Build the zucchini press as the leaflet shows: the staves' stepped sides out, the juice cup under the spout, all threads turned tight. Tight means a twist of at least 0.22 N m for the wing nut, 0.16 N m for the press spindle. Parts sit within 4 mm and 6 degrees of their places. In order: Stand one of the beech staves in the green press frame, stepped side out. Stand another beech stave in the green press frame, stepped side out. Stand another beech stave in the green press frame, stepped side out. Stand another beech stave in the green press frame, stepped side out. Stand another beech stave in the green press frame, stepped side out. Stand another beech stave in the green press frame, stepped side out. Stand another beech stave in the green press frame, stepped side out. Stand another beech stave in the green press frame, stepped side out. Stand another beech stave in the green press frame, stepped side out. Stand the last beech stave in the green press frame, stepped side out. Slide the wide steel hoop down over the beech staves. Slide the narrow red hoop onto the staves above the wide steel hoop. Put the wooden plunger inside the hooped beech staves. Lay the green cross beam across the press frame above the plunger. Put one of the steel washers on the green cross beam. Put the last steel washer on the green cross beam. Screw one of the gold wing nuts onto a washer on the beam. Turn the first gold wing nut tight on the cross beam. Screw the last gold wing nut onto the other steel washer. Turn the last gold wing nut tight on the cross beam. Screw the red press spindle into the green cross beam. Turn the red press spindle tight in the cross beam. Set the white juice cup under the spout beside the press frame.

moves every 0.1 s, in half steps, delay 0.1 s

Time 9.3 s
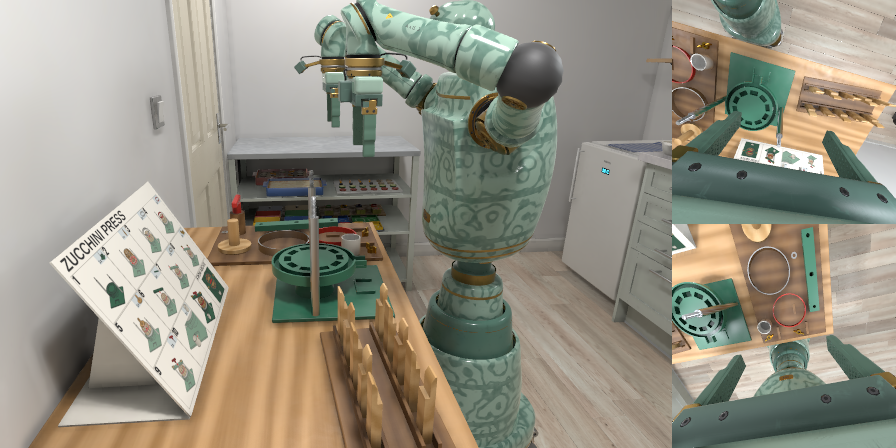C520 R499539564500600500490500600110e515488635 L513538467499600500511500401110e571504429

hold
R504500509500504500500
R507502524500508500494
R512504550500516500500 L501498502
R517506575500526500484
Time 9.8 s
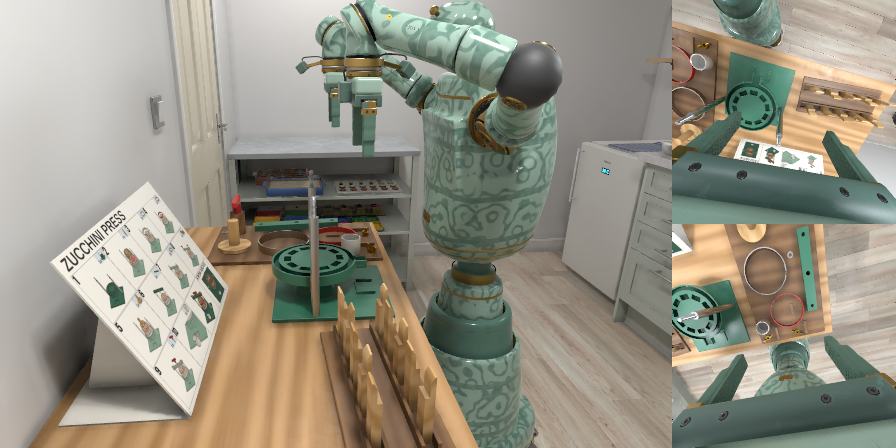C520 R500539569500600500496500600104e516489640 L513538467499600500511501401110e571504429

R521506597500534500500
R521508604500536500484
R521508606502536499500
R521510606502538499500
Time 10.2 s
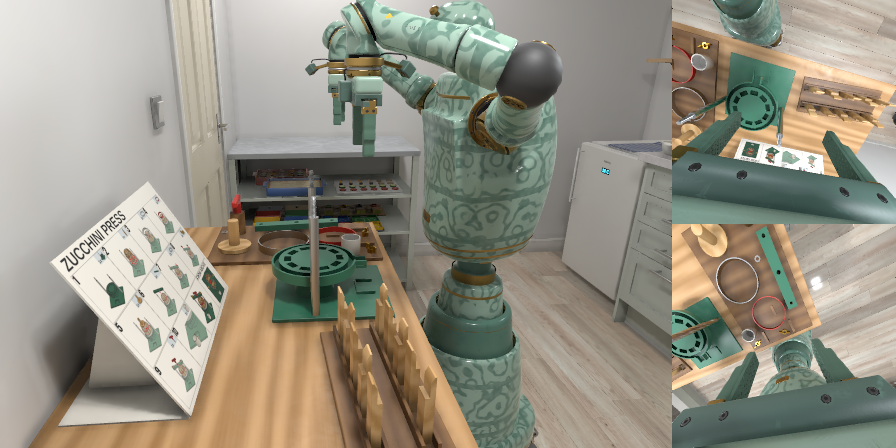C520 R505541592500600500524500597072e523492659 L513538468499600500511501401110e571504429

R519510605502538499500
R517510602502536499500
R513508585502528499500
R508506559502520499497
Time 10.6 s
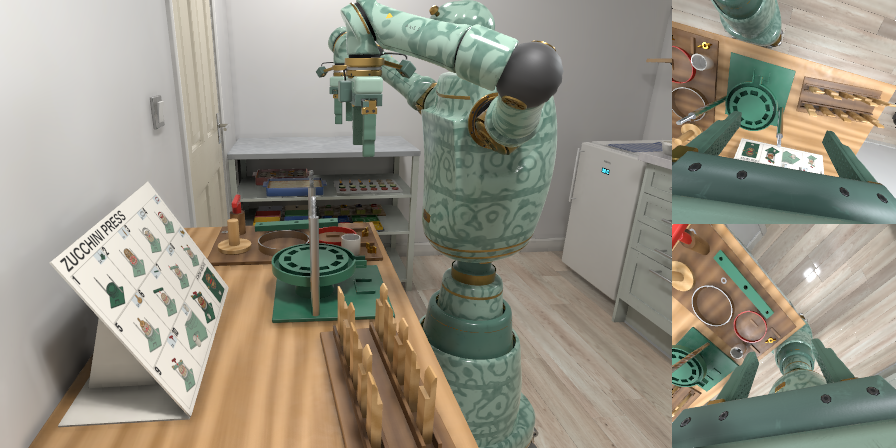C520 R508543610500600499544501590072e535499676 L513538468499600500511501401110e571504429

R504502531502512499497
R501500512
hold
R501500502501500502500
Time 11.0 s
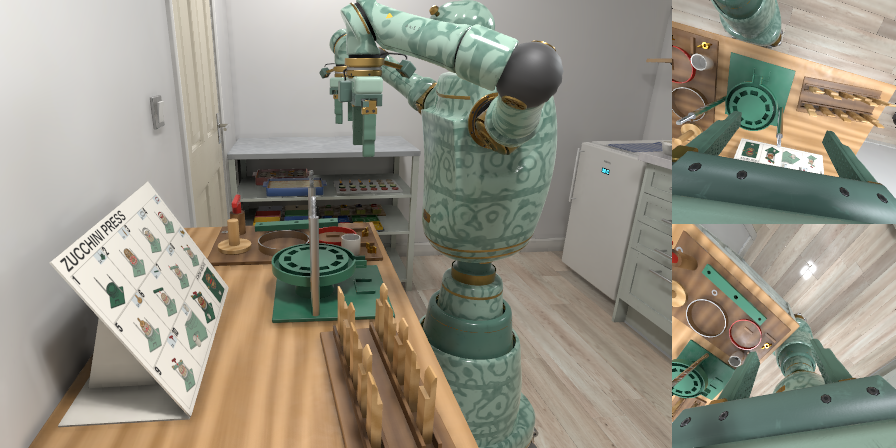C520 R508544614501600500549500587069e537500679 L513538467499600500511500401110e571504429

hold
hold
hold
B500501502
B503509512
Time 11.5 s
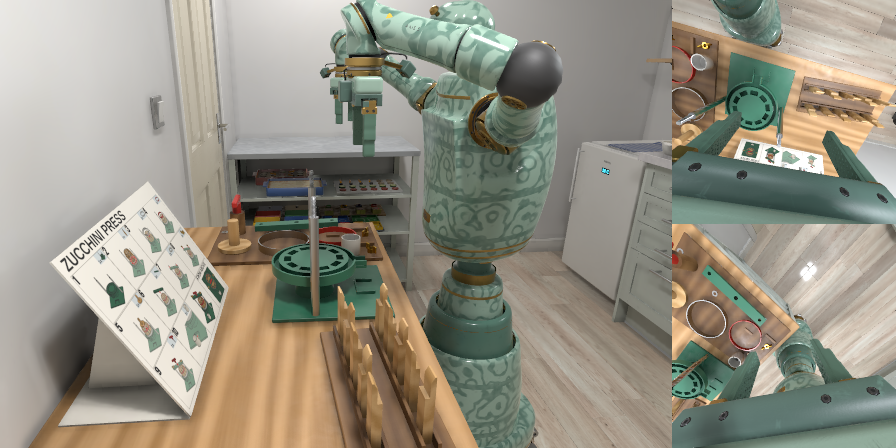C520 R508544614500600500549500587069e537500679 L513538467499600500511500401110e571504429

B506522530
B509535547
B511541556
B511540554
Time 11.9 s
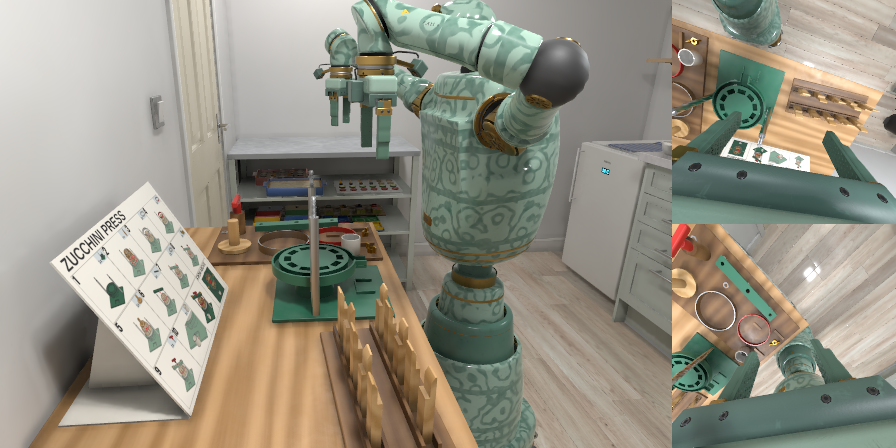C520 R502544594500600500540500592069e522500658 L521538449499600500520500402110e585504414

B509531543
R501500509 B505518524
hold
hold
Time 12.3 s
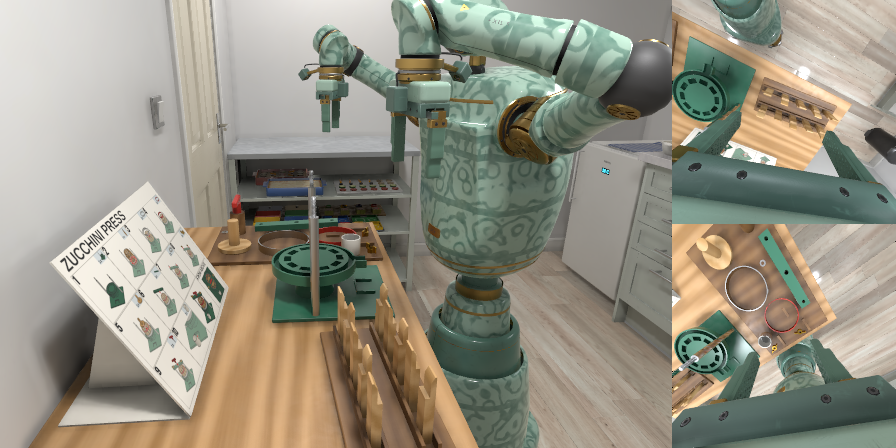C520 R497544571500600501531499595069e513500642 L531538429499600501531501405110e596504404

hold
hold
hold
L502500499
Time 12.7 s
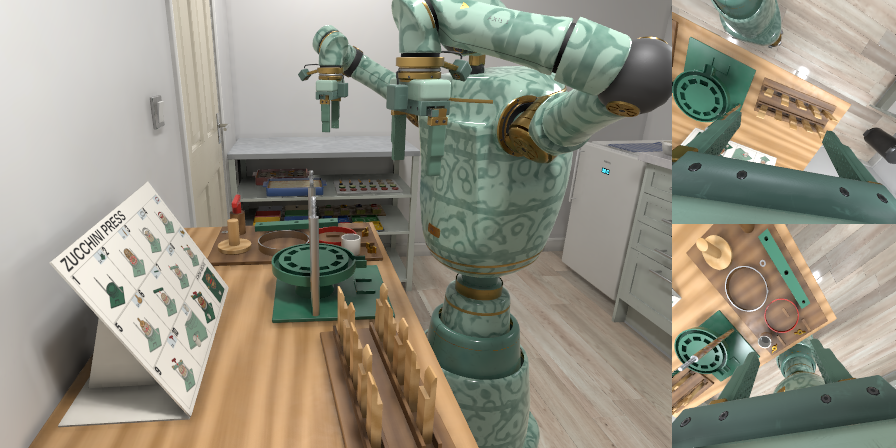C520 R497544572500600500531500595069e513500642 L531538430499600500530500405110e595504404

hold
hold
hold
hold
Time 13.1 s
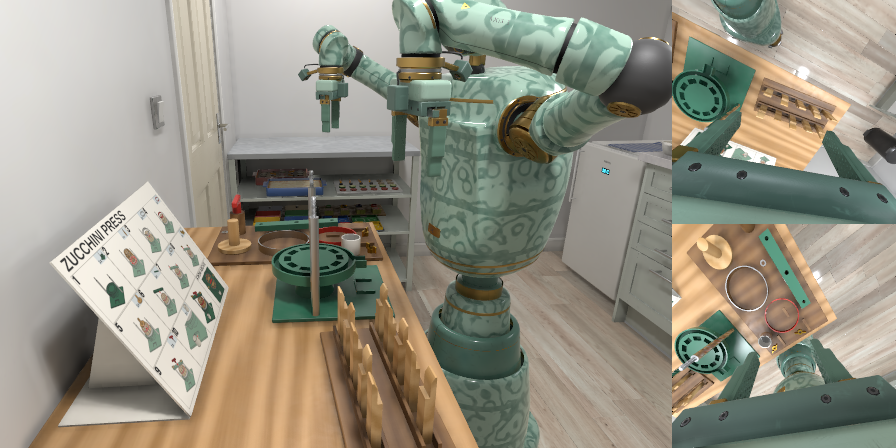C520 R497544572500600500531500595069e513500642 L531538430499600500530500405110e596504404

L498506501500506500500
L494512502500512500500
L488524503500524500500
L483534504500532500500
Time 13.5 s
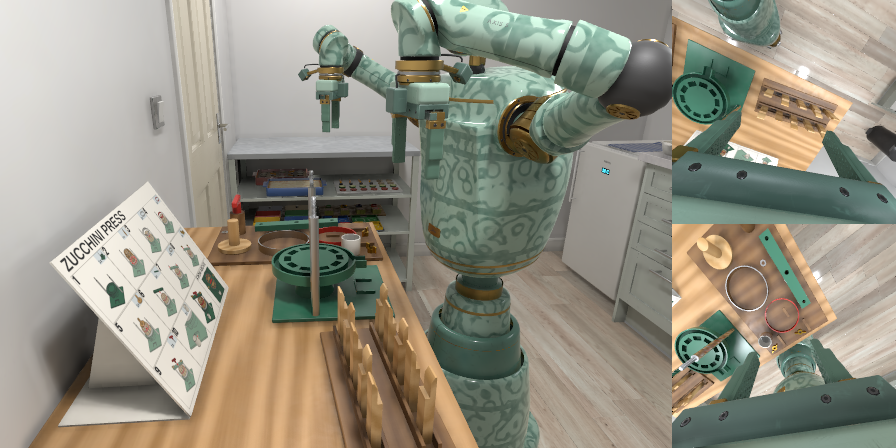C520 R497544572500600500531500595069e513500642 L530541430499600500522500402110e594506404

L480540506500538500500
L479540504500540500490
L479540504500540500500
L479538504501538502483
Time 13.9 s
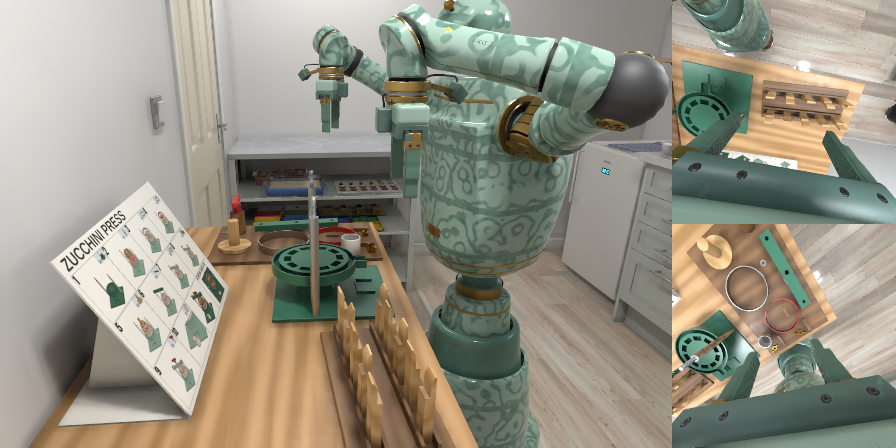C520 R497544572500600500531500595069e513500642 L525549431500600500494500400100e590510403

L480540506501538502500
L480540506500540500488
L477540506500540500500
L477540506500538500489
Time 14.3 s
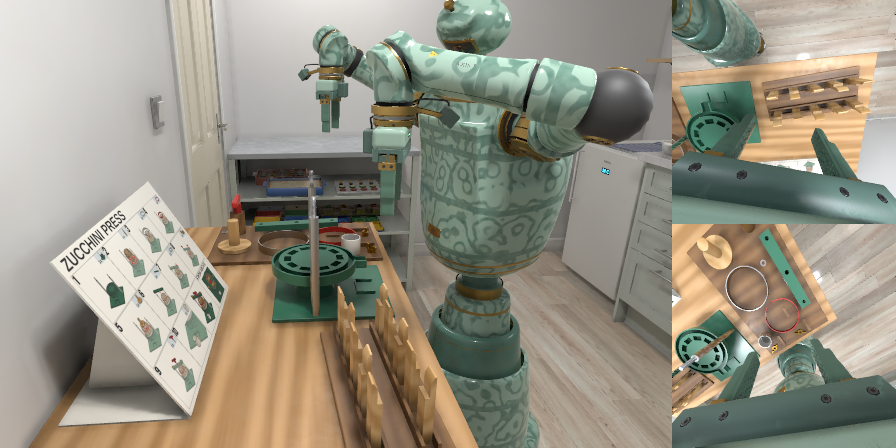C520 R497544572500600500531500595069e513500642 L520558432500600500466501406077e585514403

L479538504501538502500
L479538504501540502488
L477538506500540500500
L477540506498538501489
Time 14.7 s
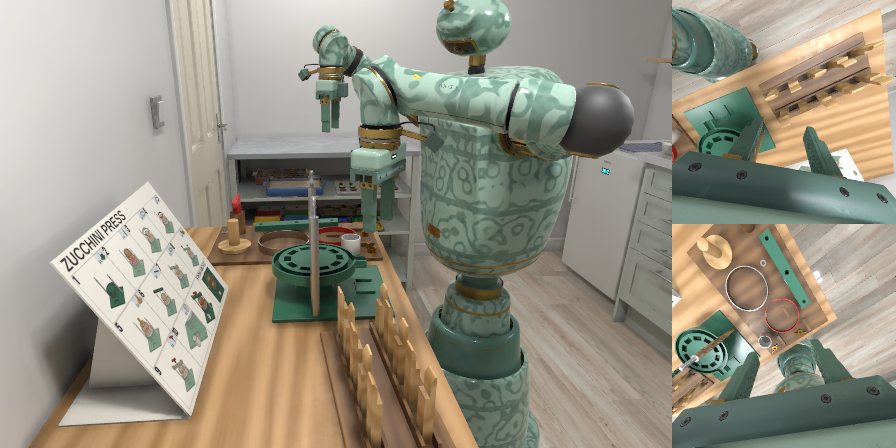C520 R497544572500600500531500595069e513500642 L516565433500600501443501418054e581519403

L477540508500538500500
L478538507501540502491
L477538506501540502500
L476538507498538501500
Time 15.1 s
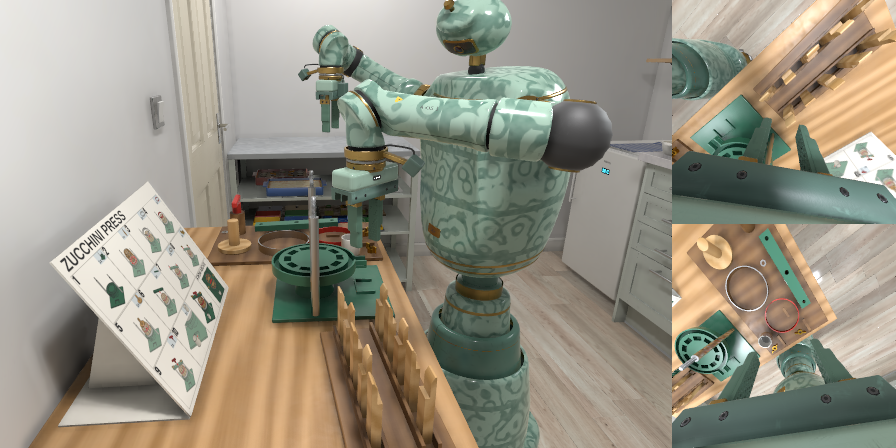C520 R497544572500600500531500595069e513500642 L511574434500600501422501437034e576524404

L474536508500538500500
L474536508501540502500
L473536506501540502500
L474536508498538501500
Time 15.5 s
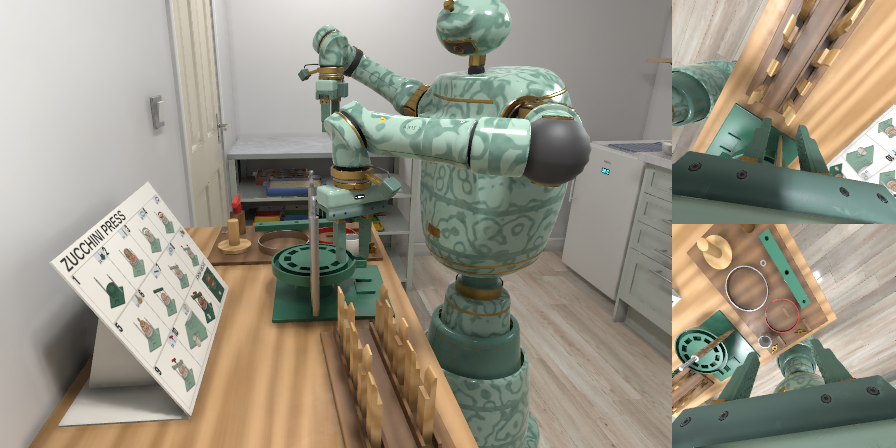C520 R497544572500600500531500595069e513500642 L505583436501600501406501465034e570529405

L483532507498534501500
L492530506500528500500
L499526503501516502500
L501522502501508502500
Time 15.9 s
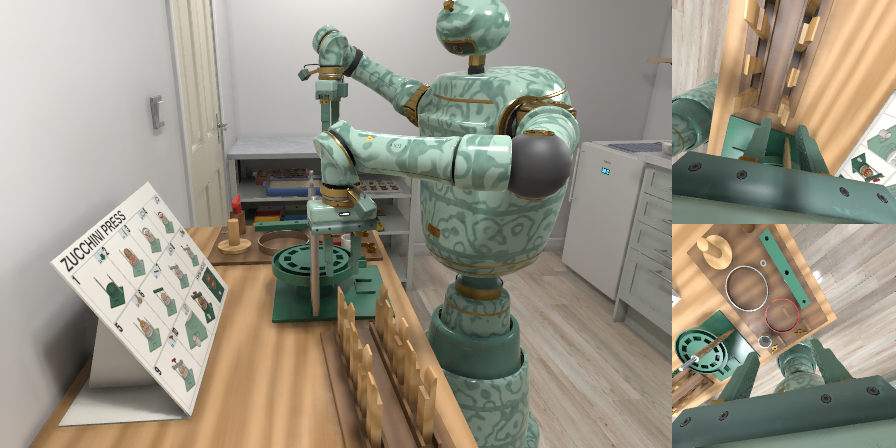C520 R497544572500600500531500595069e513500642 L502589437501600500401501484034e568534407

L502514499
hold
hold
L501498502
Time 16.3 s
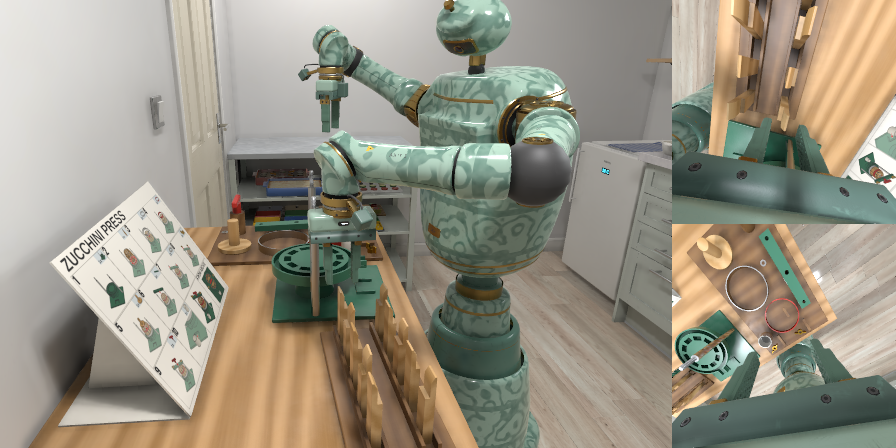C520 R497544572500600500531500595069e513500642 L502591437500600500401500485034e568535407

L501500502
L498512501
L498526501498498501500
L500538500
L501544502500498500500
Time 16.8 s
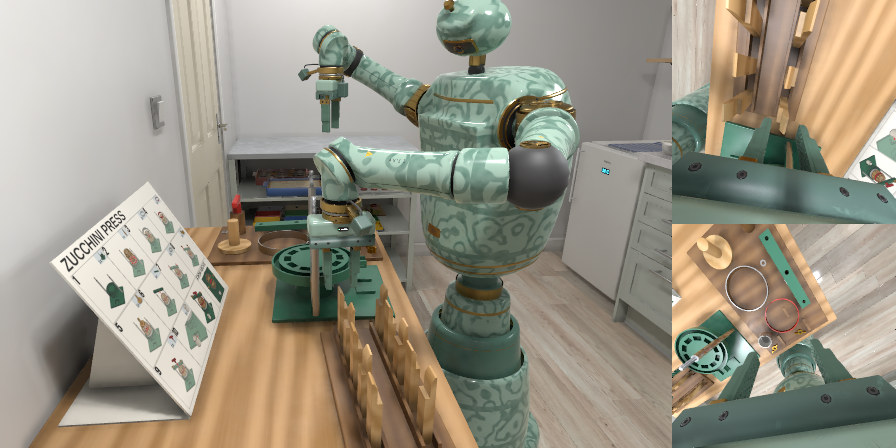C520 R497544572500600500531500595069e513500642 L502596437500600499401500484034e568537407

L501536502
L500522500
L500508500
hold
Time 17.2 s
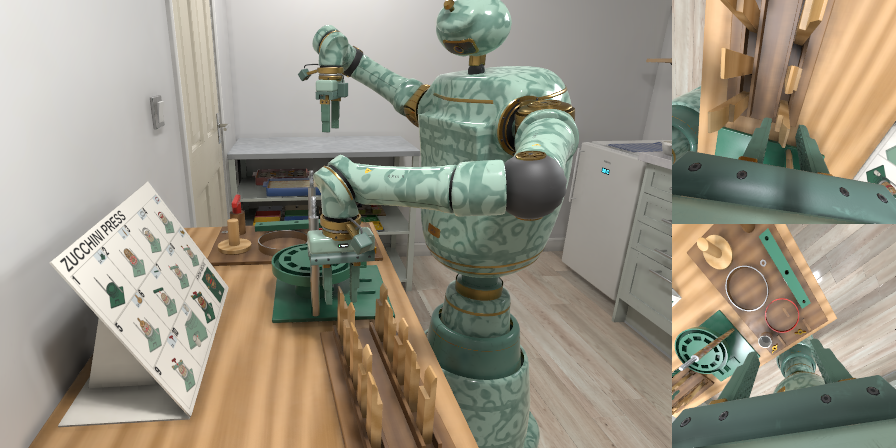C520 R497544572500600500531500595069e513500642 L502602437500600500401500484034e568540407

hold
L500500500500500500466
hold
hold
L503498501
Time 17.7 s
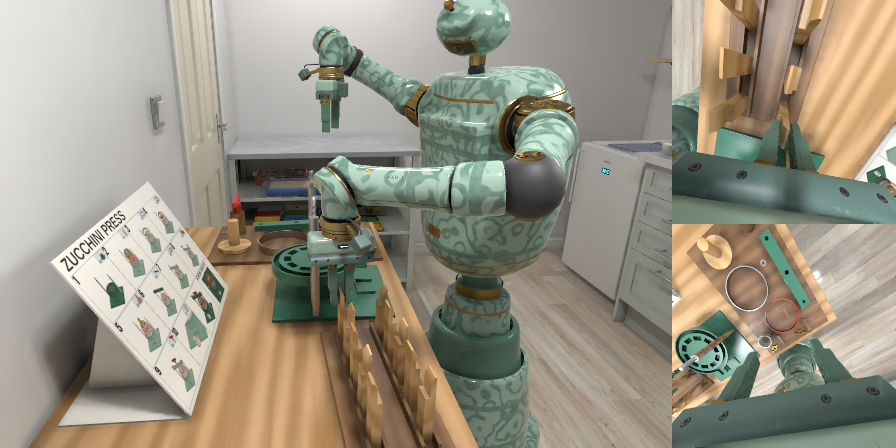C520 R497544572500600500531500595069e513500642 L502602437500600500401500484007e567540407

hold
hold
hold
hold
L500484500
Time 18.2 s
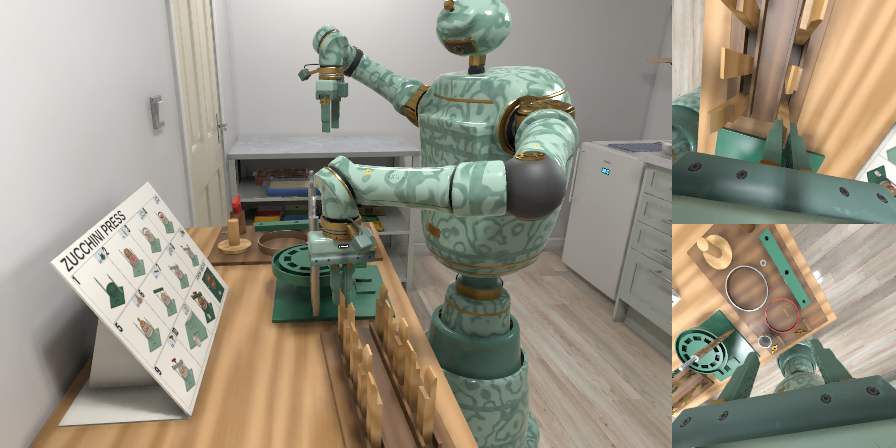C520 R497544572500600500531500595069e513500642 L502601437500600500401500484007e568540407

L500470500
L501458502500498500500
L502454506500494500500
L503448519499484498500
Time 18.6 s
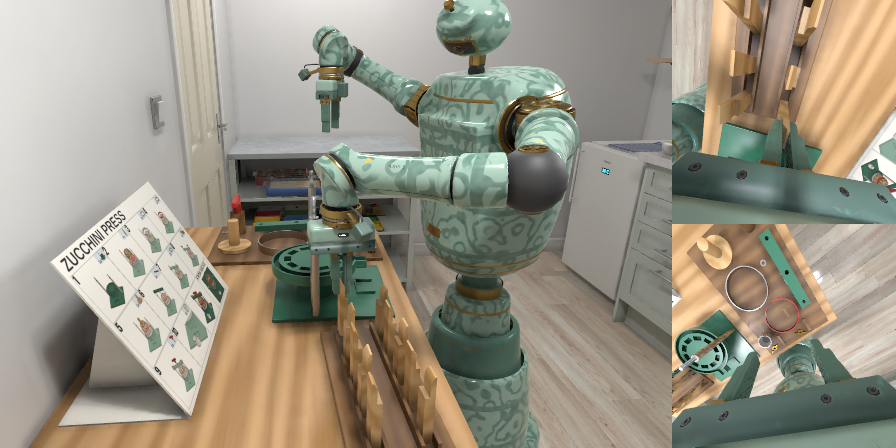C520 R497544572500600500531500595069e513500642 L502593438500600500402500480007e568536407

L504444535499474498500
L504442553500466500500
L502442564500464500500
L499446570500464500500
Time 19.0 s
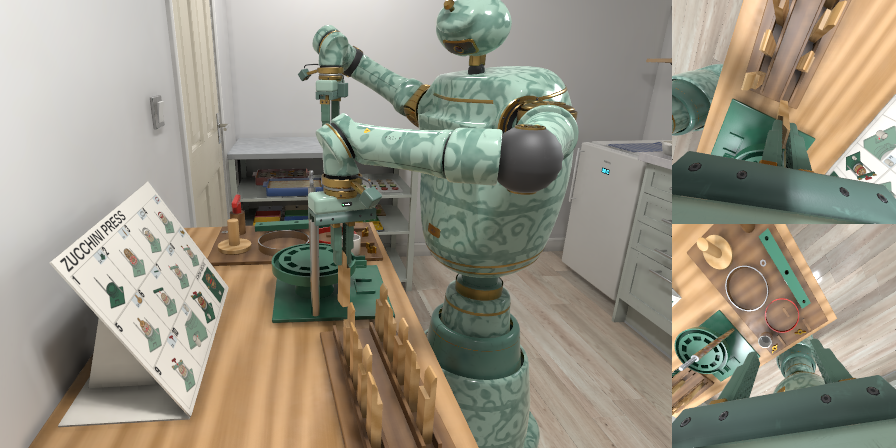C520 R497544572500600500531500595069e513500642 L503581449500600500409500458007e564529409

L497452574500462500500
L496458577500462500500
L493462579500462500500
L489468582500462500500
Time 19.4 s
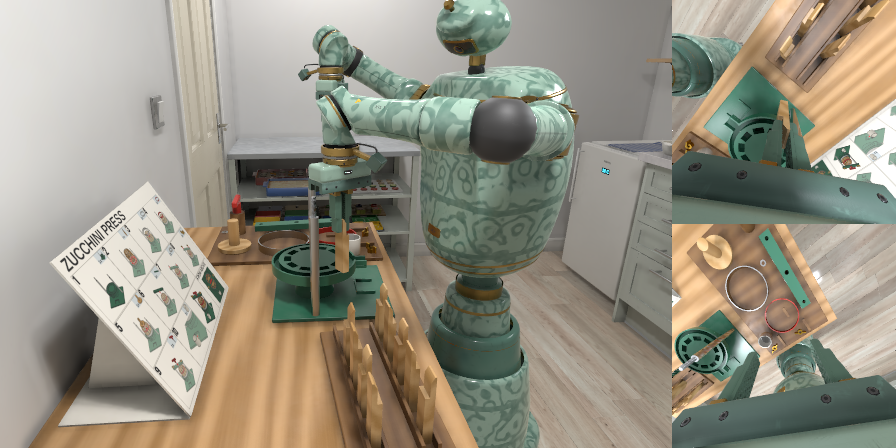C520 R497544572500600500531500595069e513500642 L502573463500600499422499438007e555519415

L486474584502462499500
L485480585502462499500
L481486587500462500500
L478492587501462502500
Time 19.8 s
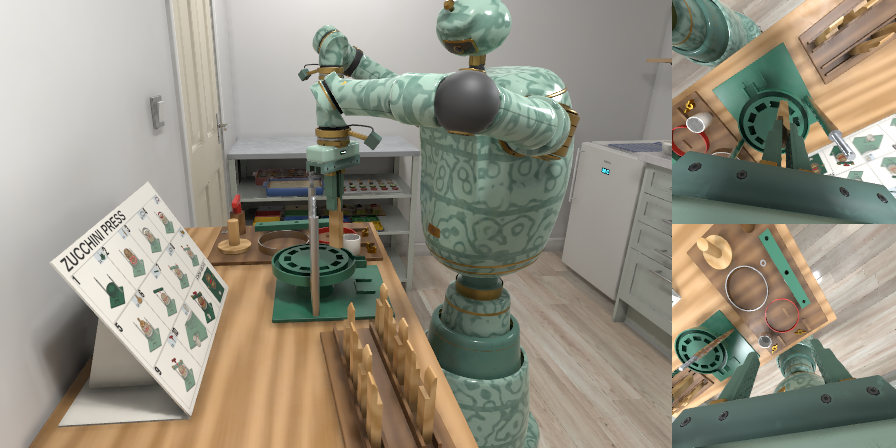C520 R497544572500600500531500595069e513500642 L498569481501600499442500419007e545512427

L477500585501462502500
L476508583501462502500
L476518576500464500500
L481526558500472500500
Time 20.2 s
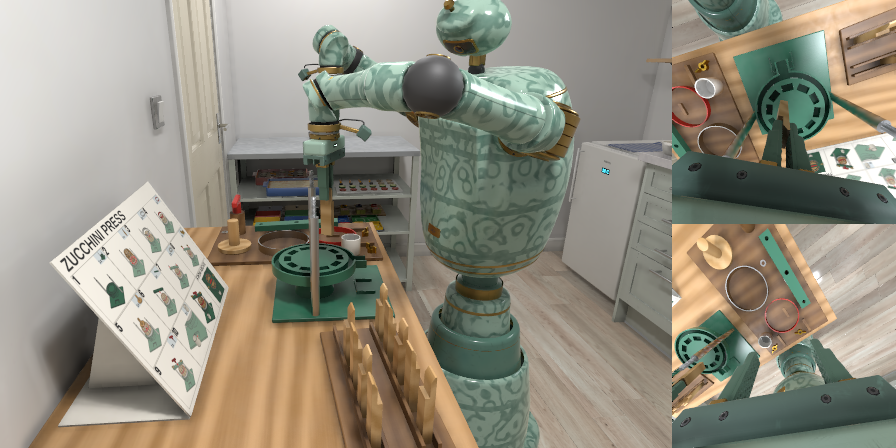C520 R497544572500600500531500595069e513500642 L493571498501600499466500406007e536508441

L486530536501480502500
L494530516
L501526504501496502500
L502516499
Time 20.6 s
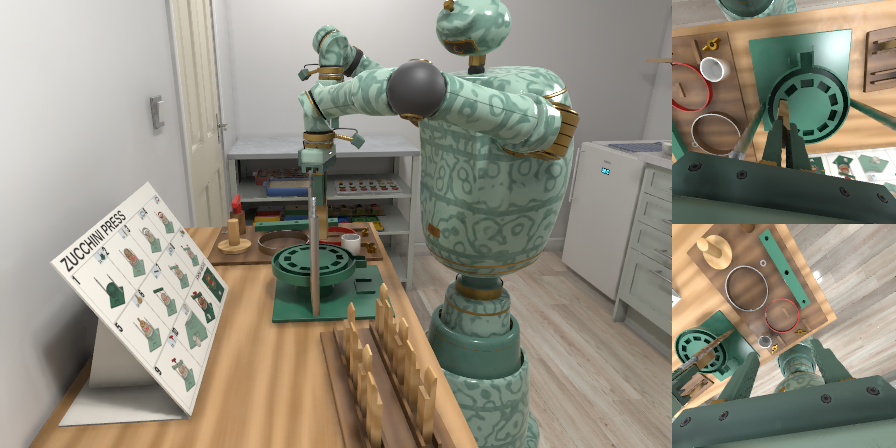C520 R497544572500600500531500595069e513500642 L491577503500600500475500403007e533511445

hold
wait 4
L501500502
L501504502
L498508501
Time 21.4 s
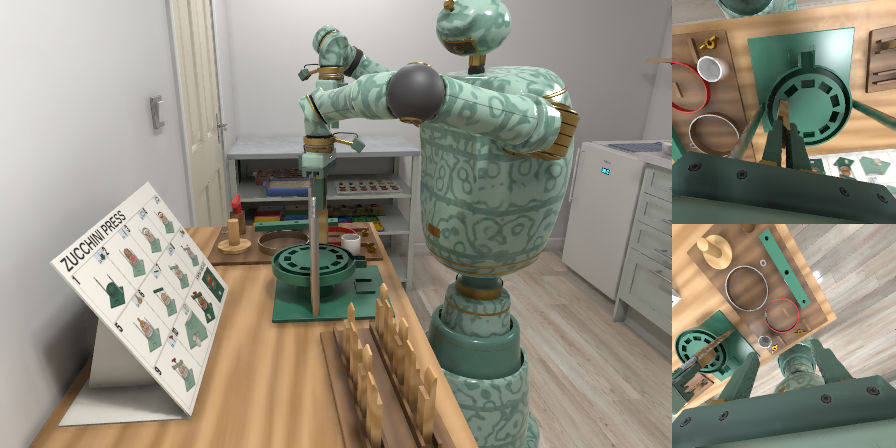C520 R497544573500600500531500595069e513500642 L491578503500600500475500403007e533512445

L498508501
L498508501
L498510501
L498510501
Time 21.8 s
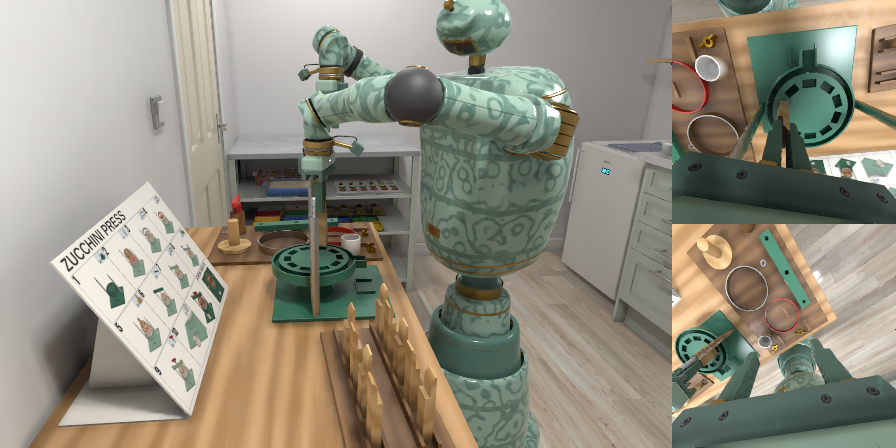C520 R497544573500600500531500595069e513500642 L490581504500600500475500403007e532513446

L498510501
L500510500
L502510499
L502510499
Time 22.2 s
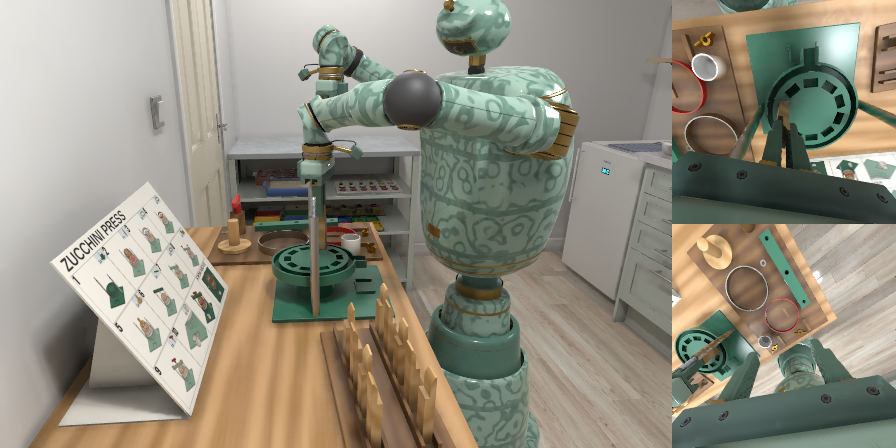C520 R497544573500600500531500595069e513500642 L490583504500600500475500403007e532515446

L500510500
L500510500
L501510502
L503508501
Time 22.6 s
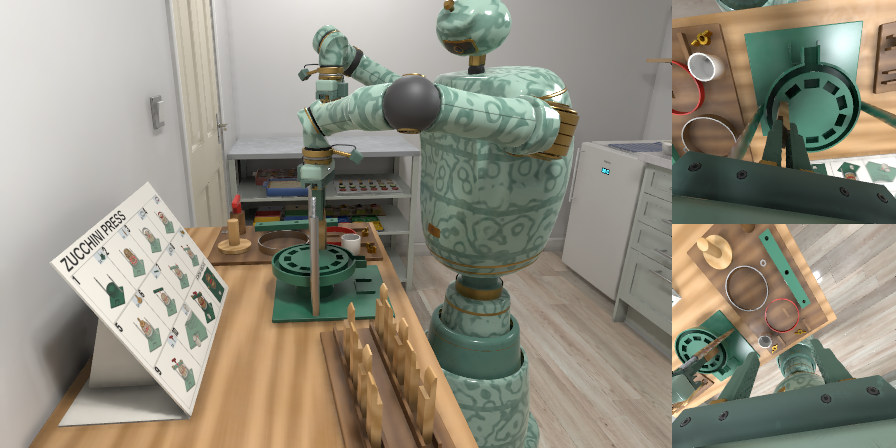C520 R497544573500600500531500595069e513500642 L490585504500600500475500403007e531516446

L502504499
hold
L500500500
hold
L501500502500500500517
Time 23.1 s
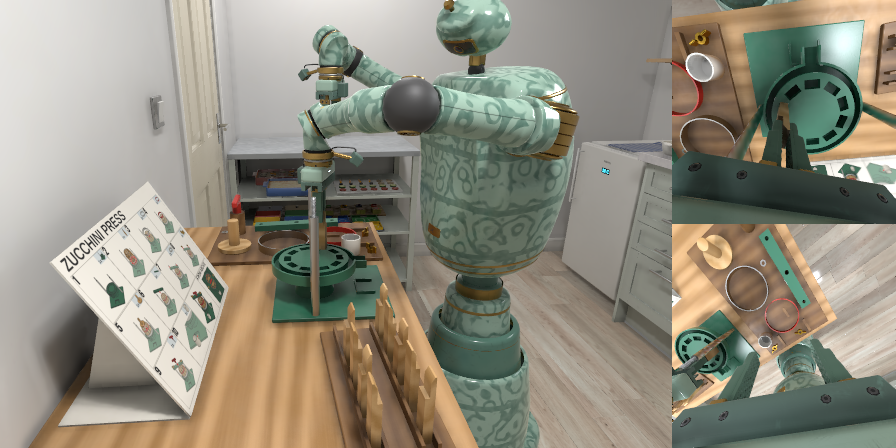C520 R497544572500600500531500595069e513500642 L490586504500600500475500403007e531517446

hold
hold
L502498499
L502496499
L500482500
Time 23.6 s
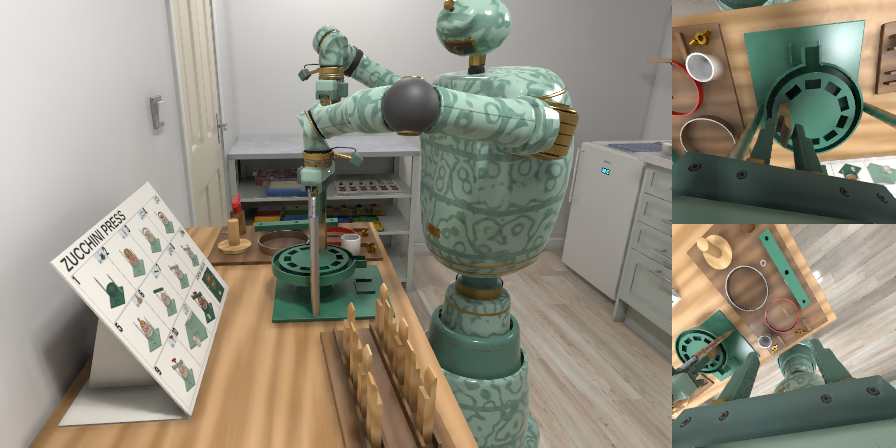C520 R497544573500600500531500595069e513500642 L490586504500600500475500403024e531517446

L500466500
L502454496500504500500
L507452488500508500500
L518456462500518500500
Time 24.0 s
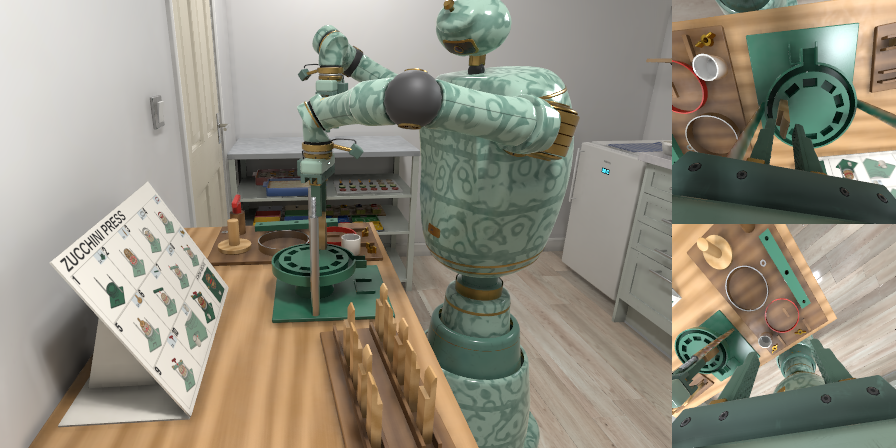C520 R497544573500600500531500595069e513500642 L490579503500600500473500404024e533512445

L529464435500530500500
L538476412500536500500
L543488402500540500503
L543498399499540498500
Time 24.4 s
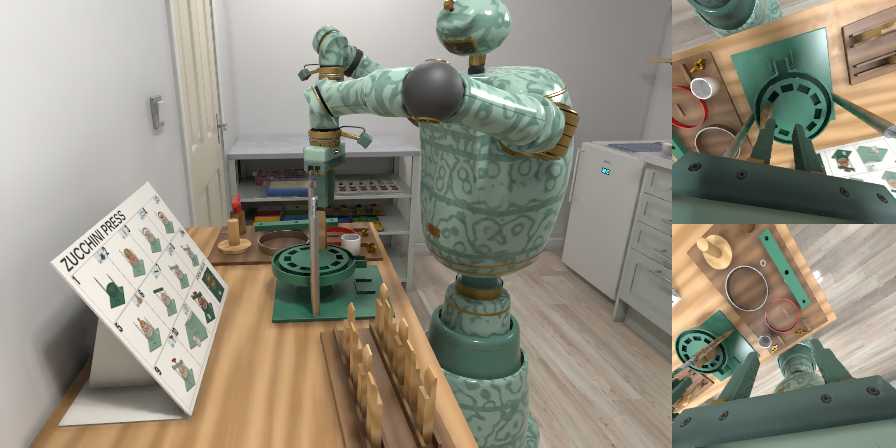C520 R497544572500600500531500595069e513500642 L496572489499600500454500411026e543511430

L543506399499540498500
L542510400499540498500
L542514400499540498505
L542518400499540498500
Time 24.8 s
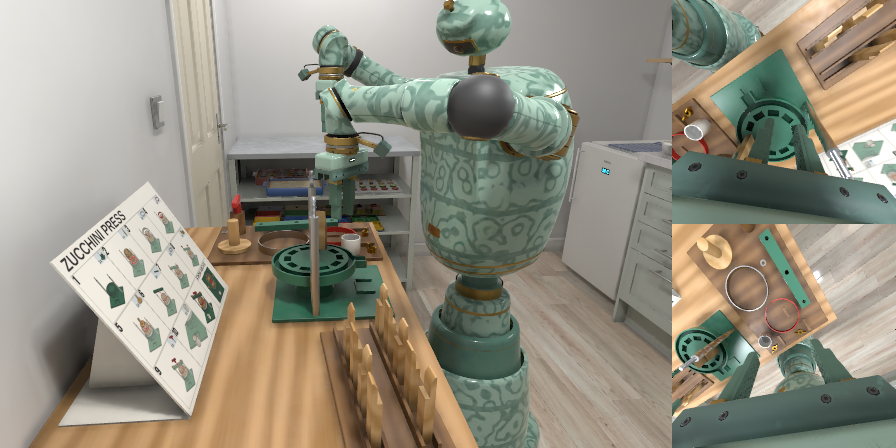C520 R497544572500600500531500595069e513500642 L506574466500600500428500431032e557517414

L542522400500542500500
L540524401500542500500
L540526401500540500500
L539530404499540498500
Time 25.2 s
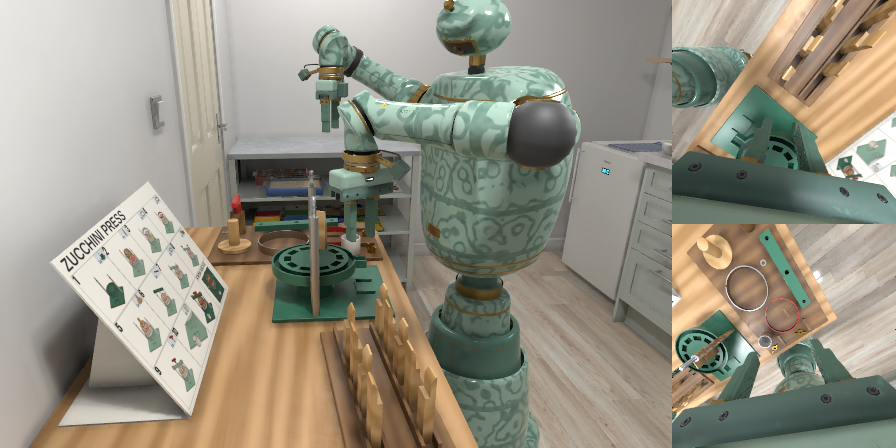C520 R497544572500600500531500595069e513500642 L514579445500600501411500455032e575525404

L537534408499538498503
L535540416500536500500
L529542428498532501500
L518538455498522501500
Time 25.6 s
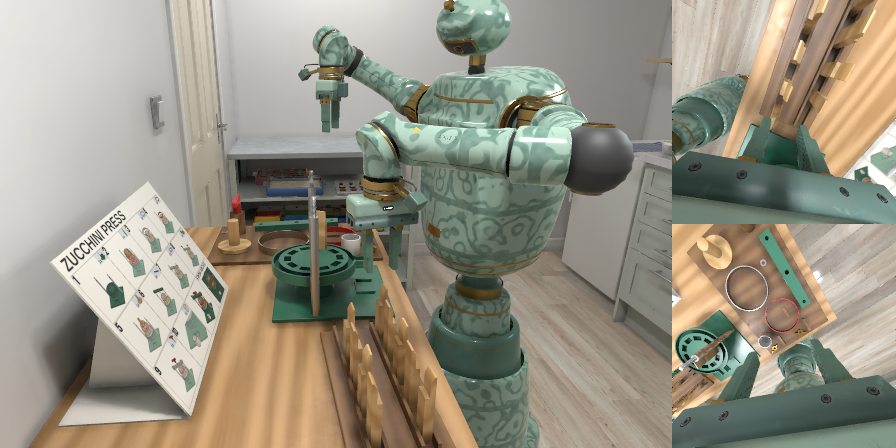C520 R497544572500600500531500595069e513500642 L521586429500600501403500477035e589531400

L507530481500512500500
L501518497
hold
hold
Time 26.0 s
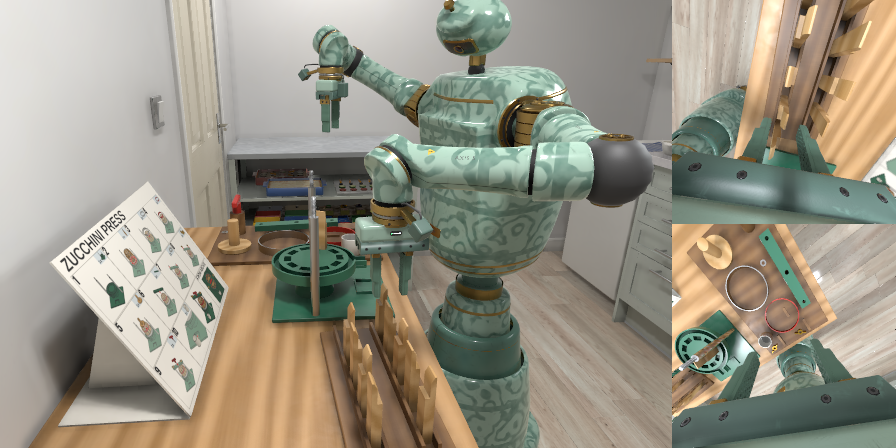C520 R497544572500600500531500595069e513500642 L522591425500600501401500485035e590533400

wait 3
L501498502
hold
L501498502
hold
hold
L500512500
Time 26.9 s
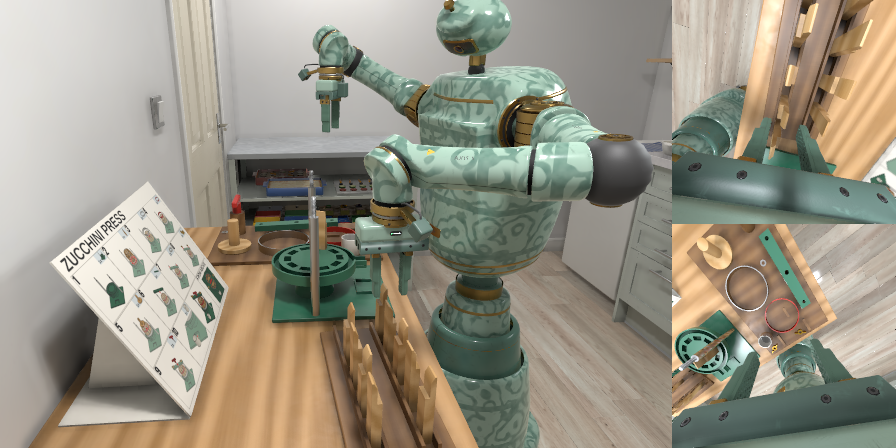C520 R497544572500600500531500595069e513500642 L522591425500600500401500484035e590533400

L501528497498498501500
L501542497
L502544499
L503536501
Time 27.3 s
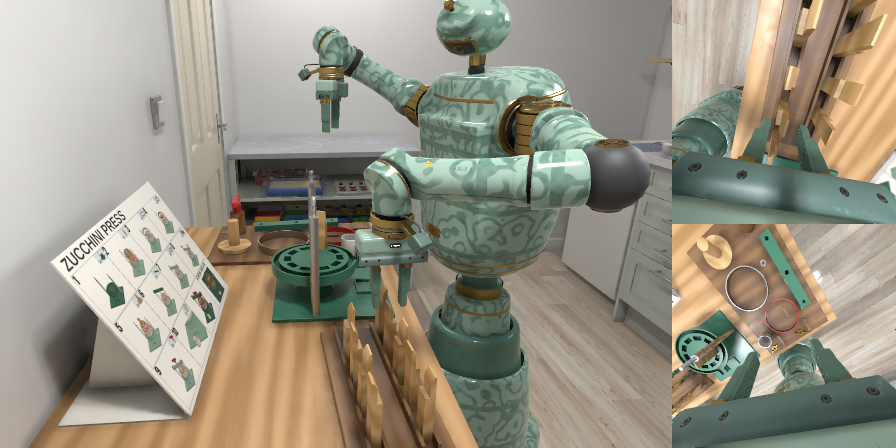C520 R497544572500600500531500595069e513500642 L522599424500600500401500483035e590536400

L500522500
L500510500
hold
hold
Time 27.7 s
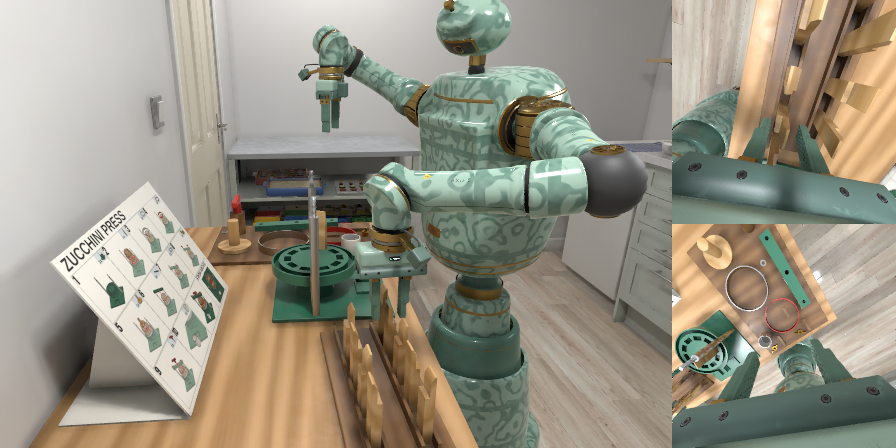C520 R497544572500600500531500595069e513500642 L522602424500600500401500483035e590537400

L501498502500500500465
hold
hold
hold
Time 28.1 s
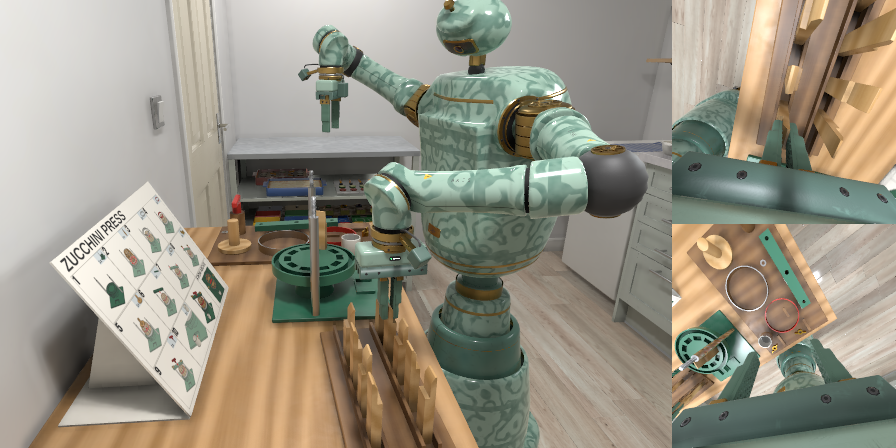C520 R497544572500600500531500595069e513500642 L522602425500600500401500483007e590537400

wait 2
L500484500
L500468500
L497450499
L489440505499498498500
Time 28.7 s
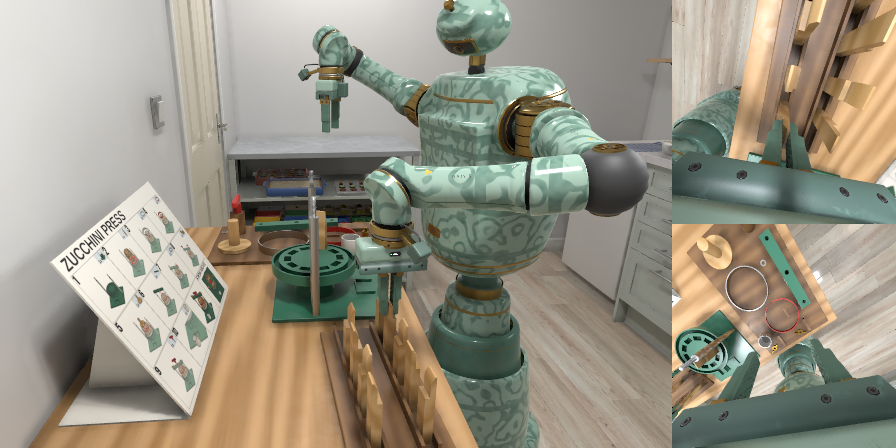C520 R497544572500600500531500595069e513500642 L522598425500600500401500483007e590535400

L468434521499490498500
L448432542500482500500
L442438565500478500500e422462521
L448446580500478500500
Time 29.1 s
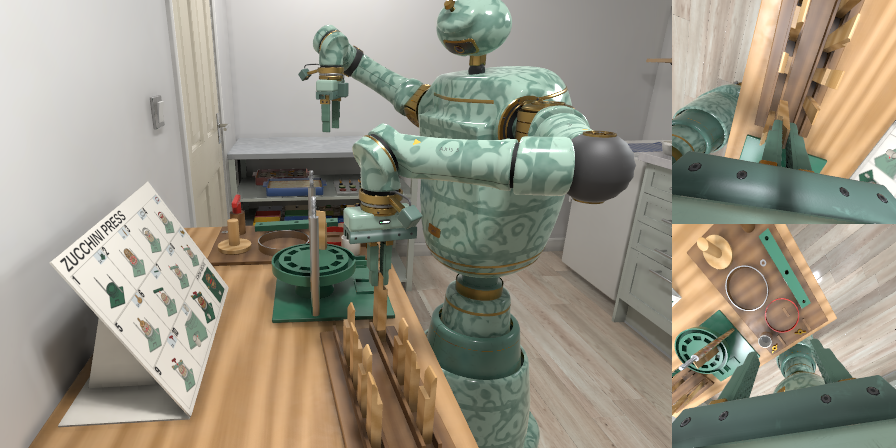C520 R497544572500600500531500595069e513500642 L513583433500600500404500473007e579529403

L456454592500478500500
L462462598500478500500
L468468603500478500500
L470472607501476502500
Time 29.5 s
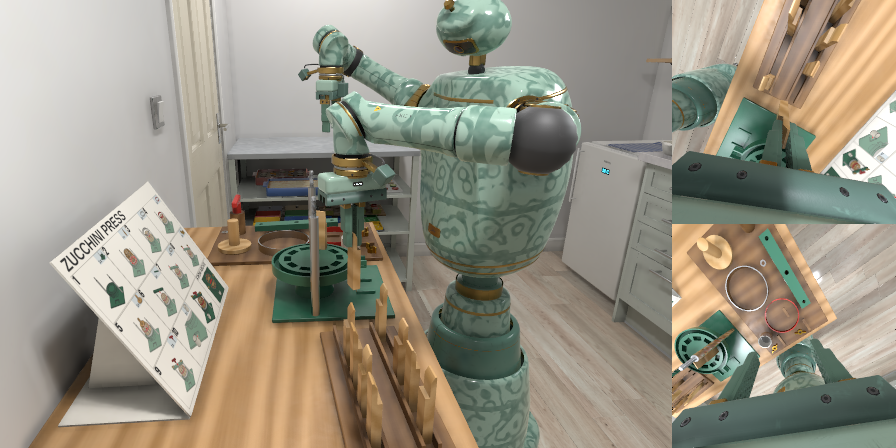C520 R497544572500600500531500595069e513500642 L505575450501600499408500460007e562521410

L476476608503476501500
L480482610503478501500
L482488610500478500500
L485492611500478500500
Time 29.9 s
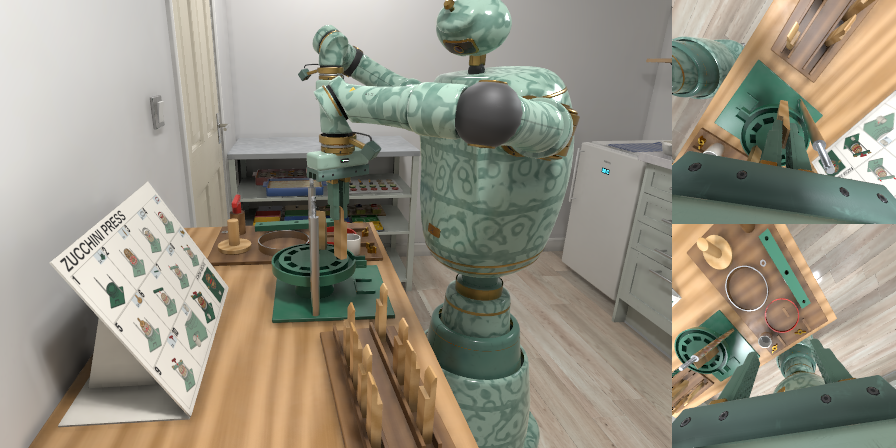C520 R497544572500600500531500595069e513500642 L500571472501600500416500445007e548514422

L490502610501482502500
L492512604501488502500
L494526578
L497538550
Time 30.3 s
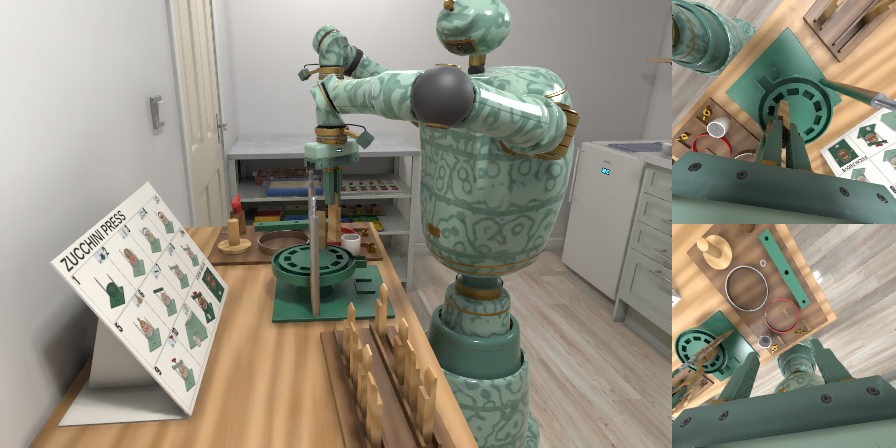C520 R497544573500600500531500595069e513500642 L498573496501600499423500436007e537512436

L500538522503500501500
L502532506
L502518499
hold
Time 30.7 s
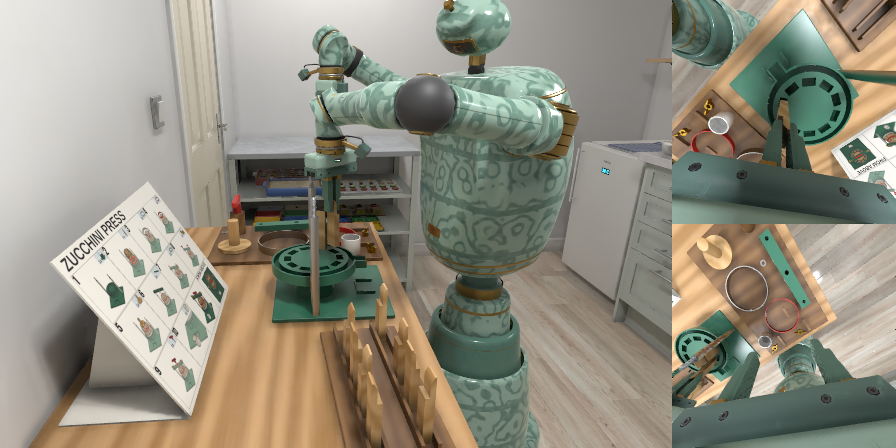C520 R497544572500600500531500595069e513500642 L497579499500600500424500436007e535517438

hold
hold
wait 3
L500502500
L500508500
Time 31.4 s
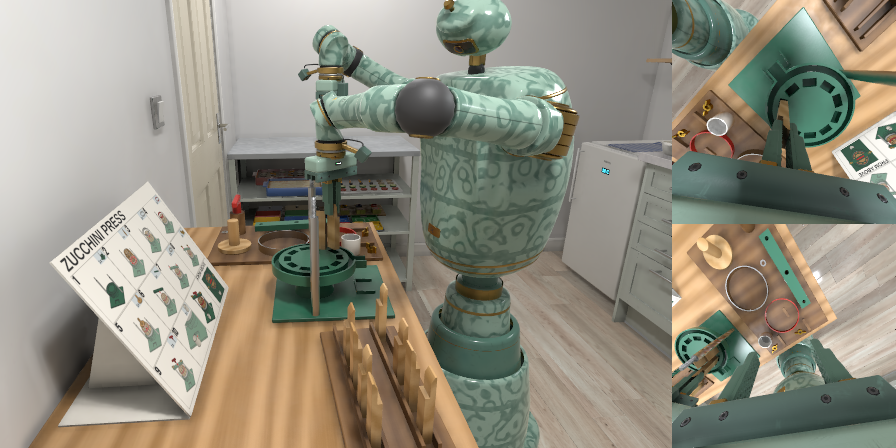C520 R497544573500600500531500595069e513500642 L497580499500600500424500436007e535517438

L503510501
L503510501
L503510501
L500512500
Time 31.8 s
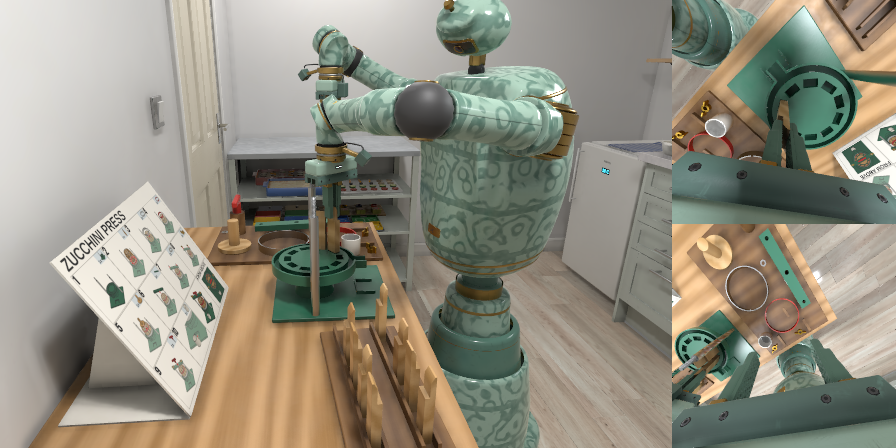C520 R497544573500600500531500595069e513500642 L498582499500600500424500436007e535518438

L500512500
L500510500
L502508499
L502508499
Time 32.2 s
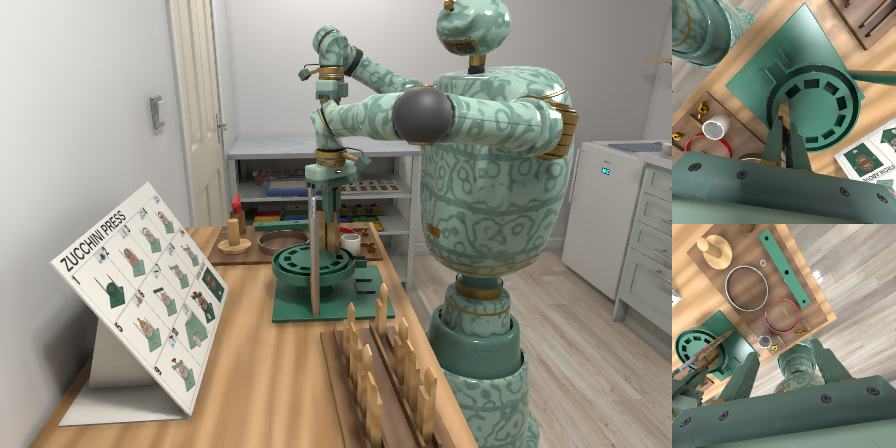C520 R497544573500600500531500595069e513500642 L497585499500600500423500436007e535520438

hold
L501502502
hold
hold
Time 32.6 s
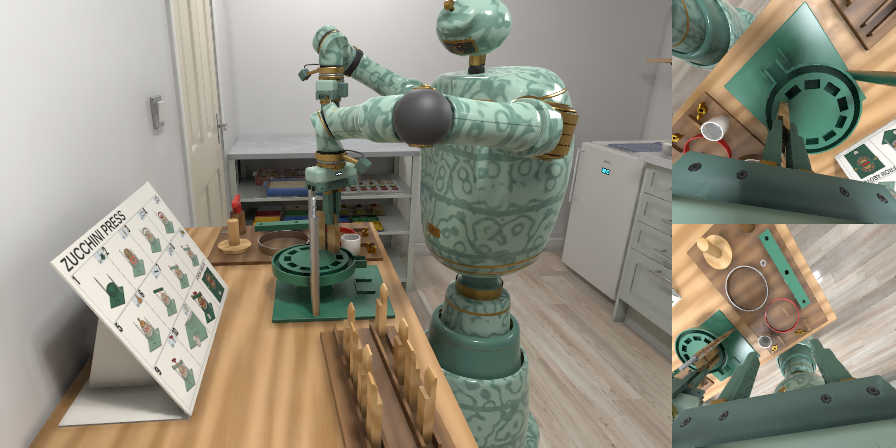C520 R497544572500600500531500595069e513500642 L497585499500600500424500436007e535520438

L500500500500500500517
hold
hold
hold
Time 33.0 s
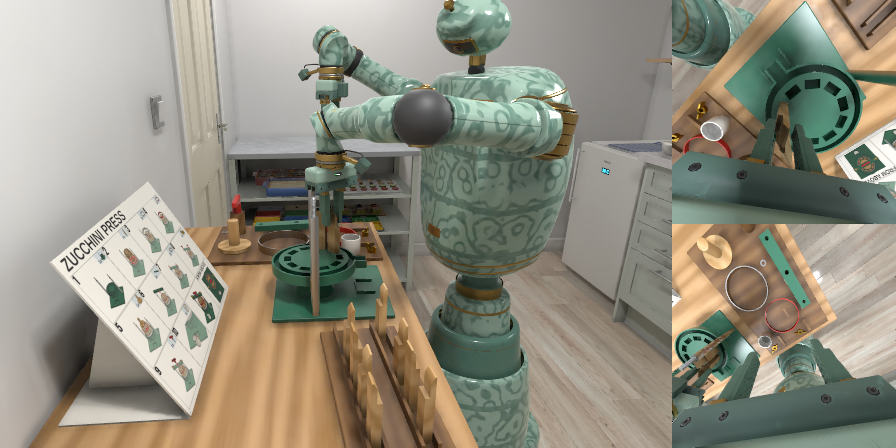C520 R497544572500600500531500595069e513500642 L497586499500600500424500436024e535520438

L502496499
L502484499
L502470499
L502460499
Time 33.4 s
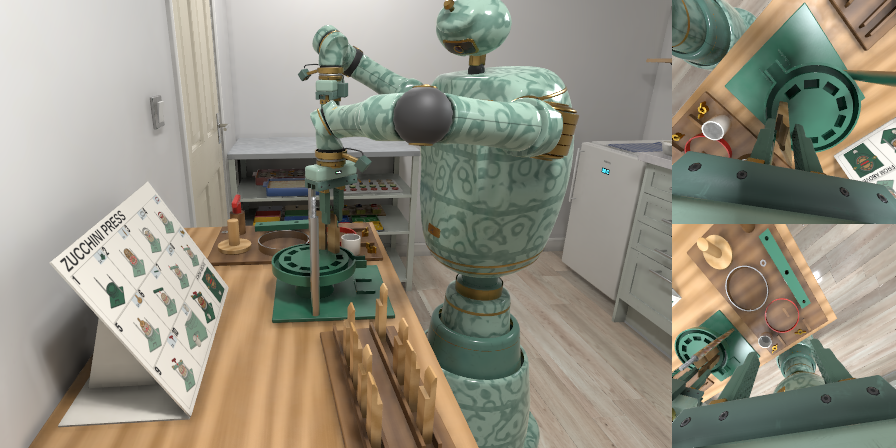C520 R497544572500600500531500595069e513500642 L497582499500600500423500436024e535518438

L503456493
L509462470500504500500
L516472441500508500500
L520484415500514500500
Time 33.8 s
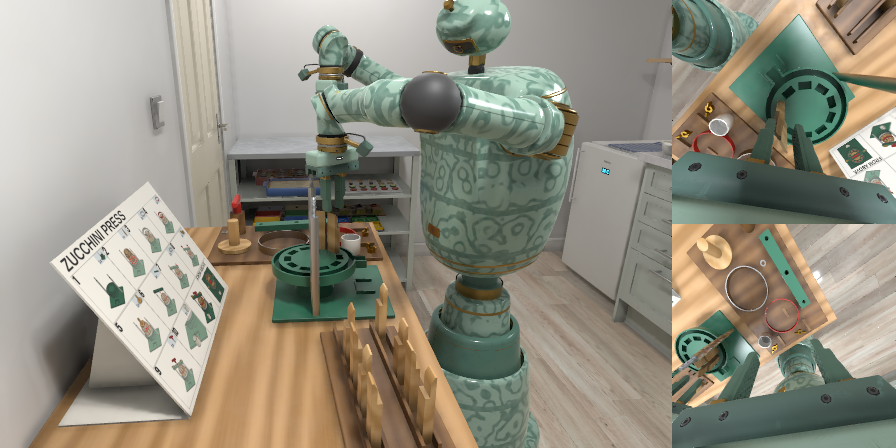C520 R497544573500600500531500595069e513500642 L499575493500600500422500438024e539514433

L520492400500516500503
L518500394500518500500
L515504393499518498503
L514506395499520498500
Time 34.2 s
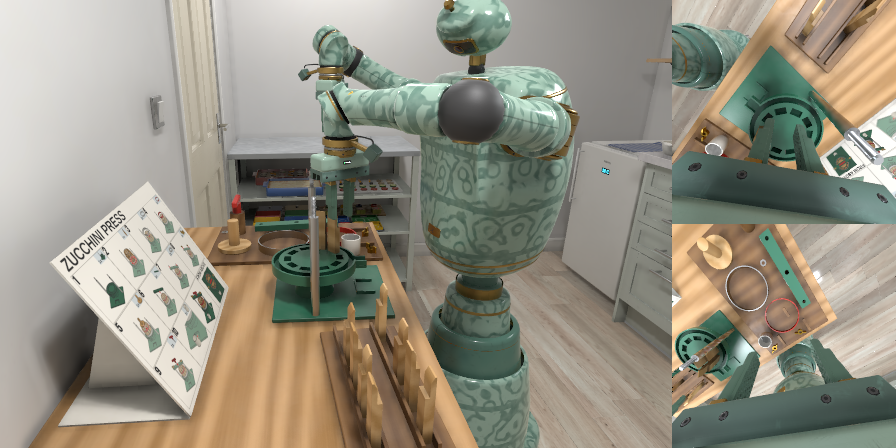C520 R497544572500600500531500595069e513500642 L503575469500600501414500449028e552517418

L512508396500520500500
L511510394498518501500
L510512392498518501505
L508514393500518500500
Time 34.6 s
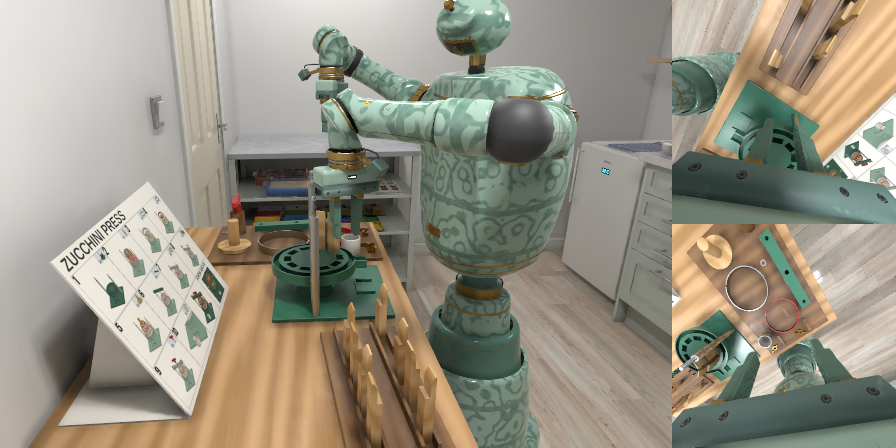C520 R497544572500600500531500595069e513500642 L505577449500600501408500460033e565523408

L507516395499518498500
L505518396498518501500
L505520396498520501500
L505524396498520501500
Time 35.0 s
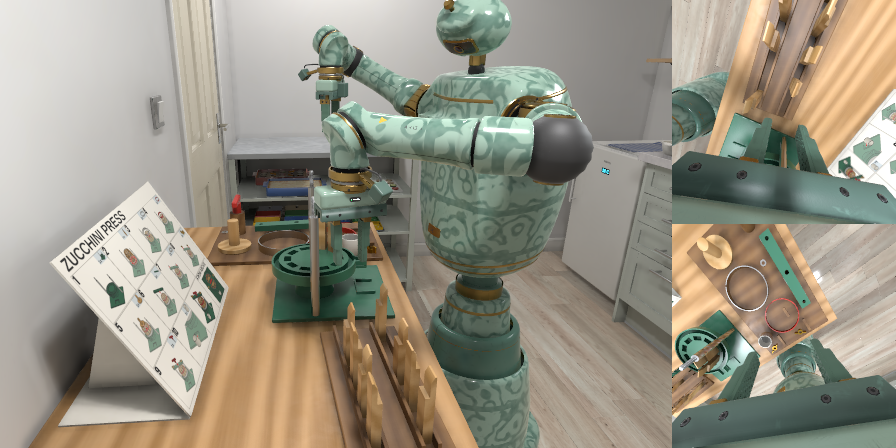C520 R497544572500600500531500595069e513500642 L506581424500600501403500475033e575528404

L505528400498518501500
L504532413500514500500
L501536430500510500500
L499534460
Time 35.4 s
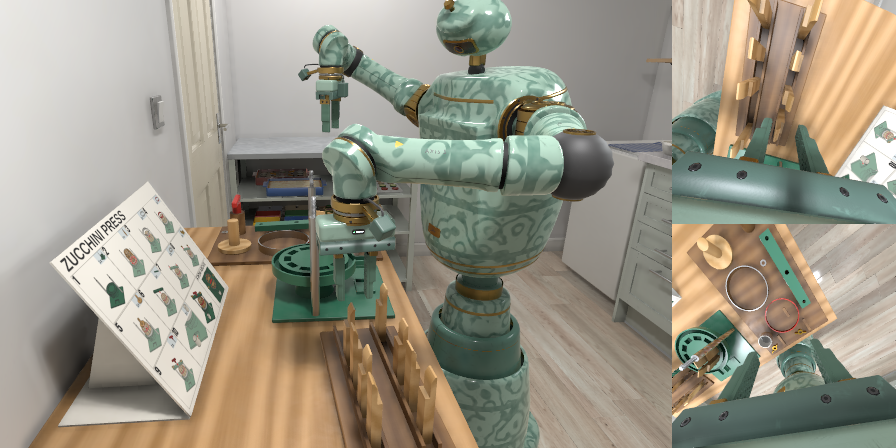C520 R497544572500600500531500595069e513500642 L507587408500600501401500484033e579532402

L499528484
L500514500
L499504503
hold
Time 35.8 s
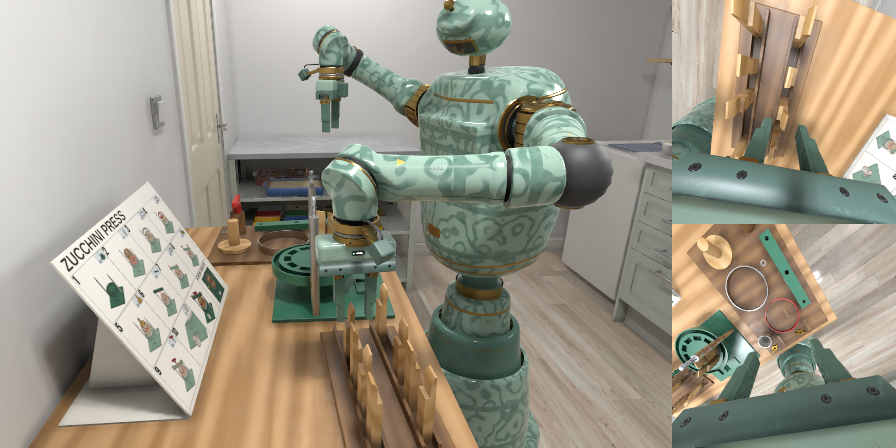C520 R497544572500600500531500595069e513500642 L507591406500600501401500484033e579534402

hold
L500512500
L501528502497500499500
L501540502
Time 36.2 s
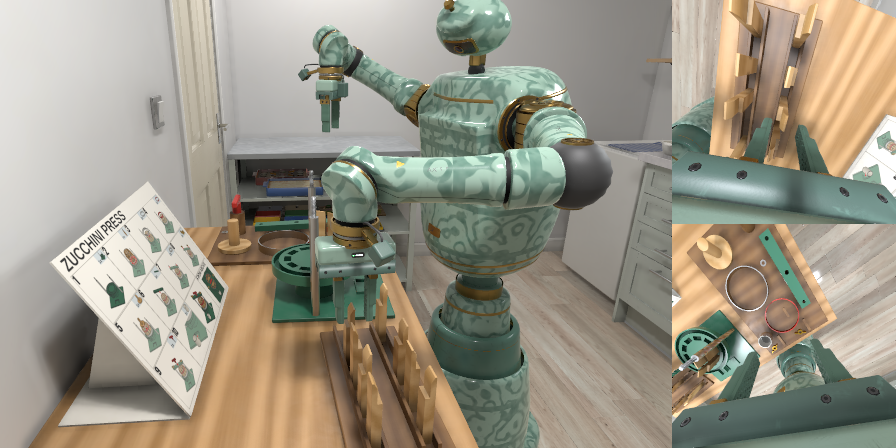C520 R497544572500600500531500595069e513500642 L507595406500600500401500484033e579535403

L501544502
L500536500
L502522499
hold
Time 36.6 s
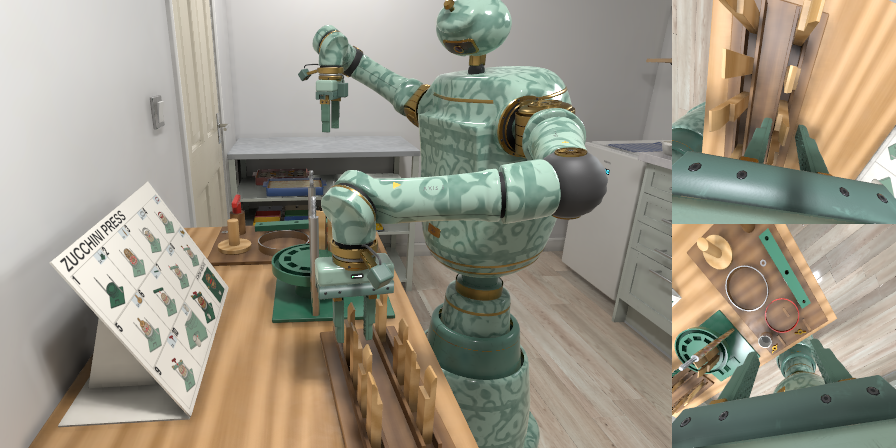C520 R497544572500600500531500595069e513500642 L507601406500600499401500484033e579538403

L501502502
hold
L500500500500500500467
hold
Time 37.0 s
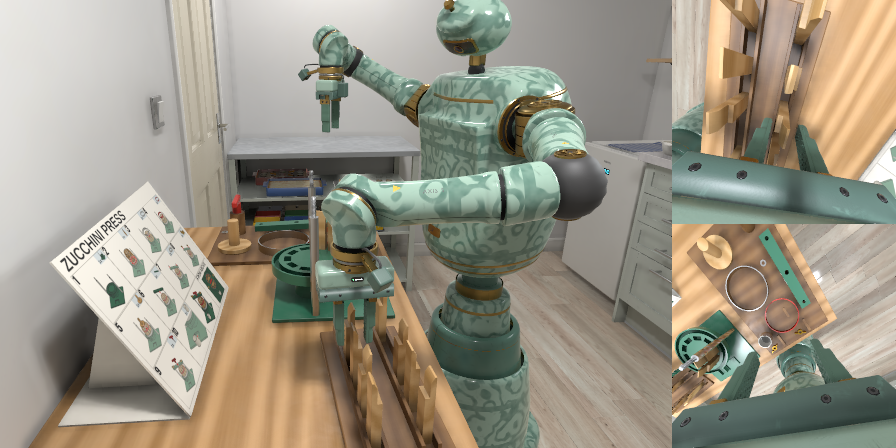C520 R497544572500600500531500595069e513500642 L507602406500600499401500484007e579538403

hold
hold
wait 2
L501484502
L501466502
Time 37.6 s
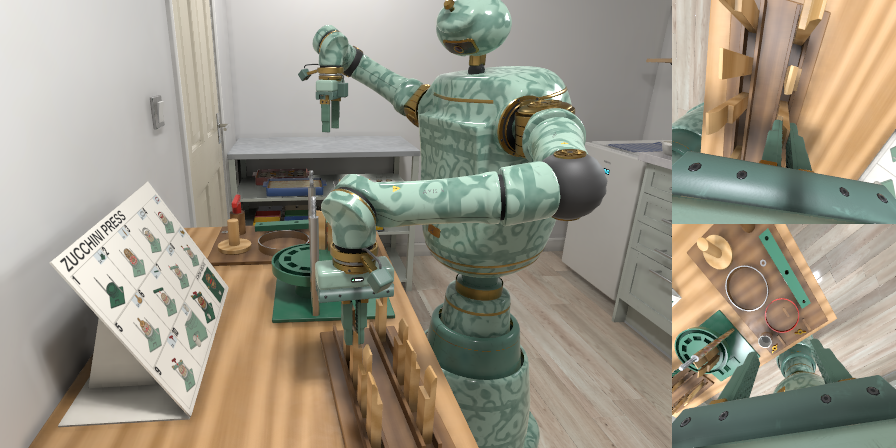C520 R497544572500600500531500595069e513500642 L507601406500600499401500484007e579538403

L503446501
L506434506
L517422525
L528416546500502500500
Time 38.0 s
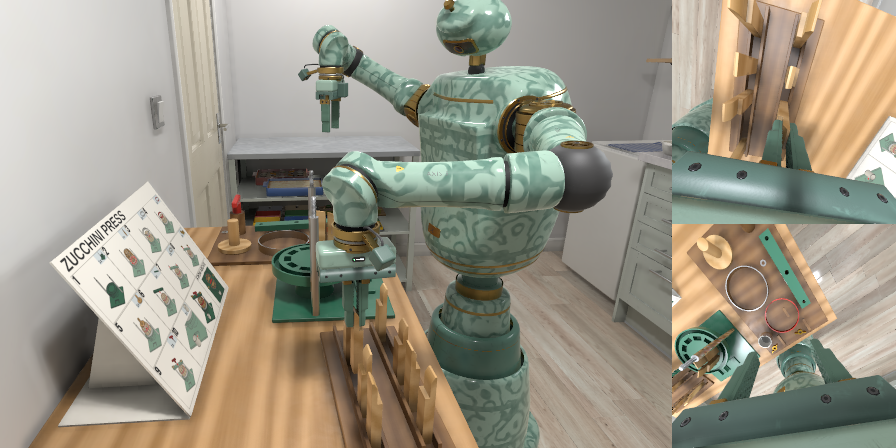C520 R497544572500600500531500595069e513500642 L508588408500600499401500484007e581533402

L536422568500504500500
L536434582
L529448594502502499500
L522456601502504499500
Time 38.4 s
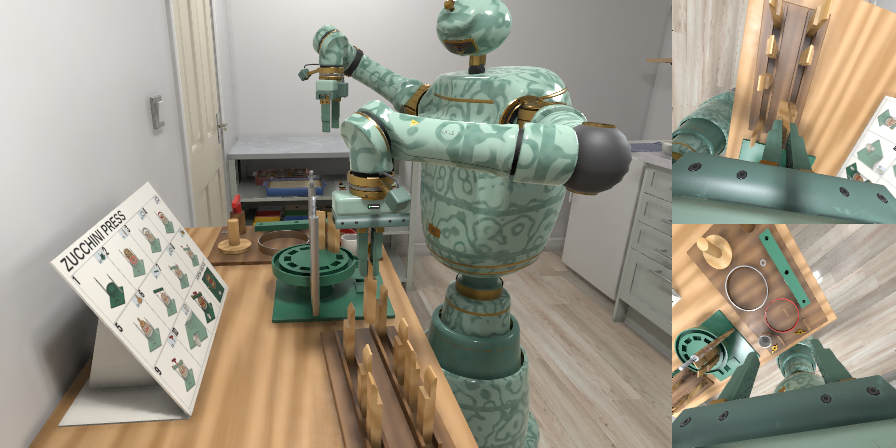C520 R497544572500600500531500595069e513500642 L515574424499600499401499486007e583527401

L514466608
L507472611e453468517
L496480613502502499500e439468524
L489486613502504499500e431472529
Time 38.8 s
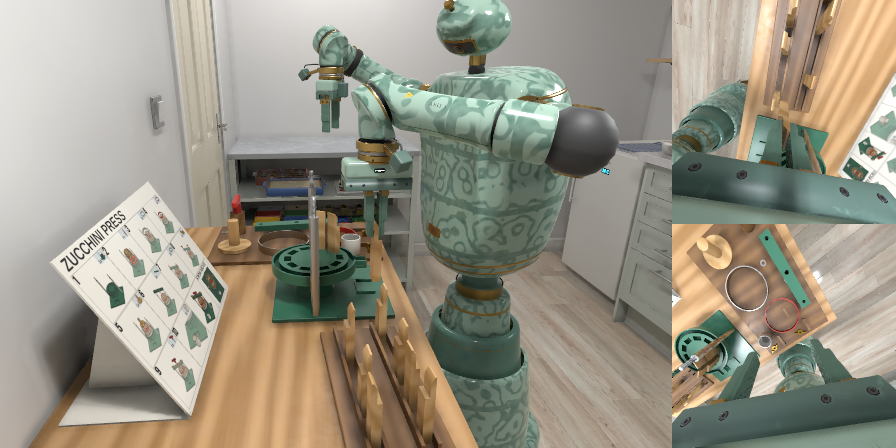C520 R497544572500600500531500595069e513500642 L516568447499600499401499488007e574521405

L482492613e420474542
L475496610502504499500
L467502609
L463512607503502501500
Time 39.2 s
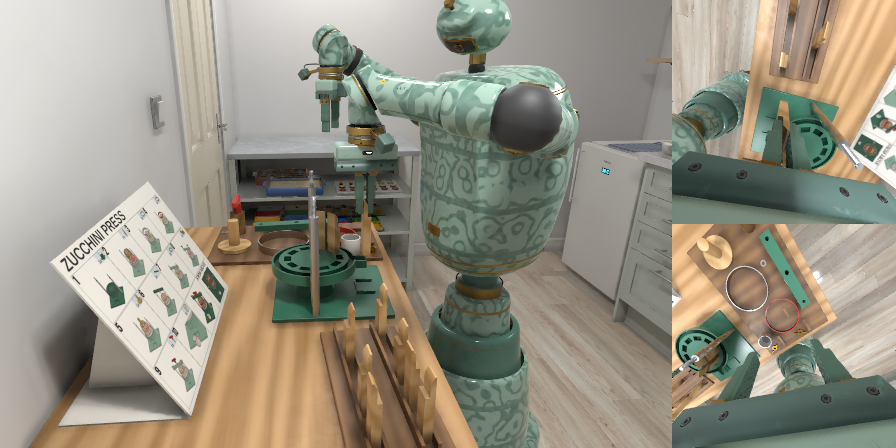C520 R497544572500600500531500595069e513500642 L512567467500600499400500491007e557516415

L456520604503502501500
L455528595501504502500
L464538572
L476544547
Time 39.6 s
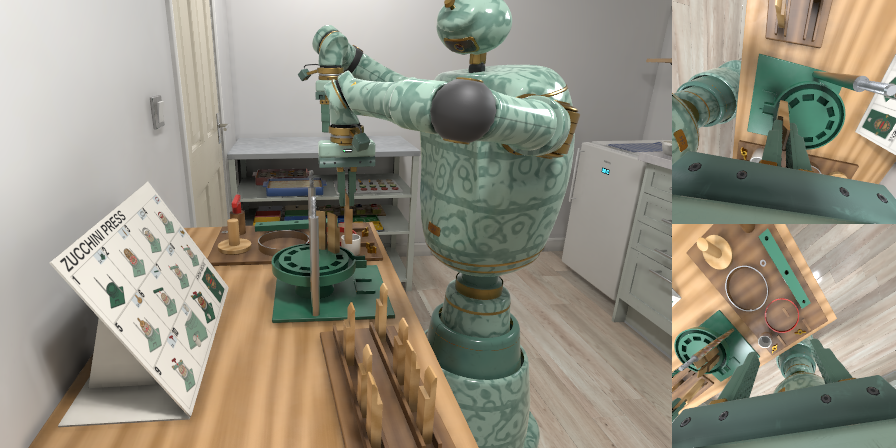C520 R497544573500600500531500595069e513500642 L502572488500600499400500492007e542518428

L488542522
L496534508
L498518501
hold
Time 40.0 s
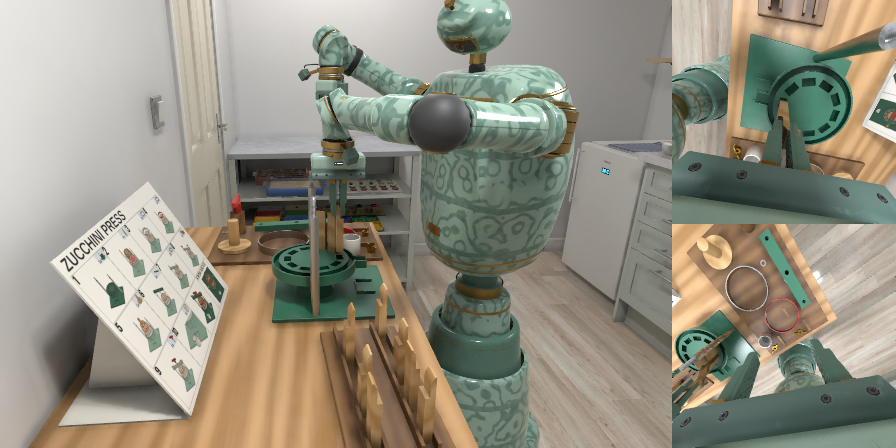C520 R497544572500600500531500595069e513500642 L501579491500600500400500492007e540522430

hold
hold
L502500499
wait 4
L502504499
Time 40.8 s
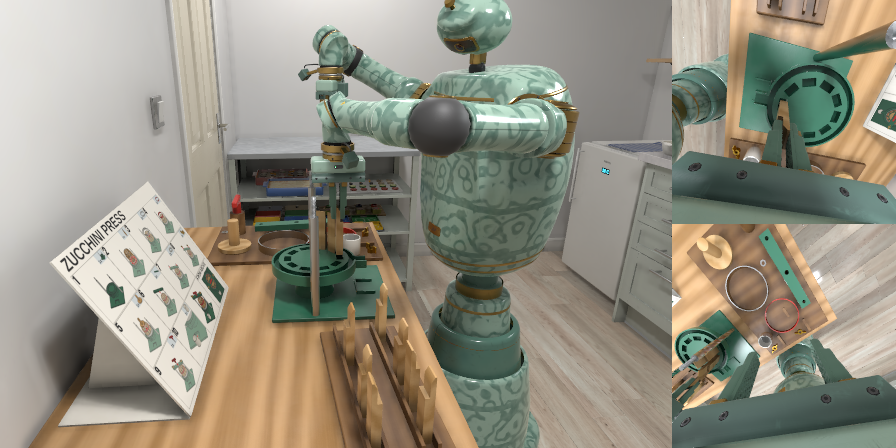C520 R497544573500600500531500595069e513500642 L501580491500600500400500492007e540523430

L503508498
L503510498
L503508501
L501508502
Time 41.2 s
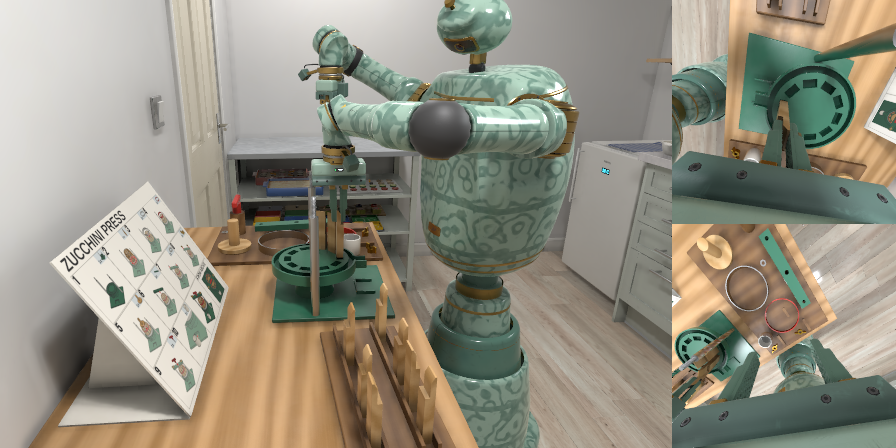C520 R497544572500600500531500595069e513500642 L501581491500600500400500492007e540524430

L501510502
L502510499
L502510499
L500508500
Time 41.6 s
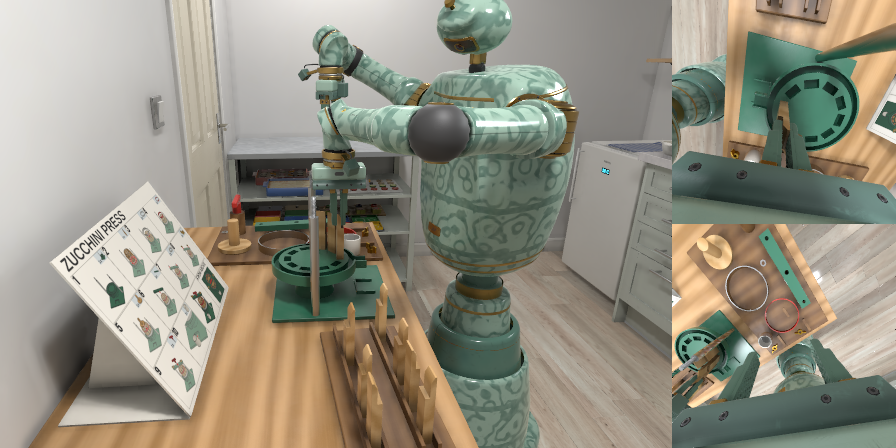C520 R497544572500600500531500595069e513500642 L501584491500600500400500492007e540525430

L500508500
L500508500
L502506499
hold
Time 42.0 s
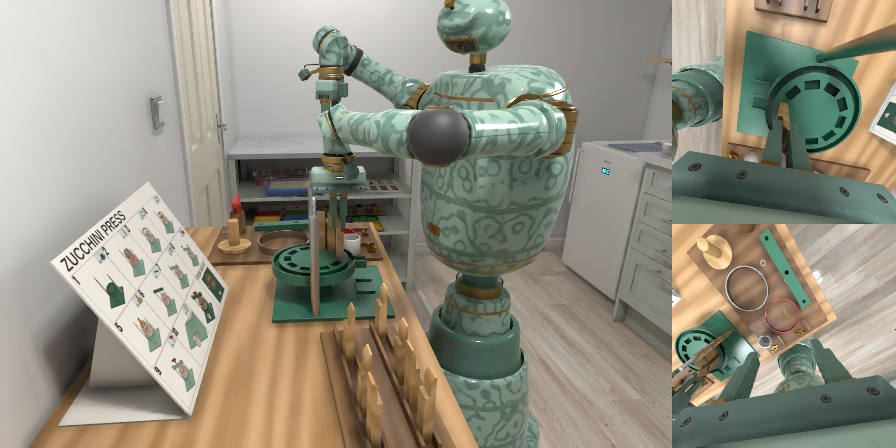C520 R497544572500600500531500595069e513500642 L501586491500600500400500492007e540527430

L501500502
hold
hold
L502498499500500500517
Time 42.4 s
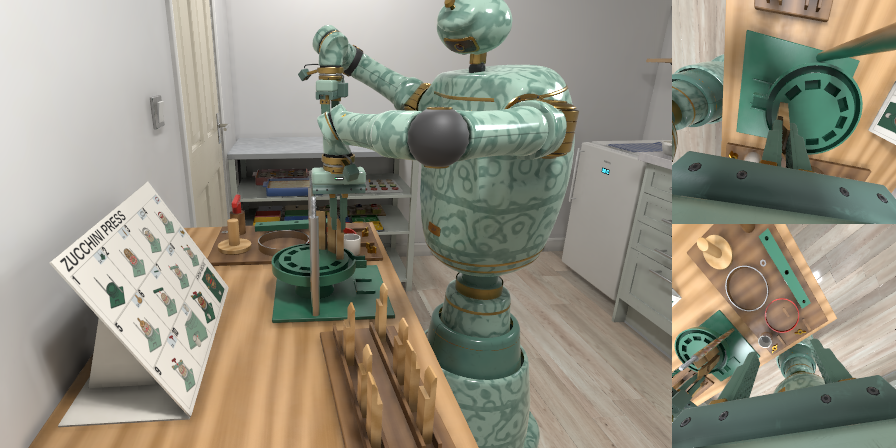C520 R497544573500600500531500595069e513500642 L501586491500600500400500492007e540527430

hold
hold
hold
L500490500
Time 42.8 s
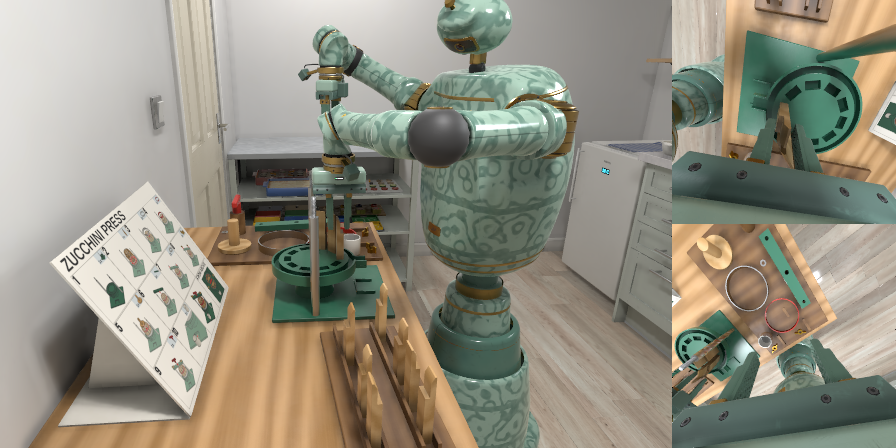C520 R497544572500600500531500595069e513500642 L501586491500600500400500492024e540527430

L500476500
L502462499
L502454496
L508460476
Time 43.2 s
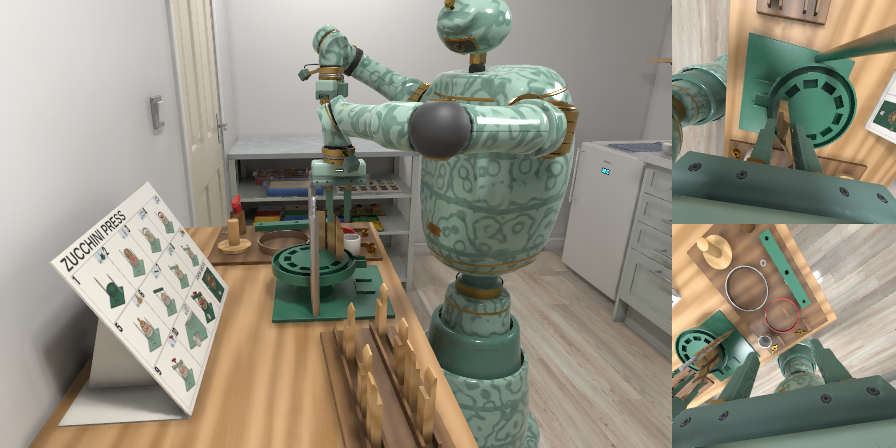C520 R497544573500600500531500595069e513500642 L501579490500600500400500492024e540522429

L515472447500498500500
L524486417
L529496399500496500500
L530504393500496500503
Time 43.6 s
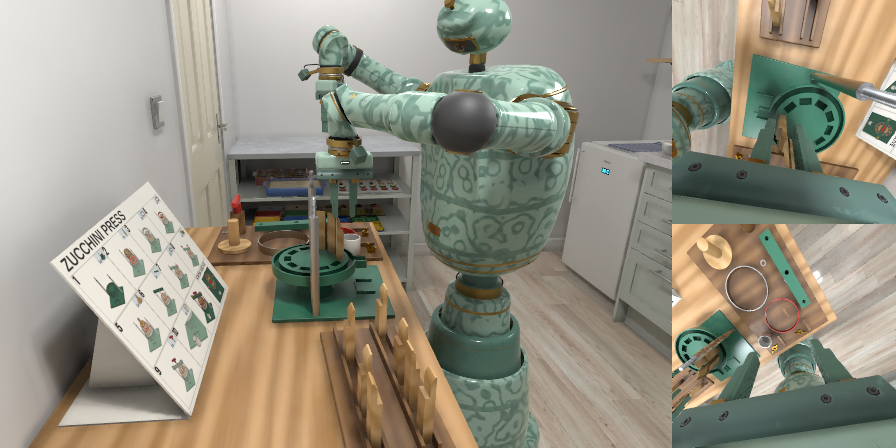C520 R497544572500600500531500595069e513500642 L505575475499600500400499491024e551521419

L530508393
L529510392499498498500
L530510391
L530512391499496498503
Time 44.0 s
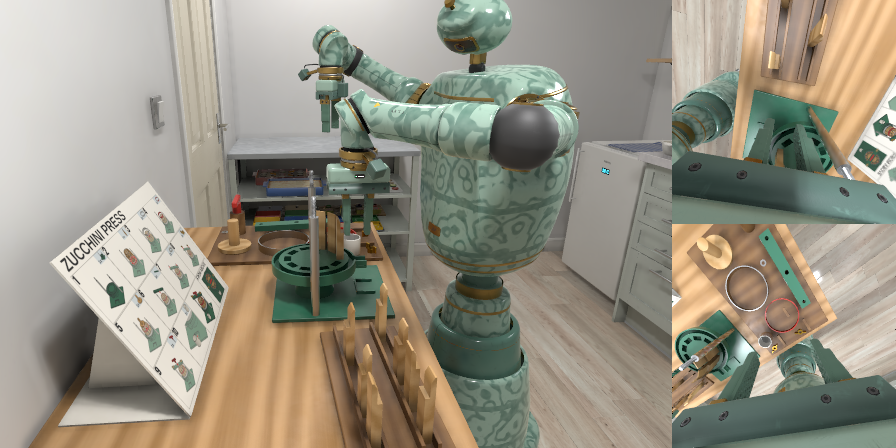C520 R497544572500600500531500595069e513500642 L512577450500600500401500489030e568524407

L530512391500496500500
L530512391
L530514393500498500500
L529514392499496498504
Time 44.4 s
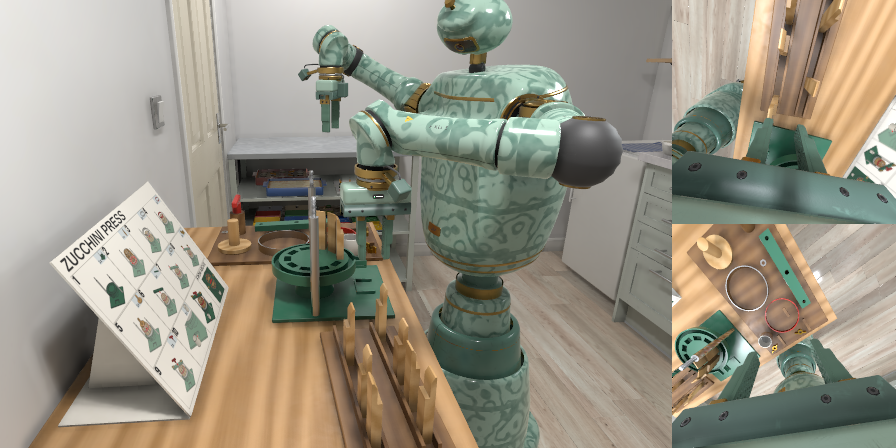C520 R497544572500600500531500595069e513500642 L518580430499600501401500487030e584528401

L529516392
L528516395498498501500
L528518395498496501500
L527522400
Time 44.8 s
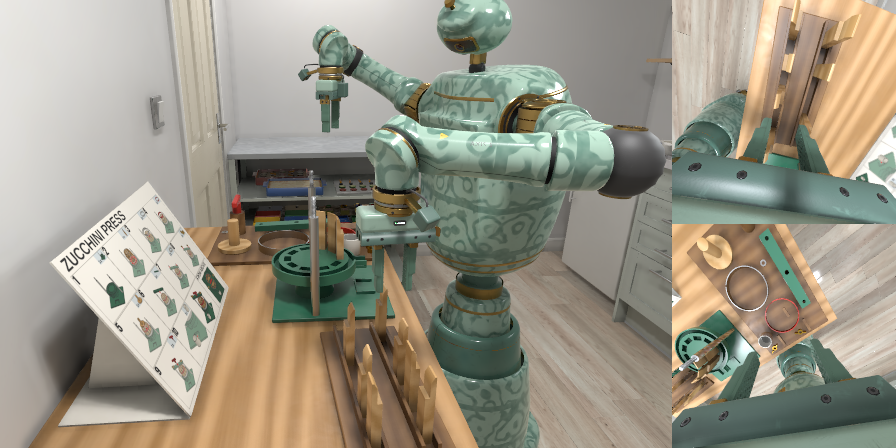C520 R497544572500600500531500595069e513500642 L524584408500600501401500485034e596530399

L523528412
L517532438
L509530470
L504522492
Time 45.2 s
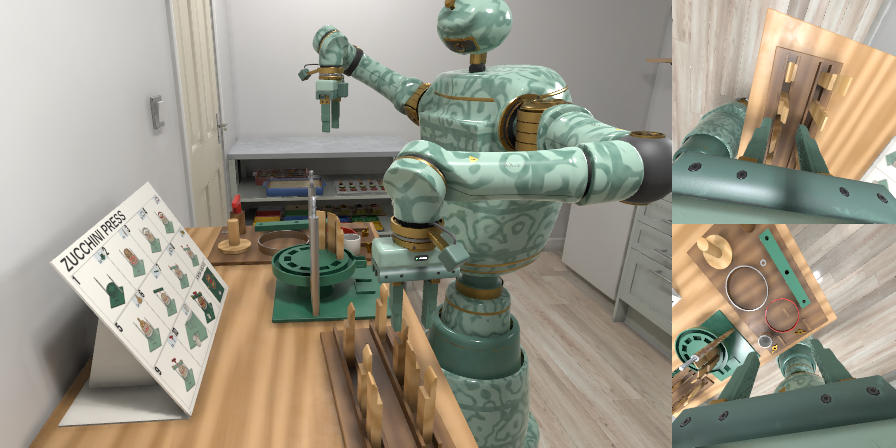C520 R497544572500600500531500595069e513500642 L527590394500600501401500484034e599532399

hold
hold
hold
L498512501
L497528499
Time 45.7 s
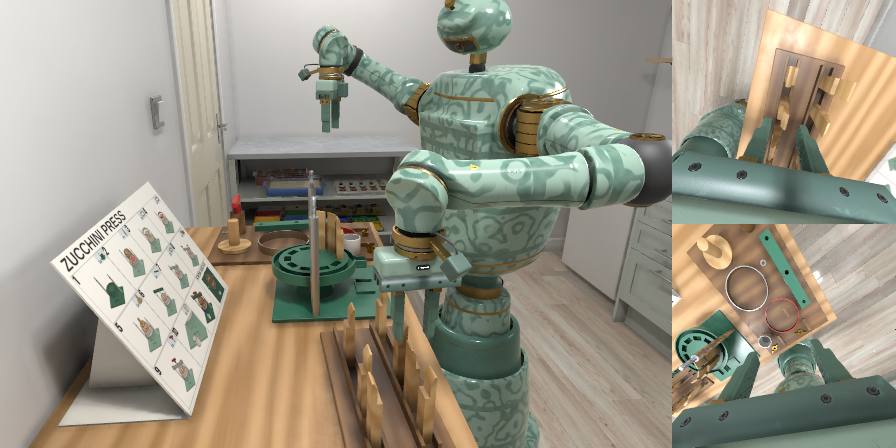C520 R497544572500600500531500595069e513500642 L527592394500600500401500484034e600533399

L498540501
L500544500
L500536500
L500522500
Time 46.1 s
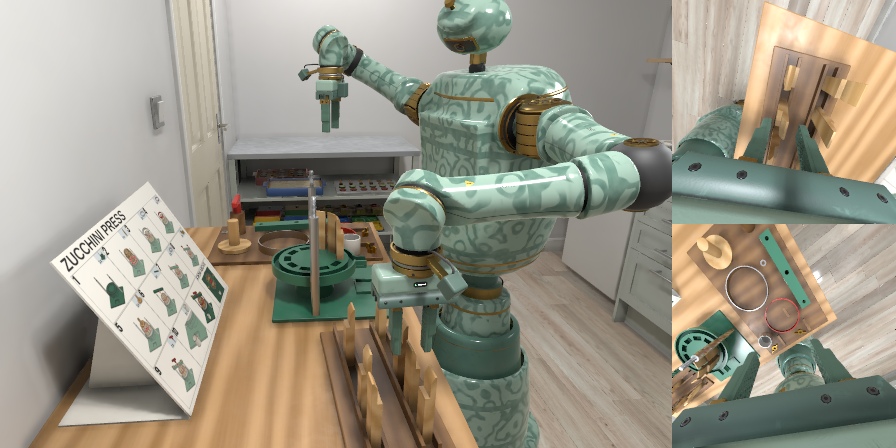C520 R497544572500600500531500595069e513500642 L527601394500600500401500484034e598535399

L501508502
hold
hold
L500500500500500500466
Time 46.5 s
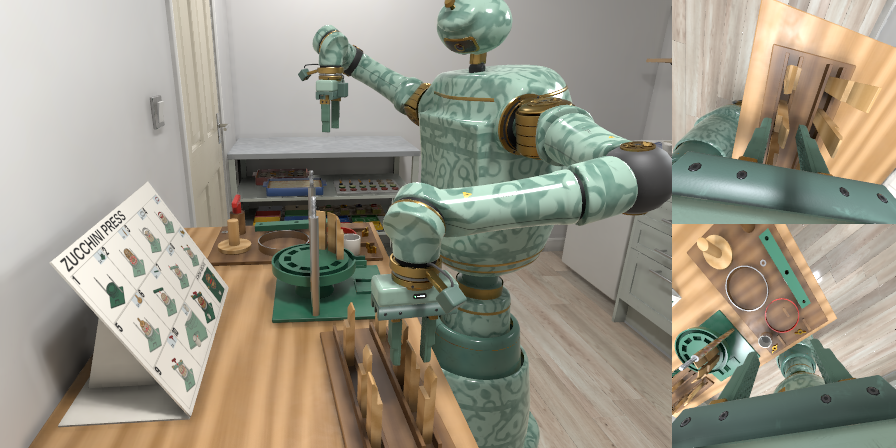C520 R497544572500600500531500595069e513500642 L527602394500600500401500484034e598535399

hold
hold
hold
hold
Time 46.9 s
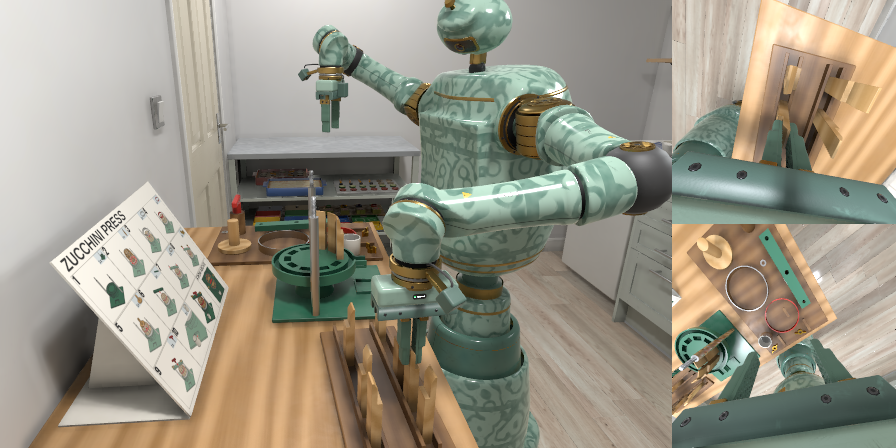C520 R497544572500600500531500595069e513500642 L527602394500600500401500484007e598535399

hold
L500482500
L500464500
L497446502500502500500
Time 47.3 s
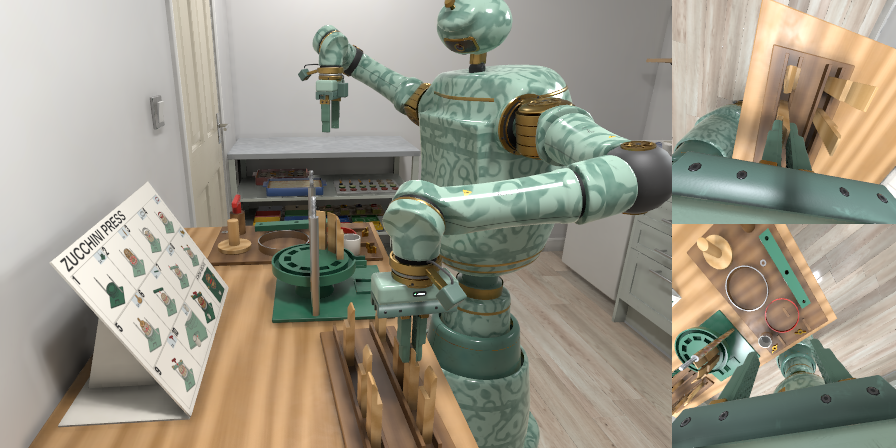C520 R497544572500600500531500595069e513500642 L527598394500600500401500484007e598535399

L488434508500506500500
L471422524499514498500
L454418543499520498500
L447424564500522500500
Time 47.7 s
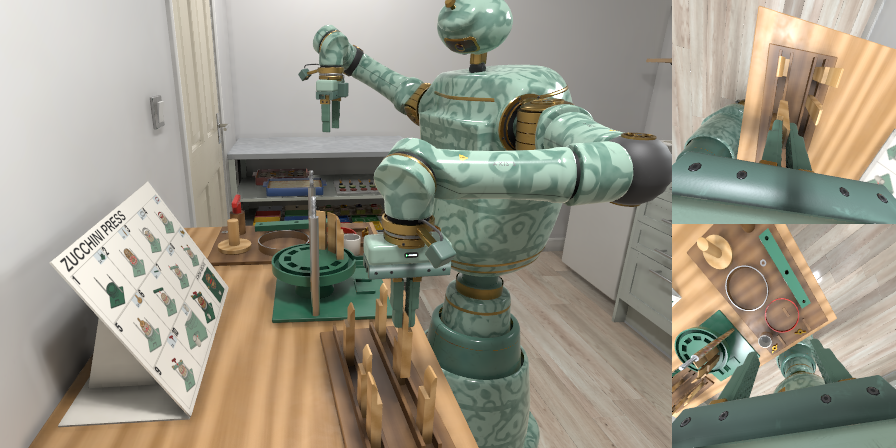C520 R497544572500600500531500595069e513500642 L520581400500600500400500495007e593531400

L448436580500524500500
L454450593500524500500
L458460600500524500500e440474514
L462468605500524500500
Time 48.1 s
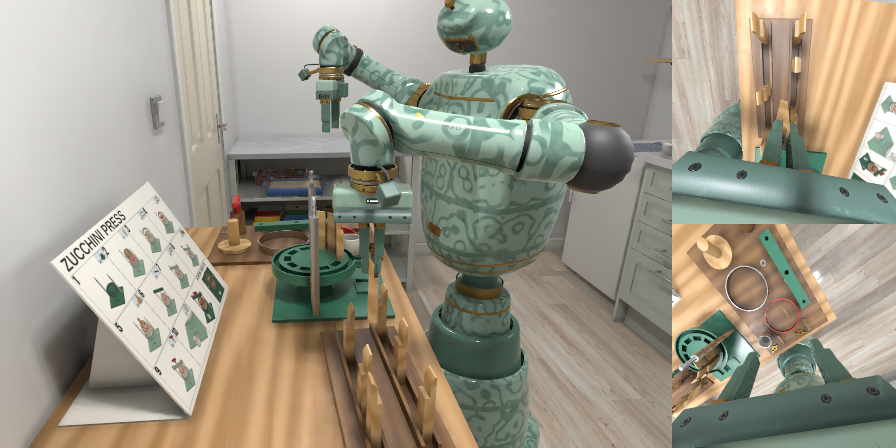C520 R497544572500600500531500595069e513500642 L511572417500600499401500510007e581527402

L466474607500524500500
L471478611503524501500
L476486612503524501500
L477492614501524502500
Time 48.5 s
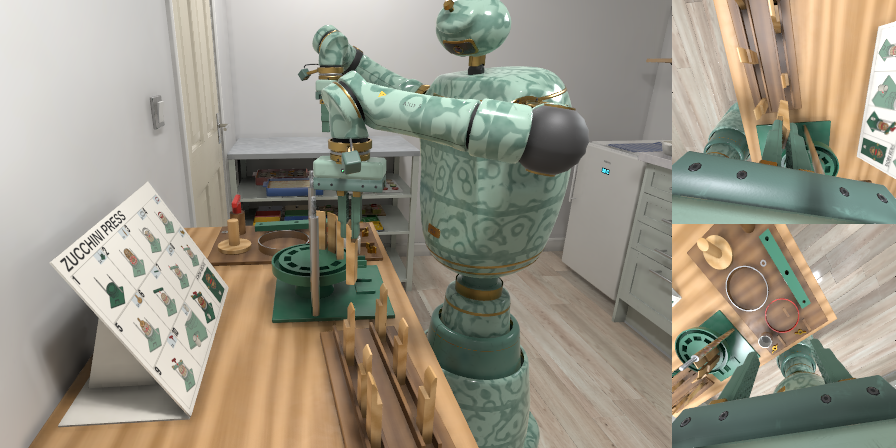C520 R497544572500600500531500595069e513500642 L504568443500600499404500529007e568523407

L479498613500522500500
L482502613500522500500
L485508614502524499500
L487516614503524501500
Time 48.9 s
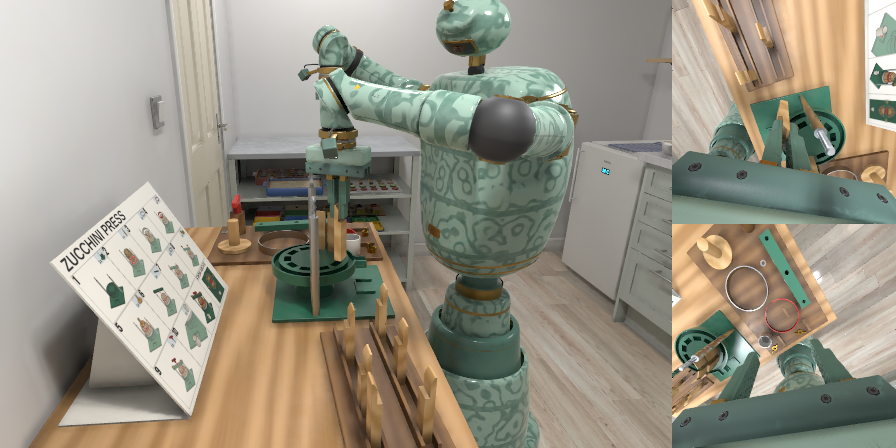C520 R497544572500600500531500595069e513500642 L500569466501600499411501545007e554521416

L490524608501522502500
L494534585501514502500
L497540557
L499540527
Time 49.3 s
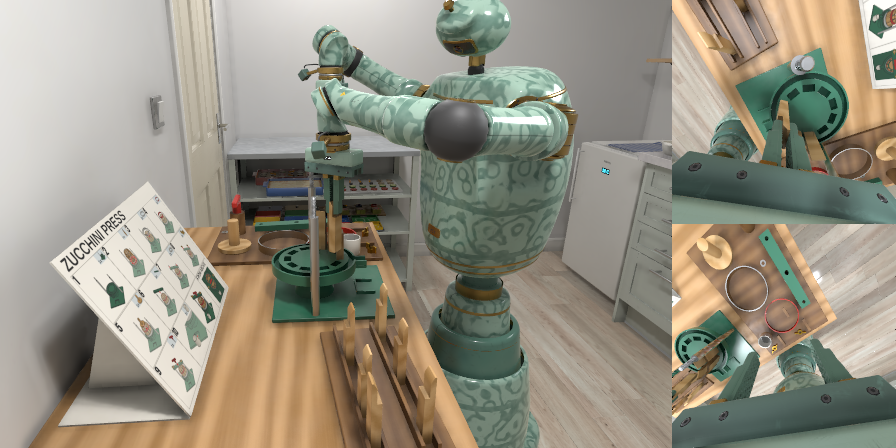C520 R497544573500600500531500595069e513500642 L499575482500600499415500552007e543525425

L501532509
L501518502
hold
hold
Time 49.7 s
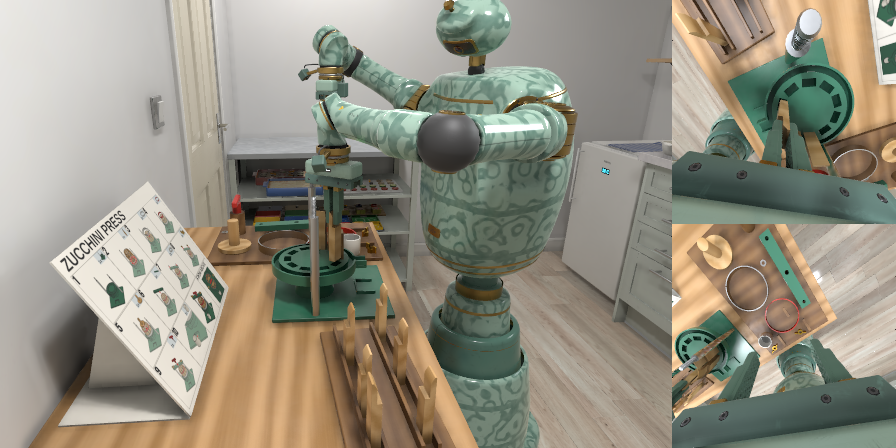C520 R497544572500600500531500595069e513500642 L499580483500600500415500552007e543528426

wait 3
L502500499
L502502499
L503506498
L503508498
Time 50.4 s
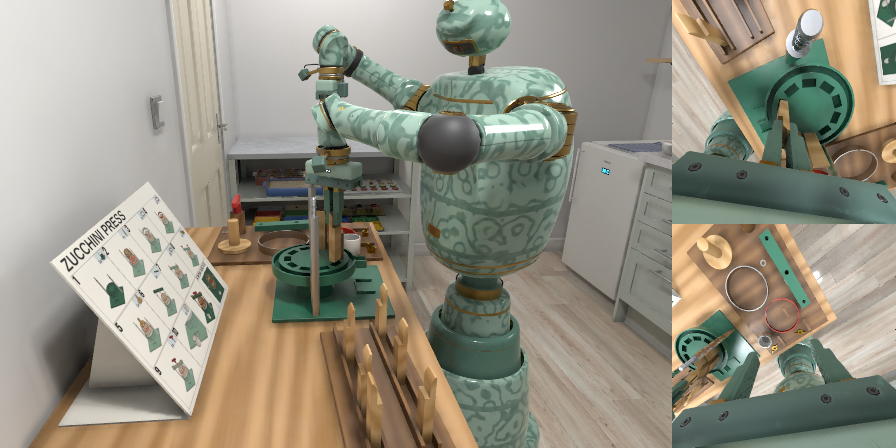C520 R497544572500600500531500595069e513500642 L499580483500600500415500552007e543528425

L502510499
L502510499
L503510501
L501508502
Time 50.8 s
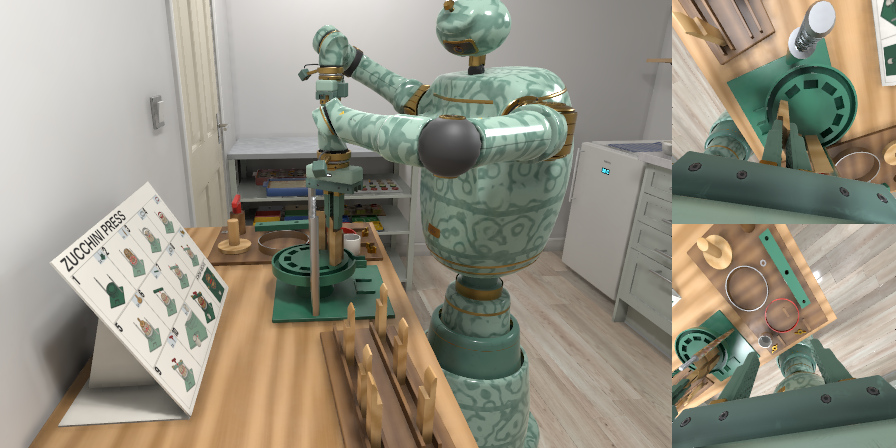C520 R497544573500600500531500595069e513500642 L499583482500600500415500552007e543530425

L500510500
L500510500
L502508499
L502508499
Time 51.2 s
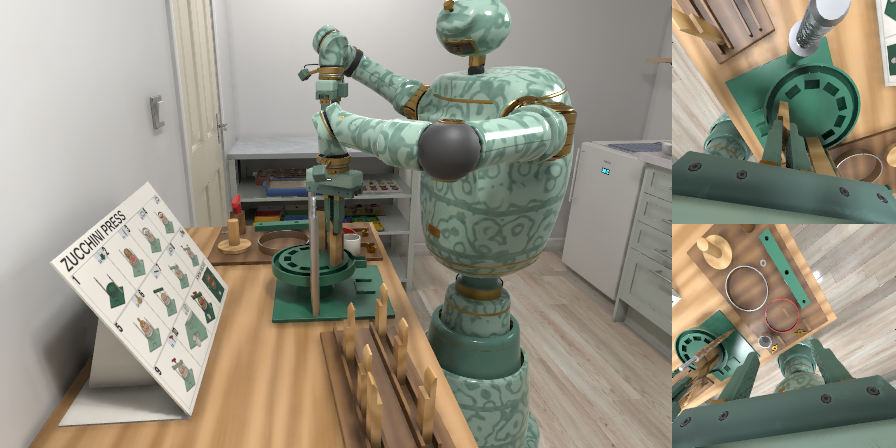C520 R497544573500600500531500595069e513500642 L499585482500600500415500552007e543531425

L500508500
hold
hold
hold
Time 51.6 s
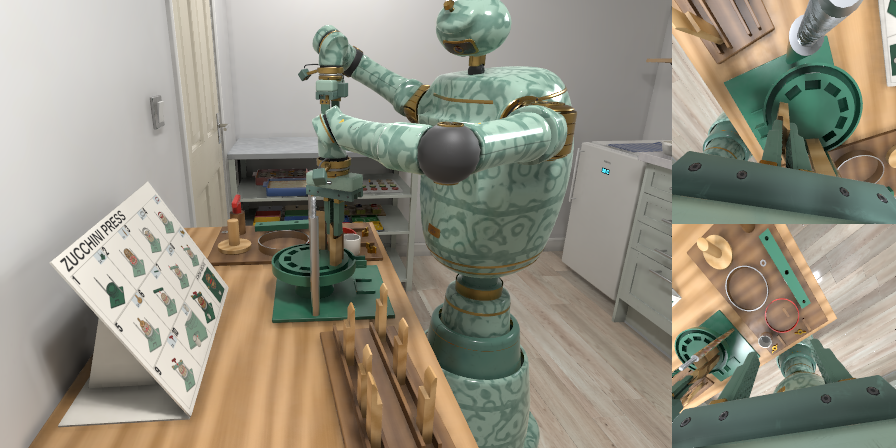C520 R497544573500600500531500595069e513500642 L499586483500600500415500552007e543532425

L502498499500500500517
hold
hold
hold
L501492502
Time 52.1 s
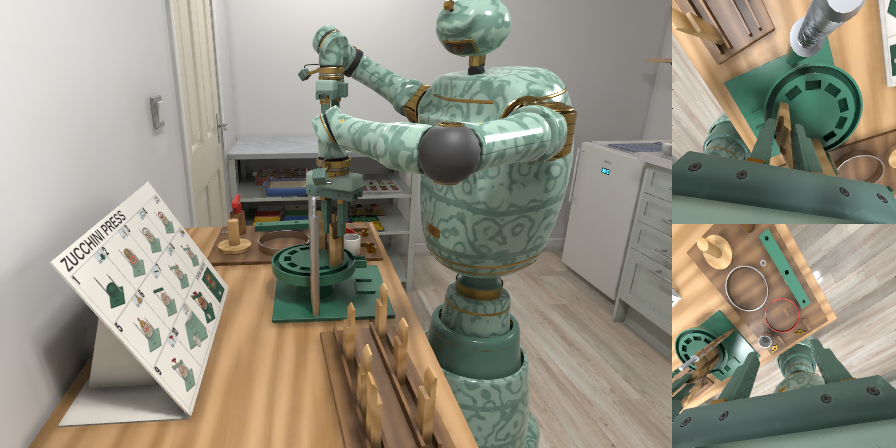C520 R497544572500600500531500595069e513500642 L499586482500600500415500552024e543532425

L501476502
L502460499
L504452495500496500500
L513456479500488500500
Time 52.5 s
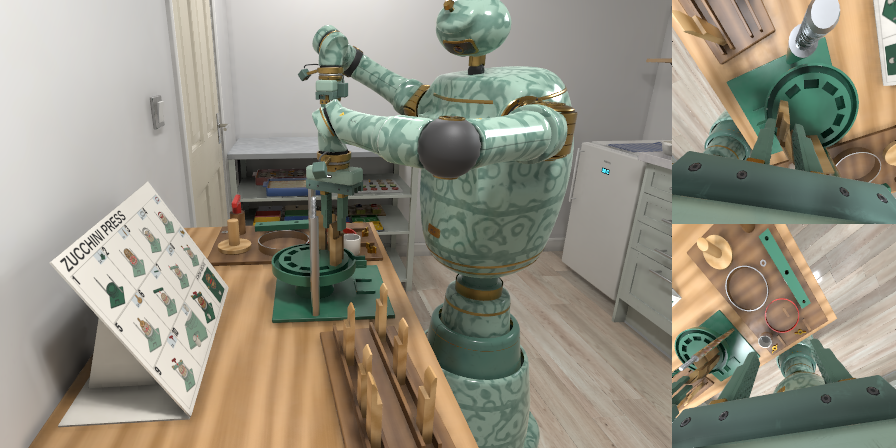C520 R497544573500600500531500595069e513500642 L499580482500600500415500552024e543527425

L525466455500478500500
L538480431500470500504
L547496416500464500500
L549510412499462498507
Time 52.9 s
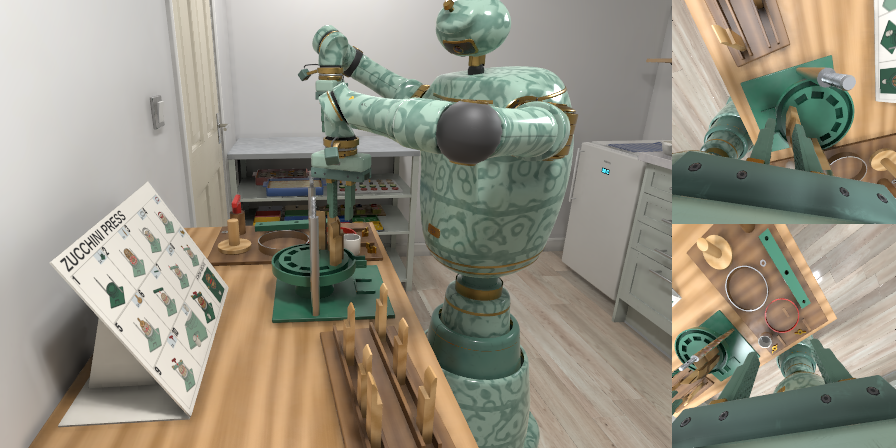C520 R497544572500600500531500595069e513500642 L505574472499600500407499537028e554523415

L549520412499460498500
L548528413499460498503
L548534413499460498500
L542542419500462500500
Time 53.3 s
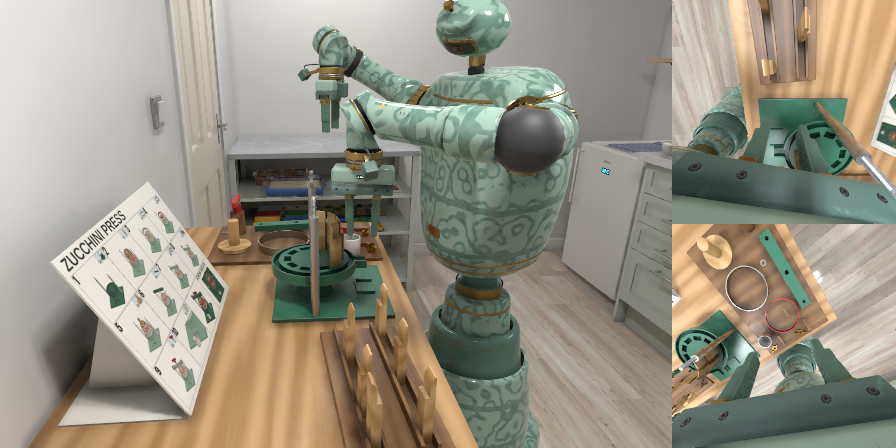C520 R497544573500600500531500595069e513500642 L515579453500600500400500509034e572526405

L537550430500464500500
L528550448499472498500
L514540474499484498500
L504526492500494500500
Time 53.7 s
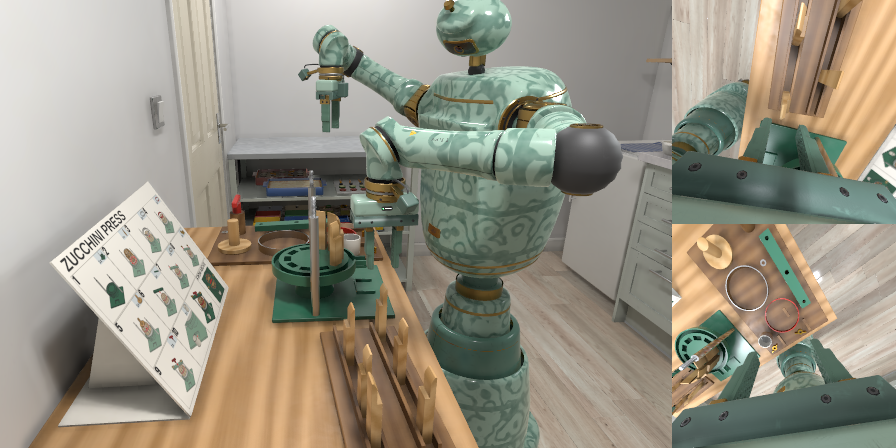C520 R497544572500600500531500595069e513500642 L522589440500600500401500486034e582531401

hold
L501502502
hold
hold
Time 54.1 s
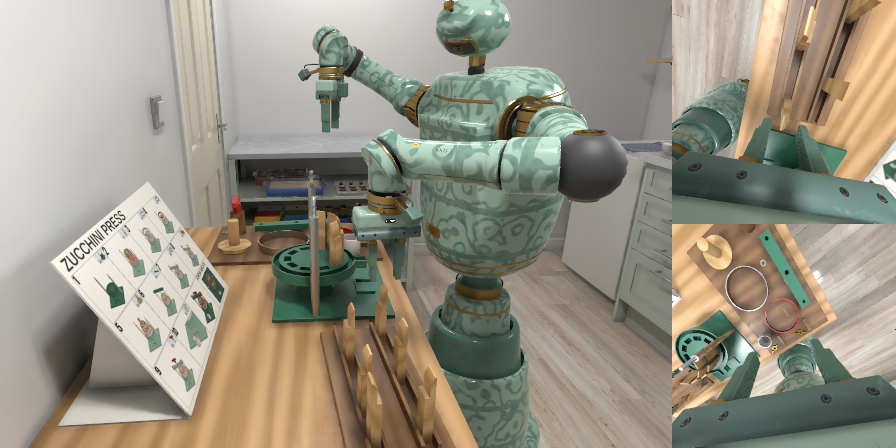C520 R497544572500600500531500595069e513500642 L522591440500600500401500484034e583532401

L498512501
L498528501
L501540502500498500500
L501542502
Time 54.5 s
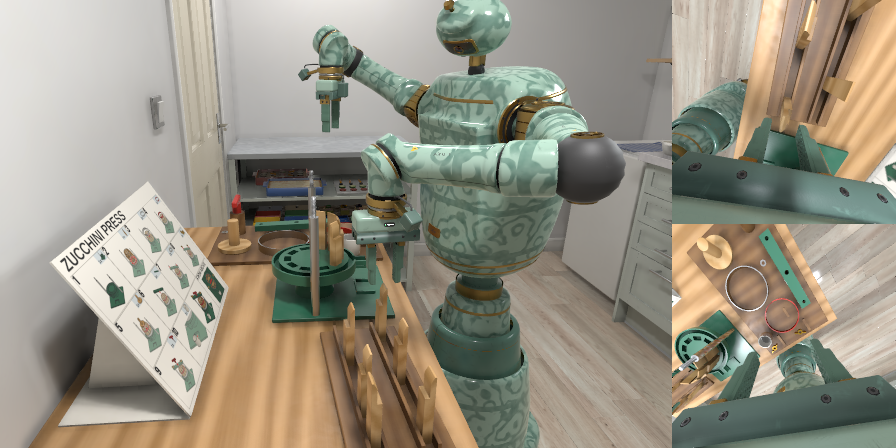C520 R497544572500600500531500595069e513500642 L521595440500600500401500484034e582534402

L501534502
L500522500
L500510500
hold
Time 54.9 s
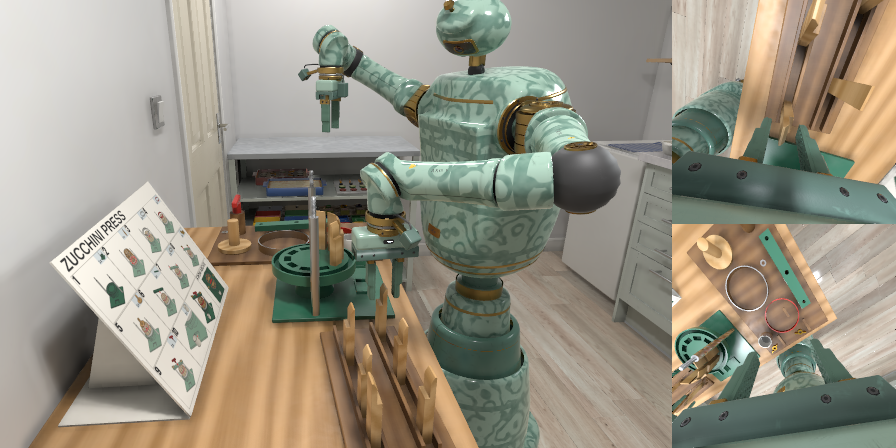C520 R497544572500600500531500595069e513500642 L521602440500600500401500484034e582536402

hold
L500500500500500500466
hold
hold
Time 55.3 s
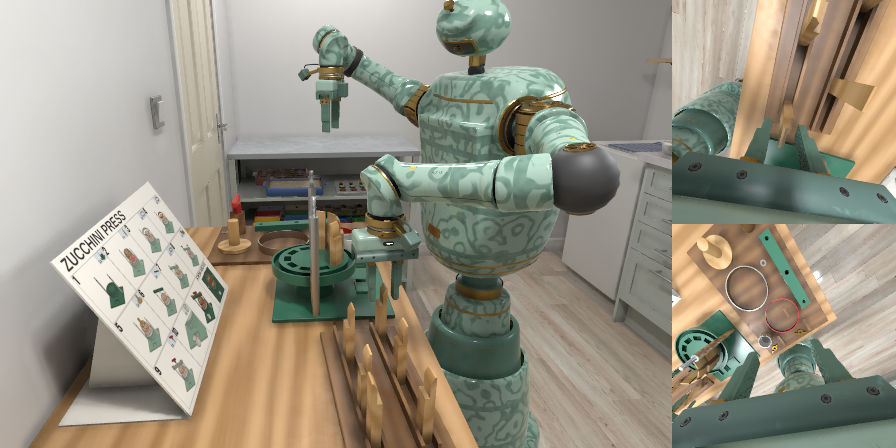C520 R497544572500600500531500595069e513500642 L521602440500600500401500484007e582536402

L503498501
hold
hold
hold
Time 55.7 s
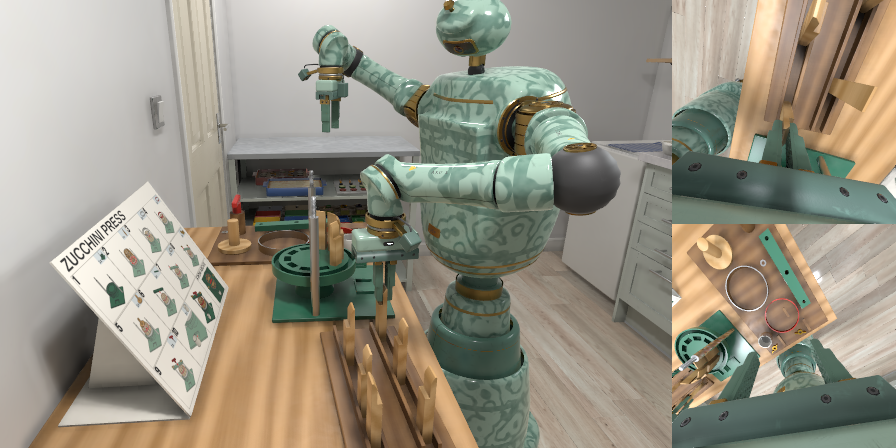C520 R497544572500600500531500595069e513500642 L521602440500600500401500484007e582536402

L500484500
L500468500
L499458503500504500500
L494454506500508500500
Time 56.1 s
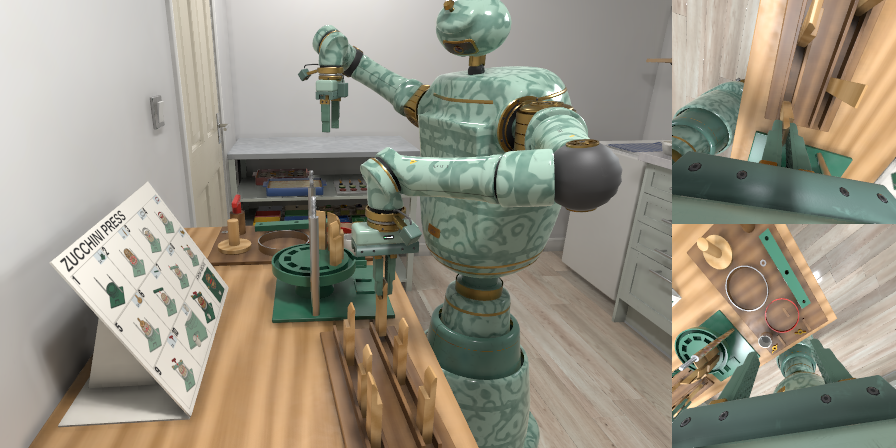C520 R497544572500600500531500595069e513500642 L521597440500600500401500485007e582534402

L483442514500518500500
L471432524500528500500
L461424536500534500500
L458422542500536500500
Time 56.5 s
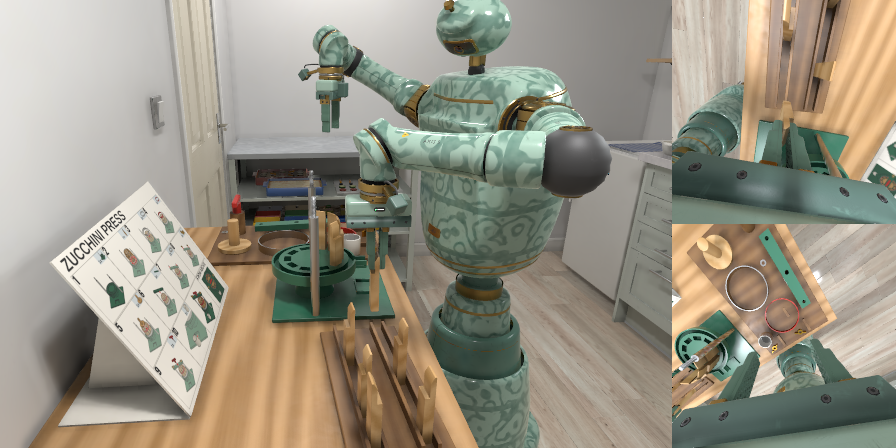C520 R497544572500600500531500595069e513500642 L516583445500600500400500502007e575529404

L455422547500538500500
L454426550500540500500
L453430555500540500500
L451436559500538500500
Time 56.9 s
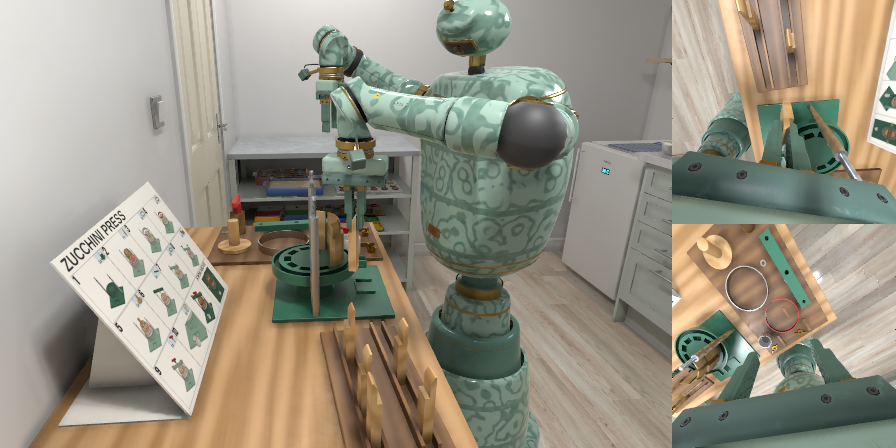C520 R497544572500600500531500595069e513500642 L505566457501600500406501533007e562521410

L450442565500538500500
L448450570501538502500
L448464578501538502500
L449478582501540502500
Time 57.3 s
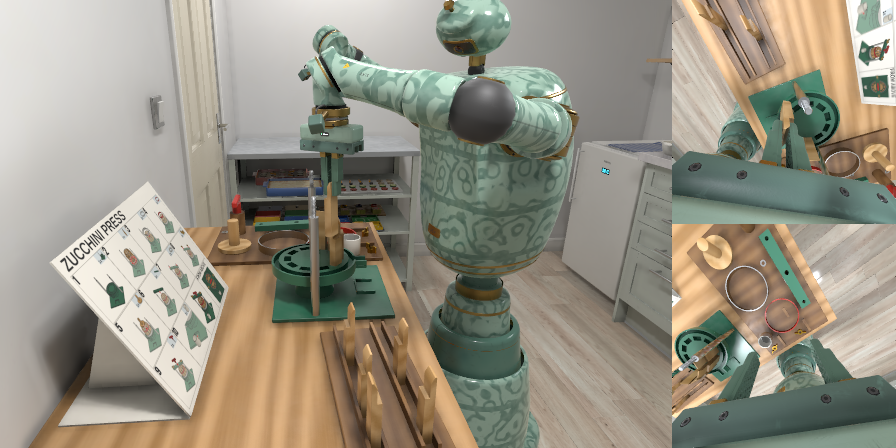C520 R497544572500600500531500595069e513500642 L496557470501600500417501555007e548515422

L451496585501540502500
L457512587501538502500
L463532585501538502500
L470548580501538502500
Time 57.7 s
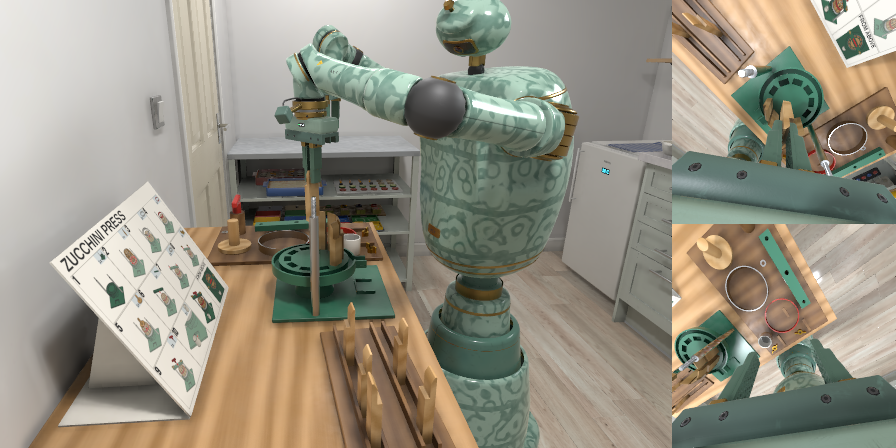C520 R497544573500600500531500595069e513500642 L486559488501600500436501577007e536518437

L476564572501538502500
L482570563501536502500
L491566547501530502500
L497556531501522502500
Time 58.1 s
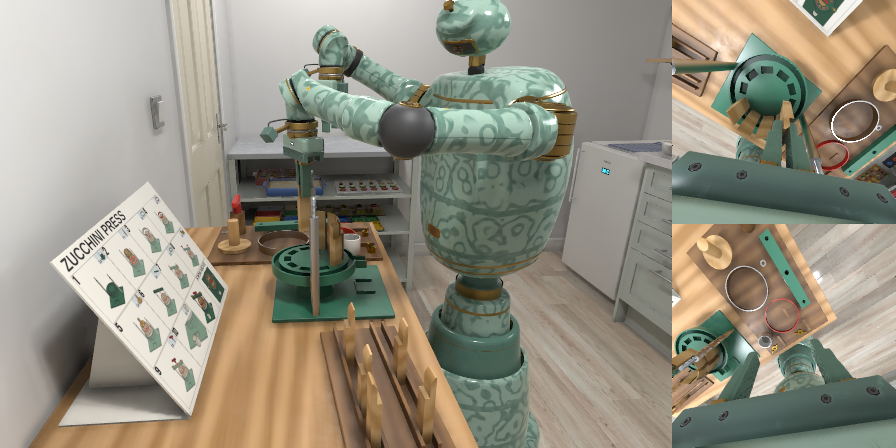C520 R497544573500600500531500595069e513500642 L482574502501600500459500591007e529529447

L500544514501512502500
L501532504
L502518499
hold
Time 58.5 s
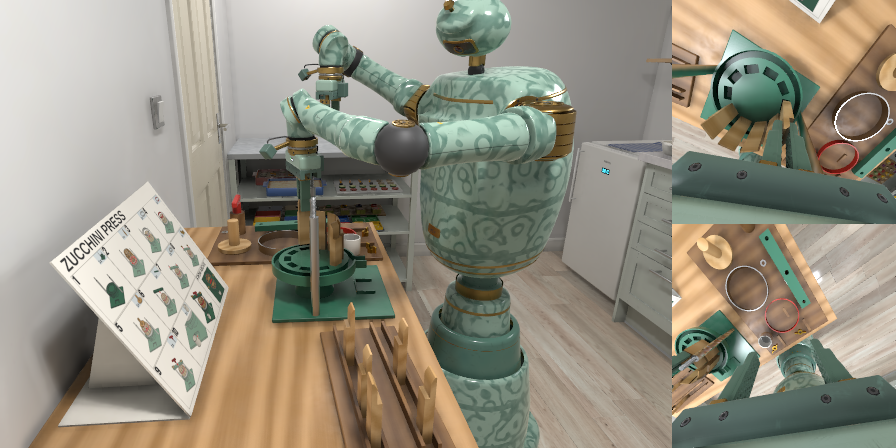C520 R497544572500600500531500595069e513500642 L482580503500600500462500593007e529535448

hold
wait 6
L502502499
L504504499
L504508499
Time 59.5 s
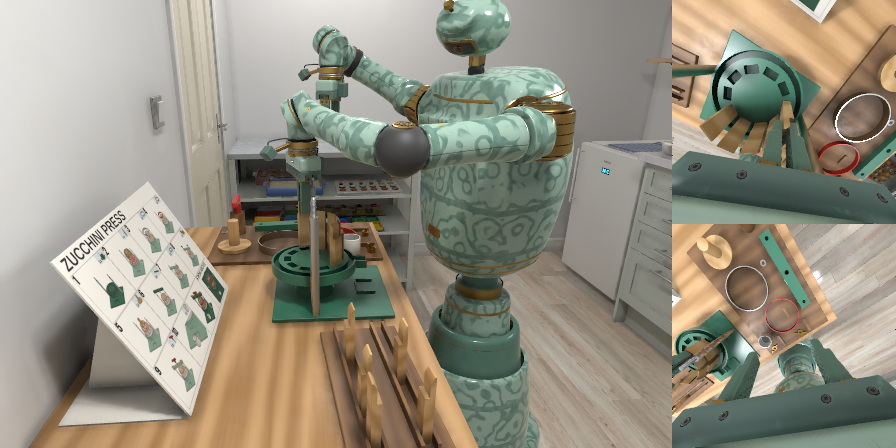C520 R497544573500600500531500595069e513500642 L482580503500600500462500592007e529535448

L503508501
L500510500
L500508500
L503508501
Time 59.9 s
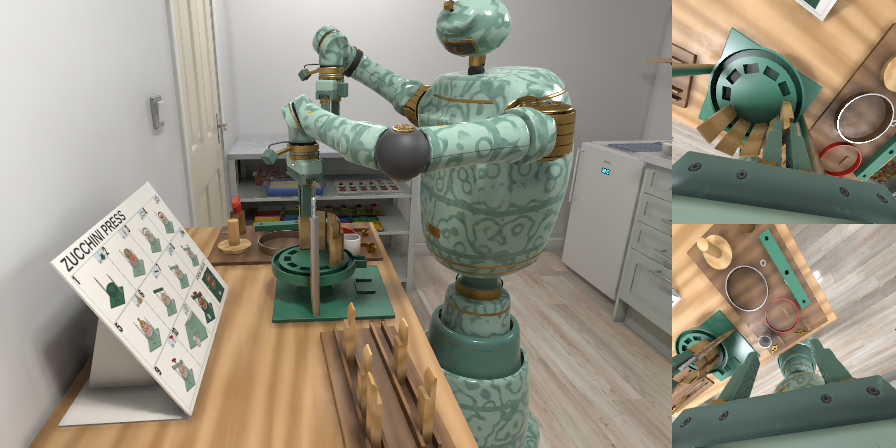C520 R497544573500600500531500595069e513500642 L482582503500600500462500592007e529537448

L503510501
L502510499
L500510500
L500508500
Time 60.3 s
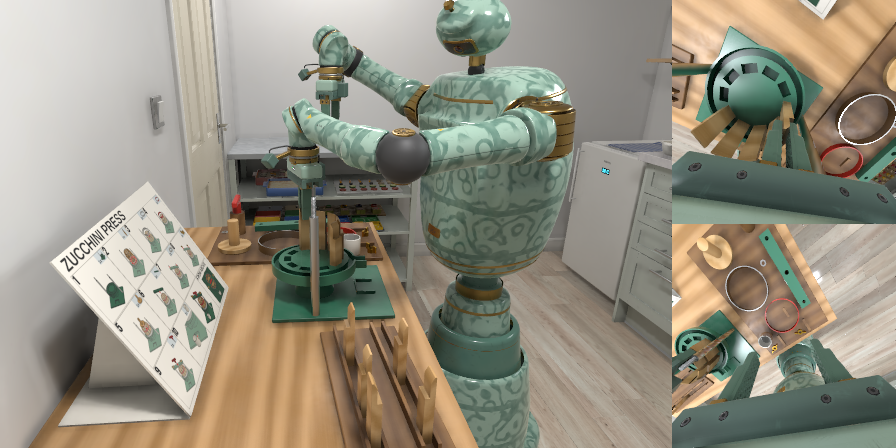C520 R497544573500600500531500595069e513500642 L482585503500600500462500592007e529538448

L502508499
L502506499
hold
hold
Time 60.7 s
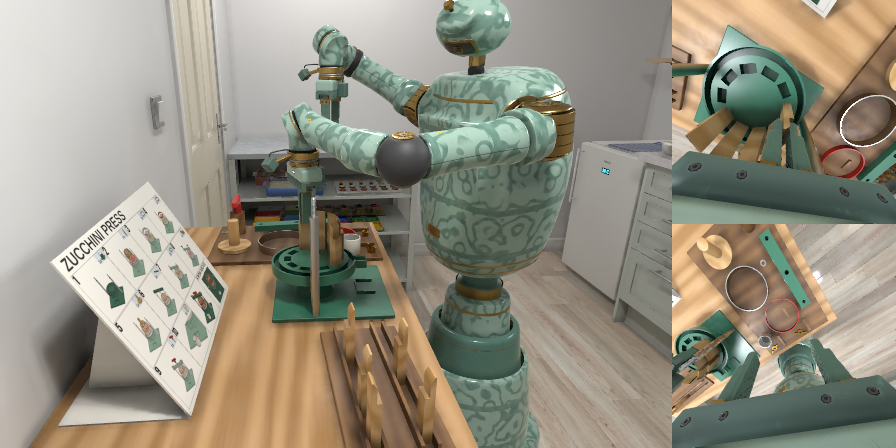C520 R497544573500600500531500595069e513500642 L482586503500600500462500592007e529539448

hold
L500498500498502501517
hold
L503500501500500500500
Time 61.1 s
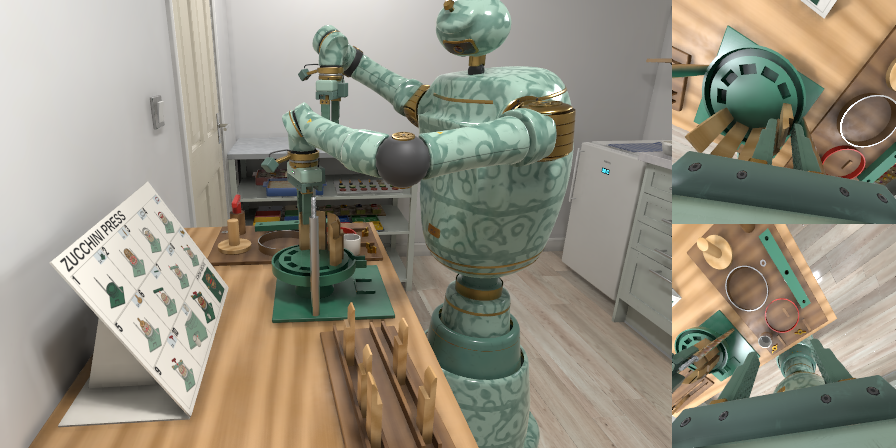C520 R497544572500600500531500595069e513500642 L482586503500600500463500593024e529539448

L503500501
L500492500
L500476500
L502462499
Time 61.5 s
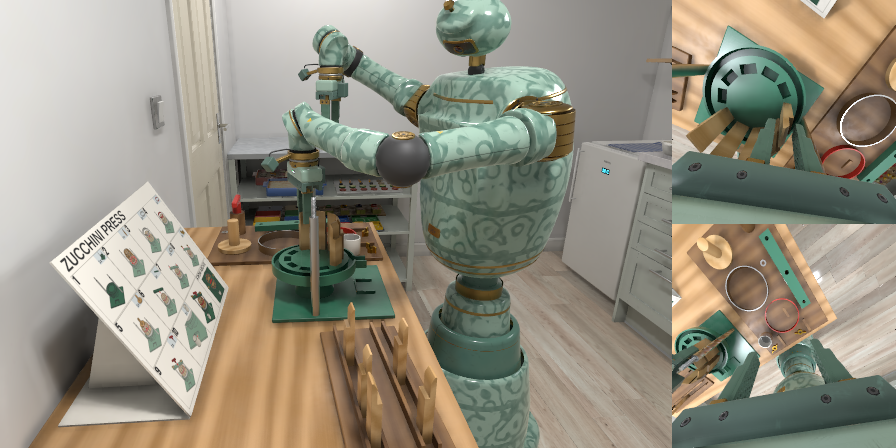C520 R497544572500600500531500595069e513500642 L482583503500600500462500593024e529538448

L504456499500498500500
L515458490499490498500
L530460477499480498500
L544464458500472500500
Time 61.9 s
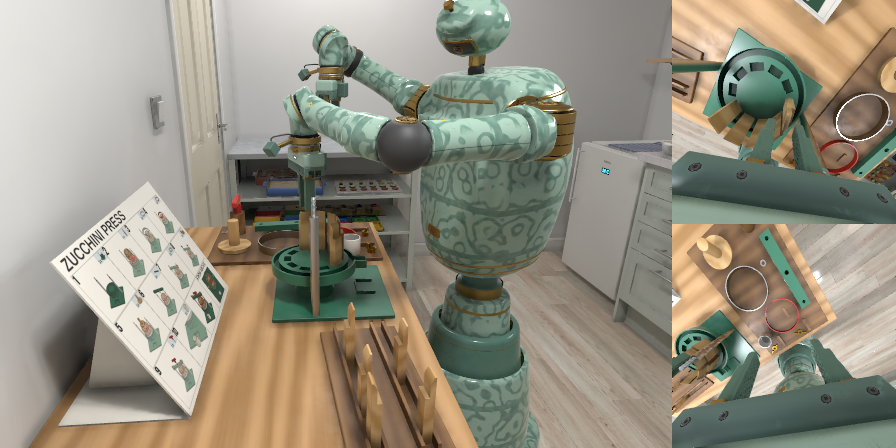C520 R497544573500600500531500595069e513500642 L485576501500600500456500590024e530531445

L552470441500466500500
L553480428500464500500
L549488422499462498500
L542494419499462498504
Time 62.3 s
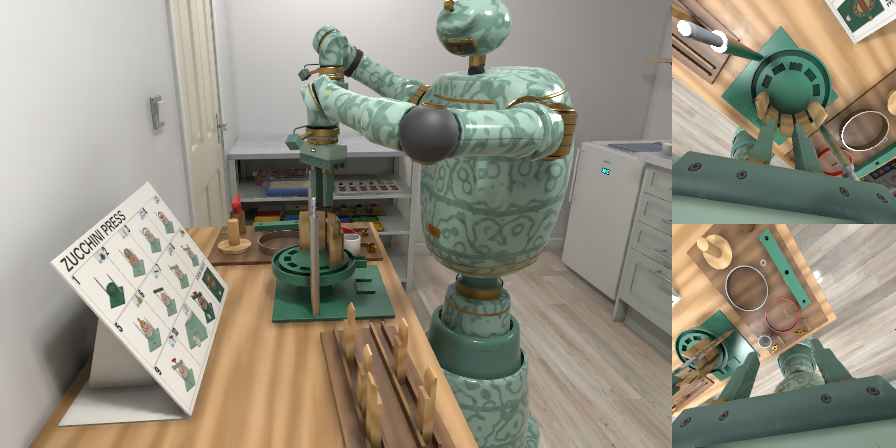C520 R497544572500600500531500595069e513500642 L496571485499600500432500574024e539525430

L537500415501460497500e559498434
L533506413501460497500e562508437
L529510411499462498500
L522514411497462499503
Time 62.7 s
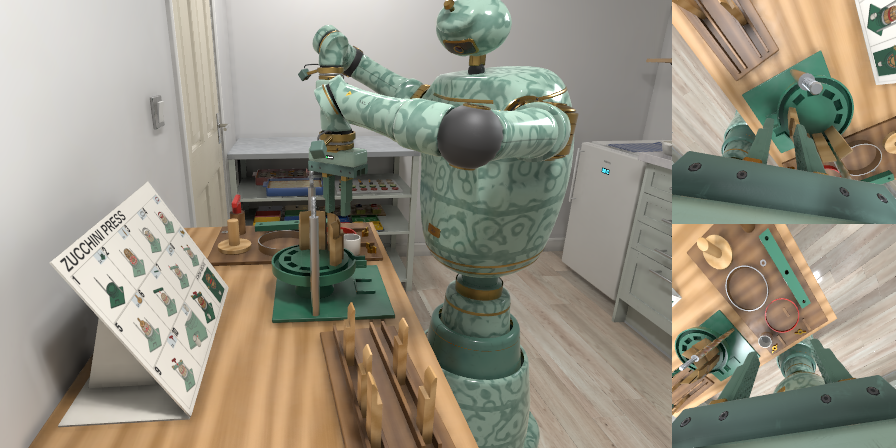C520 R497544572500600500531500595069e513500642 L503572467500600500415500552031e552525417

L518516411499462498500
L516520412500462500500
L513522412500462500500
L512526413499462498503
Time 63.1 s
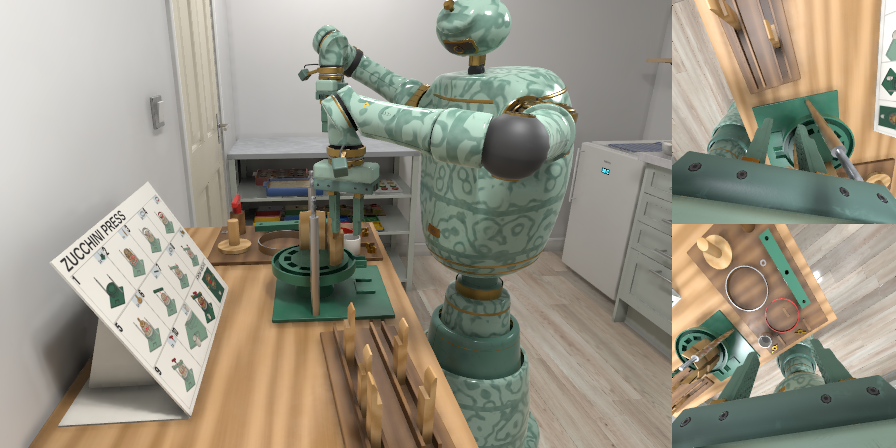C520 R497544572500600500531500595069e513500642 L505576450500600500405500530031e564527409

L507528413499462498500
L504530413498462501500
L502532417498462501500
L501536422498464501500
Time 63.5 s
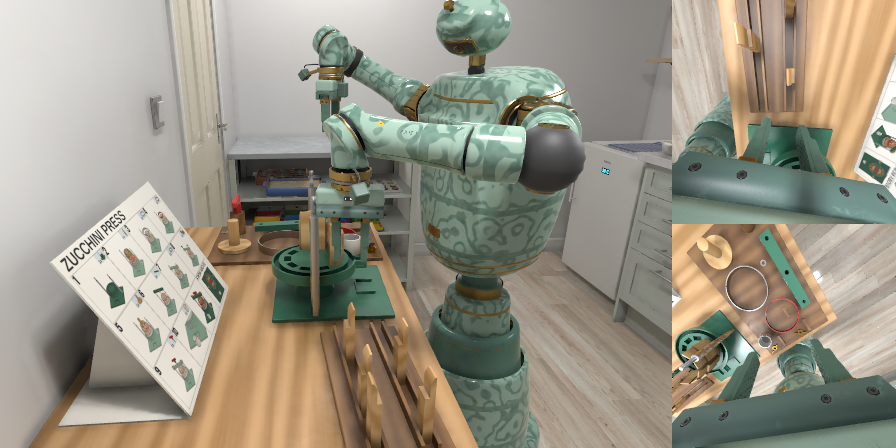C520 R497544572500600500531500595069e513500642 L506582432500600500400500502034e573531404

L499538433500468500500
L499536452500476500500
L499530477
L501520494498496501500
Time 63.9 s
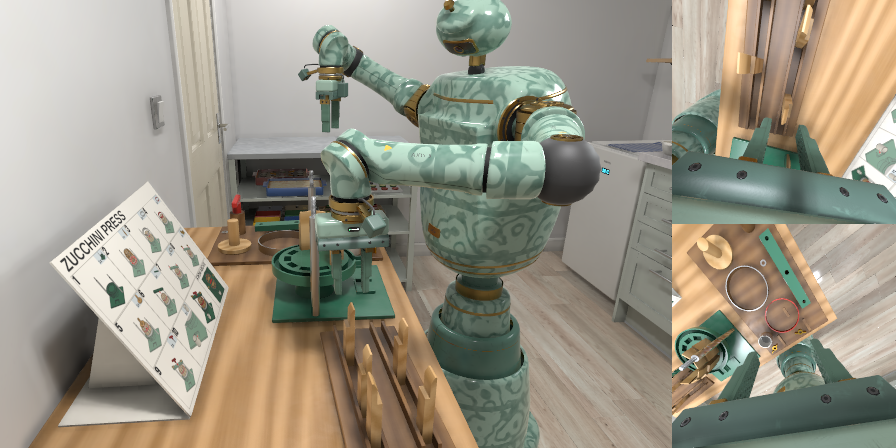C520 R497544572500600500531500595069e513500642 L506590422501600501401501485034e576534403

L501510502
hold
hold
L500498500
L500506500
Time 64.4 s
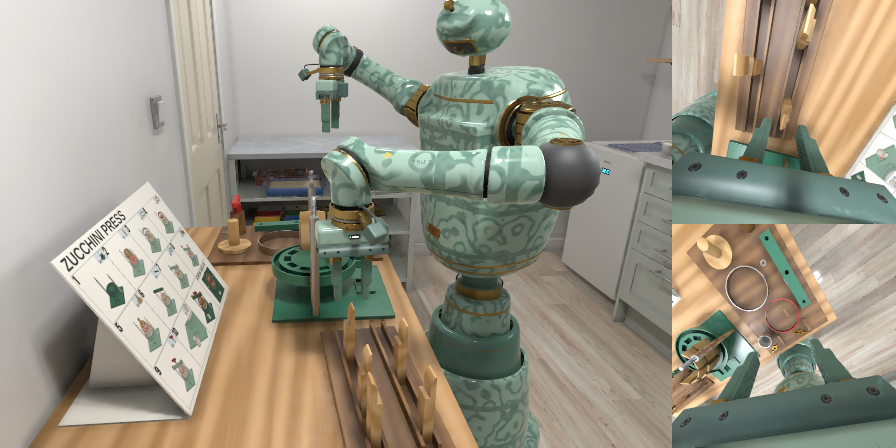C520 R497544572500600500531500595069e513500642 L506591422500600500401500485034e576535403

L500518500500498500500
L501532502
L501542502
L500540500
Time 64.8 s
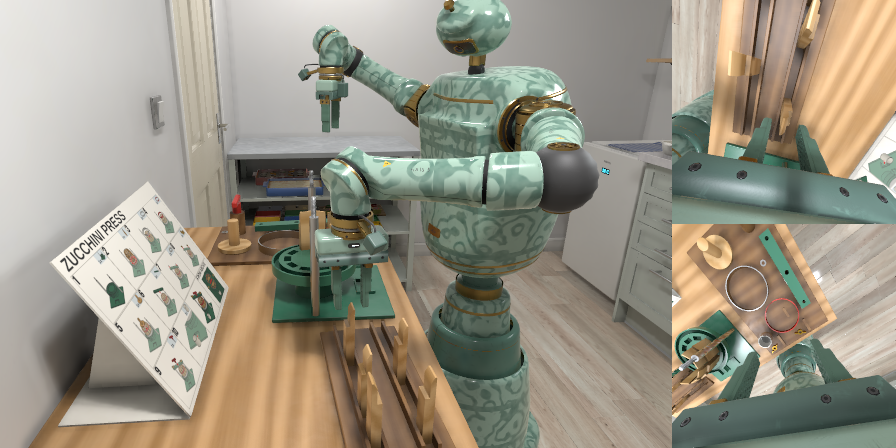C520 R497544572500600500531500595069e513500642 L506597422501600500401500484034e576537404

L500530500
L502514499
L501504502
hold
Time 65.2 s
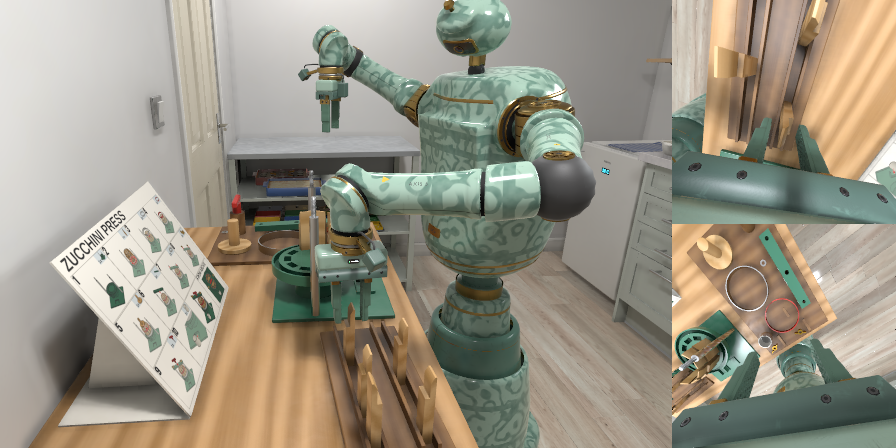C520 R497544572500600500531500595069e513500642 L506602422500600500401500484034e576539404

L500500500
L502500499500500500466
hold
hold
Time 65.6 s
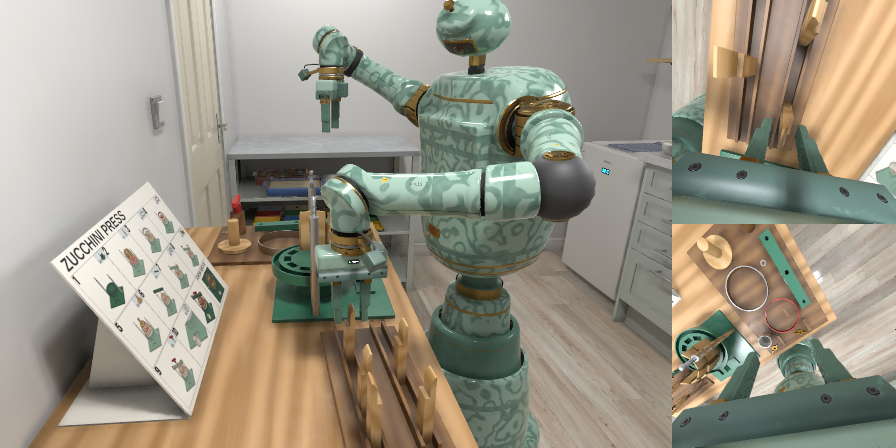C520 R497544572500600500531500595069e513500642 L506602422500600500401500484007e576539404

hold
hold
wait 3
L500482500
L500466500
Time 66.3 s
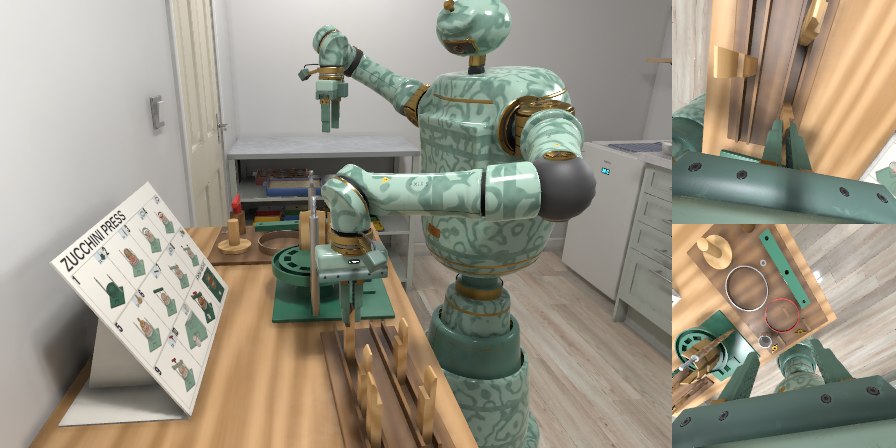C520 R497544572500600500531500595069e513500642 L506601422500600500401500484007e576539404

L495454503
L489452509
L465450526500508500500
L442450546500516500500
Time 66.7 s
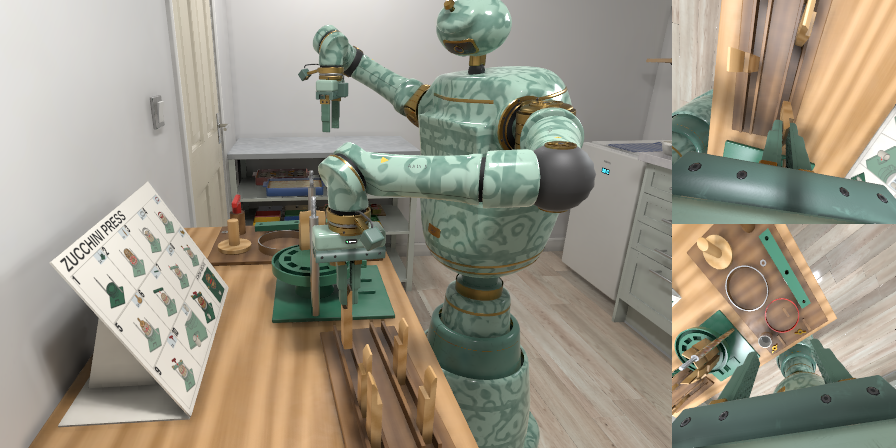C520 R497544572500600500531500595069e513500642 L503591424500600500401500486007e572535405

L428452565500524500500
L428456577500526500500
L432460586498528501500
L438464592499528503500
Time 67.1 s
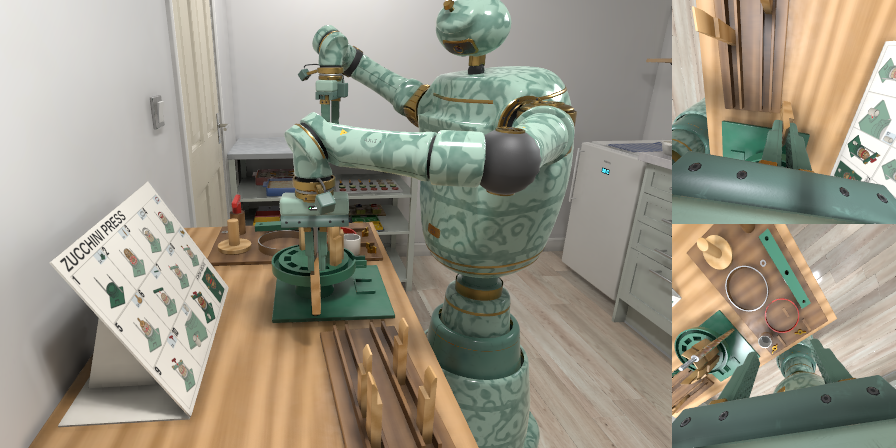C520 R497544572500600500531500595069e513500642 L488582439501600500400501504007e555531414

L447466598501528502500
L455470602501528502500
L463474607500528500500
L470478609500528500500
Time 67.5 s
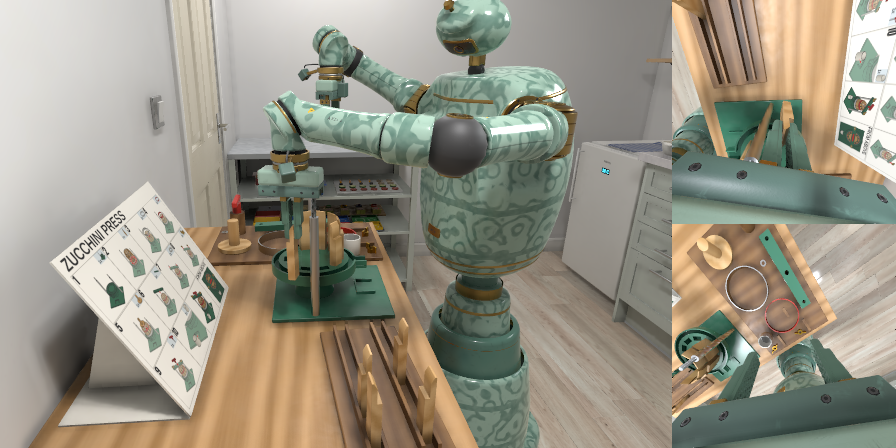C520 R497544572500600500531500595069e513500642 L477575463501600500404501526007e542528427

L476482612501528502500
L485486614501528502500
L496494613501528502500
L503502609501526502500
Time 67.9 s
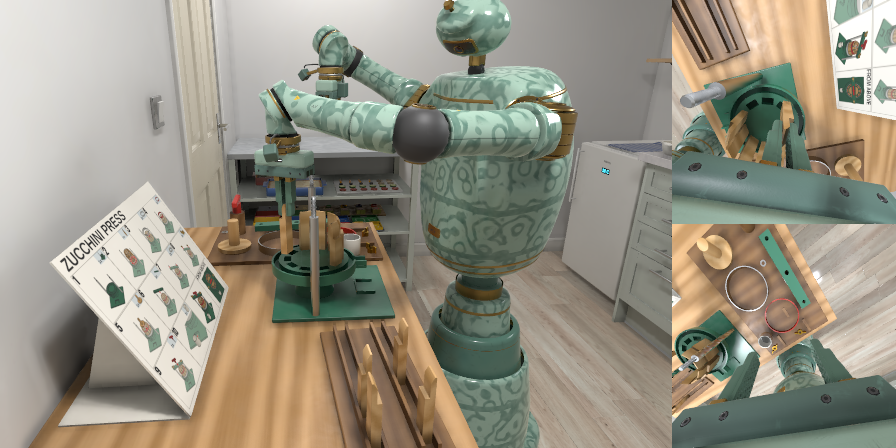C520 R497544572500600500531500595069e513500642 L474573484500600500410500543007e532526441

L507514587501520502500
L507522558500512500500
L506528527500506500500
L504528509
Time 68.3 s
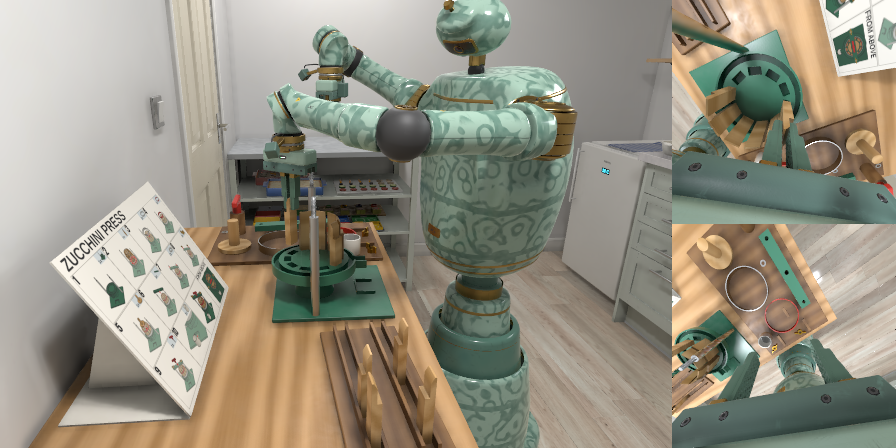C520 R497544573500600500531500595069e513500642 L475577497500600499415500552007e528529449

L503518501
L502506499
hold
hold
hold
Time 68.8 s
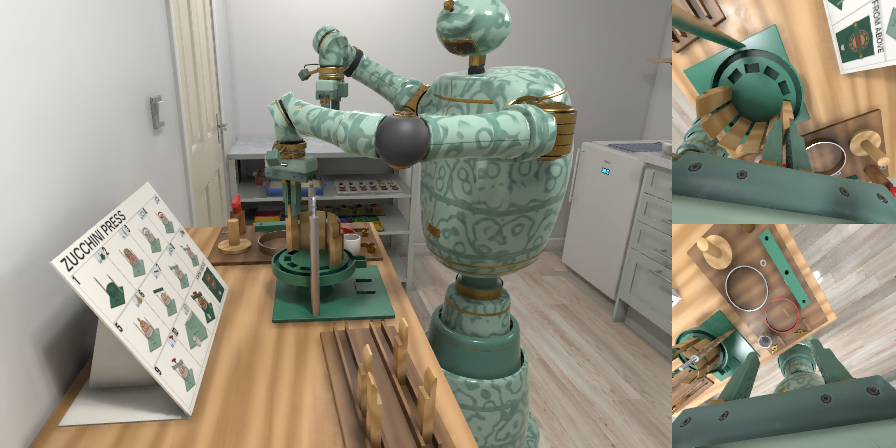C520 R497544573500600500531500595069e513500642 L476580497500600500415500552007e529531448

L500502500
L499504498
L500508500
L500508500
L502508499
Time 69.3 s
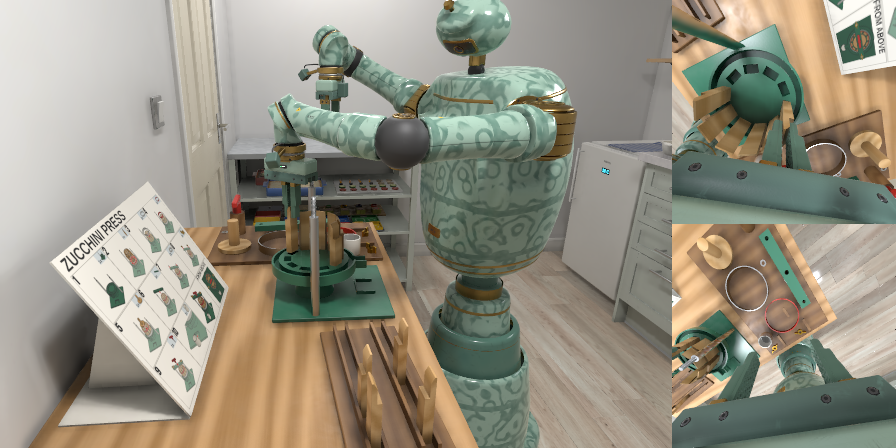C520 R497544572500600500531500595069e513500642 L475582497500600500415500552007e528532448

L502508499
L502508499
L500510500
L500510500
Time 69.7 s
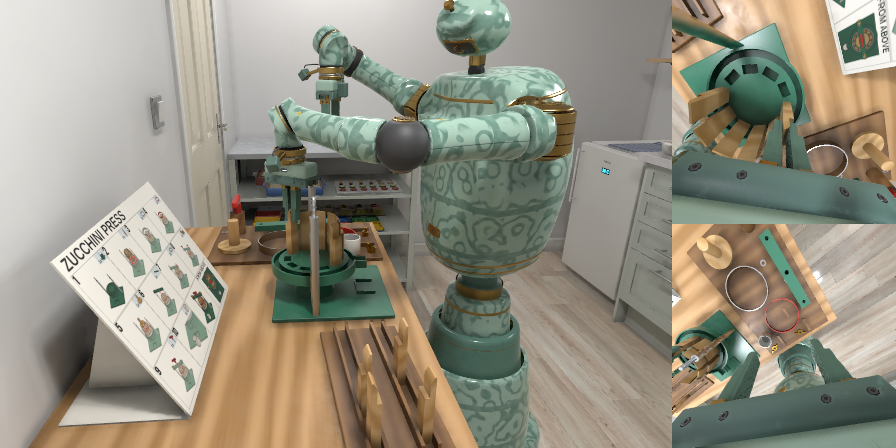C520 R497544573500600500531500595069e513500642 L475583497500600500415500552007e529533448

L500510500
L502508499
L502508499
hold
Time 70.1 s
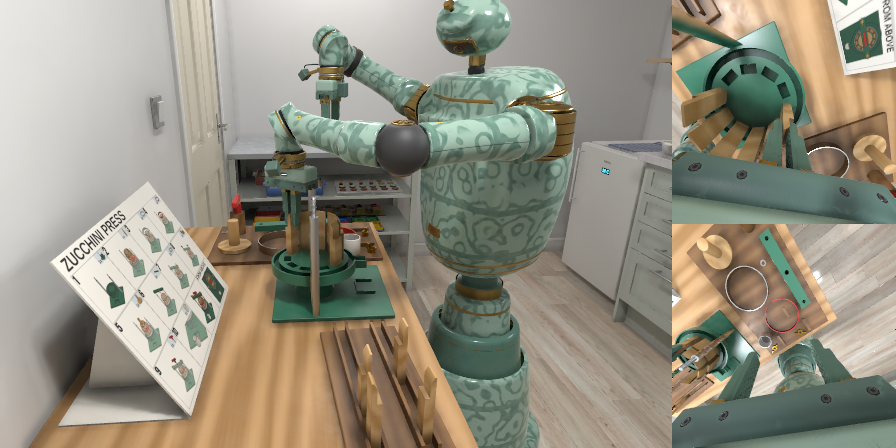C520 R497544573500600500531500595069e513500642 L476586497500600500415500552007e529535448

L500502500
hold
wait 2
L500498500500500500517
hold
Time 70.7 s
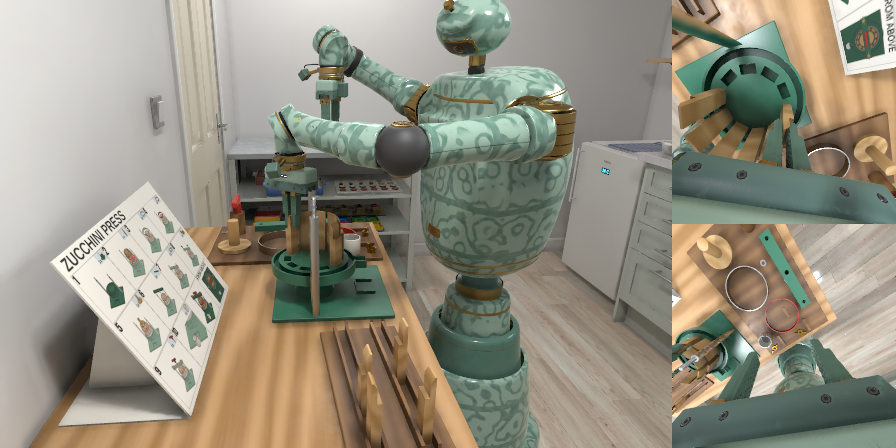C520 R497544573500600500531500595069e513500642 L475586497500600500415500552007e529535448

hold
L503500501
L503490501
L502474499
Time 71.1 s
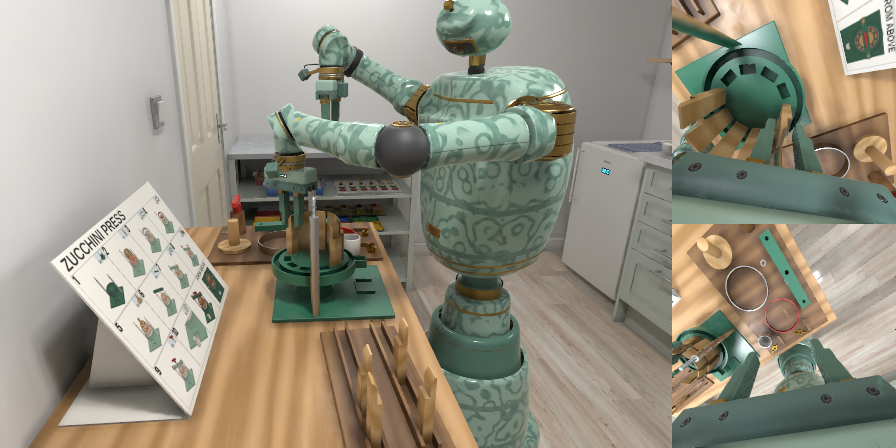C520 R497544572500600500531500595069e513500642 L476585497500600500415500552024e529534448

L503460498
L507456496
L522458483
L547466459
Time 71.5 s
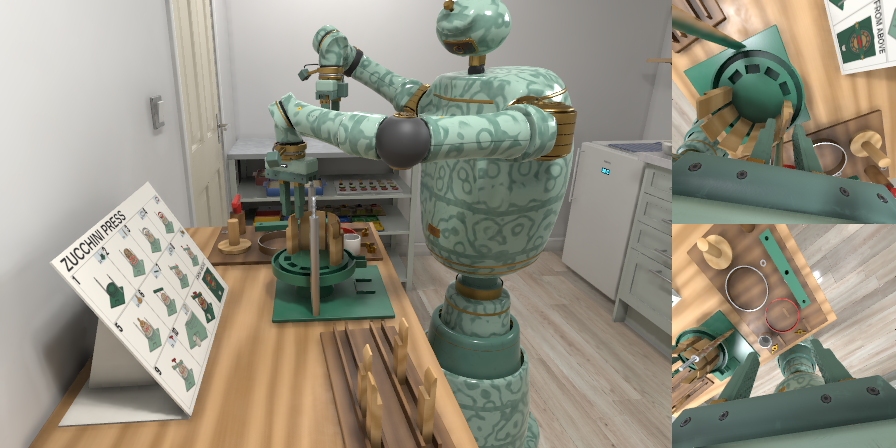C520 R497544573500600500531500595069e513500642 L476578497500600500415500552024e530529446

L567478438500492500500
L578488422500482500500
L579494413501476497503
L577502410501474497500
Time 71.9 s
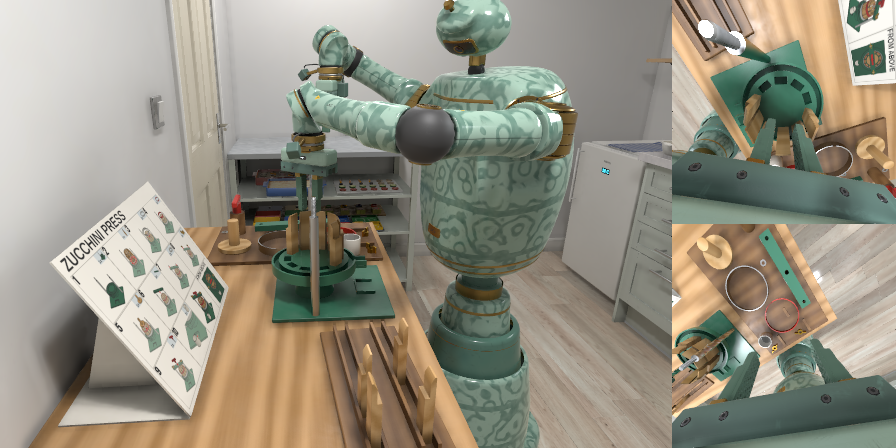C520 R497544572500600500531500595069e513500642 L490574483499600500411499545024e541525428

L570506407501472497500
L568508404499472498500
L564510402499474498504
L562514398499474498500
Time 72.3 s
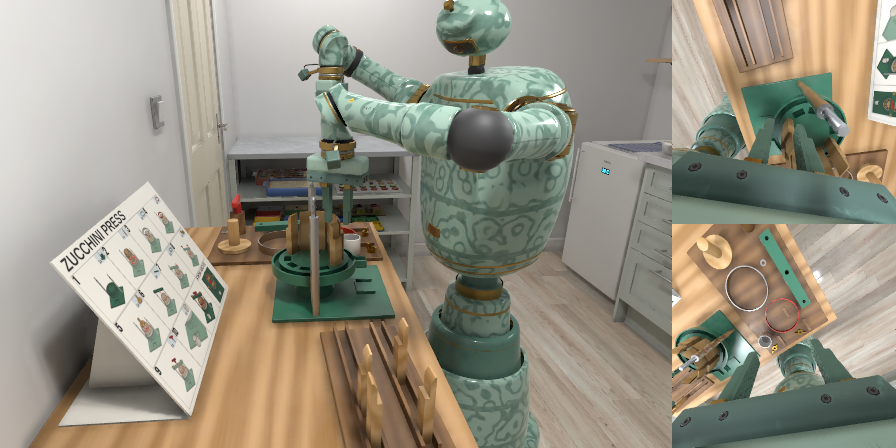C520 R497544572500600500531500595069e513500642 L504575464499600500404499528031e559526412

L558516396499472498500
L553518395499472498500
L548520396499474498503
L545522395500474500500
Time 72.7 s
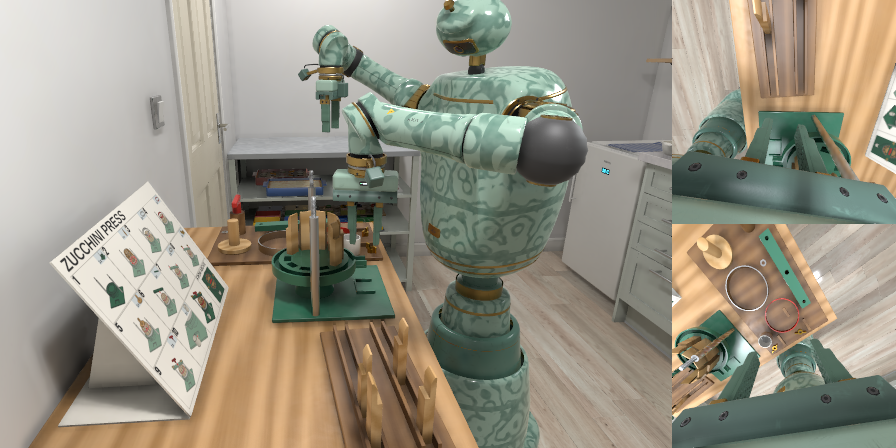C520 R497544572500600500531500595069e513500642 L515578443499600500400499509034e578528403

L543524395500474500500
L537526393499474498500
L532532400499476498500
L525534411500484500500
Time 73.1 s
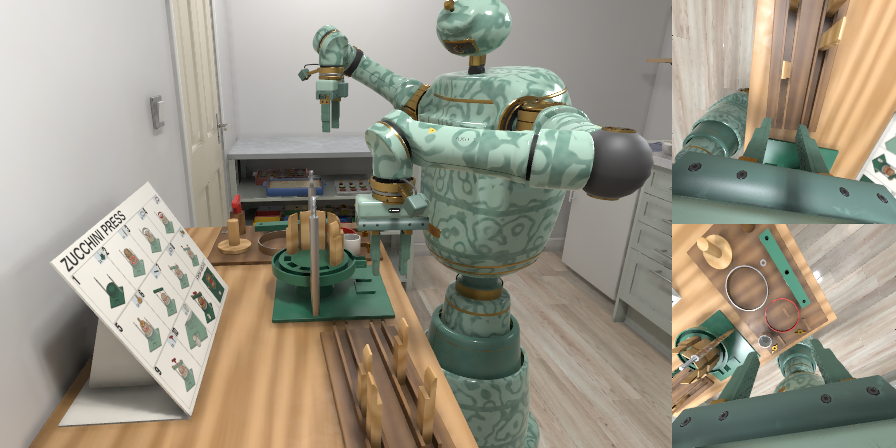C520 R497544572500600500531500595069e513500642 L524585418500600500401500488034e594531399

L516534437500492500500
L508530468
L502522492
hold
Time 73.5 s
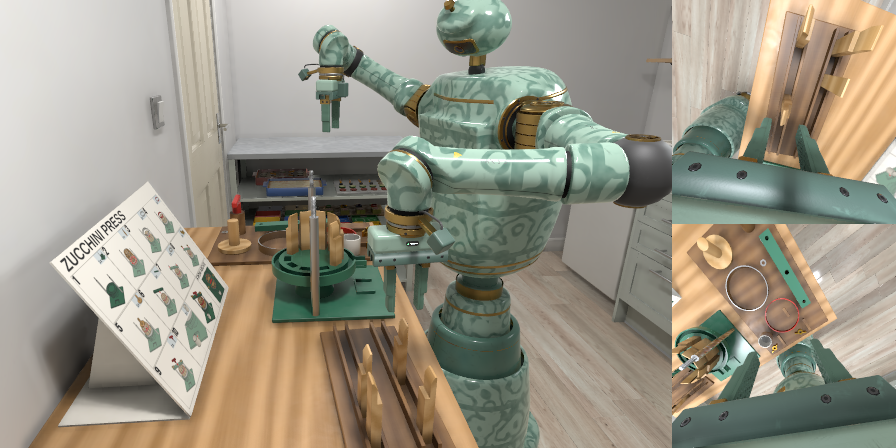C520 R497544572500600500531500595069e513500642 L526591409500600501401500485034e598533399

L500502500498500501500
hold
hold
L501512502500498500500
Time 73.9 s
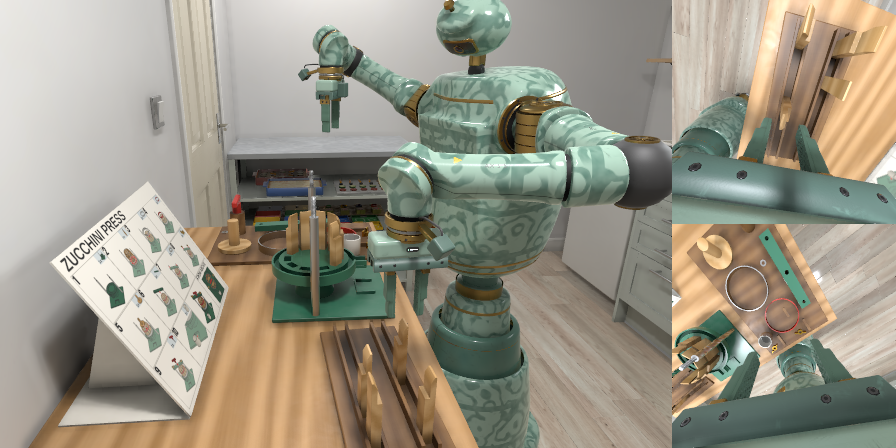C520 R497544572500600500531500595069e513500642 L526591409500600500401500484034e598533399

L501526502
L503538501
L502542499499500498500
L500534500
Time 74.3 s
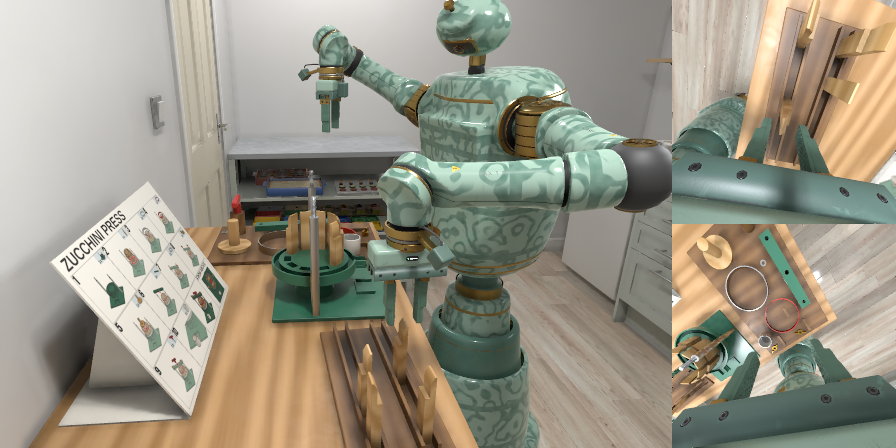C520 R497544572500600500531500595069e513500642 L527597409500600500401500484034e598535399

L501522502500500500500
hold
L503502501
L500500500
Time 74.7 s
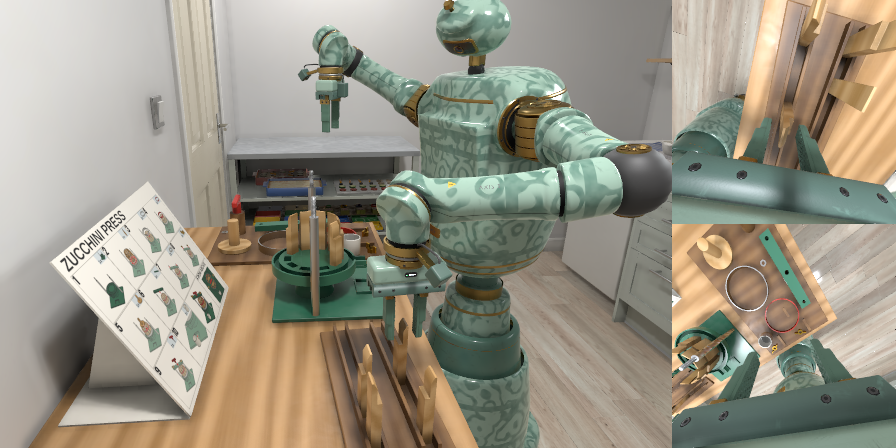C520 R497544572500600500531500595069e513500642 L527602409500600500401500484034e597536399

L500500500500500500466
hold
hold
hold
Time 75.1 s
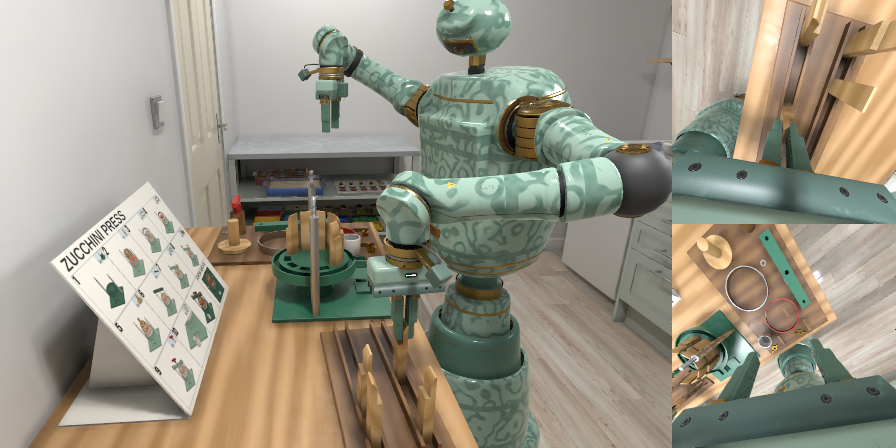C520 R497544572500600500531500595069e513500642 L526602409500600500401500484007e597536399

hold
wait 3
L502484499
L501466502
L499452506
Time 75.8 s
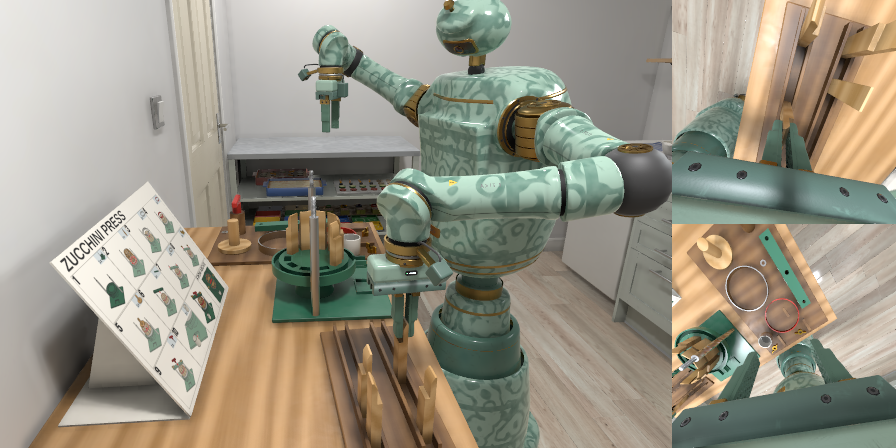C520 R497544572500600500531500595069e513500642 L526597409500600500401500484007e598535399

L497446517
L488444544e481478501
L477448573
L468456593500502500500
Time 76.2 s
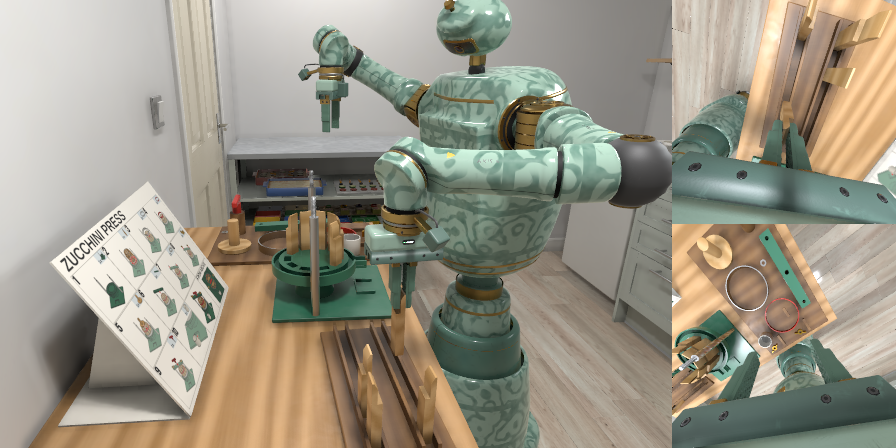C520 R497544572500600500531500595069e513500642 L524587418500600500401500484007e594532400

L462466602
L459470604500504500500
L456474604
L453478603502504499500
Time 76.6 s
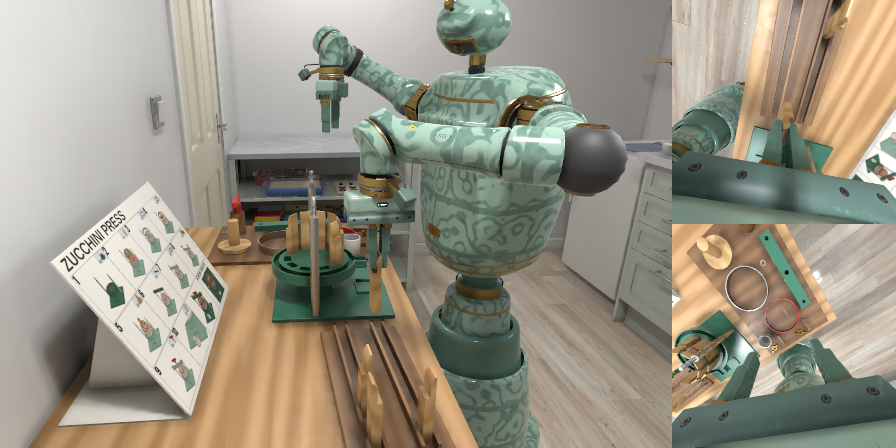C520 R497544572500600500531500595069e513500642 L514581442500600499401500486007e578529403

L450480601503504501500
L447482600501504502500
L443482598501504502500
L439484596
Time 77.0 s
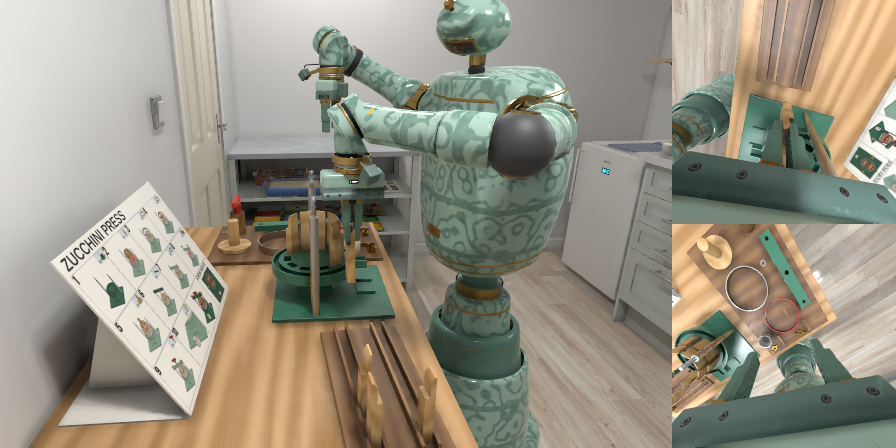C520 R497544572500600500531500595069e513500642 L504577460500600499401500488007e558525412

L432486593501504502500
L426486588
L421488584501504502500
L416492575
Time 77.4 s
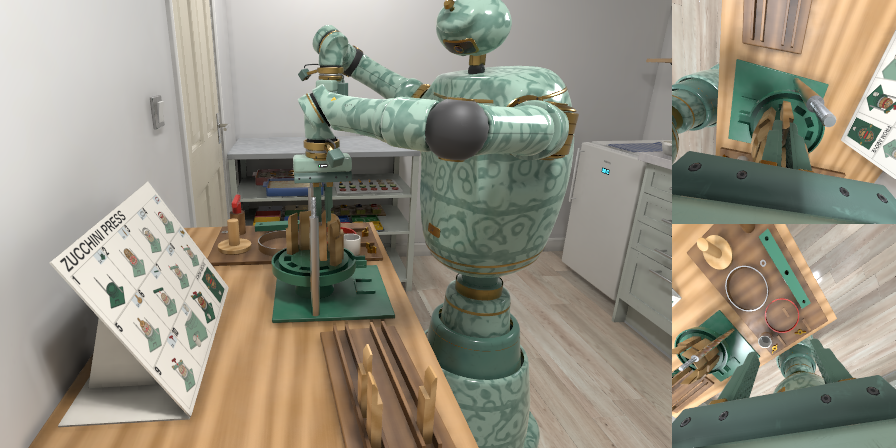C520 R497544572500600500531500595069e513500642 L487574481501600500400501491007e541522429

L416498565501504502500
L429508545
L451518523
L474526508
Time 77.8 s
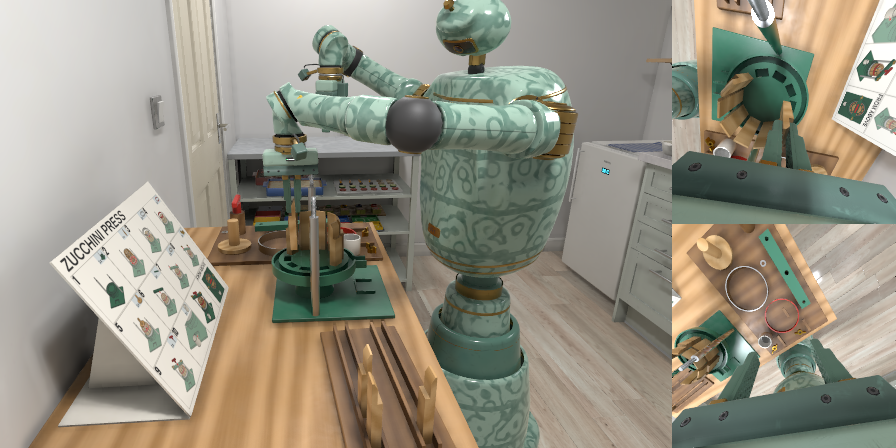C520 R497544573500600500531500595069e513500642 L475576489501600500400501493007e531524444

L490528499
L499518498
hold
hold
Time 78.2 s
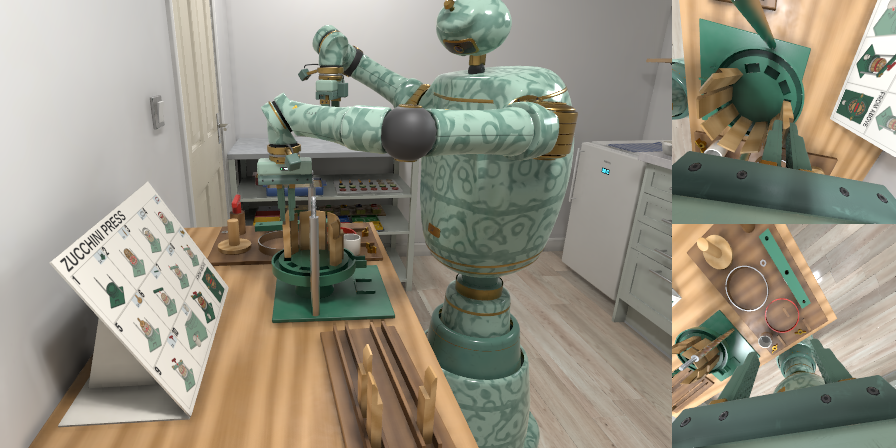C520 R497544573500600500531500595069e513500642 L474580489500600500400500493007e530527445

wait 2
L501500497
L499504496
L499508496
L501508497
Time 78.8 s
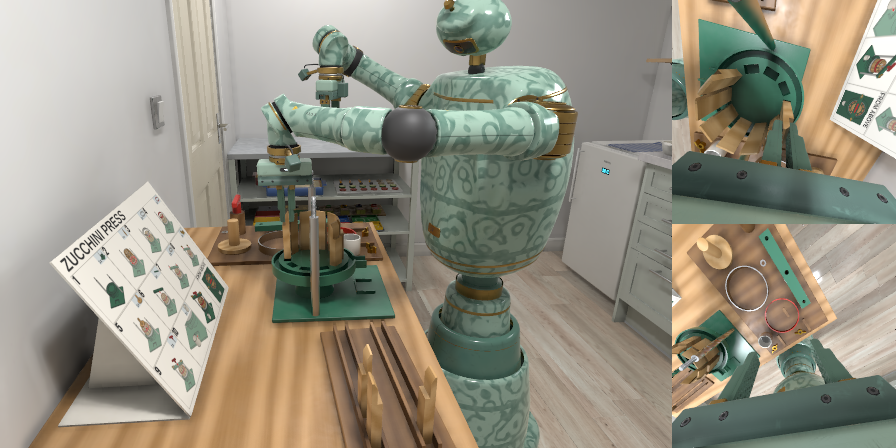C520 R497544572500600500531500595069e513500642 L473581489500600500400500493007e530528444

L502508499
L503508501
L501510502
L500510500
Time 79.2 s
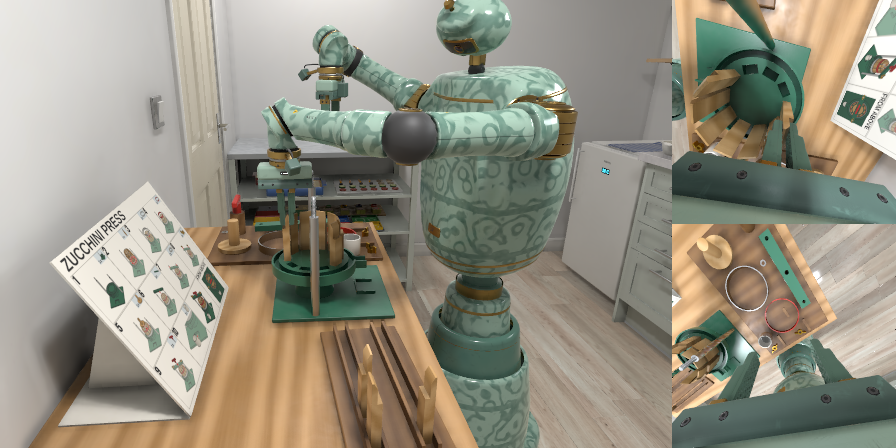C520 R497544573500600500531500595069e513500642 L473583489500600500400500493007e531529444

L500510500
L502508499
L502508499
L502508499
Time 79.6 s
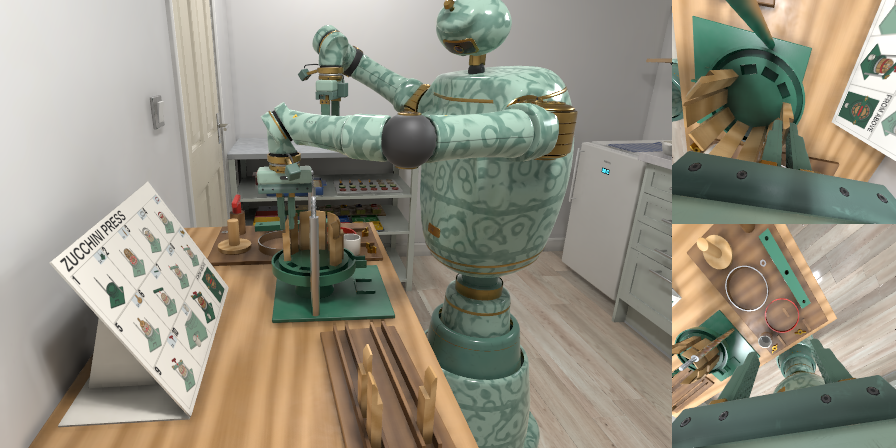C520 R497544573500600500531500595069e513500642 L473585489500600500400500493007e531530444

L502506499
hold
hold
L500500500500500500517
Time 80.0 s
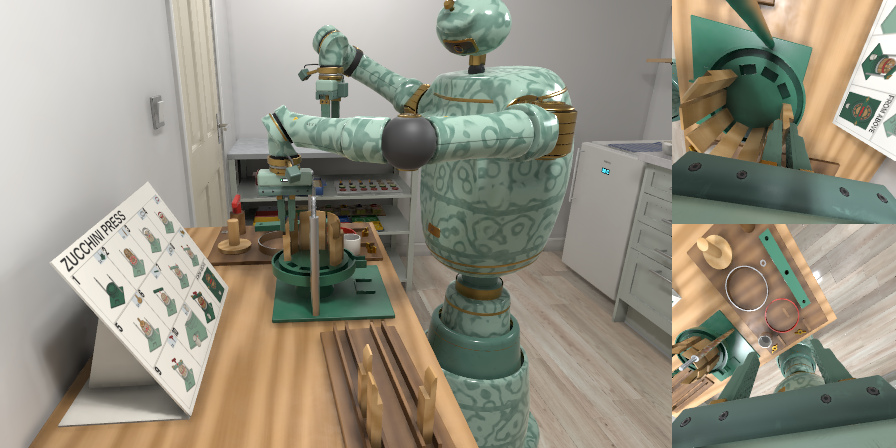C520 R497544573500600500531500595069e513500642 L473586489500600500400500493011e531531444

hold
hold
hold
L502490499
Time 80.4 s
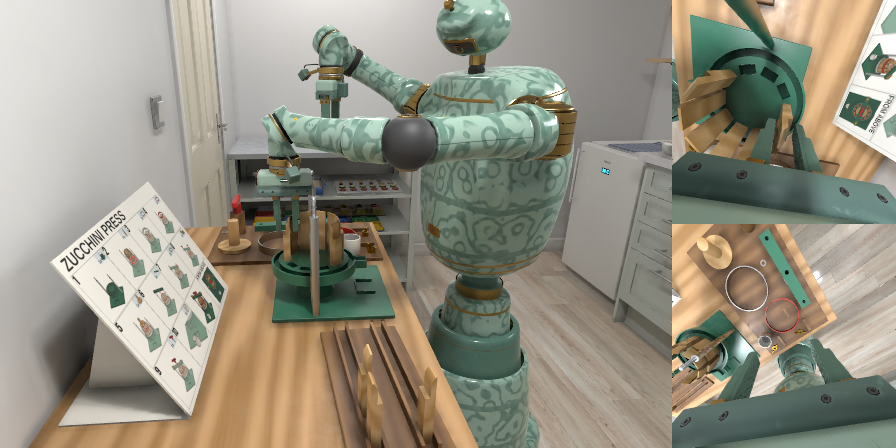C520 R497544572500600500531500595069e513500642 L473586489500600500400500493024e531531444

L502476499
L502464499
L501456497
L498458479
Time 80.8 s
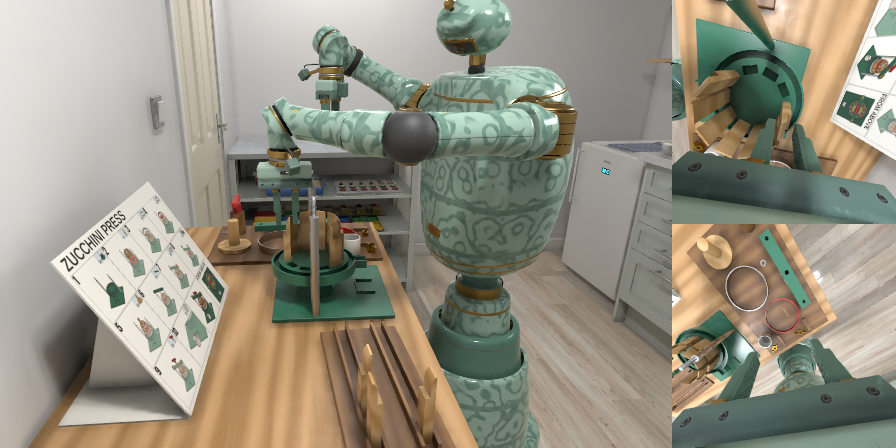C520 R497544573500600500531500595069e513500642 L473580488500600500400500493024e531527444

L494468451
L498480422500498500500
L506488405
L517494395498498501500
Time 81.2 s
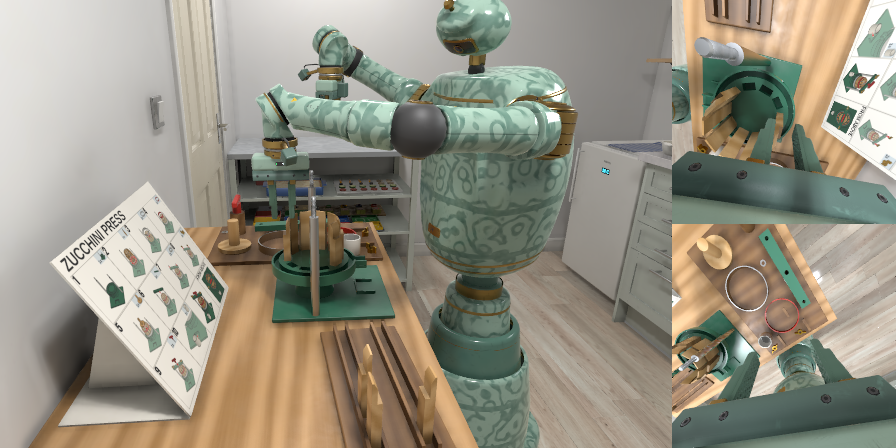C520 R497544572500600500531500595069e513500642 L473575471500600501400500492024e535525436

L524500392
L528504395499496498504
L532506397
L538508398500496500500
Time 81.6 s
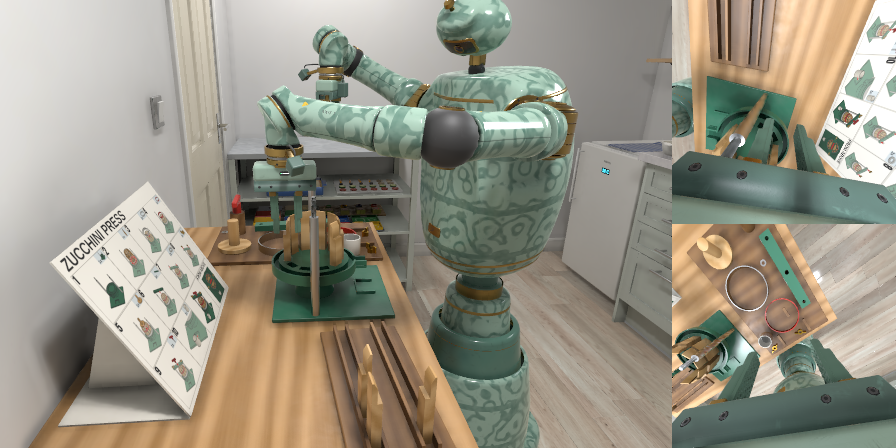C520 R497544572500600500531500595069e513500642 L479575452500600500401500490028e545527423

L542508397
L543508399500498500503
L545510402499498498500
L548514406
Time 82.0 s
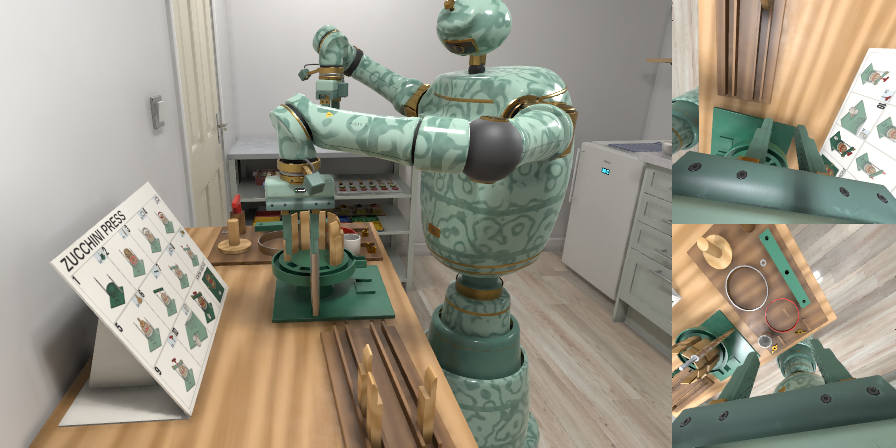C520 R497544572500600500531500595069e513500642 L487577431500600500401500488031e557529413

L549514405498498501500
L552514405498496501503
L555516406
L554518408499498498500
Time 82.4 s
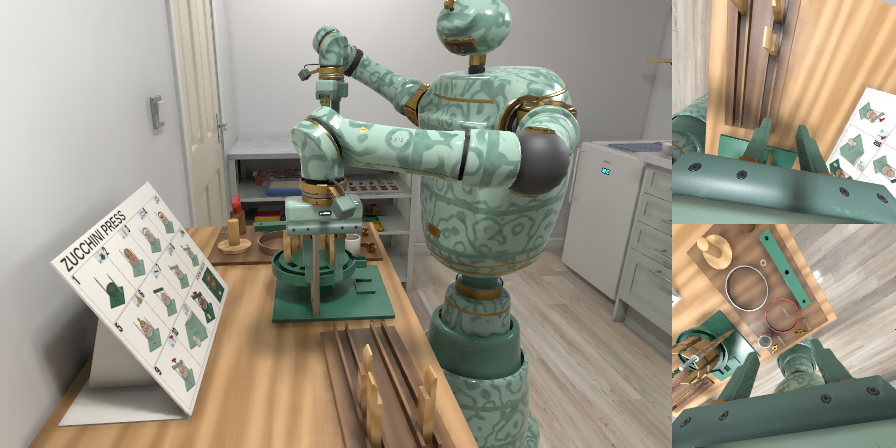C520 R497544572500600500531500595069e513500642 L498581411499600500401499486034e570532406

L555524410499498498500
L554528418500498500500
L549532429500498500500
L535532452500498500500
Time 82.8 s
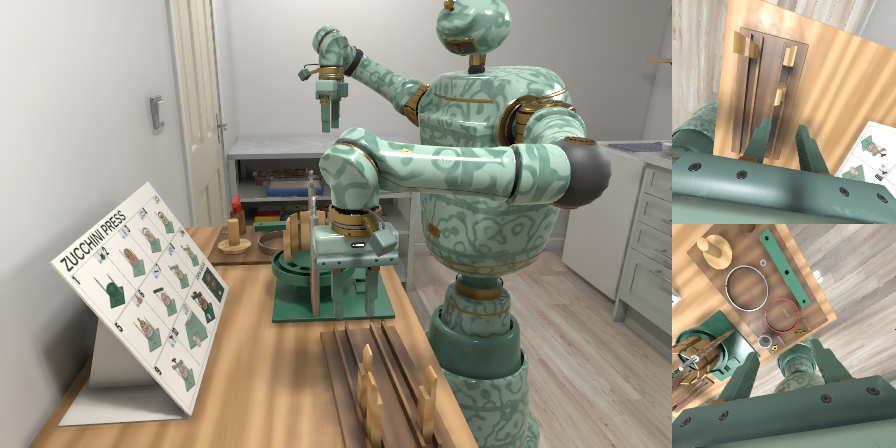C520 R497544572500600500531500595069e513500642 L509587394500600500401500485034e581535402

L518530476e517506496
L506522494e506498498
Le497498499
hold
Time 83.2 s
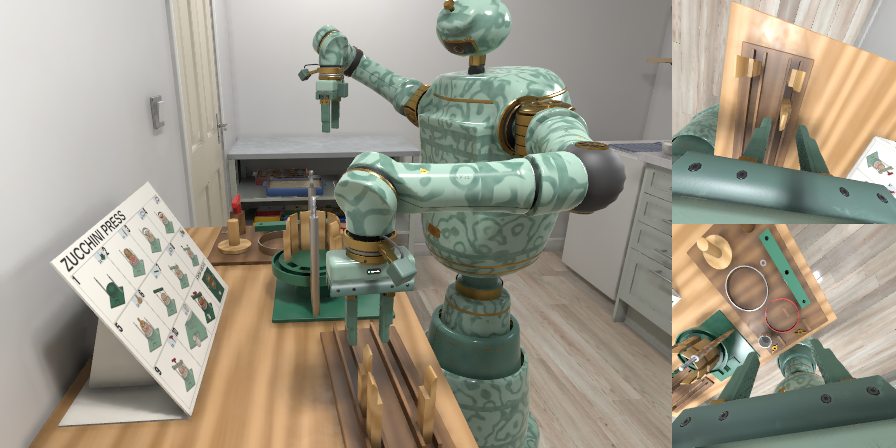C520 R497544572500600500531500595069e513500642 L511591391500600500401500484034e583535401

hold
hold
L499514503
L501528504
L501540504500498500500
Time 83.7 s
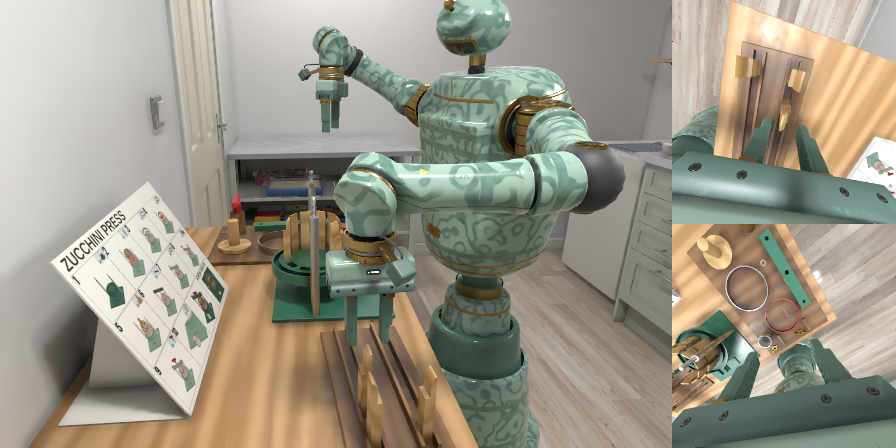C520 R497544572500600500531500595069e513500642 L511593391500600500401500484034e583537402

L501544502
L501536502
L501522502
L501508502
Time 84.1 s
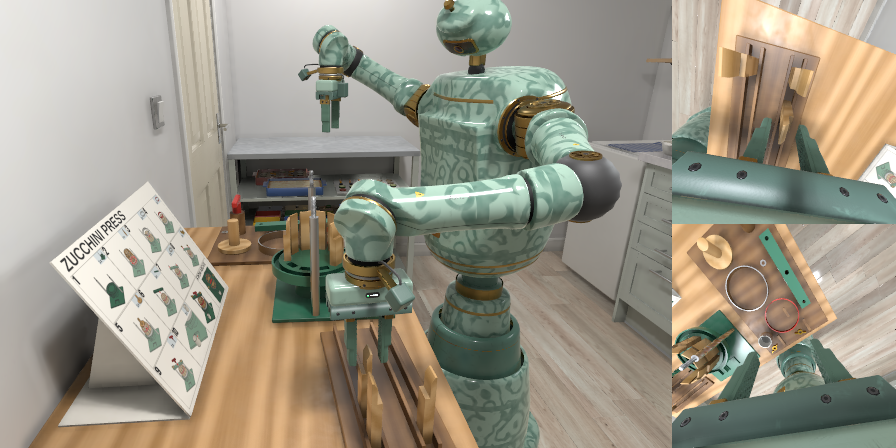C520 R497544572500600500531500595069e513500642 L511602391500600500401500484034e583539402

hold
hold
L500500500500500500466
hold
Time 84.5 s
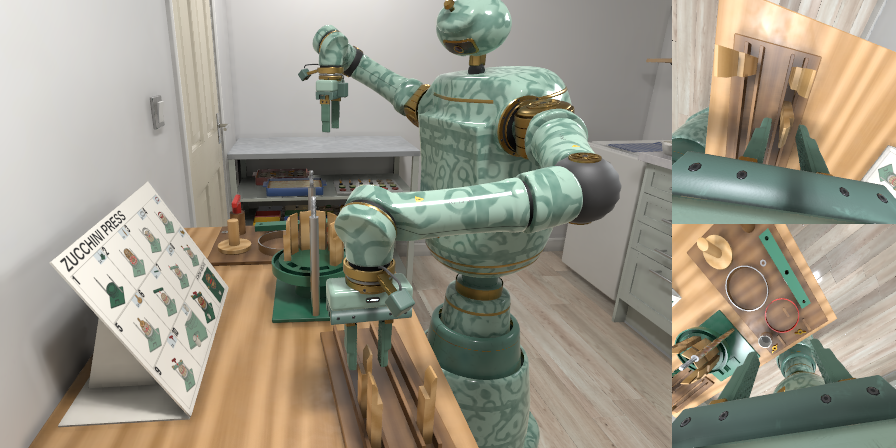C520 R497544572500600500531500595069e513500642 L511602391500600500401500483014e583540402

hold
hold
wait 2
L502484499
L500466500
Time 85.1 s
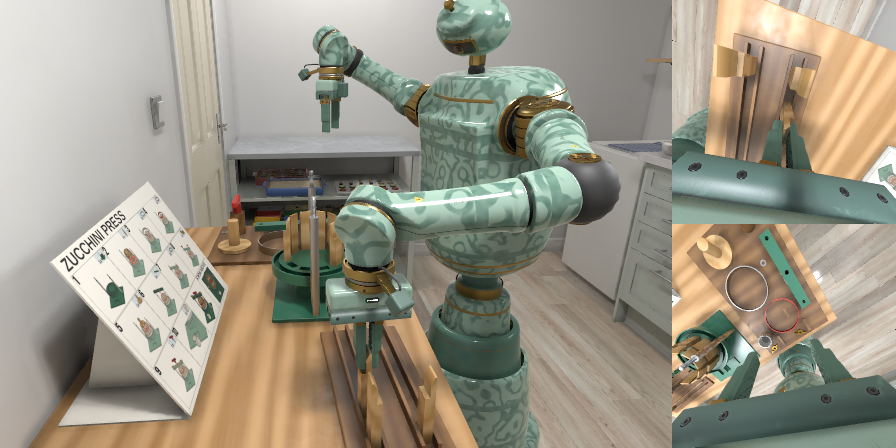C520 R497544572500600500531500595069e513500642 L511601391500600500401500484007e583539402

L498454504
L492452513
L476452536500496500500
L457454562500490500500
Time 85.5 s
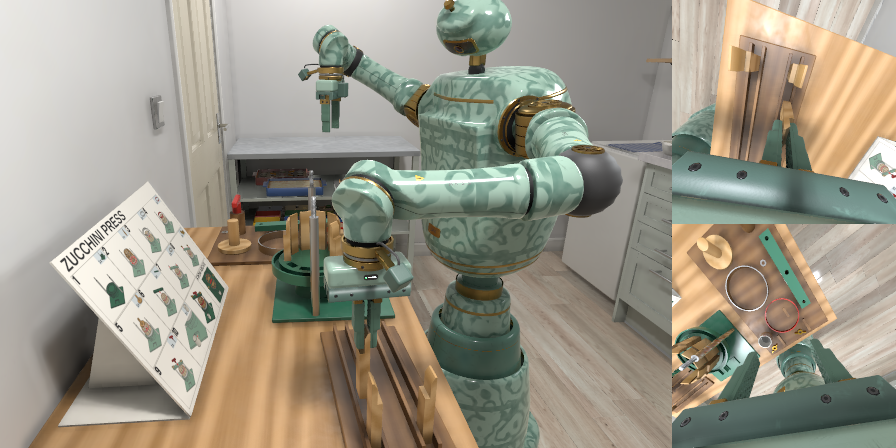C520 R497544572500600500531500595069e513500642 L509592394500600500402500482007e581536402

L446458582499486498500
L445462590501482497500
L446464596500480500500
L447468598501480502500
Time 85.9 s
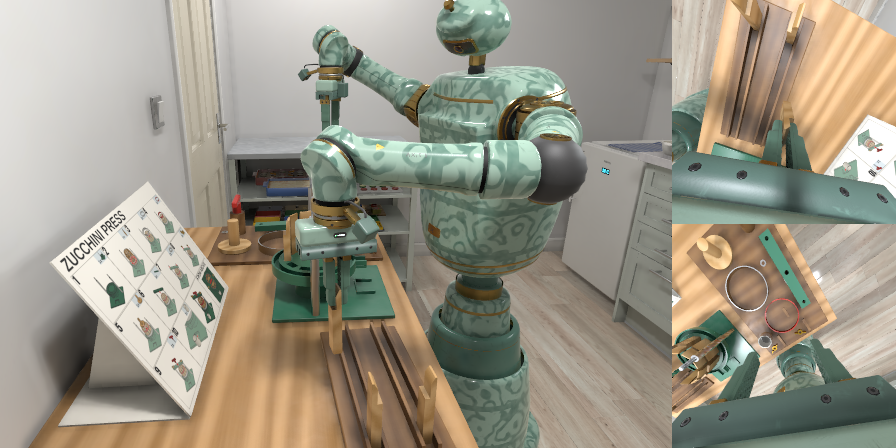C520 R497544572500600500531500595069e513500642 L497584413501600499404500470007e569532406

L451470600501480502500
L453472603502480499500e440472536
L456476604500480500500e440470540
L459478604500478500500
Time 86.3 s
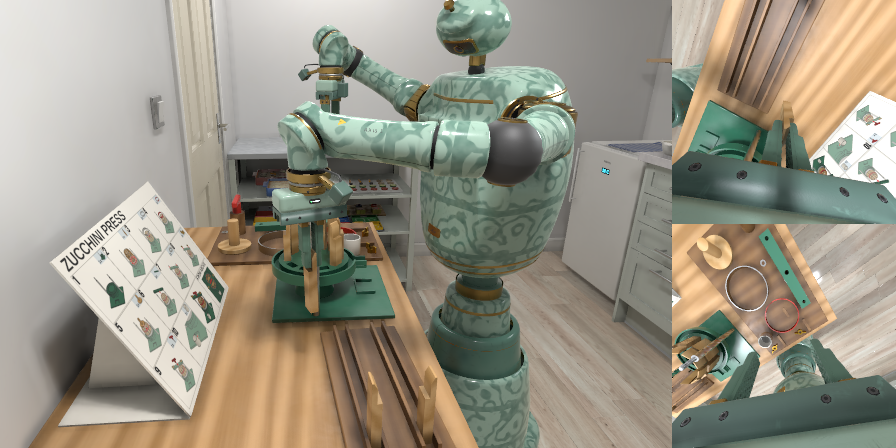C520 R497544572500600500531500595069e513500642 L487578434501600499410500457007e556527413

L463480607501478502500
L467482609501480502500
L471484611500480500500
L475488610500480500500
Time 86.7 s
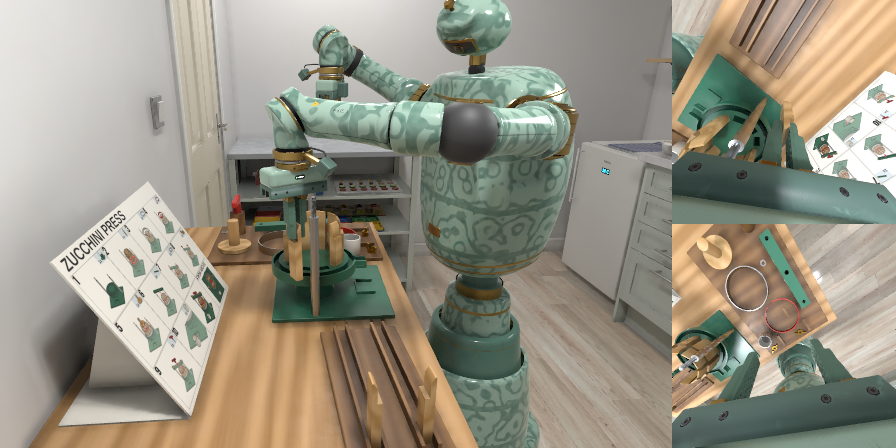C520 R497544572500600500531500595069e513500642 L479574459501600499419500442007e544522424

L482494610501484502500
L489500606503486501500
L493510584
L497520557
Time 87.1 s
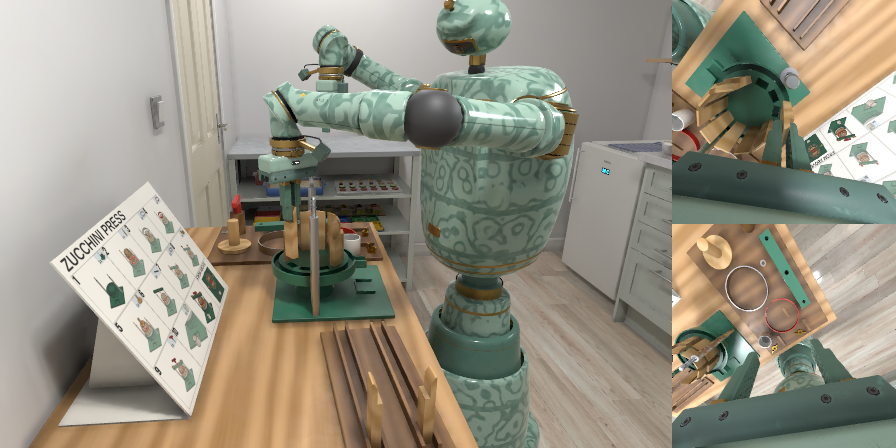C520 R497544573500600500531500595069e513500642 L477575479501600500423501436007e536520436

L501528526
L503528508
L503518501
L502506499
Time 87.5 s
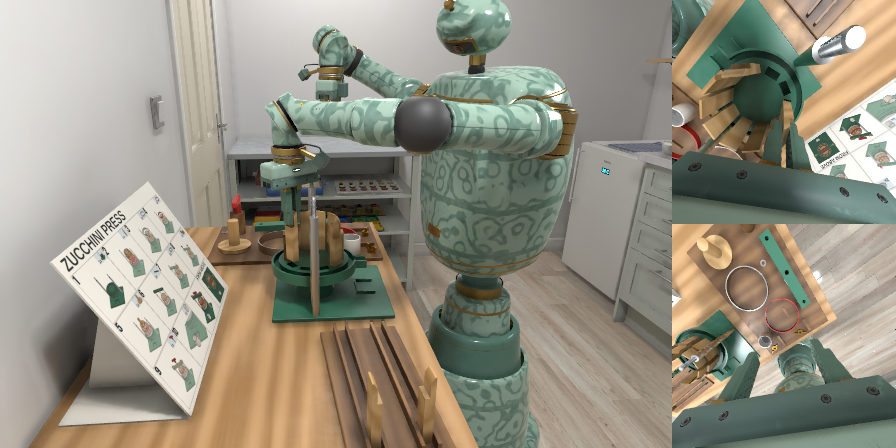C520 R497544572500600500531500595069e513500642 L477580481500600501423501436007e534523437

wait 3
L500500500
L499504498
L499508498
L500512500
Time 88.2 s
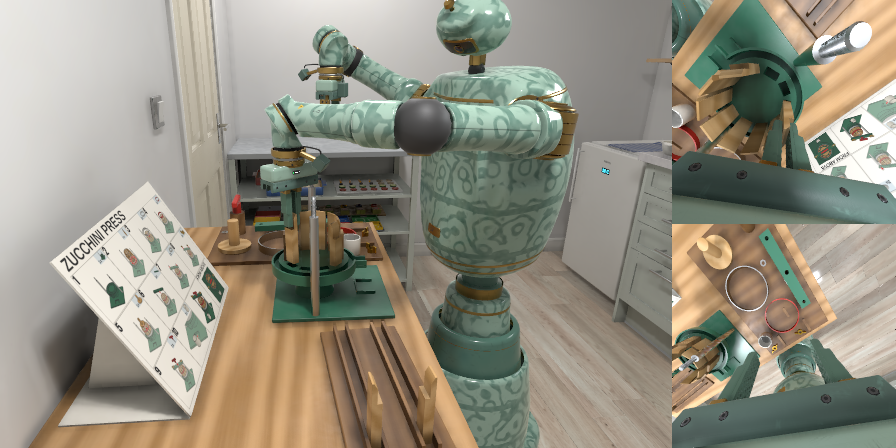C520 R497544573500600500531500595069e513500642 L476581481500600501423501436007e534524437

L500512500
L503510501
L503510501
L502510499
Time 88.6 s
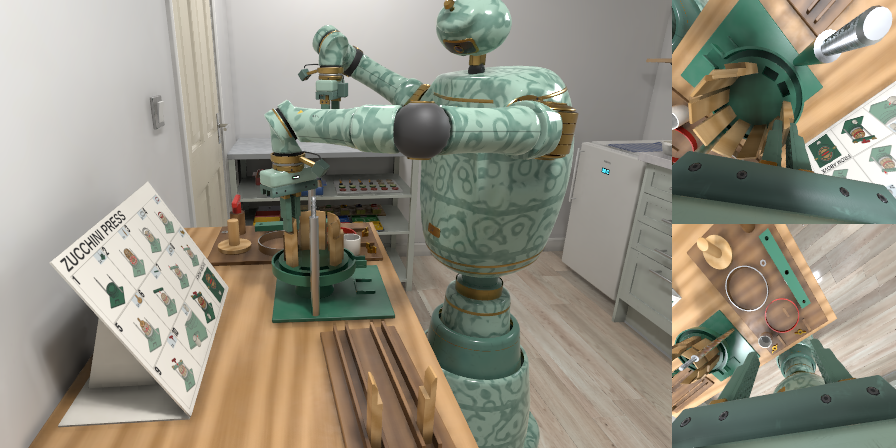C520 R497544573500600500531500595069e513500642 L476583481500600501423501436007e534526437

L500510500
L500510500
L503508501
hold
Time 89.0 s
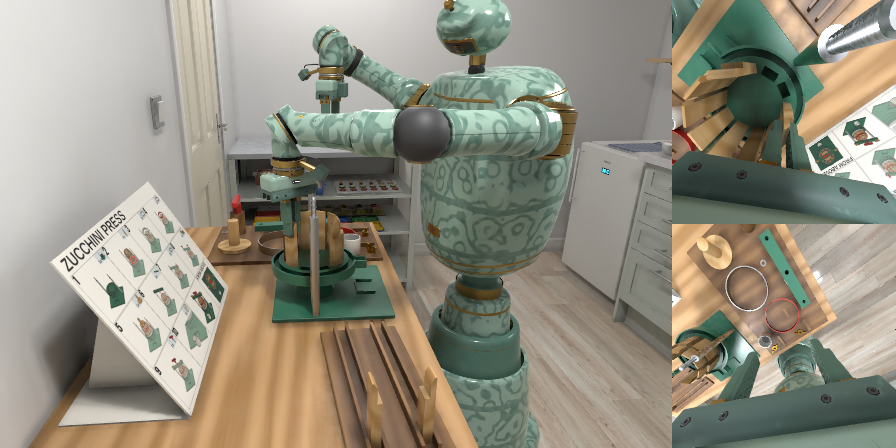C520 R497544572500600500531500595069e513500642 L476586481500600500423501436007e534527437

hold
L500500500
hold
hold
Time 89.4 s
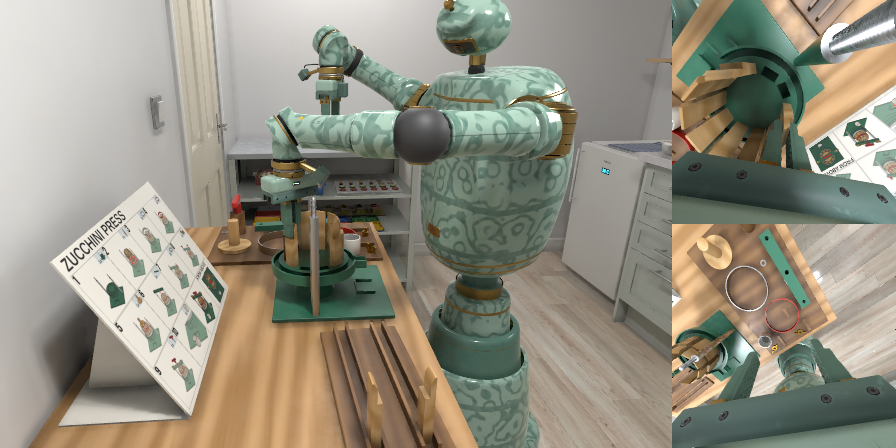C520 R497544572500600500531500595069e513500642 L476586481500600501423501436007e534527437

L502498499500500500517
hold
hold
hold
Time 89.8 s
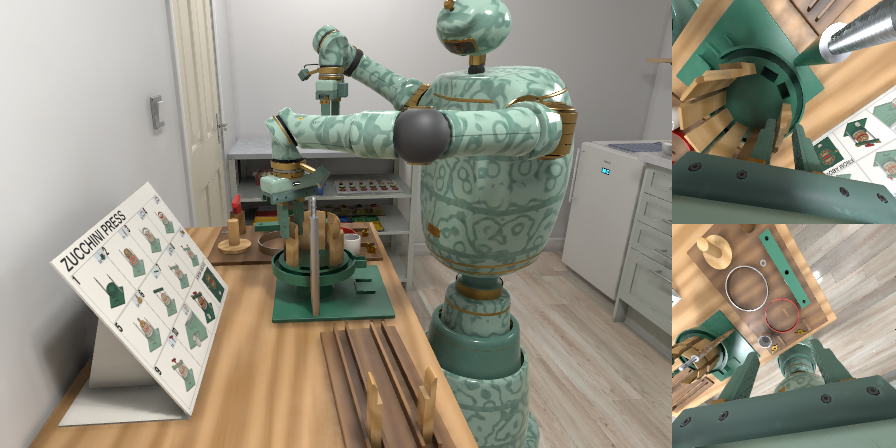C520 R497544572500600500531500595069e513500642 L476586481500600501423501436024e534527437

L501490502
L501476502
L500460500
L498450494
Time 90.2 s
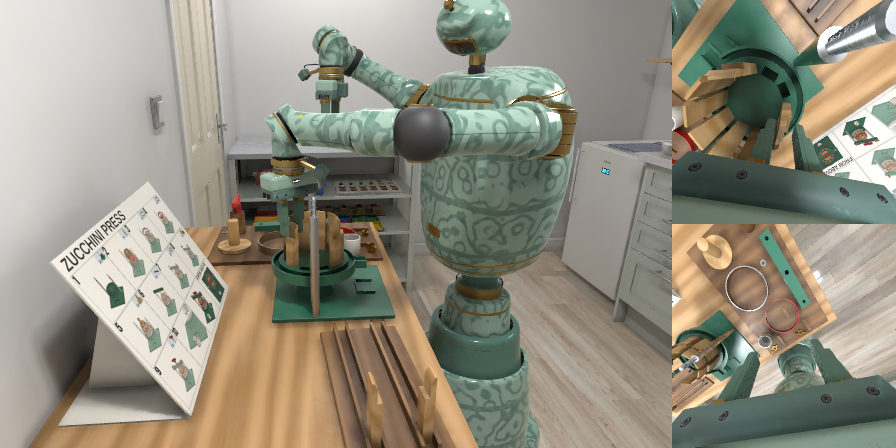C520 R497544572500600500531500595069e513500642 L476583481500600501423501436024e534524437

L498450475500502500500
L495456446498506501500
L498466417500510500500
L504478398500514500500
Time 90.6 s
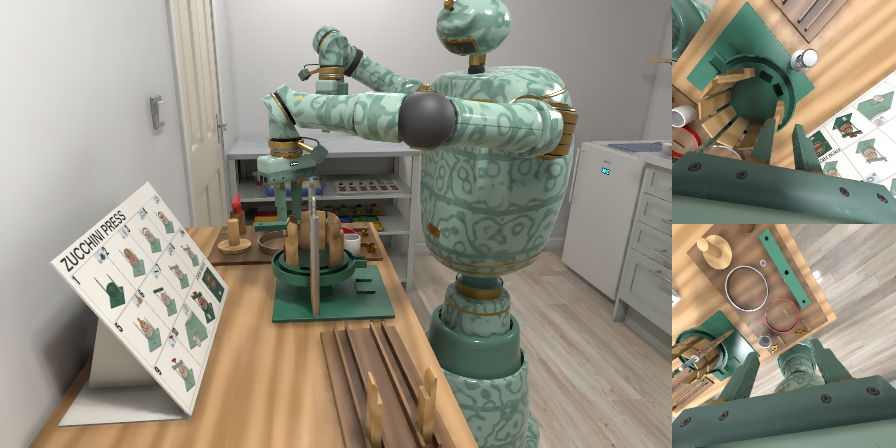C520 R497544573500600500531500595069e513500642 L476572471500600500421500439024e538520433

L514488392500514500500
L524496392500514500500
L531500395500514500503
L538504395497516499500
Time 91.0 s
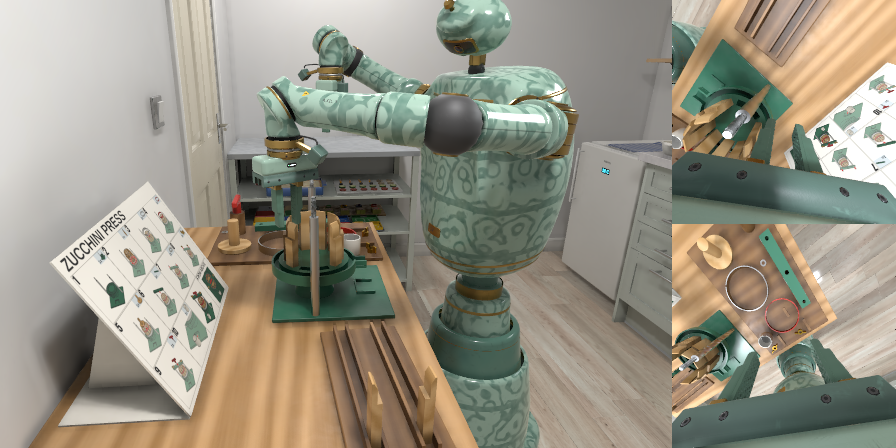C520 R497544572500600500531500595069e513500642 L480571448500600501415500448025e547522422

L543504399497516499504
L547506401500514500500
L553508402500514500500
L557510405500514500500
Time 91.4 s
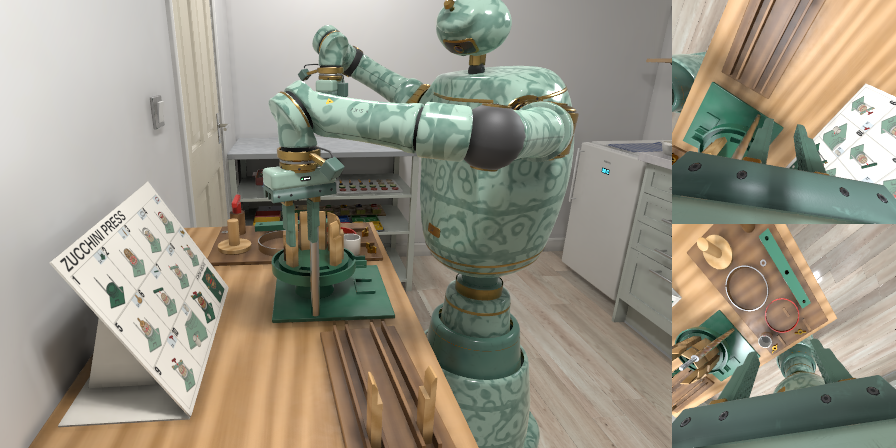C520 R497544573500600500531500595069e513500642 L488572430500600501410500456029e560526411

L562512408499514498503
L563512410500514500500
L565516413500516500500
L569516416500514500500
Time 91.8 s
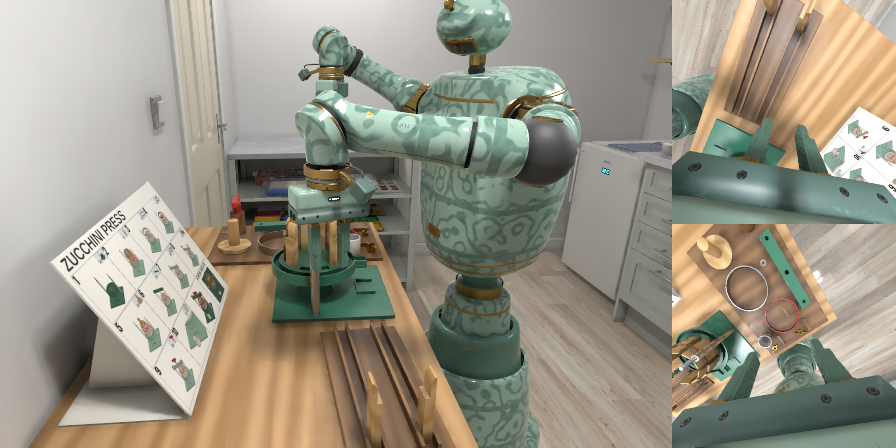C520 R497544572500600500531500595069e513500642 L502576408500600501405500467032e574529404

L573518418497514499500
L572518421498514501500
L574524424500514500500
L577528425500514500500
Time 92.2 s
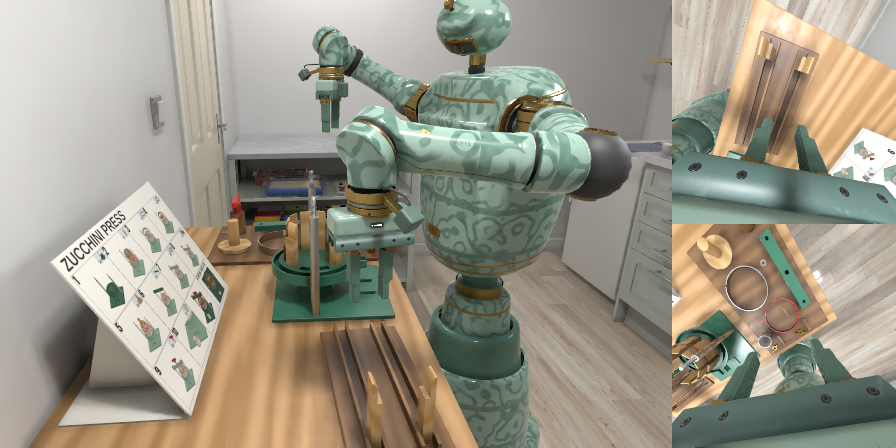C520 R497544572500600500531500595069e513500642 L516579394499600500403499476032e589532400

L573534432499512498500
L565538442499508498500
L547540462500504500500
L524536482
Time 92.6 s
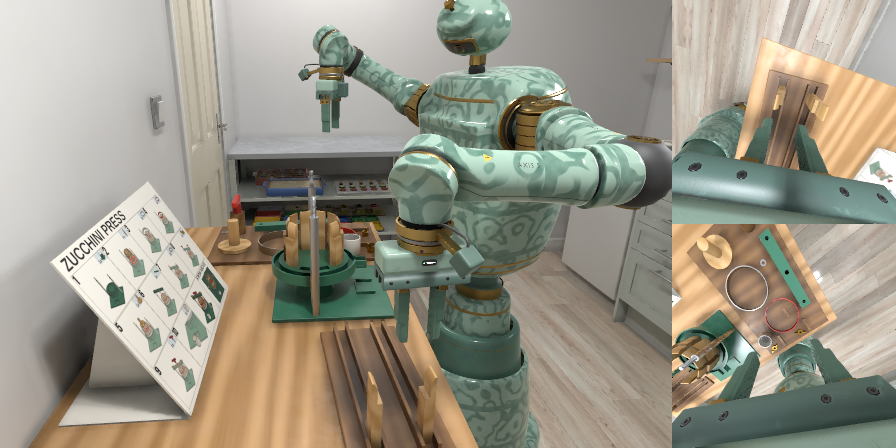C520 R497544572500600500531500595069e513500642 L530587380500600500401500483032e600534399

L508526494
hold
hold
hold
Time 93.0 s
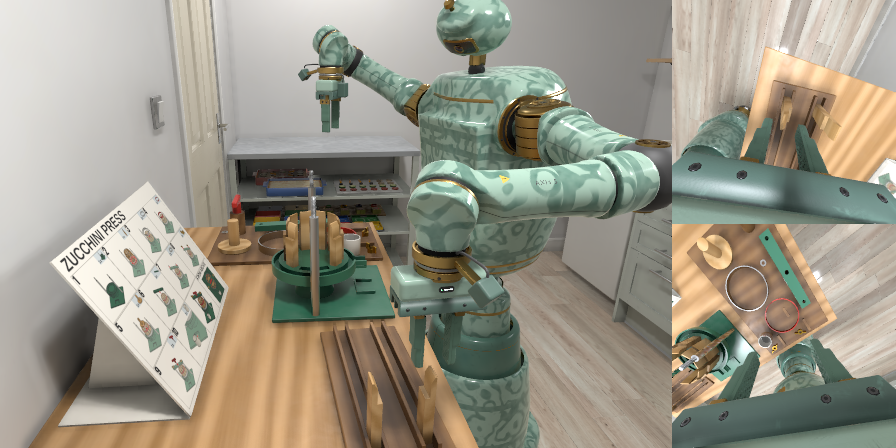C520 R497544572500600500531500595069e513500642 L532591379500600500401500484032e601535399

hold
hold
L499500503
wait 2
L500498500
hold
L500500500
L500512500
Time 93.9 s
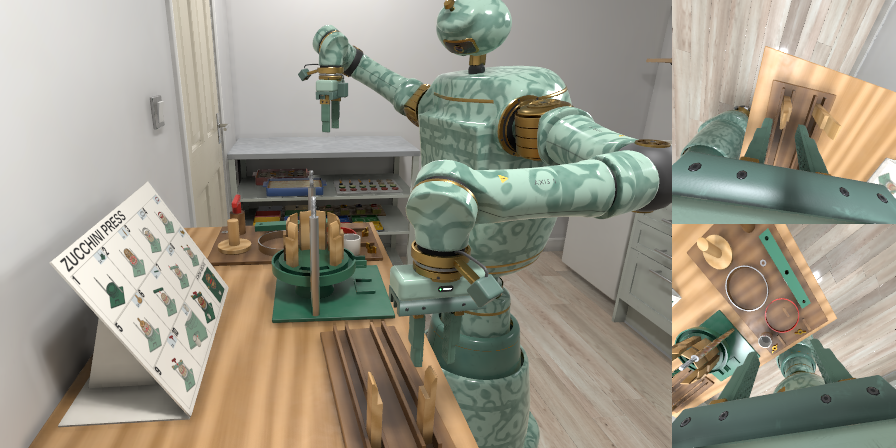C520 R497544572500600500531500595069e513500642 L531591379500600500401500484032e601535399

L500526500
L500540500
L500544500
L502534499
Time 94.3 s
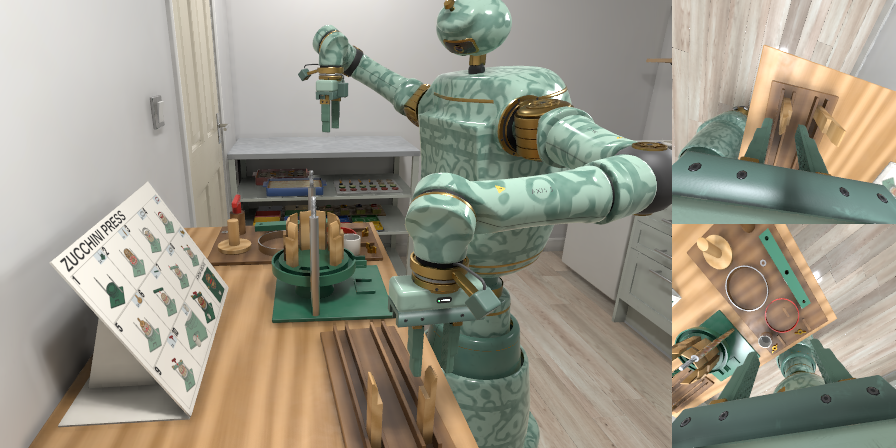C520 R497544572500600500531500595069e513500642 L531598379500600500401500484032e600537399

L502520499500500500500
hold
L501502502
hold
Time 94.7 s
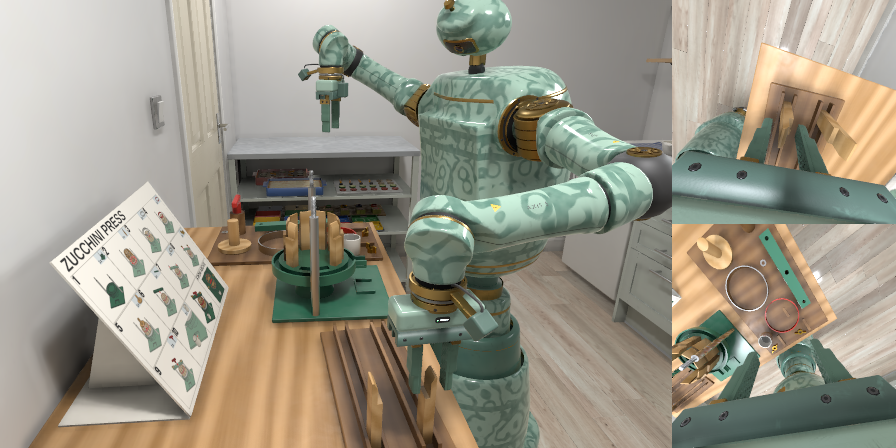C520 R497544572500600500531500595069e513500642 L531602379500600500401500484032e600537399

L500500500500500500468
hold
hold
L501498502
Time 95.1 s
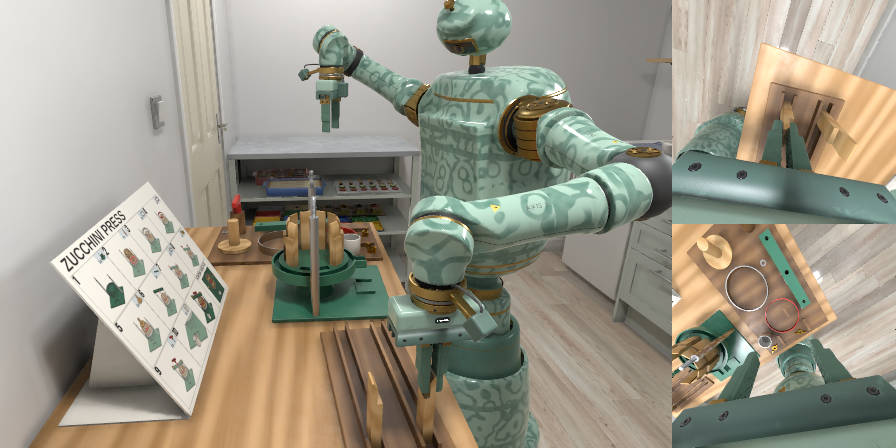C520 R497544572500600500531500595069e513500642 L531602379500600500401500484007e600537399

hold
hold
hold
L500484500
L500468500
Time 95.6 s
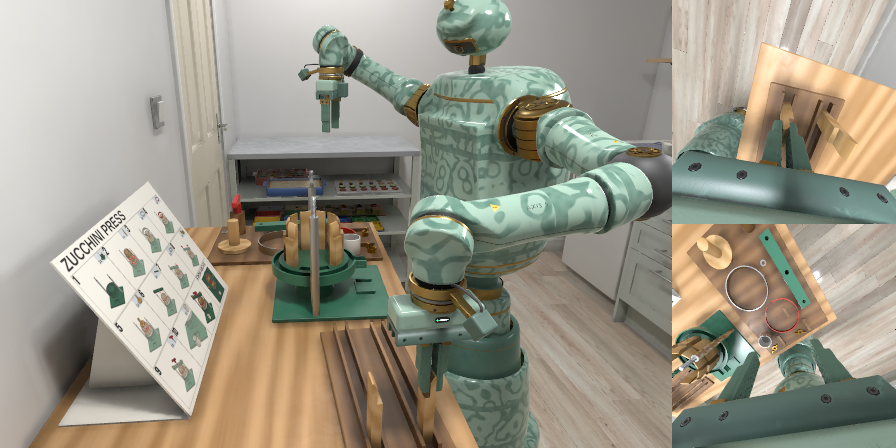C520 R497544572500600500531500595069e513500642 L531601379500600500401500484007e600537399

L502454503
L506452513
L511458541500490500500
L516470571500480500500
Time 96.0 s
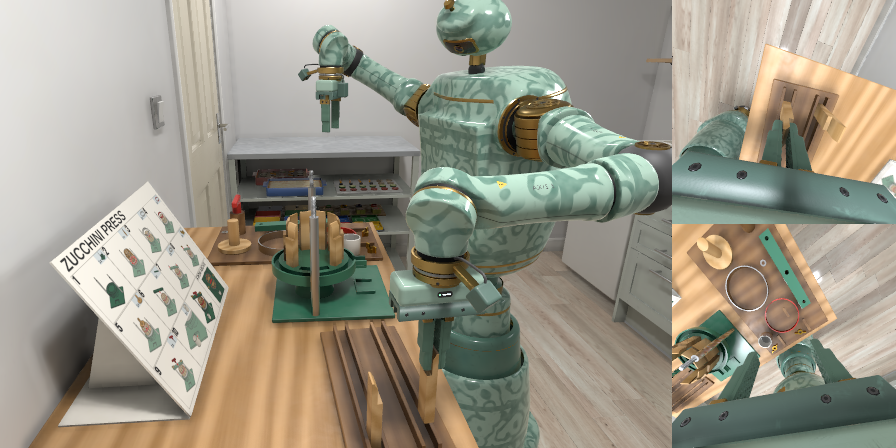C520 R497544572500600500531500595069e513500642 L533591384500600499402500479007e603535399

L516480595501472497500
L510486609502466499500
L502492614502462499500
L496494616502462499500e486490497
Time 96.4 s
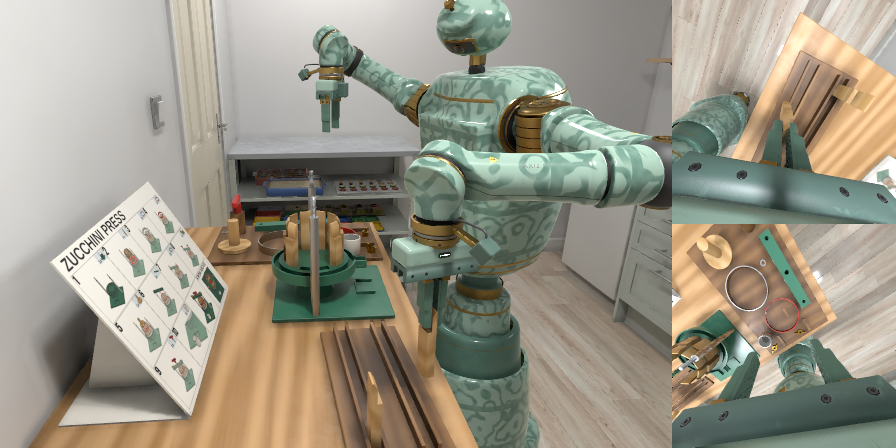C520 R497544572500600500531500595069e513500642 L534588403500600499409500459007e606533399

L486492615502462499500e463492498
L476488612502462499500
L470488609502462499500
L463486607503462501500
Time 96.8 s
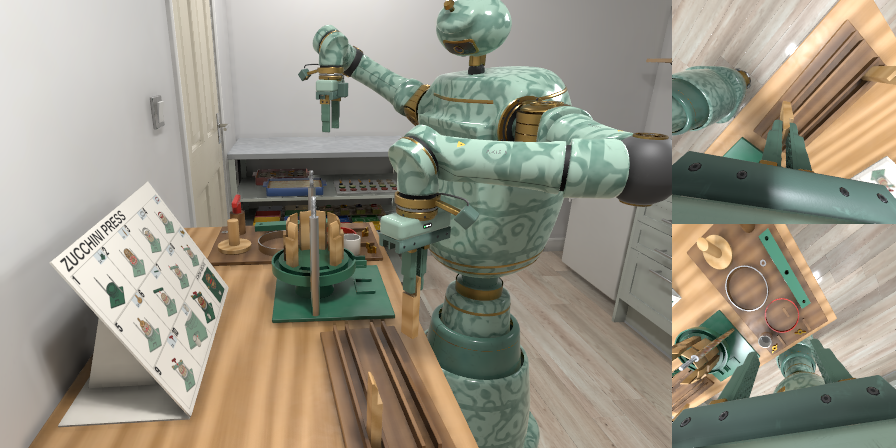C520 R497544572500600500531500595069e513500642 L529586429501600500425500434007e596532399

L455484602501464502500
L448482599500464500500
L441478595500462500500
L435476589501462502500
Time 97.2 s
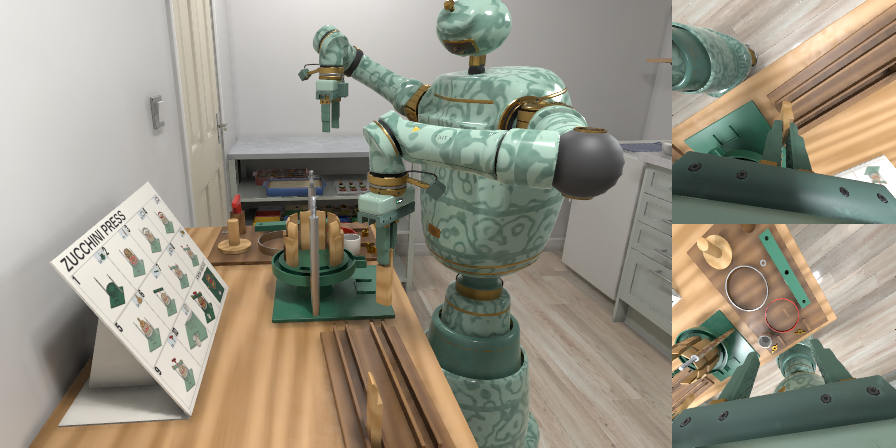C520 R497544572500600500531500595069e513500642 L519583447501600499443500418007e576530403

L430476585501462502500
L425476582500462500500
L420474575500462500500
L414474569501466502500
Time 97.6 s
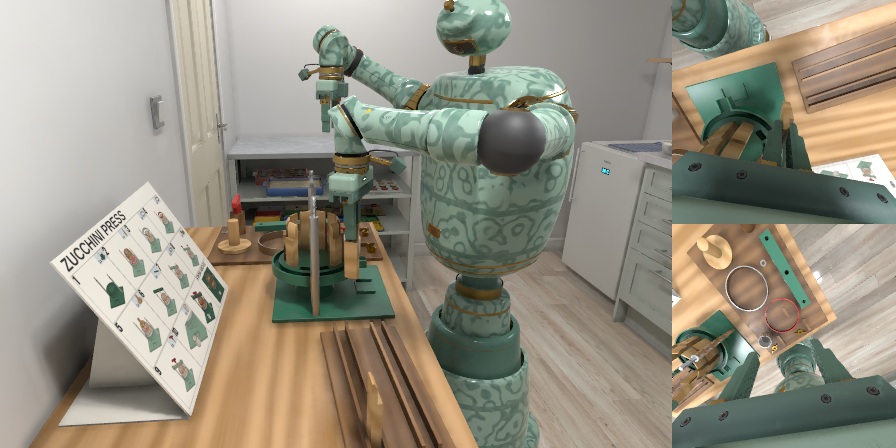C520 R497544572500600500531500595069e513500642 L503578464501600499467500406007e555524415

L412478563501478502500
L414484555
L432500538
L455514523
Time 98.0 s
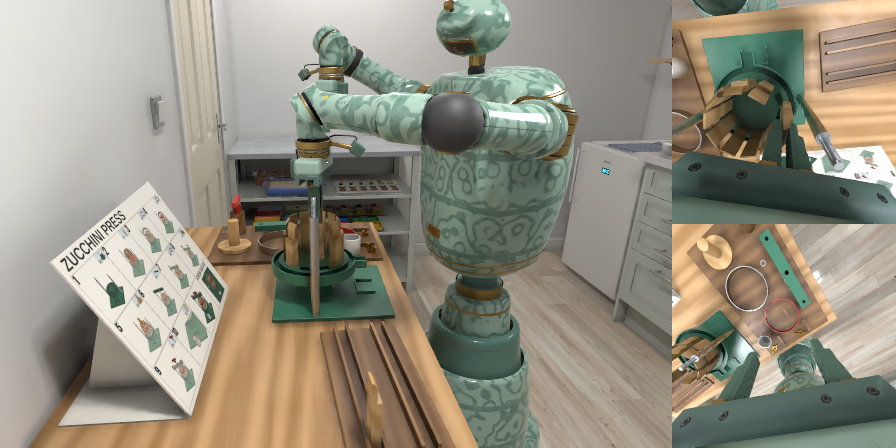C520 R497544573500600500531500595069e513500642 L485576476501600500476500403007e541521428

L478524507
L494526499
L502518499
L502506499
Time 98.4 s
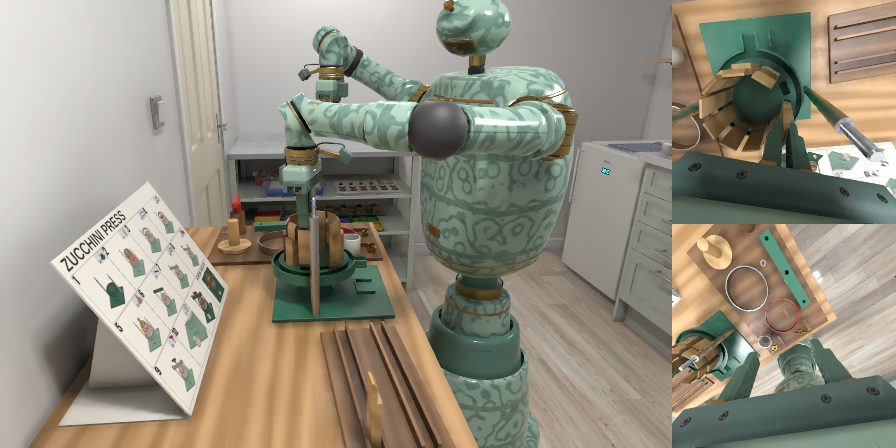C520 R497544572500600500531500595069e513500642 L484580477500600500476500403007e539524430

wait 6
L502500499
hold
hold
hold
L501500502
L501506502
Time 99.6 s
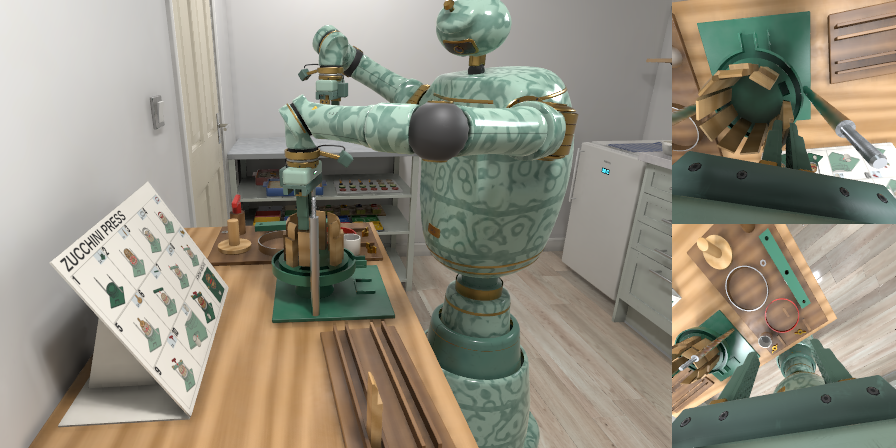C520 R497544572500600500531500595069e513500642 L484580476500600500476500403007e539524430

L501510502
L500510500
L502510499
L502510499
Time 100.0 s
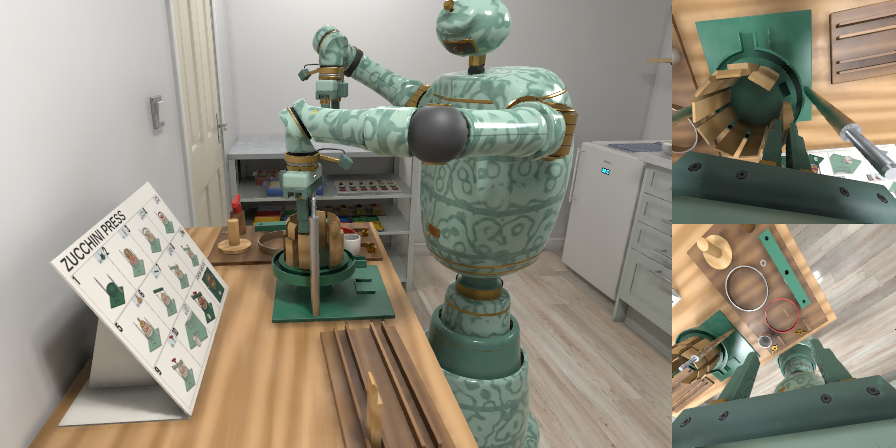C520 R497544572500600500531500595069e513500642 L484582476500600500476500403007e539526430

L503512501
L500510500
L500510500
L501510502
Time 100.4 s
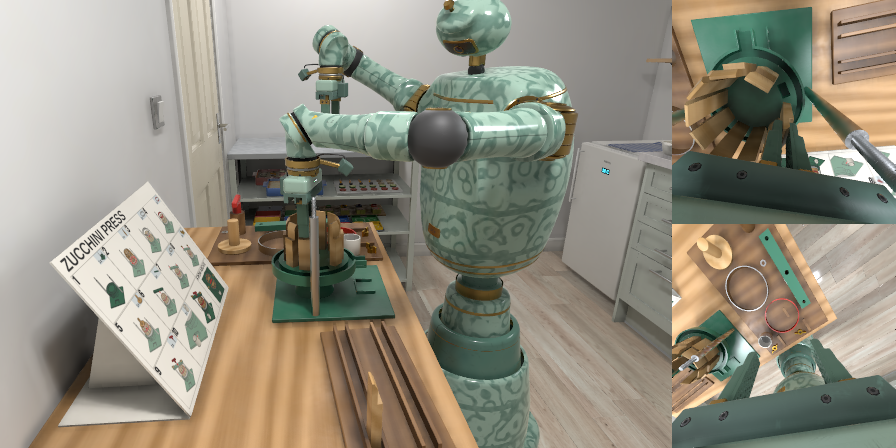C520 R497544572500600500531500595069e513500642 L484585476501600500476500403007e539527430

L501508502
hold
hold
hold
L503498501501500502517
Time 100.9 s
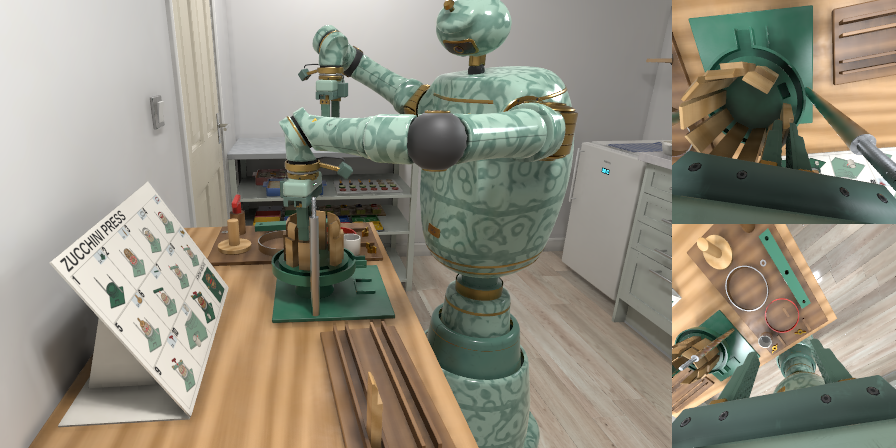C520 R497544572500600500531500595069e513500642 L484586476500600500476500403007e539528430

hold
L502500499
hold
L500490500
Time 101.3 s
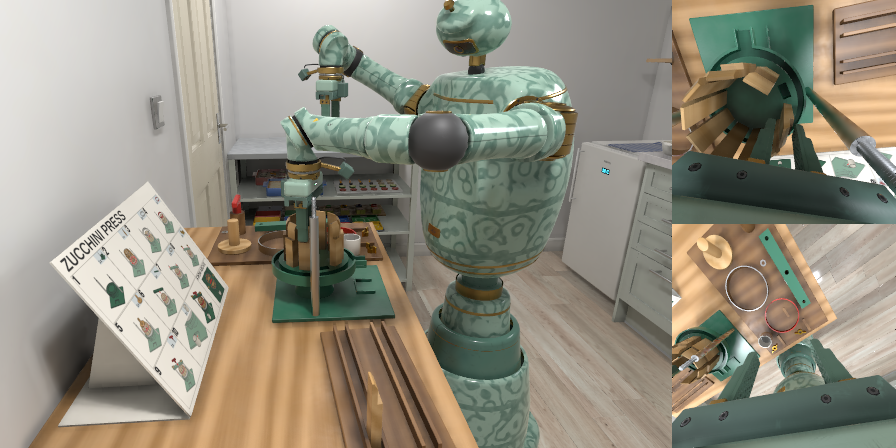C520 R497544572500600500531500595069e513500642 L484586476500600500476500403024e539528430

L500474500
L499456498
L497444495
L491442479500506500500
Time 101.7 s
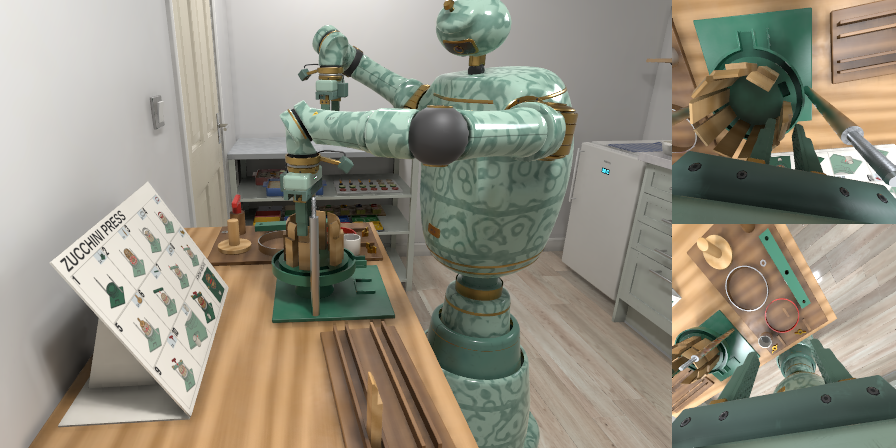C520 R497544572500600500531500595069e513500642 L483578476500600500476500403024e540523430

L481456457500514500500
L477476429500524500500
L478496406500532500500
L486510392500536500503
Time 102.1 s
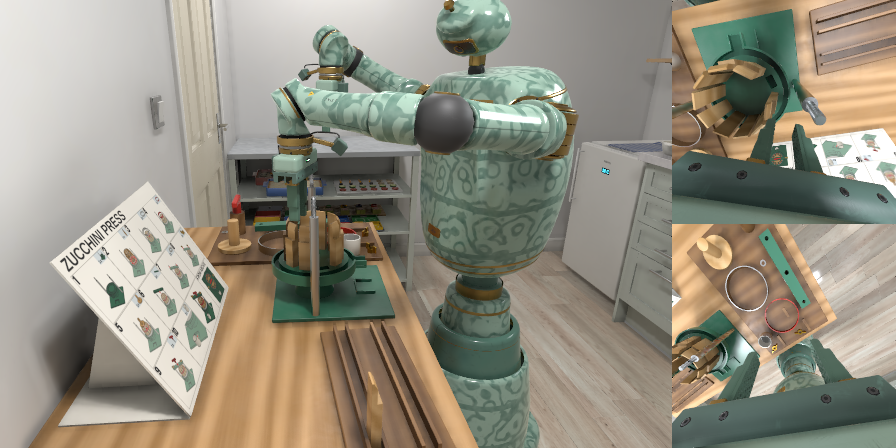C520 R497544573500600500531500595069e513500642 L480572465500600501464501407024e542523427

L495514388500536500500
L505514389498536501500
L513514390498536501500
L522514389498536501500
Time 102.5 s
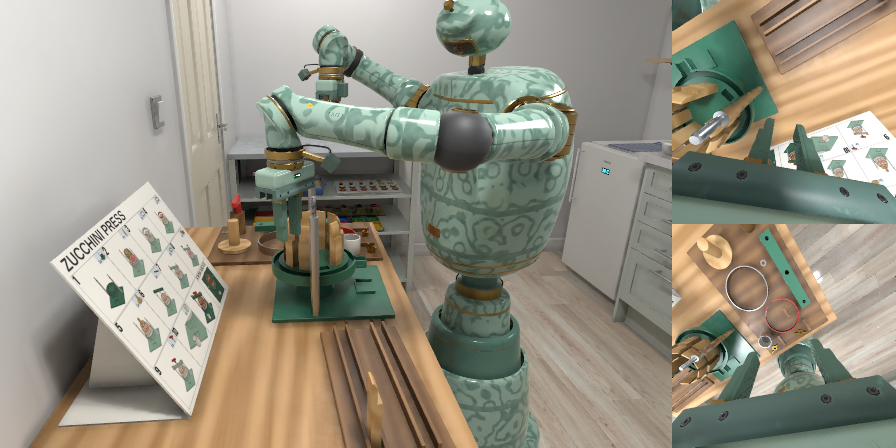C520 R497544573500600500531500595069e513500642 L480575439500600501438501421027e549529419

L528514390498536501500
L534512393500538500504
L540510394500538500500
L545508398500536500500
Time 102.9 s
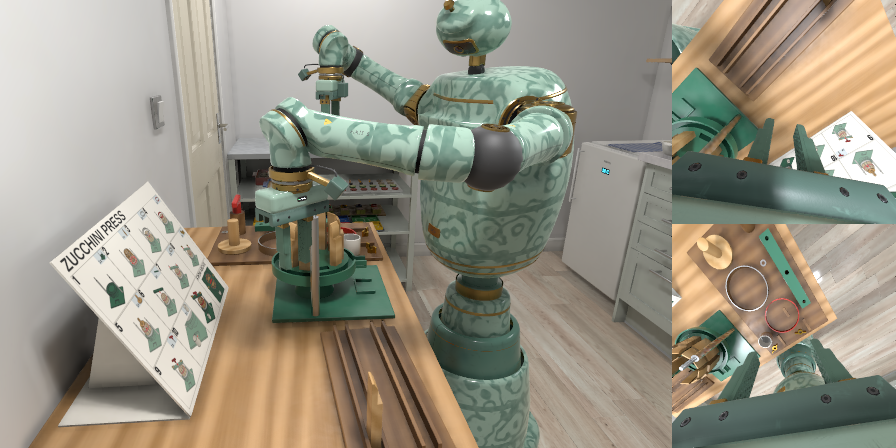C520 R497544572500600500531500595069e513500642 L485578419500600501422501438031e558533412

L550508399498536501500
L553508400498536501503
L557508402500536500500
L559510405500538500500
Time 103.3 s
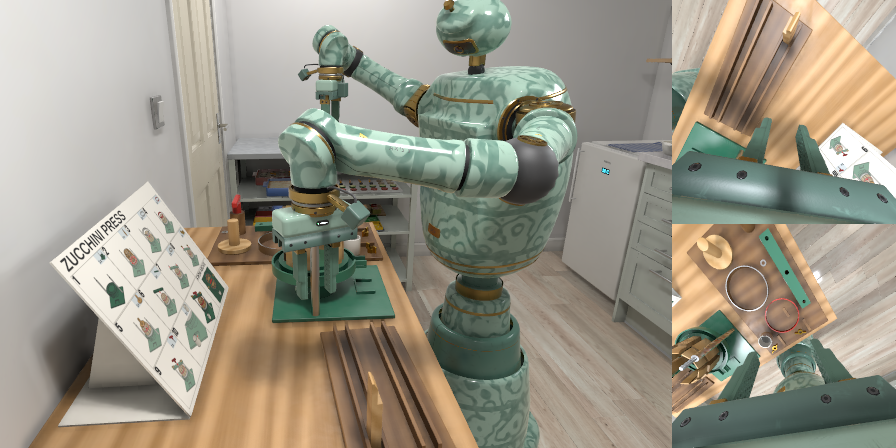C520 R497544572500600500531500595069e513500642 L496580398500600501408500460034e568536407

L563514407500538500500
L561522418498530501500
L555534432497518499500
L539540454
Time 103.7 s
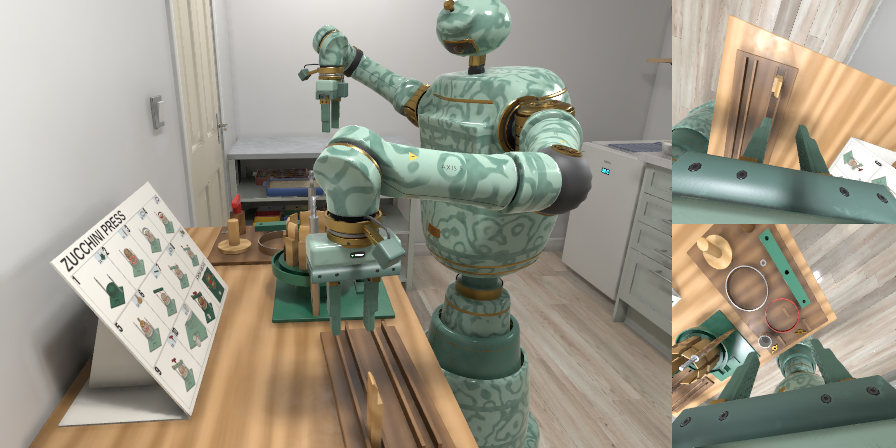C520 R497544572500600500531500595069e513500642 L508584380500600501402500482034e577539403

L519540478500502500500
L506530494
hold
hold
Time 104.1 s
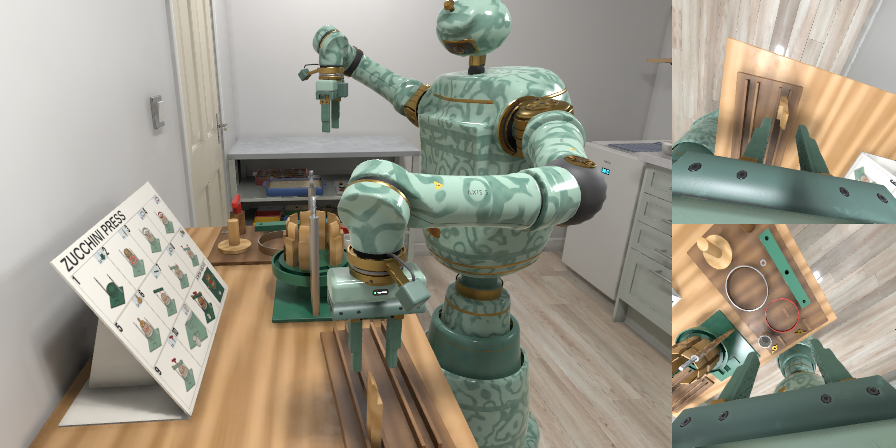C520 R497544572500600500531500595069e513500642 L512591376500600501401500484034e579541403

hold
hold
L500514500
L499528503
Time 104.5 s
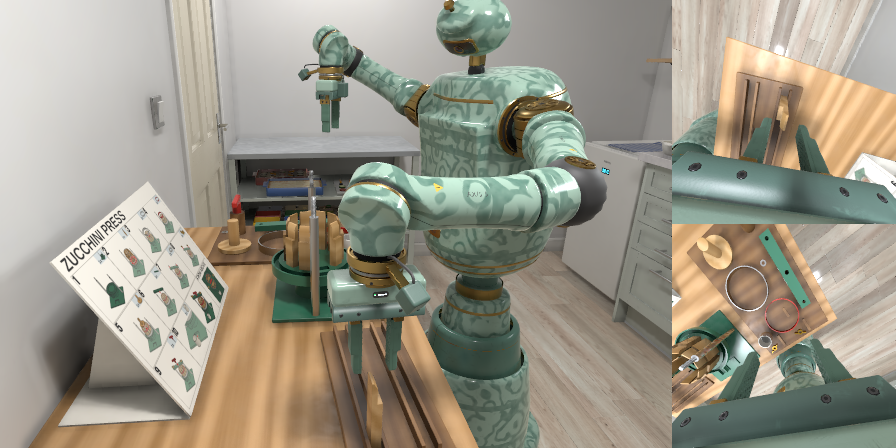C520 R497544572500600500531500595069e513500642 L512593376500600501401500484034e579541403

L499542503499498498500
L501544502
L501536502
L501522502
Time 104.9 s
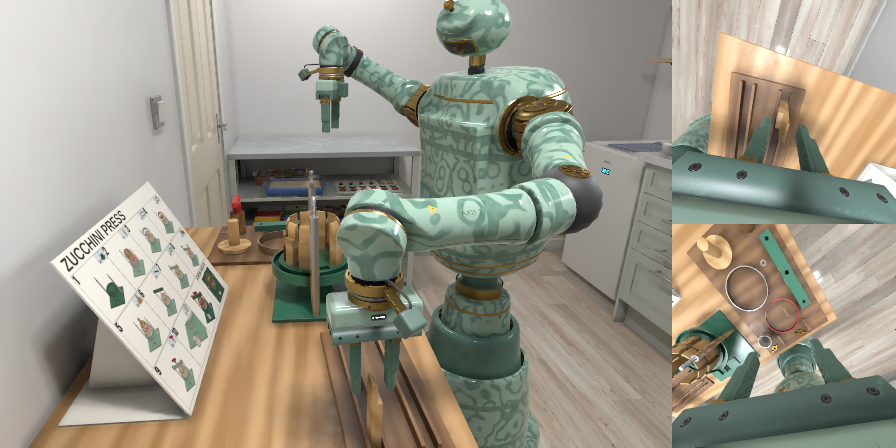C520 R497544572500600500531500595069e513500642 L512601376501600500401501483034e579545404

L500508500
L500502500
hold
L501500502498500501466
hold
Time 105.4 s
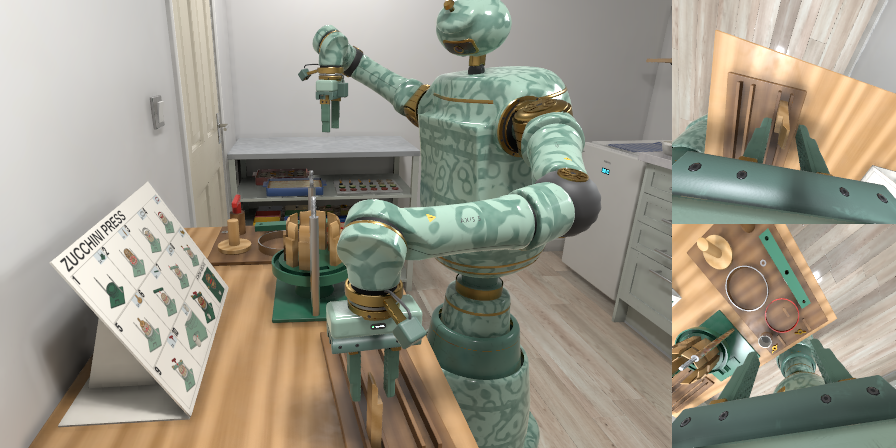C520 R497544572500600500531500595069e513500642 L512602376501600500401501483034e579545404

L502498499500500500500
hold
hold
hold
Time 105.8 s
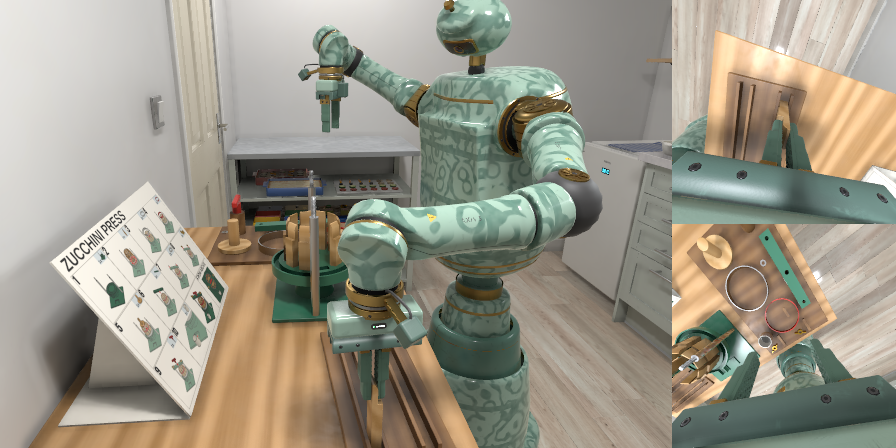C520 R497544572500600500531500595069e513500642 L512602376501600500401500483007e579545404

L501484502
L501468502
L502452506500504500500
L504446514500508500500
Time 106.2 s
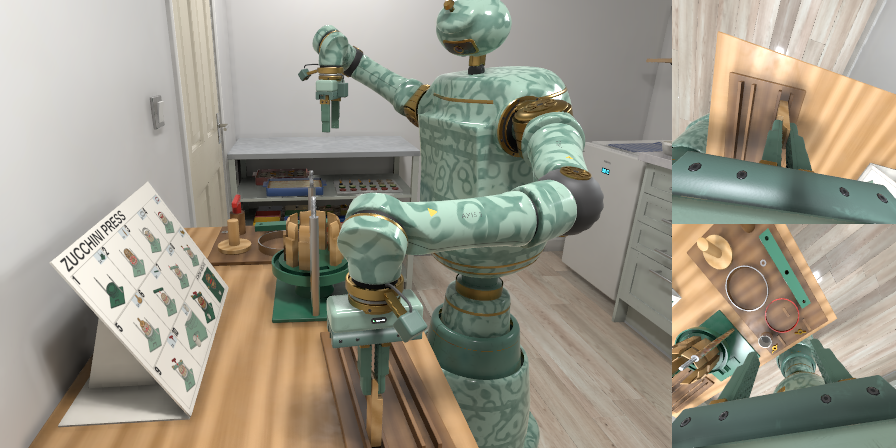C520 R497544572500600500531500595069e513500642 L512598376500600500401500484007e579543403

L508444540500518500500
L509442568500530500500
L508448591502538499500
L504454600502538499500
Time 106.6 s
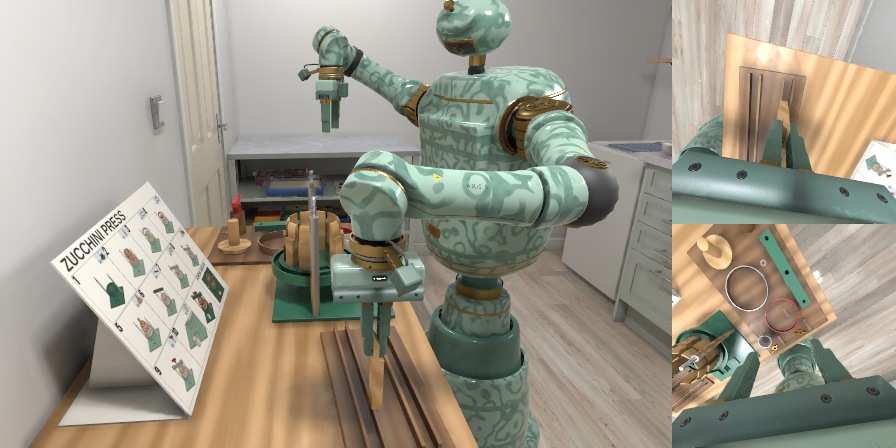C520 R497544572500600500531500595069e513500642 L513586386500600499400500499007e584539401

L498464605502538499500
L493468608502540499500
L487472610503540498500
L484474609503540501500
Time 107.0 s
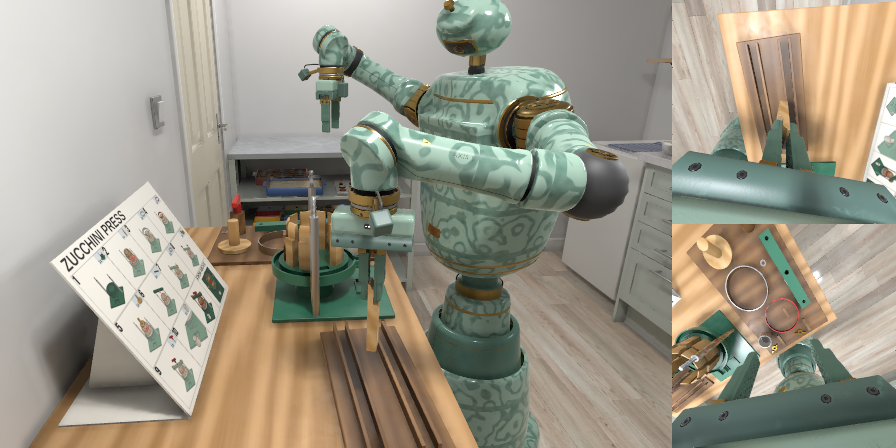C520 R497544572500600500531500595069e513500642 L513579407500600499404500527007e582537402

L481478609503540501500
L480480610502540499500
L475484610502540499500
L473484607500538500500
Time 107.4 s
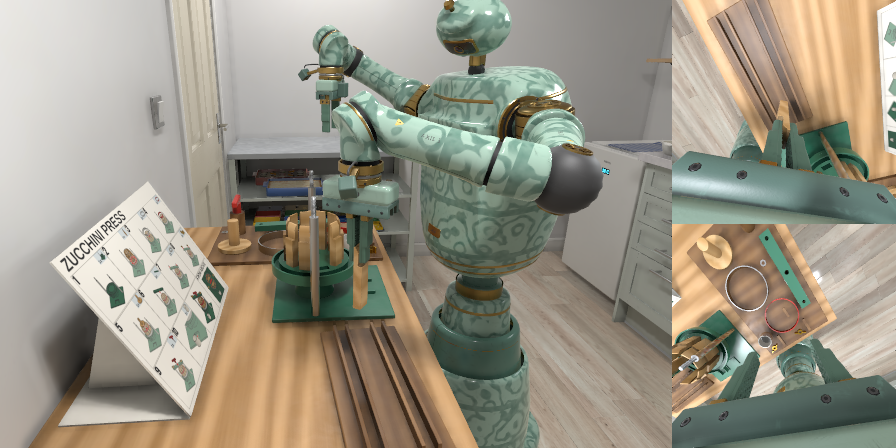C520 R497544572500600500531500595069e513500642 L507574433500600500417500556007e572536405

L470488607500538500500
L470490607503538501500
L467494606503538501500
L466496604501540502500
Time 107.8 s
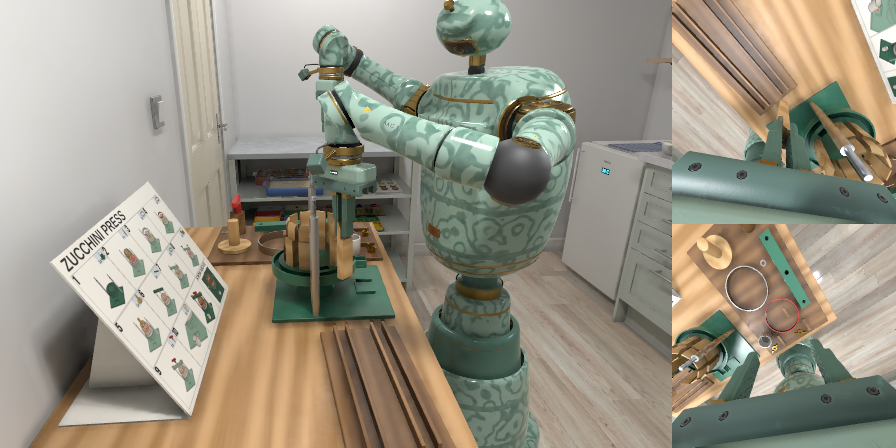C520 R497544572500600500531500595069e513500642 L501572455500600500436500577007e557535413

L463504604500540500500
L463510597500536500500
L471520575501530502500
L480526549503522501500
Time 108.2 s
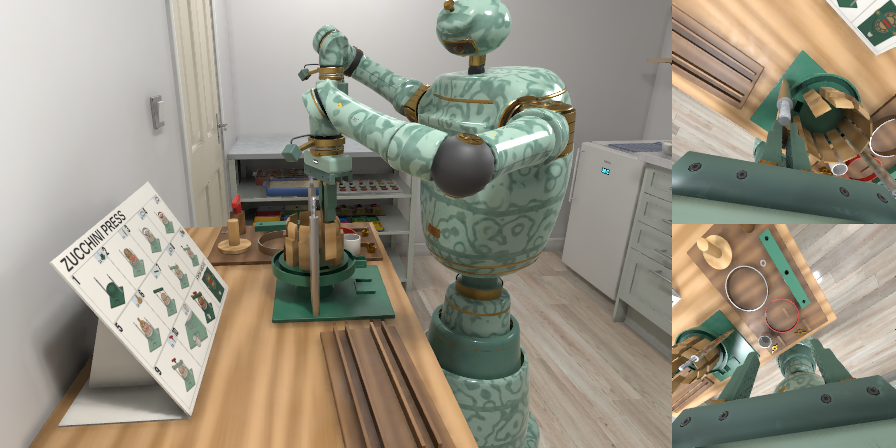C520 R497544573500600500531500595069e513500642 L494573473501600499456501590007e543537425

L491530523503512501500
L497528507
L502518499
L502506499
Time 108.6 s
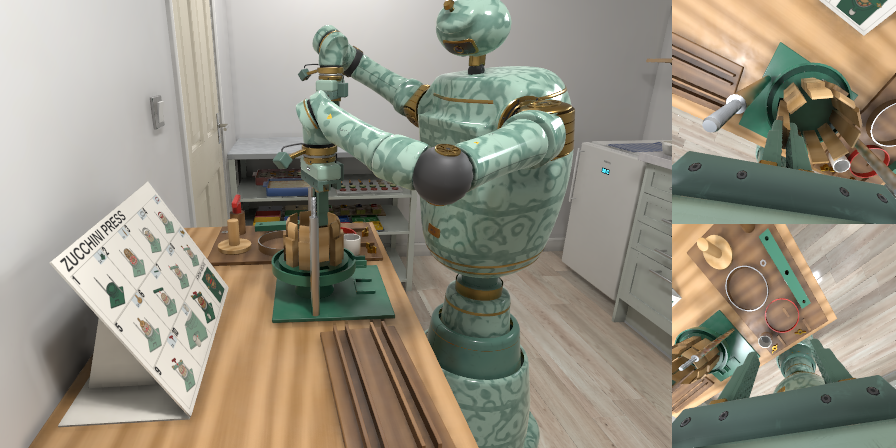C520 R497544572500600500531500595069e513500642 L492580477500600500463500593007e542542427

hold
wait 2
L502500499
L502504499
L502508499
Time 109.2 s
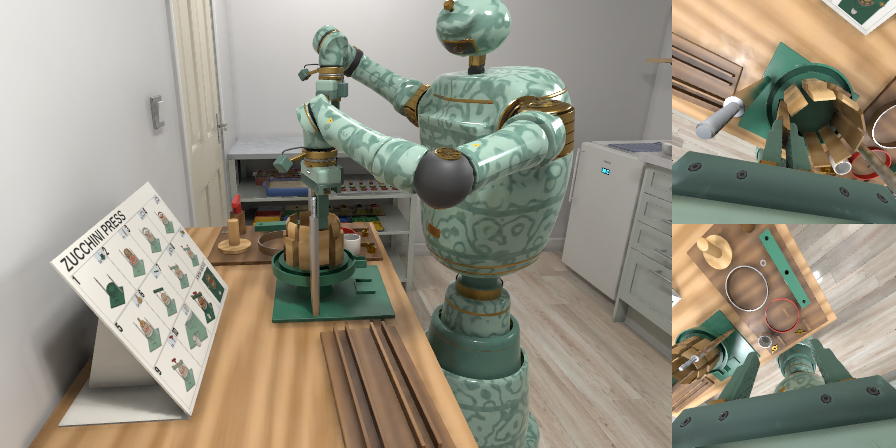C520 R497544572500600500531500595069e513500642 L492581477500600501463500593007e542543427

L502508499
L502508499
L503508501
L501510502
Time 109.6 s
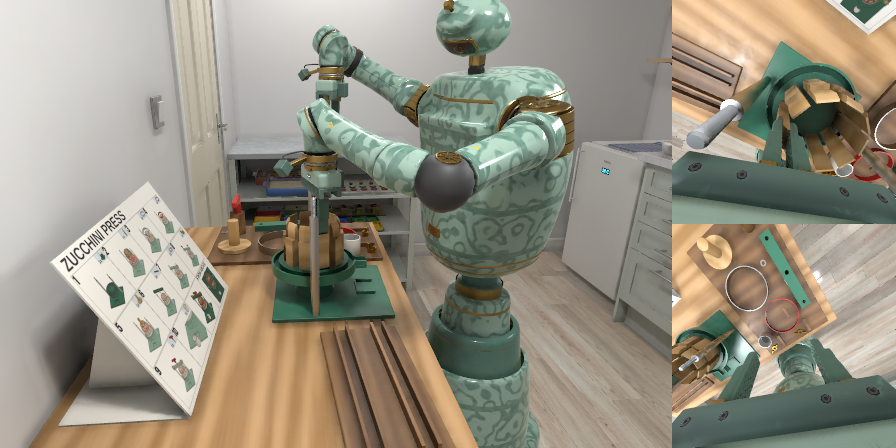C520 R497544572500600500531500595069e513500642 L493583477500600501463500593007e543544427

L500510500
L500508500
L500508500
L503508501
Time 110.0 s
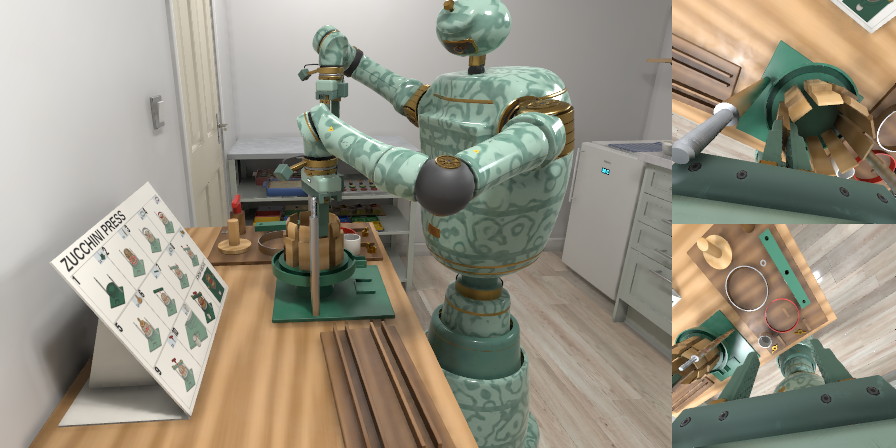C520 R497544572500600500531500595069e513500642 L492584477500600500463500593007e543546427

L503508501
L500506500
hold
hold
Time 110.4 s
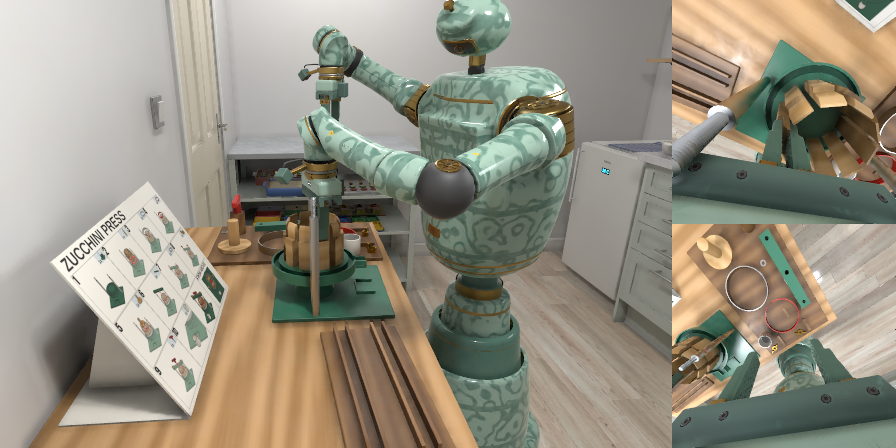C520 R497544572500600500531500595069e513500642 L492586477500600500463500593007e543547427

hold
L503498501500500500517
hold
L500500500
L500500500
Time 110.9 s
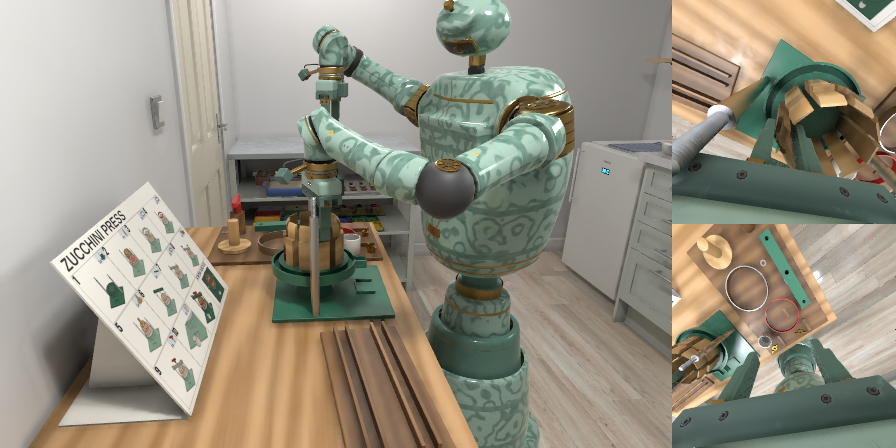C520 R497544572500600500531500595069e513500642 L492586477500600500463500593024e543547427

R497504499500502500500 L500490500
R492510498500508500500 L502474499
R483520497500518500500 L502464499
R473534496500528500500 L502460499499502503500
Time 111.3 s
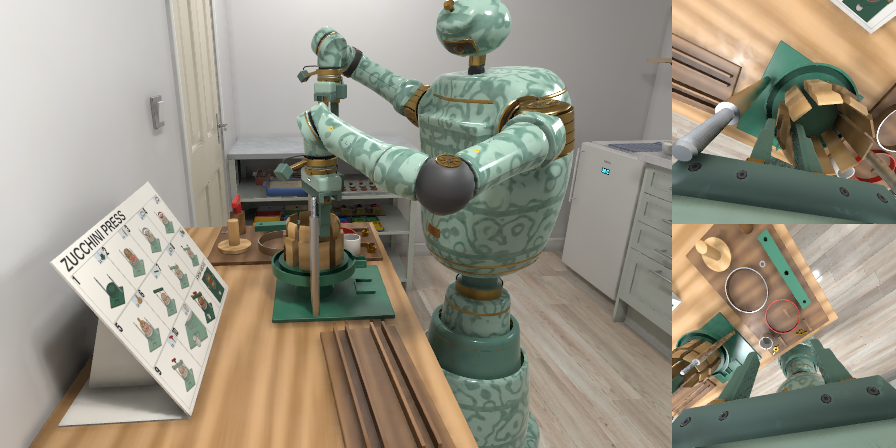C520 R495546572500600500537500593069e512501642 L493582477500600500463500593024e543543427

R465542494500534500500 L502464496499508506500
R461546492500538500500 L506474494497518509500e506498494
R461548492500540500495 L511482488496526512505
R461548492499540503500 L518488483496532515500
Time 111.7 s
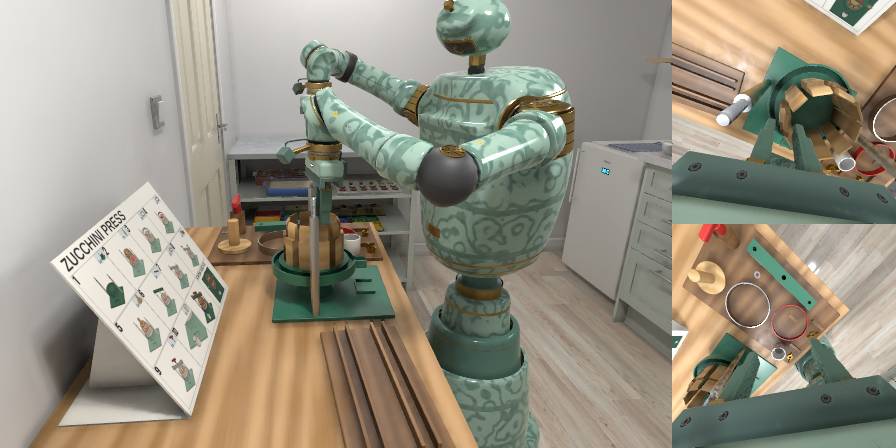C520 R487556571501600500560499580064e508505640 L494576476494600499473499596029e544542425

R460546493499538503492 L521490481497534517515
R460546493498538501500 L522494483498534518500
R461546492500538500493 L523498484498534518514
R461548492501540502500 L525502483499534517500
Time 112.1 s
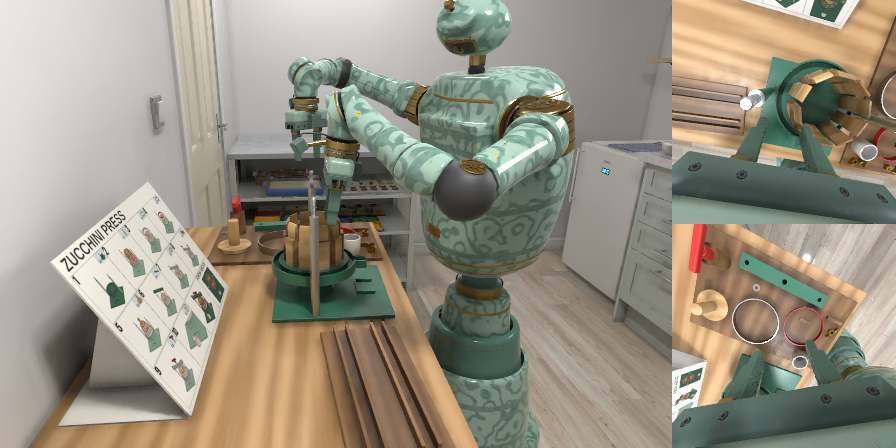C520 R479566569501600500580499560049e504510637 L498575472481598500498500600058e551547420

R461546492501538502493 L526502485501534519515
R460546493498538501500 L527504489502534518500
R460546493498538501492 L527506494504534517515e547554488
R460548493500540500500 L527508497504534517500
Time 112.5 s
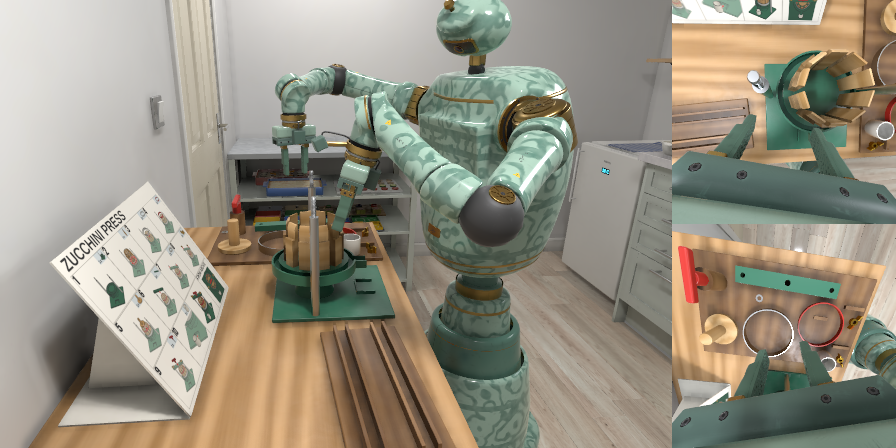C520 R469577568501600500595499532034e500515633 L504576469468594509526500597088e561557415

R460546491501540502493 L527510501505534518500
R460546491499538503500 L526510507507536517500
R461546492498538501495 L523512513508534516500
R461548492500538500500 L519512521507532514500
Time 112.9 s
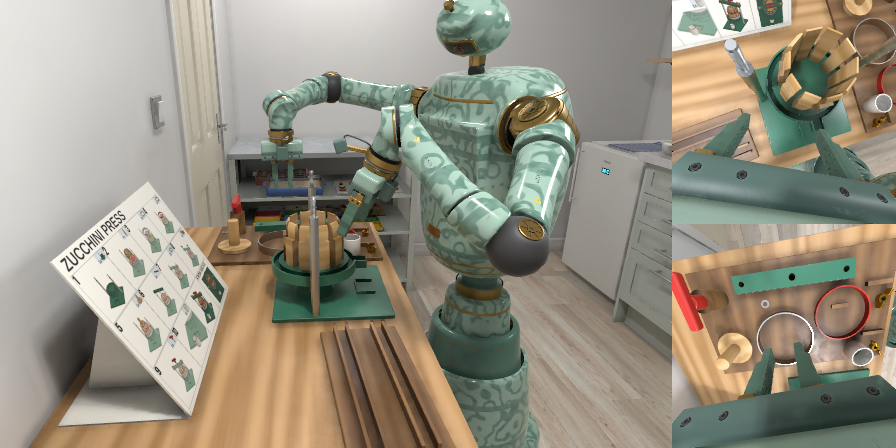C520 R462586566501600500600499508022e496521629 L508578470461590521546500589088e572568415

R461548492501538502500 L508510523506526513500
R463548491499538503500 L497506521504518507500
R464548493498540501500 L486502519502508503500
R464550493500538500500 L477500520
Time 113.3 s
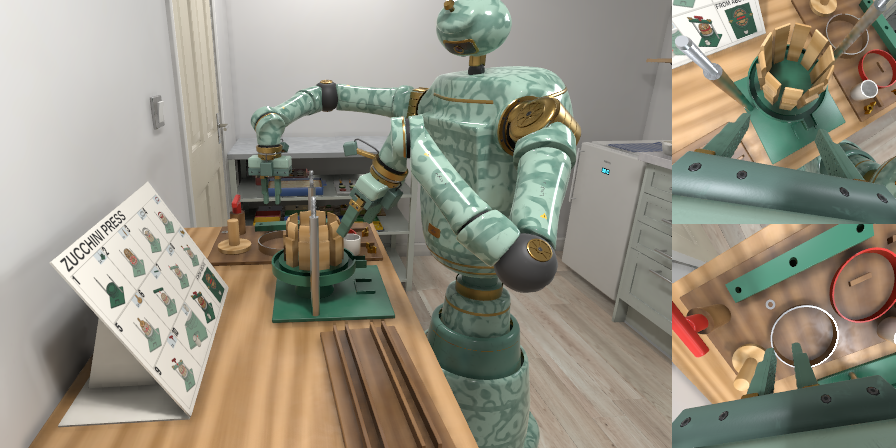C520 R453596564500600500598500479022e493527623 L508579475459587529558500581088e573574418

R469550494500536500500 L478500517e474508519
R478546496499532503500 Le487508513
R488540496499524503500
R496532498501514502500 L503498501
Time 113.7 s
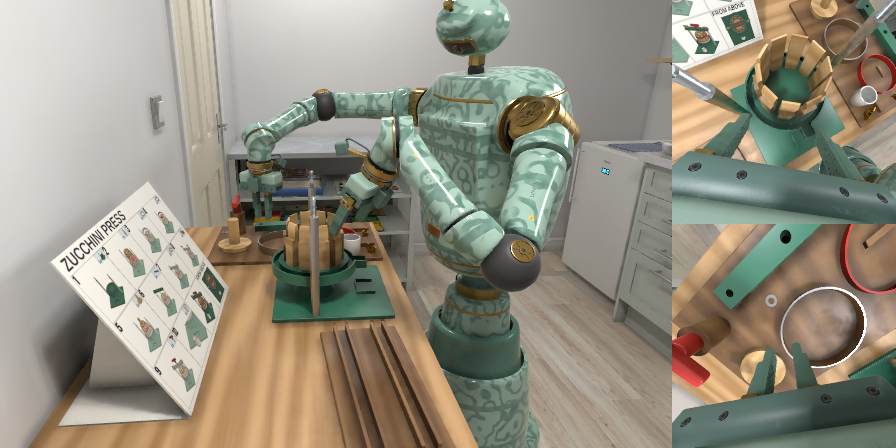C520 R448607563500600500590500457022e491533618 L505579477459587529558500581088e570575421

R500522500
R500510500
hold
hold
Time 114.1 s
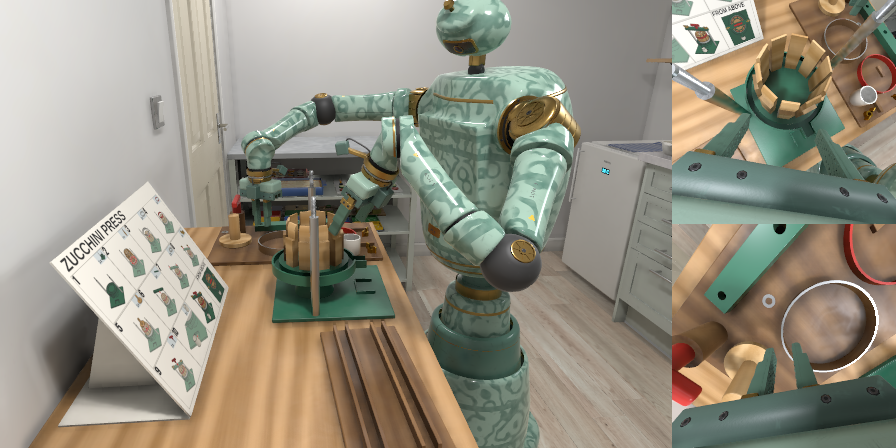C520 R448609563500600500590500456022e491535618 L505579477459586529558500581088e570575421

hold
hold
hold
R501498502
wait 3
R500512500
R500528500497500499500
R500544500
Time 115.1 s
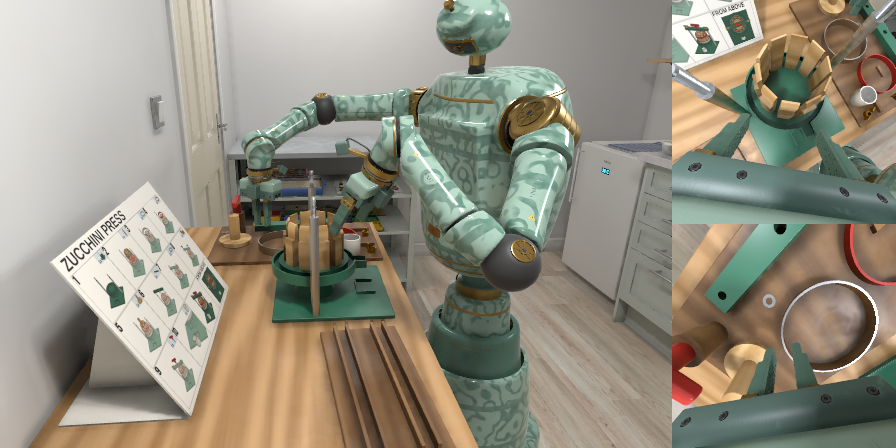C520 R448610563500600500590500456022e491536617 L505579477459586529558501581088e570575421

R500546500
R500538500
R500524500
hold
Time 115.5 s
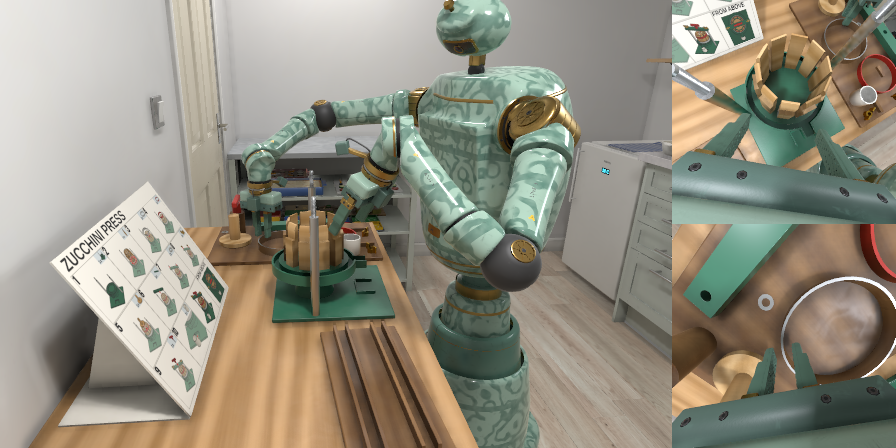C520 R448619563501600499590499456022e491541616 L505579477459587529558501581088e570575421

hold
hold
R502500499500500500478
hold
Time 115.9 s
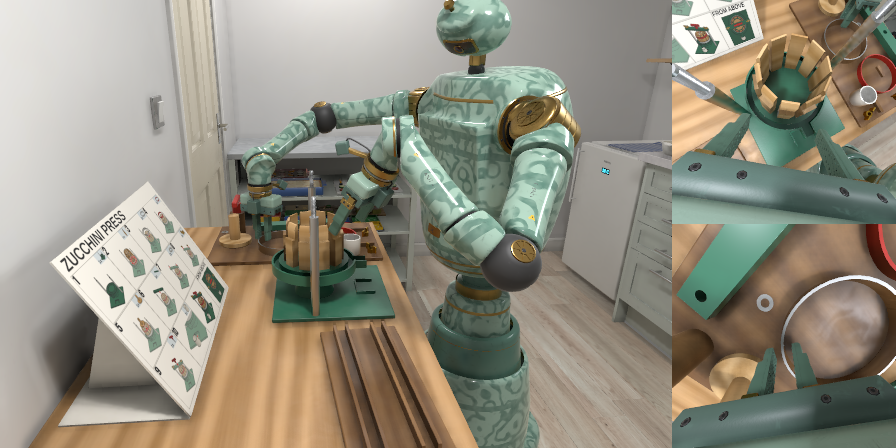C520 R448620563500600499590499456002e491541616 L505579477459586529558501581088e570575421

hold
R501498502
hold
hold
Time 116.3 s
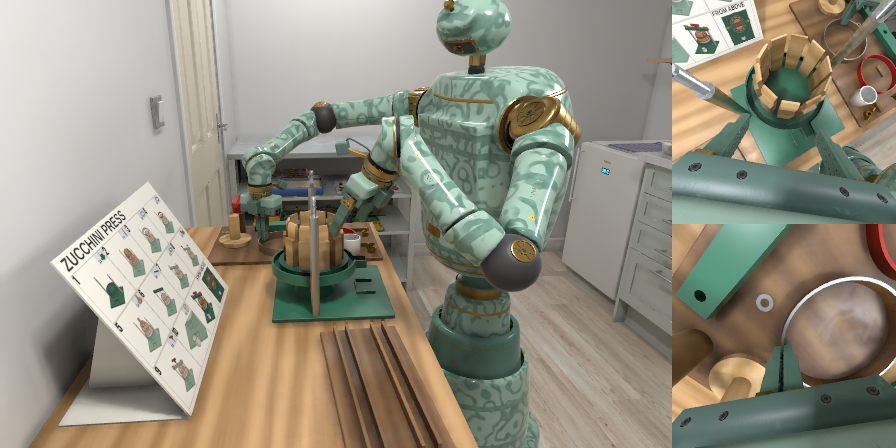C520 R448620563500600499590499456002e491541616 L505579477459587529558500581088e570575421

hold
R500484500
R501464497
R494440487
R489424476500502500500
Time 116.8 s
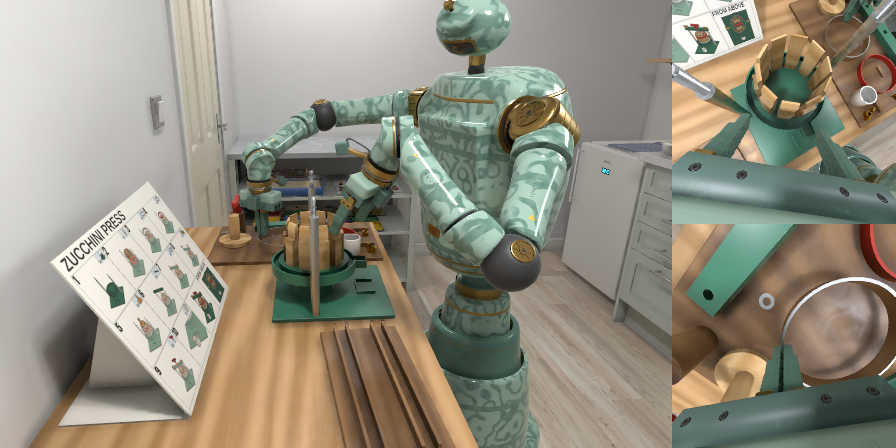C520 R447614562500600499590500456002e491537616 L505579477459587529558501581088e570575421

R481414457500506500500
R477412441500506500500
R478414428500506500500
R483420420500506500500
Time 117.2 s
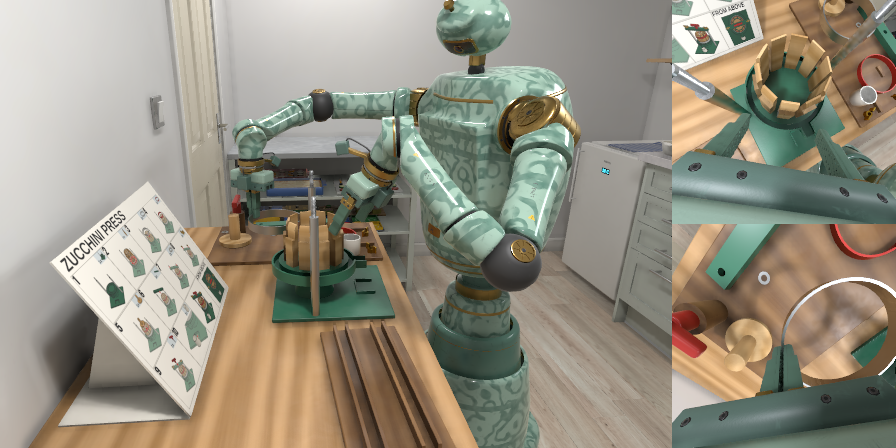C520 R443596551500600500588500452002e488529607 L505579477459587529558501581088e570575421

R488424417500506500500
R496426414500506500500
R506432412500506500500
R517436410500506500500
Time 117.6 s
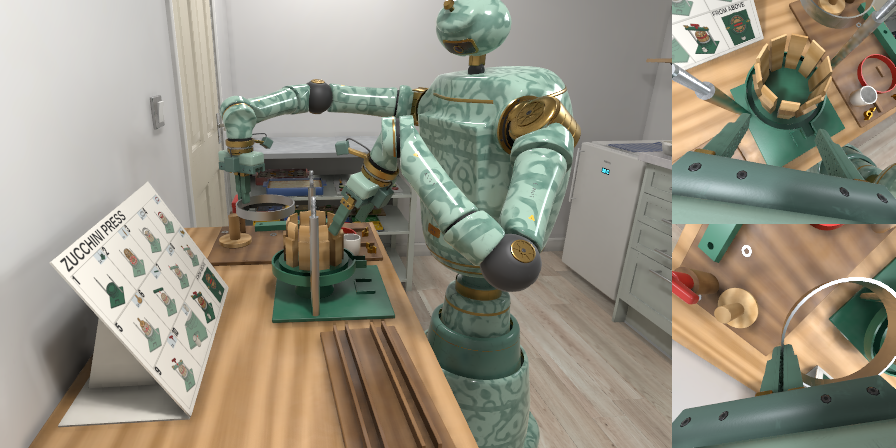C520 R442580531500600500585500448002e488522589 L505579477459587529558501581088e570575421

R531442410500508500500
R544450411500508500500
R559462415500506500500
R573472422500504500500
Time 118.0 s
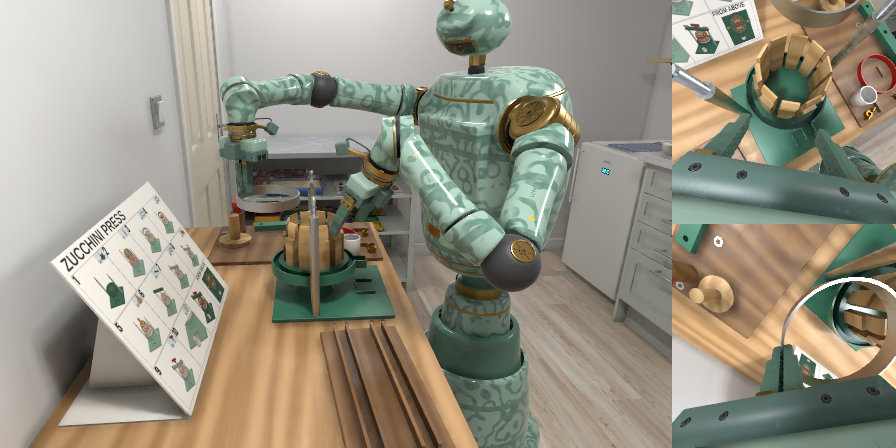C520 R452571512500600501583501444002e491517574 L505579477459587529558501581088e570575421

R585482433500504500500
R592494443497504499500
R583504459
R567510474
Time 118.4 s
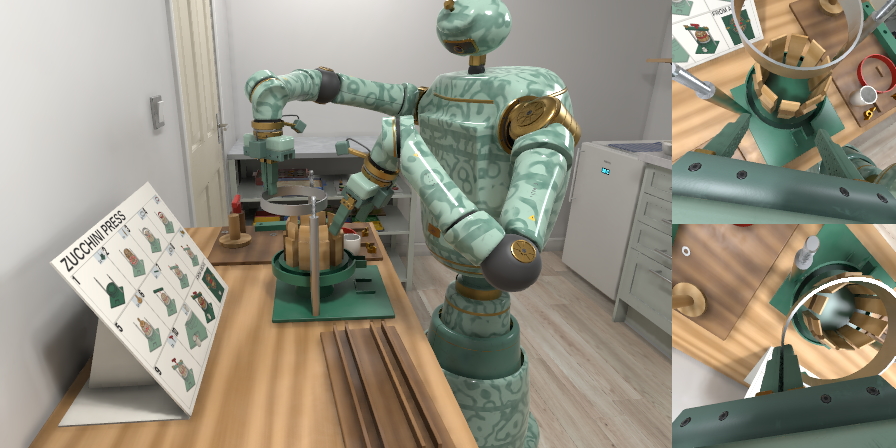C520 R468570502499600500581501442002e492515571 L505579477459586529558500581088e570575421

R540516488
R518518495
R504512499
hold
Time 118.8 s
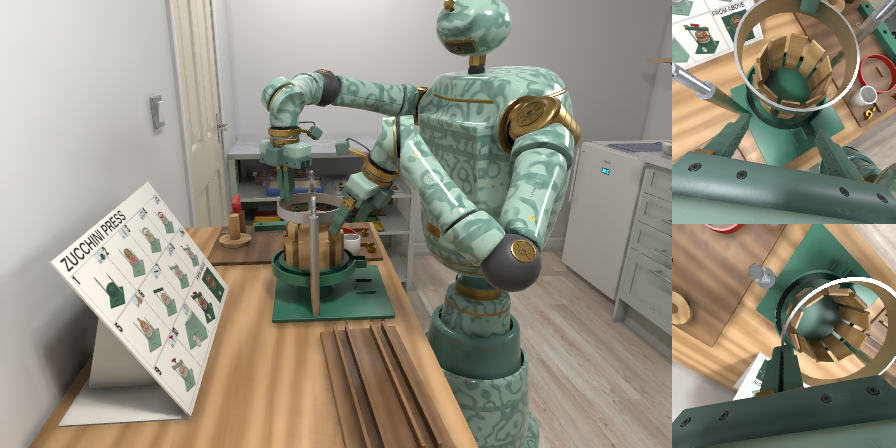C520 R473573500500600500581500442002e492517570 L505580477459587529558500581088e570575421

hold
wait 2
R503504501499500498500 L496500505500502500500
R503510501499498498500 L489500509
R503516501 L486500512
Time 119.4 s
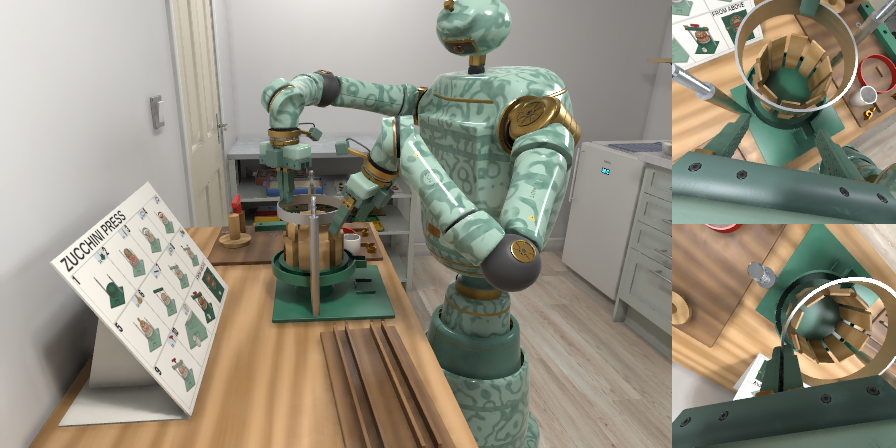C520 R473574500500600500581500442002e492517571 L505580477459587529559500581088e569575422

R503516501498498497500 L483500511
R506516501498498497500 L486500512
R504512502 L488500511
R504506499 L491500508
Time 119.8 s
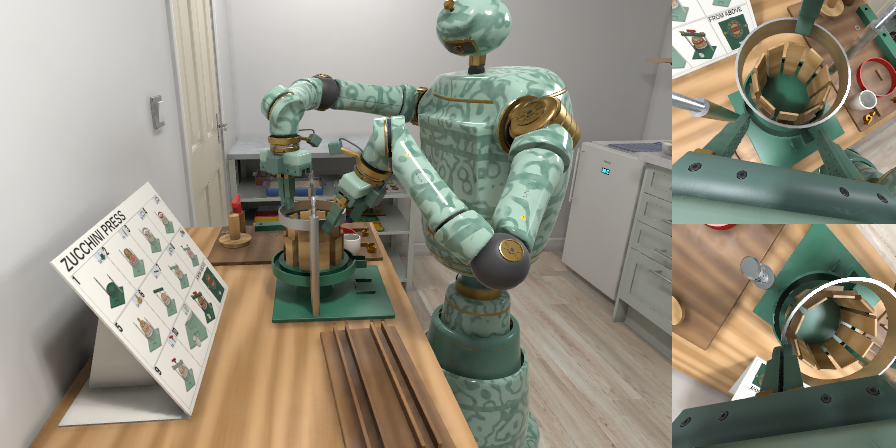C520 R474578500501600499582499443002e491520571 L501580480459587529559500581088e566576424

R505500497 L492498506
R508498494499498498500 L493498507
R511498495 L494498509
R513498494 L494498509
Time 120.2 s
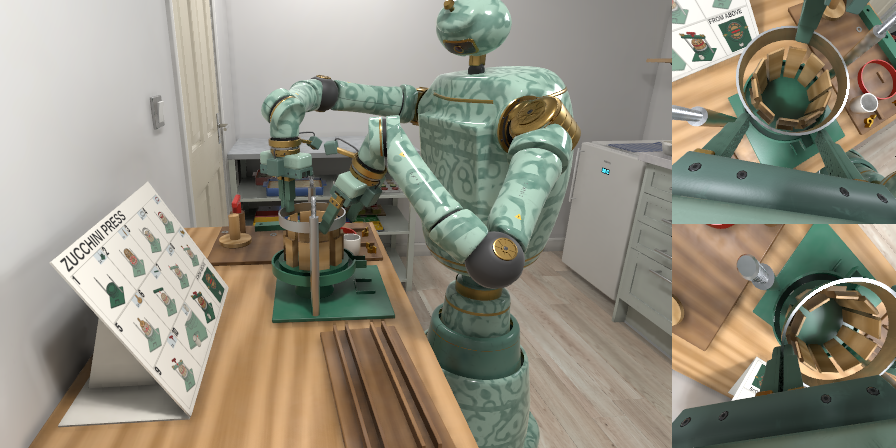C520 R473578501500600500582500443002e491520571 L500580480460587528558501581089e564575424

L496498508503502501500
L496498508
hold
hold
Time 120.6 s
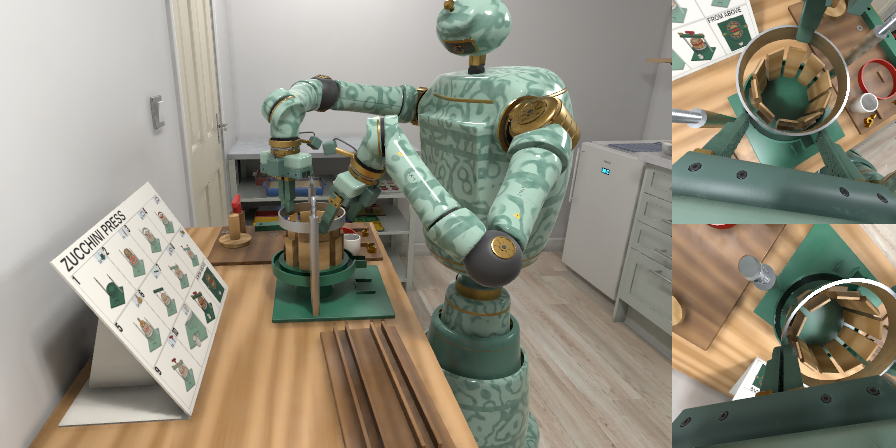C520 R473578501500600500582500443002e491520571 L500580480460587528558500581089e564575424

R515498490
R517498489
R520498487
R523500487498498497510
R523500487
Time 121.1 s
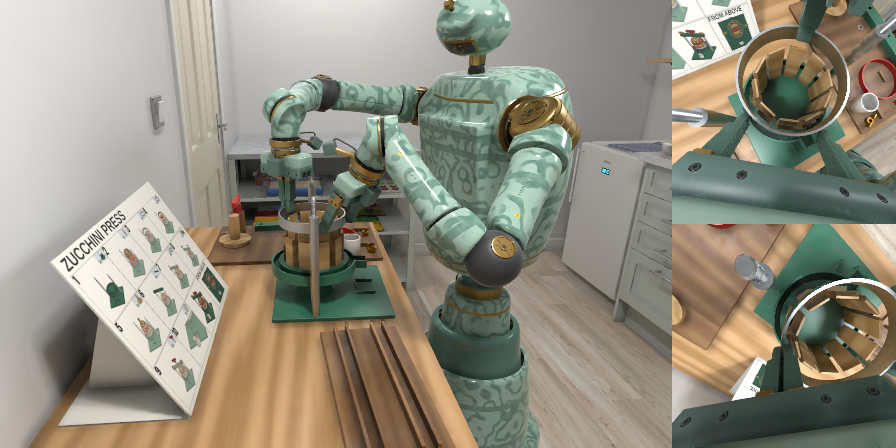C520 R474578500500600500582500443013e491520570 L500580480461587528558500581090e564575424

R517500489498498497505
R517498489
R517498489
R518498491
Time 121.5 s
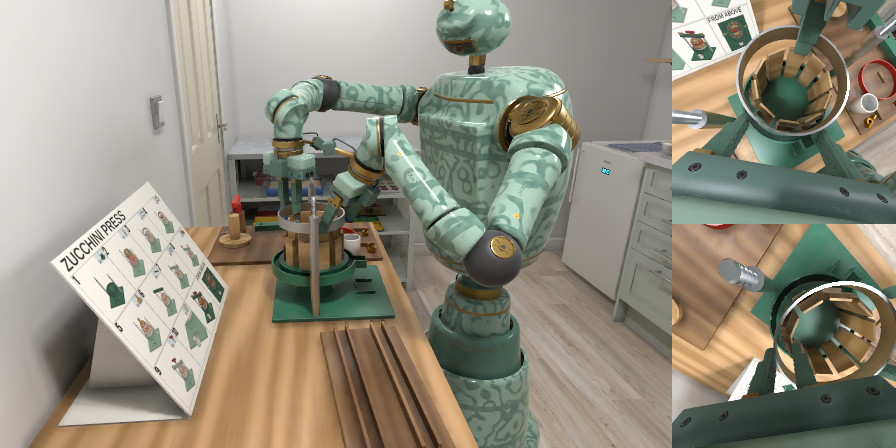C520 R475579499500600500582500443022e492520570 L500580480460587528558500581090e564575424

R519498489496500498506
hold
R512500492498498497500
hold
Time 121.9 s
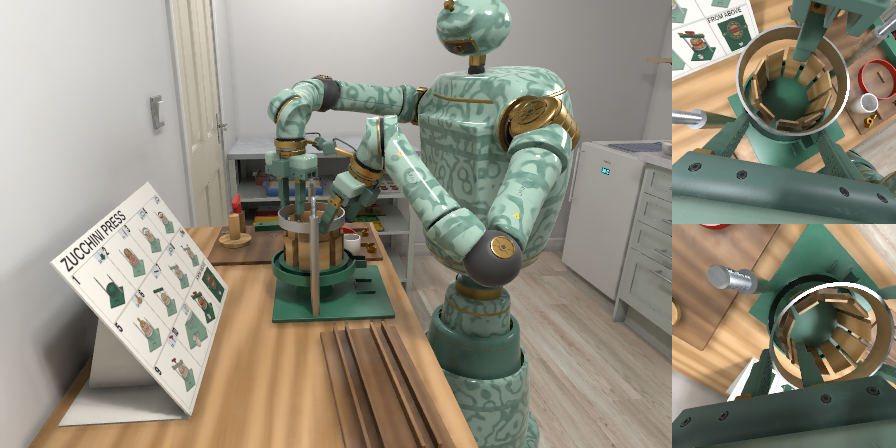C520 R476579499500600500582500443032e492520570 L500580480460587528558500581089e564575424

hold
R513498494498500497506
hold
hold
hold
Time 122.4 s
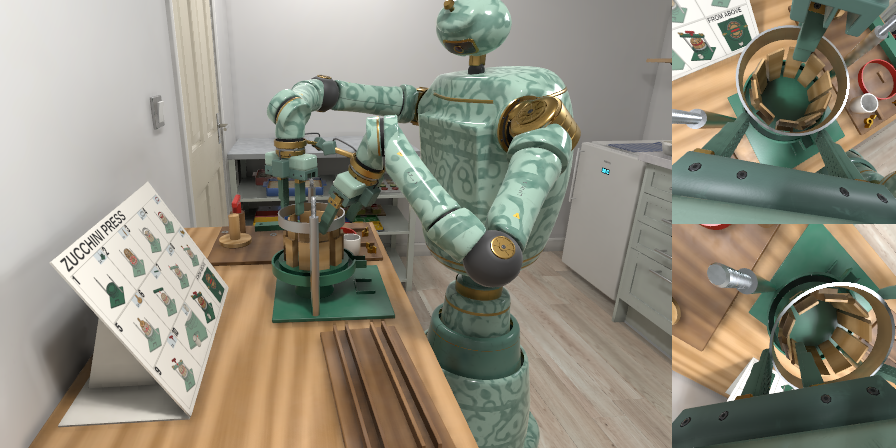C520 R476579499500600500582500443031e492520570 L500580480460587528558500581089e564575424

R514506493 L498504508
R514514493 L500512507
R516520492 L500518507
R514520493 L500520507
R514520493 L498520508
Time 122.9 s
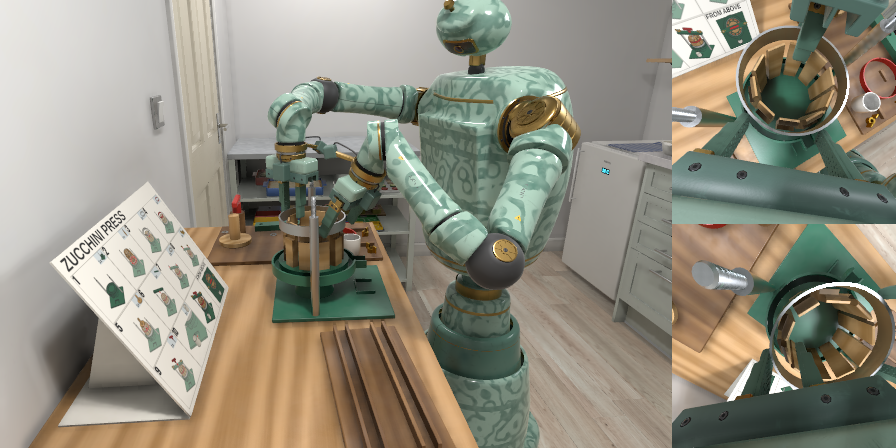C520 R476582499500600500582500443031e491522569 L500583480460587528558500581089e566578425

R513520494 L498518508
R513526494 L498522508e513530520
R513530494 L497528509
R513538494 L497536509
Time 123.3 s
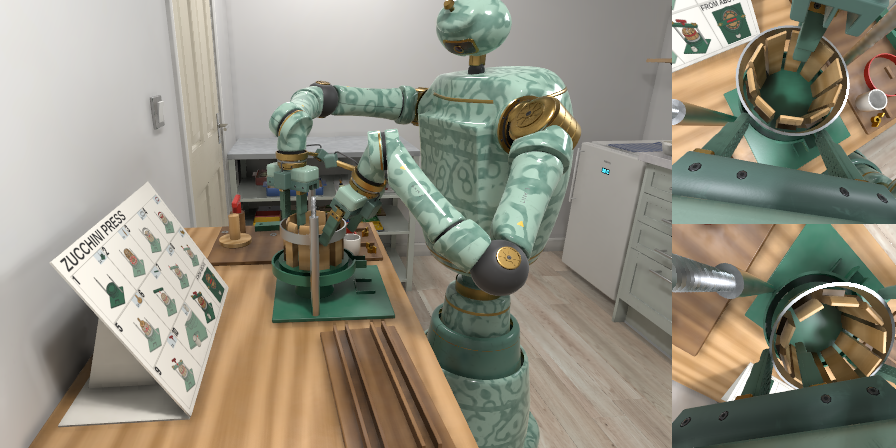C520 R477587499500600500582500443031e491525569 L501588480460587528558500581089e569582428

R513542494 L496542508
R513546494 L497544507
R512544492 L497542507
R512536492 L497534509
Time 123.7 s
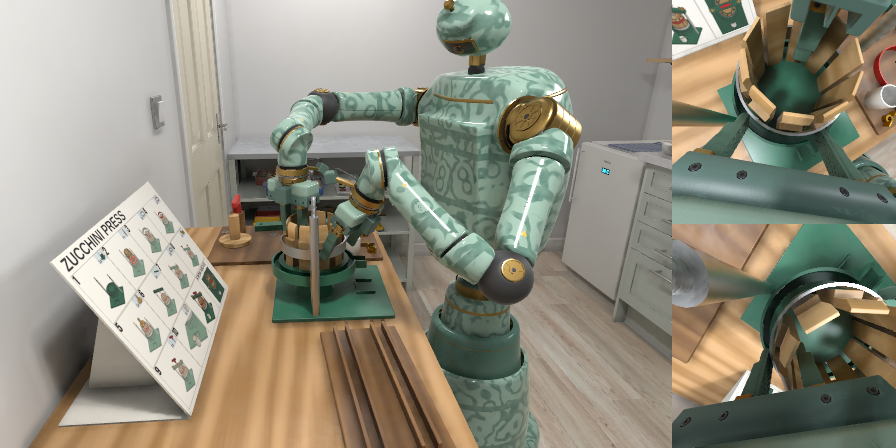C520 R477597499500600500582500443031e491531569 L500598480461587528559500581089e574588431

R513526494 L497524509
R509512496 L500510507e512516514
R508504497 L502500503
L502498503
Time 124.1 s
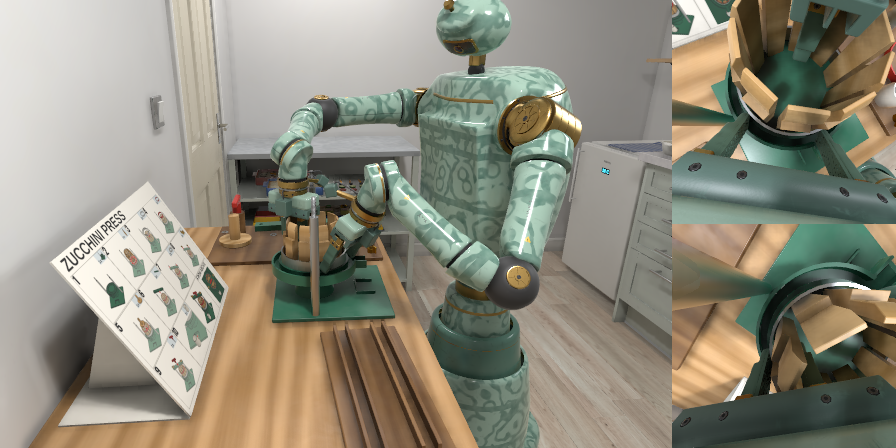C520 R477600499500600500582500443030e491533569 L501602480460587528558500581090e577590433

R505500497
hold
hold
R504500499499498498510 L504498502501500502511
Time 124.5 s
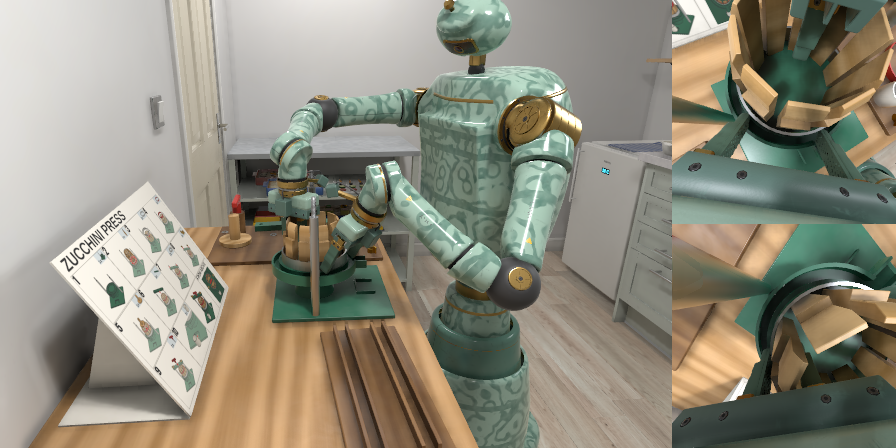C520 R477600499501600500582499443031e491533569 L501602480460587529558500581094e577591433

R501498502499498498504 L506498498
R498484501 L515496490
R498464501 L523490484
R500446500 L530484480
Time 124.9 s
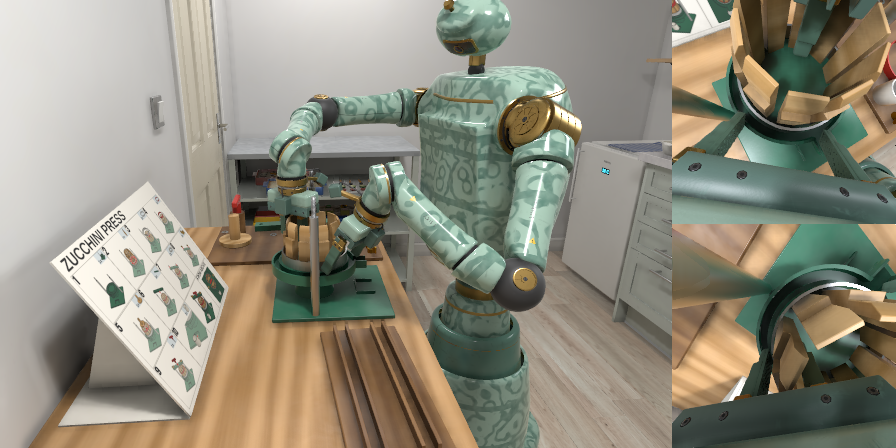C520 R477597499501600499583498444033e491531569 L504601479459587529558500581100e580590431

R501434502 L530476477500502500489
R503428501 L523450477
R500428500 L517426482500502500493e481450457
R500436500 L511416491e466444460
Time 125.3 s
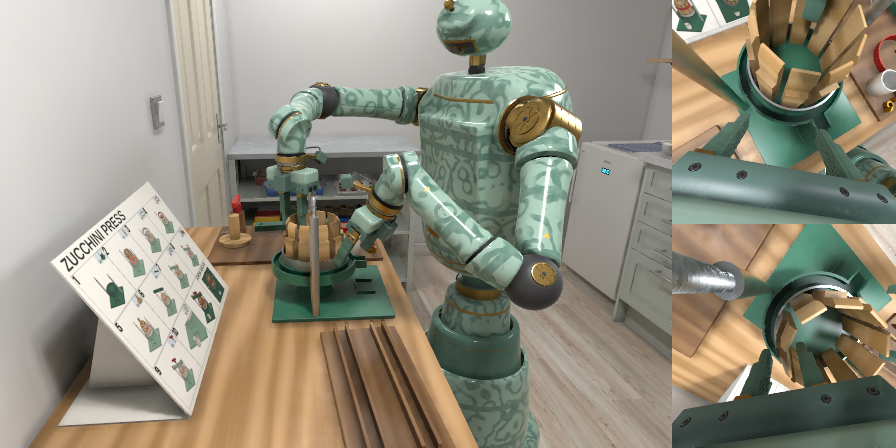C520 R477583499501600499583498444033e491522570 L508591474459586529559500581082e581583423

R499444506 L503420501e459444467
R491454526 L493444512
R481466551 L483470518
R477482580500498500500 L477488520
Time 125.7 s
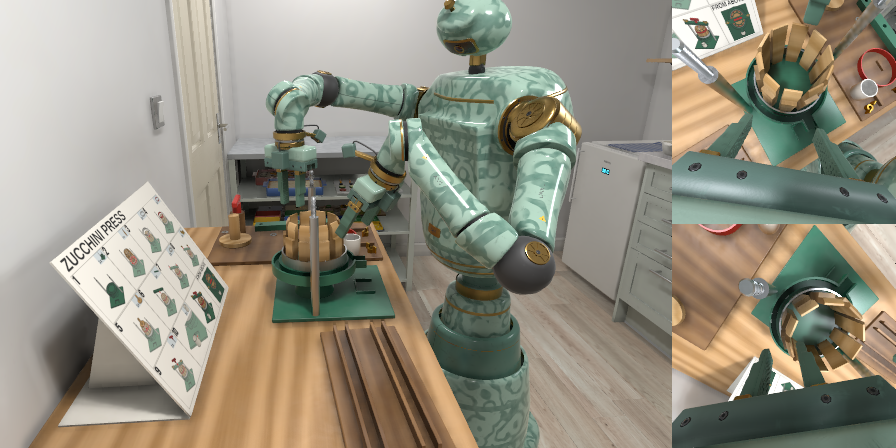C520 R475573504501600499583498444033e491516575 L507579475459587530559500581082e572574419

R480492603500496500497 L476496518
R487508614500496500500 L486500514
R497520618500494500497
R506532614503494501500
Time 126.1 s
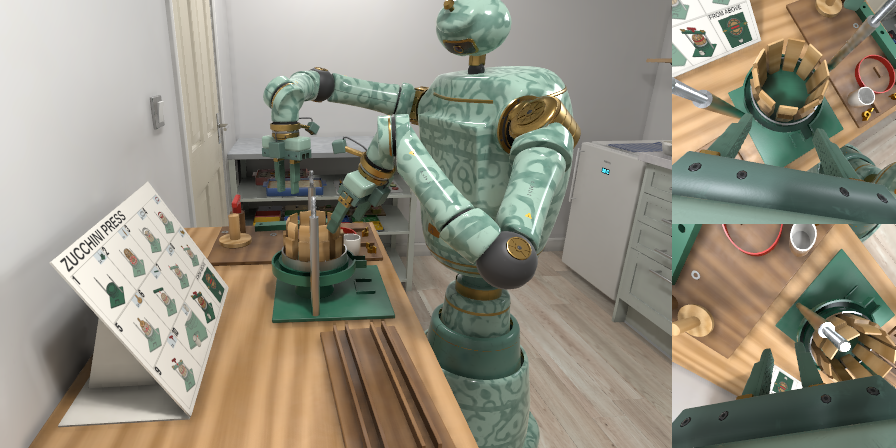C520 R472574526500600498585499447027e489516597 L504579478460587530559500580082e568574421

R514540611503494501500
R518546606502494499500
R522552605502494499495
R526558600502494499500
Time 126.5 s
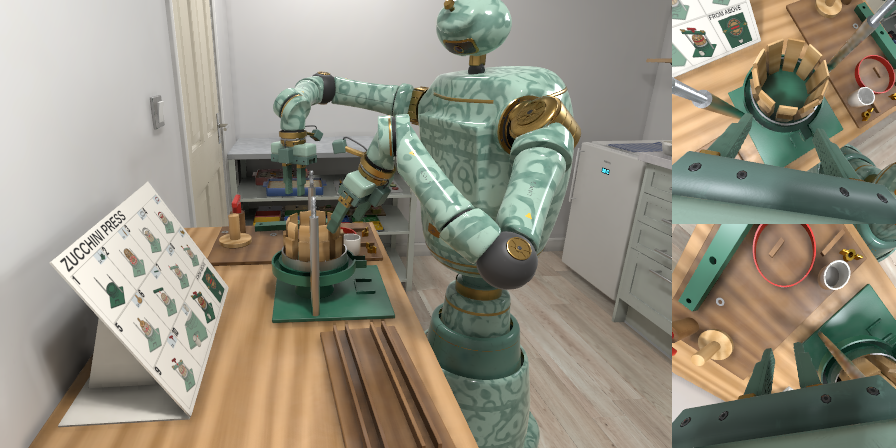C520 R475583548500600499587499450022e492520619 L504579478460586530559500580082e568574421

R531562597500494500500
R534566590500494500500
R535570585500494500500
R533570572502494499500
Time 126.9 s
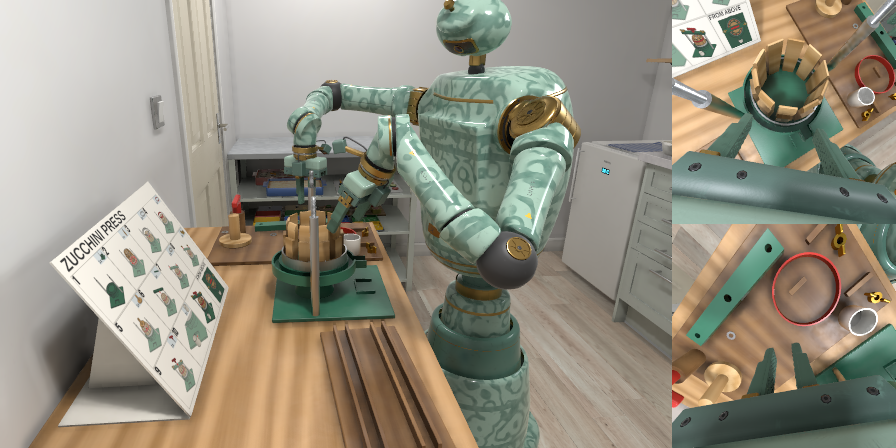C520 R481598567500600499589499454022e500527636 L504579478460586530559500580082e568574421

R529566558
R518552534501498502500
R509536513500498500500
R504518502
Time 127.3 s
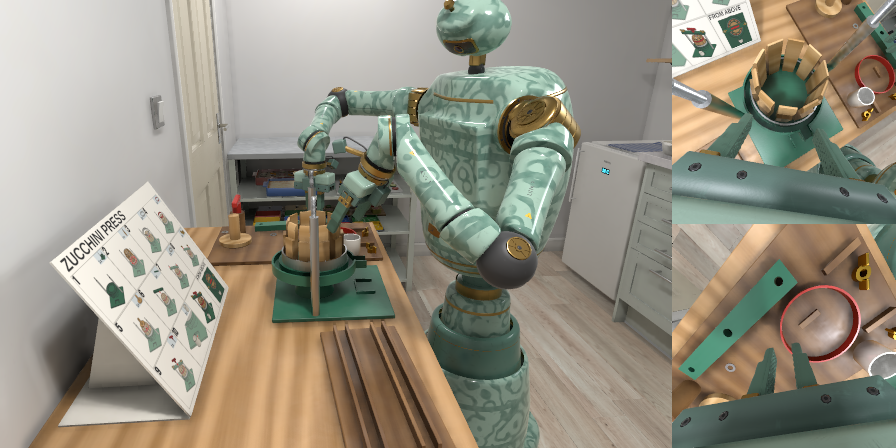C520 R485609575500600499590499457022e505532642 L504579478460587530559500581082e568574421

R500506500
R500500500
hold
R500502500
R498514501501502502500
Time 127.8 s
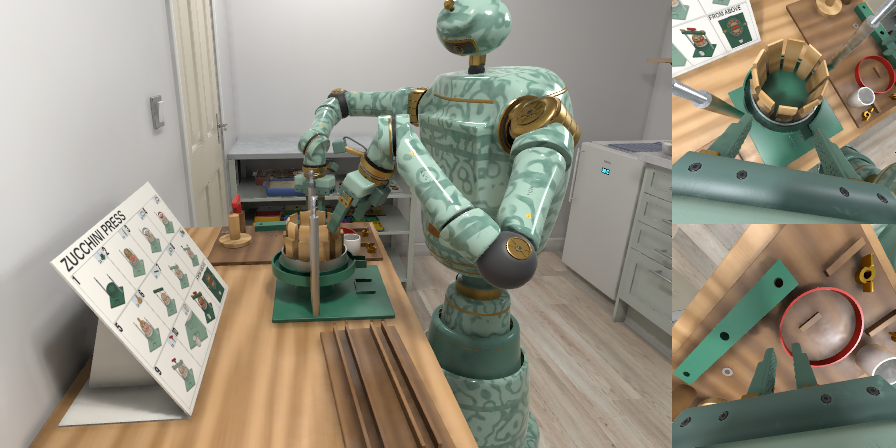C520 R485610575500600499590499457022e504533642 L504579478460587530559500581082e568574421

R498528504
R499540503
R499546503501500502500
R501538502
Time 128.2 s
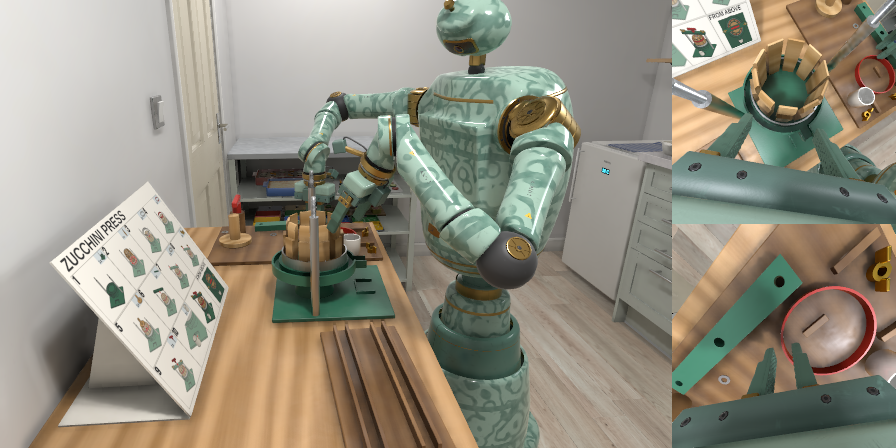C520 R485619576499600500590501456022e504536641 L504579478460587530559500581082e568574421

R501524502
R500510500
hold
R502500499
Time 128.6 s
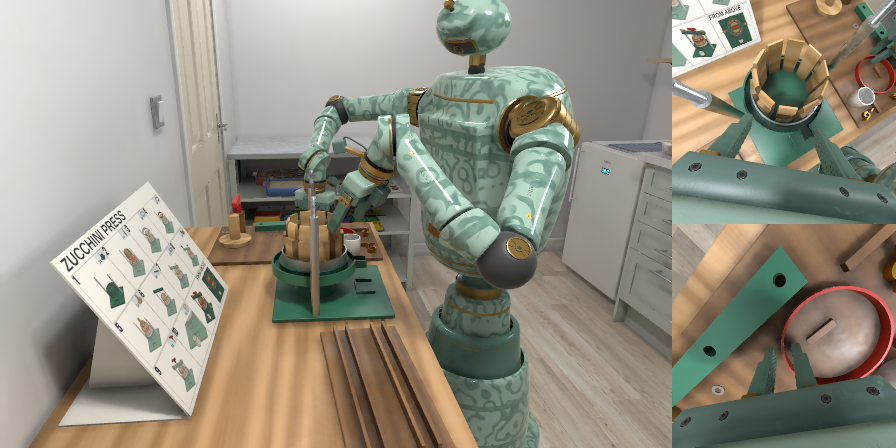C520 R485621576499600500590501456022e503538640 L504579478460587530559500581082e568574421

R502500499500500500478
hold
R501498502
hold
hold
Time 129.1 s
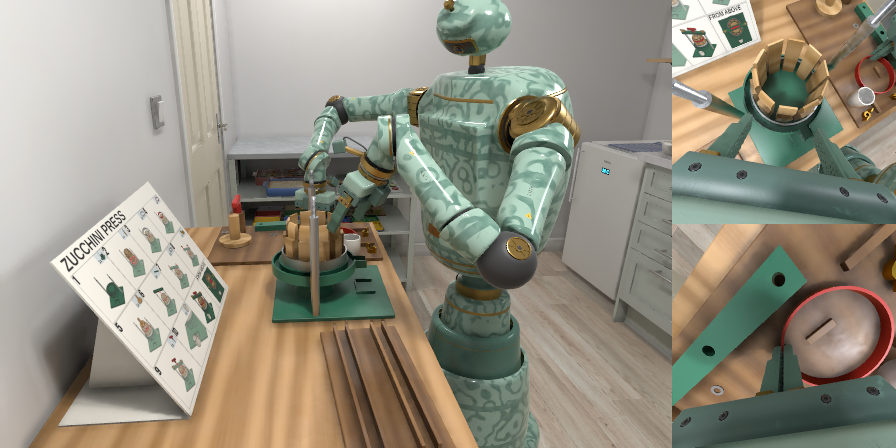C520 R485621576499600500590501456002e503538640 L504579478460587530559500581082e568574421

hold
R500484500
R502464499
R504436492500502500500
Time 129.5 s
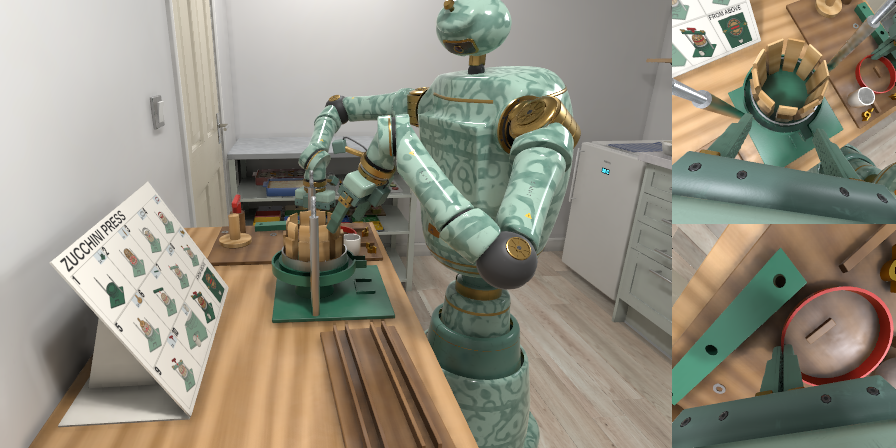C520 R485618576499600500590501456002e504536641 L504579478460587530559500581082e568574421

R510416486
R516404477499504498500
R523400466499504498500
R528400455502506499500e481450472
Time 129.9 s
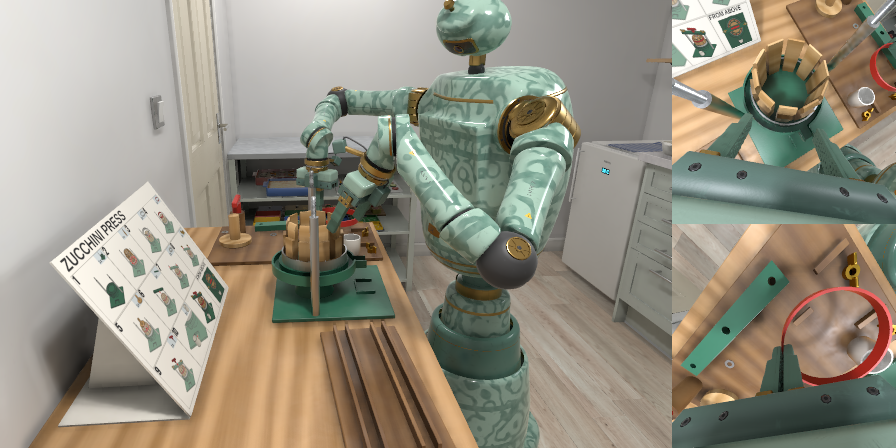C520 R488599571499600500589501454002e503529641 L504579478460587530559500581082e568574421

R529402447502506499500
R529406442
R528410438499504498500
R524414431499506498500
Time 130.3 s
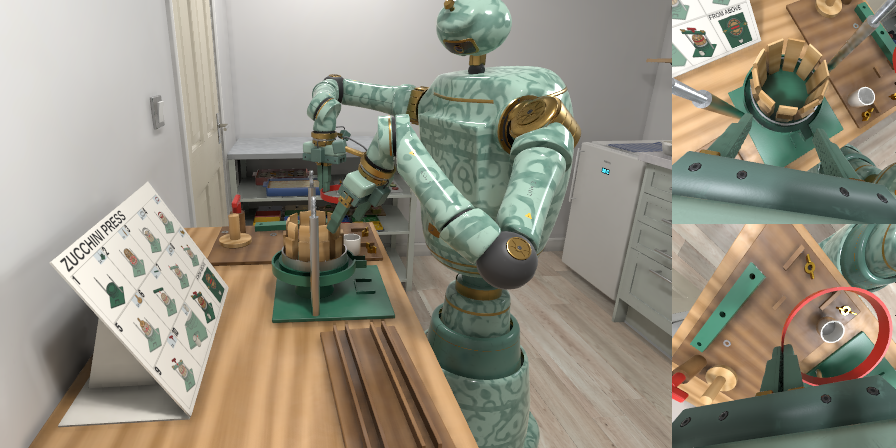C520 R494577558499600501587501450002e498519632 L504579478460587530559500581082e568574421

R520416426
R517422421500504500500
R514426416500506500500
R507434409
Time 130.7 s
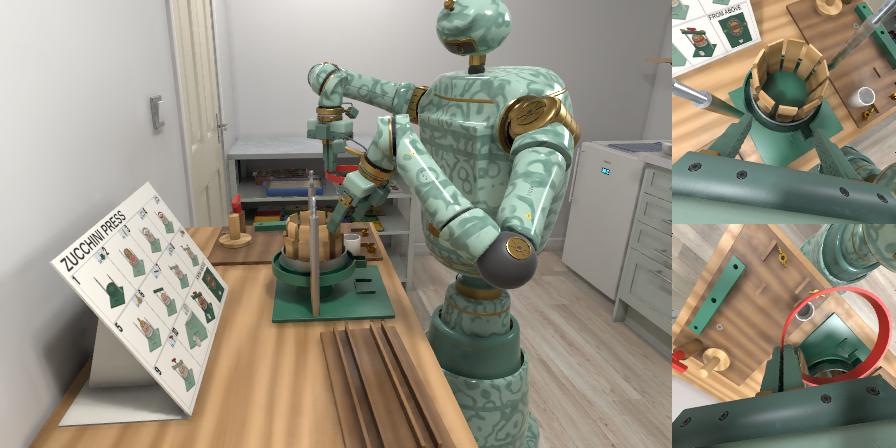C520 R497563544500600501585501447002e493510615 L504579478460587530559500581082e568574421

R498444403497504499500
R486458399497504499500
R473474398498506501500
R458496401498506501500
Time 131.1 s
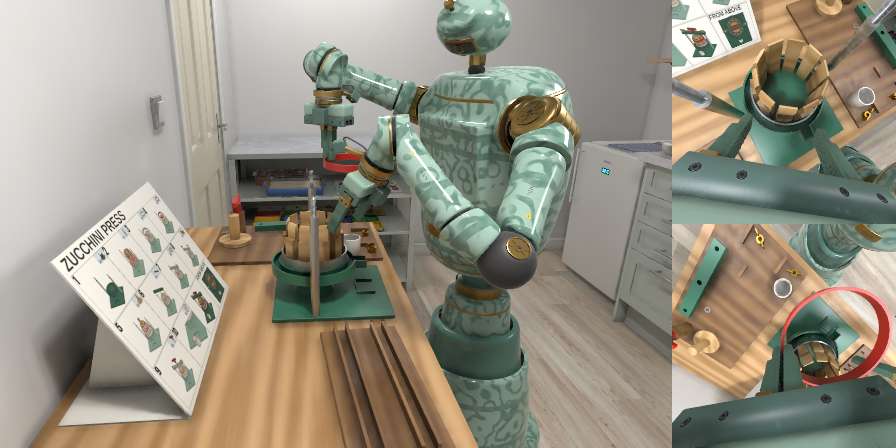C520 R495554523500600501583500444002e492504595 L504579478460587530559500581082e568574421

R447516406498504501500
R438536418498504501500
R435552431498504501500
R437566446498504501500
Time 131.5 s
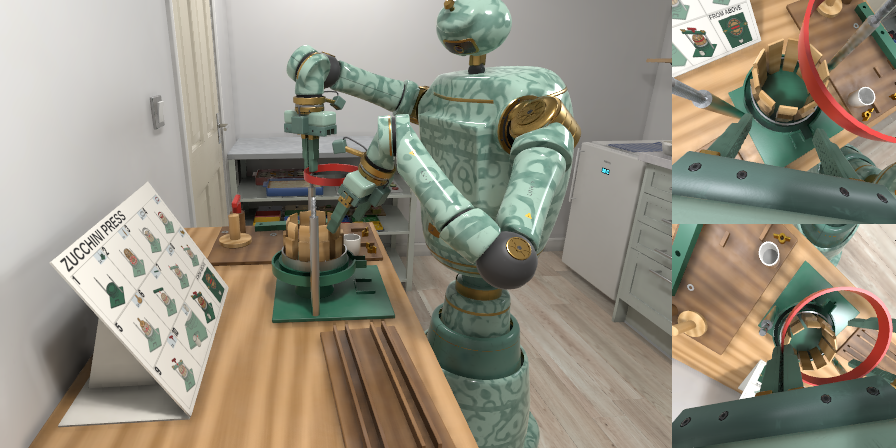C520 R482562503501600501581500441002e493507576 L504579478460587530559500581082e568574421

R445574460
R462564479
R482546495
R494524502
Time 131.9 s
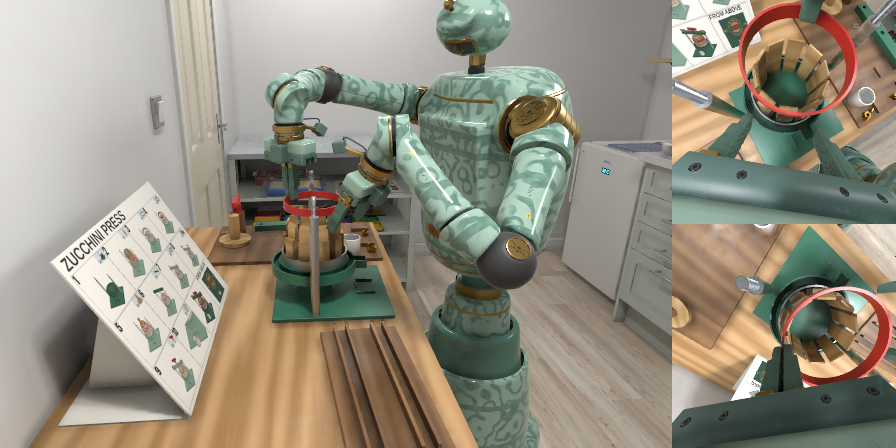C520 R475573499500600501581500441002e492515569 L504579478460587530559500581082e568574421

hold
hold
hold
hold
R501504502 L495500503
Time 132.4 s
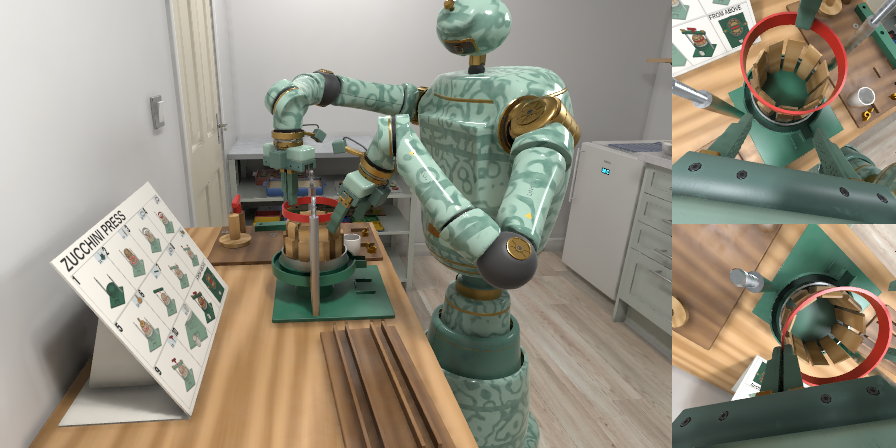C520 R475574499500600500581500441002e492516570 L504579478460587530559500581082e568574421

R501510502497500499500 L490500507
R502514503 L485500510
R502514503497498499500 L483502511
R503514501 L485502510
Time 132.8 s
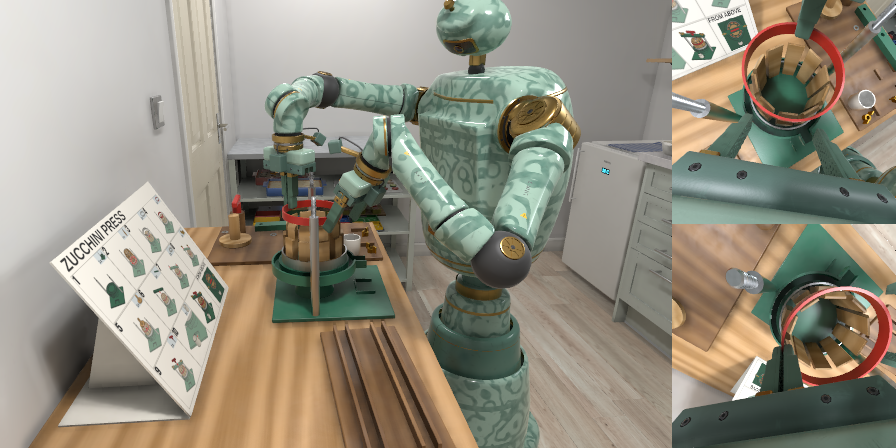C520 R475577500500600499581500441002e491518571 L501580480460587530559500580082e566575423

R503512501499498498500 L488500508
R504506499 L490498507
R506500498 L493498507
R507498496 L493498507
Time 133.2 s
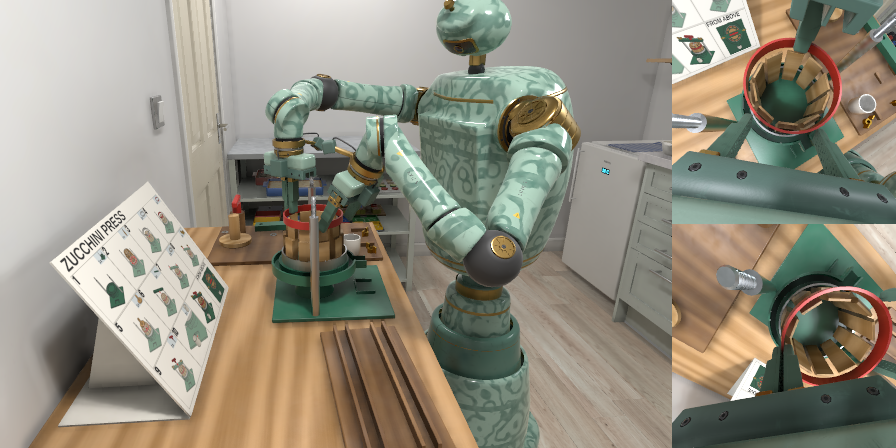C520 R475579500500600499581499442002e491519571 L499580481460587530560500580082e564575425

R511498495 L492500506
R513498494 L493500504501500502500
L494498506
hold
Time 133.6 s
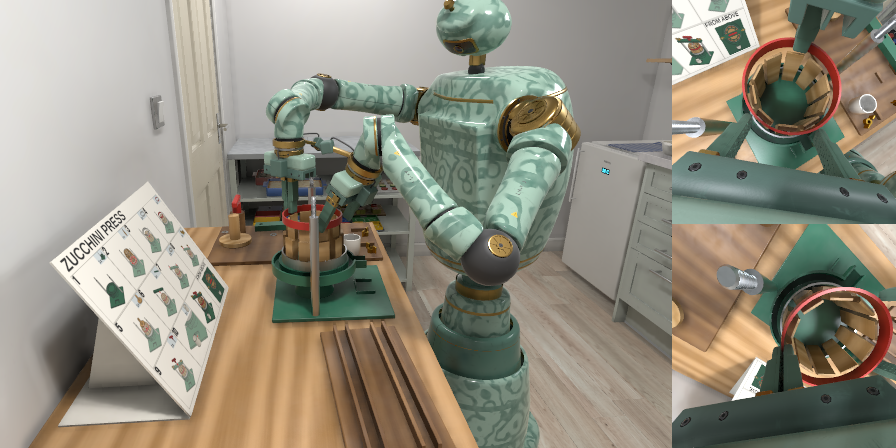C520 R475579500499600500581501441002e491519571 L498580481461587529560500580083e563574425

hold
R513498491
R517498489
R519498489
R521498488498500497510
R523498487
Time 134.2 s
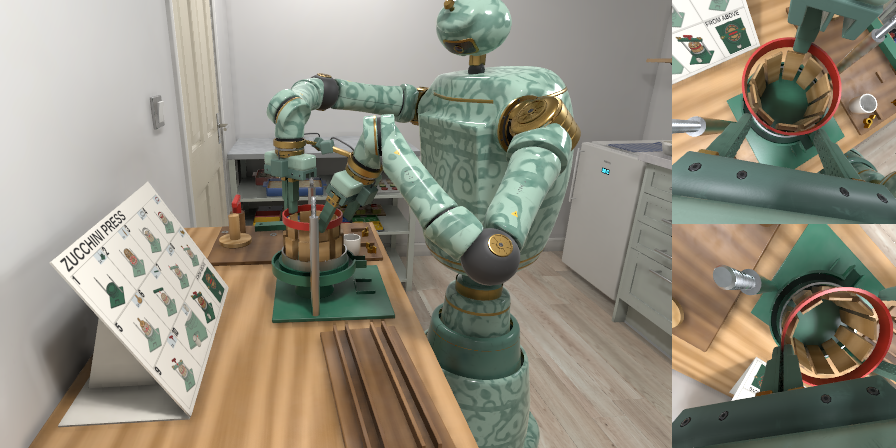C520 R476579499499600500581501441015e491519570 L498580481461587529560500580084e563574425

R517500489498498497507
R515498490
R513498491
R514498493498500497500
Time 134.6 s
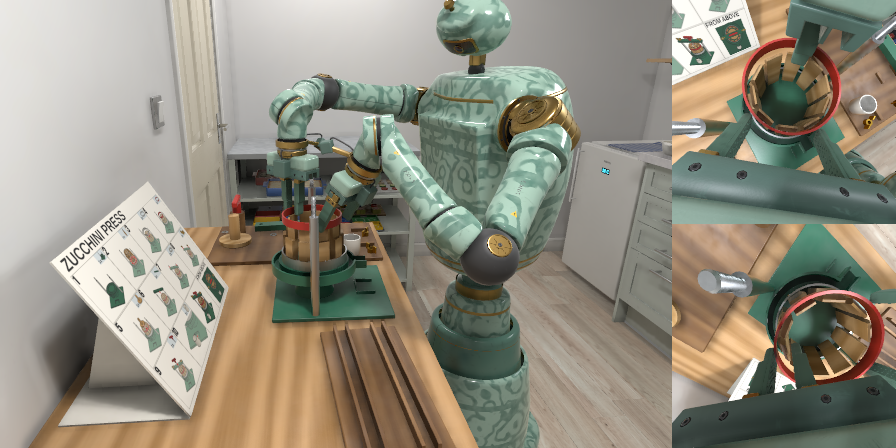C520 R477579498499600500581501442021e492519570 L498580481460587529560500580084e563574425

hold
R514502493498500497510 L497502507
R516508492 L498506504
R509512496498500497489 L501512502
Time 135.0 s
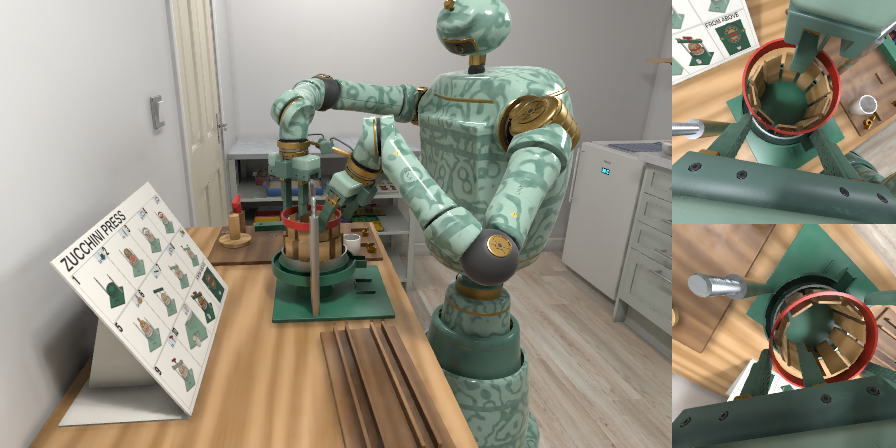C520 R478580498499600499581500441033e492520569 L498581481460587529560500580083e563575425

R509512496 L499514503
R509512496 L498512504e506520513
R511514495 L497512507
R511514495 L497514507
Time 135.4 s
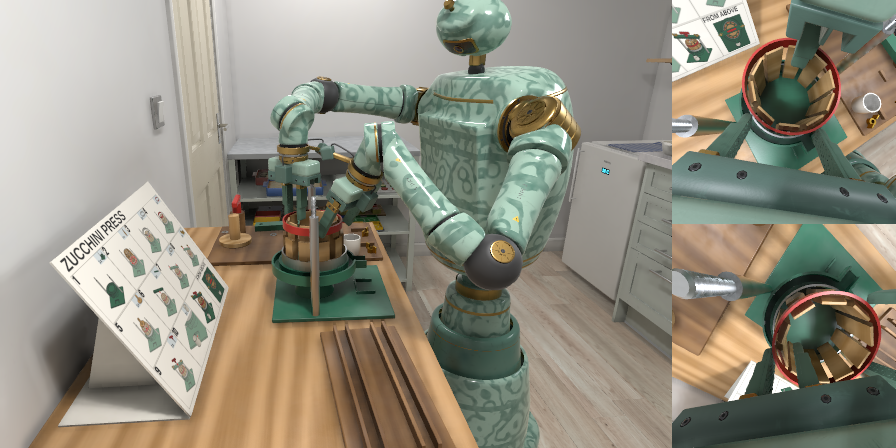C520 R477583498499600499581500441025e491521569 L499584481460587529560500580083e565578426

R510514493 L497514507
R510512493499498498507 L496514505
R511512495 L499510506
R509506496 L502506503
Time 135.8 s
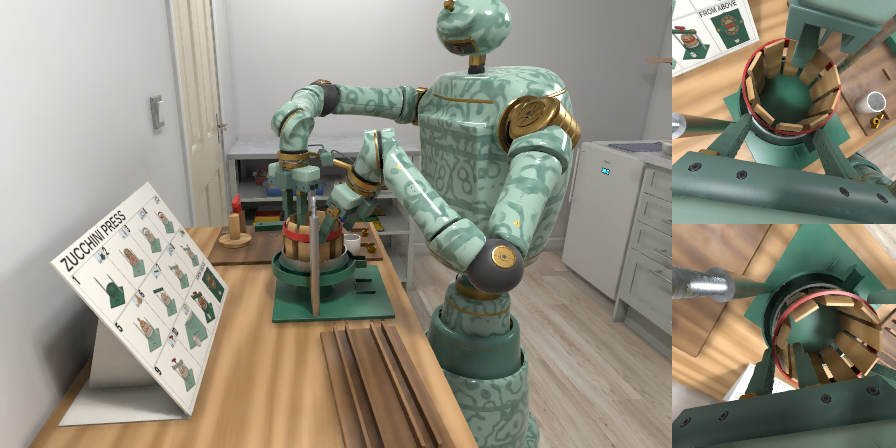C520 R477586498499600500581501441025e491523569 L499586481460587529560500580083e566580427

R506502498 L503504501
R504500499498500497500 L503502501
hold
hold
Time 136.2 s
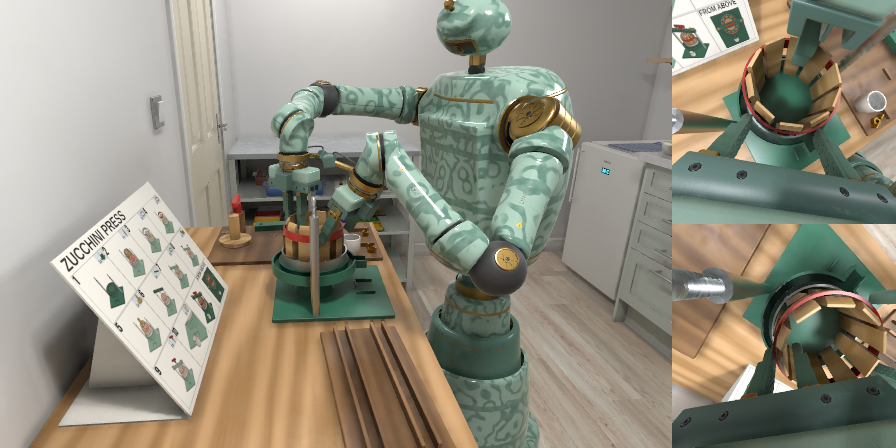C520 R478586498500600499581499441023e491523570 L499587481460587530560500580083e568581427

hold
R500500500500500500510 L504500499500500500517
R498498501500500500504 L509500496
R499484503 L518496488
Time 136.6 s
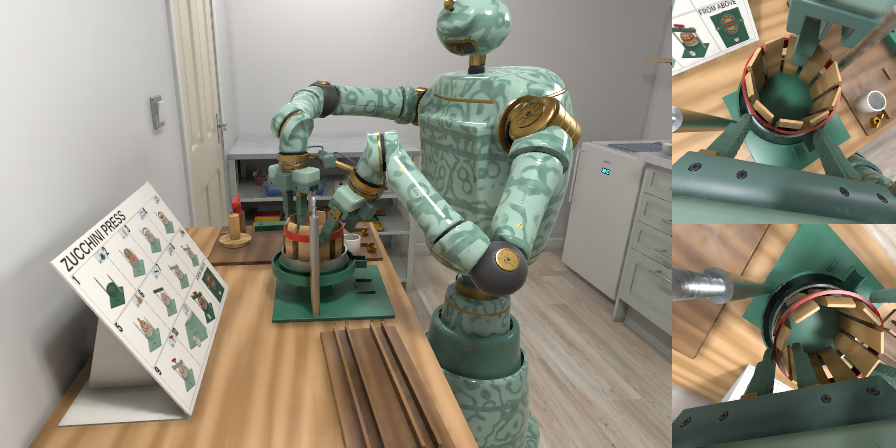C520 R477586498500600499581499441027e491523570 L500587480460587530560500580100e568581427

R501466502 L529488478
R500452500 L539474462497492495500
R499446503 L547462447493482490500
R486454519 L547446430490474485500e516414434
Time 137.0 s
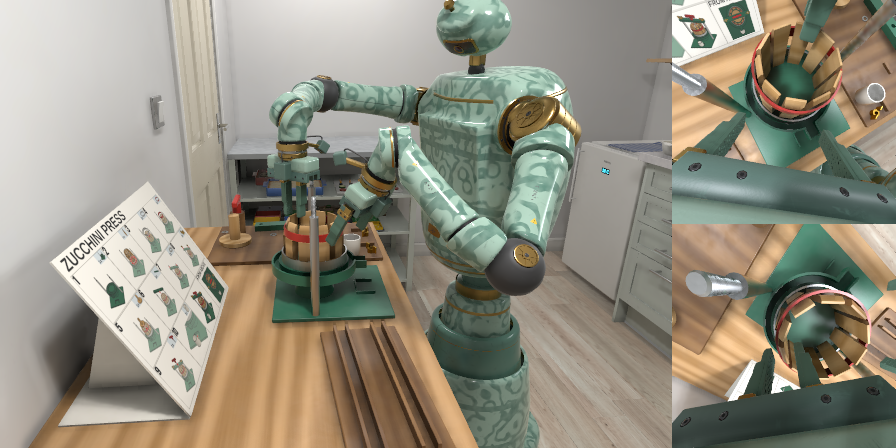C520 R477577498500600499581499441027e492518570 L507582473460588525555500584100e573574418

R470470537 L546436421489470481495e516398434
R449488560500498500503 L545432417488466479500e524388438
R434500578500498500510 L549436412490466478494e539392447
R428510587 L558448411492466477500e557406455
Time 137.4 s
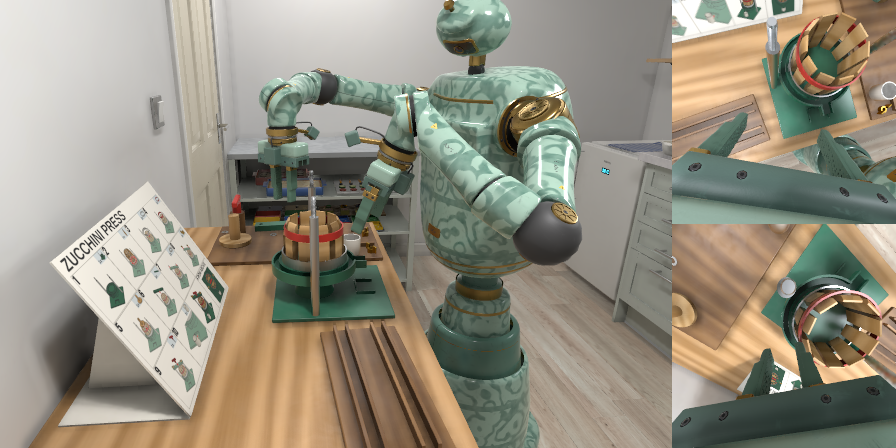C520 R468574510500600499582499442037e490516579 L517569456469594511534501594089e579553406

R425516586502498499508 L569464408493466476494e573424466
R426520583 L575488411494466477500
R426522580501498502507 L580510415496466476494
R427528582 L582540428498466475500
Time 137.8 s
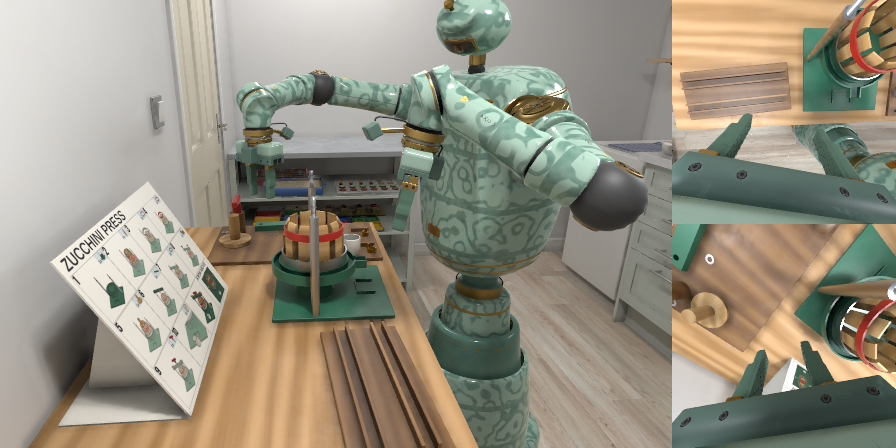C520 R452578527501600499582499443052e488518590 L532566438482598502511500599077e596540400

R425530582 L577562439498466475494
R426534580503500501500 L569580452499468477500
R428538577 L561590462499472481500
R438544565501498502500 L550600474501484490500
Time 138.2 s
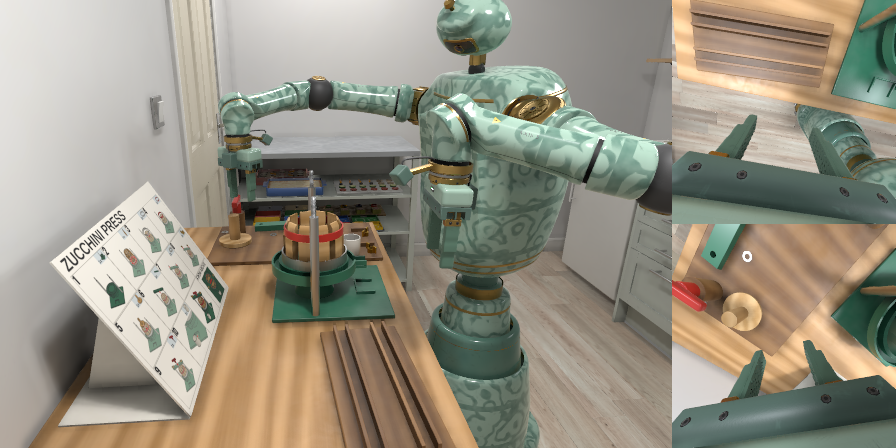C520 R436585544501600500582499443052e488523594 L546582428498600499488500599071e613534400

R451546552501498502503 L538604482
R472542531 L527606487500500500500
R488532511 L519602492
R497518499 L509580496
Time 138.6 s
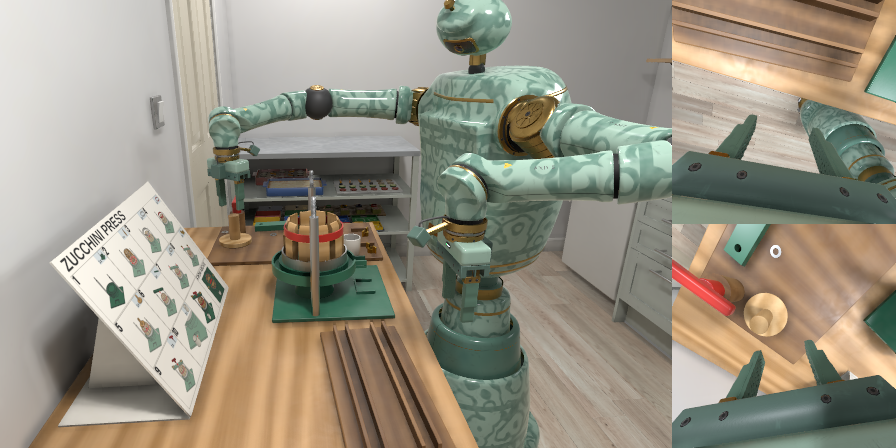C520 R429594551500600500583500444055e487529593 L552606424500600500486500599071e618532401

R502506499 L504552499
L501524502
hold
hold
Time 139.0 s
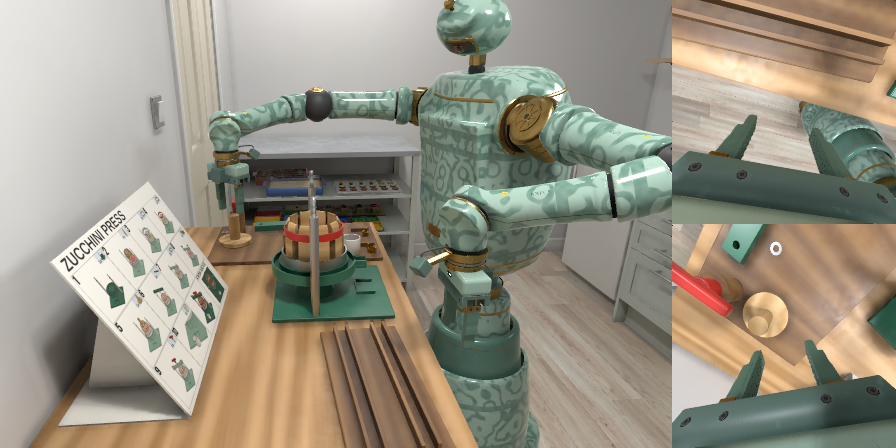C520 R429594551500600500583500444055e487529593 L553611424500600499486501599071e618534401

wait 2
R499498510
R498500523
R496500541
R496500551
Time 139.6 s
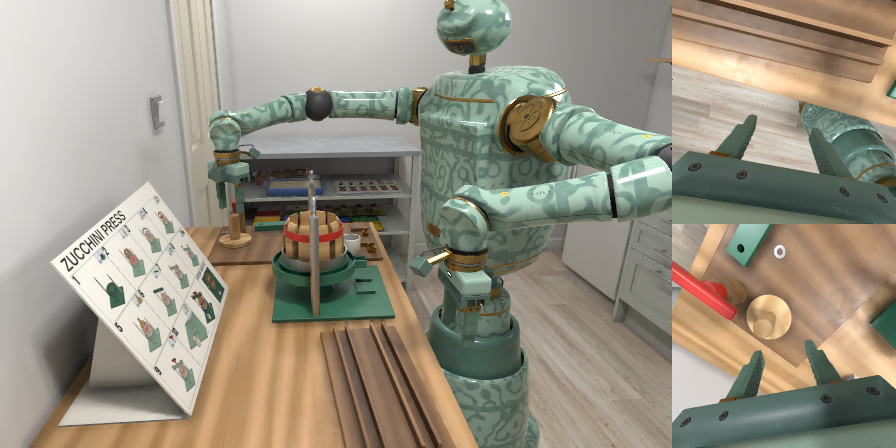C520 R429595555500600500583500444055e487529597 L553611424500600499486501599071e618534401

R495498547
R498500533
R499500517
hold
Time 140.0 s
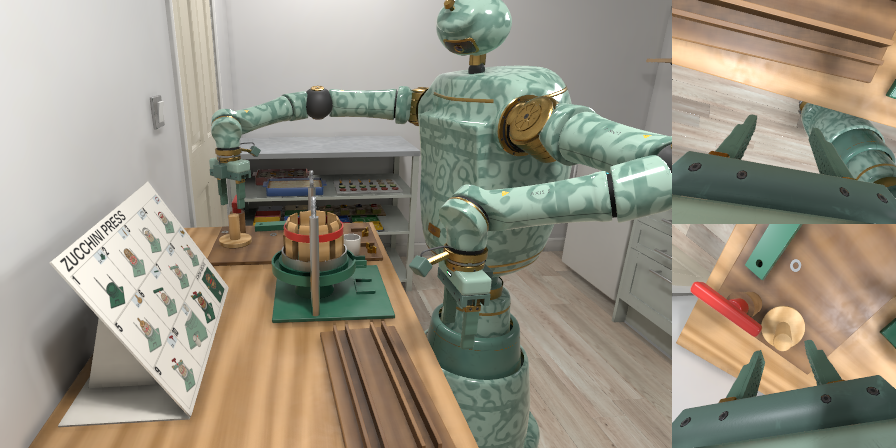C520 R428595562500600500583500444055e488529602 L553611424500600499486501599071e618534401

hold
hold
R502508499
R501520497500502500500
R501534497
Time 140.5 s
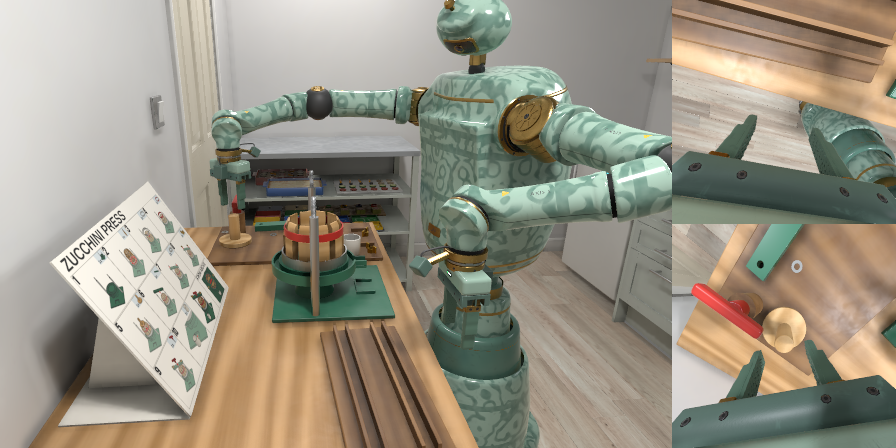C520 R428597562500600500583500444055e488530602 L553611424500600499486501599071e618534401

R499540498
R500540500
R501536502500500500500
R503528501
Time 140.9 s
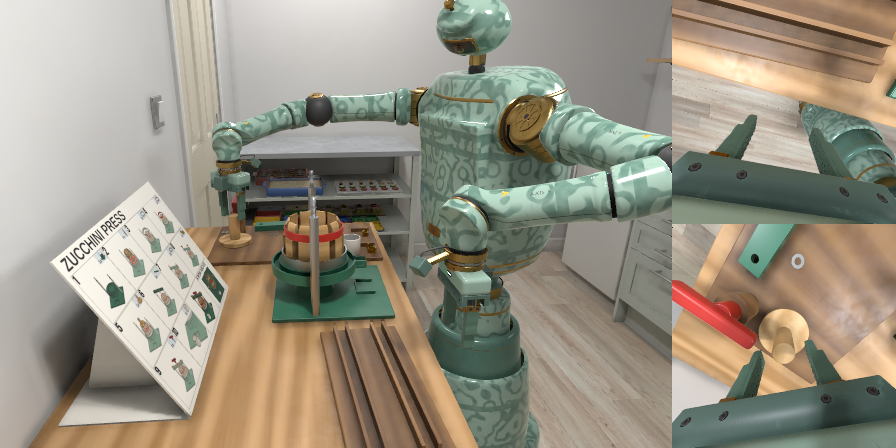C520 R428605562500600500582500443055e488534600 L552611424500600499486501599071e618534401

R500516500
R500506500
hold
hold
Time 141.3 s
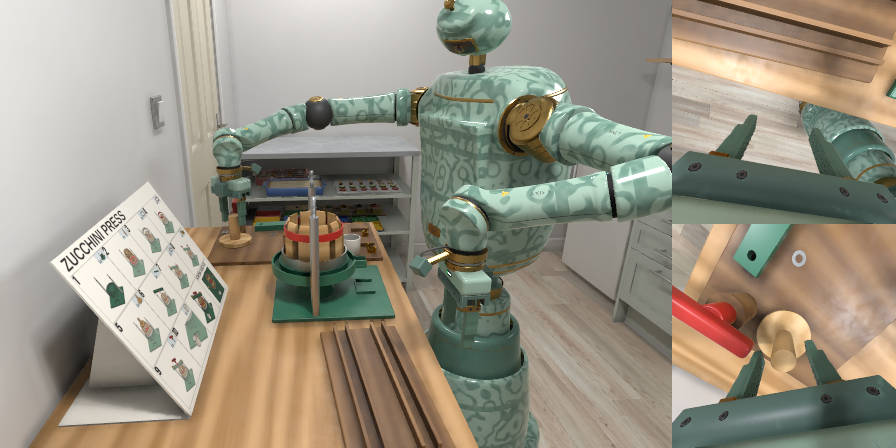C520 R428607562500600500582500443055e488536600 L553611424500600499486501599071e618534401

R501500502500500500460
R500500500500500500460
R500500500500500500460
R502498499500500500490
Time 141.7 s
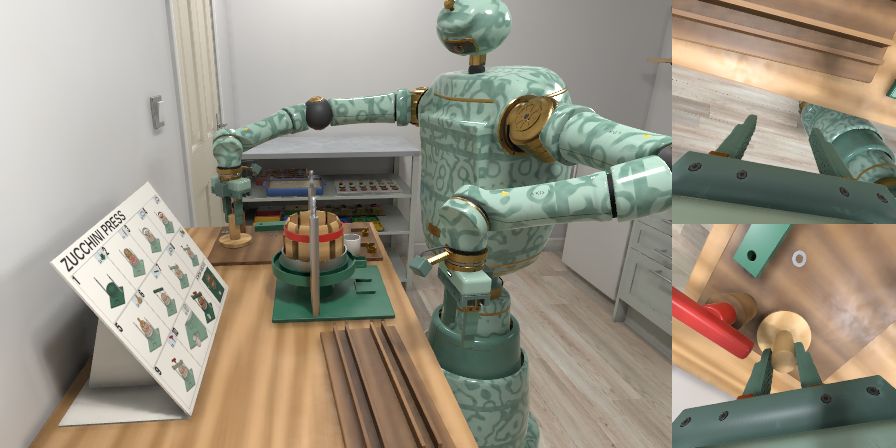C520 R428607562500600500582500443029e488536599 L553611424500600499486501599071e618534401

R503498501500500500490
R501498502500500500490
hold
R500498500
hold
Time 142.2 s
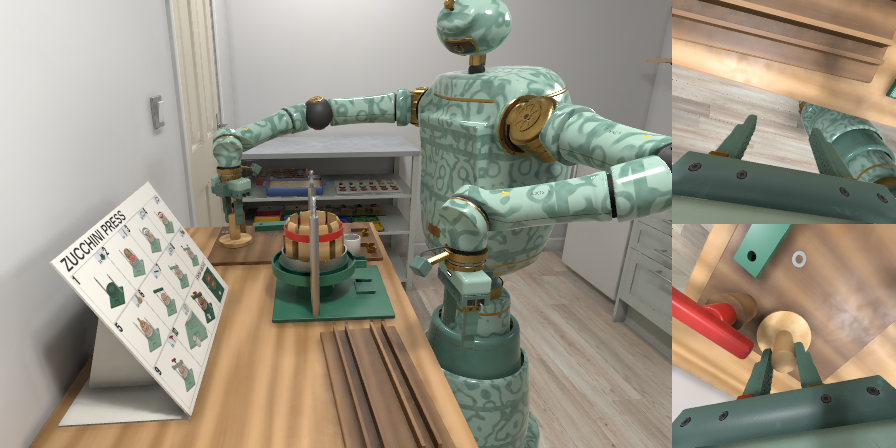C520 R428607562500600500582500443029e488536600 L552611424500600499486501599071e618534401

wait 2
R500482500
R502466499
R505452489
R512446478
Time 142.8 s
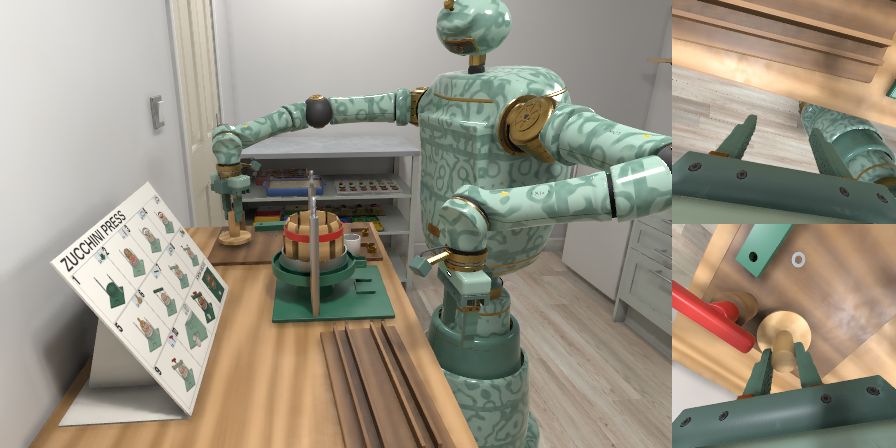C520 R428603562500600500582500443029e488533600 L552611424500600499486501599071e618534401

R523436456
R536430435
R545428424
R552432422
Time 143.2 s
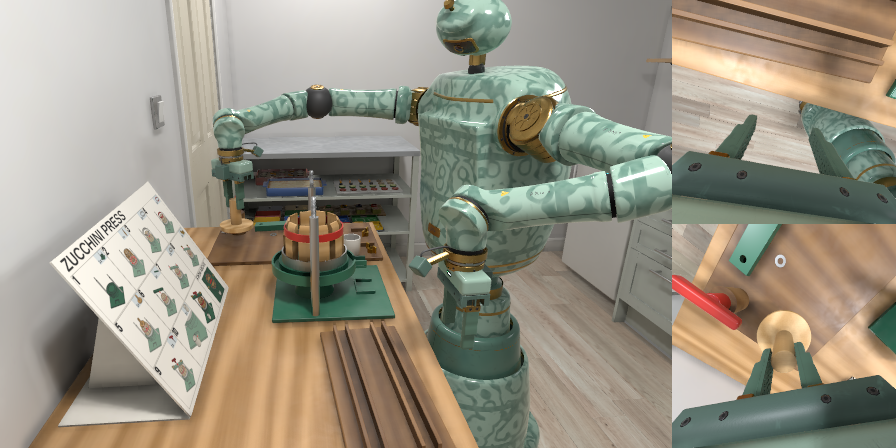C520 R435588549500600500582500443029e488524598 L553611424500600499486501599071e618534401

R554436423
R556438422500500500500
R559442422
R563444422
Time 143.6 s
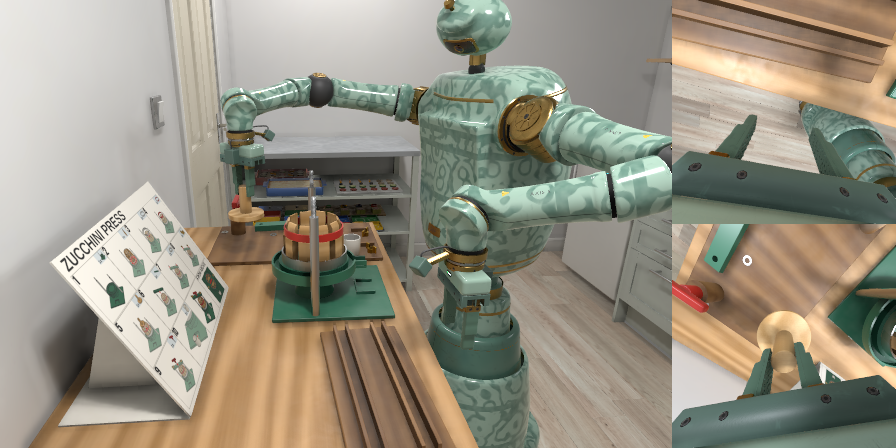C520 R445577535500600501582500443029e489516592 L552611424500600499486501599071e618534401

R566446422
R569448423
R570452422
R572454423
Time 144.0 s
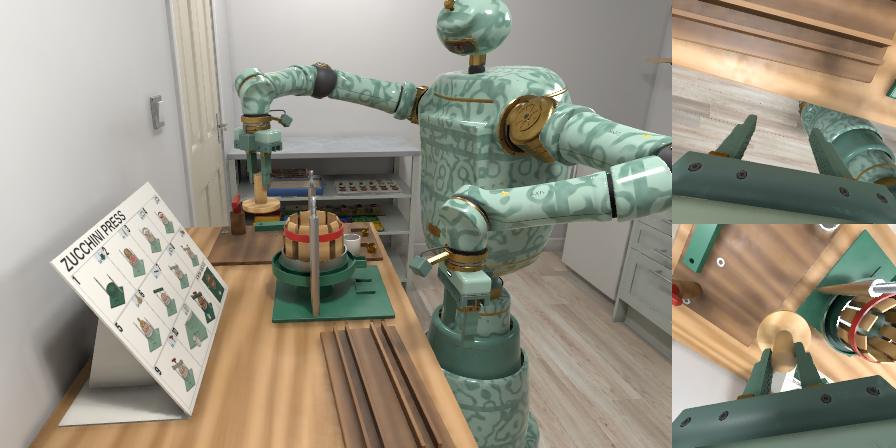C520 R459566519500600501582501443029e491510582 L552611424500600499486501599071e618534401

R574458424
R577462425
R577468425
R578474426
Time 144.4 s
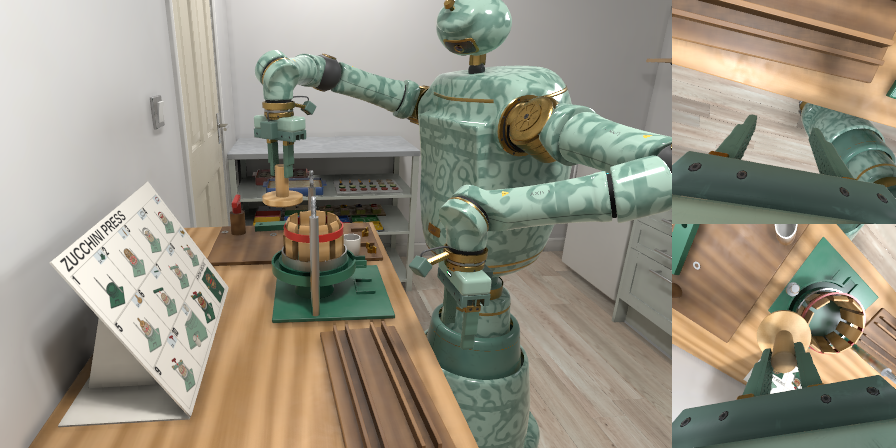C520 R476557501500600501582501443029e495505570 L553611424500600499486501599071e618534401

R570490436
R557504452e513510458
R533518473
R513524491
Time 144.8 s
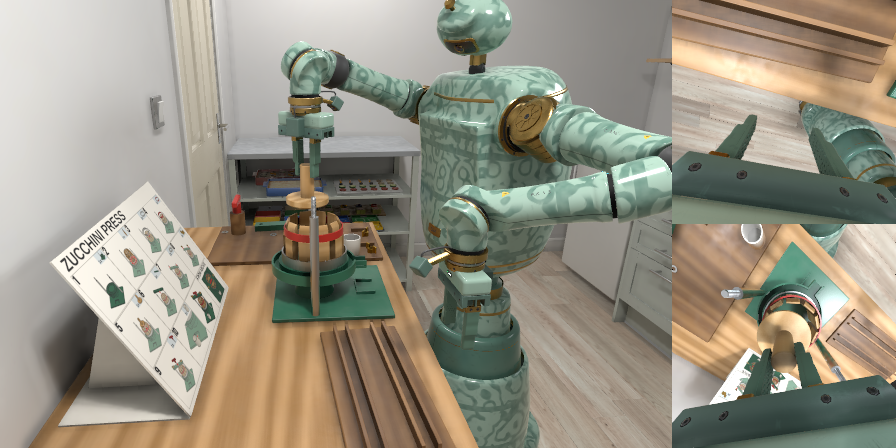C520 R488558490500600501582501443029e498506562 L553611424500600499486501599071e618535401

R502516499
hold
hold
hold
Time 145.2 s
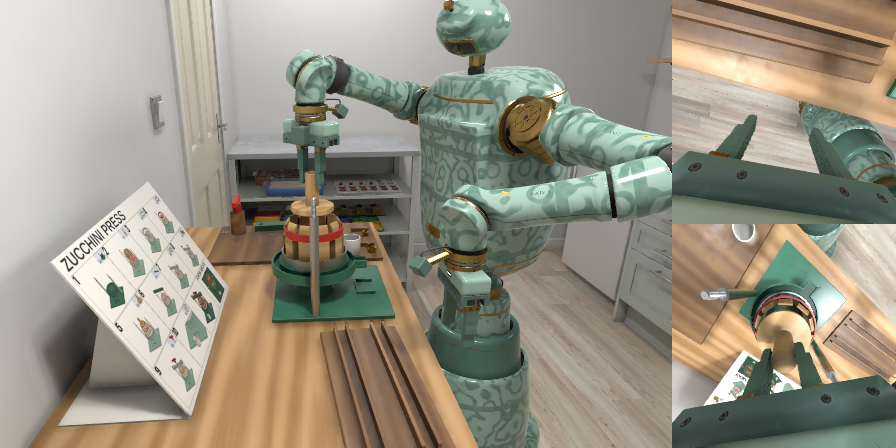C520 R488560490500600501582500443029e498508561 L553611424500600499486501599071e618535401

R501500502
hold
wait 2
R502506499
R502516496
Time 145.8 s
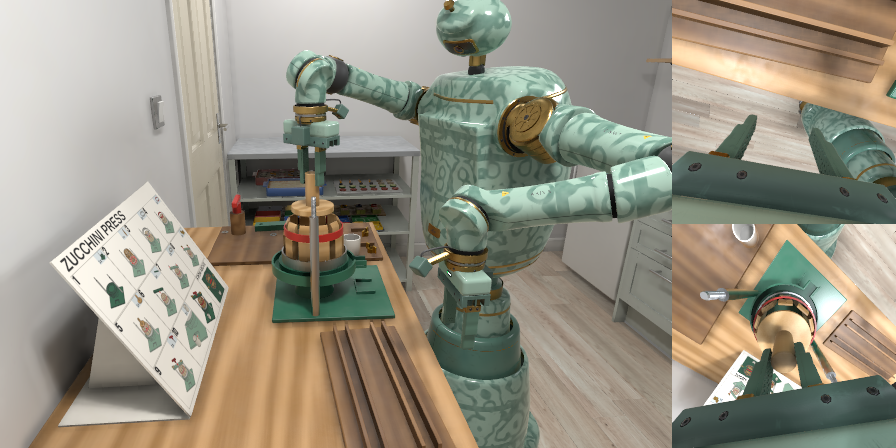C520 R488561490500600501582500443029e497508561 L553611424500600499486501599071e618535401

R502524496498498501500
R502528499
R501534502
R499542503
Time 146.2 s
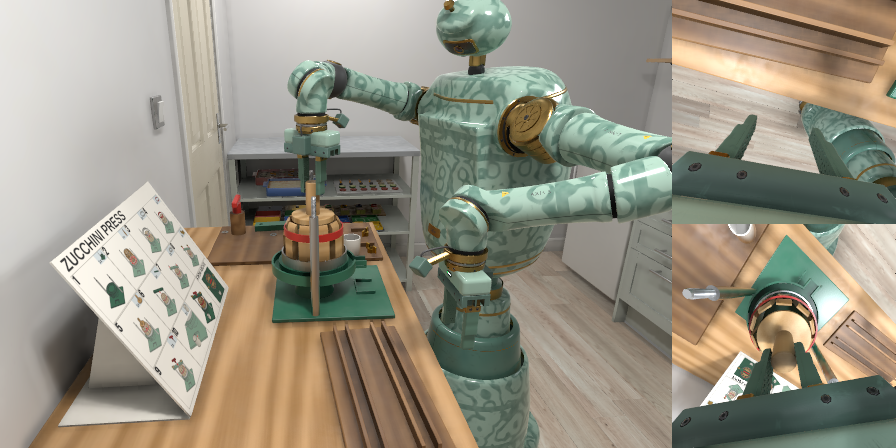C520 R488567490500600500583500444029e496512562 L553611424500600499486501599071e618535401

R499552503
R502560503
R502562503
R501560502
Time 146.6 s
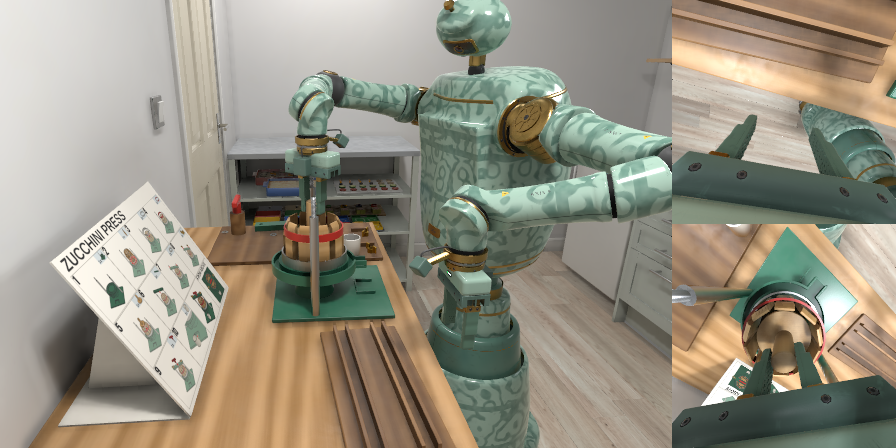C520 R488579490500600500583500444029e495519562 L553611424500600499486501599071e618535401

R501548502
R503534501
R501520502
R501512502
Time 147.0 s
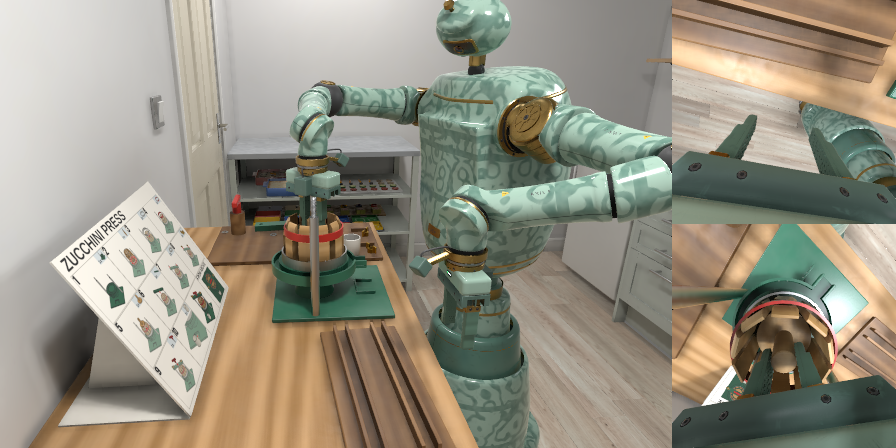C520 R488587490500600500583500444029e494524562 L553611424500600499486501599071e618535401

R501506502
hold
hold
R500498500
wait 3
R501500502500500500515
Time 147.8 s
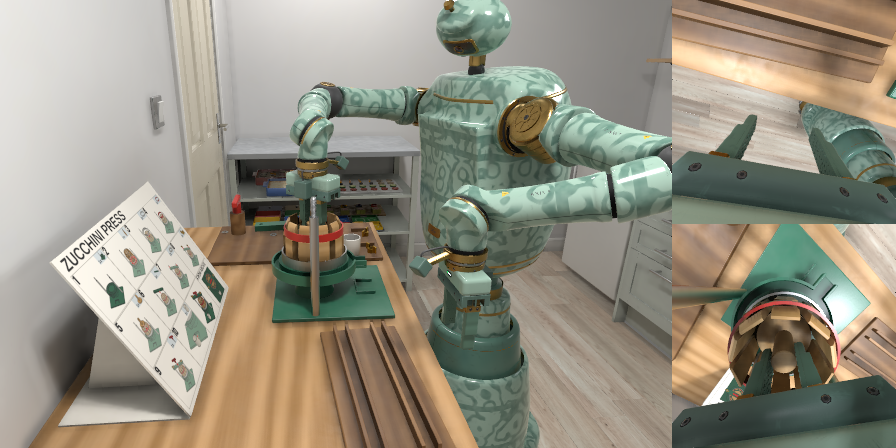C520 R488588490500600500583500444029e494524562 L553611424500600499486501599071e618535401

hold
hold
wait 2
R500486500
R500472500
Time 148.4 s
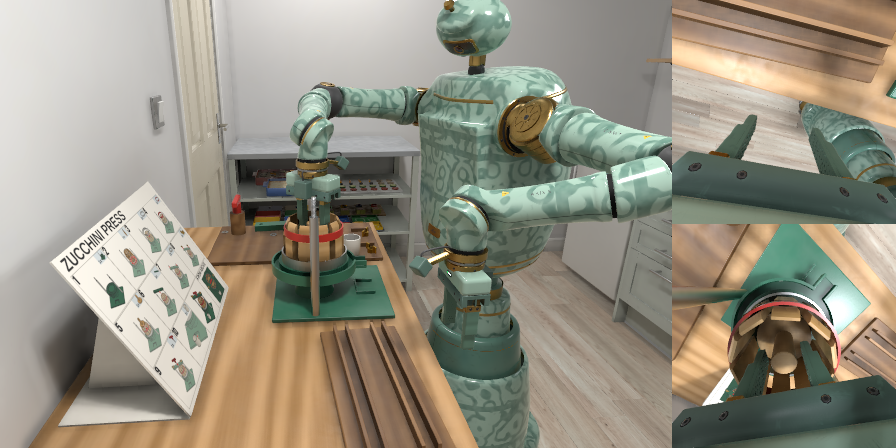C520 R488588490500600500583500444044e494524562 L553611424500600499486501599071e618535401

R500452500
R501438502
R490438514500504500500
R473448532500508500500
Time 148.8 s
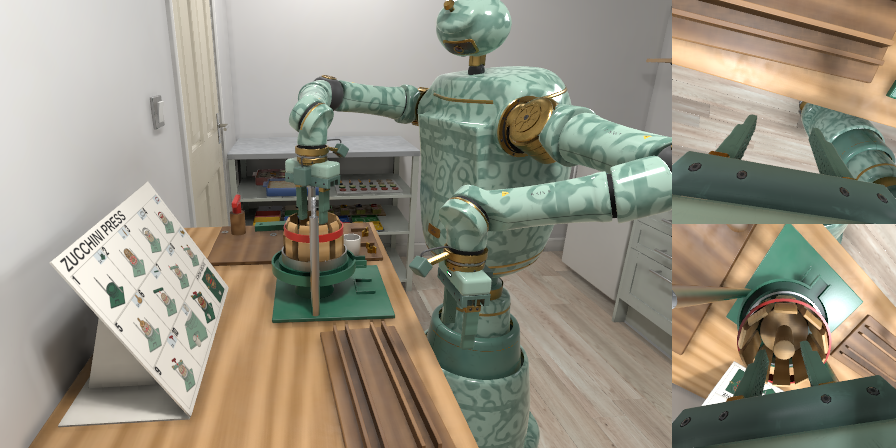C520 R488577490500600500583500444044e494517563 L553611424500600499486501599071e618535401

R458466559500514500500
R447484583500522500503
R446500599502528499500
R450512605502530499500
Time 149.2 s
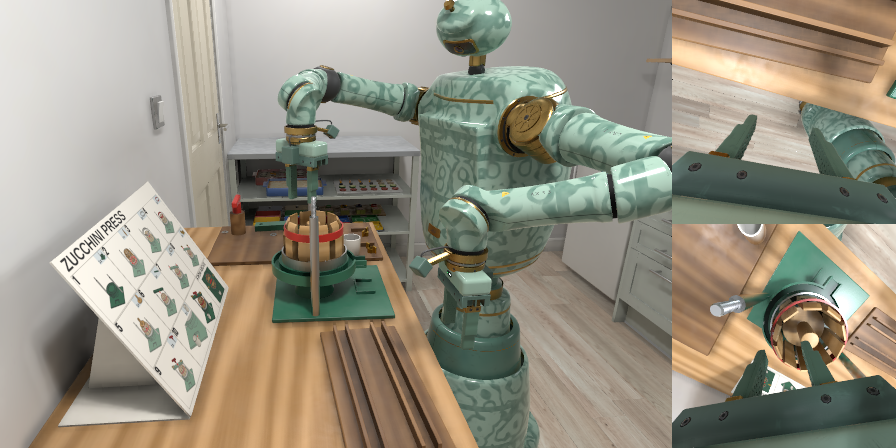C520 R479571504500600500575500434047e491514578 L552611424500600499486500599071e618535401

R458520610500530500500
R465526610501528502506
R471528611503528501500
R477532609502530499500
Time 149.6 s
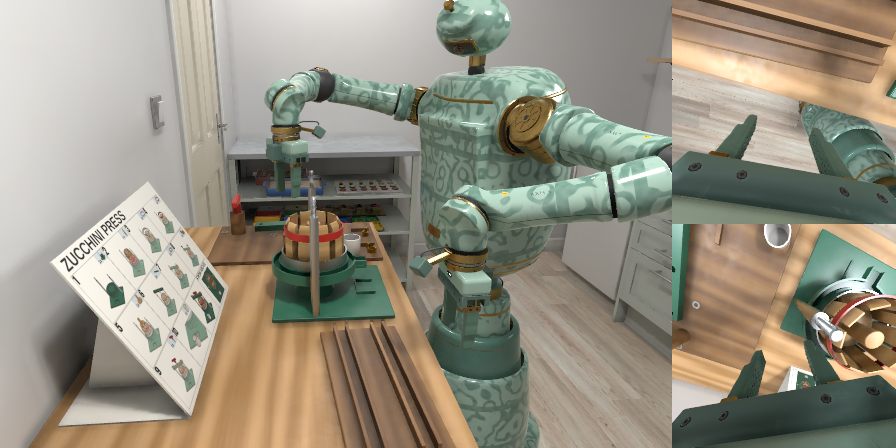C520 R470576526499600500560500420053e489517599 L553611424500600499486501599071e618534401

R481534609500530500500
R487536610500530500505
R492538611502528499500
R497540610502528499500
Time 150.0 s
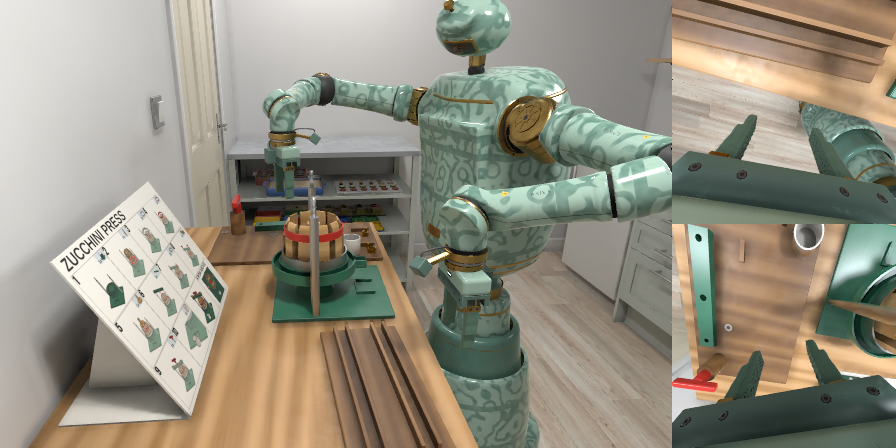C520 R466583549500600500541500409058e492521619 L552611424500600499486500599071e618534401

R500544608502530499500
R504546608501530502500
R509550604501528502500
R513552602502528499503
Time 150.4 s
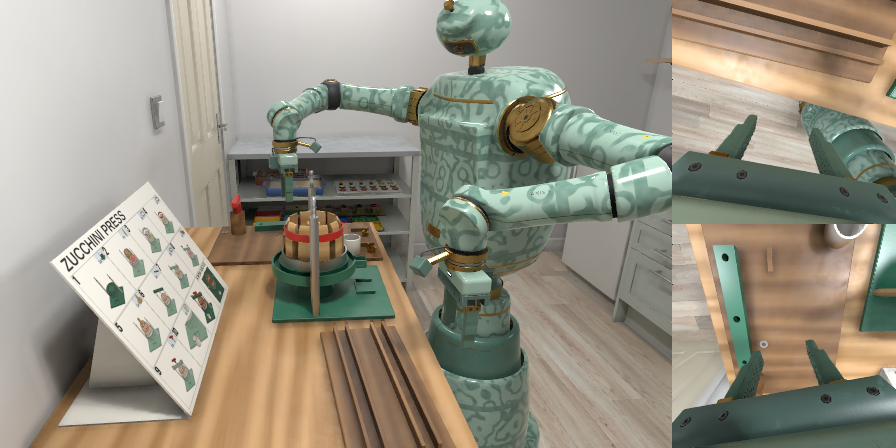C520 R467594574499600500518501402058e501527637 L552611424500600499486500599071e618535401

R513558592502524499500
R516564578500518500500
R514560553
R507546524
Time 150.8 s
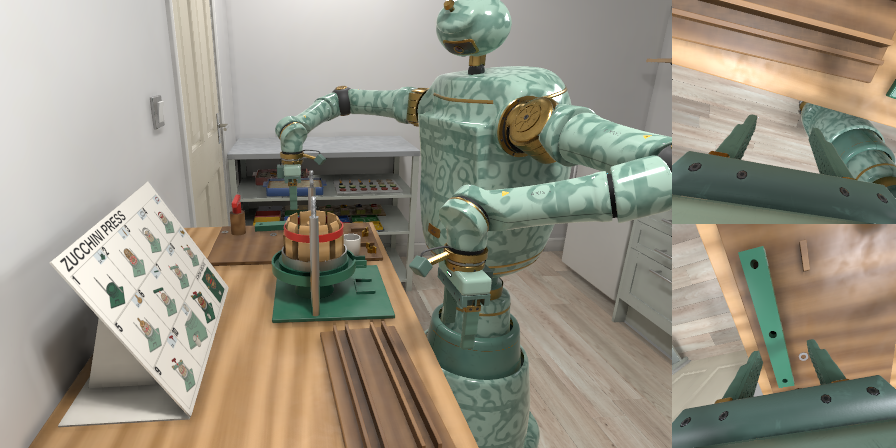C520 R470607591500600500505500400061e509533648 L553611424500600499486501599071e618535401

R502528506
hold
hold
hold
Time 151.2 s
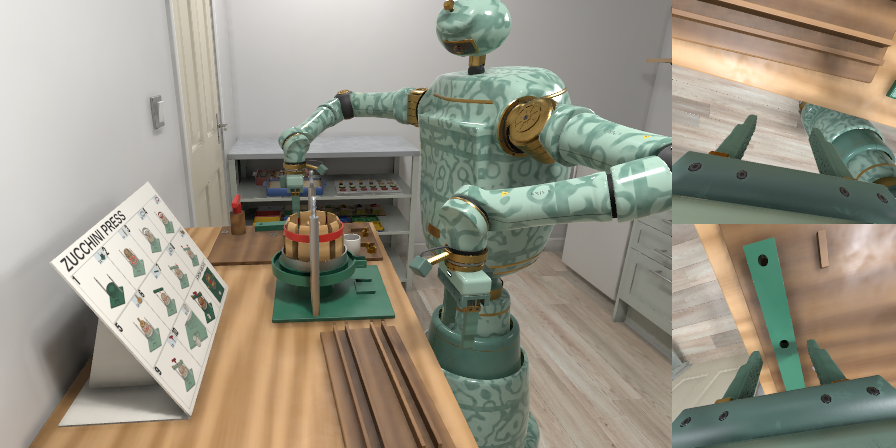C520 R470611591500600501505501400061e510534648 L553611424500600499486501599071e618535401

hold
hold
R499500498
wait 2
R502514499500502500500
R503528501500504500500
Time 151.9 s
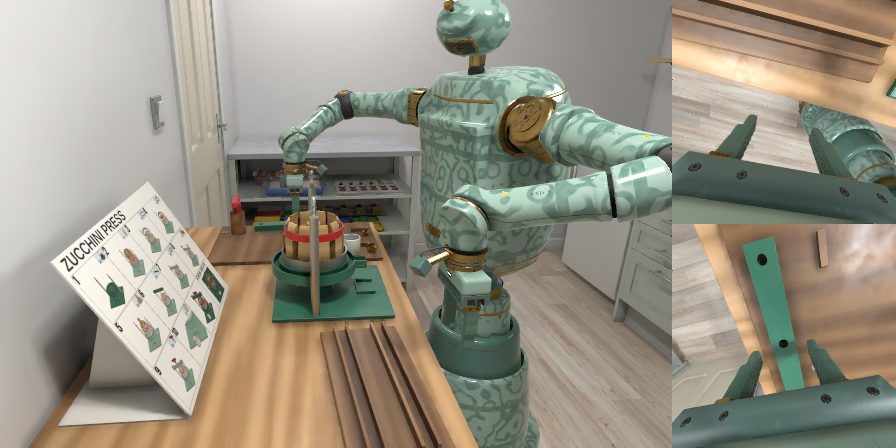C520 R470612591500600501505501400061e509534647 L553611424500600499486501599071e618535401

R501542502
R499546503
R501538502
R500522500
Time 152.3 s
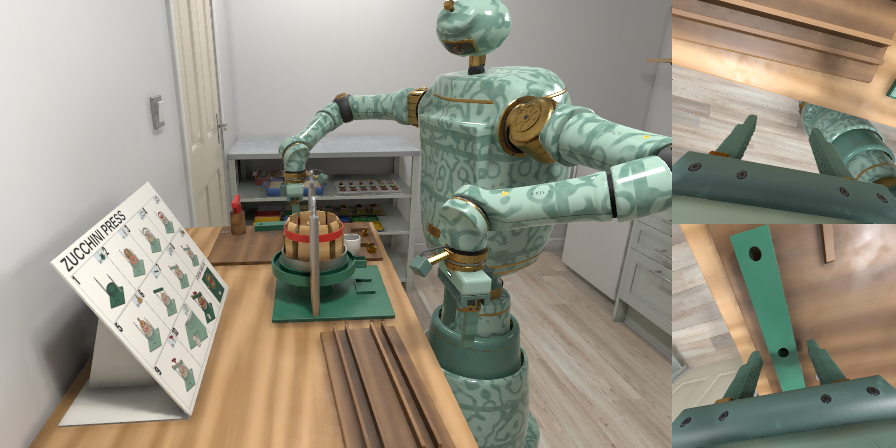C520 R470621591500600501504501400061e508538646 L552611424500600499486501599071e618535401

R502510499
hold
hold
R500498500500500500460
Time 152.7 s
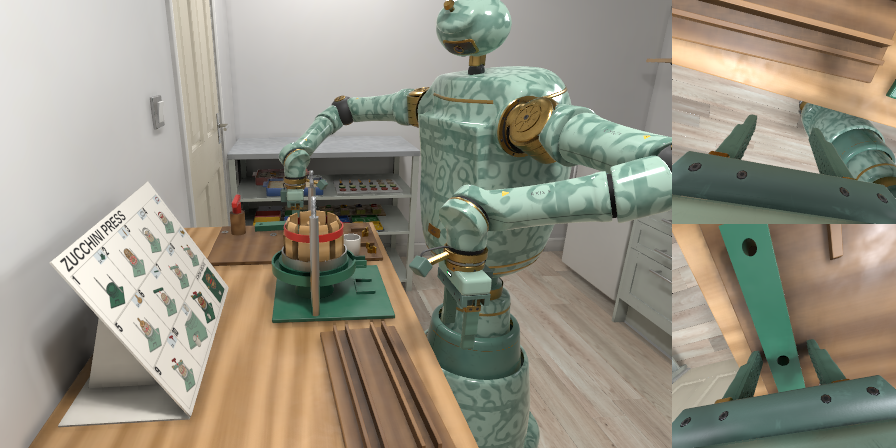C520 R470622591500600501504501400061e508539646 L553611424500600499486501599071e618535401

R500498500500500500460
R500498500500500500460
R500500500500500500490
R501500502500500500490
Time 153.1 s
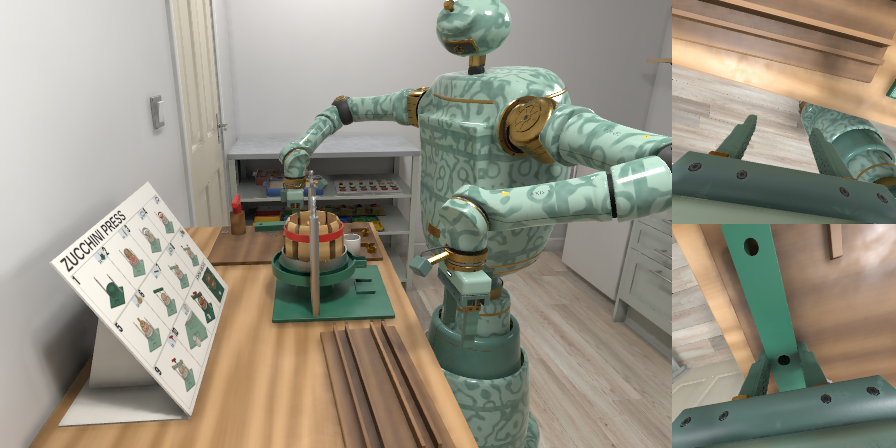C520 R470622591500600500504500400036e508539646 L553611424500600499486501599071e618535401

R501500502500500500490
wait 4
R500484500
R500468500
R500450493500494500500
R500440486498486501500
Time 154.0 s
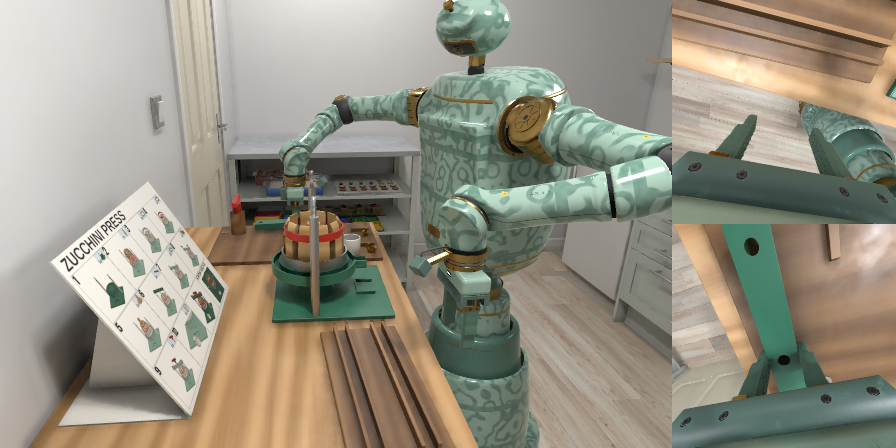C520 R470618591500600501504501400036e508537647 L552611424500600499486501599071e618535401

R502430470499474503500
R503422457501466502500
R505420446500462500500e477462472
R506420441500460500500
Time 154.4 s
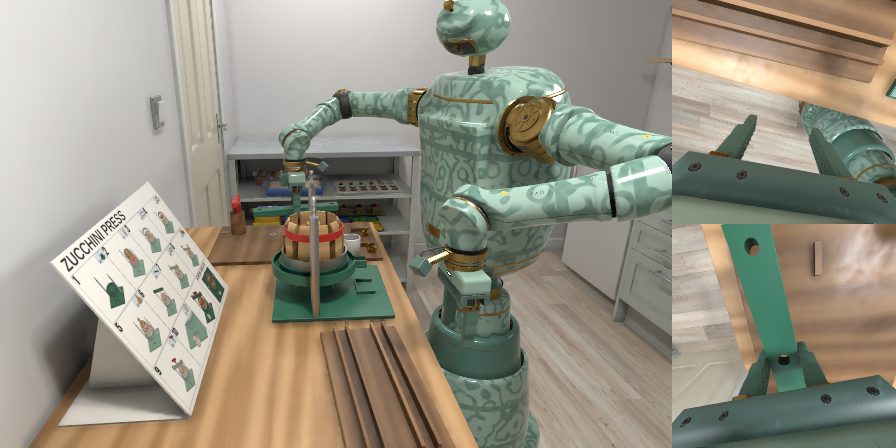C520 R470604585499600501524501403036e506531644 L552611424500600499486501599071e618534401

R509424438498460501500
R511426437498462501500
R510428436498462501500
R512430432500462500500
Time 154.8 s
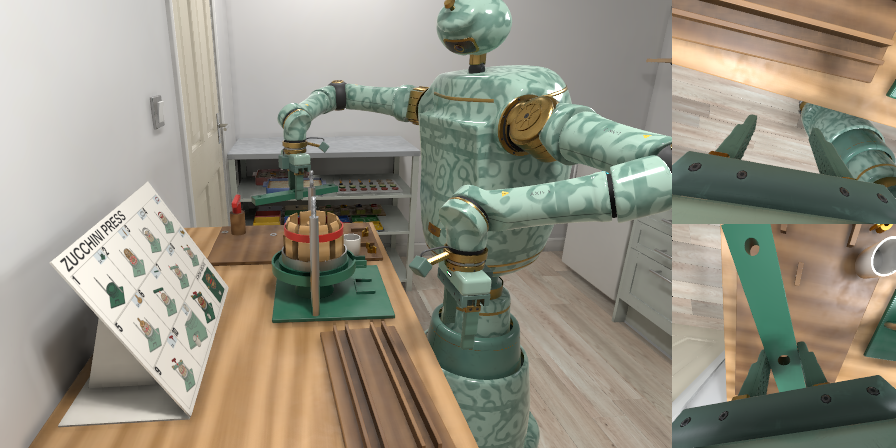C520 R472587570499600499553500415036e501523637 L552611424500600499486501599071e617534401

R514432431500462500500
R513432429498462501500
R514434428498460501500
R517438428498460501500
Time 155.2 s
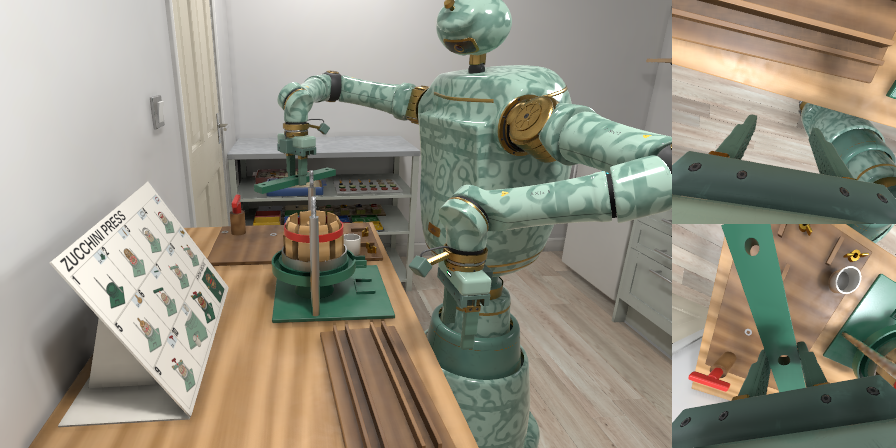C520 R475573555499600499575500434036e496516625 L552611424500600499486501599071e618534401

R518440426498462501500
R519442425498462501500
R521444423498462501500
R523446422498462501500
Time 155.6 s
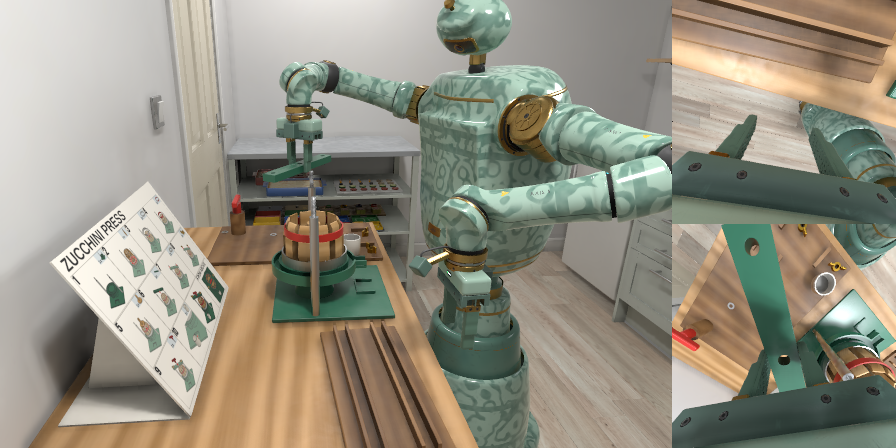C520 R479562539499600498591500458036e493508612 L552611424500600499486501599071e618534401

R524450424498462501500
R523456427498464501500
R520466443498474501500
R513478462497484499500
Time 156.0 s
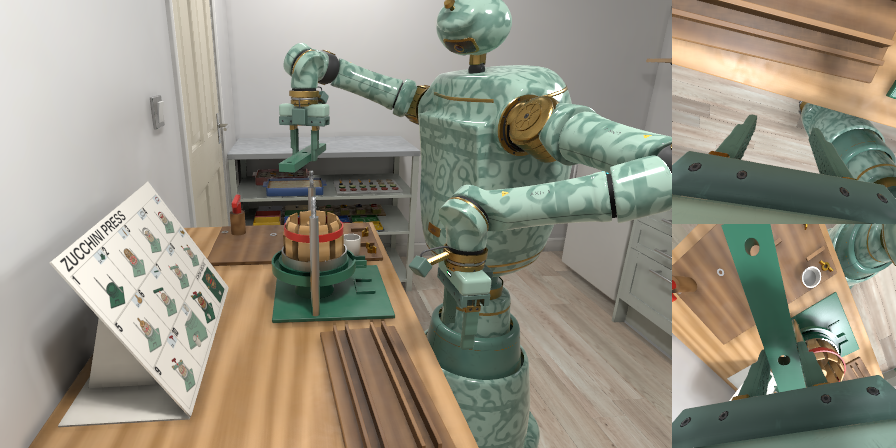C520 R483554526499600497598501480036e493502598 L552611424500600499486501599071e618534401

R508488483497492499500
hold
hold
hold
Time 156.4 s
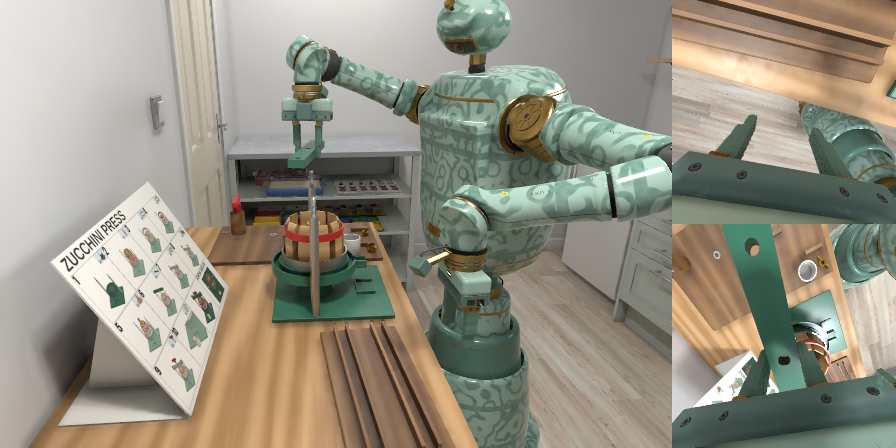C520 R484552522499600496599500485036e493502596 L552611424500600499486501599071e618534401

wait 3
R501498502
hold
hold
R501496502
hold
B501501505
B503505519
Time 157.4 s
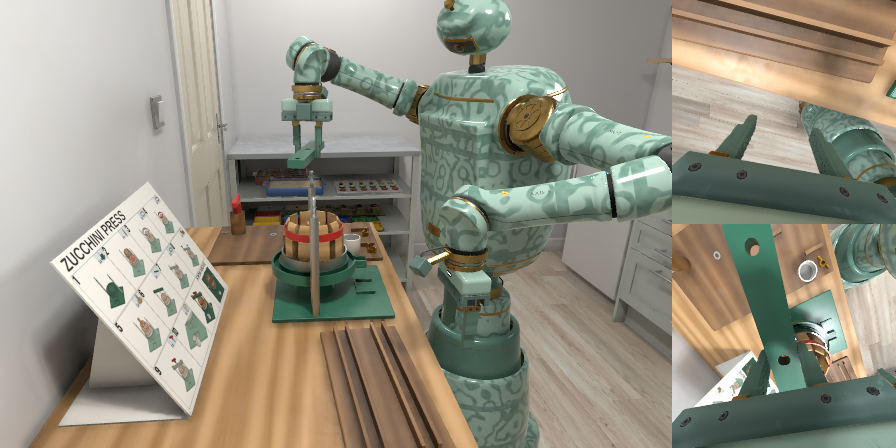C520 R484552522499600496599500485036e492502596 L553611424500600499486501599071e618534401

B507511537
L502502496 B509515551
B510517556
B509515551
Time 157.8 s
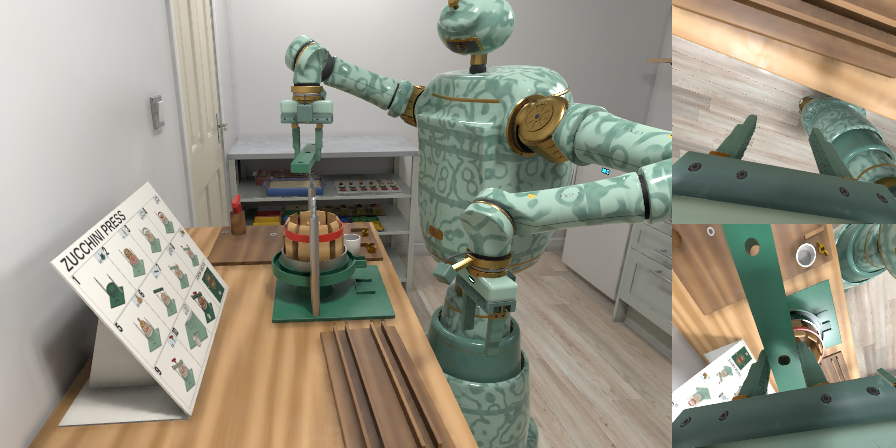C520 R485552504500600496600500496036e485502576 L565611414500600499475501597071e634534398

B507511537
B503504517
hold
hold
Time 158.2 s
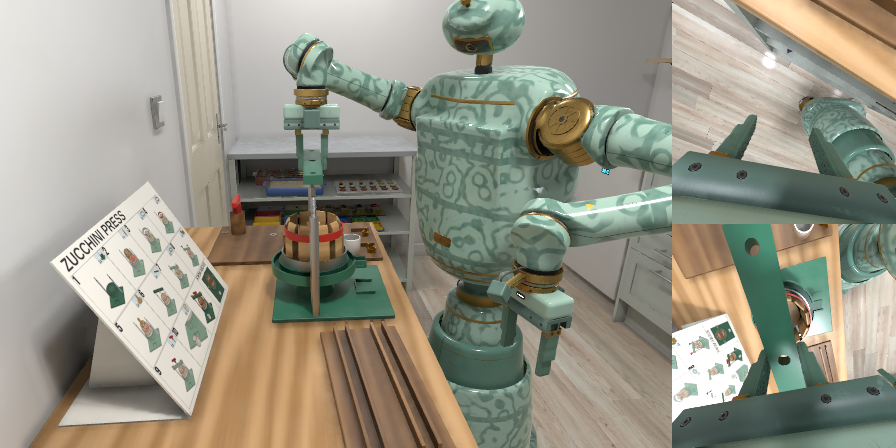C520 R488552490500600497600500505036e482502564 L575611407500600500466500594071e643534398

hold
hold
hold
hold
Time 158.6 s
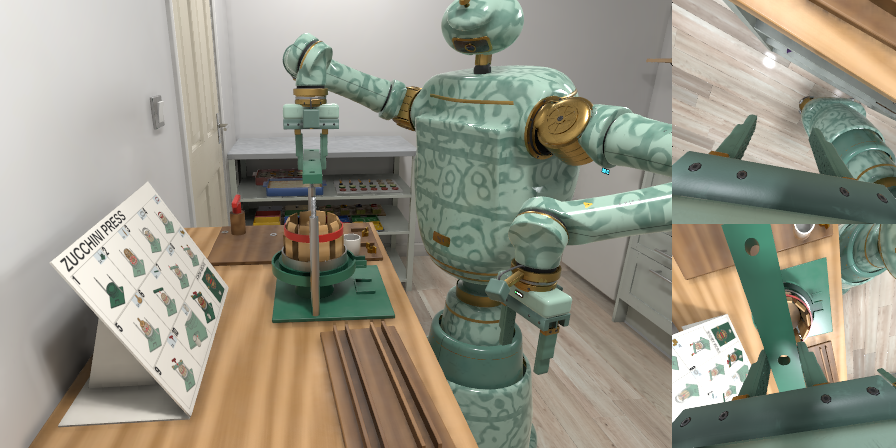C520 R488552490500600496600500505036e482502565 L575611408500600499467501594071e643534398

hold
R500482500
R497470499
R492474498
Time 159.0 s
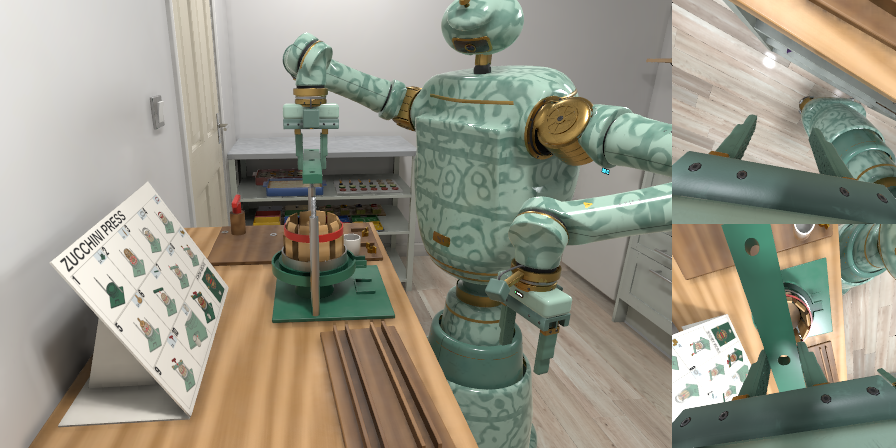C520 R488550490500600496600500505036e482501565 L575611408500600499467501594071e643534398

R487494499
R497516499501498502500
R510532501
R516536502
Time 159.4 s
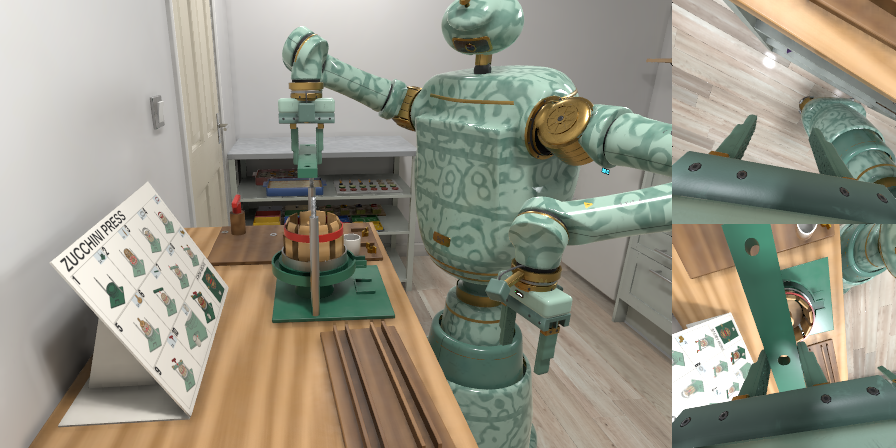C520 R486551490500600497600501505036e482502564 L574611408500600499467501594071e643534398

R511532502
R504518502
R501504502
hold
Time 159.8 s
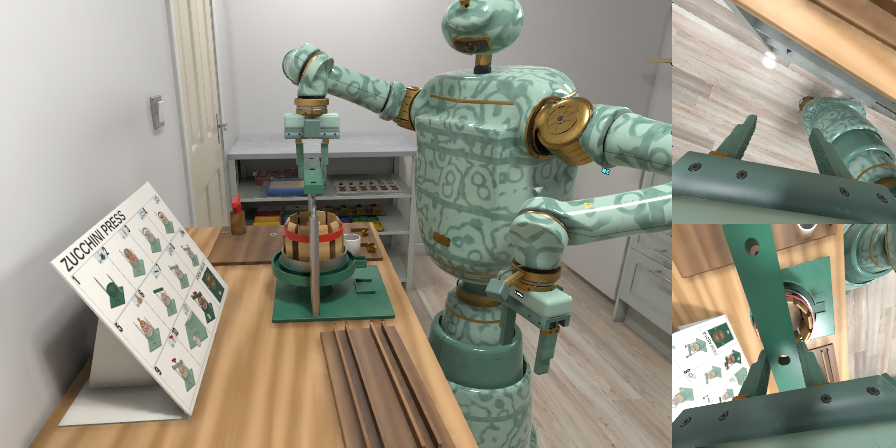C520 R488557490499600497600501506036e481504564 L575611408500600499467501594071e643534398

hold
hold
R501496502502500499500
hold
R503496501500500500500
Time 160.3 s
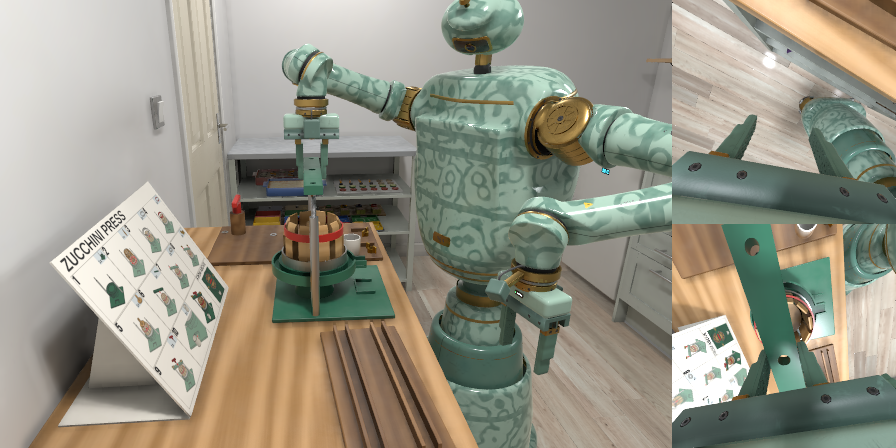C520 R488557490500600497600500505036e481504564 L575611408500600499467501594071e643534398

hold
hold
R500502500
R502506499
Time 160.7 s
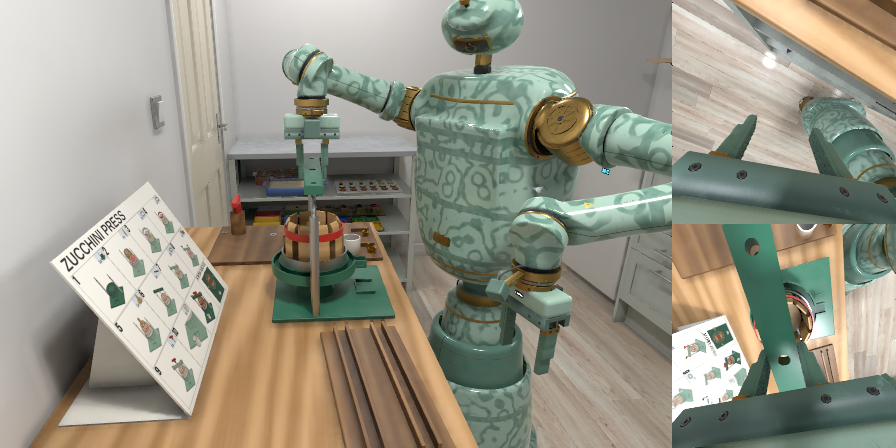C520 R488558490500600497600500505036e481505564 L575611408500600499467501594071e643534398

R502508499
R503508501497500499500
R501508502
R501508502
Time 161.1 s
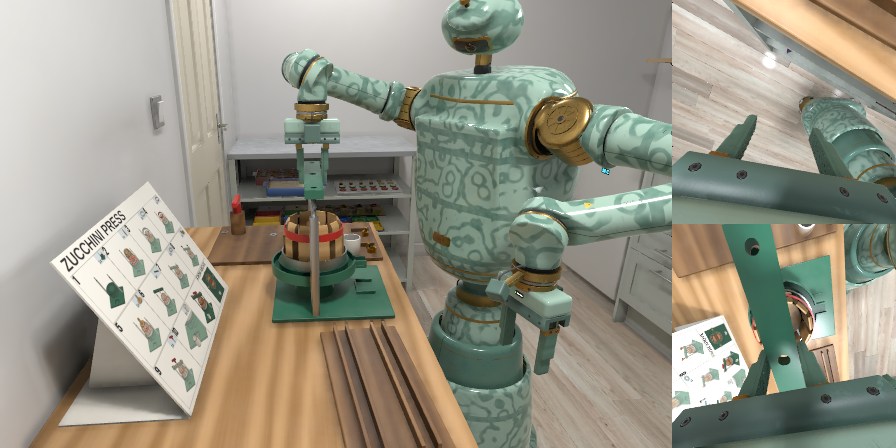C520 R488560490500600496600500505036e480506564 L575611408500600499467501594071e643534398

R500508500
R500510500
R500510500
R501510502500500500500
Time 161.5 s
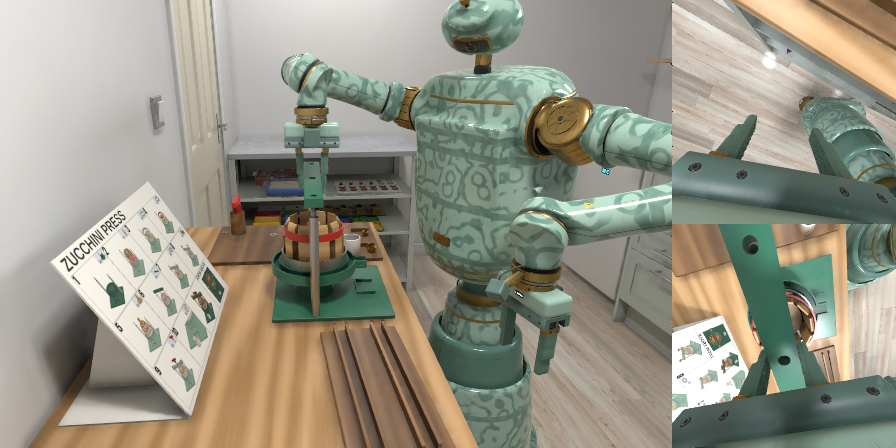C520 R488562490500600496600500506036e480508564 L575611408500600499467501594071e643534398

R501506502
R503506501
R503508501
R501510502
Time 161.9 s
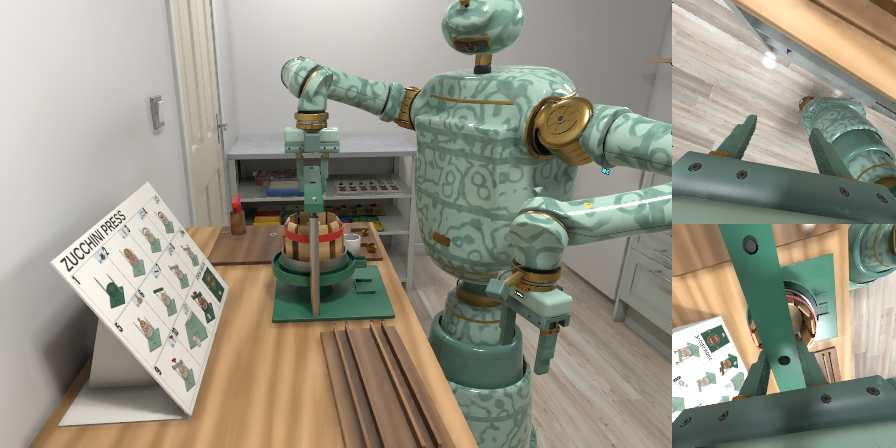C520 R488565490500600497600500506036e480509564 L575611408500600499467501594071e643534398

R501508502
R501508502
R503508501
R503508501
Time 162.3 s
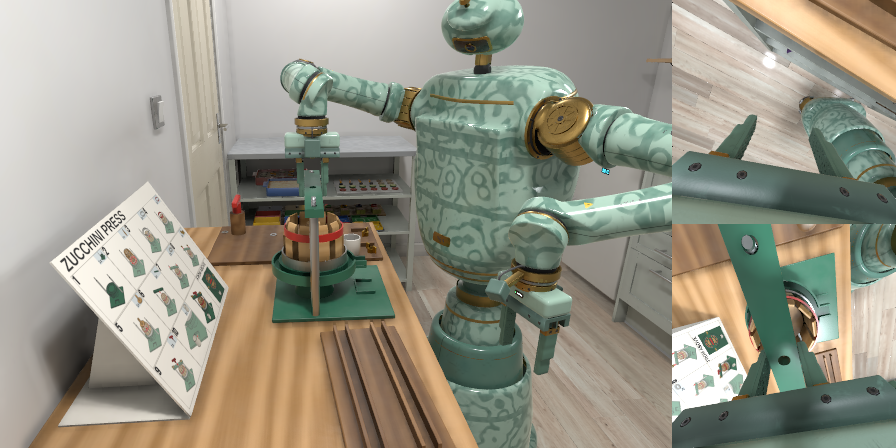C520 R488567490500600497600500506036e479510564 L575611408500600499467501594071e643534398

R503508501
R501508502
R501510502
R501510502
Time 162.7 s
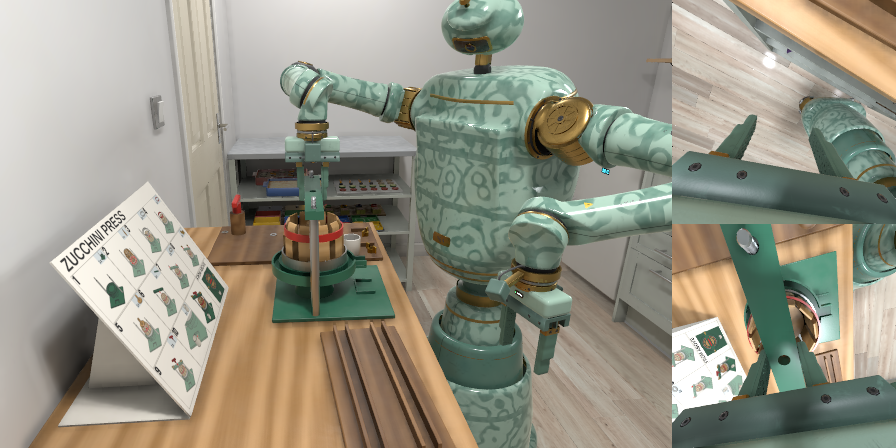C520 R488569490500600496600500506036e479512564 L575611408500600499467501594071e643534398

R503508501
R503510501
R501496502500500500500
hold
hold
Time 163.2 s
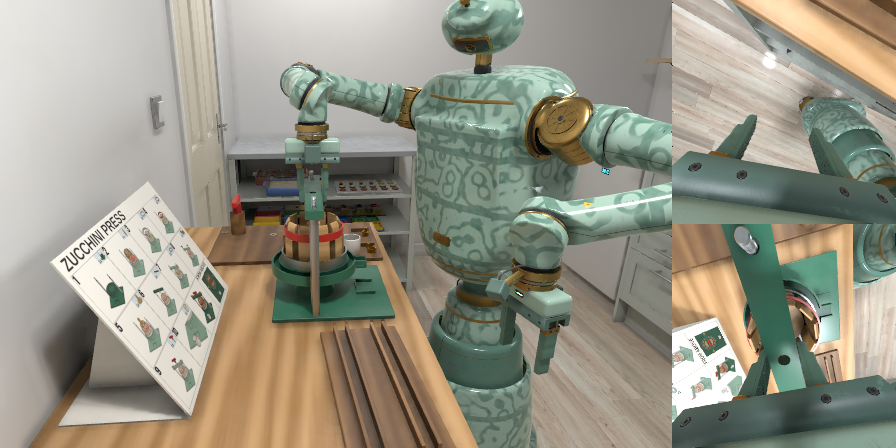C520 R488570490500600496600500506036e479512564 L575611408500600499467501594071e643534398

hold
hold
hold
R502500499500500500516
hold
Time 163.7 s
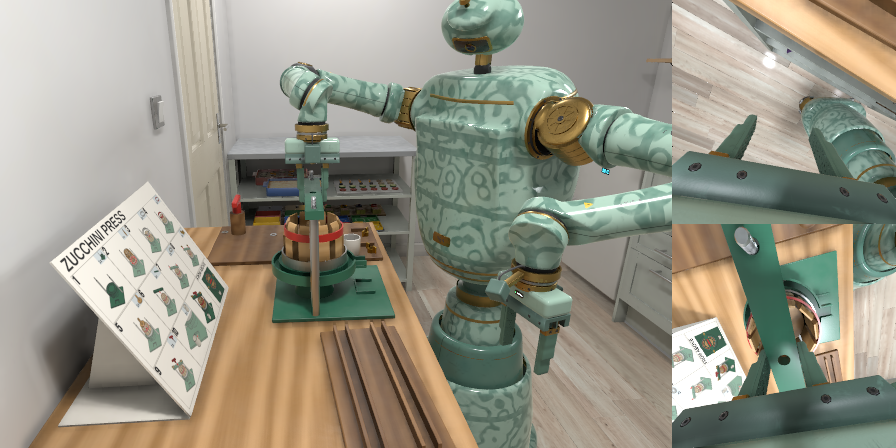C520 R488570490500600496600500506051e479512564 L575611408500600499467501594071e643534398

hold
hold
R501492502
R501476502
R499464503500504500500
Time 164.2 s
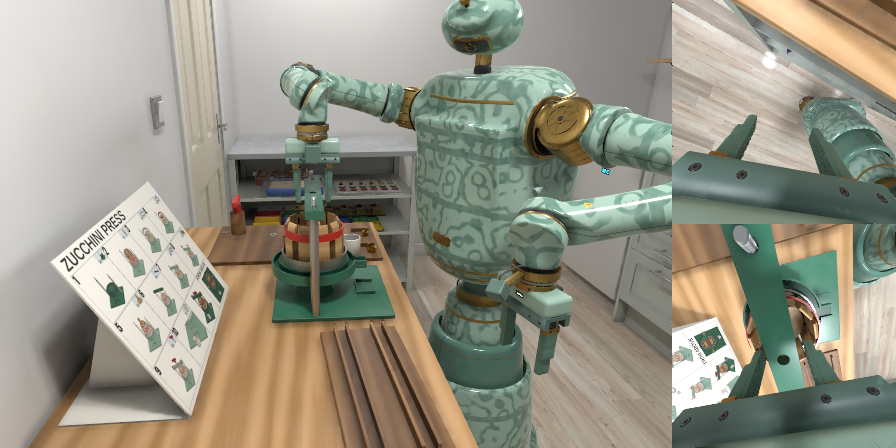C520 R488568490500600496600500506052e479511564 L575611408500600499467501594071e643534398

R496458505501512502500
R487462516501528502500
R473470535502550499500
R462480552502566499500
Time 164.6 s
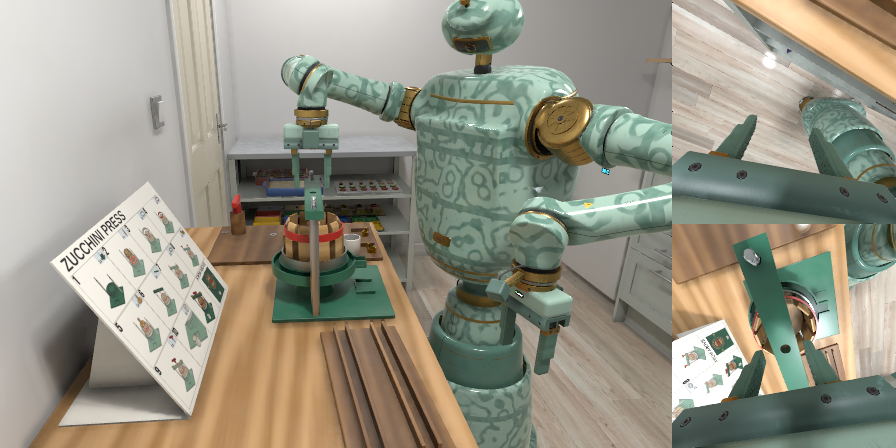C520 R486561492499600496600501492052e480507568 L575611408500600499467501594071e643534398

R455490562500574500500
R453498563500576500500
R451502564502578499500
R450506562502578499497
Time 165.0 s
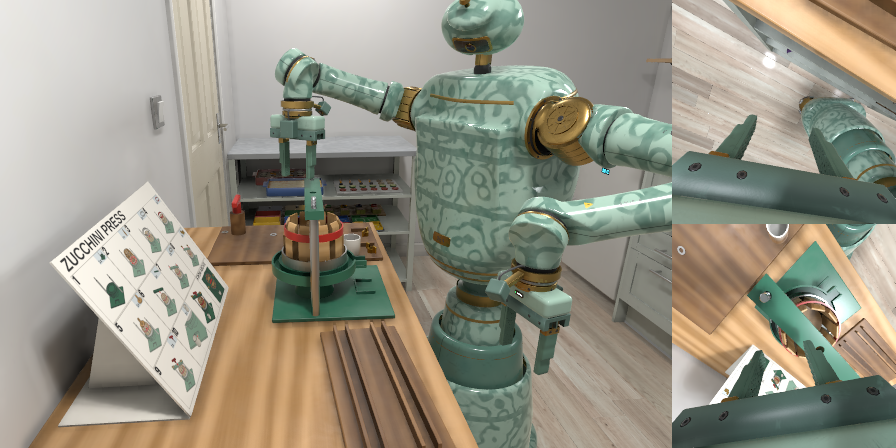C520 R476559506498600497577500436052e479508580 L575611408500600499467501594071e643534398

R450508562503578501500
R452510561503578501500
R453512560501576502500
R453514560500576500497
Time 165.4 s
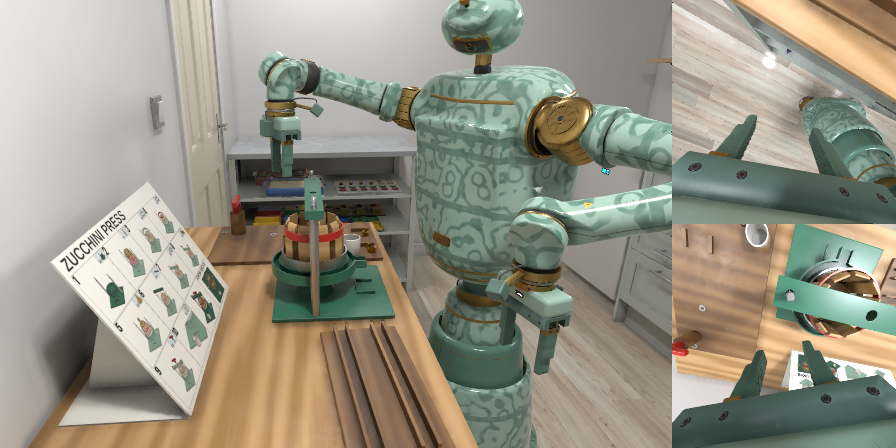C520 R465561519497600499531500405049e479511590 L575611408500600499467501594071e643534398

R453516560500578500500
R451516559500578500500
R452518558502576499500
R452518558502576499496
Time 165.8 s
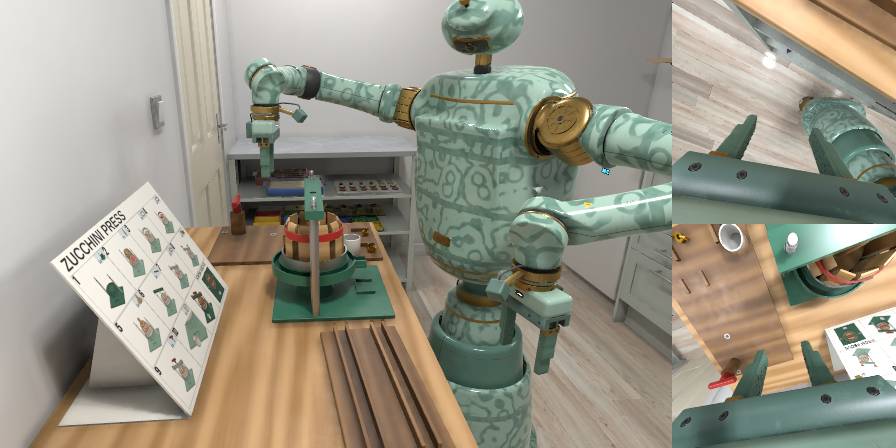C520 R456564530498600500482500402046e481516599 L575611408500600499467501594071e643534398

R452520558500578500500
R452520558501578502500
R453522560500578500500
R454522557500576500496
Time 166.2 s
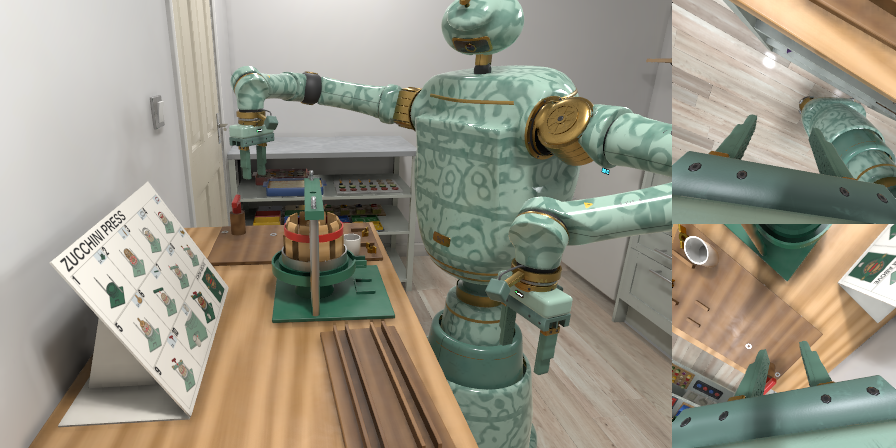C520 R446569542499600501433500426042e482520605 L575611408500600499467501594071e643534398

R454524557500576500500
R453524555501576502500
R453526555501578502500
R453526555500578500496
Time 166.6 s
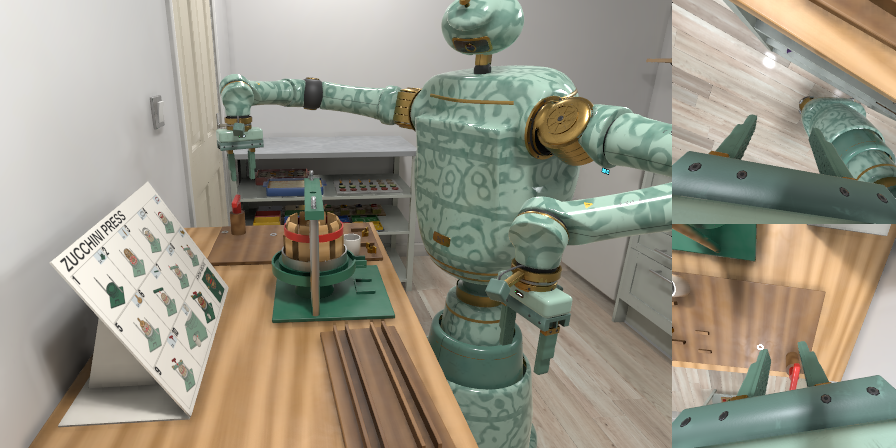C520 R435575555501600501402501480038e483524609 L575611408500600499467501594071e643534398

R453528555498576501500
R453528555499576503500
R455530554501578502500
R455532554501578502500
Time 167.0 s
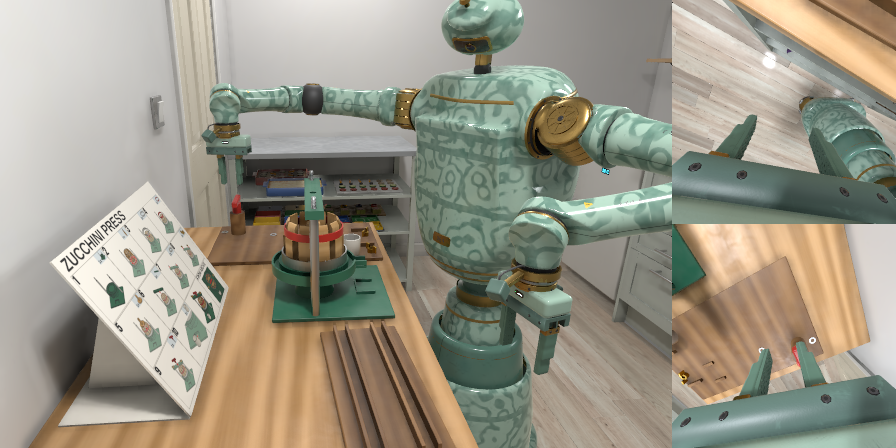C520 R425581567501600500407501536034e483528609 L575611408500600499467501594071e643534398

R455534552499576503500
R455538552499576503500
R457540550499576503500
R461544546501574502500
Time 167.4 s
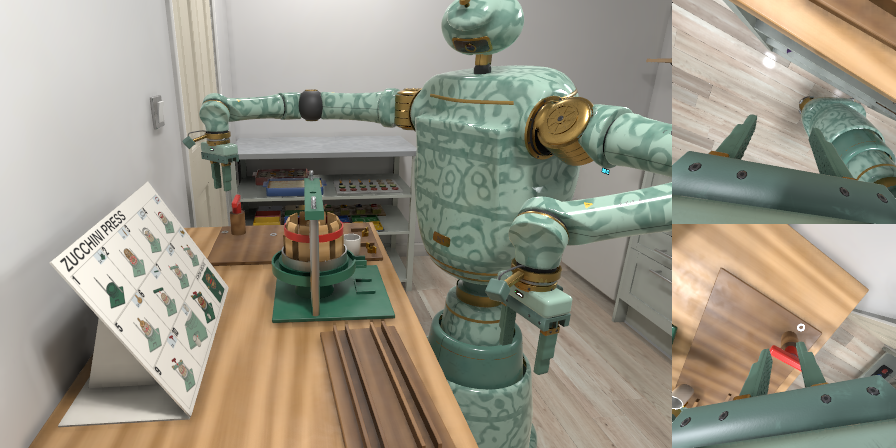C520 R416589577500600499440501580034e482533607 L575611408500600499467501594071e643534398

R468548536501570502500
R478546524501556502500
R489538512498532501500
R498526504498512501500
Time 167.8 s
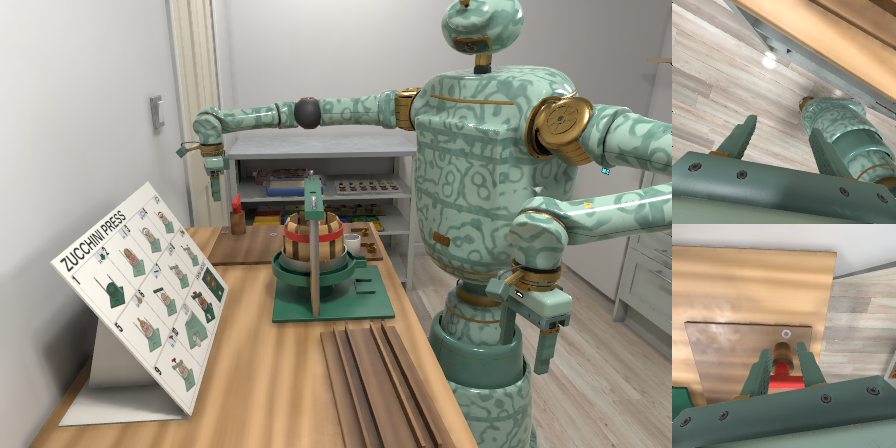C520 R411598583500600499475501597034e481538603 L575611408500600499467501594071e643534398

R500512500
hold
hold
hold
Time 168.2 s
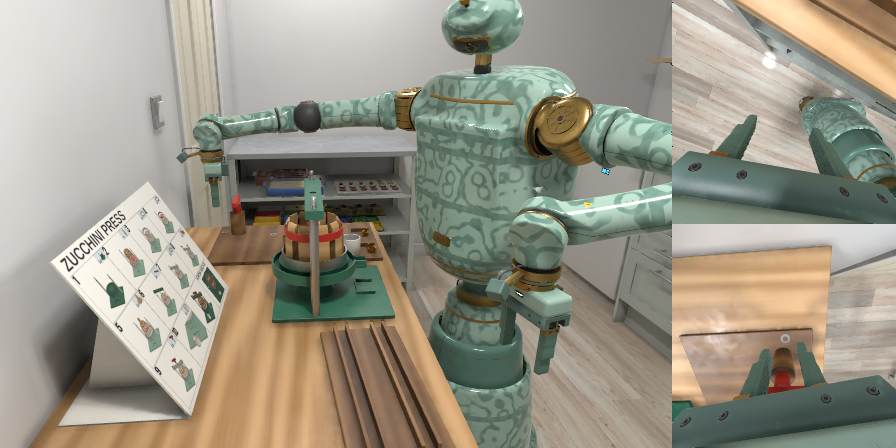C520 R411600583500600499476501597034e481539602 L575611408500600499467501594071e643534398

hold
hold
hold
R502498499
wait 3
R503510501500504500500
R506522501501508502500
R511536502503510501500
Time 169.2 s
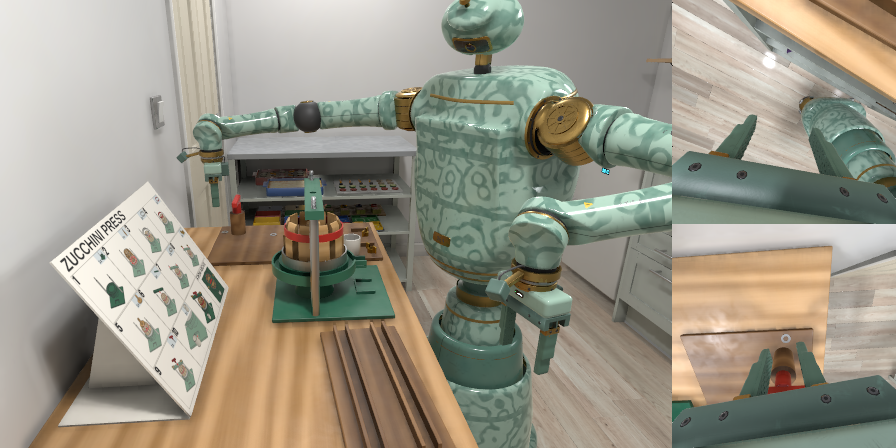C520 R411602583500600500479500598034e481540603 L575611408500600499467501594071e643534398

R512544504502512499500
R511546502500510500500
R510546501500508500500
R508542502
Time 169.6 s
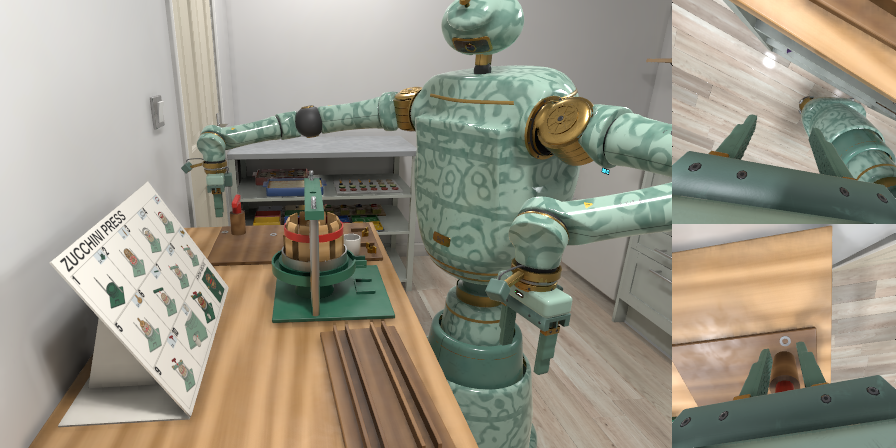C520 R413610583500600500485500599034e482544604 L575611408500600499467501594071e643534398

R506538501
R503532501
R503526501
R503514501
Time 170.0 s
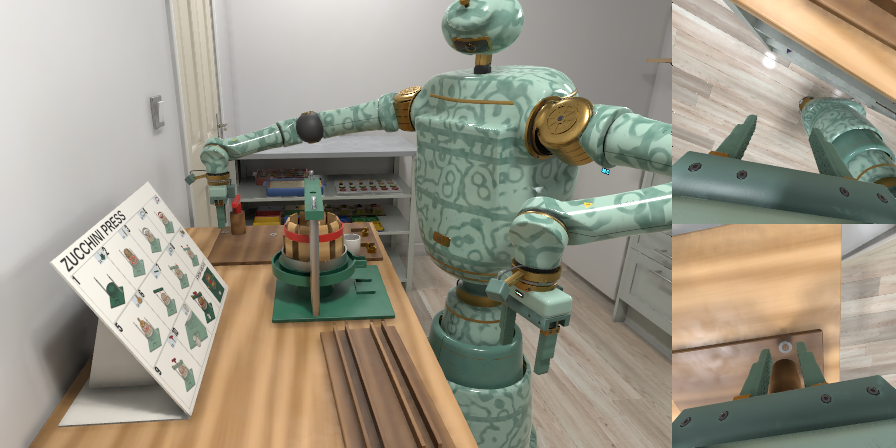C520 R414618583500600501486499599034e482547603 L575611408500600499467501594071e643534398

hold
hold
hold
R500502500
R500504500
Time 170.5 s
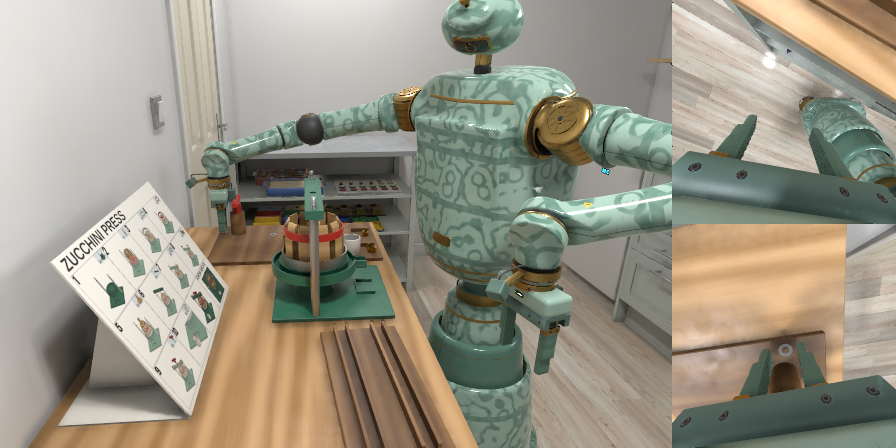C520 R414620583500600501486499599034e482548603 L575611408500600499467501594071e643534398

R500508500
R499508503
R501508502
R500508500
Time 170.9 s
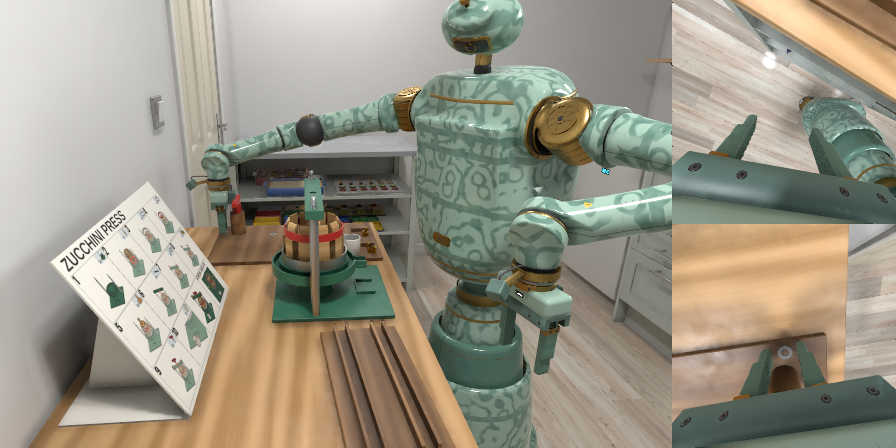C520 R414622584500600501486499599034e482549602 L575611408500600499467501594071e643534398

R500510500
R500510500
R500500500
hold
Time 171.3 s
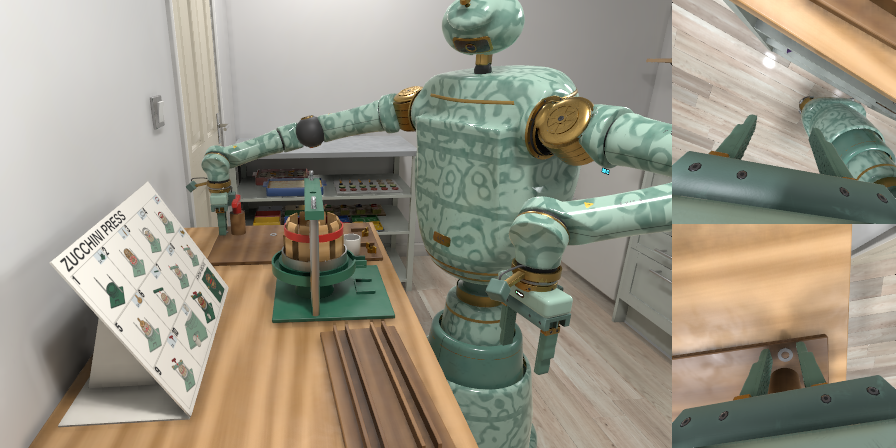C520 R414623583500600500486500599034e482549601 L575611408500600499467501594071e643534398

hold
hold
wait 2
R501500502500500500466
R501500502501502502500
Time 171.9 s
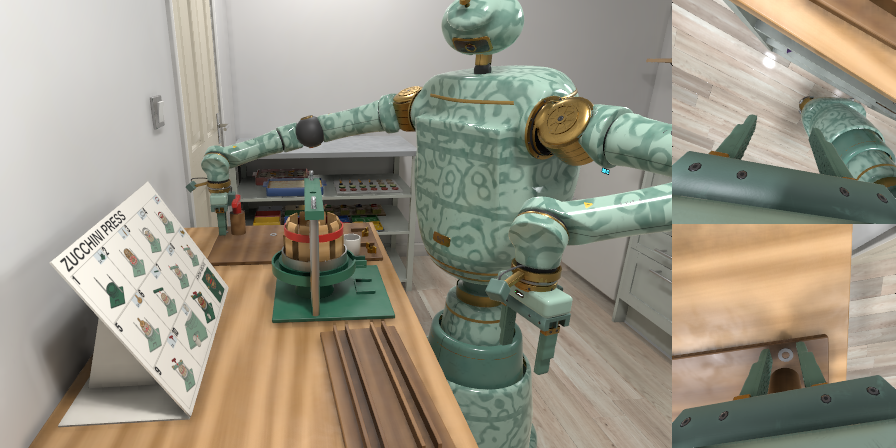C520 R414623583500600500486500599033e482549601 L575611408500600499467501594071e643534398

hold
R500500500500500500500
hold
hold
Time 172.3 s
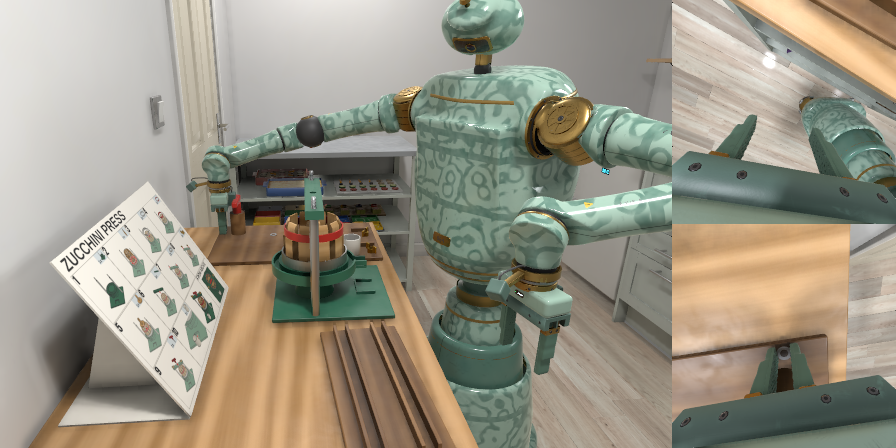C520 R414623583500600500487499599018e482549601 L575611408500600499467501594071e643534398

hold
R500482500
R498464501
R496446501
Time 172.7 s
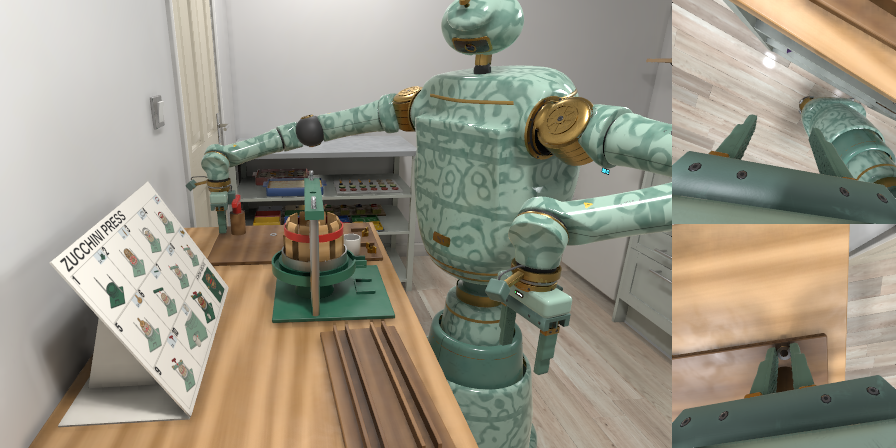C520 R414619583500600501486499599018e482548603 L575611408500600499467501594071e643534398

R496436501
R496434498500496500500
R499438496500490500500
R506436484500480500500
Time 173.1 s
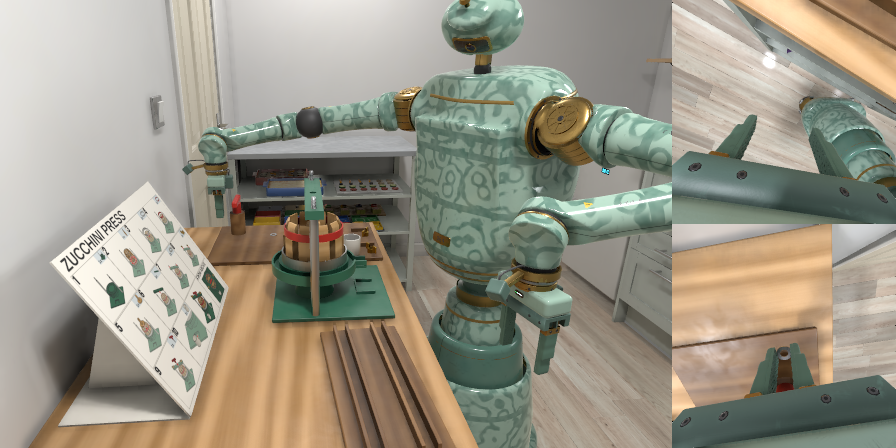C520 R413605583499600500482499598018e482542605 L575611408500600499467501594071e643534398

R514432471500470500500
R527430461502464499500
R534432453501462497500
R539436450499460498500
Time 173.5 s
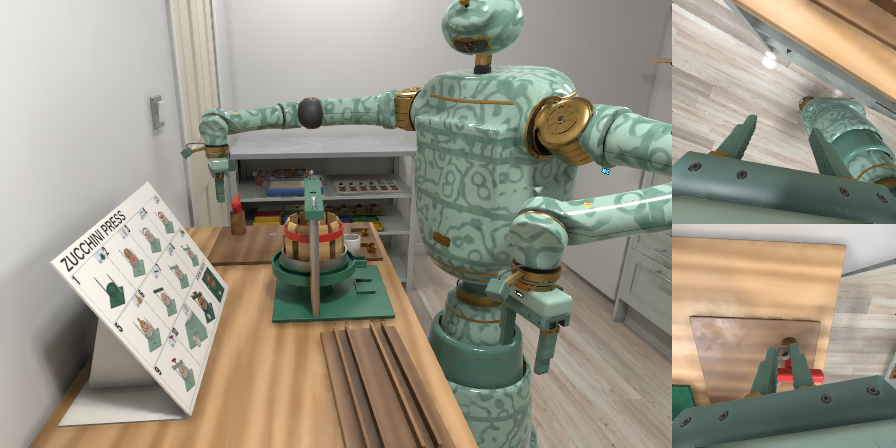C520 R419590574499600501457499590018e483535608 L575611408500600499467501594071e643534398

R542440448499460498500
R545442446499460498500
R549446443499460498500
R552448444500460500500
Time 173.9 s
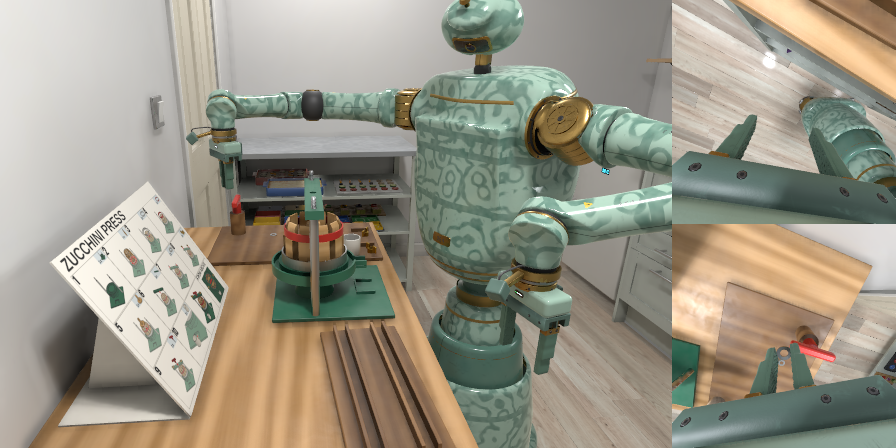C520 R427580564499600500436499577018e484530610 L575611408500600499467501594071e643534398

R554452445500460500500
R557454445499460498500
R557456445501460497500
R559456444501460497500
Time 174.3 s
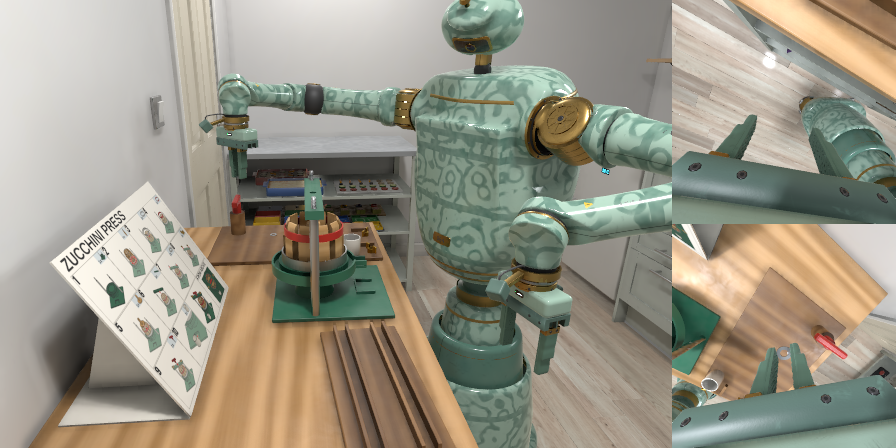C520 R438570553499600500416499555018e483526609 L575611408500600499467501594071e643534398

R562458445499462498500
R563462446499462498500
R563464446500460500500
R564466445500460500500
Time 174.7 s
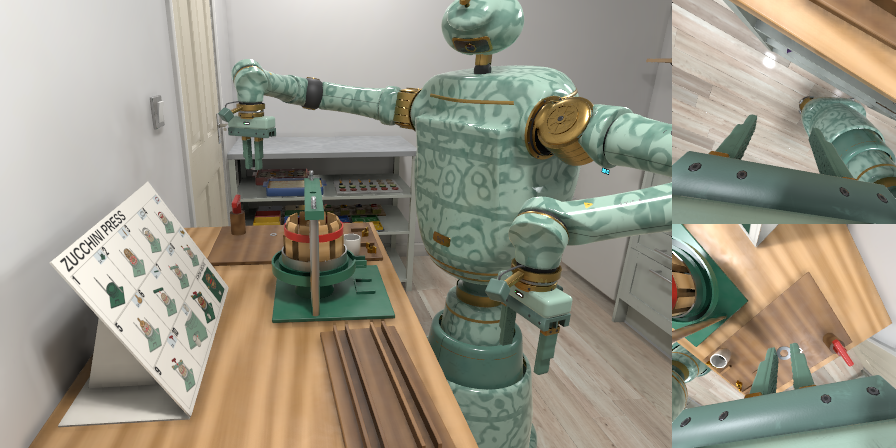C520 R451562542499600500404499529018e482521606 L575611408500600499467501594071e643534398

R565466447499460498500
R568468447499460498500
R569470449499460498500
R569476449500462500500
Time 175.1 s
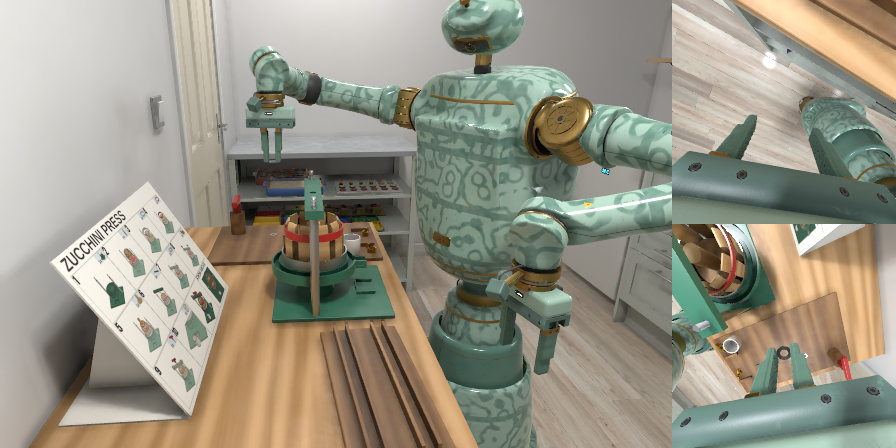C520 R467555529499600500400499497018e480518600 L575611408500600499467501594071e643534398

R571478448500462500500e492476460
R571482448499460498500
R572488449499462498500
R568502454499464498500
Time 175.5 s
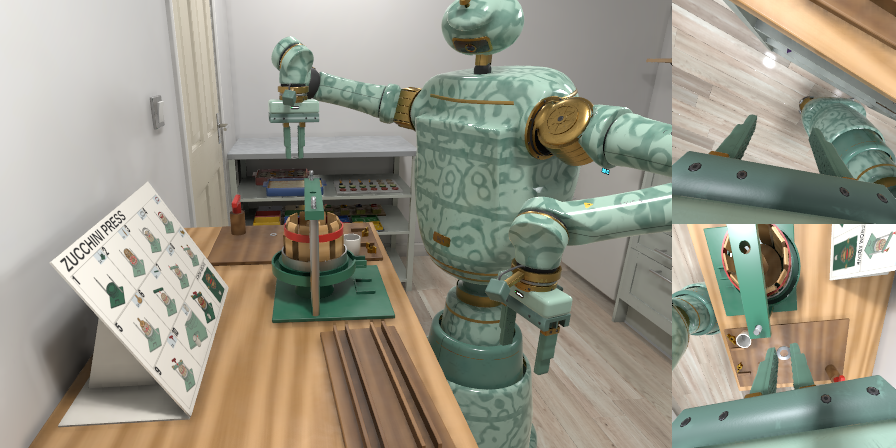C520 R482552518499600500405499470018e479514591 L575611408500600499467501594071e643534398

R559514463500468500500
R538522477500478500500
R515524490499488498500
R504518499
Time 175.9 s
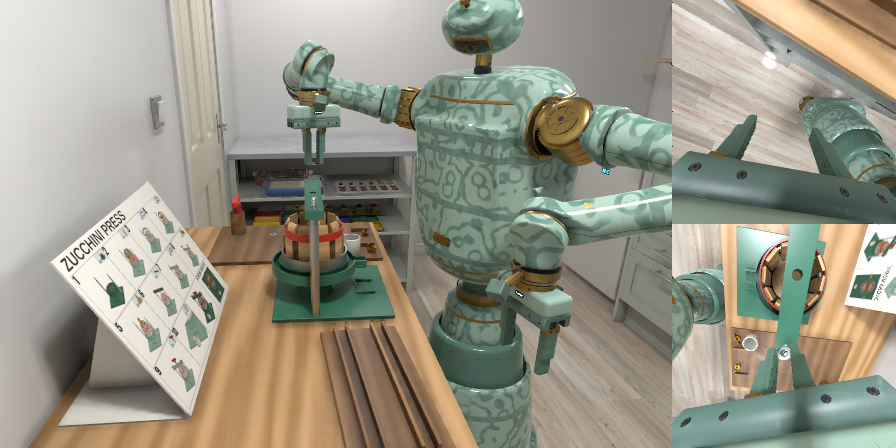C520 R488557514500600500410499457018e478515585 L575611408500600499467501594071e643534398

hold
hold
R500498500
hold
hold
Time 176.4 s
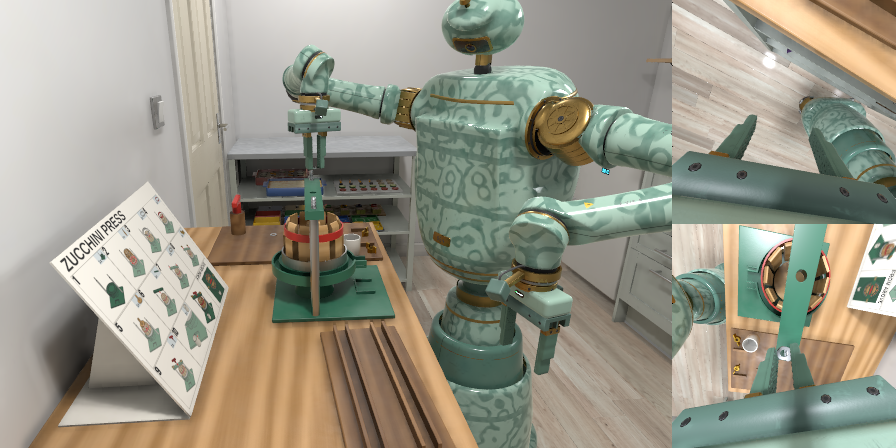C520 R488557514500600499410499457018e477516585 L575611408500600499467501594071e643534398

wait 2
R498500504
R496502508
R495504511
R495504511
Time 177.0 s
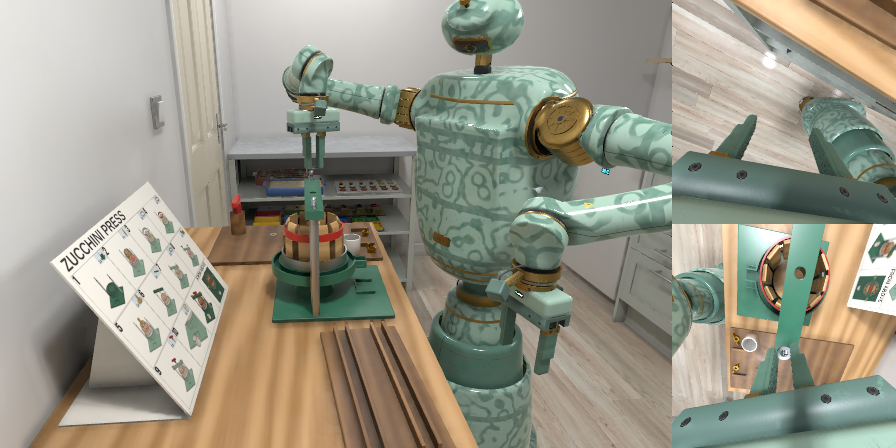C520 R487558516500600499410499457018e478516586 L575611408500600499467501594071e643534398

R497504509
R497504509
R497504509
R496506508
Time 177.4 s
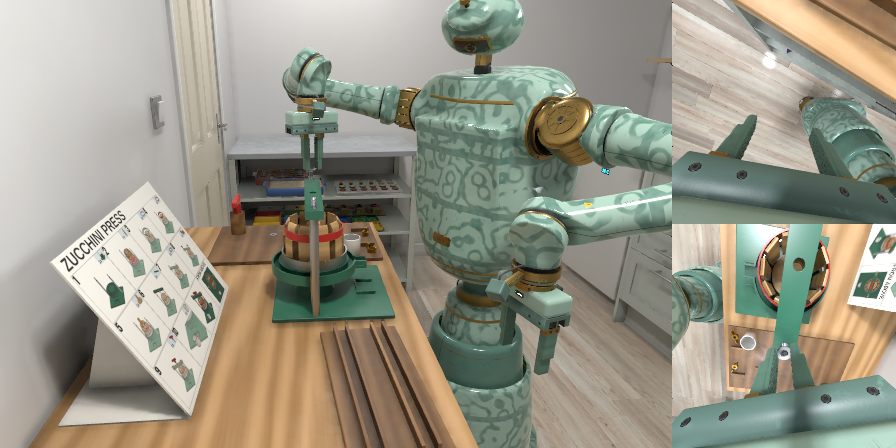C520 R487559517500600499410499457018e478517588 L575611408500600499467501594071e643534398

R498508504
R501510502
R503510501
R501512502
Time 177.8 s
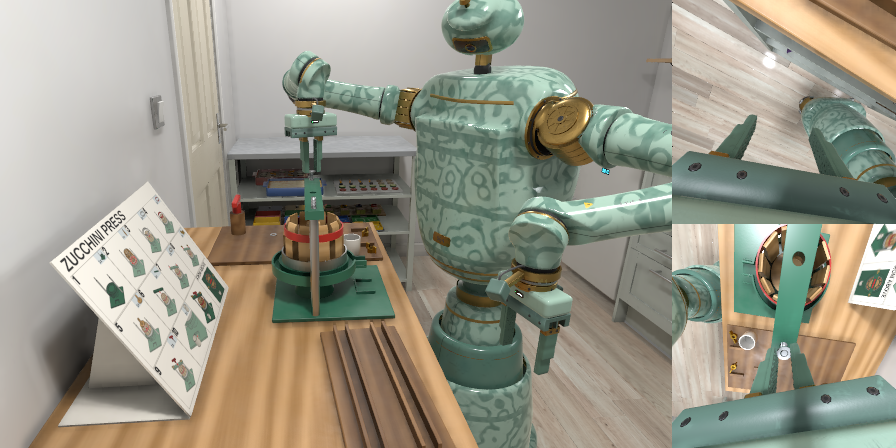C520 R486561518500600499410499457018e478518589 L575611408500600499467501594071e643534398

R500512500
R500512500
R500510500
R501510502
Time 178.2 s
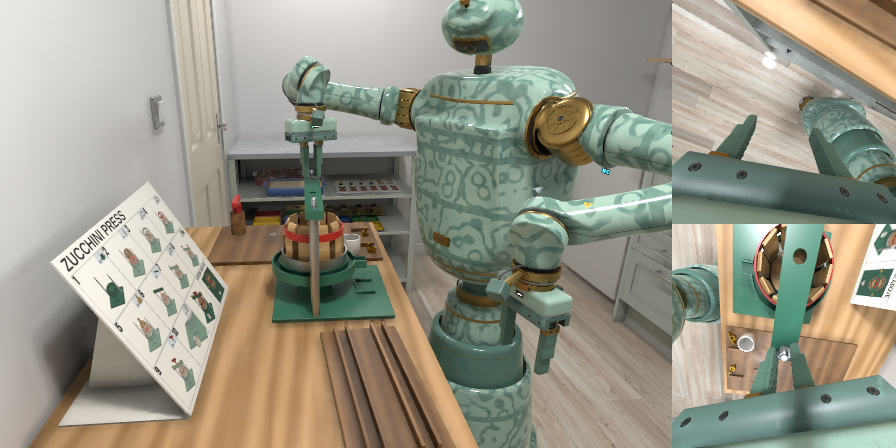C520 R486563517500600499410500457018e477520589 L575611408500600499467501594071e643534398

R501510502
R501508502
hold
R501502502
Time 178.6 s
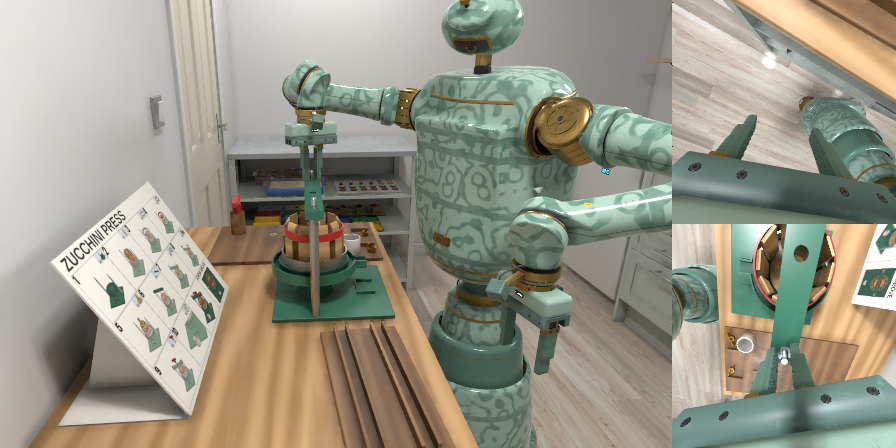C520 R486565518500600499410499457018e477521589 L575611408500600499467501594071e643534398

hold
hold
R500502500500500500512
hold
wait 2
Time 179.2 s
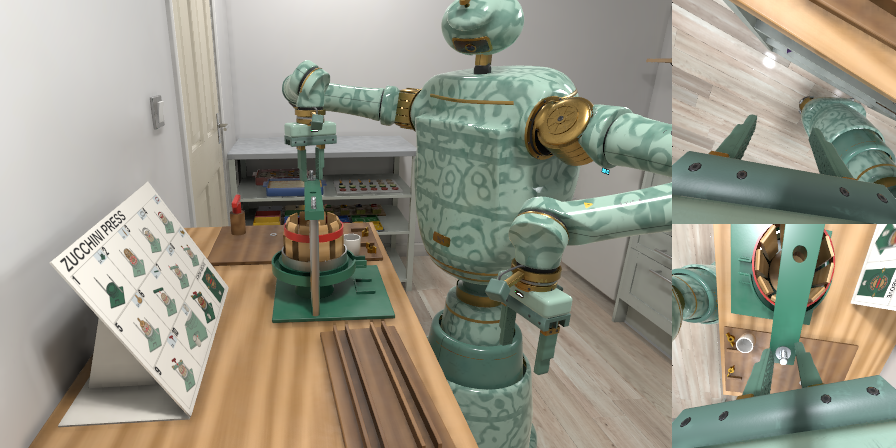C520 R486565517500600499410499457029e477521589 L575611408500600499467501594071e643534398

R504492502
R504478502
R499462503
R498452504
R489462519
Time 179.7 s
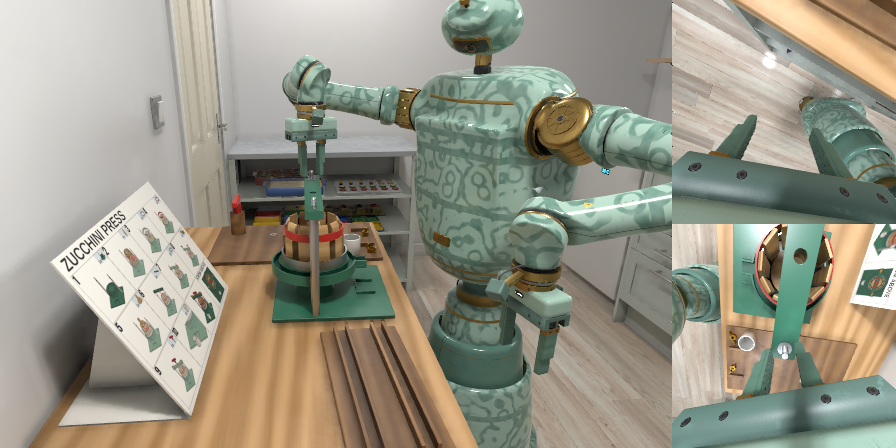C520 R486560518500600499410499457030e478517589 L575611408500600499467501594071e643534398

R478486543
R466516568
R459540583
R456556585502500499503
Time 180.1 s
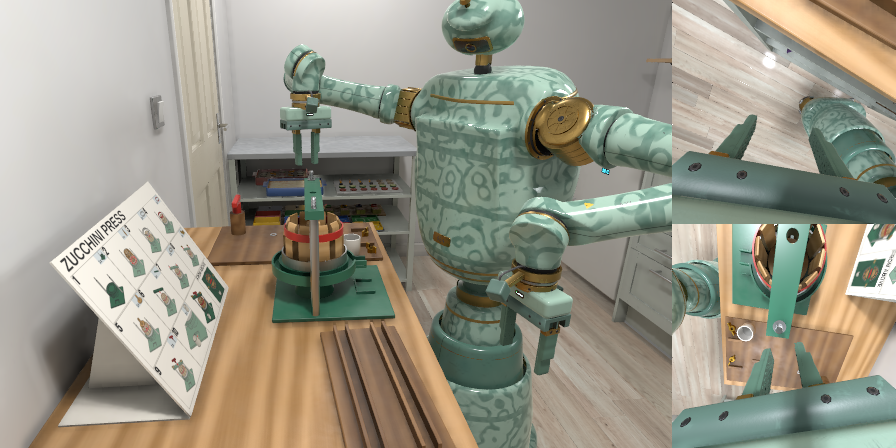C520 R480560530500600499410499457030e481519602 L575611408500600499467501594071e643534398

R457564584
R458566581501500502500
R461570579
R460572577501500502504
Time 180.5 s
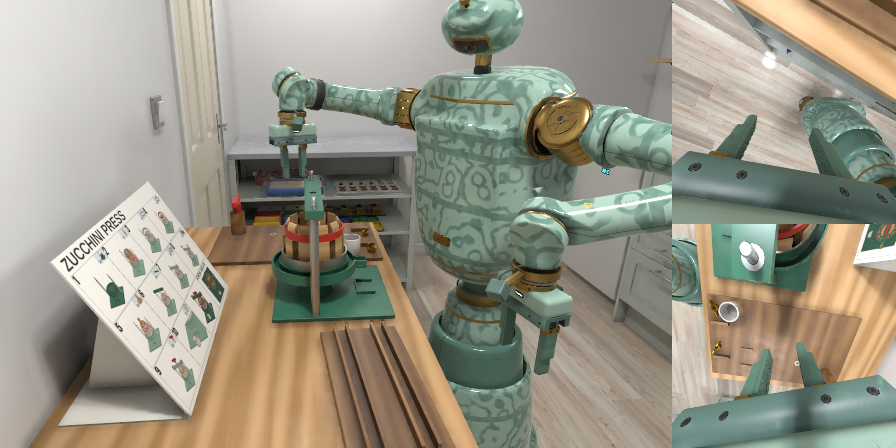C520 R471574547500600499410500457033e488526618 L575611408500600499467501594071e643534398

R459574575
R461576574
R462578573
R463578570
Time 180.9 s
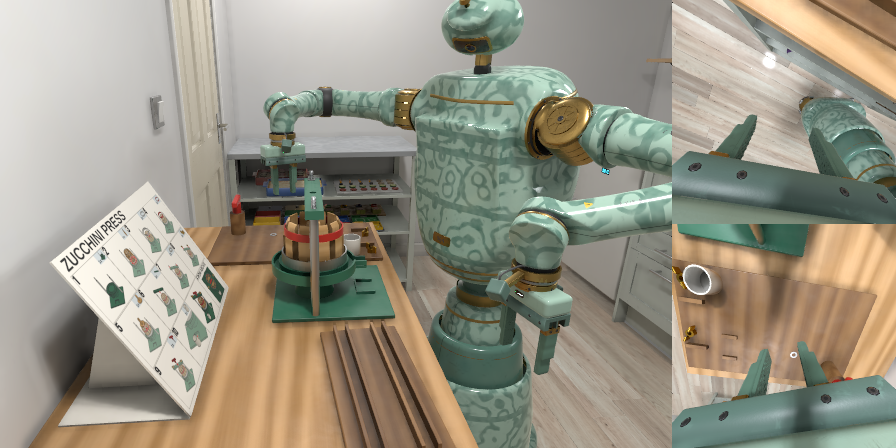C520 R462590563500600500410500457037e495532627 L575611408500600499467501594071e643534398

R462580569500500500500
R466578564
R472576555
R479564538
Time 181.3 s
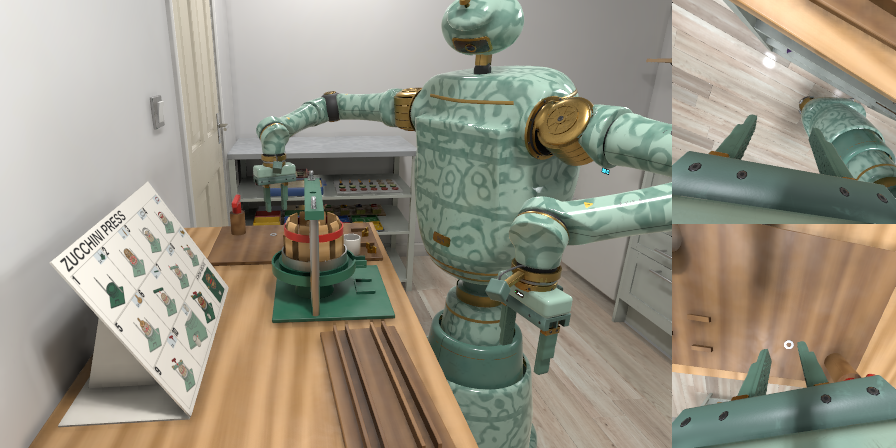C520 R455607576500600499410500457037e499535631 L575611408500600499467501594071e643534398

R491546518
R498526504
hold
hold
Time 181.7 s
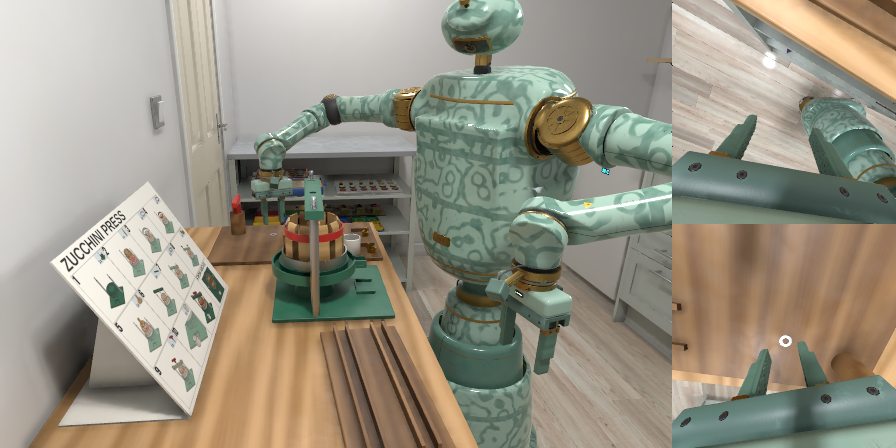C520 R454614578500600500410500456037e499537631 L575611408500600499467501594071e643534398

hold
hold
R500500500
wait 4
R500504500
R500508500
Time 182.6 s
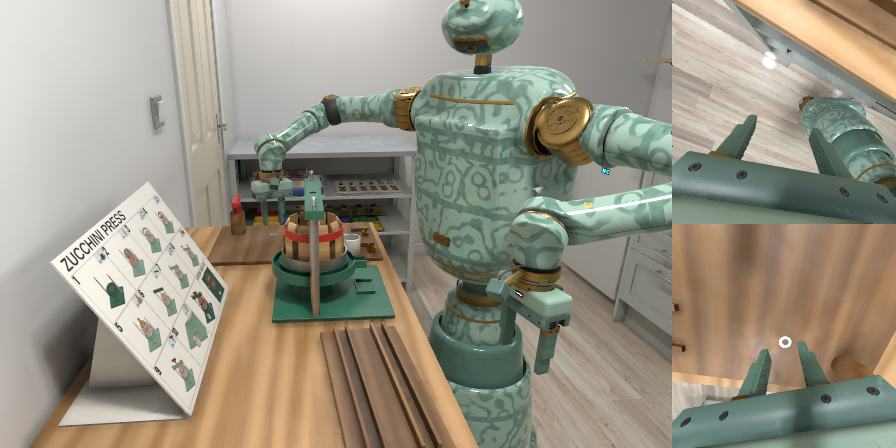C520 R454614578500600500410500457037e499537631 L575611408500600499467501594071e643534398

R500512500
R500512500
R500512500
R500510500502498499500
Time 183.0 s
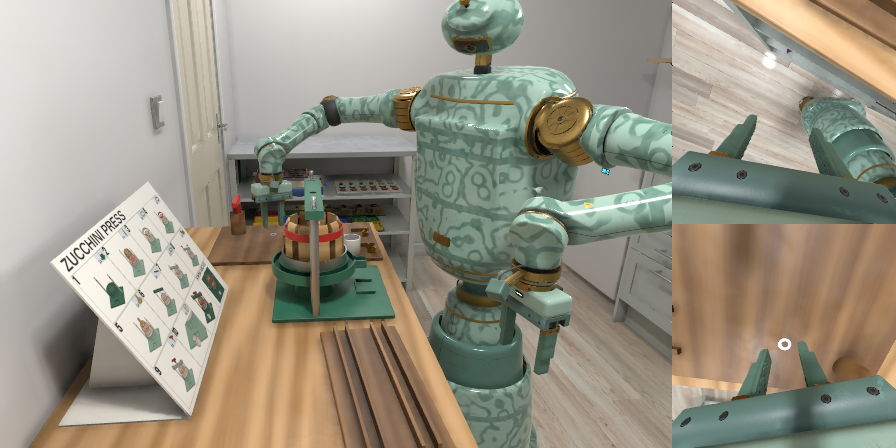C520 R453616578500600500410500457037e498538630 L575611408500600499467501594071e643534398

R500510500e494496494
R500510500
R500510500
R500512500
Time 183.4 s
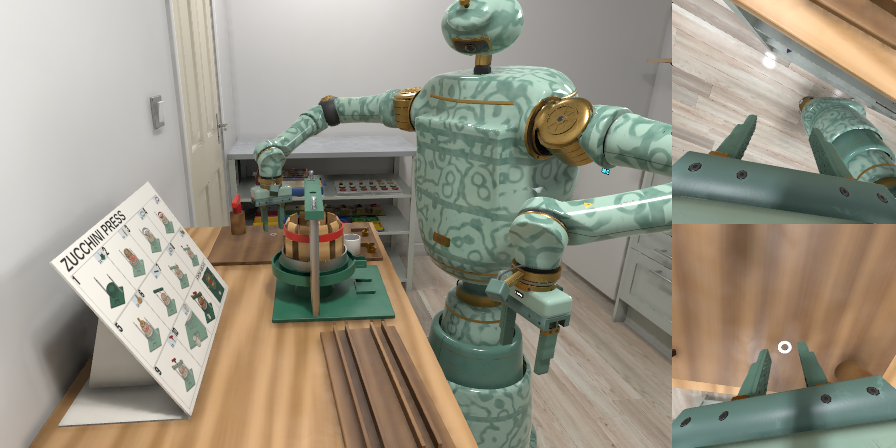C520 R453619578500600500410501456037e497537629 L575611408500600499467501594071e643534398

R498512501
R498510501
R501510502
R503510501
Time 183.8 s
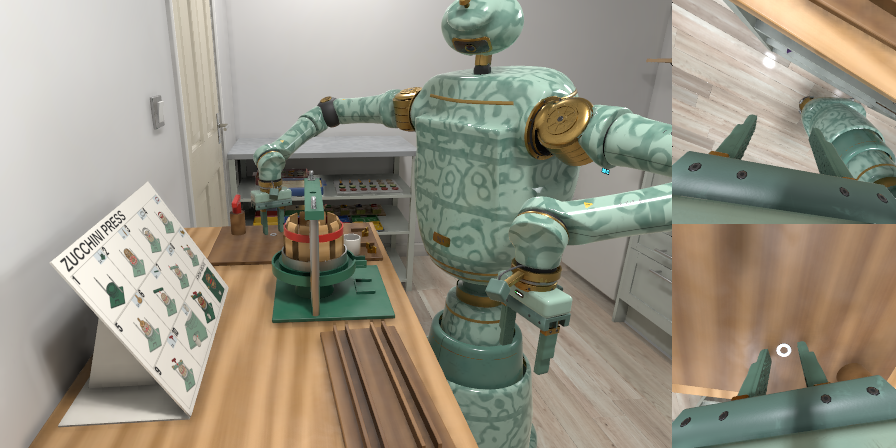C520 R453622578500600500410501456037e497538629 L575611408500600499467501594071e643534398

R502510499
R500510500
R500500500
hold
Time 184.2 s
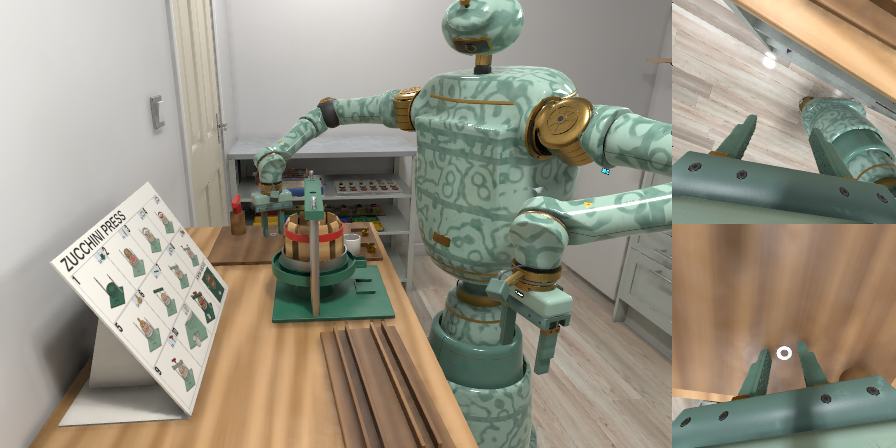C520 R453623578500600500410500456036e496539628 L575611408500600499467501594071e643534398

hold
hold
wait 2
R500500500500500500463
hold
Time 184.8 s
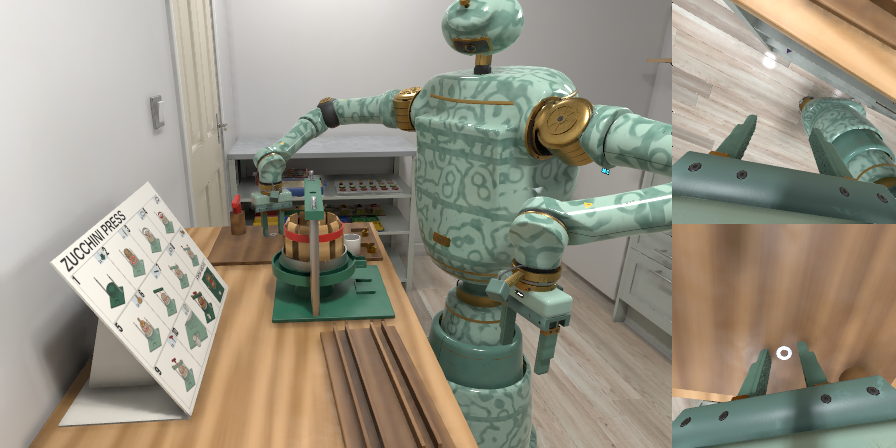C520 R453623578500600500410500456036e496539628 L575611408500600499467501594071e643534398

hold
hold
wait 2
R501486502
R502470499
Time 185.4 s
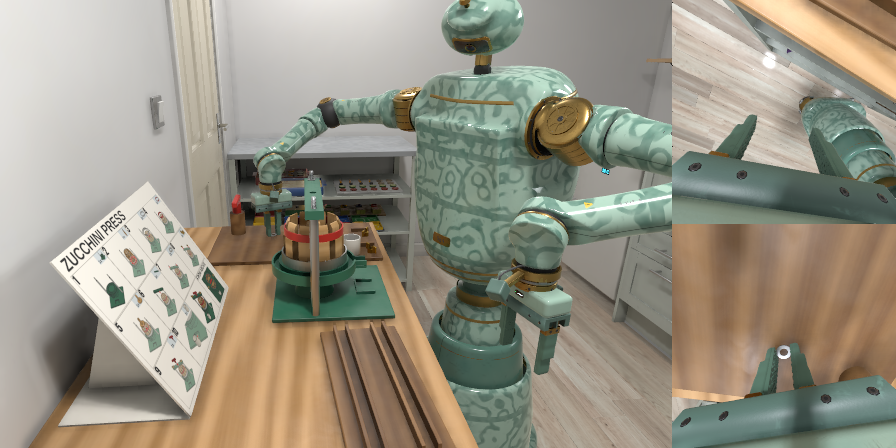C520 R453621578500600500410500456018e497538629 L575611408500600499467501594071e643534398

R502454484
R502444467
R505434446
R507428428
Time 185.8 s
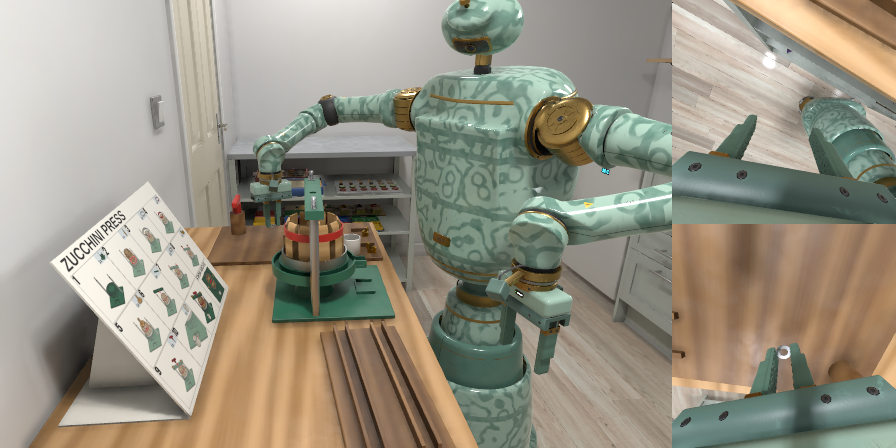C520 R454611572500600500410500456018e496536628 L575611408500600499467501594071e643534398

R512426417
R515428415
R519432413
R519434410
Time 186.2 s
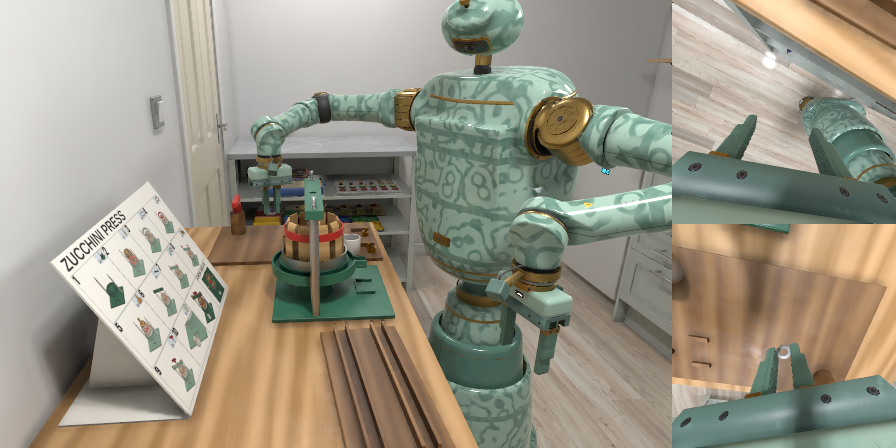C520 R457596554500600500410500456018e488533619 L575611408500600499467501594071e643534398

R521438409e463474438
R522440411
R525440408
R525442408498502501500
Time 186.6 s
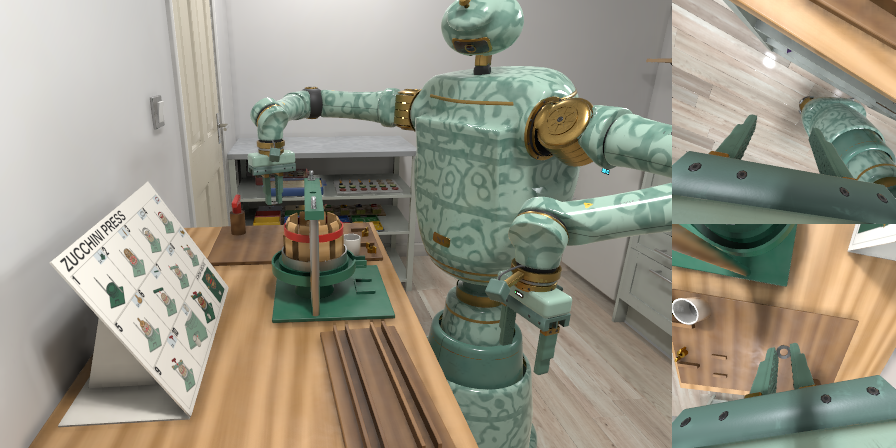C520 R462581533500600501410500456018e481528605 L575611408500600499467501594071e643534398

R527446407
R529448406
R532448407
R533450406
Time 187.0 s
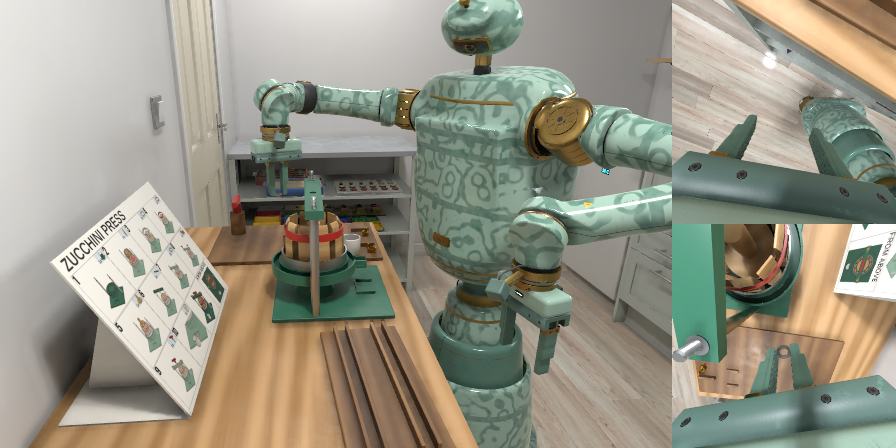C520 R467572516500600500410500457018e477523587 L575611408500600499467501594071e643534398

R535454405
R535456405
R538456405
R539458404
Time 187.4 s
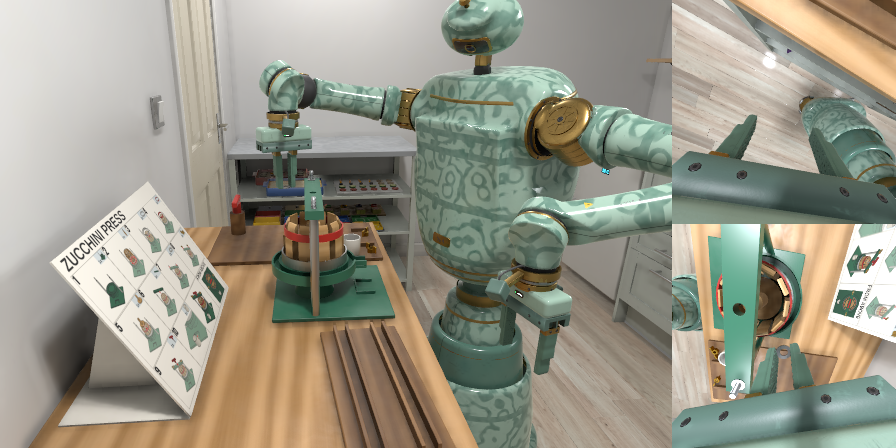C520 R475562496500600500410500457018e477517567 L575611408500600499467501594071e643534398

R542462405
R541466403
R543472402
R544478403
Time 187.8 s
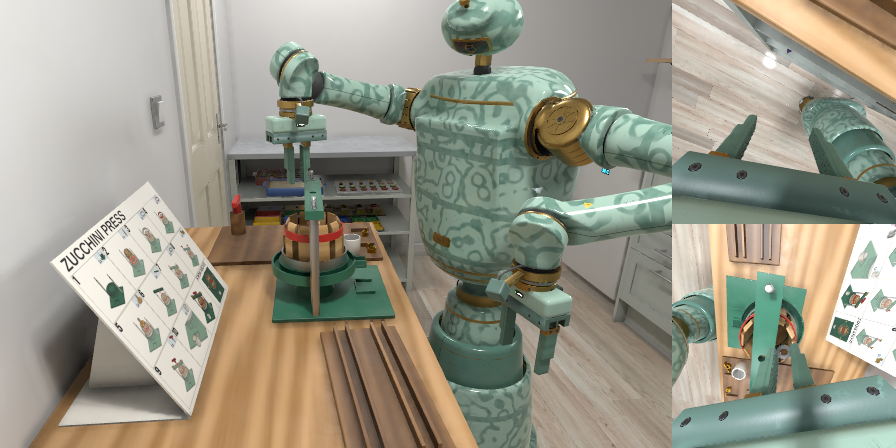C520 R485555473500600501410500457018e484512547 L575611408500600499467501594071e643534398

R542490415
R535502431
R522514457
R509520482
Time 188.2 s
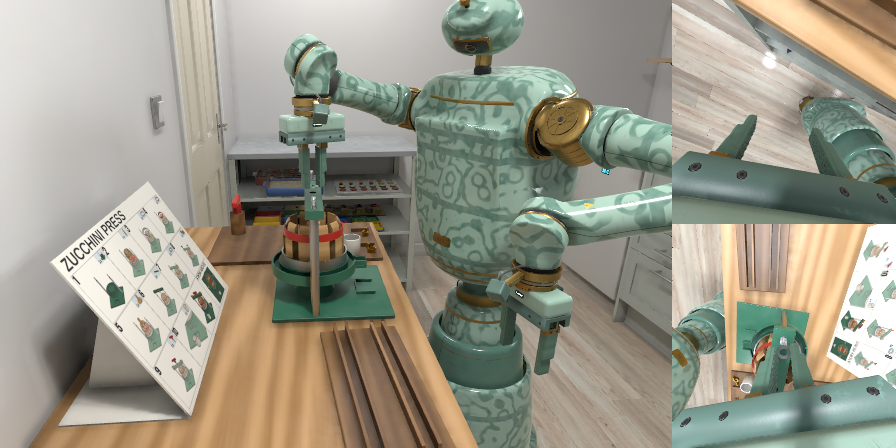C520 R491556460500600500410500457018e492511532 L575611408500600499467501594071e643534398

R501516497
R499506503
hold
hold
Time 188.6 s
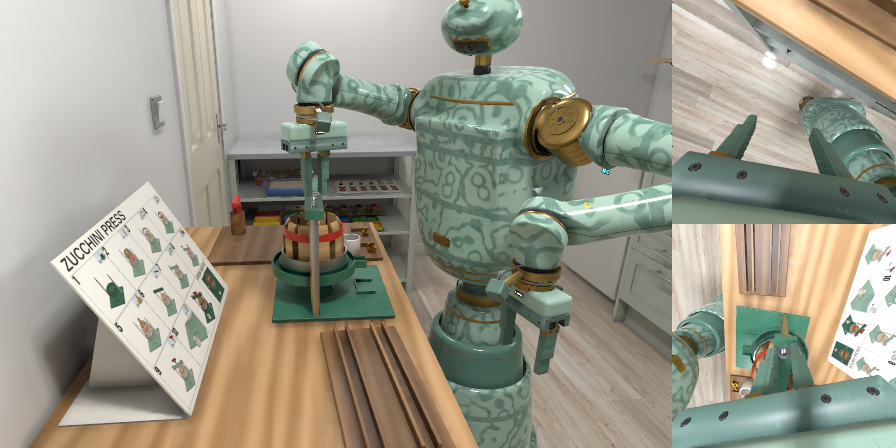C520 R491557460500600500410500457018e491513532 L575611408500600499467501594071e643534398

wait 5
R499500503
hold
hold
hold
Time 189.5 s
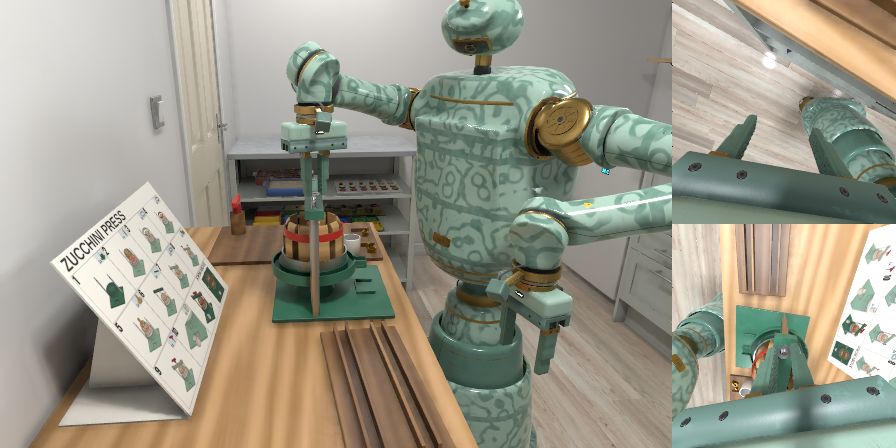C520 R491557460500600500410500457018e491513532 L575611408500600499467501594071e643534398

hold
R499500506
R497502509
R496504512
R498504511
R498506508
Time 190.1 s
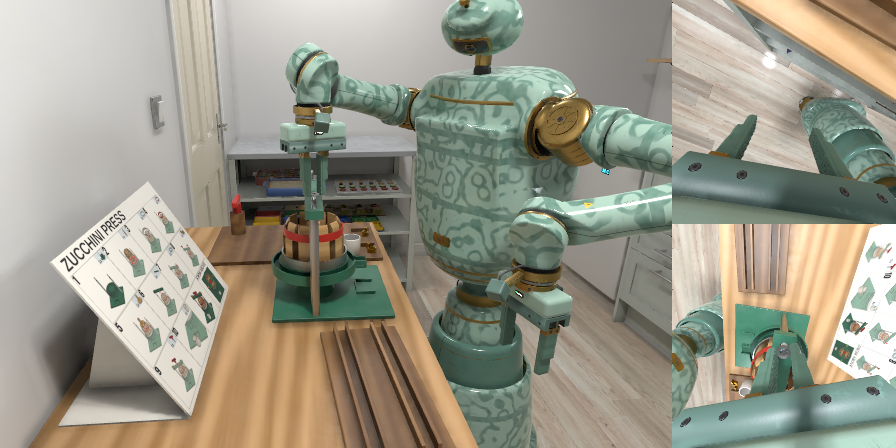C520 R490558462500600500410500457018e490513534 L575611408500600499467501594071e643534398

R499508506
R501510502
R501510502
R501510502
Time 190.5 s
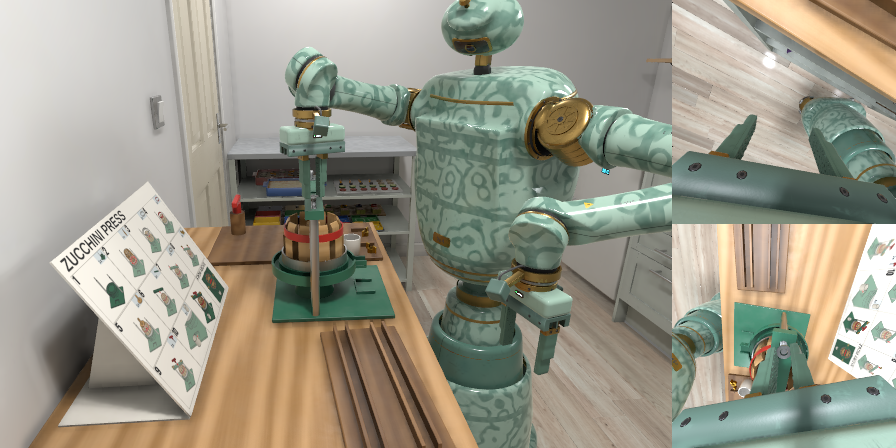C520 R490560463500600500410500457018e489515535 L575611408500600499467501594071e643534398

R501510502
R500512500
R500512500
R500510500
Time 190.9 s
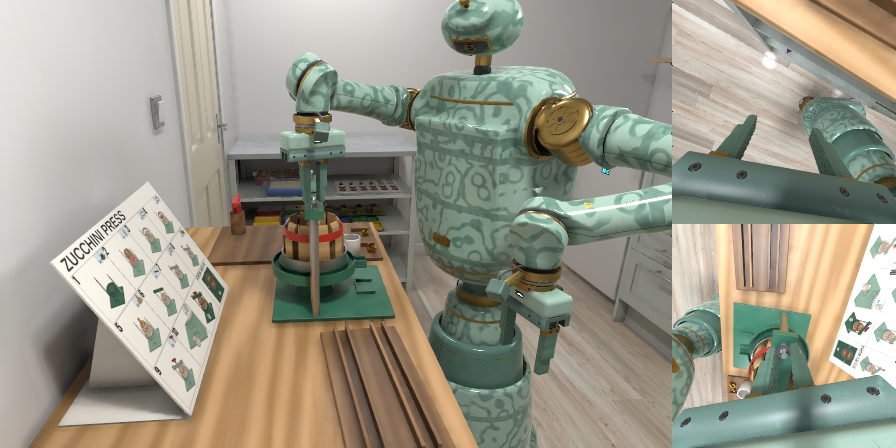C520 R490563463500600500410500457018e489516535 L575611408500600499467501594071e643534398

R501510502
R501510502
R501506502
hold
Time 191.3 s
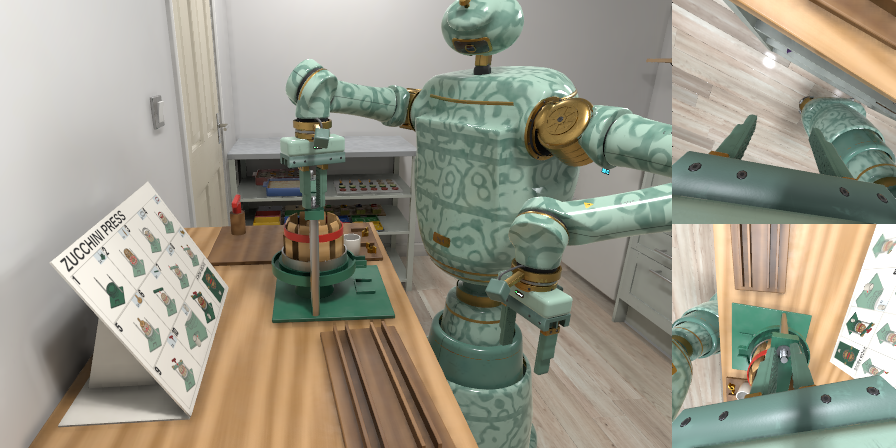C520 R490565463500600500410500457018e488517535 L575611408500600499467501594071e643534398

hold
R500500500500500500512
hold
hold
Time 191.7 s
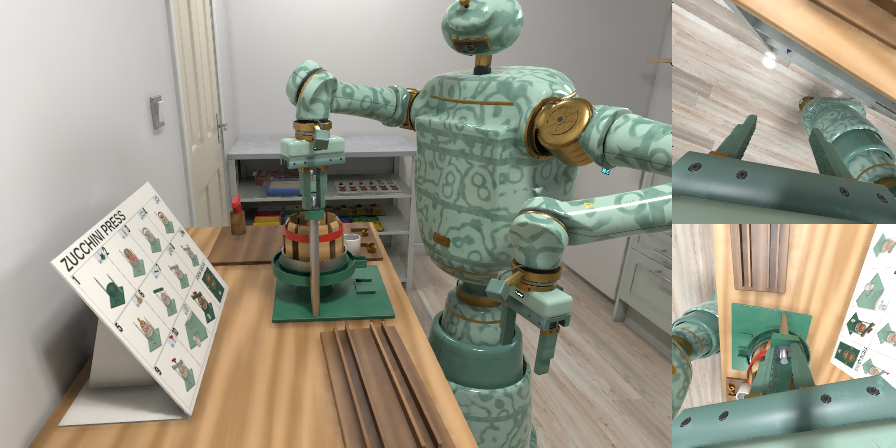C520 R490565463500600500410500457029e488517535 L575611408500600499467501594071e643534398

hold
R501496502
R501484502
R501468502
R499456503500502500500
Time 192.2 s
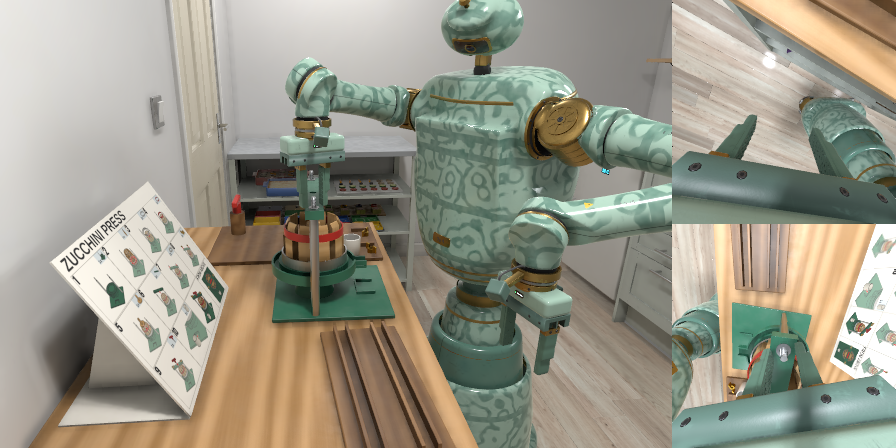C520 R490561463500600500410500457030e489515535 L575611408500600499467501594071e643534398

R493454512500504500500
R479462538500510500500
R462476566500516500503
R451488588500520500500
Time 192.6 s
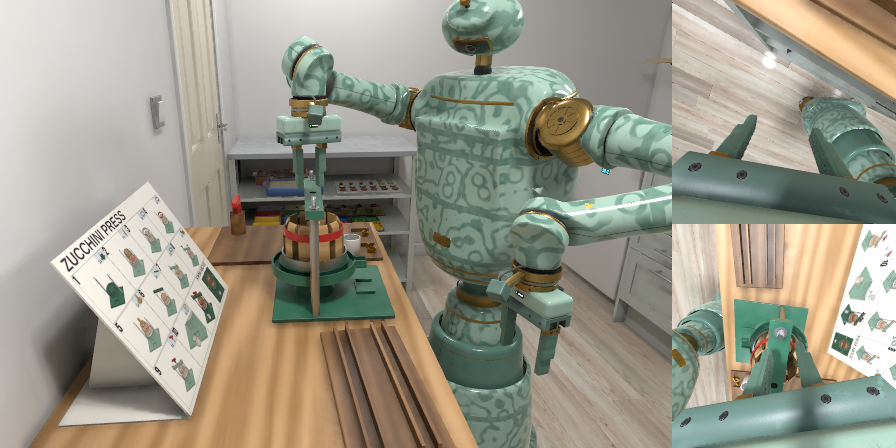C520 R484554472500600500406500465033e486511542 L575611408500600499467500594071e643534398

R445494597500522500511
R444498600500524500500
R442502601500524500509
R442506601502522499500
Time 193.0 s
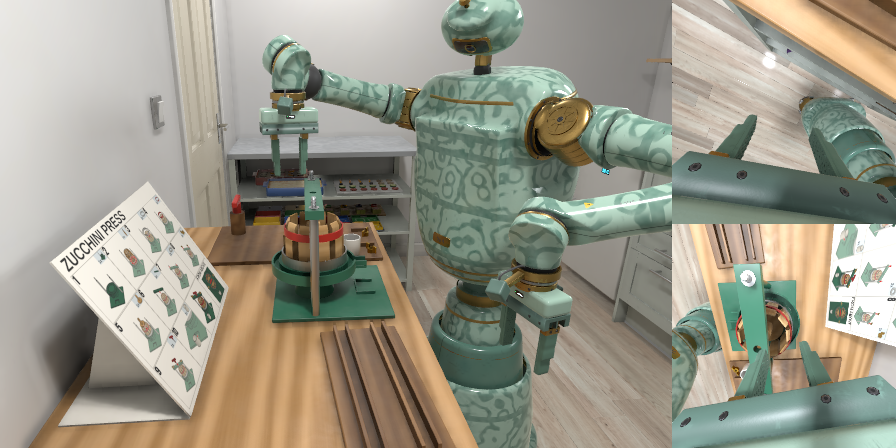C520 R473554493500600499402499481050e479512562 L575611408500600499467500594071e643534398

R442506601502522499509
R442506601500524500500
R442506601501524502508
R441508599503522501500
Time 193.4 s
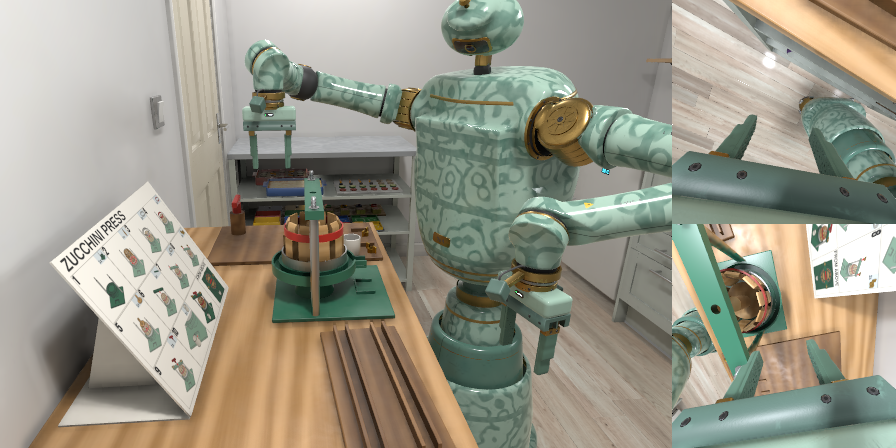C520 R460555514499600499400499497067e478514581 L575611408500600499467501594071e643534398

R443508598502522499500
R443508598500524500500
R441508599500522500500
R442508597501518502500
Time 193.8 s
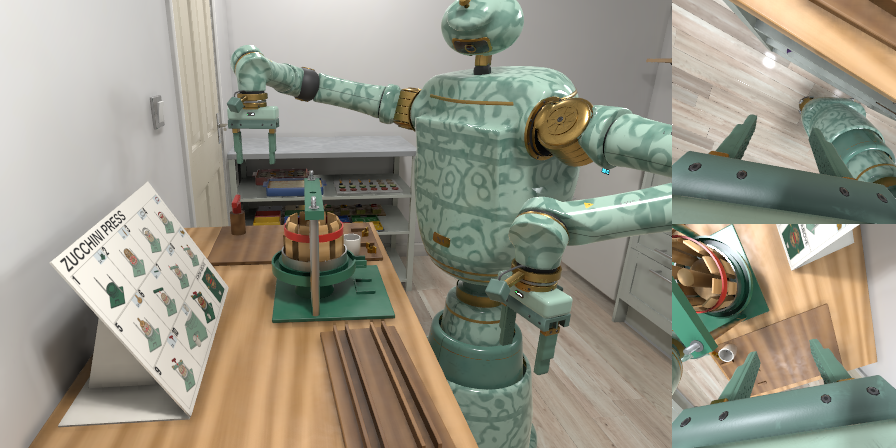C520 R448557534500600499401500513067e480516597 L575611408500600499467501594071e643534398

R446508589503512501503
R459504568
R473502547
R488500522
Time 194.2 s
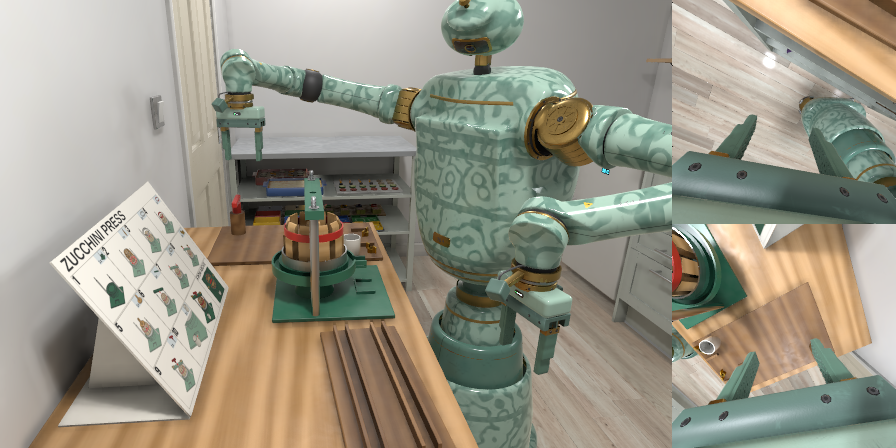C520 R441558546500600500401500517070e482517604 L575611408500600499467501594071e643534398

hold
R500500500
hold
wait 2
B499498497
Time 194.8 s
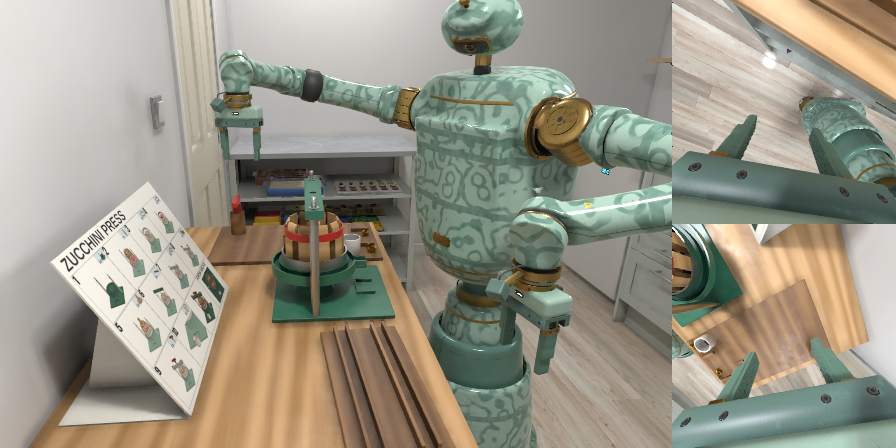C520 R440559547500600500401500517070e482517605 L575611408500600499467501594071e643534398

B495492486
B489483471
B483475457
B478468445
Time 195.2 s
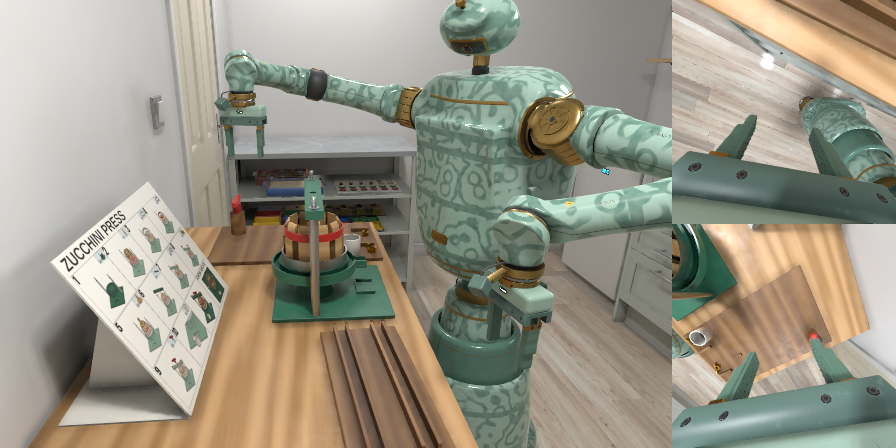C520 R442559565500600501403500524070e489517620 L566611417500600500474500596071e634534402

B475464437
B473462432
B473461432
B474463435
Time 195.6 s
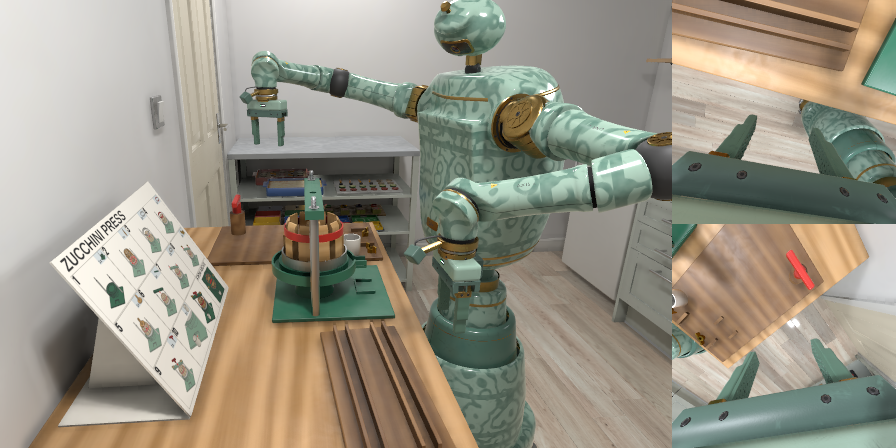C520 R454559613500600500409500542070e510517658 L548611444500600499492501600071e611534416

B477467442
B481473452
B487480466
B493489481
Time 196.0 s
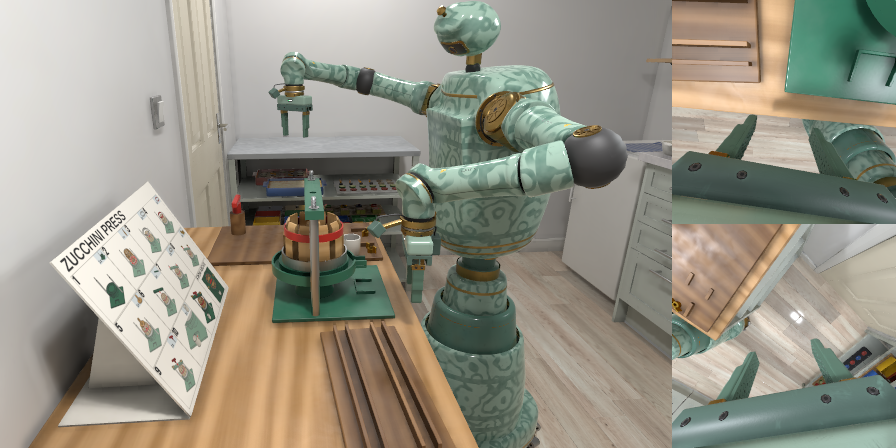C520 R470559648500600500416500554070e531517683 L538611466500600499507501600071e597535430

hold
hold
hold
hold
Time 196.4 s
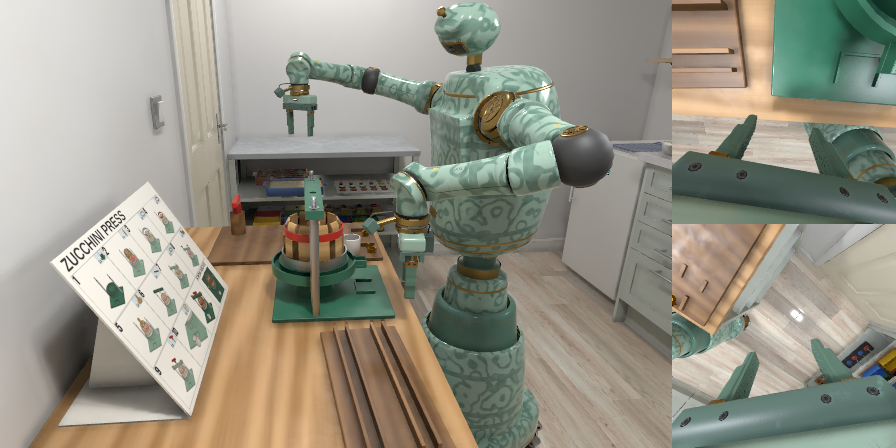C520 R471559649500600500417500555070e533517685 L537611467500600499508501600071e596534431

hold
L494494513500494500500
L486490529500488500500
L475482555500478500500
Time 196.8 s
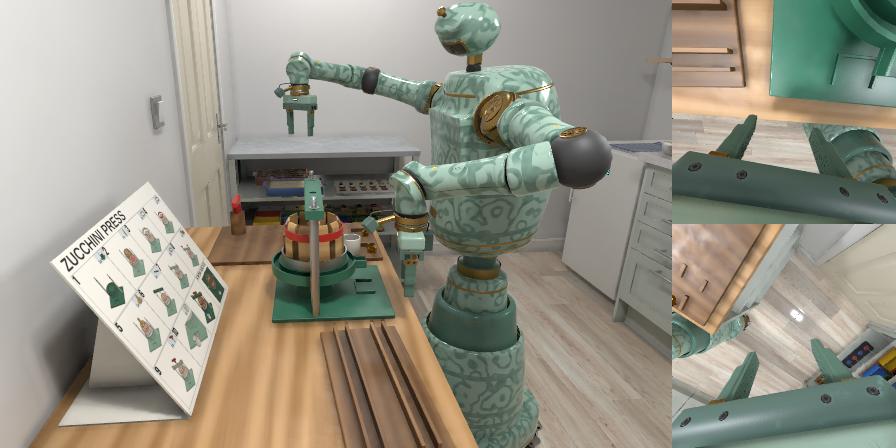C520 R471558649500600500417500555070e533517685 L536610470500600500504500600071e594537431

L467474580500470500497
L465474595500466500500
L466476600500464500494
L468478603500462500500
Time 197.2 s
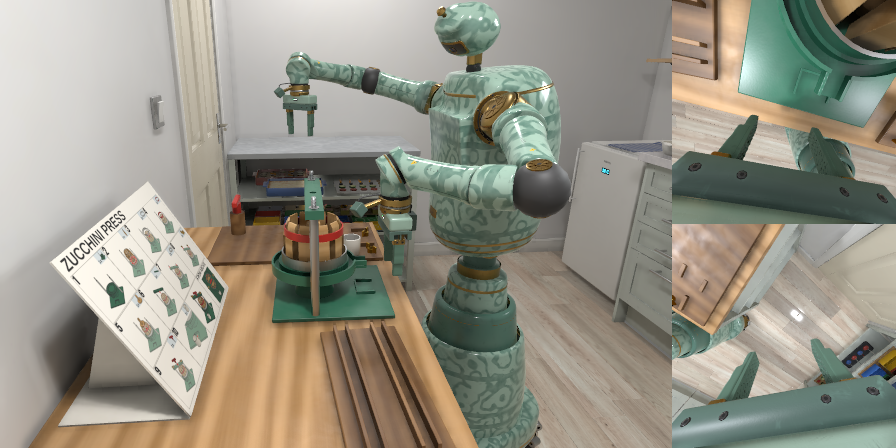C520 R471559649500600500417500555070e533517685 L528605491500600500477500597062e578552436

L472480605500460500494
L476486608500460500500
L478488608500460500494
L483490608500462500500
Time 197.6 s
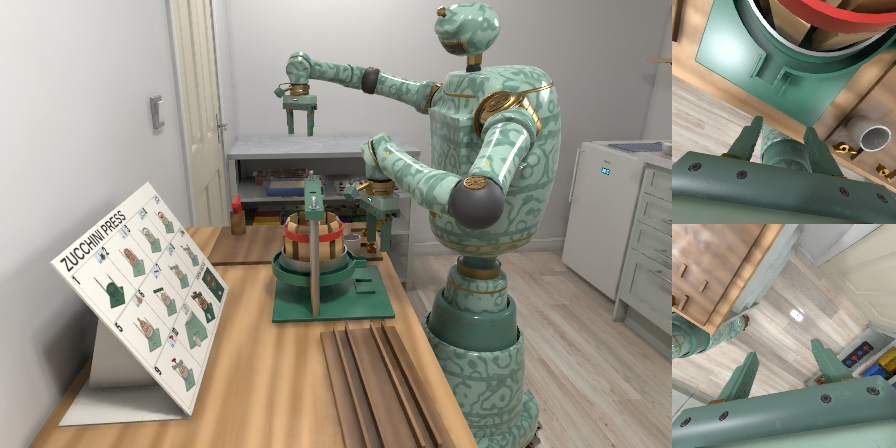C520 R471559649500600500417500555070e533517685 L523602511500600499454501589050e556558448

L486492608500462500495
L488496609502462499500
L491500609503460501494
L494504610501460502500e432502593
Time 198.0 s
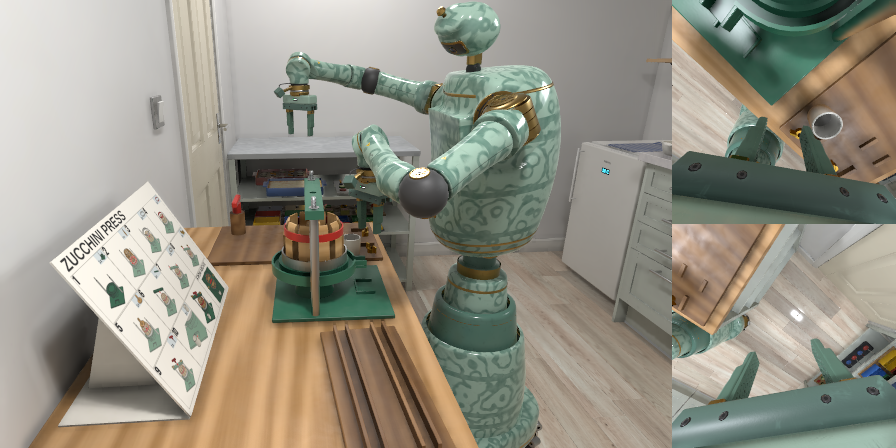C520 R471559649500600500417500555070e533517685 L521601534500600499432501573039e537557465

L497506610500462500500e441502599
L501510613502462499500e451502600
L504512610503462501500e462504598
L510518609503460501500e470508599
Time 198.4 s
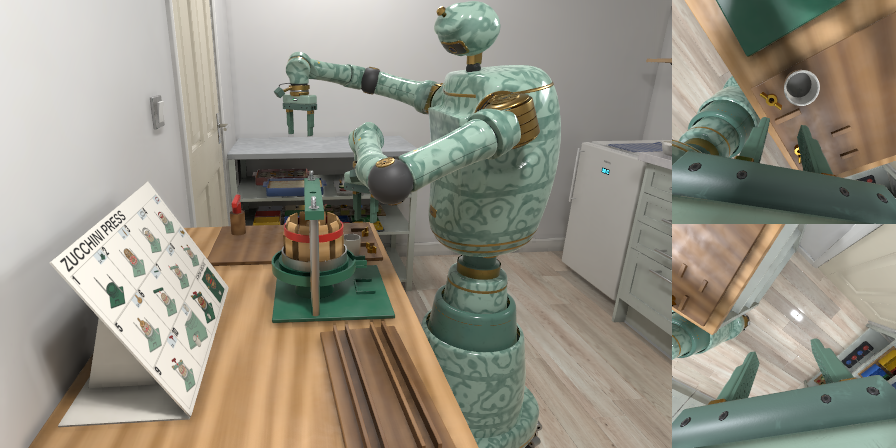C520 R471559649500600500417500555070e533517685 L520603557501600499415501552039e526557486

L511522603503462501500e481512597
L510526587503474501500
L511528563503486501500
L508528533
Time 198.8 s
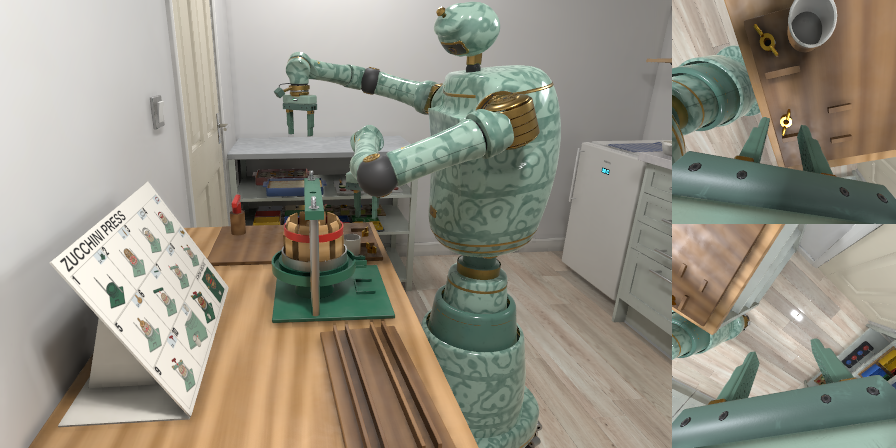C520 R471559650500600500417500555070e533517685 L522609575500600499406501535039e524560503

L503526512
L501516502
hold
L502500499500500500500
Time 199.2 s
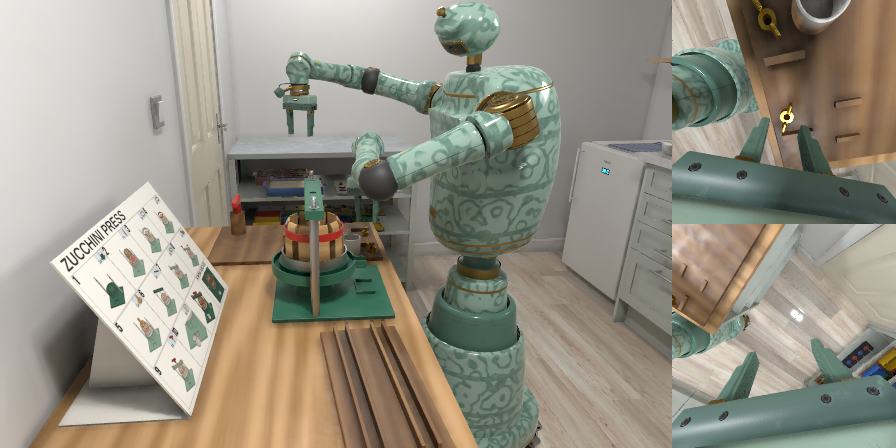C520 R471559649500600500417500555070e533517685 L523612577500600500406500534039e525563504

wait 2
L500498500
L496500498500498500500
L493502497500496500500
L493506497500496500500
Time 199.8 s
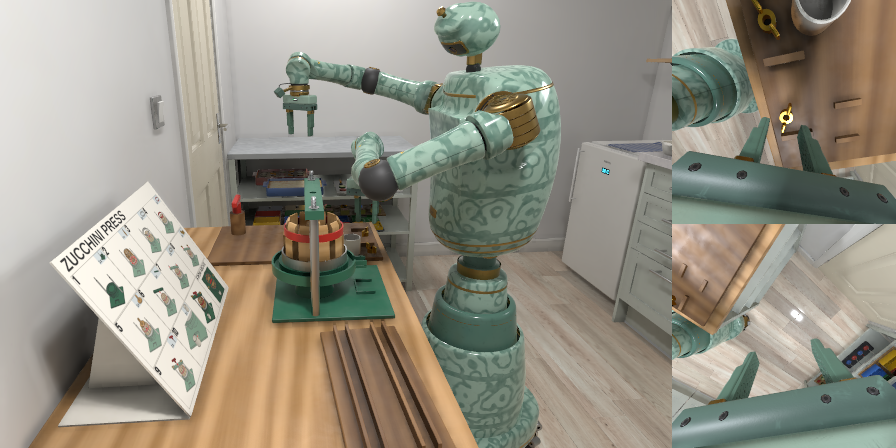C520 R471559649500600500417500555070e533517685 L522613576500600500406500533039e525563504

L497508499501496502500
L499510498
L500510500
L500510500
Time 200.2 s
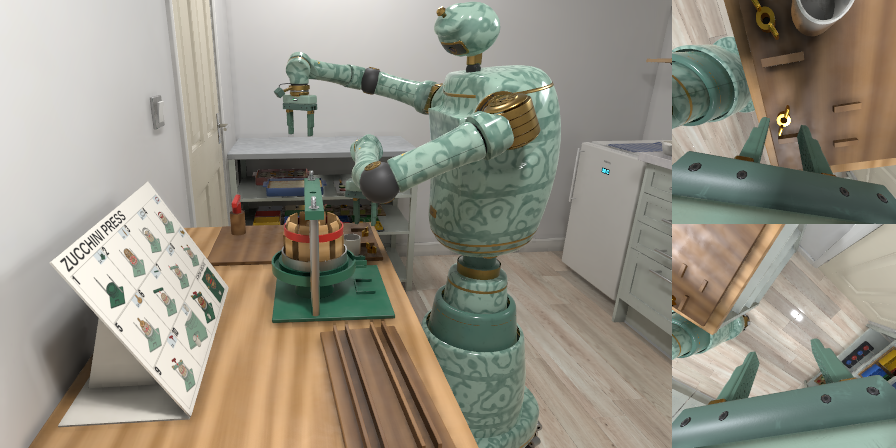C520 R471559649500600500417500555070e533517685 L521615576500600500405500531039e526564504

L500510500
L502512499
L502512499
L502510499
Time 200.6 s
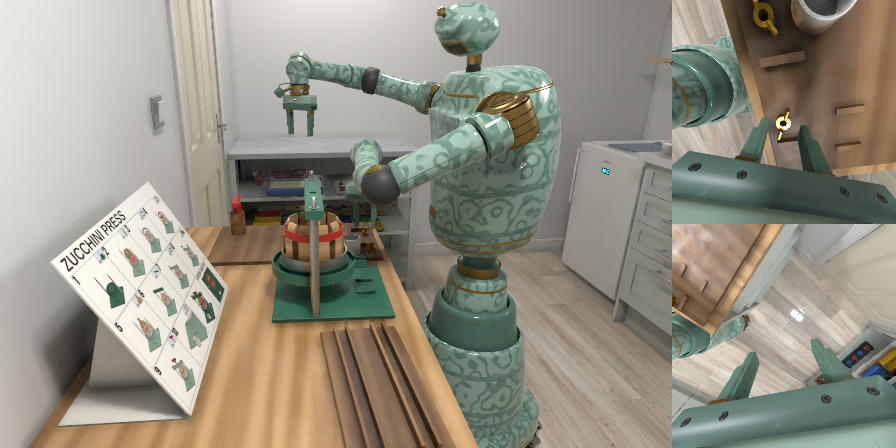C520 R471559649500600500417500555070e533517685 L521617576500600500405500531039e526566504

L500510500
L501510502
L503510501
L502510499
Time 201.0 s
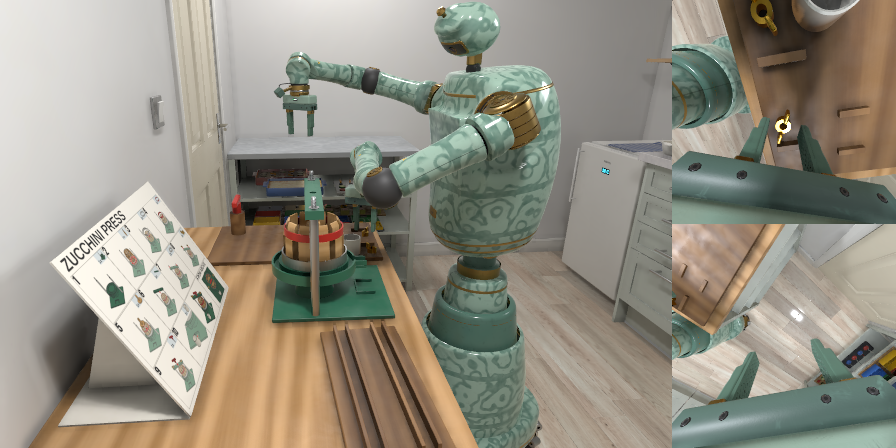C520 R471559649500600500417500555070e533517685 L521620576500600500405500531039e527567504

L500512500
L500512500e508514502
L502510499e508514502
L502510499
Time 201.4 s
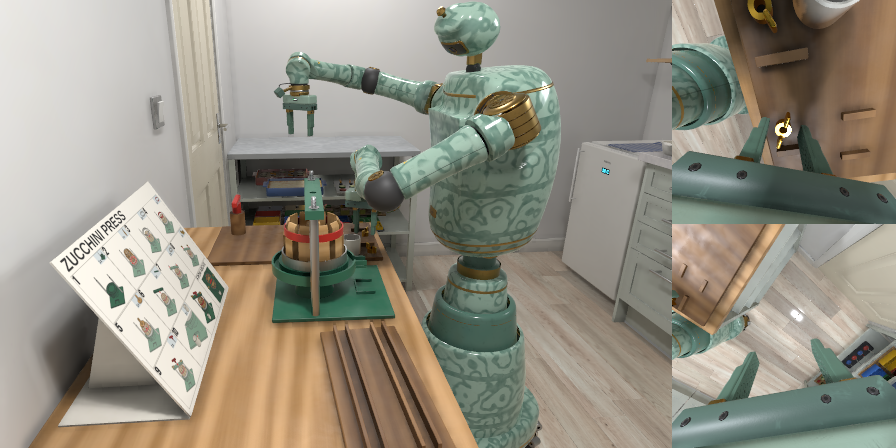C520 R471559649500600500417500555070e533517685 L521622576500600500405500531039e529570504

L500510500
L500510500
L501510502
L502500499
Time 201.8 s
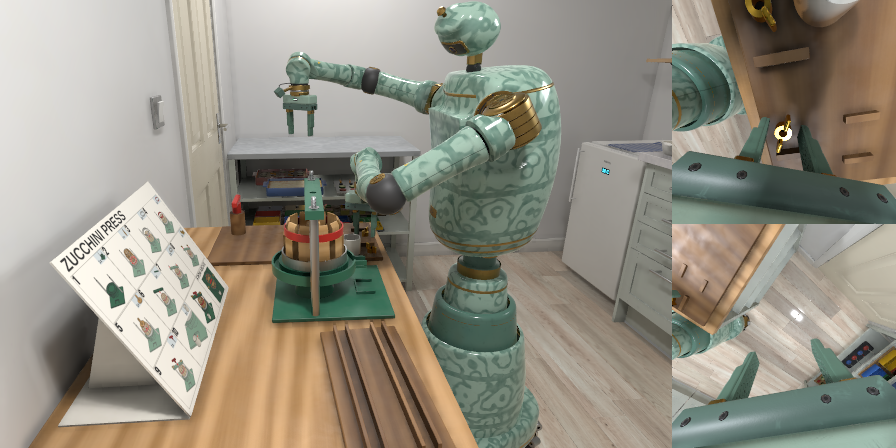C520 R471558649500600500417500555070e533517685 L521623576500600500405500531039e529570504

hold
hold
hold
hold
hold
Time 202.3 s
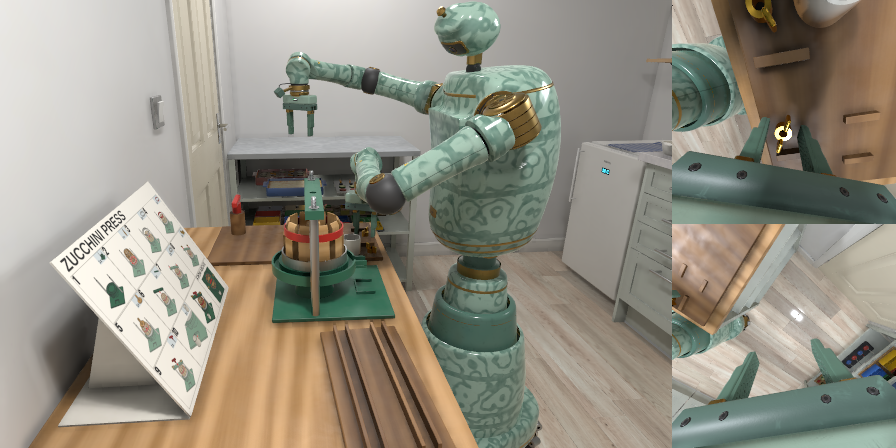C520 R471559649500600500417500555070e533517685 L521623576500600500405500531039e529570504

L501498502
L502496503500500500461
hold
hold
L502498499
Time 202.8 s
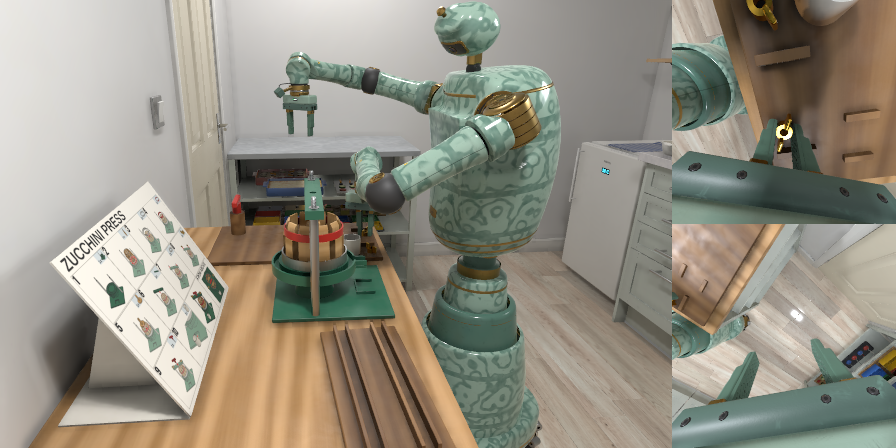C520 R471559649500600500417500555070e533517685 L522623576500600500405500531020e529570504

hold
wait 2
L500484500
L499466498
L494450492
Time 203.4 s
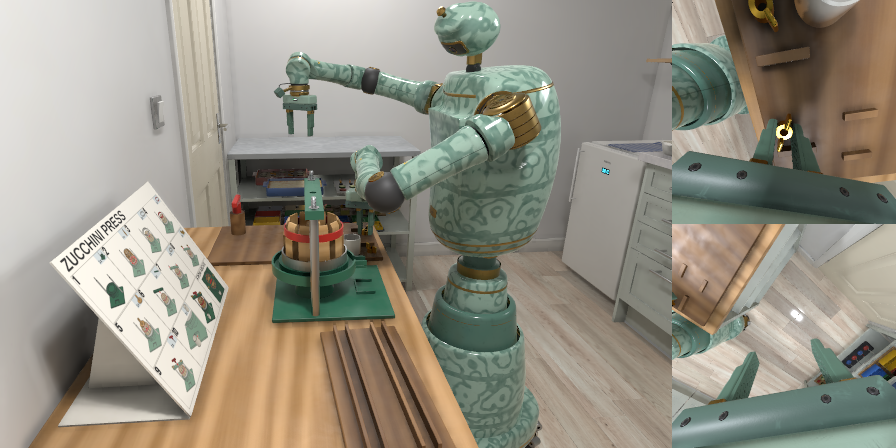C520 R471559649500600500417500555070e533517685 L521619576500600500405500531020e527568504

L489442481499502498500
L479428466499504498500
L470416455500504500500
L466412446500504500500e487438451
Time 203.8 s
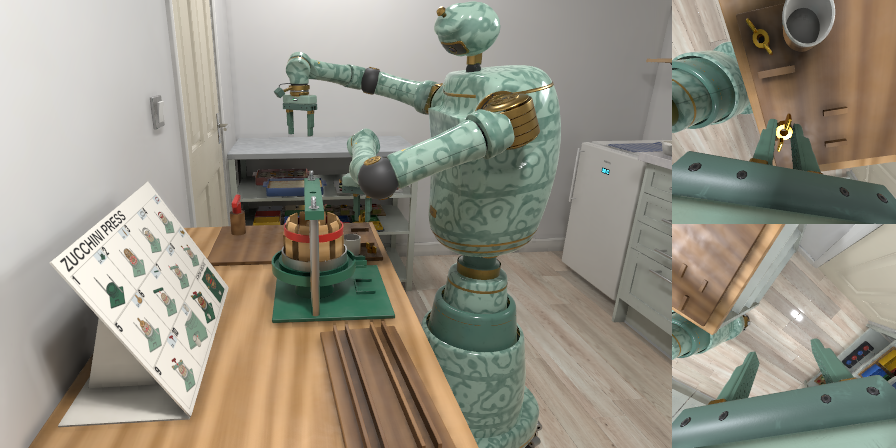C520 R471559649500600500417500555070e533517685 L516603569500600500406499533020e523557498

L463412441500504500500e493440450
L462414439499504498500e496438450
L462416439497504499500e498436451
L461418437498506501500
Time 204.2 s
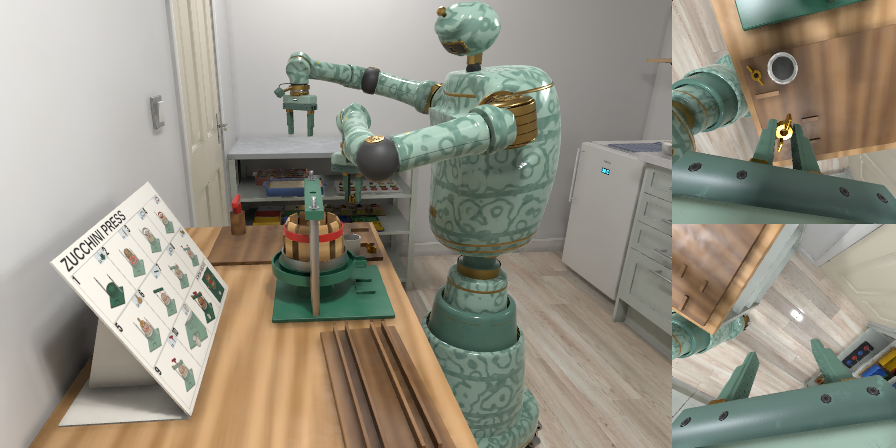C520 R471559649500600500417500555070e533517685 L509585556500600500407500537020e522544487

L458418437500506500500
L458420434500504500500
L460422433499504498500
L459424431498504501500
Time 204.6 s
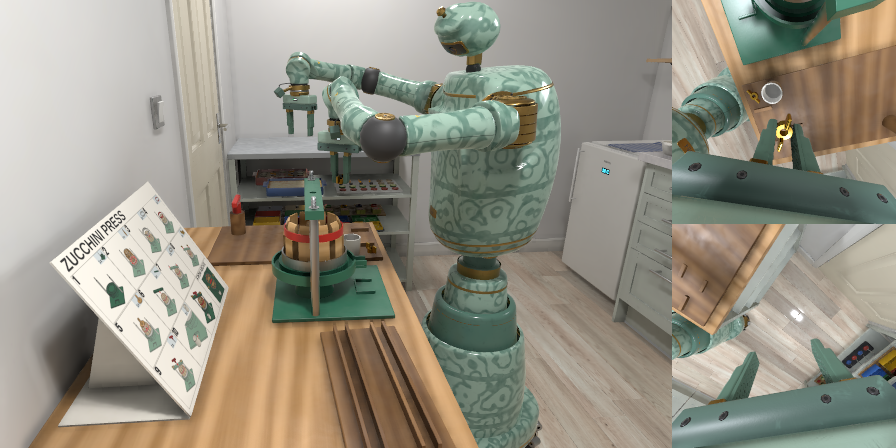C520 R471559649500600500417500555070e533517685 L501570544500600500408500539020e525532477

L456426431498504501500
L456430426e519460468
L457438425e519470471
L463458431e520468472
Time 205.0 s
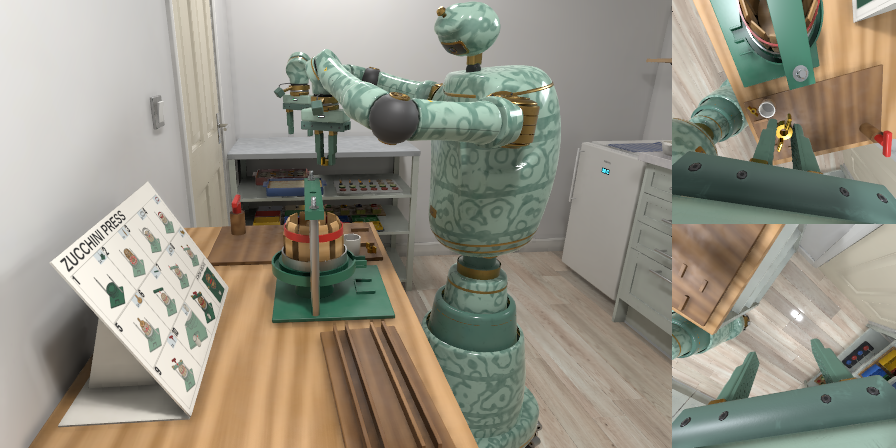C520 R471559649500600500417500555070e533517685 L492556529500600500409500541020e529523470

L471478442
L483500463
L493514483
L499514498
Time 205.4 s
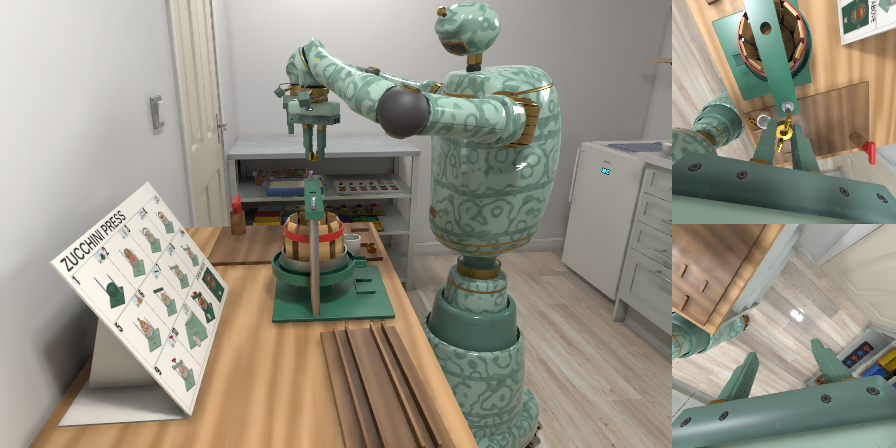C520 R471559649500600500417500555070e533517685 L488555520500600500409500541020e531522467

hold
L503500501
hold
hold
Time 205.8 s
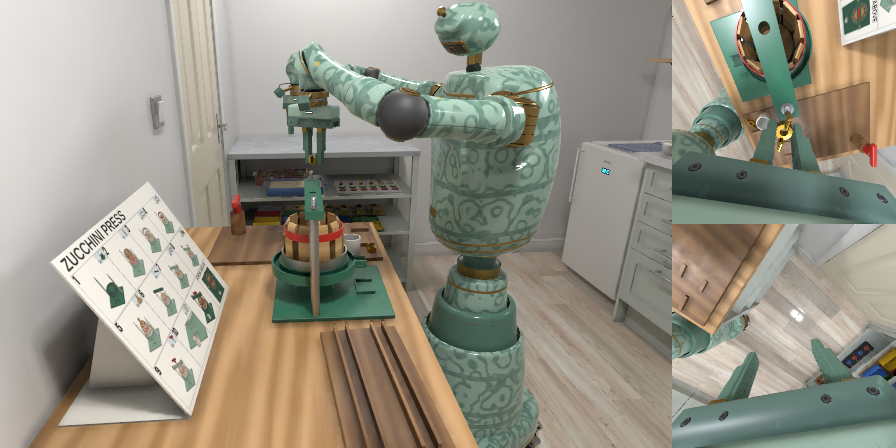C520 R471559649500600500417500555070e533517685 L488555520500600500409500541020e531522467

hold
L500500500
L498502497
L497504495
L497504492
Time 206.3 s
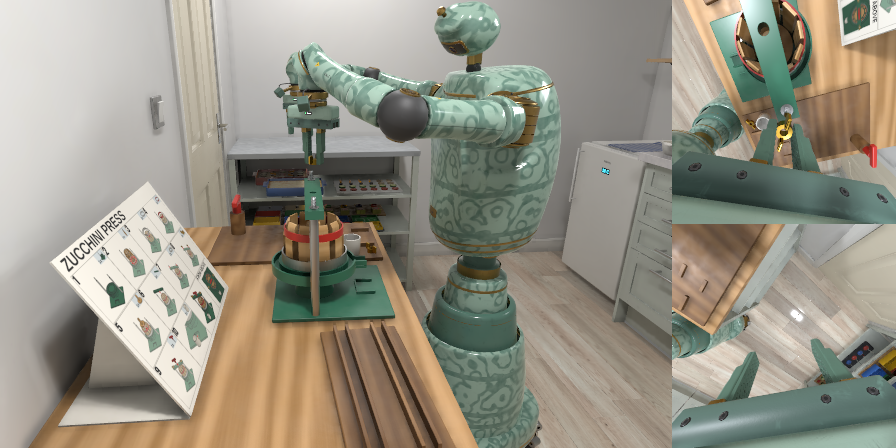C520 R471559649500600500417500555070e533517685 L487556520500600500409500541020e531523467

L497504492
L494504492
L496506493
L496506493
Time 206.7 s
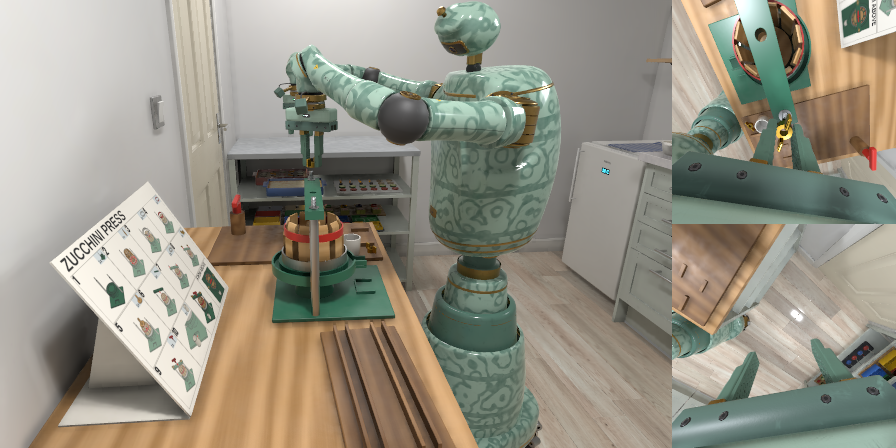C520 R471559649500600500417500555070e533517685 L486557518500600500409500541020e531524466

L499506496
L501508497
L500510500
L500510500
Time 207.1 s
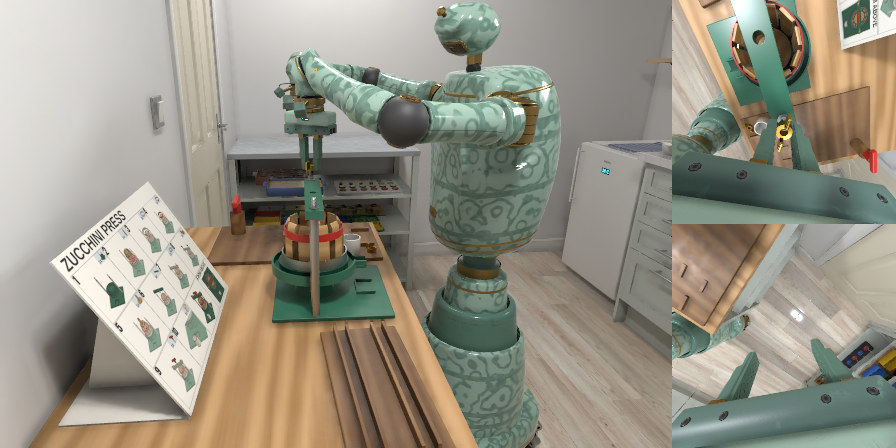C520 R471559649500600500417500555070e533517685 L486559518500600500409500541020e531526466

L501510502
L501512502
L501510502
L501510502
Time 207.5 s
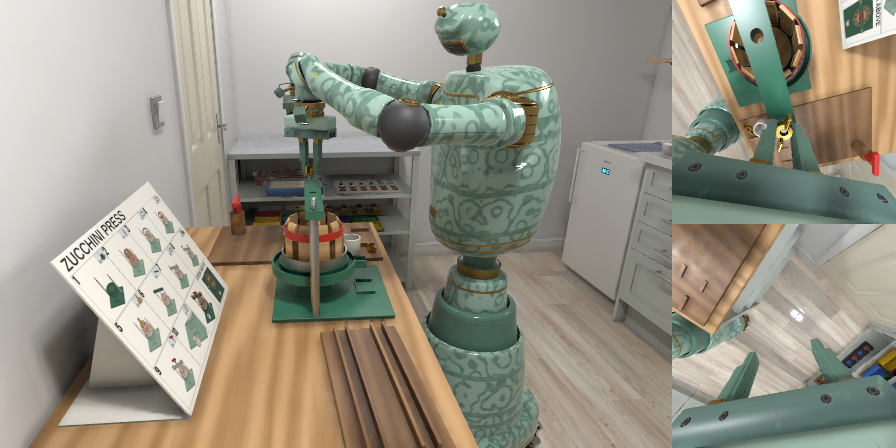C520 R471559649500600500417500555070e533517685 L486562518500600500409500541020e531527465

L501508502
L501508502
L501506502
hold
hold
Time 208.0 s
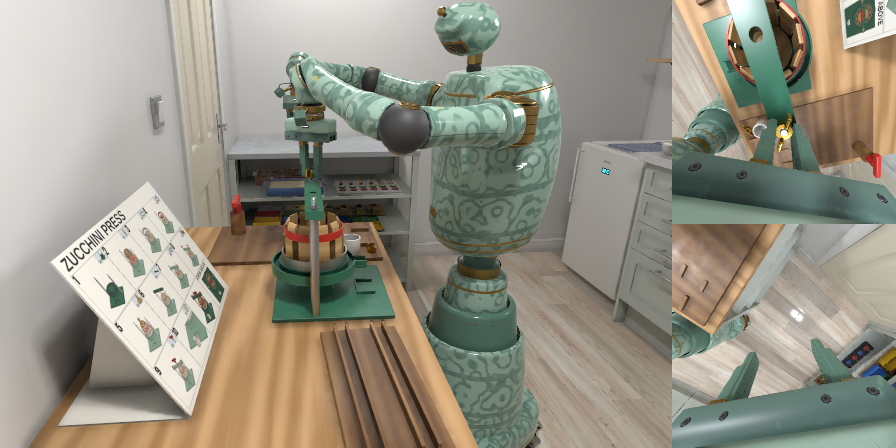C520 R471559649500600500417500555070e533517685 L486563517500600500409500541020e531528465

L500500500
hold
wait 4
L499500503500524500500
L499500503500550500500
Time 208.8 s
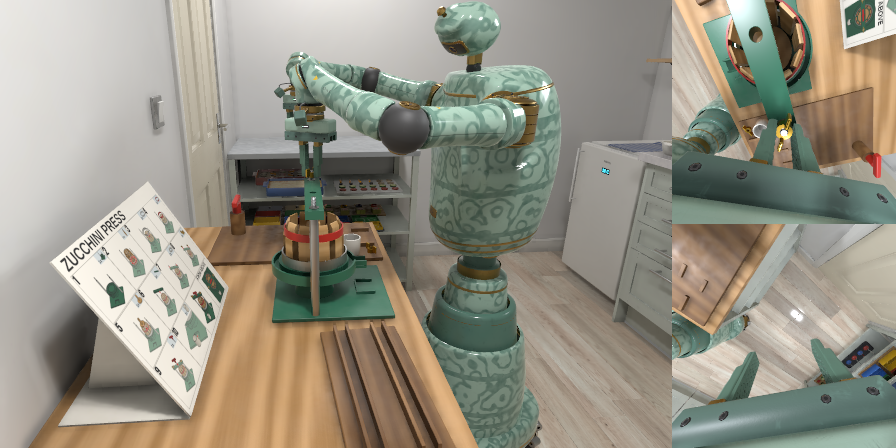C520 R471559649500600500417500555070e533517685 L486563517500600500411500546020e531529465

L501500502500580500500e498516504
L501500502500600500500e500512500
L501500502502610499500e500504500
L499500503502612499500e500498500
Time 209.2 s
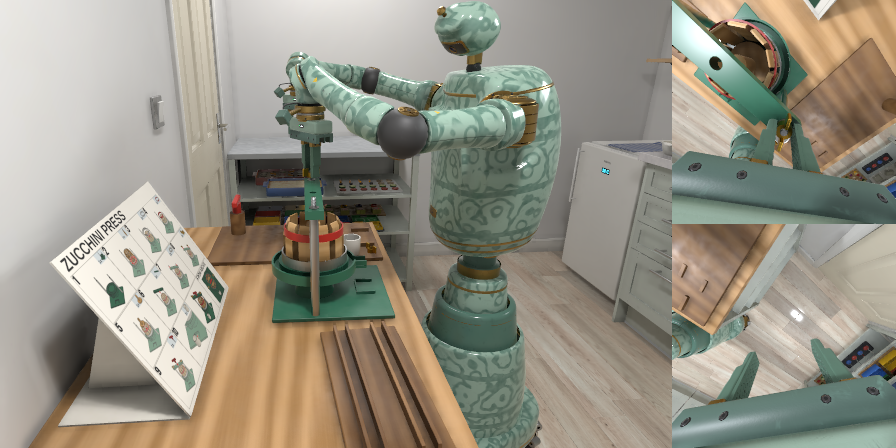C520 R471559649500600500417500555070e533517685 L486563517500600500457500591020e531531466

L499500503500608500500
L499500503500600500500e500506500
L499500503500584500500e500500500
L499500503500564500514e500496500
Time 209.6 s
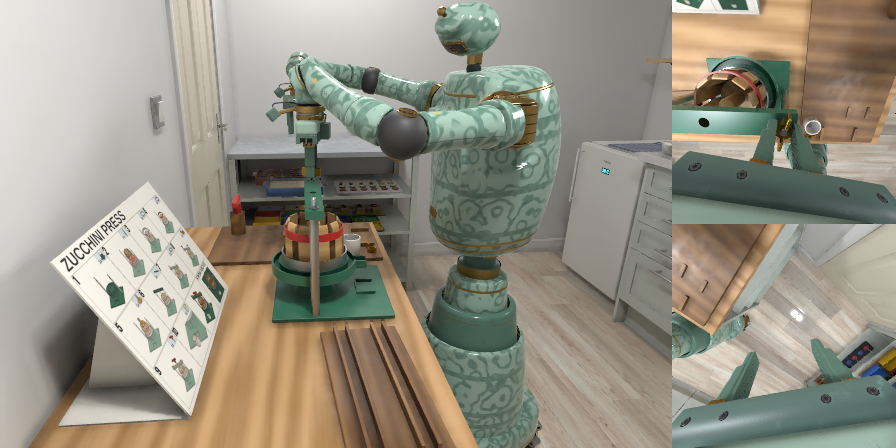C520 R471558649500600500417500555070e533517685 L486563517500600499531501595020e531531466

L499500503502536499500
hold
L502498499501502502500
L502496496501500502526
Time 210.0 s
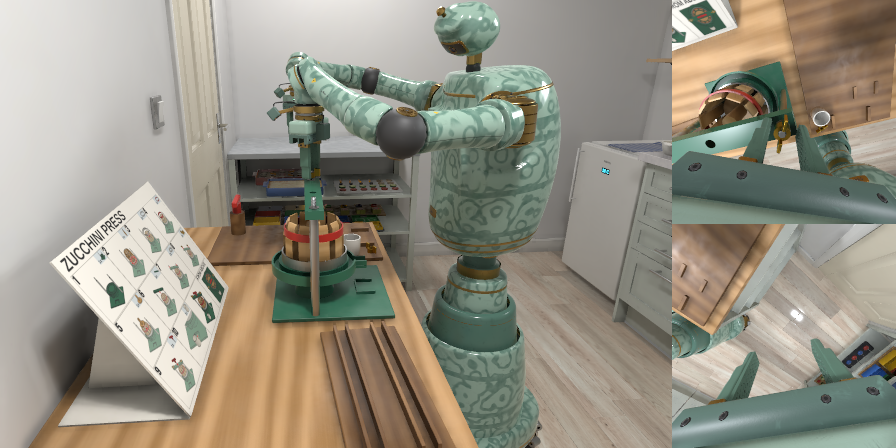C520 R471559650500600500417500555070e533517685 L485563518500600500541500591034e531531466

L497490488500500500500
L493484478
L507486474500498500500
L524494474500494500500
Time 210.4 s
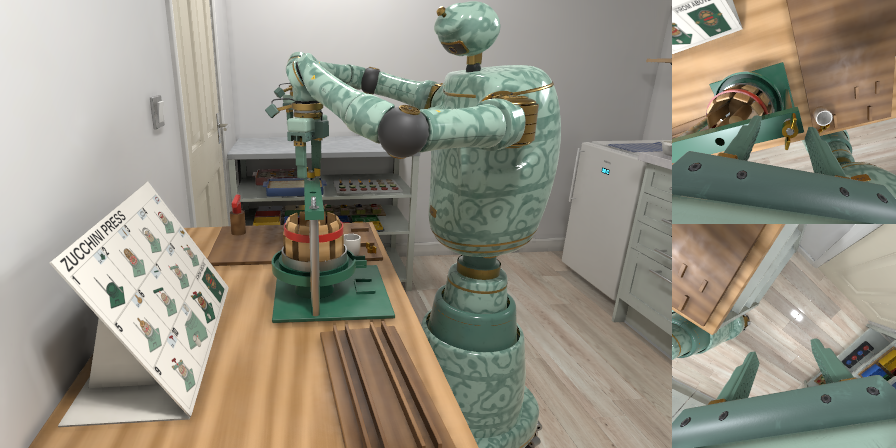C520 R471559649500600500417500555070e533517685 L485561514500600500541500591060e532529464

L527498468500488500500
L514498460500480500500
L497498459500476500500
L485500467500474500500
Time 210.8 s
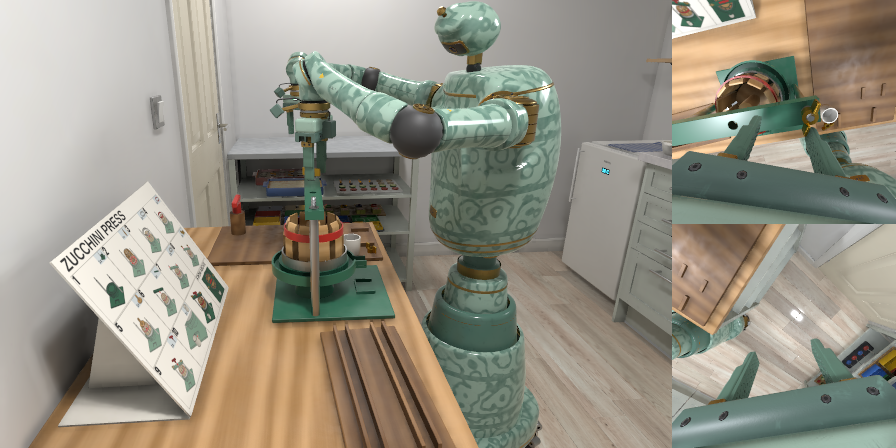C520 R471559649500600500417500555070e533517685 L488560507500600501529499596061e537529458

L475500481498474501500
L469500494498474501500
L464500507500474500500
L468500517500474500500
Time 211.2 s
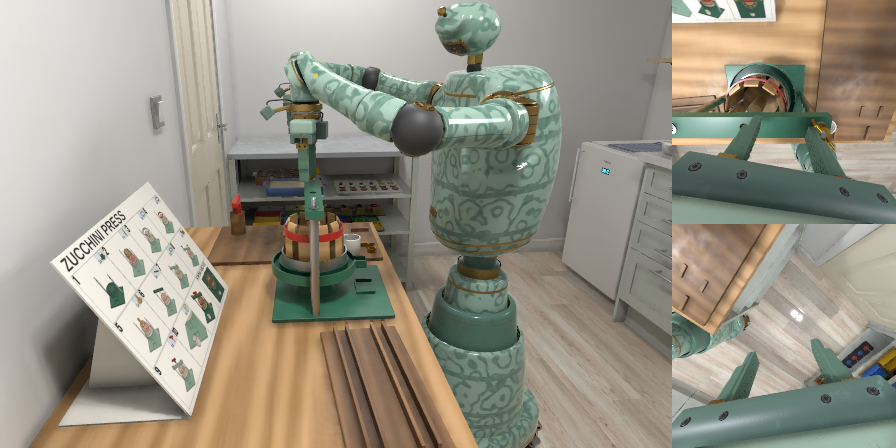C520 R471559649500600500417500555070e533517685 L482561505500600500511500599060e535528460

L480500528498474501500
L498500537498476501500
L517500539500476500500
L533500535500474500500
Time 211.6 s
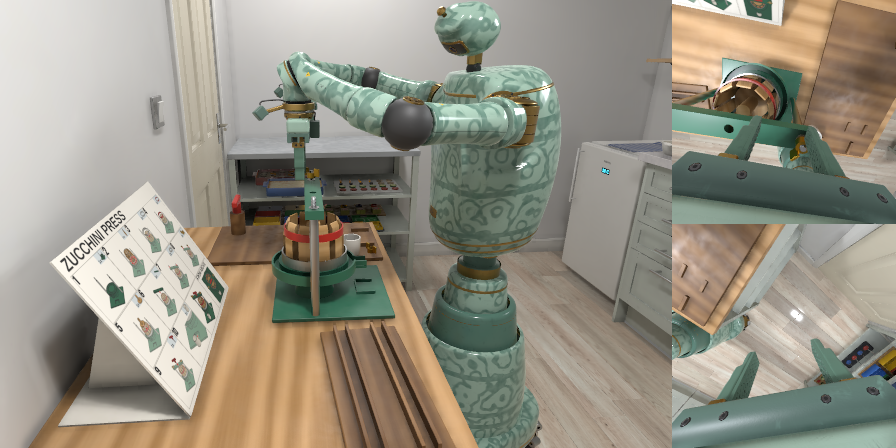C520 R471559649500600500417500555070e533517685 L481561511500600500493500600059e532525464

L543498524500474500500
L547498512500476500500
L549498501502476499500
L548500492502476499500
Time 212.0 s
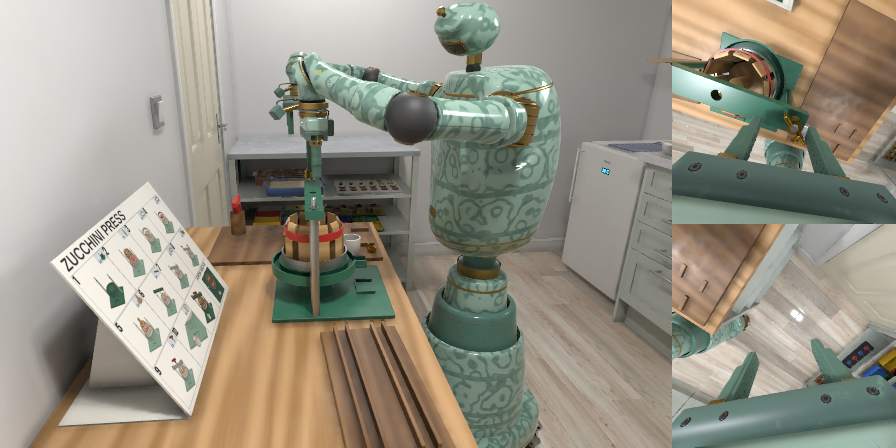C520 R471559649500600500417500555070e533517685 L490561515500600500475500597060e535523461

L538500477500476500500
L526500466500476500500
L504500463500474500500
L486500468500474500500
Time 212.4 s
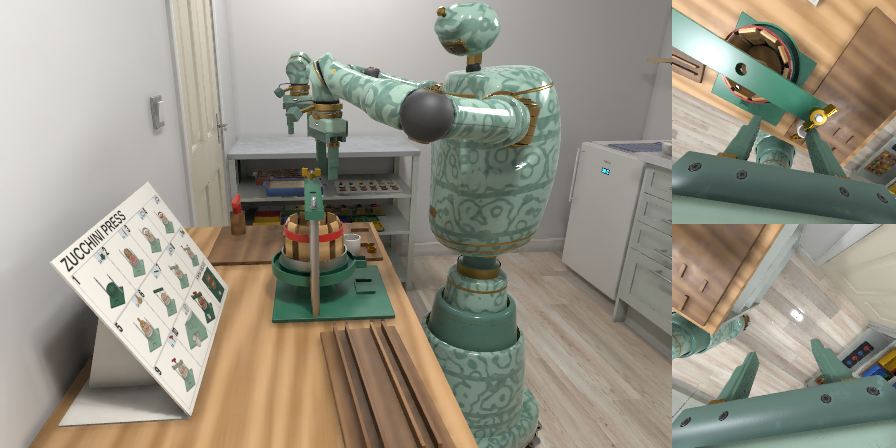C520 R471559650500600500417500555070e533517685 L495561509499600500458499591060e541521455

L476500475499476498500
L473500482499476498500
L468498495500474500500
L467500512500474500500
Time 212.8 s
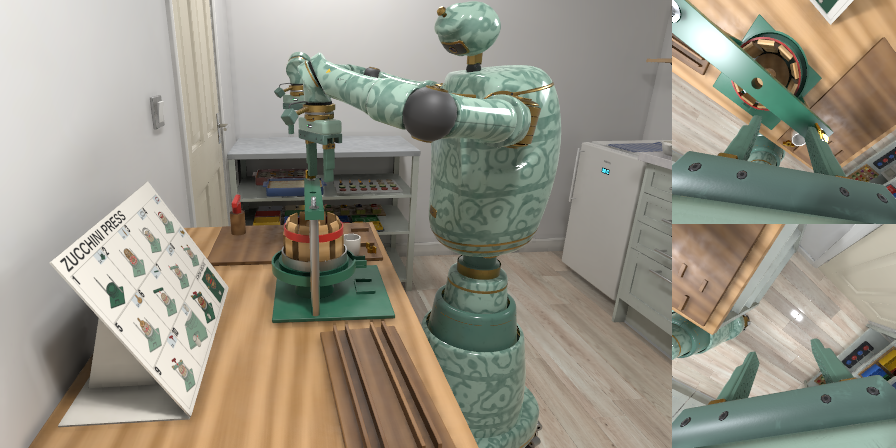C520 R471559649500600500417500555070e533517685 L490561505500600500442500582059e540521456

L475500531498474501500
L487500542498474501500
L504498545501476502500
L521498542501476502500
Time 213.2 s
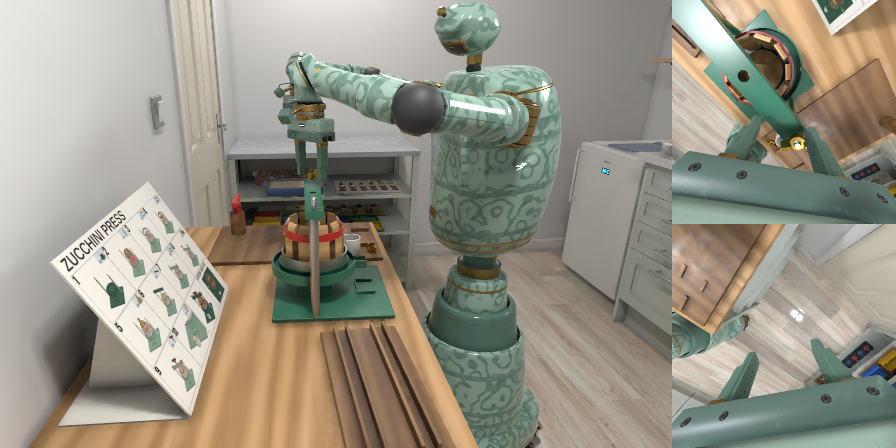C520 R471559649500600500417500555070e533517685 L487561513500600500427500568060e536518461

L533498538500476500500
L538500535500476500500
L543500522500476500500
L544500502502474499500
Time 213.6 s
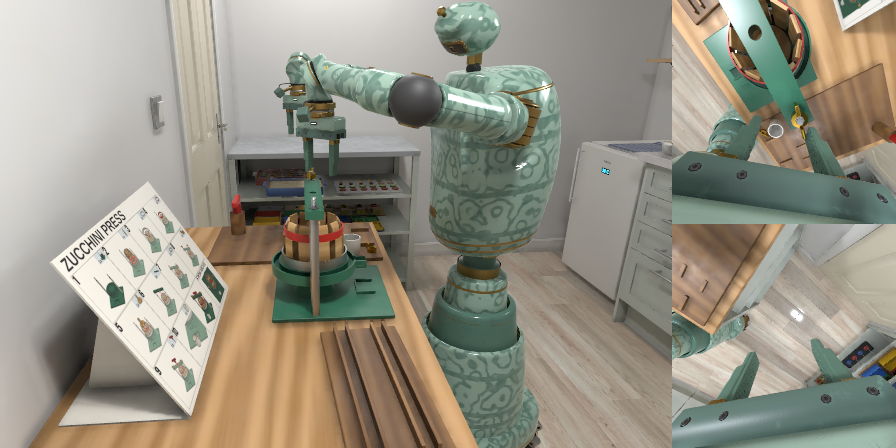C520 R471559650500600500417500555070e533517685 L493561519499600499417500556060e536515461

L538498482502476499500
L527498472500476500500
L511500469500476500500
L497500471500474500500
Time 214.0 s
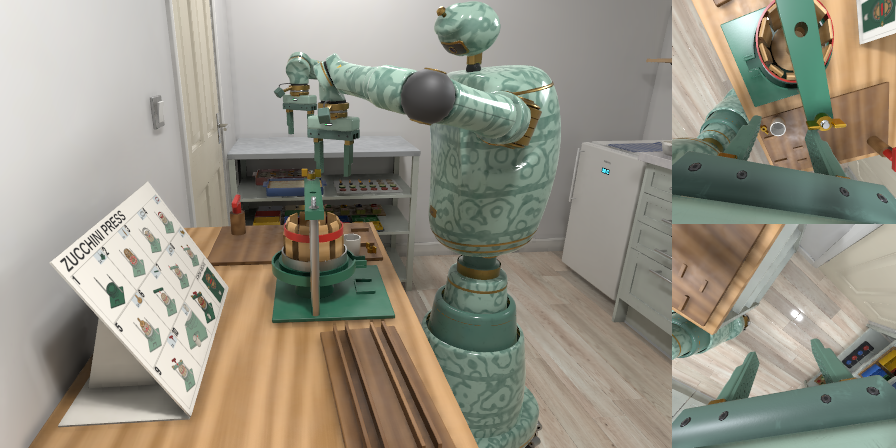C520 R471559650500600500417500555070e533517685 L499561514499600500408499538060e541514456

L486500471499474498500
L477500472499474498500
L467500486500474500500
L461500507500474500500
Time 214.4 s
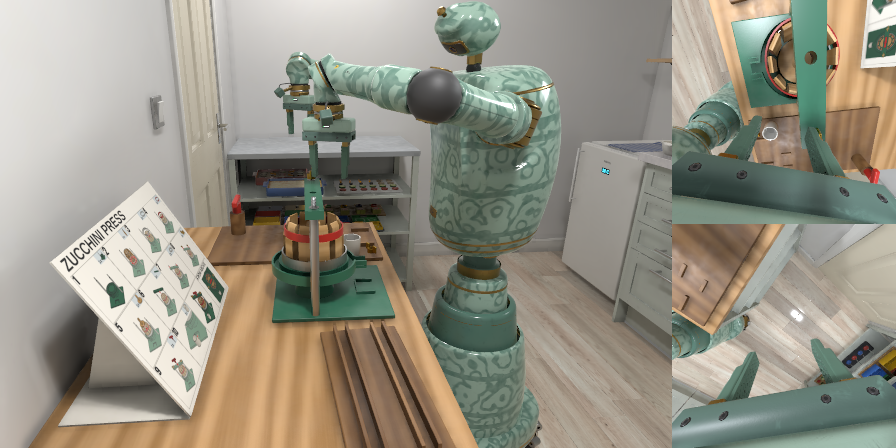C520 R471558649500600500417500555070e533517685 L495561510500600500403500522059e542513456

L468500528498476501500
L476500540498476501500
L490498550500476500500
L500498550501474502500
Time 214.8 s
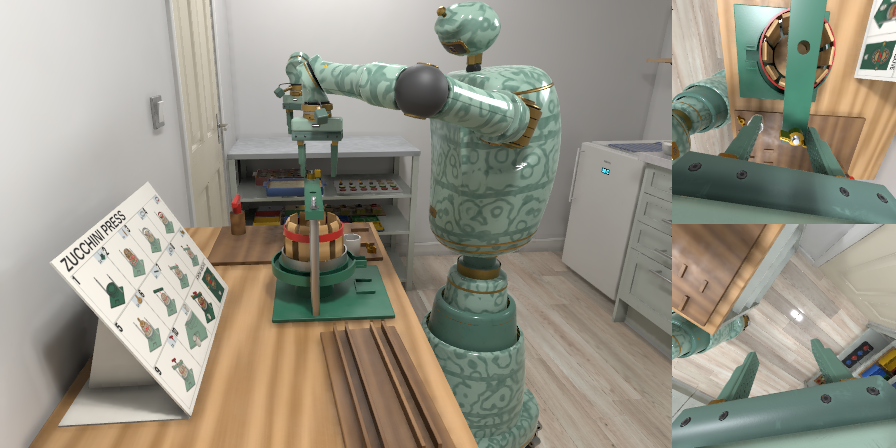C520 R471559649500600500417500555070e533517685 L489562518500600500400500502060e537511463

L512500547501476502500
L525500541500476500500
L535498527500476500500
L541500511500476500500
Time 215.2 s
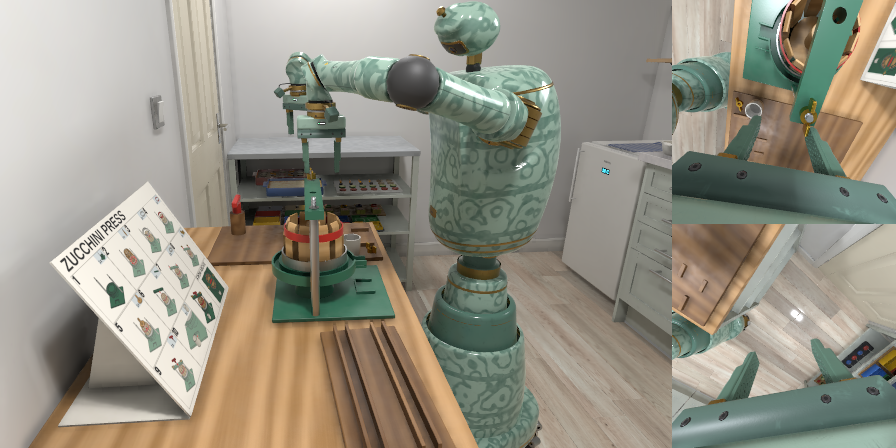C520 R471559649500600500417500555070e533517685 L494562525500600499401500484060e535507466

L536498493500476500500
L526500478500476500500
L516498470502474499500
L509500467502474499500
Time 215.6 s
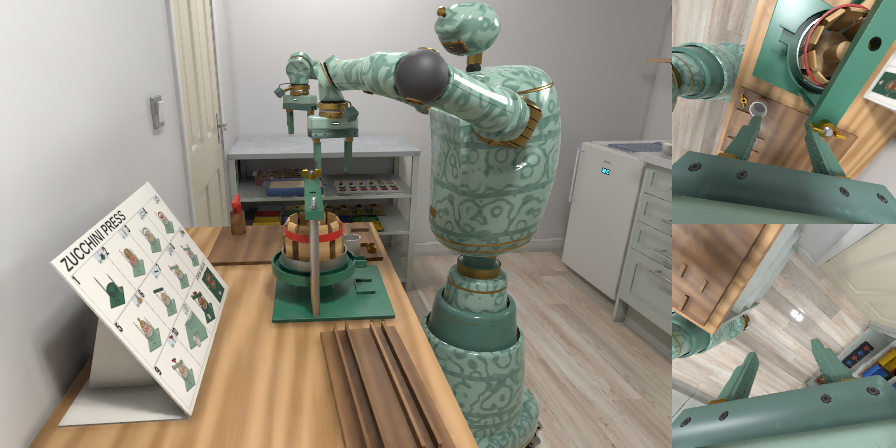C520 R471559650500600500417500555070e533517685 L499562522500600500405500469060e539506462

L495500467500474500500
L478500471497476499500
L463498484499480498500
L457500497500484500500
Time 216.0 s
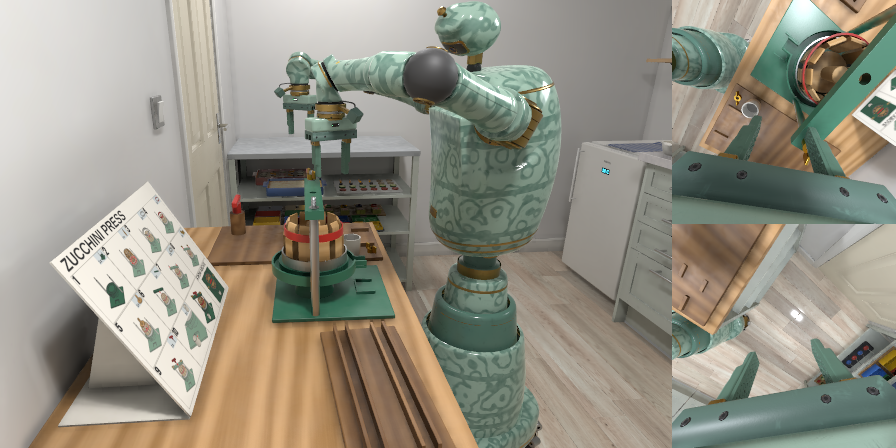C520 R471559649500600500417500555070e533517685 L495562517501600500412500453059e540505461

L462500511
L469500526499498503485
L479500519
L483500504500500500469
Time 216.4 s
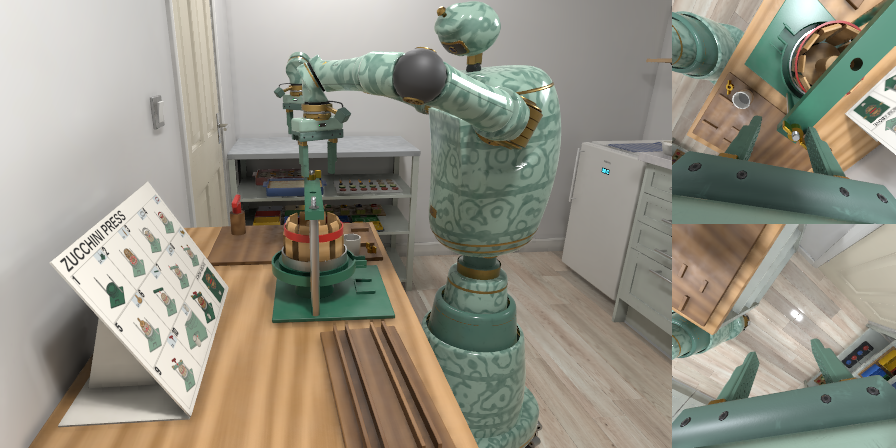C520 R470559649500600500417500555070e533517685 L488562519500600499414499449045e536506465

L489500495
L496500498
L496500498
L496500498
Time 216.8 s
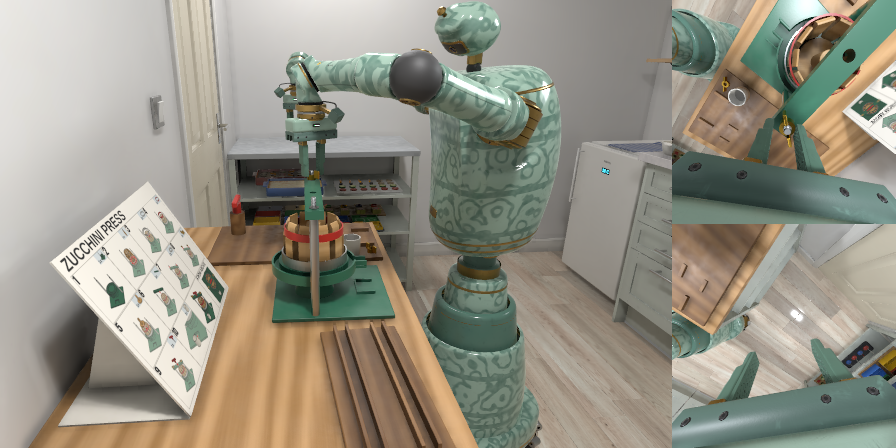C520 R471558650500600500417500555070e533517685 L486562518500600500414500449028e536506466

hold
hold
L503498501500532500500
L503498501500564500500
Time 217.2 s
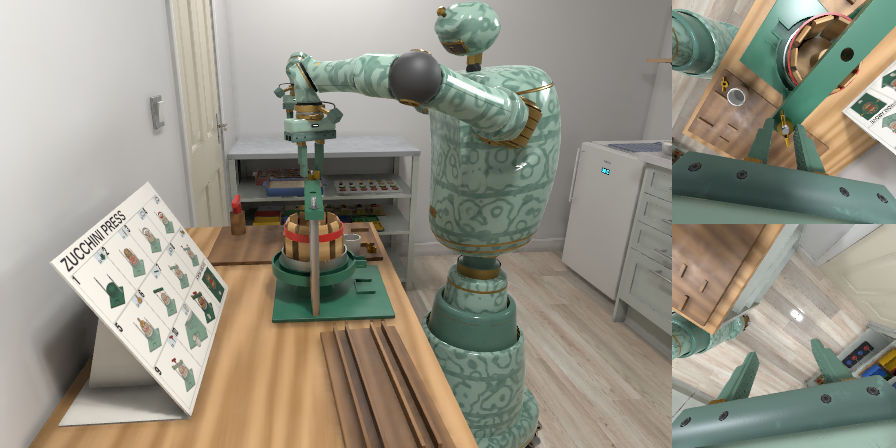C520 R471559649500600500417500555070e533517685 L486562518500600500407500463028e535507466

L500500500500590500500
L500500500501604502500
L501500502502610499500
L503498501500606500500
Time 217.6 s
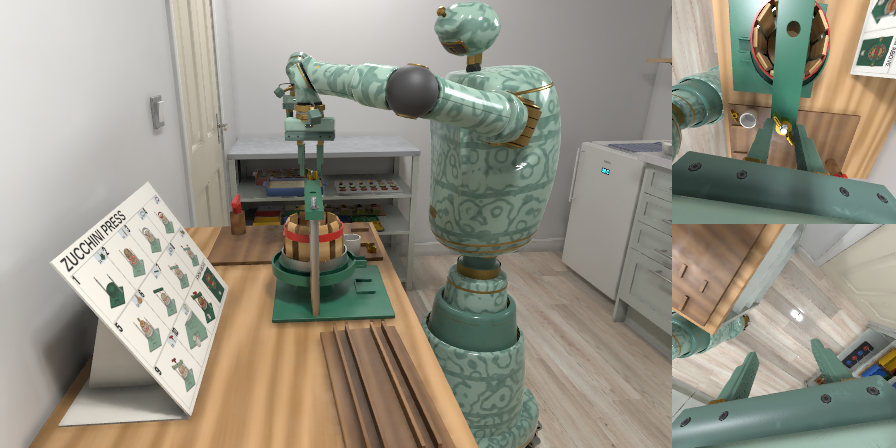C520 R471559649500600500417500555070e533517685 L485562518500600500403500525028e534514465

L503498501500584500500
L503498501500560500500
L503500501500546500500
L501500502500544500500
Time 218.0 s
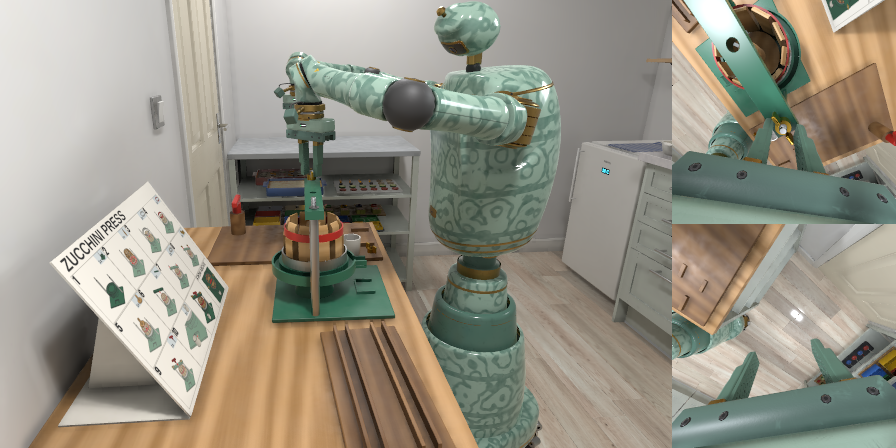C520 R471559649500600500417500555070e533517685 L486562518500600500427500568028e533518465

L501500502502544499500
L501498502502542499500
L500498500500542500500
L500498500500542500500
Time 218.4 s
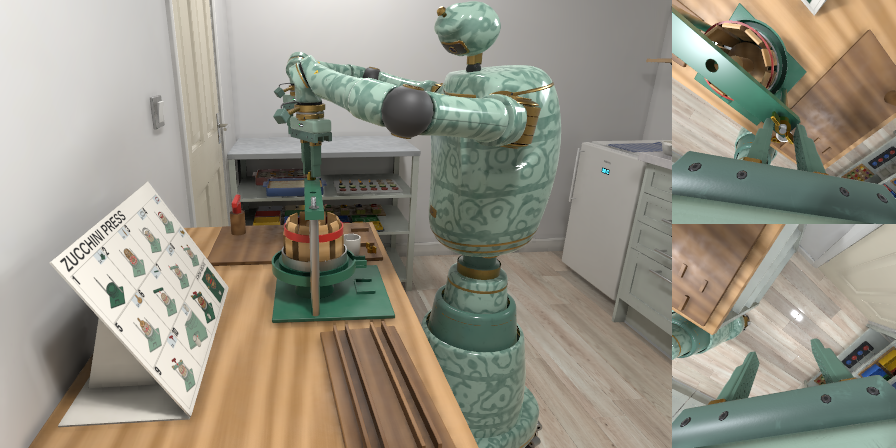C520 R471559649500600500417500555070e533517685 L486562518500600500452500588028e532521465

L500500500501544502500
L500500500501544502500
L500500500500542500500
L498500501500540500500
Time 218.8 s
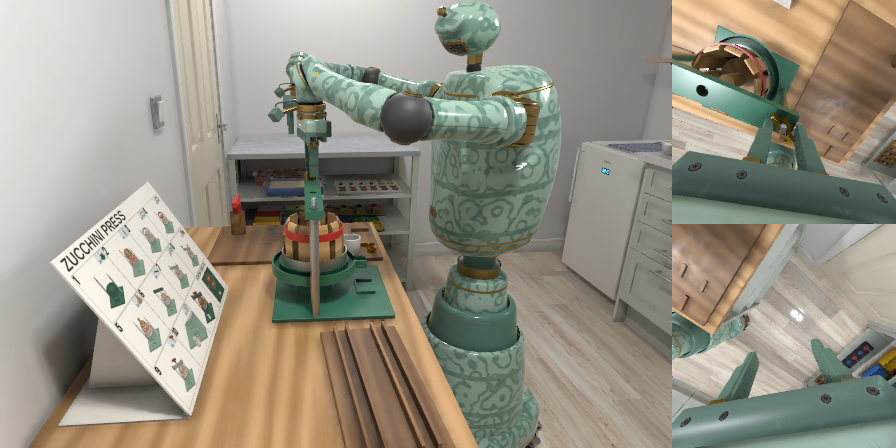C520 R471559649500600500417500555070e533517685 L486562518500600500481500598029e532524465

L498500501500532500500
L500500500500500500500
hold
hold
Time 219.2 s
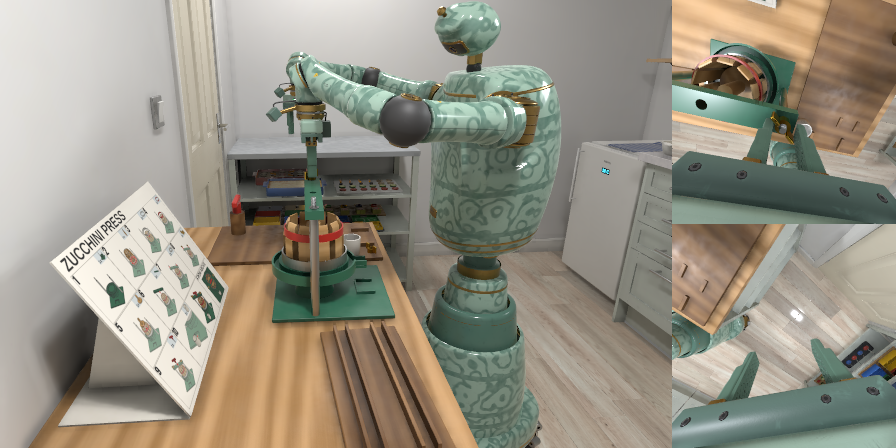C520 R471559649500600500417500555070e533517685 L486562518501600500488500599028e532525465

hold
hold
L501498502500500500508
hold
hold
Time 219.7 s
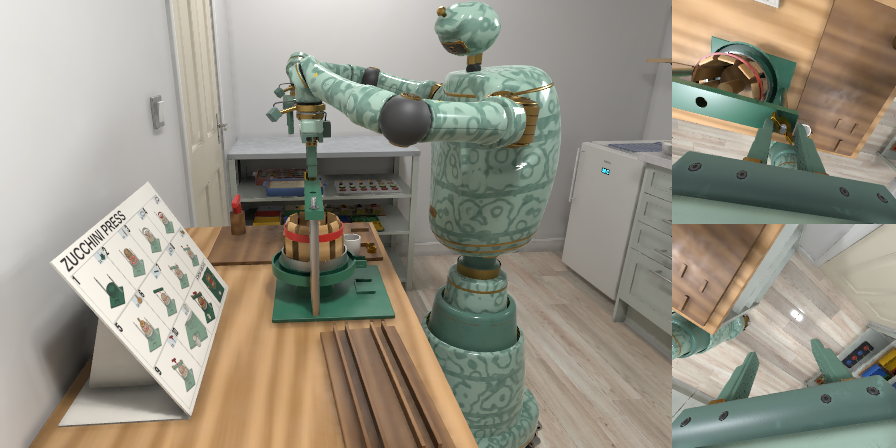C520 R471559649500600500417500555070e533517685 L486562518501600500488500599036e532524465

hold
hold
L502490499
L500476500
L504466502500492500500
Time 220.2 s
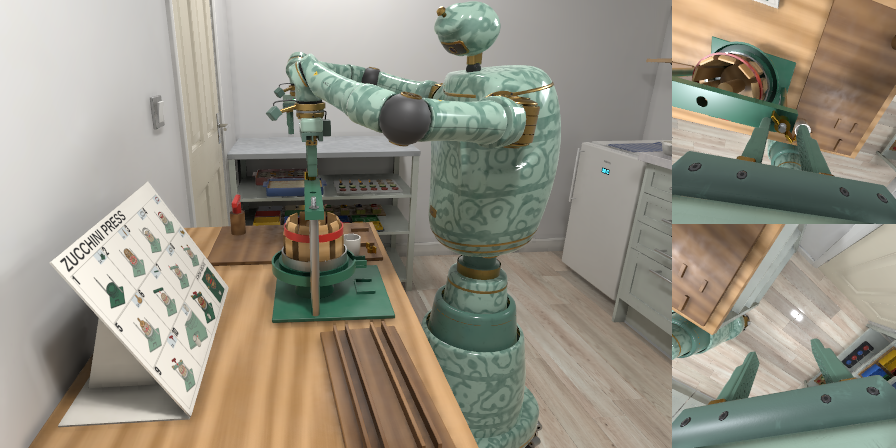C520 R471559649500600500417500555070e533517685 L486559518501600500487500599036e532523465

L512464507500482500500
L530474516500464500500
L549490527500444500500
L560510537500432500500
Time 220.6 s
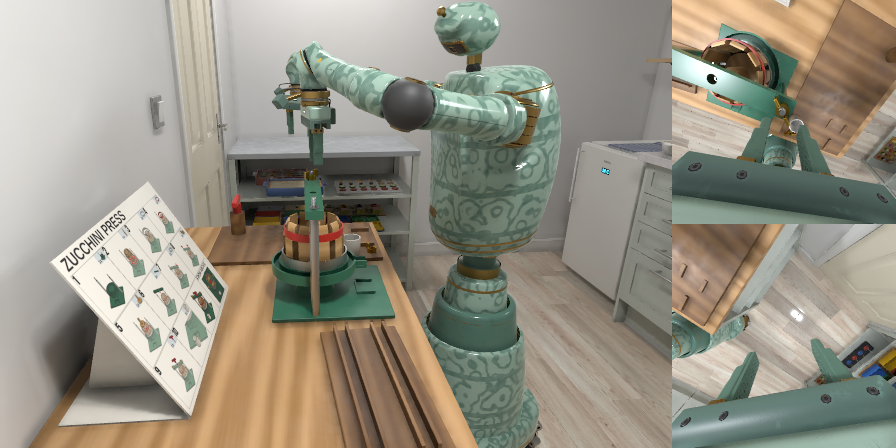C520 R471559649500600500417500555070e533517685 L491555522500600500464500593036e534516465

L563528540500426500500
L559544538500424500500
L555554535500424500500
L550558532500424500500
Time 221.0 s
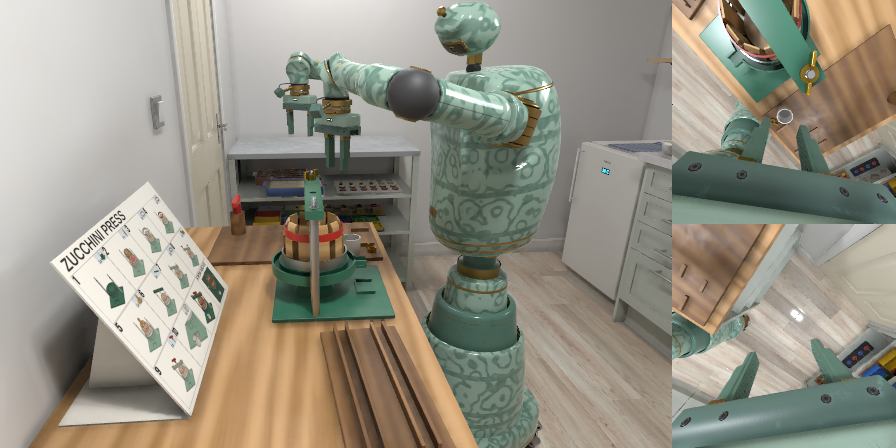C520 R471559649500600500417500555070e533517685 L505565530499600500417499556036e535513464

L546562529500424500500
L543566529500424500500
L541568528500424500500
L537568526502424499500
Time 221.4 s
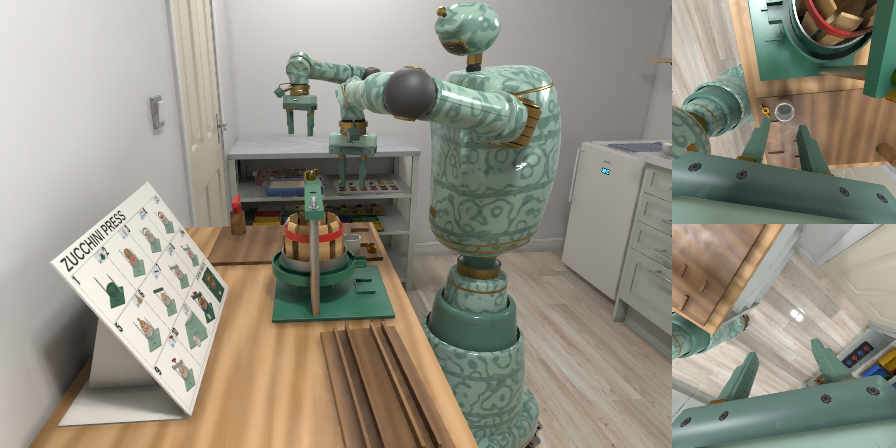C520 R471559649500600500417500555070e533517685 L512577536499600499401499511036e533514467

L533570524502424499500
L532572522499424498500
L532574522499424498500e479524526
L529574522500424500500e479532526
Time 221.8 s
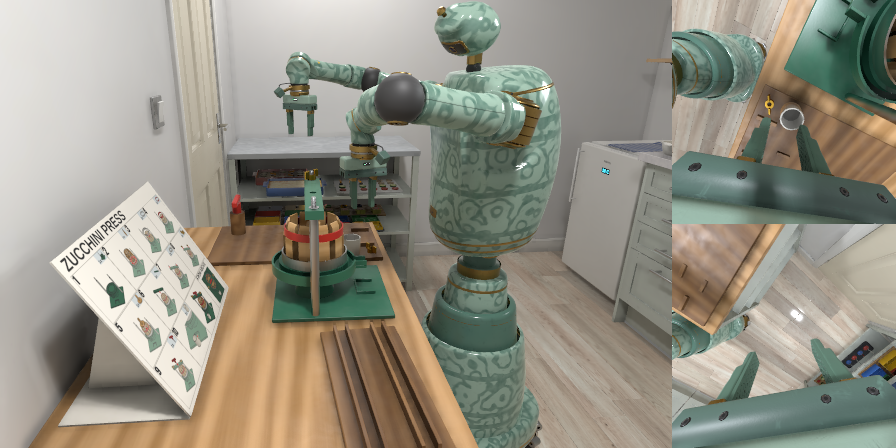C520 R471559649500600500417500555070e533517685 L519593540500600499410500457036e529517472

L527574518500424500500e481536525
L523570516500430500500
L518560512500440500500
L513548508500458500500
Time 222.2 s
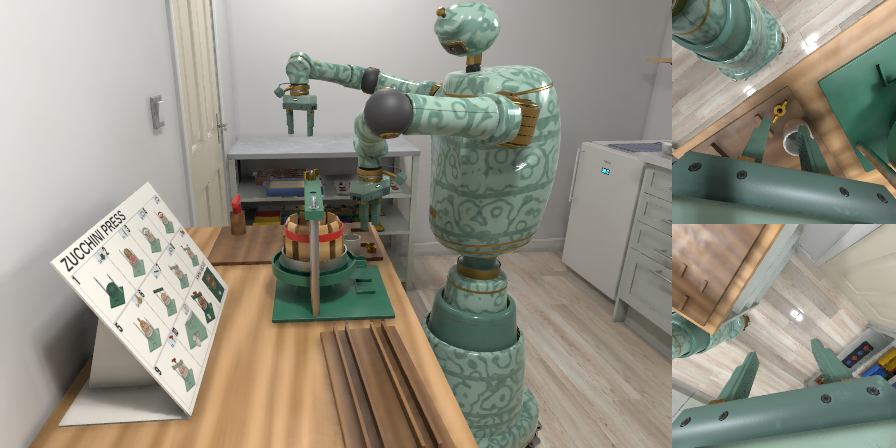C520 R471559649500600500417500555070e533517685 L523609544501600499444500417036e525524478

L505536504500480500500
L501522502501494502500
hold
L502500499500500500500
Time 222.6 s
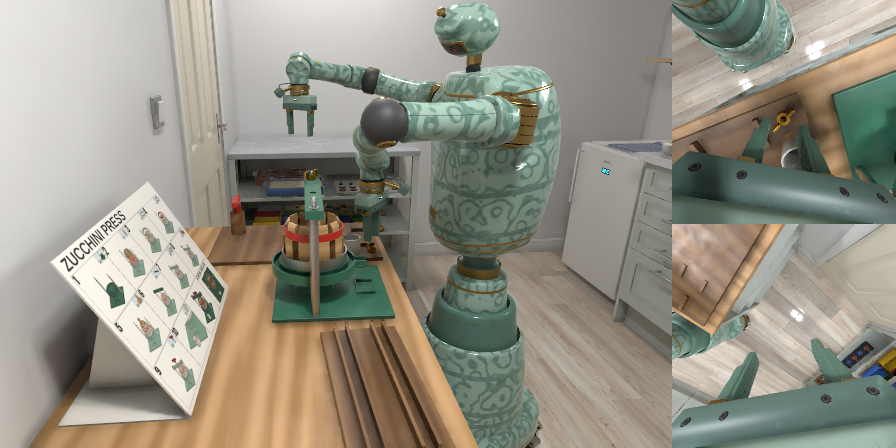C520 R471559649500600500417500555070e533517685 L524613544500600499449500414036e524528479

hold
hold
hold
L500502500501496502500
L498504501501492502500
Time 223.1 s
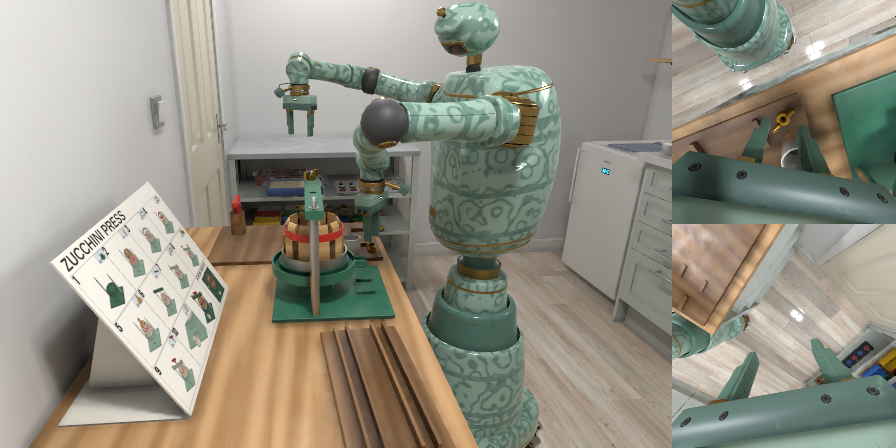C520 R471559649500600500417500555070e533517685 L523613544500600500450500414036e524528479

L501506502503492501500
L501508502
L500510500
L500510500
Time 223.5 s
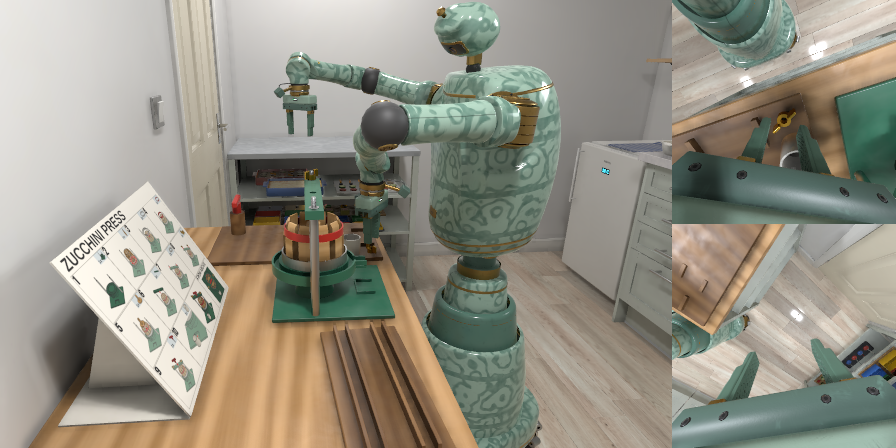C520 R471559649500600500417500555070e533517685 L523615545500600501453501412036e524529479

L500510500
L500510500
L502510499
L503510501
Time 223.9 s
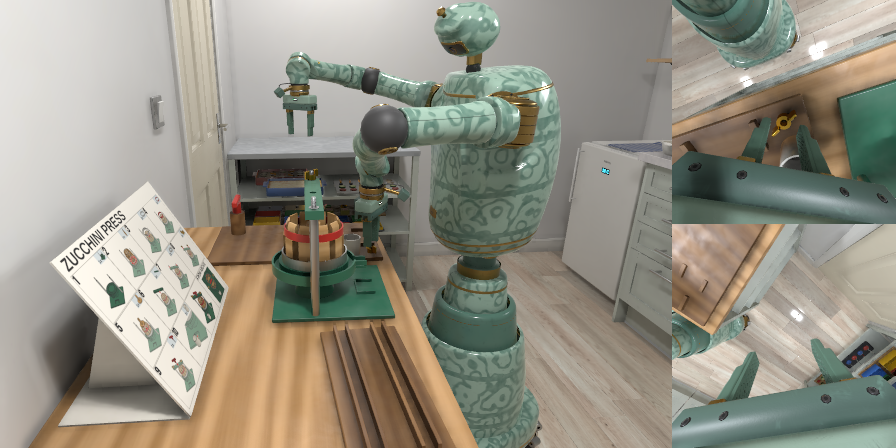C520 R471559649500600500417500555070e533517685 L523617545500600501453501412036e524531479

L501510502
L500510500
L502510499
L502510499
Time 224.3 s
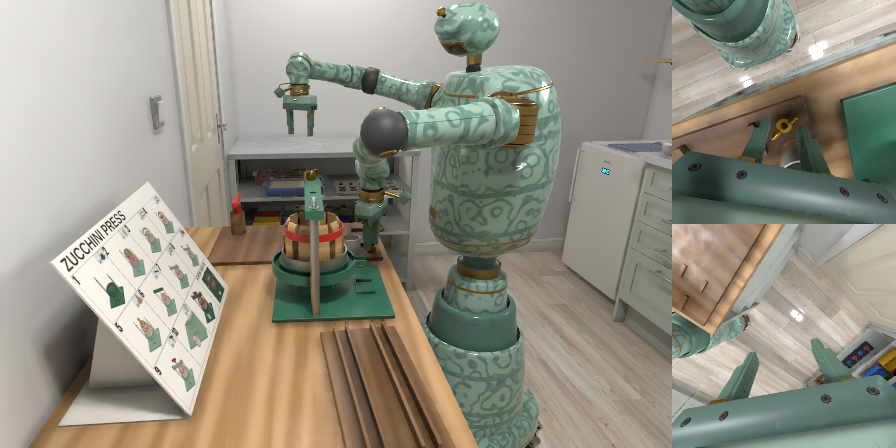C520 R471559649500600500417500555070e533517685 L523619545500600501453501412036e524533479

L502510499
L500510500
L500510500
L501510502
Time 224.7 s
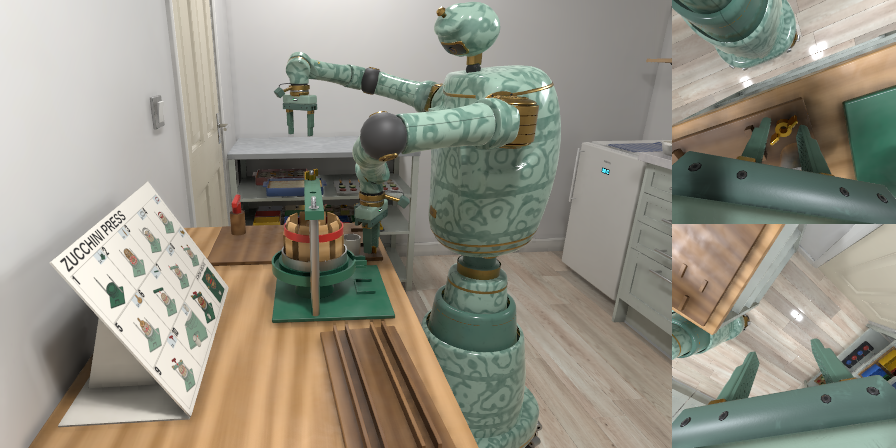C520 R471559649500600500417500555070e533517685 L523622545500600501453501412036e524534480

L501510502
L503510501
L502510499
L502500499
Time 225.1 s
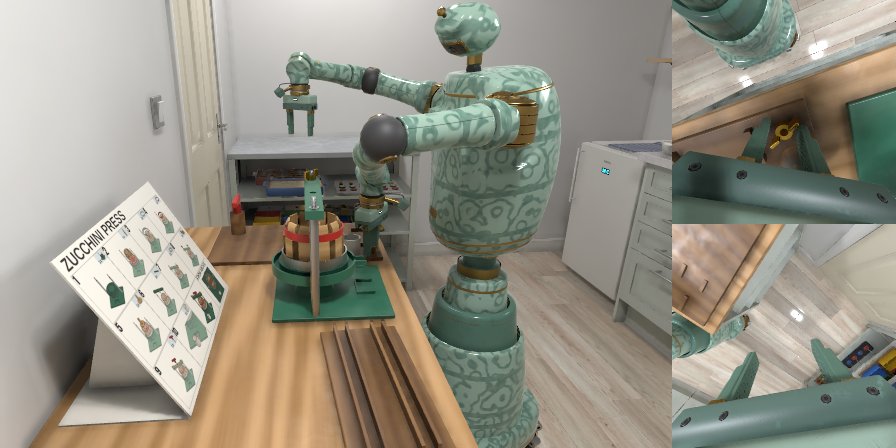C520 R471559649500600500417500555070e533517685 L523623545499600500453500412036e524535480

hold
hold
hold
hold
hold
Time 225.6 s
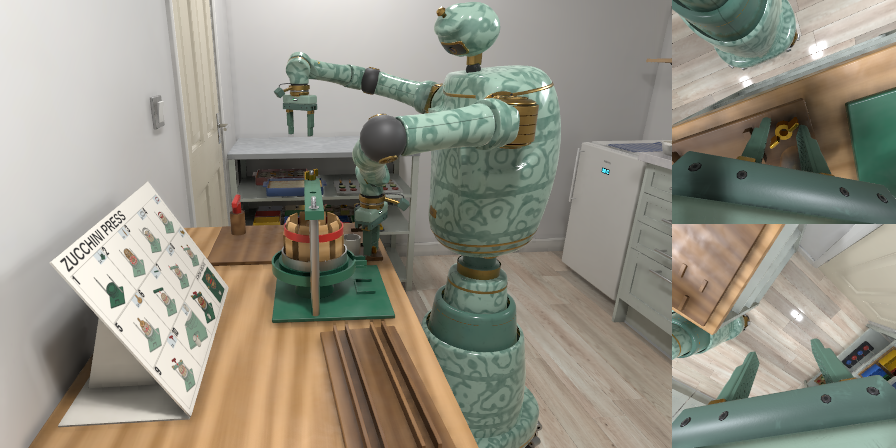C520 R471559649500600500417500555070e533517685 L523623545500600501452500412036e524535480

L503498501500498500500
L503496501500498500464
hold
hold
L502498499
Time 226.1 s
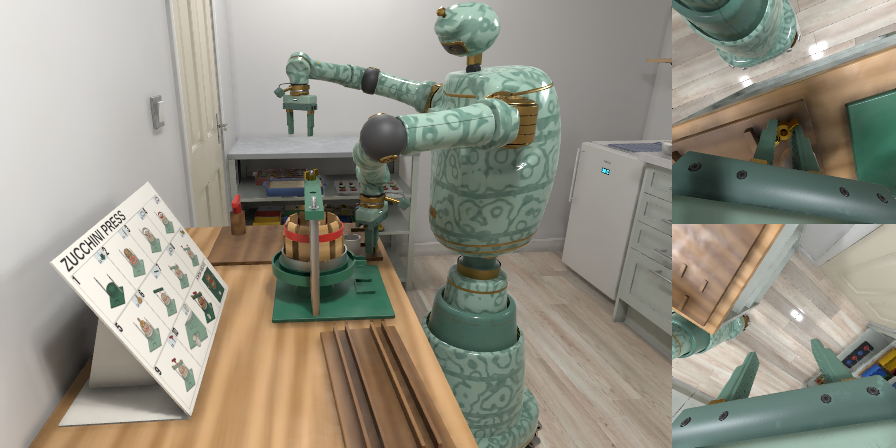C520 R471559649500600500417500555070e533517685 L524622545500600501453500412019e524535480

hold
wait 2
L500484500
L500470500
L500460493
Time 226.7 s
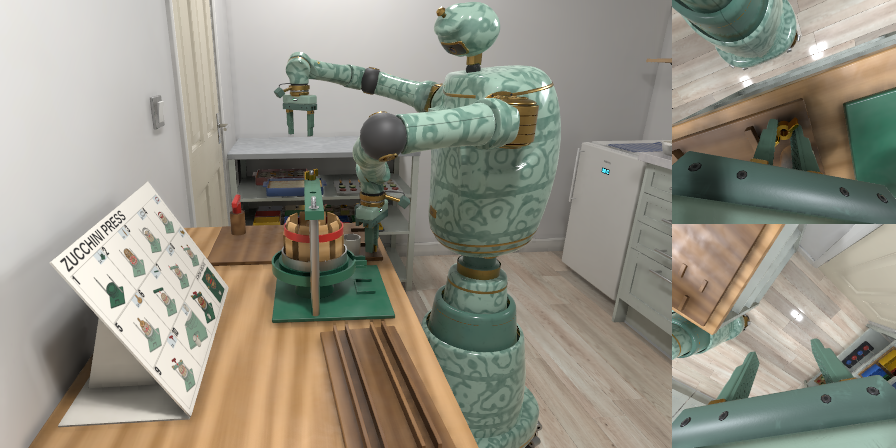C520 R471559649500600500417500555070e533517685 L524618545500600501453500412019e524533479

L501456483
L496444462500502500500
L493432442500504500500
L487426430
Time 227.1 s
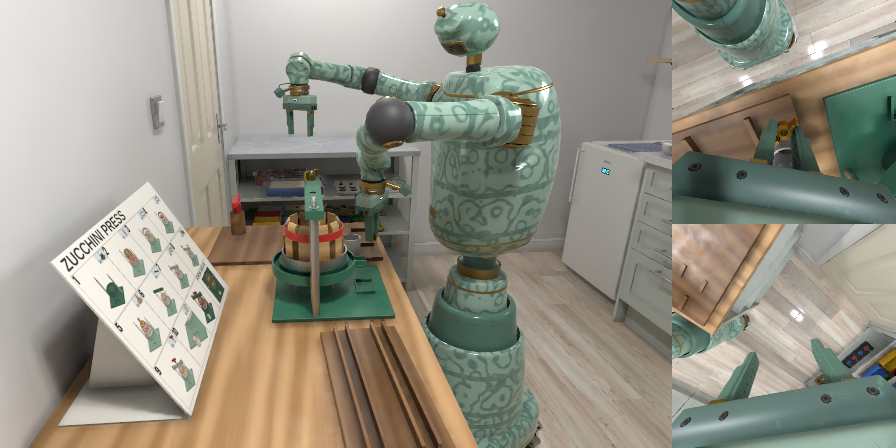C520 R471559649500600500417500555070e533517685 L522606536499600501452501412019e528524471

L483426425499504498500
L478426423497504499500
L474428421
L471430421500502500500
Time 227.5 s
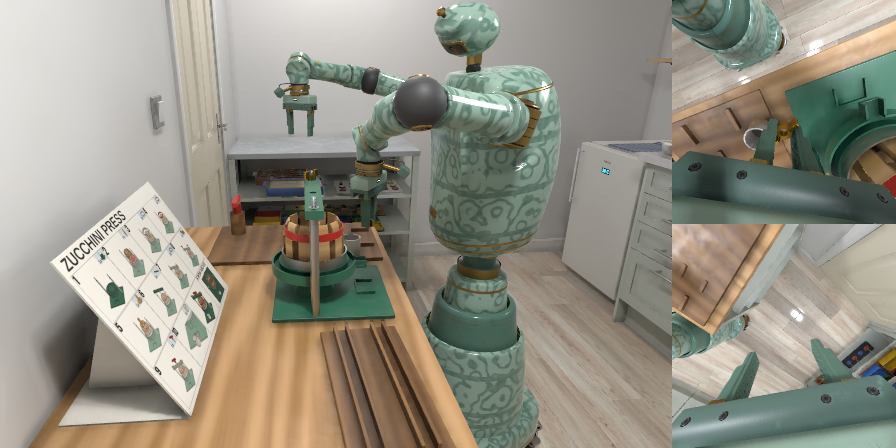C520 R471559649500600500417500555070e533517685 L518593522499600501450500413019e541515456

L468430420500504500500
L467432421
L464434421497504499500
L461436420497504499500
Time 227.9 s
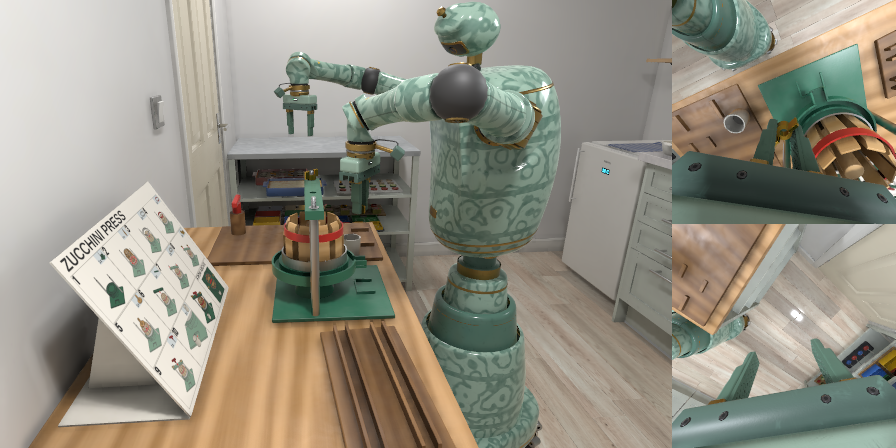C520 R471559649500600500417500555070e533517685 L512579506499600501448501415019e553511447

L460438418
L457438418500504500500
L456440419
L453442418498504501500
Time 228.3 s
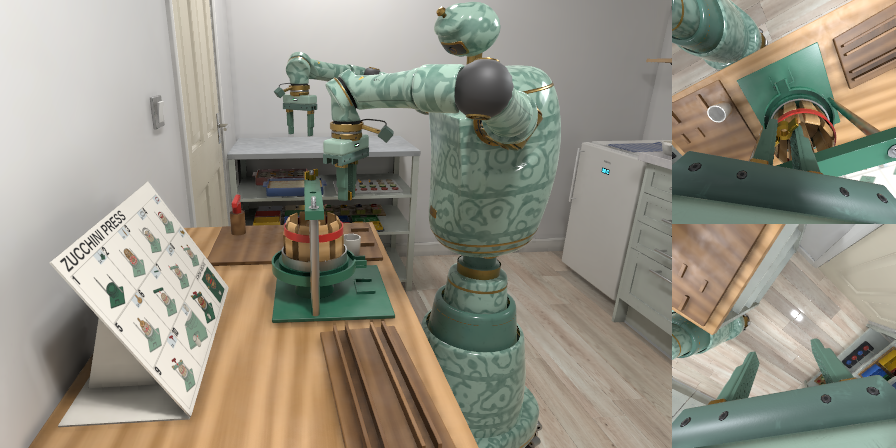C520 R471559649500600500417500555070e533517685 L503566489500600502446501416019e560510443

L451444420
L448448419498502501500
L448454419497502499500
L452470428
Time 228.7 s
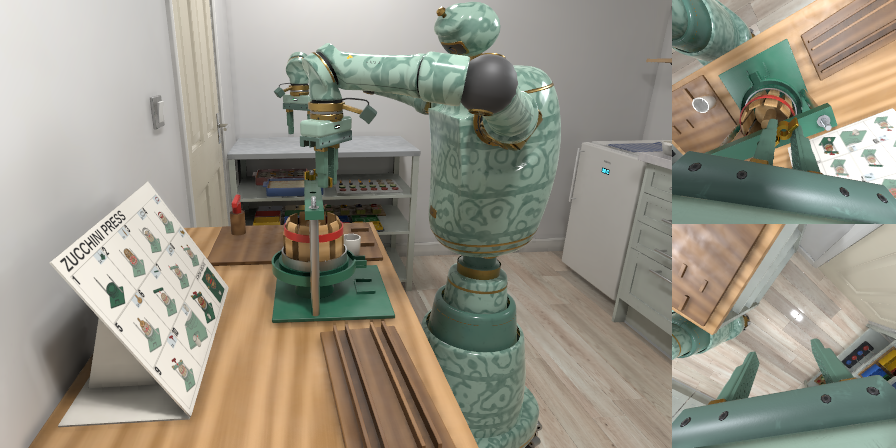C520 R471559649500600500417500555070e533517685 L492554470500600501444501417019e560508444

L461486445498502501500
L475506466
L490516485
L499514496
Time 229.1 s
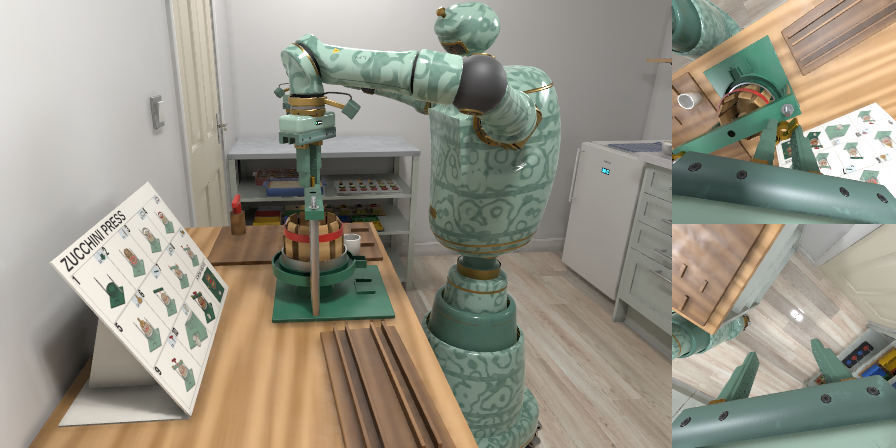C520 R471559649500600500417500555070e533517685 L487555464500600501443501418019e557509445

hold
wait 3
L502500499
L503502498
L508504497
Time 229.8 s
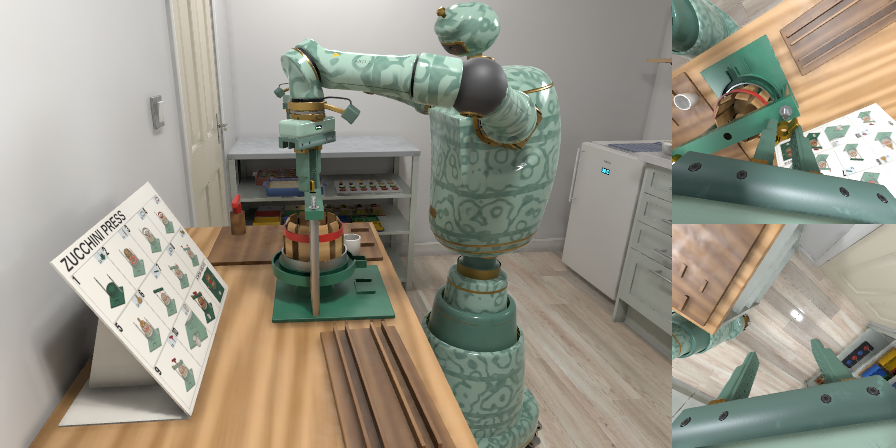C520 R471559649500600500417500555070e533517685 L488556464499600501443500418019e557509445

L509504496
L508506494
L508506494
L507508496
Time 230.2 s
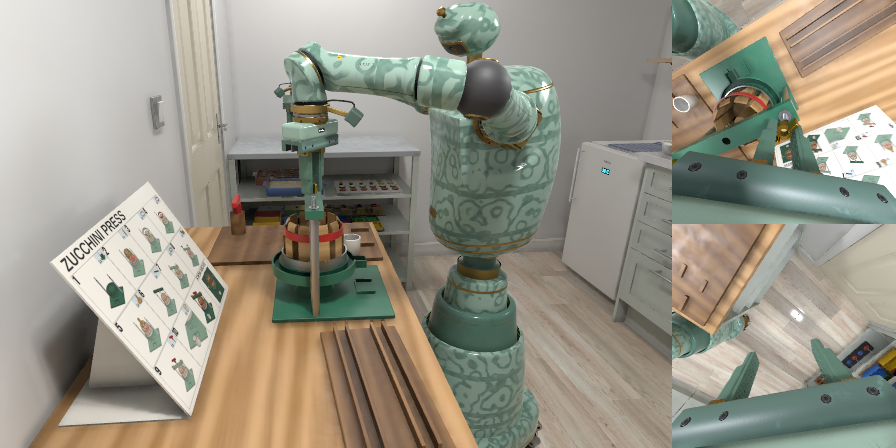C520 R471559649500600500417500555070e533517685 L489558463499600501443500418019e559510443

L503508498
L502510499
L501510502
L501510502
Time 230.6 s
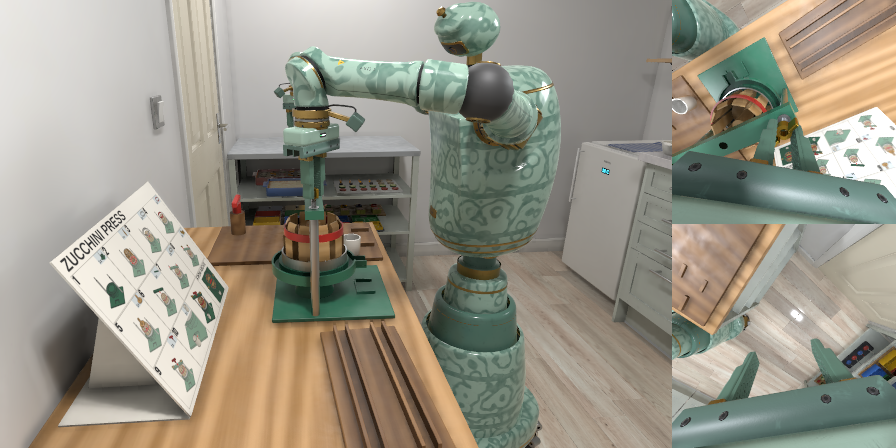C520 R471559649500600500417500555070e533517685 L489560462499600501443500418019e559511443

L501508502
L501508502
L501510502
L501510502
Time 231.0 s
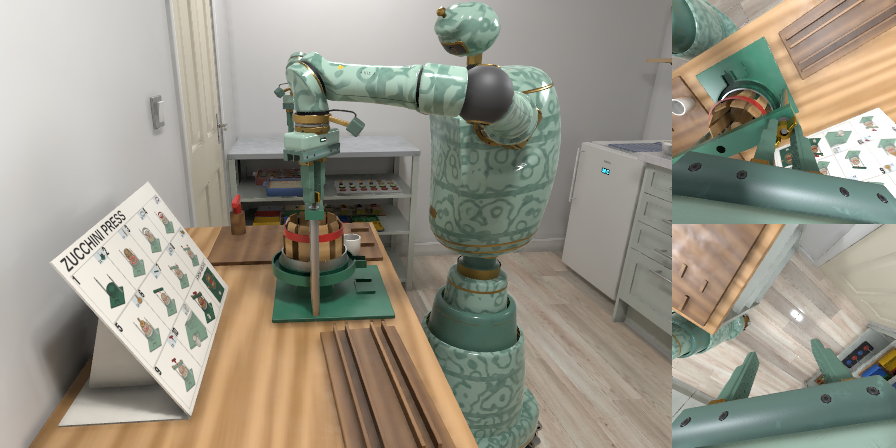C520 R471559649500600500417500555070e533517685 L489562463499600501443500418019e559512443

L501510502
L501506502
L501498502
hold
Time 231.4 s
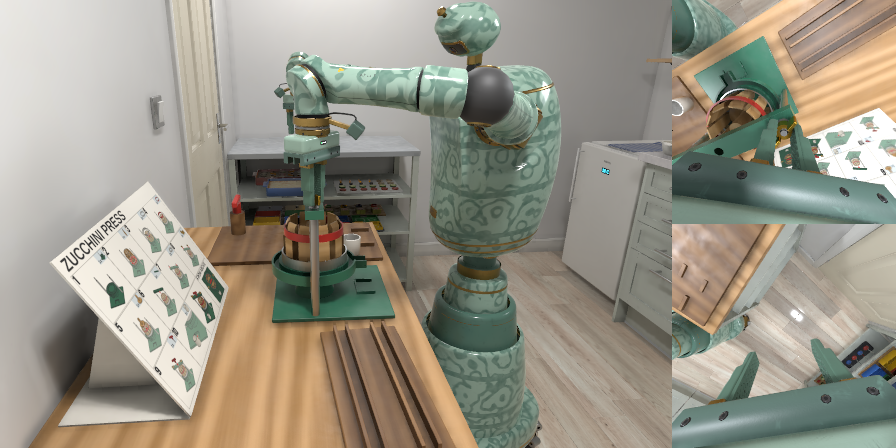C520 R471559649500600500417500555070e533517685 L489563462499600501443500418019e559513442

hold
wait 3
L501498502500504500500
L501500502500522500500
L501500502502548499500
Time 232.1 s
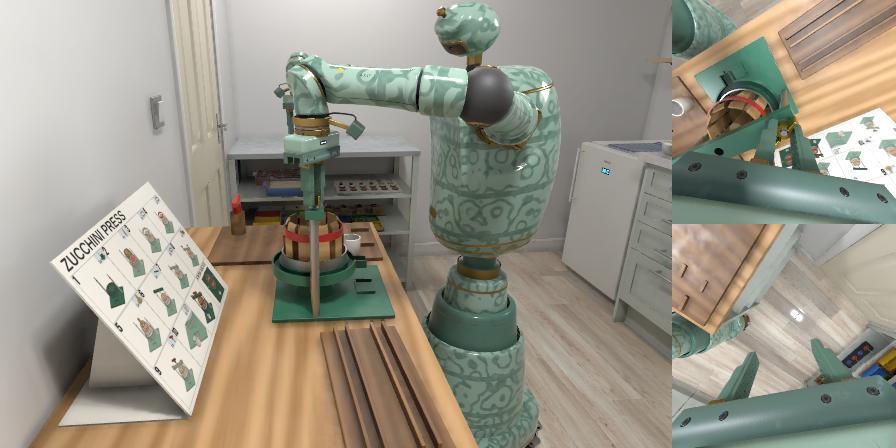C520 R471559649500600500417500555070e533517685 L489563462499600500439500421019e559513442

L501500502502578499500
L501500502502600499500
L501500502502610499500
L501500502502612499500
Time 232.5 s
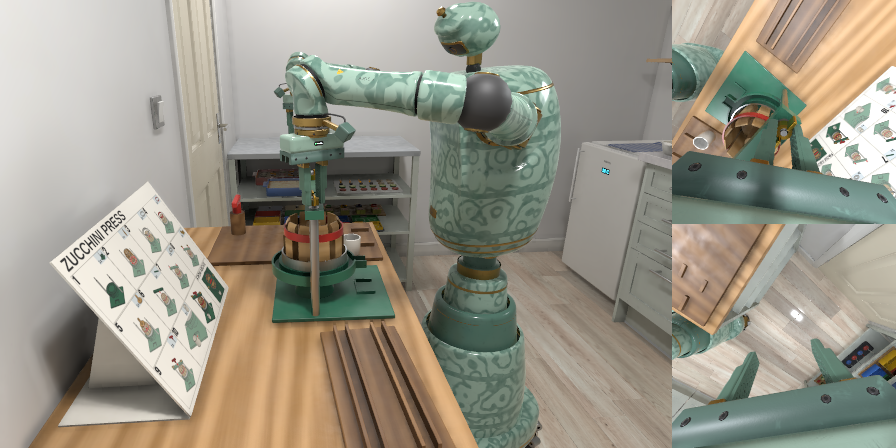C520 R471559649500600500417500555070e533517685 L489563462500600501407500465019e558517442

L501500502502606499500
L502500503502598499500
L502500503502582499500
L502498503502564499515e500504500
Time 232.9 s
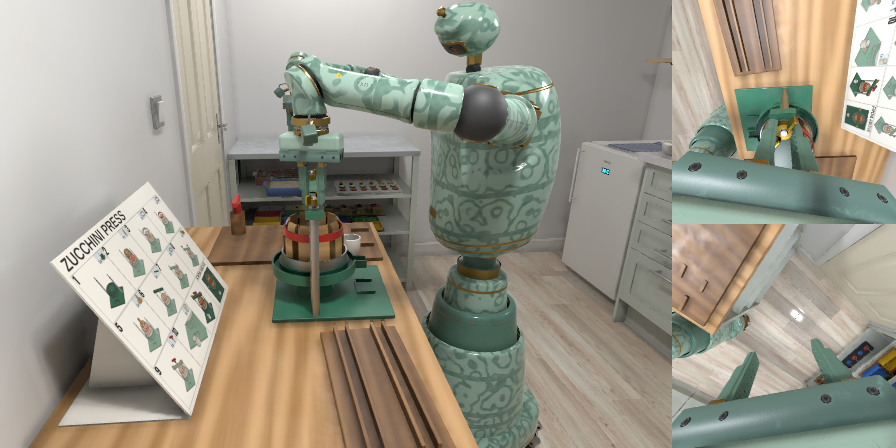C520 R471559649500600500417500555070e533517685 L489563462501600500409501542019e557520442

L501498502500538500500
L501498502
hold
L503498498502498499526
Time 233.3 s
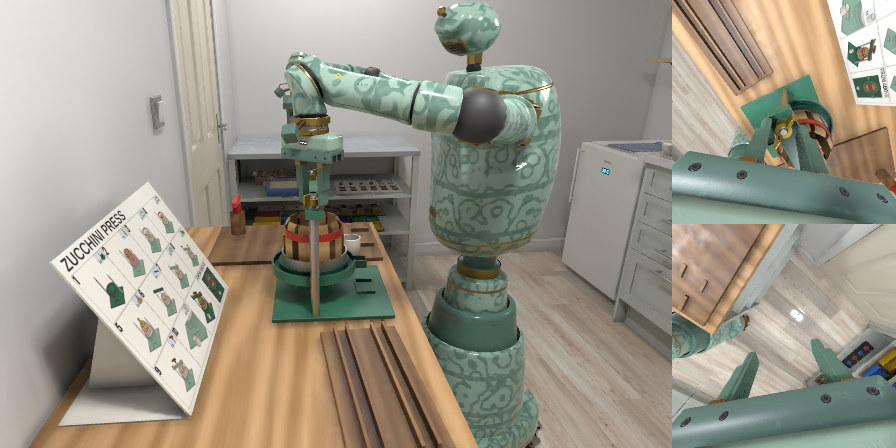C520 R471559649500600500417500555070e533517685 L489563463501600500418501557034e557520442

L513488491
L524482489
L530486502
L533494517
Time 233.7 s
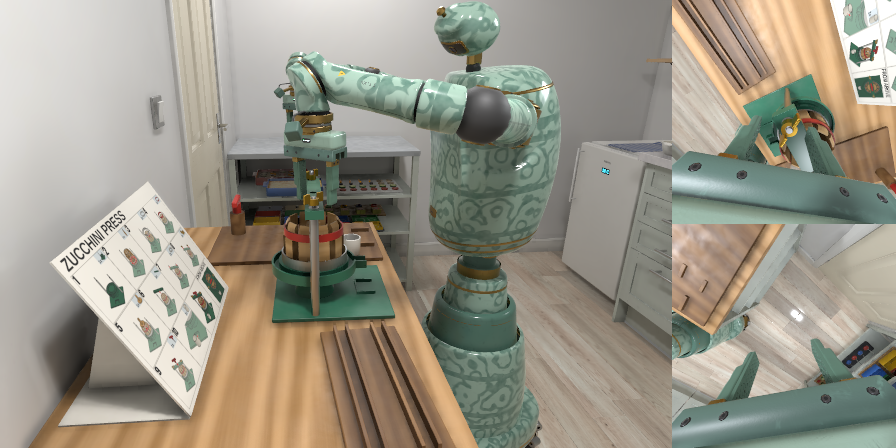C520 R471559649500600500417500555070e533517685 L493560462501600501417500556060e561520440

L536498514500496500500
L542498501500490500500
L539498486500484500500
L531500474500482500500
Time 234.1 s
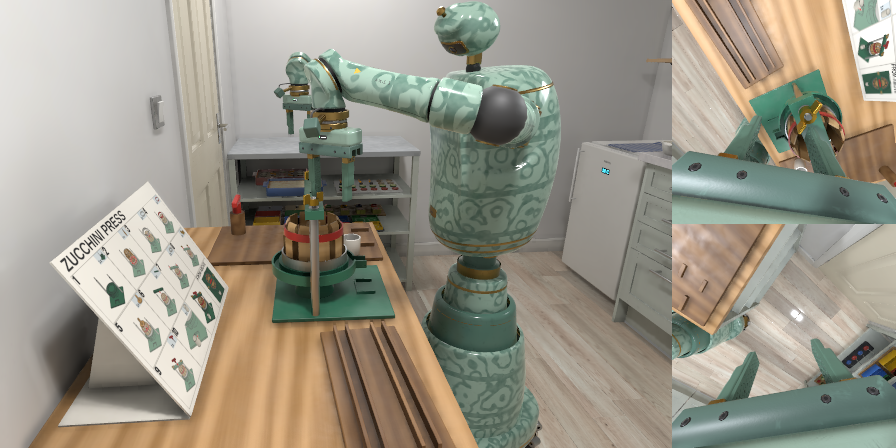C520 R471559649500600500417500555070e533517685 L501560463500600501414500551060e567520437

L515500468500480500500
L497500466500478500500
L483500468500478500500
L478500471499480498500
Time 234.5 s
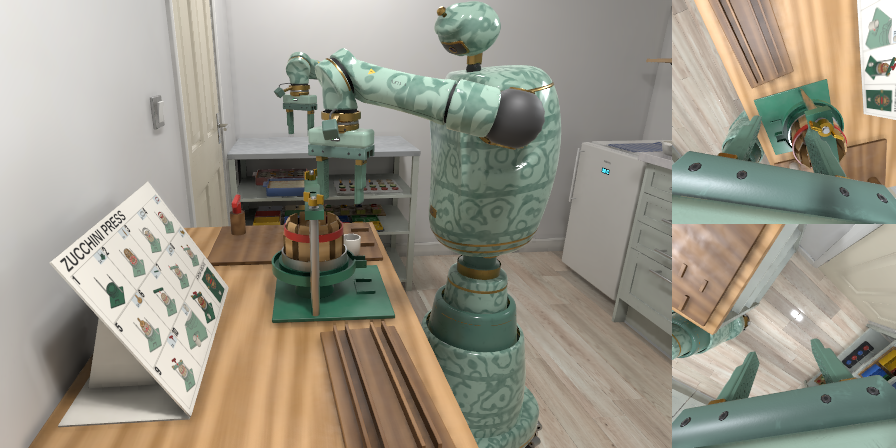C520 R471559649500600500417500555070e533517685 L501560456500600501407500538060e569520436

L469500487499480498500
L463500506500478500500
L466500525498478501500
L474500537498478501500
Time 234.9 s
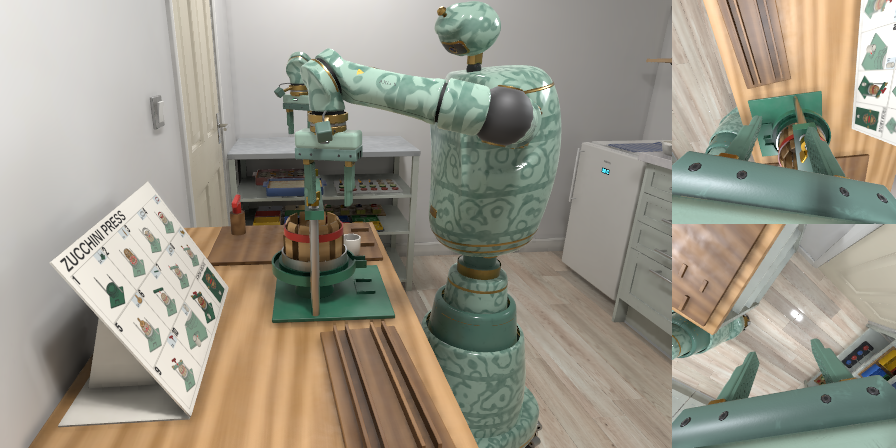C520 R471558649500600500417500555070e533517685 L495560456501600501403501523059e563519439

L489500545501480502500
L503498548501480502500
L516498549501480502500
L524498544500480500500
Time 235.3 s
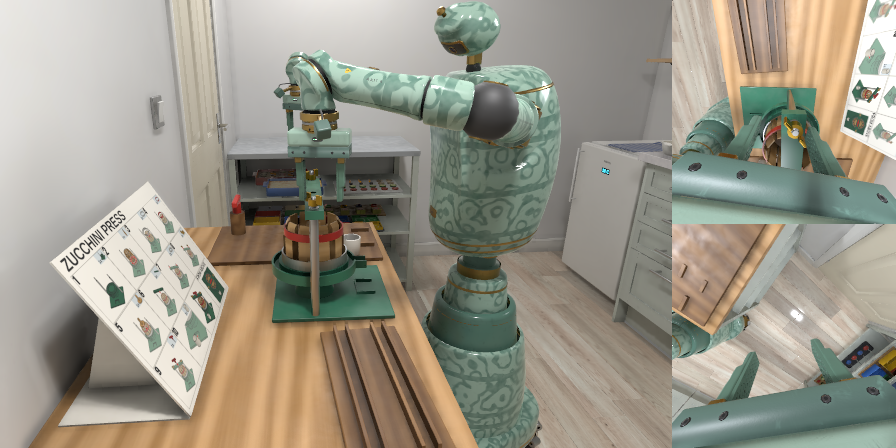C520 R471559649500600500417500555070e533517685 L494560465500600501400500508060e561518440

L535500527500480500500
L543500510502480499500
L537500490502480499500
L527498475500480500500
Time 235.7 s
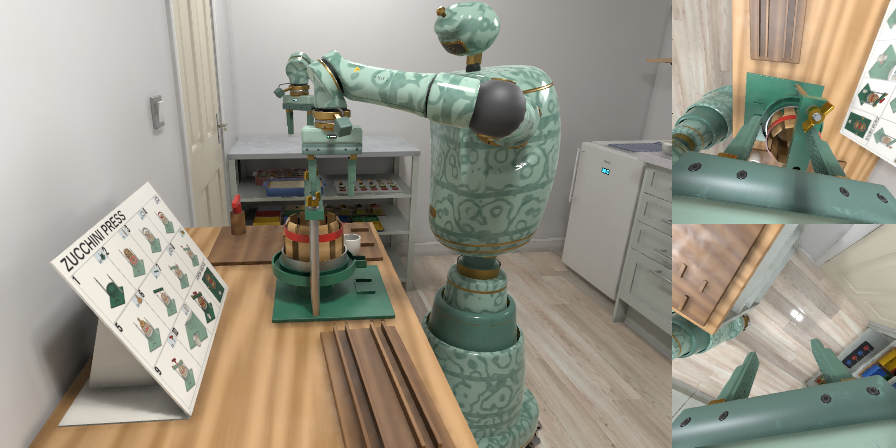C520 R471559649500600500417500555070e533517685 L501561469500600501400500495060e566517438

L517498467500480500500
L508500466500480500500
L492500467499478498500
L477500472499480498500
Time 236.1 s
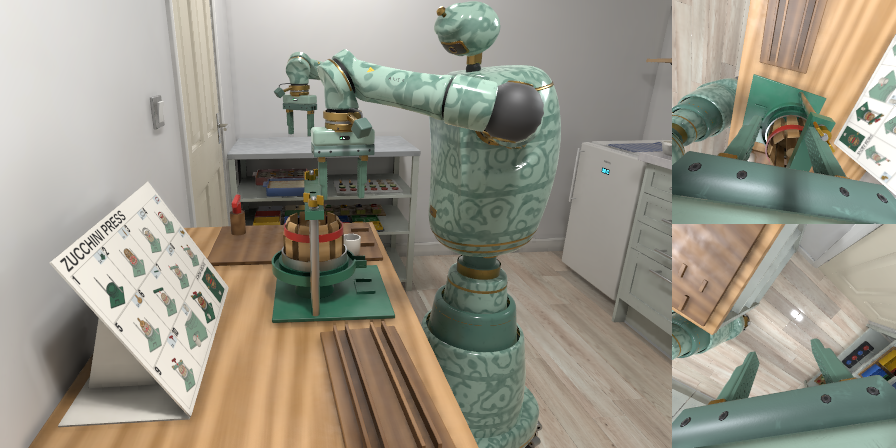C520 R471559649500600500417500555070e533517685 L503561462500600501402500479059e570518436

L462500487500480500500
L458500502500480500500
L463500517500478500500
L471500536500480500500e473482518
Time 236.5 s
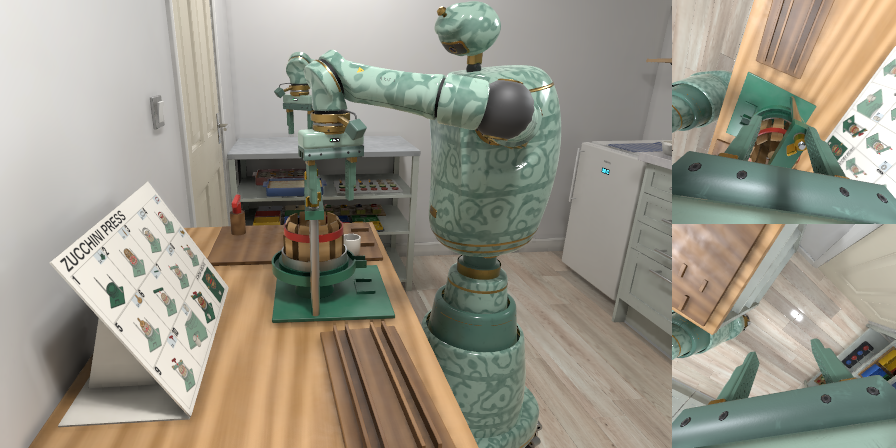C520 R471558649500600500417500555070e533517685 L496561460501600501406501466059e563517439

L478500546499480503500
L484498549499480503500
L501498545500480500500
L521500539500480500500
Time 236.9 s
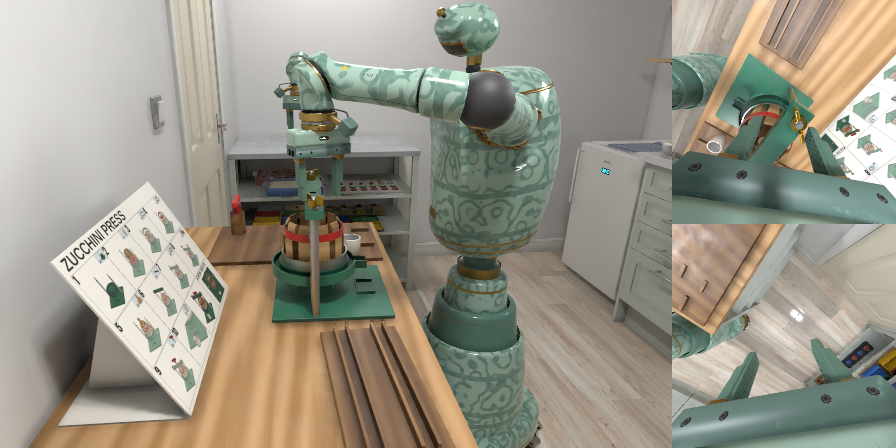C520 R471559649500600500417500555070e533517685 L492561470500600501413500451060e559513443

L534500526500480500500
L539498512501480502500
L535498496502480499500
L527500479502480499500
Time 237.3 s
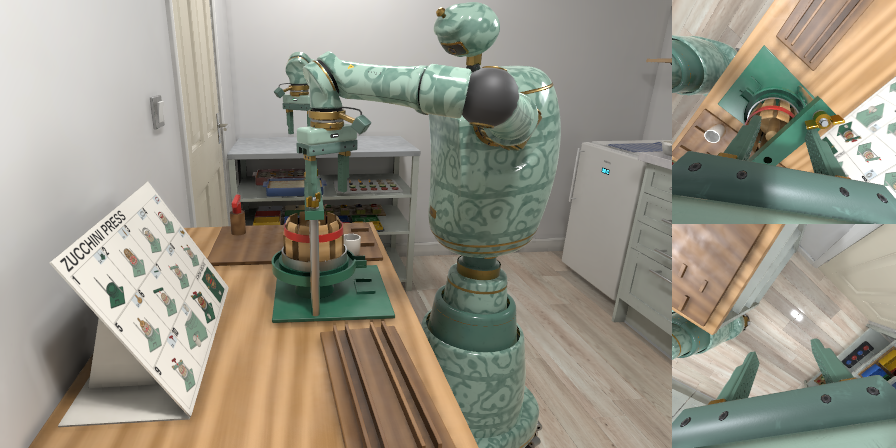C520 R471559649500600500417500555070e533517685 L499561473499600501421500438060e563513440

L521500469500480500500
L513500465500478500500
L496500465500478500500
L477500470499480498500
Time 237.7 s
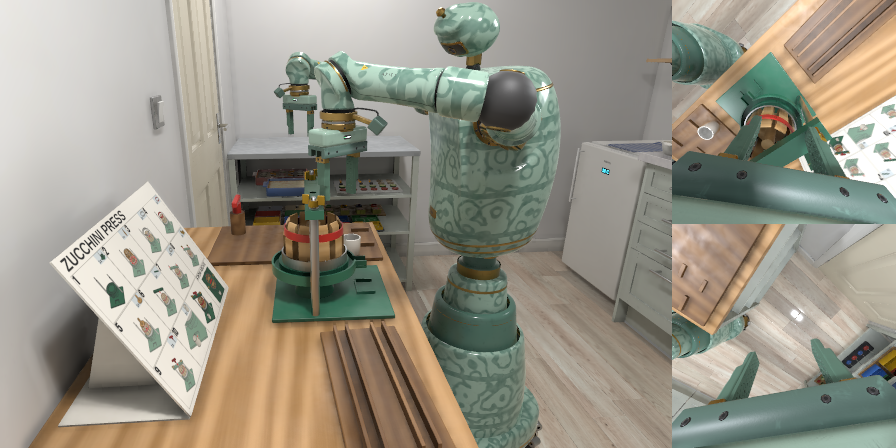C520 R471558649500600500417500555070e533517685 L501561467499600501432500427059e567514438

L461500485499480498500
L454500499500478500500
L454500514501478502500
L461500524498480501500
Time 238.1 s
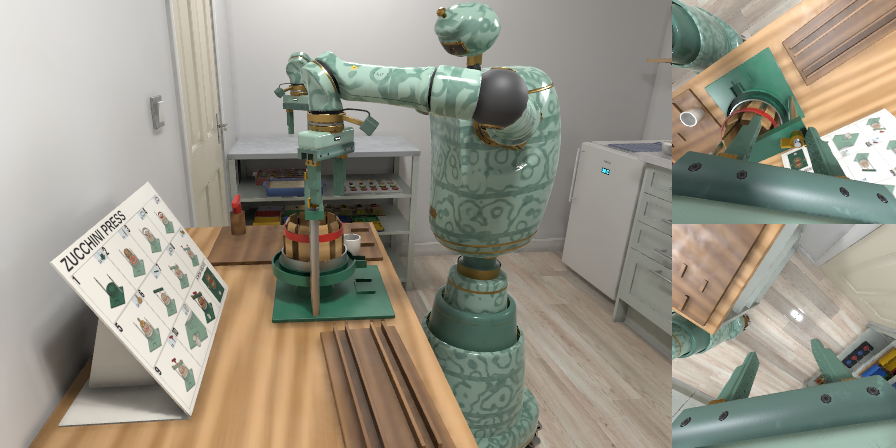C520 R471558649500600500417500555070e533517685 L494561465500600501442501419059e561513442

L467500534498480501500
L477500542501480502500
L497498543501480502500
L515498540500480500500
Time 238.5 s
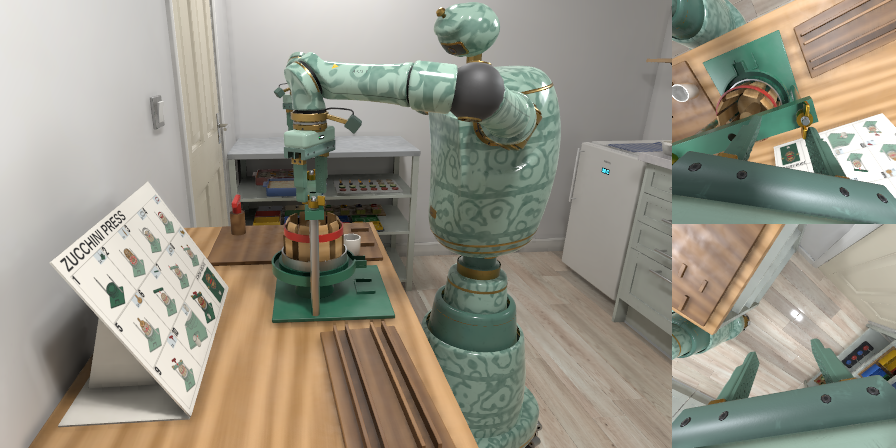C520 R471559649500600500417500555070e533517685 L488561472500600501455501411060e555510446

L528498527500480500500
L536498510500480500500
L537500494500480500500
L534500487500480500500
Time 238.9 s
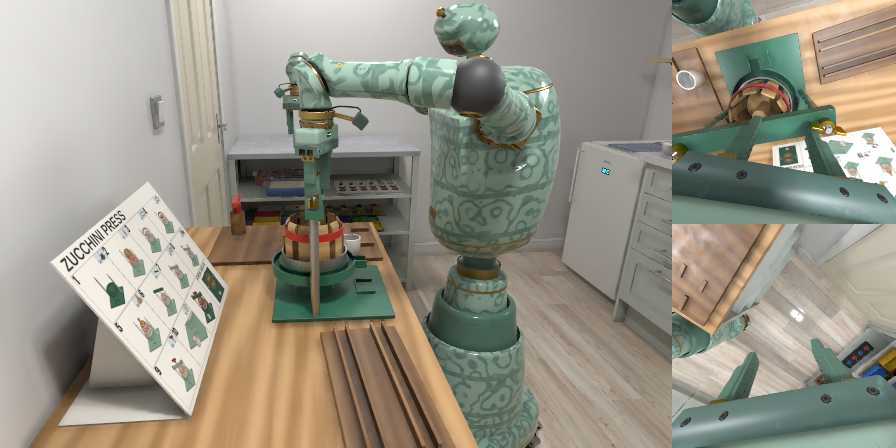C520 R471559650500600500417500555070e533517685 L493561476499600500468500405060e559509444

L525500476500480500500
L511498466500480500500
L492500460500482500500
L479500461500486500500
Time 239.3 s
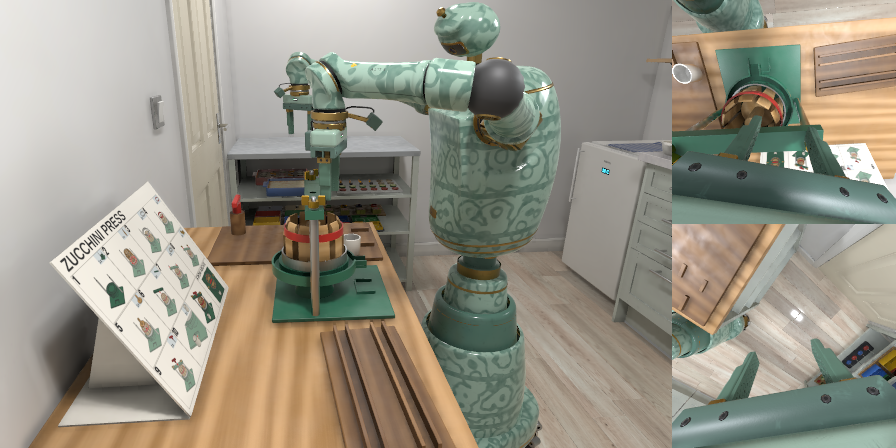C520 R471559650500600500417500555070e533517685 L496561470499600501484501401059e563510441

L469500475500492500500
L464500490500498500485
L473502492
L486502486498500501469
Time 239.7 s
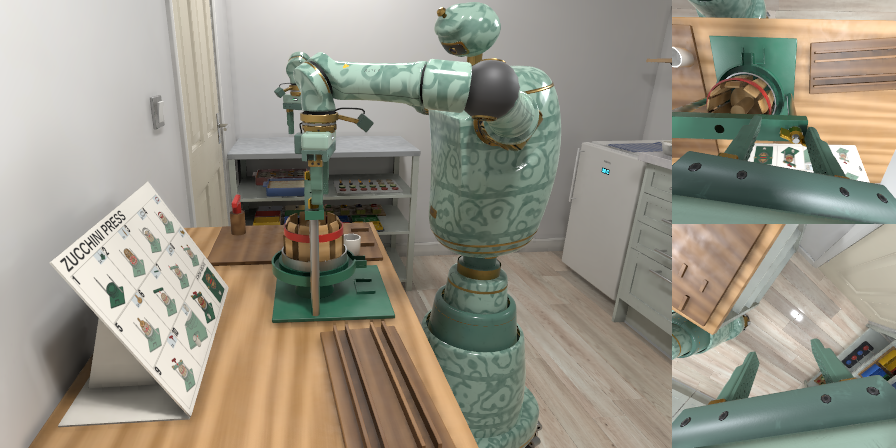C520 R471558649500600500417500555070e533517685 L491561466499600500487500401049e559510443

L497500488e500498500
L501498494e504494499
L501498494e504494499
hold
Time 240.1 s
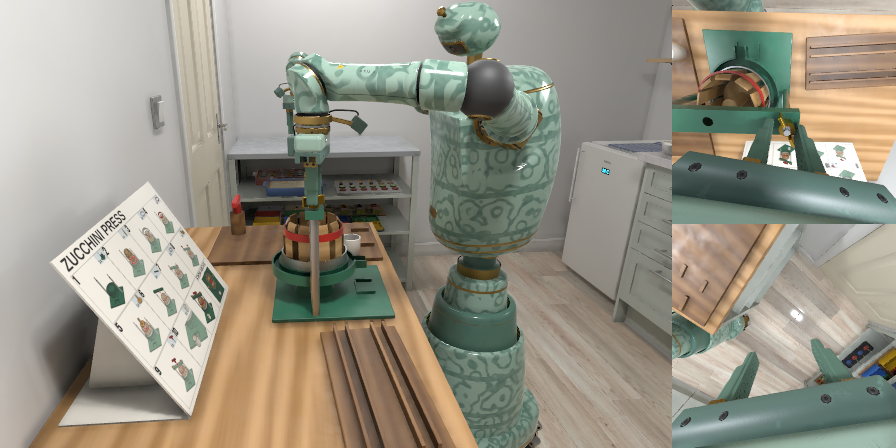C520 R471559650500600500417500555070e533517685 L490562463499600500487500401028e560510443

hold
hold
L501498502500532500500
L501498502500564500500
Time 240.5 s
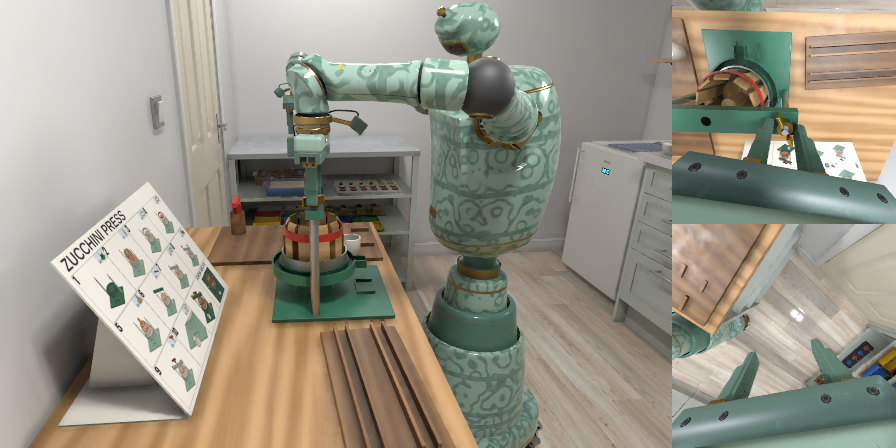C520 R471559649500600500417500555070e533517685 L490562463499600500479500402028e560510443

L500500500500590500500
L500498500502604499500
L499498503502610499500
L499498503501606502500
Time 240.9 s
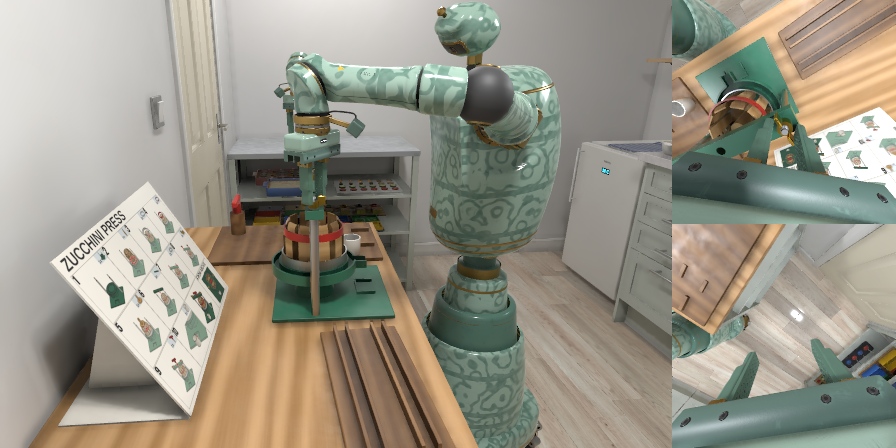C520 R471559649500600500417500555070e533517685 L490562463500600501421501439028e559514442

L501500502501584502500
L503500501500560500500
L501500502500548500500
L501498502500544500500
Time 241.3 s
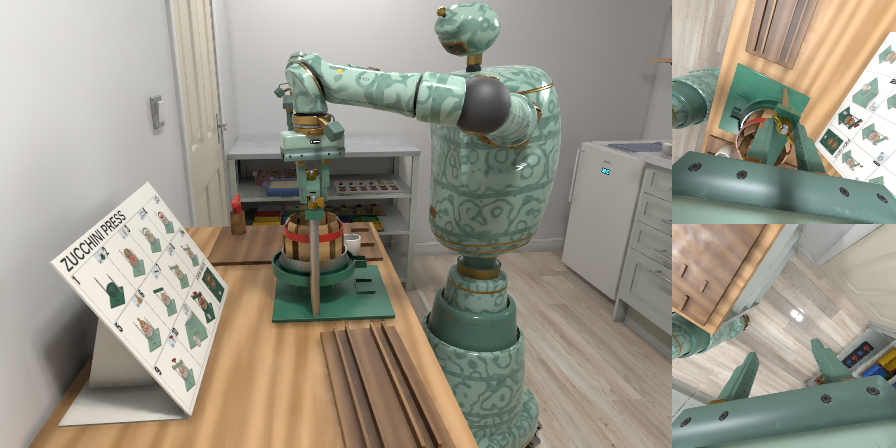C520 R471559649500600500417500555070e533517685 L489562463500600501402500480028e558517442

L502498503500542500500
L501498502500542500500
L501500502502544499500
L503500501502544499500
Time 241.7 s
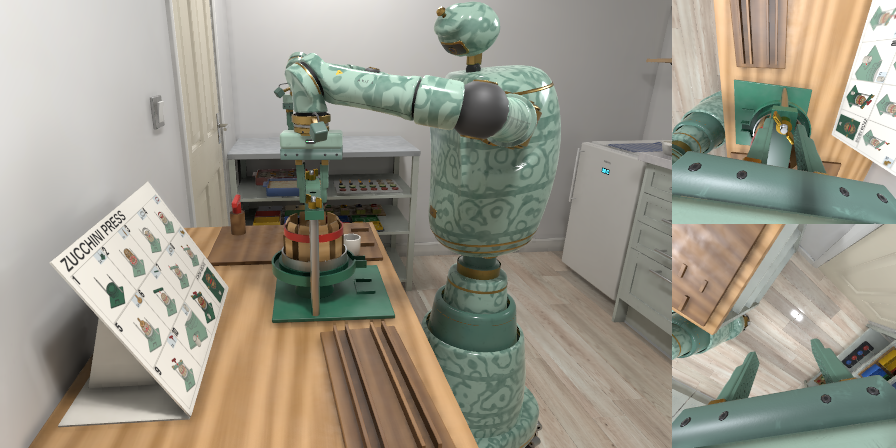C520 R471559649500600500417500555070e533517685 L489562463500600501401500511029e558518442

L504500502500544500497
L504498502500542500509
L503498501500544500500
L501498502500544500500
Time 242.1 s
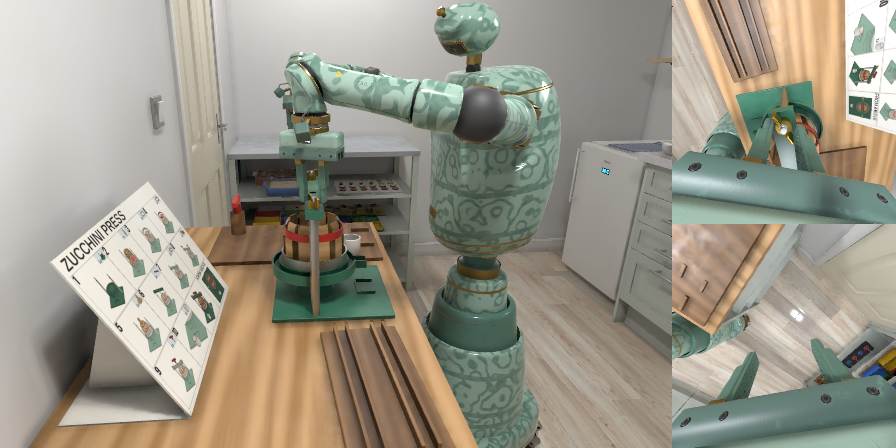C520 R471559649500600500417500555070e533517685 L489562463501600500409500540029e557520442

L503498501500488500500
hold
hold
hold
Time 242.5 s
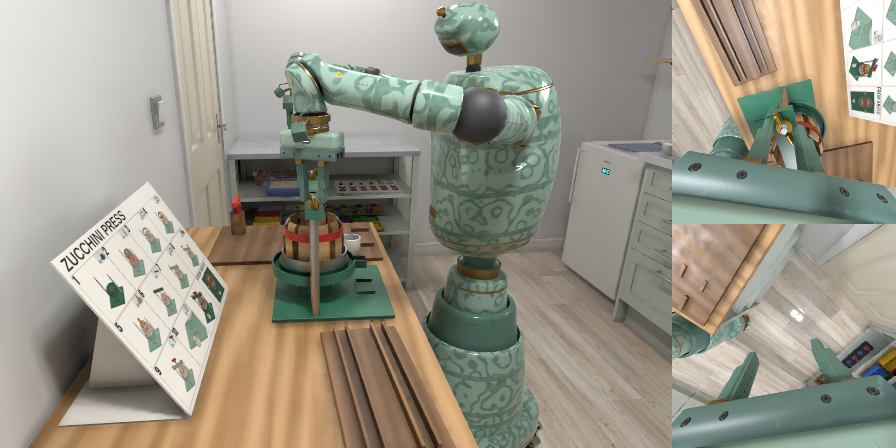C520 R471559649500600500417500555070e533517685 L490562463501600500408500539028e557520442

hold
L500500500500500500508
hold
hold
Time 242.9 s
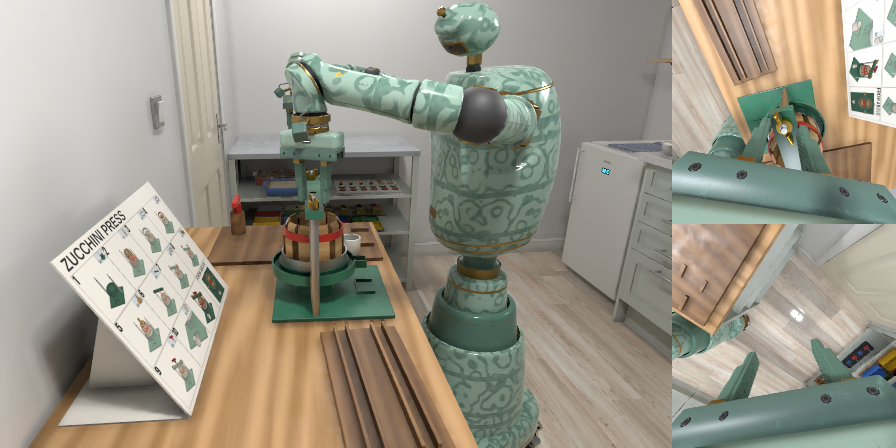C520 R471559649500600500417500555070e533517685 L489562463501600500408500539036e557520442

hold
L503494501
L503480501
L501466504
L499462513500504500500
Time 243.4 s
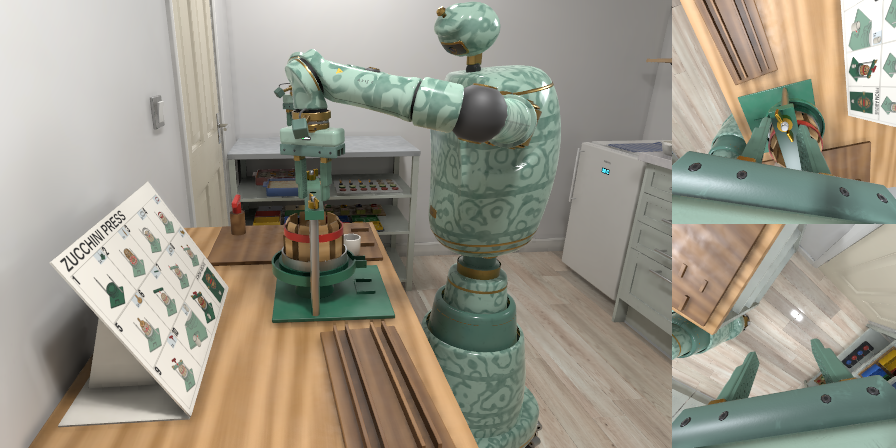C520 R471559649500600500417500555070e533517685 L490558463501600501408500539036e557518442

L494464531500510500510
L488466558500518500500
L481466583498526501523
L476466598499530503500
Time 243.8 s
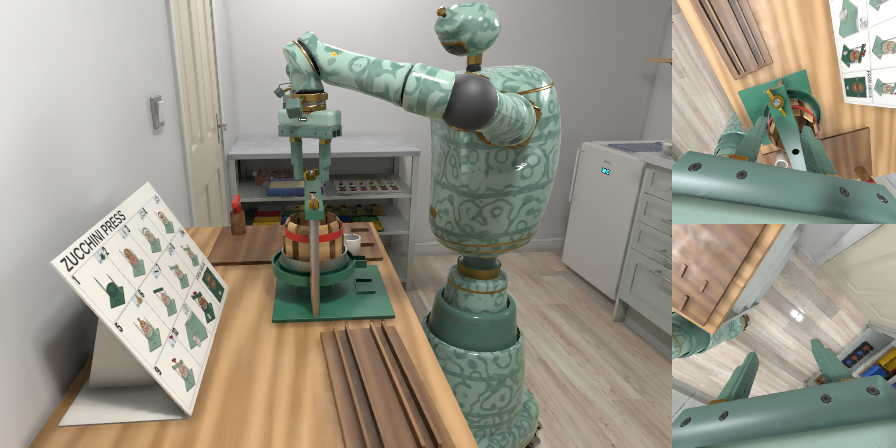C520 R471559649500600500417500555070e533517685 L486550476500600500415500552063e552514447

L474468602501530502507
L475470599501528502500
L477474588500524500500
L483482564500518500500
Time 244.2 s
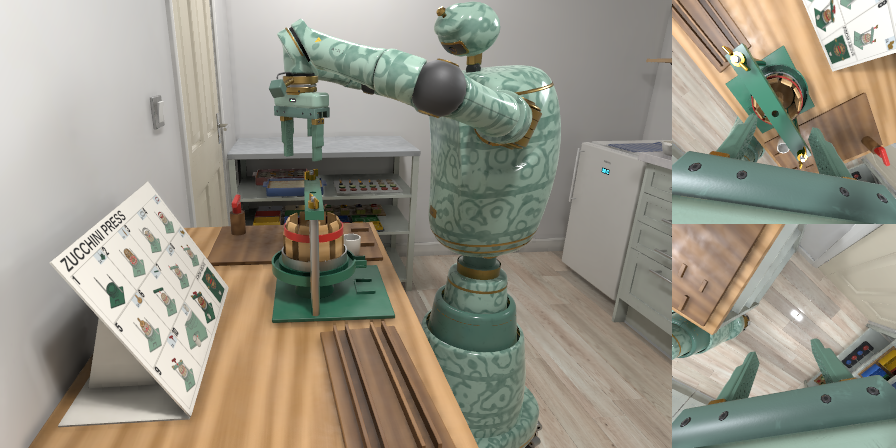C520 R471559649500600500417500555070e533517685 L482545494500600500425500566070e541509458

L491488537501510502500
L497494514
hold
L500500500500500500500
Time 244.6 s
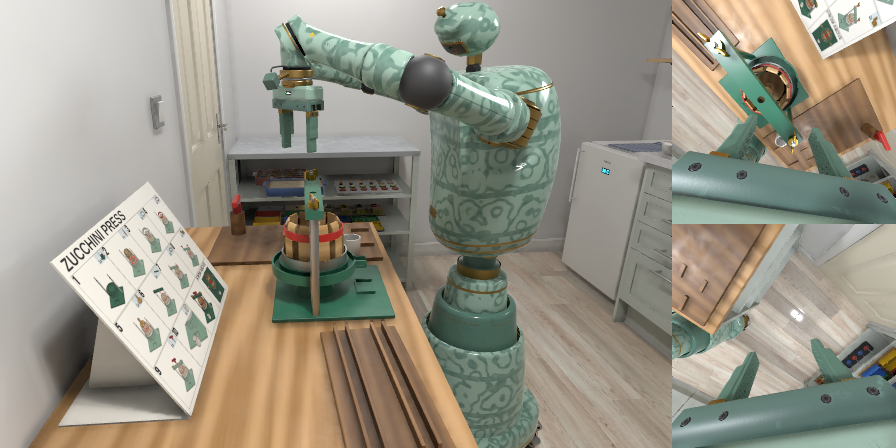C520 R471559649500600500417500555070e533517685 L480544499499600500428499570070e539508461

hold
hold
B500500502
B499502510
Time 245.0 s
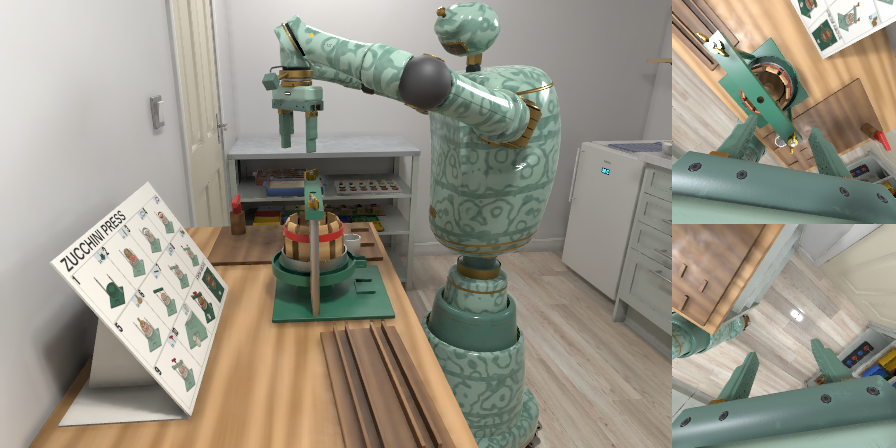C520 R471559649500600500416500555070e533517685 L480544499499600500428499570070e539508461

B498506522
B497509536
B496512549
B495515560
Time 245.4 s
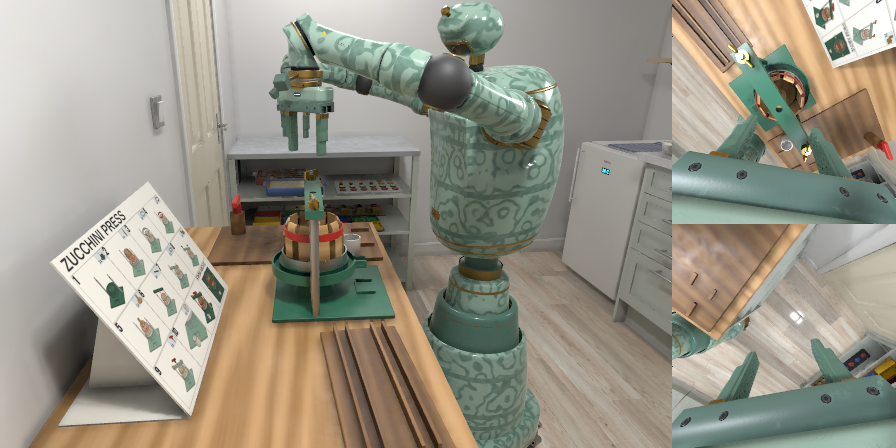C520 R465559633500600500412500547070e524517674 L489544484499600500422500562070e551508452

B494517569
B493518574
B493519578
B493519579
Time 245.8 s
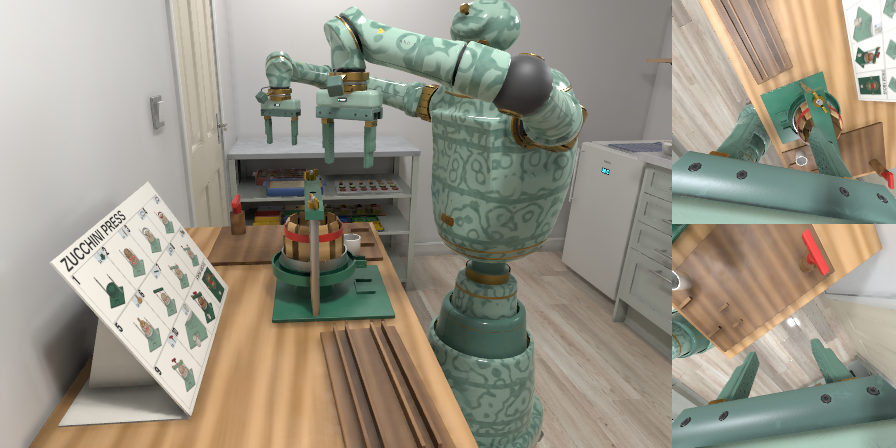C520 R459559589500600500403500525070e508517647 L517544450499600500409499542070e581508435

L503498501 B493519577
B493518574
B494516567
B494514558
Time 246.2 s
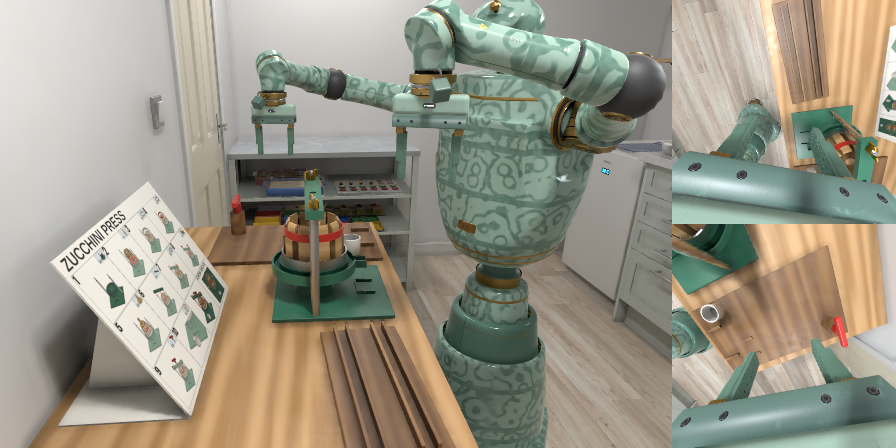C520 R462558551500600500400500504070e497517617 L548544427499600500403499523070e614508425

B496511547
B497508534
B498505521
hold
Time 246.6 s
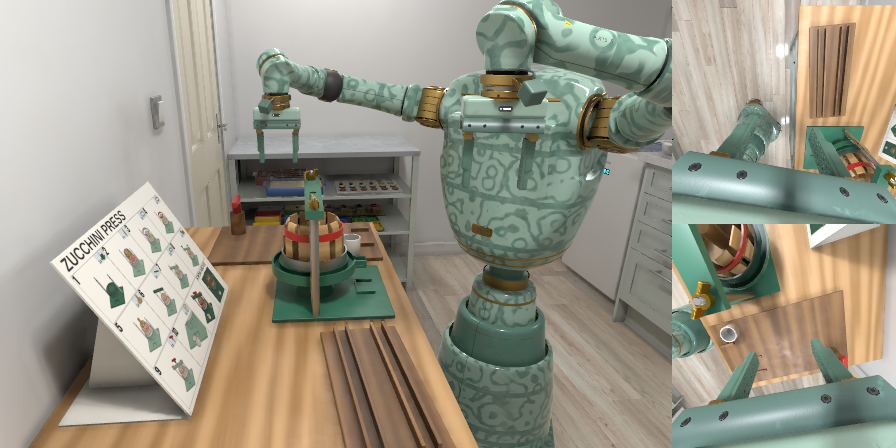C520 R466559536500600500400500496070e495517601 L562544420499600500401499514070e631508423

hold
hold
hold
hold
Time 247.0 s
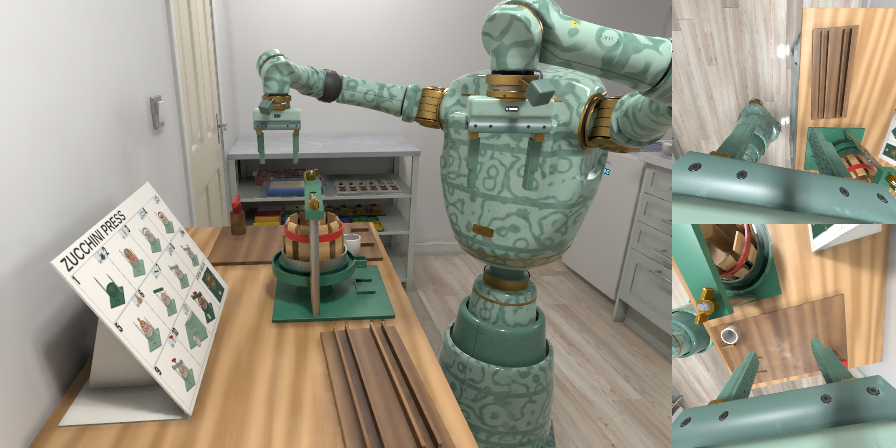C520 R465559536500600500400500495070e495517601 L562544420499600500401499514070e632508423

hold
hold
R496502508500494500500
R488506515500488500500
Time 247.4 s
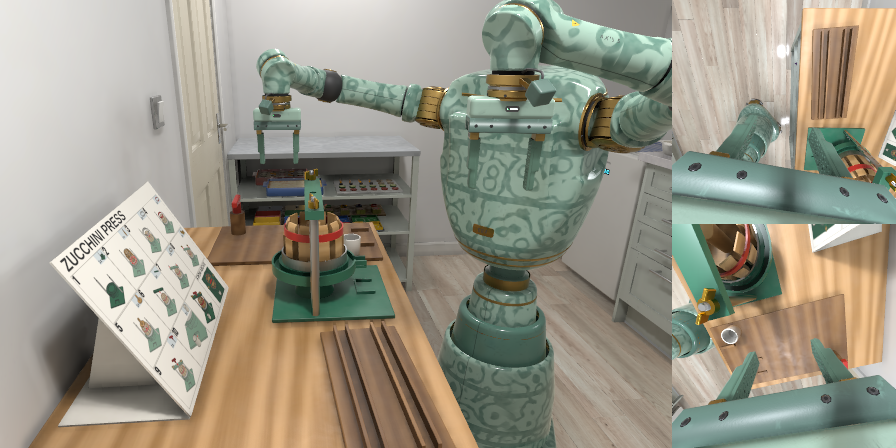C520 R465559536500600500400500494070e495517601 L562544420499600500401499514070e632508423

R478510529500476500500
R470514537500468500500
R466518542500462500500
R465520545500460500506
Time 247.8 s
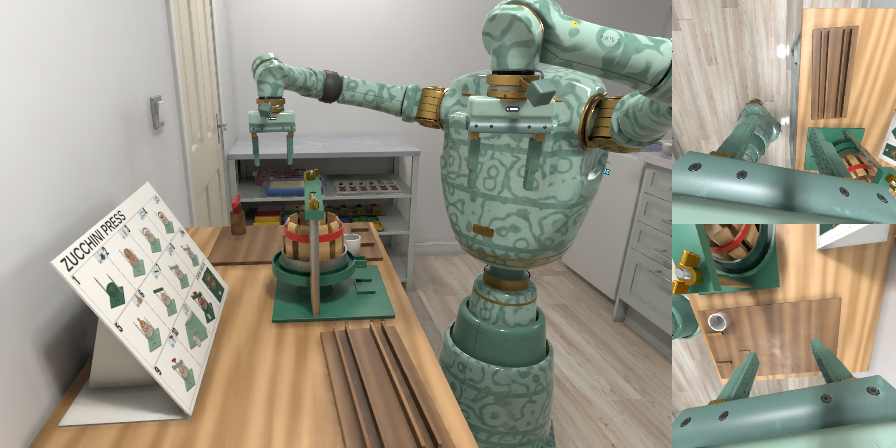C520 R459562543500600500404500473070e495518605 L562544420499600500401499514070e632508423

R465520545500460500500
R465518545500460500512
R464518543500460500500
R464520543500462500506
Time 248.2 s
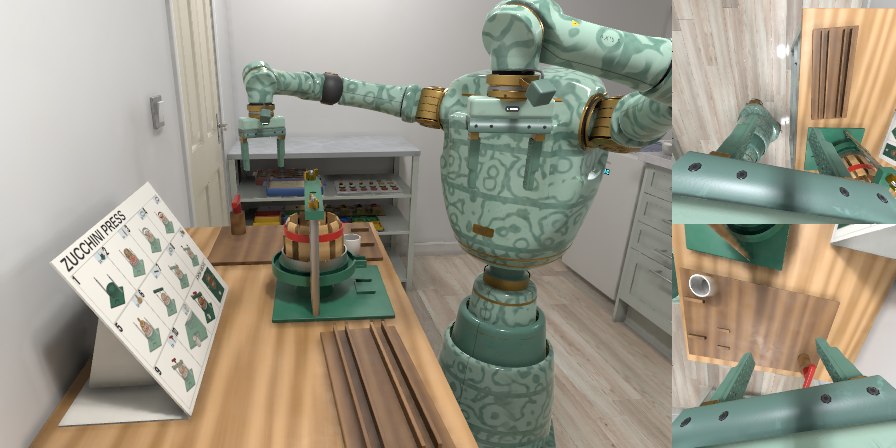C520 R452566552500600500415500447082e496519609 L562544420499600500401499514070e632508423

R464520543501462502500
R465520545501460502506
R465520545500460500500
R464522543500460500506
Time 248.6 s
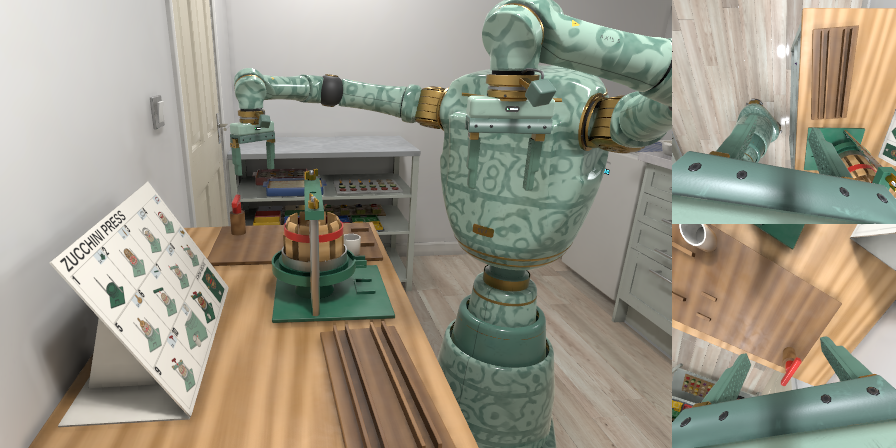C520 R444571561500600500434500425094e497521611 L562544420499600500401499514070e632508423

R463522542500460500500
R466522542500460500505
R466522542501460502500
R464522543501460502500
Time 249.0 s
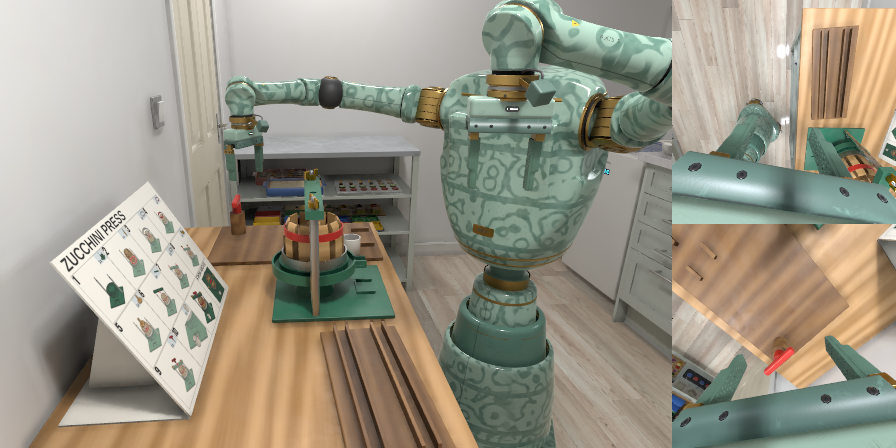C520 R436575570500600500458500409105e496522611 L562544420499600500401499514070e632508423

R465524541500460500500
R465526541500462500500
R466530539500462500500
R470532537501462502500
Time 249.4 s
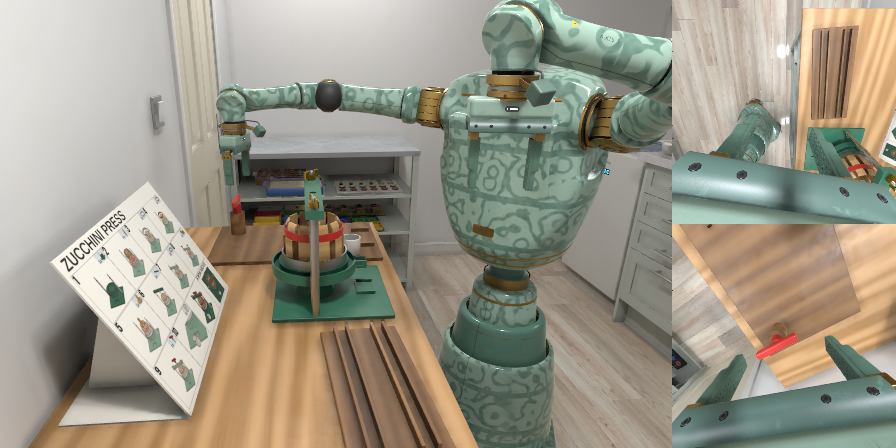C520 R428582579501600500488500401105e495525607 L562544420499600500401499514070e632508423

R476532528501464502500
R482532519500470500500
R492530510500482500500
R498526504
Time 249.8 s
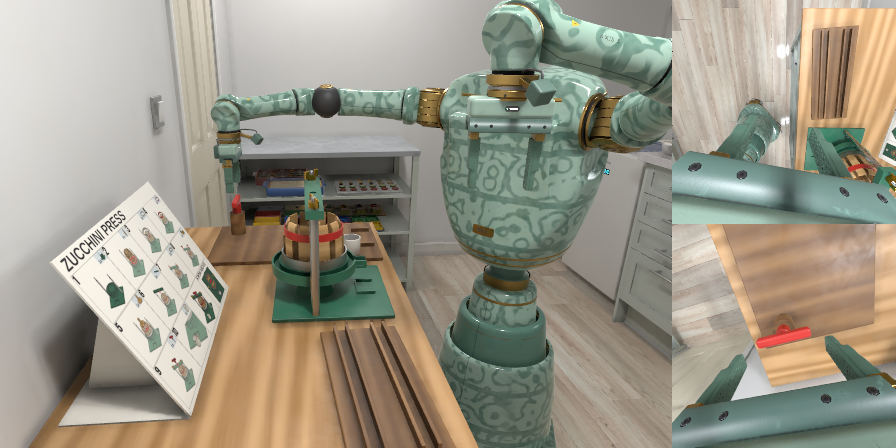C520 R425589583501600500506500400105e494528604 L562544420499600500401499514070e632508423

R501514502
hold
hold
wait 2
R503512501
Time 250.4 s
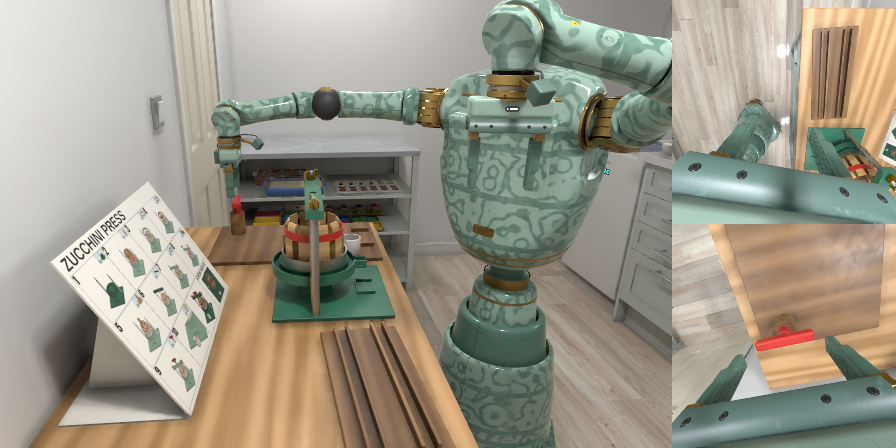C520 R425590583500600500506500400105e494529604 L562544420499600500401499514070e632508423

R506528498498498501500
R507540500
R507544500
R504536499
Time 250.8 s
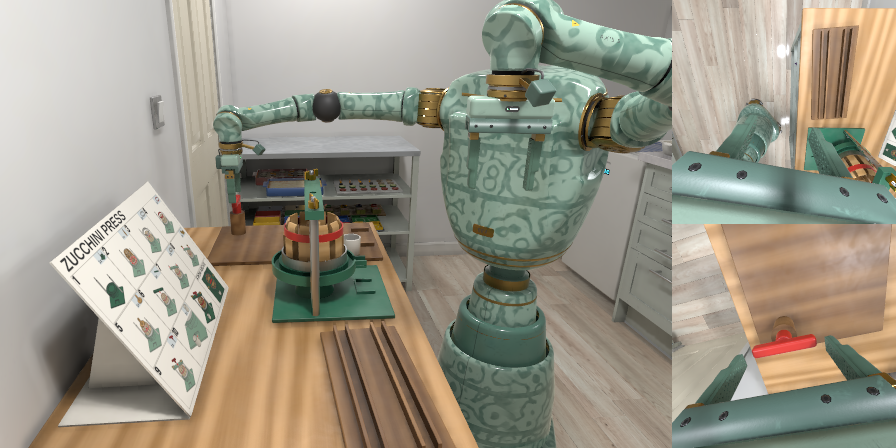C520 R426598583500600500507500400105e494533605 L562544420499600500401499514070e632508423

R502522499
R500508500
R500502500
hold
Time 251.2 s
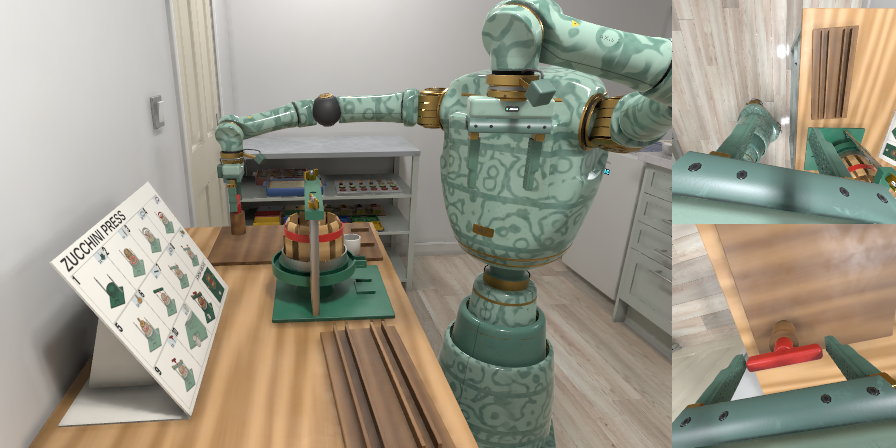C520 R426601583500600499507499400105e494534605 L562544420499600500401499514070e632508423

R500498500500500500460
R501498502500500500460
R501498502500500500460
R501500502500500500490
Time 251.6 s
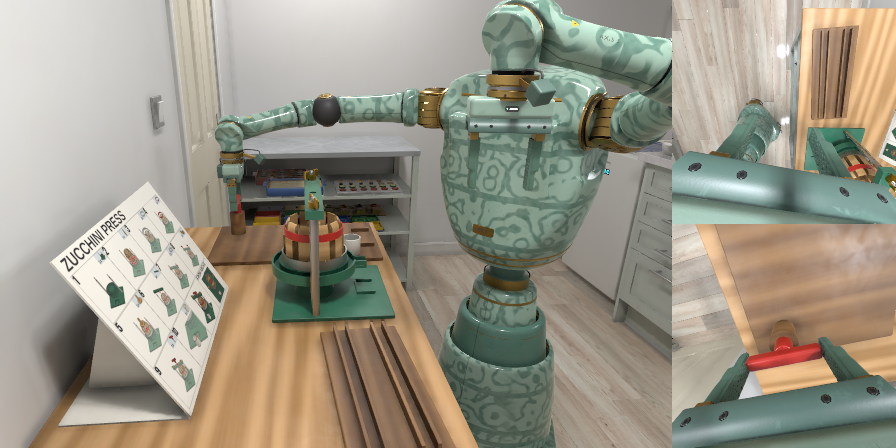C520 R426601583500600499507499400089e494534605 L562544420499600500401499514070e632508423

R500500500500500500490
R502500499501500502490
hold
R501500502500500500500
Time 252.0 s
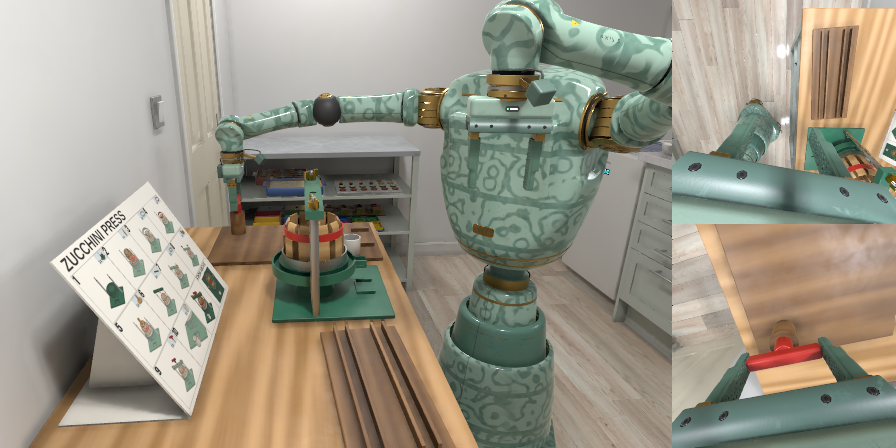C520 R426601583499600500507500400089e494534605 L562544420499600500401499514070e632508423

hold
hold
hold
R500484500
R500466500
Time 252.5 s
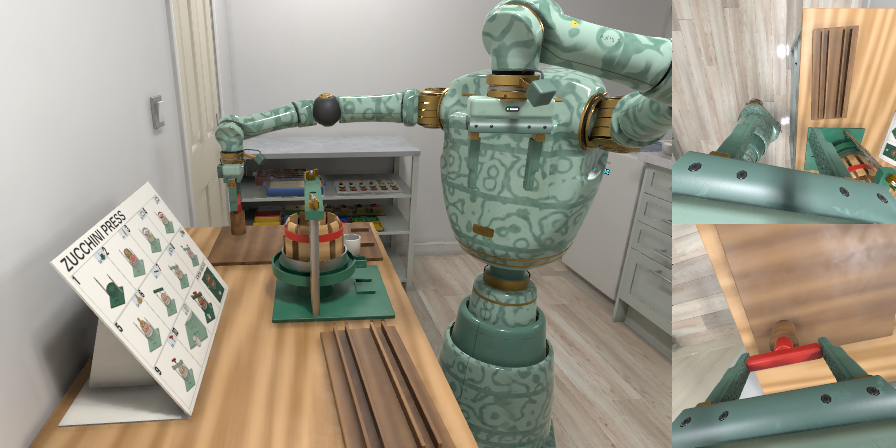C520 R426601583500600500507500400089e494534605 L562544420499600500401499514070e632508423

R502446499
R503434501
R501428502
R502430499500498500500
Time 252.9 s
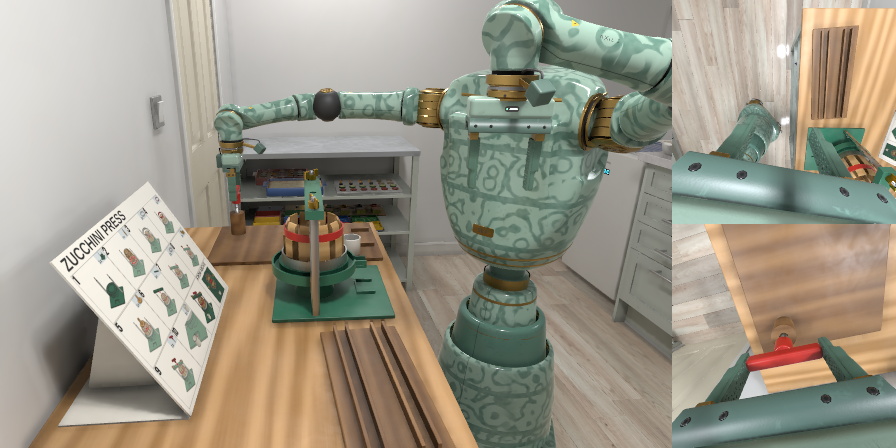C520 R426588583499600500507500400089e495528607 L562544420499600500401499514070e632508423

R506436491500492500500
R513440479500486500500
R523440458500476500500
R534440439501466497500
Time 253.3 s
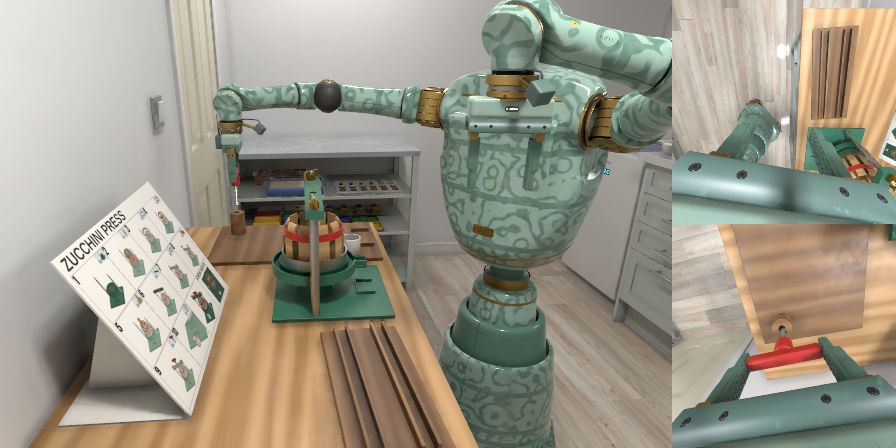C520 R428576580499600500514500401089e495522608 L562544420499600500401499514070e632508423

R542440429501462497500
R547444426500460500500
R548446425500460500500
R550450423499462498500
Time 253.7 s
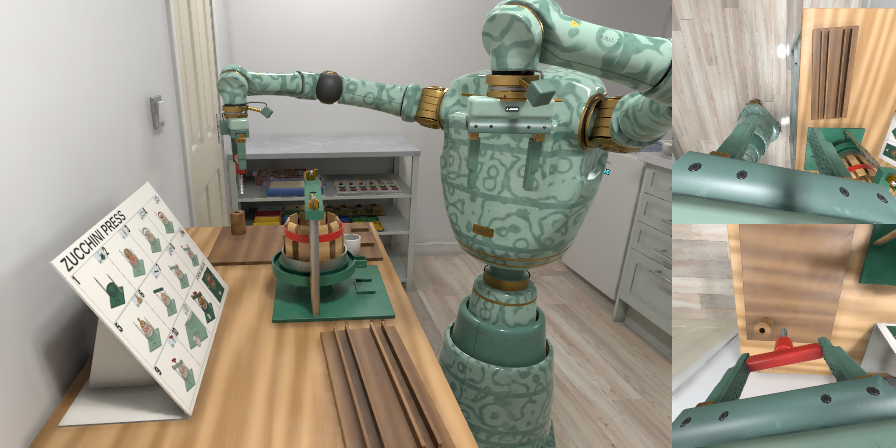C520 R436565565499600500541501409089e496516606 L562544420499600500401499514070e632508423

R552452422499462498500
R552454422500460500500
R552454422500460500500
R552456422499462498500
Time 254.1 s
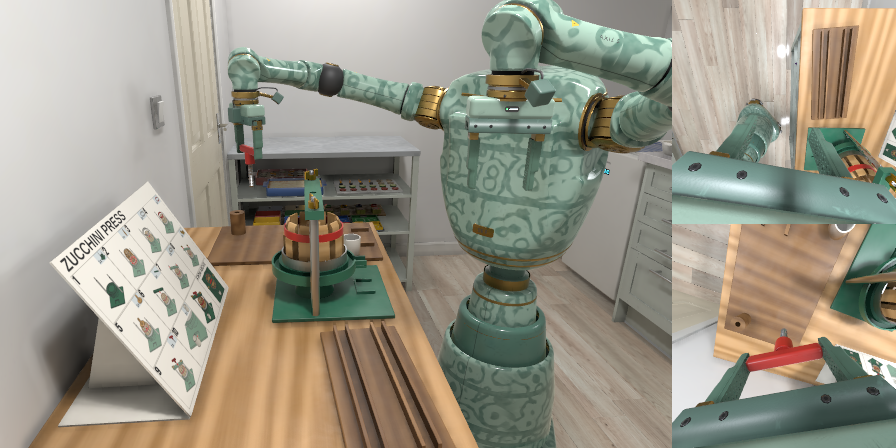C520 R448554547499600500568501426089e496510600 L562544420499600500401499514070e632508423

R554456423499462498500e504464456
R556460422500462500500
R556460422500462500500
R556462422499462498500
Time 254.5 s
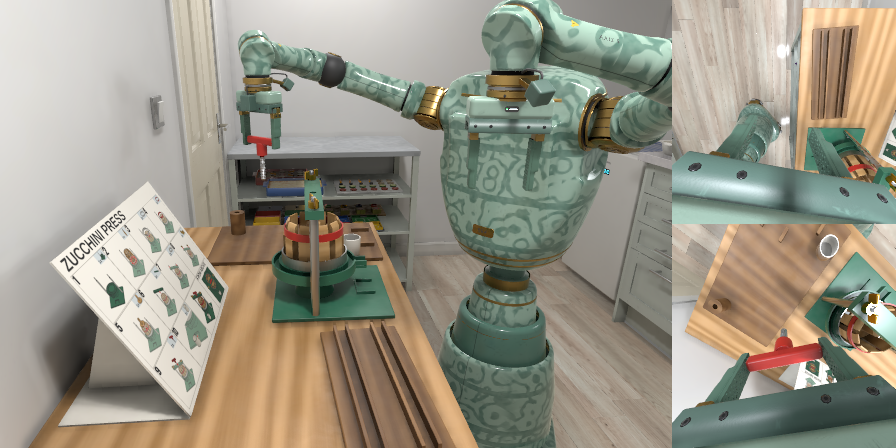C520 R458546532500600500583501445089e497503591 L562544420499600500401499514070e632508423

R557464423499462498500
R559468422500462500500
R560470421500462500500
R559472420498462501500
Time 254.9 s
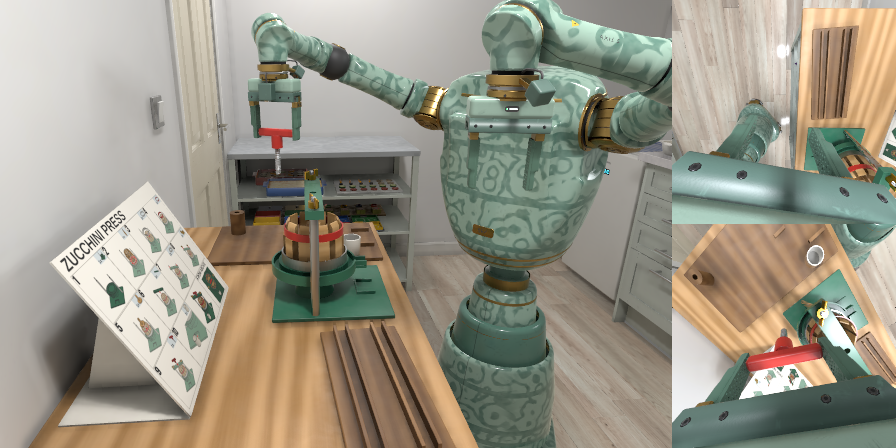C520 R470540516500600501595500470089e500498579 L562544420499600500401499514070e632508423

R560476421497460499500
R560484424500462500500
R557496431500466500500
R549508441500470500500
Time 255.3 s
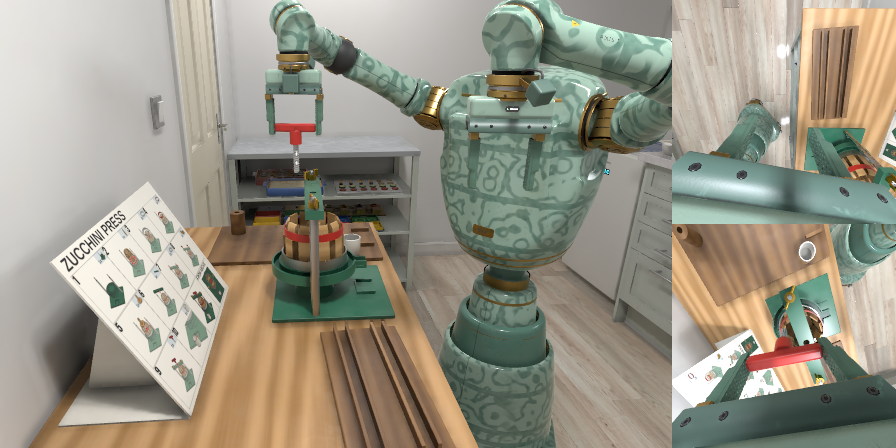C520 R483536498500600500600500500089e504496566 L562544420499600500401499514070e632508423

R529520464499480498500
R512526485499490498500
R502516499
R501506502498498501500
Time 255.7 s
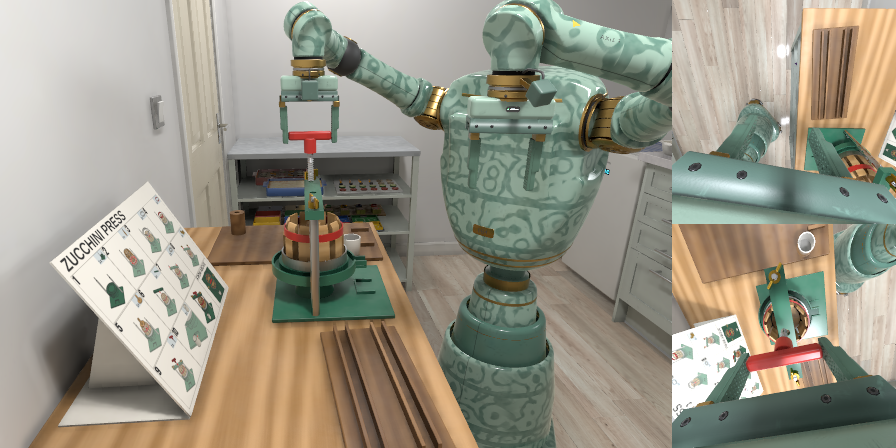C520 R487540493500600500600500510089e504498562 L562544420499600500401499514070e632508423

hold
hold
hold
R499498503
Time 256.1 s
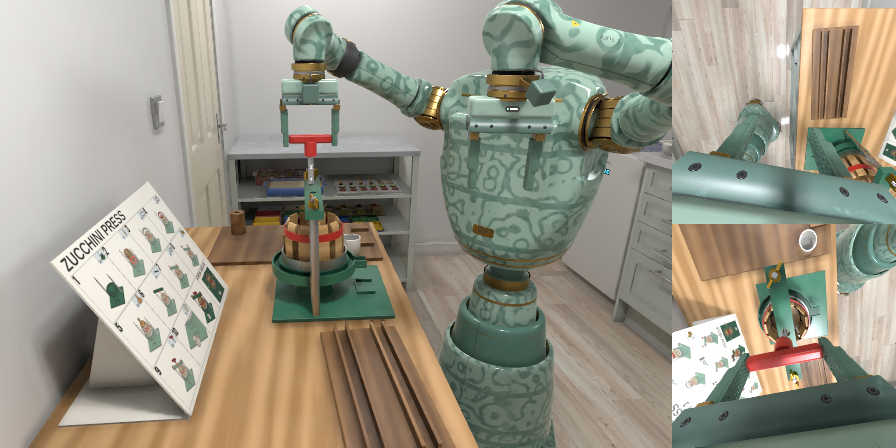C520 R487540493500600500599500511089e504498562 L562544420499600500401499514070e632508423

hold
hold
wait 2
R502500499
R503502498
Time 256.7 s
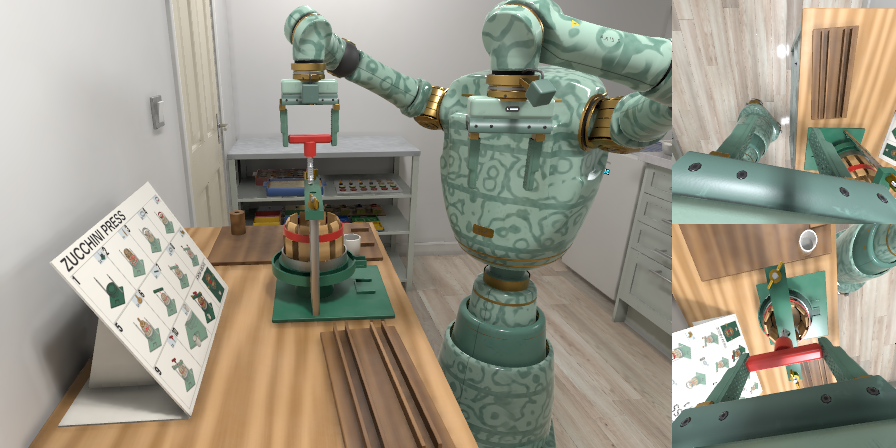C520 R487540493500600500599500511089e504498562 L562544420499600500401499514070e632508423

R506504494
R506504494
R504504492
R504506492
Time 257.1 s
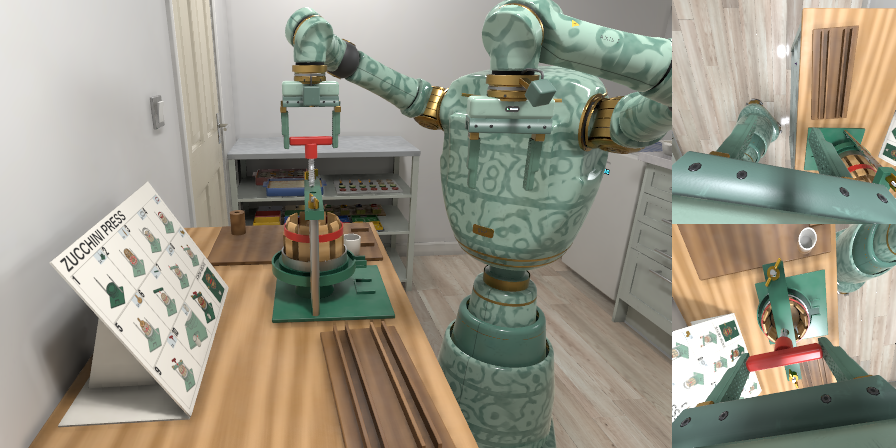C520 R488541491500600500599500511089e504499561 L562544420499600500401499514070e632508423

R504506495
R502508496
R503508498
R503510501
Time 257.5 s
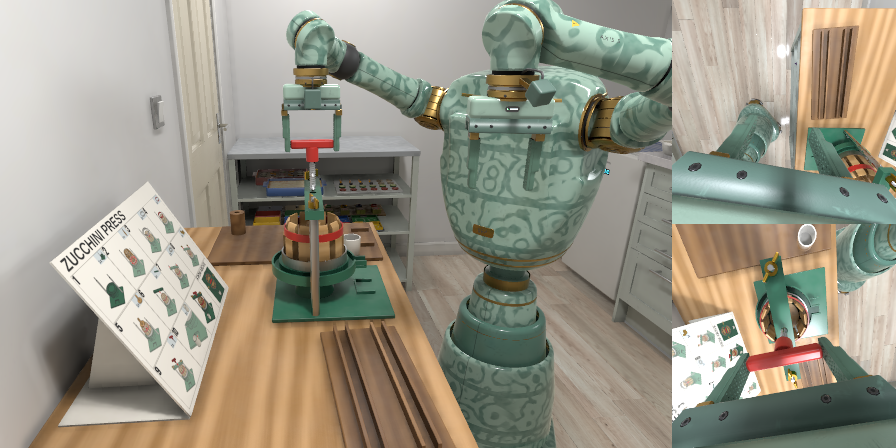C520 R489543490500600500599500511089e504500560 L562544420499600500401499514070e632508423

R501508502
R501510502
R501510502
R501510502
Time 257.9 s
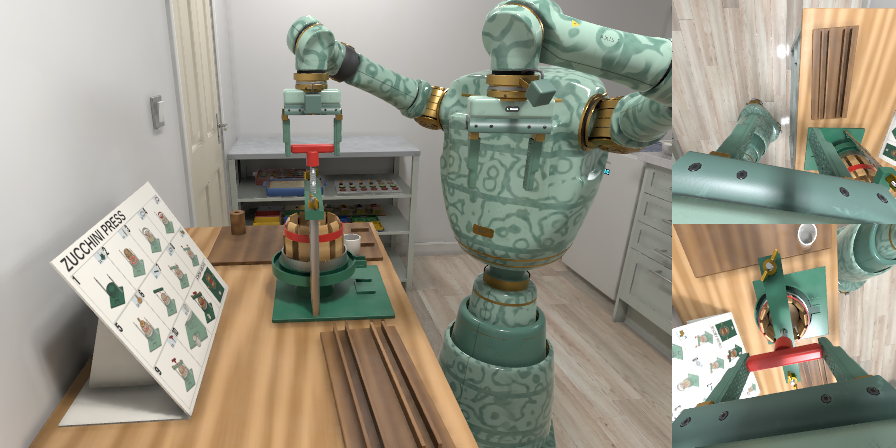C520 R489546490500600500599500511089e503501561 L562544420499600500401499514070e632508423

R501508502
R503508501
R502510499
R500510500
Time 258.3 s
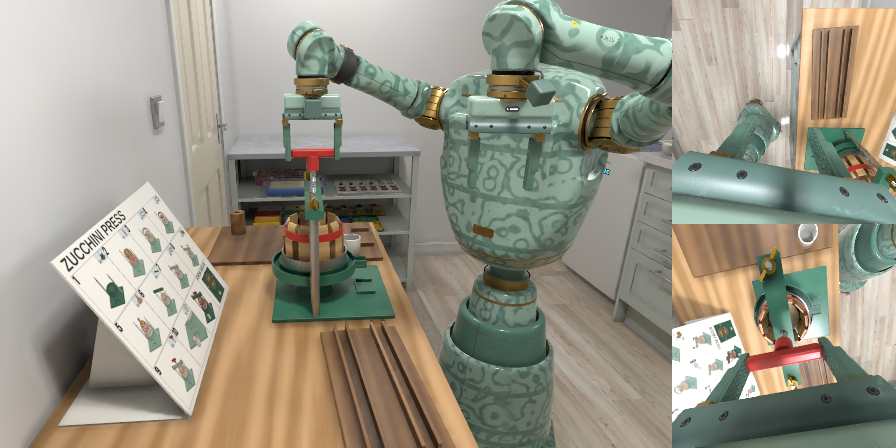C520 R489548490500600500599500511089e503502561 L562544420499600500401499514070e632508423

R501510502
R501508502
R501508502
R501508502
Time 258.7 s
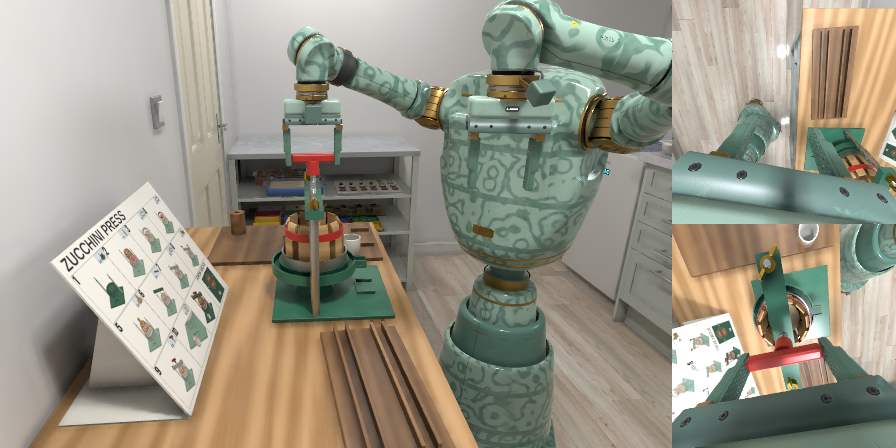C520 R489550490500600500599500511089e502503561 L562544420499600500401499514070e632508423

R501510502
R501510502
R500510500
R500510500
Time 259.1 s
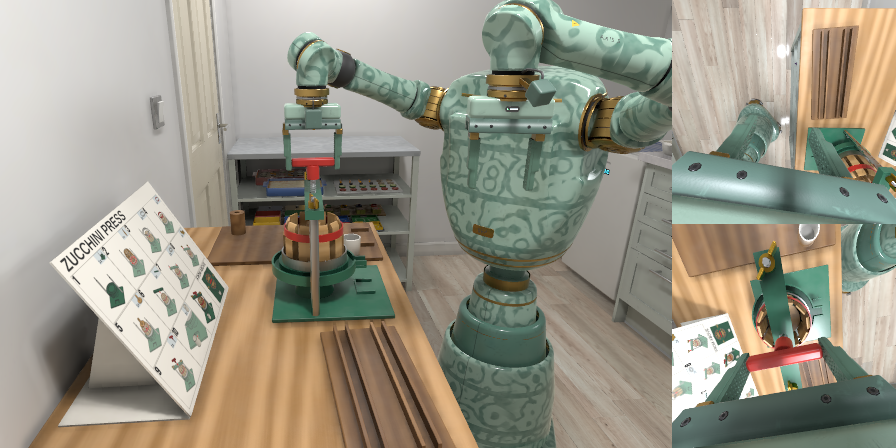C520 R489552490500600500599500510089e502505561 L562544420499600500401499514070e632508423

R503510501
R503508501
R501508502
R501510502
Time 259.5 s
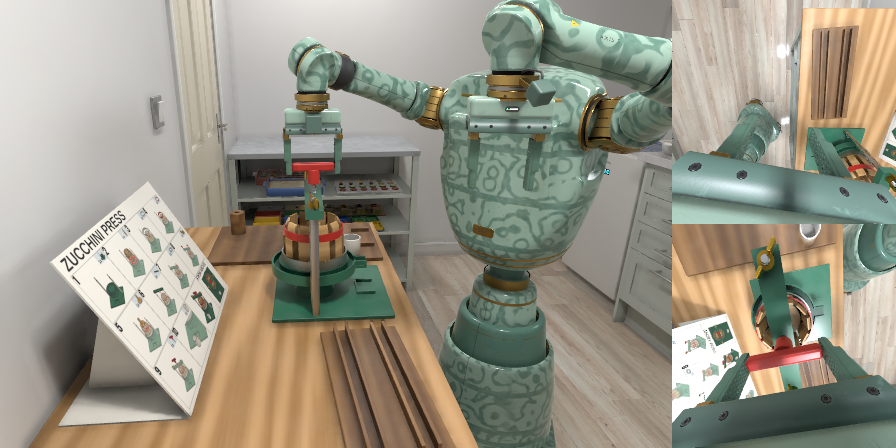C520 R488555490499600500599501511090e501506562 L562544420499600500401499514070e632508423

R504510502
R501498502
hold
hold
R503498501
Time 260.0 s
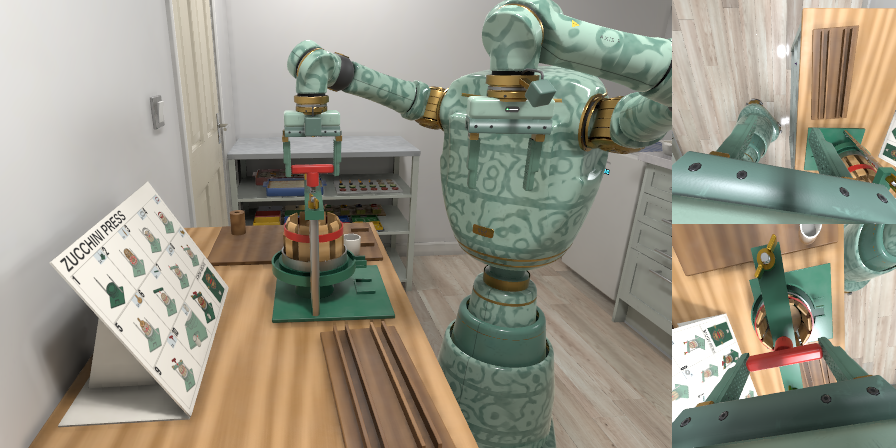C520 R488555490500600500599500511089e501506562 L562544420499600500401499514070e632508423

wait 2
R504498502500524500500
R504500502500550500500
R504500502500580500500
R504500502500600500500
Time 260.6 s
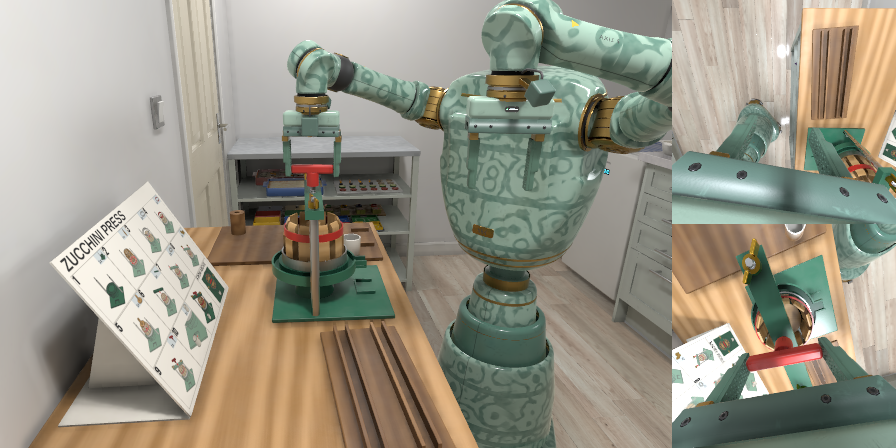C520 R488555490500600500595500469089e501507562 L562544420499600500401499514070e632508423

R504500502500610500500
R504500502500610500500
R504500502500606500500
R504500502500600500500
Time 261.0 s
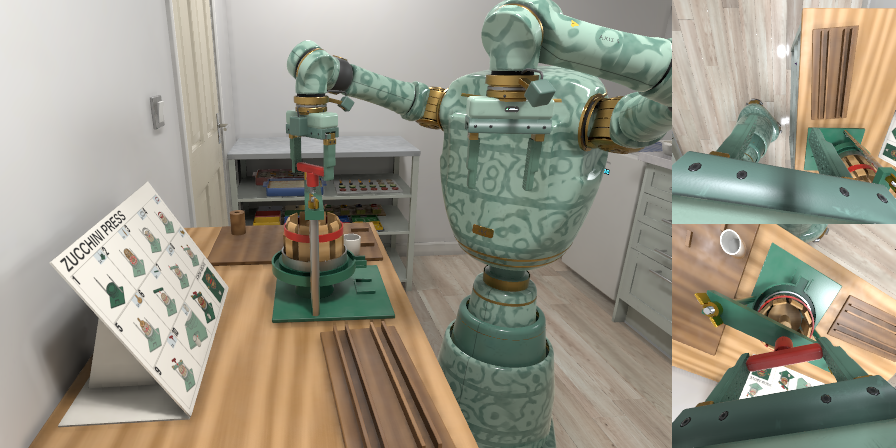C520 R488556490500600500547500412089e500508561 L562544420499600500401499514070e632508423

R506500501500584500500
R506498501500564500500
R506494501500538500500
R506492501
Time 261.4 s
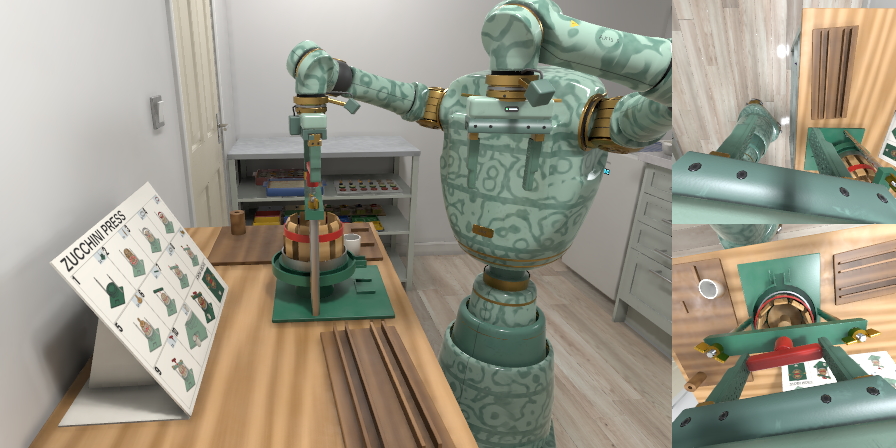C520 R488556490500600500511500401089e500510561 L561544420499600500401499514070e632508423

hold
hold
R504496502
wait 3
R501498502
hold
hold
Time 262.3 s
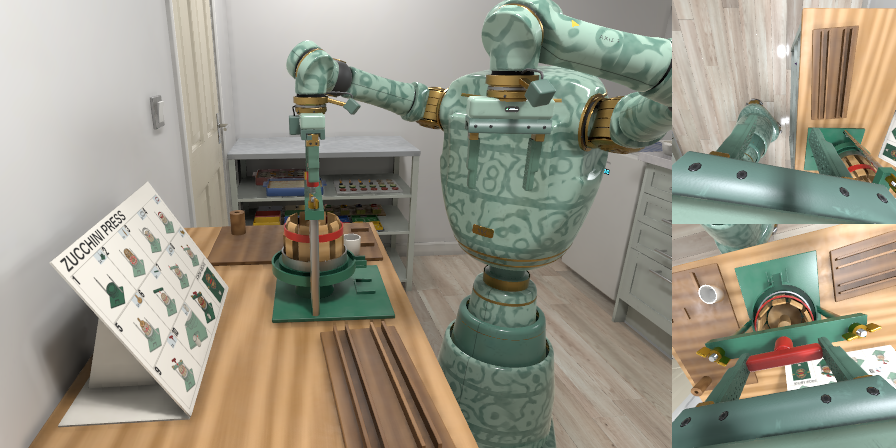C520 R488556490500600500510500401089e500510561 L562544420499600500401499514070e632508423

hold
R501498502500500500517
hold
hold
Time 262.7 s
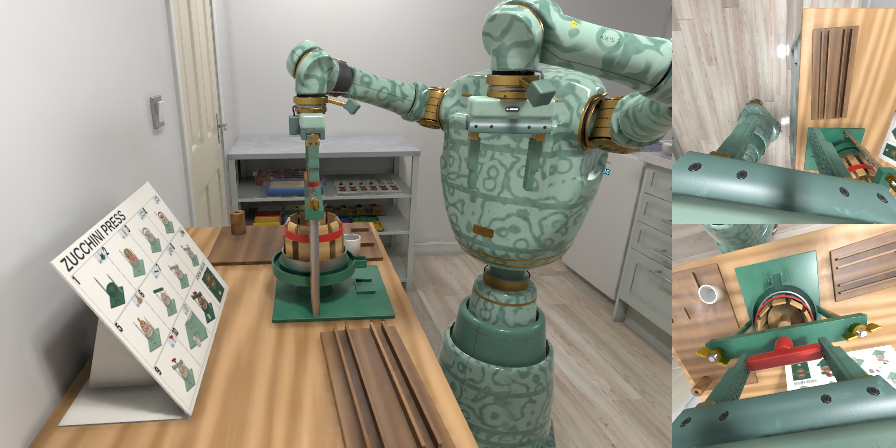C520 R488556490500600500510500401106e500510561 L562544420499600500401499514070e632508423

hold
R508498502
R534494504
R552490499
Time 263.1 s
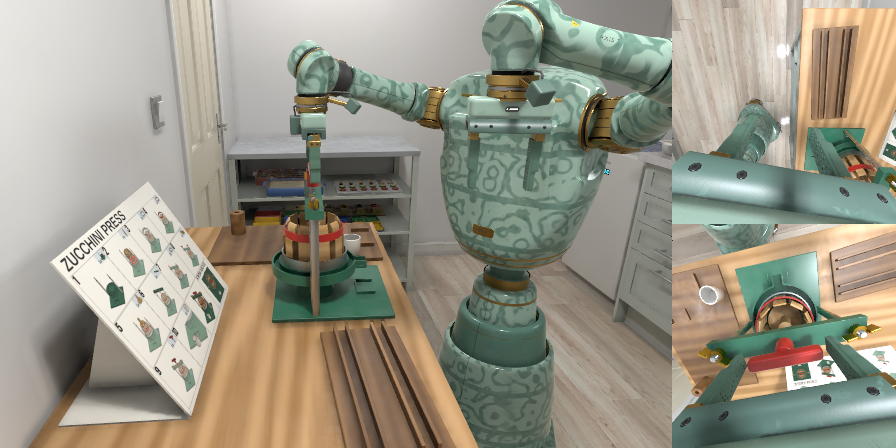C520 R491555491500600500510500401106e500509562 L562544420499600500401499514070e632508423

R549492472
R533496445500500500494
R514500435
R501500440500500500495
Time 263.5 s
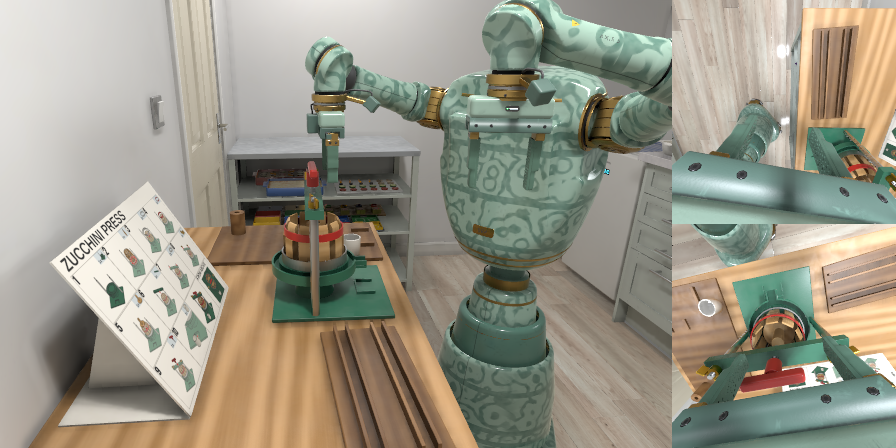C520 R498554481500600501510501401100e504509553 L562544420499600500401499514070e632508423

R493498450498498501500
R488498460498494501495
R476500475500490500500
R463500488500488500495
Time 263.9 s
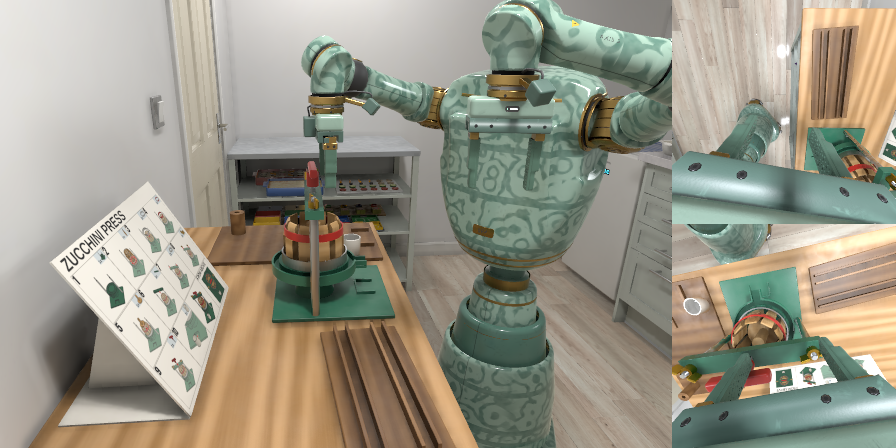C520 R494554473501600501515501401085e510509543 L562544420499600500401499514070e632508423

R457498500498486501500
R456498510498484501495
R466500528500484500500
R477500544500486500500
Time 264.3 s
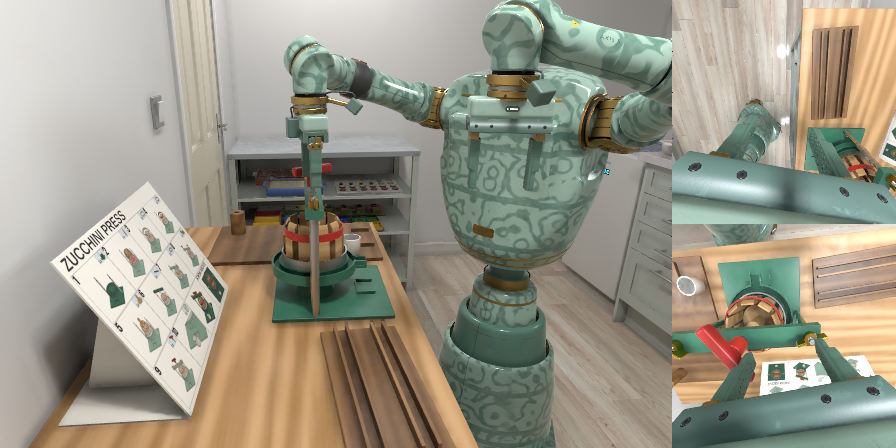C520 R487554476500600500526500403079e510510543 L562544419499600500401499514070e632508423

R494498552500486500500
R514498553500486500500
R535498542500484500500
R548498528500486500500
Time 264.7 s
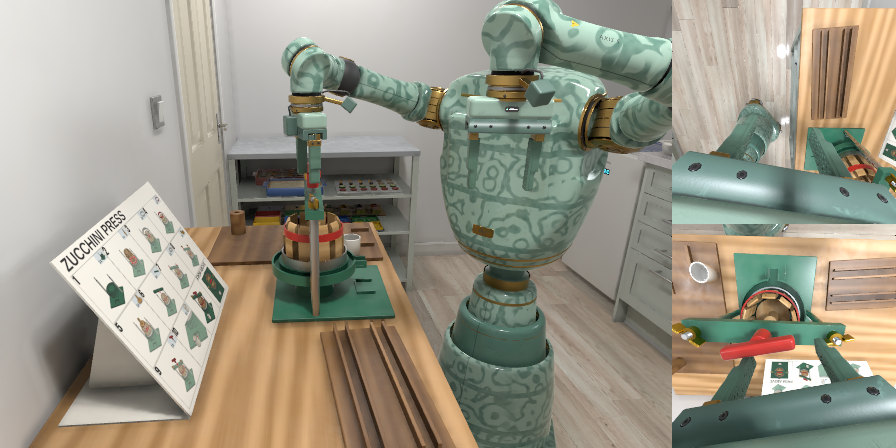C520 R490555485500600500536500407080e503508555 L561544420499600500401499514070e632508423

R553498515500486500500
R554498505500486500500
R549498487502484499500
R537500468502486499500
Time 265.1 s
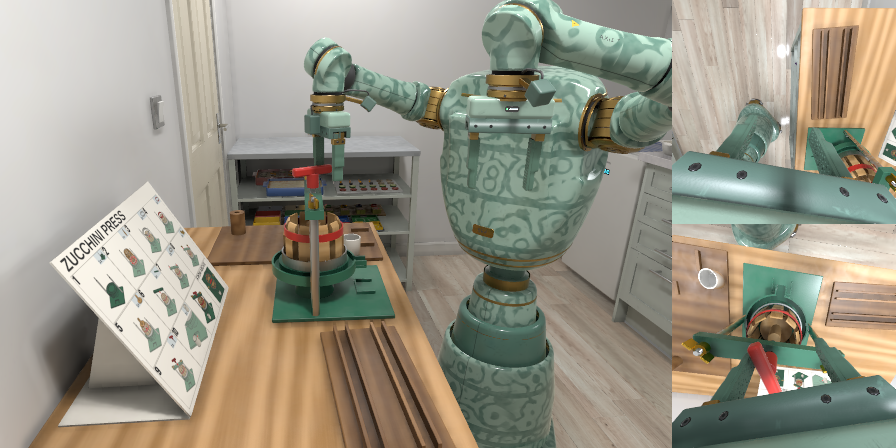C520 R499555485499600500545500411081e502508557 L562544420499600500401499514070e632508423

R519500456500486500500
R500500457500486500500
R481500465500484500500
R469500475500484500500
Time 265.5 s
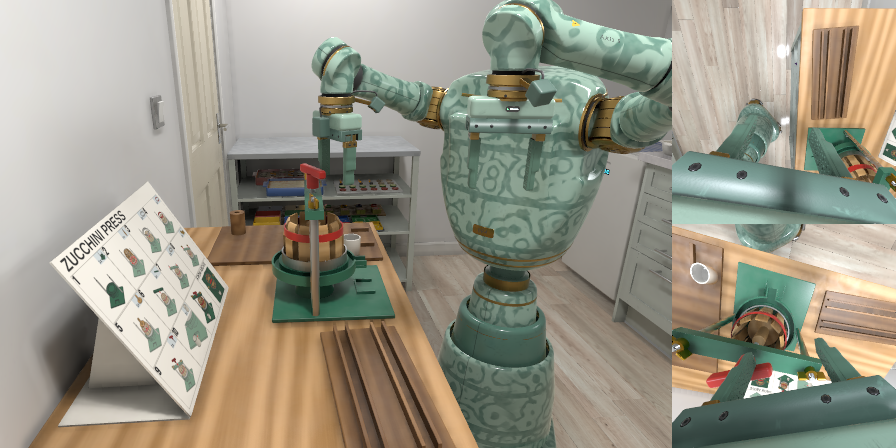C520 R500555477500600501554500416080e507508548 L562544420499600500401499514070e632508423

R461500488498486501500
R458500502498486501500
R461500521500484500500
R472498538500484500500
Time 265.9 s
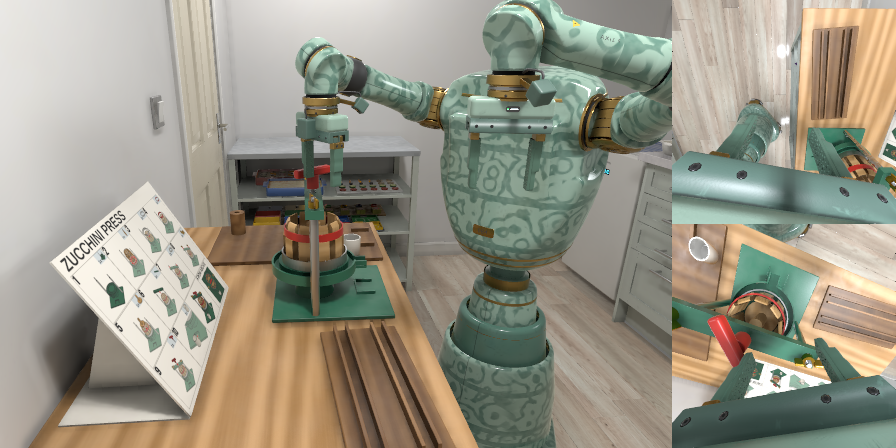C520 R492555476500600500563500422079e508508547 L562544420499600500401499514070e632508423

R492498549500486500500
R511498553500486500500
R528498549500486500500
R538498539500486500500
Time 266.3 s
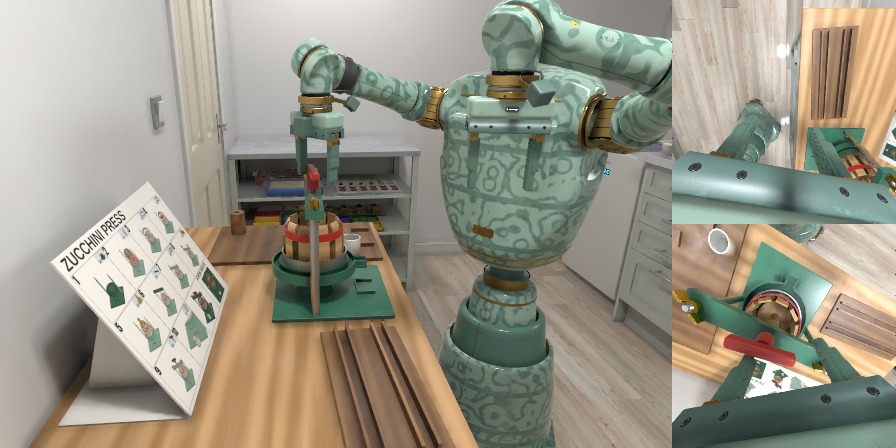C520 R492555486500600500571500429080e502507558 L562544420499600500401499514070e632508423

R548498525500486500500
R553498511502484499500
R548498489502486499500
R540500473500486500500
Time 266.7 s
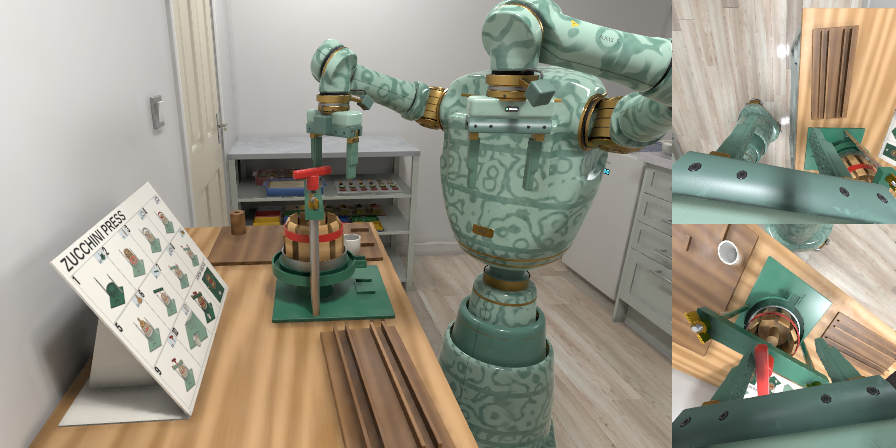C520 R502555489500600500578500437080e501506561 L561544420499600500401499514070e632508423

R521500462500486500500
R499500460500484500500
R484500462500484500500
R476500468500484500500
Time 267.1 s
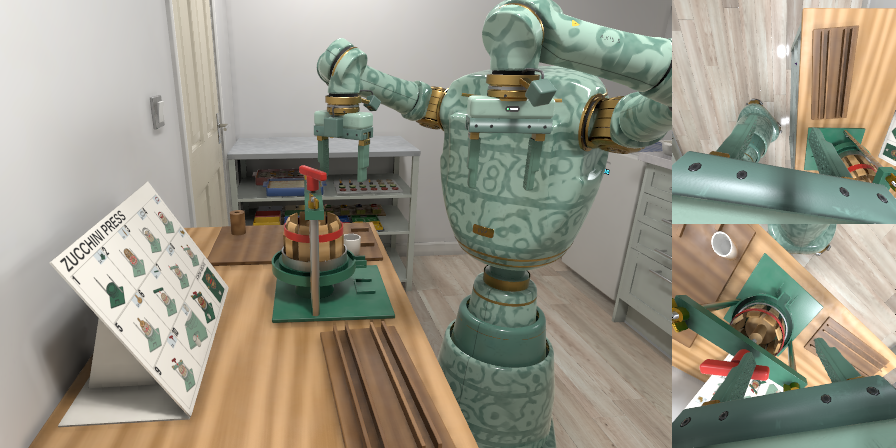C520 R502555480500600500585500447080e505506553 L562544420499600500401499514070e632508423

R466500482500486500500
R458500502500486500500
R457500522498486501500
R465500538498486501500
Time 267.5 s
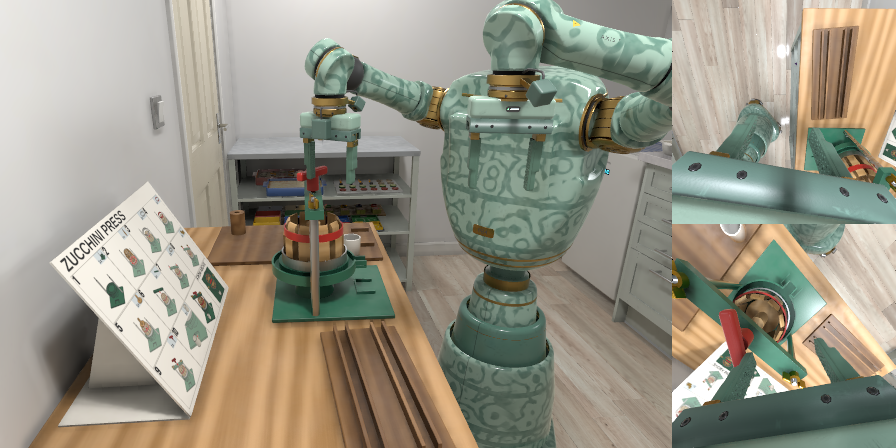C520 R495555481500600500590500456079e506507551 L562544419499600500401499514070e632508423

R484498549500486500500
R504498553500484500500
R518498553500484500500
R528498549500486500500
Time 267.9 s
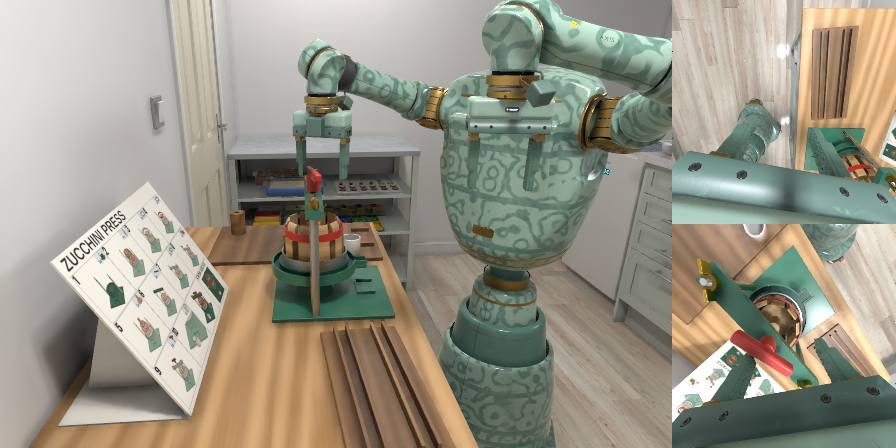C520 R495555490500600500594500466080e501506562 L562544420499600500401499514070e632508423

R540498531500486500500
R549498513500486500500
R549498491502490499500
R541498475502494499500
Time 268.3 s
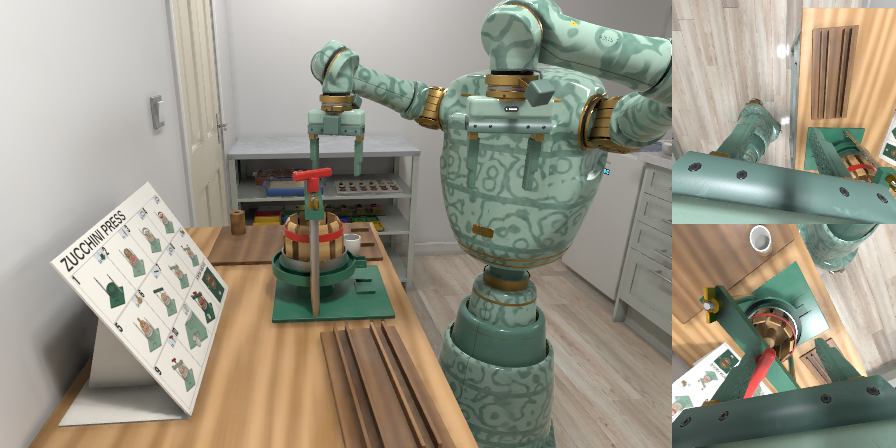C520 R504555492500600500597500475080e500505566 L562544420499600500401499514070e632508423

R522500461
R503500455
R489500455
R479500458
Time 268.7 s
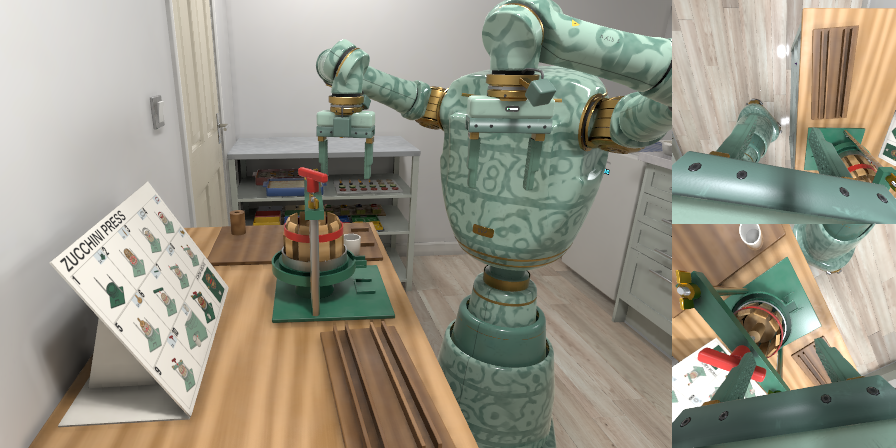C520 R505555485500600500597500476080e503505557 L562544420499600500401499514070e632508423

R466500474
R456500491
R453500512
R460500527
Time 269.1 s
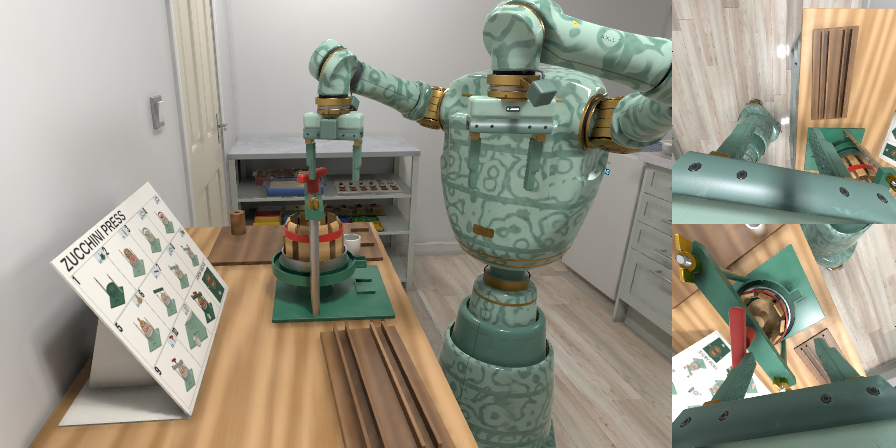C520 R497556482501600500597499476079e505506554 L562544420499600500401499514070e632508423

R478500539
R493500543501500502478
R492498534
R486498519500500500464
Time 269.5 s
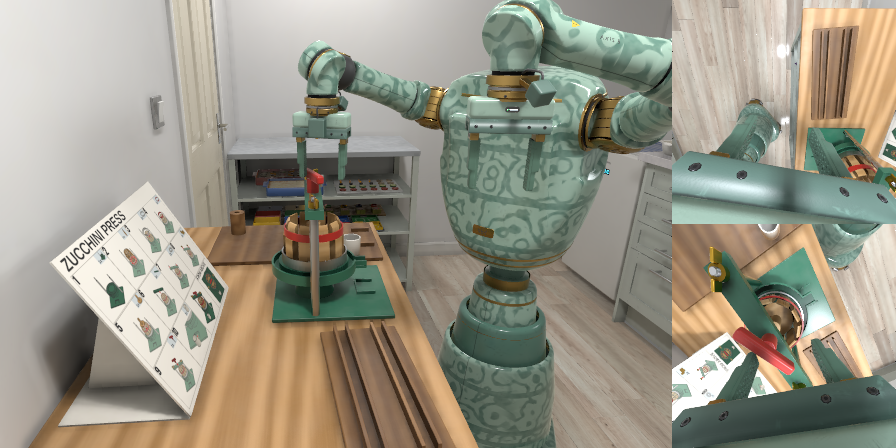C520 R492556490499600500597501476046e501505561 L561544420499600500401499514070e632508423

R481498508500500500500
R486498504501500497463
hold
R507498500
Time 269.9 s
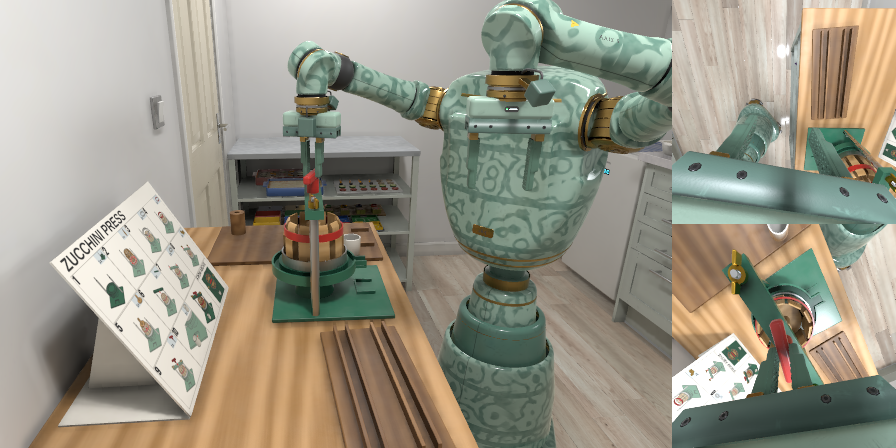C520 R488556491500600500597500476015e501506562 L561544420499600500401500514070e632508423

R507498500500500500500
hold
hold
R507498500500530500500
R506498498500564500500
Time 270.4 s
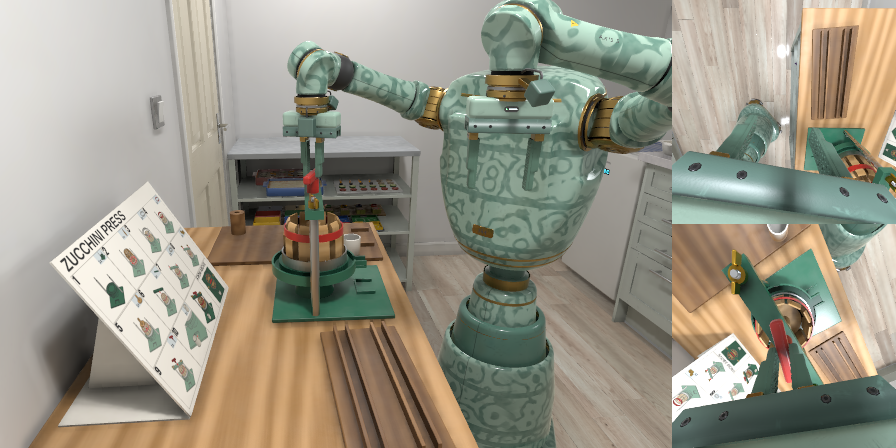C520 R488556491500600500597500474015e501506562 L561544420499600500401499514070e632508423

R506498498500590500500e496514498
R506498498500604500500
R506498498500612500500
R504496499500612500500
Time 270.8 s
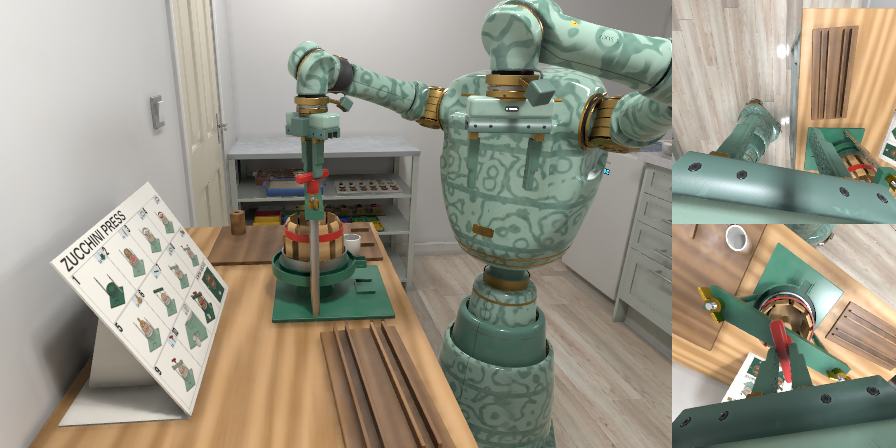C520 R489556490500600500560500420015e500508561 L561544420499600500401499514070e632508423

R506496501500612500500
R506496501498614501500
R506496501498614501500
R501498502500460500500
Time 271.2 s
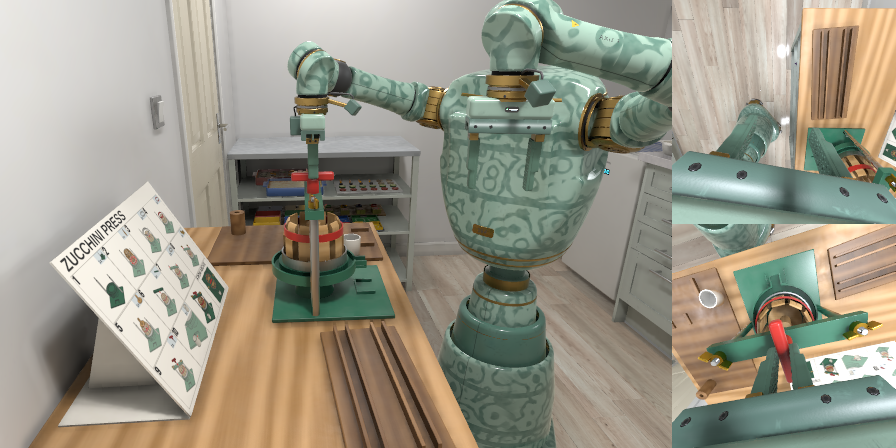C520 R489556490500600500486500401021e500511562 L562544420499600500401499514070e632508423

R498498501
hold
hold
hold
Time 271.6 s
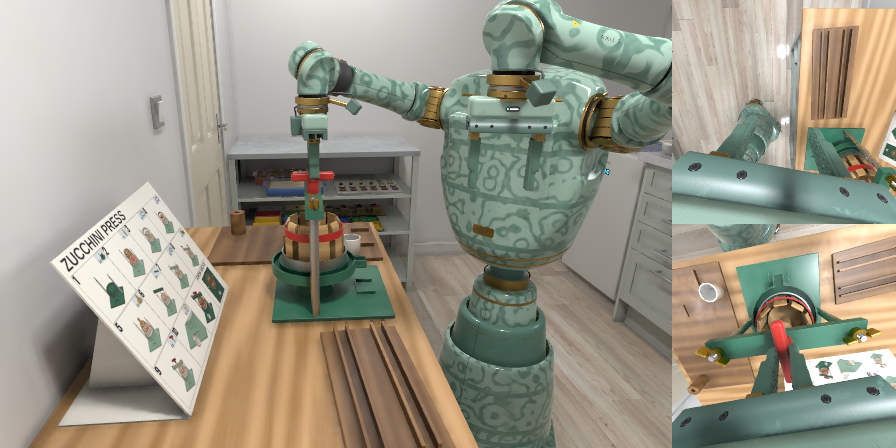C520 R489556490500600500514500401015e500509562 L562544420499600500401499514070e632508423

R501498502500502500517
hold
hold
hold
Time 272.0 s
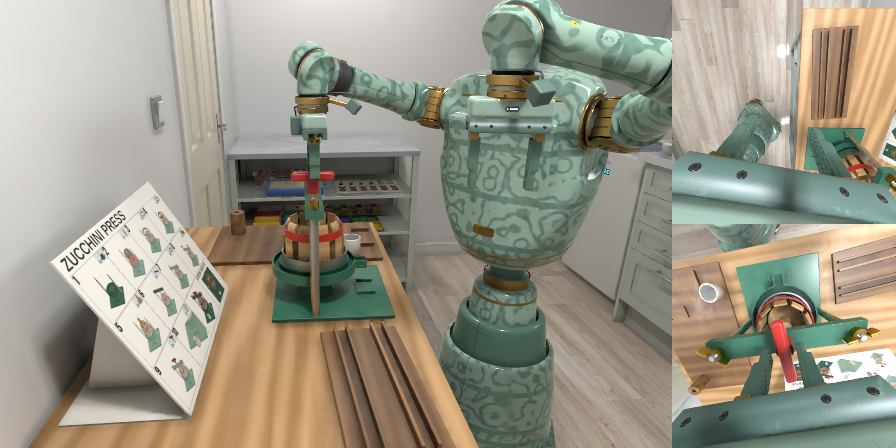C520 R489556491500600500513500401032e500509562 L562544420499600500401499514070e632508423

R500492500
R500478500
R504462502500496500500
R509454503500490500500
R521460510500484500500
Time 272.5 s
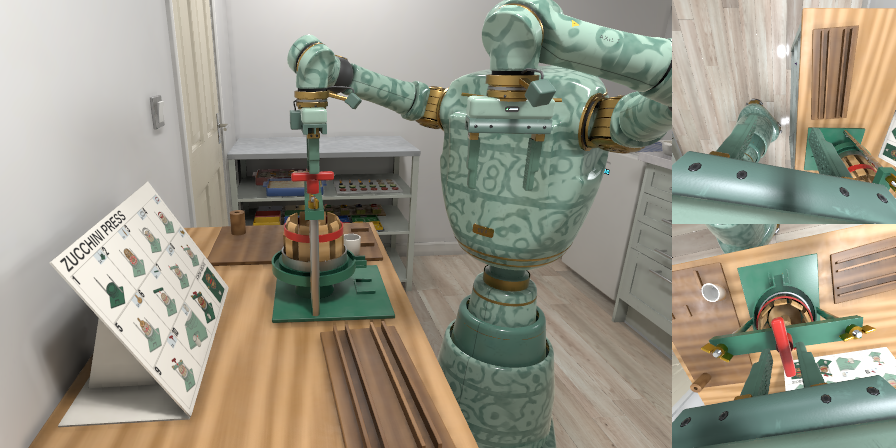C520 R490549491500600500516500401032e501505561 L562544420499600500401499514070e632508423

R539474519500476500500
R555496533500470500500
R564518542500466500500
R559534549500464500508
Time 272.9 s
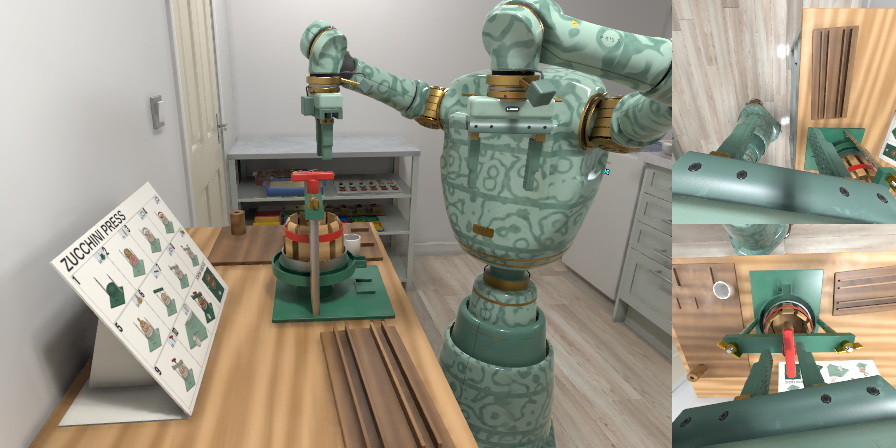C520 R498547495499600500533500406032e500504568 L562544420499600500401499514070e632508423

R553546554502462499500
R545552557501462497507
R538556557501462497500
R530558559500462500507
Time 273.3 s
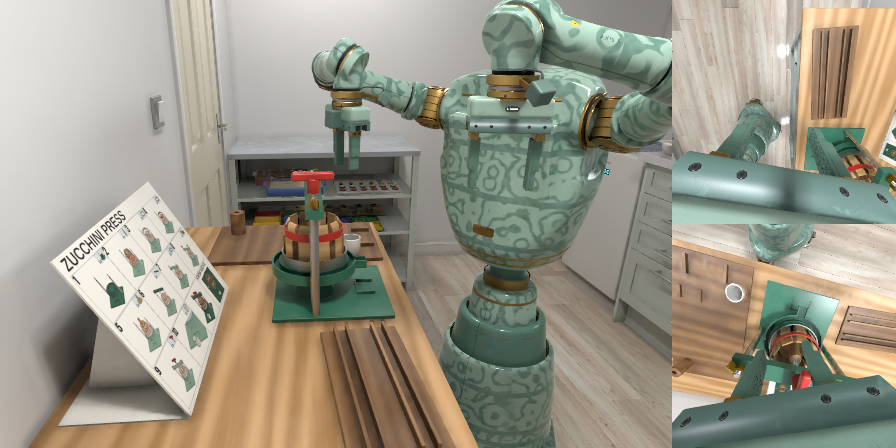C520 R509559507500600500560500420047e496509579 L562544420499600500401499514070e632508423

R526560560500464500500
R519560562501464497508
R514562560501462497500
R508562559500462500507
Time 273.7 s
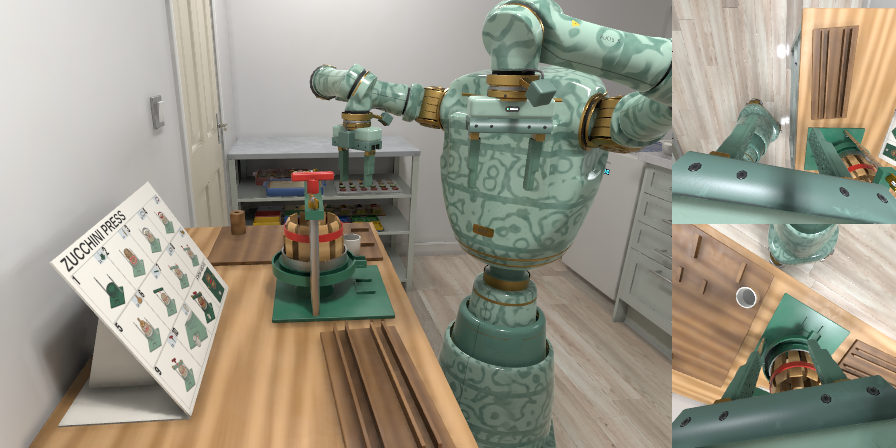C520 R513570518500600500577500436062e494516590 L562544420499600500401499514070e632508423

R506564559500464500500
R503562558500464500500
R498564559502464499500
R494566557500462500500
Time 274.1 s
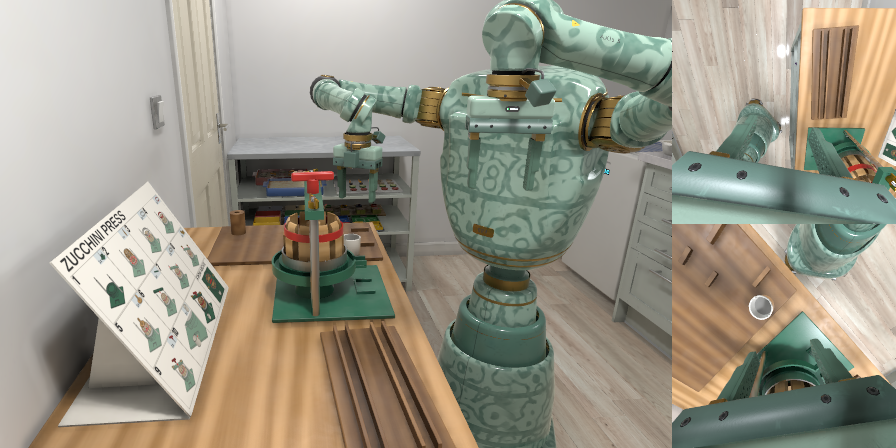C520 R513585532500600500592500462069e494523602 L562544420499600500401499514070e632508423

R492566553500462500500
R493564548500466500503
R492560539500470500500
R493552526500476500500
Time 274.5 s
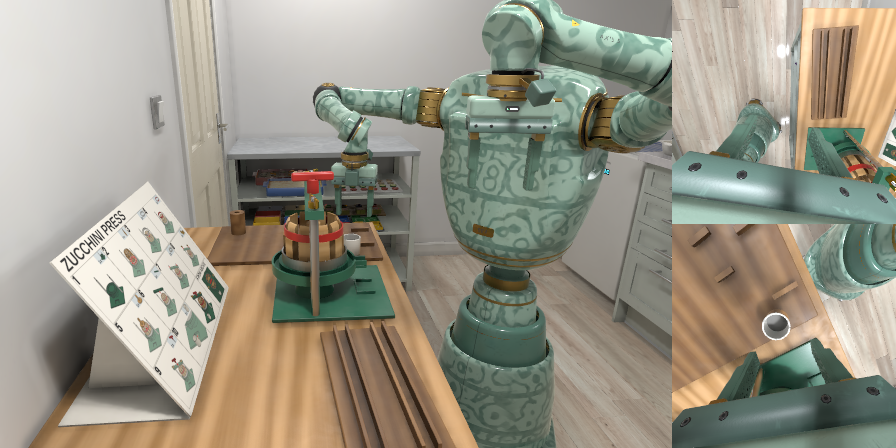C520 R512597541500600500599500483072e496529611 L562544420499600500401499514070e632508423

R496540512
R499526503500496500500
hold
hold
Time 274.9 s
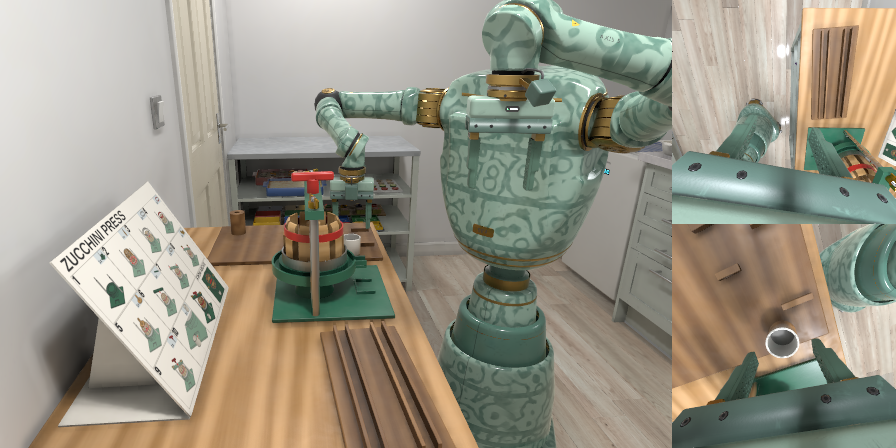C520 R511605543500600500600500492072e496531612 L562544420499600500401499514070e632508423

hold
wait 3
R502500499
hold
hold
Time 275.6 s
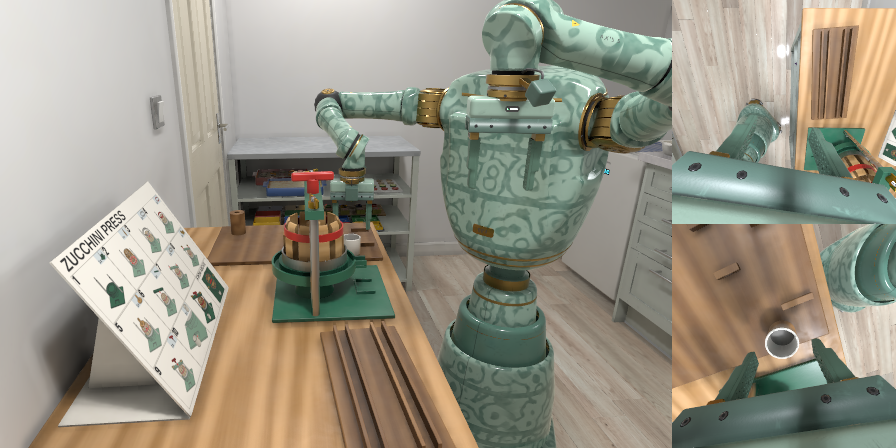C520 R511605543500600500600500492072e496531612 L562544420499600500401499514070e632508423

hold
R498514501
R497530502500498500500
R497544502
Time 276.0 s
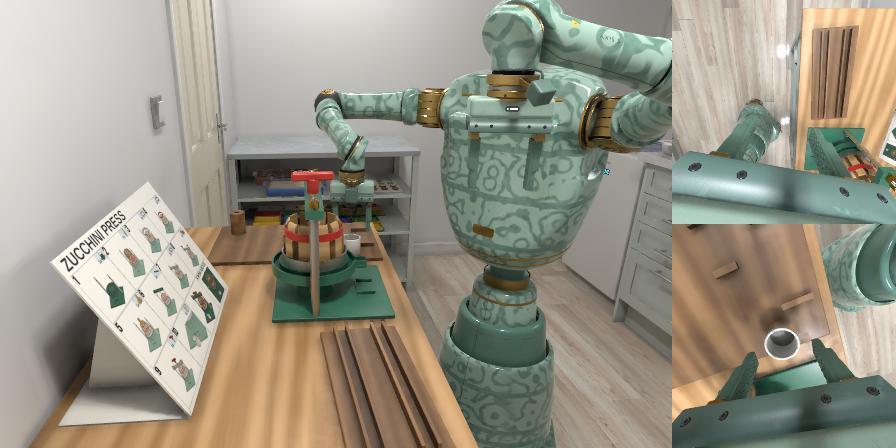C520 R511608543500600500600500492072e496532611 L562544420499600500401499514070e632508423

R498548501
R499538503
R501524502
R501512502
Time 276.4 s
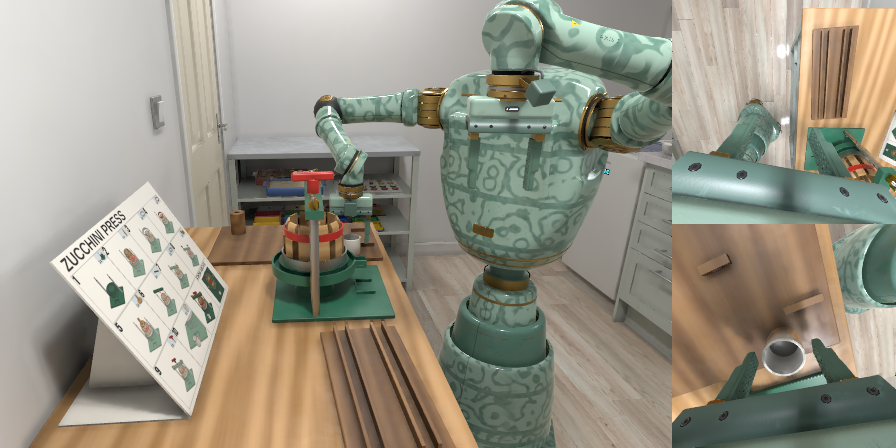C520 R510617543500600500600500493072e496536610 L562544420499600500401499514070e632508423

hold
R500498500
R500498500500500500475
hold
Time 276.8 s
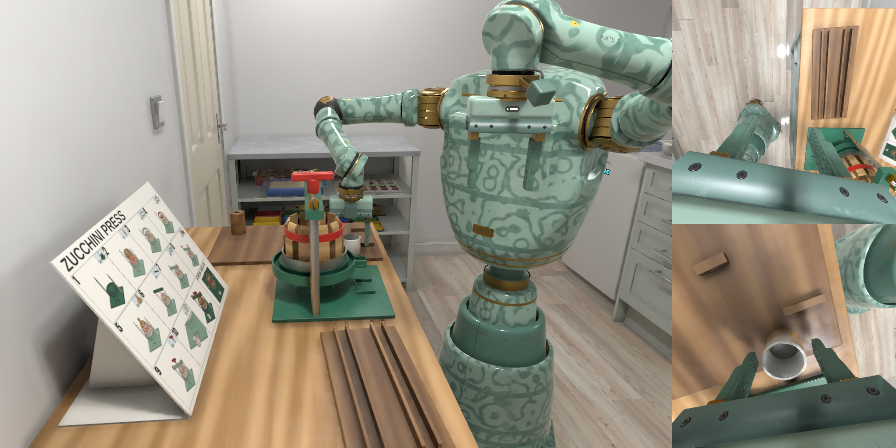C520 R510617543500600500600500493051e496536610 L562544420499600500401499514070e632508423

hold
hold
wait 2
R500484500
R502470499500498500500
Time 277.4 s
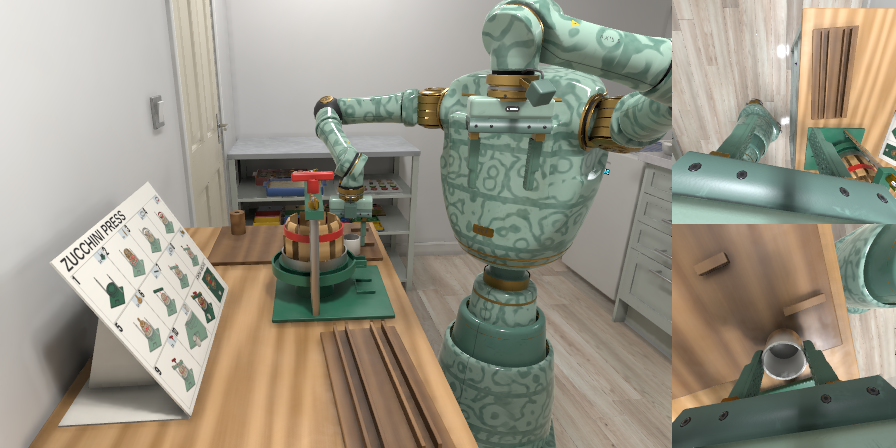C520 R510616543500600500600500493051e496536610 L562544420499600500401499514070e632508423

R507462493498486501500
R516460484500470500500
R528460469500454500500
R538462456500444500500e487472444
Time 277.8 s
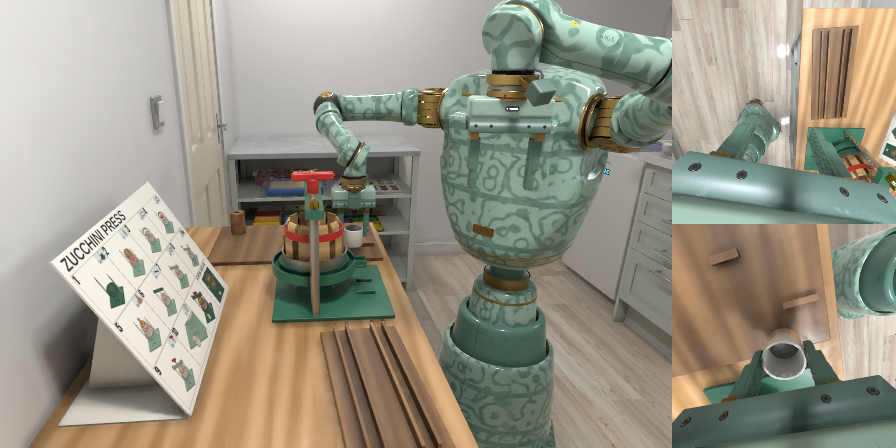C520 R513608540500600499599500512051e495532607 L562544420499600500401499514070e632508423

R542466448500440500500e487472430
R542472443500438500500e489474423
R541478439500438500500
R536480435499440498500
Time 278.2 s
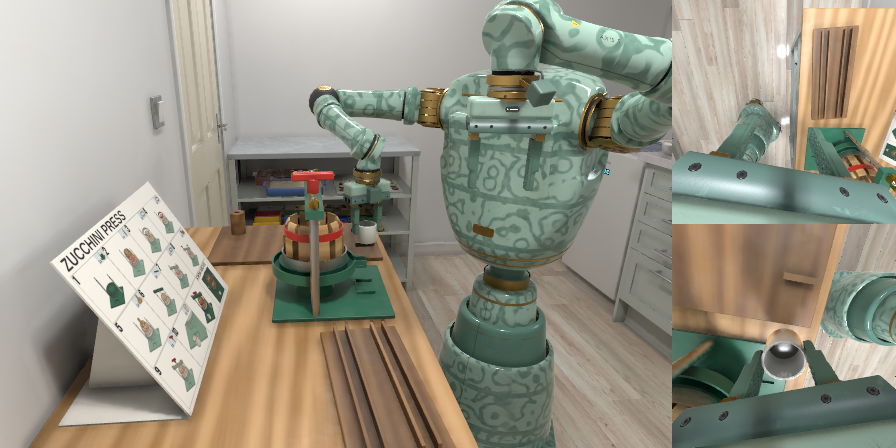C520 R523601526500600500581500558051e492527591 L562544420499600500401499514070e632508423

R532484433499440498500
R528486431497438499500
R524488428498438501500
R522492428498438501500
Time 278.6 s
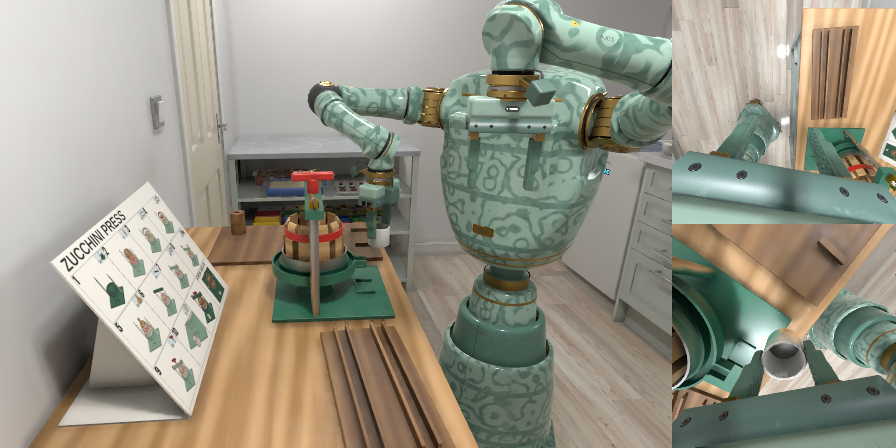C520 R528599514500600500553500585051e494523574 L562544420499600500401499514070e632508423

R513496426499440498500
R506502426499440498500
R497506430498442501500
R493514440498448501500
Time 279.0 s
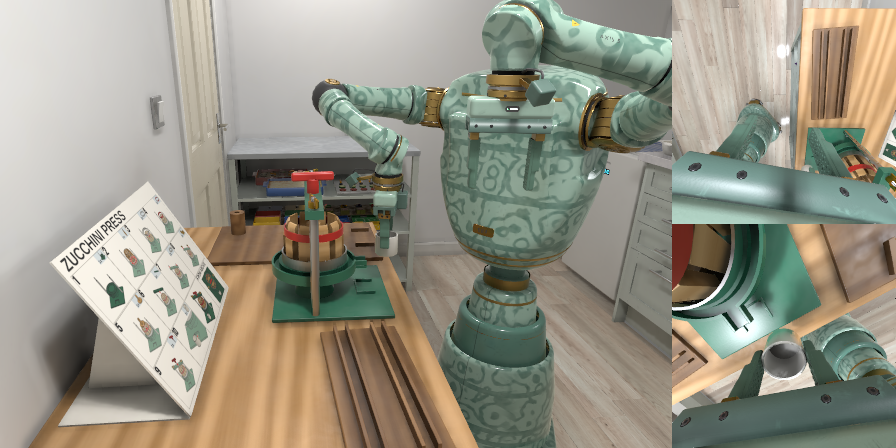C520 R529600497500600500508500600051e498522560 L562544420499600500401499514070e632508423

R493522461498464501500
R495530482497478499500
R497532495
R500530500500498500500
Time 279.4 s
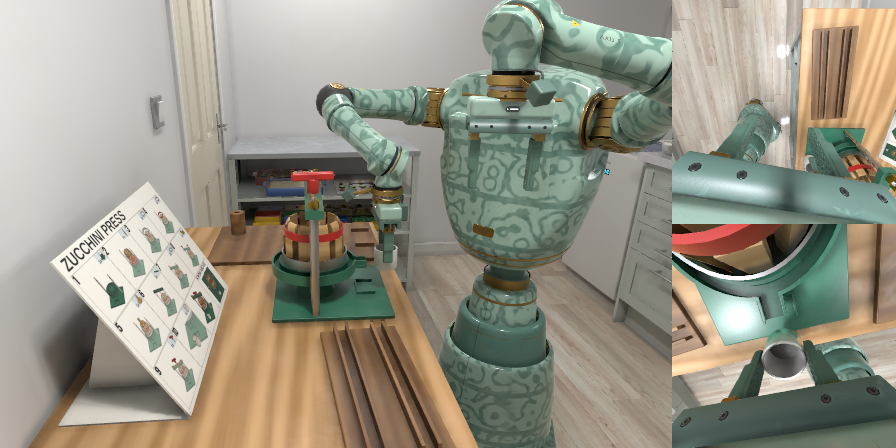C520 R528605493501600499494501600051e499525555 L562544420499600500401499514070e632508423

R501520502
hold
hold
hold
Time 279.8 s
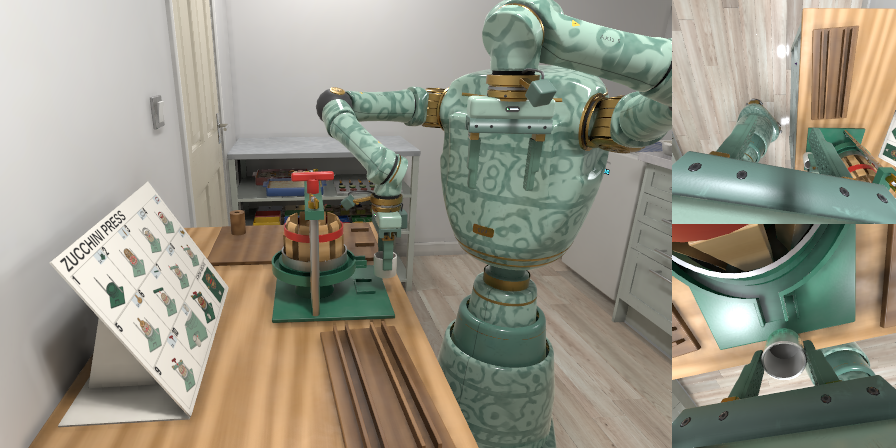C520 R528608493501600500494500600051e500527555 L562544420499600500401499514070e632508423

hold
hold
R497508499
R493520500
R491528501
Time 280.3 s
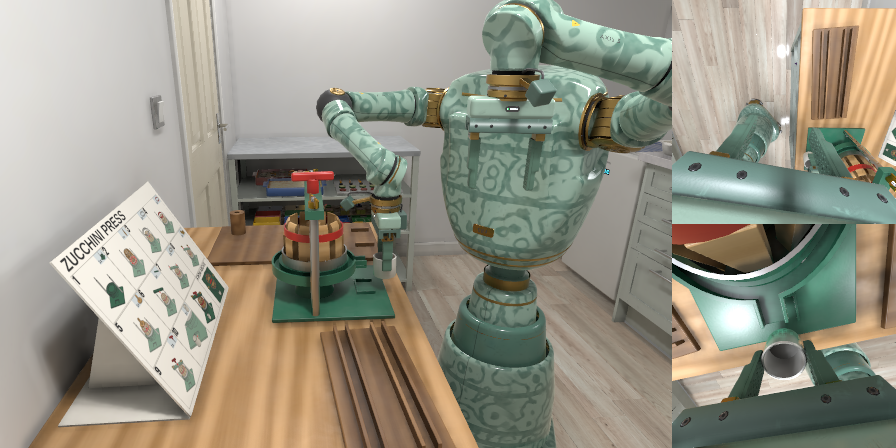C520 R527610493501600500494500600051e500528554 L562544420499600500401499514070e632508423

R488530501
R483524499
R478516500
R478508500
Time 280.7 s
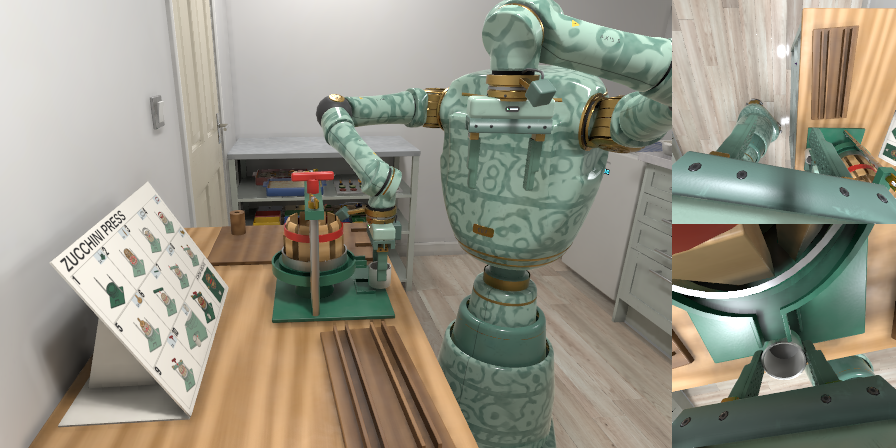C520 R524615492501600500494500600051e499531555 L562544420499600500401499514070e632508423

R478504500
R480500499
R483500499
R490504499
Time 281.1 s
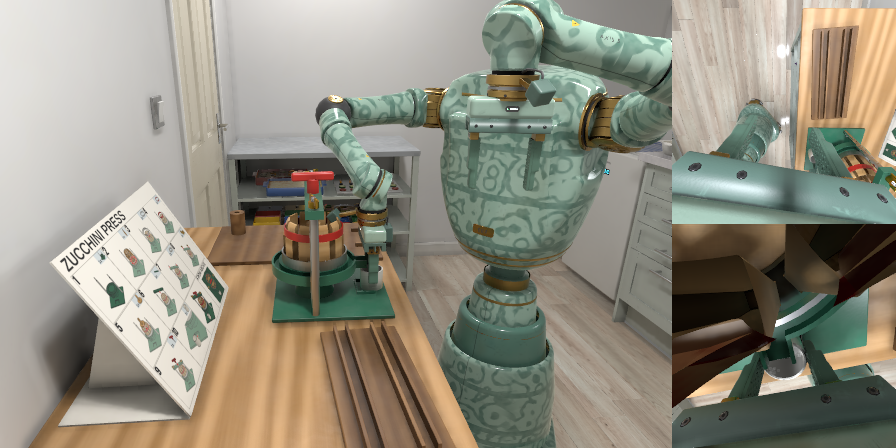C520 R519616492501600500494500600051e499532556 L562544420499600500401499514070e632508423

R496506501
R500504500
hold
hold
R500500500
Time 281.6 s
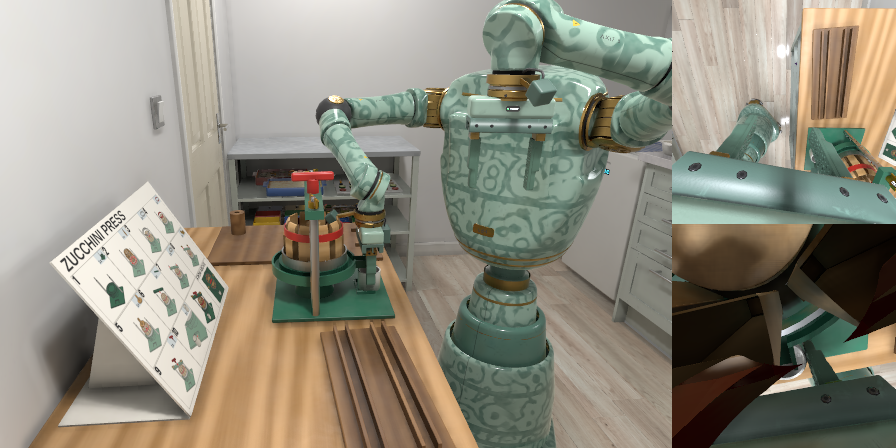C520 R519616492501600500494500600051e499532556 L562544420499600500401499514070e632508423

hold
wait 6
R500498500500500500514
hold
hold
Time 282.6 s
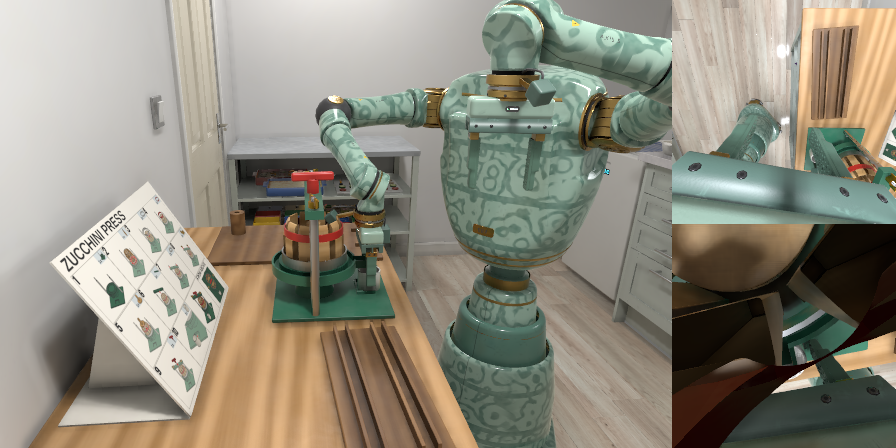C520 R519616492501600500494500600065e499532556 L562544420499600500401499514070e632508423

R501492502
R501478502
R502464503
R504452502500500500511
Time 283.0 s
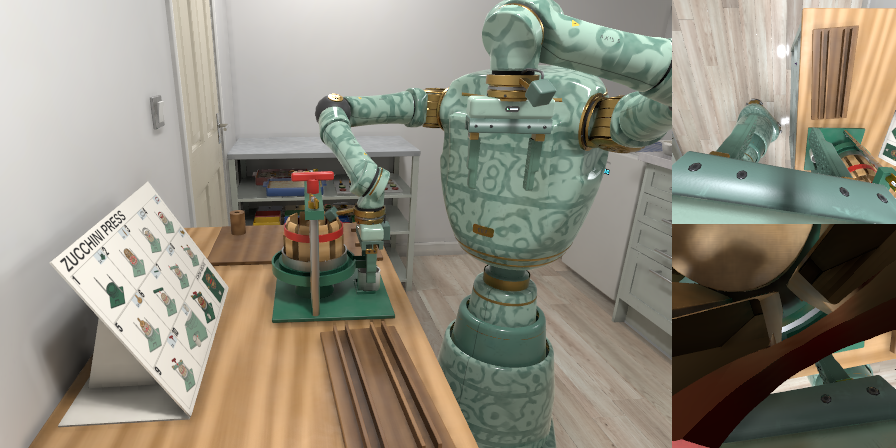C520 R519613492501600500494500600065e499530556 L562544420499600500401499514070e632508423

R519444511
R540438524500500500523
R557436539
R564438546
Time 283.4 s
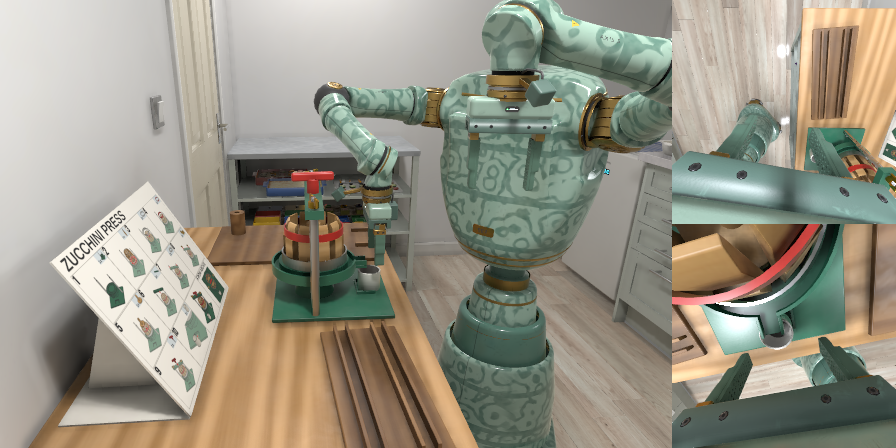C520 R528599498501600499494501600090e498522560 L562544420499600500401499514070e632508423

R556448544
R541464533
R522478519
hold
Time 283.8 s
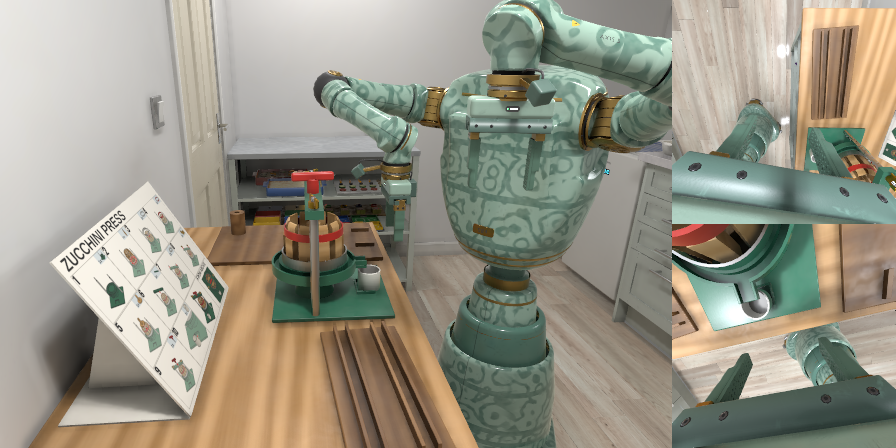C520 R535592503500600499494501600090e498517563 L562544420499600500401499514070e632508423

hold
hold
R501500502
hold
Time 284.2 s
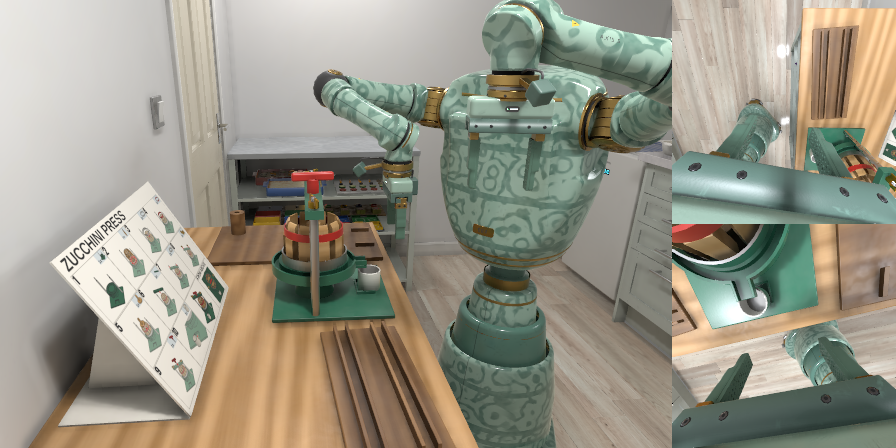C520 R535592504501600500494500600090e498516563 L562544420499600500401499514070e632508423

hold
hold
hold
hold
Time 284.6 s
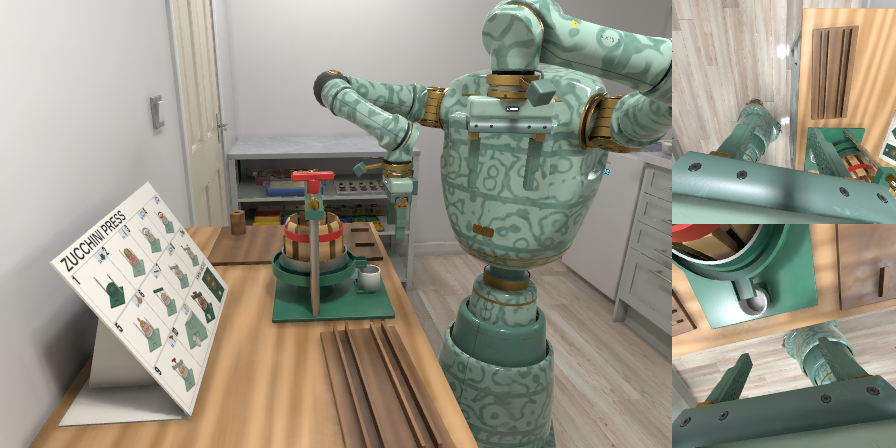C520 R535592504501600500494500600090e498517563 L562544420499600500401499514070e632508423

done
